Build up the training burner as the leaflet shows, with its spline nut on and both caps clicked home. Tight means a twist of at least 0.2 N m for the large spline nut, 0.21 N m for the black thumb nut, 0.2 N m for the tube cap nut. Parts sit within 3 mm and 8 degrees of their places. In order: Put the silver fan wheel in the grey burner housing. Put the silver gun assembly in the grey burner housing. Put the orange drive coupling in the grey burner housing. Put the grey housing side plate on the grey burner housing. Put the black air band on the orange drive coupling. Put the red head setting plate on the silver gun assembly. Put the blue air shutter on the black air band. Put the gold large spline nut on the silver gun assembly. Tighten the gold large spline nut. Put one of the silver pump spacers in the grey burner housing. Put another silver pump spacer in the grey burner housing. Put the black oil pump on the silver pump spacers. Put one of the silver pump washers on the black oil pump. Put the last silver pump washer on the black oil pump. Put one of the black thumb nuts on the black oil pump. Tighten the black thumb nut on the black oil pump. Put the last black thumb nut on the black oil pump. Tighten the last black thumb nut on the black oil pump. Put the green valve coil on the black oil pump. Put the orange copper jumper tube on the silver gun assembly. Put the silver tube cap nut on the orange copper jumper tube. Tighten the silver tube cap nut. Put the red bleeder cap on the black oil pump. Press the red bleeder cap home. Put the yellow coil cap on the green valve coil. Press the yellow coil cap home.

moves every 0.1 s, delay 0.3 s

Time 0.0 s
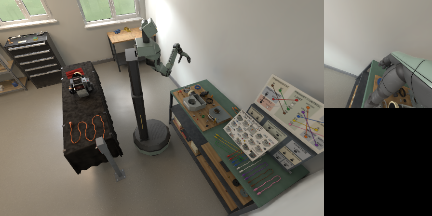C547 R575761708500600500598500521115t519487648i527625649m505626650r484626645e514754636

hold
B500500498
B500500494
B500500488
B500500482
B500500477
R501500499 B500500471
B500500466
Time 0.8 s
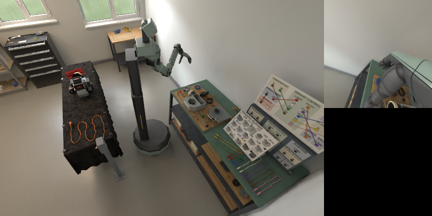C547 R580761704500600500598500518115t519487648i527625649m505626650r484626645e516754634

B500500461
B500500457
B500500452
R500500499 B500500448
B500500444
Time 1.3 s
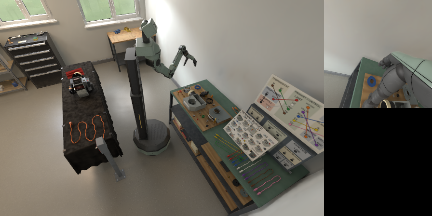C547 R597761686500600500600500504115t519487648i527625649m505626650r484626645e524754626

R501499499 B500500441
B500500439
R500500499 B500500436
B500500434
B500500433
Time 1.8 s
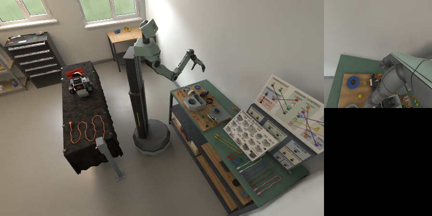C547 R619761654500600500598500482115t519487648i527625649m505626650r484626645e535754611

B500500432
B500500431
B500500431
B500500432
B500500433
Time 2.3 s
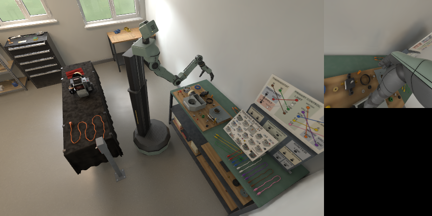C547 R635761610500600500591500458115t519487648i527625649m505626650r484626645e543755590

B500500434
B500500436
B500500438
B500500441
B500500445
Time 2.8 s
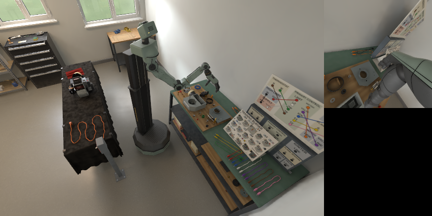C547 R640761564500600500577500436115t519487648i527625649m505626650r484626645e545755569

B500500449
B500500453
R500500501 B500500457
B500500462
B500500467
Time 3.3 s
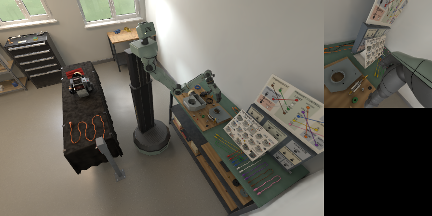C547 R635761527500600500562500421115t519487648i527625649m505626650r484626645e543755551

B500500472
R500499501 B500500478
B500500484
R501500501 B500500489
hold
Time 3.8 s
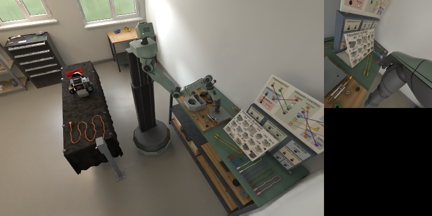C547 R628761507500600500552500415115t519487648i527625649m505626650r484626645e540755542

R500500501 B505500499
B516500500
B530500500
B541500501
B548500501
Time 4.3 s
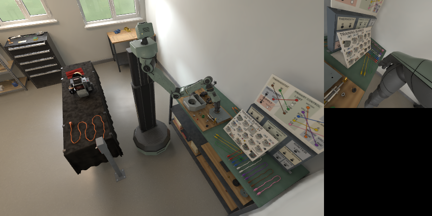C547 R628761503500600500550500414115t519487648i527625649m505626650r484626645e541755538

B549500501
B546500500
B538500500
B526500500
B512500501
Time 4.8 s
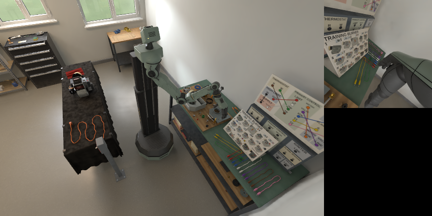C547 R642762480500600500550500414115t519487648i527625649m505626650r484626645e554754516

B502500503
B499500509
B500500518
B502500526
B503500533
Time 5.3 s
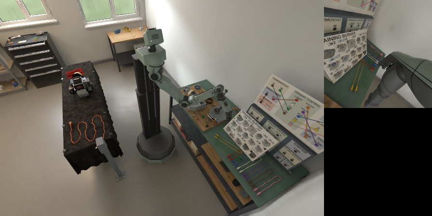C547 R645761476500600500551500414115t519487648i527625649m505626650r484626645e558754511

R501501500 B503500540
B503500546
B503500551
R500499501 B503500556
R501500500 B503500560
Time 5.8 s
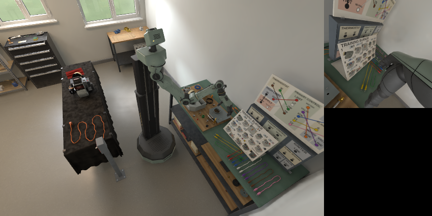C547 R654762498500600500562500422115t519487648i527625649m505626650r484626645e561755521

B504500563
B504500565
B504500566
B504500566
B504500565
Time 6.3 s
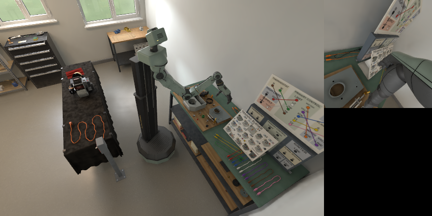C547 R660761539500600500579500438115t519487648i527625649m505626650r484626645e565754540

B504500563
B504500560
B504500557
B503500552
B503500546
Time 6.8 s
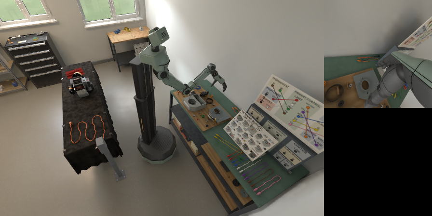C547 R656761581500600500591500460115t519487648i527625649m505626650r484626645e564754559

B502500540
B502500534
R500500499 B502500526
B502500519
R501500498 B501500511
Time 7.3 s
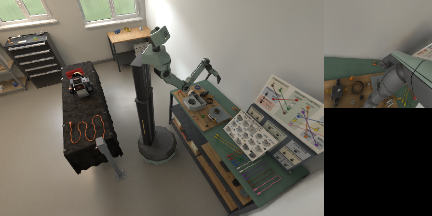C547 R647761610500600500597500476115t519487648i527625649m505626650r484626645e560754572

hold
hold
B500500500
hold
hold
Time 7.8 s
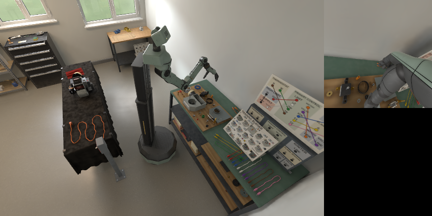C547 R645761615500600500598500479115t519487648i527625649m505626650r484626645e559754574

hold
R499491500
R499483500
R498485501500499500500
R496492503
R494496505500498500500
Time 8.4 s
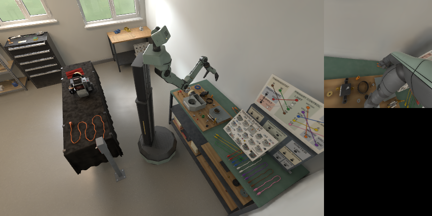C547 R644758615500600500598500479115t519487648i527625649m505626650r484626645e560753575

R490499507500496500500
R480508513500493500500
R471516519500491500500
R467523522500489500500
R467526523500488500500
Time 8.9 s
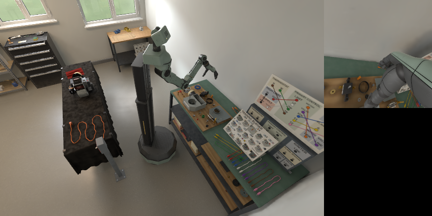C547 R639757619500600500599500486115t519487648i527625649m505626650r484626645e557754576

R467529522500489501500
R468530521500489501500
R468531521500489500500
R469532521501489500500
R469533521501490500500
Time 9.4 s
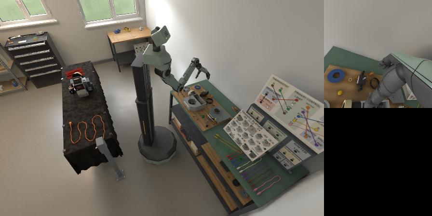C547 R621771632500600500600500508115t519487648i527625649m505626650r484626645e543764574

R470533521500490500500
R471534520500490501500
R472535519501490501500
R473536518501491500500
R474537518501491500500
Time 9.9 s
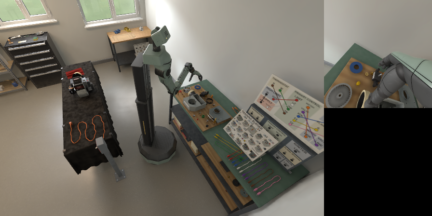C547 R604790643500600499596500527115t519487648i527625649m505626650r484626645e531771569

R477540516501492500500
R481541512500494500500
R489533507500496500500
R496523502
R499512500
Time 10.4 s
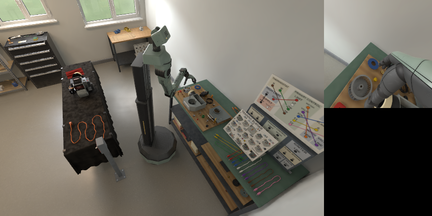C547 R591811652500600499591500542115t519487648i527625649m505626650r484626645e523775564

hold
hold
hold
hold
hold
Ri501500500r500490501
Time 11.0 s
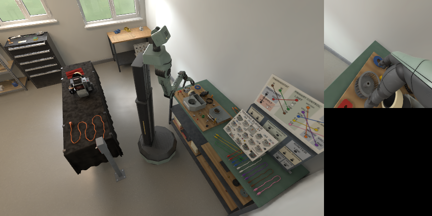C547 R589818653500600500590500544115t519487648i527625649m505626650r484626645e522775562

Ri502500500m502500500r500456495
Ri503500500r502427464
Rm503500500r503438441
Rr503469446
Rm501500500r501494472
Rr500498491
Rr500500494
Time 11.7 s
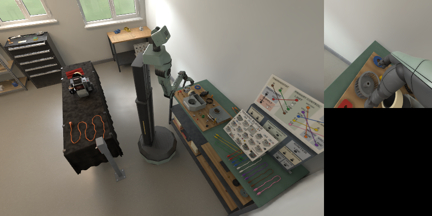C547 R589818653500600500590500543115t519487647i530625649m508626650r486550600e522775562

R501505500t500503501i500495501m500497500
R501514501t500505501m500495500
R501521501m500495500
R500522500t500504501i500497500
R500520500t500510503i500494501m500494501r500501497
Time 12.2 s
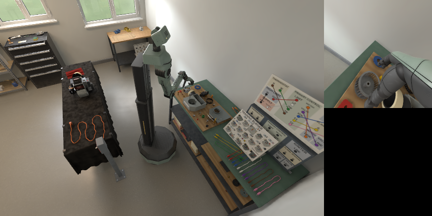C547 R590819653500600500590500544115t520488648i530622650m508624650r486548580e522775562

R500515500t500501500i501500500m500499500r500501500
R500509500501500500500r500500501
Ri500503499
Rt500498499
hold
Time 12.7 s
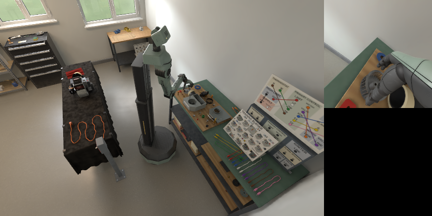C547 R590830653500600500590500543103t520495650i531617651m508618650r486549579e521776562

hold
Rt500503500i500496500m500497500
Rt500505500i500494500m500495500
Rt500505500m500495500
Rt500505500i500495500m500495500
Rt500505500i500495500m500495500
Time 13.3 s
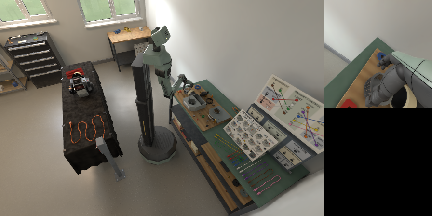C547 R590830654500600500590500543104t520495649i530617650m508618650r486548580e521776562

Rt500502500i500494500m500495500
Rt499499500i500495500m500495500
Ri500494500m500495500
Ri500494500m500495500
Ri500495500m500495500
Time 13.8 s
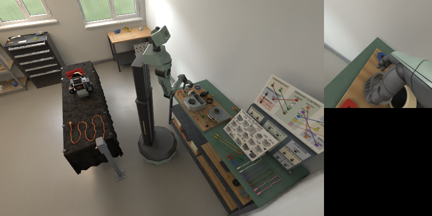C547 R590830653500600500590500543089t520501649i530608650m508610650r487548580e521776562

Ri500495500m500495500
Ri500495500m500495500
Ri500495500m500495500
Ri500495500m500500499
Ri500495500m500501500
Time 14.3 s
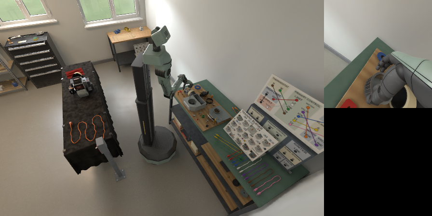C547 R590830653500600500590500543083t519499649i530600650m508603650r486548580e521776562

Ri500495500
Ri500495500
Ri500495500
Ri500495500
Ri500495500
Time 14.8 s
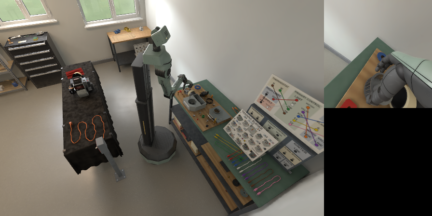C547 R590830653500600500590500543079t519499649i530592650m508602650r486548580e521776562

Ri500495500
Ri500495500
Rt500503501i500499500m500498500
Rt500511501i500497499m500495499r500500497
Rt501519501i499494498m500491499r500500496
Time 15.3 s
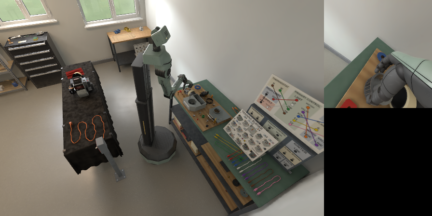C547 R590830654500600500590500543075t519499649i530585650m508602650r486548580e521776562

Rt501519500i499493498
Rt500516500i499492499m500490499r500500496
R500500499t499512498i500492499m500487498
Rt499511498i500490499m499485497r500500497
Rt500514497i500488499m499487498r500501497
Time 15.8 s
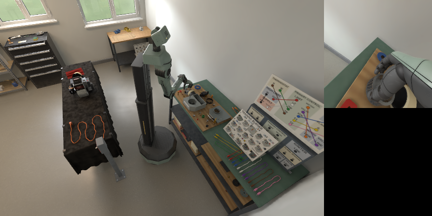C547 R590830654500600500590500543053t521515650i530578648m508596649r487549576e521776562

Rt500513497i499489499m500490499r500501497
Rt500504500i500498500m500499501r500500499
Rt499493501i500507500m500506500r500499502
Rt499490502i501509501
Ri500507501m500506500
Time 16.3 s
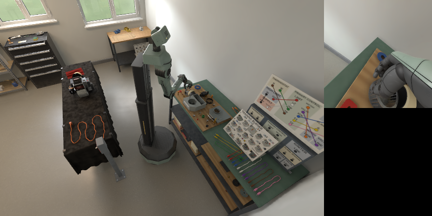C547 R590830654500600500590500544019t522532647i529562647m508579647r486549571e521776562

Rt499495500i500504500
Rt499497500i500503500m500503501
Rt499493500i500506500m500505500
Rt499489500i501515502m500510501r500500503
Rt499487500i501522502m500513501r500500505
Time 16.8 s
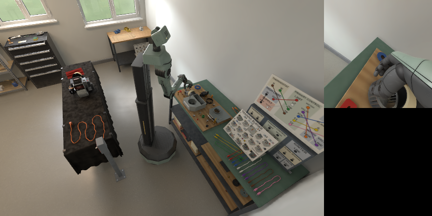C547 R590830653500600500590500543038t521522648i530572648m508587648r487548573e521776561

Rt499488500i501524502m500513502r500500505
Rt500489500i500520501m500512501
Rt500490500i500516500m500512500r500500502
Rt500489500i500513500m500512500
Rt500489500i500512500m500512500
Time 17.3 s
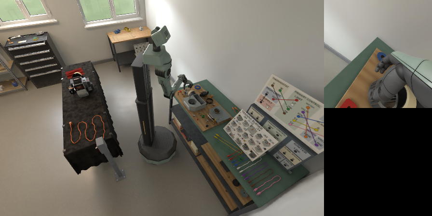C547 R590830653500600500590500543075t519507649i531598650m508603650r487548578e521776561

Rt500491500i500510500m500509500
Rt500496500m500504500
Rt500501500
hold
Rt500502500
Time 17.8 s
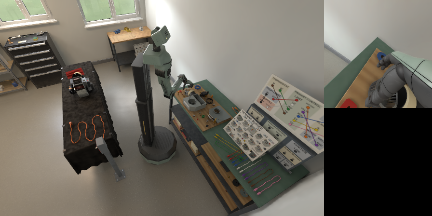C547 R590830653500600500590500543110t519490648i531619650m508620650r487548580e521776561

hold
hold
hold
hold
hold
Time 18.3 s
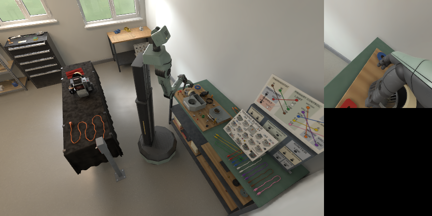C547 R590830653500600500590500543108t519493649i531620650m508620650r487548580e521776561

R500494500
R500487500
R500481500
R500478500
R500478500
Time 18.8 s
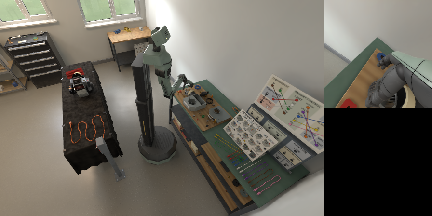C547 R590827653500600501590500543109t519492648i531620650m508620650r487548580e521776562

R500482500
R500490500
hold
hold
hold
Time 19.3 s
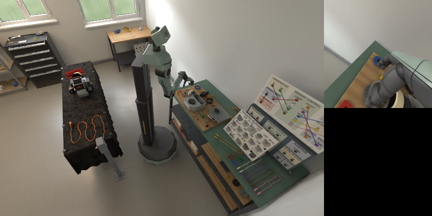C547 R590818653500600500590500544109t519492648i531620650m508620650r487548580e522775562

hold
R500490500
R500481499
R500481497499499500500
R501487493498499500500
R502491490497499499500
R502495486497498499500
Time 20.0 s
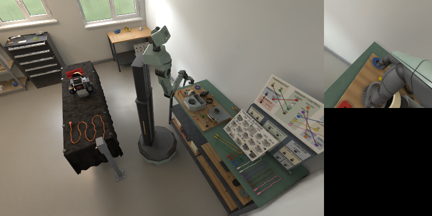C547 R590812653500600500590500544109t519492648i531620650m508620650r487548580e522775563

R503501481496496498500
R504506477495496497500
R503511481496497498500
R502514488498498499500
R501517494498499500500
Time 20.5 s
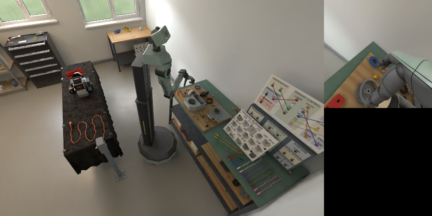C547 R591810645503600494588500548109t519492648i531620650m508620650r487548580e521777559

R500515498
R500509500
hold
hold
hold
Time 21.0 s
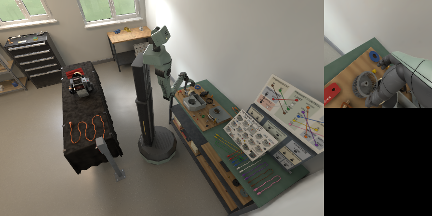C547 R592817640504599491587501550109t519492648i531620650m508620650r487548580e520778556

hold
R500510500
R500519500
R500523499500500499500
R500521500
R500518500
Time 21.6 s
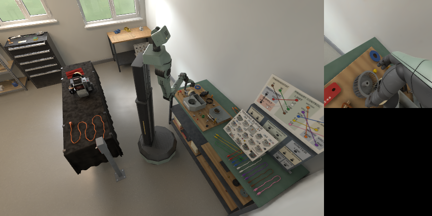C547 R592821640504599490587501550109t519492648i531620650m508620650r487548580e519778555

R500512500
R500506500
hold
hold
hold
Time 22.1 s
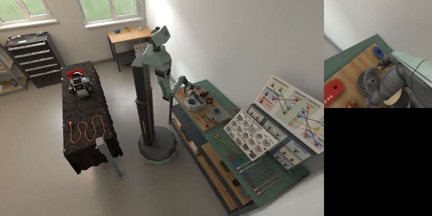C547 R592830640505599490587500550109t519492648i531620650m508620650r487548580e519778554

Rt500504500i500497500m500497500
Rt500506500i500496500m500495500
Ri500496500
Rt500505500i500496500m500495500
Rt500506500i500496500m500495500
Rt500506500m500495500
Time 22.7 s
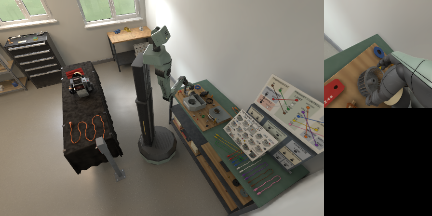C547 R592830640505599491587500550099t520498649i531616650m508616650r487548580e519778554

Rt499500500i500497500m500495500
Rt500499500i500497500m501500500
Rt500502500i500501500
Rt500512501i500499500m500498500r500500499
Rt501519501i500495501m499492500r500500496
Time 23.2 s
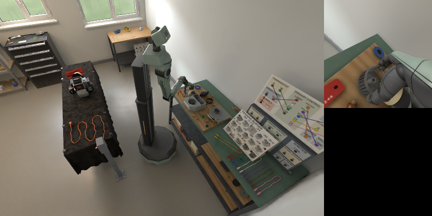C547 R592830640505599491587500550092t519500648i531611650m508611650r487548580e519778554

Rt501522500i499491500m499489499
Ri499490501r500500496
Rt500519500r500500497
Rr500500497
Rr500501497
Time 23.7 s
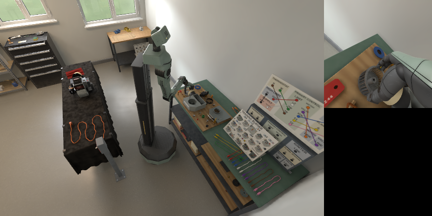C547 R592830640505599491587500550088t520504649i531611650m508612650r487548576e519778554

Rr500501497
R500493500
R500479500r500501497
R500464500
R500452500
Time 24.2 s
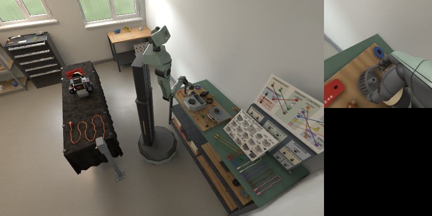C547 R592829640505599490587500550088t520504649i531611650m508612650r486549571e519778554

R500446499m501489500r500501498
R500445498
R501447493t500519499i499488500r500501499
R501449486
R501458477
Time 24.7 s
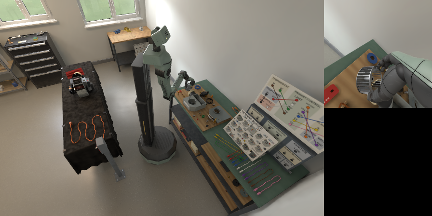C547 R592804640506599491586500550085t519506649i531612650m508607650r486551568e521777558

R502471469
R502484460
R503491452t502519500
R503494448
R503495446
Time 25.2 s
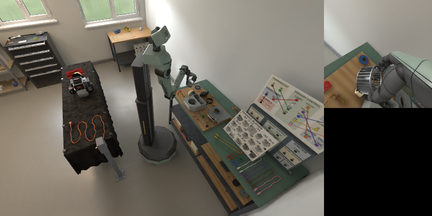C547 R593785626506599491586500550085t518506649i531612650m508608650r486551567e523777556

R503495446
R503494447
R503495448t503519500i498488501
R502496448499500501500
R501498460t501517498i500487500m499491499
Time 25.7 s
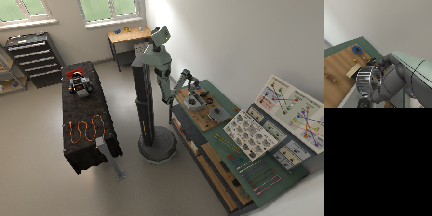C547 R595782597506599492586499550085t519506649i531612650m509608650r486551567e517781542

R501502478t500513497i500489498m499489498
R501510492499500500500t498495500i501501499m500500501r500499503
R501511498t499493501i501502500m500501501r500497512
Rt499496501i501500500m500499501
Ri500495500m500495500
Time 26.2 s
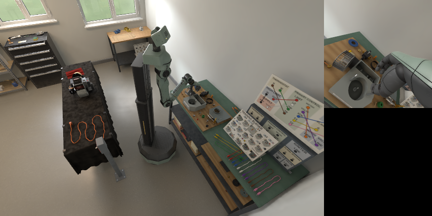C547 R595782579505600491586500551044t521531647i530594649m508594649r486551568e511781535

Ri500495500m500495500
R500500500t500503500i500496500m500495500r500500501
Ri500496500m500495500
Rt500492500i500502500m500503500
Rt500487500i500506500m500508500
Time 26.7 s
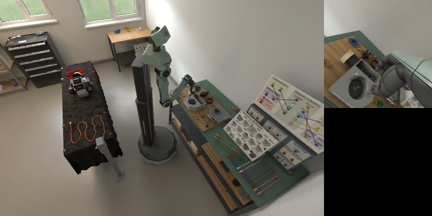C547 R595784579505599491586500551045t520527648i531592650m508591650r486548579e510782535

Rt500485500i500510500m500512500
Rt500487500i500511500m500511500
Rt500488500i500511500m500511500
Rt500488500i500511500m500511500
Rt500489500i500511500m500511500
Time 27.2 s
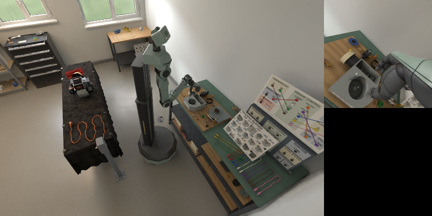C547 R595784579505599491586500551068t520513648i531600650m508600650r486548580e510782535

Rt500489500i500511500m500511500
Rt500491500i500509500m500509500
hold
hold
hold
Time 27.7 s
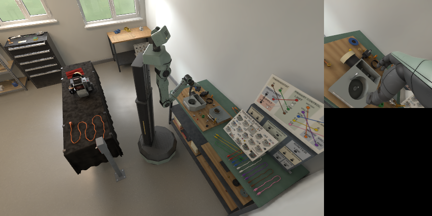C547 R595784579505599491586500551104t519495648i531618650m508617650r486548580e510782535

hold
hold
hold
hold
hold
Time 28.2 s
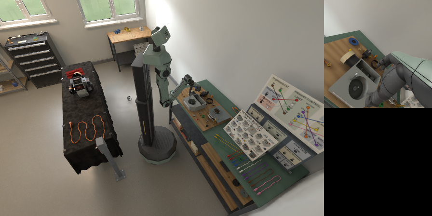C547 R595784579505599491586500551108t519493648i531620650m508619650r486548580e510782535

hold
hold
hold
hold
hold
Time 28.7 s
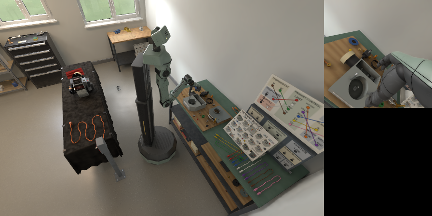C547 R595784579505599491586500551108t519493648i531620650m508619650r486548580e510782535

hold
hold
hold
hold
hold
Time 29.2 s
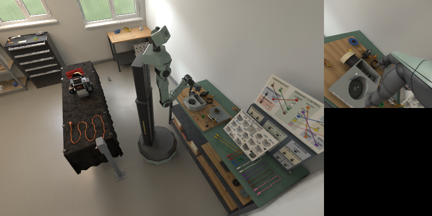C547 R595784579505599491586500551108t519493648i531620650m508619650r486548580e510782535

hold
hold
hold
hold
hold
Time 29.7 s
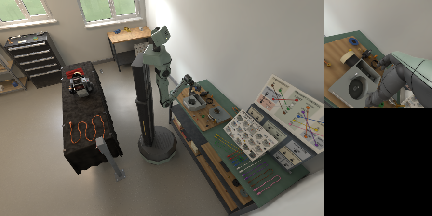C547 R595784579505599491586500551108t519493648i531620650m508619650r486548580e510782535

hold
hold
hold
hold
hold
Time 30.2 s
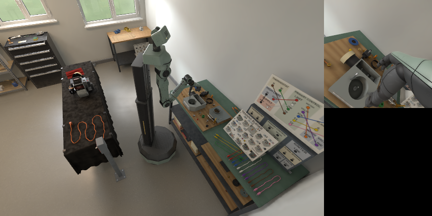C547 R595784579505599491586500551108t519493648i531620650m508619650r486548580e510782535

hold
hold
hold
hold
hold
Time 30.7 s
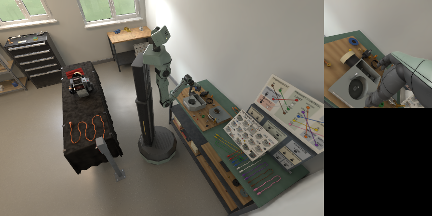C547 R595784579505599491586500551108t519493648i531620650m508619650r486548580e510782535

hold
hold
hold
hold
hold
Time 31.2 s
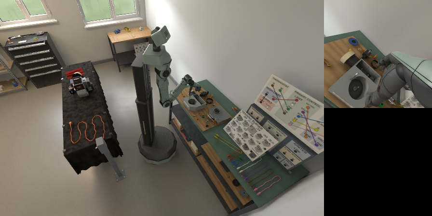C547 R595784579505599491586500551108t519493648i531620650m508619650r486548580e510782535

hold
hold
B500500502
B500500506
B500500510
B500500513
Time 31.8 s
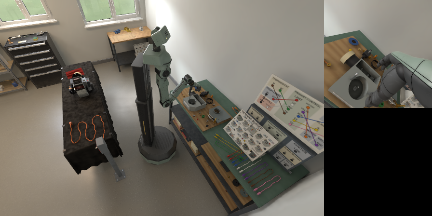C547 R595784579505599491586500551108t519493648i531620650m508619650r486548580e510782535

B500500516
B500500519
B500500523
B500500526
B500500529
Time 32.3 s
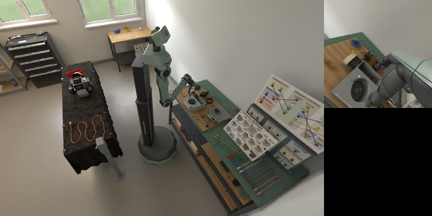C547 R593784584505599491584500554108t519493648i531620650m508619650r486548580e510782536

B500500532
B500500536
B500500539
R499500501 B500500541
B500500543
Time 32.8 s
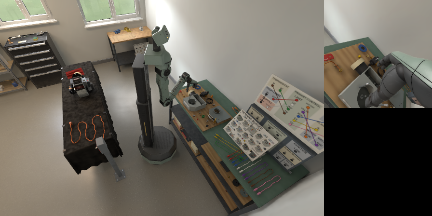C547 R587784596506599492577500563108t519493648i531620650m508619650r486548580e510782539

R500500500 B500500546
B500500550
B500500552
B500500554
B500500556
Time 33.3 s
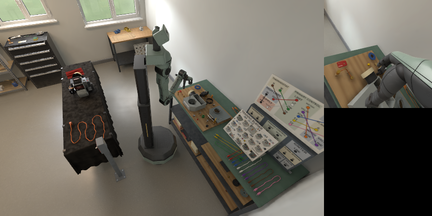C547 R576784612508599493566500575108t519493648i531620650m508619650r486548580e509782544

B500500558
B500500560
B500500562
B500500564
B500500565
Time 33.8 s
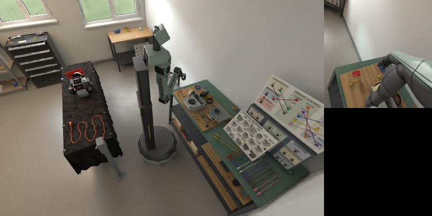C547 R557784630509599495548500588108t519493648i531620650m508619650r486548580e507782549

R499500500 B500500567
B500500568
B500500569
B500500570
B500500570
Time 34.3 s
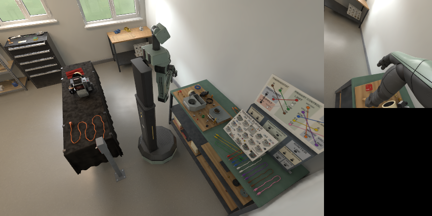C547 R531784645510599497525500597108t519493648i531620650m508619650r486548580e503782554

B500500570
B500500571
B500500571
B500500572
B500500572
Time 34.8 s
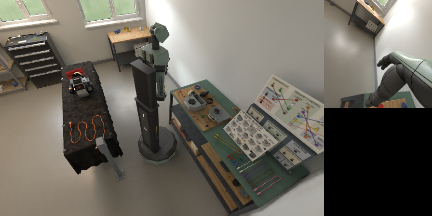C547 R500784654510599500498500600108t519493648i531620650m508619650r486548580e497782558

B500500571
B500500570
B500500570
B500500569
B500500568
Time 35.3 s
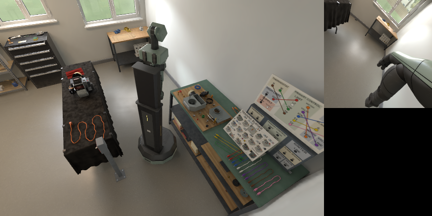C547 R467784654510599503470500596108t519493648i531620650m508619650r486548580e490782561

B500500567
B500500566
B500500564
B500500562
B500500561
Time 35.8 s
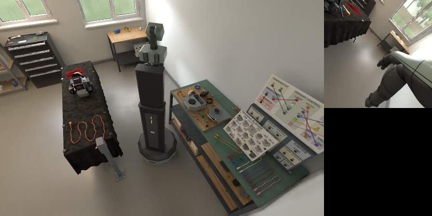C547 R437784645509599505446500584108t519493648i531620650m508619650r486548580e484782562

B500500559
B500500557
B500500555
B500500553
B500500550
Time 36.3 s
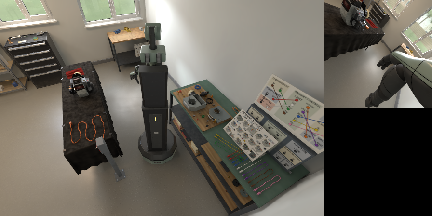C547 R413784631507599507428500569108t519493648i531620650m508619650r486548580e478782561

B500500547
B500500545
R500500501 B500500543
B500500540
B500500536
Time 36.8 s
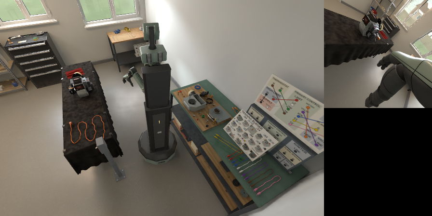C547 R396784615506599509416500554108t519493648i531620650m508619650r486548580e473782559

B500500533
B500500531
B500500528
R501500500 B500500524
B500500520
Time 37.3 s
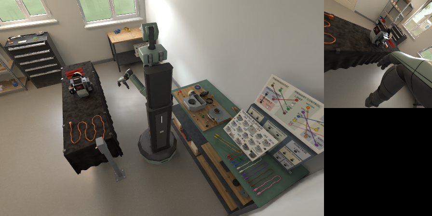C547 R385784601505599509409500542108t519493648i531620650m508619650r486548580e470782557

B500500517
R500499501 B500500514
B500500511
B500500507
B500500504
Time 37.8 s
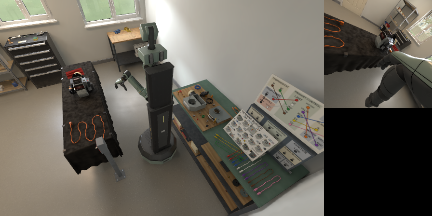C547 R380784593504599510406500534108t520493648i531620650m508619650r486548580e468782556

hold
hold
hold
hold
hold
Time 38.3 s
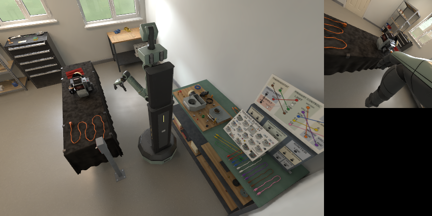C547 R379784591503599510405500532108t519493648i531620650m508619650r486548580e468782556

hold
R506500513500504500500
R511500525500508500500
R513500528500509500500
R514500527500508500500
R514500525500508500500
R514500524501508500500
R515500523501508500500
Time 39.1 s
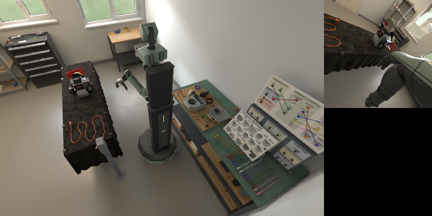C547 R384784601504600509409500542108t520493648i531620650m508619650r486548580e469782557

R516500523500508499500
R516500523500508499500
R516500523501508500500
R517500522501508500500
R519499521501508500500
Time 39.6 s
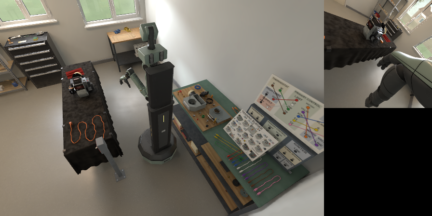C547 R392784614506600508417500555108t520493648i531620650m508619650r486548580e469782558

R519499520500508499500
R519500520500508499500
R520500520501507500500
R521500519501507500500
R522500518500508499500
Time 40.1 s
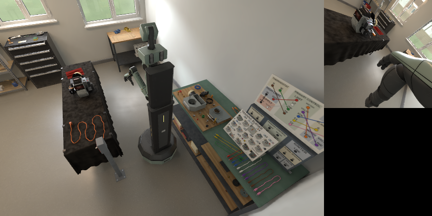C547 R402783626507600507426500567108t520493648i531620650m508619650r486548580e470782559

R522500517500508499500
R522500517501508500500
R523500516501508500500
R523500515500508499500
R524500515500508499500
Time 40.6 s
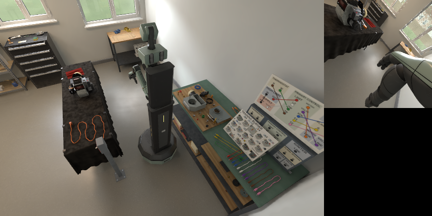C547 R414784636508600506437500578108t520493648i531620650m508619650r486548580e471782559

R526500515500509500500
R526500514500508500500
R516500508501505499500
R505500503
hold
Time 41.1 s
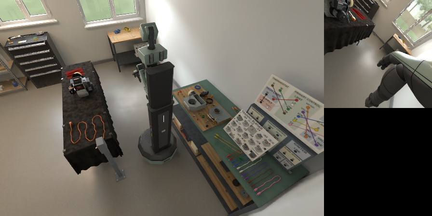C547 R428784645508600504450500587108t520493648i531620650m508619650r486548580e472782560

hold
hold
hold
B501500500
B504500500
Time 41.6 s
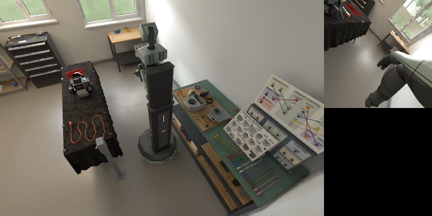C547 R431784646509599505453500588108t520493648i531620650m508619650r486548580e472782560

B509500500
B514500500
B518500500
B523500500
B527500500
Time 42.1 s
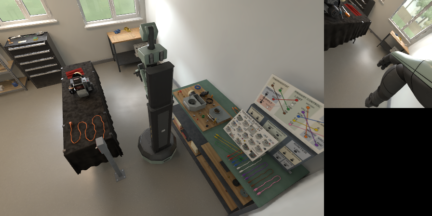C547 R430783648509599505453500588108t520493648i531620650m508619650r486548580e470782563

B531500500
B535500500
B540500500
B543500500
B546500500
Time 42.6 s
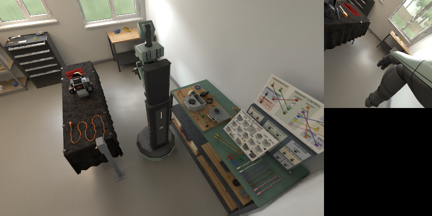C547 R422784661509599505453500588108t520493648i531620650m508619650r486548580e462782577

B550500499
B553500499
B555500500
B557500500
B560500499
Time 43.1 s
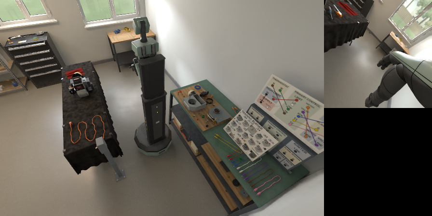C547 R410783684509599505453500588108t520493648i531620650m508619650r486548580e450782600

B562500499
B563500500
B564500500
B565500500
B566500499
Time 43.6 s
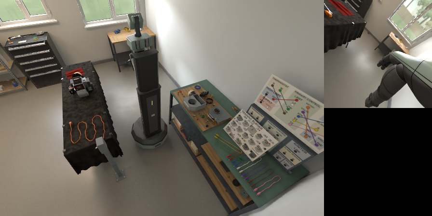C547 R394784713509599505453500588108t520493648i531620650m508619650r486548580e433782629

B566500499
B566500500
B566500500
B565500499
B563500499
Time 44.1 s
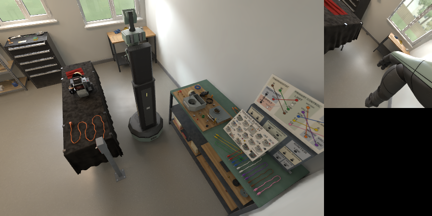C547 R377784744509599505453500588108t520493648i531620650m508619650r486548580e416782661

B562500500
B560500500
B558500500
B556500500
B553500499
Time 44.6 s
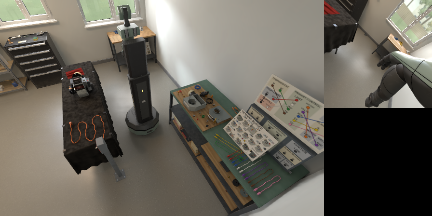C547 R360784775509599505453500588108t520493648i531620650m508619650r486548580e399782691

B550500499
B547500500
B543500500
B539500500
B536500500
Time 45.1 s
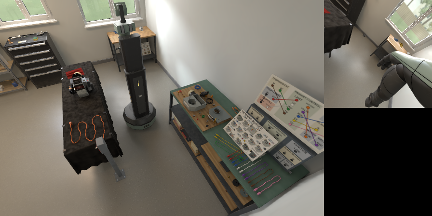C547 R346784802509599505453500588108t520493648i531620650m508619650r486548580e385782717

B532500500
B528500499
B524500499
B519500500
B514500500
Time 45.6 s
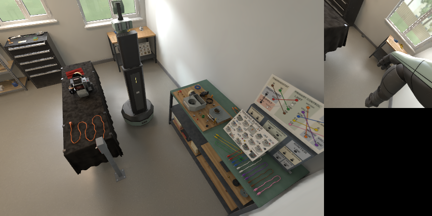C547 R336784819509599505453500588108t520493648i531620650m508619650r486548580e376782734

B510500500
hold
B502500500
B504500500
B509500500
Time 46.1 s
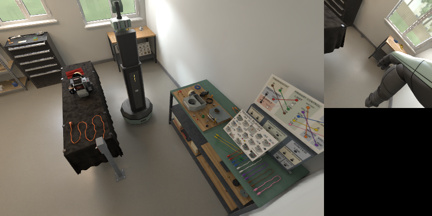C547 R332784827509599505453500588108t520493648i531620650m508619650r486548580e372782740

B513500500
B518500500
B523500500
B527500500
B531500499
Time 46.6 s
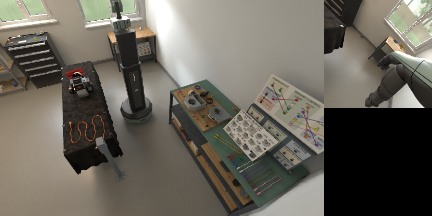C547 R330784830509599505453500588108t520493648i531620650m508619650r486548580e370782745

B535500499
B539500499
B542500499
B546500499
B549500499
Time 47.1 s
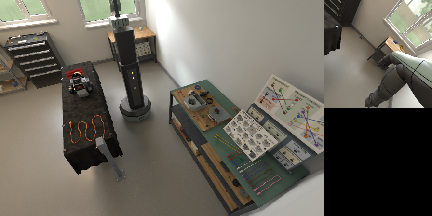C547 R322784845509599505453500588108t520493648i531620650m508619650r486548580e361782760

B552500499
B555500499
B558500499
B559500499
B561500499
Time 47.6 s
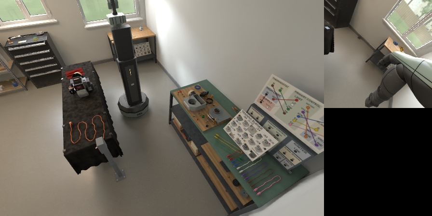C547 R310784869509599505454500589108t520493648i531620650m508619650r486548580e348782785

B563500499
B564500499
B565500499
B566500499
B566500499
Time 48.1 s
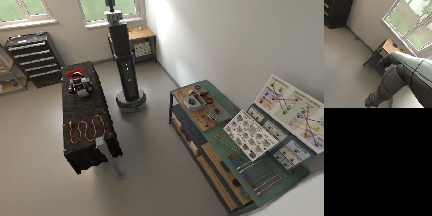C547 R294784899509599505454500589108t520493648i531620650m508619650r486548580e332782815

B566500499
B566500499
B565500499
B564500499
B562500499
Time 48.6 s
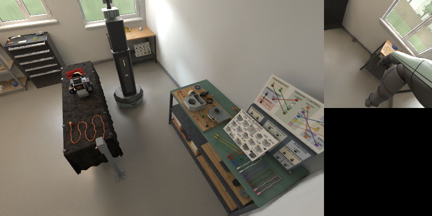C547 R277784932509599505454500589108t520493648i531620650m508619650r486548580e315782847

B560500499
B559500499
B557500499
B554500499
B551500499
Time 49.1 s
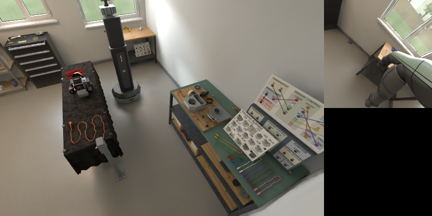C547 R261784963509599505455500589108t520493648i531620650m508619650r486548580e299782878

B549500499
B546500499
B542500499
B537500499
B533500499
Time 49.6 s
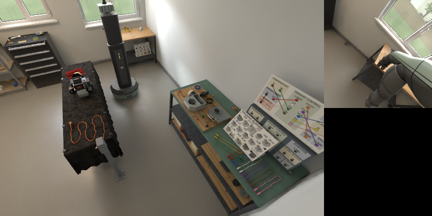C547 R248784988509599505455500589108t520493648i531620650m508619650r486548580e286782903

B530500500
B526500500
B521500500
B517500500
B513500500
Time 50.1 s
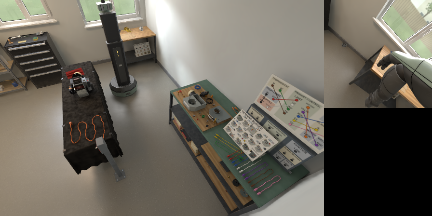C547 R240784999509599505455500589108t520493648i531620650m508619650r486548580e278782919

B508500500
hold
hold
hold
hold
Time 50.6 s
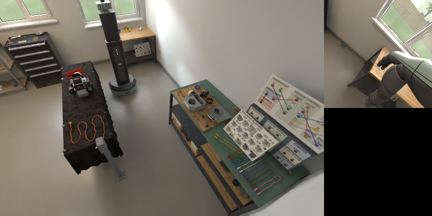C547 R236784999509599505455500589108t520493648i531620650m508619650r486548580e275782924

R500503501
R500507501e500506500
R500510500e499511501
R500512499e499514502
R500514500e500516501
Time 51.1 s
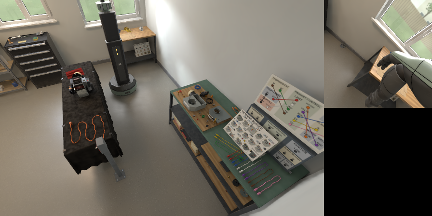C547 R236784999509599505455500589108t520493648i531620650m508619650r486548580e275782924

R500518500e500518501
R500521500e500520500
R500523500e501521498
R500526500e502520496
R500523500e501520498
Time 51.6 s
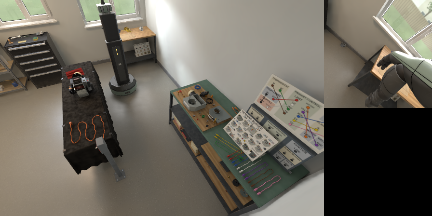C547 R236793999509599505455500589108t520493648i531620650m508619650r486548580e275792924

R500521500e500520500
R500519500e500520500
R500520500e500520500
R500520500e500520500
R500519500e500520501
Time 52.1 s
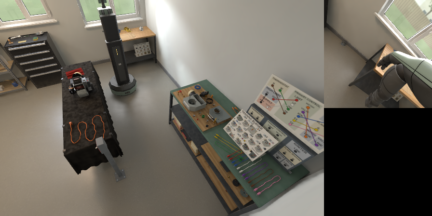C547 R236806999509599505455500589108t520493648i531620650m508619650r486548580e275803923

R500519500e500520500
R500519500e500520500
R500519500e500520501
R500520500e500520500
R500520500e500520500
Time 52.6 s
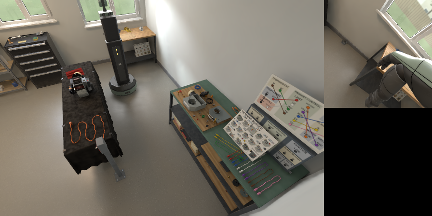C547 R236817999509599505455500589108t520493648i531620650m508619650r486548580e275814923

R500520499e500520500
R500521500e500520500
R500521500e500520500
R500519500e500520501
R500519500e500520501
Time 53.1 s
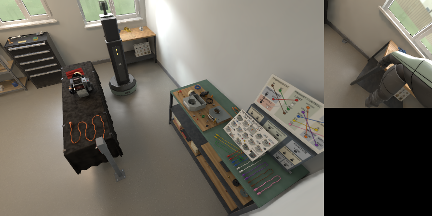C547 R236828999509599505455500589108t520493648i531620650m508619650r486548580e275826923

R500519500e500520501
R500519500e500520501
R500521500e500520500
R500521500e500520500
R500519500e500520501
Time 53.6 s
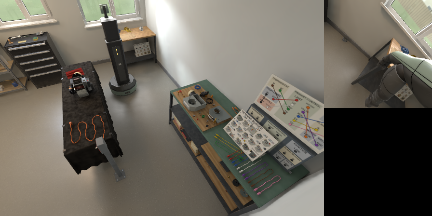C547 R236839999509599505455500589108t520493648i531620650m508619650r486548580e275837923

R500520500e500520500
R500520500e500520500
R500520500e500520500
R500520500e500520500
R500521500e500520499
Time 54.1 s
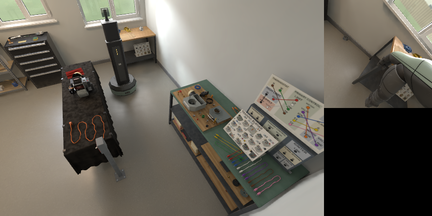C547 R236851999509599505455500589108t520493648i531620650m508619650r486548580e275848923

R500519500e500520501
R500519500e500520501
R500519500e500520500
R500520500e500520500
R500520500e500520500
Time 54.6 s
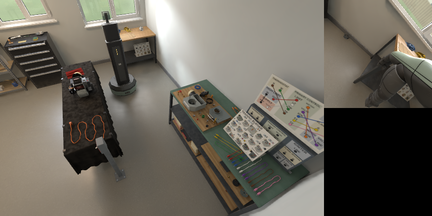C547 R236862999509599505455500589108t520493648i531620650m508619650r486548580e275859923

R500520500e500520500
R500520500e500520500
R500520500e500520500
R500519500e500520500
R500517500e499520502
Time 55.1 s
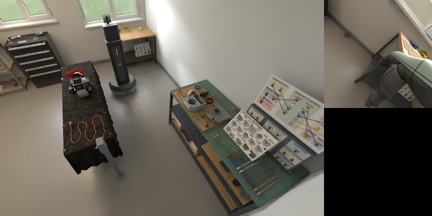C547 R236873999509599505455500589108t520493648i531620650m508619650r486548580e275870923

R500514500e498520504
R500511500e499516503
R500508500e499509501
R500504500e500504500
R500502500
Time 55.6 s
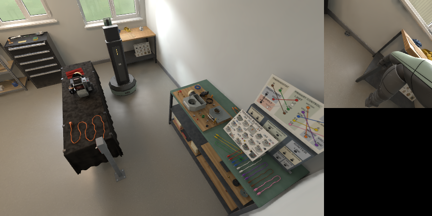C547 R236882999509599505455500589108t520493648i531620650m508619650r486548580e275881924

hold
hold
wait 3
B503500502
B510500510
B520500523
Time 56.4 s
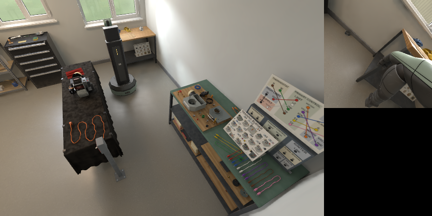C547 R236884999509599505455500589108t520493648i531620650m508619650r486548580e275881924

B530501535
R499501500 B539502544
B546502550
R499501500 B551502555
B553503559
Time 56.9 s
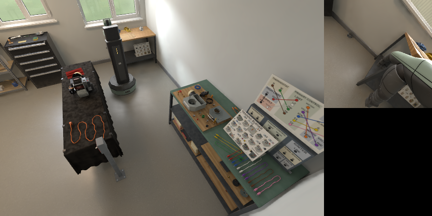C547 R222883999509599506448500585108t520493648i531620650m508619650r486548580e266882934

R499500500 B554503561
B552503558
B548503554
B542502547
B535502537
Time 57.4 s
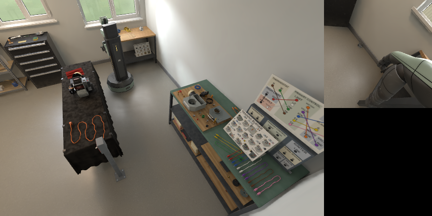C547 R182884999508599507431500572108t520493648i531620650m508619650r486548580e243882952

B526501528
B516501517
R502499500 B507501506
B504501502
B508501501
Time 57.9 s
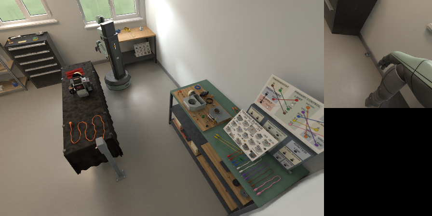C547 R154884999507599508421500561108t520493648i531620650m508619650r486548580e227881961

B516501502
B522501502
R499501501 B528500501
B533500501
B539500503
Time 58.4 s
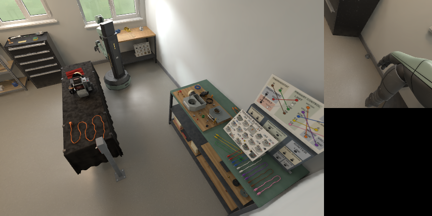C547 R149883999506599509420500559108t520493648i531620650m508619650r486548580e222882964

B544500504
B548500504
B551500506
B555501507
B558501507
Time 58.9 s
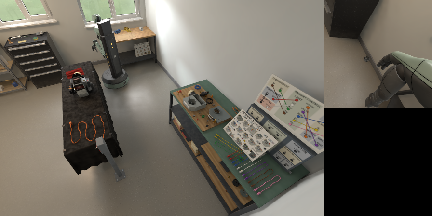C547 R131884999506599509419500558108t520493648i531620650m508619650r486548580e203882977

B561500506
B563500506
B563501508
B564501508
B564500506
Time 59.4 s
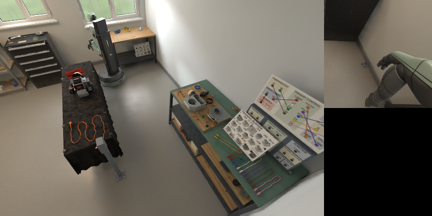C547 R103884999506599509417500556108t520493648i531620650m508619650r486548580e176882994

B563500506
B561500508
B560500508
B558500507
B555500507
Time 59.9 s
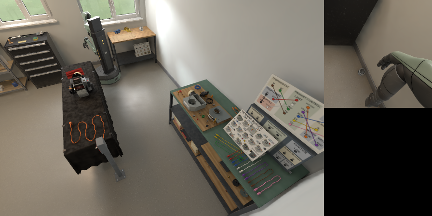C547 R071884999506599509416500554108t520493648i531620650m508619650r486548580e146882999

B551500507
B546500506
B542500506
B537500505
B532500504
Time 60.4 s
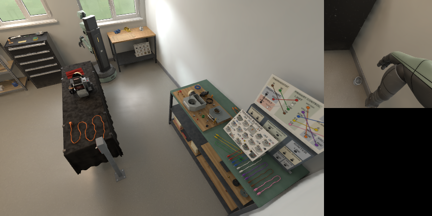C547 R043884999506599509414500552108t520493648i531620650m508619650r486548580e120882999

B526500503
B520500503
B514500502
B508500502
hold
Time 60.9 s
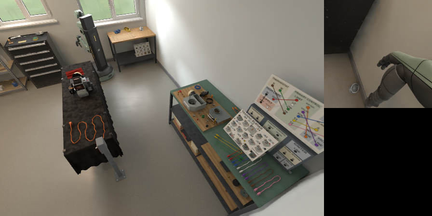C547 R026884999505599509414500550108t520493648i531620650m508619650r486548580e106882999

hold
B500500500
hold
hold
hold
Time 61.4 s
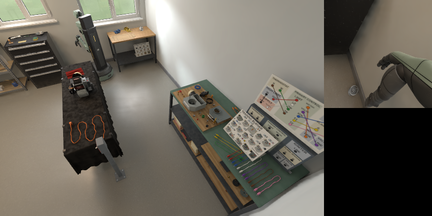C547 R024884999505599509413500550108t520493648i531620650m508619650r486548580e104882999

hold
R500502500
R500506500e500506500
R500511500e499512501
R500515500e499516501
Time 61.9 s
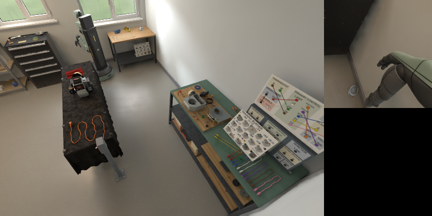C547 R023884999505599509413500550108t520493648i531620650m508619650r486548580e104882999

R500518500e500518500
R500522500e501520499
R500526500e503521498
R500525500e502521499
R500522500e501521499
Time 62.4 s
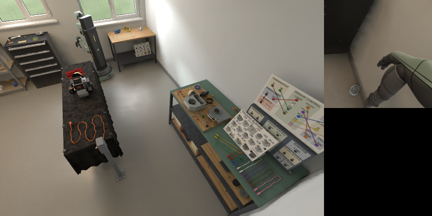C547 R023892999505599509413500550108t520493648i531620650m508619650r486548580e104890999

R500520500e500520500
R500519500e499520501
R500519500e499520501
R500520500e500520500
R500520500e500520500
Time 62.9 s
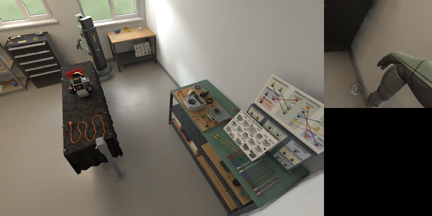C547 R023905999505599509413500550108t520493648i531620650m508619650r486548580e105902999

R500519500e499520501
R500520500e499520500
R500520500e500520500
R500520500e500520500
R500519500e500520500
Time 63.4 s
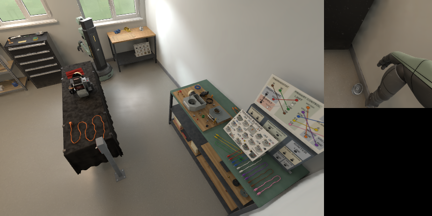C547 R023916999505599509413500550108t520493648i531620650m508619650r486548580e105913999

R500519500e499520500
R500520500e500520500
R500521500e500520500
R500521500e500520500
R500520500e500520500
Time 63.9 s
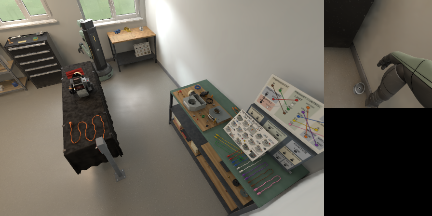C547 R023927999505599509413500550108t520493648i531620650m508619650r486548580e105924999

R500519500e499520500
R500519500e500520500
R500519500e500520500
R500520500e500520500
R500519500e499520500
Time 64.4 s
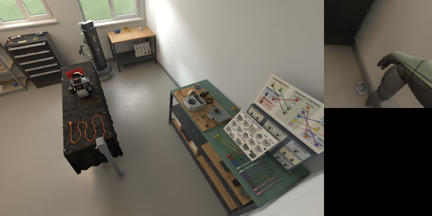C547 R023938999505599509413500550108t520493648i531620650m508619650r486548580e105935999

R500519500e499520501
R500517500e498520501
R500513500e496519503
R500509500e497513502
R500505500e499506500
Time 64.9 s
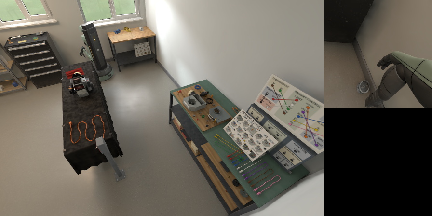C547 R023949999505599509413500550108t520493648i531620650m508619650r486548580e104947999

hold
hold
R500502501500499500500i500499500
R499510508500496500500t500499500i500501500m500501500
R497521516500492500500
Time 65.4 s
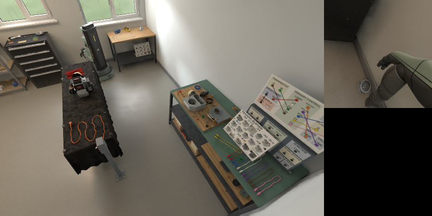C547 R023952999505599509413500550108t520493648i531620650m508619650r486548580e104950999

R496531522500487500500
R496537526500484500500
R496540528500483500500
R495540527500482500500
R495540525500482501500
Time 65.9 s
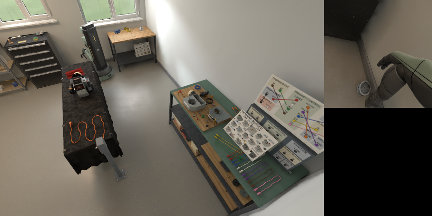C547 R022965999504599510406501533110t519492648i531621650m508620650r486548580e104950999

R496540523501482501500
R496539520501482501500
R497538518500482500500
R497537517500482500500
R497537514501482501500
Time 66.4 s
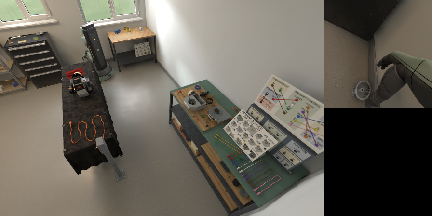C547 R019987999500599510400501499110t519492648i531621650m508620650r486548580e100949999

R497538511501484501500
R498537510500487500500
R499532508500492500500
R499525504
R499513502
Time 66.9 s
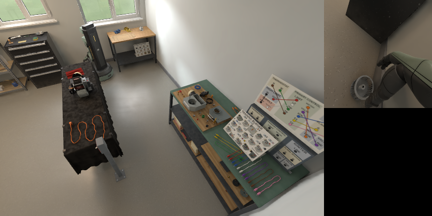C547 R017999999497600509405500468110t519492648i531621650m508620650r486548580e094946999

hold
R500500500
hold
R500500499
hold
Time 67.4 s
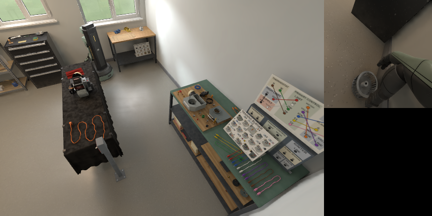C547 R017999999496599510406500465110t519492648i531621650m508620650r486548580e092945999

hold
hold
R500507500t500501500i500499500m500499500
R500515500
R500520500
R500521500
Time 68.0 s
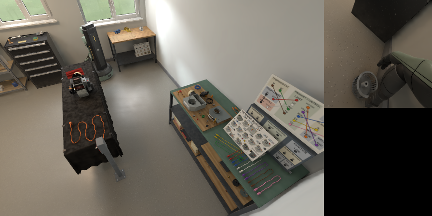C547 R017999999496599510406500465110t519492648i531621650m508620650r486548580e092945999

R500521500
R500518500
R500514500
R500509500
R500504500
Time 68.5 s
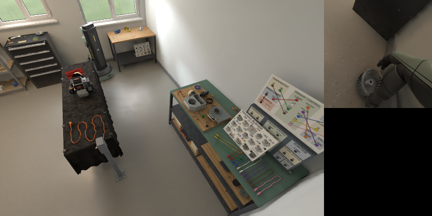C547 R017999999497600509406500465108t520493648i531620650m508620650r486548580e091944999

R500501500
hold
hold
hold
Rt500504500i500496500m500497500
Rt500506500i500495500m500495500
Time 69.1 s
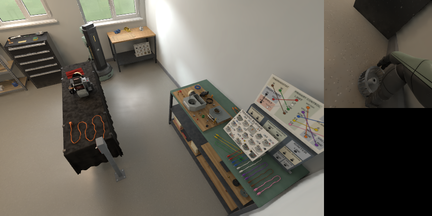C547 R017999999496599510406500465107t520493648i531620650m508619650r486548580e090944999

Ri500495500
Rt500506500i500495500m500495500
Rt500501500i500495500m500495500
Ri500495500m500495500
Ri500495500m500495500
Ri500500501m500495500
Ri500501500m500495500
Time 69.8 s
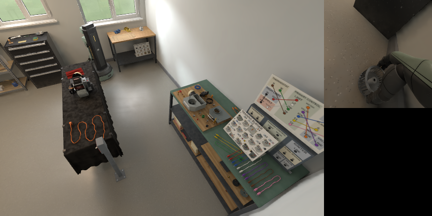C547 R017999999496599510406500465093t520500648i531611650m508612650r486548580e090944999

Rt500506501i500497500m500499500
Rt500516501i500492500m500495499r500500497
Rt500525501i499488500m500491499r500500496
Rt501526500i499488500m500489499
Rt501525500i499487500m500488499r500500496
hold
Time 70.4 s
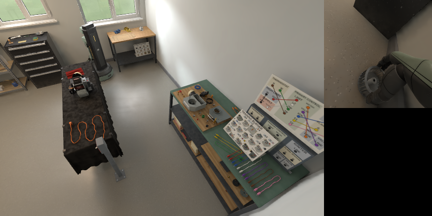C547 R017999999497599510406500465089t520501649i531608650m508608650r486548578e090944999

Ri499486500r500500497
Rr500501497
R500495500
R500488499r500501497
R500476497
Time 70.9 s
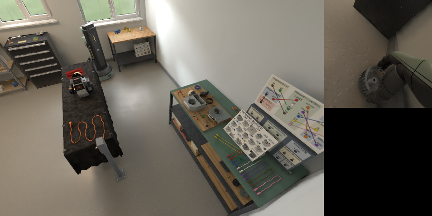C547 R017999999496599510406500465087t519502649i531608650m508608650r487548573e090944999

R500464494r500501497
R499456492500502500500
R499456489500506500500
R498457486500510500500r500502499
R497457484500512500500
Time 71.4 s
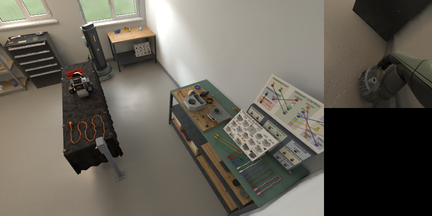C547 R017999999496599510406500466087t520502649i531608650m508608650r486550569e094946999

R496458483500512499500
R496459482499512499500
R495459480499513500500
R495459480500513500500
R495460480500513500500
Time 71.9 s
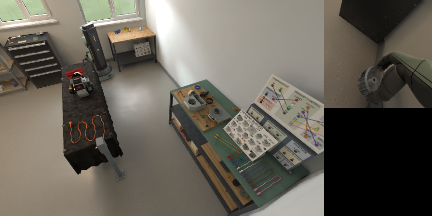C547 R016993999499599511401501485087t520502649i531608650m508608650r486552567e099949999

R495460480499513500500
R495460480499513500500
R495459480500513500500
R495458481500513500500
R495458483499514500500
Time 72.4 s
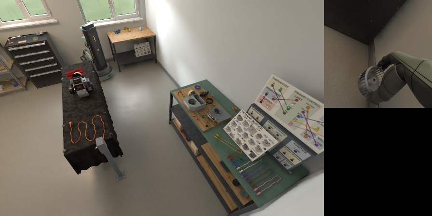C547 R013971999501599511401500511087t520502649i531608650m508608650r486552567e100950999

R496457487499514500500
R497456489500514500500
R497460493500513500500
R498469497500510499500
R499481499499506499500
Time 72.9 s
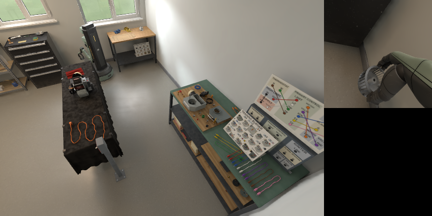C547 R011947999503599510407500537087t520502649i531608650m508608650r486552567e091948999

R499491500
R500498500
hold
hold
hold
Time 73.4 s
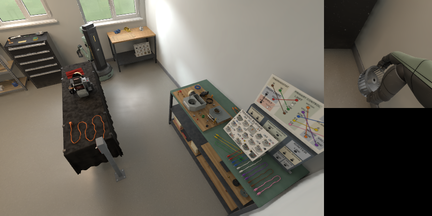C547 R010936999505599509413500549087t520502649i531608650m508608650r486552567e083946999

R500498500
R500496500e500497500
R500493500e500493499
R500490500e500490499
R500487500t502524500e500487500
R500484500e500484500
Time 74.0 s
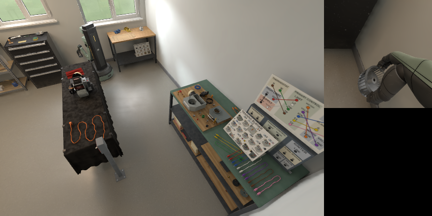C547 R011935999505599509413500549087t520502649i531608650m508608650r486552567e083944999

R500481500e500481500
R500478500e499479500
R500475500e497478501
R500473500e495478502
R500477500e497479501
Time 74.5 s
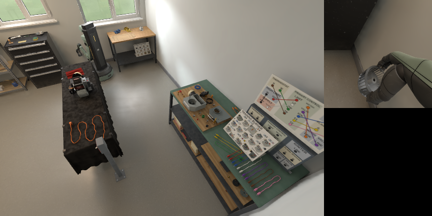C547 R011926999505599509413500549087t520502649i531608650m508608650r486552567e083935999

R500480500e500480500
R500479500e500480500
R500479500e500479500
R500479500e500479499
R500479500e500479499
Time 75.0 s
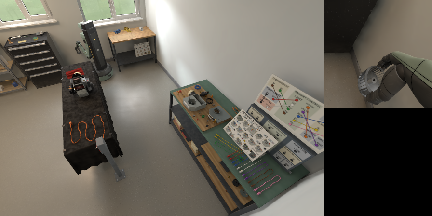C547 R010914999505599509413500549087t520502649i531608650m508608650r486552567e082923999

R500478500e500479500
R500478500e499479500
R500479500e500480500
R500480500e501480499
R500479500e500479499
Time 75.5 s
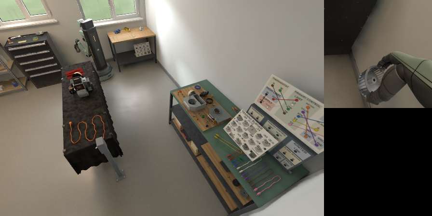C547 R010902999505599509413500549087t520502649i531608650m508608650r486552567e082911999

R500477500e499479500
R500478500e499479500
R500479500e500480499
R500478500e500479500
R500478500e500479499
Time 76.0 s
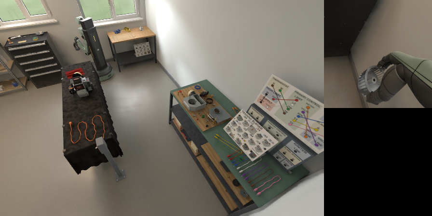C547 R010890999505599509413500549087t520502649i531608650m508608650r486552567e082900999

R500478500e500479500
R501479500e500480499
R500478500e499480500
R500479500e500480500
R500479500e500480500
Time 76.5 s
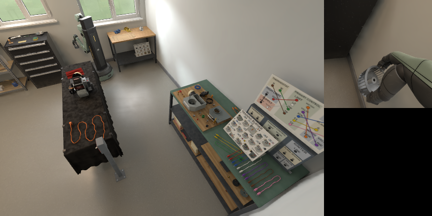C547 R010878999505599509413500549087t520502649i531608650m508608650r486552567e082888999

R500480500e500480499
R500479500e500480500
R500478499t500524500e499479500
R500478499e500479500
R500479500e501479499
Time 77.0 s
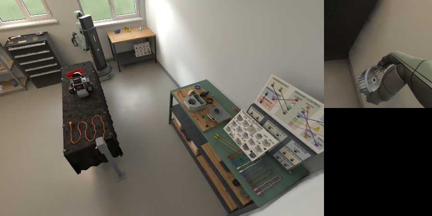C547 R010867999505599509413500549087t520502649i531608650m508608650r486552567e082877999

R500479500e500479500
R500478500e499479500
R500478500e500479500
R500478500e500479500
R501479500e500479500
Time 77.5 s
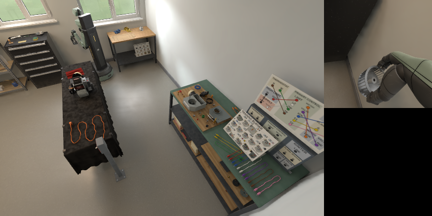C547 R010855999505599509413500549087t520502649i531608650m508608650r486552567e082865999

R500479500e500480500
R500479500e500480500
R500480500e501480499
R500483500e504481498
R500487500e504484497
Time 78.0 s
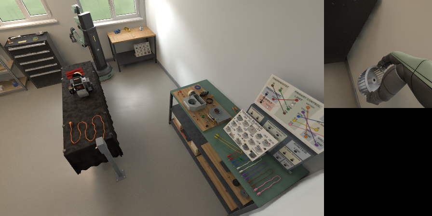C547 R010844999505599509413500549087t520502649i531608650m508608650r486552567e082853999

R500490500e502489499
R500493500e500494500
R500496500
hold
hold
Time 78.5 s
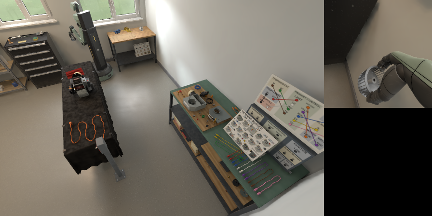C547 R010837999505599509413500549087t520502649i531608650m508608650r486552567e083846999

R500498500
R500497500
R500494500e500495500
R500489500e501490499
R500485500e501485499
R500482500e500482500
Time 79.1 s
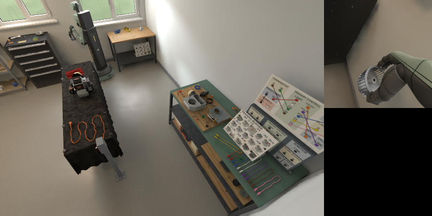C547 R010836999505599509413500549087t520502649i531608650m508608650r486552567e083845999

R500478500e499480500
R500474500e497478501
R500473500e496477502
R500475500e497478501
R501477500e499479500
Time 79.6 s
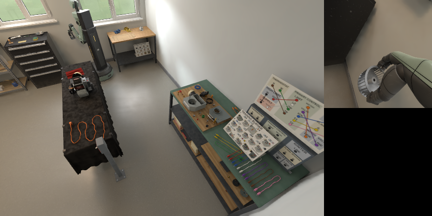C547 R010826999505599509413500549087t520502649i531608650m508608650r486552567e082835999

R501479500e500479500
R500479500e500480500
R500478499e499479500
R500477499e499479500
R500479500e500479500
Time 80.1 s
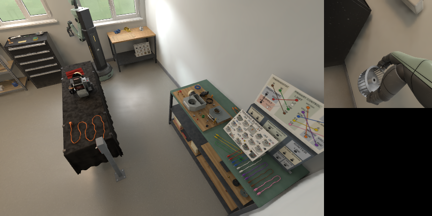C547 R010813999505599509413500549087t520502649i531608650m508608650r486552567e082823999

R500479500e500479500
R500480500e501480499
R500478500e500479500
R500478500e499479500
R500479500e500479500
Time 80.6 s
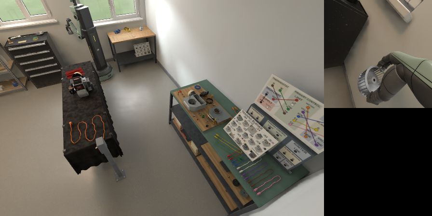C547 R010801999505599509413500549087t520502649i531608650m508608650r486552567e082811999

R500479500e500480499
R501478500e500479500
R501477500e499479500
R500478500e499479500
R500479500e499479500
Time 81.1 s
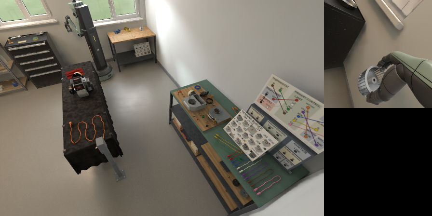C547 R010790999505599509413500549087t520502649i531608650m508608650r486552567e082799999

R500479500e500480500
R500480500e500480499
R500479500e500480500
R500479500e500480500
R500481500e501480499
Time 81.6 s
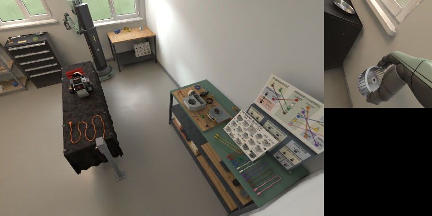C547 R010778999505599509413500549087t520502649i531608650m508608650r486552567e082788999

R500484500e504481497
R500489499e504486497
R500493499e502493498
R500497500e500499500
hold
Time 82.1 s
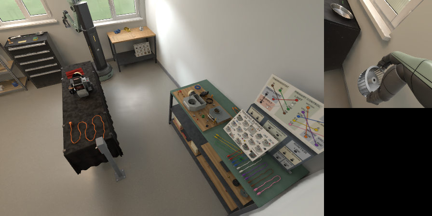C547 R010768999505599509413500549087t520502649i531608650m508608650r486552567e083778999

hold
hold
hold
B500500501
B500500503
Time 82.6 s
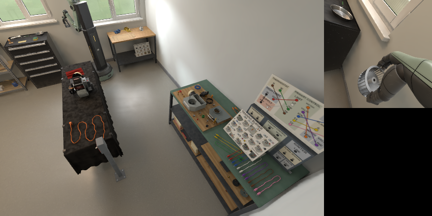C547 R010768999505599509413500549087t520502649i531608650m508608650r486552567e083777999

B500500506
B500500509
B500500511
B500500514
B500500516
B500500518
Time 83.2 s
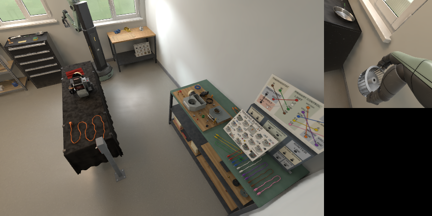C547 R009768999505599509411500546087t520502649i531608650m508608650r486552567e083777999

B500500521
B500500524
R500499499 B500500526
B500500528
B500500531
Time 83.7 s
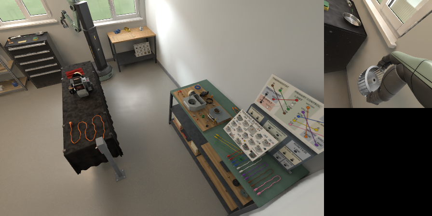C547 R004768999504599509408500540087t520502649i531608650m508608650r486552567e081777999

B500500533
B500500535
B500500537
B500500539
B500500542
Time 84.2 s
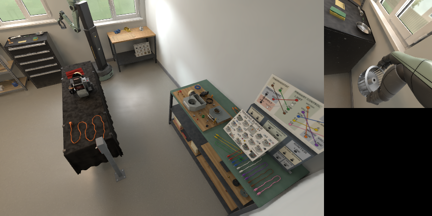C547 R000768999503599510404500528087t520502649i531608650m508608650r486552567e079777999

B500500544
B500500546
B500500548
B500500550
B500500551
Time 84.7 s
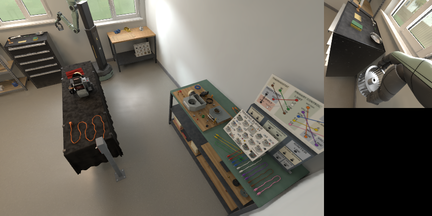C547 R000768999502599510401500512087t520502649i531608650m508608650r486552567e077777999

B500500553
B500500555
R500499499 B500500557
B500500558
B500500560
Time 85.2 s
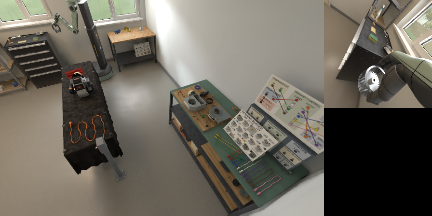C547 R000768999500599510400500492087t520502649i531608650m508608650r486552567e077777999

B500500561
B500500563
B500500564
B500500565
B500500566
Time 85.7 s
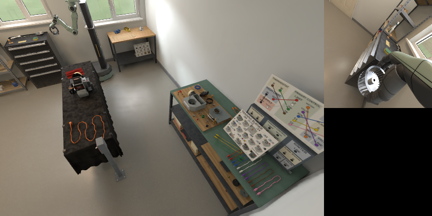C547 R000768980497599510405500469087t520502649i531608650m508608650r486552567e080777999

B500500567
B500500568
B500500569
B500500570
Rt501523500i498486500m501488499 B500500570
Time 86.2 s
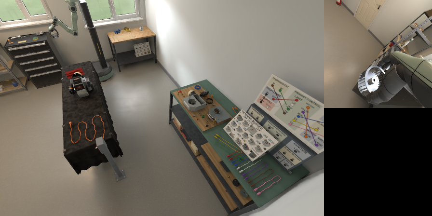C547 R015768950495599509416500446087t520502649i531608650m508608650r486552567e085777995

B500500571
B500500571
B500500572
B500500572
B500500572
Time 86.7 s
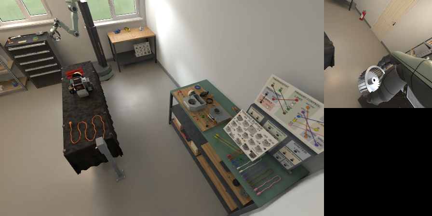C547 R039768922493599507434500425087t520501649i531608650m508608650r486552567e094777984

B500500572
B500500573
B500500573
B500500572
B500500572
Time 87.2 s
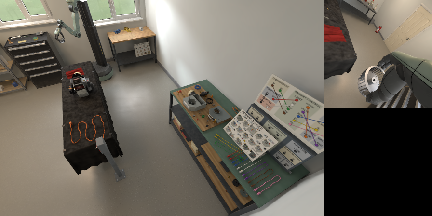C547 R070768901491599505457500410087t520501649i531608650m508608650r486552567e106777977

B500500572
B500500571
B500500571
B500500570
B500500569
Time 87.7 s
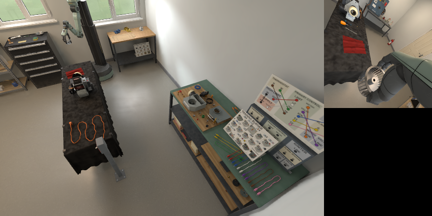C547 R105768890490599502483500401087t520501649i531608650m508608650r486552567e119777973

B500500569
B500500568
B500500567
B500500565
B500500565
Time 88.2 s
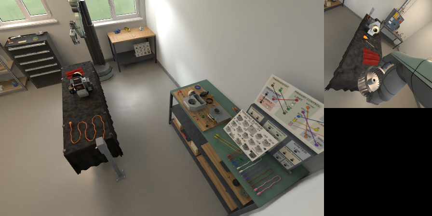C547 R141768889490599499510500401087t520501649i531608650m508608650r486552567e133777972

B500500564
B500500562
B500500561
B500500559
B500500558
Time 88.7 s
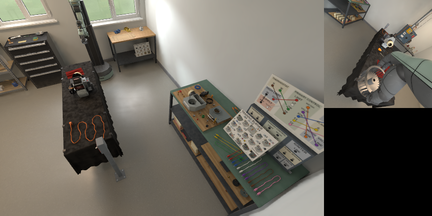C547 R174768897490599497534500406087t520501649i531608650m508608650r486552567e145777975

B500500556
B500500555
B500500553
B500500551
B500500549
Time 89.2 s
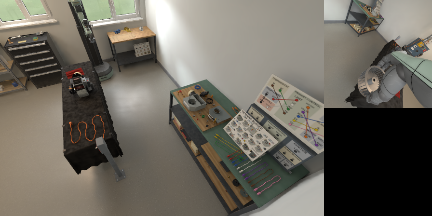C547 R200768910491599495554500416087t520501649i531608650m508608650r486552567e155777980

B500500548
R499499500 B500500546
B500500543
B500500541
B500500539
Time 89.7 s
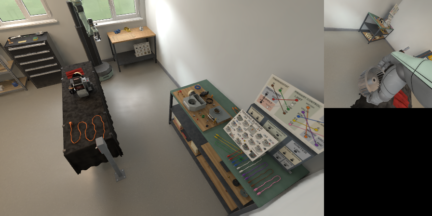C547 R220768926492599493569500428087t520501649i531608650m508608650r486552567e162777986

B500500537
B500500535
B500500533
B500500530
B500500528
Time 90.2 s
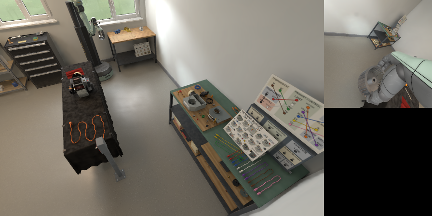C547 R233767941493599492579500439087t520501649i531608650m508608650r486552567e167777992

B500500525
B500500523
B500500520
B500500518
R499500499 B500500516
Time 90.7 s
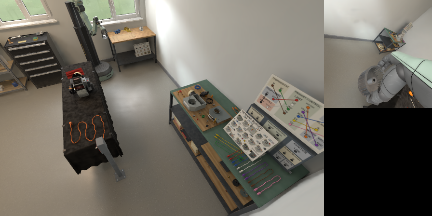C547 R241767952494599492585500447087t520501649i531608650m508608650r486552567e170777996

B500500513
B500500510
R500499500 B500500508
B500500506
Rm499488500
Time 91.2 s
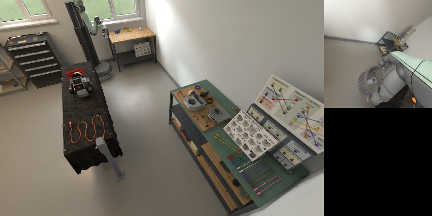C547 R244768959495599491588500452087t520501649i531608650m508608650r486552567e171777999

hold
hold
hold
hold
hold
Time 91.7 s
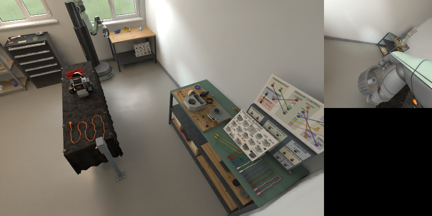C547 R245768960495599491588500453087t520501649i530608650m507607651r486552567e172777999

B502500499
B509500497
B520500494
B530500490
B538500487
B546499485
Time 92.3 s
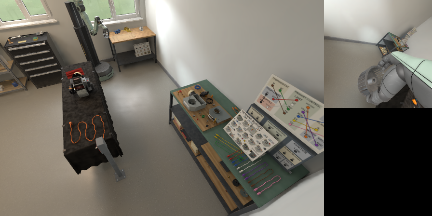C547 R247767957495599491588500452087t520501649i530608650m507607651r486552567e175777997

B552499483
B556499482
B557499482
B558499481
B557499482
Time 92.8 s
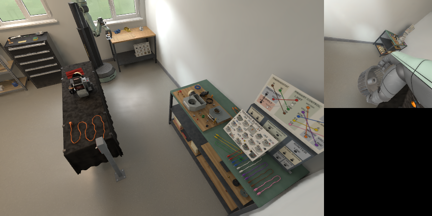C547 R267767937494599491585500447087t520501649i530608650m507607651r486552567e196777981

B554499483
B548499484
B541499487
B533500490
B525500493
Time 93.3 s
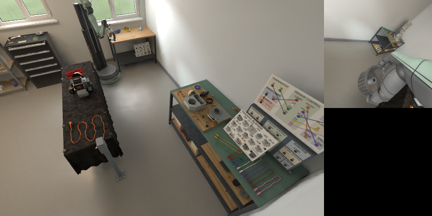C547 R287768912494599492581501441087t520501649i530608650m507607651r486552567e219777961

Rt500523500i500486501 B515500494
B506500497
B505500498
B511500496
B520500493
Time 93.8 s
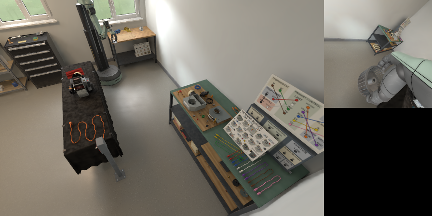C547 R295768902493599492580501439087t520501649i531608650m508607651r486552567e228777953

B529500491
B536499489
B542499486
B547499486
B551499485
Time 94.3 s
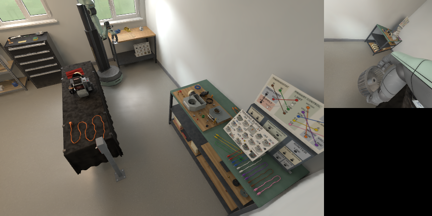C547 R301768892493599492578500437087t520501649i531608650m508607651r486552567e237777944

B555499482
B559499481
B562499481
B562499480
B561499480
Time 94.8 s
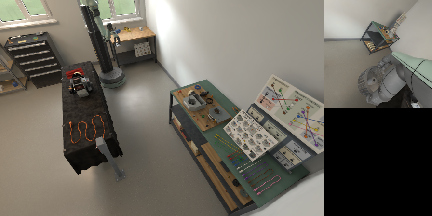C547 R318767866493599493573500432087t520501649i531608650m508607651r486552567e256777923

B560499480
R499499500 B558499481
B555499482
B551499484
B547499485
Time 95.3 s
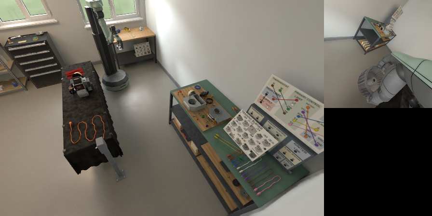C547 R334768835492599493568500427087t520501649i531608650m508607651r486552567e278777896

B541499487
B534499490
B526500493
R499498502 B519500495
B512500495
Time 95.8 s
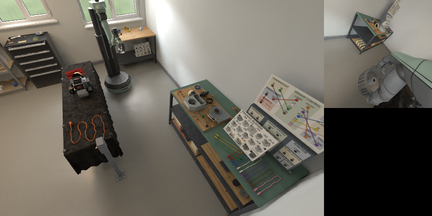C547 R345768811492599494564501423087t520501649i531608650m508607651r486552567e292777876

hold
B503500499
B507500498
B513500497
Ri498486500m501489498 B519500497
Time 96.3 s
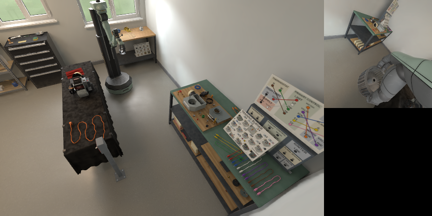C547 R347768806492599494563500422087t519501649i531608650m508607651r486552567e295777871

B524500497
B529500497
B533500496
B537500495
B541500494
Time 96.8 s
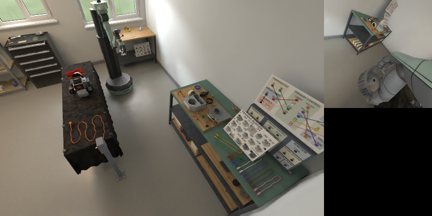C547 R353768796492599494562500422087t519501649i531608650m508607650r486552567e302777862

B545499494
B550499493
B553500494
B556500494
B558499492
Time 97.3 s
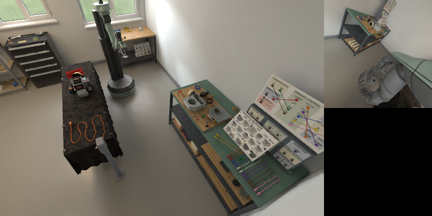C547 R365767775492599494560500420087t519501649i531608650m508607650r486552567e315777842

B560499491
B562499493
B564500493
B565499492
B565499490
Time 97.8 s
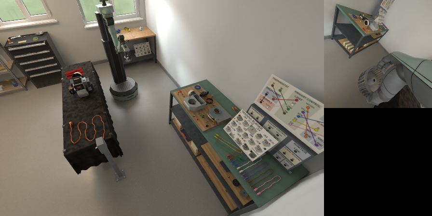C547 R381767747492599494558500418087t519501649i531608650m508607650r486552567e333777815

B565499491
B564500493
B564499492
B563499491
B562499492
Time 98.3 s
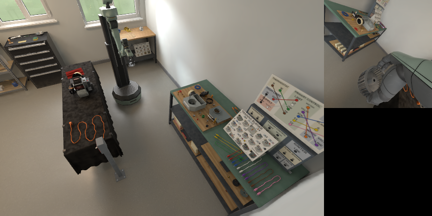C547 R397768714491599495555500416087t519501649i531608650m508607650r486552567e352777784

B560500493
B558500493
B555500492
B551499492
B548499492
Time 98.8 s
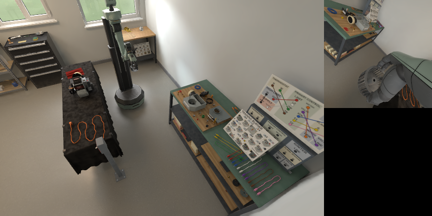C547 R412768683491599495552501415087t519501649i531608650m508607650r486552567e369777755

Rt502523500m500489499 B545500495
B541500496
B536500495
B532500495
B527500496
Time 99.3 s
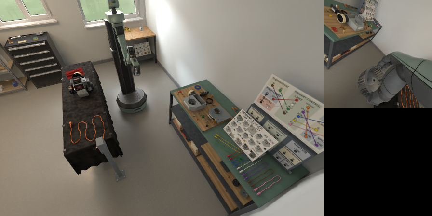C547 R422768659491599495550501413087t520501649i531608650m508607650r486552567e381777731

B522500496
B517500497
B512500498
B506500498
hold
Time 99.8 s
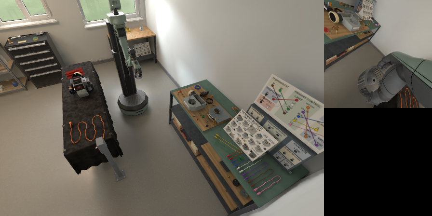C547 R428768646491599496549501413087t520501649i530608650m508607650r486552567e387777719

hold
hold
hold
hold
hold
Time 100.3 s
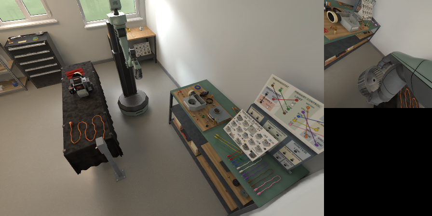C547 R428767645491599495549500413087t520501649i530608650m508607650r486552567e388777717

Rt500523500i499486500
hold
hold
hold
B502500500
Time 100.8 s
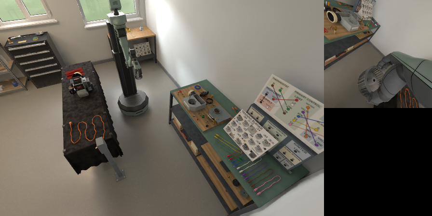C547 R428767644491599495549500413087t520501649i531608650m508607650r486552567e388777717

B507500499
B514500497
B521500496
B528500494
B534500493
B540500491
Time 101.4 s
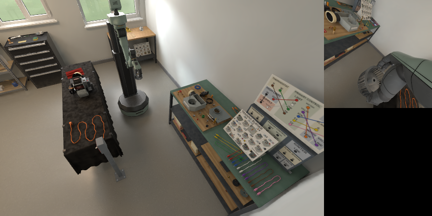C547 R429767641491599495548500412087t520501649i531608650m508607650r486552567e390777712

B546500490
B551500489
B555499487
B558499486
B560499487
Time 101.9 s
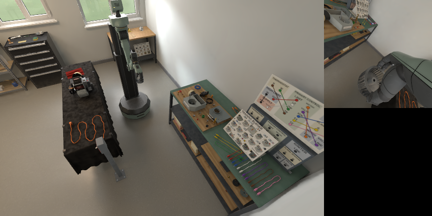C547 R435767619491599496545500411087t520501649i531608650m508607650r486552567e399777691

B562499487
B563499486
B563499487
B561499487
B560499487
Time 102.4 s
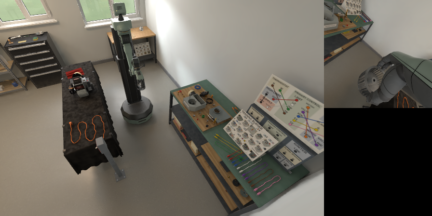C547 R443767586491599496540500408087t520501649i531608650m508607650r486552567e411777659

B557499488
B554500488
B550500489
B545500489
B539500490
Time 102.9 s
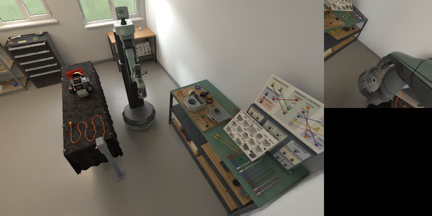C547 R449768553490599497535501406087t520501649i531608650m508607650r486552567e421777628

B534500492
B527500493
B520500495
B513500497
B506500498
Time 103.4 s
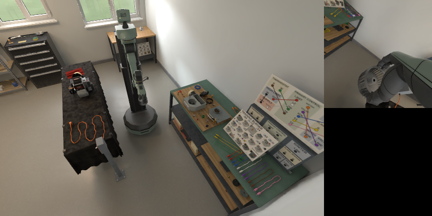C547 R452768530490599497532501405087t520501649i531608650m508607650r486552567e426777608

B504500501
B509500504
B518500508
B526500511
B534500515
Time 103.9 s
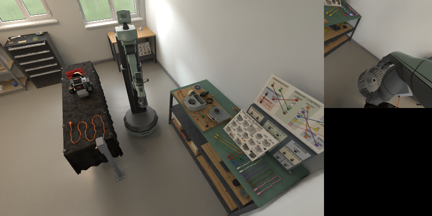C547 R453767525490599497532500405087t520501649i531608650m508607650r486552567e427777603

B541501518
B546501521
B551501521
B555501522
R501500499 B559501525
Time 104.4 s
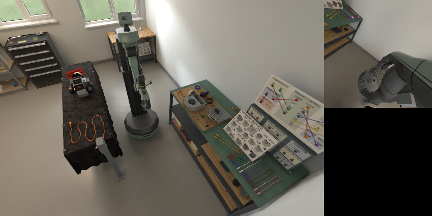C547 R466767510491599497537500407087t520501649i531607650m508607650r486552567e437777586

B560501526
B562502526
B562502526
B560501524
B557501523
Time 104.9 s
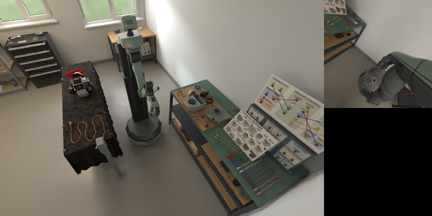C547 R490768486491599496545500411087t520501649i531607650m508607650r486552567e455777558

B554501523
B550501521
B545501519
B539501517
B532501513
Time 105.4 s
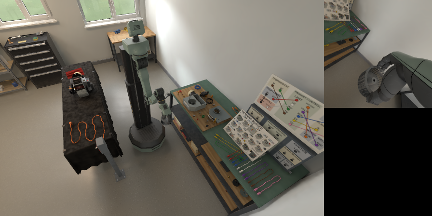C547 R516768464491599495553501415087t520501649i531607650m508607650r486552567e474777533

B524500509
B516500505
B508500503
hold
hold
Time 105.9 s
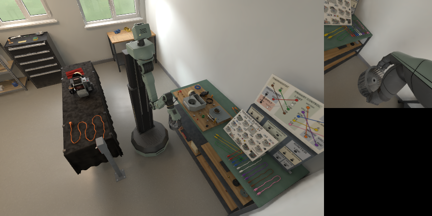C547 R533768453491599495557501418087t520501649i531608650m508607650r486552567e485777521

hold
hold
hold
hold
hold
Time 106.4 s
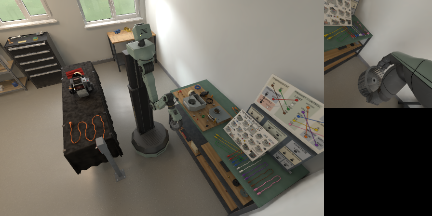C547 R533767453492599494558500418087t520501649i531607650m508607650r486552567e485777521

hold
B502500502
B504500509
B508500519
B512500529
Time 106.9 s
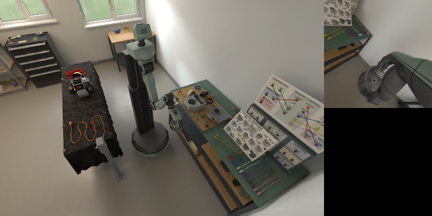C547 R533767453492599494558500418087t520501649i531607650m508607650r486552567e485777521

R502500500 B516501538
R502500500 B518501546
B521501551
B524501556
R500499501 B525501560
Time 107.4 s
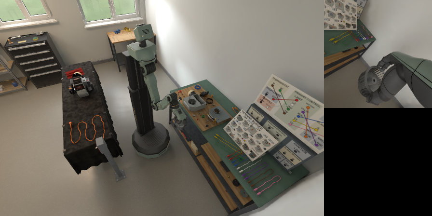C547 R548768457492599494566500425087t520501649i531607650m508607650r486552567e495777519

B525502563
B526502564
B526502561
B525501557
B523501554
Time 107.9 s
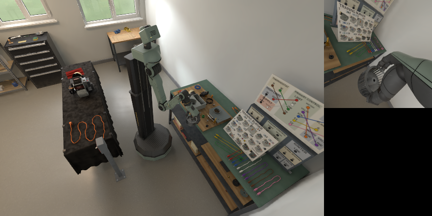C547 R578768470494599492581500442087t520501649i531607650m508607650r486552567e513777519

B521501550
B518501544
B514501536
R499499500 B510501527
B507501516
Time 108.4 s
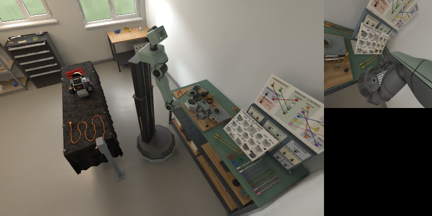C547 R603768488495599491592501460087t520501649i531608650m508607650r486552567e528777522

R498499499 B503500507
R499499499
hold
hold
hold
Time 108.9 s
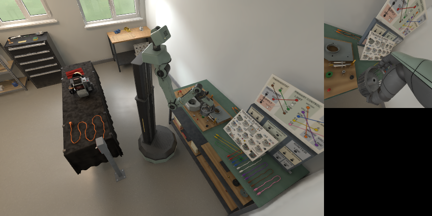C547 R611768496496599490594501467087t520501649i531607650m508607650r486552567e532777524

hold
hold
hold
hold
R498502511500497500500
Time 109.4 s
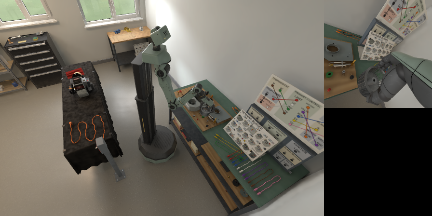C547 R611768496496599491594500467087t520501649i531607650m508607650r486552567e532777524

R496505524500493500500
R494507535500490500500
R492508542500489500500
R492508544500488500500
R492508544500487500500
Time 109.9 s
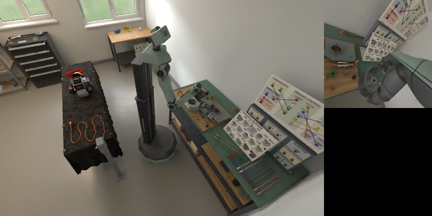C547 R609769503497599490596500473087t520501649i531607650m508607650r486552567e528779527

R492508544501487500500
R492508545501487500500
R492507545501486500500
R492506545501486500500
R492505544501485500500
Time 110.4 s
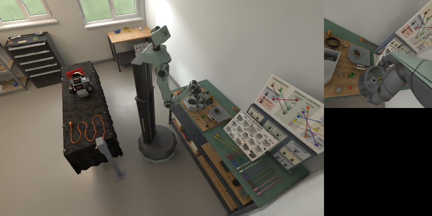C547 R605774527499599489600500497087t520501649i531607650m508607650r486552567e517781533

R492505544501485500500
R492504544501485500500
R492504545501485500500
R492503545501486500500
R493502544501489500500
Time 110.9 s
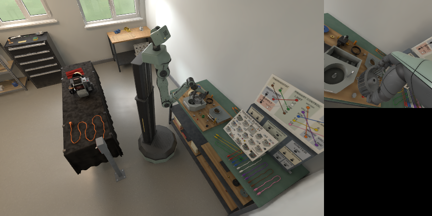C547 R601777552503599489597500525087t520501649i531607650m508607650r486552567e512781535

R494502537501494500500
R495504528
R497508518
R498514510
R499526505
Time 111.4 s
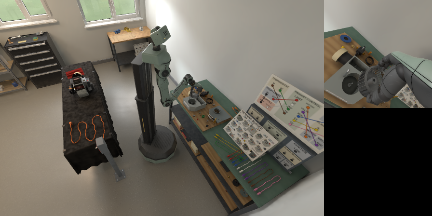C547 R597779574505599490590500543087t520501649i531607650m508607650r486552567e512781537

R500536502
R500543500
R500543500
R499536499
R500525499t502524500
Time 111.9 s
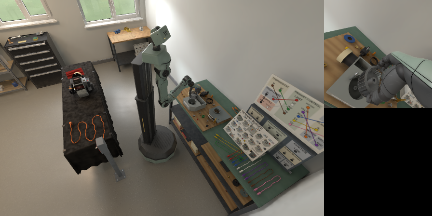C547 R596793579504599490590500543087t520501649i531607650m508607650r486552567e503782533

R500513500
hold
hold
hold
hold
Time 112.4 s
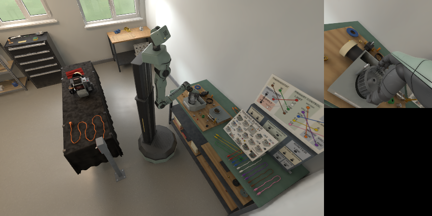C547 R596808579505599490591500543087t520501649i531608650m508607650r486552567e497781530

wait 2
R501500499
R502502499
R502504500
R500504500
R499504500
R500505500
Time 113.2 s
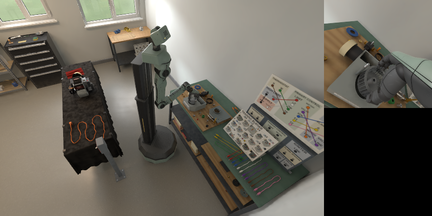C547 R597809578505599490591500542087t520501649i531608650m508607650r486552567e497781530

R500505500
R500505500
R500505500
R500505500
R500504500
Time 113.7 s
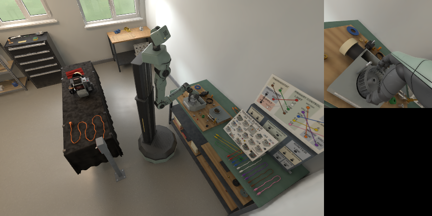C547 R597812578505599490591500542087t520501649i531608650m508607650r486552567e496781529

R500504500t500524500
R500505500
R500506500
R500505500
R500505500
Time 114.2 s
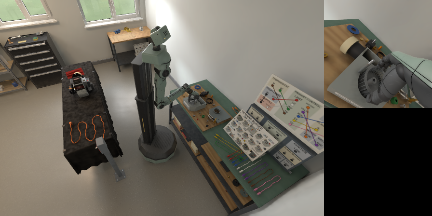C547 R597815578505599490591500542087t520501649i531607650m508607650r486552567e495781529

R500505500
R500505500
hold
hold
hold
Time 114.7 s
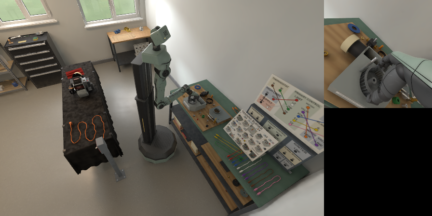C547 R597818579505599490591500542087t520501649i531607650m508607650r486552567e495781529

R500500500t500512501i500493500m500495500
Rt500499500i500499500m500499500
Ri500501500m500501500
hold
Rt500501500i500501500m500501500
Rt500500501i500501500m500501500
Rt500496500i500506500m500507500r500498505
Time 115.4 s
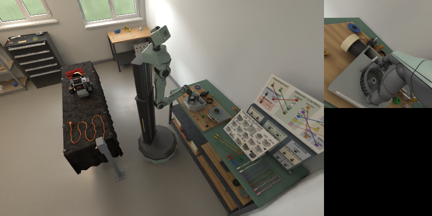C547 R597818579505599490591500542091t520498648i531609650m508608650r486552567e495781529

Rt500495500i500508500m500509500r500496508
Rr500497508
Rr500499507
hold
Rr500500503
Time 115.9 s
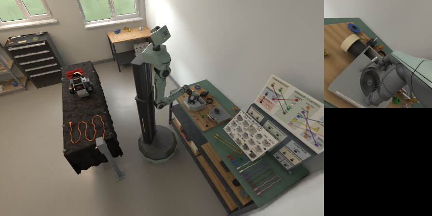C547 R597818579505599490591500542103t520494649i531617650m508617650r487549574e495781529

hold
Rt500501500
Rr500500501
R500492500t500504500i500498499m500498499
R500479499t500507500i500494500m500494500
R503466496500498500500t500509500i500492500m500491500
R507456492501497500500t499510500i500490500m500489500
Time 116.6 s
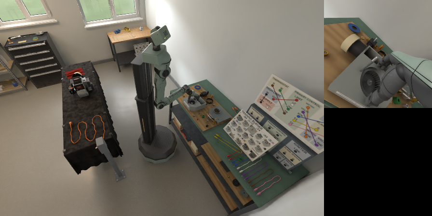C547 R597818578505599490591500542103t520495649i531617650m508617650r487549580e495781529

R513455485501495499500t499511500i500489500m500489500
R520462475502492499500t500511500i500489500m500489500
R524474468502490499500t500511500i500489500m500489500
R526486466502490498500t500510500i500489500m500489500
R527495466503489498500t500510500i500489500m500489500
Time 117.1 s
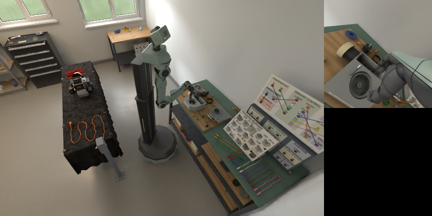C547 R601797574507599492588498548075t519509649i531603650m508603650r487549580e504782533

R529500463503488498500t500509500i500489500m500489500
R531502460503488498500t500509500i500489500m500489500
R532503459503488498500t500509500i500494500m500494500
R533504458504487498500t500504500i500495500m500495500
R533504457504487498500t500503499i499496499m500497499r500500499
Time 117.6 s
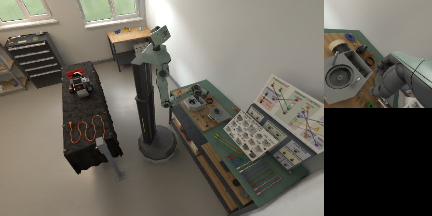C547 R616792554511599500575492566042t519524649i531586650m508586650r487549580e518781532

R533504457504487498500t500499500i500499500m500499500r500499500
R531505460503488499500t500503500i500499500m500499500r500499500
R529506463503489499500t500506499i500497499m500497499r500500499
R526507467503490499500t500501500i500499500m500499500r500501500
R523509471502491499500t500501500
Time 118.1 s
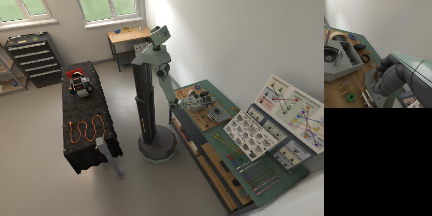C547 R634795531513598512556483581029t519530648i531579650m508579650r487548580e541774520

R521512473502492499500i500502501r500500501
R519514475502493500500m500501500
R516518480501494500500
R514522483501495500500
R508521490501496500500
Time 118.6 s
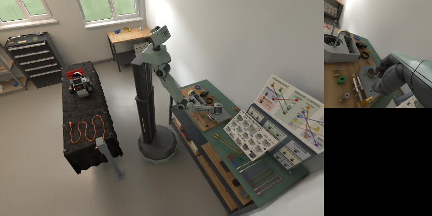C547 R648800515511597520539477589026t519534648i531578650m508578650r487549580e558762508

R503517496
R500511499
hold
hold
hold
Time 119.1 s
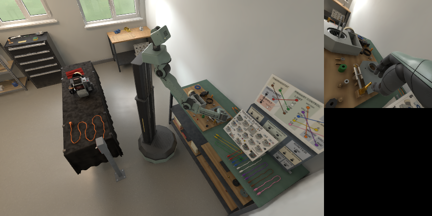C547 R653810509509597523533475591026t519534648i531579650m508579650r487548580e565755503

hold
R499509501
R499518501500501500500
R499524501
R499526500
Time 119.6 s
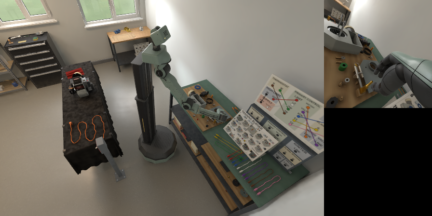C547 R653812508510597522533476591026t519534648i531579650m508579650r487548580e565755503

R499526500
R500523500
R500517500
R500511500
R500505500
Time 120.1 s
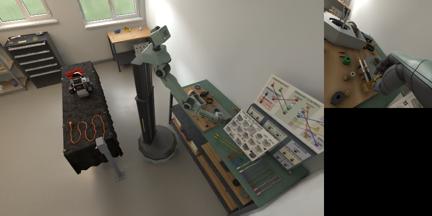C547 R652826509510597523534476591026t519534648i531579650m508579650r487548580e567753502

hold
hold
Rt500503500i500496500m500497500
Rt500504500i500494500m500495500
Rt500504500i500494500
Rt500504500i500494500m500495500
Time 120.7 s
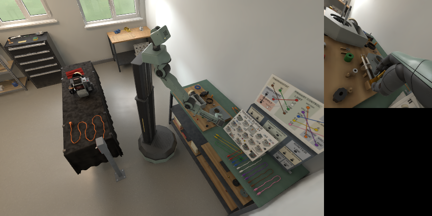C547 R652829509510597522534476591026t519534648i531579650m508579650r487548580e568752502

Rt500503500i500494500m500495500
Rt500503500i500494499m500495500
Rt500504500i500493499m500495500
Ri500499499m500495500
Rt500504499i499497499m500498499r500500499
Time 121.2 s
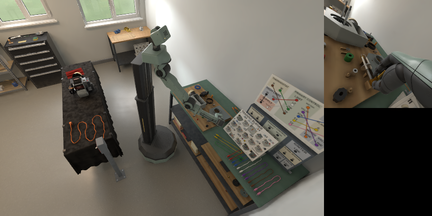C547 R652829509510597522534476591012t520540648i531569651m508571650r487548580e568752502

Rt501513495i498494497m500495496r500500497
Rt502517494i498491497m499493496r500500496
Rm499493496
Ri498491497m499492497r500500496
Rm500493497
Rr500500497
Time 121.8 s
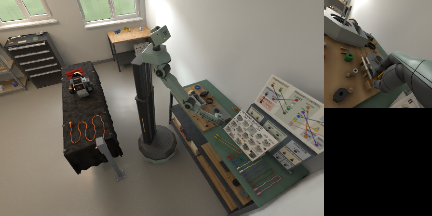C547 R652829509510597522534476591006t520543648i531567650m508568649r487548577e568752502

Rr500501497
hold
Rr500501497
hold
R500499499r500501497
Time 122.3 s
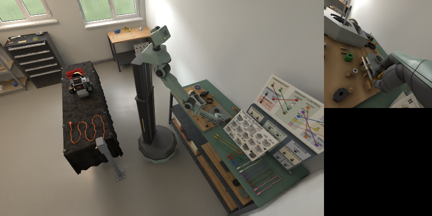C547 R652829509510597522534476591005t520542648i531566650m508567649r487549571e568752502

hold
R501499499
Rt502518494i498490497m500492497r500501499
Rt502520493i498489496m500491496
R500498500t502523492i497487495m499490495
R500487500
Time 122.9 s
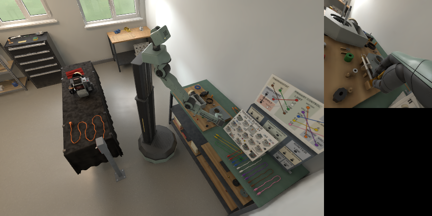C547 R652829509510597522534476591005t520543648i531567650m508567649r486551568e568752501

R500474500
R499463502
R497457506t502515495i498490496m500493497r500501500
R495457513t503518493i498489495m500492496
R492462520t503521492i497487495m500491496
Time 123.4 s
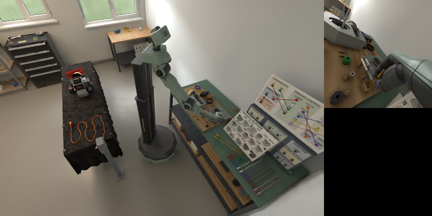C547 R652819509510597522534476591004t519544648i531567650m507567649r486551567e565756503

R488472529501500501500t503522492m500490496
R486482535m500490495
R484490541502500501500
R483492543502500501500
R482492545502499502500
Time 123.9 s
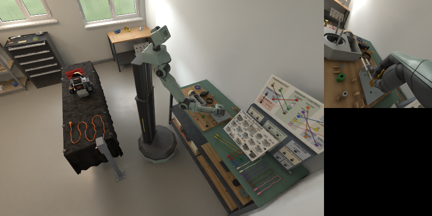C547 R647801521510597521534476591004t519544648i530567650m507567649r486552567e557764511

R482492545
R482494545502500501500
R481495545502500501500
R481496545
R482498545502500501500
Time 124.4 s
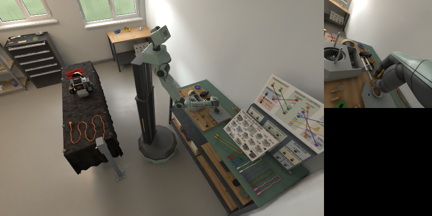C547 R637797546508597523535476591004t519544648i530567650m507567649r486552567e546772523

R483503543
R484509540502499501500
R488512529
R493514516
R497513506
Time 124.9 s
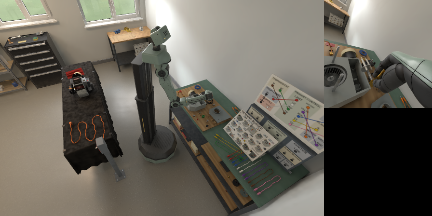C547 R627798570506597525535475590004t519544648i530567650m507567649r486552567e536776531

R499512501
R500507499
hold
R500500500
Ri497486494m500491496
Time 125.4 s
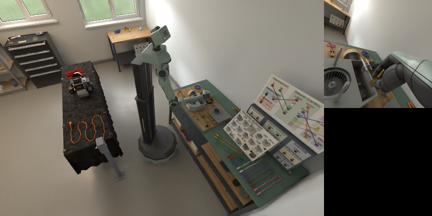C547 R625804575506597526534474590004t519544648i530567650m507567649r486552567e533777532

hold
hold
hold
R500501500500499504500
R501504500500499507500
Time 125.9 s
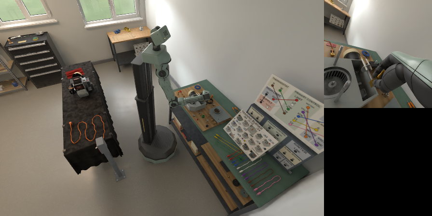C547 R625805575506596526534474590004t519544648i530566650m507567649r486552567e533777533

R501513500
R500522500
R499525500
R499524500
R500517500500500500500
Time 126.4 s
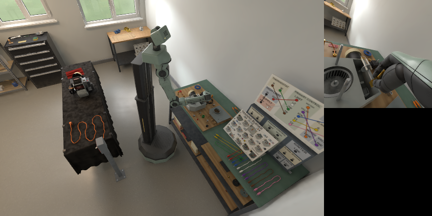C547 R626811575500597525535476591004t519544648i530566650m507567649r486552567e535777533

R500510500
hold
hold
hold
hold
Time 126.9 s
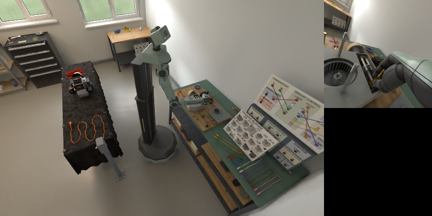C547 R625819575499597525535476591004t519544648i530566650m507567649r486552567e534777533

R500500500
R500502500
R500504501
R499505501
R499505500
R500504500
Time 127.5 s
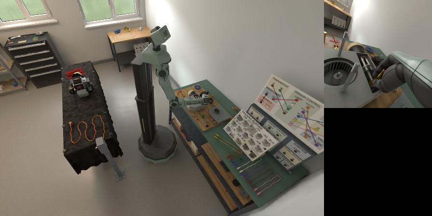C547 R625820575500597525535477591004t519544648i530566650m507567649r486552567e534777533

R501503500
R500502500
hold
R500501499
hold
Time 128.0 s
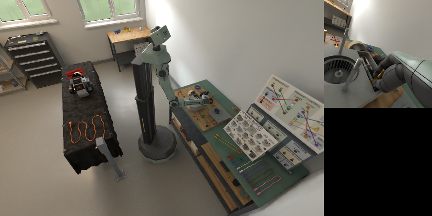C547 R625822575500597525535476591004t519544648i530566650m507567649r486552567e534777533

R501501498
hold
R500501499
R500502500
R500502500
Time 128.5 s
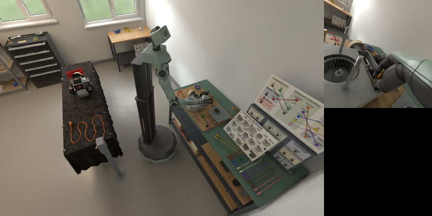C547 R626823575500597525535476591004t519544648i530566650m507567649r486552567e534777533

hold
hold
R500501500t502514495i498490496m500494497
Rt500503499i500498499m500499499
Rt500499500i500501500m500501500
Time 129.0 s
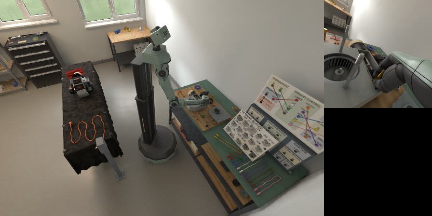C547 R625824575500597525535476591004t519544648i530566650m507567649r486552567e534777532

hold
Rt500499500i499501500m500501500
Rm500502500
Rt500497500i499502500m500504501
Rt500497500m500505501
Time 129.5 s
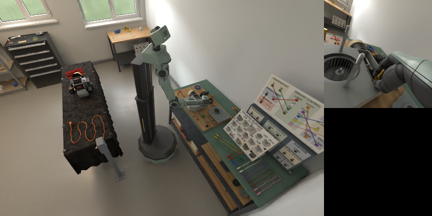C547 R625824575500597525535476591008t519542648i531569650m507568649r486552567e534777532

Rt500496500i500502499
Rm500505501
R500501500t500496500
Rt499496500i500499500
Rt500495501i501501500m501504501r500499503
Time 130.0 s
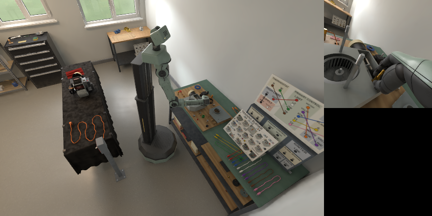C547 R625824575500597525535476591011t519541647i530572650m507570649r486552567e534777533

Rt500497501m501502500r500496512
Rt500502500i500499499m500498499r500497510
R500501500t500504499i499498499m500497499r500499506
R500499501t500501500i500501500m500501500r500500501
R500494501t500495501i500506501m500505501r500500502
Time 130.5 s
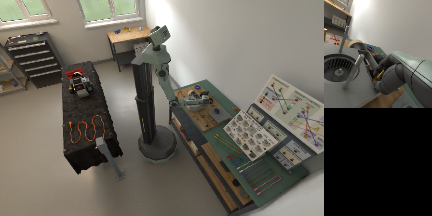C547 R625823575500597525535476591014t520540648i531572649m508573649r487549577e534777533

R500483501t500492501i500508501m500507501
R500471500t500493501m500506501
R501460501i500503500
R503455502500501500500m500501500
R507455506499503500500
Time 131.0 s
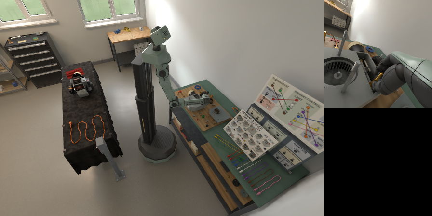C547 R625816575500597525535476591025t519535648i530578650m508578650r487549579e534777533

R510461511498505501500
R512474514498506501500
R515487516498508500500
R521497521497510500500
R525504525496512501500
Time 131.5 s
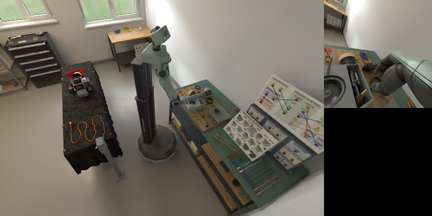C547 R630795579501597523541479589027t519533649i530579650m508579650r487549579e540775534

R528508529495515501500
R530511532495516500500
R532511533495516500500
R532512532495516501500
R531513531495516501500
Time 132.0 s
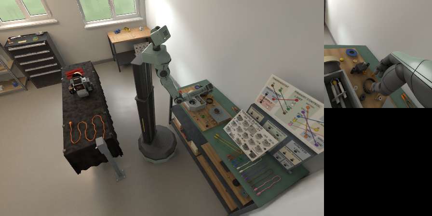C547 R644797593503599514562487577027t519533649i530579650m508579650r487549579e547771542

R531516531495516501500
R530519530496515501500
R528521528496514501500
R522526522497512501500
R517529517498509500500
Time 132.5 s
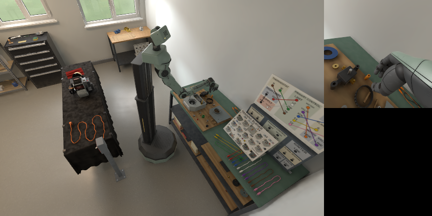C547 R661805610501600504583497556027t519533649i530579650m508579650r487549579e559762555

R511528510499506500500
R505521504
R501514501
hold
hold
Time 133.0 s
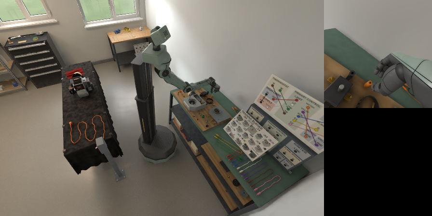C547 R669819618499600500590501544027t519533649i530579650m508579650r487549579e567753563

hold
hold
hold
R500510499499501500500
R499519498
R499523499
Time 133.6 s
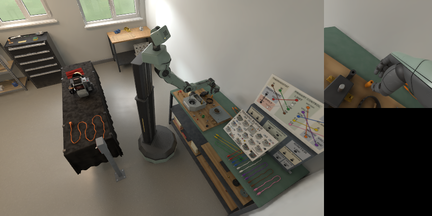C547 R669820618500600500590500544027t519533649i530579650m508579650r487549579e567753564

R500521500
R500517500
R500513499
R500506499
R500501500
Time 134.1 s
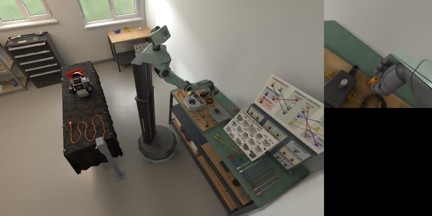C547 R669831618500600499590501543027t519533649i530579650m508579650r487549579e569751565

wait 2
Rt500502500i500499500m500498500
Rt500505500i500496500m500495500
hold
Rt500504500i500496500m500495500
Rt500504500i500496500m500495500
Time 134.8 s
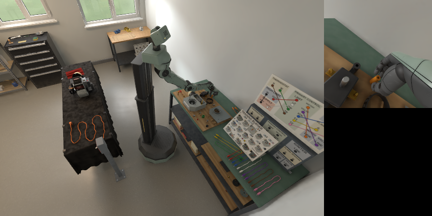C547 R669833618500600500590500543024t519535649i530578650m508577650r487549579e570750565

Rt500504500i500496500m500495500
Rt500504500i500495500m500495500
Rt500499500i500495500m500499500
Ri500495500
Rt500505499i500499500m500497499
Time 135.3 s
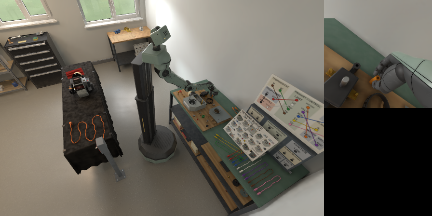C547 R669833618500600500590500543012t520540649i530572650m508570650r487549579e570750565

Rt501512497i499498499m500495498r500500497
Ri499499499
Rt501511497i499497498m500495498r500500496
Ri499495498r500500497
Rm499494497r500500497
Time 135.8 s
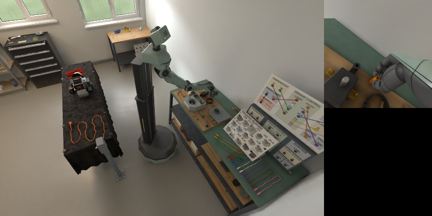C547 R669833618500600500590500543009t520541649i530570650m508569650r487549577e570750565

Rt501511497r500500497
Rr500501497
R500498500r500501497
R500489500i499494498r500501497
R498479499t499511497r500501497
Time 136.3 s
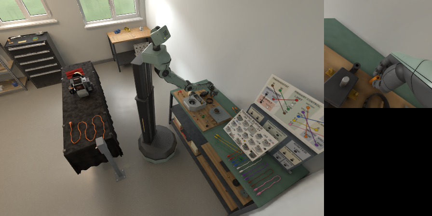C547 R669833618500600500590500543009t520542649i530571650m508569650r487549572e570750565

R493474496t499511496r500501497
R486475492t499512496i499493498m500494498r500501498
R482476490t499513495m500493497
R477479488
R474482486t498512496
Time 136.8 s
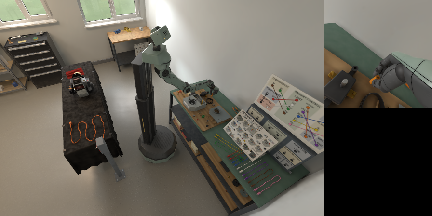C547 R666822616500600500590500543007t521543648i530570650m507568649r486551568e563757562

R470484483i499493497
R465484480
R460484478
R457485477
R457488477
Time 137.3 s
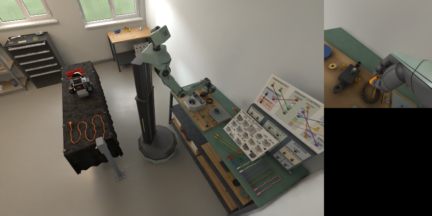C547 R651812608501600500590499543007t521543648i531570649m508568649r486551568e548769554

R457489477
R456489476
R456490476
R456492475
R456495475
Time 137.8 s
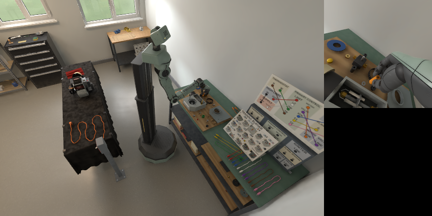C547 R627804595501600500590499543007t521543648i531569649m508568649r486551568e528778544

R456499476
R458505478
R465511481
R477515487t497512496
R488517493
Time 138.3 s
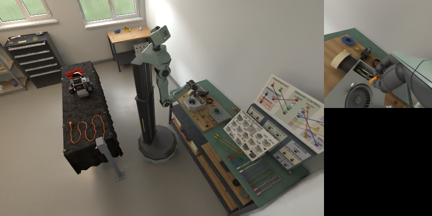C547 R603802582501600500590499543007t521543648i531569649m508568649r486551568e506782534

R495517497
R499513499
R500506500
hold
hold
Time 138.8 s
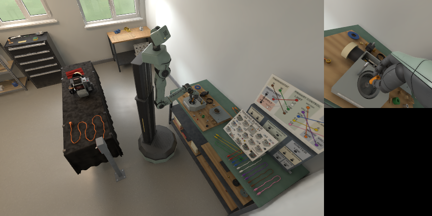C547 R596811578500600500590500543007t520543648i531569649m508568649r486551568e496781530

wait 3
R500500500
hold
hold
R500501500
R500503499500500499500
R500504499500500498500
R499505499
R499506500
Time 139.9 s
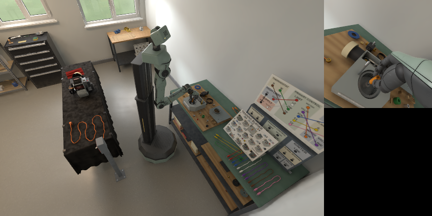C547 R596811578500600500590500543007t520543648i531569649m508568649r486551568e495781530

R500506500
R501505500
R500505500
R500505500
R500505500
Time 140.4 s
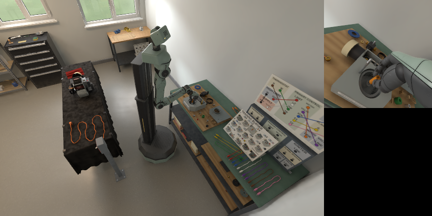C547 R596814578502600500590499543007t520543648i531569649m508568649r486551568e494781529

R500505500
R500506500
R500506500
R500505500
R500503500
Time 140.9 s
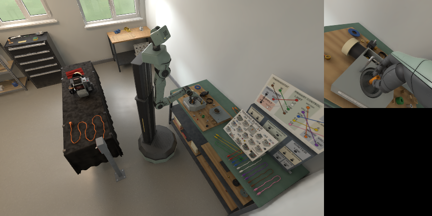C547 R596817578502600500590499543007t520543648i531569649m508568649r486551568e493781529

hold
hold
Rt497510497i499495499m500494498
Rt499504499i499498500m500498499
Rt501500500i500500499m500500499
Rt500499500i500501500m500501500
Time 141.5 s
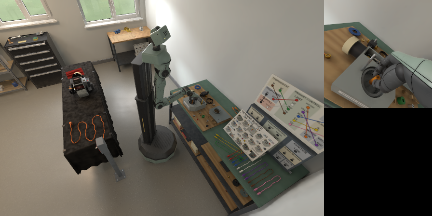C547 R596819578502600500590499543007t520543648i531569649m508568650r486551568e492781529

hold
Rt500499500i500501500m500501500
Rt500498500i500502500m500503500
Rt500494500i500507500m500508500r500499502
Rt499494500i500507500m500508500r500499506
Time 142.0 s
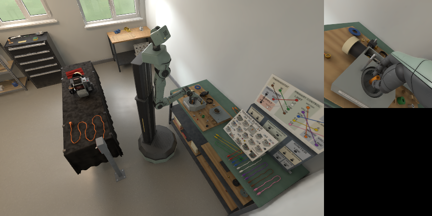C547 R596819578502600500590499543010t520541648i531571650m508570650r486551568e492781529

Rt499496500i500504500m500505500r500497508
Rr500498508
Rr500499506
hold
Rr500500502
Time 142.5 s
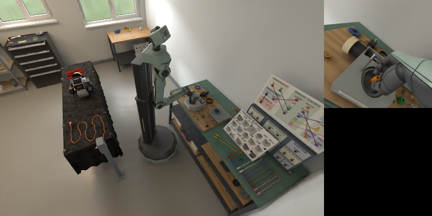C547 R596819578502600500590499543024t520535648i531578649m508578650r487549574e492781529

hold
Rt500498500i500502500m500502500
R500489500t500495500i500505500m500505500
R500475500t500491500i500508500m500508500
R503461499500501500500t500490500i500510500m500510500
R507453498500503500500t500489500i500511500m500511500
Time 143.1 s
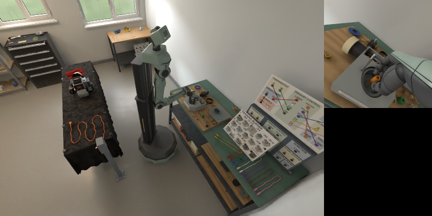C547 R596819578501600500590499543026t519534649i531579650m508579650r487548579e493781529

R513456495500506501500t500489500i500511500m500511500
R520465493499509501500t500488500i500511500m500511500
R528479491499512501500t500488500i500511500m500511500
R534491489500514500500t500488500i500511500m500511500
R541499487500518500500t500489500i500511500m500511500
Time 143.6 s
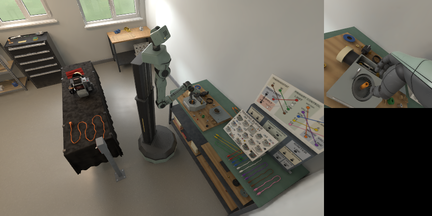C547 R600797576502600500593498537057t519518649i531594650m508595650r487548579e505782534

R547503484500521500500t500491500i500509500m500509500
R550505483500522500500
R551506483500522500500
R551506483499522499500
R550507483499522499500
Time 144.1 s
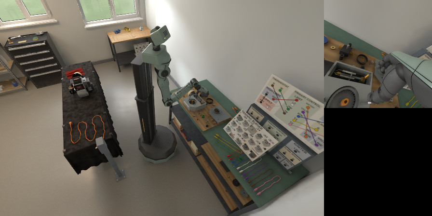C547 R622794569500600500600500505090t519501649i531611650m508611650r487548579e523779540

R549510483500522499500
R549514484500522499500
R545519485500520499500
R540523487499518499500
R533529489499515499500
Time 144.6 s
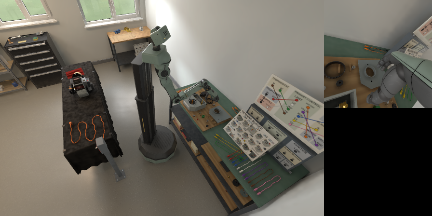C547 R649799560499600500593501464093t519500649i531612650m508612650r487548579e545772545

R526536491500511498500
R518539494500508498500
R509534497500504499500
R503525499500501499500
R500512500
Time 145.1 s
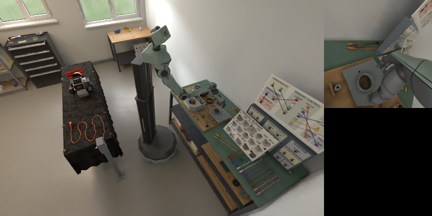C547 R668814553499600500579501439093t519500649i531612650m508612650r487548579e560764547

hold
hold
R500501500
hold
hold
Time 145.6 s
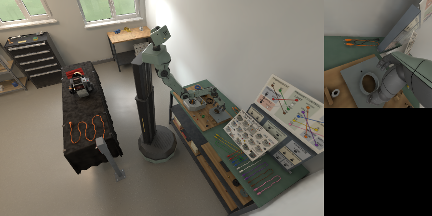C547 R670823553500600500577500437093t519500649i531612650m508612650r487548579e560763547

hold
R500509500
R501519500500501500500
R501523500
R501522500
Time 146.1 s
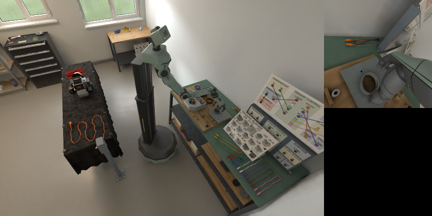C547 R670824553500600500578500437093t519500649i531612650m508612650r487548579e560763547

R499518500
R499512500
hold
R500501500
hold
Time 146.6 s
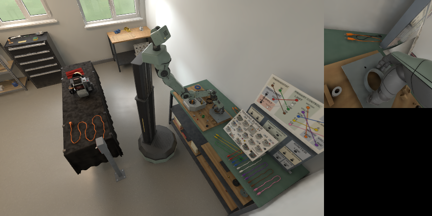C547 R670835553500600500577500436093t519500649i531612650m508612650r487548579e562762548

hold
Rt501502500i500497500m500498500
Rt501505500i500494500m500495500
Ri500494500
Rt500505500i500494500m500495500
Rt500505500i500494500m500495500
Rt500505500i500494500m500495500
Rt500505500i500499500m500495500
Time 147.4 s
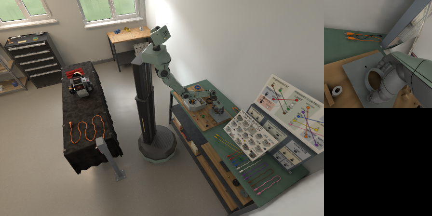C547 R670835553500600500577500436084t520504649i531606650m508608650r487548579e562762548

Rt500505500m500495500
Rt500505500i499496500m500498500
Rt501518499i499489500m500492499r500500497
Rt501530497i499483499m500486498r500500496
Rt502535496i499482499m500484497
Rt502536495i498481499m500483497r500500497
Ri498481498r500500497
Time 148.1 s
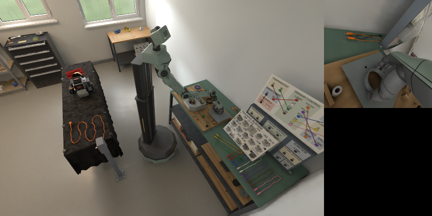C547 R670835553500600500577500436073t520510649i531601650m508602650r487548578e562762548

Rr500500497
Rr500501497
Rr500501497
R500499500
R500490500r500501497
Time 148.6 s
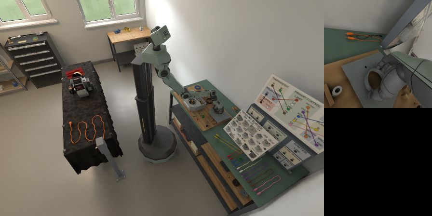C547 R670835553500600500577500436071t519510649i531600650m508601650r487548573e562762548

R499478500500499500500
R494466502500496500500
R487460504499493500500r500502499
R481460507499489500500
R476464509499485500500
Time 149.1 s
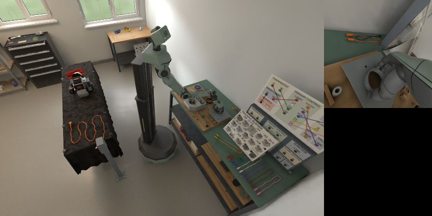C547 R670829553499600500578501437071t519510649i531600650m508601650r487550569e559764547

R473469510499483500500
R472473510499482500500
R471475510499482501500
R471477510499482501500
R471479510499482500500
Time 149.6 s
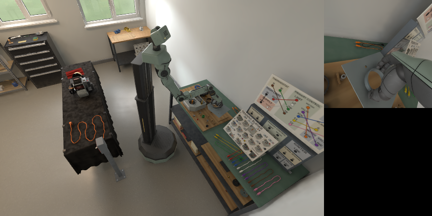C547 R657810557500600499591500459071t519510649i531600650m508601650r487552568e545772544

R471481510499482500500
R471482510500482500500
R471483510500482501500
R471483510499482501500
R471484511499482500500
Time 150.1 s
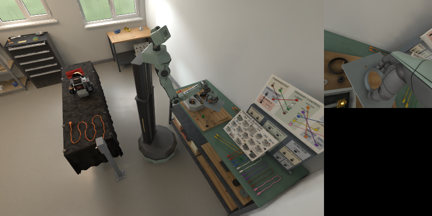C547 R641799563500600497600500492071t519510649i531600650m508601650r487552568e533777541

R470485511500482500500
R471485510500482500500t504536494
R471485510499482500500
R471486510499482500500
R471488510500482500500
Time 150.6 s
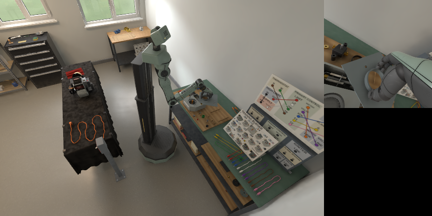C547 R625791568501600497597500526071t519510649i531600650m508601650r487552568e525779539

R471489510500483500500
R471491510500482500500
R471493511500482500500
R473498510500484500500
R476503508500485500500t501535494m500483496
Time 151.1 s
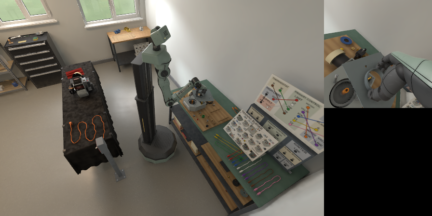C547 R609785574503600495583500556071t521511649i531601650m508601650r487552568e519780537

R483507506500489500500
R490511503500494500500
R496513502
R498512501501499500500
R499506500
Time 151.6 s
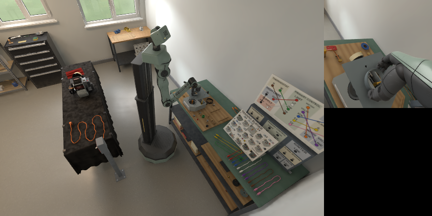C547 R597787578504600495565501576071t520511649i531601650m508601650r487552568e512781536

hold
hold
hold
hold
hold
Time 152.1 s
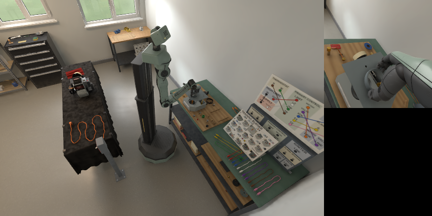C547 R596791578504600496564501577071t520511649i531601650m508601650r487552568e510781535

hold
R500500500
R501501500501499498500
R501503499
R500504499
R499504500
R500504500
R500504500
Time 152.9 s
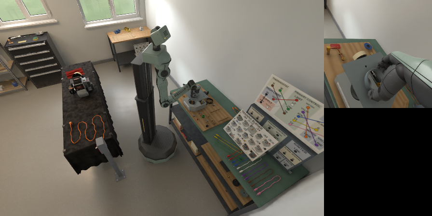C547 R596793578505600497563500578071t520511649i531601650m508601650r487552568e508782534

R500504500500500500500
R502504501498500502500
R503504501497500504500
R504503502498500505500
R504503502498500505500
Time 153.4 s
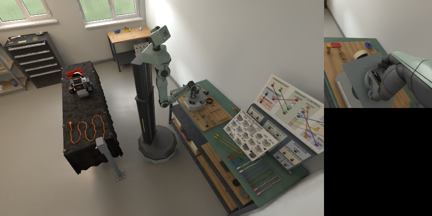C547 R596796578503600495563502578071t520511649i531601650m508601650r487552568e508782534

R503504502498500504500
R502504501
R502504501
R501504500
R500505500502500497500
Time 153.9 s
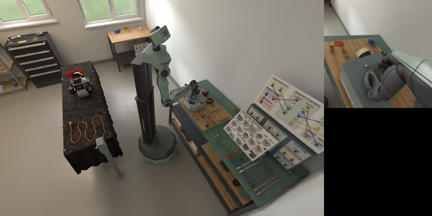C547 R597799579494599491562511577071t520510649i532600650m508601650r487552568e514781536

R499505500503500495500t500536494
R497504499503500493500
R497504498503500493500
R497504498503500494500
R498504499
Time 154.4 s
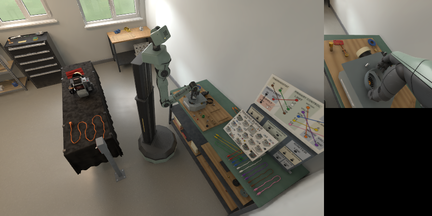C547 R597802579500600494563505578071t520510649i532600650m508601650r487552568e508782534

R499504500
R499505500
R499504500500500499500
R499504500
R500504500
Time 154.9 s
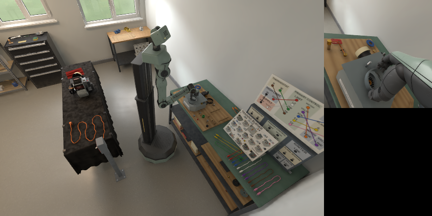C547 R596805578505600496563500578071t519510649i532600650m507601650r487552568e502782533

R500504500
R500504499
R500504500
R499504500t503536494
R499504500
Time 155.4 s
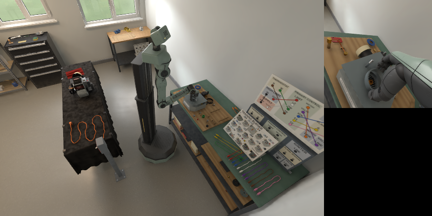C547 R596808578505600496563500578071t519510649i532600650m507601650r487552568e501782532

R500504500
R500504500
R500504499
R500505499
R500504500
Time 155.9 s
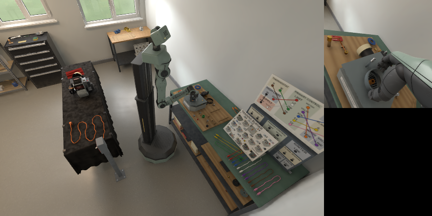C547 R596811578505600496563500578071t519510649i532600650m507601650r487552568e500782532

R499504500
R500504499
R500504499500501499500
R500504500
R500504500
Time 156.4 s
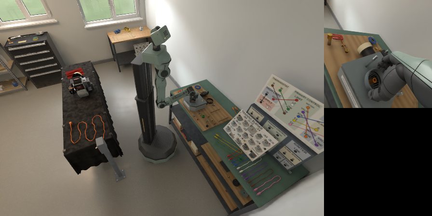C547 R596814578505600496563500578071t520510649i532600650m507601650r487552568e499782532

R500504499
R500504499501500500500
hold
hold
R500501500t501527497i498486499m501488498
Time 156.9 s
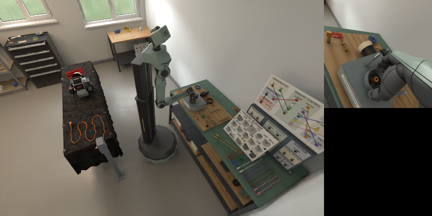C547 R596817578505600496564500577071t520510649i532600650m508601650r487552568e498782532

Rt500509500i499495500m500496500
Rt500499500i500501500m500501500
hold
Ri500501500m500501500
Rt500500499i500501500
Rt500498500i500503500m500503500
Rt500494500i500507500m500507500r500499503
Rt500493500i499508500m500509499r500499506
Rt500496500i499504500m500505500r500499506
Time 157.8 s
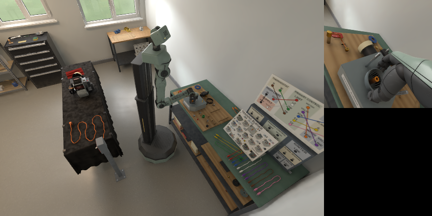C547 R596817578505600497564499577077t520507648i532603650m508604650r487552568e498782532

Rt500499500m500501500r500499506
Rr500498505
Rt500501500r500498505
hold
hold
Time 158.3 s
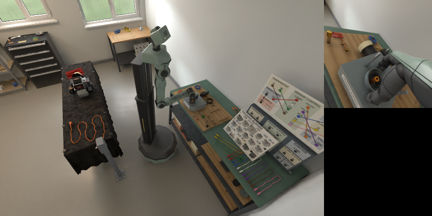C547 R596817578505600497564499577090t520502648i531610650m508611650r487550576e498782532

R501487500t500497500i500503500m500503500
R502474500500501500500t500494500i500506500m500505500
R508473502500503501500
R515479506500504501500
R526486510500507501500
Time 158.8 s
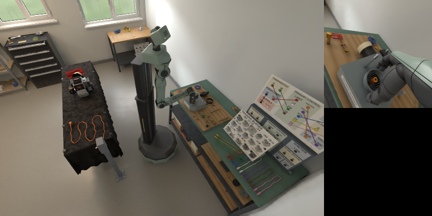C547 R597812578506600497564499577094t520499648i531613650m508613650r487548579e499782532

R536494513500510501500
R544500515501512501500
R548504516501513500500
R550506517501514500500
R551507518501514500500
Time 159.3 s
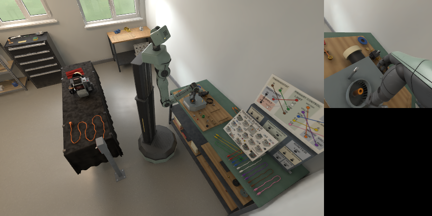C547 R613806584502600497575500566100t520496648i531616650m508615650r487548579e516781537

R550509518501514500500
R549511517501514499500
R549515517502513499500
R546519516502512499500
R538526513501511499500
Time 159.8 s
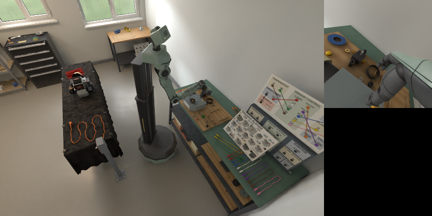C547 R640810593500600498590501543100t520496648i531616650m508615650r487548579e538775547

R528530510501509499500
R515527505
R505520501
R500511499
hold
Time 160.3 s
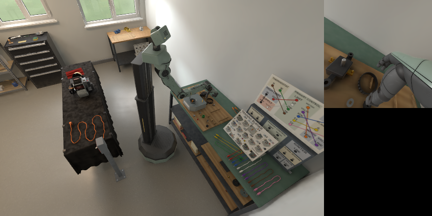C547 R658823600498600500596502527100t520496648i531616650m508615650r487549579e552767554

R500501500
R500501500
hold
hold
R500500500500501500500
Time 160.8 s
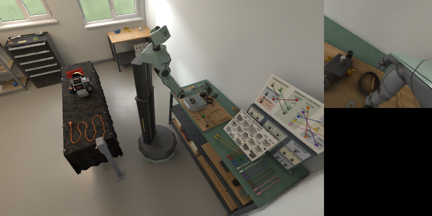C547 R659826600500600500596500528100t520496648i531616650m508615650r487548579e552767554

R500500500
Rt500499500i498501500m500493499
Rt500496500i495505500m499468490
Rt500493500i492508500m499444465
Rt500492499i492507499m500449447
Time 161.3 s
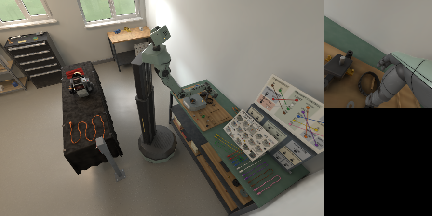C547 R659826600500600500596500527100t520496648i531616650m508614650r487548579e552767554

Ri494504499
Rm501492478
Rm501498492
Ri499500500m500499494
hold
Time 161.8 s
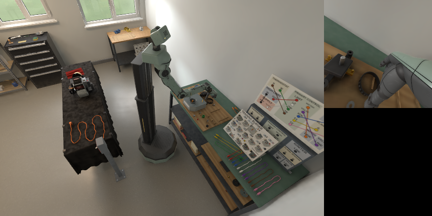C547 R659826600500600500596500527083t519487647i520625648m507553596r487548579e552767554

Rm500500498
R500501500t500507501i500498500
R500509500t500510501i500495501
R501518500i500495501
R501522500i500494501
R501522500t500505501i500491502m500500499
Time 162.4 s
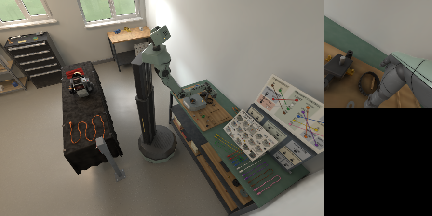C547 R659827600500600500596500527078t520491648i520623649m508552590r487548579e552767554

R500517500t499500500i500497500m500501500
R500512500t500499500
R500506500
hold
Rm500499500
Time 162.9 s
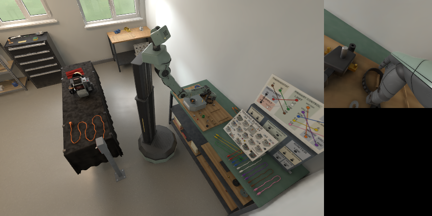C547 R659838600499600500596501527066t519498649i520614650m508553590r487548579e554766554

R499500499
Rt500502500i500497500
Rt500505500i500494500
Rt500505500i500494500
Rt500505500i500494500
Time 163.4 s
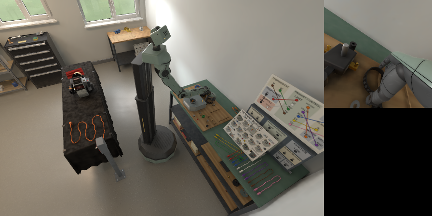C547 R659839600500600500596500527067t520497649i520615650m508552590r487548579e553766554

Rt500505500i500494500
Rt500505500i500494500
Rt500501500i500498500
Rt500507501i500492501m500500498r500500499
Rt500513501i501487501m500499496r500500496
Rt500517500i501483500
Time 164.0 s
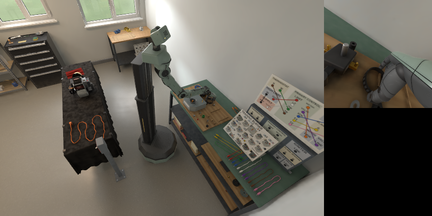C547 R659839600500600500596500527057t520503649i520607650m508552590r487548579e553766554

R500500500m500500496r500500496
Rm500500496r500500497
Rm500500496r500500497
Rm500500496r500501497
hold
R500498500t501516500m500500496r500501497
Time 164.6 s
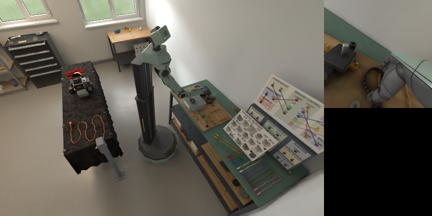C547 R659839600500600500596500527055t519504649i520605650m508552583r487549574e553766554

R500487500
R498474499m500501497r500501497
R492464497500499500500
R485459495
R476460492500499500500m500502499r500501499
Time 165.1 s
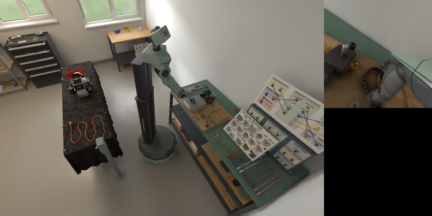C547 R659835600500600500596500527055t520504649i520605650m508552578r487550570e552767554

R470465490
R464470488500498501500
R460474486
R457479485499498501500
R455482485499498501500
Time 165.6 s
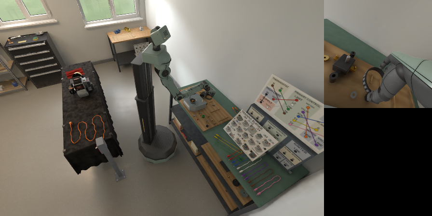C547 R647814596501600500596499528056t520504649i520605650m508554576r487551568e540774549

R454484484500498501500
R454486484500498501500
R453489484500498501500
R453493484500498502500
R455499484499498502500
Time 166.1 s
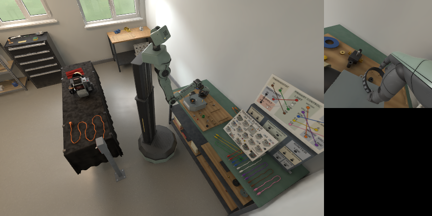C547 R623803587501600500595499532056t520504649i520605650m508554576r487551568e520780541

R460505486499498501500
R471512490
R484516494
R493517497
R498516499
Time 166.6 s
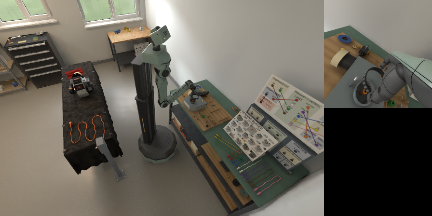C547 R599802579501600500594499535056t520504649i520605650m508554576r487551567e500782532

R499510500
hold
hold
hold
hold
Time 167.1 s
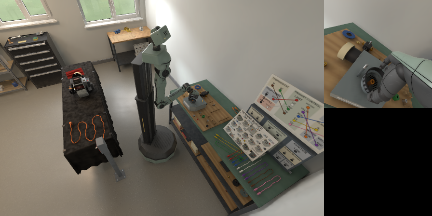C547 R596809578500600500594500535056t520504649i520605650m508554576r487551568e496781530

R500500500
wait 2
R501501500
R502502500
R502503500
R501505500
R500506500
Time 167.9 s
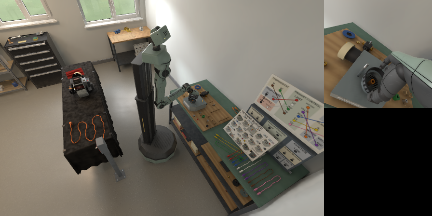C547 R597810578500600500594500535056t520504649i520605650m508554576r487551568e496781530

R499506500
R499505500
R500505500
R500505500
R500506500
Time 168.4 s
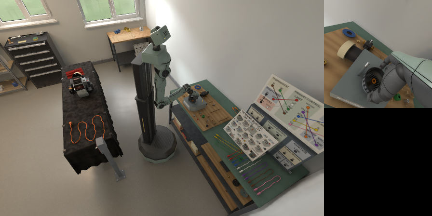C547 R597813578500600500594500535056t520504649i520605650m508554576r487551568e496781530

R500506500
R500505500
R500504500
R500503500
hold
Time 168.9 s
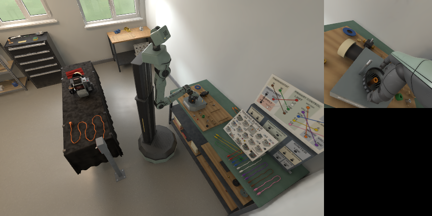C547 R597816578500600500594500535056t520504649i519605650m508554576r487551568e495781529

hold
Rt500511500i501490500
Rt500502500i500498500
Rt500499500i500501500
hold
Rt500499500i500501500
hold
Rt500497500i500504500
Rt500494500i500507500m500499505r500498504
Rt500496500i500506500m500498509r500497507
Rt500499500i500503500m500498509r500497508
Rm500500507r500499507
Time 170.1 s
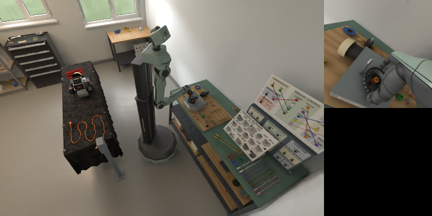C547 R597817578500600500594500535062t519501649i519609650m508554576r487551568e495781529

Rm500500505r500500505
hold
Rm500500502r500500502
hold
R500496500t500503500i500497500
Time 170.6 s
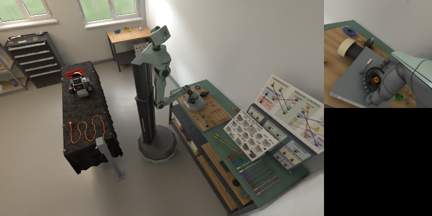C547 R597817578500600500594500535066t519498649i519614650m508552588r487548578e495781529

R499484501t500507500i500494500
R498473504t500509500i500491500
R495469510t500510500i500490499
R491472520t500510495i500489493
R486481533t501511488i501489488
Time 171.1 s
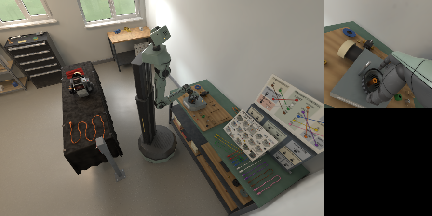C547 R596810579500600500594500535057t519504649i519608650m508553589r487548580e496781530

R481490542500501500500t502510484i501495491
R479498546t501505489i501497492
R478505547501501500500t501503493i502496492
R478511547501501501500t499500498i501498495
R478514546t500500499
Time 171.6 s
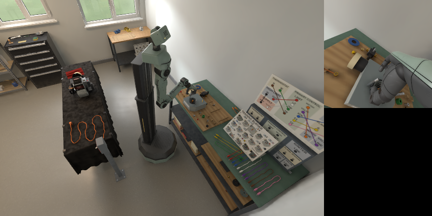C547 R588801597501600499594499534034t521520634i520594638m508553589r487548580e502782532

R479515546501501500500
R479516546
R479518545
R480520544501501501500
R480523543
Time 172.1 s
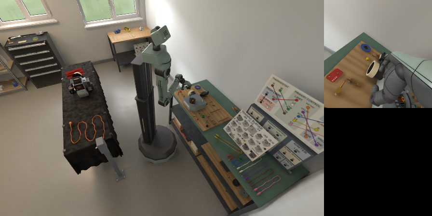C547 R576809623501600500595499532032t521521632i521592633m508553589r487548580e507781540

R482527540501501500500
R484533533
R488534525
R494527513
R499517504
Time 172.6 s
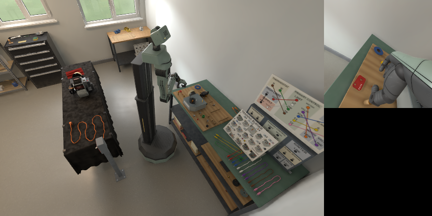C547 R566823646501600500595499530032t521521632i521592633m508553589r487548580e510780552

R500508499
hold
R500500499500500500500
hold
hold
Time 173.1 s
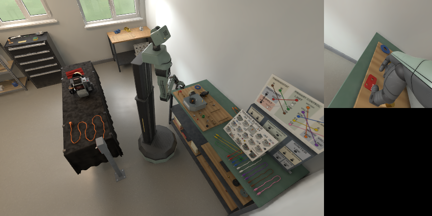C547 R564832649501600501595499530032t521521632i521592633m508553589r487548580e510779554

R501510500
R501520499500501500500
R501524499
R500523500
R500519500
R500513500
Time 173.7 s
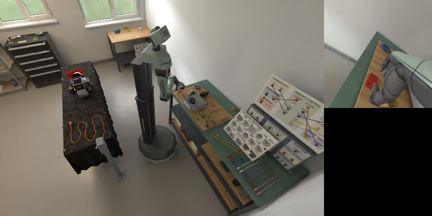C547 R564837649501600500596499529032t521521632i521592633m508553589r487548580e510779554

R500506499
Ri500500501
Rt500500501
hold
Rt500502497i500498497
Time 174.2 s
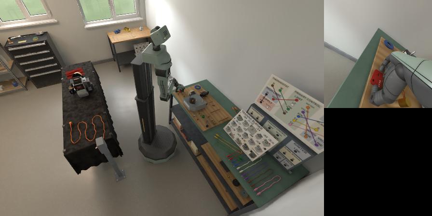C547 R565844649501600501596499529032t521521631i521592633m508553589r487548580e510779554

Rt501505497i501495497
hold
Rt500502500i500499500
Rt499502500i500497499m500500499r500500499
R500501500m500500497r500501497
Rt500503500m500500496r500500497
Rm500500496r500500497
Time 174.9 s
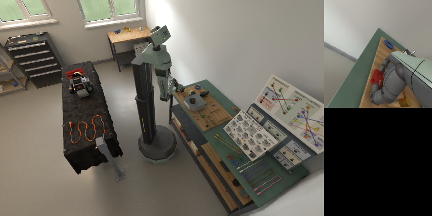C547 R565845649501600500596499529029t522523630i522590631m508553589r487548580e510779554

Ri501496499r500500497
hold
hold
hold
hold
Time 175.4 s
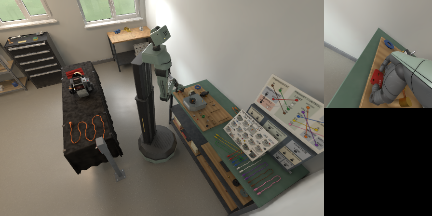C547 R565845649501600500596499529029t521523630i522590631m508553584r487549575e510779554

Ri500496499m500500499
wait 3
Rt501504500i501495499m500500499r500501499
hold
Rt501506498i501493498m500500498r500501498
hold
Rt501508498i501492498m500500497r500501498
R500499500
R500488500i501491497m500501497r500501498
R500474500t500509497i501490497r500500498
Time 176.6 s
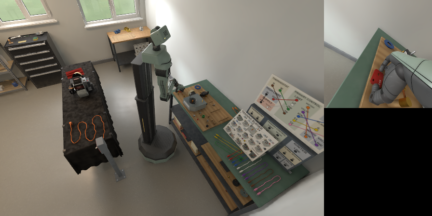C547 R565845649501600500596499529029t522523630i522589631m508553581r487550572e510779554

R500465500500495500500
R501464500500488500500t501511497i502489497m500500498r500500498
R502473500500482500500
R502484499500478500500
R502490499500476500500
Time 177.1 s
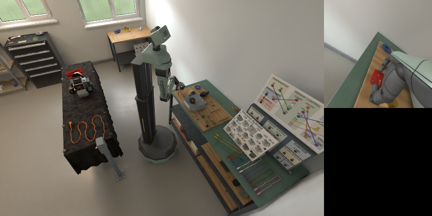C547 R565831649501600501593499537029t522523630i522589631m508554578r487551569e510780552

R502492500500475500500
R502494499500475500500
R502496499500476500500
R502496499501476500500
R503496499501476501500
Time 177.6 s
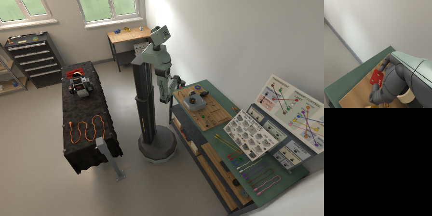C547 R566825649501600500567499574029t523523630i522589631m508553577r487551568e510781547

R503497499500476501500
R502498499500476500500
R502498500500476500500
R502498500500475500500
R502498499500475500500
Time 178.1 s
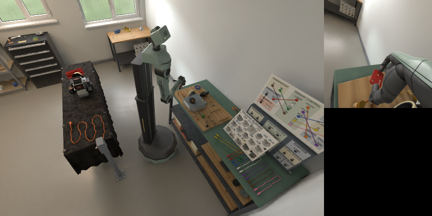C547 R567823648500600501526499596029t523523630i522589631m508553577r487551568e514780548

R502498499500476500500
R502499499500477501500
R502500499499477501500
R502501500499477500500
R502502500500477500500
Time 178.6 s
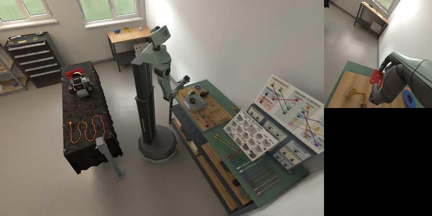C547 R568822648499600502480498598029t523523630i522589631m508553577r487551568e523778555

R502503499500477500500
R502507499500477500500
R502518500500480501500
R501528500499484501500
R500529500499491500500
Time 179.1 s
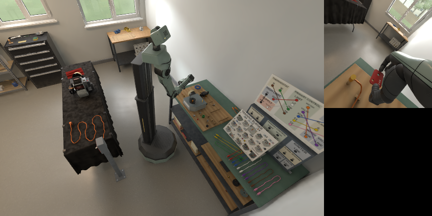C547 R569824648499600501439499580029t523523630i522589631m508553576r487551568e533772564

R500524500
R500514499t499511497m500501499r500501499
R500504499
hold
hold
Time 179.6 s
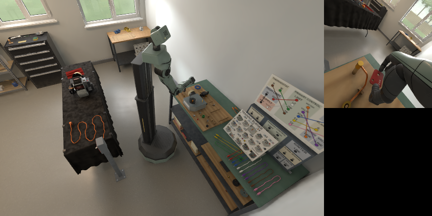C547 R569837648498600500428499570029t522523630i522589631m508554576r487551568e537769568

hold
hold
hold
R500501500499499502500
R501502501497498504500
R502502502496498504500
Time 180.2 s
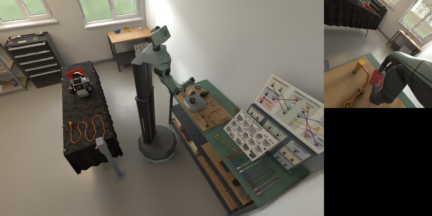C547 R569837648499600500428499570030t521523630i522589631m508554576r487552567e537769568

R502502502496499504500
R500504500
R500505499
R500506499500500500500
R500506500
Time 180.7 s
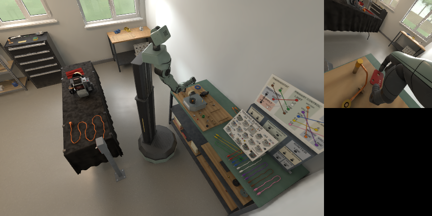C547 R569839648492600494427498568030t521523630i522589631m508554576r487552567e542765573

R500504500
hold
R500500500
hold
hold
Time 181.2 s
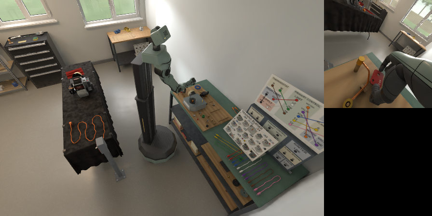C547 R569842648492600494427498568030t521523630i522589631m508554576r487552567e542765574

R500502500
R500504500
R500505500
R500505500t502511497
R500505500
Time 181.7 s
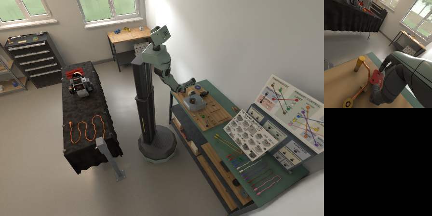C547 R569843648492600494427498568030t521523630i522589631m508554576r487552567e542765574

R500504500
hold
hold
Rt500508498i501492498
Rt500503499i500497499
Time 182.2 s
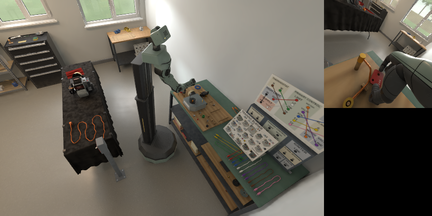C547 R569845648492600494427498568030t523523630i522589631m508554576r487552567e543764575

Rt500500501i500500501
Rt500499502i500501502
Rt498499502i500501503
hold
Rt497499502
R500500500t499498501
R500491500t500498502
R500480500499500501500
R500468500498499501500t500499500i499501500m500499505r500498504
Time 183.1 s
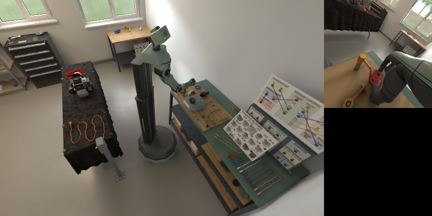C547 R569844648492600494427498568030t521523632i522590634m508554576r487552567e543764574

R500463500497498502500m500498509r500497507
R499476500m500498509r500497508
Rm500499508r500499507
R500503500m500500505r500500505
R501506500499500500500m500500504r500500504
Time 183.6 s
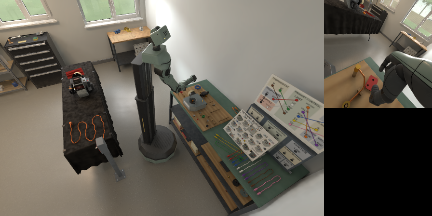C547 R569830648491599491426499567032t521521632i521591634m508552584r487549574e542765574

R500504500
hold
hold
hold
hold
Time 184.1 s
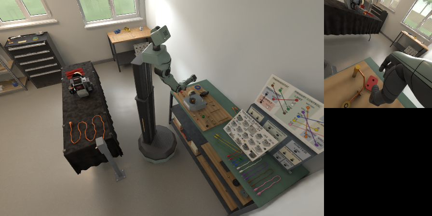C547 R569831648490599490426499567032t521521632i521591634m508552590r487549580e542764575

R500511500
R499521500500501500500
R499524500
R499523501
R500519501
R500513500
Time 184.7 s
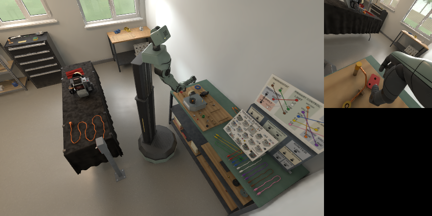C547 R569839648490599490426499568032t521521632i521591634m508552590r487549580e543763576

R500506499
hold
hold
Rt501503497i501497496
R499504499500500501500t501505497i501496497
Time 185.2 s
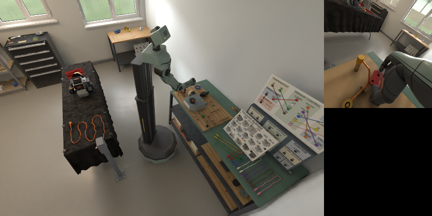C547 R569844648490599490426499568032t522521632i521592634m508552590r487549580e545762577

Ri501496498
R499501500t499500501i500499500
Rt499502501i500497500m500500498r500500498
Rm500500497r500500497
Rt499503500i500497499m500500496r500500496
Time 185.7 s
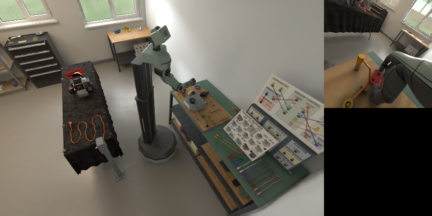C547 R569845648490599490426499568029t522523629i522590631m508552590r487549580e545762577

Rm500500497
Rm500500497r500501498
hold
hold
hold
hold
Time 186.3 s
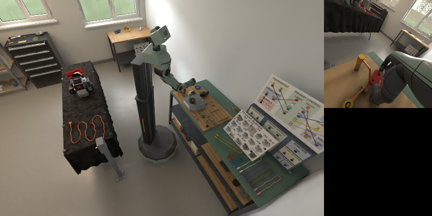C547 R569845648490599490426499568029t522523630i522589631m508552584r487550575e545762577

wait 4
R500488500
R500473500
R500459499t500504499i500497499r500500499
R500451498500502500500i501496499m500501499
R503450495500507500500t501505499i501495499m500501498r500500498
R507452491499512501500t501506499r500500498
R511461486499518501500t501507497i501493498m500500498
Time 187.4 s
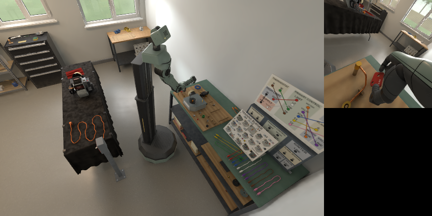C547 R569831648490599491427499568029t521523630i522589631m508552584r487550574e541765573

R514471483500523501500t501508497m500500498r500501498
R514482481500525501500i501492497m500500498r500501498
R514490482499526500500t500509497i501491497m500500498r500501498
R514495482499526500500
R514496482500525500500t500510497i501490497m500500498r500500498
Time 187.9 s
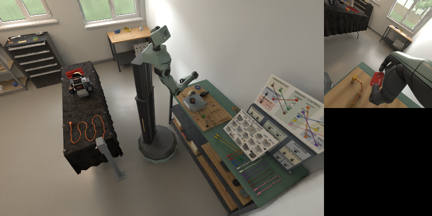C547 R574810642488599495451498587029t522523630i522589631m508553581r487550572e537771563

R513497482500525500500
R513497482500525500500t500511496i501489496m500501498r500501498
R513497482500525500500
R514498482500525500500
R514498482499525500500
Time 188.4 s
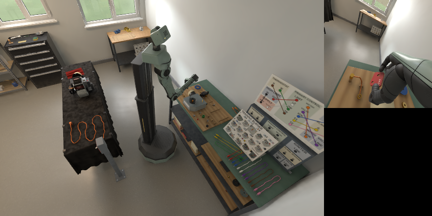C547 R581807632486599501499499600029t522523630i522589631m508553578r487551569e528777551

R513497482499525499500
R513497483500524499500
R513497483500524500500
R513497482499525500500
R513498482499525499500
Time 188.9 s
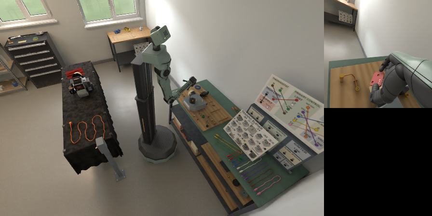C547 R589806622488599507545499589029t522524629i522590631m508554577r487552568e519780543

R513498483499525499500
R513497483499525500500
R513497483500525500500
R513497484500525499500
R513498484499525499500
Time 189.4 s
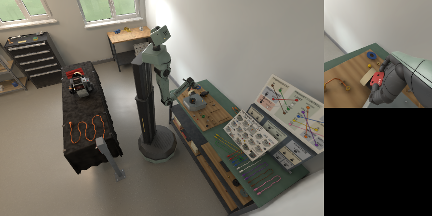C547 R597804613492599512582499558029t522524629i522590631m508554577r487552568e513781540

R513498483499525500500
R513497483499525500500
R513498483499525500500
R513499484499525500500
R513498484499525500500
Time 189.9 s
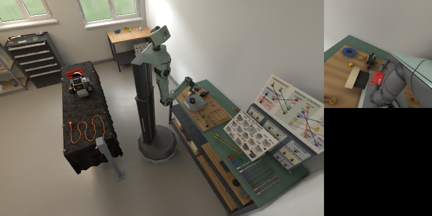C547 R604803603499599515599499513029t522524629i522590631m508554577r487552568e512781540

R513499484499525500500
R513500484499525500500
R513500484499524501500
R513500484500525501500
R513502483500525500500
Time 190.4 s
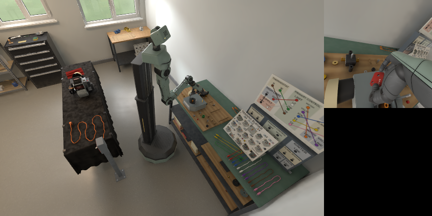C547 R612802594506599513594499465029t522524629i522590631m508554577r487552568e517780544

R514503484499525500500
R514505484499525500500
R513508484499524500500
R510512487499520501500
R508514490500515500500
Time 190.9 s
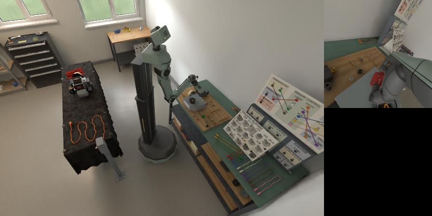C547 R620803584511599509567500425029t522524629i522590631m508554577r487552568e527777551

R505513494500509500500
R501512498
R500507500
hold
R500500500
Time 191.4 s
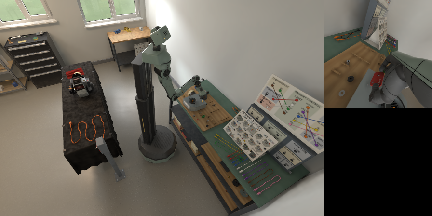C547 R624810579513599506542500409029t522524629i522590631m508554577r487552568e532775553

hold
hold
hold
hold
R500500500498500502500
R501500500496499505500
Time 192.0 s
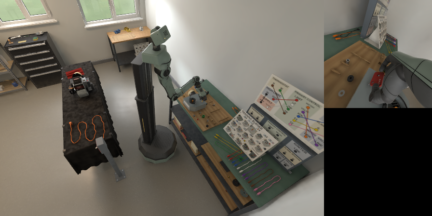C547 R624811579513599505543500410029t522524629i522590631m508554577r487552568e532776553

R501501500495498506500
R501501500495498506500
R501501500495499505500
R501500500495499505500
R500501500495498506500
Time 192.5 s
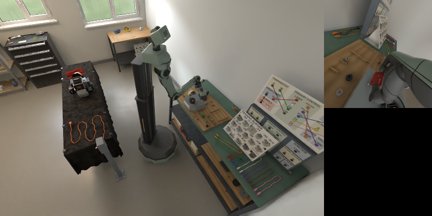C547 R624811578506600500544497410029t522524629i522590631m508554577r487552568e535774556

R501501500495498505500
R501500500497499503500
hold
Rt499510497i502488496m500500499r500500499
hold
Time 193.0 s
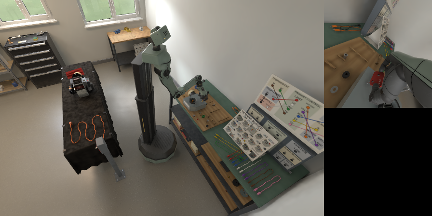C547 R624812578496599490547493412029t522524629i522590631m508554577r487552568e540771559

hold
hold
hold
R499501500
hold
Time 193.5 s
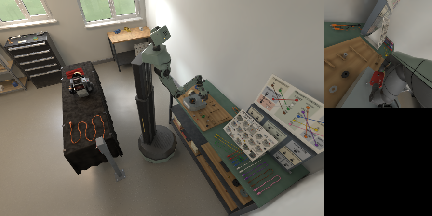C547 R624812578496599490547493412029t522524629i522590631m508554576r487552567e540771559

hold
hold
R499500500500500497500
R499500500500499494500
R498500500501499493500
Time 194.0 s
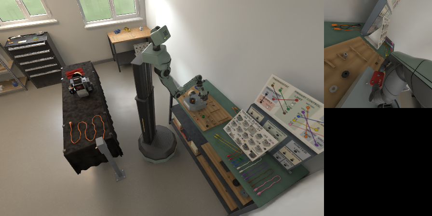C547 R624812578496599490547493412029t522524629i522590631m508554576r487552567e539771559

R498500499501499493500
R499500499500499493500
R499500500500499493500
R499500500501499492500
R498501500501499493500
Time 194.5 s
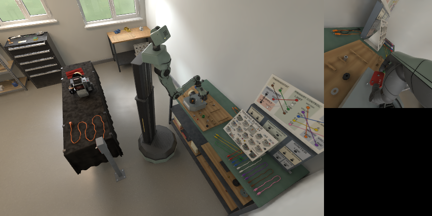C547 R624812578507599491548489413029t522524629i522590631m508554576r487552567e534774556

R499500500500500496500
hold
hold
R500500500
hold
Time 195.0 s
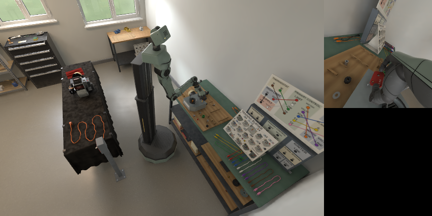C547 R624812578518598492547484413029t522524629i522590631m508554576r487552567e530776554

hold
R500500499501500498500
R500500499502500495500
R499500500503499493500
R499500500503499493500
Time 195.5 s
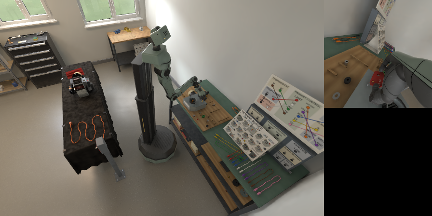C547 R624812578518598492547484413029t522524629i522590631m508554576r487552567e529776554

R499500500502500492500
R500500500502500492500
R500501500503500493500
R500501500503500493500
R499501499503500492500
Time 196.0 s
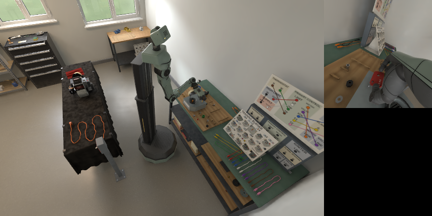C547 R624812578531595496546482413029t522524629i522590631m508554576r487552567e523778550

R499500499503499492500
R499500499503499493500
R500501500503500493500
R500501500502500492500
R500501500502500492500
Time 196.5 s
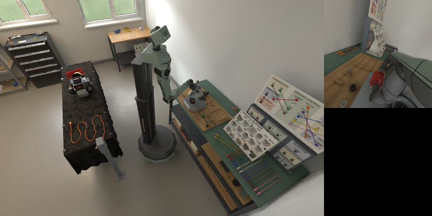C547 R625812578544590502544481412029t522524629i522590631m508554576r487552567e518780546

R499502500502500494500
R499504500
R500505500
R501506500
R500506499
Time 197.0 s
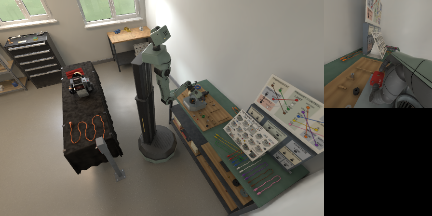C547 R625813578555584505541479411029t522524629i522590631m508554576r487552567e514781543

R500505499
R500505500
R500506500
R501506500
R501505500
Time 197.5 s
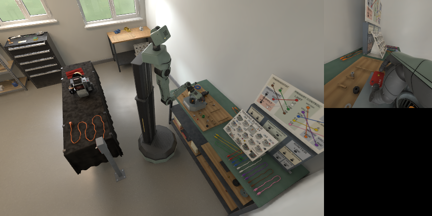C547 R625816578555584505541479411029t522524629i522590631m508554576r487552567e514781543

R500505500
R500506500
R500506500
R500505500
R500506500
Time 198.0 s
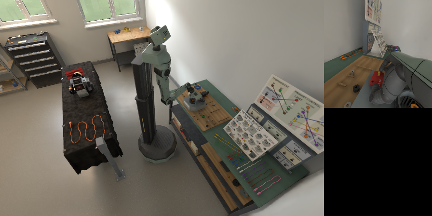C547 R625819578555584505541479411029t522524629i522590631m508554576r487552567e514781543

R500507499
R500508499
R501500500500500500500
R501499500499500499500
hold
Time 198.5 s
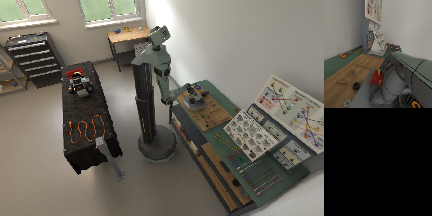C547 R625821578553584506541481411029t522524629i522590631m508554576r487552567e514781543

hold
hold
hold
R500500500500500499500
R500499500499500498500
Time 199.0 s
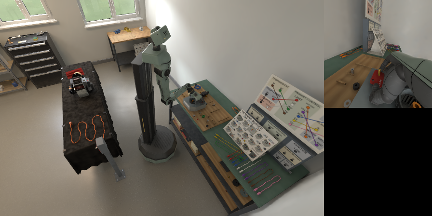C547 R625821578554584506541480411029t522524629i522590631m508554576r487552567e514781543

R501499500499500497500
hold
R500501500
R500503500
R500506500
R500508500
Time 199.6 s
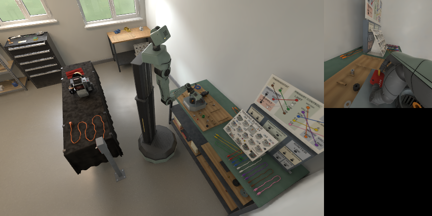C547 R625820578555584506541480411029t522524629i522590631m508554576r487552567e514781543

R500500500499500499500
hold
hold
hold
hold
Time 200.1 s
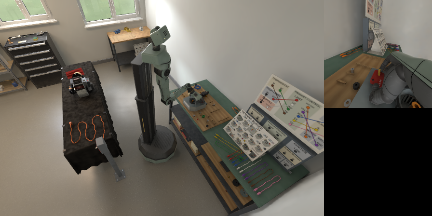C547 R625821579553584506542481411029t522524629i522590631m508554576r487552567e514781543

hold
R501500500499500498500
R501499500498500497500
R502499500
hold
hold
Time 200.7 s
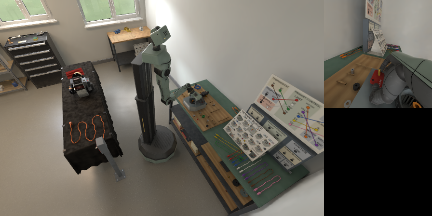C547 R625820578554584506541479411029t522524629i522590631m508554576r487552567e514781543

R501503500
R501505500
R501508500
R501500500500500499500
R501499500499500498500
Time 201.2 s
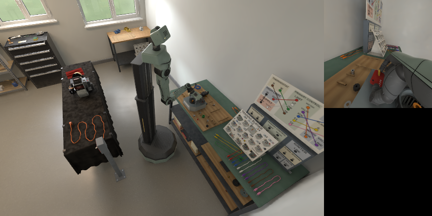C547 R625820579554584506542479412029t522524629i522590631m508554576r487552567e515781543

hold
hold
hold
hold
R501500500499501498500
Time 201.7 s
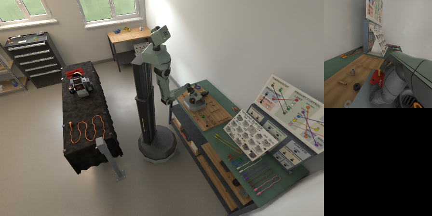C547 R626820579554584506542479412029t522524629i522590631m508554576r487552567e514781543

R501499500
R501499499499501498500
hold
hold
R500503500
R500505500
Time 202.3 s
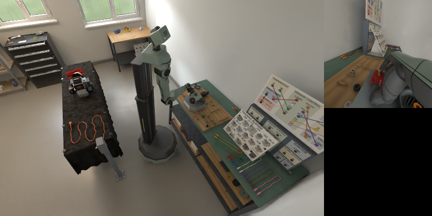C547 R626820578555583506541479411029t522524629i522589631m508554576r487552567e514781543

R501507500
R501509499498501498500
R501500500499500499500
R501500500499500498500
R501500500
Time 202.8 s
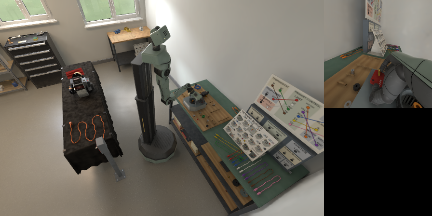C547 R626821579554584506541480411029t522524629i522589631m508554576r487552567e515780543

hold
hold
hold
R500500500498501498500
R500499500498501497500
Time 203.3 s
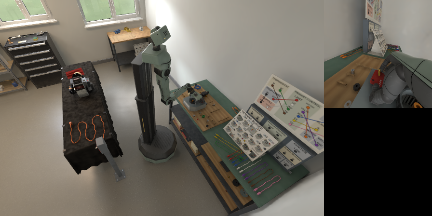C547 R626820579554584506541480411029t522524629i522589631m508554576r487552567e515781543

hold
R500500500498501498500
hold
R500503500
R500505500
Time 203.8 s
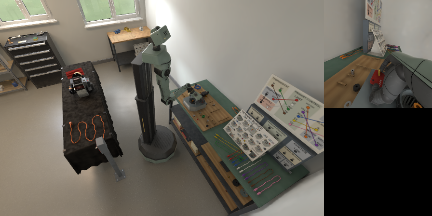C547 R626820578555584505541479411029t522524629i522589631m508554576r487552567e515781543

R500507500
R500500500499500499500
hold
R501500500498501497500
hold
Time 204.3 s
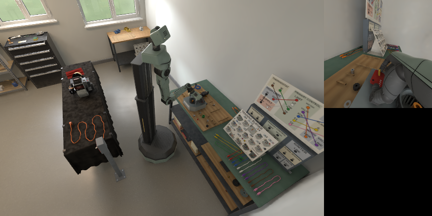C547 R625820578553584506542480411029t522524629i522589631m508554576r487552567e515781543

hold
hold
R500500500499500497500
R500499501
R499499501499501497500
hold
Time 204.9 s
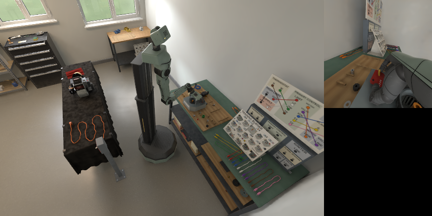C547 R626820579554584505541479411029t522524629i522589631m508554576r487552567e515781543

R499501501t501510497
R499503501
R499506501
R499508500
R500500500499500499500
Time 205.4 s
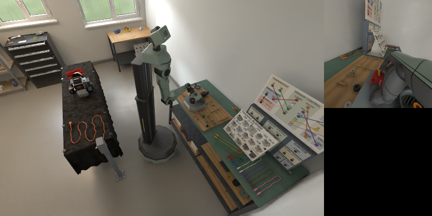C547 R626820579555583505541479411029t522524629i522589631m508554576r487552567e515780543

R500498500499500497500
hold
R500500500
hold
hold
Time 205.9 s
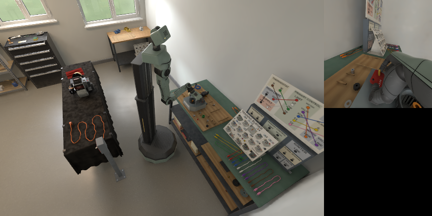C547 R625820579555584506541479411029t523524629i522589631m508554576r487552567e515781543

R500500500499500497500
R499499499
R498499499498500498500
hold
R499501500
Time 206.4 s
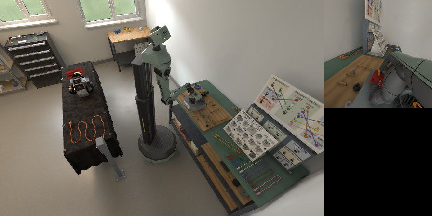C547 R626820579555583505541479411029t523524629i522589631m508554576r487552567e514781543

R499504500
R499506500
R500500500500500500500
R500499499499500498500
hold
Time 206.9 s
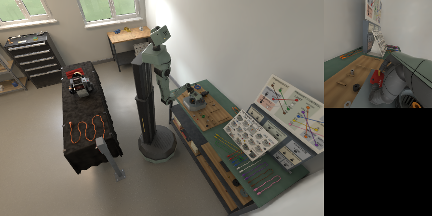C547 R625820579554584505541479411029t523524629i522589631m508554576r487552567e515780543

hold
hold
hold
hold
R499500500500499498500
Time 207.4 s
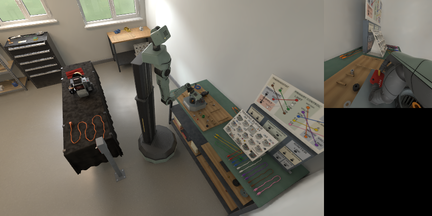C547 R625820578555584505541478411029t523524629i522589631m508554576r487552567e514781543

R500498499t499510498
R500499498500500498500
hold
R500502500
R500504500
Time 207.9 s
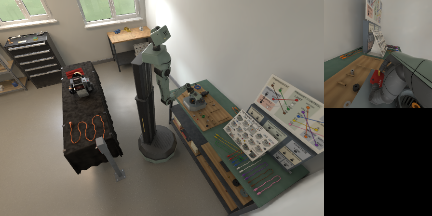C547 R625819578556583505541478411029t523524630i522589631m508554576r487552567e514781543

R500506500
R500508500
R500509500
R501509500
R501500500500500500500
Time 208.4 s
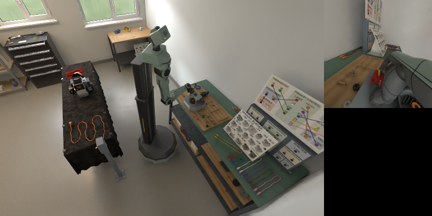C547 R625820578554584507542480411029t522523630i522589631m508554576r487552567e514781543

hold
R501500501
hold
R499500500499500498500
R500500500
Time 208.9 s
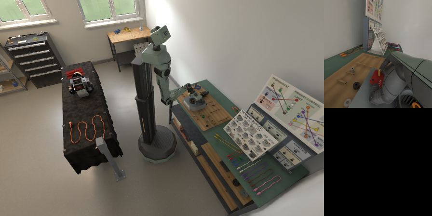C547 R625821578553585507542482411029t522524629i522589631m508554576r487552567e514781543

R501497500
R500488500
R500480500
R500478500
R500481500
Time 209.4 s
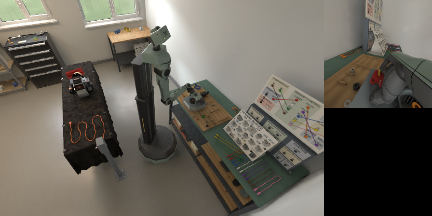C547 R625818578554584507542480411029t522524630i522589631m508554576r487552567e514781543

R500490500
hold
hold
hold
hold
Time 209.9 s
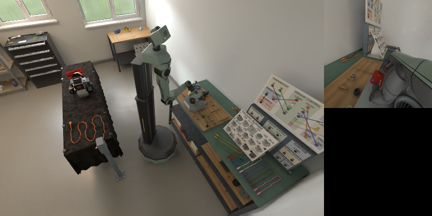C547 R625811578554584507542480411029t522524630i522589631m508554576r487552567e514781543

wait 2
R501501500501500503500
R501501501501499506500
R501501501501499507500
R501502500501500507500
R501501500501500505500
hold
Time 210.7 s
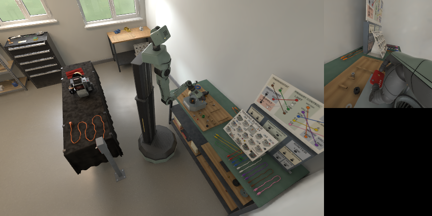C547 R625811579549587508544483411029t522524630i522589631m508554576r487552567e516780544

hold
hold
hold
hold
R499500499501499499500
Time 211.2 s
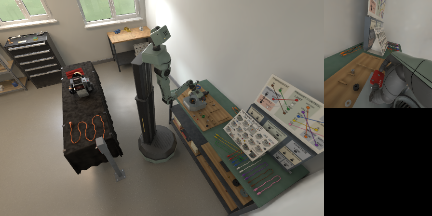C547 R625812579544589509544487411029t522524630i522589631m508554576r487552567e517780545

R499501499
R500503499
R500505500
R500506500
R500506500
R500506500
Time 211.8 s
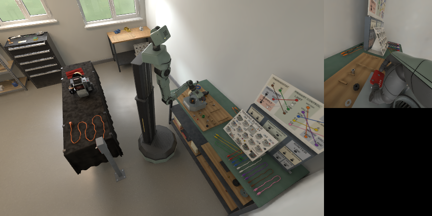C547 R625813579545589510545487412029t522524630i522589631m508554576r487552567e516780544

R500506500
R500505500
R500505500
R500506500
R500506500
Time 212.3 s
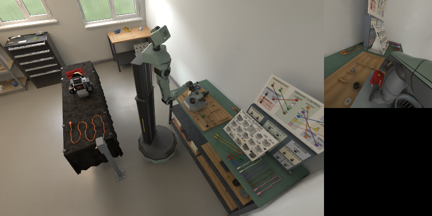C547 R625816579545589510545487412029t522524630i522589631m508554576r487552567e516780544

R500505499
R500505499
R500506500
R500506500
R500505500
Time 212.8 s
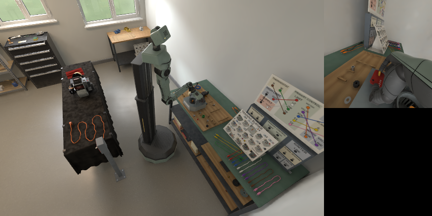C547 R625819579545589510545487412029t522524630i522589631m508554576r487552567e516780543

R500505500
R500506500
hold
R500500500
hold
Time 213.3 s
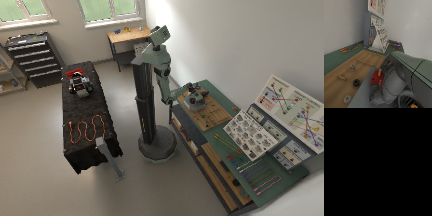C547 R625821579545589511545488412029t522524629i522589631m508554576r487552567e516780543

hold
hold
hold
hold
hold
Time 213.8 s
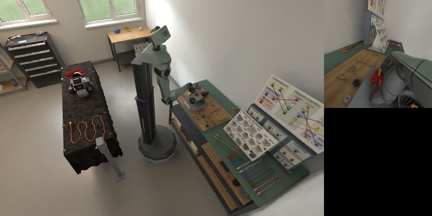C547 R625821579545589510545488412029t522524629i522589631m508554576r487552567e516780543

R501499500
R501499500499499500500
hold
R501501500
R501503500
R501506500
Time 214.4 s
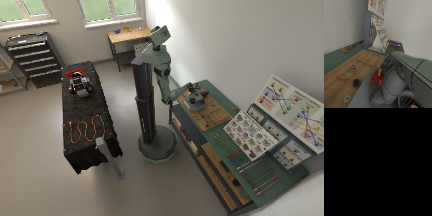C547 R625821579544589510546487412029t522524629i522589631m508554576r487552567e516780543

hold
R501500500
hold
hold
hold
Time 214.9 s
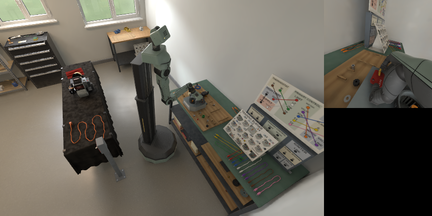C547 R625821579545589511546487412029t522524629i522590631m508554576r487552567e516780543

hold
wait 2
R500500501
R500499501501501500500
R500499501
R500500501
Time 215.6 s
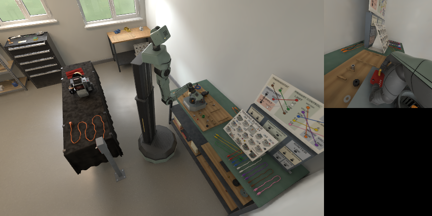C547 R625821579545589510546487412029t522524629i522589631m508554576r487552567e516780543

R500502501
R500505500
R500506500
R500506500
R500506500499500500500
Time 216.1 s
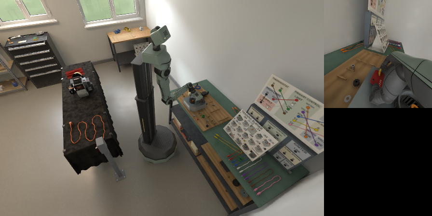C547 R625821579545589511545488412029t522524629i522590631m508554576r487552567e516780543

R501500500500500500500
hold
R501501500499500500500
hold
hold
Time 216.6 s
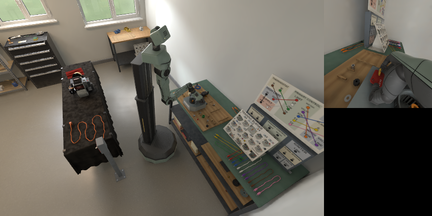C547 R625821579545589511545489412029t522524629i522590631m508554576r487552567e516780543

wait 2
R500500501499500500500
R499499501
hold
R500501500
R500503500
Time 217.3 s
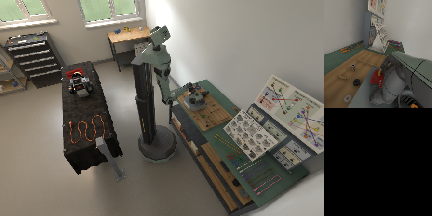C547 R625821579545589510545487412029t522524629i522590631m508554576r487552567e516780544

R500506500
R500507500
hold
R501500500
Rt498508499i502488495
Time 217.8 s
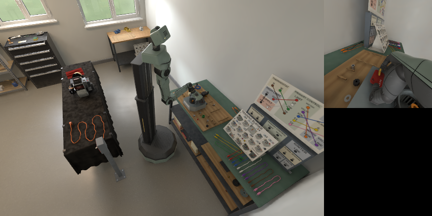C547 R625822579545589510545487412029t523524628i522590631m508554576r487552567e516780543

hold
hold
hold
hold
hold
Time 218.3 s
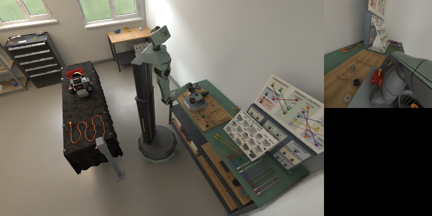C547 R625821579545589510545487412029t522524629i522590631m508554576r487552567e516780543

R500500500
R500499500
R500500500
R500502500
R500504500
R500506500
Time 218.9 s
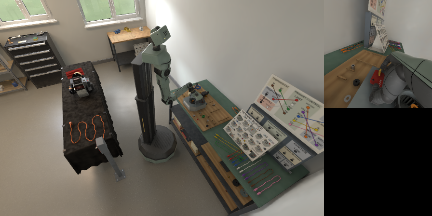C547 R625821579545589510545487412029t522524629i522589630m508554576r487552567e516780543

R500507500
R501500500500500500500
R501500500
R501501500499500500500
hold
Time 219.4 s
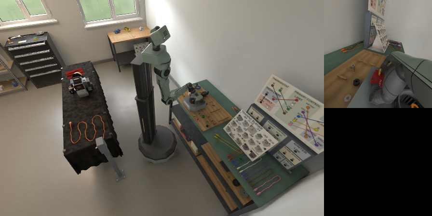C547 R625822579545589511545488412029t522524629i522590630m508554576r487552567e516780543

hold
hold
hold
R500500500
R500499501
hold
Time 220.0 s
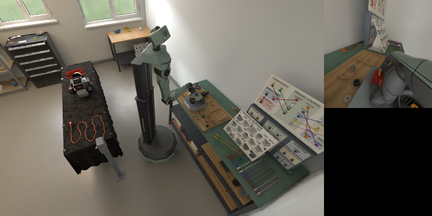C547 R625821579545589510545487412029t521524629i522590630m508554576r487552567e516780543

R500500500
R500502500
R500505500
R500506500500500501500
R500506500
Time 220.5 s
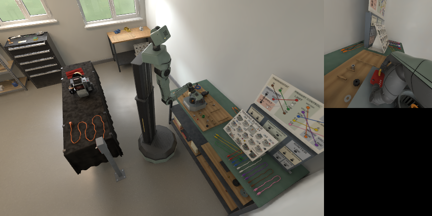C547 R625821579545589510545487412029t521524629i522590630m508554576r487552567e516780543

hold
R501500500
hold
hold
hold
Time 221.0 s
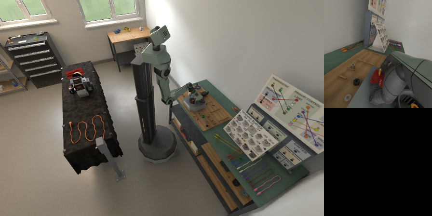C547 R625821579544589511546488412029t522524629i522590630m508554576r487552567e516780543

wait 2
R500501500
R499500500499500499500
R499499499
R499500499t500509498
R500501499
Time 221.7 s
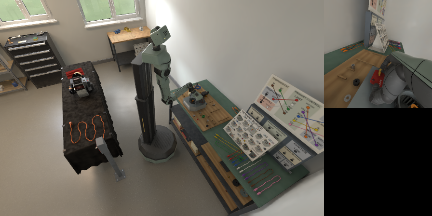C547 R625821579544589510545487412029t521524629i522590630m508554576r487552567e516780544

R500503500
R500506500
R500507500
R501500500
hold
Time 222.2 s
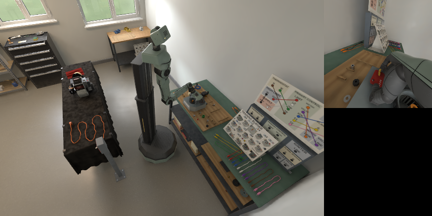C547 R625821579545589510545487412029t522524629i522590630m508554576r487552567e516780543

hold
hold
R499501500
hold
hold
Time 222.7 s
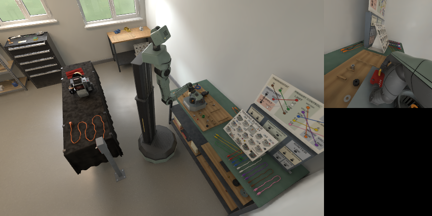C547 R625821579545589510545487412029t522524629i522590630m508554576r487552567e516780543

R500499499
R501498498501500500500
R501499499
R500501500
R500503500
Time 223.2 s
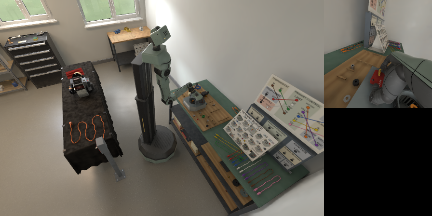C547 R625821578545589510545487412029t522524630i522589630m508554576r487552567e516780543

R500504500
R500506499
hold
R501500500
hold
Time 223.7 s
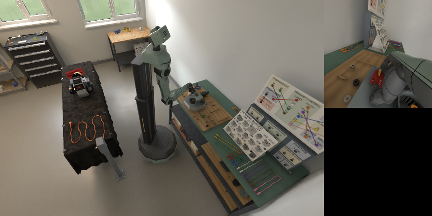C547 R625822578545589511545488412029t522524629i522590630m508554576r487552567e515780543

hold
hold
hold
hold
R500502500
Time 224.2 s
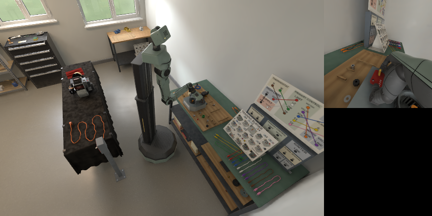C547 R625821578545589511545488412029t522524629i522589630m508554576r487552567e516780543

R499504500499500500500
hold
hold
hold
R500497500
R500490500
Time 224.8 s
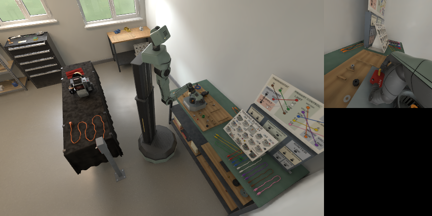C547 R625822578545589511545488412029t523524629i522590630m508554576r487552567e516780543

R501485500
R500484500
R500484500
R500485500
R500491500
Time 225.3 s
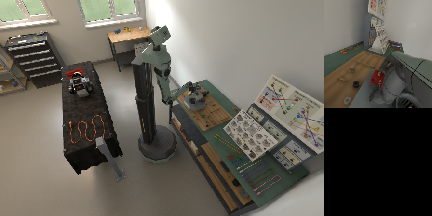C547 R625816578545589510545487412029t522524630i522589630m508554576r487552567e516780543

R500497500
hold
Rt500510497i502489497
hold
hold
hold
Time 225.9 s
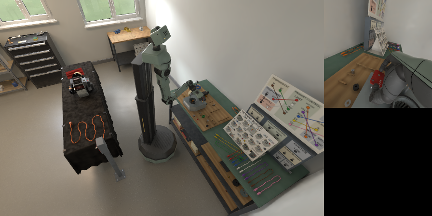C547 R625812578545589510545487412029t522524630i522589630m508554576r487552567e516780544

R501500500500501503500
R501500500500501506500
R502499500499500508500
R502499500499500508500
R501499500500500508500
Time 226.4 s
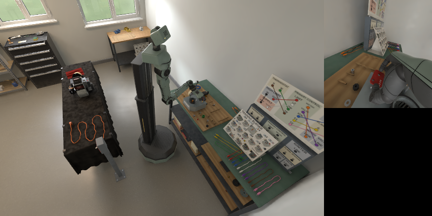C547 R625812578542590510545488411029t522524630i522589630m508554576r487552567e518780545

R500500501500500508500
R501500500
hold
hold
hold
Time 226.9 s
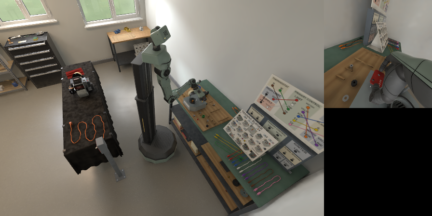C547 R625812579529595509546494412029t522524630i522589630m508554576r487552567e523779548

hold
R500500500499501502500
R501499499499501504500
R501500499499500504500
R501503499499500502500
R500505500
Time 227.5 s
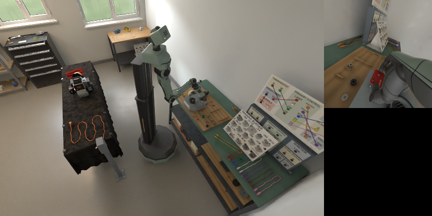C547 R625812578526596508546495411029t522524630i522589630m508554576r487552567e525778549

R499506500
R499506500
R500507500
R500500500
hold
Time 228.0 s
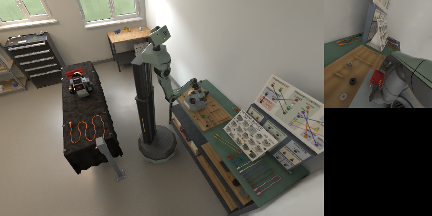C547 R625814578525597507546495411029t522524629i523590630m508554576r487552567e525778549

hold
hold
hold
hold
R500495500
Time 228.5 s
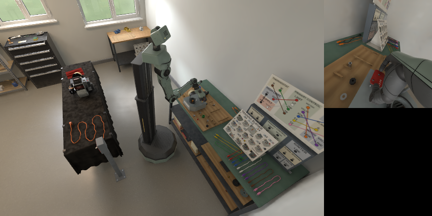C547 R625814578524597507546495411029t522524629i523590630m508554576r487552567e526778549

R500491500
R500493500
Rt501510497
hold
hold
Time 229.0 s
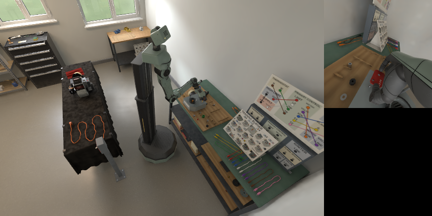C547 R625811578524597507546495411029t522524629i523590631m508554576r487552567e526778550

hold
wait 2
R500500500501500499500
R499500501502500498500
R498501501503499497500
R498501502504499496500
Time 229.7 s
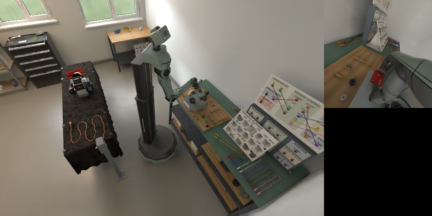C547 R625811578524597507546495411029t522524629i523590631m508554576r487552567e526778550

R499503501503500497500
R500505501
R500505500
R500505500
R500506500
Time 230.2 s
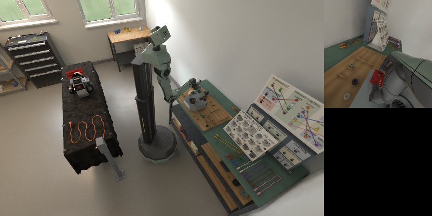C547 R625812579529595512546497411029t523524629i523590631m508554576r487552567e523779547

R500506500
R500508500
R501500500500500500500
R500500500
hold
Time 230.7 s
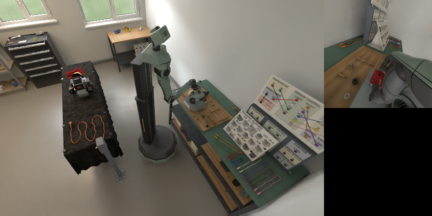C547 R625814579530595512546497411029t523524629i523590630m508554576r487552567e522779547

hold
hold
R500501500
R500500500
R500496500
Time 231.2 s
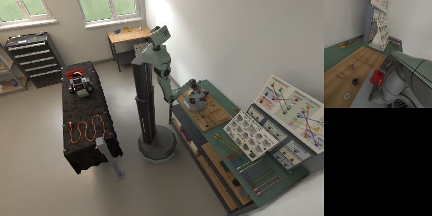C547 R625814579530595512546497411029t523524629i523590630m508554576r487552567e522779547

R499492500
R500493500
R500497500
hold
hold
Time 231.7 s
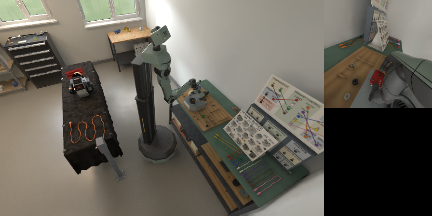C547 R625812579530595512546497411029t523524629i523590631m508554576r487552567e523779547

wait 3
R501500500499499501500
R502501500497498502500
R502502499497498502500
R500504500498499501500
R499506500
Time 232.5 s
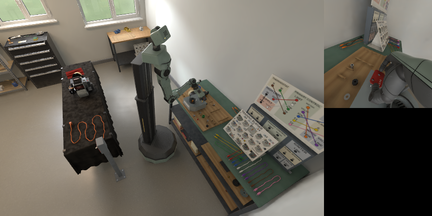C547 R625811579529595511547496412029t523524629i523590631m508554576r487552567e523779548

R500506500
R500506499
R500506499
R499508499
R501500500500500500500
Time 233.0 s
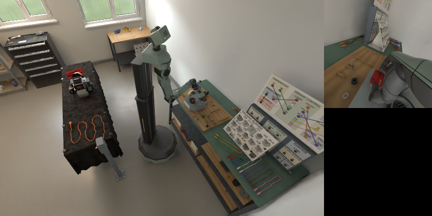C547 R625814579528596509548494413029t523524629i523590630m508554576r487552567e523779548

R500500500500500501500
hold
hold
hold
hold
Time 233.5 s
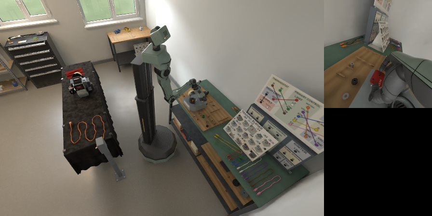C547 R626814579528596509548494413029t523524629i523590630m508554576r487552567e523779548

R499496499
R499491499
hold
R500497500
hold
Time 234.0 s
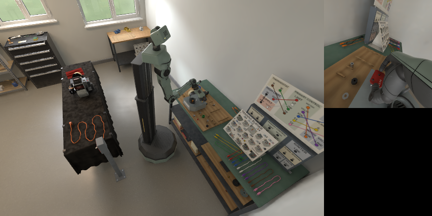C547 R625813579527596509548494413029t523524629i523590631m508554576r487552567e523779548

hold
hold
R500500500
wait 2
R499501500501500500500
R498502499502499499500
R498503498
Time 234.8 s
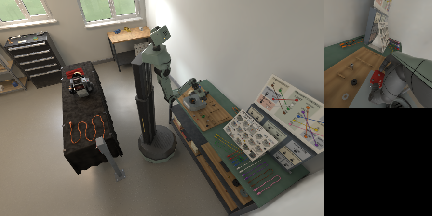C547 R625811579527596509548494413029t523524629i522590631m508554576r487552567e524778548

R499504499501500499500
R500505500
R500506500
R500506500
R500506500
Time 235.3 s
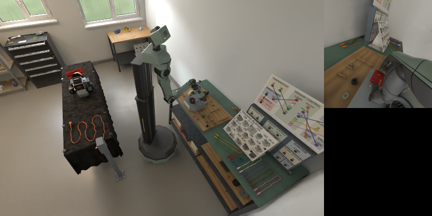C547 R625813578529595511549496413029t523524629i522590631m508554576r487552567e522779547

R499505500
R499505500
R500506500
R500506500
R500505500
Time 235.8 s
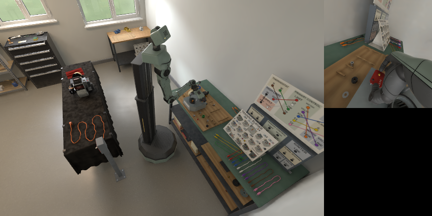C547 R624816579529595511549496413029t523524629i522590631m508554576r487552567e521779546

R500505500
R500505500
R500506500
R500506500
R500505500
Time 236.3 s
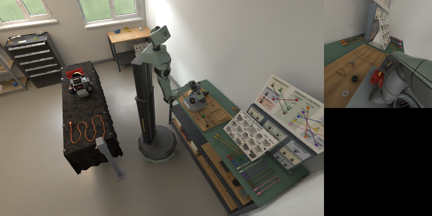C547 R625820579529595511549496413029t523524629i522590631m508554576r487552567e521779546

R500505500
R500505500
hold
hold
Rt499506498i501492498
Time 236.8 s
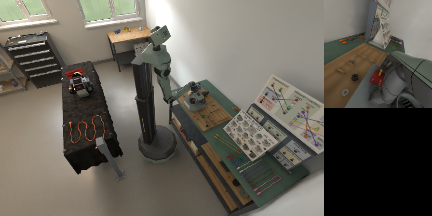C547 R625822579529595511549496413029t523524629i522590631m508554576r487552567e521779546

Rt500501500i500498500
Rt500499500i500500501
Ri500501502
Rt500498500i500501503
Rt499498501i499502503
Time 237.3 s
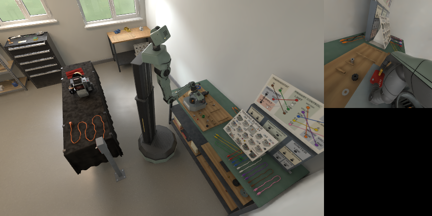C547 R625822579529595512549496413029t523524629i522590631m508554576r487552567e521779546

Rt498498502i499503504
R500502500t499498503i498504505
Rt499499502
Ri499505504
Rt499499501
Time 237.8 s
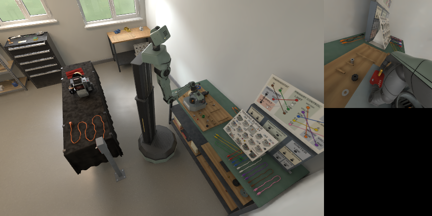C547 R625822579529595511549495413032t522521630i522590634m508554576r487552567e521779546

Ri499506503
Rt500499501i499507503
R500501499t500496504i498510506
R500489499t499489512i498516512m500499506r500498505
R501474500t498490514i499513513m500500507r500498506
R501458504501498501500t499492512i500508508m500500507r500500508
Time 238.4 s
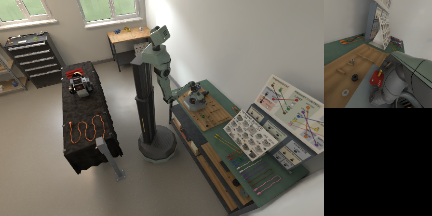C547 R624821579529595511549495413034t522520633i521593638m508554576r487552567e521779546

R501453509500496501500t500492506i500504502m500500507r500499507
R501461516500493501500t500491502i500506499m500499506r500499506
R502473523500490501500t500490500i500508499m500499505r500498504
R503487530499487502500t499490500i500508500
R504498537499484502500
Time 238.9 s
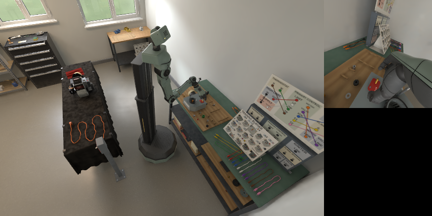C547 R625801583527595513554496416058t520505649i519610650m508553587r487549578e525778549

R504506544499481502500i500501500
R504509550499479502500
R504510553499478502500
R504510553499477502500
R505509553498477502500
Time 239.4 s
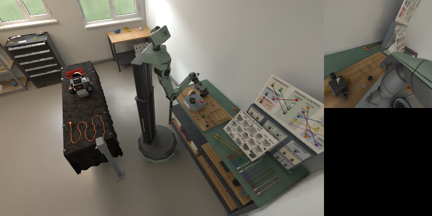C547 R626800605518597518578497437071t519495649i519617650m508552589r487548579e529776556

R504510553498478502500
R504510553499478501500
R504511553499477501500
R505512552498478501500
R504515551498478501500
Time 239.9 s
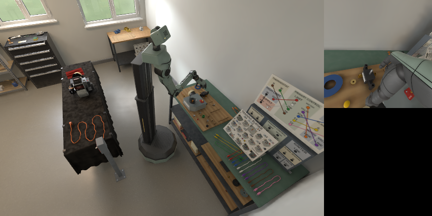C547 R628806634506598518597499476071t519495649i519617650m508552589r487548579e536770567

R504519549499479500500
R503522545499481500500
R502525536499485500500
R502527527500489500500
R501525517501493500500
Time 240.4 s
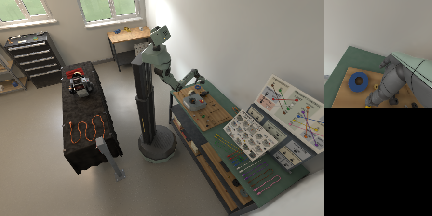C547 R630815661497599514599501516071t519495649i519617650m508552589r487548579e545760580

R501520507501497499500
R500512501
R499505499
hold
hold
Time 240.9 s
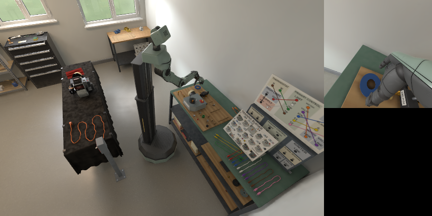C547 R631827670496599513596500527071t519495649i519617650m508552589r487548579e550754586

hold
R501510500
R501519500
R500522499
R500521500
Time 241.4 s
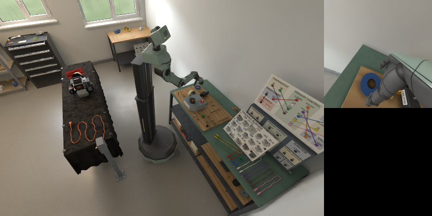C547 R631829670496599513596500527071t519495649i519617650m508552589r487548579e550753586

R500518500
R500512500
R500506499
hold
hold
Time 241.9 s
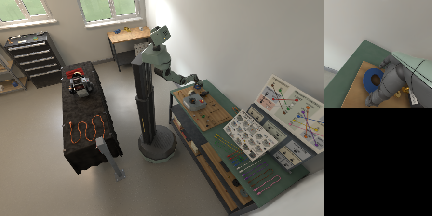C547 R631839669496599513596500527071t519495649i519617650m508552589r487548579e553748590

hold
Rt500501500i500498500
Rt500504500i500495500
Rt500504500i500495500
Rt500504500i500495500
Rt500504500i500495500
Rt500504500i500495500
Rt500504500i500495500
Rt500504500i500495500
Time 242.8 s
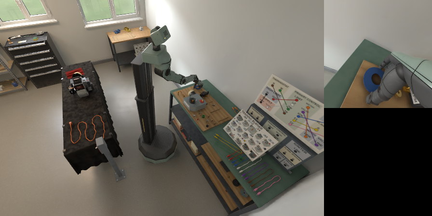C547 R631839669496599513596500527062t520500649i520610650m508552589r487548579e553748590

Ri500495500
Rt500502500i500497500
Rt500508500i501492500m500500497r500501498
Rt500514500i501486500m500500496r500500496
Rt500515500i501485500
Rt500517500i501482500m500500496r500500497
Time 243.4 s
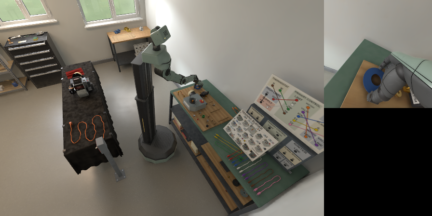C547 R631840669496599513596500527056t520504649i519606650m508552589r487548579e554748590

Rm500500496r500500497
Rt501517500m500500496r500500497
Rm500500496r500501497
R500498500m500500496r500501497
R500489500
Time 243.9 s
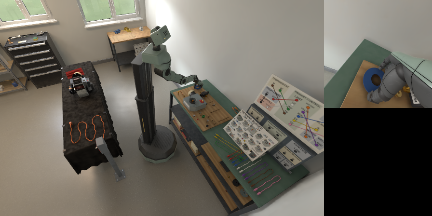C547 R631839669496599513596500527054t519505649i520604650m508553583r487548574e554748590

R499479499m500501497r500501497
R497476494
R495477488
R495478485500499500500m500501499r500501498
R495478485
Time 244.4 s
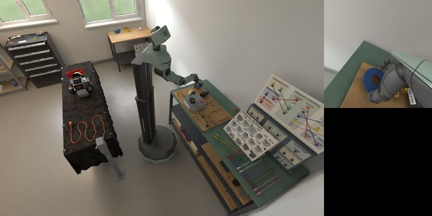C547 R631833669496599513596500527055t520505649i520604650m508553577r487550570e550754586

R493478480
R491478474500499501500
R489477469
R487477465
R486477462499499500500
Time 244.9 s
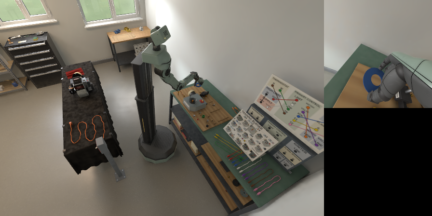C547 R627821660496599513596500528055t520505649i520604650m508554576r487551567e542765574

R486478458
R485478456500498501500
R484479455
R484479455499499501500
R484479454499499501500
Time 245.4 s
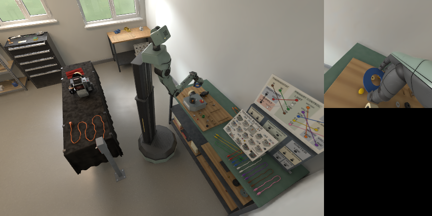C547 R619808639497599514595499530055t520505649i520604650m508554576r487551567e532774559

R484479455
R484479455499499501500
R485479454499498501500
R485479454
R485480455499499501500
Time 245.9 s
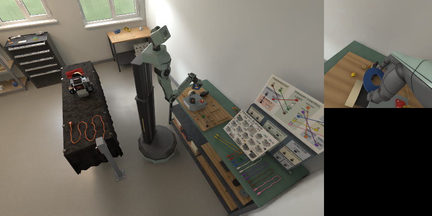C547 R610796614496599514595499532055t520505649i520604650m508554576r487551567e522779546

R485482456499499501500
R486486459499499500500
R489494468
R493506478
R495520483499499501500
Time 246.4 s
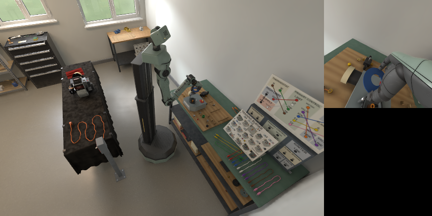C547 R601785590496599514594499534055t520505649i520604650m508554576r487551567e514781538

R496531486
R497542491500500501500
R498546495
R499539498
R500528500
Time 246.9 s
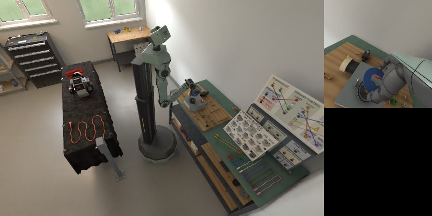C547 R598794579495599513593500536055t520505649i520604650m508554576r487551567e502782533

R500514500
hold
R500500500
hold
hold
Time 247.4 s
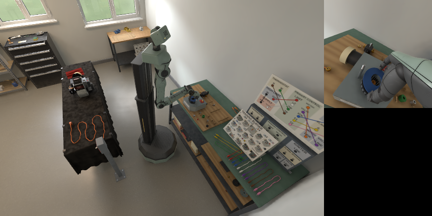C547 R597810578494599513593501536055t520505649i520604650m508554576r487551567e496781531

hold
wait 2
R500502500
R500504500
R500505500
R500505500
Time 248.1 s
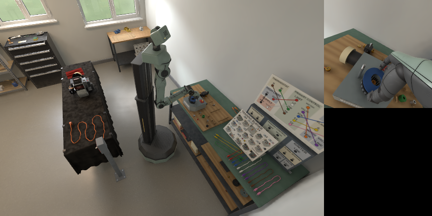C547 R597810578495599513594500535055t520505649i520604650m508554576r487551567e496781531

R500504500
R500504500
R500505500
R500505500
hold
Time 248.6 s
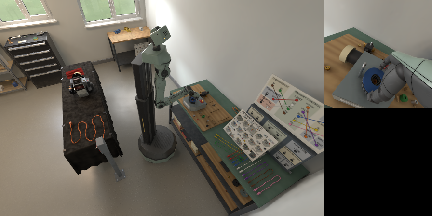C547 R597813578495599513593500535055t520505649i520604650m508554576r487551567e495781531

hold
R500500500
hold
hold
hold
R500500500
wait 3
Rt501516500i501485500r500501500
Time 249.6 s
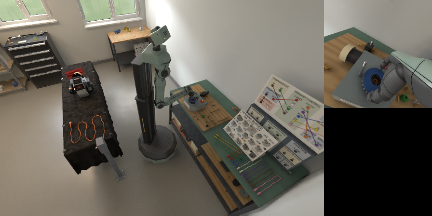C547 R597814578495599513593500535056t520504649i519604650m508554576r487552567e495781530

Rt500507500i500493500
Rt500499500i500501500r500499500
Rr500499500
Rt500499500
Ri500501500
Rt500498500i500502500
Rt500494500i500507500m500499502r500500502
Rt500491500i500510500m500499506r500499506
Rt500494500m500500507r500498509
Rt500498500m500500507r500498508
Rt500501500m500500507r500499506
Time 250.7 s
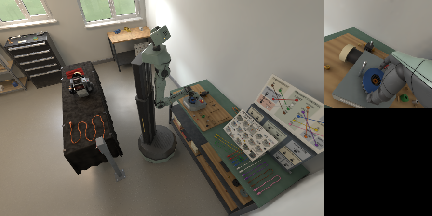C547 R597814578495599513593500535064t519499649i519611650m508554577r487551568e495781530

Rm500499506
Rr500500502
hold
Rr500500501
hold
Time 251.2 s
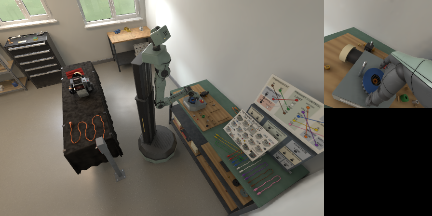C547 R597814578495599513593500535070t519496649i519617650m508553588r487548578e495781530

Rt500501500
R500491500t500504500i500496500
R500479500t500507500i500492500
R501467502499499500500t500510500i500490500
R504458506499498500500t500511500i500490500
R507462511498496499500t500510497i500490495
R509474515498495499500t500510491i500489490
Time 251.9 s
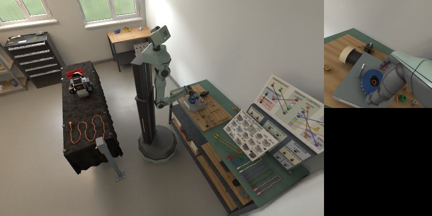C547 R597808578495599513593500536062t520501649i519611650m508553589r487548580e498782531

R511486520497494499500t501511484i501490484
R513496523496493499500t502509483i502491485
R517504530496490498500t502506489i503491491
R522511537495488497500t501506495i501496496
R524515541494487496500i500497499
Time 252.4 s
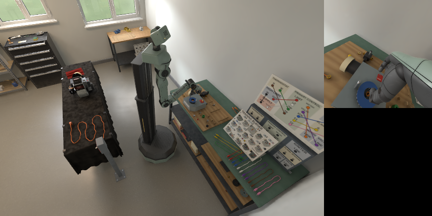C547 R602793586496600508590500544034t521519637i521592637m508553589r487548580e513781537

R524515542495486495500i500498499
R523515541495486495500i500498500
R523515541496487495500t500501500
R524515541496487494500i500499500
R524515541496487494500
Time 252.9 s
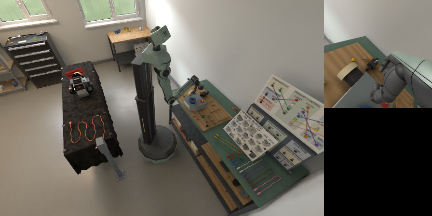C547 R614800607502600497577501564023t522526629i522585630m508553589r487548580e527778548

R523516541497487494500
R523517541497486493500t500501500
R522521538497487493500
R520525536498488494500
R517532530499490494500
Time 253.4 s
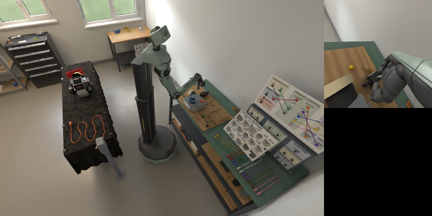C547 R628808629513599489559501581022t522527629i523584630m508553589r487548580e540771560

R514538523500492495500
R508537514500495497500
R504529506501498498500
R501518501501499498500
R500508498
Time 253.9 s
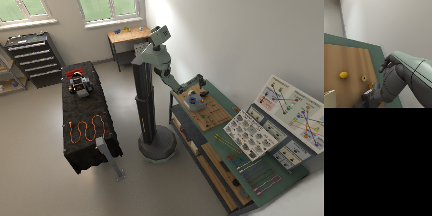C547 R638825646524596488542501591021t522528629i523584630m508553589r487549580e549763570

hold
hold
hold
R500509499
R499519499
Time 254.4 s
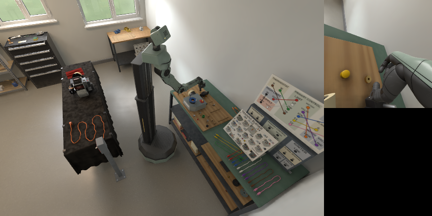C547 R638831646526596488541500591021t522528629i523584630m508553589r487549580e549763570

R498522499
R499521499
R499518499
R500512499
R500505500
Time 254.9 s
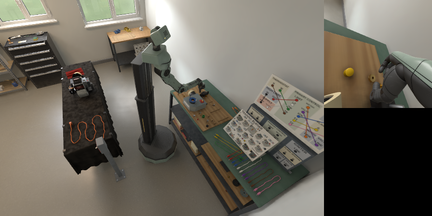C547 R638839646525596488541500591021t522528629i523584630m508553589r487549580e551762571

R500501500
hold
hold
Rt500503500i500497501
Rt500505500i500495501
hold
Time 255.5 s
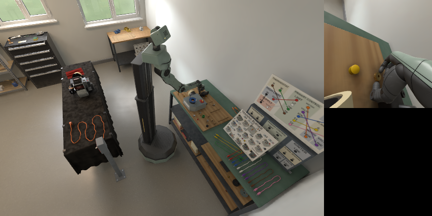C547 R638844646526596489541500591021t522528629i523584630m508553589r487549580e551761572

Rt500503500i501494500
Ri501494500
Rt500502500i501494500
Rt500502500i500494500
Rt500500499i500498499
Rt501503498i501496497m500500498r500500498
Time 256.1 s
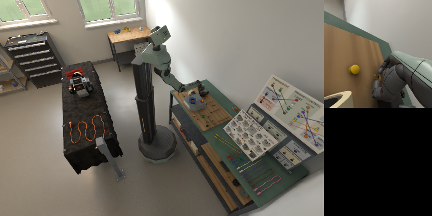C547 R638844646526596488541500591012t522533629i524576631m508553589r487549580e551761572

Rt501507496i501493495m500500496r500500496
Rt501508497i501492496
Rm500500496r500500496
Rt500503499i501494498m500500496r500500497
Ri501495498m500500496r500500497
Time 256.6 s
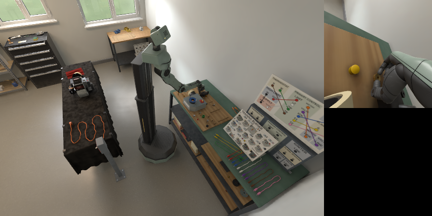C547 R638844646526596488541500591009t523535628i524574631m508553586r487549577e551761572

Rm500500496r500501497
R500496500m500500496r500501497
R500488501500501500500r500501497
R499484502500505500500m500501497
R498485505500510501500r500501498
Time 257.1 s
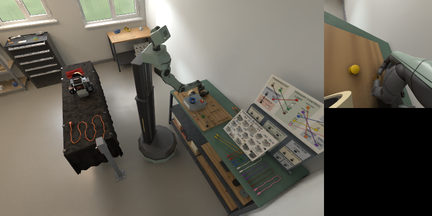C547 R638843646526596488541500591009t523535629i524574631m508553580r487549572e551761571

R497488507500515501500
R498490509500517500500i501494498r500501499
R498493508500517499500
R498493507500517499500t500504497i501493497m500500499r500501499
R498496506500513500500t500506497i501492496
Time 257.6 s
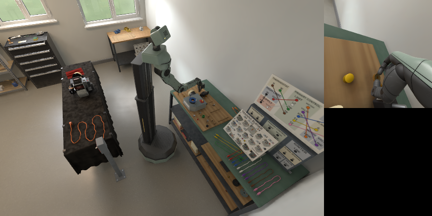C547 R637836648522596485557500583009t523535629i524574631m508554577r487551569e548762574

R499498504500508500500
R499500502500504500500t500507497i502491496
R500501501500502500500
R500503500500502500500
R500506500
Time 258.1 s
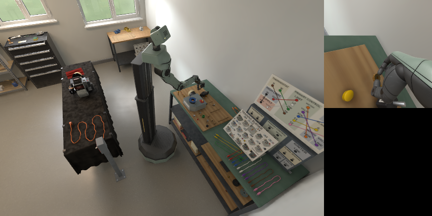C547 R636834651518596480574500567009t522535629i524574631m508554576r487552568e547760579

R500506500
Rt500504497i501494497
Rt500503498i500495498
hold
Rm500500501
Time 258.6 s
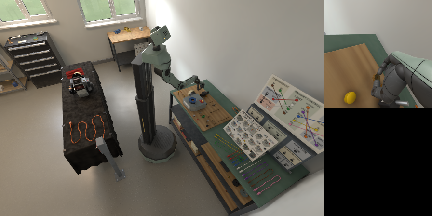C547 R636836651518596479576500565009t522535629i524573631m508554576r487552568e548759580

hold
hold
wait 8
R500502500
R500504500
R500504500
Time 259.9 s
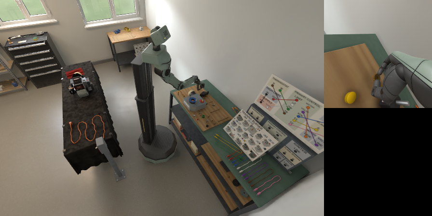C547 R636836651518596480576500565009t522535629i524574631m508554577r487552568e548759579

R500505500
R500506500
R499506500
R500504500
hold
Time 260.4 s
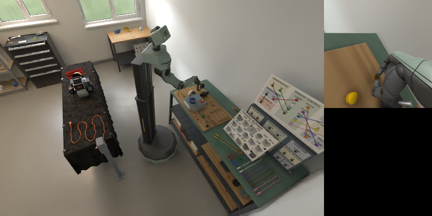C547 R636839651518596480576500565009t522535629i524574631m508554577r487552568e549758580

hold
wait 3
R500502500
R500505500
R500505500
R500504500
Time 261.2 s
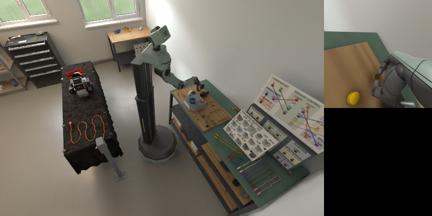C547 R636840651518596480576500565009t522535629i524574631m508554577r487552568e549757581

R500504500
R499504499
R499503499
Ri501494497
Rt500504498i501493497m500500499
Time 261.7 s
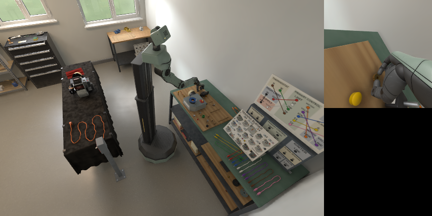C547 R636843651518596480576500565009t522535629i524574631m508554577r487552568e550756582

Rt500505497i502492496
Rt500504498i501494497
Rt500501499i500498499m500500501
Rt500499500i499500500m500500501
Ri500501500
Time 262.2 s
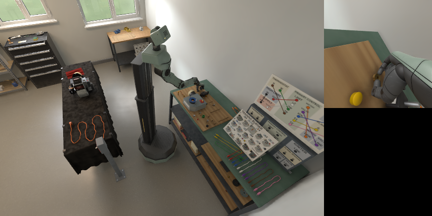C547 R636843651518596480576500565009t522536629i524574631m508554576r487552568e550756582

Rt500498500i500501500
Ri500501500
Rt501496501i500503500
Rt501494501i499507499m500499504r500499503
Ri499506499m500500507r500499506
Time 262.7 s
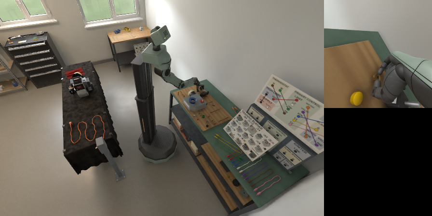C547 R636843651518596480576500565011t522534628i523576632m508554577r487552568e550756582

Rt500499500i500503499m500500507r500499506
Rt500502500m500500507r500499507
Ri500499500m500499506r500499506
Rt500502500r500498505
hold
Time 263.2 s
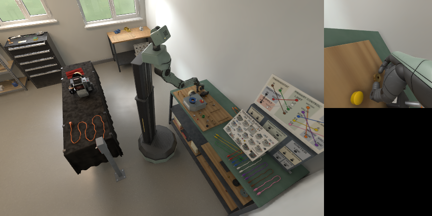C547 R636844651518596480576500565020t522529629i523582631m508553584r487550574e550756582

Rm500500501
R500498500t500498500i500502500
R501488500501500502500i500503500
R501477500504500504500
R500473499508500507500
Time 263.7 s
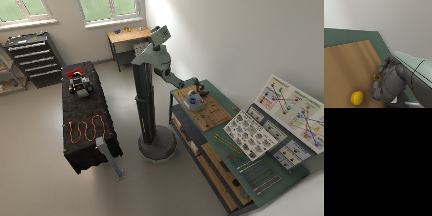C547 R636843651518596480576500565017t522531629i523582631m508552589r487548579e550756582

R500475498511500510500
R501481499511500510500
R501488500509500508500
R500495500505500505500
R500499500502500502500
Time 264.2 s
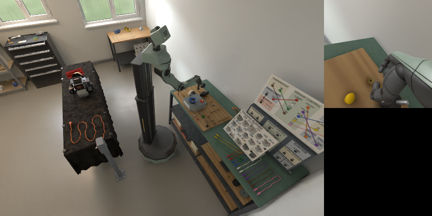C547 R636831652505600494576500565020t522529629i523584631m508552589r487548579e550760575

R500503499
R500506499501500501500
hold
R501502500
hold
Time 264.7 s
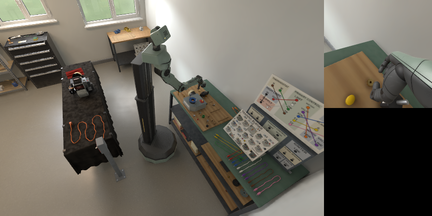C547 R635831652500600500576500565020t522529629i523584631m508552589r487548579e551760573

hold
hold
R499509499
R499519499
R499523500
R499521500
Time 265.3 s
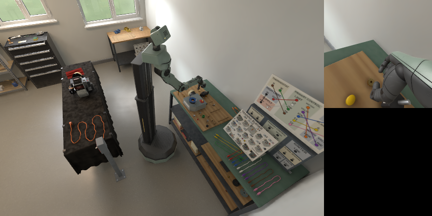C547 R636832652500600500576500565020t522529629i523584631m508552589r487548579e551760574

R499516500
R500512499
R500506499
hold
hold
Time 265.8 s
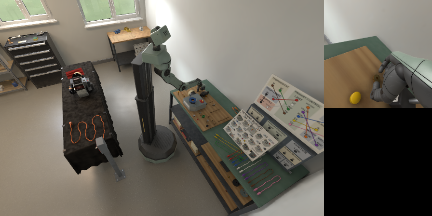C547 R635843652499600500576501565020t522529629i523584631m508552589r487548579e554758576

R500500500
Rt500502500i500498500
Rt500505500i500495500
hold
Ri501495500
Ri501495500
Ri501495500
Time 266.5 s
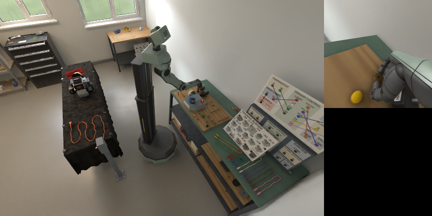C547 R635844651500600500576500565015t522532629i523581631m508552589r487548579e554757576

Rt500502500i500495500
Rt500500499i500499499
Rt501503498i501496498m500500498r500500498
Rt501507496i501494496m500500496r500500496
Rt501508497i501493497
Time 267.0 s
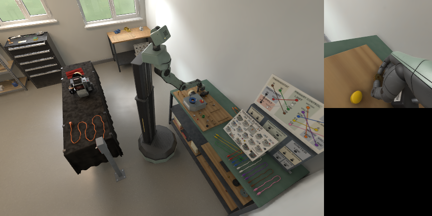C547 R635844651500600500576500565010t522534629i524575631m508552589r487548579e554757576

Rt500509497i501491497m500500496r500500496
Rm500500496r500500497
Rm500500496r500500497
Ri502491496m500500496r500501497
R500500500m500500496r500501497
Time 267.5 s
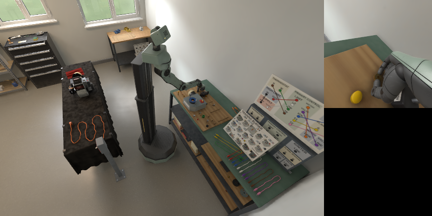C547 R635844651500600500576500565009t522536628i524575631m508553584r487548575e554757576

R500495500e499495500
R500487500t501508497m500500497r500501497e499487500
R500480500e499482500
R499479500m500501498r500501498e499481500
R499483500e500480501
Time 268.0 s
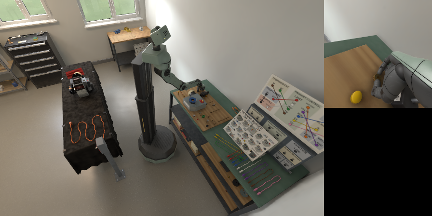C547 R635842651500600500576500565009t522536629i524574631m508553579r487549570e554755576

R500490500m500501499r500502499e500487501
Re500496500
hold
hold
hold
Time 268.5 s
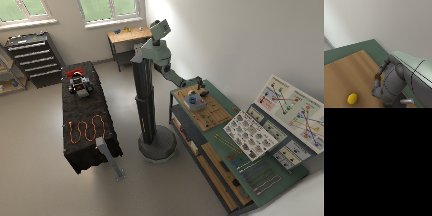C547 R635834651500600500576500565009t522536629i524574631m508554576r487551568e554748576

R499490497
R499481492
R498476483500498499500
R497473476500495500500
R496472469500493500500
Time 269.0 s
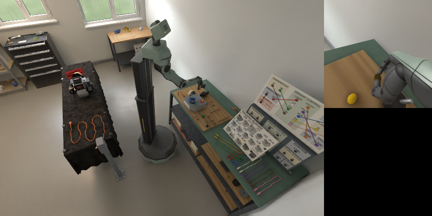C547 R635831651500600500576500565009t522536629i524574631m508554576r487552567e551751573

R496474461500492500500
R495477455500491501500
R495479452500490501500
R495482450499490501500
R495484450499490501500
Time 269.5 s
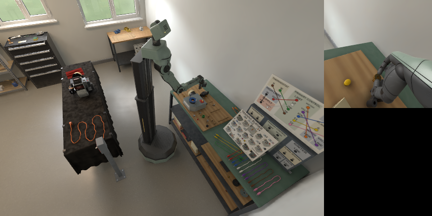C547 R633817634501600500568499573009t522536629i524574631m508554576r487552567e543760559

R495485450499490501500
R495486449499490501500
R495488449500490501500
R495491448500489501500
R496495449499490501500
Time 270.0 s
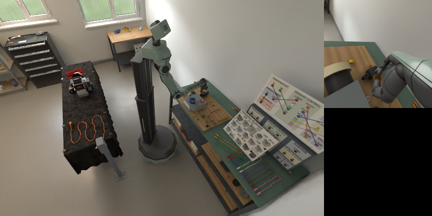C547 R630807607501600500553499585009t522536629i524574631m508554576r487552567e538765546

R496501454499491501500
R496507464499492501500
R498511478
R500513489499498501500
R500512496
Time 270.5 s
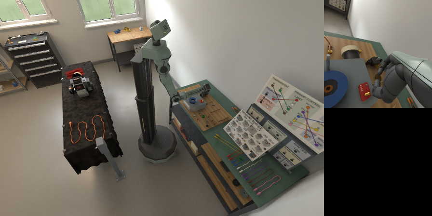C547 R627804580501600501537499593009t522536629i524574631m508554576r487552567e537766537

R500509499
R500505500
hold
hold
hold
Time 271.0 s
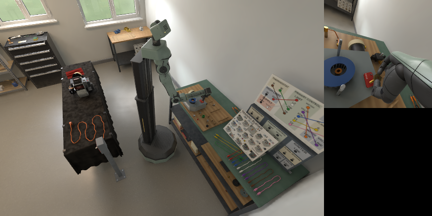C547 R627810576500600500534500594009t522536629i524574631m508554576r487552567e537766537

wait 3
R500500499
R500501499
R500503500
R500505500
R500505500
R500505500
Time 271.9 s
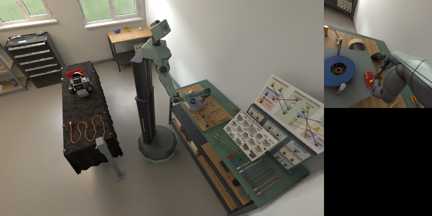C547 R627811576501600500534500594009t522536629i524574631m508554576r487552567e537766537

R500505500
R500506500
R500506500t501508497i501490495
R500505500
R500505500
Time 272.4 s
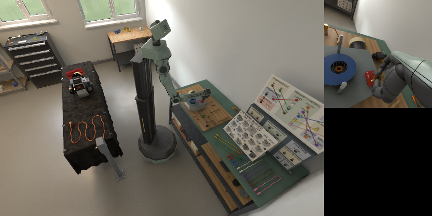C547 R627814576501600500534500594009t522536629i524574631m508554576r487552567e536766537

R500505500
R500505500
R500505500
R500506500
R500506500
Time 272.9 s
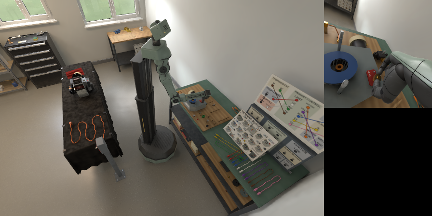C547 R627817576501600500534500594009t523535629i524574631m508554576r487552567e536766537

R500505500
hold
hold
R500501499500512500500
R500501499501523500500
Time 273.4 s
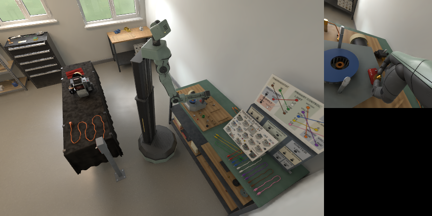C547 R627820576501600500534500594009t523536629i524574631m508554576r487552567e536766537

R499501499501527500500
R499501499500527500500
R499501499500527499500
R499501499500527499500
R499501499500527500500
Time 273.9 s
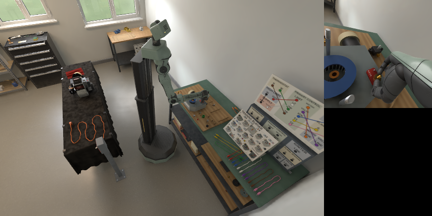C547 R627820576500600500562500578009t522536629i524574631m508554576r487552567e526769537

R499501500500528500500
R499501500500528500500
R498501500499527500500
R498501500499527500500
R499501500500527499500
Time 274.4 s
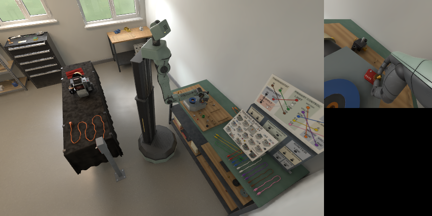C547 R627820575500600500593500537009t522536629i524574631m508554576r487552567e518771537

R499501500500527500500
R499501500499527500500
R499501500499527500500
R499501500500527500500
R499501501500527501500
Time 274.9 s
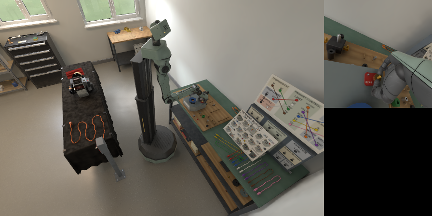C547 R626820575500600500599500486009t522536629i524574631m508554576r487552567e518771540

R499501501499527501500
R499501501499527500500
R499500501500527500500
R499500501500527501500
R499500501500527501500
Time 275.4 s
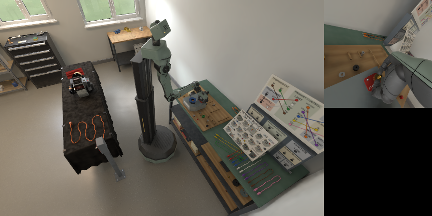C547 R626820575500600500579499438009t522536629i524574631m508554576r487552567e526768547

R500500501500527501500
R500500501500527501500
R500500501500527501500
R500500501500525501500
R500500501499515501500
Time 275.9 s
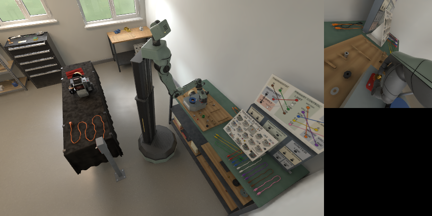C547 R625820575500600500538500407009t522536629i524574631m508554576r487552567e539763556

hold
R500500500500501500500
hold
hold
R500500500500499501500t501506498i502492495
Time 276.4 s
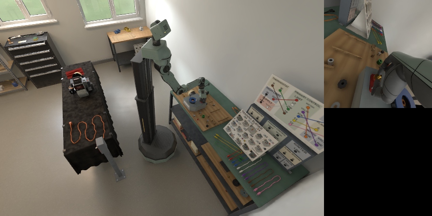C547 R625820575500600499509499400009t522536629i524574631m508554576r487552567e546759560

R500501500500498500500t500502500i500497499
R500501500500497500500t500499500i500501500
R500501500500494500500
R500501500500489500500t500499500i500501500
R500501499500484500500t500498500i500501500
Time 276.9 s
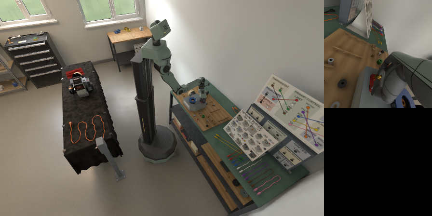C547 R625820576500600500511500401010t522536629i524575631m508554576r487552567e545759560

R500501499500479500500t500496500i500503500
R500502499500476500500t500494500i499506499m500499504r500498503
R500502499500475500500t500496500m500500507r500497507
R501502499500474499500t500499500i500503499m500500507r500497508
R500502499500474499500t500502500m500500507r500498507
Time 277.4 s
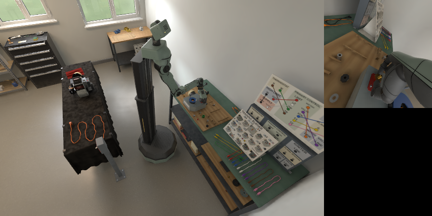C547 R625820575499600500539500408015t522532629i523578631m508554576r487552567e536764555

R500502499501474499500i500499500m500499506r500499505
R500501500501474500500t500502500m500499505r500500504
R501500499500475500500m500500503
R501500500500475499500
R501500500501474499500
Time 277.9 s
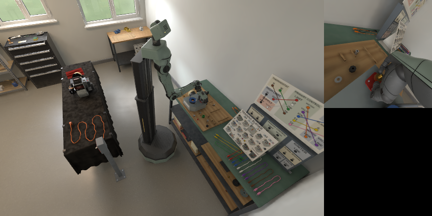C547 R626821575500600500579500438017t522531629i523581630m508553587r487548578e525769546

R500500500501474500500
R500500499500475500500
R501500499500475500500
R501501500501474500500
R501500500501474500500
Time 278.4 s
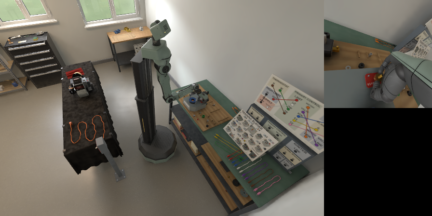C547 R626821575500600499599500483016t522532629i523581630m508553589r487548579e518771539

R501500500500474500500
R501500500500474500500
R501500500501474500500
R501500500501474500500
R501500501500474500500
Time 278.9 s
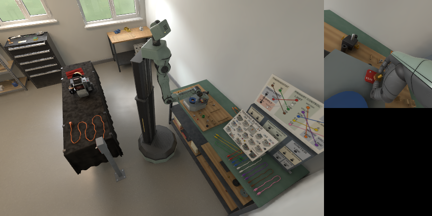C547 R627821575500600499595500532016t522532629i523581630m508553589r487548579e518771537

R500500501500474500500
R500500500500474500500
R501500500500474500500
R500500501500474501500
R500500501500474501500
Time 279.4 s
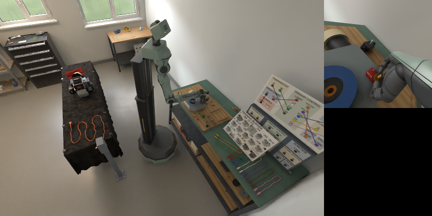C547 R627821575500600500568500574016t522532629i523581630m508553589r487548579e526769536

R501500500500476500500
R501500500500485500500
hold
hold
R499499500
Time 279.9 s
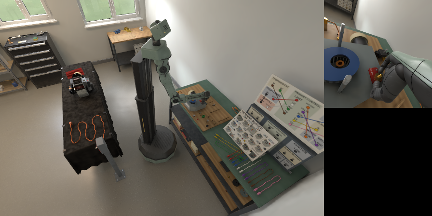C547 R627821576501600500527500596016t522532629i523581630m508553589r487548579e539766537

Rt500501500i500498500
Rt500504500i501495500
Rt500504500
Rt500504500i501495500
Rt500498500i500495500
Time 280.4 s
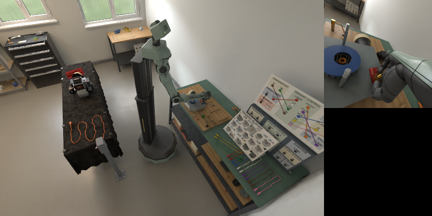C547 R627821576500600500526500597015t522532629i523580630m508553589r487548579e539766537

Rt500500499i500498499
Rt501504498i501496498m500500497r500500497
Rt501509496i501494496m500500496r500500496
R500500500500502500500
R500500499500512500500t500509497i501492497m500500496r500500497
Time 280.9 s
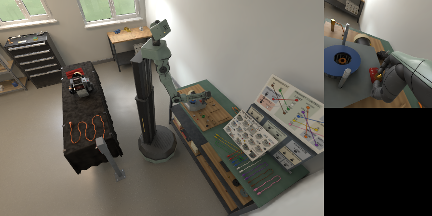C547 R627821576500600500526500597012t522533629i524575631m508553589r487548579e539766537

R500500499500522500500m500500496r500500497
R499500499500527500500m500500496r500500497
R499500499500528500500t501508497m500500496r500501497
R499500499500528500500m500500496r500501497
R500500499500528499500
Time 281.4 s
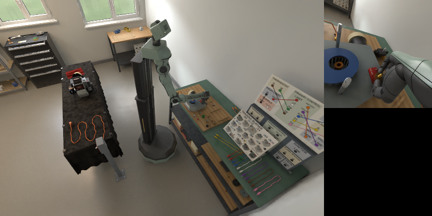C547 R627821576500600500547500588009t522536628i524575630m508553582r487549574e531768536

R499500500499528499500i502491496m500501497r500501497
R499500500499528500500
R499500500500528500500
R499500500500528500500m500500499r500502498
R499500500500527500500
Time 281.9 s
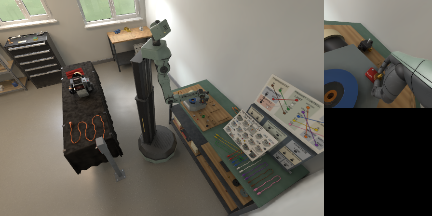C547 R627821575500600500586500551009t521536628i524575630m508554577r487550569e519771537

R499500500500527500500
R499500500500528500500
R499500500499528500500
R499500500499528500500
R500500501500528501500
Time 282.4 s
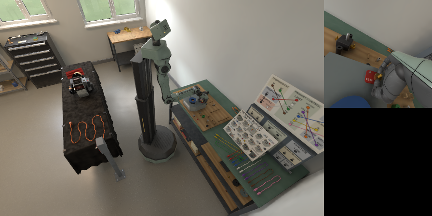C547 R626821575500600500600500501010t522536628i524575630m508554576r487552567e516771538

R500500501500528501500
R499500501500528501500
R499500500500529501500
R499500501500529501500
R500500501499528501500
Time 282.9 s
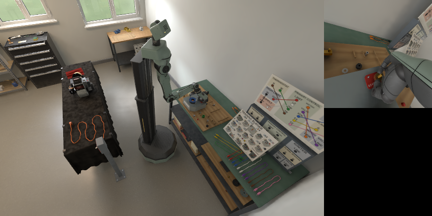C547 R626821575501600500587500450010t521536628i524575630m508554576r487552567e523769545

R500500501499528501500
R499500501500528501500
R499500501501528501500
R500500501500528502500
R500500501500526502500t503508497
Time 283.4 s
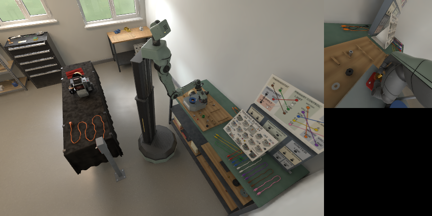C547 R625821575501600500548499412010t521536628i524575630m508554576r487552567e535764554

R500500501500516501500
hold
R500500500501501501500
hold
Rt501506498i500493497
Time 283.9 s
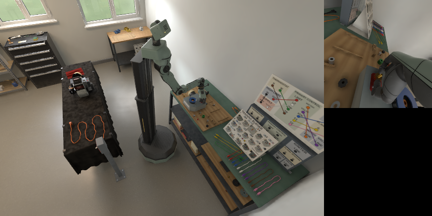C547 R625821576501600499509499400010t522536629i524575630m508554576r487552567e545759560

R500500500500499501500t500502499i500498499
Rt500499500i501500500
R500500500500497500500i501501500
R500500500500494500500t500499500
R500500499500489500500t500499500i499501500
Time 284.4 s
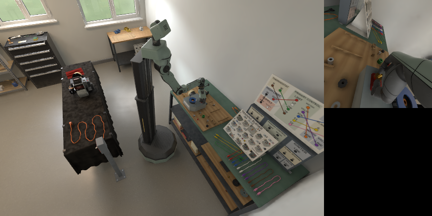C547 R625821576500600500510500400010t522535629i524576630m508554576r487552567e545759560

R500500499500484500500t500496500i499503500
R500500499500479500500t500495499i499503499
R500500499500475500500t500497499i500503499
R500500499500474500500t500501500i500502500m500499505r500498505
R501500499501475500500m500499507r500497508
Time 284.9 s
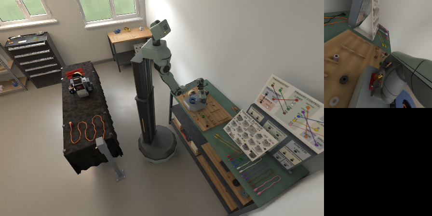C547 R625821575500600500530500405015t522532629i524579631m508554576r487552567e539763556

R501500499501475500500m500501508r500497509
R501500499500474499500m500500507r500499506
R500501500500474499500m500500506r500499505
R500500499500474500500m500499505
R501500499501474500500
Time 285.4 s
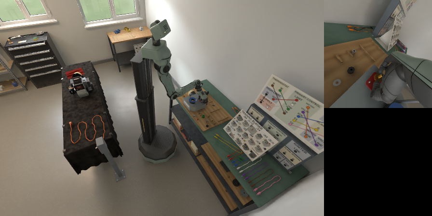C547 R626821575499600500572500430017t522532629i523581630m508553583r487549575e527768547

R501500500501475499500
R501500500500475499500
R500500500500474500500
R501500500501474500500
R501501500501474500500
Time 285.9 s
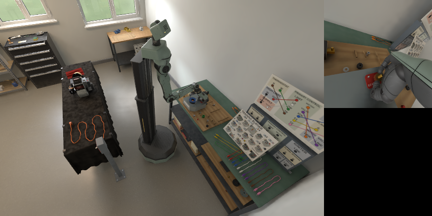C547 R626821575500600500596500473016t522532629i523581630m508552589r487548579e518771540

R501501499500474500500
R501500500500474500500
R501499500500474500500
R501500500500474500500
R500500500501474500500
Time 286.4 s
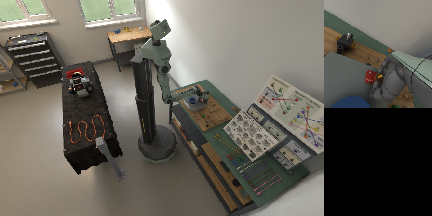C547 R627821575500600499597500523016t522532629i524581630m508552589r487548579e517771537

R500500500501474500500
R501500501500474500500
R501500501500474500500
R500500500500474501500
R500500500500474501500
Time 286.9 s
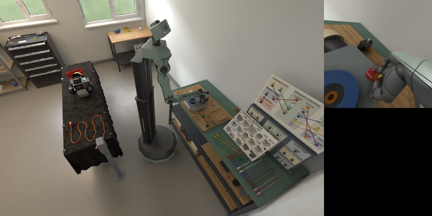C547 R627821575501600500574500567016t522532629i524581630m508552589r487548579e524770537

R500500501500475500500
R500500501500476500500
R500500500500485500500
hold
R500500500500500501500
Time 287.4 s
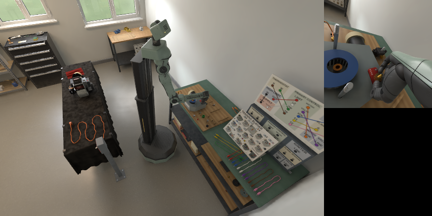C547 R627821576501600500534500594016t522532629i524581630m508552589r487548579e537766537

R500499500
Rt500502500i500498500
Rt500505500i500495500
hold
Rt500499500i500495500
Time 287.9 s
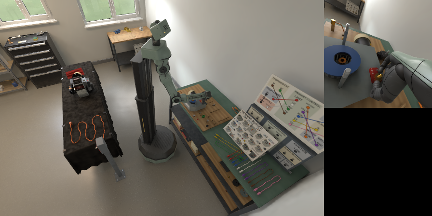C547 R627821576500600500525500597016t522532629i523581630m508552589r487548579e539765537

Ri500499500
Rt500502498i500497498m500500499r500500499
Rt500507497i501495497m500499496r500500497
Rt501509497i502493497r500500496
R500500500500502500500i501493497m500500496
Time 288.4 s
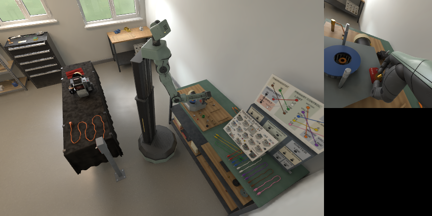C547 R627821576500600500526500597012t522533629i523576631m508552589r487548579e539765537

R500500500500512500500t501508498i501492497m500500496r500500497
R499500499500522500500i501492497m500500496r500500497
R499500499500527500500t501508497m500500496r500500497
R499500499500528500500m500500496r500501497
R499500499499528499500m500500496r500501497
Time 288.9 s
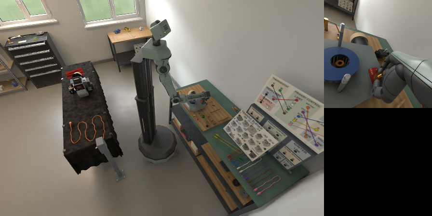C547 R627821576500600500542500591009t522535628i524575630m508552583r487548574e534767536

R500500499499528499500
R500500500500528499500m500501498r500501497
R499500500500528500500
R499500499500528500500
R500500500500528500500m500501499r500502499
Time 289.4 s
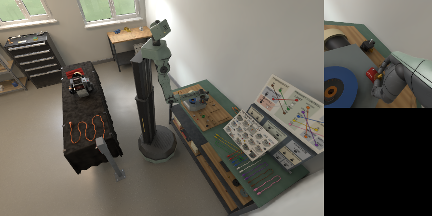C547 R627821575500600500583500556009t522536628i524575630m508552577r487549570e521770537

R500500500500528500500
R499500500499528500500
R499500500499528500500
R500500500500528500500
R500500500500528500500
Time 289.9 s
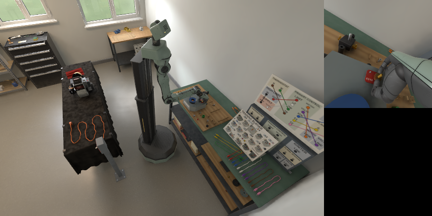C547 R626821575500600500600500506010t522536628i524575630m508554576r487552567e517771538

R499500500500528500500
R499500500500528500500
R500500500500528501500
R500500501499528501500
R499500501499528501500
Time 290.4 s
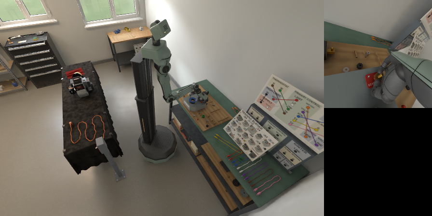C547 R626821575501600500589500454010t522536628i524575630m508554576r487552567e521770543

R499500501500528501500
R500500501500528501500
R500500501500528501500
R499500501500528501500
R499500501500528501500
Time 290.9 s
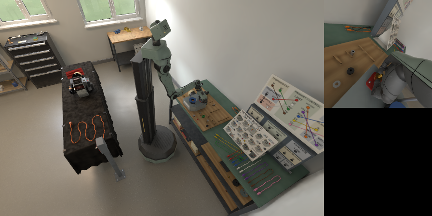C547 R626821575501600500553500415010t522536628i524575630m508554576r487552567e533766552

R500500501500526502500
R500499500501516502500
R500499500501506501500
hold
hold
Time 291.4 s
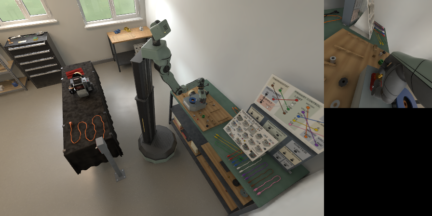C547 R625821576500600500510500400010t522536628i524575630m508554576r487552567e545759560

R500500500500499501500t502506498i501494497
R500500500500498500500t500502499i500498499
R500500500500497500500t500499500i500501500
R500500499500495500500
R500500499500489500500t500499500
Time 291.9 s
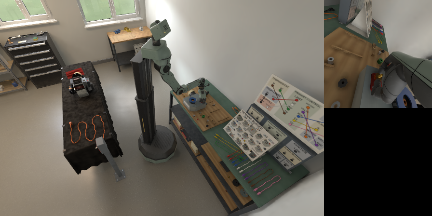C547 R625821576500600500510500401010t522536628i524576630m508554576r487552567e545759560

R500500499500483500500t500499500i500501500
R500500499500479500500t500497500i500503500
R500500499500476500500t500496499
R500500499500475500500t500497500m500500501r500500501
R500500499500474500500t500499500i499501500m500499506r500498505
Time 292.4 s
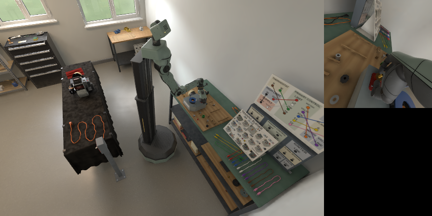C547 R625821575499600500534500406014t522533629i524578631m508554576r487552567e539763556

R501500499501474499500t500501501m500500507r500497508
R501500499501474499500t500501500m500500507r500497508
R500500499500474500500m500500507r500499506
R500500499500475500500m500499506r500500504
R501501500501475499500r500500503
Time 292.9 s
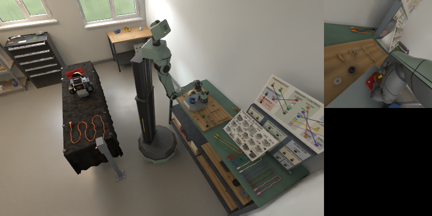C547 R626821575499600500575500434017t522531629i523580631m508553583r487549575e527768547

R501501500501474499500
R500500500500474500500
R500500500500474500500m500500501
R501500500501474500500
R501500500501474500500
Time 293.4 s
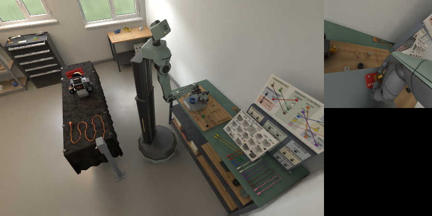C547 R626821575499600499598500478016t522531628i523581631m508552589r487548580e519770540

R501500500500474500500
R501500500500474499500
R501500500501474500500
R501500500501474500500
R501500500500474500500
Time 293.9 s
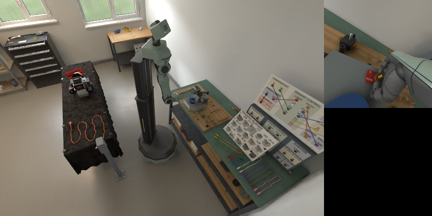C547 R627821575500600499596500528016t522531628i523581631m508552590r487548580e517771537

R500500500500474500500
R500500501500474500500
R501500500500474500500
R501500500500474501500
R500500501500474501500
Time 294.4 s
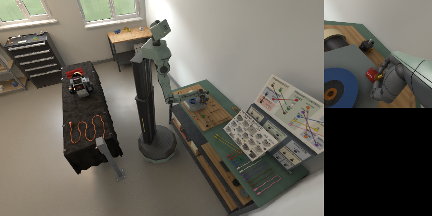C547 R627821576501600500571500570016t522531628i523581631m508552590r487548580e524770537

R500500501500474500500
R500500500500476500500
R501499500500485501500
hold
R499500500
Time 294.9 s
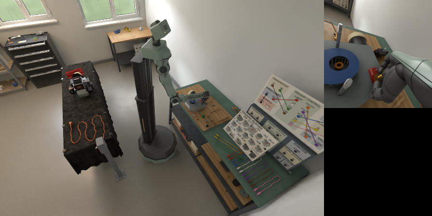C547 R627821576501600500529500596016t522531628i523581631m508552590r487548580e537766537

hold
hold
hold
Rt500503500i500496500
Rt500505500i500495500
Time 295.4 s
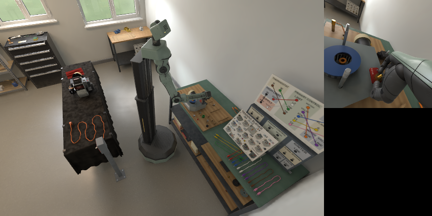C547 R627821576500600500525500597016t522531628i523581631m508552590r487548580e539765537

R500500500i500495500
Rt501498500i501495500
Rt501500499i501498499
Rt501504498i501496497m500500497r500500498
Rt500509497i501494496m500499496r500500496
Ri501493497
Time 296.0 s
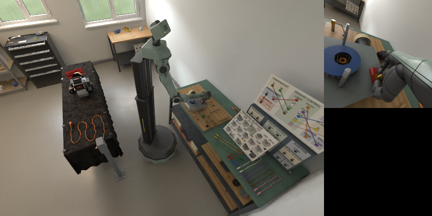C547 R627821576500600500525500597012t522533629i524576631m508552590r487548580e539765537

R500500500500506500500t500508497i501492497m500500496r500500496
R500500500500518500500i501491497m500500496r500500497
R500500499500526499500m500500496r500500497
R499500499500528499500m500500496r500501497
R499500499500528500500
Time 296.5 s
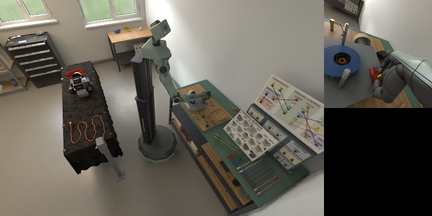C547 R627821576500600500533500595009t522535628i524575630m508552584r487548575e536767537

R500500500500528500500m500500496r500501497
R500500500500528500500
R499500499500528499500t502507497m500501497r500501497
R499500499499528499500
R499500500499528500500
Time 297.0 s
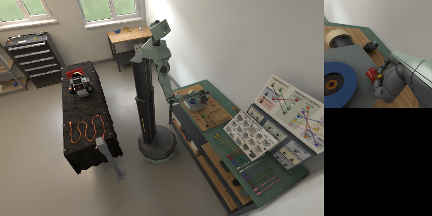C547 R627821575499600500576500565009t522536628i524575631m508552578r487550570e522770537

R499500500500528500500m500501499r499501499
R500500500500528500500
R500500500500528500500
R499500500499528500500
R499500500499528500500
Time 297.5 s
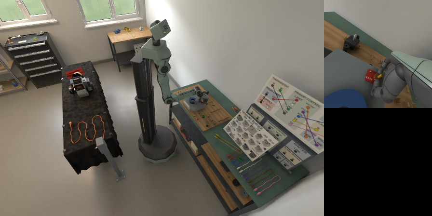C547 R626821575500600500599500517010t522536628i524575631m508553576r486551568e517771538

R500500501500528500500
R499500501500528500500
R499500501500528501500
R499500500500528501500
R500500501499528501500
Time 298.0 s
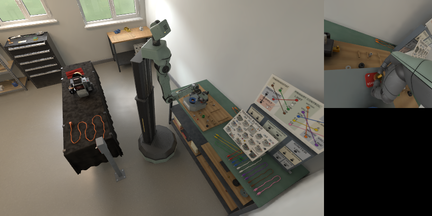C547 R626821575500600500593500464010t522535628i524575631m508554576r486551567e521770542

R500500501499528501500
R499500501500528501500
R499500501500528501500
R500500501500528501500
R500500501500529502500
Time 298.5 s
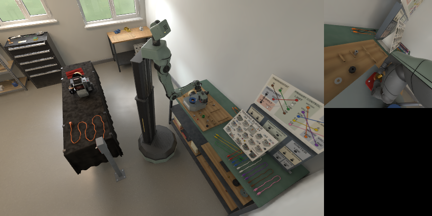C547 R626821575501600500562500421010t522536628i524575631m508554576r486551567e531766551

R500500501500529502500
R500500501500522501500
R500500500500510501500
hold
R499500500
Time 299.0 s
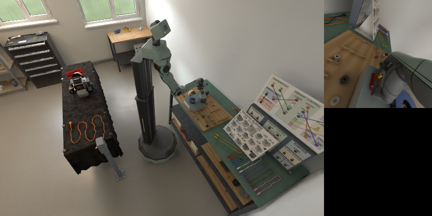C547 R626821576501600500514500401010t522536628i524575631m508554576r486551567e545759560

hold
hold
Rt500506498i501493497
R500500500500499501500t500502499i500497499
R500500500500497500500t500499500i500501500
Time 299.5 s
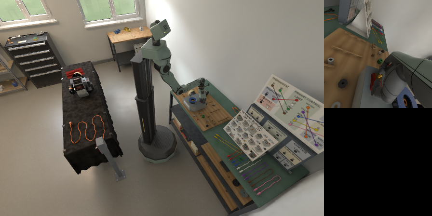C547 R625821576500600500509500400010t522536628i524575631m508554576r486551567e545759560

R500500500500494500500
R500500499500489500500t500499500
R500500499500484500500t500499500i500500499
R500500500500479500500t500496500i499502500
R500500499500475500500t500495500i499504500
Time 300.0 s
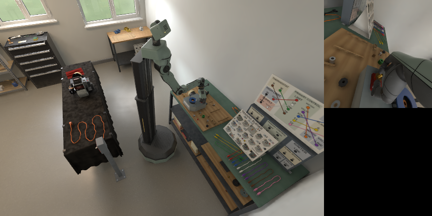C547 R625821576500600500516500401012t522534629i523577631m508554576r486551567e543760559

R500500499500474500500t500497500
R500500499500475500500t500501500i500503500m500499503r500499503
R501500499500475499500i500501500m500499508r500499506
R501501499501474499500m500498509r501499506
R500501499501474500500m500499508r501499507
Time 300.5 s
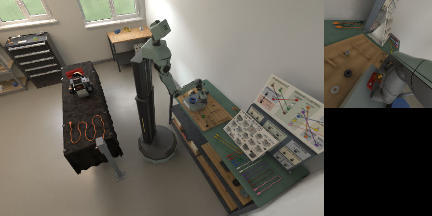C547 R626821575499600500557500418018t522530629i523581631m508554576r486551567e532766551

R500500499500474500500m500500506r500499506
R501500500500474499500r500499505
R501500500501474499500m500501503r500499503
R501500500501475500500
R501500499500475500500
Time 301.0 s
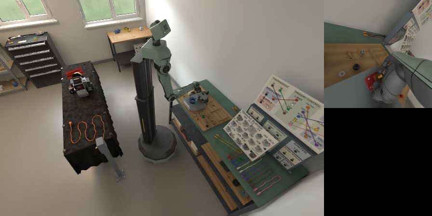C547 R626821575499600499589500455016t522532629i523582631m508552588r486549578e521770543

R501500499500474500500
R500500500501474500500
R500500500501474500500
R501500500500474499500
R501500500500474499500
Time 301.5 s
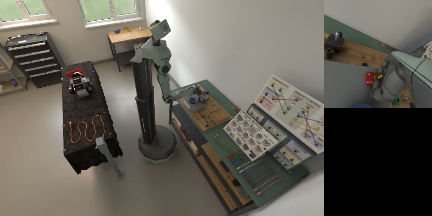C547 R627821575499600499600501503016t522532629i523582631m508553590r487548580e517771538

R501500500500474500500
R501500500500474501500
R501500501500474501500
R501500501501474500500
R500500500501474500500
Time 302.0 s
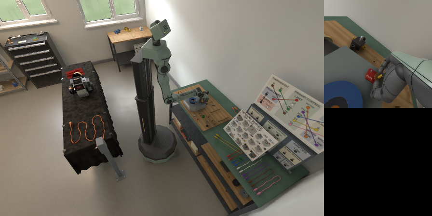C547 R627821575500600499586500551016t522532629i523582631m508553590r487548580e521770537

R500500500500474500500
R500500501500474501500
R500500501500474501500
R501500500500476500500
R501500500500486500500
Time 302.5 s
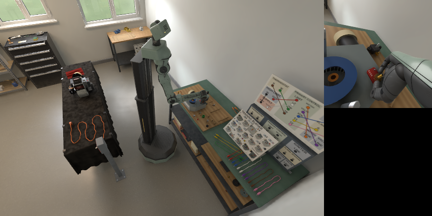C547 R627821576501600500551500586016t522532629i523582631m508553590r487548580e532768536

hold
hold
R499499500500500500500
hold
Rt500501500i500498499
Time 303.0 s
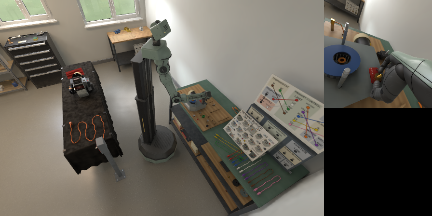C547 R627821576500600500526500597016t522532629i523582631m508553590r487548580e539766537

Rt500505500i501494499
hold
Rt500501500i500495500
Rt500497500i500499501
Rt500501499i500498499m500500499r500500499
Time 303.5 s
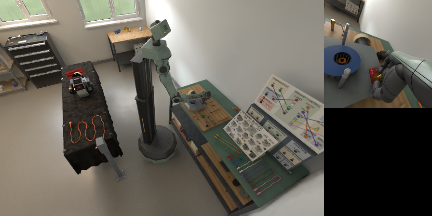C547 R627821576501600500526500597012t522534629i523578630m508553590r487548580e539766537

Rt501506497i501495497m500499496r500500497
Rt501509497i501493496r500500496
R500500500500502500500t501507497m500500496
R500500500500512500500t501508498i501492498m500500496r500500497
R500500499500522500500m500500496r500500497
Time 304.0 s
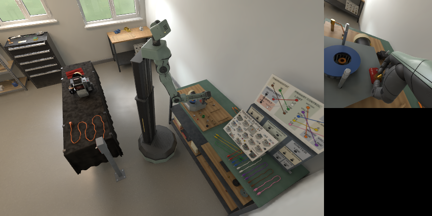C547 R627821576500600500526500597009t522535628i524575630m508552586r487548577e539766537

R499500499500527500500m500500496r500500497
R499501499500528500500i502492496m500500496r500501497
R500501499500528500500m500500496r500501497
R500501499499528500500
R499501499499528500500m500501497r500501497
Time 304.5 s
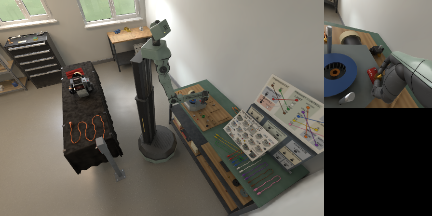C547 R627821576500600500560500580009t522535629i524575630m508552580r487549572e528769536

R499501500500528499500
R499501500500528499500
R499501500500528500500t501508497m500501499r500502499
R499501500499528500500
R499500500499528500500
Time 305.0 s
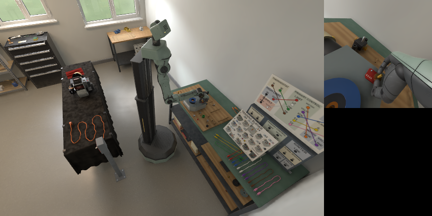C547 R627821575500600500593500537009t522536629i524575630m508553576r487550568e518771537

R499500500500527500500
R499501500500527500500
R499501500499528500500
R499500500499528500500
R499500501500528501500
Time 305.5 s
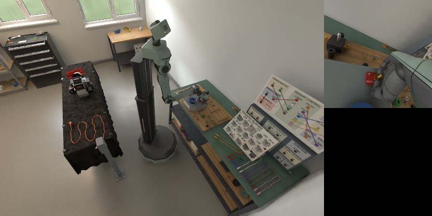C547 R626821575500600500599500485010t522536628i524575630m508554576r487552568e518771539

R500500501500528501500
R500500501500528500500
R499501501500528500500
R499501501500528501500
R500500501500528501500
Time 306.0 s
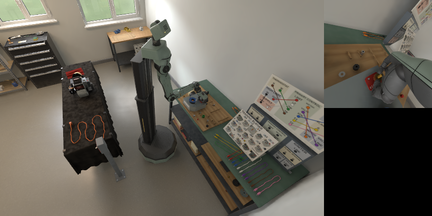C547 R626821575500600500577500437010t522536628i524575630m508554576r487552568e526769547

R500500501499528501500
R500501501500528501500
R500500501500528501500
R500500501500526502500
R500500500500516502500
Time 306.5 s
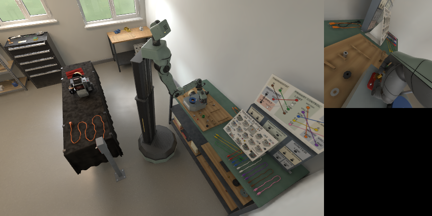C547 R625821575501600500534500406010t522536628i524575630m508554576r487552568e538763556

R500500500
hold
hold
Rt501504498i500496498
R501500500500499500500t499500500i500499500
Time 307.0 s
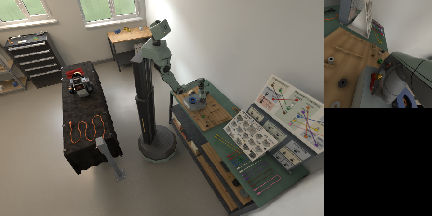C547 R625821576500600500510500400010t522536628i524575630m508554576r487552568e545759560

R500500500500497500500t500499500i500501500
R500500500500494500500
R500501499500489500500t500499500i500501500
R500500499500484500500t500498500
R500500499501478500500t500495501i500503500
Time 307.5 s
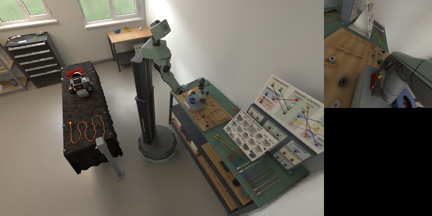C547 R625821576499600500515500401012t522535629i524577631m508554576r487552568e544760559

R500501499501474500500t500496500i500504499
R500500499500472499500t500499499i500503499
R500500499500472499500i499502500m500499506r500498505
R501500499500472499500t500501500m500498509r500497508
R501500499500472499500t501501500m500499510r500497508
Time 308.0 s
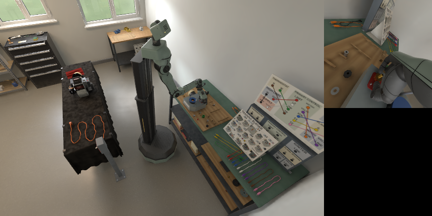C547 R626821575499600500555500416018t521530629i524581630m508554576r487552568e533766552

R501500500501472500500m499500507r500499506
R501500500501472500500m499500505r500500504
R500500499500472499500r500500503
R500501499500472499500m500500502
R501501500501472500500
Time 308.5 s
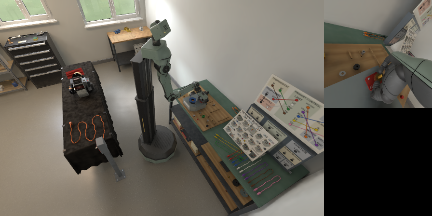C547 R626821575499600500590501457016t522532628i523581630m508552588r487549578e522770543

R501500500501472500500
R501500500501472500500
R501500500500472500500
R501500500500473500500
R501500500500472500500
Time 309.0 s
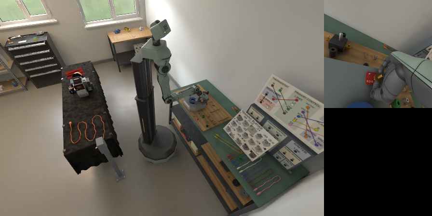C547 R627821575499600500600501510016t522532628i523581630m508552589r487549579e517771538

R501500500500472500500
R501500500501472500500
R501500500501472500500
R501500500500472500500
R500501501500472501500
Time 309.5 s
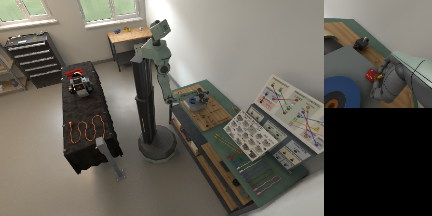C547 R627821575500600500581500559016t522532628i523581630m508552589r487549579e521770537

R500500501500472501500
R501500501500472500500
R500500501500474500500
R500499500500484501500
hold
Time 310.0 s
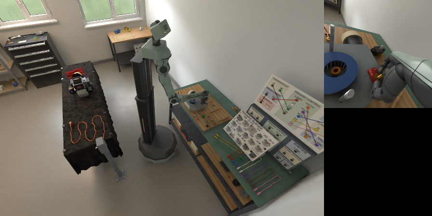C547 R627821576501600500539500592016t522532628i523581630m508552589r487549579e534767537

hold
R500500500500500500500t500501500i500498500
Rt500505500i500495500
hold
Rt500500501i501495500
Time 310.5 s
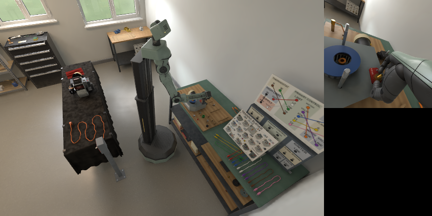C547 R627821576500600500525500597016t522532628i523581630m508552589r487549579e539765537

Rt500497500i501495500
Rt500499499i500499499
Rt500504498i500497498m500500498r500500498
Rt501508498i501494497m500500496r500500496
R499500499500502500500t500508498i501493497
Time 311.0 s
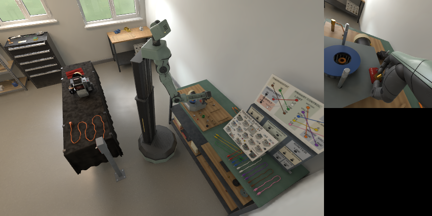C547 R627821576500600500525500597012t522532628i524575631m508552589r487549579e539765537

R499500499500512500500t500508498i501492497m500500496r500500496
R500500499500523500500i501491497m500500496r500500497
R499500499500527500500m500500496r500500497
R499501499500528500500m500500496r500501497
R500501499500528499500t502508497m500500496r500501497
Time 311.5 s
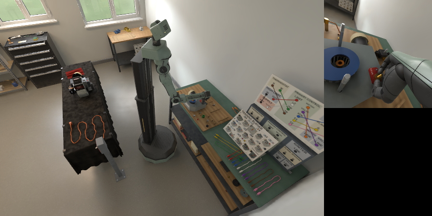C547 R627821576500600500542500591009t522536628i524575630m508552584r487549574e534767536

R499501499499528499500
R499501500499528500500m500500497r500501497
R499501500500528500500
R499501500500528500500m500501498r500501498
R499501500500528500500
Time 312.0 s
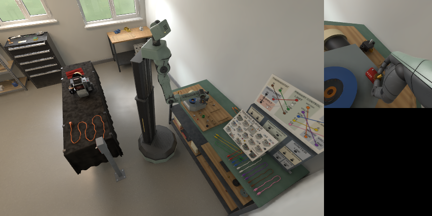C547 R627821575499600500583501556009t522536628i524575631m508552578r487550570e521770537

R499501500499528499500
R499501500499528500500
R499501500500528500500
R499501500500528500500
R499501500499527500500
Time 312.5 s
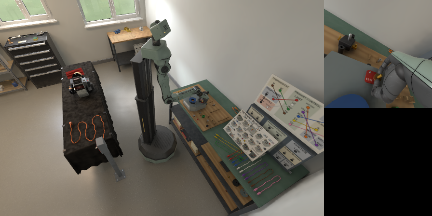C547 R627821575500600500600500506009t522536628i524575631m508553576r487551568e517771538

R499501500499528500500
R499501500499528501500
R499501501500528501500
R499501501500528501500
R499501501500528501500
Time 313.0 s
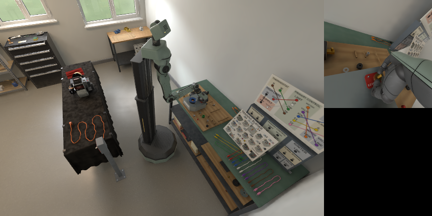C547 R626821575500600500589500454009t522536628i524575631m508553576r487551568e522770543

R499501501499528501500
R499501501499528501500
R500501501500528501500
R500501501500528501500
R499501501500528501500
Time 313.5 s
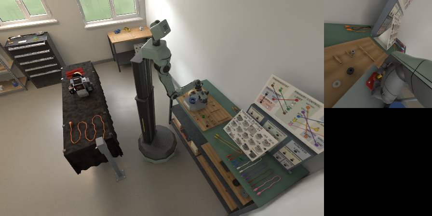C547 R625821575500600500553500415009t522536628i524575631m508553576r487551568e533766552

R499500501500526501500
R500500500500516501500
hold
hold
Rt500506498i501493497r500501499
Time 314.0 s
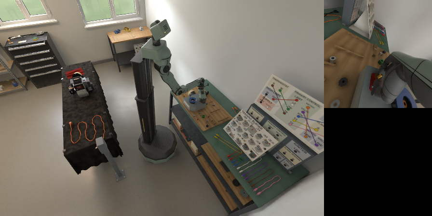C547 R625821576500600500509500400009t522536628i524575631m508553576r487551568e545759560

R500501500500499500500t500502499i500498499r500501500
R500501501500497500500t500499500i500501500r500499500
R500500500500494500500r500499501
R500500499500489500500t500498500
R500500499500483500500i500501500
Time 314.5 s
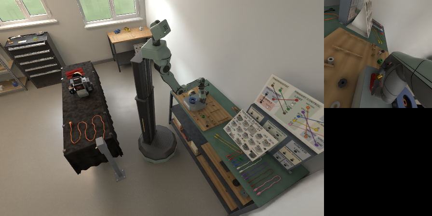C547 R625821576500600500511500401010t522536628i523576631m508553576r487551568e545759560

R501500500500479500500t500496501i500503500
R501500500500476500500t500495501i500504500
R500500499500474500500t500497500
R500500499500474499500t500500499i499502499m500499504r500499503
R501500499500474499500t500502499m500500507r500499506
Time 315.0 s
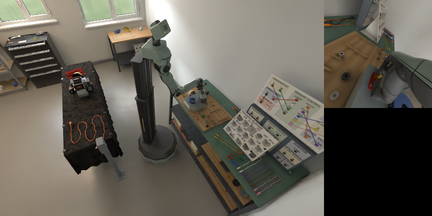C547 R625821576499600500543500410016t522531629i523579631m508553576r487551568e536764555

R501500499500474500500m500500507r500498508
R500501499501475500500t500501500m500500507r500499507
R500501499501475499500m500499506r500499505
R501500500500474499500m500500505r500500503
R501499500500474500500m500500503
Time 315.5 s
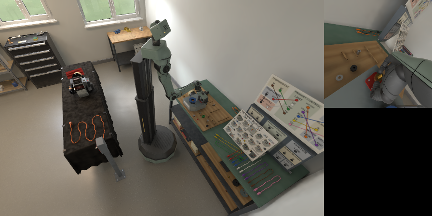C547 R626821575499600500581501442017t522531628i523581630m508553584r487549576e525769546

R501500500501474500500
R501501499501474500500
R501500499500475500500
R501500500500475499500
R500500500501474499500
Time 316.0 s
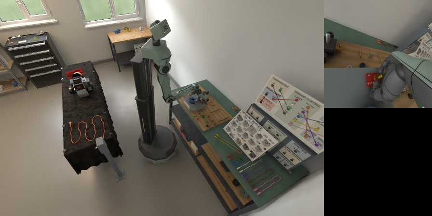C547 R626821575499600500599501488016t522532628i523581630m508552589r487548579e518771540

R500500500501474500500
R501500500500474500500
R501500501500474500500
R501500501500474500500
R501500500500474500500
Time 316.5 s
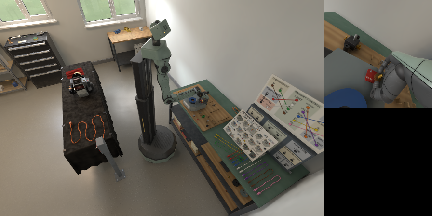C547 R627821575500600499593500537016t522532628i523581630m508552589r487549579e518771537

R500500500500474501500
R500500500500474501500
R501500500500474500500
R501500501500474500500
R500500501500474501500
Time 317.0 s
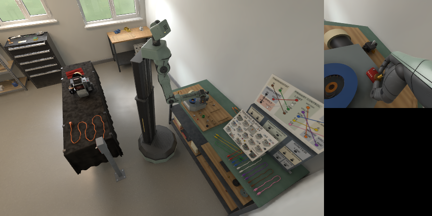C547 R627821576500600499564500577016t522532628i523581630m508552589r487549579e527769537

R500500501500476501500
R501500500500485500500
hold
hold
R499499500
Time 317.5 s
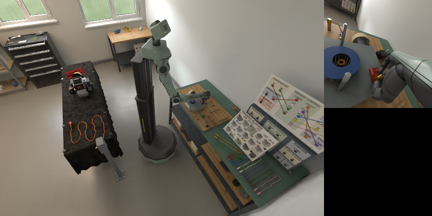C547 R627821576501600500526500597016t522532628i523581630m508552589r487549579e539766537

Rt500502500i500499500
Rt500505500i501495500
hold
Rt500499500i501495500
Ri500495500
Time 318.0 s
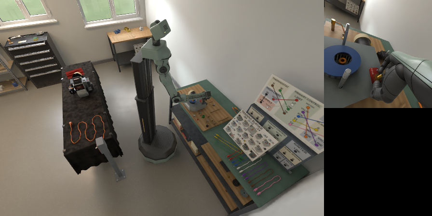C547 R627821576501600500525500597014t522533629i523580630m508552589r487549579e539766537

Rt500500499i500499499
Rt500505498i500497498m500500497r500500498
Rt501509497i501495497m500500496r500500496
R500500500500502500500i501493497
R500500499500512500500t501508498i502492497m500500496r500500496
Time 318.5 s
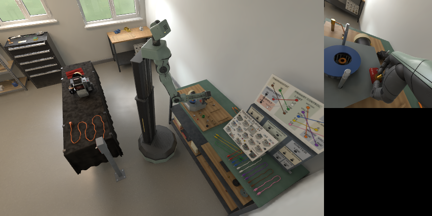C547 R627821576500600499525500597011t522534628i524576630m508552589r487549579e539766537

R499500499500522500500i501492497m500500496r500500497
R499500499500527500500m500500496r500500497
R499501499500528500500t501508497i501492497m500500496r500501497
R499501499500528500500m500500496r500501497
R499501499500528500500
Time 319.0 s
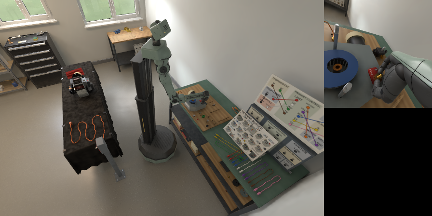C547 R627821576500600499552501586009t522536628i524575630m508552582r487549573e531768537

R499501499500528499500m500501497r500501497
R499501499500528499500
R499501500500528500500
R499501500499528500500m500501499r500502499
R499501500499528500500
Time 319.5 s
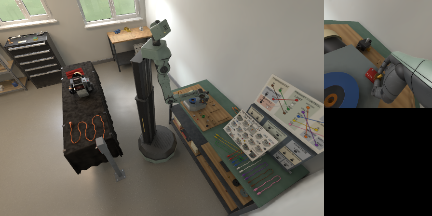C547 R627821575500600500588500547009t522536628i524575630m508553577r487550569e519771537

R499501500500528500500
R499501500500528500500
R499501500499528500500
R499501500499528500500
R499501500500528500500
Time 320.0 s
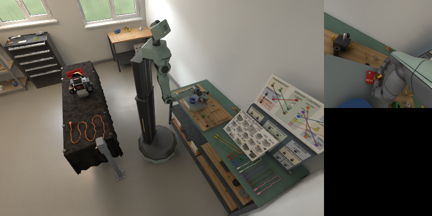C547 R626821575499600500600501495010t522536628i524575630m508554576r487552568e517771539

R499501500500528500500
R499500500500528500500
R499500501500528501500
R500501501500528501500
R500501501499528501500
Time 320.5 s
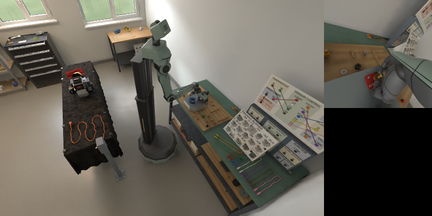C547 R626821575500600500583500445010t522536628i524575630m508554576r487552568e523769545

R499500501499528501500
R499501501500527500500
R500501501500527500500
R500500501500528501500
R500500501500526501500
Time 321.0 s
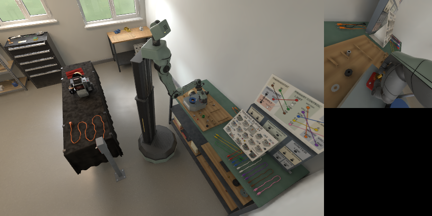C547 R625821575500600500543500410010t521536628i524575630m508554576r487552568e536764554

R500500501500516501500
R500500500
hold
R500500500500500500500
hold
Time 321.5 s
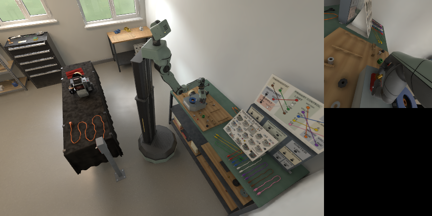C547 R625821576500600500509500400010t521536628i524575630m508554576r487552568e546759560

Rt502506498i501493497
Rt501502499i501498499
R500500500500499500500t500499500i500501500
R500501500500497500500
R500501500500494500500t500499500
R500500499500489500500t500498500i500501500
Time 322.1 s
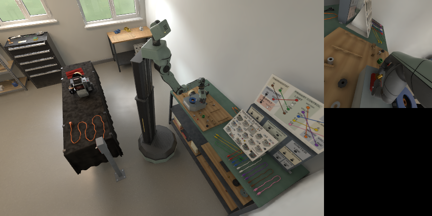C547 R625821576500600500509500400010t521536628i524576631m508554576r487552568e546759560

R500500499500484500500t500496500i499503500
R500500499500479499500t500495500i499504500
R500500499500475499500t500497500m500500501r500500501
R500500499500473500500t501500500m500499506r500498505
R501500499500474500500m500498509r500499506
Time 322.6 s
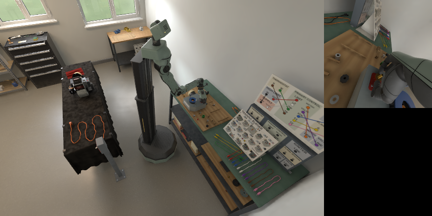C547 R625821575500600500534500406017t521531628i523580631m508554576r487552568e539763556

R501500499500474499500m500498509r500499506
R501500499501473499500m500500507r500499506
R500500500501473500500r500498505
R500500499500474500500m500500503r500498504
R501501499500474499500
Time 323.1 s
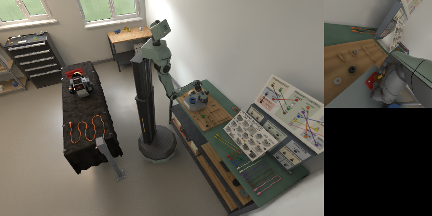C547 R626821575500600500576500435016t522531628i523581631m508552587r487550575e526768547

R501501500501474499500m500500501
R501500500501474500500r500500501
R501500499500474500500
R501500500500474499500
R500500500501473500500
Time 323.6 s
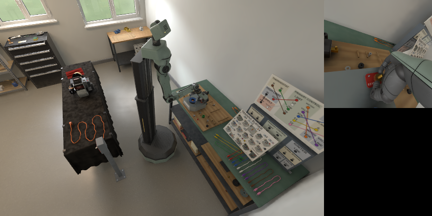C547 R626821575499600500598501480016t522531628i523581631m508552589r487548579e518771540

R501500500501473500500
R501500500500476500500
R501500500500485500500
hold
hold
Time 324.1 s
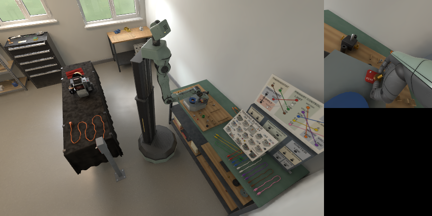C547 R627821575500600500596500529016t522531628i523581631m508552589r487548580e517771537

hold
Rt500503501i501496500
Rt500505501i501495500
Rt500504500i501495500
Rt500498500i500495500
Ri500495500
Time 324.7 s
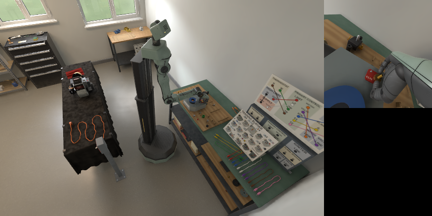C547 R627821575500600500594500534014t522532629i523579631m508552589r487548580e518771537

Rt501505497i501494497m500500499r500500499
Rt501513495i502489494m500500496r500500496
Rt501512496i502491495
R499500500500506500500t500509498i501492497m500500496r500500496
R499500499500516500500m500500496r500500497
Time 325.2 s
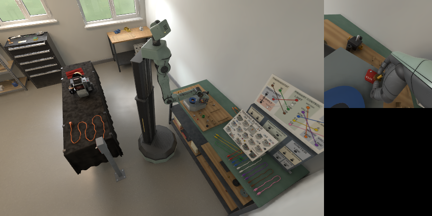C547 R627821575500600500594500534011t522533628i524574630m508552589r487548579e518771537

R499500499500523500500t501508497m500500496r500500497
R499501500500526500500t502510496i502489495m500500496r500500497
R499501500500520499500t502511495i502488494m500500496r500501497
R500500500500509499500t503513494i503486493m500500496r500501497
Rt503515494i503484492m500500497r500501497
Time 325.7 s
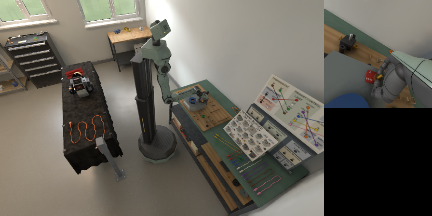C547 R626821575500600500600500508009t521535629i524574631m508553582r487549573e517771538

Rt504517492i504483490m500501497r500501497
Ri503482490
R500501500500504500500r500502499
R500501500500511500500r500502499
R500501500499516500500
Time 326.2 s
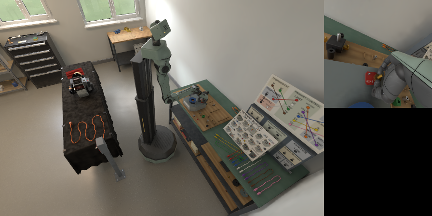C547 R626821575500600500600500495009t522536629i526574631m508553577r487550568e517771539

R500501500499517500500
R499501500500517500500
R499501500500517500500
R500501500500517500500
R499501500500517500500
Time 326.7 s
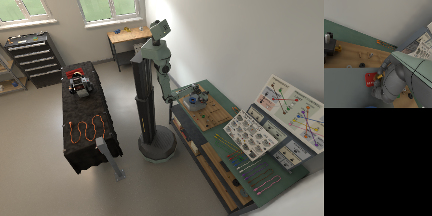C547 R626821575500600500596500472009t521536629i524574631m508554576r487552567e519770541

R499501500500517501500
R500501500500517501500
R499501500499517500500
R499501500499517500500
R499501500500517501500
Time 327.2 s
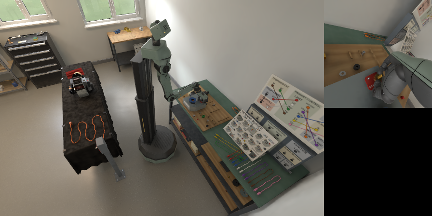C547 R626821575500600501582500443009t520536629i524574631m508554576r487552567e525769546

R499501500500517501500
R499501500500518500500t506518491
R498501500500518500500
R498501501500517501500
R498501501500517501500
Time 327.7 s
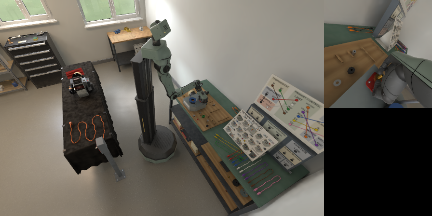C547 R626821575500600500560500420009t519536629i524574631m508554576r487552567e532766551

R498501500500518500500
R498501500500518500500
R498501501500518501500t509518491
R497501501500518501500
R497501501500514501500
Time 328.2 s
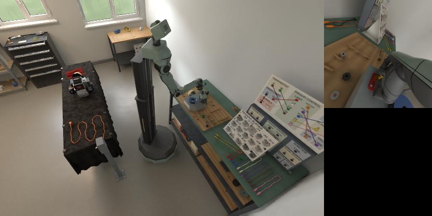C547 R626821575501600500531500405009t517536629i524575631m508554576r487552567e540762557

R497501500500507501500
Rt511518491i503482490
R497501500500502500500
hold
hold
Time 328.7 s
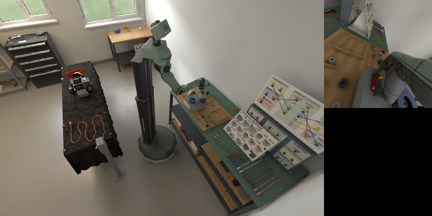C547 R626821575500600500511500401009t517536629i525575631m508554576r487552567e545759560

R500500500500500500500
hold
hold
Rt510518491
Rt507511495i500488494
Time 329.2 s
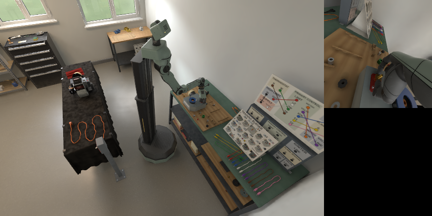C547 R625821575500600499511499401009t519536629i527574631m508554576r487552567e545759560

Rt501502499i500498499
Rt500499500i500501500
hold
Rt500498500i500501500
Rt500498500i500501500
Rt500495502i500504500
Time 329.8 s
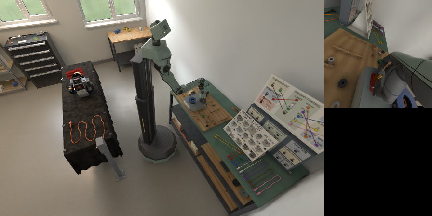C547 R625821576501600500510499401010t519535629i527576631m508554576r487552567e545759560

Rt502494501i498506499m500499506r500498505
Rt503496500i497505500m500500507r500498506
Rt503500499i497502500m500500507r500499506
Rt502502499i498500500m500500507r500499506
Rm500499506r500499506
Ri499500500m500499505r500498505
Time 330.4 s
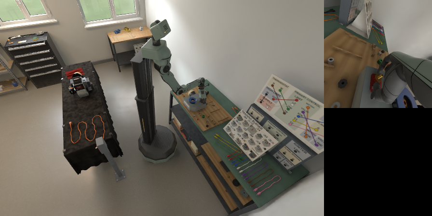C547 R625821575500600500510500400019t521529629i525582631m508553583r487550573e545759560

Rt500501500
Ri499500500m500500501
R500498500
R500493500e500493500
R500486500e500485500
R500484500e500482500
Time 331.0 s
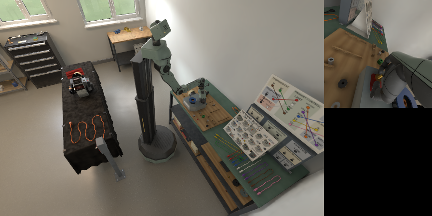C547 R625821575500600500510500400016t522531629i523581631m508552589r487548579e545759560

R500488500e500487500
Re500494500
R500499500
hold
hold
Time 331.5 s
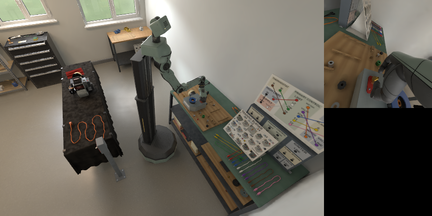C547 R625814576501600500510500400016t522531629i523581631m508552589r487548579e545752560

hold
R499498499
R500497499
R500497500
R500497500
hold
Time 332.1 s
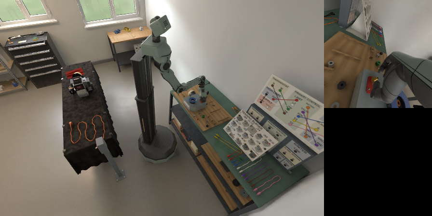C547 R625814575500600500510500400016t522531629i523581631m508552589r487548579e545753560

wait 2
Rt500499501i499501502
Rt501493509i498510511
Rt501481519i496526519
Rt500465518i498535515
Rt498468510i500528506
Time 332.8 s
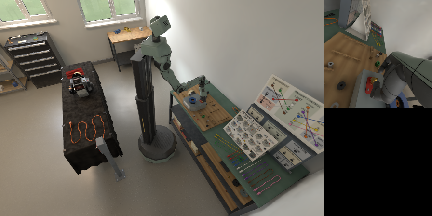C547 R625813575500600500510500400017t522531629i522582632m508552589r487548579e545753560

Rt497476501
Ri500507498
Rt499495499
Rt499498499
R500494499t500504501i500496501
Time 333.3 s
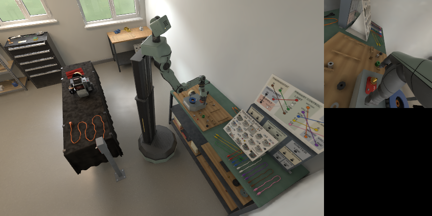C547 R625813575500600500510500400078t521490649i520622649m508552589r487548579e545753560

R500483498500499500500t500508501i500493500
R500477494500498500500t500511501i500491500
R501479489500496500500t500510500i500492499
R502485481500493499500i500493499
R504492470500489498500t500504499i500491500
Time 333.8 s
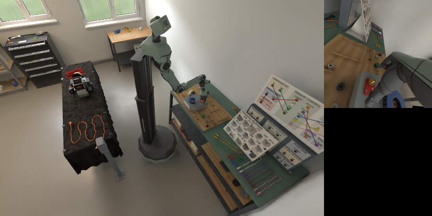C547 R625807574501600500511500401070t520494649i520613651m508552589r487548579e544753559

R505499461501486498500t500503498i500490500
R505505456501484498500t500506499i500489500
R505508453501482497500t500509500i500489500
R505509453501482497500t500510500i500489500
R505509453501483497500t500511500i500489500
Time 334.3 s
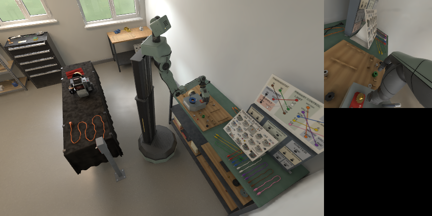C547 R628804557503600502533501406051t520505649i520599650m508552589r487548579e535759548

R506511453501483496500t499511500i500489500
R506514453501482496500t500511500i500495500
R505518453501482497500t500511500i500495500
R505524457501485498500t500510500
R504532465501488498500t500501499i501494499
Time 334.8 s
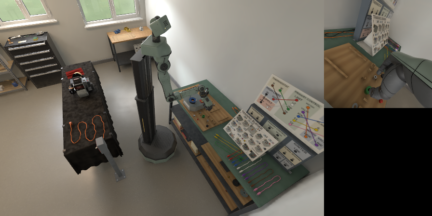C547 R631809531506600506563501423028t519521649i520583650m508552589r487548579e520764536

R503531477501492498500t501511498i502485497m500500497r500501498
R502525490501496498500t500501500i500501500m500501500r500500501
R501516498t500502501i499505501m500500501r500500501
R499508500
hold
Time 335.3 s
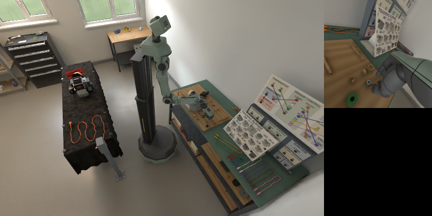C547 R633823515507599510578501437010t520533648i521573648m508552588r487549578e517765532

R500500500
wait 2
R502510502
R504519504
R504523504
R503521503
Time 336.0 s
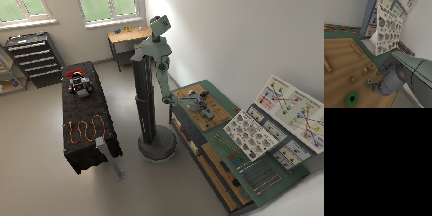C547 R633826515508599510578500437016t520531649i520581650m508552590r487548580e517764532

R501517501
R500512500
R500506500
hold
hold
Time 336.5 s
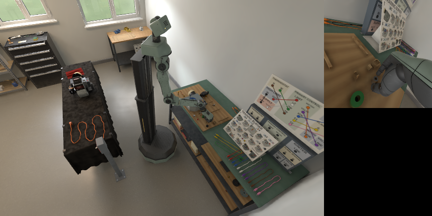C547 R634837517508599510578500437016t520531649i520581650m508552590r487548580e519764532

hold
Rt500505500i500497500
Rt500506500i501495500
Rt500506500
Rt500505500i501495500
Rt500505500i500495500
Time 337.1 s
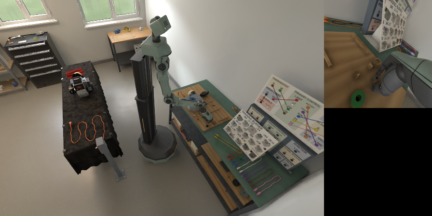C547 R634838517508599510578500437013t520533649i520579650m508552590r487548580e520764532

Rt500505500
Rt499500500
Rt500504498i501496498m500500499r500500499
Rt501509497i502491497m500500497r500500496
Rt502514496i502488496m500499496
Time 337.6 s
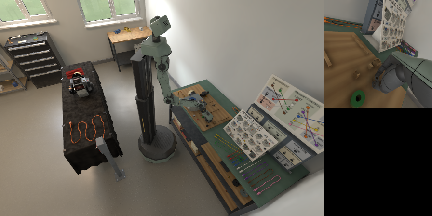C547 R634838517508599510578500437004t520540649i521574650m508552590r487548580e520764532

Rm500500496r500500496
Rm500500496r500500497
Rt502511497m500500496r500500497
Rm500500496r500500497
Rm500500496r500501497
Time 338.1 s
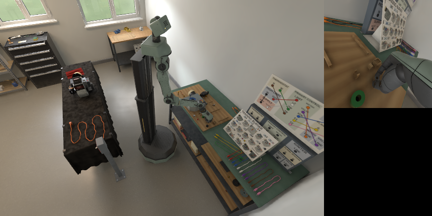C547 R634838517508599510578500437002t519541648i522572650m508552585r487548575e520764532

R499493501
R499480501m500500496r500501497
R496467506500497500500
R491458514500492500500m500501497r500501497
R486456522499488501500
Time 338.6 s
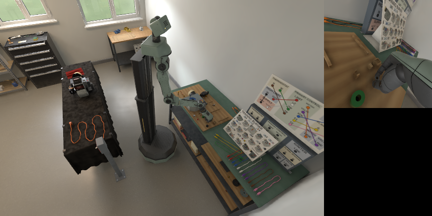C547 R634835517508599510577500437002t519541648i522572650m508552580r487549571e518764532

R482458527500486501500
R480461530500484500500m500501499r500501499
R479464533500482500500
R478466534501481501500
R477467535501481501500
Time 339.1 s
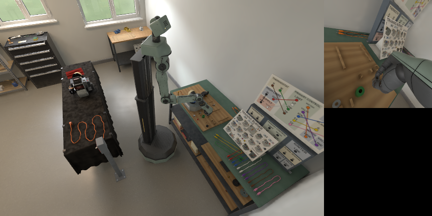C547 R627813528506599510588499452002t519541648i522572650m508553576r487551568e508765533

R477469536501481501500
R476471536501481501500
R477473536500481501500
R477477536500481501500
R480484531501483501500t503512496i501490497
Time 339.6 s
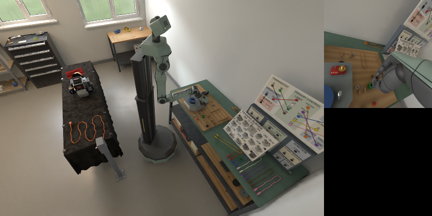C547 R615795547502599511599499486003t519541648i522572650m508554575r487551567e501765533

R485494523501487501500
R491501516501492501500
R495506509501495501500
R497509505
R499512502
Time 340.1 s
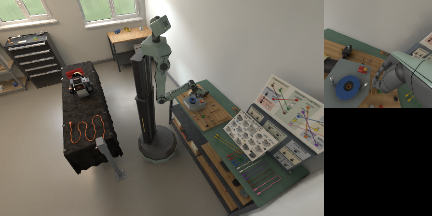C547 R604786562499599511599500515002t520542648i521572650m508554575r487551567e499765532

R499510500
hold
R500501500
hold
hold
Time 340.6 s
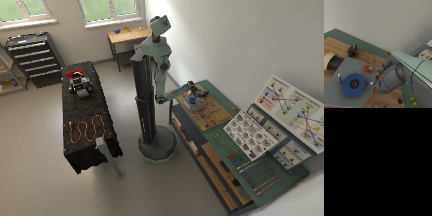C547 R603791564497599512598500518002t520542648i521572650m508554575r487551567e497765532

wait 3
R500501499
R500502499
R500503499
R500505500
R500506500
R500505500
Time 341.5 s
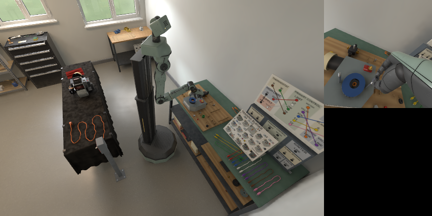C547 R603792564497599512598500518002t520542648i521572650m508554575r487551567e496765532

R500505500
R500506500
R500506500
R500505500
R500505500
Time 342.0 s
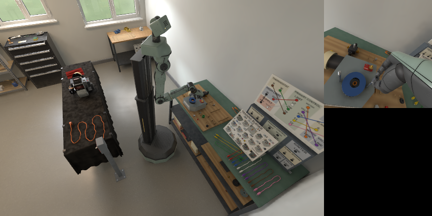C547 R603795564497599512598501518002t520542648i521572650m508554575r487551567e495765531

R500505500
R500506500
R500506500
R500505500
R499505500
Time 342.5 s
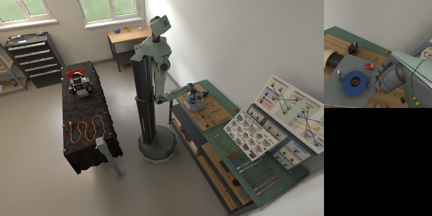C547 R603798564497599512598500518002t520542648i521572650m508554575r487551567e494765531

R500505500
Rt503510497i502488496
hold
hold
hold
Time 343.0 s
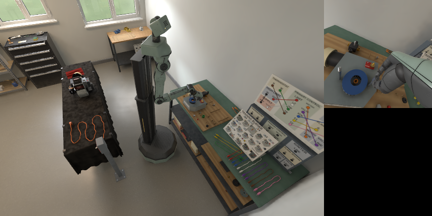C547 R603801564497599512598500518002t520542648i521572650m508554575r487551567e494765531

R499512501
R499523501
R500526500
R500524500
R500519501
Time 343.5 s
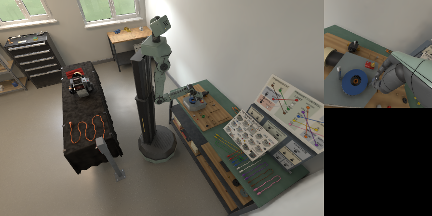C547 R603804564497599512598500518003t520541648i521572649m508554575r487551567e493765531

R499513501
R499509500
R500507500
hold
hold
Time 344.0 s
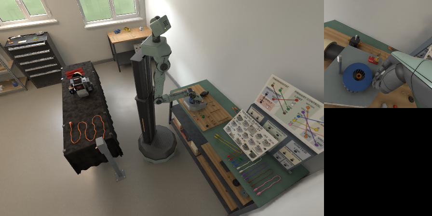C547 R603814564497599512598500518003t520541648i521572649m508554575r487551567e491765531

hold
Rt501506499i501495499
Rt499500500i500499500
Rt500499500i500501500
hold
Rt501499500i500501500
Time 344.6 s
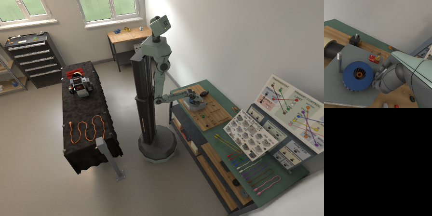C547 R603816564498599512598500518004t520540648i521573650m508554575r487551567e491765531

hold
Rt500497500i499502500
Rt500498500
Rt500498500m500500501r500499501
Rt500498500i500501500m500499506r500498506
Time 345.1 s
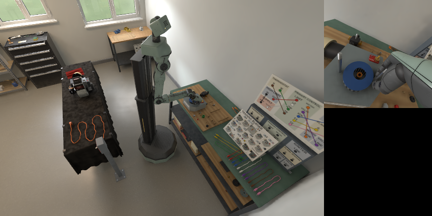C547 R603816564498599512598500518007t520538648i521574650m508554575r487551567e491765531

Ri500502500m500499505r500499507
Rm500499509r500500508
Rt500499500m500500505r500499506
Rm499501505r500499505
Rm499500503r500499503
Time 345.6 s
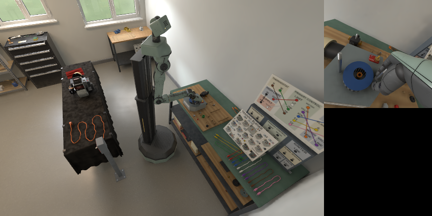C547 R603816564498599512598500518011t520535648i521577650m508553581r487550574e491765531

R500493500t500497500i499503500m500500503
R500480500
R500467500t500497500m500500502
R500456500500499500500m500500502
R502453501
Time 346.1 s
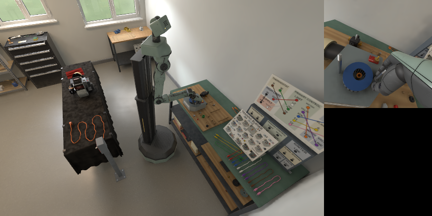C547 R603812564498599512598500518014t519533648i520580650m508553588r487549579e491765531

R506457502
R509469502
R511483502500499500500
R513495503
R518503504500498500500
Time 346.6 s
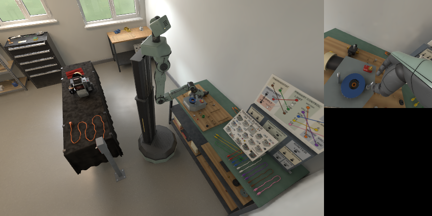C547 R605790565498599512598500518016t519532648i520581650m508553589r487549579e499765532

R528509506500497500500
R539514508500497500500
R546517509500497500500
R548517509500496500500
R547517509500496499500
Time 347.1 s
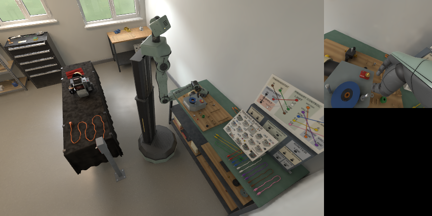C547 R618792568497599511597500523016t519532648i520581650m508553589r487549579e512765535

R547518509501497499500
R547519510501497499500
R546520509500497499500
R543522509500497498500
R538523508500497498500
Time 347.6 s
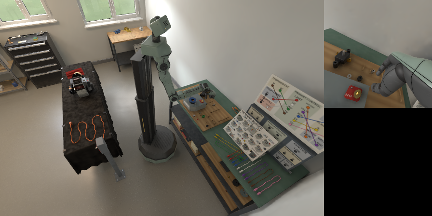C547 R644802573495599512596501530016t519532648i520581650m508553589r487549579e536760539

R532523506500498499500
R526523505500498499500
R521525504
R517526504500499498500
R510524502
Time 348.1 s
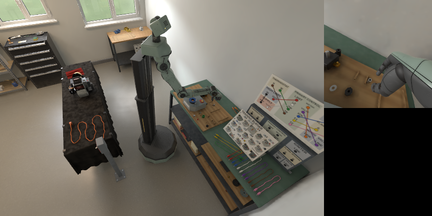C547 R664815577495599511594501535016t519532648i520581650m508553589r487549579e556750542

R504519501
R501510500
R500503500
hold
hold
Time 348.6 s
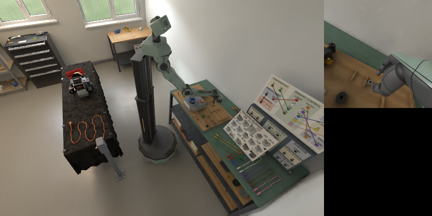C547 R669825578496599511593500536016t519532648i520581650m508553589r487549579e564745543

hold
R499510502
R498519505
R498522505
R500522503
R500518502
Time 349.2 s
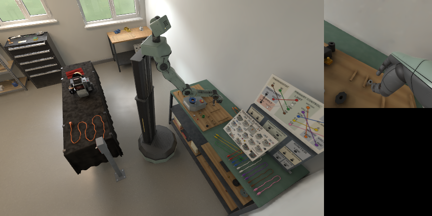C547 R669829579496599511593500536016t519532648i520581650m508553589r487549579e565744544

R500512500
R499506499
hold
hold
hold
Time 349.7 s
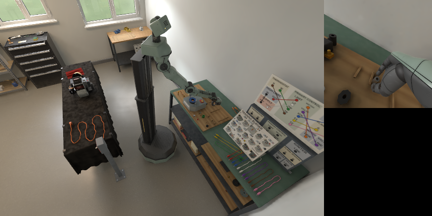C547 R669838580496599511593500536016t519532648i520581650m508553589r487549579e571739545

Rt500501500i500498500
Rt500505500i500495500
hold
Rt500504500i501495500
Rt500503500i501495500
Rt500503500i501495500
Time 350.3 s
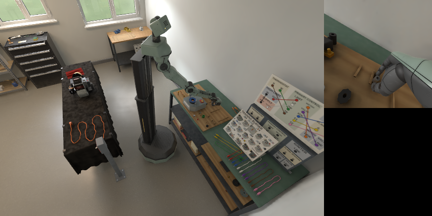C547 R669838580496599511593500536011t519535648i521577650m508553589r487549579e571739545

Rt500503500i500495500
Rt500504500i500495500
Rt500501499i500498499
R500500500t500506498i501494498m500500498r500500499
Rt501511497i502490496m500499496r500500496
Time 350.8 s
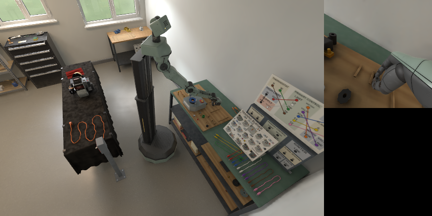C547 R669838580496599511593500536005t520538649i521571651m508553589r487549579e571739545

Rt501512497i502489496
Rt501512497i502488496m500500496r500500496
Rm500500496r500500497
Rm500500496r500500497
Rm500500496r500501497
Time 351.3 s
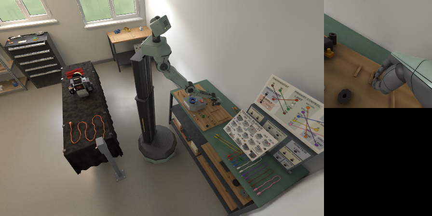C547 R669838580496599511593500536003t520539648i522570650m508552585r487549575e571739545

hold
R500498500m500500496r500501497
R500490500
R499482500m500500497r500501497
R495478501
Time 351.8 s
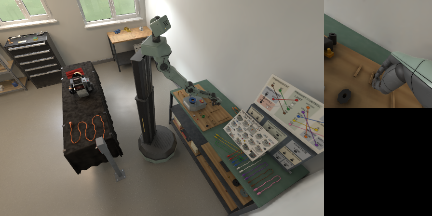C547 R669838580496599511593500536003t519540648i522570650m508553580r487550571e571739545

R490478502m500501498r500501498
R486478502
R484478502
R480476503501499501500
R475475504
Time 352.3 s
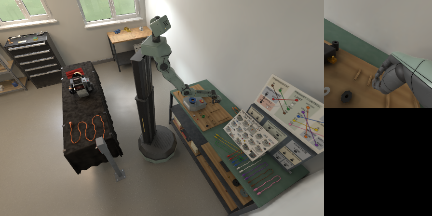C547 R665826580497599511593499536003t519540648i522570650m508553576r487551567e559748543

R470475505500498501500
R464475506
R461474506
R459474507500498501500
R458475507
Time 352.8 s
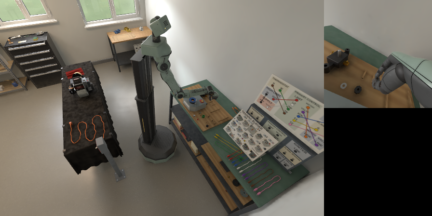C547 R650812583496599511593499537003t519540648i522570650m508553576r487551567e542757542

R457477507500498501500
R457477507
R456477507500498501500
R455478508
R455480508501498502500
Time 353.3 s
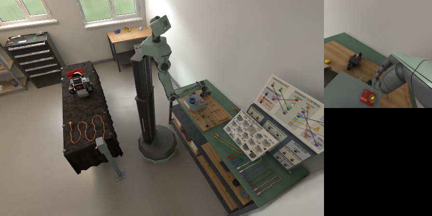C547 R627798586497599511592499539003t519540648i522570650m508553576r487551567e524763539

R455482507
R454484507500498501500
R457489507
R466497506500498501500
R477504505
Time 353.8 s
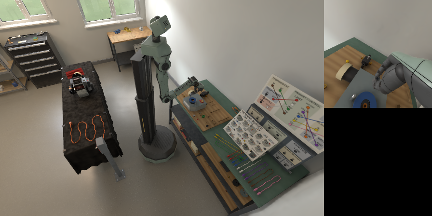C547 R602787590496599511591499541003t519540648i522570650m508553576r487551567e507765535

R488508503
R494509501
R498510500
R499510500
hold
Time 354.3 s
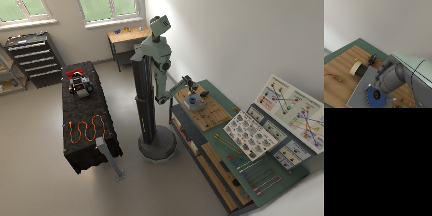C547 R591788592495599511590500543003t519540648i522570650m508553576r487551567e498765530

Rt502512497i501489497m500501500
hold
hold
hold
hold
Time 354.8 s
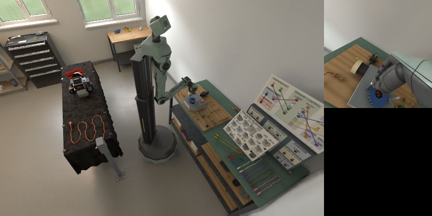C547 R590791592495599511590500543003t520540648i521571650m508554576r487551567e497765530

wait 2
R500502500
R499504500
R499505500
R500505500
R500505500
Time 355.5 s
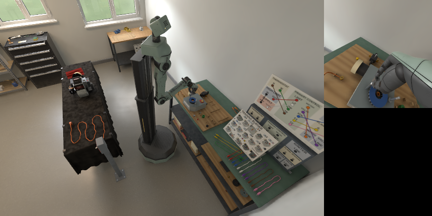C547 R590792592495599511590500543003t520540648i521571650m508554576r487551567e497765530

R500505500
R500506500
R500506500
R500505500
R500505500
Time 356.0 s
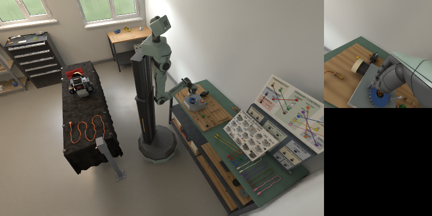C547 R590795592495599511590500543003t520540648i521571650m508554576r487551567e496765529

R500506500
R500506500
R500505500
R500505500
R500506500
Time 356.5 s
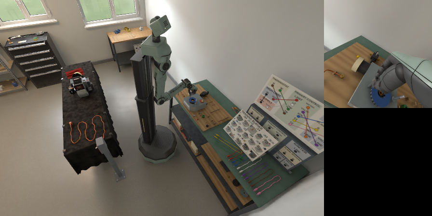C547 R590798592495599511590500543003t520540648i521571650m508554576r487551567e495765529

R500505500
R500503500
hold
hold
R500502500
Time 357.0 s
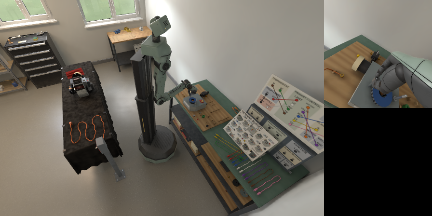C547 R590801592495599511590500543003t520540648i521571650m508554576r487551567e495765528

R500511500
R500522500
R500525500
R500523500
R500518500
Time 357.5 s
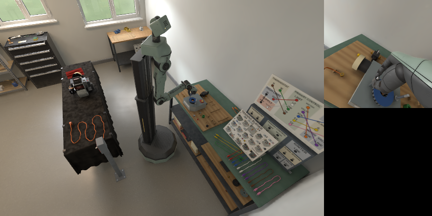C547 R590806592495599511590500543003t520540648i521571650m508554576r487551567e494765528

R500513500
R500509500
R500506500
R500504500
hold
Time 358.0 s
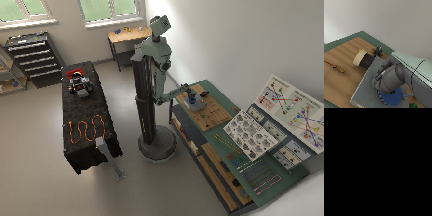C547 R590815592495599511590500543003t520540648i521571650m508554576r487551567e493765527

hold
Rt501508498i502491497
Rt500503499i500497499
Rt500499500i500501500
hold
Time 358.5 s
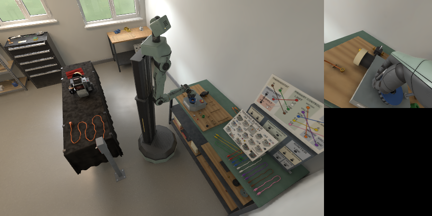C547 R590816592495599511590500543003t520540648i521571650m508554576r487551567e492765527

Rt500499500i500501500
Ri500501500
Rt500497500i499503500
Rt500495500i499506500m500498503r500499504
Rm500499504r500498507
Rt500499500i500503500m500499509r500498509
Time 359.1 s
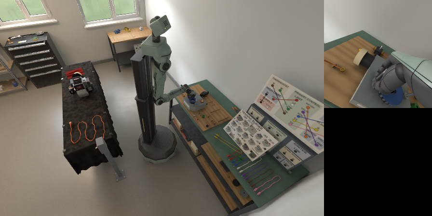C547 R590816592495599511590500543007t519538649i521573650m508554576r487551567e492765527

Rm500501506r500499507
Rm500500504r500499505
Rm499500503r500500503
Rm499500503r500500502
hold
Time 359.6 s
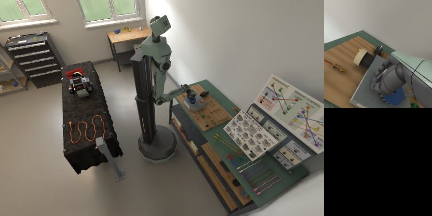C547 R590816592495599511590500543012t519534649i521578650m509553584r487549577e492765527

R500497500m500500503
R500486500
R500472500
R500459500m500500501
R501453500
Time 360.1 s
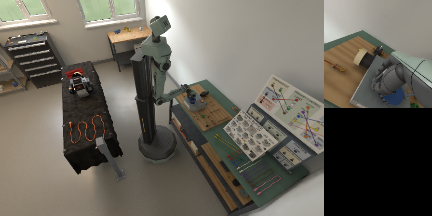C547 R590815592495599511590500543012t519535649i521578650m508553588r487549579e492765527

R503459502499501501500
R505471504499502501500
R507484505500502500500
R509495506500503500500
R521501514498508500500
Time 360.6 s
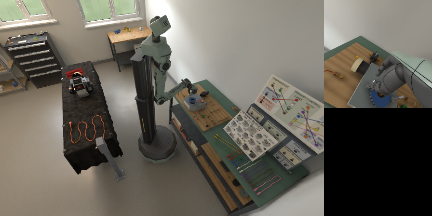C547 R591794592495599511591500542012t519535649i521578650m508553589r487549579e498765530

R535503524498513499500
R542505529497515499500
R544506530497516499500
R544505530497516499500
R544504529497516499500
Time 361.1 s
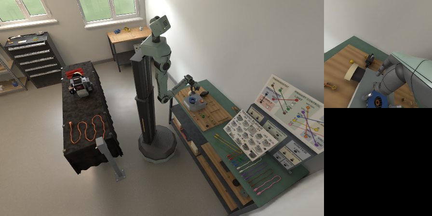C547 R603792600497600509596500528012t519535649i521578650m508553589r487549579e512765539

R542506528498516499500
R540508527498515499500
R536510524498513499500
R531511521498511499500
R527513518498510499500
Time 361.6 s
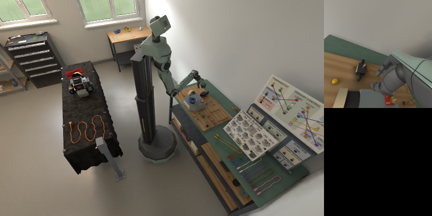C547 R627796616499600504600501497012t519535649i521578650m508553589r487549580e534757559

R524517515499509499500
R520522513499507500500
R515524510499506500500
R509521505
R503517501
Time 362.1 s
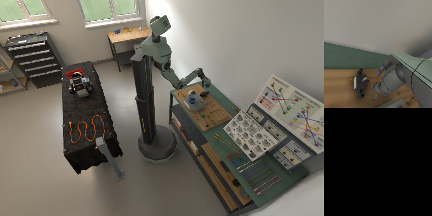C547 R643803626500600501598501478012t519535649i521578650m508553589r487549580e549746573

hold
R499502499
hold
hold
hold
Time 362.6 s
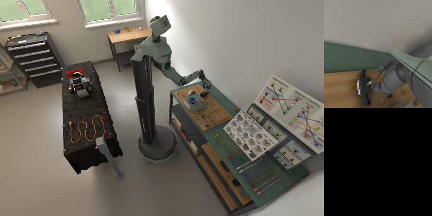C547 R646811628500600500597500474012t519535649i521578650m508553589r487549579e552742576

R499510500
R499519500500501500500
R499522501
R500521501
R500518500
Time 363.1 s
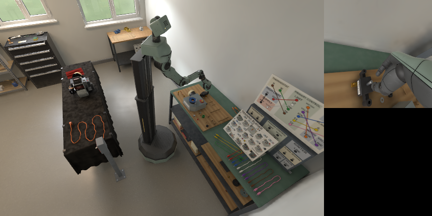C547 R646815628500600500597500474012t519535649i521578650m508553589r487549580e552742576

R500512499
R499506499
hold
hold
hold
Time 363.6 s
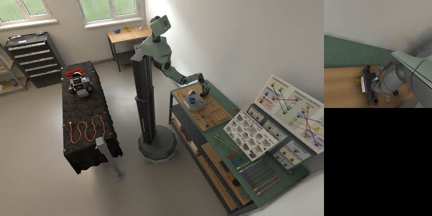C547 R646824628500600500596500473012t519535649i521578650m508553589r487549580e554739578

Rt500501500i500497500
Rt500505500i500494500
Ri500494500
Rt500504500i501493500
Rt500504500i501493500
Rt500504500i500498499
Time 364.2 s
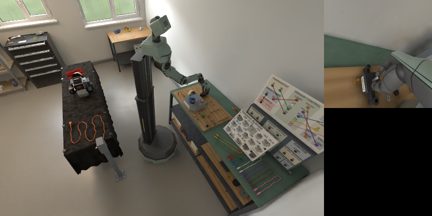C547 R646824628500600500596500473006t520538649i521573651m508553589r487549579e554739578

Rt500504500i500499499
Rt500504500
Rt500504500
Rt500505499i501492498
Rt502516494i504480493m500500497r500500497
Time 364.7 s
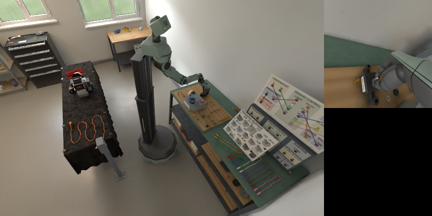C547 R646824628500600500596500473000t520544649i521572651m508553589r487549579e554739578

Rt504527488i506469486m500500496r500500496
Rt504529486i506466484
Rt504529487m500500496r500500497
Rm500500496r500500497
Rm500500496r500500497
Ri505468485m500500496r500501497
R500497501t504530487m500500496r500501497
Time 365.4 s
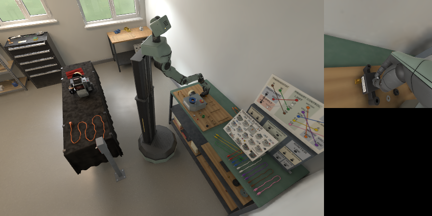C547 R646824628500600500596500473000t519546648i522570650m508553584r487549575e554739578

R500488501
R500476501m500500497r500501497
R499465498501497500500
R496456495501495500500t506530486m500501498r500501498
R492458491500493500500
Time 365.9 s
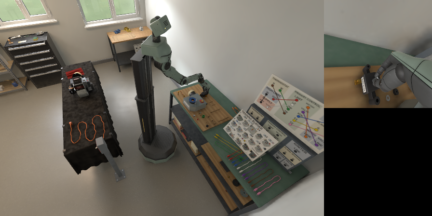C547 R646822628499600500596500473000t519545648i522569650m508553578r487550570e553741577

R490464489500490499500
R487470487500488500500r499501499
R484472483500485500500
R481474479500482500500
R477476476500479500500
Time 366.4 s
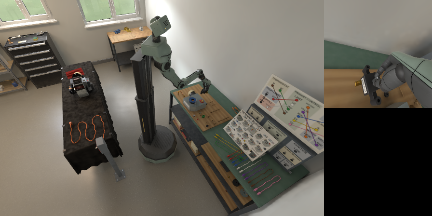C547 R642804624500600500599500487000t519545648i523569650m508554576r487551568e544750567

R476475475501477500500
R475475474501476501500
R475475474500476501500
R475475474500476500500
R475475474500476500500
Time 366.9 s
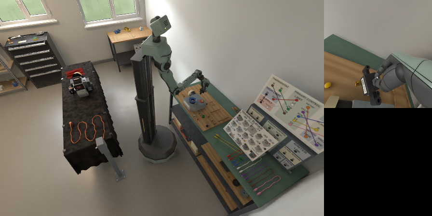C547 R630792612500600500597500524000t519545648i523569650m508554576r486552567e532759552

R475476474500476501500
R475477473500476501500t507531486
R475478473500476501500
R475480474500475502500
R475482474500475502500
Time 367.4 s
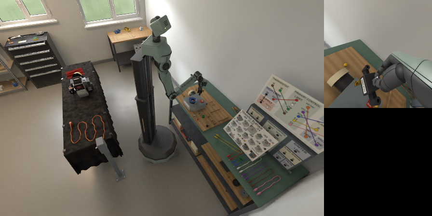C547 R616781598501600500576499565000t519545648i523569650m508554576r486552567e525763542

R475485474500476501500
R477490476500479501500
R482496481500483502500
R488501488500488502500
R493504493500493501500
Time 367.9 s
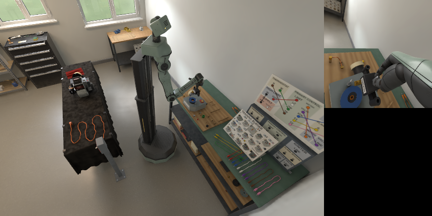C547 R602773584501600500540499592000t520545648i523569650m508554576r486552567e524763537

R497506496499497501500
R498507499
R499505500500499501500
hold
hold
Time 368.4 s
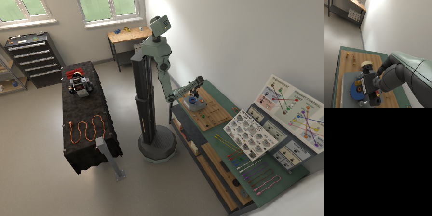C547 R598777578500600500524500597000t520545648i523569650m508554576r486552567e522764536

hold
hold
hold
hold
hold
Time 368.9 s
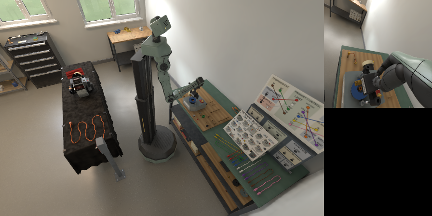C547 R598778579499600500523500597000t520545648i523569650m508554576r486552567e522764536

Rt508531486i505469486
hold
R499496500
hold
hold
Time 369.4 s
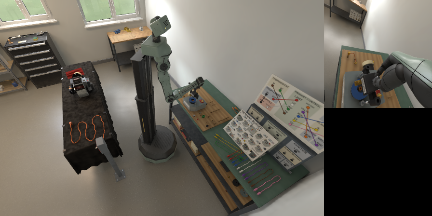C547 R598778579499600500523500597000t520545648i522569650m508554576r486552567e522764536

R499497500500502500500t502531486i506470486
R499497499501504501500
R500498499501504502500
R500499499501505502500
R500499500501504502500t500531486
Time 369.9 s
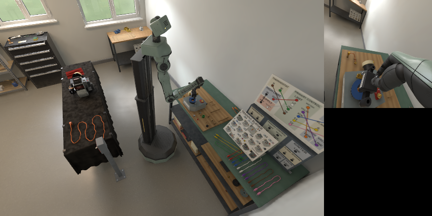C547 R597778579499600500525500597000t525545648i521569650m508554576r486552567e521764536

R500500500500502501500
R500501499
R499502499
R499502500t499531486i506469485
R499502500
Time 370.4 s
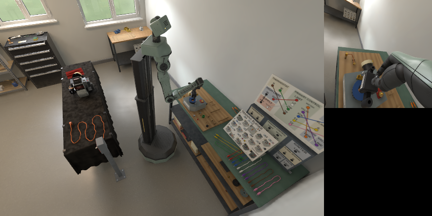C547 R598780579496600501531500595000t525545648i521569650m508554576r486552567e520764536

R499502500
R499502500
R500502500
R500502499
R499501499
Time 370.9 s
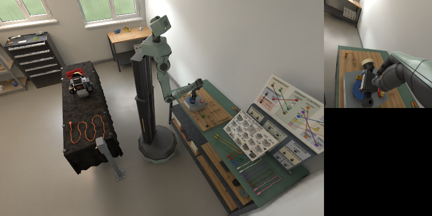C547 R598783579496600501531500595000t523545648i522569650m508554576r486552567e519764535

R499501500
R499501500
R499502500
R500502500t500530487
R500502500
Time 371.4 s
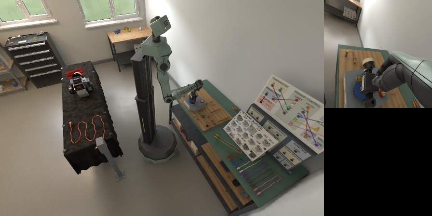C547 R598786578496600501531500595000t522545648i522569650m508554576r486552567e517764535

R499502499
R499502499
R499501500
R499501500
R499502500
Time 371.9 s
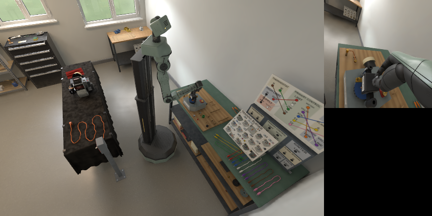C547 R598790578496600501531500595000t521545648i522569650m508554576r486552567e516765535

R500502500
R500502500
R499502499
R499502499
R500501500
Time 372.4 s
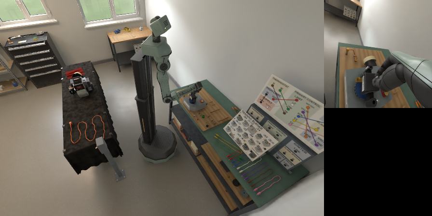C547 R598793579496600501531500595000t521545648i522569650m508554576r486552567e515765535

R500501500
R499502500
R499502500
R499501500
R499500499
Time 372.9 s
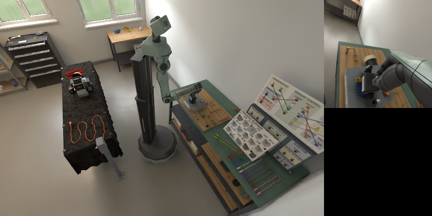C547 R598796579496600501531500595000t521545648i522569650m508554576r486552567e514765535

hold
R500496500
hold
R500497500
hold
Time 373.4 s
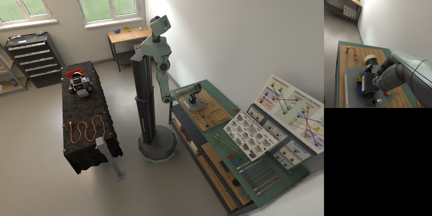C547 R597797578496600501532500595000t521545648i522569650m508554576r486552567e514765535

hold
hold
R500498500
R500499499
R499499499
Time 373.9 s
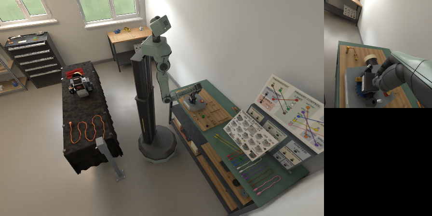C547 R597797579496600501531500595000t521545648i522569650m508554576r486552567e514765535

hold
hold
R500497500
hold
Rt500531486
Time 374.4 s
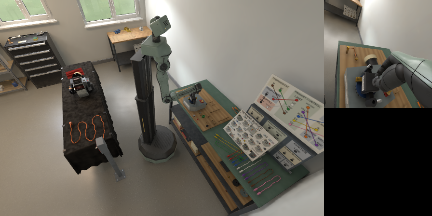C547 R597797578496600501531500595000t521545648i522569650m508554576r486552567e514765535

hold
R499496500
hold
hold
hold
Rt501529488i506470486
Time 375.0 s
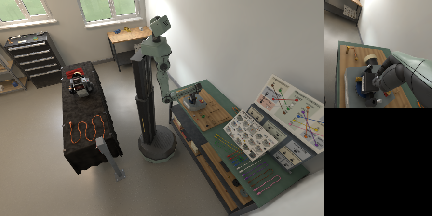C547 R597797579496600501532500595000t521545648i522569650m508554576r486552567e514765535

R500500499t500515495i503485495
Rt500500499i501500500
Rt500499500i500501500
hold
Rt500499500i500500499
Rt500499500i500501500
Rt500494500i499504500m500500501r500499501
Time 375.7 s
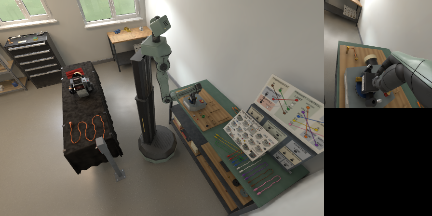C547 R598796578496600501531500595001t521543649i522572651m508554576r486552567e514765535

Rt499492500i498508499m500498505r500498506
Ri499506499m500499504r501497508
Ri499503500m500499508r501497508
Rm500500505r501499506
Ri500499500r500500504
Rm500500503
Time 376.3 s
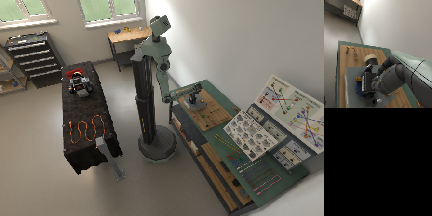C547 R597797578496600501531500595012t520535649i520579650m508553580r486549574e514765535

Ri500499500r500500502
Rm500500503
Rm500500503
hold
R500501501
R500502501
R499502501
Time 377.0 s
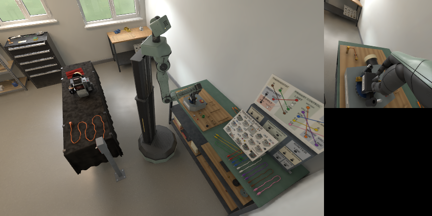C547 R597797578496600501531500595012t520534649i520578650m508552589r487548580e514765535

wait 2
Ri500499500
Rt500503500i501495500
Rt500505500i501494500
Ri501494500
Rt500504500i501494500
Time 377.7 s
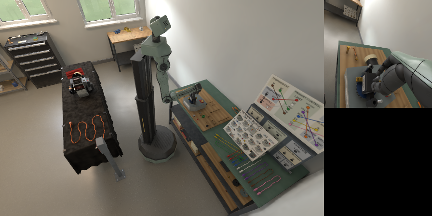C547 R597797579496600501531500595012t520534649i520578650m508552589r487548580e514765535

Rt499504500i500494500
Ri500494500
Rt500504500i500500499
Rt501501500i501496499
Rt502513496i503484494m500500498r500500498
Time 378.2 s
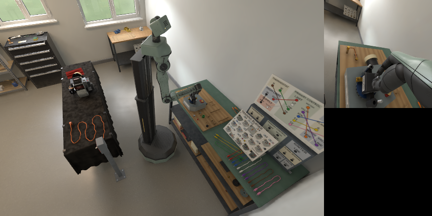C547 R597797579496600501531500595001t519541649i521570651m508552589r487548580e514765535

Rt503524490i505472488m500500496r500500496
Rt503531486i506466483
R500500499i506467484m500500496r500500496
Rt504530487m500500496r500500497
Rm500500496r500500497
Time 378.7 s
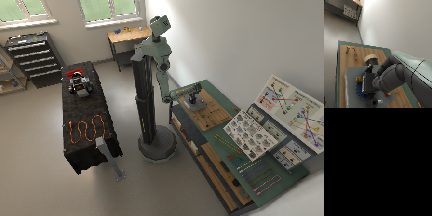C547 R597797579496600501531500595000t519543648i522567650m508552586r487548576e513765535

Rm500500496r500500497
hold
Rm500500496r500501497
R500498499
R500495500
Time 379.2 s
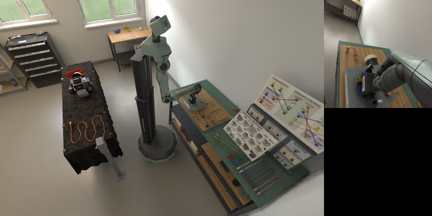C547 R597797579496600501531500595000t519544648i522567650m508552580r487548572e513765535

R500491500m500501498r500501498
R500485500
R501480500501500499500
R500473500t505530487m500501499r499502499
R500471500
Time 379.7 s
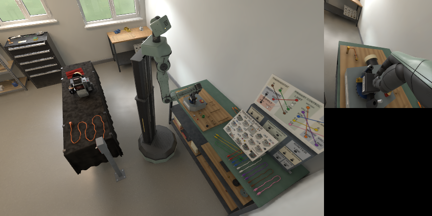C547 R597795579496600501531500595000t519543648i522567650m508553576r487550569e514765535

R500472500
R500476500
R500477500
R499480500
R499485500
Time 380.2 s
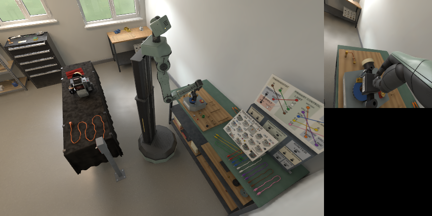C547 R598783579497600502531499595000t519543648i522567650m508554575r486552568e518764535

R500490500
hold
hold
hold
R499496499
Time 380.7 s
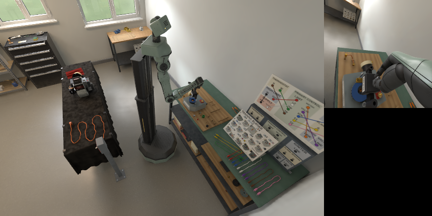C547 R598777579497600502531499595000t519543648i522567650m508554575r486552568e521764536

hold
hold
hold
R499497500500499500500
R499498500500497500500
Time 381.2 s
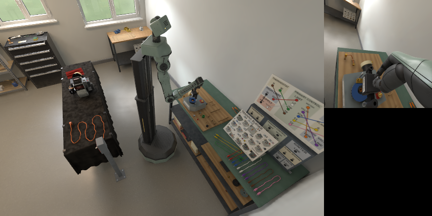C547 R598777579497600502531499595000t519543648i522567650m508554575r486552568e521764536

R500498500500495500500t506531487i506469485
R500499500500494501500
R500499500500493501500
R500499500501492501500
R500498500501491501500
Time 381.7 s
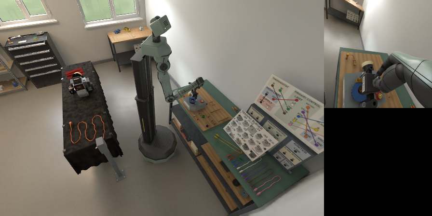C547 R598778579496600502525499597000t519543648i522567650m508554575r486552568e523763536

R499499500501492500500
R499499500501493500500
R499499500500495501500
R500498500500497501500
R500498500500498500500
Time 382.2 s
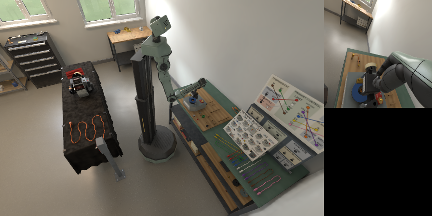C547 R598780579495600503510498599000t519543648i522567650m508554575r486552568e527763536

hold
hold
hold
hold
hold
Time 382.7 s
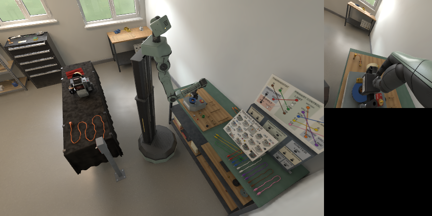C547 R598781579494600503507498600000t519543648i522567650m508554575r486552568e528762536

hold
hold
R498496499500499500500
R498496498501498500500
R498496498501497501500
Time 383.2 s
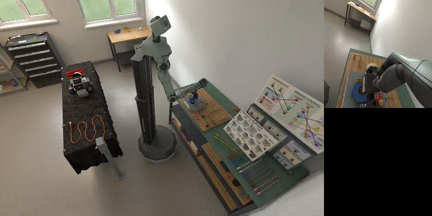C547 R598781579494600503507498600000t519543648i522567650m508554575r486552568e528762536

R498496498501498501500
R499496498501499500500
hold
hold
hold
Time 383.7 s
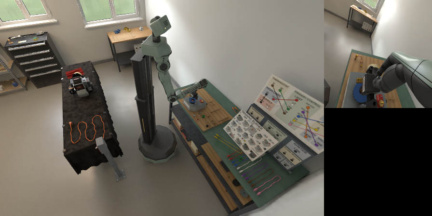C547 R597780578493600504503496600000t519543648i522567650m508554575r486552568e528762536

hold
hold
hold
R499496500
hold
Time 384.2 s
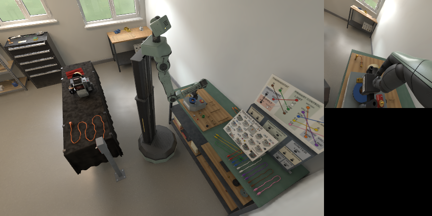C547 R597780578493600504503496600000t519543648i522567650m508554575r486552568e528762536

R498496499
R498496499500501500500
hold
hold
hold
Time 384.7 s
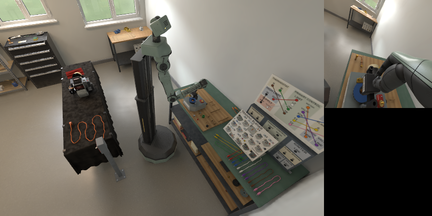C547 R596780578493600504504496600000t519543648i522567650m508554575r486552568e528762536

R500498500t507531486
R500499500
R499501500
R499501499
R500502499
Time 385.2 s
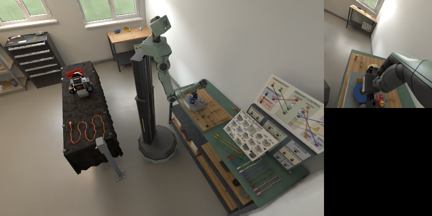C547 R596781578493600504504496600000t520543648i522567650m508554575r486552568e527763536

R500503499
R500496499
hold
hold
Rt504530487
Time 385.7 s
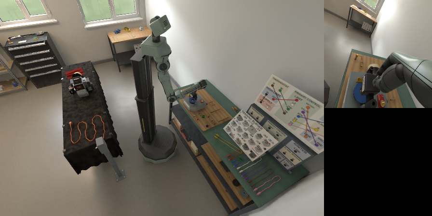C547 R596782579493600504504496600000t521544648i522567650m508554575r486552568e527763536

hold
hold
hold
R500496500
R499495501499500499500
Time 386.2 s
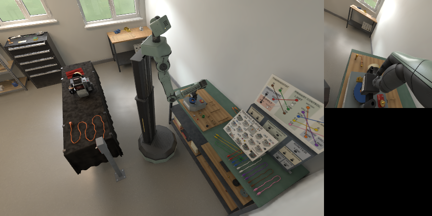C547 R596782578493600504504496600000t521544648i522568650m508554575r486552568e527763536

R500495501499499499500
R500495500499498500500
R501496500500497500500
R501496501500497500500
R501496501500497500500
R501496501500496500500
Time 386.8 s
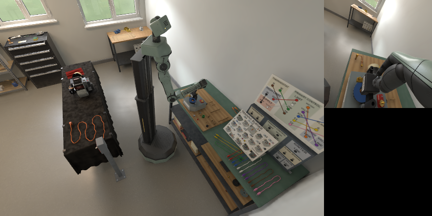C547 R597782579494600503502497600000t520544648i522567650m508554575r486552568e528762536

R500496500500497500500
R500496500500498500500
hold
hold
hold
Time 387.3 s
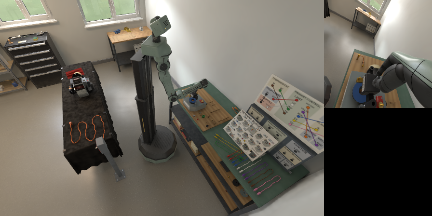C547 R597782579493600503496497600000t520544648i522567650m508554575r486552568e530762537

hold
hold
hold
hold
hold
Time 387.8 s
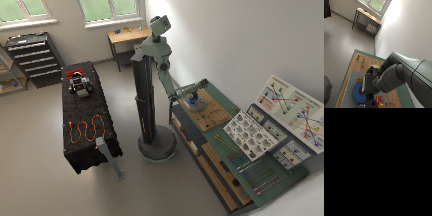C547 R597782579493600503495497600000t520544648i522567650m508554575r486552568e530762537

R499496499500501500500
hold
hold
R500496500
hold
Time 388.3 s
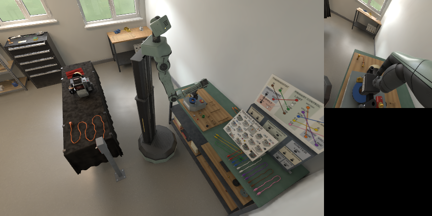C547 R597782579493600503496497600000t520544648i522567650m508554575r486552568e530762537

hold
hold
hold
R499497500
R499498500
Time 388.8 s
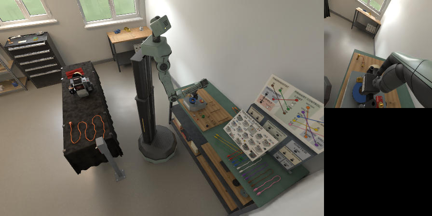C547 R597782579493600503496497600000t520544648i522567650m508554575r486552568e530762537

R500500499
R500501499
R499501499
R499500499
R500500499
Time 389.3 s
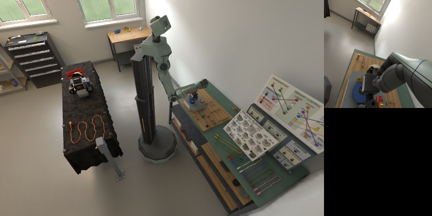C547 R597783579493600503496497600000t520544648i522567650m508554575r486552568e530762537

R500501499
R500500500
R499498500
hold
hold
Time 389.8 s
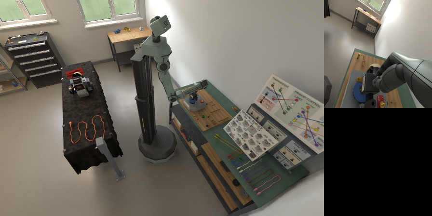C547 R597785579493600503496497600000t520544648i522567650m508554575r486552568e529762536

hold
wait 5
Rt503530487i506467484
hold
hold
hold
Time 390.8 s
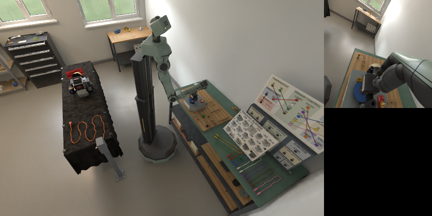C547 R597785579493600503496497600000t520544648i522567650m508554575r486552568e529762536

R500497499
R500499499
R500501499
R499502499
R499503500
R499505500
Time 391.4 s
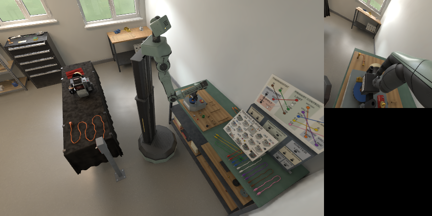C547 R598786579493600503496497600000t520543648i523567651m508554575r486552568e528762536

R499496500
hold
hold
hold
hold
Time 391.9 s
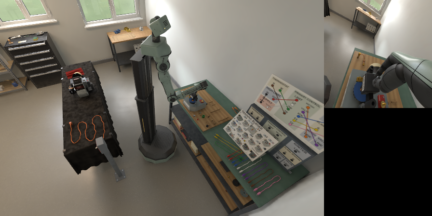C547 R597786579494600503496497600000t520543648i523567651m508554575r486552568e528762536

hold
hold
R499495500
R498494500499500499500
hold
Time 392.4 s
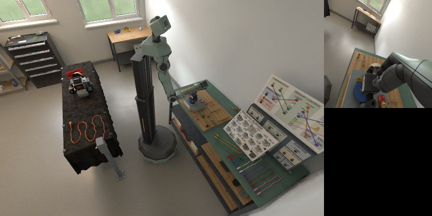C547 R597787579493600503496497600000t520543648i523567651m508554575r486552568e528762536

R499497500
R500500500
R500502499
R500502499
R500503499
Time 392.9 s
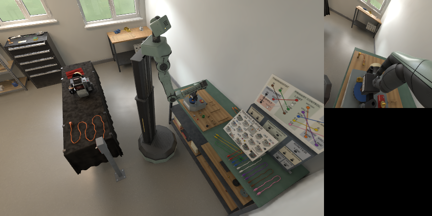C547 R597787579494600502497498600000t520543648i523567651m508554575r486552568e527762536

R500496499t504529487
hold
hold
hold
hold
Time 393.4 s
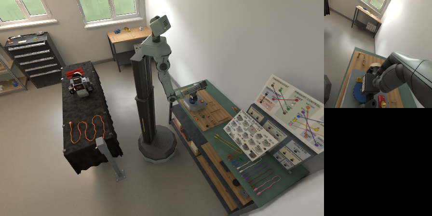C547 R597787579494600502496498600000t520544648i523567651m508554575r486552568e527762536

hold
R500497498
R500496498500500501500
R500495498
hold
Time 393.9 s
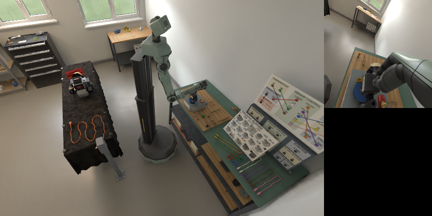C547 R597787579494600502496497600000t520544648i523567651m508554575r486552568e527762536

hold
R500499499
R500501500
R499503499
R499503499
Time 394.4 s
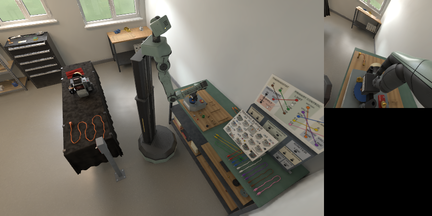C547 R597787579494600503496497600000t520544648i523567651m508554575r486552568e528762536

R500502500
R499501500
R499501500
R499502499
R499502499
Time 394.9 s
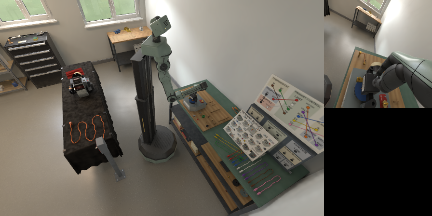C547 R597791579493600502497497600000t520543648i523567651m508554575r486552568e527763536

R500502500
R500502500
R499502500
R499502500
R499502499
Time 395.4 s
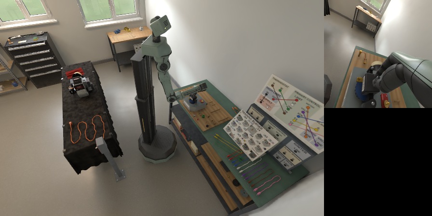C547 R597794579493600502497497600000t520543648i523567651m508554575r486552568e526763536

R499502499
R500502500
R500501500
hold
Rt505531487i505469484
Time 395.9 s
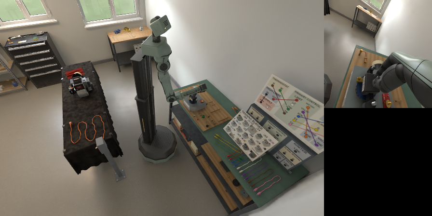C547 R597797579493600502497497600000t520543648i523567651m508554575r486552568e525763536

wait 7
R499501500t502516495i502484494
Rt500501500i500499500
Rt500499500i500501500
hold
Rt500500499i500500499
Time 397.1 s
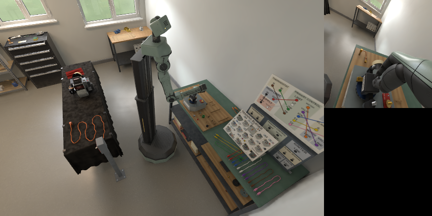C547 R597797579494600503496497600000t520542648i522566650m508554575r486552568e525763536

Rt501500500i500501500
Rt501496500i500505500m500500501r500500501
Rt500492500i499511500m500500502r500498505
R500500500501500500500i499509500m500498508r501497508
Rt499497500i499505500m500499506r501497508
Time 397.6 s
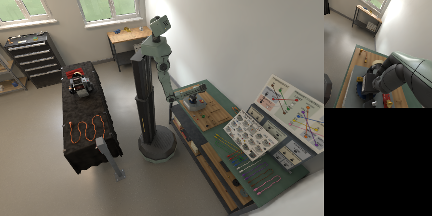C547 R597797579493600502496497600004t520539649i522570650m508554575r486552568e525763536

Rt499501500m500499508r500499506
Rt500502500m500501505r500500504
hold
Rm499500503r500500502
hold
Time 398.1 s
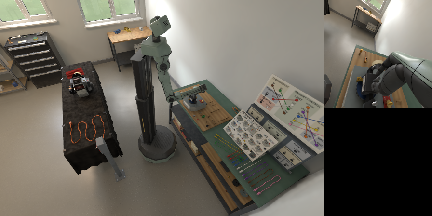C547 R597797579493600503496497600012t519534648i521578650m508553585r486549578e525763536

Rm500500502
Rm500500502
R500496500
R500490500
R500486500
R500486500
R500490500
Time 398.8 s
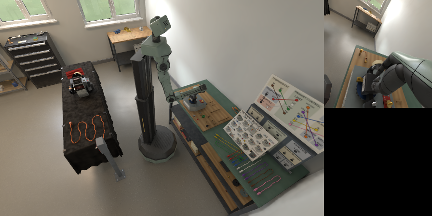C547 R597796579493600503496497600012t520535648i521578650m508553589r486549580e525763536

R501495500
hold
R500500500
hold
Rt500499500i499502500
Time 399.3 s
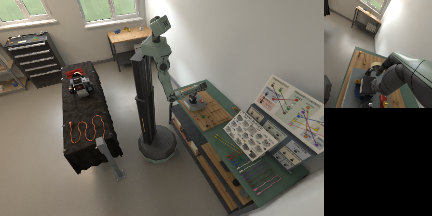C547 R597791579494600503496497600012t520535648i521578650m508553590r486549580e527763536

Rt499489502i498514502
Rt499472503i498529502
Rt500462501i499535500
Rt501468498i500531496
Rt501477496i501519496
hold
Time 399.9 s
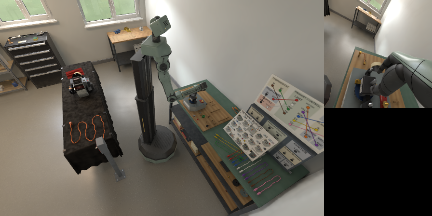C547 R597791579493600503496497600051t519509652i519606653m508553590r486549580e527763536

hold
hold
R502489501t500504501i500496501
R505479503t500508501i500492501
R508479504t500510501i500490501
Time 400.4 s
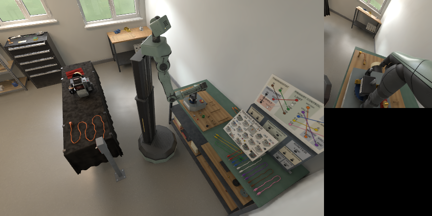C547 R597791579493600503496497600083t520487647i520625649m508553590r486549580e527763536

R510485505500500501500t500510500i500492499
R513492506t500510500
R516499508500501501500t500511500i500495499
R524509512500501501500t500510499i500493500
R531518516t500510495i500490496
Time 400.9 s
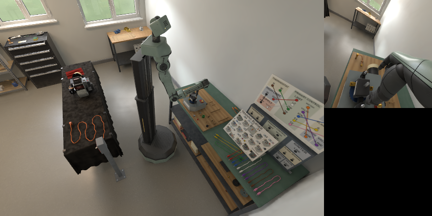C547 R602782581493600503496497600061t520501649i520610650m508553590r486549580e534761538

R535523518500500501500t501511487i500489490
R537525518500501501500t502511483i501490485
R536525518501501501500i502491485
R534525517501501500500t501506492i502491491
R532523516t500507497i501491496
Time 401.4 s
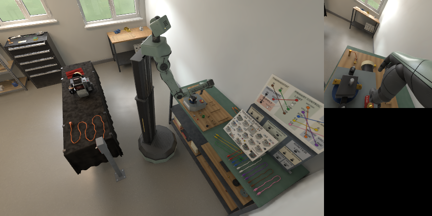C547 R619792590489599503498497600035t521519637i520594640m508553590r486549580e548755542

R529521514500501499500t500509498i501491499
R527518513501501500500t500508499
R523515512t500498500i501497499m500500499r500500499
R517511508t500496500i500499500m500499500r500499500
R508506504t500499500m500499500
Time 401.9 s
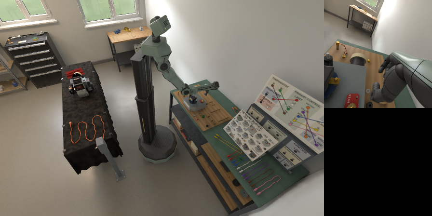C547 R635804598487599504499496600017t522530629i523581631m508553590r486549580e565744547

Rt500504500m500500501
hold
Rt501503499i501497499m500501500r500501499
R500502499t500500499i500499500r500501500
R500507500t500501499i500499499e500506500
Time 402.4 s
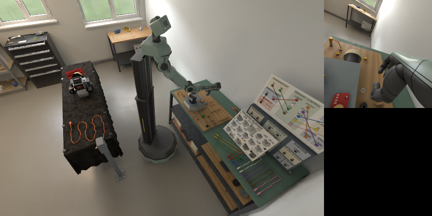C547 R640807601488599504499496600016t522531629i523580631m508552590r486548580e570739548

R500513500t500501500i500501500e500514500
R500520500i500501500e501519500
R500525500e501519500
R500523500e501519500
R500519500e500520500
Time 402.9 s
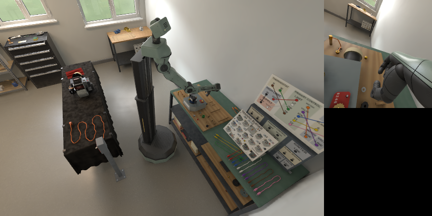C547 R640813601488599504499496600014t522533628i523579630m508553590r486549580e570745548

R500519500e500520500
R500520500e500520500
R500520500e500520500
R500519500e500520500
R500516500e500520500
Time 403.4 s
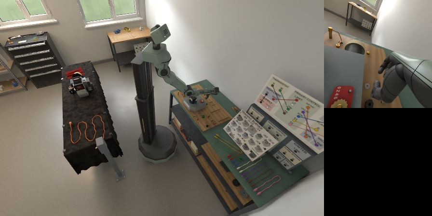C547 R640825601488599504499496600014t522533628i523579630m508553590r486549580e570755548

R500510500e499519500
hold
hold
hold
hold
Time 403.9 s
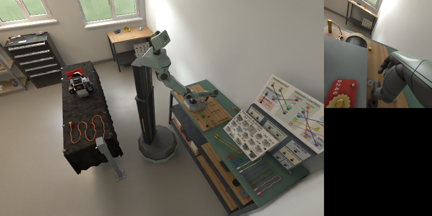C547 R640832601488599504499496600014t522533628i523579630m508553590r486549580e569765548

hold
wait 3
R498511499
R496521499
R496525499
R497523500
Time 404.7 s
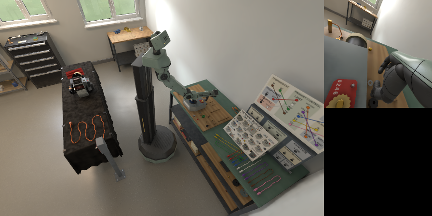C547 R640834601488599504499496600014t522533628i523579630m508553590r486549580e569764548

R499518500500500500500
R500512500
R500506500
hold
Rt500500501
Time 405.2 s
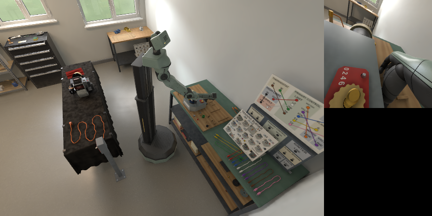C547 R638845600487599504499496600014t522533628i523579630m508553590r486549580e572762549

hold
Rt500501501i500499500
Rt500504500i500495500
Rt500505500
R500502500i501495500
Ri501495500
Ri501495500
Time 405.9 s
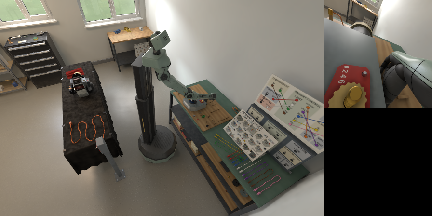C547 R638845600488599504499496600011t522534628i523577630m508553590r486549580e572762549

Rt500502500i500495500
Rt500501500i500498500
Ri500498499m500500499r500500499
Rt500503499i501497498m500500496r500500496
hold
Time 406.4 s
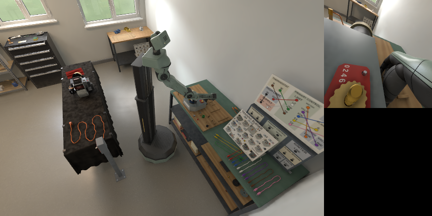C547 R638845600488599504499496600006t523537628i524571631m508553590r486549580e572762549

Rt500504499i501495498m500500496r500500496
Rm500500496r500500497
Rm500500496r500500497
Rm500500496r500501497
R499500501
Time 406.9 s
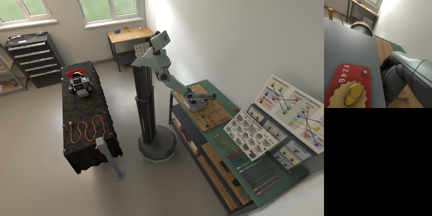C547 R638845600488599504499496600006t523537628i525571631m508553585r486549575e572762549

R499489501m500500496r500501497
R500475500
R499463499500501500500m500501497r500501497
R497457499
R493457499500502501500
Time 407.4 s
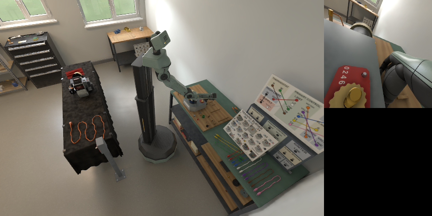C547 R638842600488599504499496600006t523537629i525570631m508553579r486550571e569765548

R490458498500503501500
R486461498500504501500
R480466496500506501500
R475470495500508501500
R470473495500509501500
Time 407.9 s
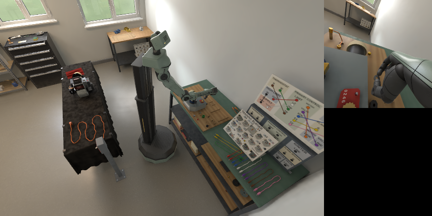C547 R635819600489599505503496600006t523537629i525570631m508554577r486551568e561771547

R467476495500510501500
R465478494500511501500
R462478493500511501500
R460478492500512501500
R457479492500514502500
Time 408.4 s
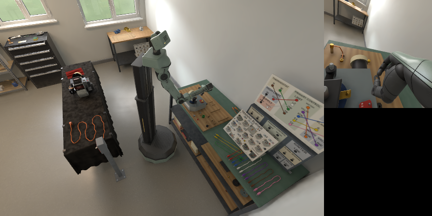C547 R620803597490599507520496598006t523537629i525570631m508554577r486551568e545781543

R455482492500514502500
R463490494500511501500
R474499496500508501500
R485506497500504501500
R492510498500502501500
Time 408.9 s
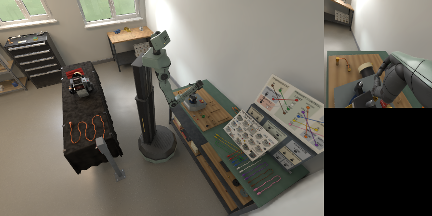C547 R597792593491599509543495590006t523537629i525570631m508554577r486551568e525788539

R496512500i500496498
R498513500t500503499i500497499m500499502r500500501
R499508500m500499503r500499503
R500503500m500499504
Rr500499503
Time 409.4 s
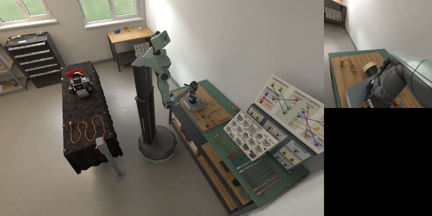C547 R591797592491599510549496587006t523537629i524570631m508554577r486551568e516789537

hold
hold
hold
hold
hold
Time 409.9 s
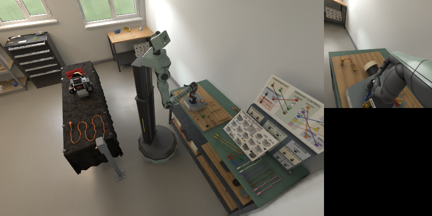C547 R591798592491599510549496587006t522537629i524570631m508553581r486550572e516789537

R501501499
R502503499
R501505500
R500505500
R499505500
R500506500
R500506500
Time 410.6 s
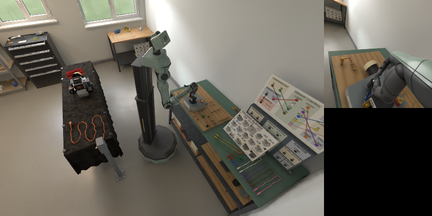C547 R591800592491599510549496587006t522537629i524570631m508553581r486550572e515789537

R500506500
R500505500
R500505500
R500505500
R500506500
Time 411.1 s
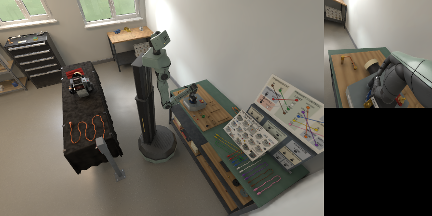C547 R591803592491599510549496587006t522537629i524570631m508553581r486550572e514790536

R500505500
hold
hold
Rt500501500i500498499m500500501
Rt500501500i500499500m500500501
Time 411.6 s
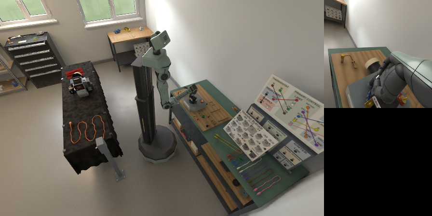C547 R591806592491599510549496587005t522537629i524570631m508553581r486550572e513790536

Rt500499500i500501500m500500499
Rm500500499
Rt500498500i500502500
Rt500498500
Rt500495500i499504500
Ri499505499m500500502r500500502
Rt500499500i499505499m500500505r500499504
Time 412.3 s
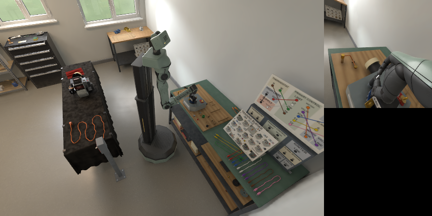C547 R591806592491599510549496587008t522535629i524572632m508553581r486550572e512790536

Rm500500506r500499504
Rt500502500m500500504
hold
Rt500501500m500500502r500500502
Rt500501500m500500502
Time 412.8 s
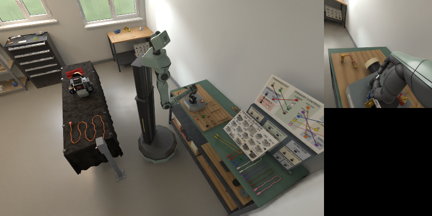C547 R591806592491599510549496587013t522534629i523578631m508552587r486549577e512790536

Rm500500502r500500502
R500496500
R500484500m500500501r500500501
R500475500
R501474499500501500500
R501480499
R500490499
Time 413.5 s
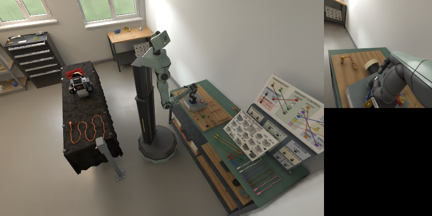C547 R591800592491599510549496587011t522535629i523578631m508552589r486548579e515789537

R500497500
hold
hold
hold
hold
hold
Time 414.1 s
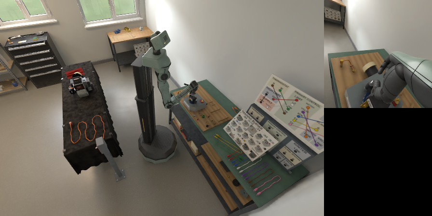C547 R591794592491599510550496587011t522535629i523578631m508552589r486549579e518789537

R501501500
hold
R500500500
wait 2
Rt500498503i499503504
Rt500488514i497515515
Rt501473520i496533519
Rt500460515i498538512
Rt498468506i500530502
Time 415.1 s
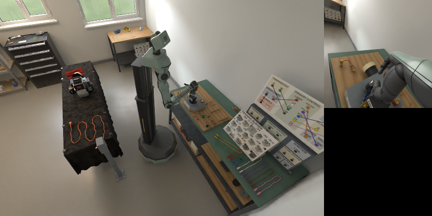C547 R591795592491599510550496587014t522533630i523580634m508552589r486549579e518789537

Rt497479499
hold
hold
hold
hold
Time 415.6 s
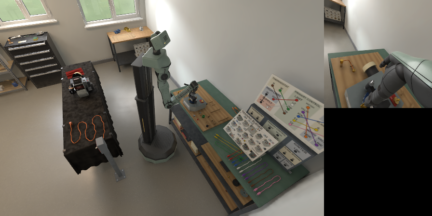C547 R591795592491599510550496587080t520490648i520625648m508552589r486549579e518789537

hold
R502486498500500499500t500505501i500494502
R504474495500501499500t500509501i500491502
R507473491500503499500t500511501i500488501
R511479487500504499500t500511500i500489500
R514488483500505498500t500511500i500490499
R517498479500507497500t499511500i499490500
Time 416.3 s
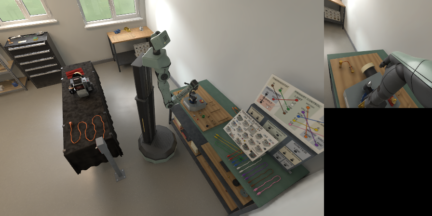C547 R593787590492599510551495586072t520494649i520617650m508552589r486549579e524788538

R522508472500510497500t499511500i499490500
R527516466500512496500t500511500i500490500
R530521464500512495500t500510500i500489500
R530523464500512495500t500510500i500489500
R528527466499512495500t500509500i500489500
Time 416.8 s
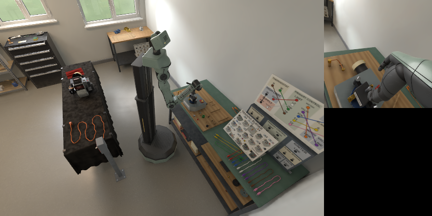C547 R603785578499599512562492578046t519511649i519601650m508552589r486549579e524788535

R525533469499511495500t500509500i501489500
R522539473499509496500t500509500i501489500
R518544478499507496500t500510500i501488500
R513548485499506497500t500510500i501490500
R508549490499504498500t500511500i500495500
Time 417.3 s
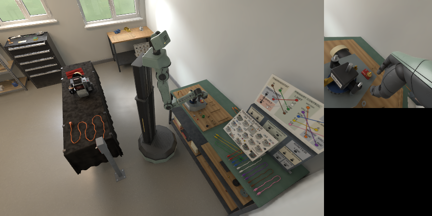C547 R619800559509599511577486563023t519526649i520584650m508552589r486549579e518789532

R503541495t500501500i500498500
R500530499499501499500t501504499i501494499m500500498r500500498
R500516500t500501500i500498500m500500501r500500501
R500505500t500502500i500499500m500500501r500500501
Rt500506499i500497499m500500499r500500499
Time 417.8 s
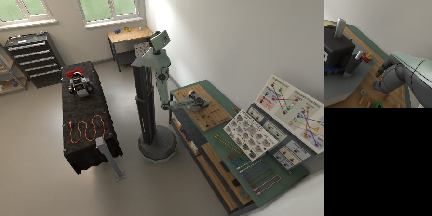C547 R624824553512599509581485557007t519537649i521573650m508552589r486549579e511790532

Rt500502500i500501500m500501500r501500500
Rr500500501
Rm500500501r500500501
hold
hold
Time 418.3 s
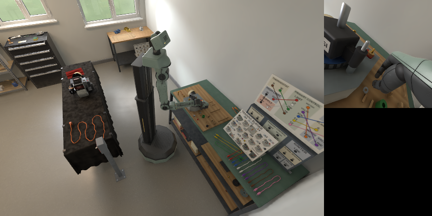C547 R624827553513599509581485557000t520542648i522570650m508553589r487548579e511790533

R500510500
R500519500
R500523500
R501522500
R500518500
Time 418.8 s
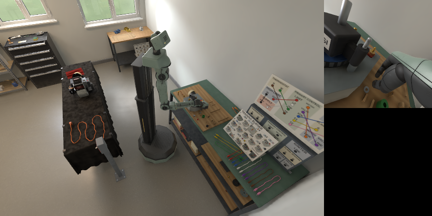C547 R624831553513599509581485557002t520541649i521571650m508553589r487549580e510790533

R499513500
hold
R500502500
hold
R500502500t500498500
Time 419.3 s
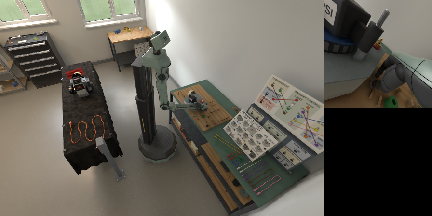C547 R624839553513599509581485557001t520542648i521571650m508553589r487549580e510790533

hold
R500502500t500497500
R504501501t500497501
R508501502t500496501
R511502503
R514502504t499498501
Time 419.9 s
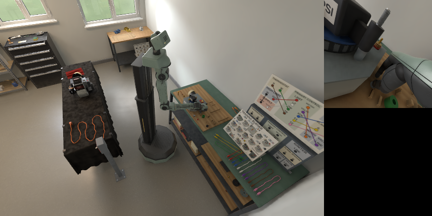C547 R624839553513599509581485557001t520542648i521571650m508553589r487549580e510790533

R515502505
R515502505
R515503504
R515503504
R512503503t500500501
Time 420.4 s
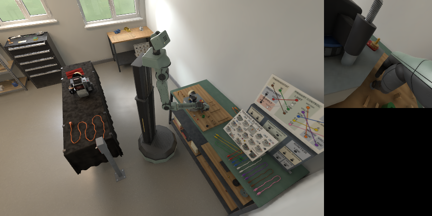C547 R631838555513599509581485557004t519539649i521571650m508553589r487549580e517789532

R509503502
R505503502
Rt501499500
hold
hold
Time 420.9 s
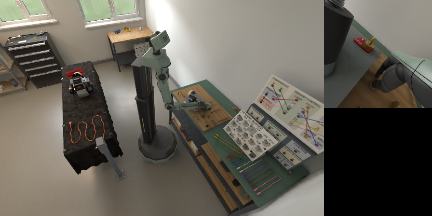C547 R637838556513599508581485557002t519541649i521571650m508553589r487549580e523788533

R500498500t501498500
R499493500
R500492500
R500495500t500501499
R500496500
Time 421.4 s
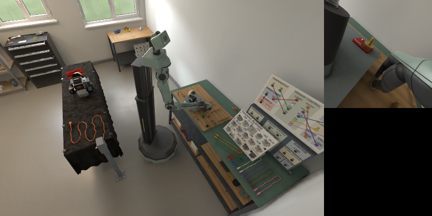C547 R638837557513599509581485557003t520540649i521571650m508553589r487549580e523788533

R500497500t500501500
hold
hold
hold
Ri500501500
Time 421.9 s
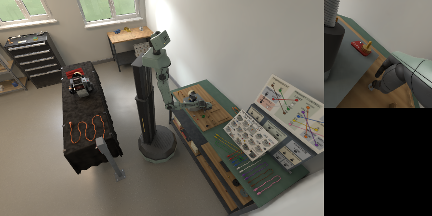C547 R637835557513599509581485557002t520541649i521571650m508553589r487549580e523788533

Rt500494501i499508502
Rt499478503i498523503
Rt500465502i498532502
Rt500456498i499535499
Rt500467496i500525498
Ri500518497
Rt500492498i500512497
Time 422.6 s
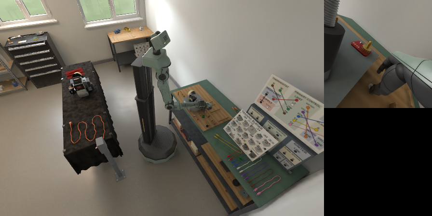C547 R637836557513599509581485557052t519507651i519604653m508553589r487549580e523788533

hold
hold
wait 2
R500494500t500508501i500496501
R500489500t500511501i500493501
R498488498499499502500t500513501i500491501
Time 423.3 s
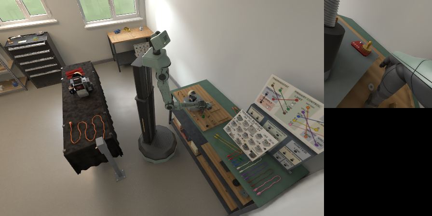C547 R637835557513599509581485557082t519487647i519623649m508553589r487549580e523788533

R496490497497500504500t500511500i500493499
R495493496496500505500t500511500
R495496496497500505500t500510499
R497498497498500504500t500510494i500498499
R498500499t501511486i500494500
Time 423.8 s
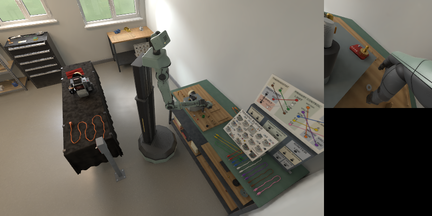C547 R636831556509599506581489557059t519503649i519609652m508553589r487549580e524788533

R499501500499500501500t502510483i500490496
R499503499499500501500i500489490
R499505499t501506493i501490485
R499506500t501508497i502491485
R500504500i502491490
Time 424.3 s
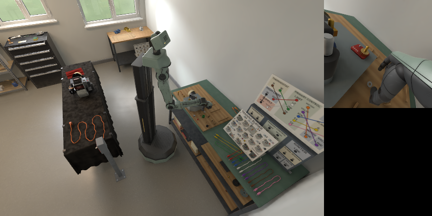C547 R635830554504600503581495558037t521520633i520600648m508553589r487549580e525788533

Rt500506499i502491496
R500500500t500505500i501491499
Rt500504500i501495500
Rt500496499i500496499
Rt501498499i501495499m500500497r500500497
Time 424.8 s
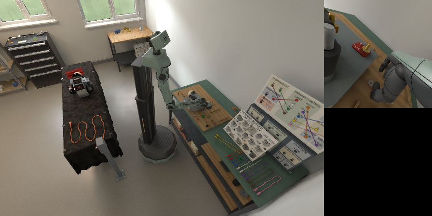C547 R634832554504600503581495558020t522530629i522584631m508553589r487549580e525788533

Rt500499500i500499500m500500501r500499500
Rt500503500m500500501r500500501
R500502500t500499500i500501500
R501510499t500501499i500498499m500500499r500501499
R501519498t500501500i500501500m499500500r499500500
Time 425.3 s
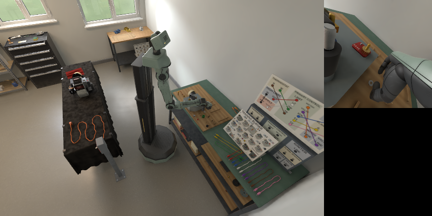C547 R634832554504600503581495558016t523530628i523578630m508552589r487548579e525788533

R501523499t500501500i500499500m499500500r500499500
R500523499t500503500i500498500m500500498r500500498
R500518499t500501500i500501500m501500500r501500500
R500513500r500500501
R500506500m500500502
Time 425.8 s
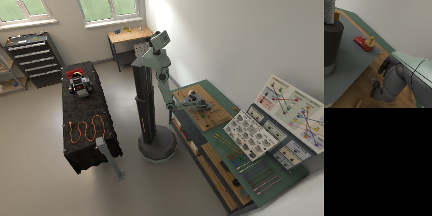C547 R635840554504600503581495558015t522532628i523579630m507552589r486548580e525788533

R500502500
Rt500500501
hold
Rt500501501i500499501
Rt499504500i500496500
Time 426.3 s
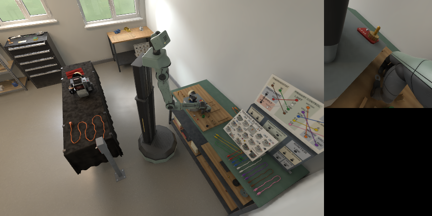C547 R635845554504600503581495558014t523533628i523580630m508552590r486548580e525788533

Rt500505500i501495500
Ri501495500
Ri500495500
Ri500495500
Rt500502500i500495500
Rt500500501i500499500
Rt500500499i500498499m500500499r500500499
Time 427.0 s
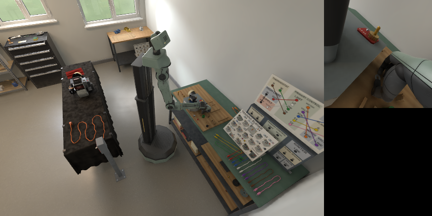C547 R635845553504600503581495558006t522537628i524573631m508552590r486548580e525788533

Rt501503498i501497498m500500496r500500496
hold
Rt501504499i501496499m500500496r500500496
Rt500504499m500500496r500500497
Rm500500496r500500497
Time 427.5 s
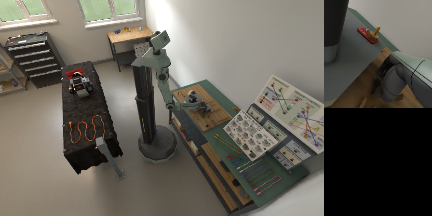C547 R635845554504600503581495558005t522537628i524571630m508552587r486548578e525788533

Rm500500496r500501497
R499499500i500496498m500500496r500501497
R499487500
R499473501t501505498i501495498m500501497r500501497
R494460503500501500500t501503499i501496499
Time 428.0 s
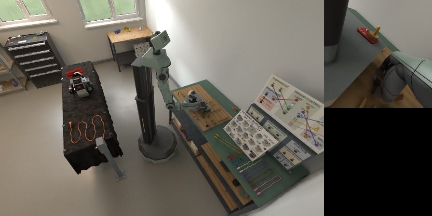C547 R635845554504600503581495558005t522537628i524571631m508552581r486549573e525788533

R487453504500502501500i500497499m500501500r500501500
R481451506500503501500i500496498m500500502
R477453508500504500500t500504499
R474455509500504500500i501496498
R472456509500504501500t500506498i501495498m500500499r500500499
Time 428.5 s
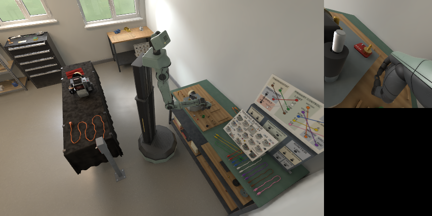C547 R631826555504600503583495556006t523537629i524571631m508554578r486550570e521789533

R470458510500504501500m500500498r500501498
R469460511500505501500
R469467510500505501500m500500498
R472475509500504501500
R481487506
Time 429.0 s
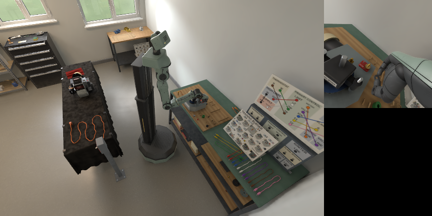C547 R615802560505600502587495549005t522538629i524571631m508553578r486551569e514790534

R491497504500501501500
R496503502t501504498
R497507501t500503499i500497498m500500502r500499501
R498511501500500501500m500500503r500499502
R498513501m500500504r500499503
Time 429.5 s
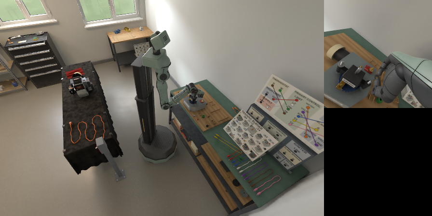C547 R605793563505600502590495544005t522538629i524571631m508553577r486551569e510790534

R499509500r500499503
hold
hold
hold
hold
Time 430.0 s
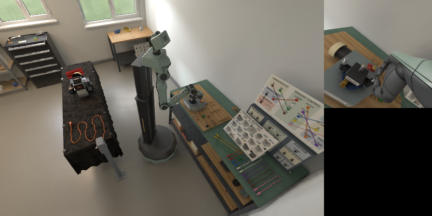C547 R604798564504600502590496544005t522537629i524571631m508553581r486550572e507790534

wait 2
R500501500
R500502500
R500503500
R500504500
R500505500
R500506500
R500506500
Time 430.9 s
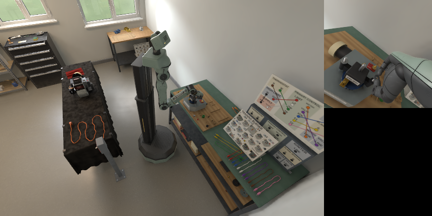C547 R604799564504600502590496544006t522537629i524571631m508553581r486550572e506790533

R500505500
R500505501
R500506501
R500506500
R500506500t501504498
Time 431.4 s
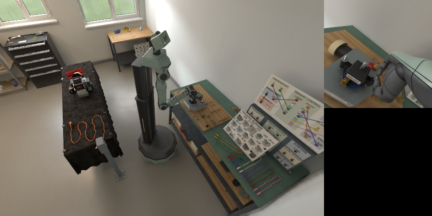C547 R604802564504600502590496544005t522538629i524571631m508553581r486550572e504790533

R500506500
R499505500
hold
hold
Rt501503499
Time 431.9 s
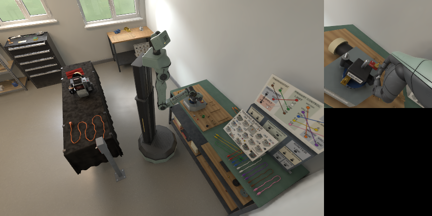C547 R604806564504600502590496544005t522538629i524571631m508553581r486550572e502790533

Rt500501500i500499500
Rt500499500i500501500
hold
hold
Rt500498500i500502500
Rt500496500i499503500
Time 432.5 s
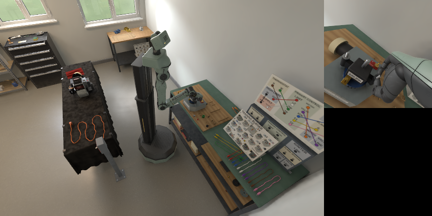C547 R604806564504600502590496544006t522538629i524572631m508553581r486550572e502790533

Rt500494501i499504500
Rt500498500i499504500m500499504r500499503
Rt500501500m500499506r500499505
Rm500500506r500499505
Rm500500504r500500504
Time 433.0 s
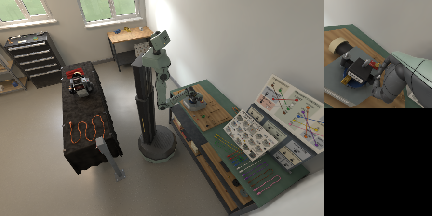C547 R604806564504600502590496544013t522533629i523576631m508553581r486549573e502790533

Rm500500503
hold
Rr500500501
R501499500t500499500i500501499
R501490500t500496500i500504499
R501478500t500493500i499507499
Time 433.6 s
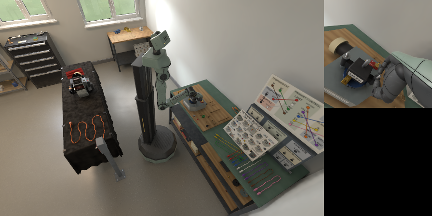C547 R604806564504600502590496544011t522535629i523578631m508552589r486549579e502790533

R504469502501498500500i499506500
R508467504501496501500
R511474506501494501500
R513486507501493501500
R518497508501490502500
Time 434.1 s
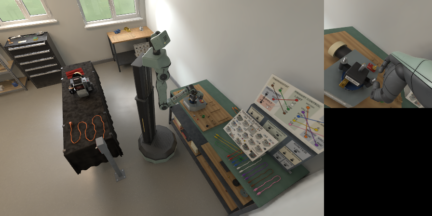C547 R605795564504600503589495546021t522528629i522584630m508552589r486548580e512790534

R522504511501487502500
R526510513501486502500
R529514515502485502500
R529516515502484502500
R529517515502483502500
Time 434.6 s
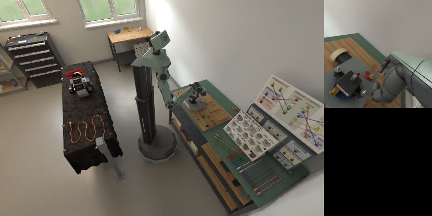C547 R615791570500600504579497562022t522528629i522585630m508552589r486548580e528787536

R529517515502484502500
R530517515501484502500
R529518515501484502500
R528518514501485502500
R525522513501487501500
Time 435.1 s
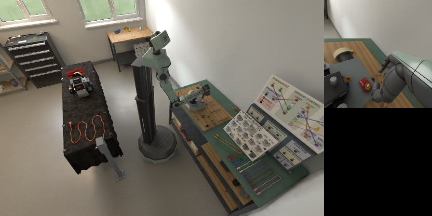C547 R631801578493600506556499583022t522528629i522585630m508552589r486548580e547780538

R521527511501489501500
R517531510500490501500
R514538508500492500500
R510543505500495500500
R505539502
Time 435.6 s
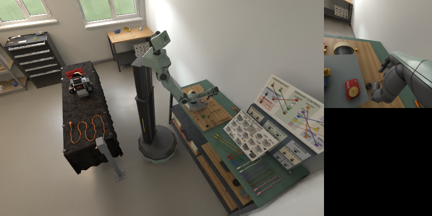C547 R644813585487599505532500595022t522528629i522585630m508552589r486548580e564770541

R501528501
R499515500
R499504499500500499500
hold
R500501500
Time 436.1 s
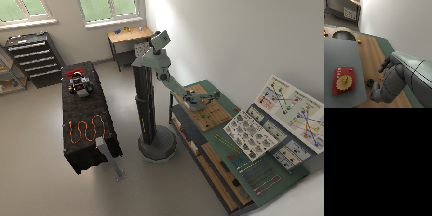C547 R648831587485599504526500597022t522528629i522585630m508552589r486548580e568766542

hold
R500500500
hold
hold
R498510501
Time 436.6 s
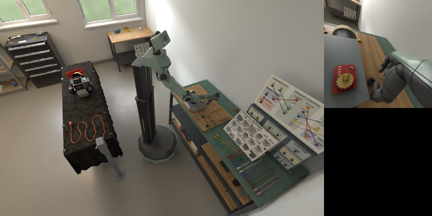C547 R648832587486599504526500597022t522528629i522585630m508552589r486548580e568767542

R496519502
R496523502
R498521501
R499517500
R499512500
R500506500
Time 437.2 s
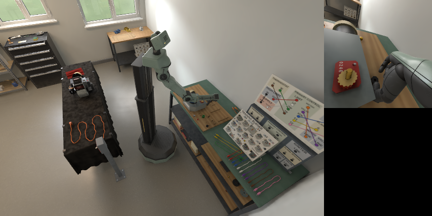C547 R646840588486599504526500597022t522528629i522585630m508552589r486548580e568766543

hold
hold
hold
Rt500504500i500497500
Rt500505500i501495500
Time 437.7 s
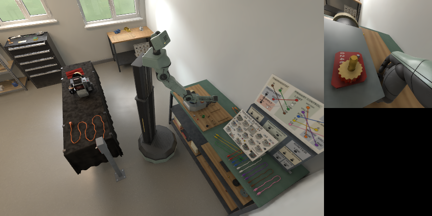C547 R646844588486599504526500597022t522528629i522585630m508552589r486548580e569766543

hold
Ri501495500
Ri500495500
Rt500501500i500495500
Ri499500500
Rt500501499i500498499m500500499r500500499
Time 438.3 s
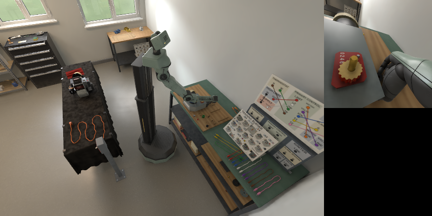C547 R646844588486599504526500597013t522533629i523578630m508552589r486548580e569766543

Rt501505497i501495497m500500496r500500496
Rt501507497i502492496
Ri501493497m500500496r500500496
Rt500507498i501491497m500500496r500500497
Rm500500496r500500497
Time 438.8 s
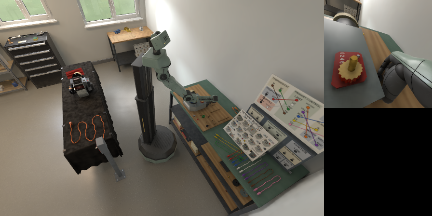C547 R646844588486599504526500597011t523534628i524576630m508552586r486549576e569766543

Rt500507498m500500496r500501497
Rm500500496r500501497
R500498500
R500492500m500500497r500501497e499493500
R500483500e499485500
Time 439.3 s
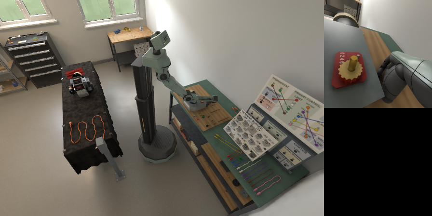C547 R646844588486599504526500597010t522535629i523576630m508552580r486549572e569766543

R500476500m500501498r500501497e498481500
R499476500e498481500
R499478500e499480500
R500480500e500479500
R500480500e500480500
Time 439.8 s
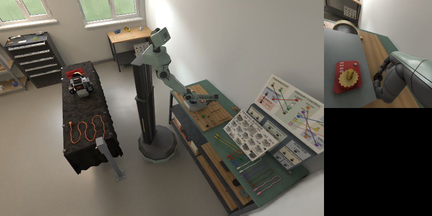C547 R646835588487599504526500597011t522535629i523576630m508553577r486551568e568759543

R500483500e501480500
R500491500e502481500
R500497500
hold
hold
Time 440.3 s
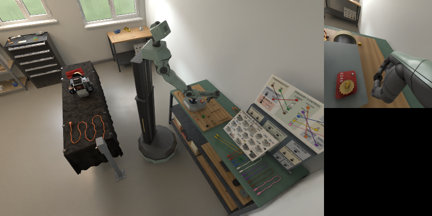C547 R646826588486599504526500597011t522535629i523576630m508553576r486551567e569748543

hold
R499497499
R497486498
R494474496500501499500
R488471493500502500500
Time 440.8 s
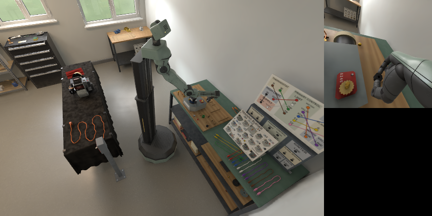C547 R646825588486599504526500597011t522535629i523576630m508553576r486551567e569748543

R483472491500504500500
R480472489500505500500
R476474487500505501500
R473475485500505501500
R470476484500507501500
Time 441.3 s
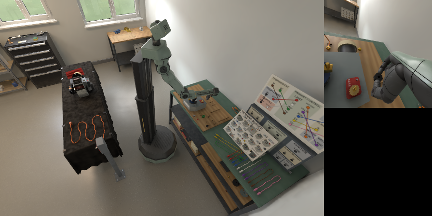C547 R639810584488599504531499595011t522535629i523576630m508553576r486551567e556757540

R465476482500508501500
R461476479500508501500
R458477477500509502500
R458481477500509502500
R464491481500508501500
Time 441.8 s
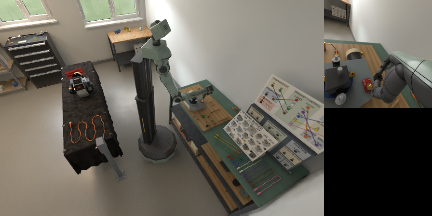C547 R622796574489599506544499590011t522535629i523576630m508553576r486551567e537766535

R472500485500506501500
R482506490500504502500
R491510495
R496514498499501501500
R499513499
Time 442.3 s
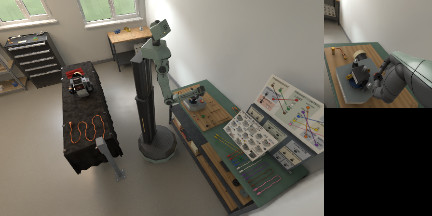C547 R604792565490599508556499583011t522535629i523576630m508553576r486551567e519771533

R500507500
R500502500
hold
hold
hold
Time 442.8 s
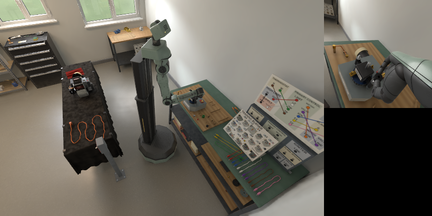C547 R604797564489599508556500583011t522535629i523576630m508553576r486551567e516771533

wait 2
R499500500
R499502500
R500503500501500500500
R500504500
R500505500
R500506500
R500505500
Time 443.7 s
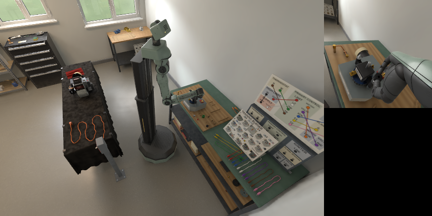C547 R603798565489599509556499583011t522535629i523576630m508553576r486551567e516771533

R500505500
R499506500
R499506500
R500506500
R500505500
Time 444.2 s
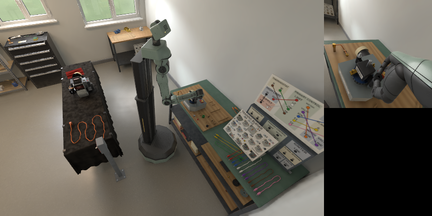C547 R603802565489599509556499583011t522535629i523576630m508553576r486551567e515771533

hold
hold
R499500499500512500500
R499500499500523500500
R498500499500527500500
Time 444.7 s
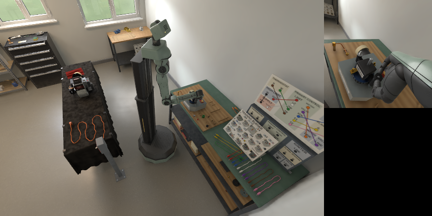C547 R603803565489599509556499583011t522535629i523576630m508553576r486551567e514771533

R498500499500528500500
R498501499500528500500
R498501499499528500500
R498500499499528500500
R498500499500528500500
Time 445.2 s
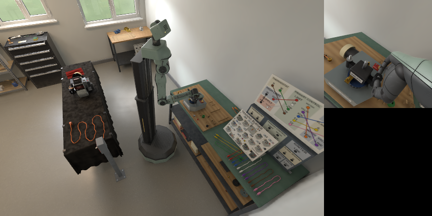C547 R603803564494599513589500547011t522535629i523576631m508553576r486551567e500772533

R497500500500528500500
R497500500500528499500
R497501500500528500500
R498500500500528500500
R498500500499528500500
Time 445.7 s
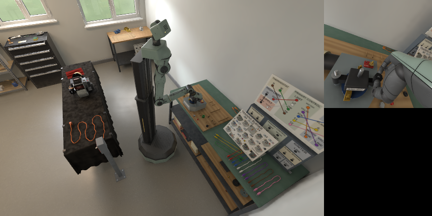C547 R603803564501599515600500495011t522535629i523577631m508553576r486551567e492771530

R498500500499528500500
R498500500500528500500
R498500500500528501500
R498500501500528501500
R498500501500526500500
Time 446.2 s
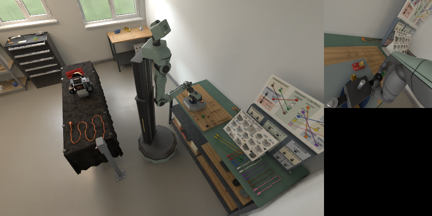C547 R603803564509599512583499445011t522535629i523576631m508553576r486551567e498772530

R498500501500516500500
hold
hold
R499499500500500500500
hold
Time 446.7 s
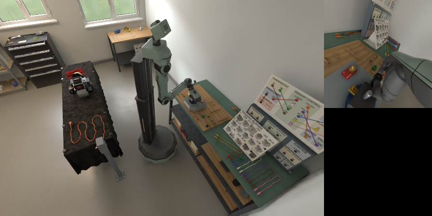C547 R603803564512599508558499418011t522535629i523576631m508553576r486551567e506772535

hold
hold
R499500500500498500500t501506498i502492496m500501499r500501500
R499500500500497501500t500502499i500496498m500500499
R499500500500496501500t500499500i500500501m500499500r500499500
R499500500500493500500i500501500m500499501r500499500
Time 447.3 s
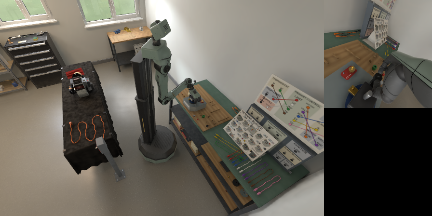C547 R603803564512599508558499418011t522535629i523576631m508553576r486551567e506772535

R499500500500488500500i500501500
R500501500499483501500t500499500
R501501500498478503500t500497500i500502499
R501501500496474503500t499495500i499503500
R502501500495472502500t499497500i499503500
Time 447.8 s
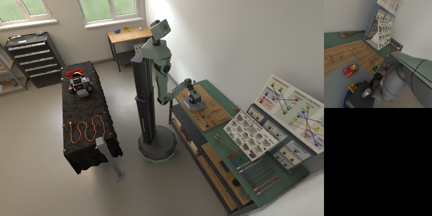C547 R602803564510599509569499427013t523534629i523579631m508553577r486550567e503772533

R501501500495472502500t500499500r500500501
R501500500496472502500t500501500i500501500m500499506r500499506
R501500500496472501500m500500507r500497507
R501500500497473500500m500500507r500498508
R501500500499473499500m500500507r500499506
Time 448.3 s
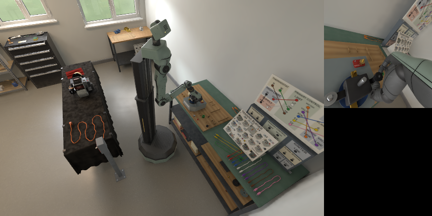C547 R603804564501600503595500470019t522530629i523582631m508553577r486550568e498772530

R501500500500473499500m500500506r500501505
R501500500501472500500
R501500500501472500500
R501500500500473500500
R501500500500473500500
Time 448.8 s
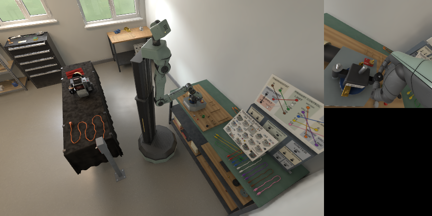C547 R603804564500600499598500522018t522530629i523582631m508552588r487548579e495771531

R501500500500472500500
R501500500500472500500
R501500501500472501500
R501500501500473501500
R501500501500473500500
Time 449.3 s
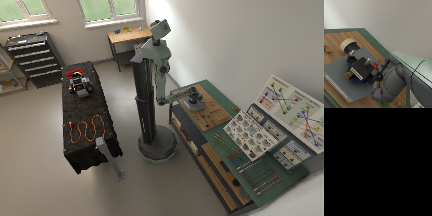C547 R604804564501600500573499569018t522530629i523582631m508553589r487549579e504772533

R500500501500472500500
R500500500500472501500
R500500500500473501500
R500500501500475501500
R500499501500484500500
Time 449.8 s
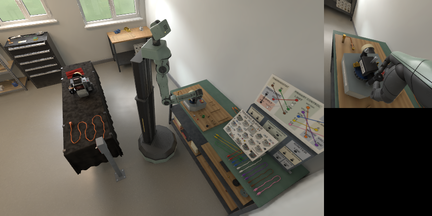C547 R604804565501600500528499596018t522530629i523582631m508553589r487549579e519771533

hold
hold
hold
Rt500502500i500498500
Rt500505500i500495500
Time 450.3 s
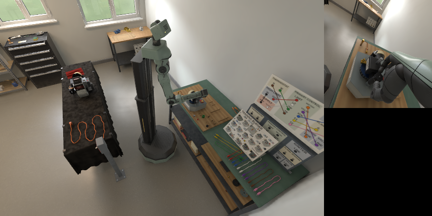C547 R604804565501600501498499600018t522530629i523582631m508553589r487549579e526769533

Ri501495500
Ri501495500
Rt500498500i501495500
Rt500499499i500498499
Rt501503498i501496497m500500498r500500498
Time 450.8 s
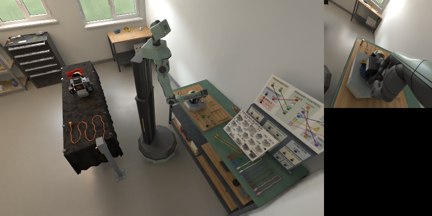C547 R604804565501600501498499600013t522534629i523578631m508553589r487549579e526769533

Rt501508497i501494496m500500496r500500496
R500500499500502500500t501508497i501493497
R500500500500512500500t501509497i501492497m500500496r500500497
R500500500500522500500i501491497m500500496r500500497
R500500499500527500500m500500496r500500497
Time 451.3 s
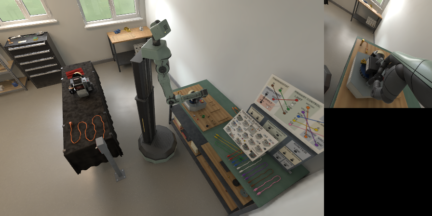C547 R604804565501600501499499600011t522534628i524576630m508553586r487549577e526769533

R499500499500528500500m500500496r500501497
R499500499499527500500m500500496r500501497
R499501499499527500500
R499501499500528500500m500500497r500501497
R499500499500528499500
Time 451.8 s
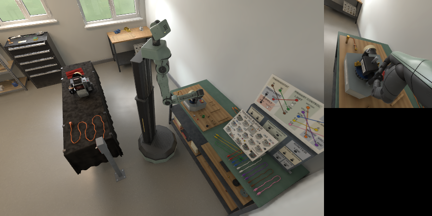C547 R604804564500600500541499591011t522535628i523576631m508553580r487550572e512771533

R499500499500527499500m500501498r500501497
R499501499499527500500
R499500499499528500500
R499500499500528500500
R499501499500527500500
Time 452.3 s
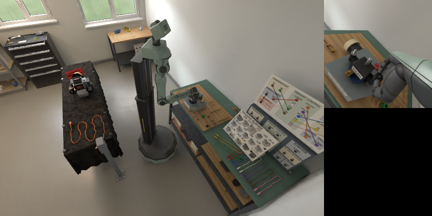C547 R604804564500600500581499558011t523535628i523576631m508553576r486551568e499772533

R498500499499527500500
R498500500499528500500
R499501500500528500500
R498500499500527500500
R498500500500527500500
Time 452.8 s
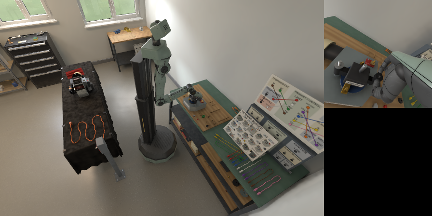C547 R603804564500600500600500509011t523535628i523576631m508554576r486551567e495771530

R499500500500527501500
R498500500500528501500t500507497r500501500
R498500500500528501500
R499500500500527501500
R499500500500527501500
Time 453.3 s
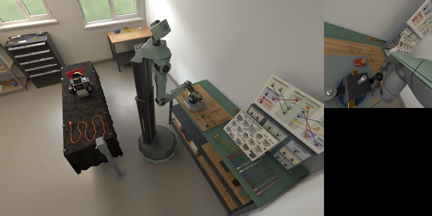C547 R603804564500600500590500457011t523535628i523576631m508554576r486551567e502772533

R498500500500525500500
R499500500499516500500
R499500500
hold
hold
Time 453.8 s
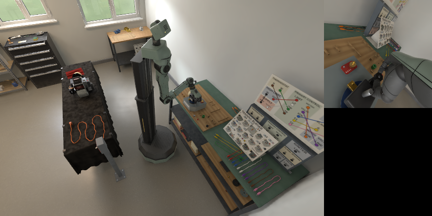C547 R602804564501600500559499420011t523535628i523576631m508554576r486552567e513771540

R499500500500500500500
hold
hold
hold
R499500500501499500500t499506498
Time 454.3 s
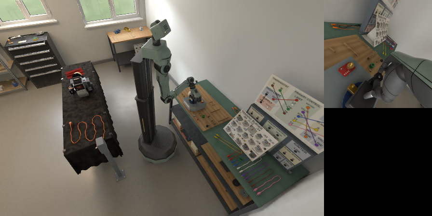C547 R602804564500600499557499418011t523535628i523576631m508554576r486552567e513771540

R499500500501498501500t500502499i501496498
R499500500501496501500t500499500i500500501
R499500500500494500500i500501500
R500500499500488499500t500499500
R500500499501483500500t500499500i500501500
R500500499501478500500t500497500i500502499
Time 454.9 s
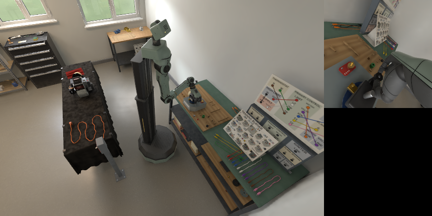C547 R602804564500600499560500420012t523534629i523577631m508554576r486552567e512771539

R501500500501474500500t499495500i499504500
R501500500501472499500
R501500499500472499500t500499500m500499503r500499502
R501500500500473499500t500501500i500501500m500499507r500497507
R501500500501473500500m500498509r500497508
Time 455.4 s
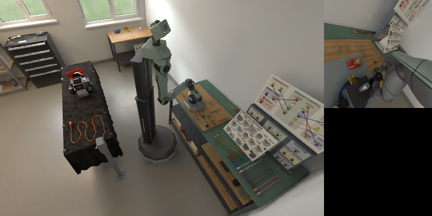C547 R603804564499600500586501449018t523530629i523581631m508554576r486552567e503772533

R501500500501472500500m500499508r500498508
R501500500501472499500m500500506r500499506
R501500500501473499500m500501504
R501500500500473500500r500500502
R501500500500472500500
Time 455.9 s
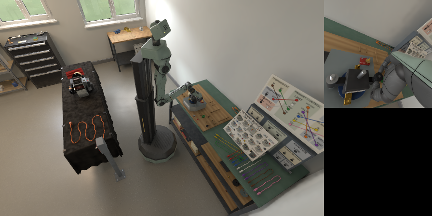C547 R603805564499600500600501500018t523530629i523582631m508552586r487549576e495771530

R501500500500472500500
R501500500500473500500
R501500501500472500500
R501500501500472500500
R501500500500472501500
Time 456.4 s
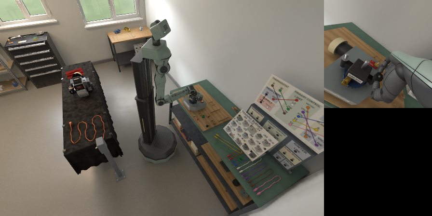C547 R604804564500600500586500550018t523530629i523583631m508553589r487548579e499772533

R500500500500472501500
R501500501500473500500
R501500501500473500500
R500500501500472501500
R500500501500472501500
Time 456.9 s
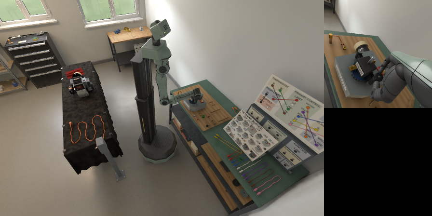C547 R604804564500600500548500588018t523530629i523583631m508553589r487548579e513771533

R500500501500475501500
R500500500500485501500
R500500500500495500500
hold
hold
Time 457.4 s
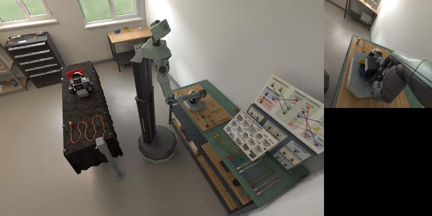C547 R604805565500600500501500600018t523530629i523583631m508553589r487548579e526769533

Rt499502500i500498499
Rt500505500i501494500
hold
Ri501495500
Rt500498500i501495500
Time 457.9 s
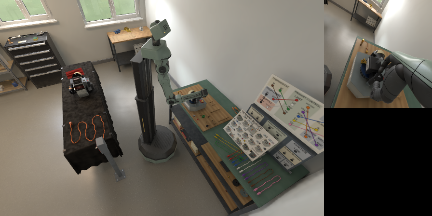C547 R604805565500600500499500600017t522531629i523582630m508553589r487548579e526769533

Rt500500499i500497499
Rt500504498i500494497m500500496r500500497
Rt501509497i501493496r500500496
R500499499500502500500t501506498i501494497m500500496
R500499499500512500500t500508498i501492497m500500496r500500497
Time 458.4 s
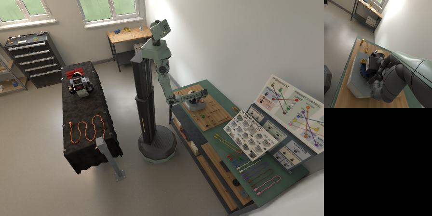C547 R604805565500600500499500600013t522532629i524576631m508553589r487548579e526769533

R500499499500522500500m500500496r500500497
R500499499500526500500m500500496r500500497
R500500499500527500500t501508497i502491496m500500496r500501497
R500500499500527500500m500500496r500501497
R500500499500528499500m500500497r500501497
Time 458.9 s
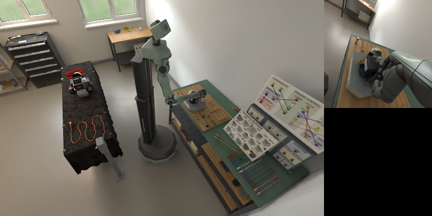C547 R604805565499600500522500598011t522534629i523576631m508553582r487548573e519771533

R499500499500528499500m500501497r500501497
R499500499500527499500
R499500499500527500500
R499500499500527500500r500502499
R499500499500527500500
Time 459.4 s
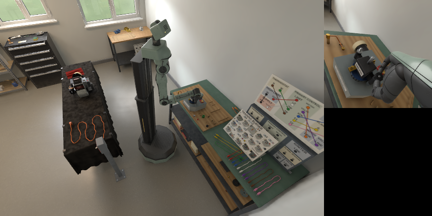C547 R604805564499600500568500573011t522535629i524576631m508553576r487550569e504772533

R499500500500527499500
R499500500500527499500
R499499499500527500500
R499500500500528500500
R499500500500528500500
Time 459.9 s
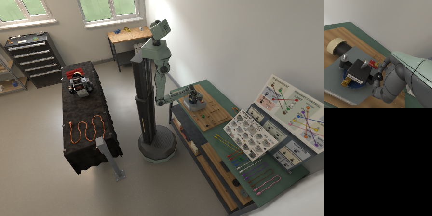C547 R603805564500600501596500529011t522535629i524576631m508554576r487552567e495771531

R499499500500527500500
R499499500499527500500
R499500500499528500500
R499500500500528501500
R498499500500527501500
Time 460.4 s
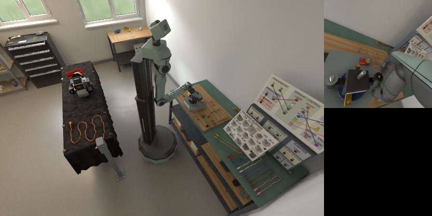C547 R603805564500600501597500478011t522535629i524576631m508554576r487552567e498772531

R499499500500527500500
R499500500500527500500
R498499500500525500500
R499499500500516501500
hold
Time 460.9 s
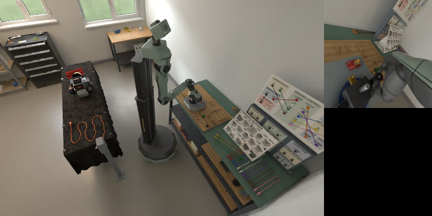C547 R603805564501600501573500431011t522535629i524576631m508554576r487552567e509772537

hold
hold
hold
R499499500500499500500t501504498i501495498
Rt499500500i500499500
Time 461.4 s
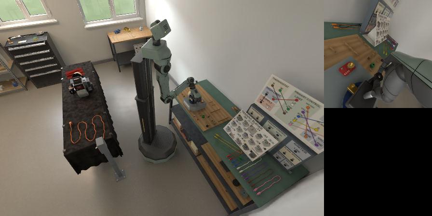C547 R602805564500600500558500418011t523535629i524576631m508554576r487552567e513771539

R500500500500497500500t500499500i500501500
R500500500500494500500
R500500500500489500500t500499500i500501500
R500500499500483500500t500498500
R500500499500478500500t500494501i500504499
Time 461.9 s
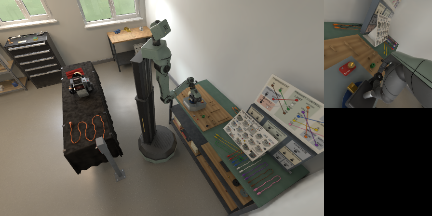C547 R602805564500600500561500421013t523534629i524578631m508554576r487552567e512771539

R501499499501475499500t500495500
R501499500501473499500t500498499
R501500500500472499500t500502499i499502500m500499506r500498505
R501500500500472499500i499500500m500499507r500497508
R501500500501473500500i499500500m500501508r500497508
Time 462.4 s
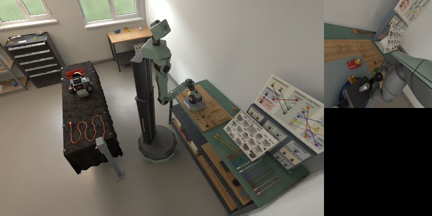C547 R603804564500600500586501449020t523528629i524582631m508554576r487552567e503772533

R501500500501473500500m500500507r500499506
R501500500500473500500m500499506r500499504
R501500500500472499500m500499504r500500503
R501500500501472499500m500500502
R500500500501473500500r500500501
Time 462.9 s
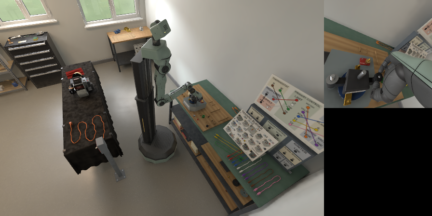C547 R603804564499600500600501500018t523531629i523582630m508553586r487549577e496771530

R501500500500473500500
R501500500500472500500m500500501
R501500500500472500500
R501500501500473500500
R500500501500473501500
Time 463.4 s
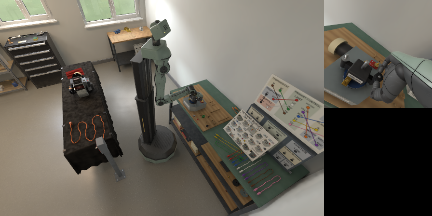C547 R604804564500600500586500551018t523531629i523582630m508553589r487548579e499772533

R500500500500472501500
R501500500500472500500
R501500501500472500500
R501500501500473501500
R500500501500473501500
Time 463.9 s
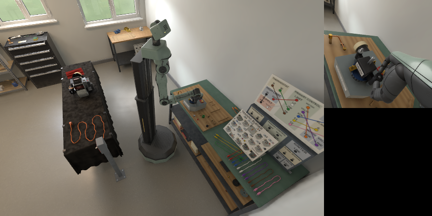C547 R604804564500600500548500588017t523531629i523582630m508553590r487548579e513771533

R500499501500474501500
R500499501500484500500
hold
hold
hold
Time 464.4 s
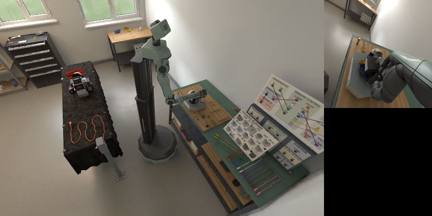C547 R604804565500600500500500600017t523531629i523582630m508553590r487548579e526769533

hold
Rt499502500i500498500
Rt500505500i501495500
hold
Rt500499500i501495500
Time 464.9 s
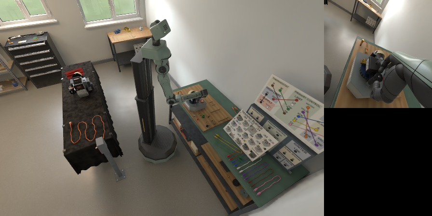C547 R604804565500600500499500600017t523531629i523582630m508553590r487548579e526769533

Ri500495500
Rt500501499i500497499m500500499
Rt501506498i501496498m500499496r500500497
Rt501506498i501498498r500500496
R500500499500502500500t500503499m500500496
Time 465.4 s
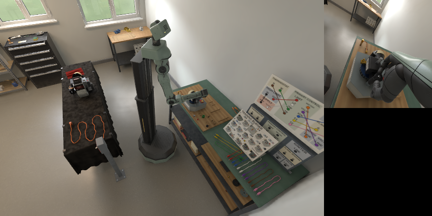C547 R604804565500600500499500600014t522531629i524576631m508553590r487548579e526769533

R500500500500511500500i500498499m500500496r500500497
R500500500500522500500m500500496r500500497
R500500499500527500500i500497499m500500496r500500497
R500500500500528500500t500503498i500496498m500500496r500501497
R500500500499528500500t501504498i501495498m500500496r500501497
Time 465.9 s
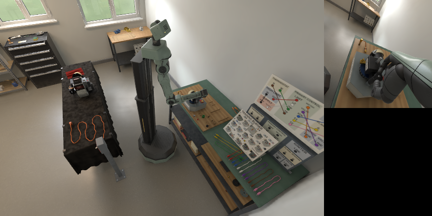C547 R604804565500600500511500599011t522534629i524577630m508552584r487548575e522770533

R500500499500527500500t501505498i501494498m500500497r500501497
R500500500500527499500i501493497m500501497r500501497
R499500500499528499500t500506497
R499500500500527499500i501493497m500502498r500501498
R500500500500527500500r500502499
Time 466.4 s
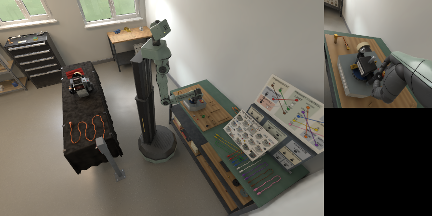C547 R604804564499600501560500580011t523534628i524577630m508552578r487550570e507772533

R500500500500527500500
R500500500499528499500
R500500500499528500500
R499500500500527500500
R500500500500527500500
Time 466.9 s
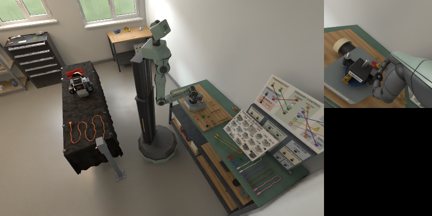C547 R604804564499600501592500539012t522535628i524576630m508554575r487552568e496771532

R500500500499527500500
R499500500499528500500
R500500500500528500500
R500500500500527501500
R500499500500527501500
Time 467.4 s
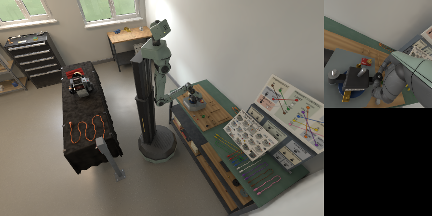C547 R603804564500600500599500488012t522535628i523577630m508554575r487552568e497771530

R500500500500527501500
R500500500500527501500
R500500500500528501500
R500500500499526501500
R500499500499516501500
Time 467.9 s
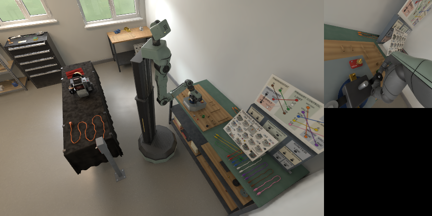C547 R603805564501600501580500440011t522535628i523576630m508554575r487552568e506772535

hold
hold
Rt501504499i501494498
R500500499501499501500t500501499i500498499
R500500499501497500500t499500500i500501500
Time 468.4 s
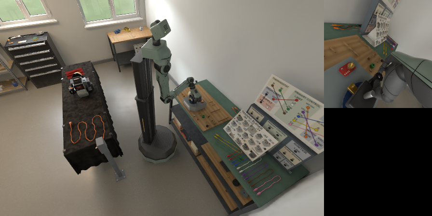C547 R602804564501600500558499419011t522535628i523576630m508554575r487552568e513771539

R500500500500494500500t500499500
R500500499500489500500i500501500
R500500499500483500500t500499499
R501500499500478500500t500497499i500503499
R501501499500474500500t499496500
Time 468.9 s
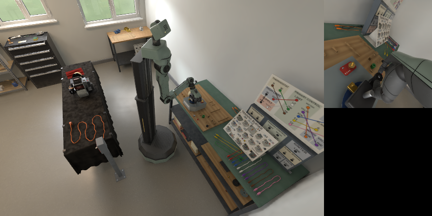C547 R603804564501600500564500423014t522534629i523578631m508554575r487552568e510771538

R500500499500473500500
R500500499501473500500i500501500m500499502r500499502
R501500500501472500500t500501500m500499507r500498506
R501500500500472500500i499501501r500499506
R501500500500473500500m500500507r500499507
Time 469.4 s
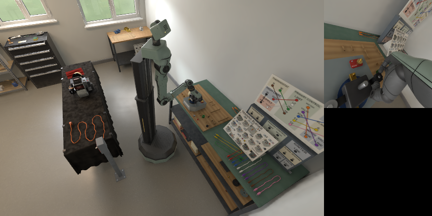C547 R603804563500600500591500459019t522529629i523581630m508554576r487552568e501772532

R500501500501473500500m500500507r500499506
R500500500501472500500m500499506r500498505
R501500500500472499500m500499504
R502500500500473499500
R501500501500473500500r500500501
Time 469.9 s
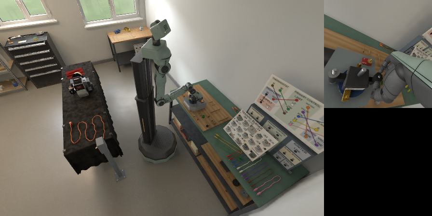C547 R603805564499600500599501511018t522530629i523582631m508553586r487549577e496771531

R501500501500472501500m500500501
R501500500500472501500
R501500500501472500500
R500500501501473500500
R500500501500473500500
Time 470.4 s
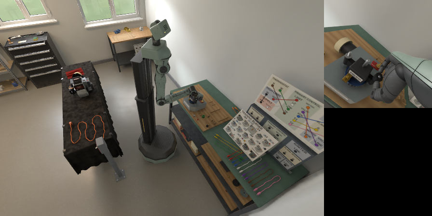C547 R604804564499600499580501560017t522530629i523582631m508552589r487548580e502772533

R500500500500472500500
R500500500500472501500
R501500501499473501500
R501500501499473501500
R500500501500474501500
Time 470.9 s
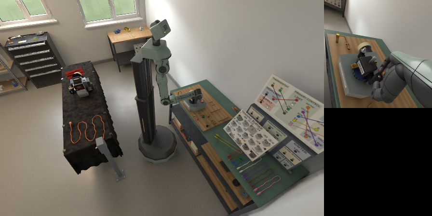C547 R604804564500600500538500592017t522530629i523582631m508552590r487549580e516771533

R500500500500485500500
R500499500500495500500
hold
hold
Rt500502500i500498500
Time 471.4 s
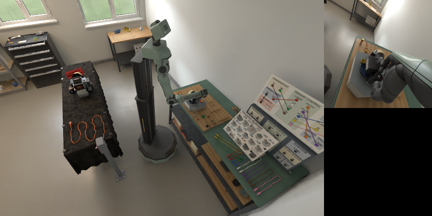C547 R604805565500600499499501600017t522530629i523582631m508552590r487549580e527769533

Rt500505500i500495500
hold
Ri501495500
Rt500498500i500499500
Rt501501498i501496498m500500498r500500498
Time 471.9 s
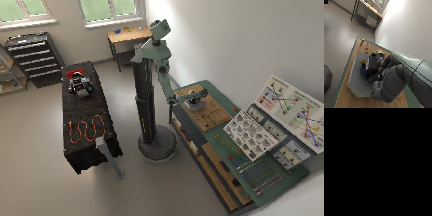C547 R604804565500600499499501600013t522533629i523579631m508552590r487549580e527769533

Rt501505497i501493496m500499496r500500496
Rt501508497i501492496
R500500500500502500500m500500496r500500496
R500500500500512500500t500508498i501492497m500500496r500500497
R499500499500522500500m500500496r500500497
R499500499500527500500m500500496r500501497
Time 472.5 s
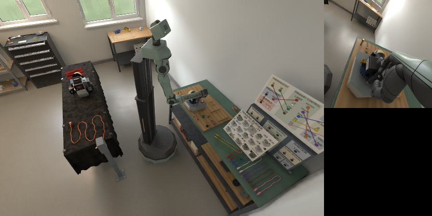C547 R604805565500600499499501600011t522534628i524577630m508551586r487549576e526769533

R500500499500528500500t502508497m500500496r500501497
R500500499500528499500
R499500500500527499500m500501497r500501497
R499500500500527499500
R499500500500527500500
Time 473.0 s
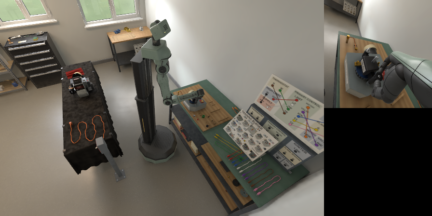C547 R604805564499600500542501591010t522535628i523577630m508552580r487550571e513771533

R499500500500528500500m500501498r500501498
R500500500500528499500
R499500500500527499500
R499500500499527500500
R499500500499527500500
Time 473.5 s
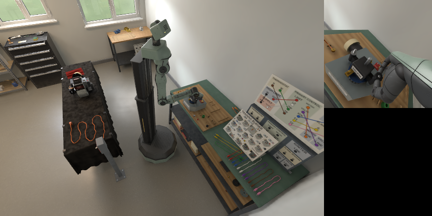C547 R604805564499600500582501557011t522535628i523577630m508553576r487551568e500772533

R499500500500527500500
R499500500500528500500
R499500500499528500500
R499500500499527500500
R499500501500527500500
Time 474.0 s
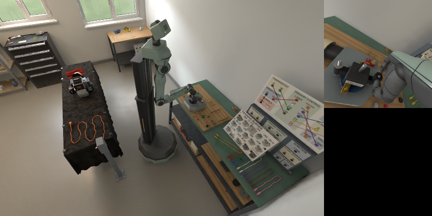C547 R603805563499600501600501509011t522535628i523577630m508553576r487551567e496771530

R499500501500528500500
R499500500500528500500
R499500500500527500500
R500500501500527501500
R500500501500527501500
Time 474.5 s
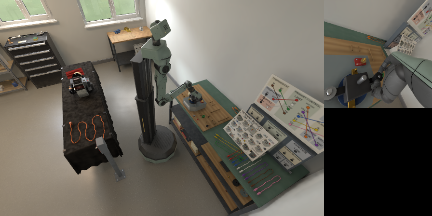C547 R603805564500600501590500457011t522535628i523577630m508553576r487551567e502772532

R500500500499525501500
R500500500499516501500
hold
hold
Rt501505498i501493498
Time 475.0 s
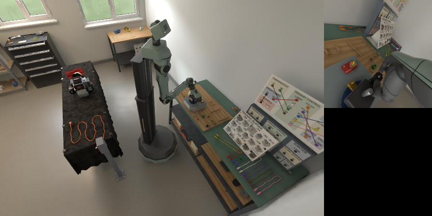C547 R602805564501600500559500420011t522535628i523577630m508553576r487551567e512771539

R500500500501499500500t500502499i500498499
R500500500501497500500t500499500i500501500
R500500499500494500500
R501500499500489500500t500499500
R501500499500484500500t500499500i500501500
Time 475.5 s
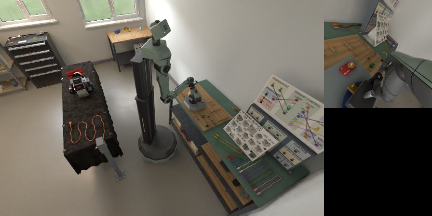C547 R602805564500600501559501419012t522535628i523578631m508553576r487551567e512771539

R501500499500478500500t500497500i500503500
R500500499500474500500t500496499
R500500499500472500500
R501500499500472500500t500499500m500499505r500499504
R501500500501473499500t500501501i500501500m500499507r500499506
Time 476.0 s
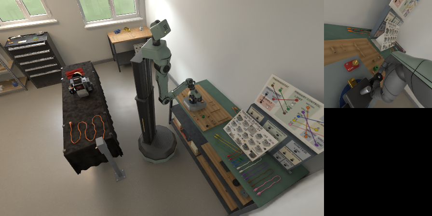C547 R603805564500600500580501440016t522532629i523580631m508553576r487551567e505772534

R501500501501473499500m500500507r500499506
R501500500500472500500m500500507r500499507
R501500500500472500500m500500507r500499506
R501500500501473500500r500499505
R501500500501473500500
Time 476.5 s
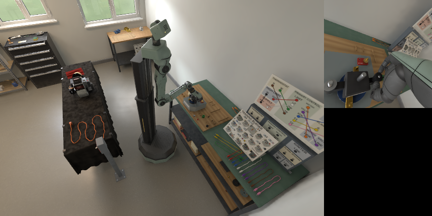C547 R603805564499600500599501490018t522530629i523582631m508553583r487550573e497771530

R501500500500472499500
R500500500500472500500
R500500500500473500500
R501500501500473500500
R501500501500472500500
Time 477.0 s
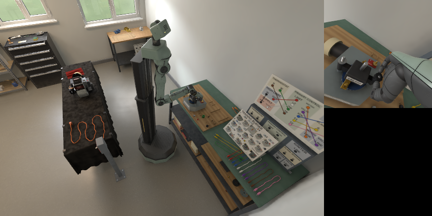C547 R604805564500600500591500542018t522530629i523582631m508552589r487549579e498772532

R501500500500472501500
R501500500500472501500
R501500501500473500500
R500500501500473500500
R500500501500473501500
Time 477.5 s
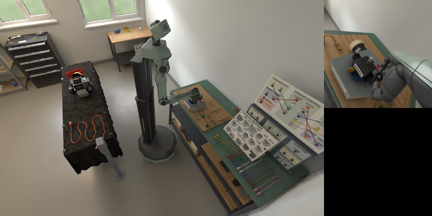C547 R604804564500600499557501582018t522530629i523582631m508552589r487549579e510771533

R500500501500472501500
R500500501500474501500
R500500500500484501500
hold
hold
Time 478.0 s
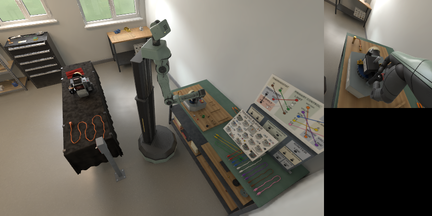C547 R604805565500600500508500600018t522530629i523582631m508552589r487549579e525769533

R500499500
Rt500502500i500498500
Rt500505500i500495500
Ri500495500
Rt500502500i501495500
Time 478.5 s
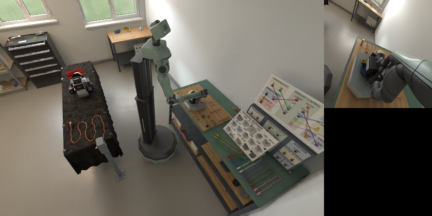C547 R604804565500600500499500600018t522531629i523582631m508552589r487549579e527769533

Rt500498500i501495500
Rt500501498i500497498
Rt501505497i501495497m500500497r500500497
Rt501509497i501493496m500500496
R500500499500502500500r500500496
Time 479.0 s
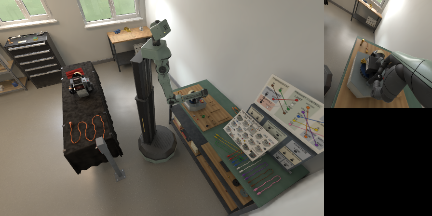C547 R604804565499600500499500600013t522532629i524576631m508552589r487549579e527769533

R499500500500512500500t500509498i501491497m500500496r500500497
R499500500500522500500m500500496r500500497
R499500499500526499500t501508497m500500496r500500497
R500500499500527499500m500500496r500501497
R500500499500528500500
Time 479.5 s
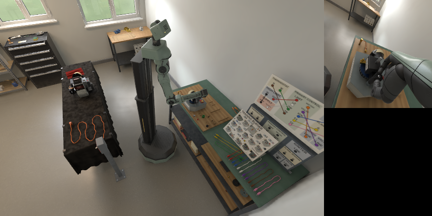C547 R604805565499600500511501599011t522534629i524576630m508553584r487549575e522770533

R499500499500528500500m500500496r500501497
R499500499500528499500
R499500500500527499500t501508497m500501497r500501497
R499500500500527500500
R499500499499527500500
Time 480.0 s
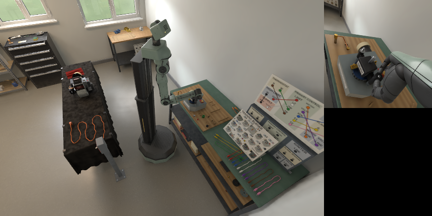C547 R604804564499600500560501580010t522535629i523576631m508553578r487550570e507772533

R499500499499528500500
R499500500500528500500
R499500500500527499500
R499500500500527499500
R499500500500527500500
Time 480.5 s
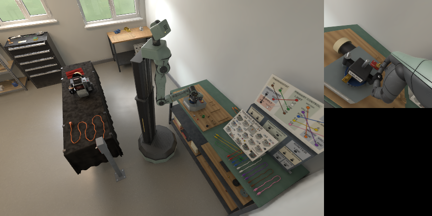C547 R604804564499600500592501539011t522535629i523576631m508554576r487551568e497772532

R499500500499527500500
R499500500499528500500
R499500500500528500500
R499500500500527501500
R499500500500527501500
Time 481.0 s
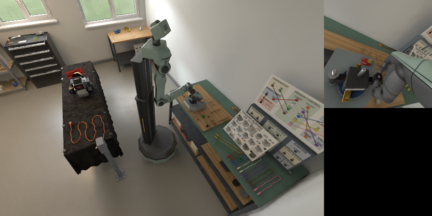C547 R603804564500600500599500488011t522535629i523576631m508554576r487551568e497772530

R499500500500527500500
R499500501500527500500
R499500501500527501500
R499500501500526501500
R500500500500516500500
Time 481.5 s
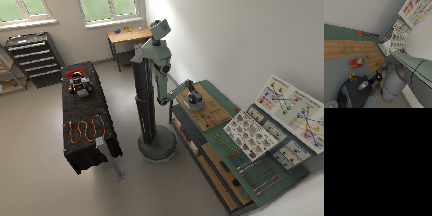C547 R603805564500600501580500440011t522535629i523576631m508554576r487551568e507772535

R500500500
hold
R500500500500500501500
hold
hold
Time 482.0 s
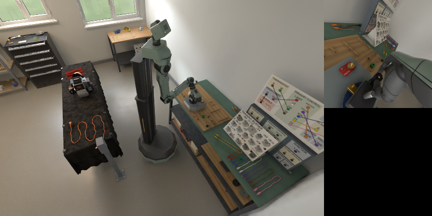C547 R602805564501600501558500419011t522535629i523576631m508554576r487551568e512771539

R500500500500499500500t501506498i501493497r500501499
Rt500502499i500497499r500501500
R500500500500497500500t500499500i500501500r500499500
R500500500500494500500r500499501
R500500500500489500500t500499500
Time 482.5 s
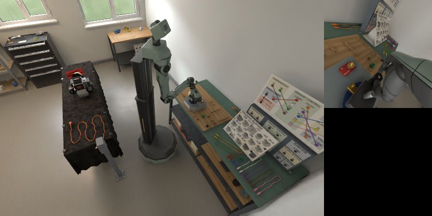C547 R602805564500600500559500419011t522535629i523576631m508554576r487551567e513771539

R500500499500484500500t500499500i500501500
R501500499500478500500t500497500i500502500
R501500499500474500500t500495500i500504500
R500500500501473500500t500495499i500503499
R500500500501472499500t500499500m500499505r500499503
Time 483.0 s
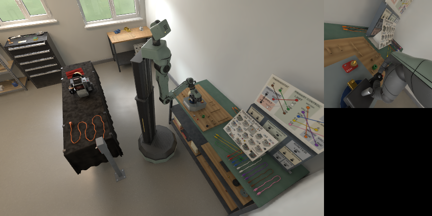C547 R603804564500600500574500433014t522533629i523579631m508554576r487551568e507772535

R501500500500472499500t500502500m500499507r500499506
R501500500500473499500m500501508r500499507
R501500500501473500500m500500507r500499507
R501500500501473500500m500500506r500499505
R501499500500472500500m499499505r500499504
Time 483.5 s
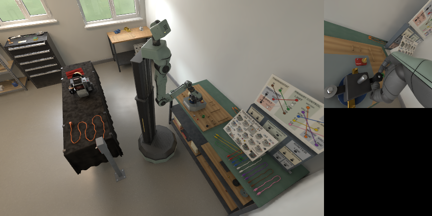C547 R603804564499600500598500480018t522530629i523582630m508552581r487550573e497772530

R501500500500472500500
R501500500501473500500
R501500500501473500500
R501500500500472500500
R501500500500472500500
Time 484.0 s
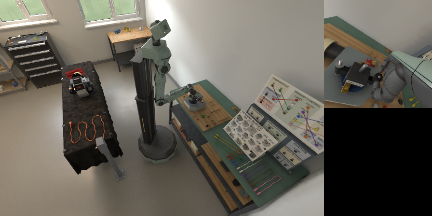C547 R603804564499600500595501532017t522531629i523582630m508552589r487548580e497772532

R501500501500472500500
R500500501500473500500
R500500500500473500500
R501500500500472500500
R501500501500472501500
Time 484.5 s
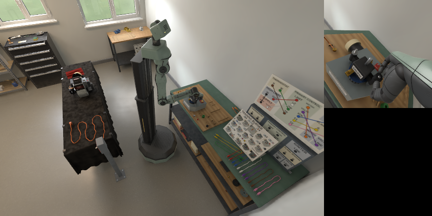C547 R604804564500600500565500576017t522531629i523582630m507552589r487548580e507772533

R500500501500473501500
R500500501500473501500
R500500501500474501500
R500500500500484500500
hold
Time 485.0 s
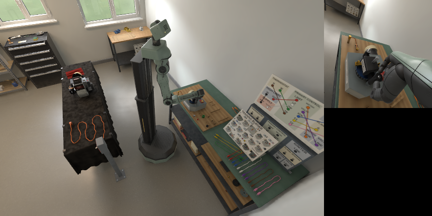C547 R604804565500600500518500598017t522531629i523582630m507552589r487548580e522770533

hold
R500499500
Rt500502500i500498500
Rt500505500i500495500
hold
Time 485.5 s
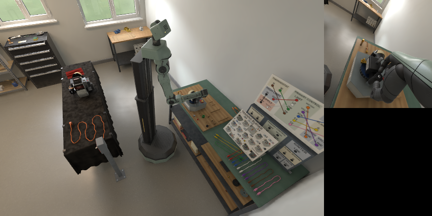C547 R604804565500600500499500600017t522531629i523582630m507552589r487548580e527769533

Rt500501500i501495500
Rt500498500i501495500
Rt500500499i500498499
Rt500504498i500496498m501500497r500501497
Rt501509497i501494497m501500496r500500496
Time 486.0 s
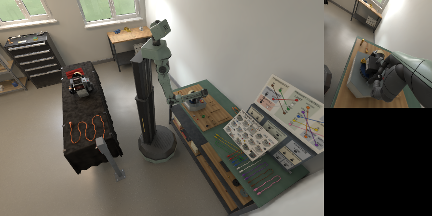C547 R604804565500600500499500600012t522533629i524577631m507552589r487548580e527769533

R499500500500502500500i501493497
R500500500500512500500t501509497i502491497m500500496r500500497
R500500499500522500500m500500496r500500497
R499500499500526500500m500500496r500500497
R499500499500527500500m500500496r500500497
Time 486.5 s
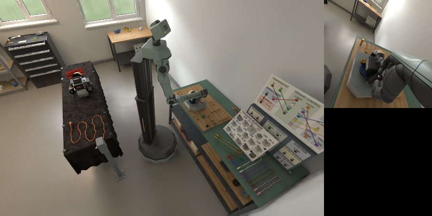C547 R604804565500600500502500600011t522534628i524576630m508552585r487548576e524770533

R499500499500528500500i501491496m500500496r500501497
R499500500499528500500
R499500500499528500500m500501497r500501497
R499500500500527499500
R499500500500527499500
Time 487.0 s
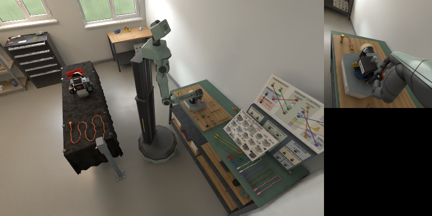C547 R604804564499600500551500586010t522535629i524576631m508552579r487549571e510772533

R499500500500528500500m500501499r500502498
R499500500500528500500
R499500500499527499500
R499500500499527500500
R498500500500528500500
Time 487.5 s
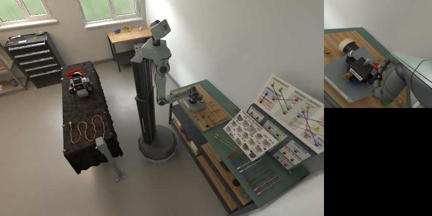C547 R604804564499600501587501549011t522535629i524576631m508554576r487551568e498772532

R499500500500528500500
R499500500499527500500
R499500501499527500500
R499500501499528500500
R499500500500528500500
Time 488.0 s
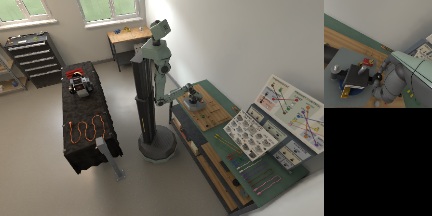C547 R603804563500600501600500498011t522535629i524576631m508554576r487552567e496771530

R499500500500527501500
R499500501500527501500
R499500501500527501500
R499500501500528501500
R499500501499526501500
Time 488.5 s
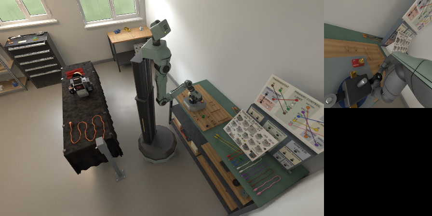C547 R603804564500600501586500448011t522535629i524576631m508554576r487552567e504772534

R499500500499516501500
hold
Rt505508497
hold
Rt504506498i501493497
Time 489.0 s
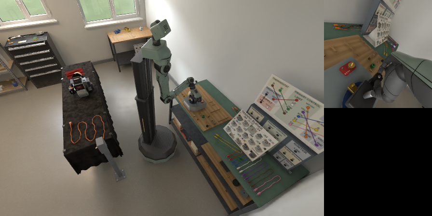C547 R602804564500600500558500419011t520535629i524576631m508554576r487552567e513771539

Rt501502499i500498499
R500500500500499500500t499500500i500501500
R500500500500497500500t499499500
R500500500500495500500
R501500500500490500500t500498500i500500499
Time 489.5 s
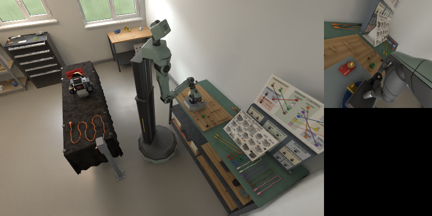C547 R602804564500600500559500419012t520535629i524577631m508554576r487552567e512771539

R501500500500484500500t501496501i500502500
R500500500501478500500t500495501i499504500
R500500499501474499500t500497499
R501500499500472499500t501500499m500499505r500498504
R501500499500472500500t502501499m500499507r500498506
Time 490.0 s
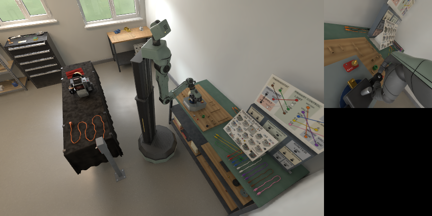C547 R603804564499600500577501437018t520530630i524580631m508554576r487552567e507772536

R501500500501473500500t502501500m500500507r500499506
R501500500501473499500m500500507r500499507
R501500500500472499500m500499506r500499506
R500500500500472500500m500499505r500499505
R501500500501473500500
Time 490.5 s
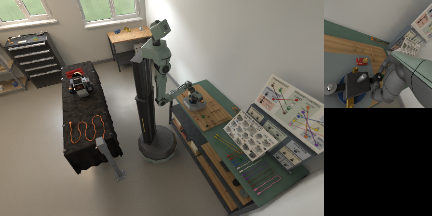C547 R603804564499600500599501485019t522530629i523582631m508553584r487550574e498772531

R501500500501473500500
R501500500500473500500r500500501
R501500500500472500500
R501500500500472500500
R501500501500473500500
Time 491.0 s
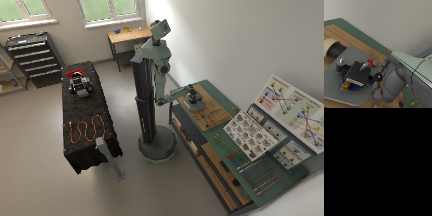C547 R604804564499600500593501537018t522530629i523582631m508552589r487549579e497772532

R501500501500473500500
R500500500500472500500
R500500500500472501500
R501500501500473501500
R501500501500473500500
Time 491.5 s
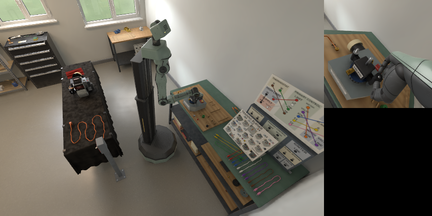C547 R604804564500600499561500579018t522530629i523582631m508552589r487549580e507772533

R500500501500472500500
R500500501500472501500
R500500501500475501500
R500500500500485501500
hold
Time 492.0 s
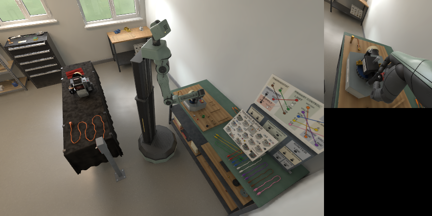C547 R604805565500600500512500599018t522530629i523582631m508552589r487549580e522770533

hold
R500499500500500500500
hold
Rt500503500i500496500
Rt500505500i500495500
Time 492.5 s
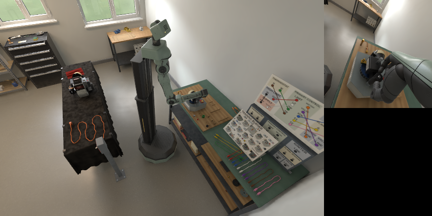C547 R604804565500600500499500600018t522530629i523582631m508552589r487549580e527769533

Ri501495500
Rt501499500i501495500
Ri500497500
Rt500502498i500497498r500500499
Rt500506498i501495497m500500496r500500496
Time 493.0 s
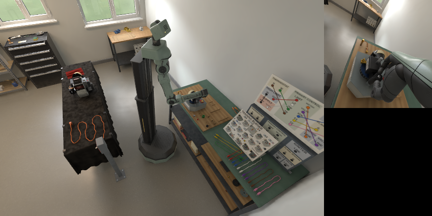C547 R604804565500600500499500600013t522533629i524577631m508552589r487549580e527769533

Rt500509497i501493496
R500500499500506500500m500500496r500500496
R500500500500518500500t501509497i502491496m500500496r500500497
R499500500500525500500m500500496r500500497
R499500499500527500500m500500496r500500497
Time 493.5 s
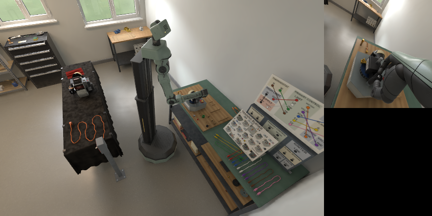C547 R604805565500600500502500600011t522534628i524576630m508552585r487549576e526769533

R500500499500528500500i501491497m500500496r500501497
R500500499500528499500
R499500499500528499500m500500497r500501497
R498500500499528500500
R497500501499528500500t505507497m500501498r500501497
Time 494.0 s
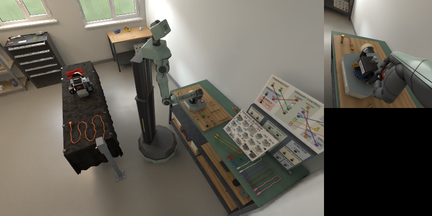C547 R604804564499600500550500586010t519535628i524576630m508553579r487549571e511771533

R497500501500528499500
R497500501500528499500
R497500501499528499500t508507497m500501499r499501499
R496500502499528500500
R497500502500528500500
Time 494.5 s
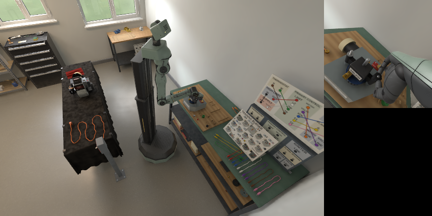C547 R604804563499600500587500550009t517536628i524575630m508554576r487551568e499772533

R497501503500528499500
R497501503499528499500
R498500503499528500500
R498500503499529500500t509507497
R499500504499529500500
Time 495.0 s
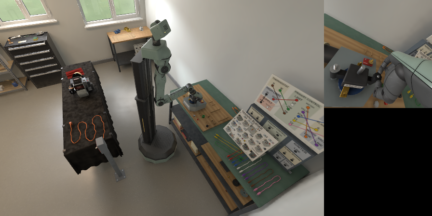C547 R603804563500600501600500500010t517536628i524576631m508554576r486552567e495771530

R499500504500528500500
R500500504500528500500
R500500504499528501500
R501500505499528501500
R501500504499528501500
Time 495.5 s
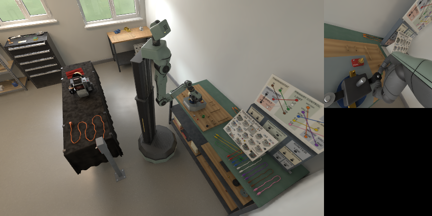C547 R602804563501600501586500449010t519536628i524575631m508554576r486552567e502772533

R502500504499522501500
R502500503499511501500
R502500503
hold
hold
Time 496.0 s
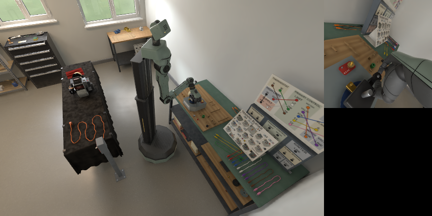C547 R602804563500600501559500419010t519536629i524575631m508554576r486552567e512771539

R501500501500500500500
hold
R501500501
hold
Rt506507498i500493497
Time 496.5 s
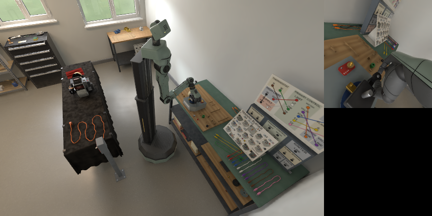C547 R602804563501600501560500420010t520536629i524575631m508554576r486552567e511771538

Rt502503499i500497499
Rt499500500i501500500
Rt499499500i500501500
Ri500501500
Rt502498500i500501500
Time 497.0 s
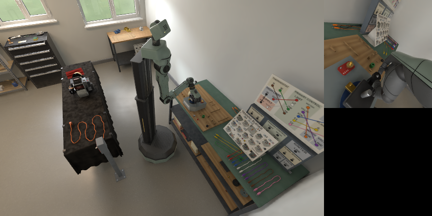C547 R601804563501600501559500419010t519535629i524576631m508554576r486552567e511771538

Rt502497500i500502500
Rt503494501i500506499m500499502r500499502
Rt503494501i499506499m500499506r500498506
Rt502497500i499503500m500500507r501497509
Rt501501499m500500507r501498508
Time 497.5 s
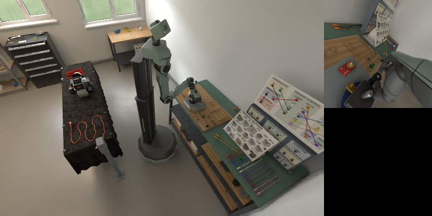C547 R602804563501600501559500419016t520531629i524579631m508554576r486551567e512771539

Rm500500507r501499506
Rm500499506r500500504
Rt500501500
Rm499499502
hold
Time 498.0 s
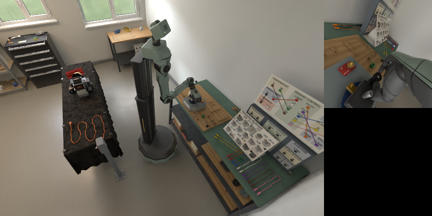C547 R602804563500600501559500419019t522530629i523582631m508553587r487548578e512771539

R501500501m500500501
R502500503499501501500
hold
R501500501500501500500
hold
hold
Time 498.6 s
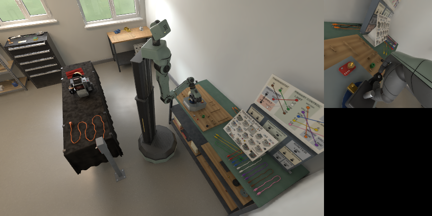C547 R603804564500600500558500419018t522530629i523582631m508552590r487548579e513771540

Rt500501500i500499500
Rt500504500i500495500
Rt501505500i501495500
Ri501495500
Rt500499500i501495500
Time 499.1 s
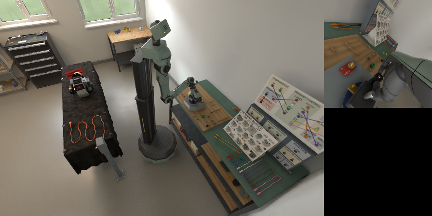C547 R603804564500600500558500418016t522531629i523581631m508552590r487548579e513771540

Rt500502498i500495498m500500499r500500499
Rt501510495i502489494m500500496r500500497
Rt502517492i503484490r500500496
Rt502517493i503484491m500500496
R500499501500492500500t502518493i504482491m500500496r500500497
R500499500500480500500m500500496r500500497
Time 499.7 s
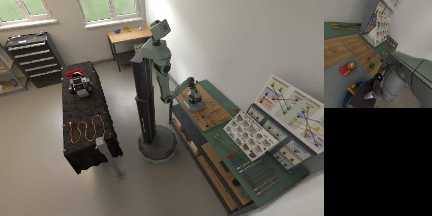C547 R603805564500600500558500418011t522534628i524576630m508553587r487548578e513771540

R501499500500473500500m500500496r500500497
R502500501500472500500i501481490m500500496r500501497
R502500501501472500500m500500496r500501497
R502500501501472500500
R501500501500473499500m500501497r500501497
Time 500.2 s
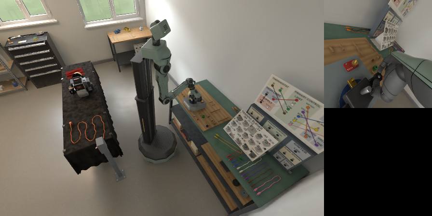C547 R603804564499600499579500439010t525535628i526576631m508553581r487548573e506772535

R501500501500473499500
R501500500500472500500
R501500501500472500500r500502499
R501500501500473499500
R501500500500473499500
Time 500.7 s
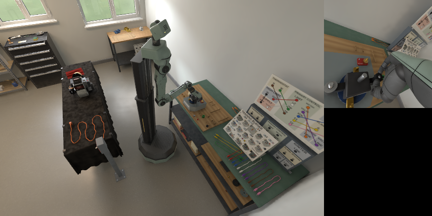C547 R603804564499600500599501487011t524535629i523576631m508554576r487550568e497771530

R501500501500472500500
R501500501500472500500
R501501501500473500500
R501501501500473500500
R501500501500473500500
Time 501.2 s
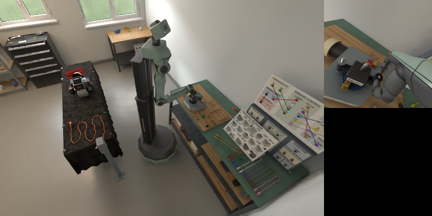C547 R604804564500600500592500540011t523535629i523576631m508554576r487552568e497772532

R501501501499473501500
R501501501499472501500
R501501501500472501500
R501501501500472501500
R501501502500472501500
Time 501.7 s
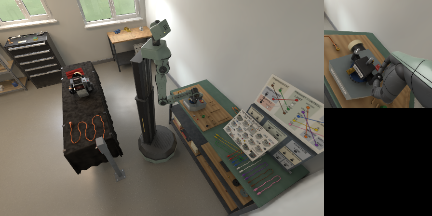C547 R604804564501600500560500580011t523535629i523576631m508554576r487552568e509772533

R501501502500473501500
R501501502499473500500
R501501501499481500500
R501501501500492501500
hold
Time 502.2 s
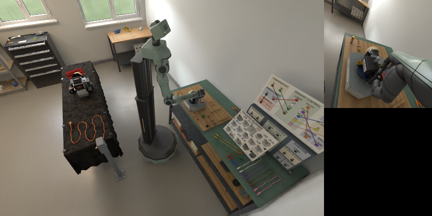C547 R604804565501600500512500599011t524535629i523576631m508554576r487552568e524770533

hold
R500500500500500500500t499518492
hold
hold
hold
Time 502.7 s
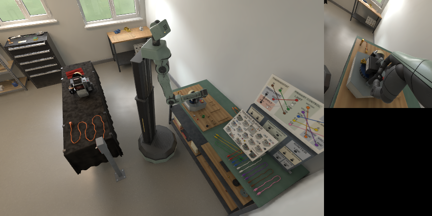C547 R604804565501600501499499600011t524535629i523576631m508554576r487552568e526769533

R500500500500500500500
hold
hold
hold
R501500501499501501500t499515493i503484491
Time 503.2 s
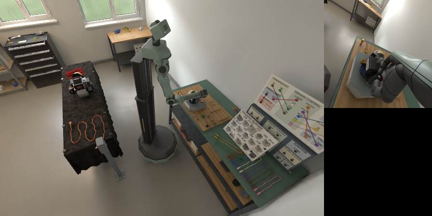C547 R604804565502600501499499600011t523535629i523576631m508554576r487552568e525769533

R501501501499502502500t500507498i502493497
R501501501499504501500t500499500i500500501
R501501501499506501500i500501500
R500501501499511501500t500499500
R500501500499517501500t500499499i500501499
R500501500499522500500t500498500i500503500
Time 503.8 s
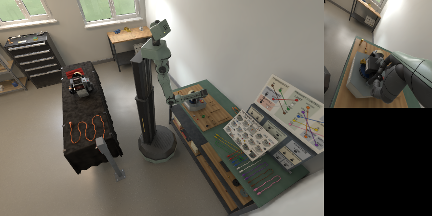C547 R604804565501600501503499600012t524534629i524576632m508554576r487552568e525769533

R499501500500526500500t500495501i499507500m500499503r500499502
R498501499500528500500t499495500i499505499m500499507r500497507
R498501499499529500500m500498509r500497508
R499501499499529500500t499501499m500499508r500498508
R499500499500528500500t500503499i500499500m500500506r500499505
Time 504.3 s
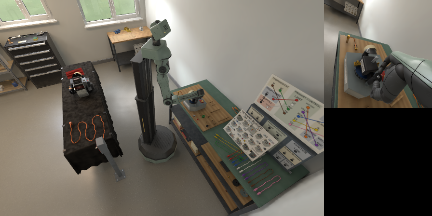C547 R604804565500600500540500592019t523529630i523582631m508553578r487551569e513771533

R499500499500528500500t500503500m500501504r500500503
R499501499500528500500r500500502
R498501500500527500500
R498500500500527499500
R499500500499527499500
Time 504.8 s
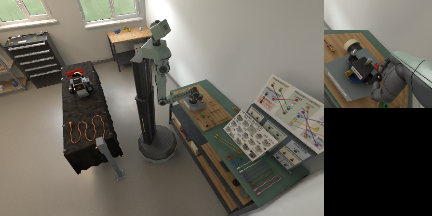C547 R604804564499600500581501558018t522530629i523582630m508552589r487548579e500772533

R499500499499527500500
R500500500500528500500
R499500500500528500500
R499500500500527500500
R499500500500527500500
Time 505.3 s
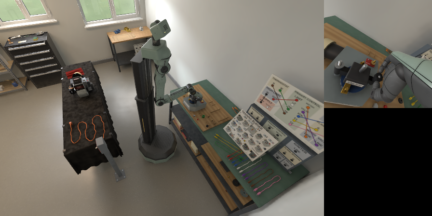C547 R603804564500600500600500509018t522530629i523582630m508552589r487548579e496771530

R499500500500528500500
R499500501500528501500
R500500501499527501500
R500500501499527501500
R499501501500527501500
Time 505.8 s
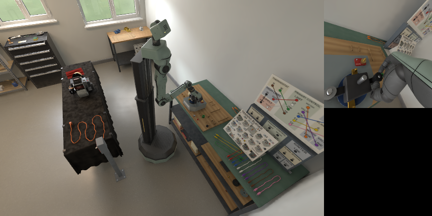C547 R603804564500600500590500457018t522530629i523582630m508552589r487548579e502772533

R499501500500526500500
R500500500500516500500
R500499501500505501500
hold
hold
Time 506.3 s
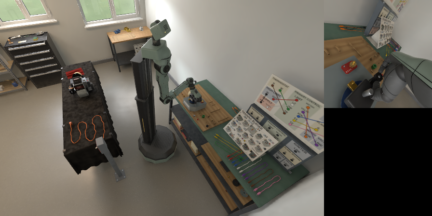C547 R603805564501600500559500419018t522530629i523582630m508552589r487548579e512771539

Rt500501500i500498500
Rt500504500i501495500
hold
Rt500504500i501495500
Ri500501500
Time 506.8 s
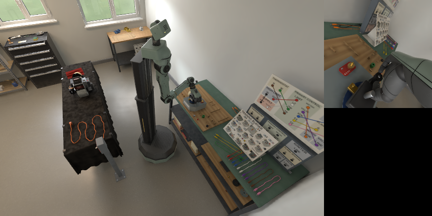C547 R602804564500600500558500418017t522531629i523581630m508552589r487548579e513771540

Rt500501499i500497499
Rt500508496i501490495m500500497r500500497
Rt501514493i503483492m500500496r500500496
R500500500500498500500t502516493i504482491
R500500500500488500500t502517492i504482491m500500496r500500497
R500500500500478500500m500500496r500500497
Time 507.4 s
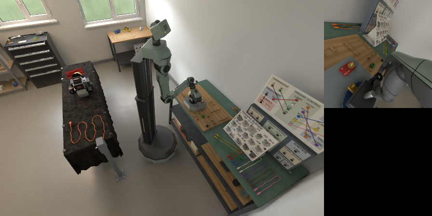C547 R602804564500600500558500418010t522535628i523577630m508553587r487549577e513771540

R501500500500473500500m500500496r500500497
R501500500500472500500i501481491m500500496r500501497
R501500501500472500500t502517492m500500496r500501497
R501500501501473500500
R500501501501473500500i502482491m500501497r500501497
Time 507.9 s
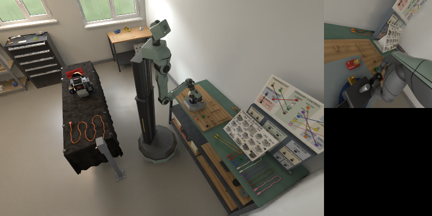C547 R603804564499600499584500446010t522536628i526576630m508553581r487549572e505772534

R500501501500473499500
R500501500500473500500
R500501500500472500500r500502498
R500501500500472500500
R500501501500473500500
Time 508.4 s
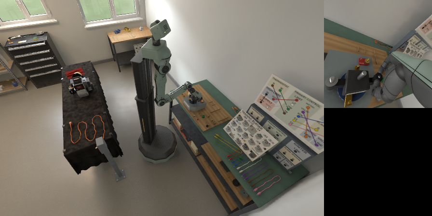C547 R603804564500600500600500496010t523535628i523576630m508554576r487550569e496771530

R500501501500473500500
R499501501500473500500
R499501501500473501500
R500501501500472501500
R499501501500472500500
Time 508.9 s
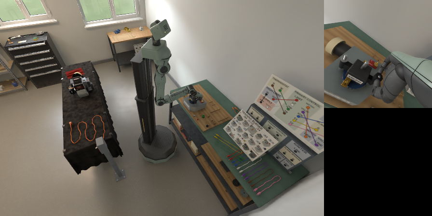C547 R603804564501600500588500547010t523535628i523576631m508554576r487552567e497772532

R499501501500473500500
R499501501500473501500
R499501501500473501500
R499501501499473500500
R499501501499472500500
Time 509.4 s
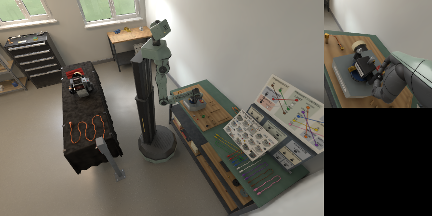C547 R604804564501600500553500585011t522535628i523576631m508554576r487552567e509772533

R499501501500472501500
R499501500500475501500
R499501500499485500500
R499501500499495500500
hold
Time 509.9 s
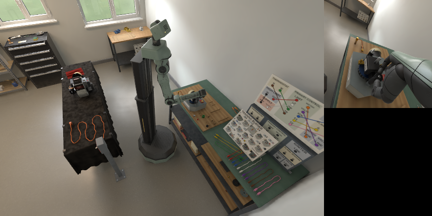C547 R604804565501600501504499600011t522535628i523576631m508554576r487552567e525769533

hold
R500500500500500500500
hold
hold
hold
Rt501511496i502488495
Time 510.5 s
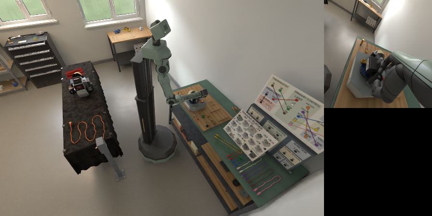C547 R604804565501600500498500600011t523535628i523576631m508554576r487552567e526769533

Rt500502499i500498499
Rt500499500i500501500
hold
Rt500499500
Rt500499500i500501500
Rt500495501i499504499
Rt500495501i499504500
Rt500496500m500500501r500500501
Rt500500499i500501500m500499506r500498505
Rm500500507r500496508
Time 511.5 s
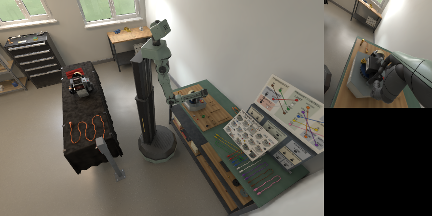C547 R604804565501600500499500600018t522530629i523581630m508554576r487552567e526769533

Rt500502500m500500507r500497508
Rt500501500m500500507r500499507
Rm500499506r500500505
hold
hold
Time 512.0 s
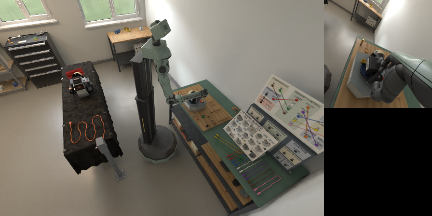C547 R604804565501600500499500600018t522530629i523582630m508553585r487549576e526769533

R499501500500500501500
hold
hold
Rt500501500i500499500
Rt500504500i501496500
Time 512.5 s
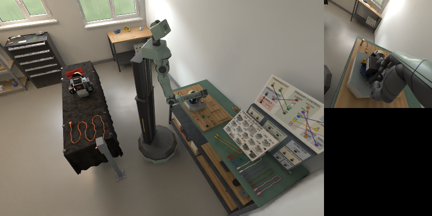C547 R604805565500600500499500600017t522531629i523582630m508552589r487549579e526769533

Rt500505500i501495500
Ri501495500
Rt500498500i500495500
Rt500500499i500498499
Rt500504498i500495498m500500497r500500497
Rt501508497i501493496m500500496
R500500500499501500500r500500496
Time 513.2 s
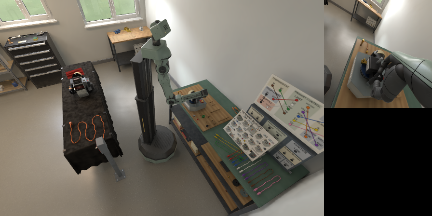C547 R604804565500600500499500600013t522533629i523577631m508552589r487549579e526769533

R500500500499510500500t501509497i502491496m500500496r500500497
R500500499500520500500i501492497m500500496r500500497
R500500499501526500500m500500496r500500497
R500500499500528500500m500500496r500501497
R500500499500527500500
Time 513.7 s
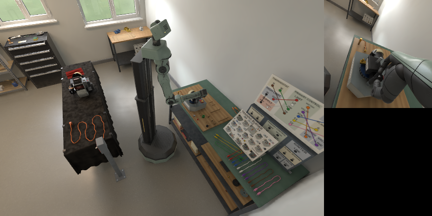C547 R604805565499600499514501599010t523535628i524576630m508552583r487549574e522770533

R500500499500527499500m500500496r500501497
R500500499500527499500
R499500499500527500500m500501497r500501497
R499500499500527500500
R500500499499527500500
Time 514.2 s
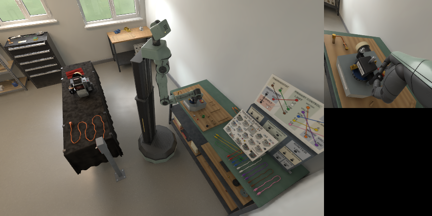C547 R604805564499600500562500578010t523535628i523577630m508552577r487550570e507772533

R499500499499527500500t500507497m500501500r500501499
R499500499500528499500
R499500499500528499500
R499500499500527500500
R499500499500527500500
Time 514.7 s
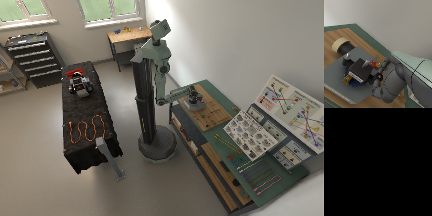C547 R603805564500600500593500536011t523535628i523577630m508554576r487551567e496771532

R499500499500527500500
R499500499500527500500
R498500499500528500500
R498500499500528501500
R498500499500527501500
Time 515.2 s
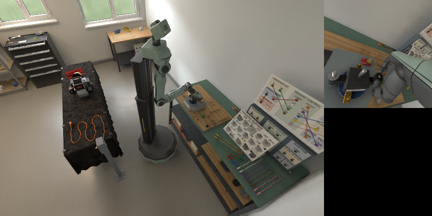C547 R603805564500600500599500485011t522535628i523577630m508554576r487552567e497771530

R498500499500527500500
R498500499500528500500
R498500499500528501500
R498500499500526501500
R498500499500518501500
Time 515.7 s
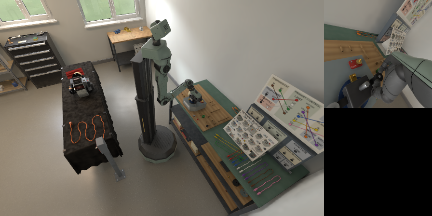C547 R603805564501600500578499437011t523535628i523577630m508554576r487552567e506772535

hold
hold
R499499499500500500500
hold
hold
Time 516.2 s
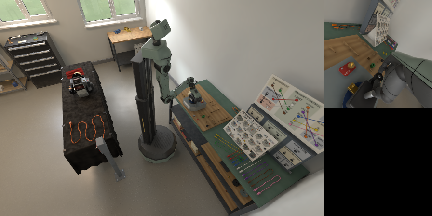C547 R602805564500600500558500419011t523535628i523577630m508554576r487552567e513771540

hold
Ri502491496
R499500499501499500500t500503499i501496498
R499500499501498501500t500499500i500500501
R499500499501496501500i500501500
R499500499501494500500
R499500499500488500500t500499499i500501499
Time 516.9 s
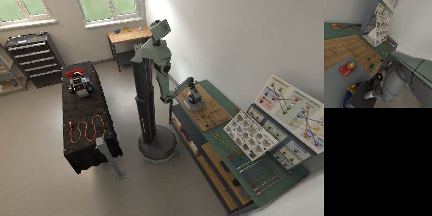C547 R602805564500600500559500419012t523535629i524577631m508554576r487552567e513771539

R499500499500483500500t499498500i499501500
R500500500501478500500t499496500i499503500
R501501500501474500500i499503499
R501500500500472500500t500499500
R501500499500472500500i500501500m500499505r500498504
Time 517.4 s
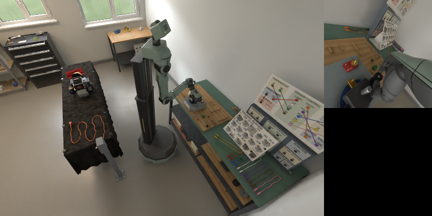C547 R602805564500600500577500436016t523532628i523580631m508554576r487552567e507772535

R501500500501472500500m500500507r500499506
R501500500501472499500m500500507r500499508
R501499500500472499500m500500507r500499507
R501500500500472500500m500499506r500499506
R501500500501473500500m500499505r500499504
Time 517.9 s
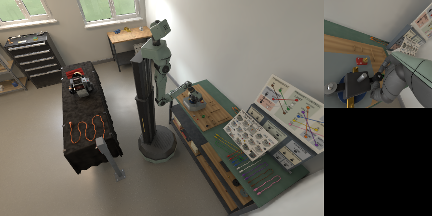C547 R603805564499600500599501484018t523531628i523582630m508554582r487550573e497772530

R501500500501473500500
R501500500500472500500
R501500501500472500500
R501500501501473500500
R501500500501473500500
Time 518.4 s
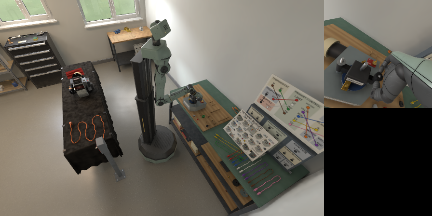C547 R603805564499600500593501537018t523531628i523582630m508553589r487549580e497771532

R501500500500472500500
R501500500500472500500
R500500501500473500500
R500500501500473500500
R501500501500472501500
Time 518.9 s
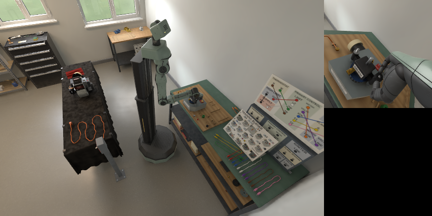C547 R604805564500600500561500579018t523531628i523582630m508553589r487549580e507772533

R501500500500472501500
R500500501500473501500
R500500501500475500500
R500499501500484500500
R500499500
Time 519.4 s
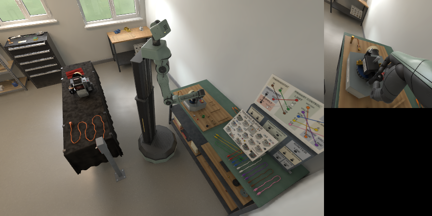C547 R604805565500600500513500599018t523531628i523582630m508553589r487549580e522770533

hold
hold
Rt500502500i500498500
Rt500505500i501495500
hold
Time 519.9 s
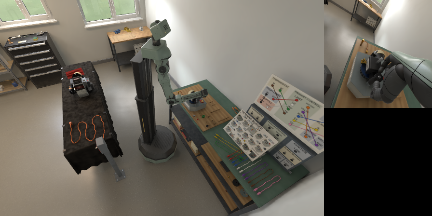C547 R604804565500600500499500600018t523531628i523582630m508553589r487549580e526769533

Ri501495500
Rt499498500i500495500
Rt500500499i500498499
Rt501504498i501495497m500500496r500500497
Rt501509497i501493496r500500496
R500500499500502500500m500500496
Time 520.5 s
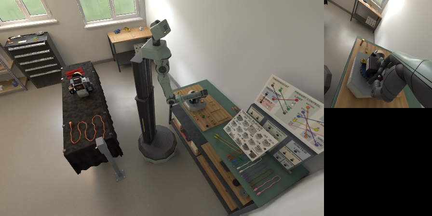C547 R604804565500600500499500600013t522533629i523576631m508553589r487549580e526769533

R500500500500511500500t500509497i501492497m500500496r500500497
R500500500500522500500m500500496r500500497
R500500499500527500500m500500496r500500497
R500500499500527500500m500500496r500501497
R500500500499527500500i502491496m500500496r500501497
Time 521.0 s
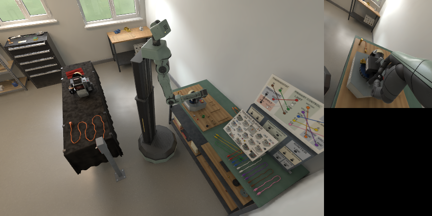C547 R604805565500600500511500599011t523535628i524576630m508553583r487549575e521770533

R500500500499528500500
R500500499500528499500m500501497r500501497
R500500499500527499500
R500500500500527500500
R500500500500527500500r500501498
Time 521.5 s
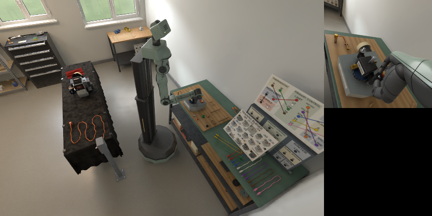C547 R604805564499600500560501580011t522535628i524576630m508553578r487550570e506772533

R500500499500527500500
R499500499499527500500
R499500500499527500500
R499500500500527500500
R499500499500528500500
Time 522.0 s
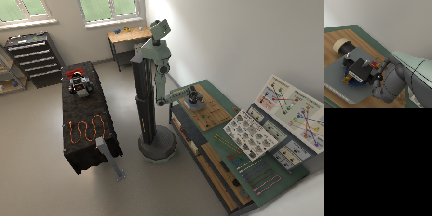C547 R604805564499600501592500539011t522535628i524576630m508554576r487551567e496771532

R499500499500528500500
R500500500500527500500
R499500500500527500500
R499500499500528501500
R500500499500528501500
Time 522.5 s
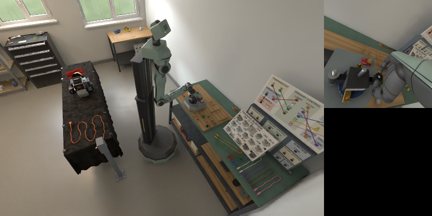C547 R603805564500600500599500488011t522535628i524576630m508554576r487551567e497771530

R499500500500527501500
R499500500500527501500
R499500499500527501500t503507497
R499500499500526500500
R500500499500516500500
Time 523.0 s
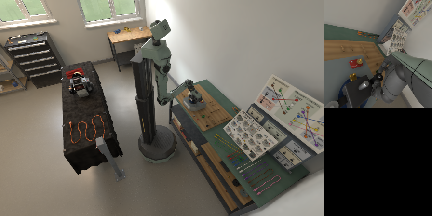C547 R603805564500600501580500440011t521535628i524577630m508554576r487551567e507772535

R500500500500505501500
R500500499500501501500
hold
Rt503506498i500493498
Rt501502499i500498499
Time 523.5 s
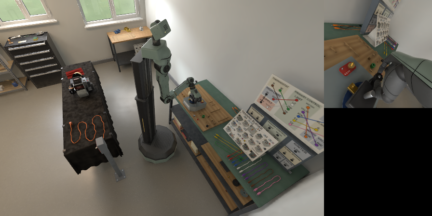C547 R603805564500600500559500419011t521535628i524576630m508554576r487551567e512771539

R500500499500499500500t500499500i500501500
R500500499500497500500
R500500499500495500500t500499500i500501500
R501500500501489500500t500499500i500501500
R501500500501484500500t500497500i500503500
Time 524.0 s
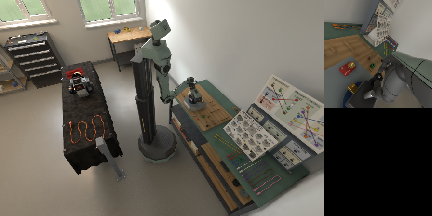C547 R602805564500600500560500420012t520534629i524578630m508554576r487551567e512771539

R500500499500478500500t501496500
R500500499500474500500
R500500499500473500500t501499500i499502500m500499505r500498505
R501500499500473500500t501501500m500498508r500498506
R501500500501472500500m500498509r500499506
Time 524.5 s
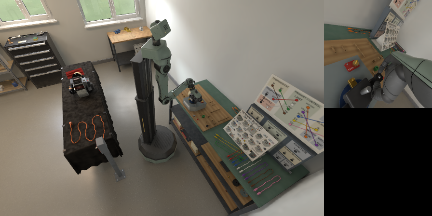C547 R603805564500600500581500441018t521530629i524581631m508554576r487551567e505772534

R501500500501472499500m500500507r500499507
R500499500501473499500m499501506r500499506
R500500500500473500500r500499505
R501500500500472500500
R501500500500472500500m500500501
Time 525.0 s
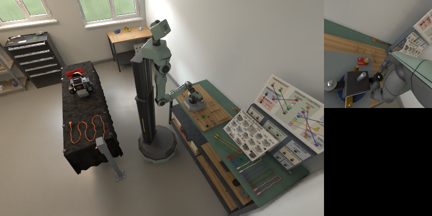C547 R603805564499600500600501490017t522531629i523582631m508552586r487549576e496771530

R501500500501473500500
R501500500501473500500
R501500500500473500500
R501500501500474500500
R501500501500484500500
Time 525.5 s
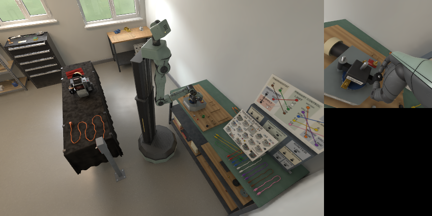C547 R604805564499600500591501542018t522531629i523582631m508552590r487548579e498772532

R500500500500495500500
hold
hold
Rt500502500i500498500
Rt500505500i500495500
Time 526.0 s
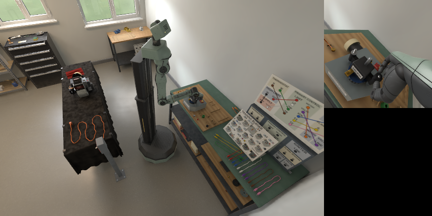C547 R604805564500600500574500567018t522531629i523582631m508552590r487548579e503772533

Ri500495500
Ri500495500
Rt500498500i500499500
Rt501504497i501493497m500500498r500500499
Rt502512494i503487493m500500496r500500497
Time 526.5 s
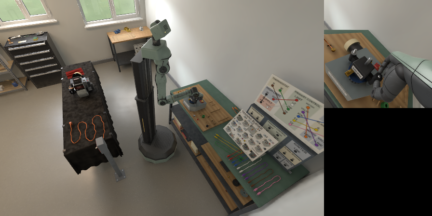C547 R604805564500600500575500567013t522534629i523578631m508552590r487548579e503772533

Rt502513494i503487493r500500496
R500499500500501500500t501509497i502490496m500500496
R499499500500510500500t501508498i501492497m500500496r500500497
R499499500500519500500i501491497r500500497
R499500499500522500500t501509497i501490496m500500496r500500497
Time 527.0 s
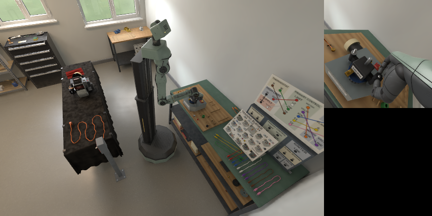C547 R604805564500600500575500566011t523535628i524576630m508552586r487548576e503772533

R499500499500523500500t502511496i501488495m500500496r500501497
R500500499500523500500t504513495i502486494r500501497
R499500500500522500500t505515494i503485493m501500497r500501497
R499500500499521500500t505517493i503484492m501501497r500501497
R499500500499520500500t505518492i502482491
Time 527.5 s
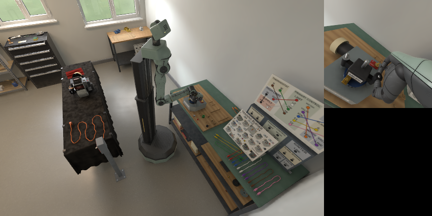C547 R604805564499600501593501536010t520535628i524576630m508553579r487549571e496771532

R499500500499519500500t506518492m500501498r500502498
R499500499500518500500
R499500499500518500500
R499500499500519500500
R499500501500519500500
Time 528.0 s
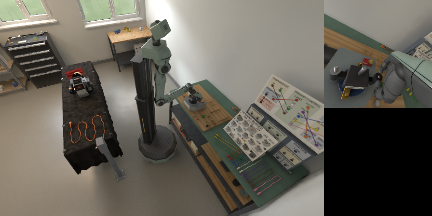C547 R603804564500600500600500499010t518536628i523576630m509554576r487551568e496771530

R499500502499519501500
R499500503499518501500
R499501502500518500500t510518491i503484491
R499501502500519500500
R500501503500519500500
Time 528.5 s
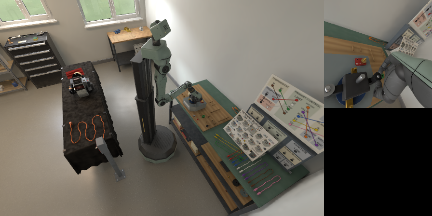C547 R603804563500600500594501465009t516536629i524575630m508554575r487552567e500772532

R501500504500518500500
R502500505499518500500
R502500506499518501500t511517492i503485493
R503500506500517501500
R503500505500511500500
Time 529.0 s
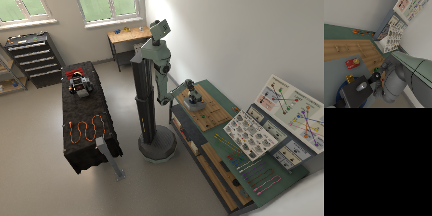C547 R602805562500600501576500435008t517537628i524574629m508554575r487552567e507772535

R504500506t508515492i503485492
hold
hold
R501501501
hold
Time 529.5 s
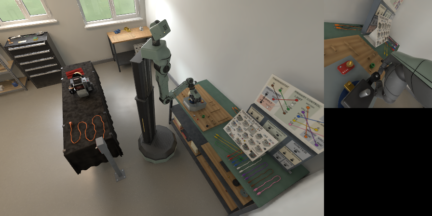C547 R601805562500600500562500421007t516538628i525573630m508554575r487552567e510771538

hold
hold
R500500500500500500500
hold
hold
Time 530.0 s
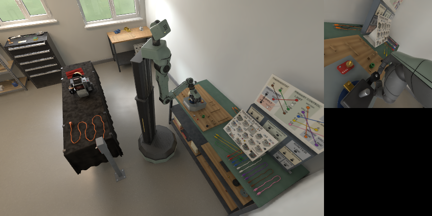C547 R601805562501600500562500421007t517538628i526573630m508554575r487552567e510771537

Rt505518491i501483491
hold
R501500500500500500500
hold
hold
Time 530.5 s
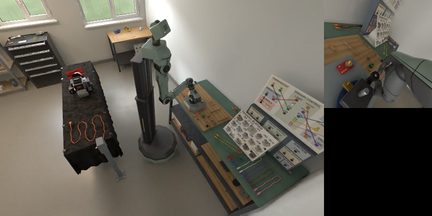C547 R600805561501600500561499421006t519538628i524571629m508554575r487552567e509771537

hold
Rt503512495i502490495
Rt500502499i500498499
Rt500499500i500501500
hold
Rt501498500i500502500
Rt501498500
Rt500495501i499504500
Rt502491501i499509500m500499506r500498505
Rt503493500i499508501m500498509r500497508
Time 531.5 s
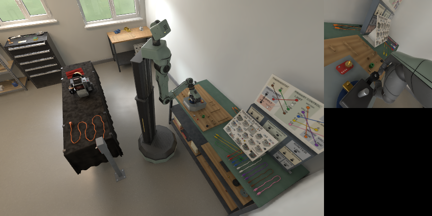C547 R601805561501600500561499421008t519536628i524572629m508554575r487552567e509771537

Rt503498500m500498509r500498509
Rt502502500m499500507r500499507
Ri500501500m499501505
Rr500500503
Rm500500502
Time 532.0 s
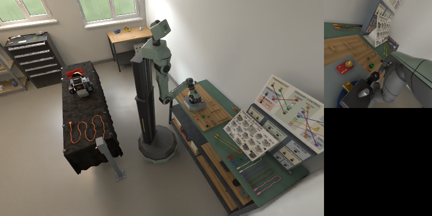C547 R601805561501600500561499421019t522529629i523581630m508552585r487549576e509771537

Rr500500501
R501496502
R504487505500499501500
R506481507
R504480504
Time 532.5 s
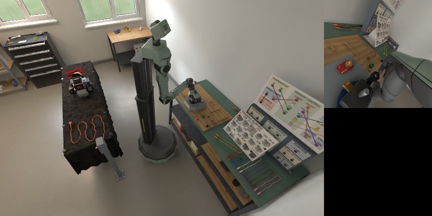C547 R601804562501600500561499421017t522531629i523582630m508552589r487549580e510771537

R501484501
R500492499
R500498499
R500500500
hold
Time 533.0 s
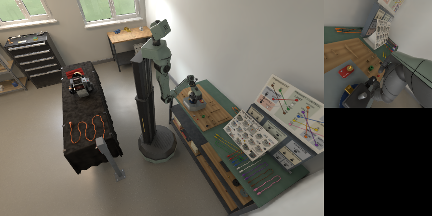C547 R602796563500600500562500421017t522531629i523582630m508552589r487549580e514771540

Ri499501501
Rt500495508i498508510
Rt500482517i496523518
Rt499469519i497535516
Rt501467511i499531507
Rt499475502i501516501
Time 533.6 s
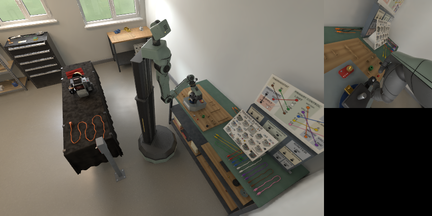C547 R602796563500600500562500421023t522528634i521587637m508552589r487549580e514771540

Rt498488499i501507499
Rt497493498
Rt498497499
R499496497t499506501i500498501
R497486491t500510501i500494501
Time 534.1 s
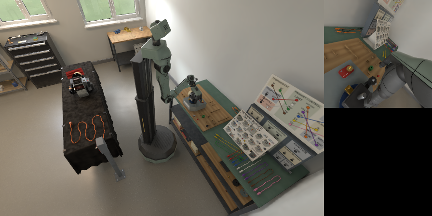C547 R602796563500600500562500421080t521489648i520624649m508552589r487549580e514771540

R497480487500499499500t500513501i500491501
R500484488500498499500t500512500i500490500
R504492489500498500500t500511500i500490500
R507499487500497501500t500511500i500490500
R511506480500495500500t500511500i500490500
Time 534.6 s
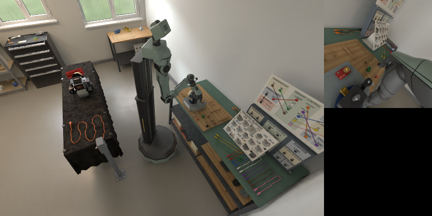C547 R602790559501600500563500422066t520499649i520616650m508552589r487549580e513771539

R516513467500491500500t500511500i500489500
R519517458500489500500t500510500i500489500
R520519454500488499500t500510500i500489500
R521520455500488499500t500509500i500489500
R521521455499488499500t500499500i500497500
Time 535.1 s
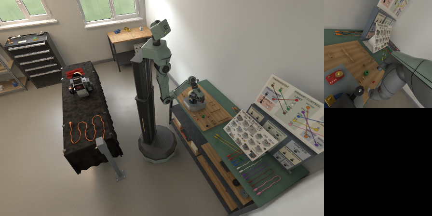C547 R608792547499600501571501430041t520516649i520600650m508552589r487549580e510771536

R522521455499488499500t501508499i501490499m500500499r500500498
R521522456499488499500t500499500i500499500m500500501r500499500
R521523457499489499500t500503500i500496500r500500501
R520527458499490499500t500506499i500494499m500501500r500500501
R518531461500490499500t499500500i499501500m500501500
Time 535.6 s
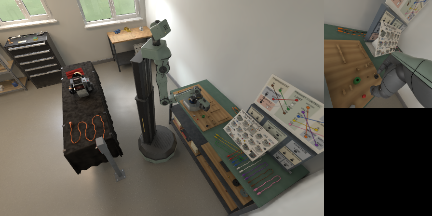C547 R619803522499600501586501448024t520526648i520586649m508552589r487549579e510771533

R515537467500491499500t499500500i499501500
R512536475499494499500t501509499i501491499m500500499r500500498
R506529487499497499500t500499500i500501500m500500501r499500500
R502518496t500498500i500501500m500500501r500500501
R500509500t499495501i499505501m500500501r500500501
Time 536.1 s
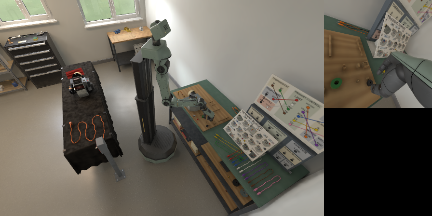C547 R629820502499600501594502465023t519528648i520585650m508553589r487548580e518771529

hold
hold
hold
hold
R501509500
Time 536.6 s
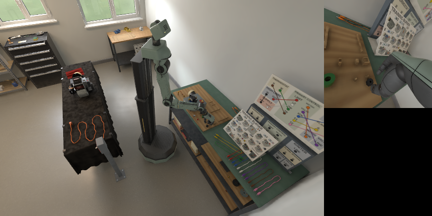C547 R630827500499600500594501467022t519528649i520585650m508553590r486548580e518771529

R501519500
R502523501
R501522500
R500517500
R500512500
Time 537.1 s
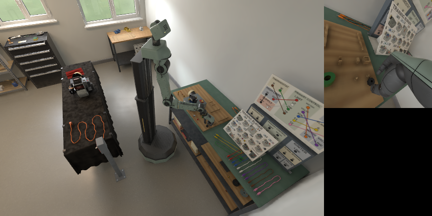C547 R630833500499600500594501467022t519528649i520585650m508553590r486548580e518771529

R500506500
hold
hold
Rt500504500i500498500
Rt500507500i500495500
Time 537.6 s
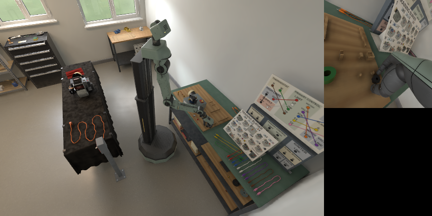C547 R631840500500600500594501467022t519528649i520585650m508553590r486548580e519770529

hold
Rt500506500i500495500
Rt500505500i501494500
hold
Rt500503499
Rt501509497i501490497m500500497r500500497
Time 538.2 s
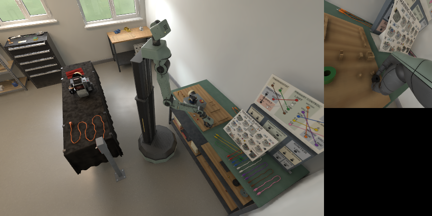C547 R631840500500600500594500467013t519535649i520581650m508553590r486548580e519770529

Rt501514495i502485495m500499496r500500496
Rt501515495i502485495
Rt501516496i502485496m500500496r500500497
R500500500m500500496r500500497
Rm500500496r500500497
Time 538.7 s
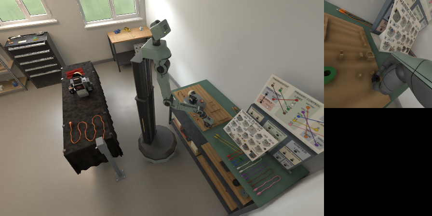C547 R631840500500600500594500467010t520536648i521578650m508552587r486549577e519770529

Rm500500496r500501497
Rm500500496r500501497
R500498500
R500487501m500500497r500501497
R499475503500499500500
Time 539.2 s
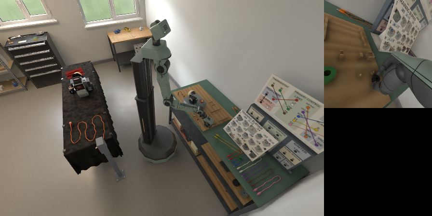C547 R631840500500600500594500467009t520537649i520578650m508552581r486549572e519770529

R495465511500497500500m500501498r500501498
R490460521500494500500
R487461530500492500500m500502499r500501499
R484466536500491501500
R483470539500491501500
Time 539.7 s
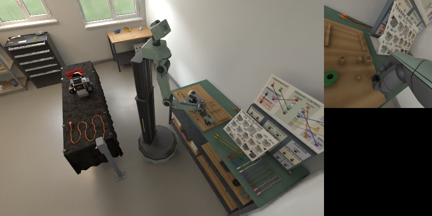C547 R629827503500600500595500470010t520537649i520578650m508553577r486551569e515771530

R482473541501490500500
R481476543501489500500
R481477544501489501500
R481479544501489501500
R480480544501489501500
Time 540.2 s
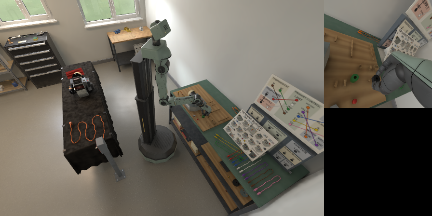C547 R620810524501600499599499487010t520537649i520578650m508554576r486551568e505772533

R480480544501489501500
R481480544501489501500
R480480545501489501500
R480480545501488500500
R481481545501488500500
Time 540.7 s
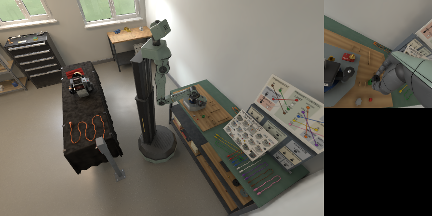C547 R609798548500600499600500507010t520537649i520578650m508554576r486551568e499772533

R480483546501489501500
R480485547501489501500
R480488546501488501500
R482496542501489501500
R484503536501491501500
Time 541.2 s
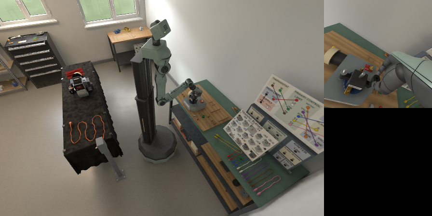C547 R598788572501600499596500528010t520537649i520578650m508554576r486551568e500772532

R489508525501494501500
R495512513501496500500
R498515505
R499513502
R499508501
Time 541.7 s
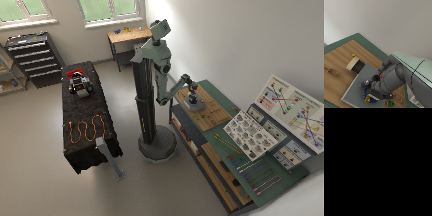C547 R590788591500600499590500543010t520537649i520578650m508554576r486551568e501772532

hold
hold
hold
hold
hold
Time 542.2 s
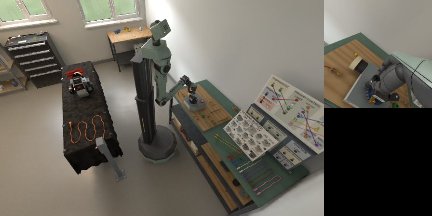C547 R589793592500600500590500544010t520537649i520578650m508554576r486551568e500772531

hold
R500501500
R501502499
R501503499
R500505499
R499506499
R500506500
R500505500
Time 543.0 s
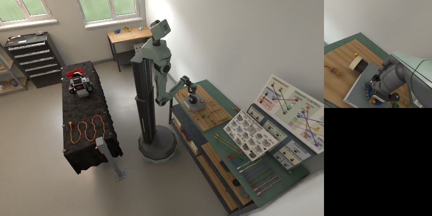C547 R590794591500600500590500544010t520537649i520578650m508554576r486551568e499772530

R500505500
R500506500
R500506500
R499505500
R500504500
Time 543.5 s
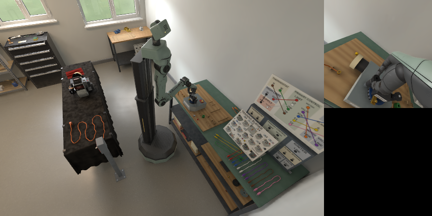C547 R590797591500600500590500544010t520537649i520578650m508554576r486551568e498772530

hold
hold
hold
R499500500500512500500
R499500500500523500500
R499500500500527500500
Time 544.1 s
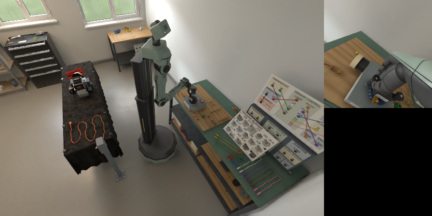C547 R590799591500600500590500544010t520537649i520579650m508554576r486551568e497771529

R499500500500527500500
R499500500500527500500
R500500500500527501500
R499500500500527501500
R499500500499527500500
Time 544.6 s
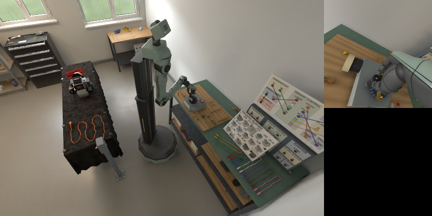C547 R589799591500600500600500502010t519538649i520579650m508554576r486551568e501772531

R500500500499527500500
R499500500500526501500
R499500500500516501500
hold
hold
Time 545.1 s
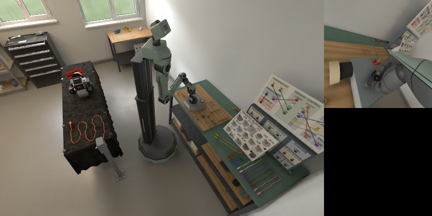C547 R589799592501600500588500452010t520538649i520579650m508554576r486551568e510771541

Rt501510497i502487497
R500500500500498500500t500503499i501496499
R500500500500496500500t499500500i500501500
R499500500500494500500t499500500
R500500499500489500500t500499500
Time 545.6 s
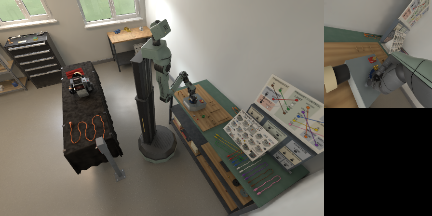C547 R589799592500600500583500444010t520537649i520579650m508554576r486551568e511771542

R500501499500483500500t500499500i500500499
R500501499500478500500t500497500i500502500
R501501500501475500500t500496500i500504500
R501501500501473500500t500497500i499503500
R501501500500473500500t500497500i499500500m500499505r500498505
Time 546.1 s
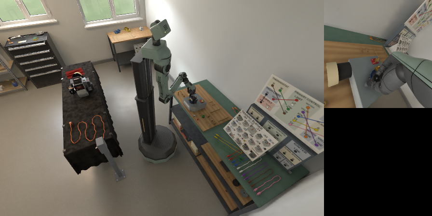C547 R589799591500600499593500463013t520536649i520581650m508554576r486551568e506772537

R501501500500473500500i500498500m500499507r500499506
R501501500501473499500m500500507r500499506
R500500500501473499500m500501505r500499506
R500499500501473500500i500499500m500500503r500499506
R500500500500473500500m500500503r500499504
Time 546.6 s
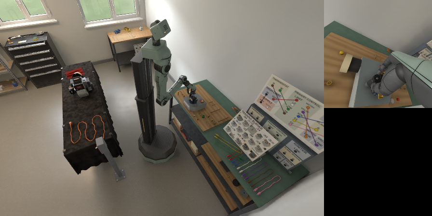C547 R590800592499600499599501513018t520531649i520583650m508553581r486550573e499772530

R501501500500473500500
R501501500500473500500m499500503r500500501
R500500500500473500500r500500501
R500499500500473500500m500500502
R500499500501473500500m500499502
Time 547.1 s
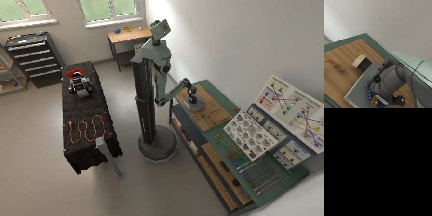C547 R590800592500600500579500561018t520531649i520582650m508554586r487549579e499772531

R500500500500473501500
R500500500500474501500
R500500500500474500500
R500500500500473500500
R500500500500473501500
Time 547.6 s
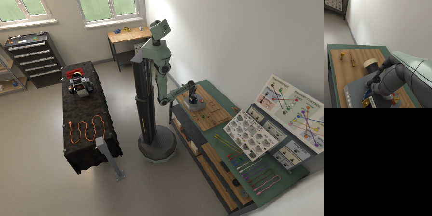C547 R590800592500600500538500592017t520531649i520582650m508552589r487549580e508772535

R500500500500475501500
R501500500499485500500
R500500500499495500500
R499500500
hold
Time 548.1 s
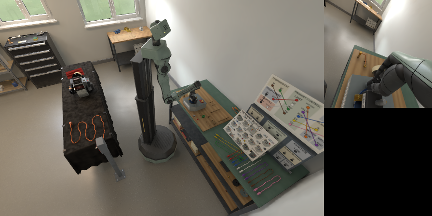C547 R590800592500600500491500600017t520531649i520582650m508552589r487549580e520770538

Rt499502500i500497500
Rt500505500i501494500
Ri501494500
Rt500500499i501494500
Rt500499500
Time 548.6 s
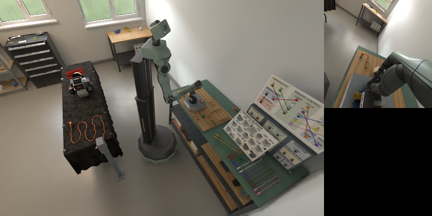C547 R590800592500600500489500599016t520532649i520581650m508552589r487549580e520770538

Rt500507498i500494498m500500499r500500499
Rt501513497i501489496m500500496r500500496
Rt501518496i502485495
R500500499500502500500m500500496r500500496
R500500500500511500500m500500496r500500497
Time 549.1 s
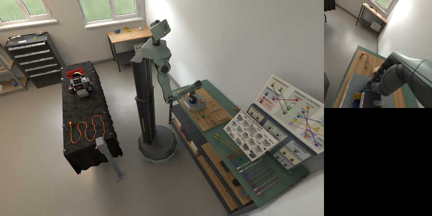C547 R590800592500600500489500599012t520533648i521576650m508552588r487549578e520770538

R500500500500522500500m500500496r500500497
R500500500500526500500t502515496m500500496r500500497
R500500500500527500500m500500496r500501497
R500500500500527499500
R500500499500527499500t503515496m500500497r500501497
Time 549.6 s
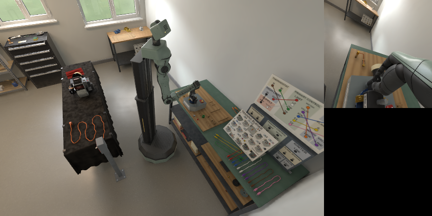C547 R590800592500600499517501599010t518535649i521576650m508553582r487549573e513771536

R500500499500526499500m500501497r500501497
R500500499500527500500
R500500499500527500500
R500500499500527499500m500501499r500501499
R500500499500526499500
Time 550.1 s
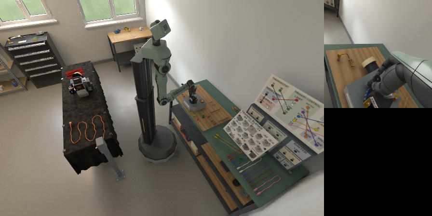C547 R590800592499600500564501577011t519535648i521576650m508554577r486550568e501772532

R500500499500526500500
R500500499500527500500
R499500499500527500500
R499500499500527500500
R499500499499527500500
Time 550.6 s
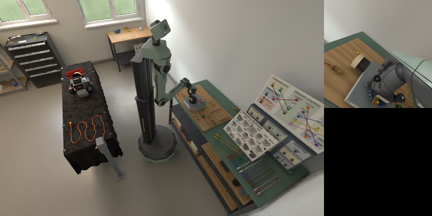C547 R590800592500600500593500536011t519535649i521576650m508555576r486551568e498772529

R499500499499527500500
R499500499500527500500
R499499499500527501500
R499499499500527501500
R499500499499527501500
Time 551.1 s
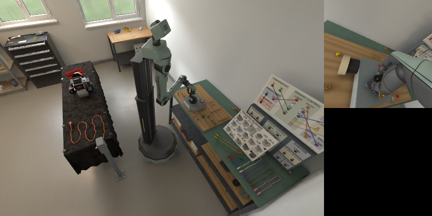C547 R590800592501600501599499485011t520535648i521576650m508555576r486551568e503772533

R499499499499525500500
R499499499499515500500
hold
R499499499500500501500
hold
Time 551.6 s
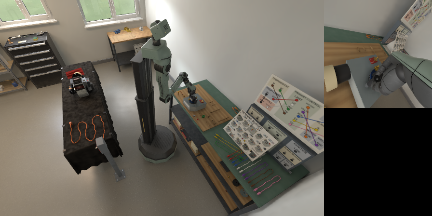C547 R590800592501600500583499444011t520535648i521576650m508555576r486551568e510771542

R499500499500500500500
hold
hold
hold
Rt501512497i502487496
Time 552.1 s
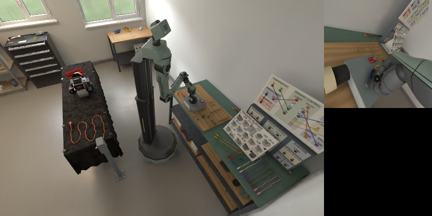C547 R590800591501600500582499443011t520535648i521576650m508555576r486551568e511771542

R499499500500498501500t500505499i501494499
R499499500500495501500t500499500i500501500
R499500499500493500500
R499500499500489500500t500499500
R500500500501483500500t500499500i500500499
R500500500501478500500t500498500i500501500
R500499500500474500500t499496500i499503500
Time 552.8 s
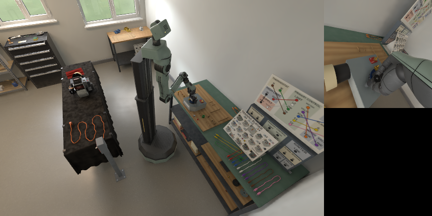C547 R590800591500600499588500452014t521534649i521579650m508555576r486551568e509771540

R500499500500473500500
R500500501501473500500t500499500m500500501r500499501
R501500501501473500500m500499506r500498506
R501500500501473499500t500501500m500498509r500497508
R500500499501473499500t499500500m500499505r500498508
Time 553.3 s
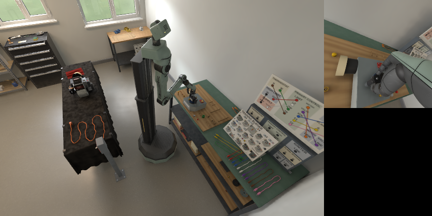C547 R590800592499600500600501497019t520530649i520582650m508555576r486551568e502772532

R500500500500473500500m500498505r500499506
R500500500500473500500m500499504r500500504
R500500500500473500500m500499504
R500500500500473500500m500500503
R500500500501473500500m500501502r500500501
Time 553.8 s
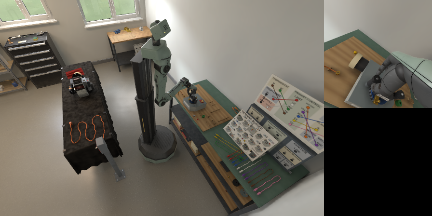C547 R590800592500600500588500548017t520531649i520582650m508551585r487548578e498772530

R500500500501473500500m500501502
R500500500500473500500
R500500500499473501500
R501500500500473500500
R501500500500473500500
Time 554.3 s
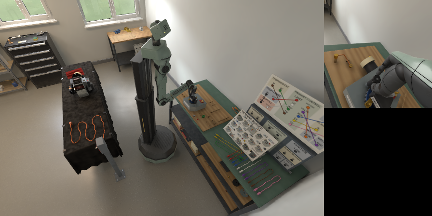C547 R590800592500600500552500585018t519531649i520582650m508552589r487548580e503772533

R500500500500474501500
R500500500500474501500
R500500500500475500500
R500500500499484500500
hold
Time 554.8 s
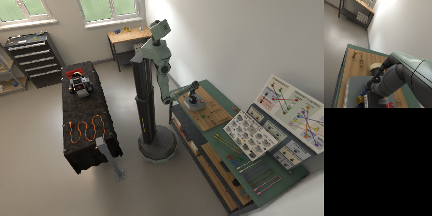C547 R590800592500600501503499600018t519531649i520582650m508552589r487548580e516771537

hold
hold
Rt500502500i500497500
Rt500505500i501493500
hold
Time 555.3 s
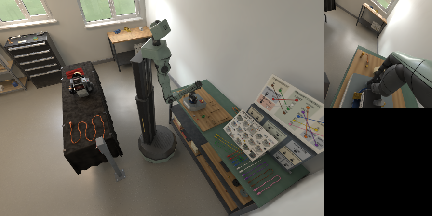C547 R590800592500600500489500599018t519530649i520582650m508552589r487548580e520770538

Rt500499500i501493500
Rt500503499i500496499
Rt500509498i501491497m500500498r500500498
Rt501516496i502486495m500500496r500500496
Rt501517496i502485495
R500499500500502500500m500500496r500500496
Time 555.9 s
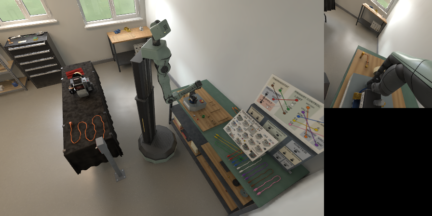C547 R590800592500600500489500599012t520533649i521576650m508552589r487548580e520770538

R500499500500511500500m500500496r500500497
R500499500500522500500m500500496r500500497
R500499500501526500500m500500496r500501497
R500499499501527500500
R500499499500527499500t504516496m500500496r500501497
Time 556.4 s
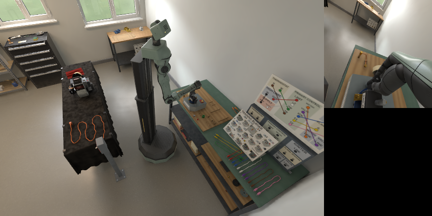C547 R590800592500600499507501600011t518534649i521575650m508552582r487548574e516771537

R500499500500527499500
R500499499500527500500t504515496m500501497r500501497
R500499499500526500500
R500500499500526499500
R500499499500527499500m500501499r500502499
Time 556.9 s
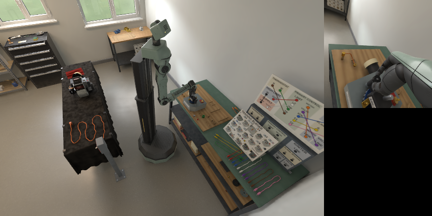C547 R590800592499600500555500583011t519535648i521576650m509553577r486550569e503772533

R499499499500527500500
R499500499499527500500
R499500499499527500500
R499499499500527500500
R499499499500527500500
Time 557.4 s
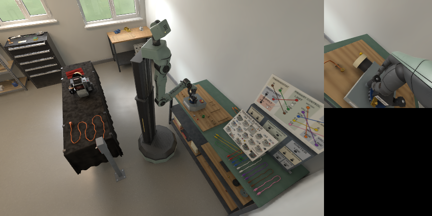C547 R590800592500600500589500545011t519535648i521576650m509554576r486552568e498772529

R499500499499527500500
R499499499499527500500
R499499499500527500500
R499499499500526500500
R499499500499526501500
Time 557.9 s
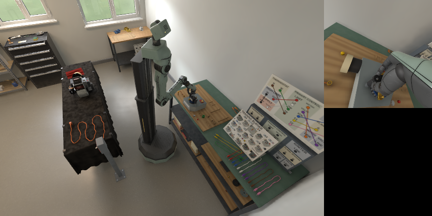C547 R590800592500600500600500495011t520535648i521576650m509554576r486552568e502772531

R499499500499527501500
R498499500500525500500
R498499499500515500500
R499499499500505501500
hold
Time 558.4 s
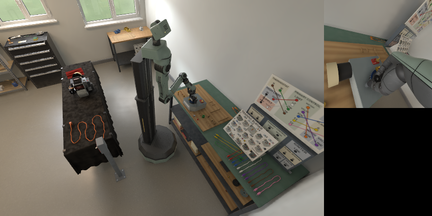C547 R590800591501600501585500447011t520535648i521577650m509554576r486552568e510771541

hold
Rt500507498i501492498
R499499500499498500500t499500500i500499500
R499499500500496500500t500499500i500501500
R499499499500493500500
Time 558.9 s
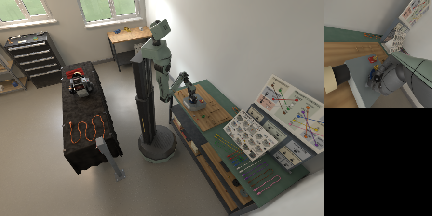C547 R590800591500600501582500443012t520535648i521577650m509554576r486552568e511771542

R499500499500488500500t500499500i500500499
R500500500500483500500t500499500i500501500
R500500500500478500500t500497500i500502500
R500500500501475500500t500498500i500502500
R500500500501474500500m500499504r500498503
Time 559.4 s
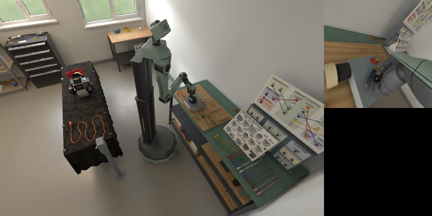C547 R590800591500600500591500459015t520533649i520580650m509554576r486552568e508771538

R500500500500473500500m500498508r500497507
R500500500500473499500m500498509r500497508
R501499500501473499500m499499508r500498507
R500500500501473500500m499500506r500499505
R500500500501473500500m500500503
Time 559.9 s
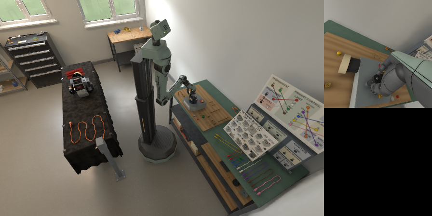C547 R590800591500600500600500507017t520531649i520582650m509552583r487549574e500772530

R500500500500473500500t499499500m500501502r500500502
R500500500500473500500
R500500500501473500500m500501501
R500500500501473500500m500500501
R500500500500473500500
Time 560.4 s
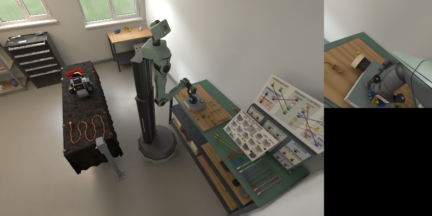C547 R590800592500600500583500556017t520531649i520582650m508552589r487548579e498772530

R501500500500473500500
R500500500500473501500
R500500500500473500500
R500500500500473500500
R500500500499474501500
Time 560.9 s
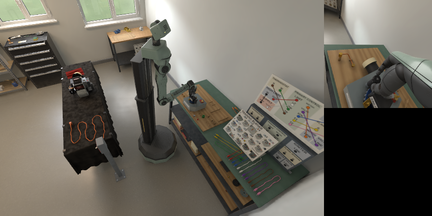C547 R590800592500600501544499590018t519530649i520582650m508552589r487548579e505772534

R500500500499473501500
R500500500500475500500
R501500500500485500500
hold
hold
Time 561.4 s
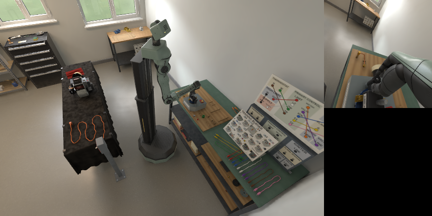C547 R590800592500600501494499600018t519530649i520582650m508552589r487548579e519770538

hold
Rt500501500i500498500
R500500500t500505500i500495500
Ri500495500
Rt500504500i500494500
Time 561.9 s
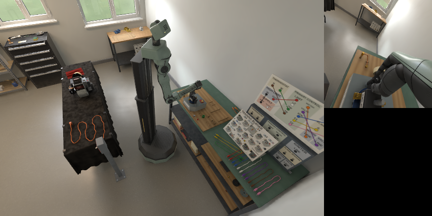C547 R590800592500600500490500600017t519530649i520582650m508552589r487548579e520770538

Rt500499500i500494500
Rt501503499i501496499
Rt501510498i501491497m500500497r500501498
Rt502515497i502488496m500500496r500500496
R500500500500501500500
R500500500500511500500t501514496i502488496m500500496r500500497
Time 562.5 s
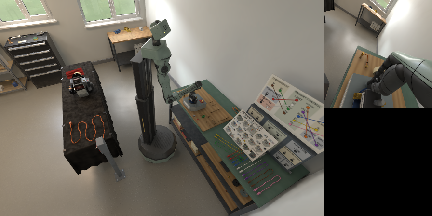C547 R590800592500600500490500600013t519532649i521576650m508552589r487548579e520770538

R500500500500522500500m500500496r500500497
R500500500500526500500m500500496r500500497
R500499500500527500500t502514497i502487497m500500496r500501497
R500499500500527499500t503515496i502486496m500500496r500501497
R500500500500527499500r500501497
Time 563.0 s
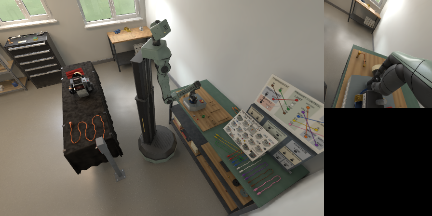C547 R590800592499600500512500599011t519534648i521576650m508553583r487549574e513771536

R499500499500526499500t503516496i502485496m500500497r500501497
R499500499500526500500t502516496m500501497
R499500500500527500500i502485495r500501498
R500500500500527499500
R500500499500527499500
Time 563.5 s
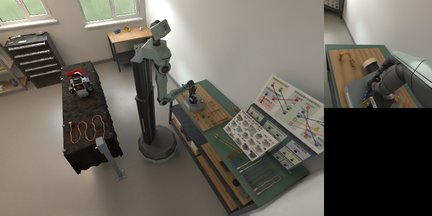C547 R590800592500600500559500580011t519535648i521576650m508553578r486550569e501772532

R499500499500527500500
R499500500500527500500
R500499500500526500500
R499499499500526500500
R499500499499527500500
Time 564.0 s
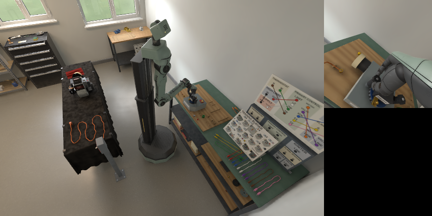C547 R590800592500600501591500540011t519535648i521577650m508554576r486551568e497771529

R499500500499527500500
R499499500500527501500
R499499499500527501500
R499500499500527500500
R499499500499527500500
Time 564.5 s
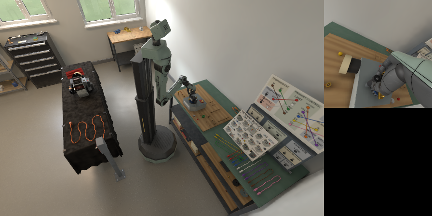C547 R590800592501600501600499490011t520536648i521577650m508554576r486551568e503772533

R499499500499524501500
R499499500500515501500
hold
hold
Rt500510498i502488497r500501500
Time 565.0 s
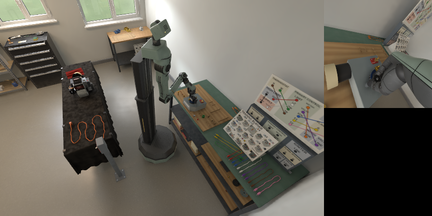C547 R590800592501600500584500445011t520536648i521577650m508554576r486551568e510771542

R499500500500498500500t500503499i501496499
R499500500500496500500t500499500i500501500r500499500
R499499500500493500500r500499500
R500499499500489500500t500499500
R500500499500484500500t500499500i500500499
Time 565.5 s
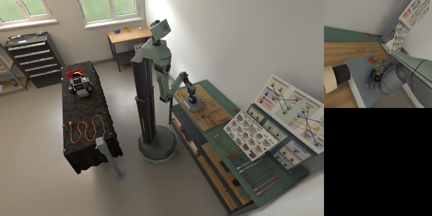C547 R590800592501600500583500445012t520535649i521578650m508554576r486552568e510771541

R500500500500478500500t500497500i500502500
R500500500500474500500i499503500
R500500500501474500500
R500500500501474500500m500499505r500499504
R501500500500473500500t499499500m500498508r500499506
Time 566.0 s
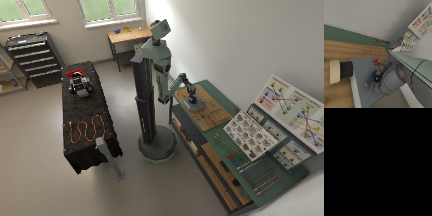C547 R590800591500600500596500472015t520533648i521580650m508554576r487550568e505772534

R501500501500473500500m500499510r500500508
R500500500501473500500i500499500m500500508r500499507
R500499500501473500500r500499506
R500500500501473500500
R500500500500473500500m499501502
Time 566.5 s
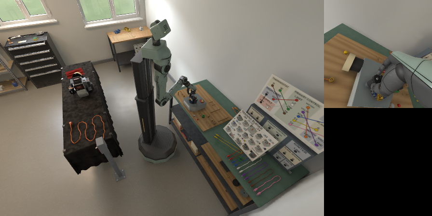C547 R590800592499600500597501523017t520531649i520583650m508552585r487550575e498772529

R500500500500473499500
R500500500500473500500
R500500500500473500500m500500501
R501500500500473500500
R500501500500473501500
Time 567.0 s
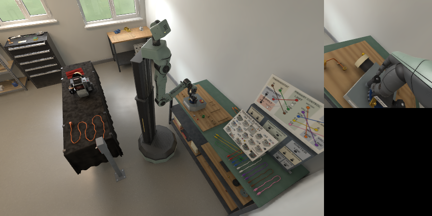C547 R590800592500600500573500569018t520531649i520582650m508553589r487549579e500772531

R500500500500473501500
R501499500500473500500
R500500500500474500500
R500500500500474501500
R500500500500475501500
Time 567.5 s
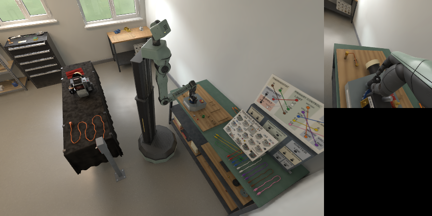C547 R590800592500600500529500596017t520531649i520582650m508552590r487549579e511771536

R500500500500484500500
R500500500
hold
hold
Rt500501500i500497500
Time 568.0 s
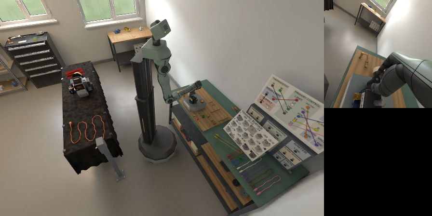C547 R590800592500600500489500599017t520531649i520582650m508552590r487549579e520770538

Rt500505500i501494500
Ri501494500
Rt500499500i501494500
hold
Rt500506498i500494498m500500499
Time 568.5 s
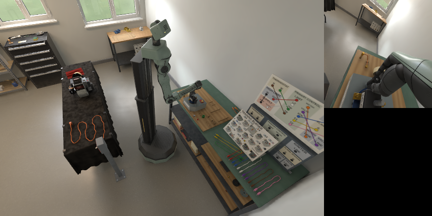C547 R590800592500600500490500599014t520532649i521578650m508552590r487549579e520770538

Rt501513497i502489496m500499496r500500497
Rt501517496i502485495
R500499499500502500500m500500496r500500496
R500499500500511500500m500500496r500500497
R500500500500522500500m500500496r500500497
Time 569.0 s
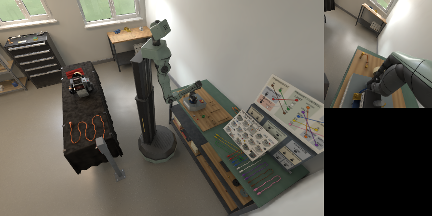C547 R590800592500600500490500599011t520533648i521575650m508552587r487549578e520770538

R500500499500526500500m500500496r500500497
R500499499500527500500m500500496r500501497
R500500500500527500500
R500500500500527499500t503514497m500500496r500501497
R500499499500527499500
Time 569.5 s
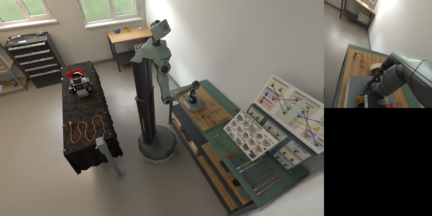C547 R590800592499600500522500598010t518534648i521575650m508552581r487549573e510771535

R500500499500527500500m500501497r500501497
R500500499500527500500
R500500499500526499500
R500500499500526499500m500501499r500501499
R500500499499527500500
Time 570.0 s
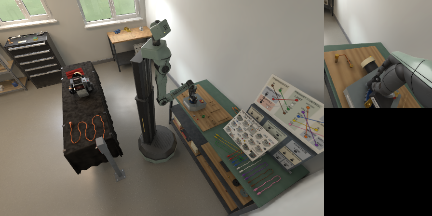C547 R590800592499600501568500574011t519534648i521575650m508553576r487550569e500772531

R499500499499527500500
R499500499500527500500
R499500499500527500500
R499500499500527500500
R499500499500527500500
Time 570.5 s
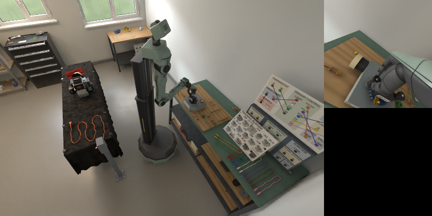C547 R590800592500600500595500531011t519534648i521575650m508554575r487551567e498772529

R499500499499527501500
R499500499499526501500
R499500499500526500500
R499499499500527500500
R499499499499525501500
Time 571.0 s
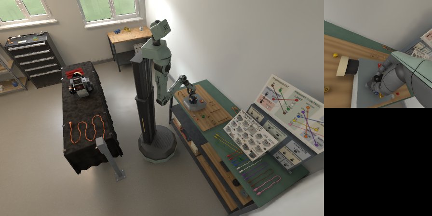C547 R590800592500600501598500480011t520535649i521575650m508554575r487551567e505772535

R499500499499515501500
hold
hold
Rt500511497i502488496
Rt500504499i501496499
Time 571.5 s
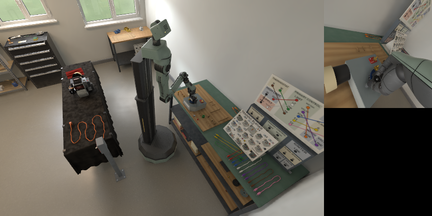C547 R590800591501600500583500444011t520534649i521575650m508554575r487551567e511771542

R499500500500497500500t499500500i500501500
R499499500500493500500t500499500
R499499500500488500500t500499500
R500500500500483500500t500499500i499500500
R500500500501478500500t500497500i500502500
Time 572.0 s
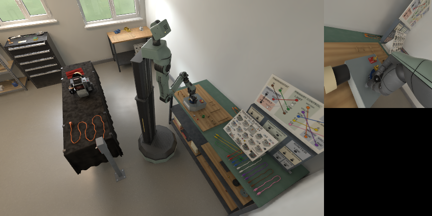C547 R590800591501600500584500446013t520534649i521577650m508554575r487551567e510771541

R500499500501474500500t500496500i500503500
R500500500500473500500i500503499
R500500500500473500500t500499500m500499503r500499502
R500500500501473500500t499501500m500498508r500499506
R501500500501473500500m500499510r500497508
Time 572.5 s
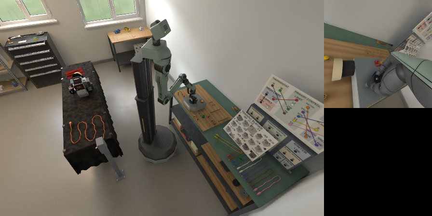C547 R590800591500600500598500482018t520530649i520580650m508554575r487551567e503772533

R500500500501473500500m500499509r500498508
R500499500501474500500m500499504r500499506
R500500500500474500500m500500503r500500504
R500500500500473499500m500501502
R500500500500473500500m500501502
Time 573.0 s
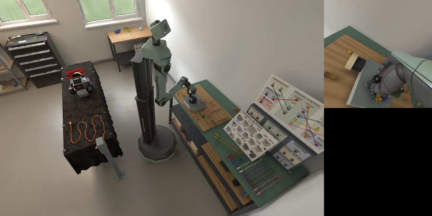C547 R590800592499600500594501533018t519530649i520582650m508552586r487548576e498772529

R500500500500473500500m500501502
R500500500501473500500
R501500500500473500500
R501500500500473500500
R500500500500473501500
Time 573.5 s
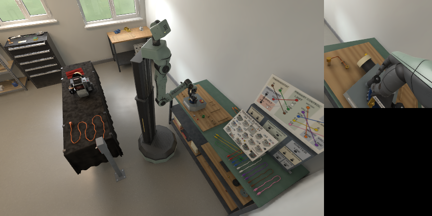C547 R590800592500600500566500576018t519530649i520582650m508552589r487549579e501772532

R500500500500473501500
R500500500500473500500
R500500500500473500500
R500500500499475501500
R500500500499485501500
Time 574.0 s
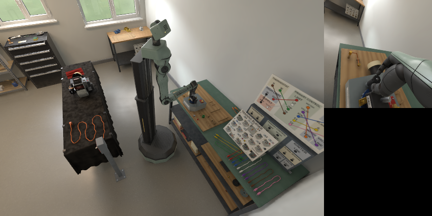C547 R590800592500600500519500598018t519530649i520582650m508553589r487549579e514771536

hold
hold
hold
hold
R501500500500500500500t500504500i500498500
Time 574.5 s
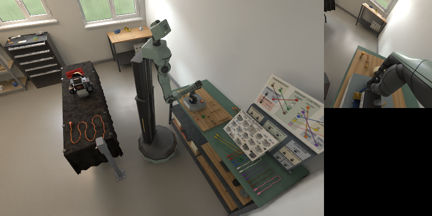C547 R590800592500600499490501599018t519530649i520582650m508553589r487549579e521770538

Rt500505500i500497500
Rt500505500
Rt500499500i500497501
Rt500499500i500497501
Ri500496500
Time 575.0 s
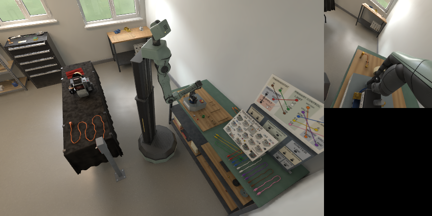C547 R590800592499600499490501599015t520533649i520580650m508553589r487549579e521770538

Ri501493500
Rt501505499i501495499
Rt501511497i502490497m500500497r500500498
Rt501517496i502485495m500499496r500500496
R500500499500506500500i502484495
R500500500500517500500t500511498i501489497m500500496r500500497
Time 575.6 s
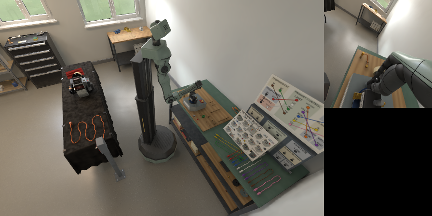C547 R590800592499600499490501599013t520532649i521576651m508553589r487549579e521770538

R500500500500525500500t501506499i501493498m500500496r500500497
R500500500500527499500m500500496r500500497
R500500499500526499500t503508498i501492498m500500496r500501497
R500500499500526500500t503510498i502490498m500500496r500501497
R500500500500527500500t503511497i502488497m500500496r500501497
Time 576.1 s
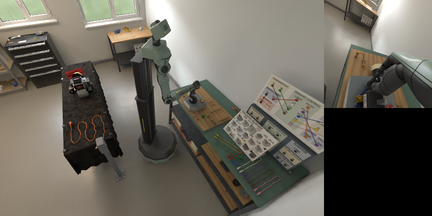C547 R590800592499600500518501598012t518534649i521576650m508552583r487549574e512771536

R500500500500527499500t503512497i502486496m500500497r500501497
R499500500500527499500t503514496i502486495m500501498
R499500500500527499500t503515496i502485495m500501498r500501498
R499500500500526500500m500501499r500501499
R499499500500526500500
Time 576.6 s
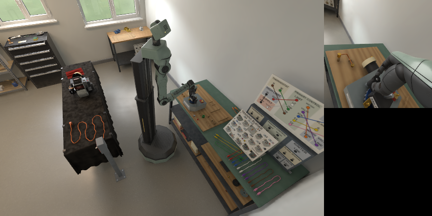C547 R590800592499600500564501577011t519534648i521576650m509553577r487550569e501772532

R499500500500527500500
R499500500500527500500
R499499500499527500500
R499500500499526500500
R499500500499526500500
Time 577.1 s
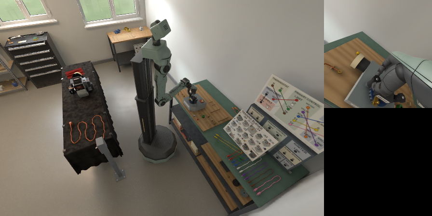C547 R590800592499600501593500536011t518535648i521576650m508554576r487551568e498772529

R499499500499527500500
R499500500500527500500
R499499500500527500500
R499499500499527501500t505515496
R500500500499527501500
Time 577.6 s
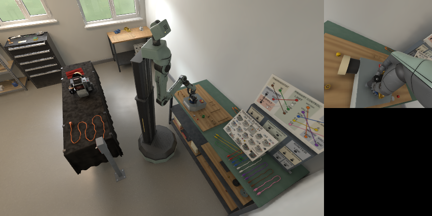C547 R590800592500600501599500485011t519535648i521576650m508554576r487551568e504772534

R500499500500520501500
R499499501500509500500
hold
hold
R500499501500499501500t502511498i501488497
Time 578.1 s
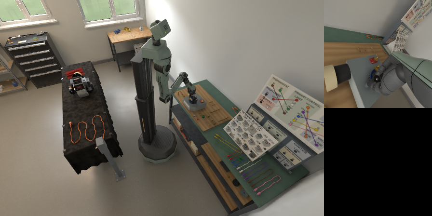C547 R590800591500600501583500444011t520535648i521576650m508554576r487551568e510771542

Rt500504499i500496499
R500499500500497500500t500499500i500501500
R500500500500494500500
R499500500500489500500t501499500
R499500500500483500500i500500499
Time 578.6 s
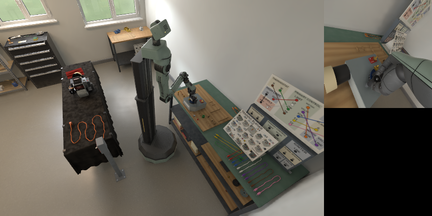C547 R590800592500600501583500445012t519534648i521577650m509554576r487551568e510771542

R500500500500478500500t500497500i500502500
R500500500500475500500i500502500
R500500499500474500500i500502500
R500500499500473500500t500499500i500502500m500499506r500498505
R500500499501473499500t500501500i499501500m500498509r500497508
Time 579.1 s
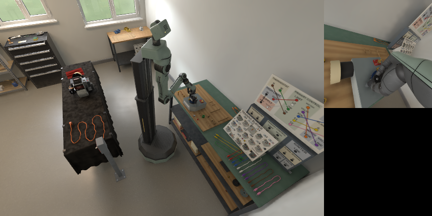C547 R590800592500600500596500472016t520532649i521579650m509554576r487551568e505772535

R500500500501473499500m500498509r500497508
R500500500500473500500m500500503r500499507
R500500500500474500500m499500503
R500501500500474500500m499500503
R500500500501473500500t500499500
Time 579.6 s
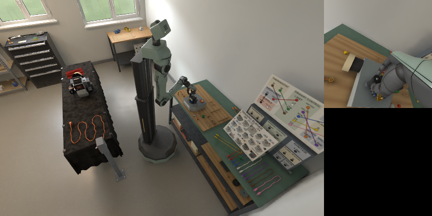C547 R590800592500600500597500524017t520531649i520582650m509551585r487548576e499772529

R500500500501473500500m500501502r500500501
R500500499500473500500m500501502
R500500500500473500500
R501500500500473500500
R500500500500473500500
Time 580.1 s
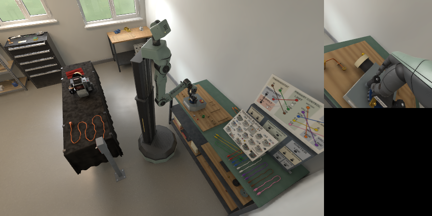C547 R590800592500600500573500568017t520530649i520582650m508552588r487548579e500772531

R500500500500473500500
R500500500500473501500
R500500500500473501500
R500500500499473501500
R500500500499475500500
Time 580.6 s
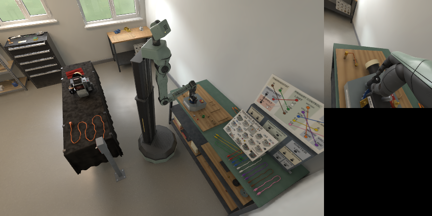C547 R590800592501600500529499596018t520530649i520582650m508552589r487548580e511771535

R501500500500485500500
R500500500
hold
hold
Rt499501500i500497500
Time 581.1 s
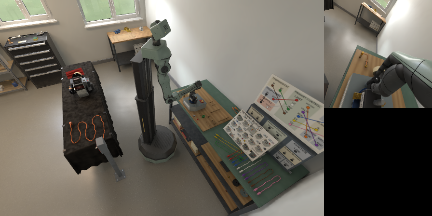C547 R590800592500600500490500599018t520530649i520582650m508552589r487548580e521770538

Rt500505500i501494500
hold
Rt500504500i501494500
Rt500501500i500498500
Rt501506499i501493498m500500499r500500499
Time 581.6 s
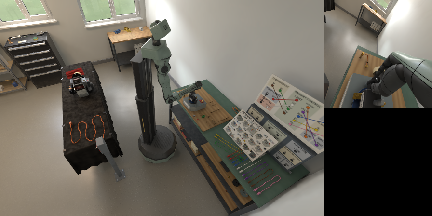C547 R590800592500600500490500599014t520532649i521578650m508552589r487548580e520770538

R500500500t501512497i502487496m500500496r500500496
Rt501516496i502484495
R500500500500502500500t501513496i501488496m500500496r500500496
R500500500500511500500t501509498i501491498m500500496r500500497
R500500500500521500500t501507498i501493498m500500496r500500497
R500499499500526500500m500500496r500501497
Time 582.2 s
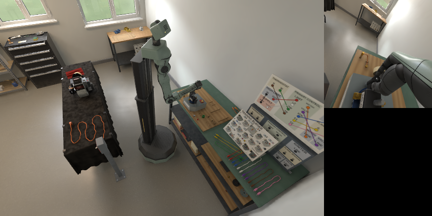C547 R590800592500600500491500600011t519534649i521575650m508552585r487548576e520770538

R500499499500527500500m500500496r500501497
R500500499500527500500t501508499i501491498m500500496r500501497
R500500500500527499500t501510498i501489497r500501497
R500499499500527499500t502512498i502488497m500501497
R500500499500527499500t502513497i502487497r500501498
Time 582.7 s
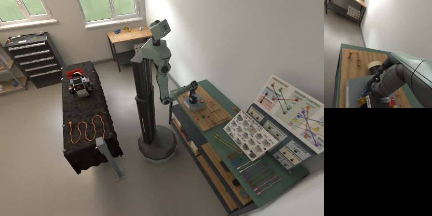C547 R590800592499600500537500593012t519533648i521576650m508553579r487549571e508772535

R500500499500527500500t502514497i502485496r500502498
R500500499500527500500t502516496i502484495
R500500500500527499500
R499500500499527499500m500501500
R499500499500526500500
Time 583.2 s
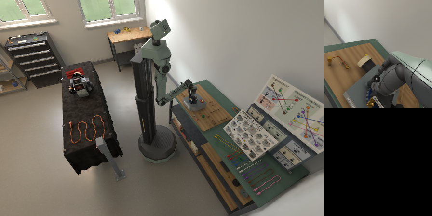C547 R590800592499600501578500562011t520534649i521576650m508553576r487552567e499772531

R500500499500526500500
R500500499500527500500
R499500499500527500500
R499500500499527500500
R500500500499527501500
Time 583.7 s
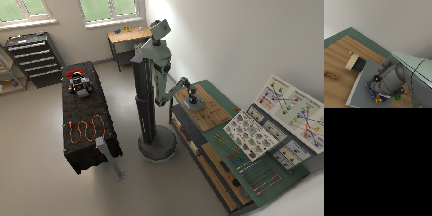C547 R590800591500600501599500516012t520534649i521576650m508554576r487552567e499772529

R500500499500527501500
R499499499500526500500
R499499500500526500500
R499500500500525501500
R499499500499515501500
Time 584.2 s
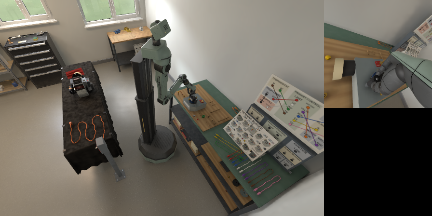C547 R590800591501600501594500465012t520535649i521576650m508554576r487552567e506772536

R499499500499505500500
hold
hold
R500500500500499501500t500511497i502487497
R500500500500498501500t500504499i501496499
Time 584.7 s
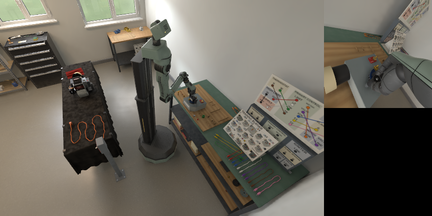C547 R590800591501600500582499443012t520535649i521576650m508554576r487552567e511771542

R499499500500496500500t500499500i500501500
R499500500500494500500
R500500500500489500500t500499500
R500500500500484500500t500499500i500500499
R500500500501479500500t500497500i500502500
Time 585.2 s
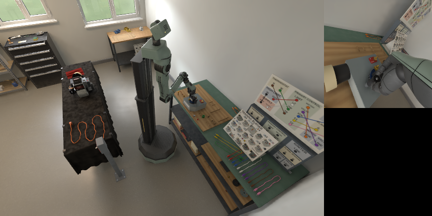C547 R590800591500600500585500448014t521534649i521579651m508554576r487552567e510771541

R501499500501475500500t500496500i500504500
R500500499500473500500t500497500
R500500499500473499500i499502500m500499505r500498504
R500500500501473499500t499500500m500498509r500497507
R500500500501473500500t499501500m500498509r500497509
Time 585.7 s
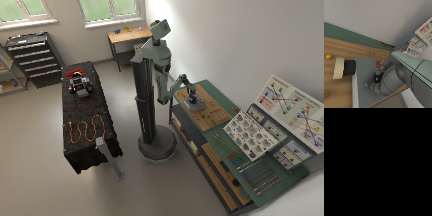C547 R590800591499600500599501487019t520530649i521582650m508554576r487552567e503772533

R500500500501473500500i500499500m500500506r500499507
R501499500501474500500m500499504r500500505
R500500500500474500500m500500503r500500503
R500501500500473500500m500500503
R500500500500473500500
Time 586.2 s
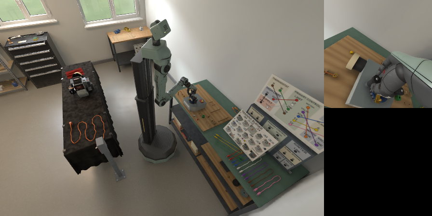C547 R590800592500600500593500538018t520530649i520582650m508552586r487549578e498772529

R500500500500473500500
R500500500501473500500
R501500500501473500500
R500500500500473500500
R500500500499473500500
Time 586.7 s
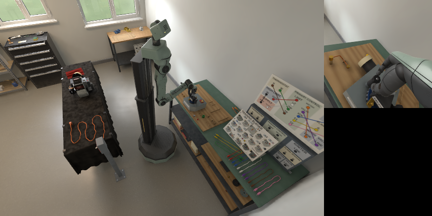C547 R590800592500600500561500579017t520531649i520582650m508552589r487548579e501772532

R500500500499473501500
R500500500500473501500
R500500500500473501500
R500500500500475501500
R500500500500485500500
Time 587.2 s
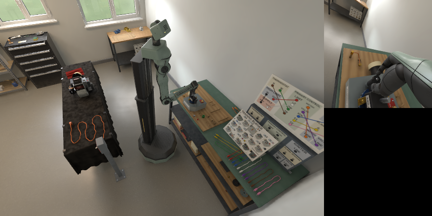C547 R590800592500600500514500599017t520531649i520582650m508552589r487548579e514771536

R500500500
hold
hold
hold
Rt500504500i501495500
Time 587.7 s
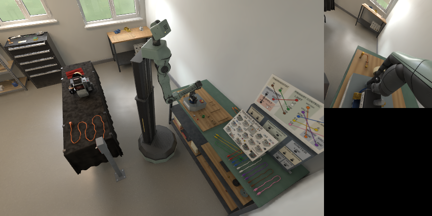C547 R590800592500600500490500599017t520531649i520582650m508552589r487548579e520770538

Rt500505500i501493500
Rt500505500i501493500
Rt500499500i501493500
Rt500504499i500495499
Rt501511497i501489496m500500497r500500498
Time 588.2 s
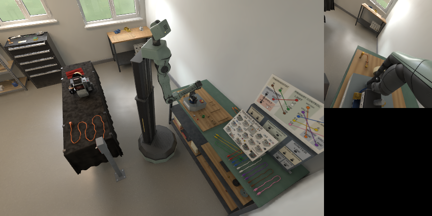C547 R590800592500600500490500600012t520533649i521577651m508552589r487548579e520770538

Rt501517495i502485494m500500496r500500496
hold
R500499499500506500500t501517496i502485496m500500496r500500496
R500499500500516500500t502516496i503484495m500500496r500500497
R500499500500524500500m500500496r500500497
R500499500500527500500m500500496r500501497
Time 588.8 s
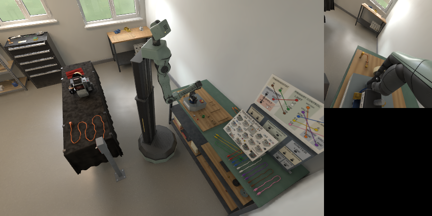C547 R590800592500600500494500600010t519535648i521576650m508552585r487548575e519770538

R500500500500527500500
R500500500500527499500m500500496r500501497
R500499499500527499500
R500499499500527500500m500501497r500501497
R500499500500527500500
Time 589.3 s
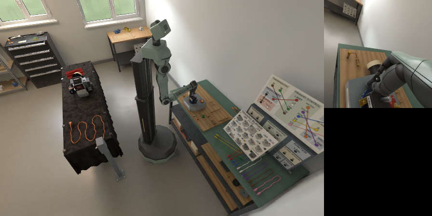C547 R590800592499600500542500591010t519535649i522575650m508552579r487550571e507772534

R500499499500526499500
R500499499500526499500t503516496m500501499r500501499
R499499500500527499500
R499500500500527500500
R500499499500527500500
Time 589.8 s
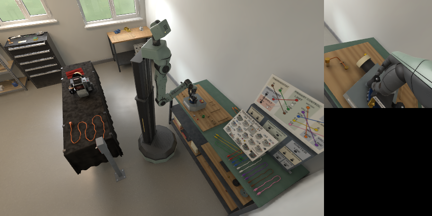C547 R590800592499600501581500559011t519535649i522575650m508554576r487551567e498772530

R500499499500527500500
R499500500499527500500
R499499500499527500500
R500499500500526500500
R500500500500526500500
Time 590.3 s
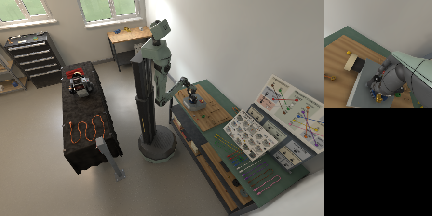C547 R590800592500600501599500511011t519535649i522576650m508554575r487551567e500772530

R499499500500527501500
R499499500500527501500
R500499500499527500500
R500499500499520500500
R499499500500509500500
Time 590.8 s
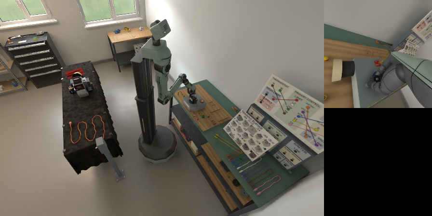C547 R590800591500600501592500460011t519535649i522576650m508554575r487551567e507772538

Rt504515496
R500499499500500501500
hold
hold
Rt501508498i500492498
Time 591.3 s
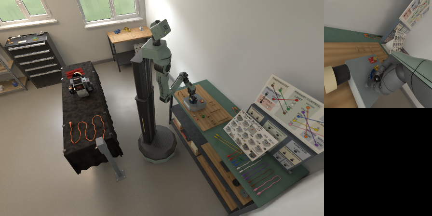C547 R590800591500600501583500444011t520535649i522576650m508554575r487551567e510771542

R500499500500499500500t499500500i500499500
R500499500500497500500t500499500i500501500
R499500500500494500500
R499500500500489500500t500499500i500501500
R500500500500484500500
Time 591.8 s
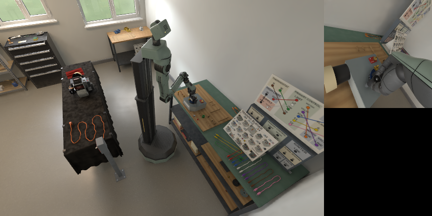C547 R590800591500600500584500446013t520533649i521577651m508554575r487551567e510771542

R500500500500478500500t500496500i500503500
R500499500501474500500i500503499
R500500500501473500500t500498500
R500500499500474499500m500499506r500498505
R500500499500473499500i499501500m500497509r500498506
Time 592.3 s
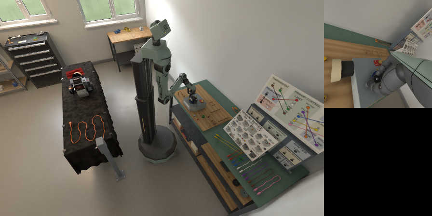C547 R590800592499600500598501478018t520530649i521580650m508554575r487551567e505772535

R500500500501473500500t499501500m500499510r500500508
R500500500501473500500m499500507r500499507
R500500500501473500500m500500503r500499506
R500500500500474500500m500500503
R500500500500474500500
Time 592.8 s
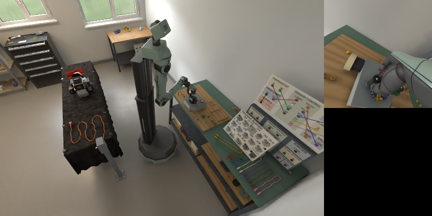C547 R590800592500600500596500529018t520530649i520582650m508552586r487550576e498772529

R500500500500473500500m500501502r500500501
R500500500500473500500
R500500500500473500500
R500500500500473500500
R500500500500473500500
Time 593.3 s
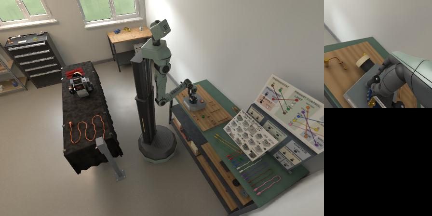C547 R590800592500600500569500573018t519530649i520582650m508553589r487549579e500772532

R501500500500473501500
R501500500500473501500
R500500500500474500500
R500500500500474500500
R500500500500475501500
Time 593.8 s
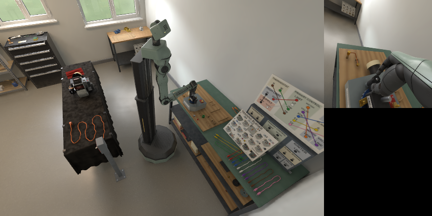C547 R590800592500600500523500597018t519530649i520582650m508553589r487549580e511771536

R500500500500485501500
hold
hold
R500500500500500500500
R500500500
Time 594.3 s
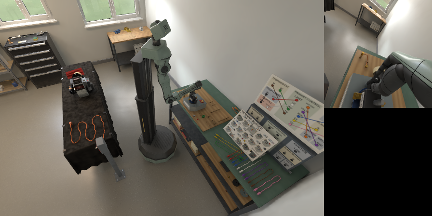C547 R590800592500600500490500599018t519531649i520582650m508553589r487549580e521770538

Rt500504500i500498500
Rt500506500i500496500
hold
Rt500500499i500496500
Ri500496500
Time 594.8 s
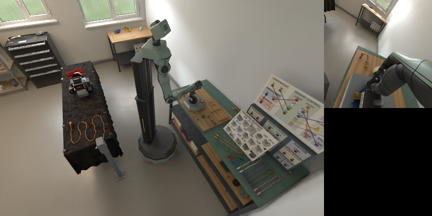C547 R590800592500600500490500599015t519533649i520581650m508553589r487549580e521770538

Ri500499500
Rt501508499i501496499r500500499
Rt501515497i501492497m500500496r500500496
Rt502519496i502487496
Rt501517496m500500496r500500496
R500500501499506500500m500500496r500500497
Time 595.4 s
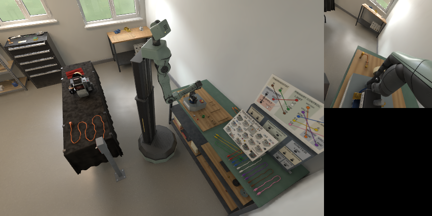C547 R590800592500600500490500599013t519533649i521577650m508553589r487549579e521770538

R500500501499517500500m500500496r500500497
R500499500500524500500m500500496r500501497
R500500500501527500500m500500496r500501497
R500500500500527499500
R500499500500527499500t504515496m500500497r500501497
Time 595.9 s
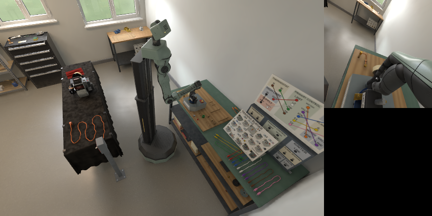C547 R590800592499600499507501600011t518535649i521576649m508553582r487549573e515771537

R500500500500527500500m500501497r500501497
R500500500500527500500
R500499500500527499500m500501498r500501498
R500500500500527499500
R500500500500526499500
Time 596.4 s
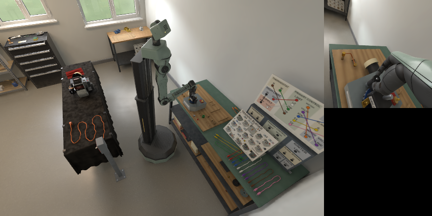C547 R590800592499600500555501583011t518535649i521577649m509554577r487551568e503772533

R500499500500526499500
R500500500500527500500
R500500500500527500500
R500500500500527500500
R500500500500527500500
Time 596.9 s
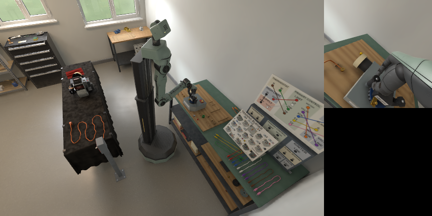C547 R590800592500600500589500546011t519535649i521577649m509554576r487551567e498771529

R500499500500527500500
R500499500500526500500
R500500500499526500500
R500499500499527501500
R500500499500527501500
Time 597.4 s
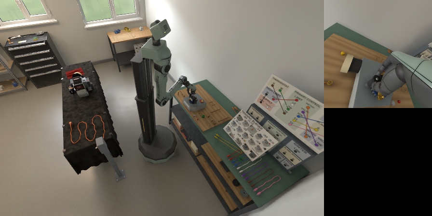C547 R590800592500600501600500496011t519535649i521577650m509554576r487551567e502772532

R500500499500527500500
R500499500499520500500t504515496
R500499500499509500500
hold
hold
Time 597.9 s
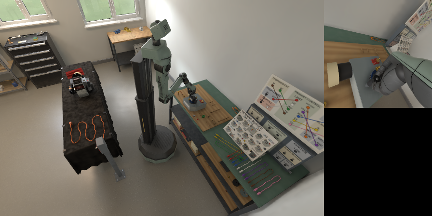C547 R590800592501600501585500448011t519535649i521577650m509554576r487551567e510771541

hold
hold
Rt502508498i500494498
R500499499500499501500t501500500i500499500
R500500499500497501500t500499500i500501500
R500500499500495500500
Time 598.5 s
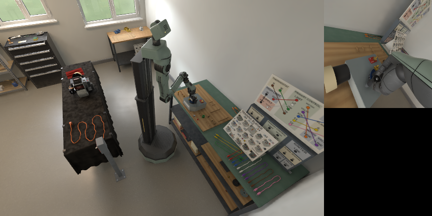C547 R590800592500600500583500445011t519535649i521577650m509554576r487551567e510771542

R500500500500489500500t500500499i500501500
R500500500500483500500t500499500i500501500
R500500500501479500500t500498500i500502500
R500499500501476500500i500502500
R499500499500475499500i500501500
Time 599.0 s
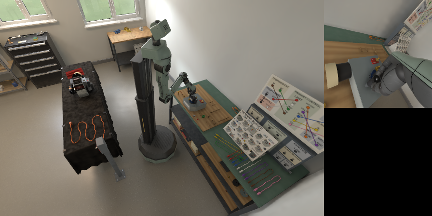C547 R590800591500600500591500460015t519533648i521579650m509554576r487551567e508771538

R500500499500474499500t500499500m500499506r500498505
R500500500501474500500i499501500m500497509r500498506
R500500501501475500500m500498509r500500508
R500500500500475500500m500498505r500499507
R500500500500474500500m499500503r500499506
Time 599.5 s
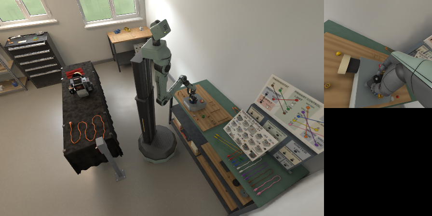C547 R590800591500600500600500507017t519531649i521581650m509553581r487550571e501772531

R500500500501474500500t501500500m499500503
R500500500501475500500
R500500500500475500500m500501502r500500501
R500500500500474500500m500501502
R501500500500474500500
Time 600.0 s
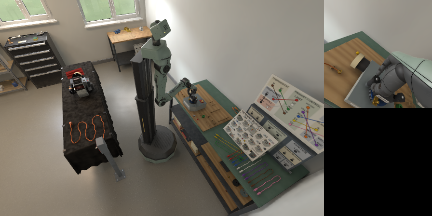C547 R590800592499600500585500553017t519531649i520582650m508551587r487549579e498772530

R501500500500474500500
R500500500500474500500
R500500500500475500500
R500500500500475501500
R500500500500474501500
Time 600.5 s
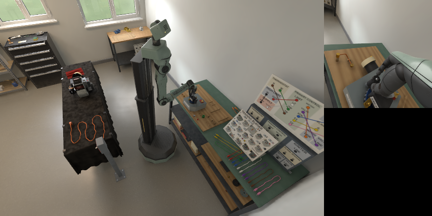C547 R590800592500600500549500587017t520531649i520582650m508552589r487549580e505772534

R500500500500474500500
R500500500500477500500
R500500500500486500500
R500500500500495501500
hold
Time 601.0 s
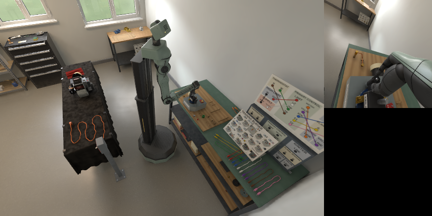C547 R590800592500600500503500600017t520531649i520582650m508552589r487549580e517771537

hold
Rt500502500
Rt500505500i501496500
hold
Rt500499500
Rt500499500i500496500
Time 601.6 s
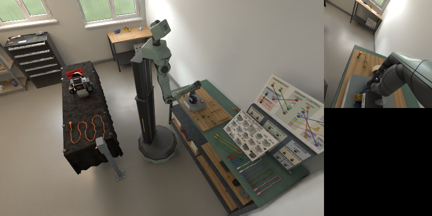C547 R590800592499600500499500600015t520532649i520581650m508552589r487549580e518771538

R500500500
Ri500496500
Rt501512497i501490497m500500499r500500499
Rt502524493i503479493m500500496r500500496
Rt503533488i505470487
R500499500500502500500m500500496r500500496
R500499500500510500500t503532489i506470488m500500496r500500497
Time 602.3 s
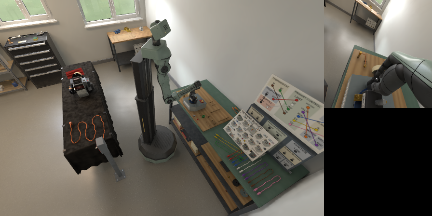C547 R590800592499600500499500600011t520534648i521576650m508552588r487549578e518771538

R500499500499519499500m500500496r500500497
R500499500499524499500m500500496r500501497
R501500499500525500500
R501500499501524500500m500500496r500501497
R501500499500524499500
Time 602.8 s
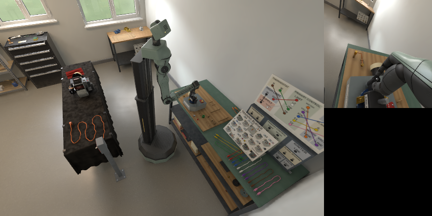C547 R590800592500600499523501597009t517535648i521575650m508552581r487549573e512771536

R501499499500524499500t509531489m500501497r500501497
R501499499500523499500
R501499499500514499500
Rm500501499r500501499
R501500499500501500500
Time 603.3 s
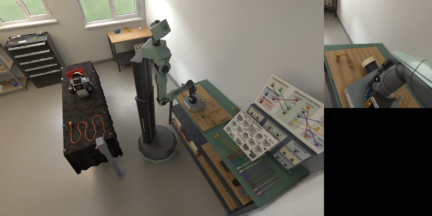C547 R590800592499600500564500577009t516536648i522575650m508553577r487551569e501772532

Rt510532488
hold
R501499499499501500500
R501499499499507500500
R501500499500514500500
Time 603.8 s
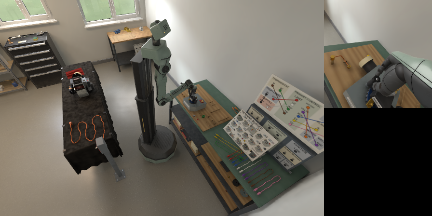C547 R590800592500600501567500574010t516535648i522575650m508554576r487552568e500772532

R500499499500517500500t511532488i504471488
R500499499500517500500
R501500499500517500500
R500499499500517500500
R500499499499517500500
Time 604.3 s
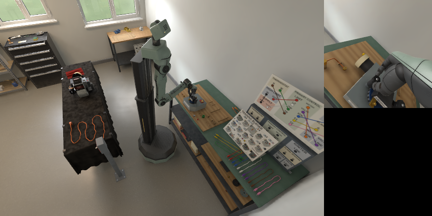C547 R590800592500600500582500557010t517536648i522575650m508554576r487552568e498772530

R500500499499518500500
R500500499500518500500t513532488i504472488
R500499499500517500500
R500499499500517500500
R500500501500518500500t515532488i498470487
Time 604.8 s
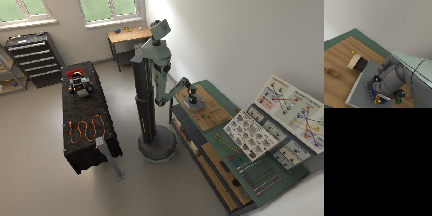C547 R590800592500600501596500527009t515536648i525575650m508554576r487552568e498772529

R500499502499518500500
R500499501499517501500t518532488
R500500498500517501500i505473489
R499499498500518500500
R499499500500518500500
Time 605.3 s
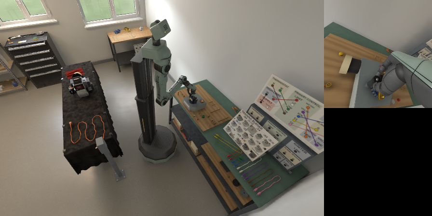C547 R590800592500600500600500496010t514535648i521575650m508554576r487552568e502772532

R500500504500517500500
R501500505499518501500
R501500504500518501500
R501499504500517500500
R501500503500516500500
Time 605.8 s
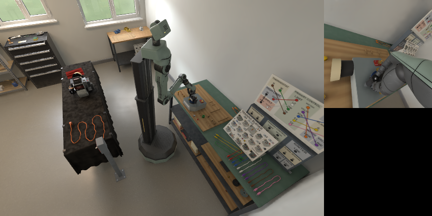C547 R590800590500600500593500464009t517536648i521575649m508554576r487552568e506772537

R502499505500510500500
R503499506500504501500t517531488
hold
R503499506501500500500
hold
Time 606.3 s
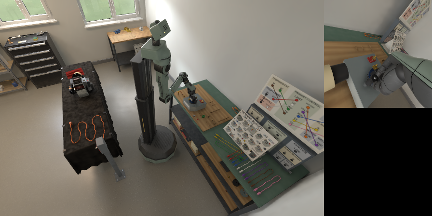C547 R589800590500600499583500444008t517537648i521574649m508554576r487552568e510771541

R501501501500500500500
hold
R502500503
hold
Rt513526490i504479492
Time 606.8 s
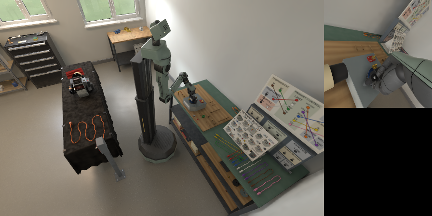C547 R589800589500600499583500444007t520538648i521573649m508554576r487552568e510771541

Rt506511497i501491497
Rt499500500i499500500
Rt500499500i499500500
Ri500501500
Rt502500500
Rt503499500i500502500
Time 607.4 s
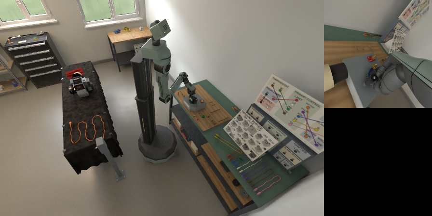C547 R589800589500600500583500444010t518536648i521575649m508554576r487552568e510771541

Rt503497500i499504500
Rt503497499
Rt502497499
Rt500498500m500500502r500499502
Rm500499507r500498506
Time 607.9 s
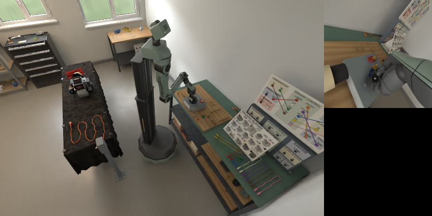C547 R589800590500600500583500444015t520532648i520579649m508554576r487552568e510771541

Rt499500501i500501501m500499505r500497508
Ri500501501m500499508r500498508
Ri500501500m500500506r500499506
Ri500502500m500500506r500500503
R501500502
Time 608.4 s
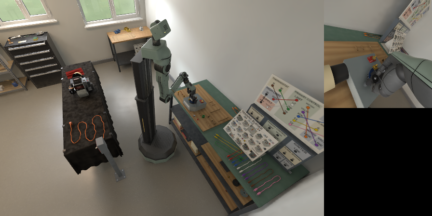C547 R589800590500600500583500444017t520530649i520580650m508553582r487548576e510771541

R502499504501499500500i499502500
R502499504501497500500i499501500
R502500501500495500500m500500501r500500501
R501500500500490500500
R501500500500484500500m500500501
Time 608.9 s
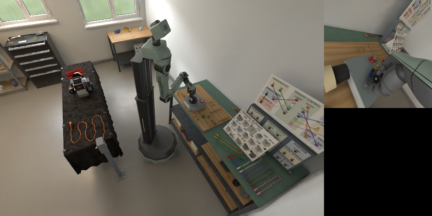C547 R590800591500600500584501446018t520531649i520582650m508553588r487548579e510771542

R501500500500479500500
R501500501501475499500
R500500502501473499500
R500500502501472500500
R500499501501472500500
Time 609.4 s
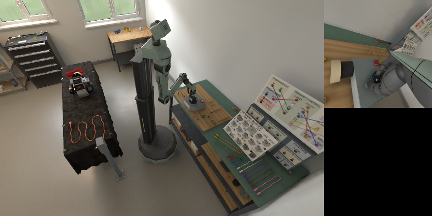C547 R591800592500600500597500476018t520530649i520582650m508553589r487548579e505772535

R500500501501472500500
R500500501501472500500
R500500500500473499500
R501500500500482499500
R501500500
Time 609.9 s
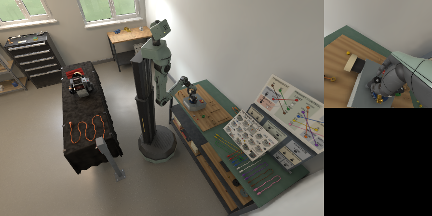C547 R591800593499600500596501529018t520530649i520582650m508553589r487548579e499772530

Rt498501500
hold
Ri500499500
Rt499501499i500496500
hold
Rt499501500i500495500
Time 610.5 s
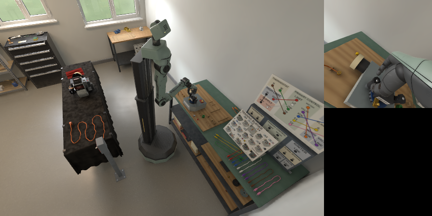C547 R591800593500600500590500544019t520529649i520582650m508553589r487548579e499772530

Rt499500500i500495500
Ri501495500
Ri501495500
Ri501495500
Ri500495500
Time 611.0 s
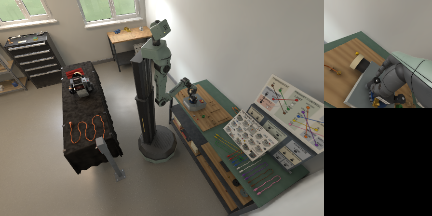C547 R591800593500600500590500544016t520529649i521575650m508553589r487548579e499772530

Rt500505499i500497499
Rt501514497i502489496m500500498r500500498
Rt501523494i503481492m500500496r500500496
Rt502526493i504478491
R500499499500507500500i504477491m500500496r500500496
R501499499500517500500t502527492i505475490m500500496r500500497
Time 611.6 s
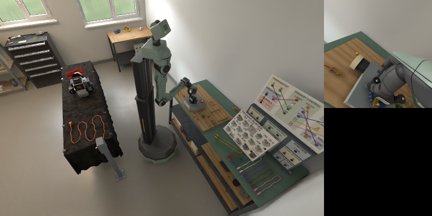C547 R591800593500600500590500544013t520530648i522571650m508553588r487548578e499772530

R501500499500522500500t502530490i505472488m500500496r500500497
R501499499500523500500t504532489i503471487m500500496r500501497
R501499499500523500500t505533489i499472486m500500496r500501497
R502500497500523500500t509532489r500501497
R501499495500521500500t513533489i504473487m500500497r500501497
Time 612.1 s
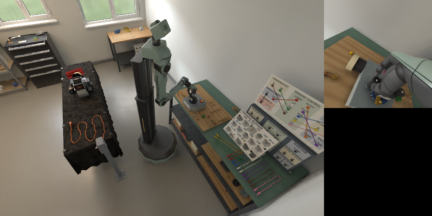C547 R591800593500600501598500520010t517532648i526570650m508553581r487548573e500772531

R501499495499519500500
R501499495499518500500t516533489m500501498r500501498
R501499495499517500500t518533489r500502499
R500499495499512501500t521533489
R500499494499506501500
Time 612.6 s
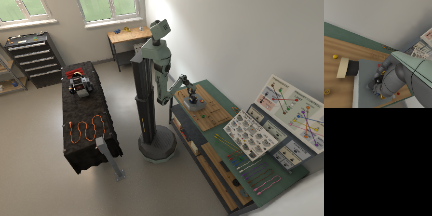C547 R591800593500600501598500481009t509532647i525568649m508553577r487550568e505772535

hold
Rt494520492i503475488
R498498498500500500500t492508497
Rt492508497
Rt493510496i505475488
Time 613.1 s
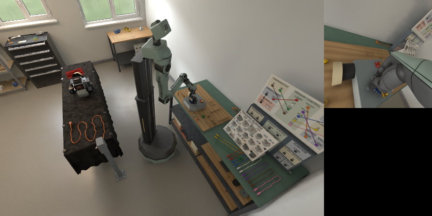C547 R593800593500600501595500468000t532556641i524561647m508554576r487552568e507772538

R497499496500500500500t493511496
R499499499i505474487
Rt492513495i505473486
Rt492513495i505473487
R499500499t493512494
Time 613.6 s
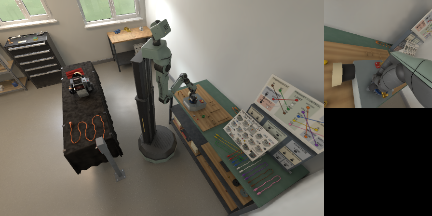C547 R593800594501600501595499468000t531555642i523562648m508554576r487552568e508771538

hold
Rt493512493
Ri504474487
R499500500500500500500t493512493i504475487
Rt494511493i504476487
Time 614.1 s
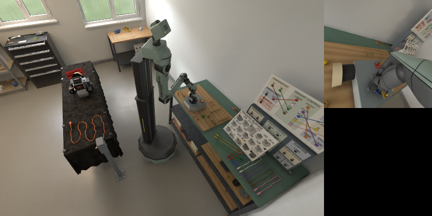C547 R593799594501600501595499468000t532554642i523561649m508554576r487552568e508771538

hold
Rt494511493i503478488
Rt497509494i502479489
Rt497503496i501488494m500500502r500499502
Rt493490501i496508502m500499507r500497507
Rt493475505i493526505m500497510r500498508
Rt493474505i495528505m500499510r500499507
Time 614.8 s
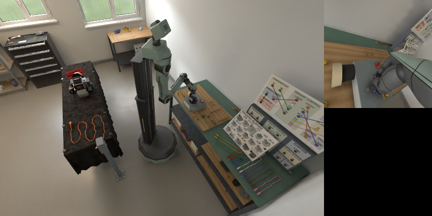C547 R593800594501600501595499467000t534551640i525559648m508554576r487552568e508771538

R500499499t493483504i496521502m500500503r500499506
Rt494494502i498508500m500500503
Rt496500502i499502500m499500502
Rt498502502
hold
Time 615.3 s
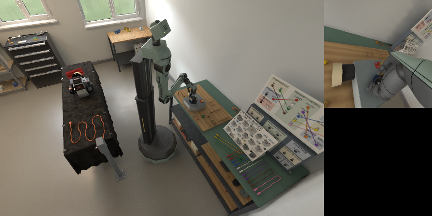C547 R593799594501600501595499468025t522526646i519587653m508552587r487549579e508771538

Rt499502501m500501501
Rt499502501
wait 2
Rt499502500
Rt499503500
hold
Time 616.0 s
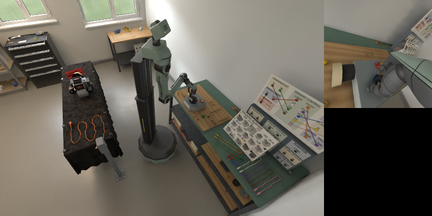C547 R593799594501600501595499468022t520529649i519588653m508553590r487548579e508771538

hold
Rt499503500
hold
Rt499503500
Rt499504500
hold
hold
hold
Rt499504499
hold
hold
hold
Rt499504499
hold
hold
hold
Rt499504499
hold
hold
Rt499504499
hold
hold
Rt499504499
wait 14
R497501495t499505499
R495501492499498501500
R496501494499496501500
R498500496500494501500t496503499
R498500497500489500500t495503499i499498499
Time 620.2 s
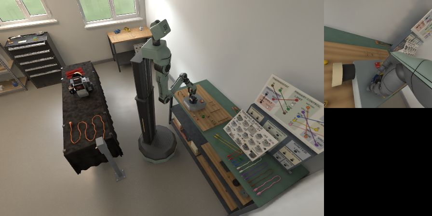C547 R592799593501600501595500468020t522531648i519588653m508553590r487548579e507772537

R498500497499484500500t495503499i500497498
R497500497499479500500t496502499i499499499
R496500497500475500500i499501500
R496501496500474500500i499502501
R497501496500474500500t501498501
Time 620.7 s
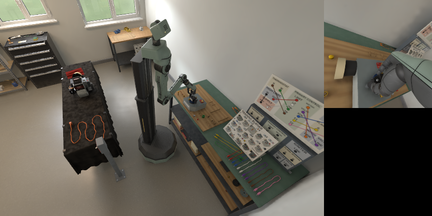C547 R591800592500600500599500488018t520532648i519585652m508553590r487548579e503772533

R498500496500474500500t502497501
R498500496500476500500
R499500497500486500500
hold
hold
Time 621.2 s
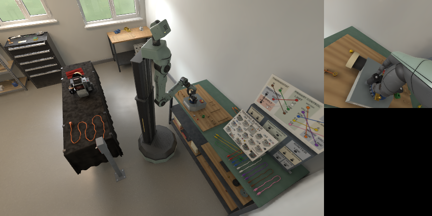C547 R589800590499600499593501536020t518531648i519588653m508553590r487548579e496771528

R500500500500500500500
hold
Ri500494500
Rt501503500i501487500
Rt501504500i501486500
Ri500492499
Rt500503500i500492498
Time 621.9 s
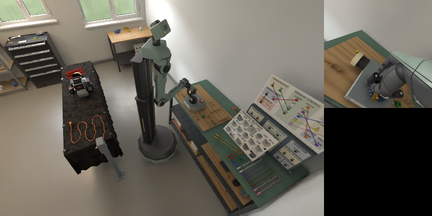C547 R589800589500600499590501544019t519531648i519586653m508553590r487548579e496771528

Rt500503500i501492498
Ri501493498
Rt500503500i501493498
Rt500503500i501493497
Rt500503500i501492497
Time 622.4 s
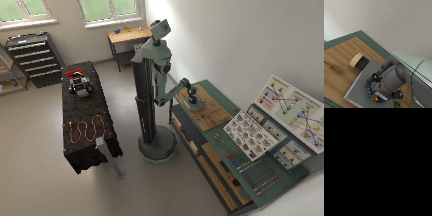C547 R590800590500600499590500544011t520536648i520580653m508553590r487548579e496771529

Rt499503500
Rt499503500
Rt500503500
Rt501500500i502487498
Rt501512496i504474493m500500497r500500498
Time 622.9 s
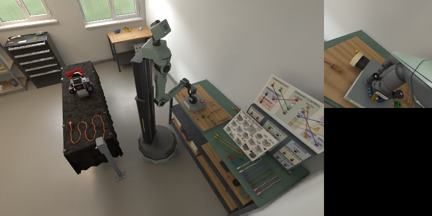C547 R589800589500600499590501544008t519540648i520582652m508553590r487548579e496771528

Rt503524491i507462487m500499496r500500496
R498500500500500500500t503530487i508457482
R496500500500507500500m500500496r500500496
R495499501500516500500i508459483m500500496r500500497
R495499501500521501500m500500496r500500497
R495499501500523501500t506528488m500500496r500501497
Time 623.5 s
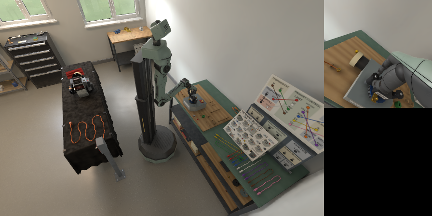C547 R590800589500600499592500540004t519543648i520579652m508552586r487548575e496771528

R495499501499523500500
R494499500499523500500t511528488m500500496r500501497
R494499502500521501500
R495499505500519501500t509526489m500500497r500501497
R496499506500517501500
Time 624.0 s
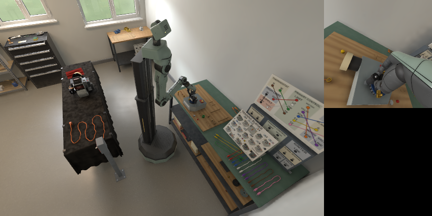C547 R589800589500600499600500499001t516545647i520578652m508553580r487550571e500772530

R496498507501516501500t507524490m500501498r500501498
R498498509501511500500
R498498509500504500500
hold
hold
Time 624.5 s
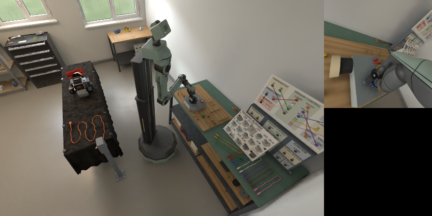C547 R588801588500600499595500468000t515550645i521574651m508553576r487551567e504772534

R499500502500500500500
hold
Rt508519492i507465485r500501500
Rt506512495i506471486
Ri506470486
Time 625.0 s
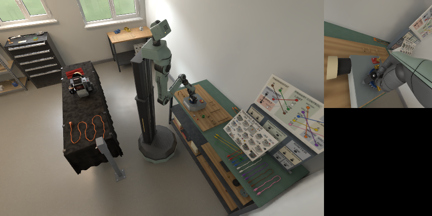C547 R588801587500600498594500466000t517559642i522567649m508554576r487551567e504772534

Rt505510496i505473487m500500501r500500501
Rt505496501i503488494m500501504r500498505
Rt504478505i500507500m500499511r500497508
Rt502470506i498516502m500499507r500499507
Rt502469505i498517501m500500504r500499507
R501499505t501483502i498514501m500500503r500499505
Rt500496500i499511500r500499504
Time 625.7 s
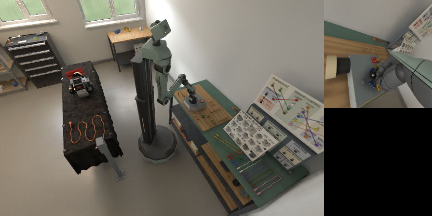C547 R588801587499600498594500466000t518549645i522571649m508553583r487549573e504772534

Rt500502500m500500503
Rm500500502
R500500498m500500502
Rt500501501i498506501
hold
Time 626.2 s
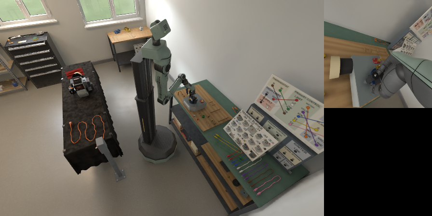C547 R588800589499600498594500467020t519528648i520583650m508553588r487548580e505772535

Ri498505501
Rt500501500
Ri498505501
hold
Ri498505501
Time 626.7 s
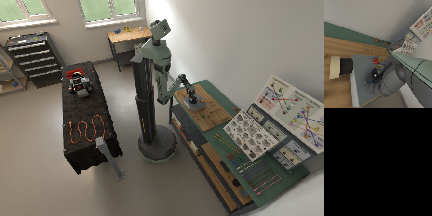C547 R588800589500600499595500467019t519530649i520583650m508553589r487548580e505772535

hold
R500501498
Ri498505501
R501500501t500499500
R503499506501500501500i498505500
R505499508
R505499507501500500500i500500499
R504499505502496500500i500498500
R501499502501489500500
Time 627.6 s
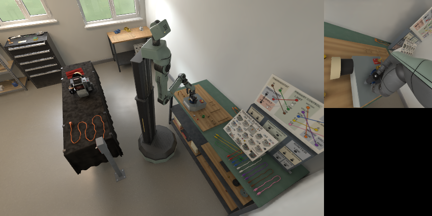C547 R588800591499600499595501467021t519529649i519587651m508553589r487548580e506772537

R500499500500485499500
R500499500500483499500i500499500
R500500499501482500500
R500500500501483500500
R500500500500483500500
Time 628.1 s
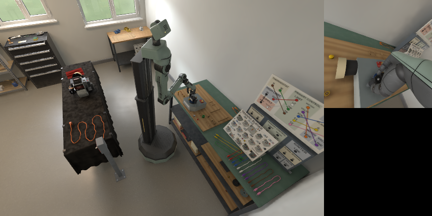C547 R590800593499600500599501484021t519529649i519585651m508553589r487548580e504772534

R500500500500483500500
R500500500500483500500
R500500500500483500500
R500500500501486500500
R500500500501493500500
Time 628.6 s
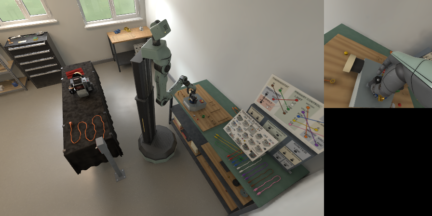C547 R590800593499600500598501518021t519529649i519585651m508553589r487548580e500772530

hold
hold
hold
hold
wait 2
R500500498
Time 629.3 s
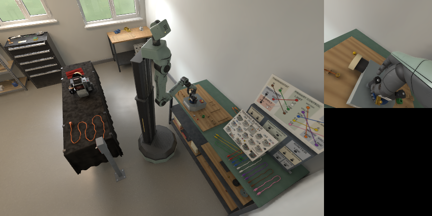C547 R590800593499600500594501533021t519529649i519585651m508553589r487548580e499772530

R501501496
R501501496
R500500497
hold
hold
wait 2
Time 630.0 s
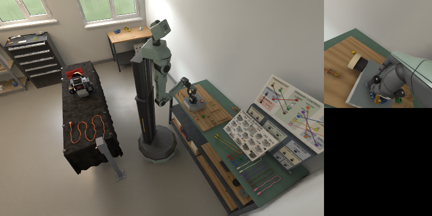C547 R590800591499600500594501533021t519529649i519585651m508553589r487548580e498772529

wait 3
Rt500503500i501495500
Rt500505500i501493500
Ri501493500
Rt500504500i501494500
Rt500504500i500498500
Rt501510497i502487496m500500499r500500498
Rt502522493i504475491m500499496r500500496
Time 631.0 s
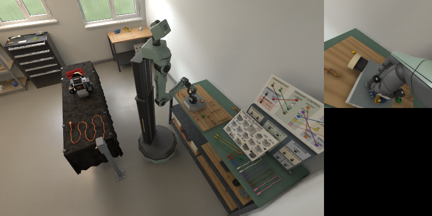C547 R590800591499600500594501533013t519534649i521579651m508553589r487548580e498772529

Rt503531488i506466486
Rm500500496r500500496
Rt503531488i506467486m500500496r500500497
Rm500500496r500500497
R500500499m500500496r500500497
hold
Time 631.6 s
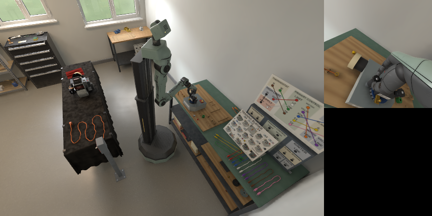C547 R590800592499600500594501533009t520536648i521576650m508552585r487549575e498772529

R500500499500502500500m500500496r500501497
R500500499500506500500
R500500500500509500500t503530489m500500497r500501497
R500500499500512500500m500501498r500501498
R500500499500513500500
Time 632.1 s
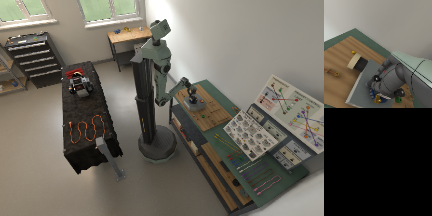C547 R590800591499600501595501531009t520536648i521577650m509552579r487549571e498772529

R500500500499513500500m500501499r500502499
R500499499499514500500
R500499498500514501500t508530489
R500499498500511501500
hold
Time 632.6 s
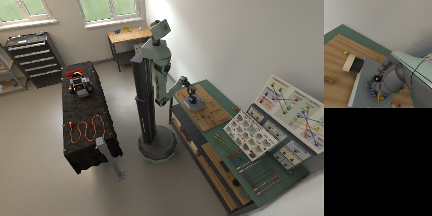C547 R590800592500600500600500508009t516536648i522576650m508554576r487551568e500772530

hold
Rt512531489i504468487
hold
hold
hold
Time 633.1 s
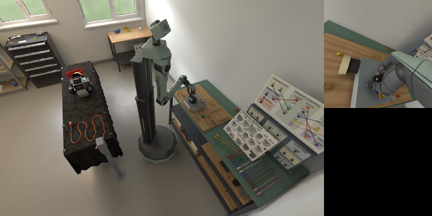C547 R590800592499600501600501496009t515536648i522575650m508554576r487552568e502772532

hold
R500500499500500500500t513531488i504469487
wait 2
R500500502i499468486
hold
Rt511532488
Rt514532488i504470487
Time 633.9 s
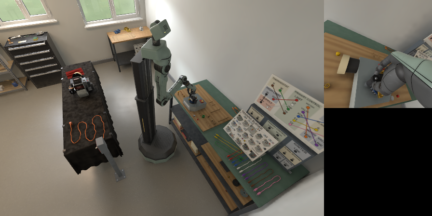C547 R590800591499600501600501496009t519536648i527575651m509554576r487552568e502772531

Rt514528491i504473490
Rt506513497i502487497
Rt499500500i501500500
Rt499500500
Rt499500500i500500499
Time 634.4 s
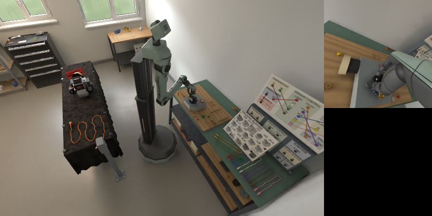C547 R590800591499600501600501497010t517535648i521575650m509554576r487552568e502772532

Rt500499499i499500499
Rt500498500i499501500
Rt501495500i499504500m500500502r500499502
Rt503497500i500505500m500499507r500498506
Ri499504500r500497508
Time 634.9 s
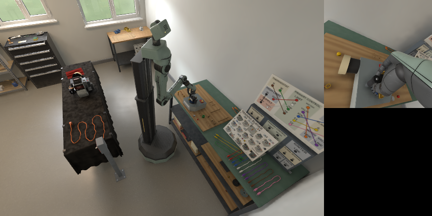C547 R590800591499600501600501496014t515533648i521578650m509554576r487552568e502772532

Rt503500500i500501500m499500507r500498508
Rm499500503r500499506
Ri500499500m500500503
Rm500500503r500500502
hold
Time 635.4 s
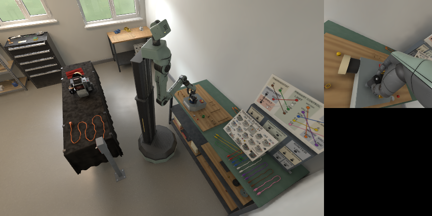C547 R590800591499600501600501496019t519530648i520583650m508553584r487548577e502772532

R500499500t501499501i500501500m500500503
R500491499m500500503
R500481498
R503472493500499500500
R507467486500498500500
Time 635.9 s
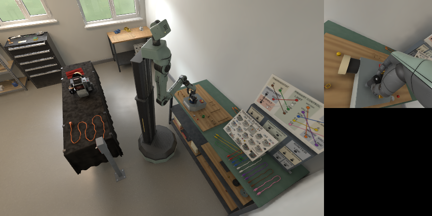C547 R590798591499600501600501496020t520529649i520583650m508552588r487548579e502772532

R511469476499496500500
R515474469499494500500
R518480464500493500500
R518486462500493500500
R515495467499494499500
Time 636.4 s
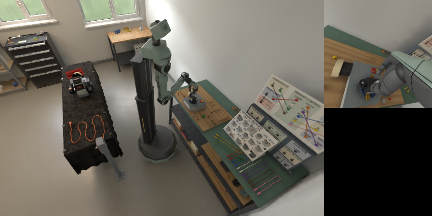C547 R595783581499600500600501502020t520529649i520584650m508552589r487548579e506772535

R511502476499496499500
R507509485499498500500
R505513490499498500500
R503515494
R501516497
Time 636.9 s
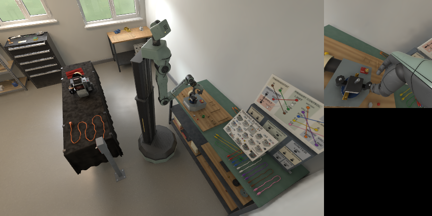C547 R602781566499600500599500512020t520529649i520584650m508552589r487548579e506772534

R500512499
hold
hold
hold
hold
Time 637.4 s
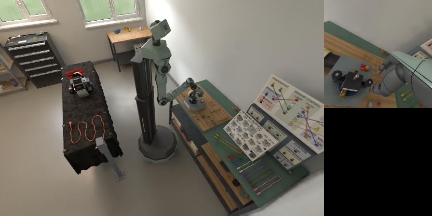C547 R603787564499600500599501513020t520529649i520584650m508552589r487548579e502772533

R500510500
R500520501
R500523501
R500521500
R500517500
R500512500
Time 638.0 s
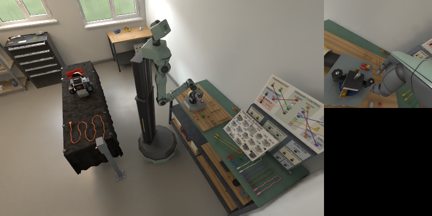C547 R603793564499600500599501513020t520529649i520584650m508552589r487548579e499772532

R500507500
hold
hold
hold
hold
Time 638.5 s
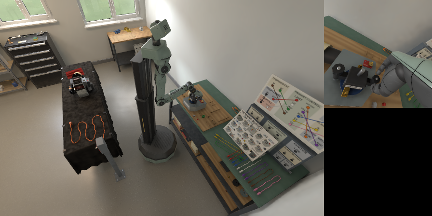C547 R603800564500600500599500513020t520529649i520584650m508552589r487548579e497772531

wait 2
Rt500505500i500496500
Rt500506500i500494500
Rt499506500i500494500
Rt499506500i500494500
Rt500501500i500498500
Rt501512496i502487496m500500498r500500499
Rt502524491i504476491m500499496r500500496
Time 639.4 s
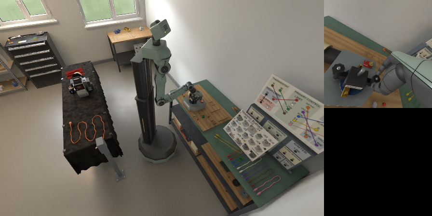C547 R603800564500600500599500513012t520534649i520579650m508552589r487548579e497772531

Rt504533487i506468487
Rm500500496r500500496
Rm500500496r500500497
Rm500500496r500500497
Rm500500496r500501497
Rm500500496r500501497
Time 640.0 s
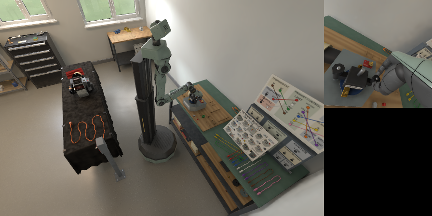C547 R603800564500600500599500513009t520536648i521576650m508552585r487549575e497772531

R500499500500502500500
R500499500500506499500m500500497r500501497
R500499500500509499500
R500499500500512500500m500501498r500501498
R500499499500513501500r499501498
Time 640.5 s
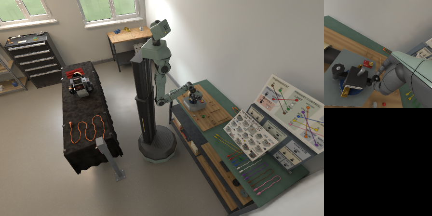C547 R603800564500600500599500511009t519536648i521576650m508552579r487550570e497771531

R500499499500514500500
R500499499500514500500t508532488m500501499r500501499
R500499499500514500500
R500499498500511500500t511532488
hold
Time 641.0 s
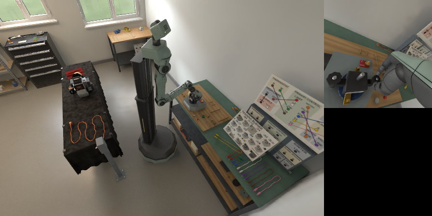C547 R603800565500600500599500487009t515537648i522576650m508553577r486551567e498772531

Rt514532488
hold
hold
Rt515532488
hold
hold
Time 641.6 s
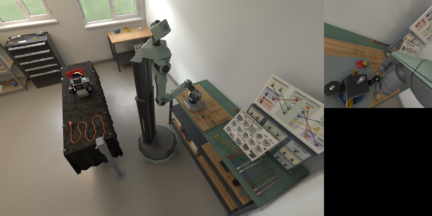C547 R603800565501600500597499476009t514537648i522576650m508554576r487552567e500772531

Rt508517495i501484495
Rt499500500i501500500
R500499501500501500500i501501500
Rt498500500
Rt500500499i499500500
Rt500499500i499500500
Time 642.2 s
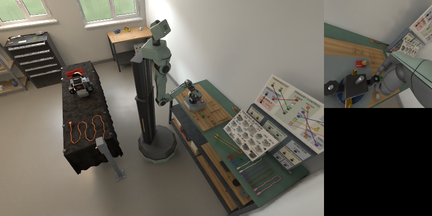C547 R603800564501600500597499476012t514535648i523578650m508554576r487552567e500772531

Rt500495500i499504500m500500501r500500501
Rt503494500i498506499m500499506r500498506
Rt504496500m500498509
Rt504499500i499501500m500498509r500499506
Rt503501500m500500507r500499506
Rr500499506
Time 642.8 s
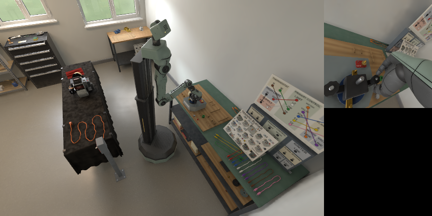C547 R603800564500600500597500475020t516529648i520583650m508552581r487550572e500772531

Rr500499505
Rm500500502
hold
R500494500t500496501i499504500
R500484499t500495501
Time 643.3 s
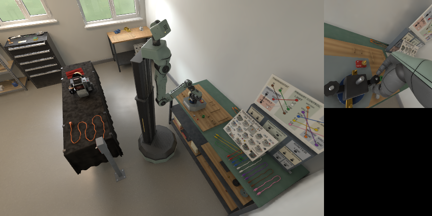C547 R603800564500600500597500475019t519530648i520583650m508552588r487549579e500772531

R501479497500499500500
R504482495500497501500t501498500
R506488493500495501500
R507493491500493500500
R510499485500491500500
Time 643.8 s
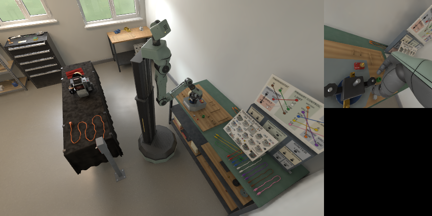C547 R604792563500600500597500477025t519525649i520587650m508552589r487549580e503772533

R515506479500487500500
R518513475500484500500
R519517474500484499500
R519520474500484499500
R519523475500484499500
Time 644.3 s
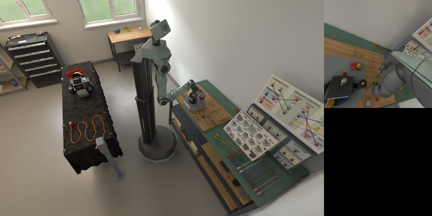C547 R610793554499600500600501499025t520525649i519587650m508552589r487549580e504772533

R519527475500484499500
R519531474499484500500
R517535476499485500500
R514540480500487499500
R510539486500491499500
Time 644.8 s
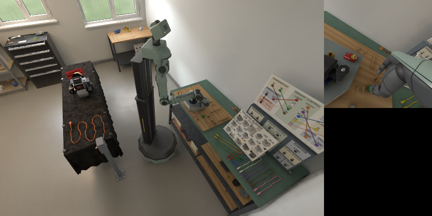C547 R621807540500600500595500530025t520525649i519587650m508552589r487549580e511771532

R505530494
R501519499499499500500
R499508500
hold
hold
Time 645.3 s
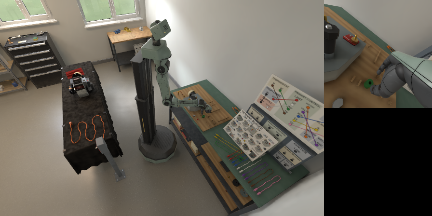C547 R626825533499600500590500543025t520525649i519587650m508552589r487549580e516771531

hold
hold
R500510500
R500519500
R500523500
R500521500500500499500
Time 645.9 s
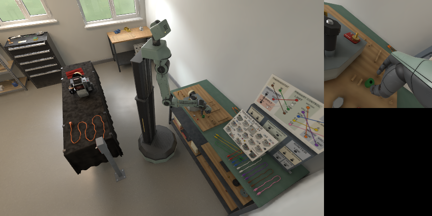C547 R626827533500600500590500543025t520525649i519587650m508552589r487549580e516771531

R500517500
R500512500
R500506500
R500502500
hold
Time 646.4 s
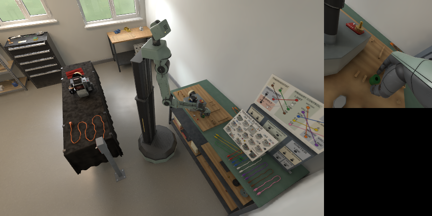C547 R626837533500600500590500543025t520525649i519587650m508552589r487549580e516771531

hold
Rt500503500i500498500
Rt500506500i501494500
hold
Rt500505500i501494500
Rt499505500i500495500
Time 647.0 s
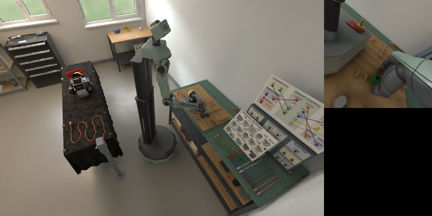C547 R626838533500600500590500543022t520528649i520585650m508552589r487549580e516771531

Ri500494500
Rt500501499i500498499
Rt501507498i501492498m500500498r500500499
Rt502514496i502486496m500499496r500500496
Rt502519495i503483495
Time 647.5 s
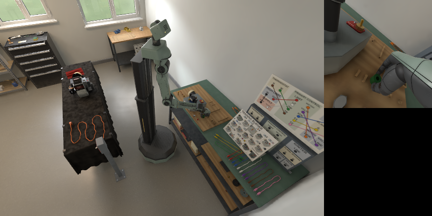C547 R626838533500600500590500543014t519532649i520579651m508552589r487549580e516771531

Rm500500496r500500496
Ri503483495m500500496r500500497
Rm500500496r500500497
Rm500500496r500500497
Rm500500496r500501497
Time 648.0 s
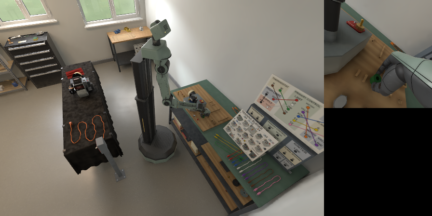C547 R626838533500600500590500543012t520534648i521578650m508552584r487549575e516771531

R500497500
R500486500m500501497r500501497
R498472502
R494460509
R489455517m500501498r500501498
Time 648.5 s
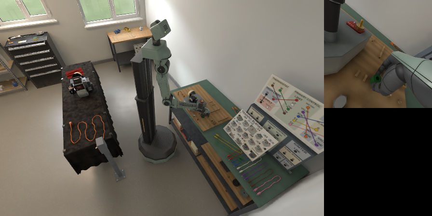C547 R626835533500600500590500543012t520534648i521578650m509552578r487550570e516771531

R486454523
R483456527
R482458530
R481460531
R480462532501499501500
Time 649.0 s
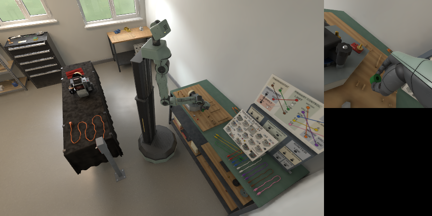C547 R620812543501600499590499543013t520534648i521578650m509554576r487551567e510772533

R480463533
R479464534
R478465536
R477468537
R477474536
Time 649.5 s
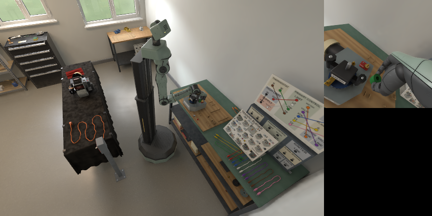C547 R609791560501600500590499543013t520534648i521578650m509554576r487551567e507772533

R483486528
R490496518
R494504510
R496509506
R498512503
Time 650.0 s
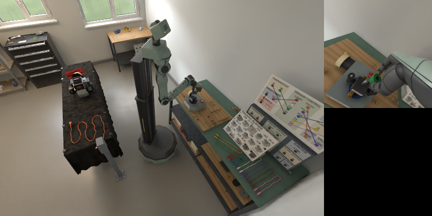C547 R599780576501600500590500543013t520534648i521578650m509554576r487551567e507772534

R499513501
R500508501
R500503500
hold
hold
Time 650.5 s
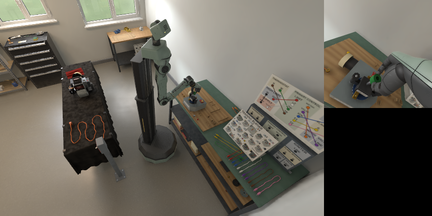C547 R597786578500600500590500544013t520534648i521578650m509554576r487551567e504772533

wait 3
R500500500
R500502500
R500503500
R500504499
R500505499
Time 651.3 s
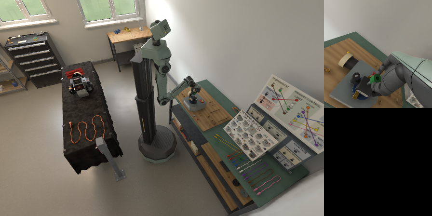C547 R598786578500600500590500544013t520534648i521578650m509554576r487551567e503772533

R500506500
R500505500
R500505500
R500505500
R500505500
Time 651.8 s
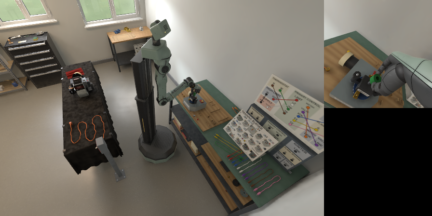C547 R598789578500600500590500544013t520534648i521578650m509554576r487551567e502772532

R500505500
R499505500
R499505500
R500506500
R500506500
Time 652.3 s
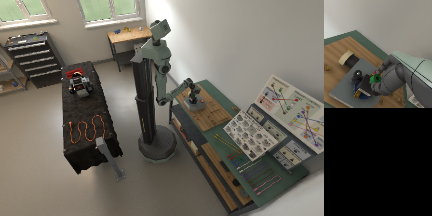C547 R597792578500600500590500544013t520534648i521578650m509554576r487551567e500772532

R500505500
R500505500
R500505500
R500505500
R500505500
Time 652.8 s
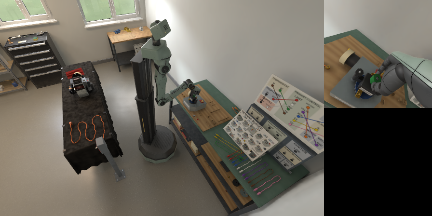C547 R597795578500600500590500544013t520534648i521578650m509554576r487551567e499772531

R500505500
hold
hold
hold
Rt501513497i501487497r500501500
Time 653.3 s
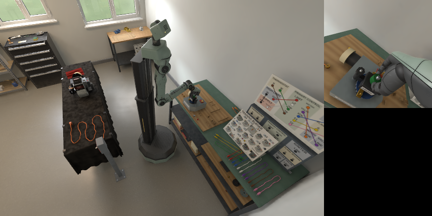C547 R598798578500600500590500544013t520534648i521578650m509554576r487551567e498772531

Rt500504499i500496499r500501500
Rt500499500i501500500r500499500
Ri501500500r500499500
Rt500499500i500501500
hold
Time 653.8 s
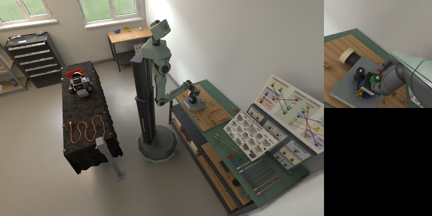C547 R597798578500600500590500544014t520533648i521579650m509554576r487551567e498772531

Rt500498500i499503500
Rt500494500i499506500m500499504r500499504
Rm500498508r500499506
Rt500497500m499499510r500497508
Rr500499507
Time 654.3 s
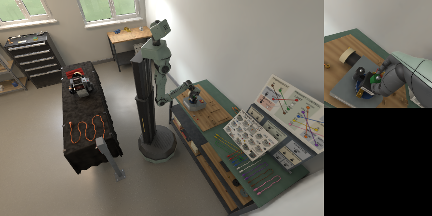C547 R597798578500600500590500544019t520530649i520582650m509553576r487550568e498772531

Rm500500503r500499506
Rm500500503
Rr500500502
Rm500500503
Rm500501502
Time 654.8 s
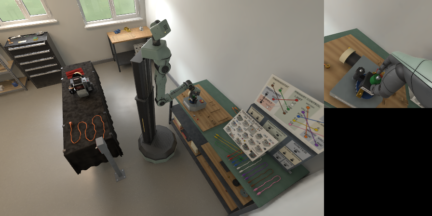C547 R597798578500600500590500544023t520526649i520586650m508552587r487548579e498772531

hold
R500498500t500501500i500497500
R500487500t499505500i500494500
R499474501500499500500i500494500
R497464505500497500500t500504500i501495500
R494461509500494501500t500499500i500498499
R491471512500491501500t501504499i501493498m500500499r500500499
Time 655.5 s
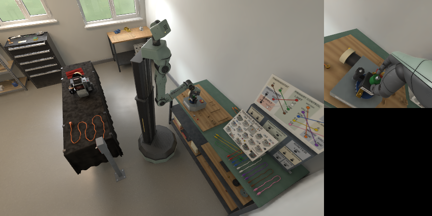C547 R597794578500600500590500544019t519529649i520582650m508552589r487548579e500772532

R489485515499489501500t500501500i499499500m500500501r500500501
R485497520499485501500i500501500m500500501
R481505526500480501500t501506499i501496499m500500499r500500499
R478512530500478501500t501513497i502487497m500499496r500500496
R476516533500476502500t501514497i502486497
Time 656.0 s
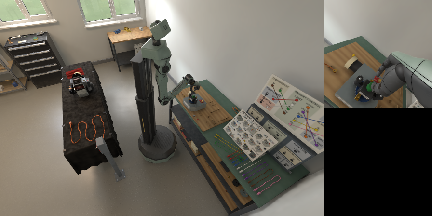C547 R593779584500600499582500557013t519533648i521577650m508552589r487548579e507772535

R475518534500475502500t499496502i498506502m500500502r500500502
R475518534500475501500t499490503i498512503m500500503
R475518534501475501500t499490502
R475518534501475501500m500501501
R476520534500475501500
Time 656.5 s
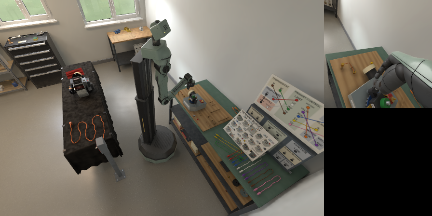C547 R580787602499600497550503587002t520540648i521571649m508552588r487548578e507772535

R476523534500475501500
R475526534500475501500
R475529533500475501500
R478534529500478501500
R483537523501483501500
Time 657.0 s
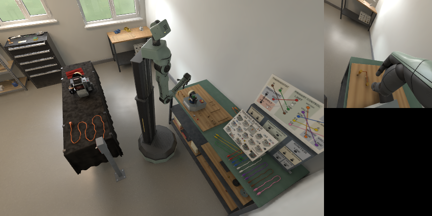C547 R567798620499600496504504600013t519534648i520579650m508553590r487548580e511771540

R490531514501490500500
R496522505
R499512500
hold
hold
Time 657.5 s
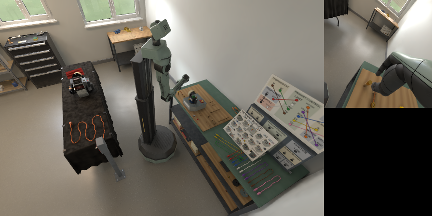C547 R558815633500600494473505596013t519534648i520579650m508553590r487548580e514771545

hold
hold
R501509500500500501500
R501519499
R501523499501500501500
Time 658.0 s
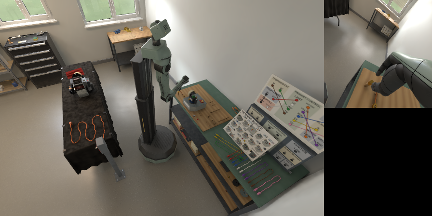C547 R558817632500600495473505596013t519534648i520579650m508553590r487548580e513771544

R501522499
R501517500
R500512500
R499506500
hold
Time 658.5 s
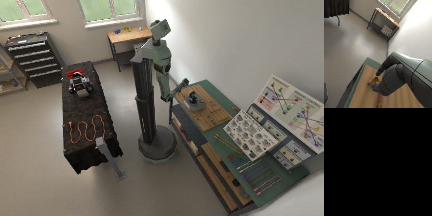C547 R558828632498600496473504596013t519534648i520579650m508553590r487548580e513771544

hold
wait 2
Rt500503500i500496500
Rt500505500i501494500
Ri501494500
Rt500504500i501494500
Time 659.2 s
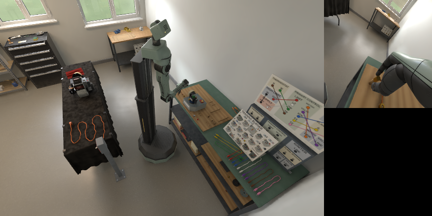C547 R558830632499600496473504596012t519534648i520578650m508553590r487548580e513771544

Rt500503500i500494500
Rt500503500i500494500
Rt500503499i500495498m500500499r500500499
Rt501511497i502489496m500500496r500500497
Rt502518494i503482493r500500496
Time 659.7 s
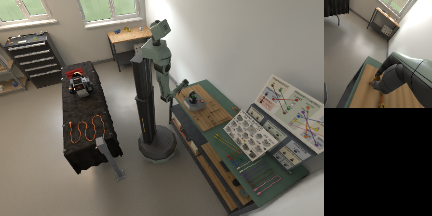C547 R558830632499600496473504596004t519539649i521571651m508553590r487548580e513771544

Rt502519493i504481492m500500496
Rt502520493i504480492m500500496r500500496
Rm500500496
Rt501519494m500500496r500500497
Rm500500496r500501497
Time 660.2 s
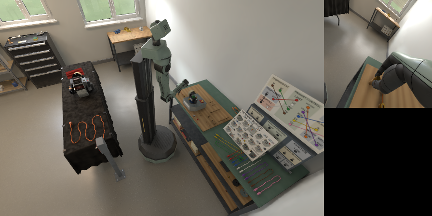C547 R558830632499600496473504596001t520541648i523569650m508553585r487548575e513771544

hold
R500498500m500500497r500501497
R500491500m500500497r500501497e501491501
R500482500e501482501
R500477499t503519494m500501498r500501498e501478500
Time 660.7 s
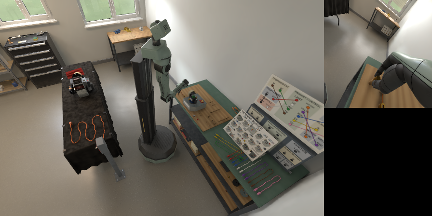C547 R558829632499600496473504596001t520541648i523569650m508553579r487549571e513771544

R500477499t505512496i500486495m500501498r500502498e500479500
R500481500e501480500
R500488500t506513496e501484501
Rt505515496
R500499500
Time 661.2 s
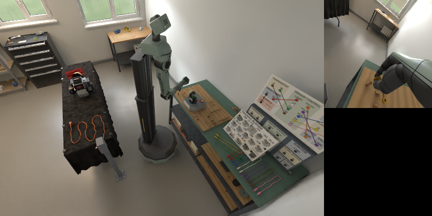C547 R558818632499600496473504596002t518540648i522569650m508554575r487552567e513760544

Rt504516495i502485495
hold
Rt505517495i503484494
R500496499
R502486498i503483494
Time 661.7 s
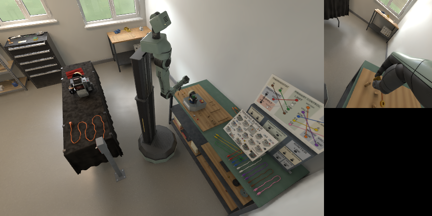C547 R558817632499600496473504596002t519541648i522569650m508554575r487552567e513758544

R507475494t504518494
R515467485501499500500
R522464477t505520494i503481493
R527466473
R529470471500500500500
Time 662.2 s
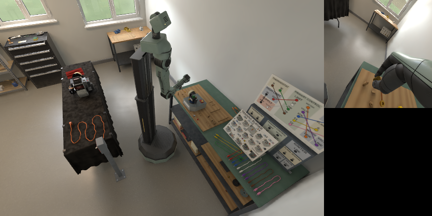C547 R561807629499600497473503596002t519541648i522569650m508554575r487552567e514758543

R530473469
R531476468500500499500
R533477467500499499500
R533478466
R533478467500500499500
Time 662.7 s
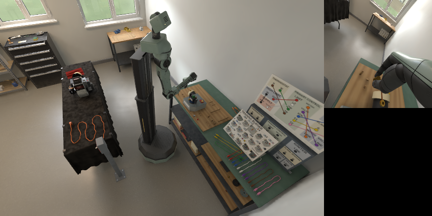C547 R577791613500600499472501596001t519541648i522569650m508554575r487552567e520757543

R533479467500500499500
R533479467
R531482469500499499500
R525491475
R518501481
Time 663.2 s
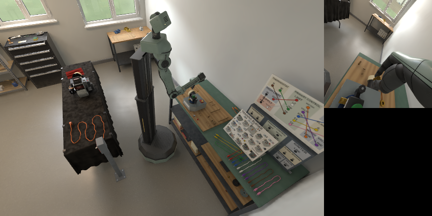C547 R595779595501600500472500596001t519541648i522569650m508554575r487552567e532755542

R513511486
R510522489
R508535492
R506541495500500499500
R502536498
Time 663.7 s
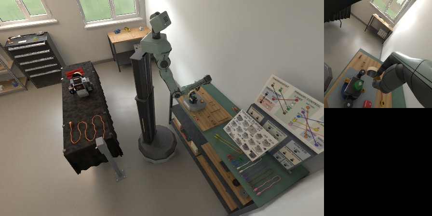C547 R605782584501600501471500596001t519541648i522569650m508554575r487552567e538753540

R500524499
R499511500t506519493
hold
hold
hold
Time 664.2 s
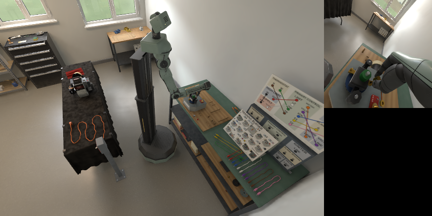C547 R606798583502600501471500596001t520541648i522569650m508554575r487552567e536754539

hold
hold
hold
R500500499502503499500
R500501499504506497500
R499502499504507496500
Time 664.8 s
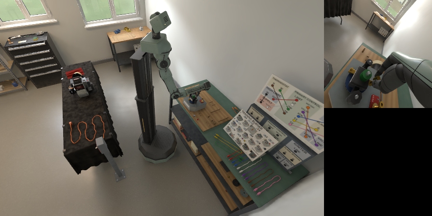C547 R606797583502600501471500596001t521541648i522569650m508554575r487552567e535754539

R499501499504507496500
R499501499504507496500
R500501499504507496500
hold
hold
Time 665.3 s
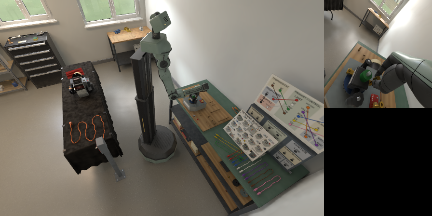C547 R606798583508599507482495598001t521541648i522569650m508554575r487552567e528756537

hold
hold
hold
hold
R499501500500499499500
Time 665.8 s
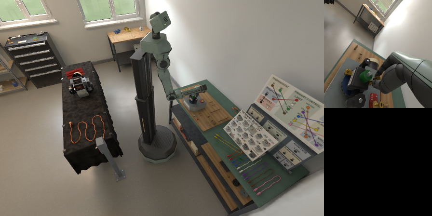C547 R606798583511599509486493599001t521541648i522569650m508554575r487552567e525757536

R499502500501499498500
R500504500
R500505500500500500500
R500505500
R500505500
R500505500
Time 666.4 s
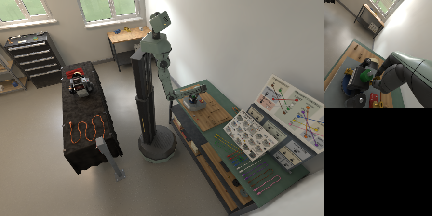C547 R606800583513599510485492599001t521541648i522569650m508554575r487552567e524757536

R500505500t503519493
R500506500
R500506500
R500505500
R499505500
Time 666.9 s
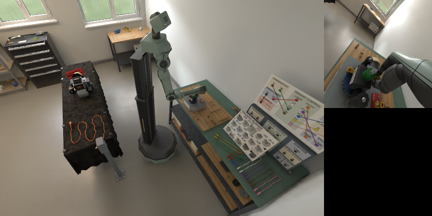C547 R606803583513599510485492599001t521541648i522569650m508554575r487552567e524757536

R499506499
R499505499
hold
hold
R500500500
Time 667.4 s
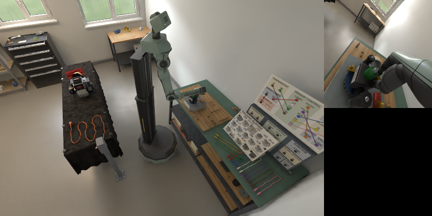C547 R606806583513599509485493599001t519542648i522569651m508554575r487552567e524757536

hold
hold
hold
R500500500
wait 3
Rt505517494
Rt502508498i501491497
Rt499500500i500501500
Rt500499500
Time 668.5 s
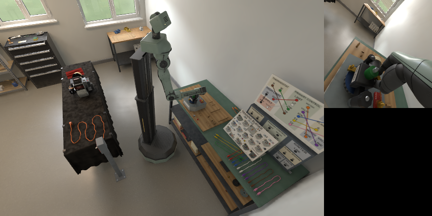C547 R606806583512599509485493599001t520542648i522569651m508554575r487552567e524757536

hold
Rt501499500i500500499
Rt501498500i500501500
Rt501495500i499504500
Ri499505500
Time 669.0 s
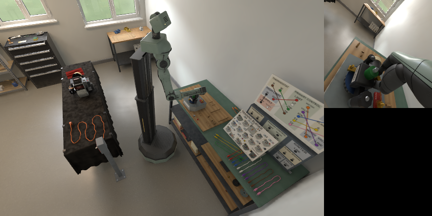C547 R606806583513599509485493599004t519540648i522571651m508554575r487552567e524757536

Rt502495500i500503500
hold
Rt502496500i500499500
hold
Rt502497501
Rt503497501
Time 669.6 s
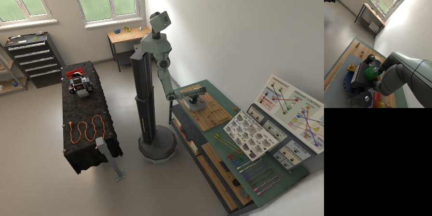C547 R607806583513599509485493599010t519536647i522575651m508554575r487552567e524757536

Rt503496501i500502500m500500501r500500501
R499492499t503491501i499507500m500500502r500498505
R498480498t503488501i499508499m500499508r500498506
R498467495t503489501r500499506
R498458490499500501500t502492501i499502500m500500507r500499507
R498463485499501502500t499501500m500500507r500499506
R498477481499501502500t498506500m500500503r500499505
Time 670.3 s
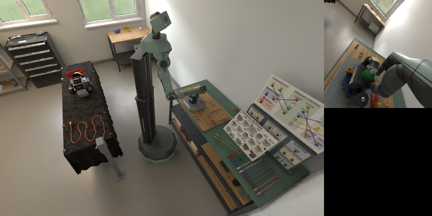C547 R606797582513599509485492599024t521525648i521582650m508553582r487550573e524757536

R497491472498501503500t498507500m499500503r500499502
R495502462497501504500m499500502
R494510455497501504500t499502500
R494514452497501504500m500500502
R494521453497502505500
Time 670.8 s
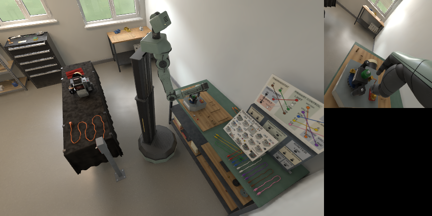C547 R604787568509599506487495599020t520528649i520583650m508553588r487548579e526757533

R494529456497502504500
R495538464497501503500
R496545472497501503500
R497549480
R498551487498500501500
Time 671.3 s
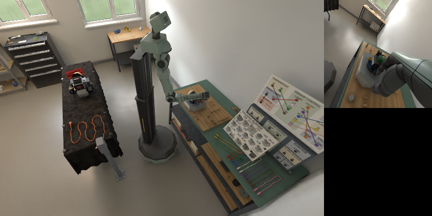C547 R601800544502600503490497599020t519529649i520583650m508552589r487548579e524757529

R499545493
R500534497
R500520499
R499508500
hold
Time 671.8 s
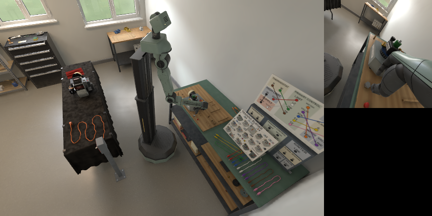C547 R600825537499600501491499600020t519529649i520583650m508552589r487548579e526757527

hold
hold
R500502500
R500510500500499500500
R500518500500498500500
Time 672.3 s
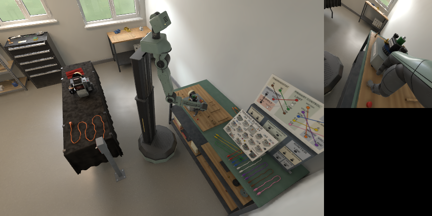C547 R599827537500600500491500600020t519529649i520583650m508552589r487548579e525757528

R500521500
R500521500500499500500
R500517500
R500512501
R500506500499500499500
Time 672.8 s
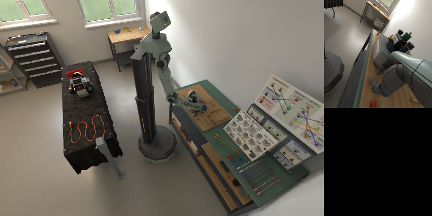C547 R599836537499600500488500599020t519529649i520583650m508552589r487548579e528756527

hold
hold
hold
Rt500502500i500497500
Rt500505500i500494500
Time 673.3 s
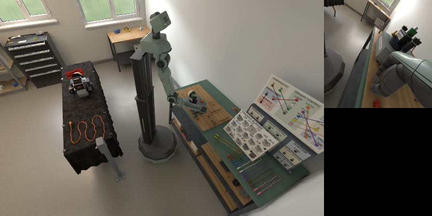C547 R599839537500600499488501599020t519529649i520583650m508552590r487548579e529756527

Rt500505500i500494500
Rt500505500i501493500
Rt500505500i501494500
Rt500504500i501494500
Rt500502499i500496499
Rt501508498i501491497m500500497r500500498
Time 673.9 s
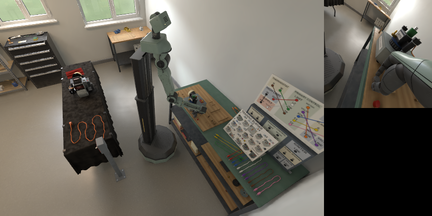C547 R599839537500600499488501599010t519535649i521576651m508553590r487548579e529756527

Rt501514496i502486495m500499496r500500496
Rt502516495i503485495
Rt502517495m500500496r500500496
Rm500500496r500500497
Ri502485495m500500496r500500497
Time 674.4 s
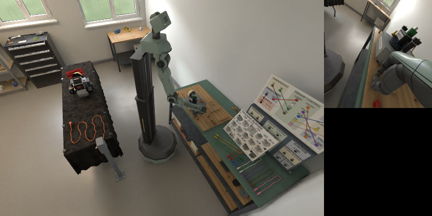C547 R599840537500600499488501599008t519536649i521573650m508552586r487548576e529756527

Rm500500496r500501497
hold
R500498500t503516496m500500496r500501497
R500486500
R500473501m500501497r500501497
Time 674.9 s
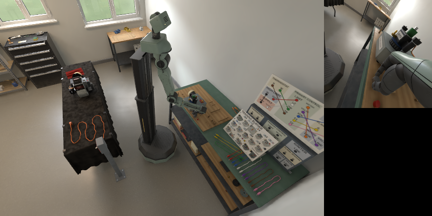C547 R599840537500600499488501599007t519536648i522573650m508552580r487549571e529756527

R501460502
R502451503
R504448506501501501500t504516496m500501499r500502499
R507450510501502501500
R512453516500502501500
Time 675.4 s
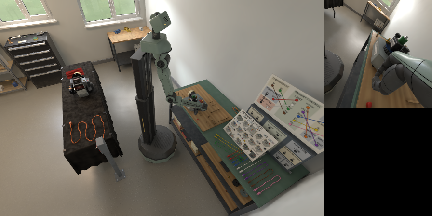C547 R600822538501600499488501599008t519536648i522573650m508553577r487550568e525757528

R516457522500503501500
R521465530500504500500
R525475536501505500500
R528486540501506500500
R530496542501506500500
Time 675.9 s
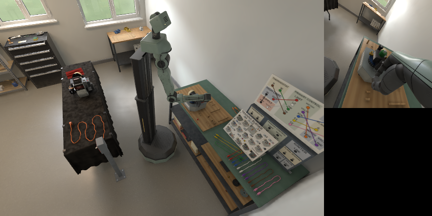C547 R607798548500600499493501600008t520536649i522573650m508554576r487552567e530755530

R530504543501506500500
R528511540501506500500
R520517529500505499500
R513520518
R506520508501502499500
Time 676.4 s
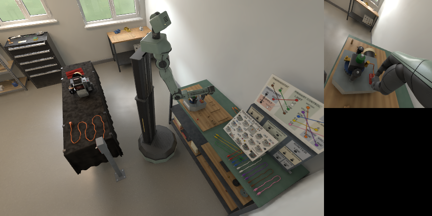C547 R623797571499600500504500600008t520536649i522573650m508554576r487552567e542751535

R502517502
R500510500
hold
hold
hold
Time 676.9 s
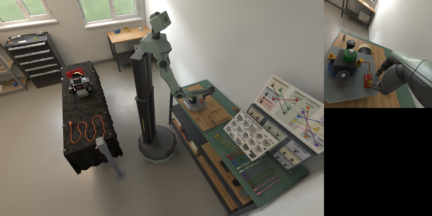C547 R627806576499600500508500600008t520536649i522573650m508554576r487552567e544751537

hold
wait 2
R500501500
R500502499
R500504499
R500505500
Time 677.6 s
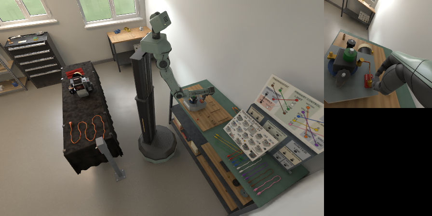C547 R626806576500600500508500600008t520536649i522573650m508554576r487552567e544751537

R500505500
R500505500
R500505500
R500505500
R500506500
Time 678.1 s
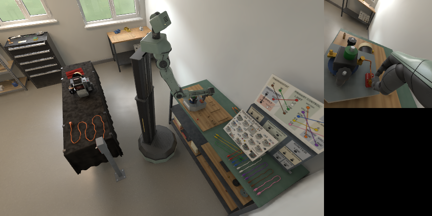C547 R627809576500600500508500600008t520536649i522573650m508554576r487552567e544751537

Rt503516495i501486495
R500502500
hold
hold
R501500500500502500500
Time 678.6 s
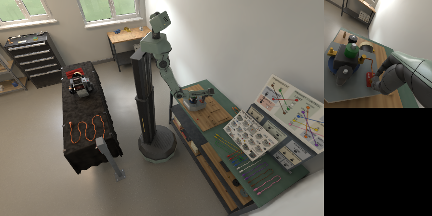C547 R626811576500600500508500600008t521536648i521573650m508554576r487552567e544751537

R501500499500511500500
R501500499500521500500
R501500499500526499500
R500500499500527499500
R500500499500527499500
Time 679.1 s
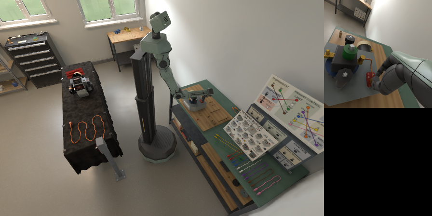C547 R626811576499600500524500597008t522537648i521573650m508554576r487552567e539753537

R500501499500527500500
R500500499500527500500
R500500500500527499500
R500500500500527499500
R500500499500526500500
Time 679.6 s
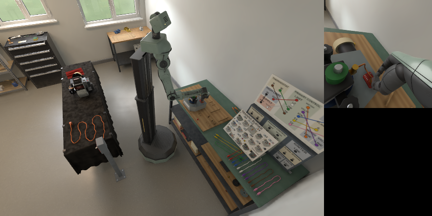C547 R626811576500600500569500572008t521537648i521574650m508554576r487552567e525757536

R500500499500526500500
R500500499499527500500t500515496
R500500500499527500500
R499500499500527499500
R499500499500527499500
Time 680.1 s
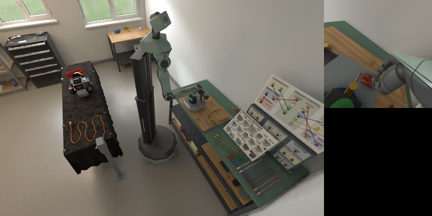C547 R626811575500600500596500529008t521537648i521573650m508554576r487552567e517758537

R499500499500527500500
R499500499500527500500
R499500499499526500500
R499500499499526501500
R499500500500527501500
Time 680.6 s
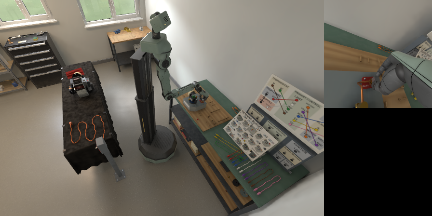C547 R626811575501600500598499478008t520537648i521574650m508554576r487552567e518758540

R499500500500527500500
R499500499500525500500
R499500500500515500500
hold
hold
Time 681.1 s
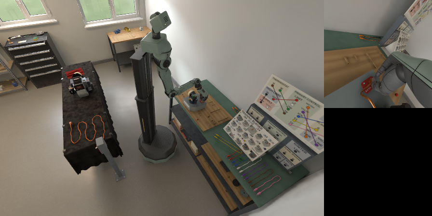C547 R626811575501600500575499434008t520537648i521574650m508554576r487552567e526756547

R499500499500500501500t502511497i502488497
R499500499500499501500t501504499i501496499
R499500500500497501500t499500500i500501500
R499500500500494500500t499499500
R500500499500489500500
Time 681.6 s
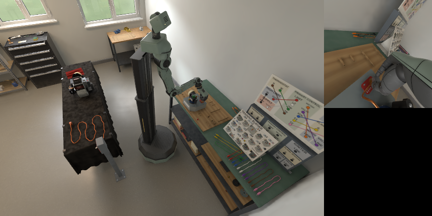C547 R626811575500600500572500431009t520537648i521574650m508554576r487552567e527755548

R500501499500483500500t500499500i500500499
R501501500501478500500t500497500i500502500
R500502500501474500500t500495500i499506500m500499503r500498504
R501501500500472500500i499506500m500499504r500497507
R501501501500472499500t499498500i499503500m500499509r500497508
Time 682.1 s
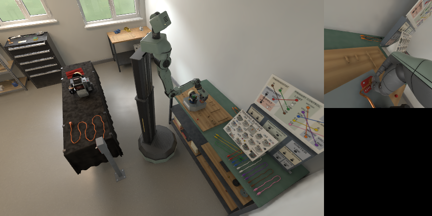C547 R626811575500600500588500452012t520534649i521577650m508554576r487552567e523757544

R500501501501473499500m500500505r500498507
R500501500501473500500t500501500m500500503r500499505
R501500500500473500500m500500503r500500504
R501500500500474500500
R500500500501474500500
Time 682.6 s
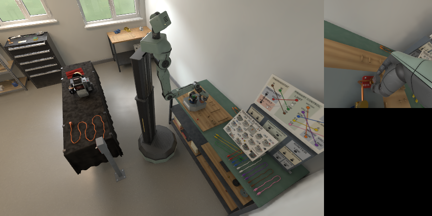C547 R626812576500600500600500503018t519530649i520582650m508553583r487548577e516758538

R500500500501474500500m500500503
R500500500500473500500
R500500500500473500500m500500503
R500500500500473500500
R501500500500472500500
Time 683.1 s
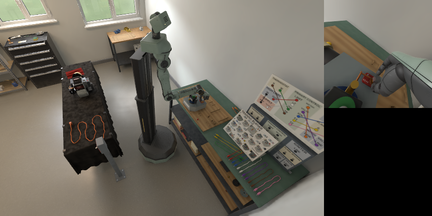C547 R626812576500600500586500551017t520531649i520582650m508552588r487549579e519758537

R500500500500472500500
R500500500501473500500
R500500499500473501500
R500500500500473501500
R500500500500482501500
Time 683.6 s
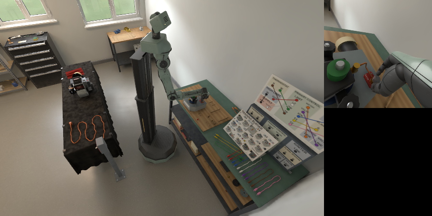C547 R626812576501600500549499587017t520531649i520582650m508552589r487549579e530756536

R500500500500493500500
hold
hold
hold
hold
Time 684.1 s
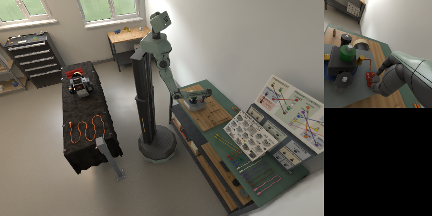C547 R626812576501600500523500597017t520531649i520582650m508552589r487549579e538753537

Rt500502500i501497500
Rt500505500i501494500
hold
Rt500504500i500495500
Rt500499500i500495500
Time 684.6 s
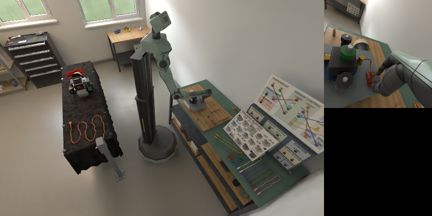C547 R626812576501600500524500597014t520533649i521579650m508552589r487549579e538753537

Ri500495500
Rt500503499i500498499
Rt501509498i501493497m500500498r500500498
R500500499t501515497i502488496m500499496r500500496
Rt501516496i502485495
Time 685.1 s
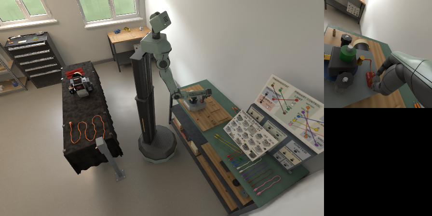C547 R626812576501600500524500597010t519534649i521574650m508552589r487549579e538753537

R500500500500504500500m500500496r500500496
R500500500500515500500m500500496r500500497
R500500500500524500500m500500496r500500497
R500500500500527500500m500500496r500501497
R500499499500528500500
R500500499500528500500t502515496m500500496r500501497
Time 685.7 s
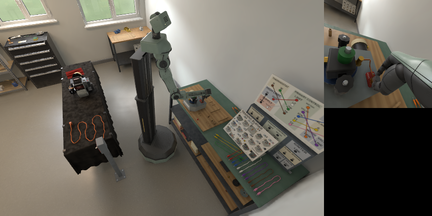C547 R626812576500600500538500592008t519536648i521573650m508552583r487549574e532755536

R500500500500527500500
R500500500500527499500m500501497r500501497
R500500499500527499500
R500499499499526500500
R500500500499526500500i502486496m500501499r500501499
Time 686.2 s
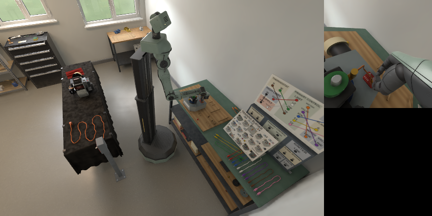C547 R626812576499600500580500560008t519536648i521573650m508552578r487550569e520758537

R500500500500526500500
R500499500500526500500
R500500500500527500500
R500500500500527500500
R500500500499527500500
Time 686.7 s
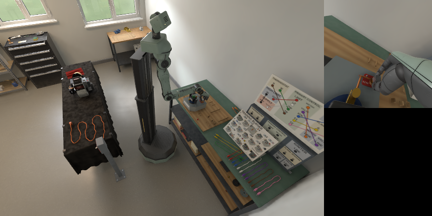C547 R626812576500600500599500515008t519536648i521573650m508554576r487551567e516758538

R500500500499528500500
R499500500500528500500
R500500500500527500500
R500500500500527500500
R499499500500525501500
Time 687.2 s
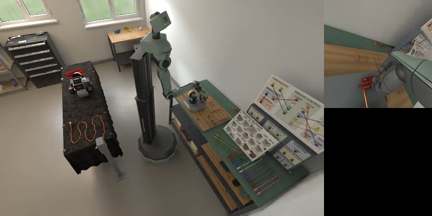C547 R626812575500600500593500463008t519536648i521573650m508554576r487552567e521757543

R500499500500515501500
hold
hold
R500500500500499500500t503510498i502490497
R500500500t501503499i501497499
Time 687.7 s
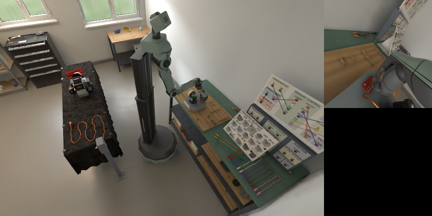C547 R626812575500600500571500430008t519536648i521573650m508554576r487552567e528755548

R500500500500497500500t499500500i500501500
R500500500500494500500t499499500
R500500500500489500500
R500500499500483500500t500499500i500501500
R500500499500478500500t500497500i499503500
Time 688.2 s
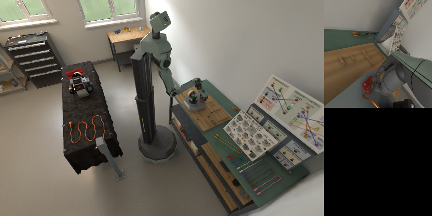C547 R626812575500600500574500433010t519535649i521575650m508554576r487552567e527755547

R499500500500475500500t501495500i499506500m500500502r500498504
R500500500501473500500m500501505r500497507
R500500500501473500500t501499500m500499506r500498509
R500500500501473500500m499498509r500499507
R500500500500473500500r500500505
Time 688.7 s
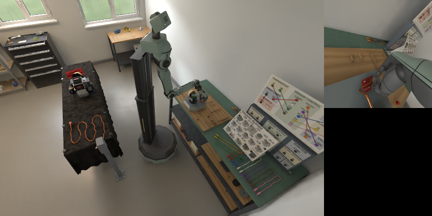C547 R626812575500600500594500466017t519531649i520579650m508554577r487550569e520758541

R500500500500473500500m500500506r500500503
R500500500501474500500m500500503
R500500499501474500500m500500503r500500501
R500500500500474500500
R500500500500473500500
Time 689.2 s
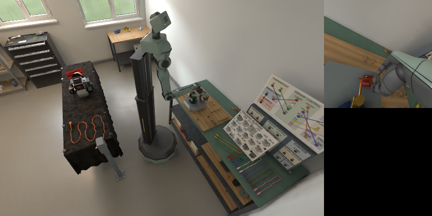C547 R626812576499600500599501517017t519531649i520582650m508552588r487549579e517758537

R500500500500473500500
R500500500500473500500
R501500500501472500500
R500500500501472500500
R500500500500473500500
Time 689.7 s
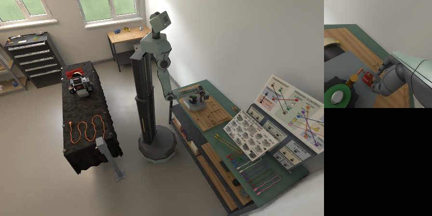C547 R626812576500600499578501563017t519531649i520582650m508552590r487549579e523757537

R500500500499473501500
R500500500500473501500
R500500500500482500500
R500500499500493500500
hold
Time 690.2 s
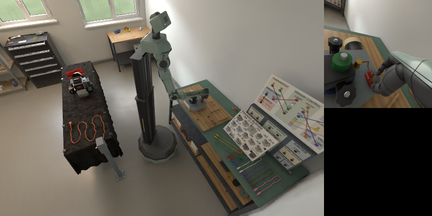C547 R626812576500600500535500593017t519531649i520582650m508552590r487549579e536754536

hold
Rt500502500i500498500
Rt500505500i501494500
Rt500505500i501494500
Rt500505500i501494500
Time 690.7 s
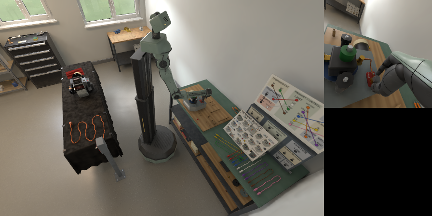C547 R626812576500600500525500597017t519531649i520582650m508552590r487549579e538753536

Rt500499500i500494500
Rt500504499i500495499m500501499
Rt501510497i501490496m500500497r500500497
Rt501516495i502485494m500500496r500500496
R500500500500501500500t501516495m500500496
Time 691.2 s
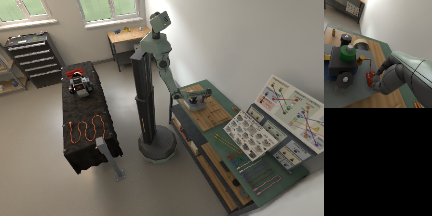C547 R626812576500600500525500597011t519534649i521575651m508552589r487549579e538753537

R500499500500510500500i502485496m500500496r500500497
R500499500500520500500t501515496m500500496r500500497
R500499500500526500500m500500496r500500497
R500499500500527500500t503515496m500500496r500501497
R500500499500527499500m500500496r500501497
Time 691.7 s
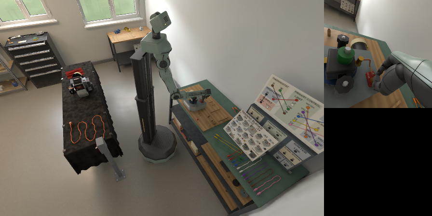C547 R626812576500600500539500592008t518536648i521574650m508553583r487549574e534755536

R500500499500527499500
R500499499500527500500m500500497r500501497
R500499499500527500500
R500500500499527500500t504515496m500501498r500501498
R499500500499528500500
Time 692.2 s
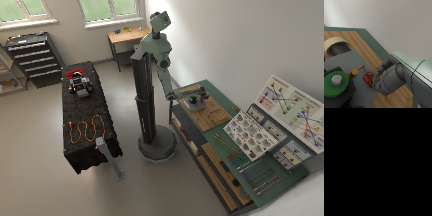C547 R626812576499600500580500560008t518536648i521574650m508553578r487550570e521758537

R499499499500528499500
R499500499500527500500
R499500500500527500500
R499500500500527500500
R499499500499527500500
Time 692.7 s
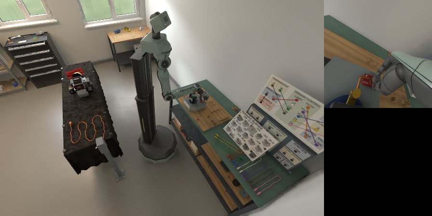C547 R626812575500600501599500512009t518536648i521574650m508554576r487551568e516758538

R499499500499527501500
R499500500500528501500
R499500500500528500500
R499499500500527500500
R499499500500526501500
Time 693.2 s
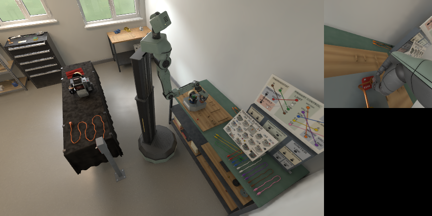C547 R626812575500600501592500461008t518536648i521574650m508554576r487551568e520757542

R499499500500518501500
hold
hold
Rt504512497i502488496r500501499
R500500500500499500500t502505499i501495499
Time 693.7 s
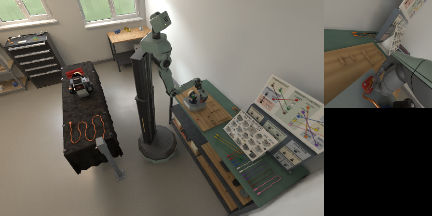C547 R626812575500600501571500430008t519536648i521574650m508554576r487551568e527755548

R500500500500497500500t499500500i500501500r500499500
R499499500500494500500t499500500r500499501
R500500500500489500500t500499500
R500500500500483500500i500500499
R500500500500478500500t500498500i500501500
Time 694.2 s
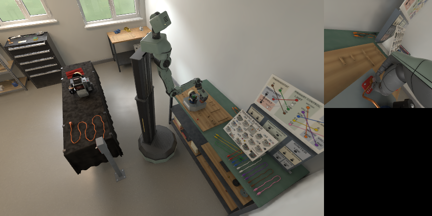C547 R626812575500600500575500434011t519535649i521576651m508554576r487551568e527756547

R500500500500474500500t500495500i499505500m500500502r500499502
R500500500500473500500i499506500r500499506
R500500500501473500500t500498500i499504500m500499508r500498507
R500500500501473500500t501501500i500501500m500499505r500499507
R501499500501473500500m500497506r500499506
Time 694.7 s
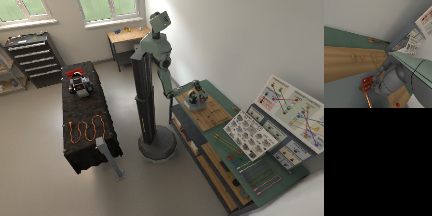C547 R626812575500600500596500470018t519530649i520581650m508554578r487550571e519758541

R500500499500473500500m500498505
R500500499500474499500
R500500500501474499500
R500500500501474500500m500501502
R501500500500473500500
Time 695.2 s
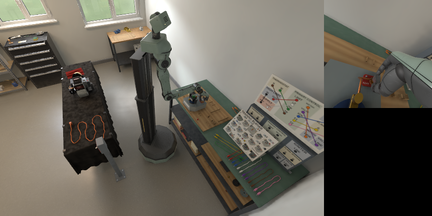C547 R626812575500600500598500521016t520531649i520582650m508550587r487548579e516758537

R501500500500473500500
R500500500500473500500m499501501
R500500500500472501500
R500500500500472501500m500501501
R500500500500473500500m500501501
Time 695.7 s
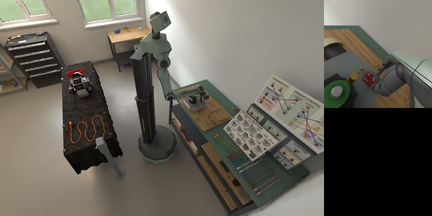C547 R626812576500600500575500567016t520531649i520582650m508551588r487548579e522757536

R500500500500473500500
R500500500500473501500
R500500500500482501500
R500500500500493500500
hold
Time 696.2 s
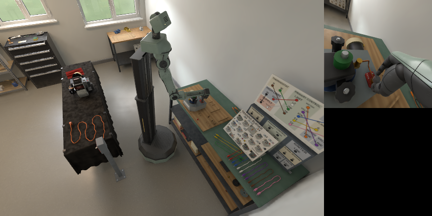C547 R626812576500600500531500595017t520531649i520582650m508552590r487548579e536754536

hold
hold
Ri500497500
Rt500504500i501494500
Ri501493500
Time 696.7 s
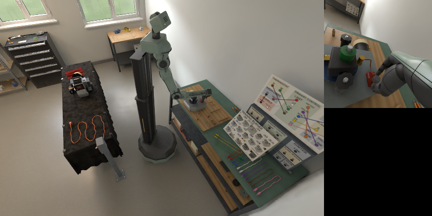C547 R626812576500600500525500597017t520531649i520582650m508552590r487548579e538753537

Rt500504500i501493500
Rt500504500i500493500
Rt500499500i500496500
Rt500504499i500494498m500500499
Rt501511497i502489496m500500496r500500497
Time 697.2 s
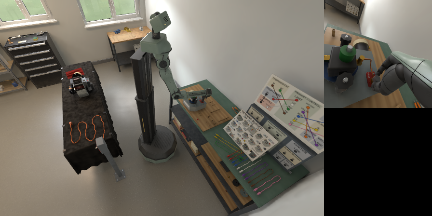C547 R626812576500600500525500597010t520535649i521574651m508552590r487548579e538753537

R500500499500501500500t502516495i503485494r500500496
R500499499500509500500m500500496
R500499499500520500500t501515496i502484495m500500496r500500497
R500499500500526500500m500500496r500500497
R500499500500527500500m500500496r500500497
R500499499500527500500t502515496m500500496r500501497
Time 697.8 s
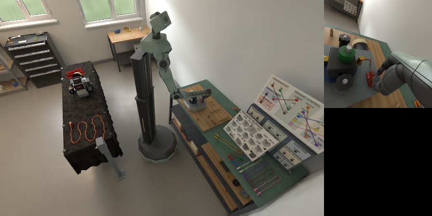C547 R626812576500600500535500594008t519536648i522573650m508553585r487548576e534755536

R500499499500527499500r500501497
R500499499499528499500m500500497r500501497
R499499499499527500500m500500497r500501497
R499500499500527500500
R500500499500527500500m500501498r500501498
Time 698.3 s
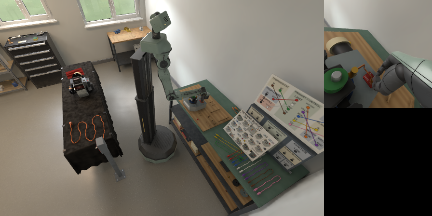C547 R626812576499600500577500564008t519536648i521573650m508553579r487549571e521758537

R499499499500527500500
R499499500500527500500
R499500500499527500500
R499499499499528500500
R499499499500528500500
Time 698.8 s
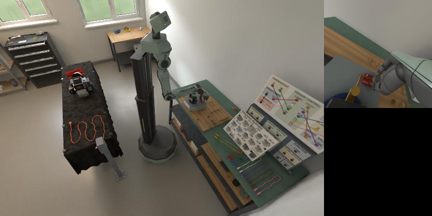C547 R626812576499600501598500517008t519536648i521573650m508554576r487551567e516758538

R499499500500527500500
R499499500500527500500
R499499500500527501500
R499499500499527501500
R499499500499526501500
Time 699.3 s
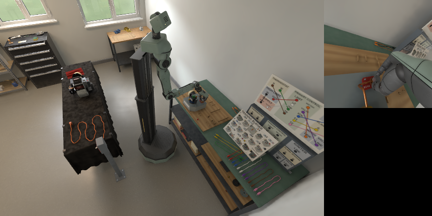C547 R626812575500600501594500466008t519536648i521573650m508554576r487551567e520757542

R499499500500518500500
R499499500500507500500
hold
hold
Rt501509498i501490497r500501500
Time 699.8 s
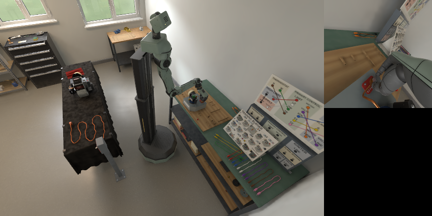C547 R626812575501600500572500430008t519536648i521573650m508554576r487551567e528755548

R500499500500498501500t500502500i500498500r500501500
R499499500500496501500t500499500i500501500r500499500
R499499500500494500500r500499500
R500500500500489500500t500499499i500500499
R500500500501484500500t500499500i500500499
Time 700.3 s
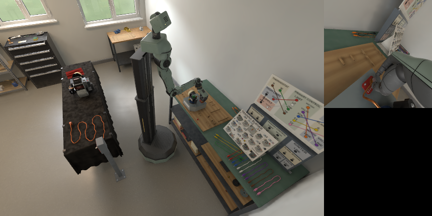C547 R626812575500600500573500431010t519535649i521574651m508554576r487551567e527755548

R500500500501479500500t500496500i500503500
R500500500500474500500t500494500i499508499m500501504r500499505
R500499500500473499500t500496500m500498508r500499506
R500500499501473499500t500499501i499503500m500499505r500499506
R500500499501473500500m500499507r500499507
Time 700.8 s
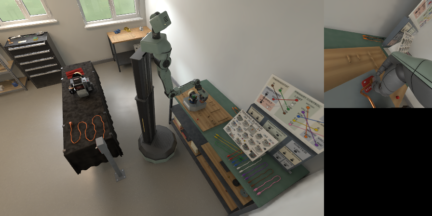C547 R626812575499600500590501456014t519533648i521577650m508554576r487550567e521757543

R501500500501473500500t500502500m500500506r500499506
R500500500500473500500m500500506
R500500500500474500500i500499500r500500502
R500500500501474500500m500500502
R500500500501474500500
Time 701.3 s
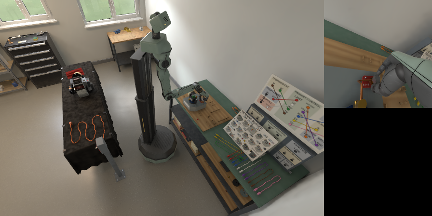C547 R626812575499600500600501506017t519531649i520582650m508552587r487548578e516758538

R501500500500473500500
R501500500500473500500
R500500500500473500500
R500500500500473500500
R500500500500472500500
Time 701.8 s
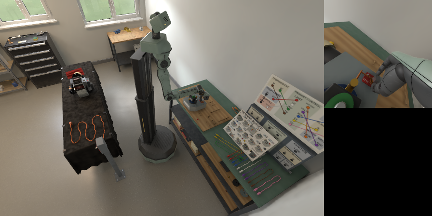C547 R626812576499600500584501554016t519532648i520582650m508552590r487548579e521758537

R500500500500472500500
R500500500500473501500
R500500500500474501500
R500500500500482500500
R500500499500493500500
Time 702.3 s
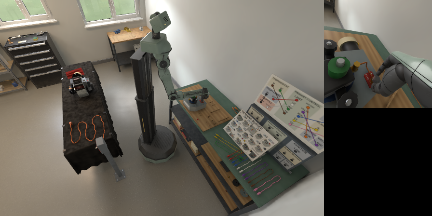C547 R626812576500600500545500589016t519532648i520582650m508552590r487548579e533755536

hold
hold
Ri500498500
Rt500503500i501494500
Rt500504500i501494500
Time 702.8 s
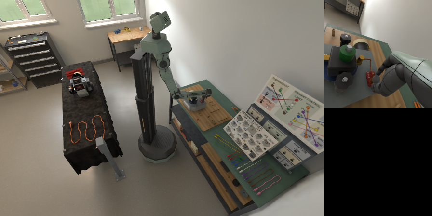C547 R626812576500600500525500597016t519532648i520582650m508552590r487548579e538753537

Ri501494500
Rt500504500i500494500
Rt500501500i500496499
Rt501507498i501491497m500500497r500500498
R500500500t502513496i503486495m500499496r500500496
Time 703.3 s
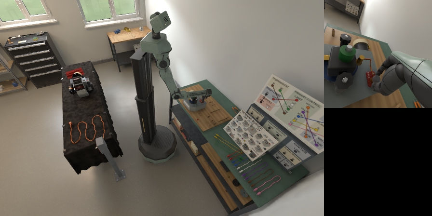C547 R626812576500600500525500597011t519534649i521576651m508552590r487548579e538753537

Rt502515496i503485495
R500499500500509500500t502515496i503484495m500500496r500500496
R499499500500520500500i502485495m500500496r500500497
R499499500500526500500m500500496r500500497
R499499499500528500500m500500496r500501497
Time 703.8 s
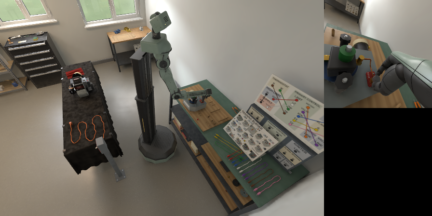C547 R627812576500600500531501595008t519535648i522574650m508552585r487548575e537754537

R499499499500528500500
R499500500500527499500m500500496r500501497
R499499500500527499500
R499499499500527499500t504515496m500501497r500501497
R499500500500527500500
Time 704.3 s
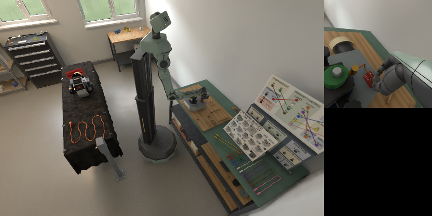C547 R626812576499600500573501568008t518536648i522574650m508552579r487549571e523757537

R499499500500528500500
R499499500499528500500m500501499r499502499
R499499500499527500500
R499499500500527499500
R499499500500528499500
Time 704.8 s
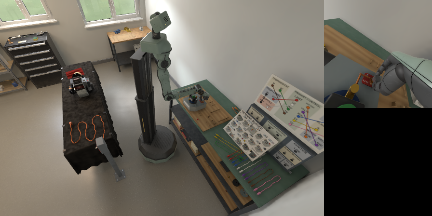C547 R626812575499600501597501523009t518536648i522575650m508553576r487551568e517758537

R499499500499528500500
R499499500499527500500
R499499501500527500500
R499499501500528501500
R499499501499528501500
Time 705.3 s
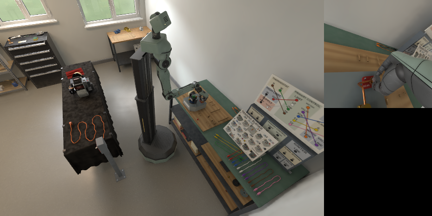C547 R626812575500600501596500471009t519536648i522575650m508554576r486552567e519758541

R499499501499527500500t504514496
R500499501499518500500
hold
R500499500500501501500
hold
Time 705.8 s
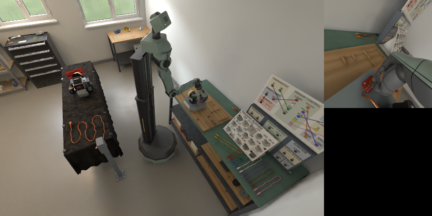C547 R626812575501600500573500431009t519536648i521575650m508554576r486552567e527755548

R500499501t503512497i501487496
Rt501505499i501494499
R500499501500499500500t499500500i501500500
R500499500500497500500t500499500i501500500
R500500500500495500500t500499500i500500499
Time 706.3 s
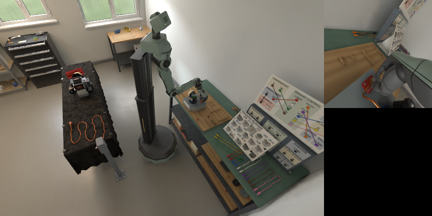C547 R626812575500600500572500431009t520536648i521575650m508554576r486552567e528755548

R500500500500491500500t500499500i499500500
R500499500500485500500t500498500i499502500
R500499500500479500500t500497500i500503500
R500500500500475500500i500504500m500500502r500499502
R500500499501473500500m500499507r501497507
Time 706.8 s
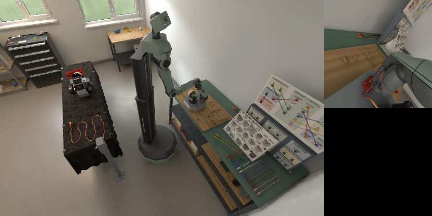C547 R626812576500600500582500442012t519534648i521577650m508554576r486552567e525756546

R500500499501472500500i499501500m500498509r501497508
R500500500501472499500m500499509r501498508
R500500501501473499500m499500506r500499506
R500500500500474500500
R501500500500474500500m500500503r500500502
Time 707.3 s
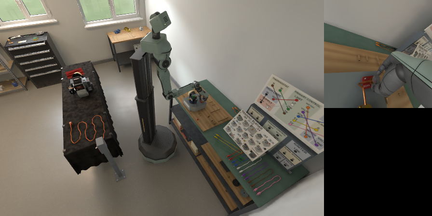C547 R626812576499600500600501490016t519532648i520581650m508552585r487549575e517758539

R500500500500474500500r500500501
R500500500501474500500
R500500500501473500500
R500500500500473500500
R500500500500473500500
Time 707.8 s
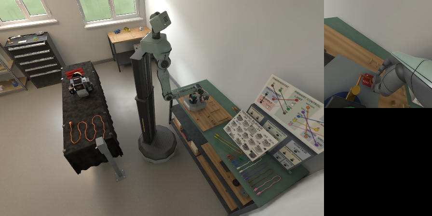C547 R626812576499600500592500539016t519532648i520581650m508552589r487548579e518758537

R500500500500472500500
R500500500500472500500
R501500500500473500500
R500500500500473501500
R500500500500472501500
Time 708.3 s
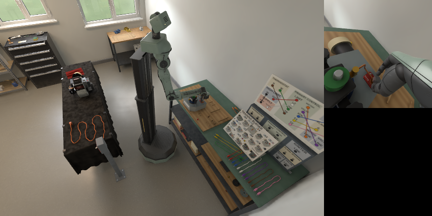C547 R626812576500600500560500580016t519532648i520581650m508552589r487548579e527756536

R500500499500480500500
R500500499500492500500
R499500500500498501500
hold
Ri500499500
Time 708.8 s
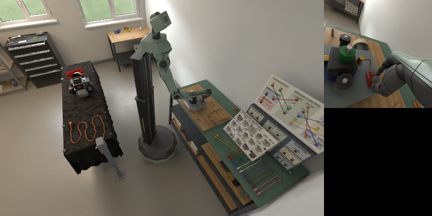C547 R626812576500600500524500597016t519532648i520581650m508552589r487548579e538753537

R501500500t500503501i500495500
Rt500504501i500494500
Rt500504500i501494500
Rt500501500i501494500
Ri501494500
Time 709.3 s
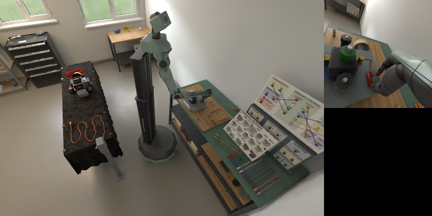C547 R626812576499600500524500597012t519533649i520577650m508552589r487548579e539753537

Rt500505499i500495499
Rt501512497i501491497m500500497r500500497
Rt502518495i503486495m500499496r500500496
R499500499500507500500t502518495i503485495
R500500500500519500500t502518495i503484495m500500496r500500497
R499499500500525500500m500500496r500500497
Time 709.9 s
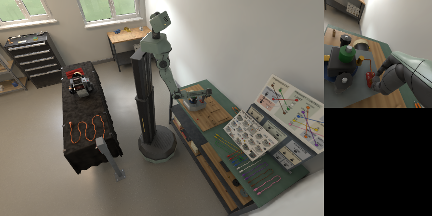C547 R626812576499600500524500597009t519535649i521573651m508552588r487548578e539753537

R499499500500527499500m500500496r500500497
R500500500500528499500t505517496m500500496r500501497
R500500500500527500500m500500496r500501497
R500500500499527500500
R500500500499528500500m500501497r500501497
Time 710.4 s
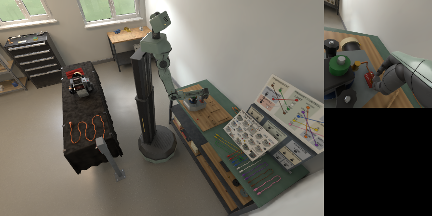C547 R626812576499600500560500580007t517536648i522573651m508551582r487548573e526757536

R499500500500527499500
R499500500500527499500
R499500500500528500500t506517495m500502498r500502499
R500500500499528500500
R500500500499527500500
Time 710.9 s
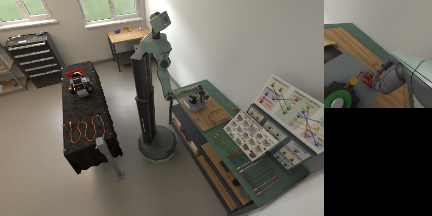C547 R626812576500600501592500540007t518536649i522573651m508553577r487550569e517758537

R499500500499527500500
R499500500500527500500
R500500500500528500500
R500500501499528501500
R499500501499527501500
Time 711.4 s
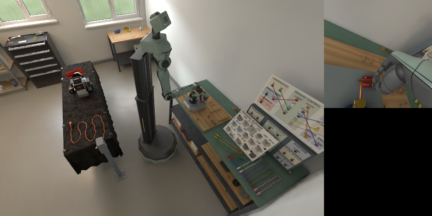C547 R626812575500600501599500489008t519537649i522573651m508554575r487552568e517758539

R499500501499527500500
R499499501499527500500t506516496
R500499501500520501500
R500499501500509501500
hold
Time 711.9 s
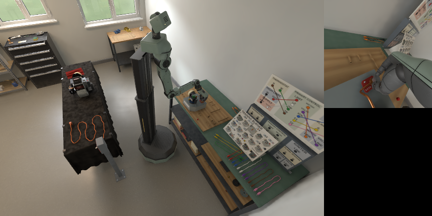C547 R626812575501600501580499441008t519537649i522573651m508554575r487552568e525756546

hold
Rt504512497i501489496
R500500501500499501500t501503499i500497499
R500500501500497501500t500499500i500501500
R500499500500494500500
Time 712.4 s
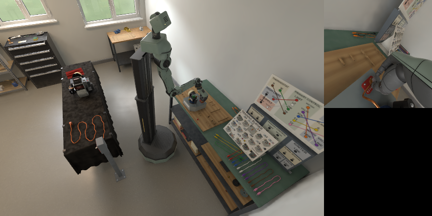C547 R626812575501600500572500431008t520537649i522573651m508554575r487552568e527755548

R500500500500489500500t500499500
R500500500500484500500t500499500i500500499
R500500500500478500500t500496500i500502500
R500500500500474500500t500493499i499507499m500499505r500498504
R500500500500473500500m500498508r500497507
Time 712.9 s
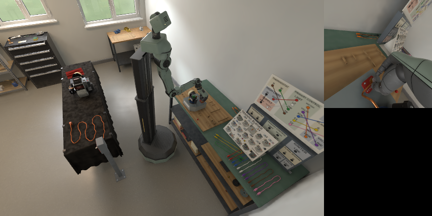C547 R626812575500600500580500441011t520535649i522576651m508554575r487552568e524756545

R500500500501473500500t500499500i499504500m500498509r500497508
R500500499501473500500i499500500m500499508r500499507
R500500499501473499500m499500506r500500505
R500500500500473499500m500500503r500500503
R500500500500473500500t500501500m500500502
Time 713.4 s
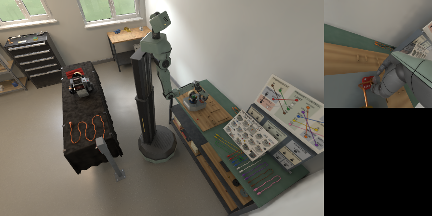C547 R626812576499600500599501486019t520529648i521583650m508552584r487549575e517758539

R500500500500474500500
R500500500500474500500
R500500500500473500500
R500500500501473500500
R500500500501473500500
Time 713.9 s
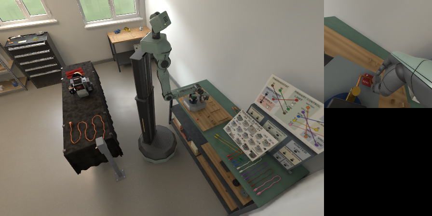C547 R626812576500600500593500536017t520531649i520582650m508552589r487549579e518758537

R501500499500473501500
R500500500500472501500
R500500500500472500500
R500500500500473500500
R500500500500474501500
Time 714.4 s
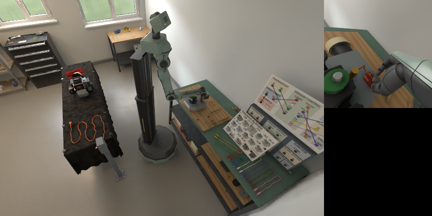C547 R626812576500600500562500578017t520531649i520582650m508552589r487549579e528756536

R500500500500482501500
hold
R499500500500499500500
hold
Rt500501500i500499500
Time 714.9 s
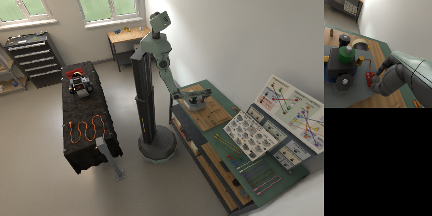C547 R626812576500600500524500597017t520531649i520582650m508552589r487549579e538753537

Rt499505500i500495500
hold
Rt500505500i501494500
Rt500499500i501494500
Rt500499500i500495500
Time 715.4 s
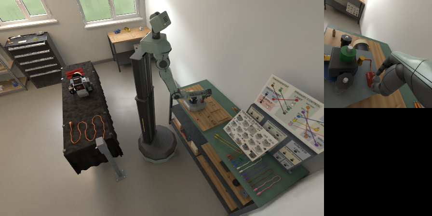C547 R626812576500600500525500597013t520533649i520579650m508552589r487549579e538753537

Rt500502500i500499500
Rt501508498i501495498
Rt501514497i502489497m500500497r500500497
Rt501517495i502485495m500500496
Rr500500496
R501500500500509500500t502516496i502485495m500500496r500500497
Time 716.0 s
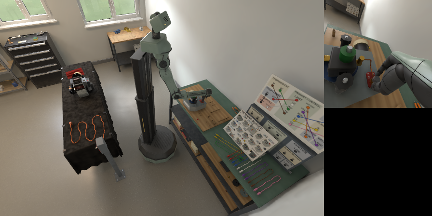C547 R626812576500600500525500597009t519535649i521574650m508552589r487549579e538753537

R501500500500521500500m500500496r500500497
R500499500500526500500m500500496r500500497
R500499499500527500500m500500496r500501497
R500500500500527499500
R500500500499527499500m500500496r500501497
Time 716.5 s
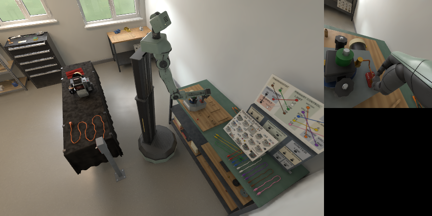C547 R626812576499600500544500590008t519536649i521573650m508552582r487549574e531755536

R500499499499527500500
R500500499500528500500m500501497r500501497
R500500499500528499500
R500499499500527499500
R500500499500527500500m500501499r499501499
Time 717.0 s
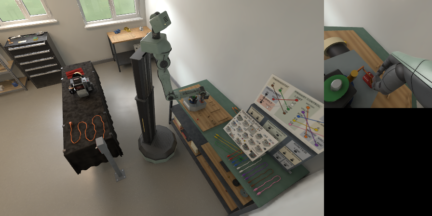C547 R626812576499600500583501556007t519536649i521573650m509552577r487550569e520758537

R500500500500527500500
R500500500500527500500
R500500499500528500500
R500499499499528500500
R500499500499527500500
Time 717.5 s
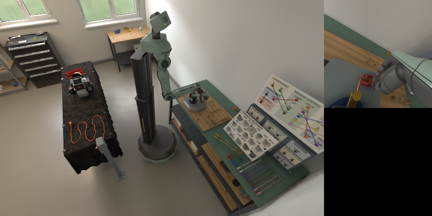C547 R626812576500600501600500508008t520536649i521573650m509554575r486551567e516758538

R500500500500527500500
R499500499500527500500
R499500499500527500500
R500499500500526501500
R500499500500518501500
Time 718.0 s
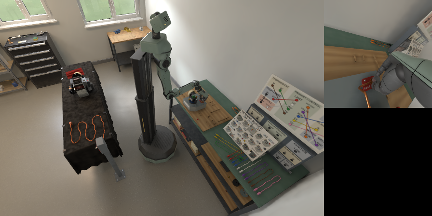C547 R626812575500600501590500456008t520536649i521573650m509554575r486551567e522757544

hold
hold
hold
hold
hold
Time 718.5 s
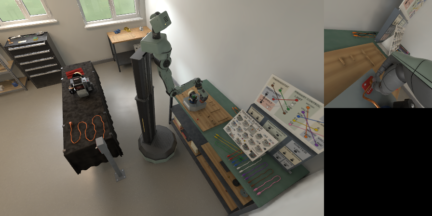C547 R626812575500600501572500430008t519536649i521573650m509554575r486551567e528755548

hold
Ri502486496
Rt501507498i501493498
R500500500500499500500t500499500i500500499
R500500499500497500500i500501500
R499499499500494500500
R499499500500489500500t500499500i500501500
R500500500500484500500i500501500
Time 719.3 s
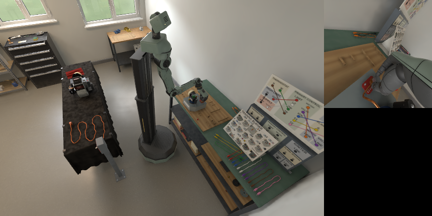C547 R626812575500600501574500432011t519534649i521575650m509554575r486551567e527755548

R500500500500479500500t500495500i499505500m500500502r500499501
R500500500500474500500t500496500i499506500m500499506r500498506
R500500500500473500500t500498500i499504500m500499505
R500500500500473500500m499499508r501499507
R500500500500473500500m499501505r501499506
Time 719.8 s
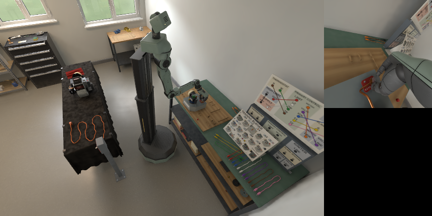C547 R626812575499600500592501461017t519531649i520579650m509554578r486550569e521757543

R500500500501472499500m500501505r501499506
R500500500501473499500m500500503
R500500500500474500500m500500503r500500502
R500500500500474500500
R500500500501474500500m500500502
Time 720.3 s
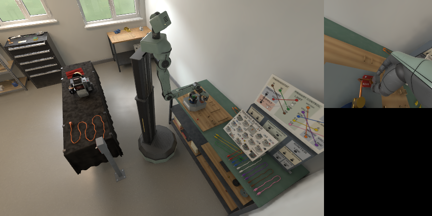C547 R626812575500600500599500513018t519531649i520581650m508553586r487548579e516758538

R500500500501474500500
R500500500500473500500m500499502
R500500500500472500500
R500500500500472501500
R501500500500473501500
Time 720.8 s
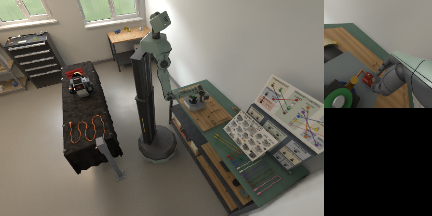C547 R626812576500600500581500559017t519531649i520581650m508553589r487549580e520758537

R501500500500473500500
R500500500500472500500
R499500500500473501500
R500500499500482501500
hold
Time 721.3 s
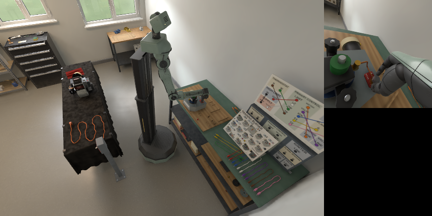C547 R626812576501600500539500592017t519531649i520581650m508552590r487549580e533755536

hold
hold
hold
Rt500504500i500497500
Rt500506500i501494500
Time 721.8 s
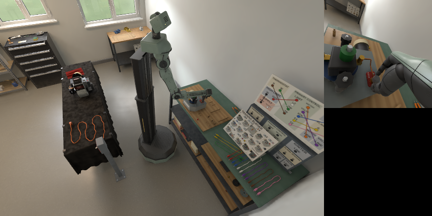C547 R626812576500600500524500597017t519531649i520581650m508552590r487549580e538753537

Rt500506500
Rt500506500i501494500
Rt500502499i500498499
Rt501508498i501493498m500500498r500500499
Rt502513496i502487496m500499496r500500496
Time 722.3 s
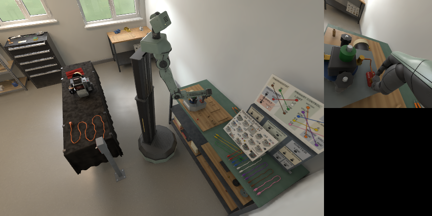C547 R626812576500600500524500597010t519535649i521577651m508552590r487549580e538753537

Rt502517495i503484495
R500499500500504500500m500500496r500500496
R499499500500515500500m500500496r500500497
R499499500500524499500m500500496r500500497
R499499500500527499500i501485496m500500496r500500497
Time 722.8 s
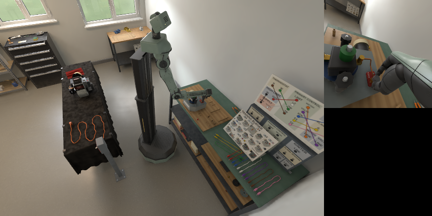C547 R626812576500600500527500596008t520537649i522575650m508551585r487549576e538753536

R500499500500527500500m500500496r500501497
R501499500500527500500
R501499500500528499500t505515496m500500497r500501497
R500499500499528499500
R500499500499527499500t505516496m500501498r500501498
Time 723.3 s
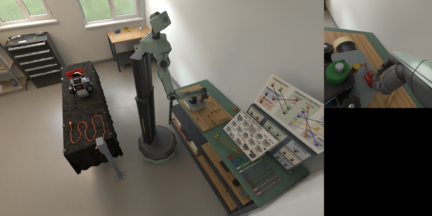C547 R626812576499600500569501572007t517537649i521574650m508552579r487549571e525757536

R500500500500527500500
R500500500500527500500i502487495m500502499r499502499
R500499500500527500500
R499499500500527500500
R499499500500527500500
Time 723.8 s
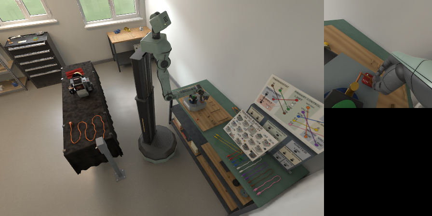C547 R626812575500600500596500528008t518536649i521574650m508553577r487551568e517758537

R500499500500528500500
R500499500499528500500
R500499500499527500500
R500499500500527500500
R500499500500527500500
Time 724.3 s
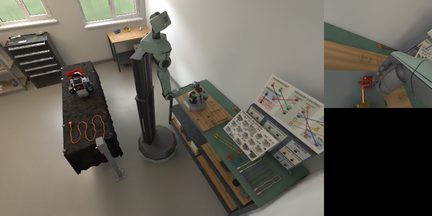C547 R626812575500600500597500476008t519537649i521574650m508554576r486552568e518758540

R500499500500527500500
R500499500500523500500
R500499500500513501500
hold
hold
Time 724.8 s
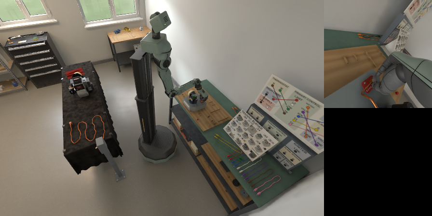C547 R626812575501600500574500433008t519537649i521574650m508554576r486552568e527756547

R500499500500499500500t505513496i502488497
R500499500500498500500t502506499i501495499
R500499500500497500500t499500500i500501500
R500499500500494500500t500499500
R500500500500489500500t500499500
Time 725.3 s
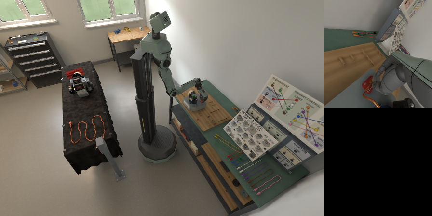C547 R626812575500600500573500431009t519537649i521575650m508554576r486552568e527755548

R500500499500484500500i500500499
R500500499500479500500t500498500i500502500
R500500500500474500500t499496500i499504500
R500500500500473500500t499496499
R500500500500473500500t500497499m500499503r500499503
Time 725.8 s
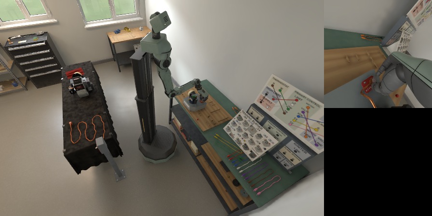C547 R626812575499600500587500451013t519534649i521577649m508554576r486552568e523757544

R500500500501473500500t501500500m500499507r500499506
R500500500501473499500m500500507r500499506
R499500499500473499500m500497506r500499506
R500500500500473500500m500498505r501498505
R500500500501474500500m500499504r501498505
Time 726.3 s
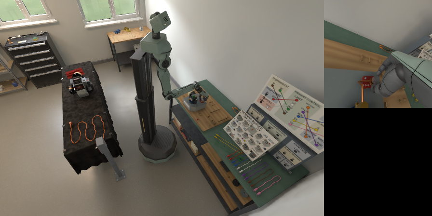C547 R626812575500600500600500502017t519531649i520581650m508553582r486551573e517758538

R500500500501474500500m499502504
R500500500500473500500m499501502
R501500500500473500500m500501502
R501500500500473500500
R500501500500473501500
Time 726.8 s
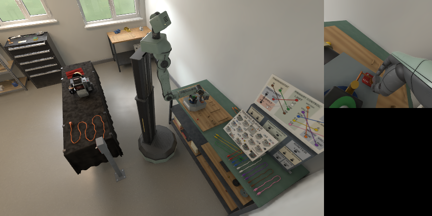C547 R626812576500600500586500550016t519531649i520581650m508552588r487548579e519758537

R500500500500472501500
R500500500500472500500
R500500500500473500500
R500500500500474501500
R500499499500482501500
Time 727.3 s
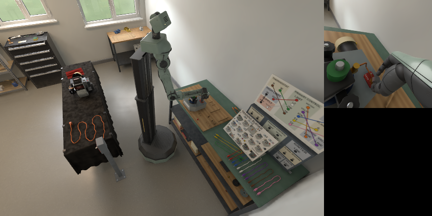C547 R626812576501600500549500587016t519531649i520581650m508552589r487548579e530756536

hold
R499500500500499500500
hold
Rt500502500
Rt500505500i500497501
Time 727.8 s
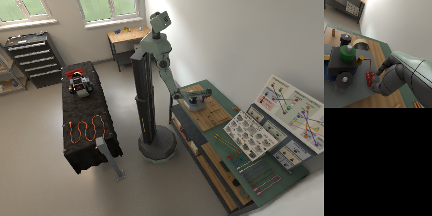C547 R626812576500600500525500597016t519531649i520581650m508552589r487548579e538753536

Rt500506500i500496501
Rt500505500i500495500
Rt500501500i501493500
Ri501493500
Rt500503499i500497499
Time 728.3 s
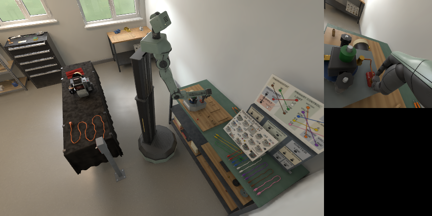C547 R626812576500600500525500597010t519535649i520577651m508552589r487548579e538753536

Rt501510497i501493497m500500498r500500499
Rt502516496i502488496m500499496r500500496
Rt502518495i503485495
Rm500500496r500500496
R500500500500509500500i502485495m500500496r500500497
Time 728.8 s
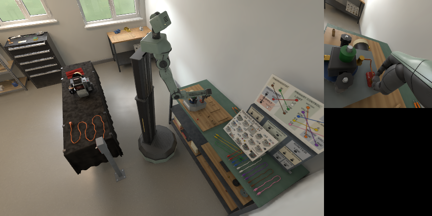C547 R626812576500600500525500597008t519537649i521574650m508552588r487549578e538753536

R500500500500521500500m500500496r500500497
R500499500500526500500m500500496r500500497
R500500500500527500500t502516495m500500496r500501497
R500500500500527499500
R500500500500527499500m500500497r500501497
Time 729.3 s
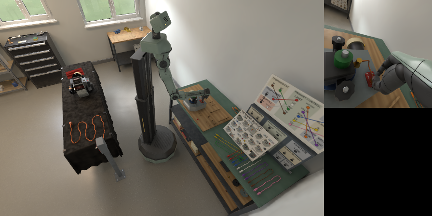C547 R626812576500600500549500587007t519537649i521574650m508552581r487549572e531755536

R500500500500527500500
R500499500500527500500m500501498r499501498
R500499500500528499500
R500500500499528499500m500502499r500502499
R500499500499527500500
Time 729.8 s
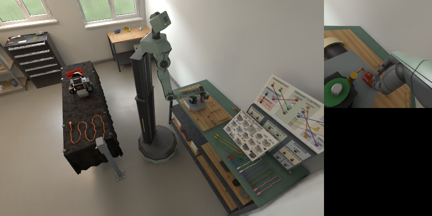C547 R626812575499600500586500552007t519537648i521574650m509552577r487550568e519758537

R500499500500527500500
R500500500500527500500
R500500500500527500500
R500499500500527500500
R500499500500527500500
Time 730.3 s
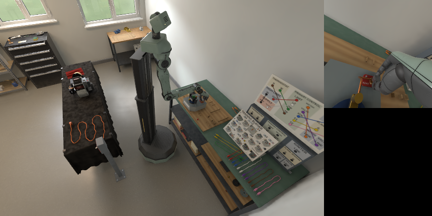C547 R626812575500600500600500502008t519537648i521574650m509554576r487552567e516758538

R500500500500527500500
R499499500500528500500
R499499500499527501500
R500500500499526501500
R500499500500518500500
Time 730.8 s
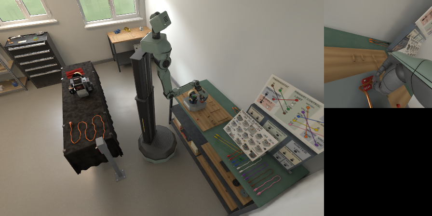C547 R626812575501600501588500452008t519537648i521574650m509554576r487552567e522757544

R500499499500507500500
hold
hold
hold
hold
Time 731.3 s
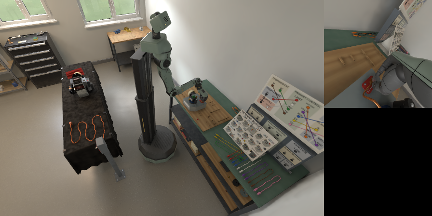C547 R626812575500600500572500430008t519537648i521574650m509554576r487552567e528755548

Rt503514496i502487496
R500499500500499500500t501506499i501494499
R500499500500497500500t499500500i500501500
R500500500500494500500t500499500
R500500500500489500500
R500499499500484500500t500499500i500501500
R500500499500478500500t500498500i500502500
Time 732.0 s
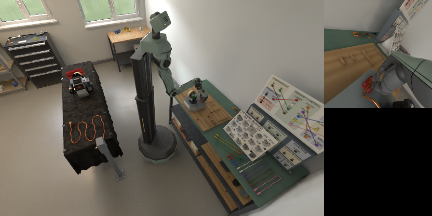C547 R626812575500600500574500433010t519536649i521575650m509554576r487552567e527755547

R499500500501474500500t499495500i499505500m500499502r500499502
R500500500501473500500m500501504r500498506
R500500500500472500500t500498500m500500506r500497508
R500500500500472500500m500497507r500498508
R500500500501472500500m499498508r500499506
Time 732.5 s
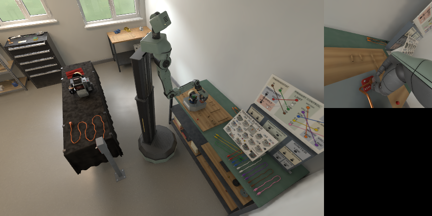C547 R626812575500600500594500466015t519532649i520579650m509554577r487551569e519758541

R500500500501473500500
R501500500500475499500m499501504r500500502
R500500500500484499500m500500503
Rm500500502
R500500500
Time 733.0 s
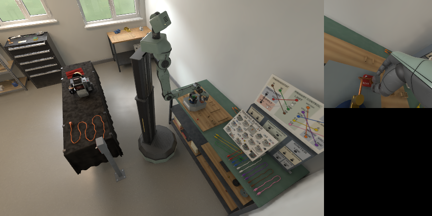C547 R626812575500600499598501518017t519531649i520581650m508552587r487549579e516758537

hold
Rt500502500i500498500
Rt501506500i501494500
Rt500505500
Rt500505500i501494500
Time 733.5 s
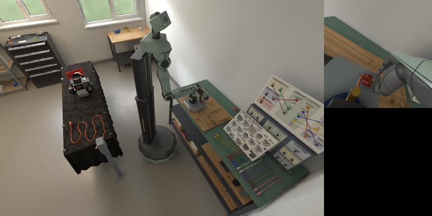C547 R626812576500600500596500527016t519531649i520581650m508552589r487549579e516758537

Rt500499500i501494500
Rt500502499i500497499
Rt501508498i501492498m500500498r500500499
Rt501515496i501488496m500500496r500500496
R499500500500501500500t501517495i502485495
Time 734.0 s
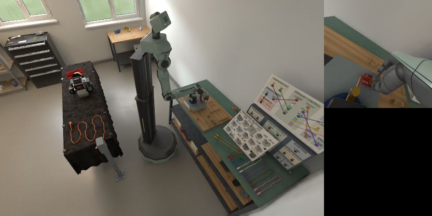C547 R626812575500600500596500527009t520535649i521575651m508552589r487549579e516758537

R499500500500510500500m500500496r500500496
R500500500500521500500i502485495m500500496r500500497
R500499500500526500500t502515496m500500496r500500497
R500499499500527500500m500500496r500501497
R500500499500527500500
R499499500500527500500m500500496r500501497
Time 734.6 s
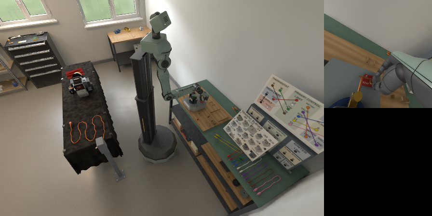C547 R626812576500600500600500506007t518537648i521574650m508552583r487549574e516758538

R499499500500527500500
R500500500500527501500t503515496m500501497r500501497
R499500500500527501500
R499499500499526500500
R500499500499517500500m500501499r500501499
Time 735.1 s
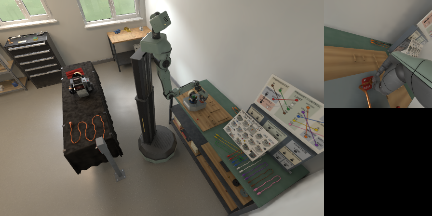C547 R626812575500600500590500456007t518537648i521574650m508553578r487550569e522757544

hold
hold
hold
hold
Rt502509498i501492498
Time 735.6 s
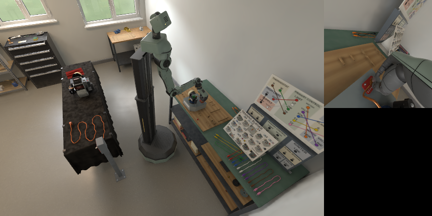C547 R626812575500600500572500431008t518537648i521574650m508554576r487552567e528755548

R499500499500499500500t500501500i500499500
R499500499500497500500t500499500i500501500
R499500500500494501500
R500500500500489501500t500499500i500501500
R500500500500484500500
R500500500501478500500t500495500i500504500
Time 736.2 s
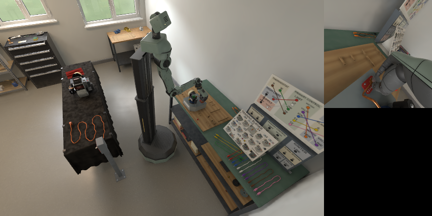C547 R626812575500600500574500433011t519535649i521576650m508554576r487552567e527755547

R500500500501474500500t500495499i499506499m500498504r500498505
R500499499501473499500t501496500i499506499m500499504r500499506
R500499500500473499500t501499500i499502500m500499509r500499508
R500500500500473500500m500500505r500499507
R501500500501473500500t500501500
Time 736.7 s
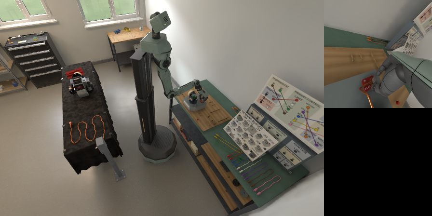C547 R626812575499600500594501466017t519531648i520581650m508553578r487550570e519758541

R501500500501473500500m500500503r500499504
R500500500500473500500i500499500
R500500500500474500500
R500500500501474500500m500500503
R500500500501473500500
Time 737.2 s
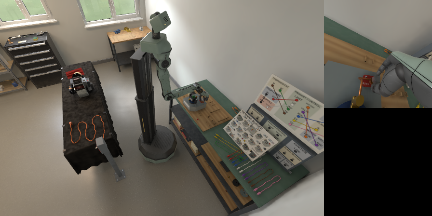C547 R626812576499600500598501518017t519531648i520582650m508552585r487549579e517758537

R500500499500473500500m500500503
R500500499500473500500
R501500500500473500500
R500500501500472500500
R500500500500472500500
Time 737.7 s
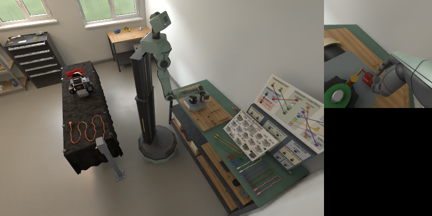C547 R626812576500600499577501564017t519531648i520582650m508552589r487549580e523757537

R500500500500473501500
R500500500500473501500
R500500500500482500500
hold
R499500500500499501500
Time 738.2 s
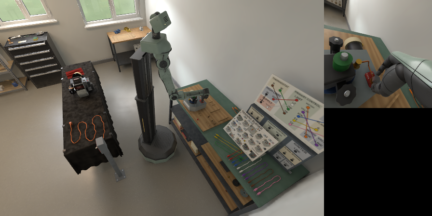C547 R626812576500600499535500594017t519531648i520581650m508552590r487549580e536754537

hold
Ri500498500
Rt500504500i501494500
Ri501494500
Rt500504500i501494500
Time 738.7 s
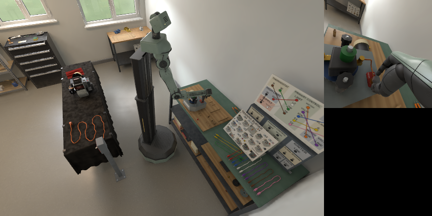C547 R626812576500600500524500597017t519531648i520581650m508552590r487549580e539753537

Rt500504500i500494500
Rt500499500i500499500
Rt501509498i501489497m500500498r500500499
Rt503521493i504478491m500499496r500500496
Rt504532488i506468486
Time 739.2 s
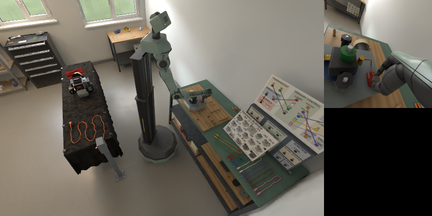C547 R626812576500600500524500597011t519534649i521575651m508552590r487549580e538753537

R500499499500508500500i506470486m500500496r500500496
R500499499500517500500t504531488i506469486m500500496r500500497
R500499499500522499500m500500496r500500497
R500499499500523499500m500500496r500500497
R500499499500523500500m500500496r500501497
R500499499500523500500
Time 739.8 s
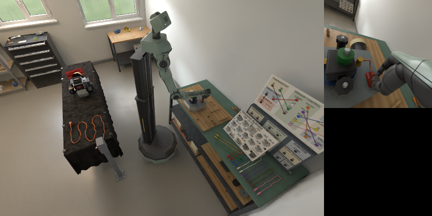C547 R626812576499600500540500592007t519537648i521572650m508552584r487549574e532755536

R500499499500521499500m500500496r500501497
R500499499499518499500
R500499499499517500500m500501498r500501497
R500499499500518500500
R500499499500518500500m500502499r499502499
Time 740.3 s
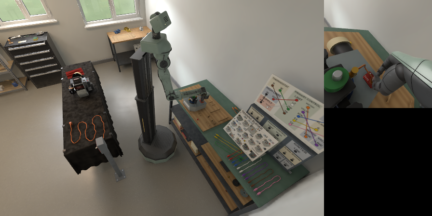C547 R626812576500600500574500568007t518537648i521573650m509552578r487550570e522757537

R500499499500517500500
R500499498499517499500
R500499498499518499500t509531489i506470487
R500499498500518500500
R500499498500518500500
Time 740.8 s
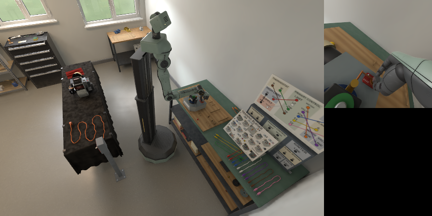C547 R626812576499600500592500540008t516537648i521572650m509554576r486552568e517758537

R500499498499518500500
R500499497499517500500t511532488
R500499497499512500500
hold
R499499497
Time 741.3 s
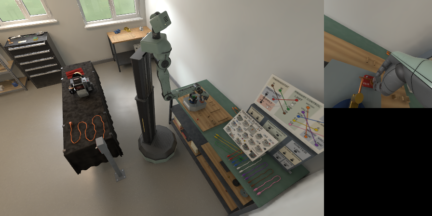C547 R626812576500600500600500508008t514536648i521572650m509554576r486552568e516758538

Rt514532488
R500500499500500500500
hold
hold
Rt515533488i506471488
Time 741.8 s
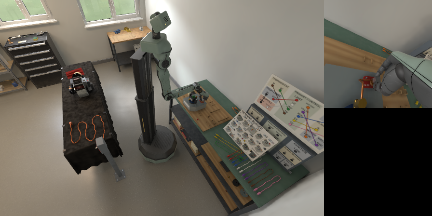C547 R626812576501600500600499502008t514536648i521572650m509554576r486552568e516758538

R500500500500500500500
hold
hold
Rt506531488
hold
Rt503517494i503484494
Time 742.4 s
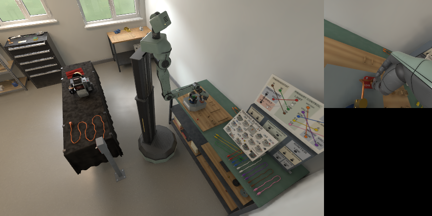C547 R626812577501600501600499502007t523537648i521572650m509554576r486552568e516758538

Rt500502500i500498500
Rt500499500i500501500
hold
Rt500500499i500500499
Ri500500499
Rt500496500i499504500
Rt499494500i499508500m500498504r500498505
Rt498495500i499508500m500499504r501497508
Rt497499500i499504500m499499509r501497508
Rm499500507r500499506
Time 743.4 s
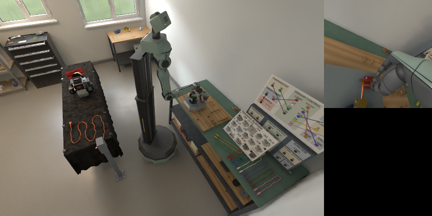C547 R626812576501600501600499502015t522532648i521578650m509554577r486552569e516758538

R500500500i500499500m499501505r500499504
Rm500500503r500500503
Ri500499500m500500503
Rm500500503r500500501
R500493499500501501500t500502500i500498500m500500503
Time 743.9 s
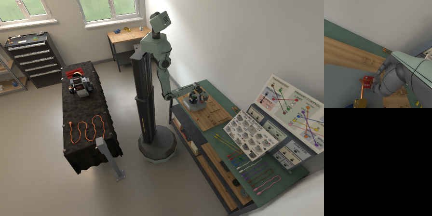C547 R626812576501600501600499502018t519531648i520582650m508553586r487548579e516758538

R499480497499501501500
R498471494499499501500t501512497i502488497m500500499r500500498
R496468490499496501500t500501500i500498500m500500501r500500501
R494474485499494500500t500504499i500495499m500500499r500500499
R493485481498492500500t501512497i502489497m500500497r500501497
R491496475498489500500t500496501i500503501m500500501r500500501
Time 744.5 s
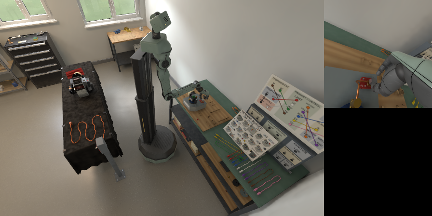C547 R626803574500600500600500503007t520537647i521575649m508552588r487548579e516758538

R488506466497485500500t499494502i499506502r500500502
R485513460497483500500
R484515458497482499500
R484515458496482499500
R484517458496482499500
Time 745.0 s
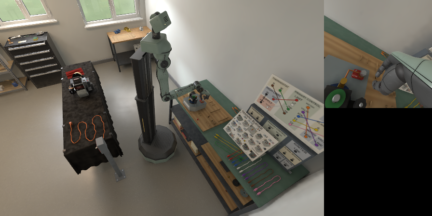C547 R621799560501600496597500524010t520535648i521577650m508552590r487549580e508759534

R485520459496482499500
R485524459496482499500
R485528461497483498500
R487535466497486498500
R491536475497490499500
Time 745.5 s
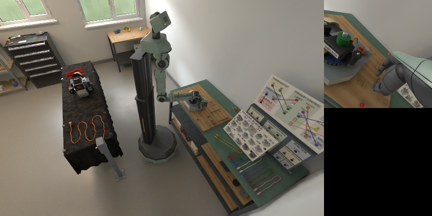C547 R612809537506599491583500556013t519534649i521578650m508552590r487549580e502759533

R496529488498494500500
R499518496
R499508499
hold
hold
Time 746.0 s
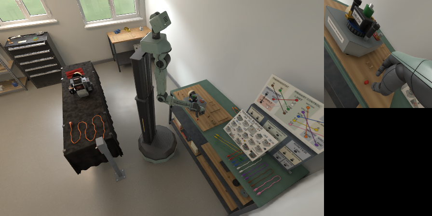C547 R607826523510599489570501571013t519533649i521578650m508552590r487549580e503759533

hold
hold
R501510501501500500500
R501519502501499500500
R501523502
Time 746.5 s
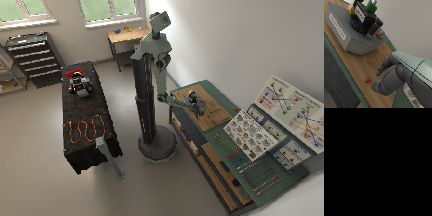C547 R607827523510599489571501571013t519533649i521578650m508552590r487549580e503759533

R501521501
R500517500
R500512500
R500506500
R499502501501500500500
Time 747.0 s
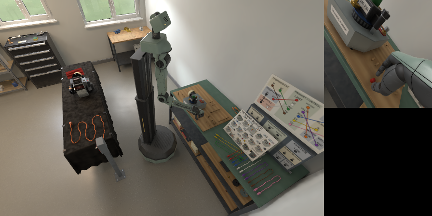C547 R607837524510599490570501572013t519533649i521578650m508552590r487549580e506759532

hold
R500500500
Rt500503500i500498500
Rt500506500i500495500
hold
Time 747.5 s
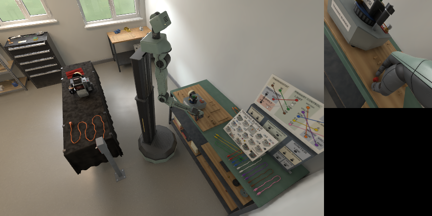C547 R607839524510599491570500571013t519534649i521578650m508552590r487549580e506759532

Rt500505500i500495500
Rt500504500i501495500
Rt500504500i501495500
Rt500501499i500498499
Rt501504498i501495498m500500498r500500499
Rt501508497i501492497m500499496r500500496
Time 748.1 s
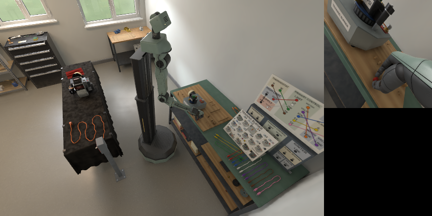C547 R607839524510599491570500571003t519540649i521572651m508552590r487549580e506759532

Rt501509498
Rt501505499i501496499m500500496r500500496
Rt501504499m500500496r500500497
Rm500500496r500500497
Ri500496499m500500497r500501497
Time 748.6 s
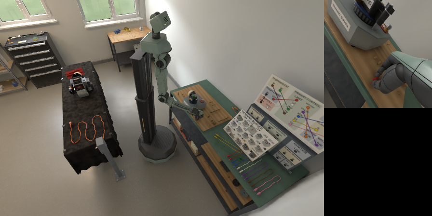C547 R607839524510599491570500571001t519541648i521570650m508551586r487549576e506759532

Rm500501498
hold
hold
hold
hold
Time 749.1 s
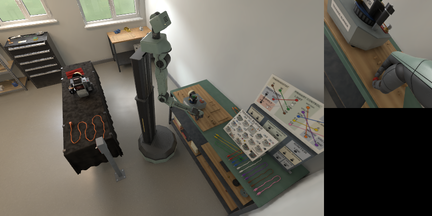C547 R607839524510599491570500571002t520541648i521571650m508552581r487550572e506759532

hold
R500487500
R500473501500499500500
R498462505500496500500
R495455510500493500500t501505499i501494498m500500499r500501499
R492455516500488500500t501506499i501493498m500501498r500501498
R490458522500484501500t501507498i501492498m500500497r500501497
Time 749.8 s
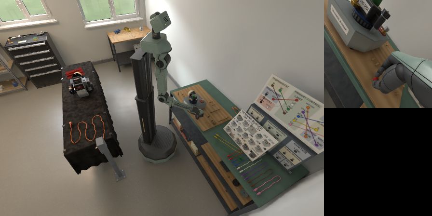C547 R607831524510599491569500572002t520541648i521571650m508553581r487550572e504759533

R488463527500480501500t501509498m500500497r500501497
R487468531500477500500t501510497i501491497m500501497
R486473533501476501500
R485477534501476501500r500500499
R485481534501475501500m500500499
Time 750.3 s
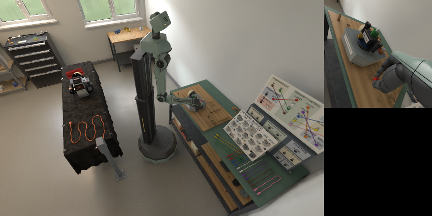C547 R602808536513599493546500589001t520541648i521570650m508553578r486551569e503759533

R486483534501475501500
R486485533501475501500
R486488533501476501500
R486490534501476500500
R486493533501476500500
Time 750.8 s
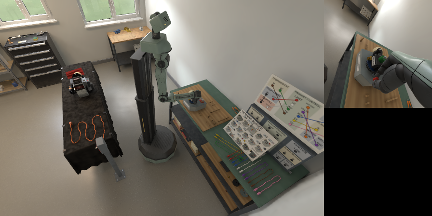C547 R594797554515599499501501600002t519541648i521570650m508554576r486551567e508759533

R487499531501477501500
R489505527501480501500
R492510519501486501500
R496513511501492501500
R498515505500496500500
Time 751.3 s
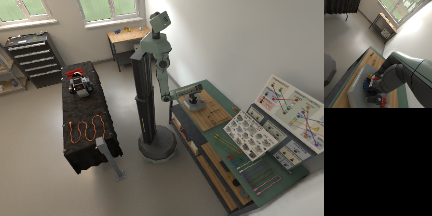C547 R586794572513599505459501591002t519541648i521570650m508554576r486551567e514759534

R499515502t502506498i501494498
R499509501t501503499i500497499m500499501r500500501
Rm500499503r500499502
R500500500r500499503
Rm500500503r500499503
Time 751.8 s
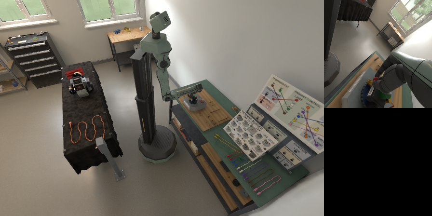C547 R584801577512599507448501586002t520541648i521570650m508554576r486551567e514759535

hold
hold
hold
R500501500
R500502499
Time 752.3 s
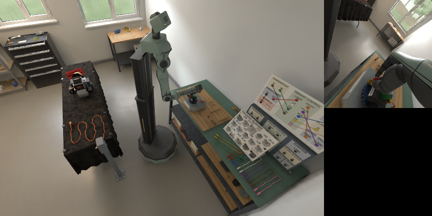C547 R584801577512599507449500586002t520541648i521571650m508553580r487550571e514759535

R499504499
R499505500
R500505500
R500505500
R500505500
R500506500
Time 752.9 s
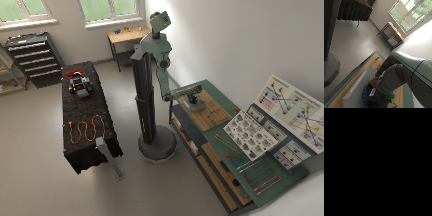C547 R584803577512599507449500586002t520541648i521571650m508553580r487550571e514759535

R500505500
hold
hold
hold
hold
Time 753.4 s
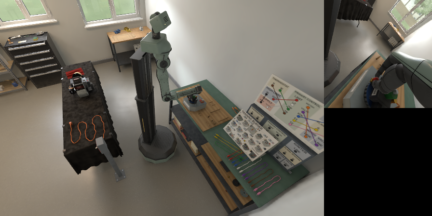C547 R584806577512599507449500586002t520541648i521571650m508553580r487550571e513759535

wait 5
Rt500502500i500498500
Rt500501500i500499500
Rt500499500i500501500
hold
Rt500499500i500501500
Rt500499500i500502500
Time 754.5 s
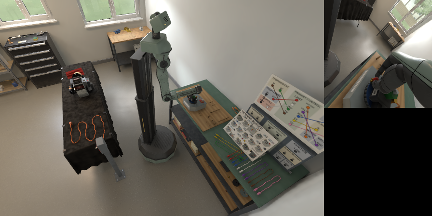C547 R584806577512599507449500586003t520540649i521572650m508553580r487550571e513759535

Rt500497500i499503500
hold
Ri499503500m500500503r500499503
Ri500502500m500501504r500499506
Rm500501504r500499506
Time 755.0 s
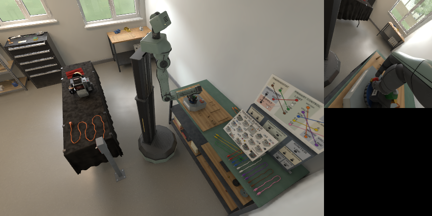C547 R584806577512599507449500586008t519537648i521574650m508553580r487550571e513759535

Rt500499500m500500503r500499505
Rm500500503
hold
Rm499500502r500500501
R500497500m499500502
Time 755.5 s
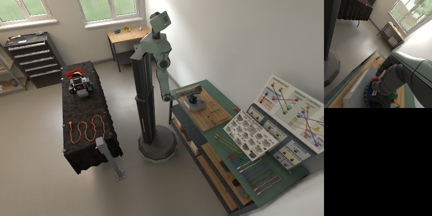C547 R584806577512599507449500586010t519536648i521576650m508554586r487548579e513759535

R500492500
R500488501500500502500m500499502
R500488503498500505500
R499491507496500507500
R496496515495500508500
R495500516496500507500
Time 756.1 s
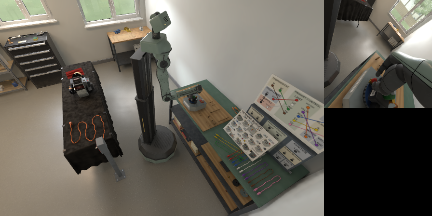C547 R584802577510599506449500586010t519536648i521576650m508553589r487548580e516758535

R497503509
R499504502
R499504499
R500505499
R500506500
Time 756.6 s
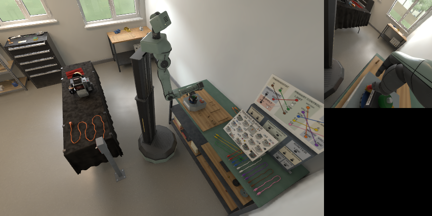C547 R582801582500600500449500586010t519536648i521576650m508553589r487548580e520758537

R500508500
R500510500
R500511500t500498501
hold
Rt500497502
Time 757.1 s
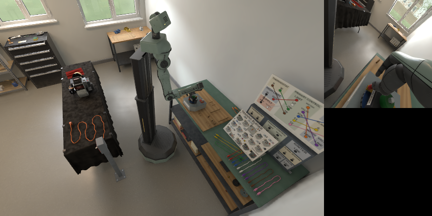C547 R582802582501600500449501586008t520537648i521576650m508553589r487548580e520758537

R499510501t499496502
Rt499495502
R499507500t499491502i499503500
R499500500t499488502i499506500
R500491500t499487501
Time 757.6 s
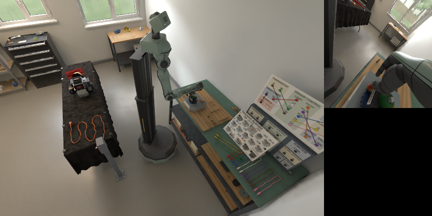C547 R582802582501600499449502586008t520537648i521576650m508553589r487548580e520758537

R501482501t500489501
R502478503501502500500t501500499
R503481506500504500500t501504499
R506486514500508501500t501505499
R512490524500515501500
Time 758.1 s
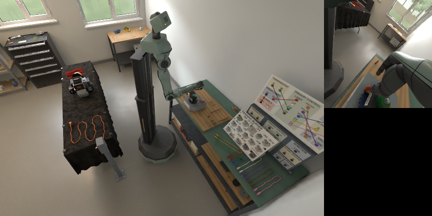C547 R582796583501600500450500586024t519525650i520582650m508553589r487548580e521758538

R517495532500520500500t500502500
R519501536501522499500
R520505538501524499500
R520509539501525499500
R520511539501525499500
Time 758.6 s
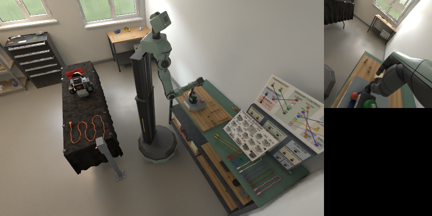C547 R589792596500600500477500597019t520530649i520582650m508553589r487548580e524757540

R520513539501525499500
R520514539501524499500
R520514539501524499500
R520515539501525498500
R520516539500525498500
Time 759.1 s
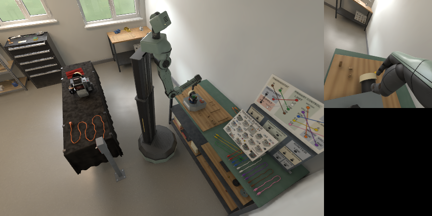C547 R600798618499600500523501597018t520530649i520582650m508553589r487548580e526756546

R519520538500524499500
R519526537501523498500
R517533532501520498500
R512539524501515498500
R508540515500510499500
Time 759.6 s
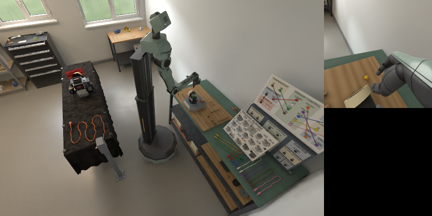C547 R611808639499600500564501577018t520530649i520582650m508553589r487548580e531752557

R504534507500506499500
R501522502
R500511499
hold
hold
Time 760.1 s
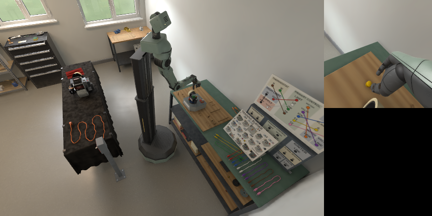C547 R615826647499600500576501565018t520530649i520582650m508553589r487548580e536748565

hold
hold
R500510500
R500519499
R500523499
R500522500
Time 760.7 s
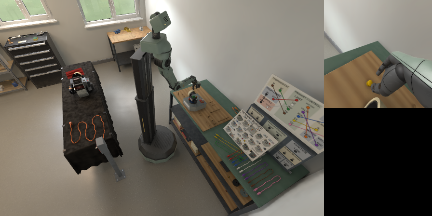C547 R616828647500600500576500565018t520530649i520582650m508553589r487548580e536748566

R500517500
R500512499
R500506500
hold
hold
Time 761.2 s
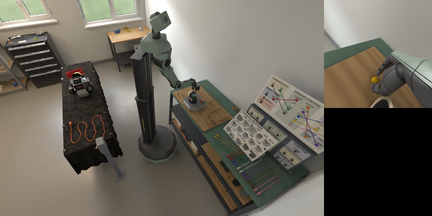C547 R615839646500600500576500565018t520530649i520582650m508553589r487548580e540746569

Rt500502500i500498500
Rt500506500i501494500
hold
Rt500505500i501493500
Rt499505500i500494500
Rt499505500i500493500
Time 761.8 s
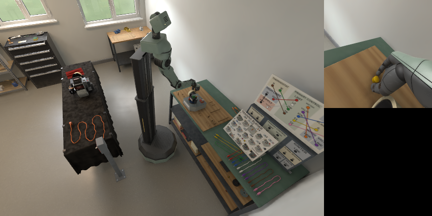C547 R616840647500600500576500565014t520534649i521580651m508553589r487548580e540745569

Rt499502500
Rt501504499i501493498
Rt502508497i502490496m500500497r500500497
Rt502511496i502488496m500500496r500500496
hold
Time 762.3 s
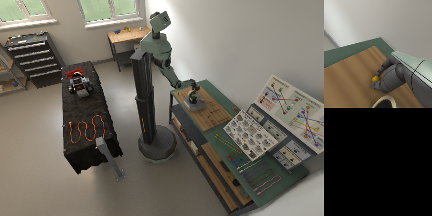C547 R616839647500600500576500565007t519537649i521575652m508553589r487548580e540745569

Rm500500496r500500496
Rm500500496
Rr500500497
Rm500500496r500501497
R500498499
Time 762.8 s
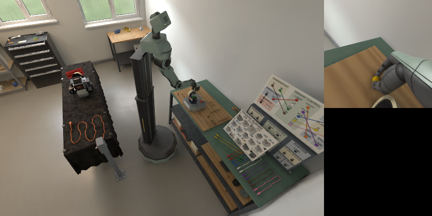C547 R615840647500600500576500565006t520538648i521574650m508553584r487548574e540745569

R500488499m500500496r500501497
R501474500
R500464499m500501497r500501497
R499459496
R497456492
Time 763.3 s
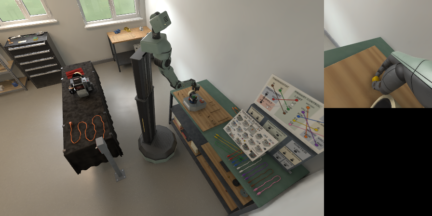C547 R616836646500600500576500565006t520538648i521574650m508553579r487550570e538747567

R496454486t501510498m500500499r500502499
R494458477500501500500
R492464468
R490470462499501501500
R490475459499502501500
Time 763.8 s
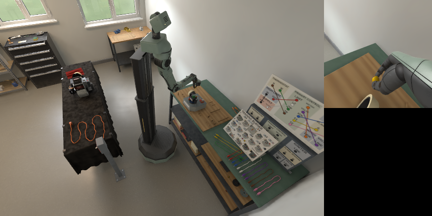C547 R614812641501600500576499565007t520538649i521574650m508554576r487551567e530753558

R489477457
R489478457
R489478457500501501500
R489478456499502501500
R489478456499502500500
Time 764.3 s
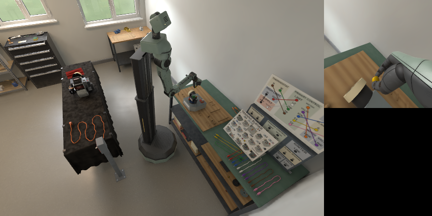C547 R608797620501600501578499563007t520538649i521573650m508554576r487552567e519757545

R489480456
R488483455499501501500
R488485454499502501500
R490492460
R493500470499501501500
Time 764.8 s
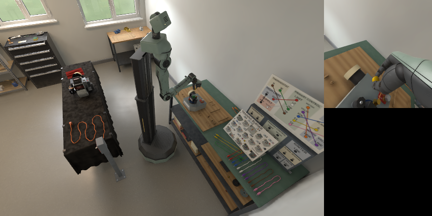C547 R602785596501600501580499561007t520538649i521573650m508554576r487552567e508759535

R496505481
R498508490
R499510496
R500512498
R500509499
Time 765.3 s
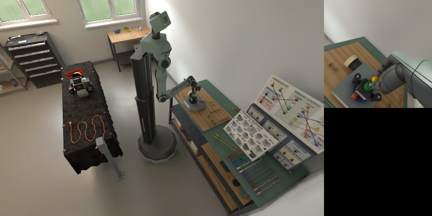C547 R597783579500600500581500559007t520538649i521573650m508554576r487552567e500759532

hold
hold
hold
hold
hold
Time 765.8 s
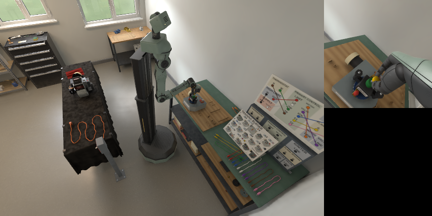C547 R597787578500600500581500559007t520538649i521573650m508554576r487552567e499759532

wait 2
R500501500
R501503500
R500504500
R500505500
R500506500
R500506500
R500505500
R500505500
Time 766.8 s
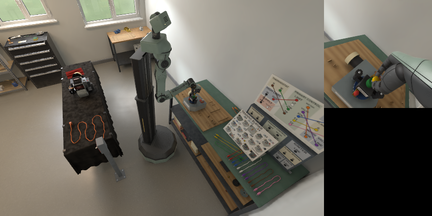C547 R598789578500600500581500559007t520538649i521573650m508554576r487552567e498759531

R499504500
R499502500
R500501500
Rt502511497i501490497
hold
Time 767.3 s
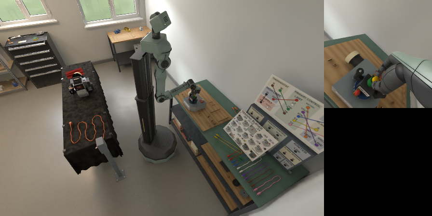C547 R597792578500600500581500559007t520538649i521573650m508554576r487552567e497759531

Rt501506499i501495499
Rt499500500i501500500
Rt499499500i500501500
Rt500499500
Rt500499500i499500500
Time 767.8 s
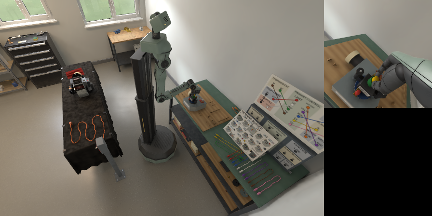C547 R597792578500600500581500559007t520537649i521574651m508554576r487552567e497759531

Rt500499500i499501500
Rt500495500i499505500m500500501r500500501
Rt500494499i499506499m500500502r500498505
Rt500496500m500499508r500498506
Rt500499500i500502500m500499505r500499506
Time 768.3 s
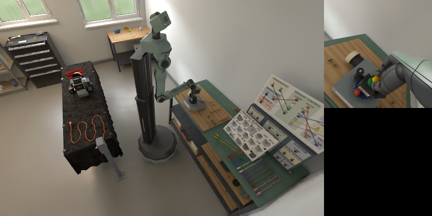C547 R597792578500600500581500559011t519535649i521576651m508554576r487552567e497759531

Rm500499509r500499506
Rt500501500i500499500r500499506
Rm500500506r500498505
hold
Rm500500502
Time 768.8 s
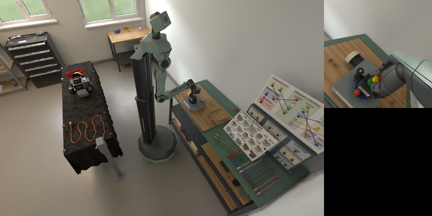C547 R597792578500600500581500559017t519531649i520582650m508552585r487550576e497759531

hold
hold
R500494500
R500488500
R502488501
R505490503
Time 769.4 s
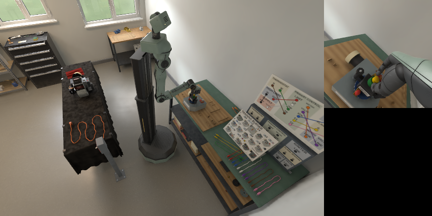C547 R597791578500600500581500559016t519531649i520581650m508552589r487548580e498759531

R513494508
R519499511
R514502508
R505503503
R500504500
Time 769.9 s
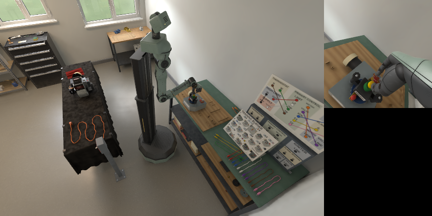C547 R602787581500600500581500559016t519531649i520581650m508552589r487548580e505759534

R498505499
R499505499
R500507500
R500509500
R500511500
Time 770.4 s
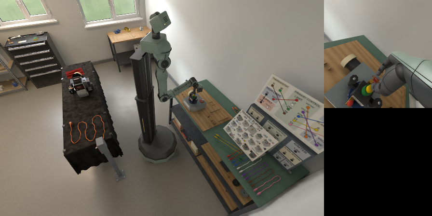C547 R604789582500600500581500559015t519532649i520581650m508552589r487548580e505759534

hold
R500510499t500498501
hold
hold
R500502499t500495501i500502500
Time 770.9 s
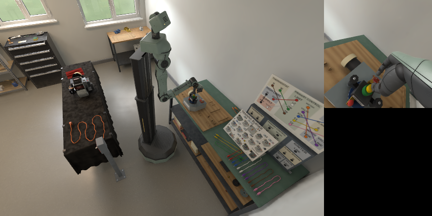C547 R604789582500600500581501559015t520533648i520581650m508552589r487548580e506759534

R499494499t499491501i499505500
R499483499t499485500i499509500
R498474498i500511500
R496473495t500491500i500511500
R493477490t501492500i500511500
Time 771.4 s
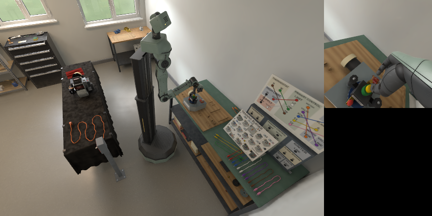C547 R604786582500600500581501559026t519524649i520586650m508552589r487548580e506759534

R489483482
R484489475
R479495468t500498500
R477499464
R480501469
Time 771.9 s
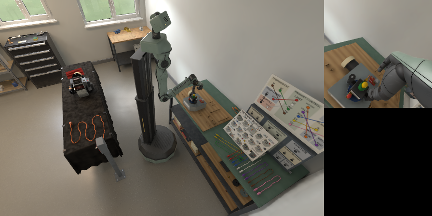C547 R599775574500600500581500559045t520512649i520600650m508552589r487548580e504759533

R486502479
R493501490
R498501497
hold
hold
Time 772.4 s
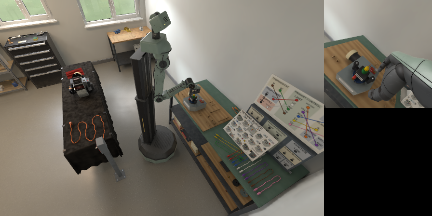C547 R589775560500600500581499559046t520511649i520600650m508552589r487548580e492759532

hold
hold
hold
hold
hold
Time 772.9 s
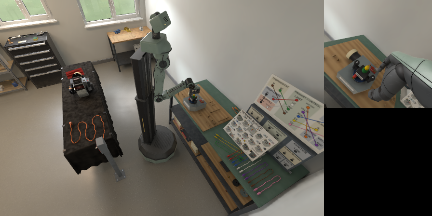C547 R589775560500600500581500559046t520511649i520600650m508552589r487548580e493759532

hold
hold
hold
hold
hold
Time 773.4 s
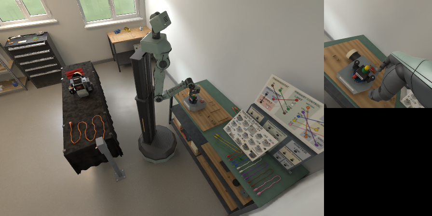C547 R589775560500600500581500559046t520511649i520600650m508552589r487548580e493759532

hold
hold
hold
hold
hold
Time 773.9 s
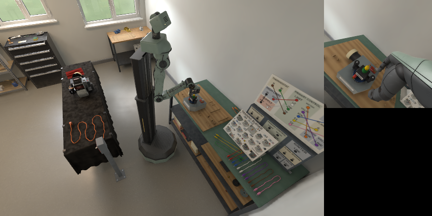C547 R589775560500600500581500559046t520511649i520600650m508552589r487548580e493759532

done
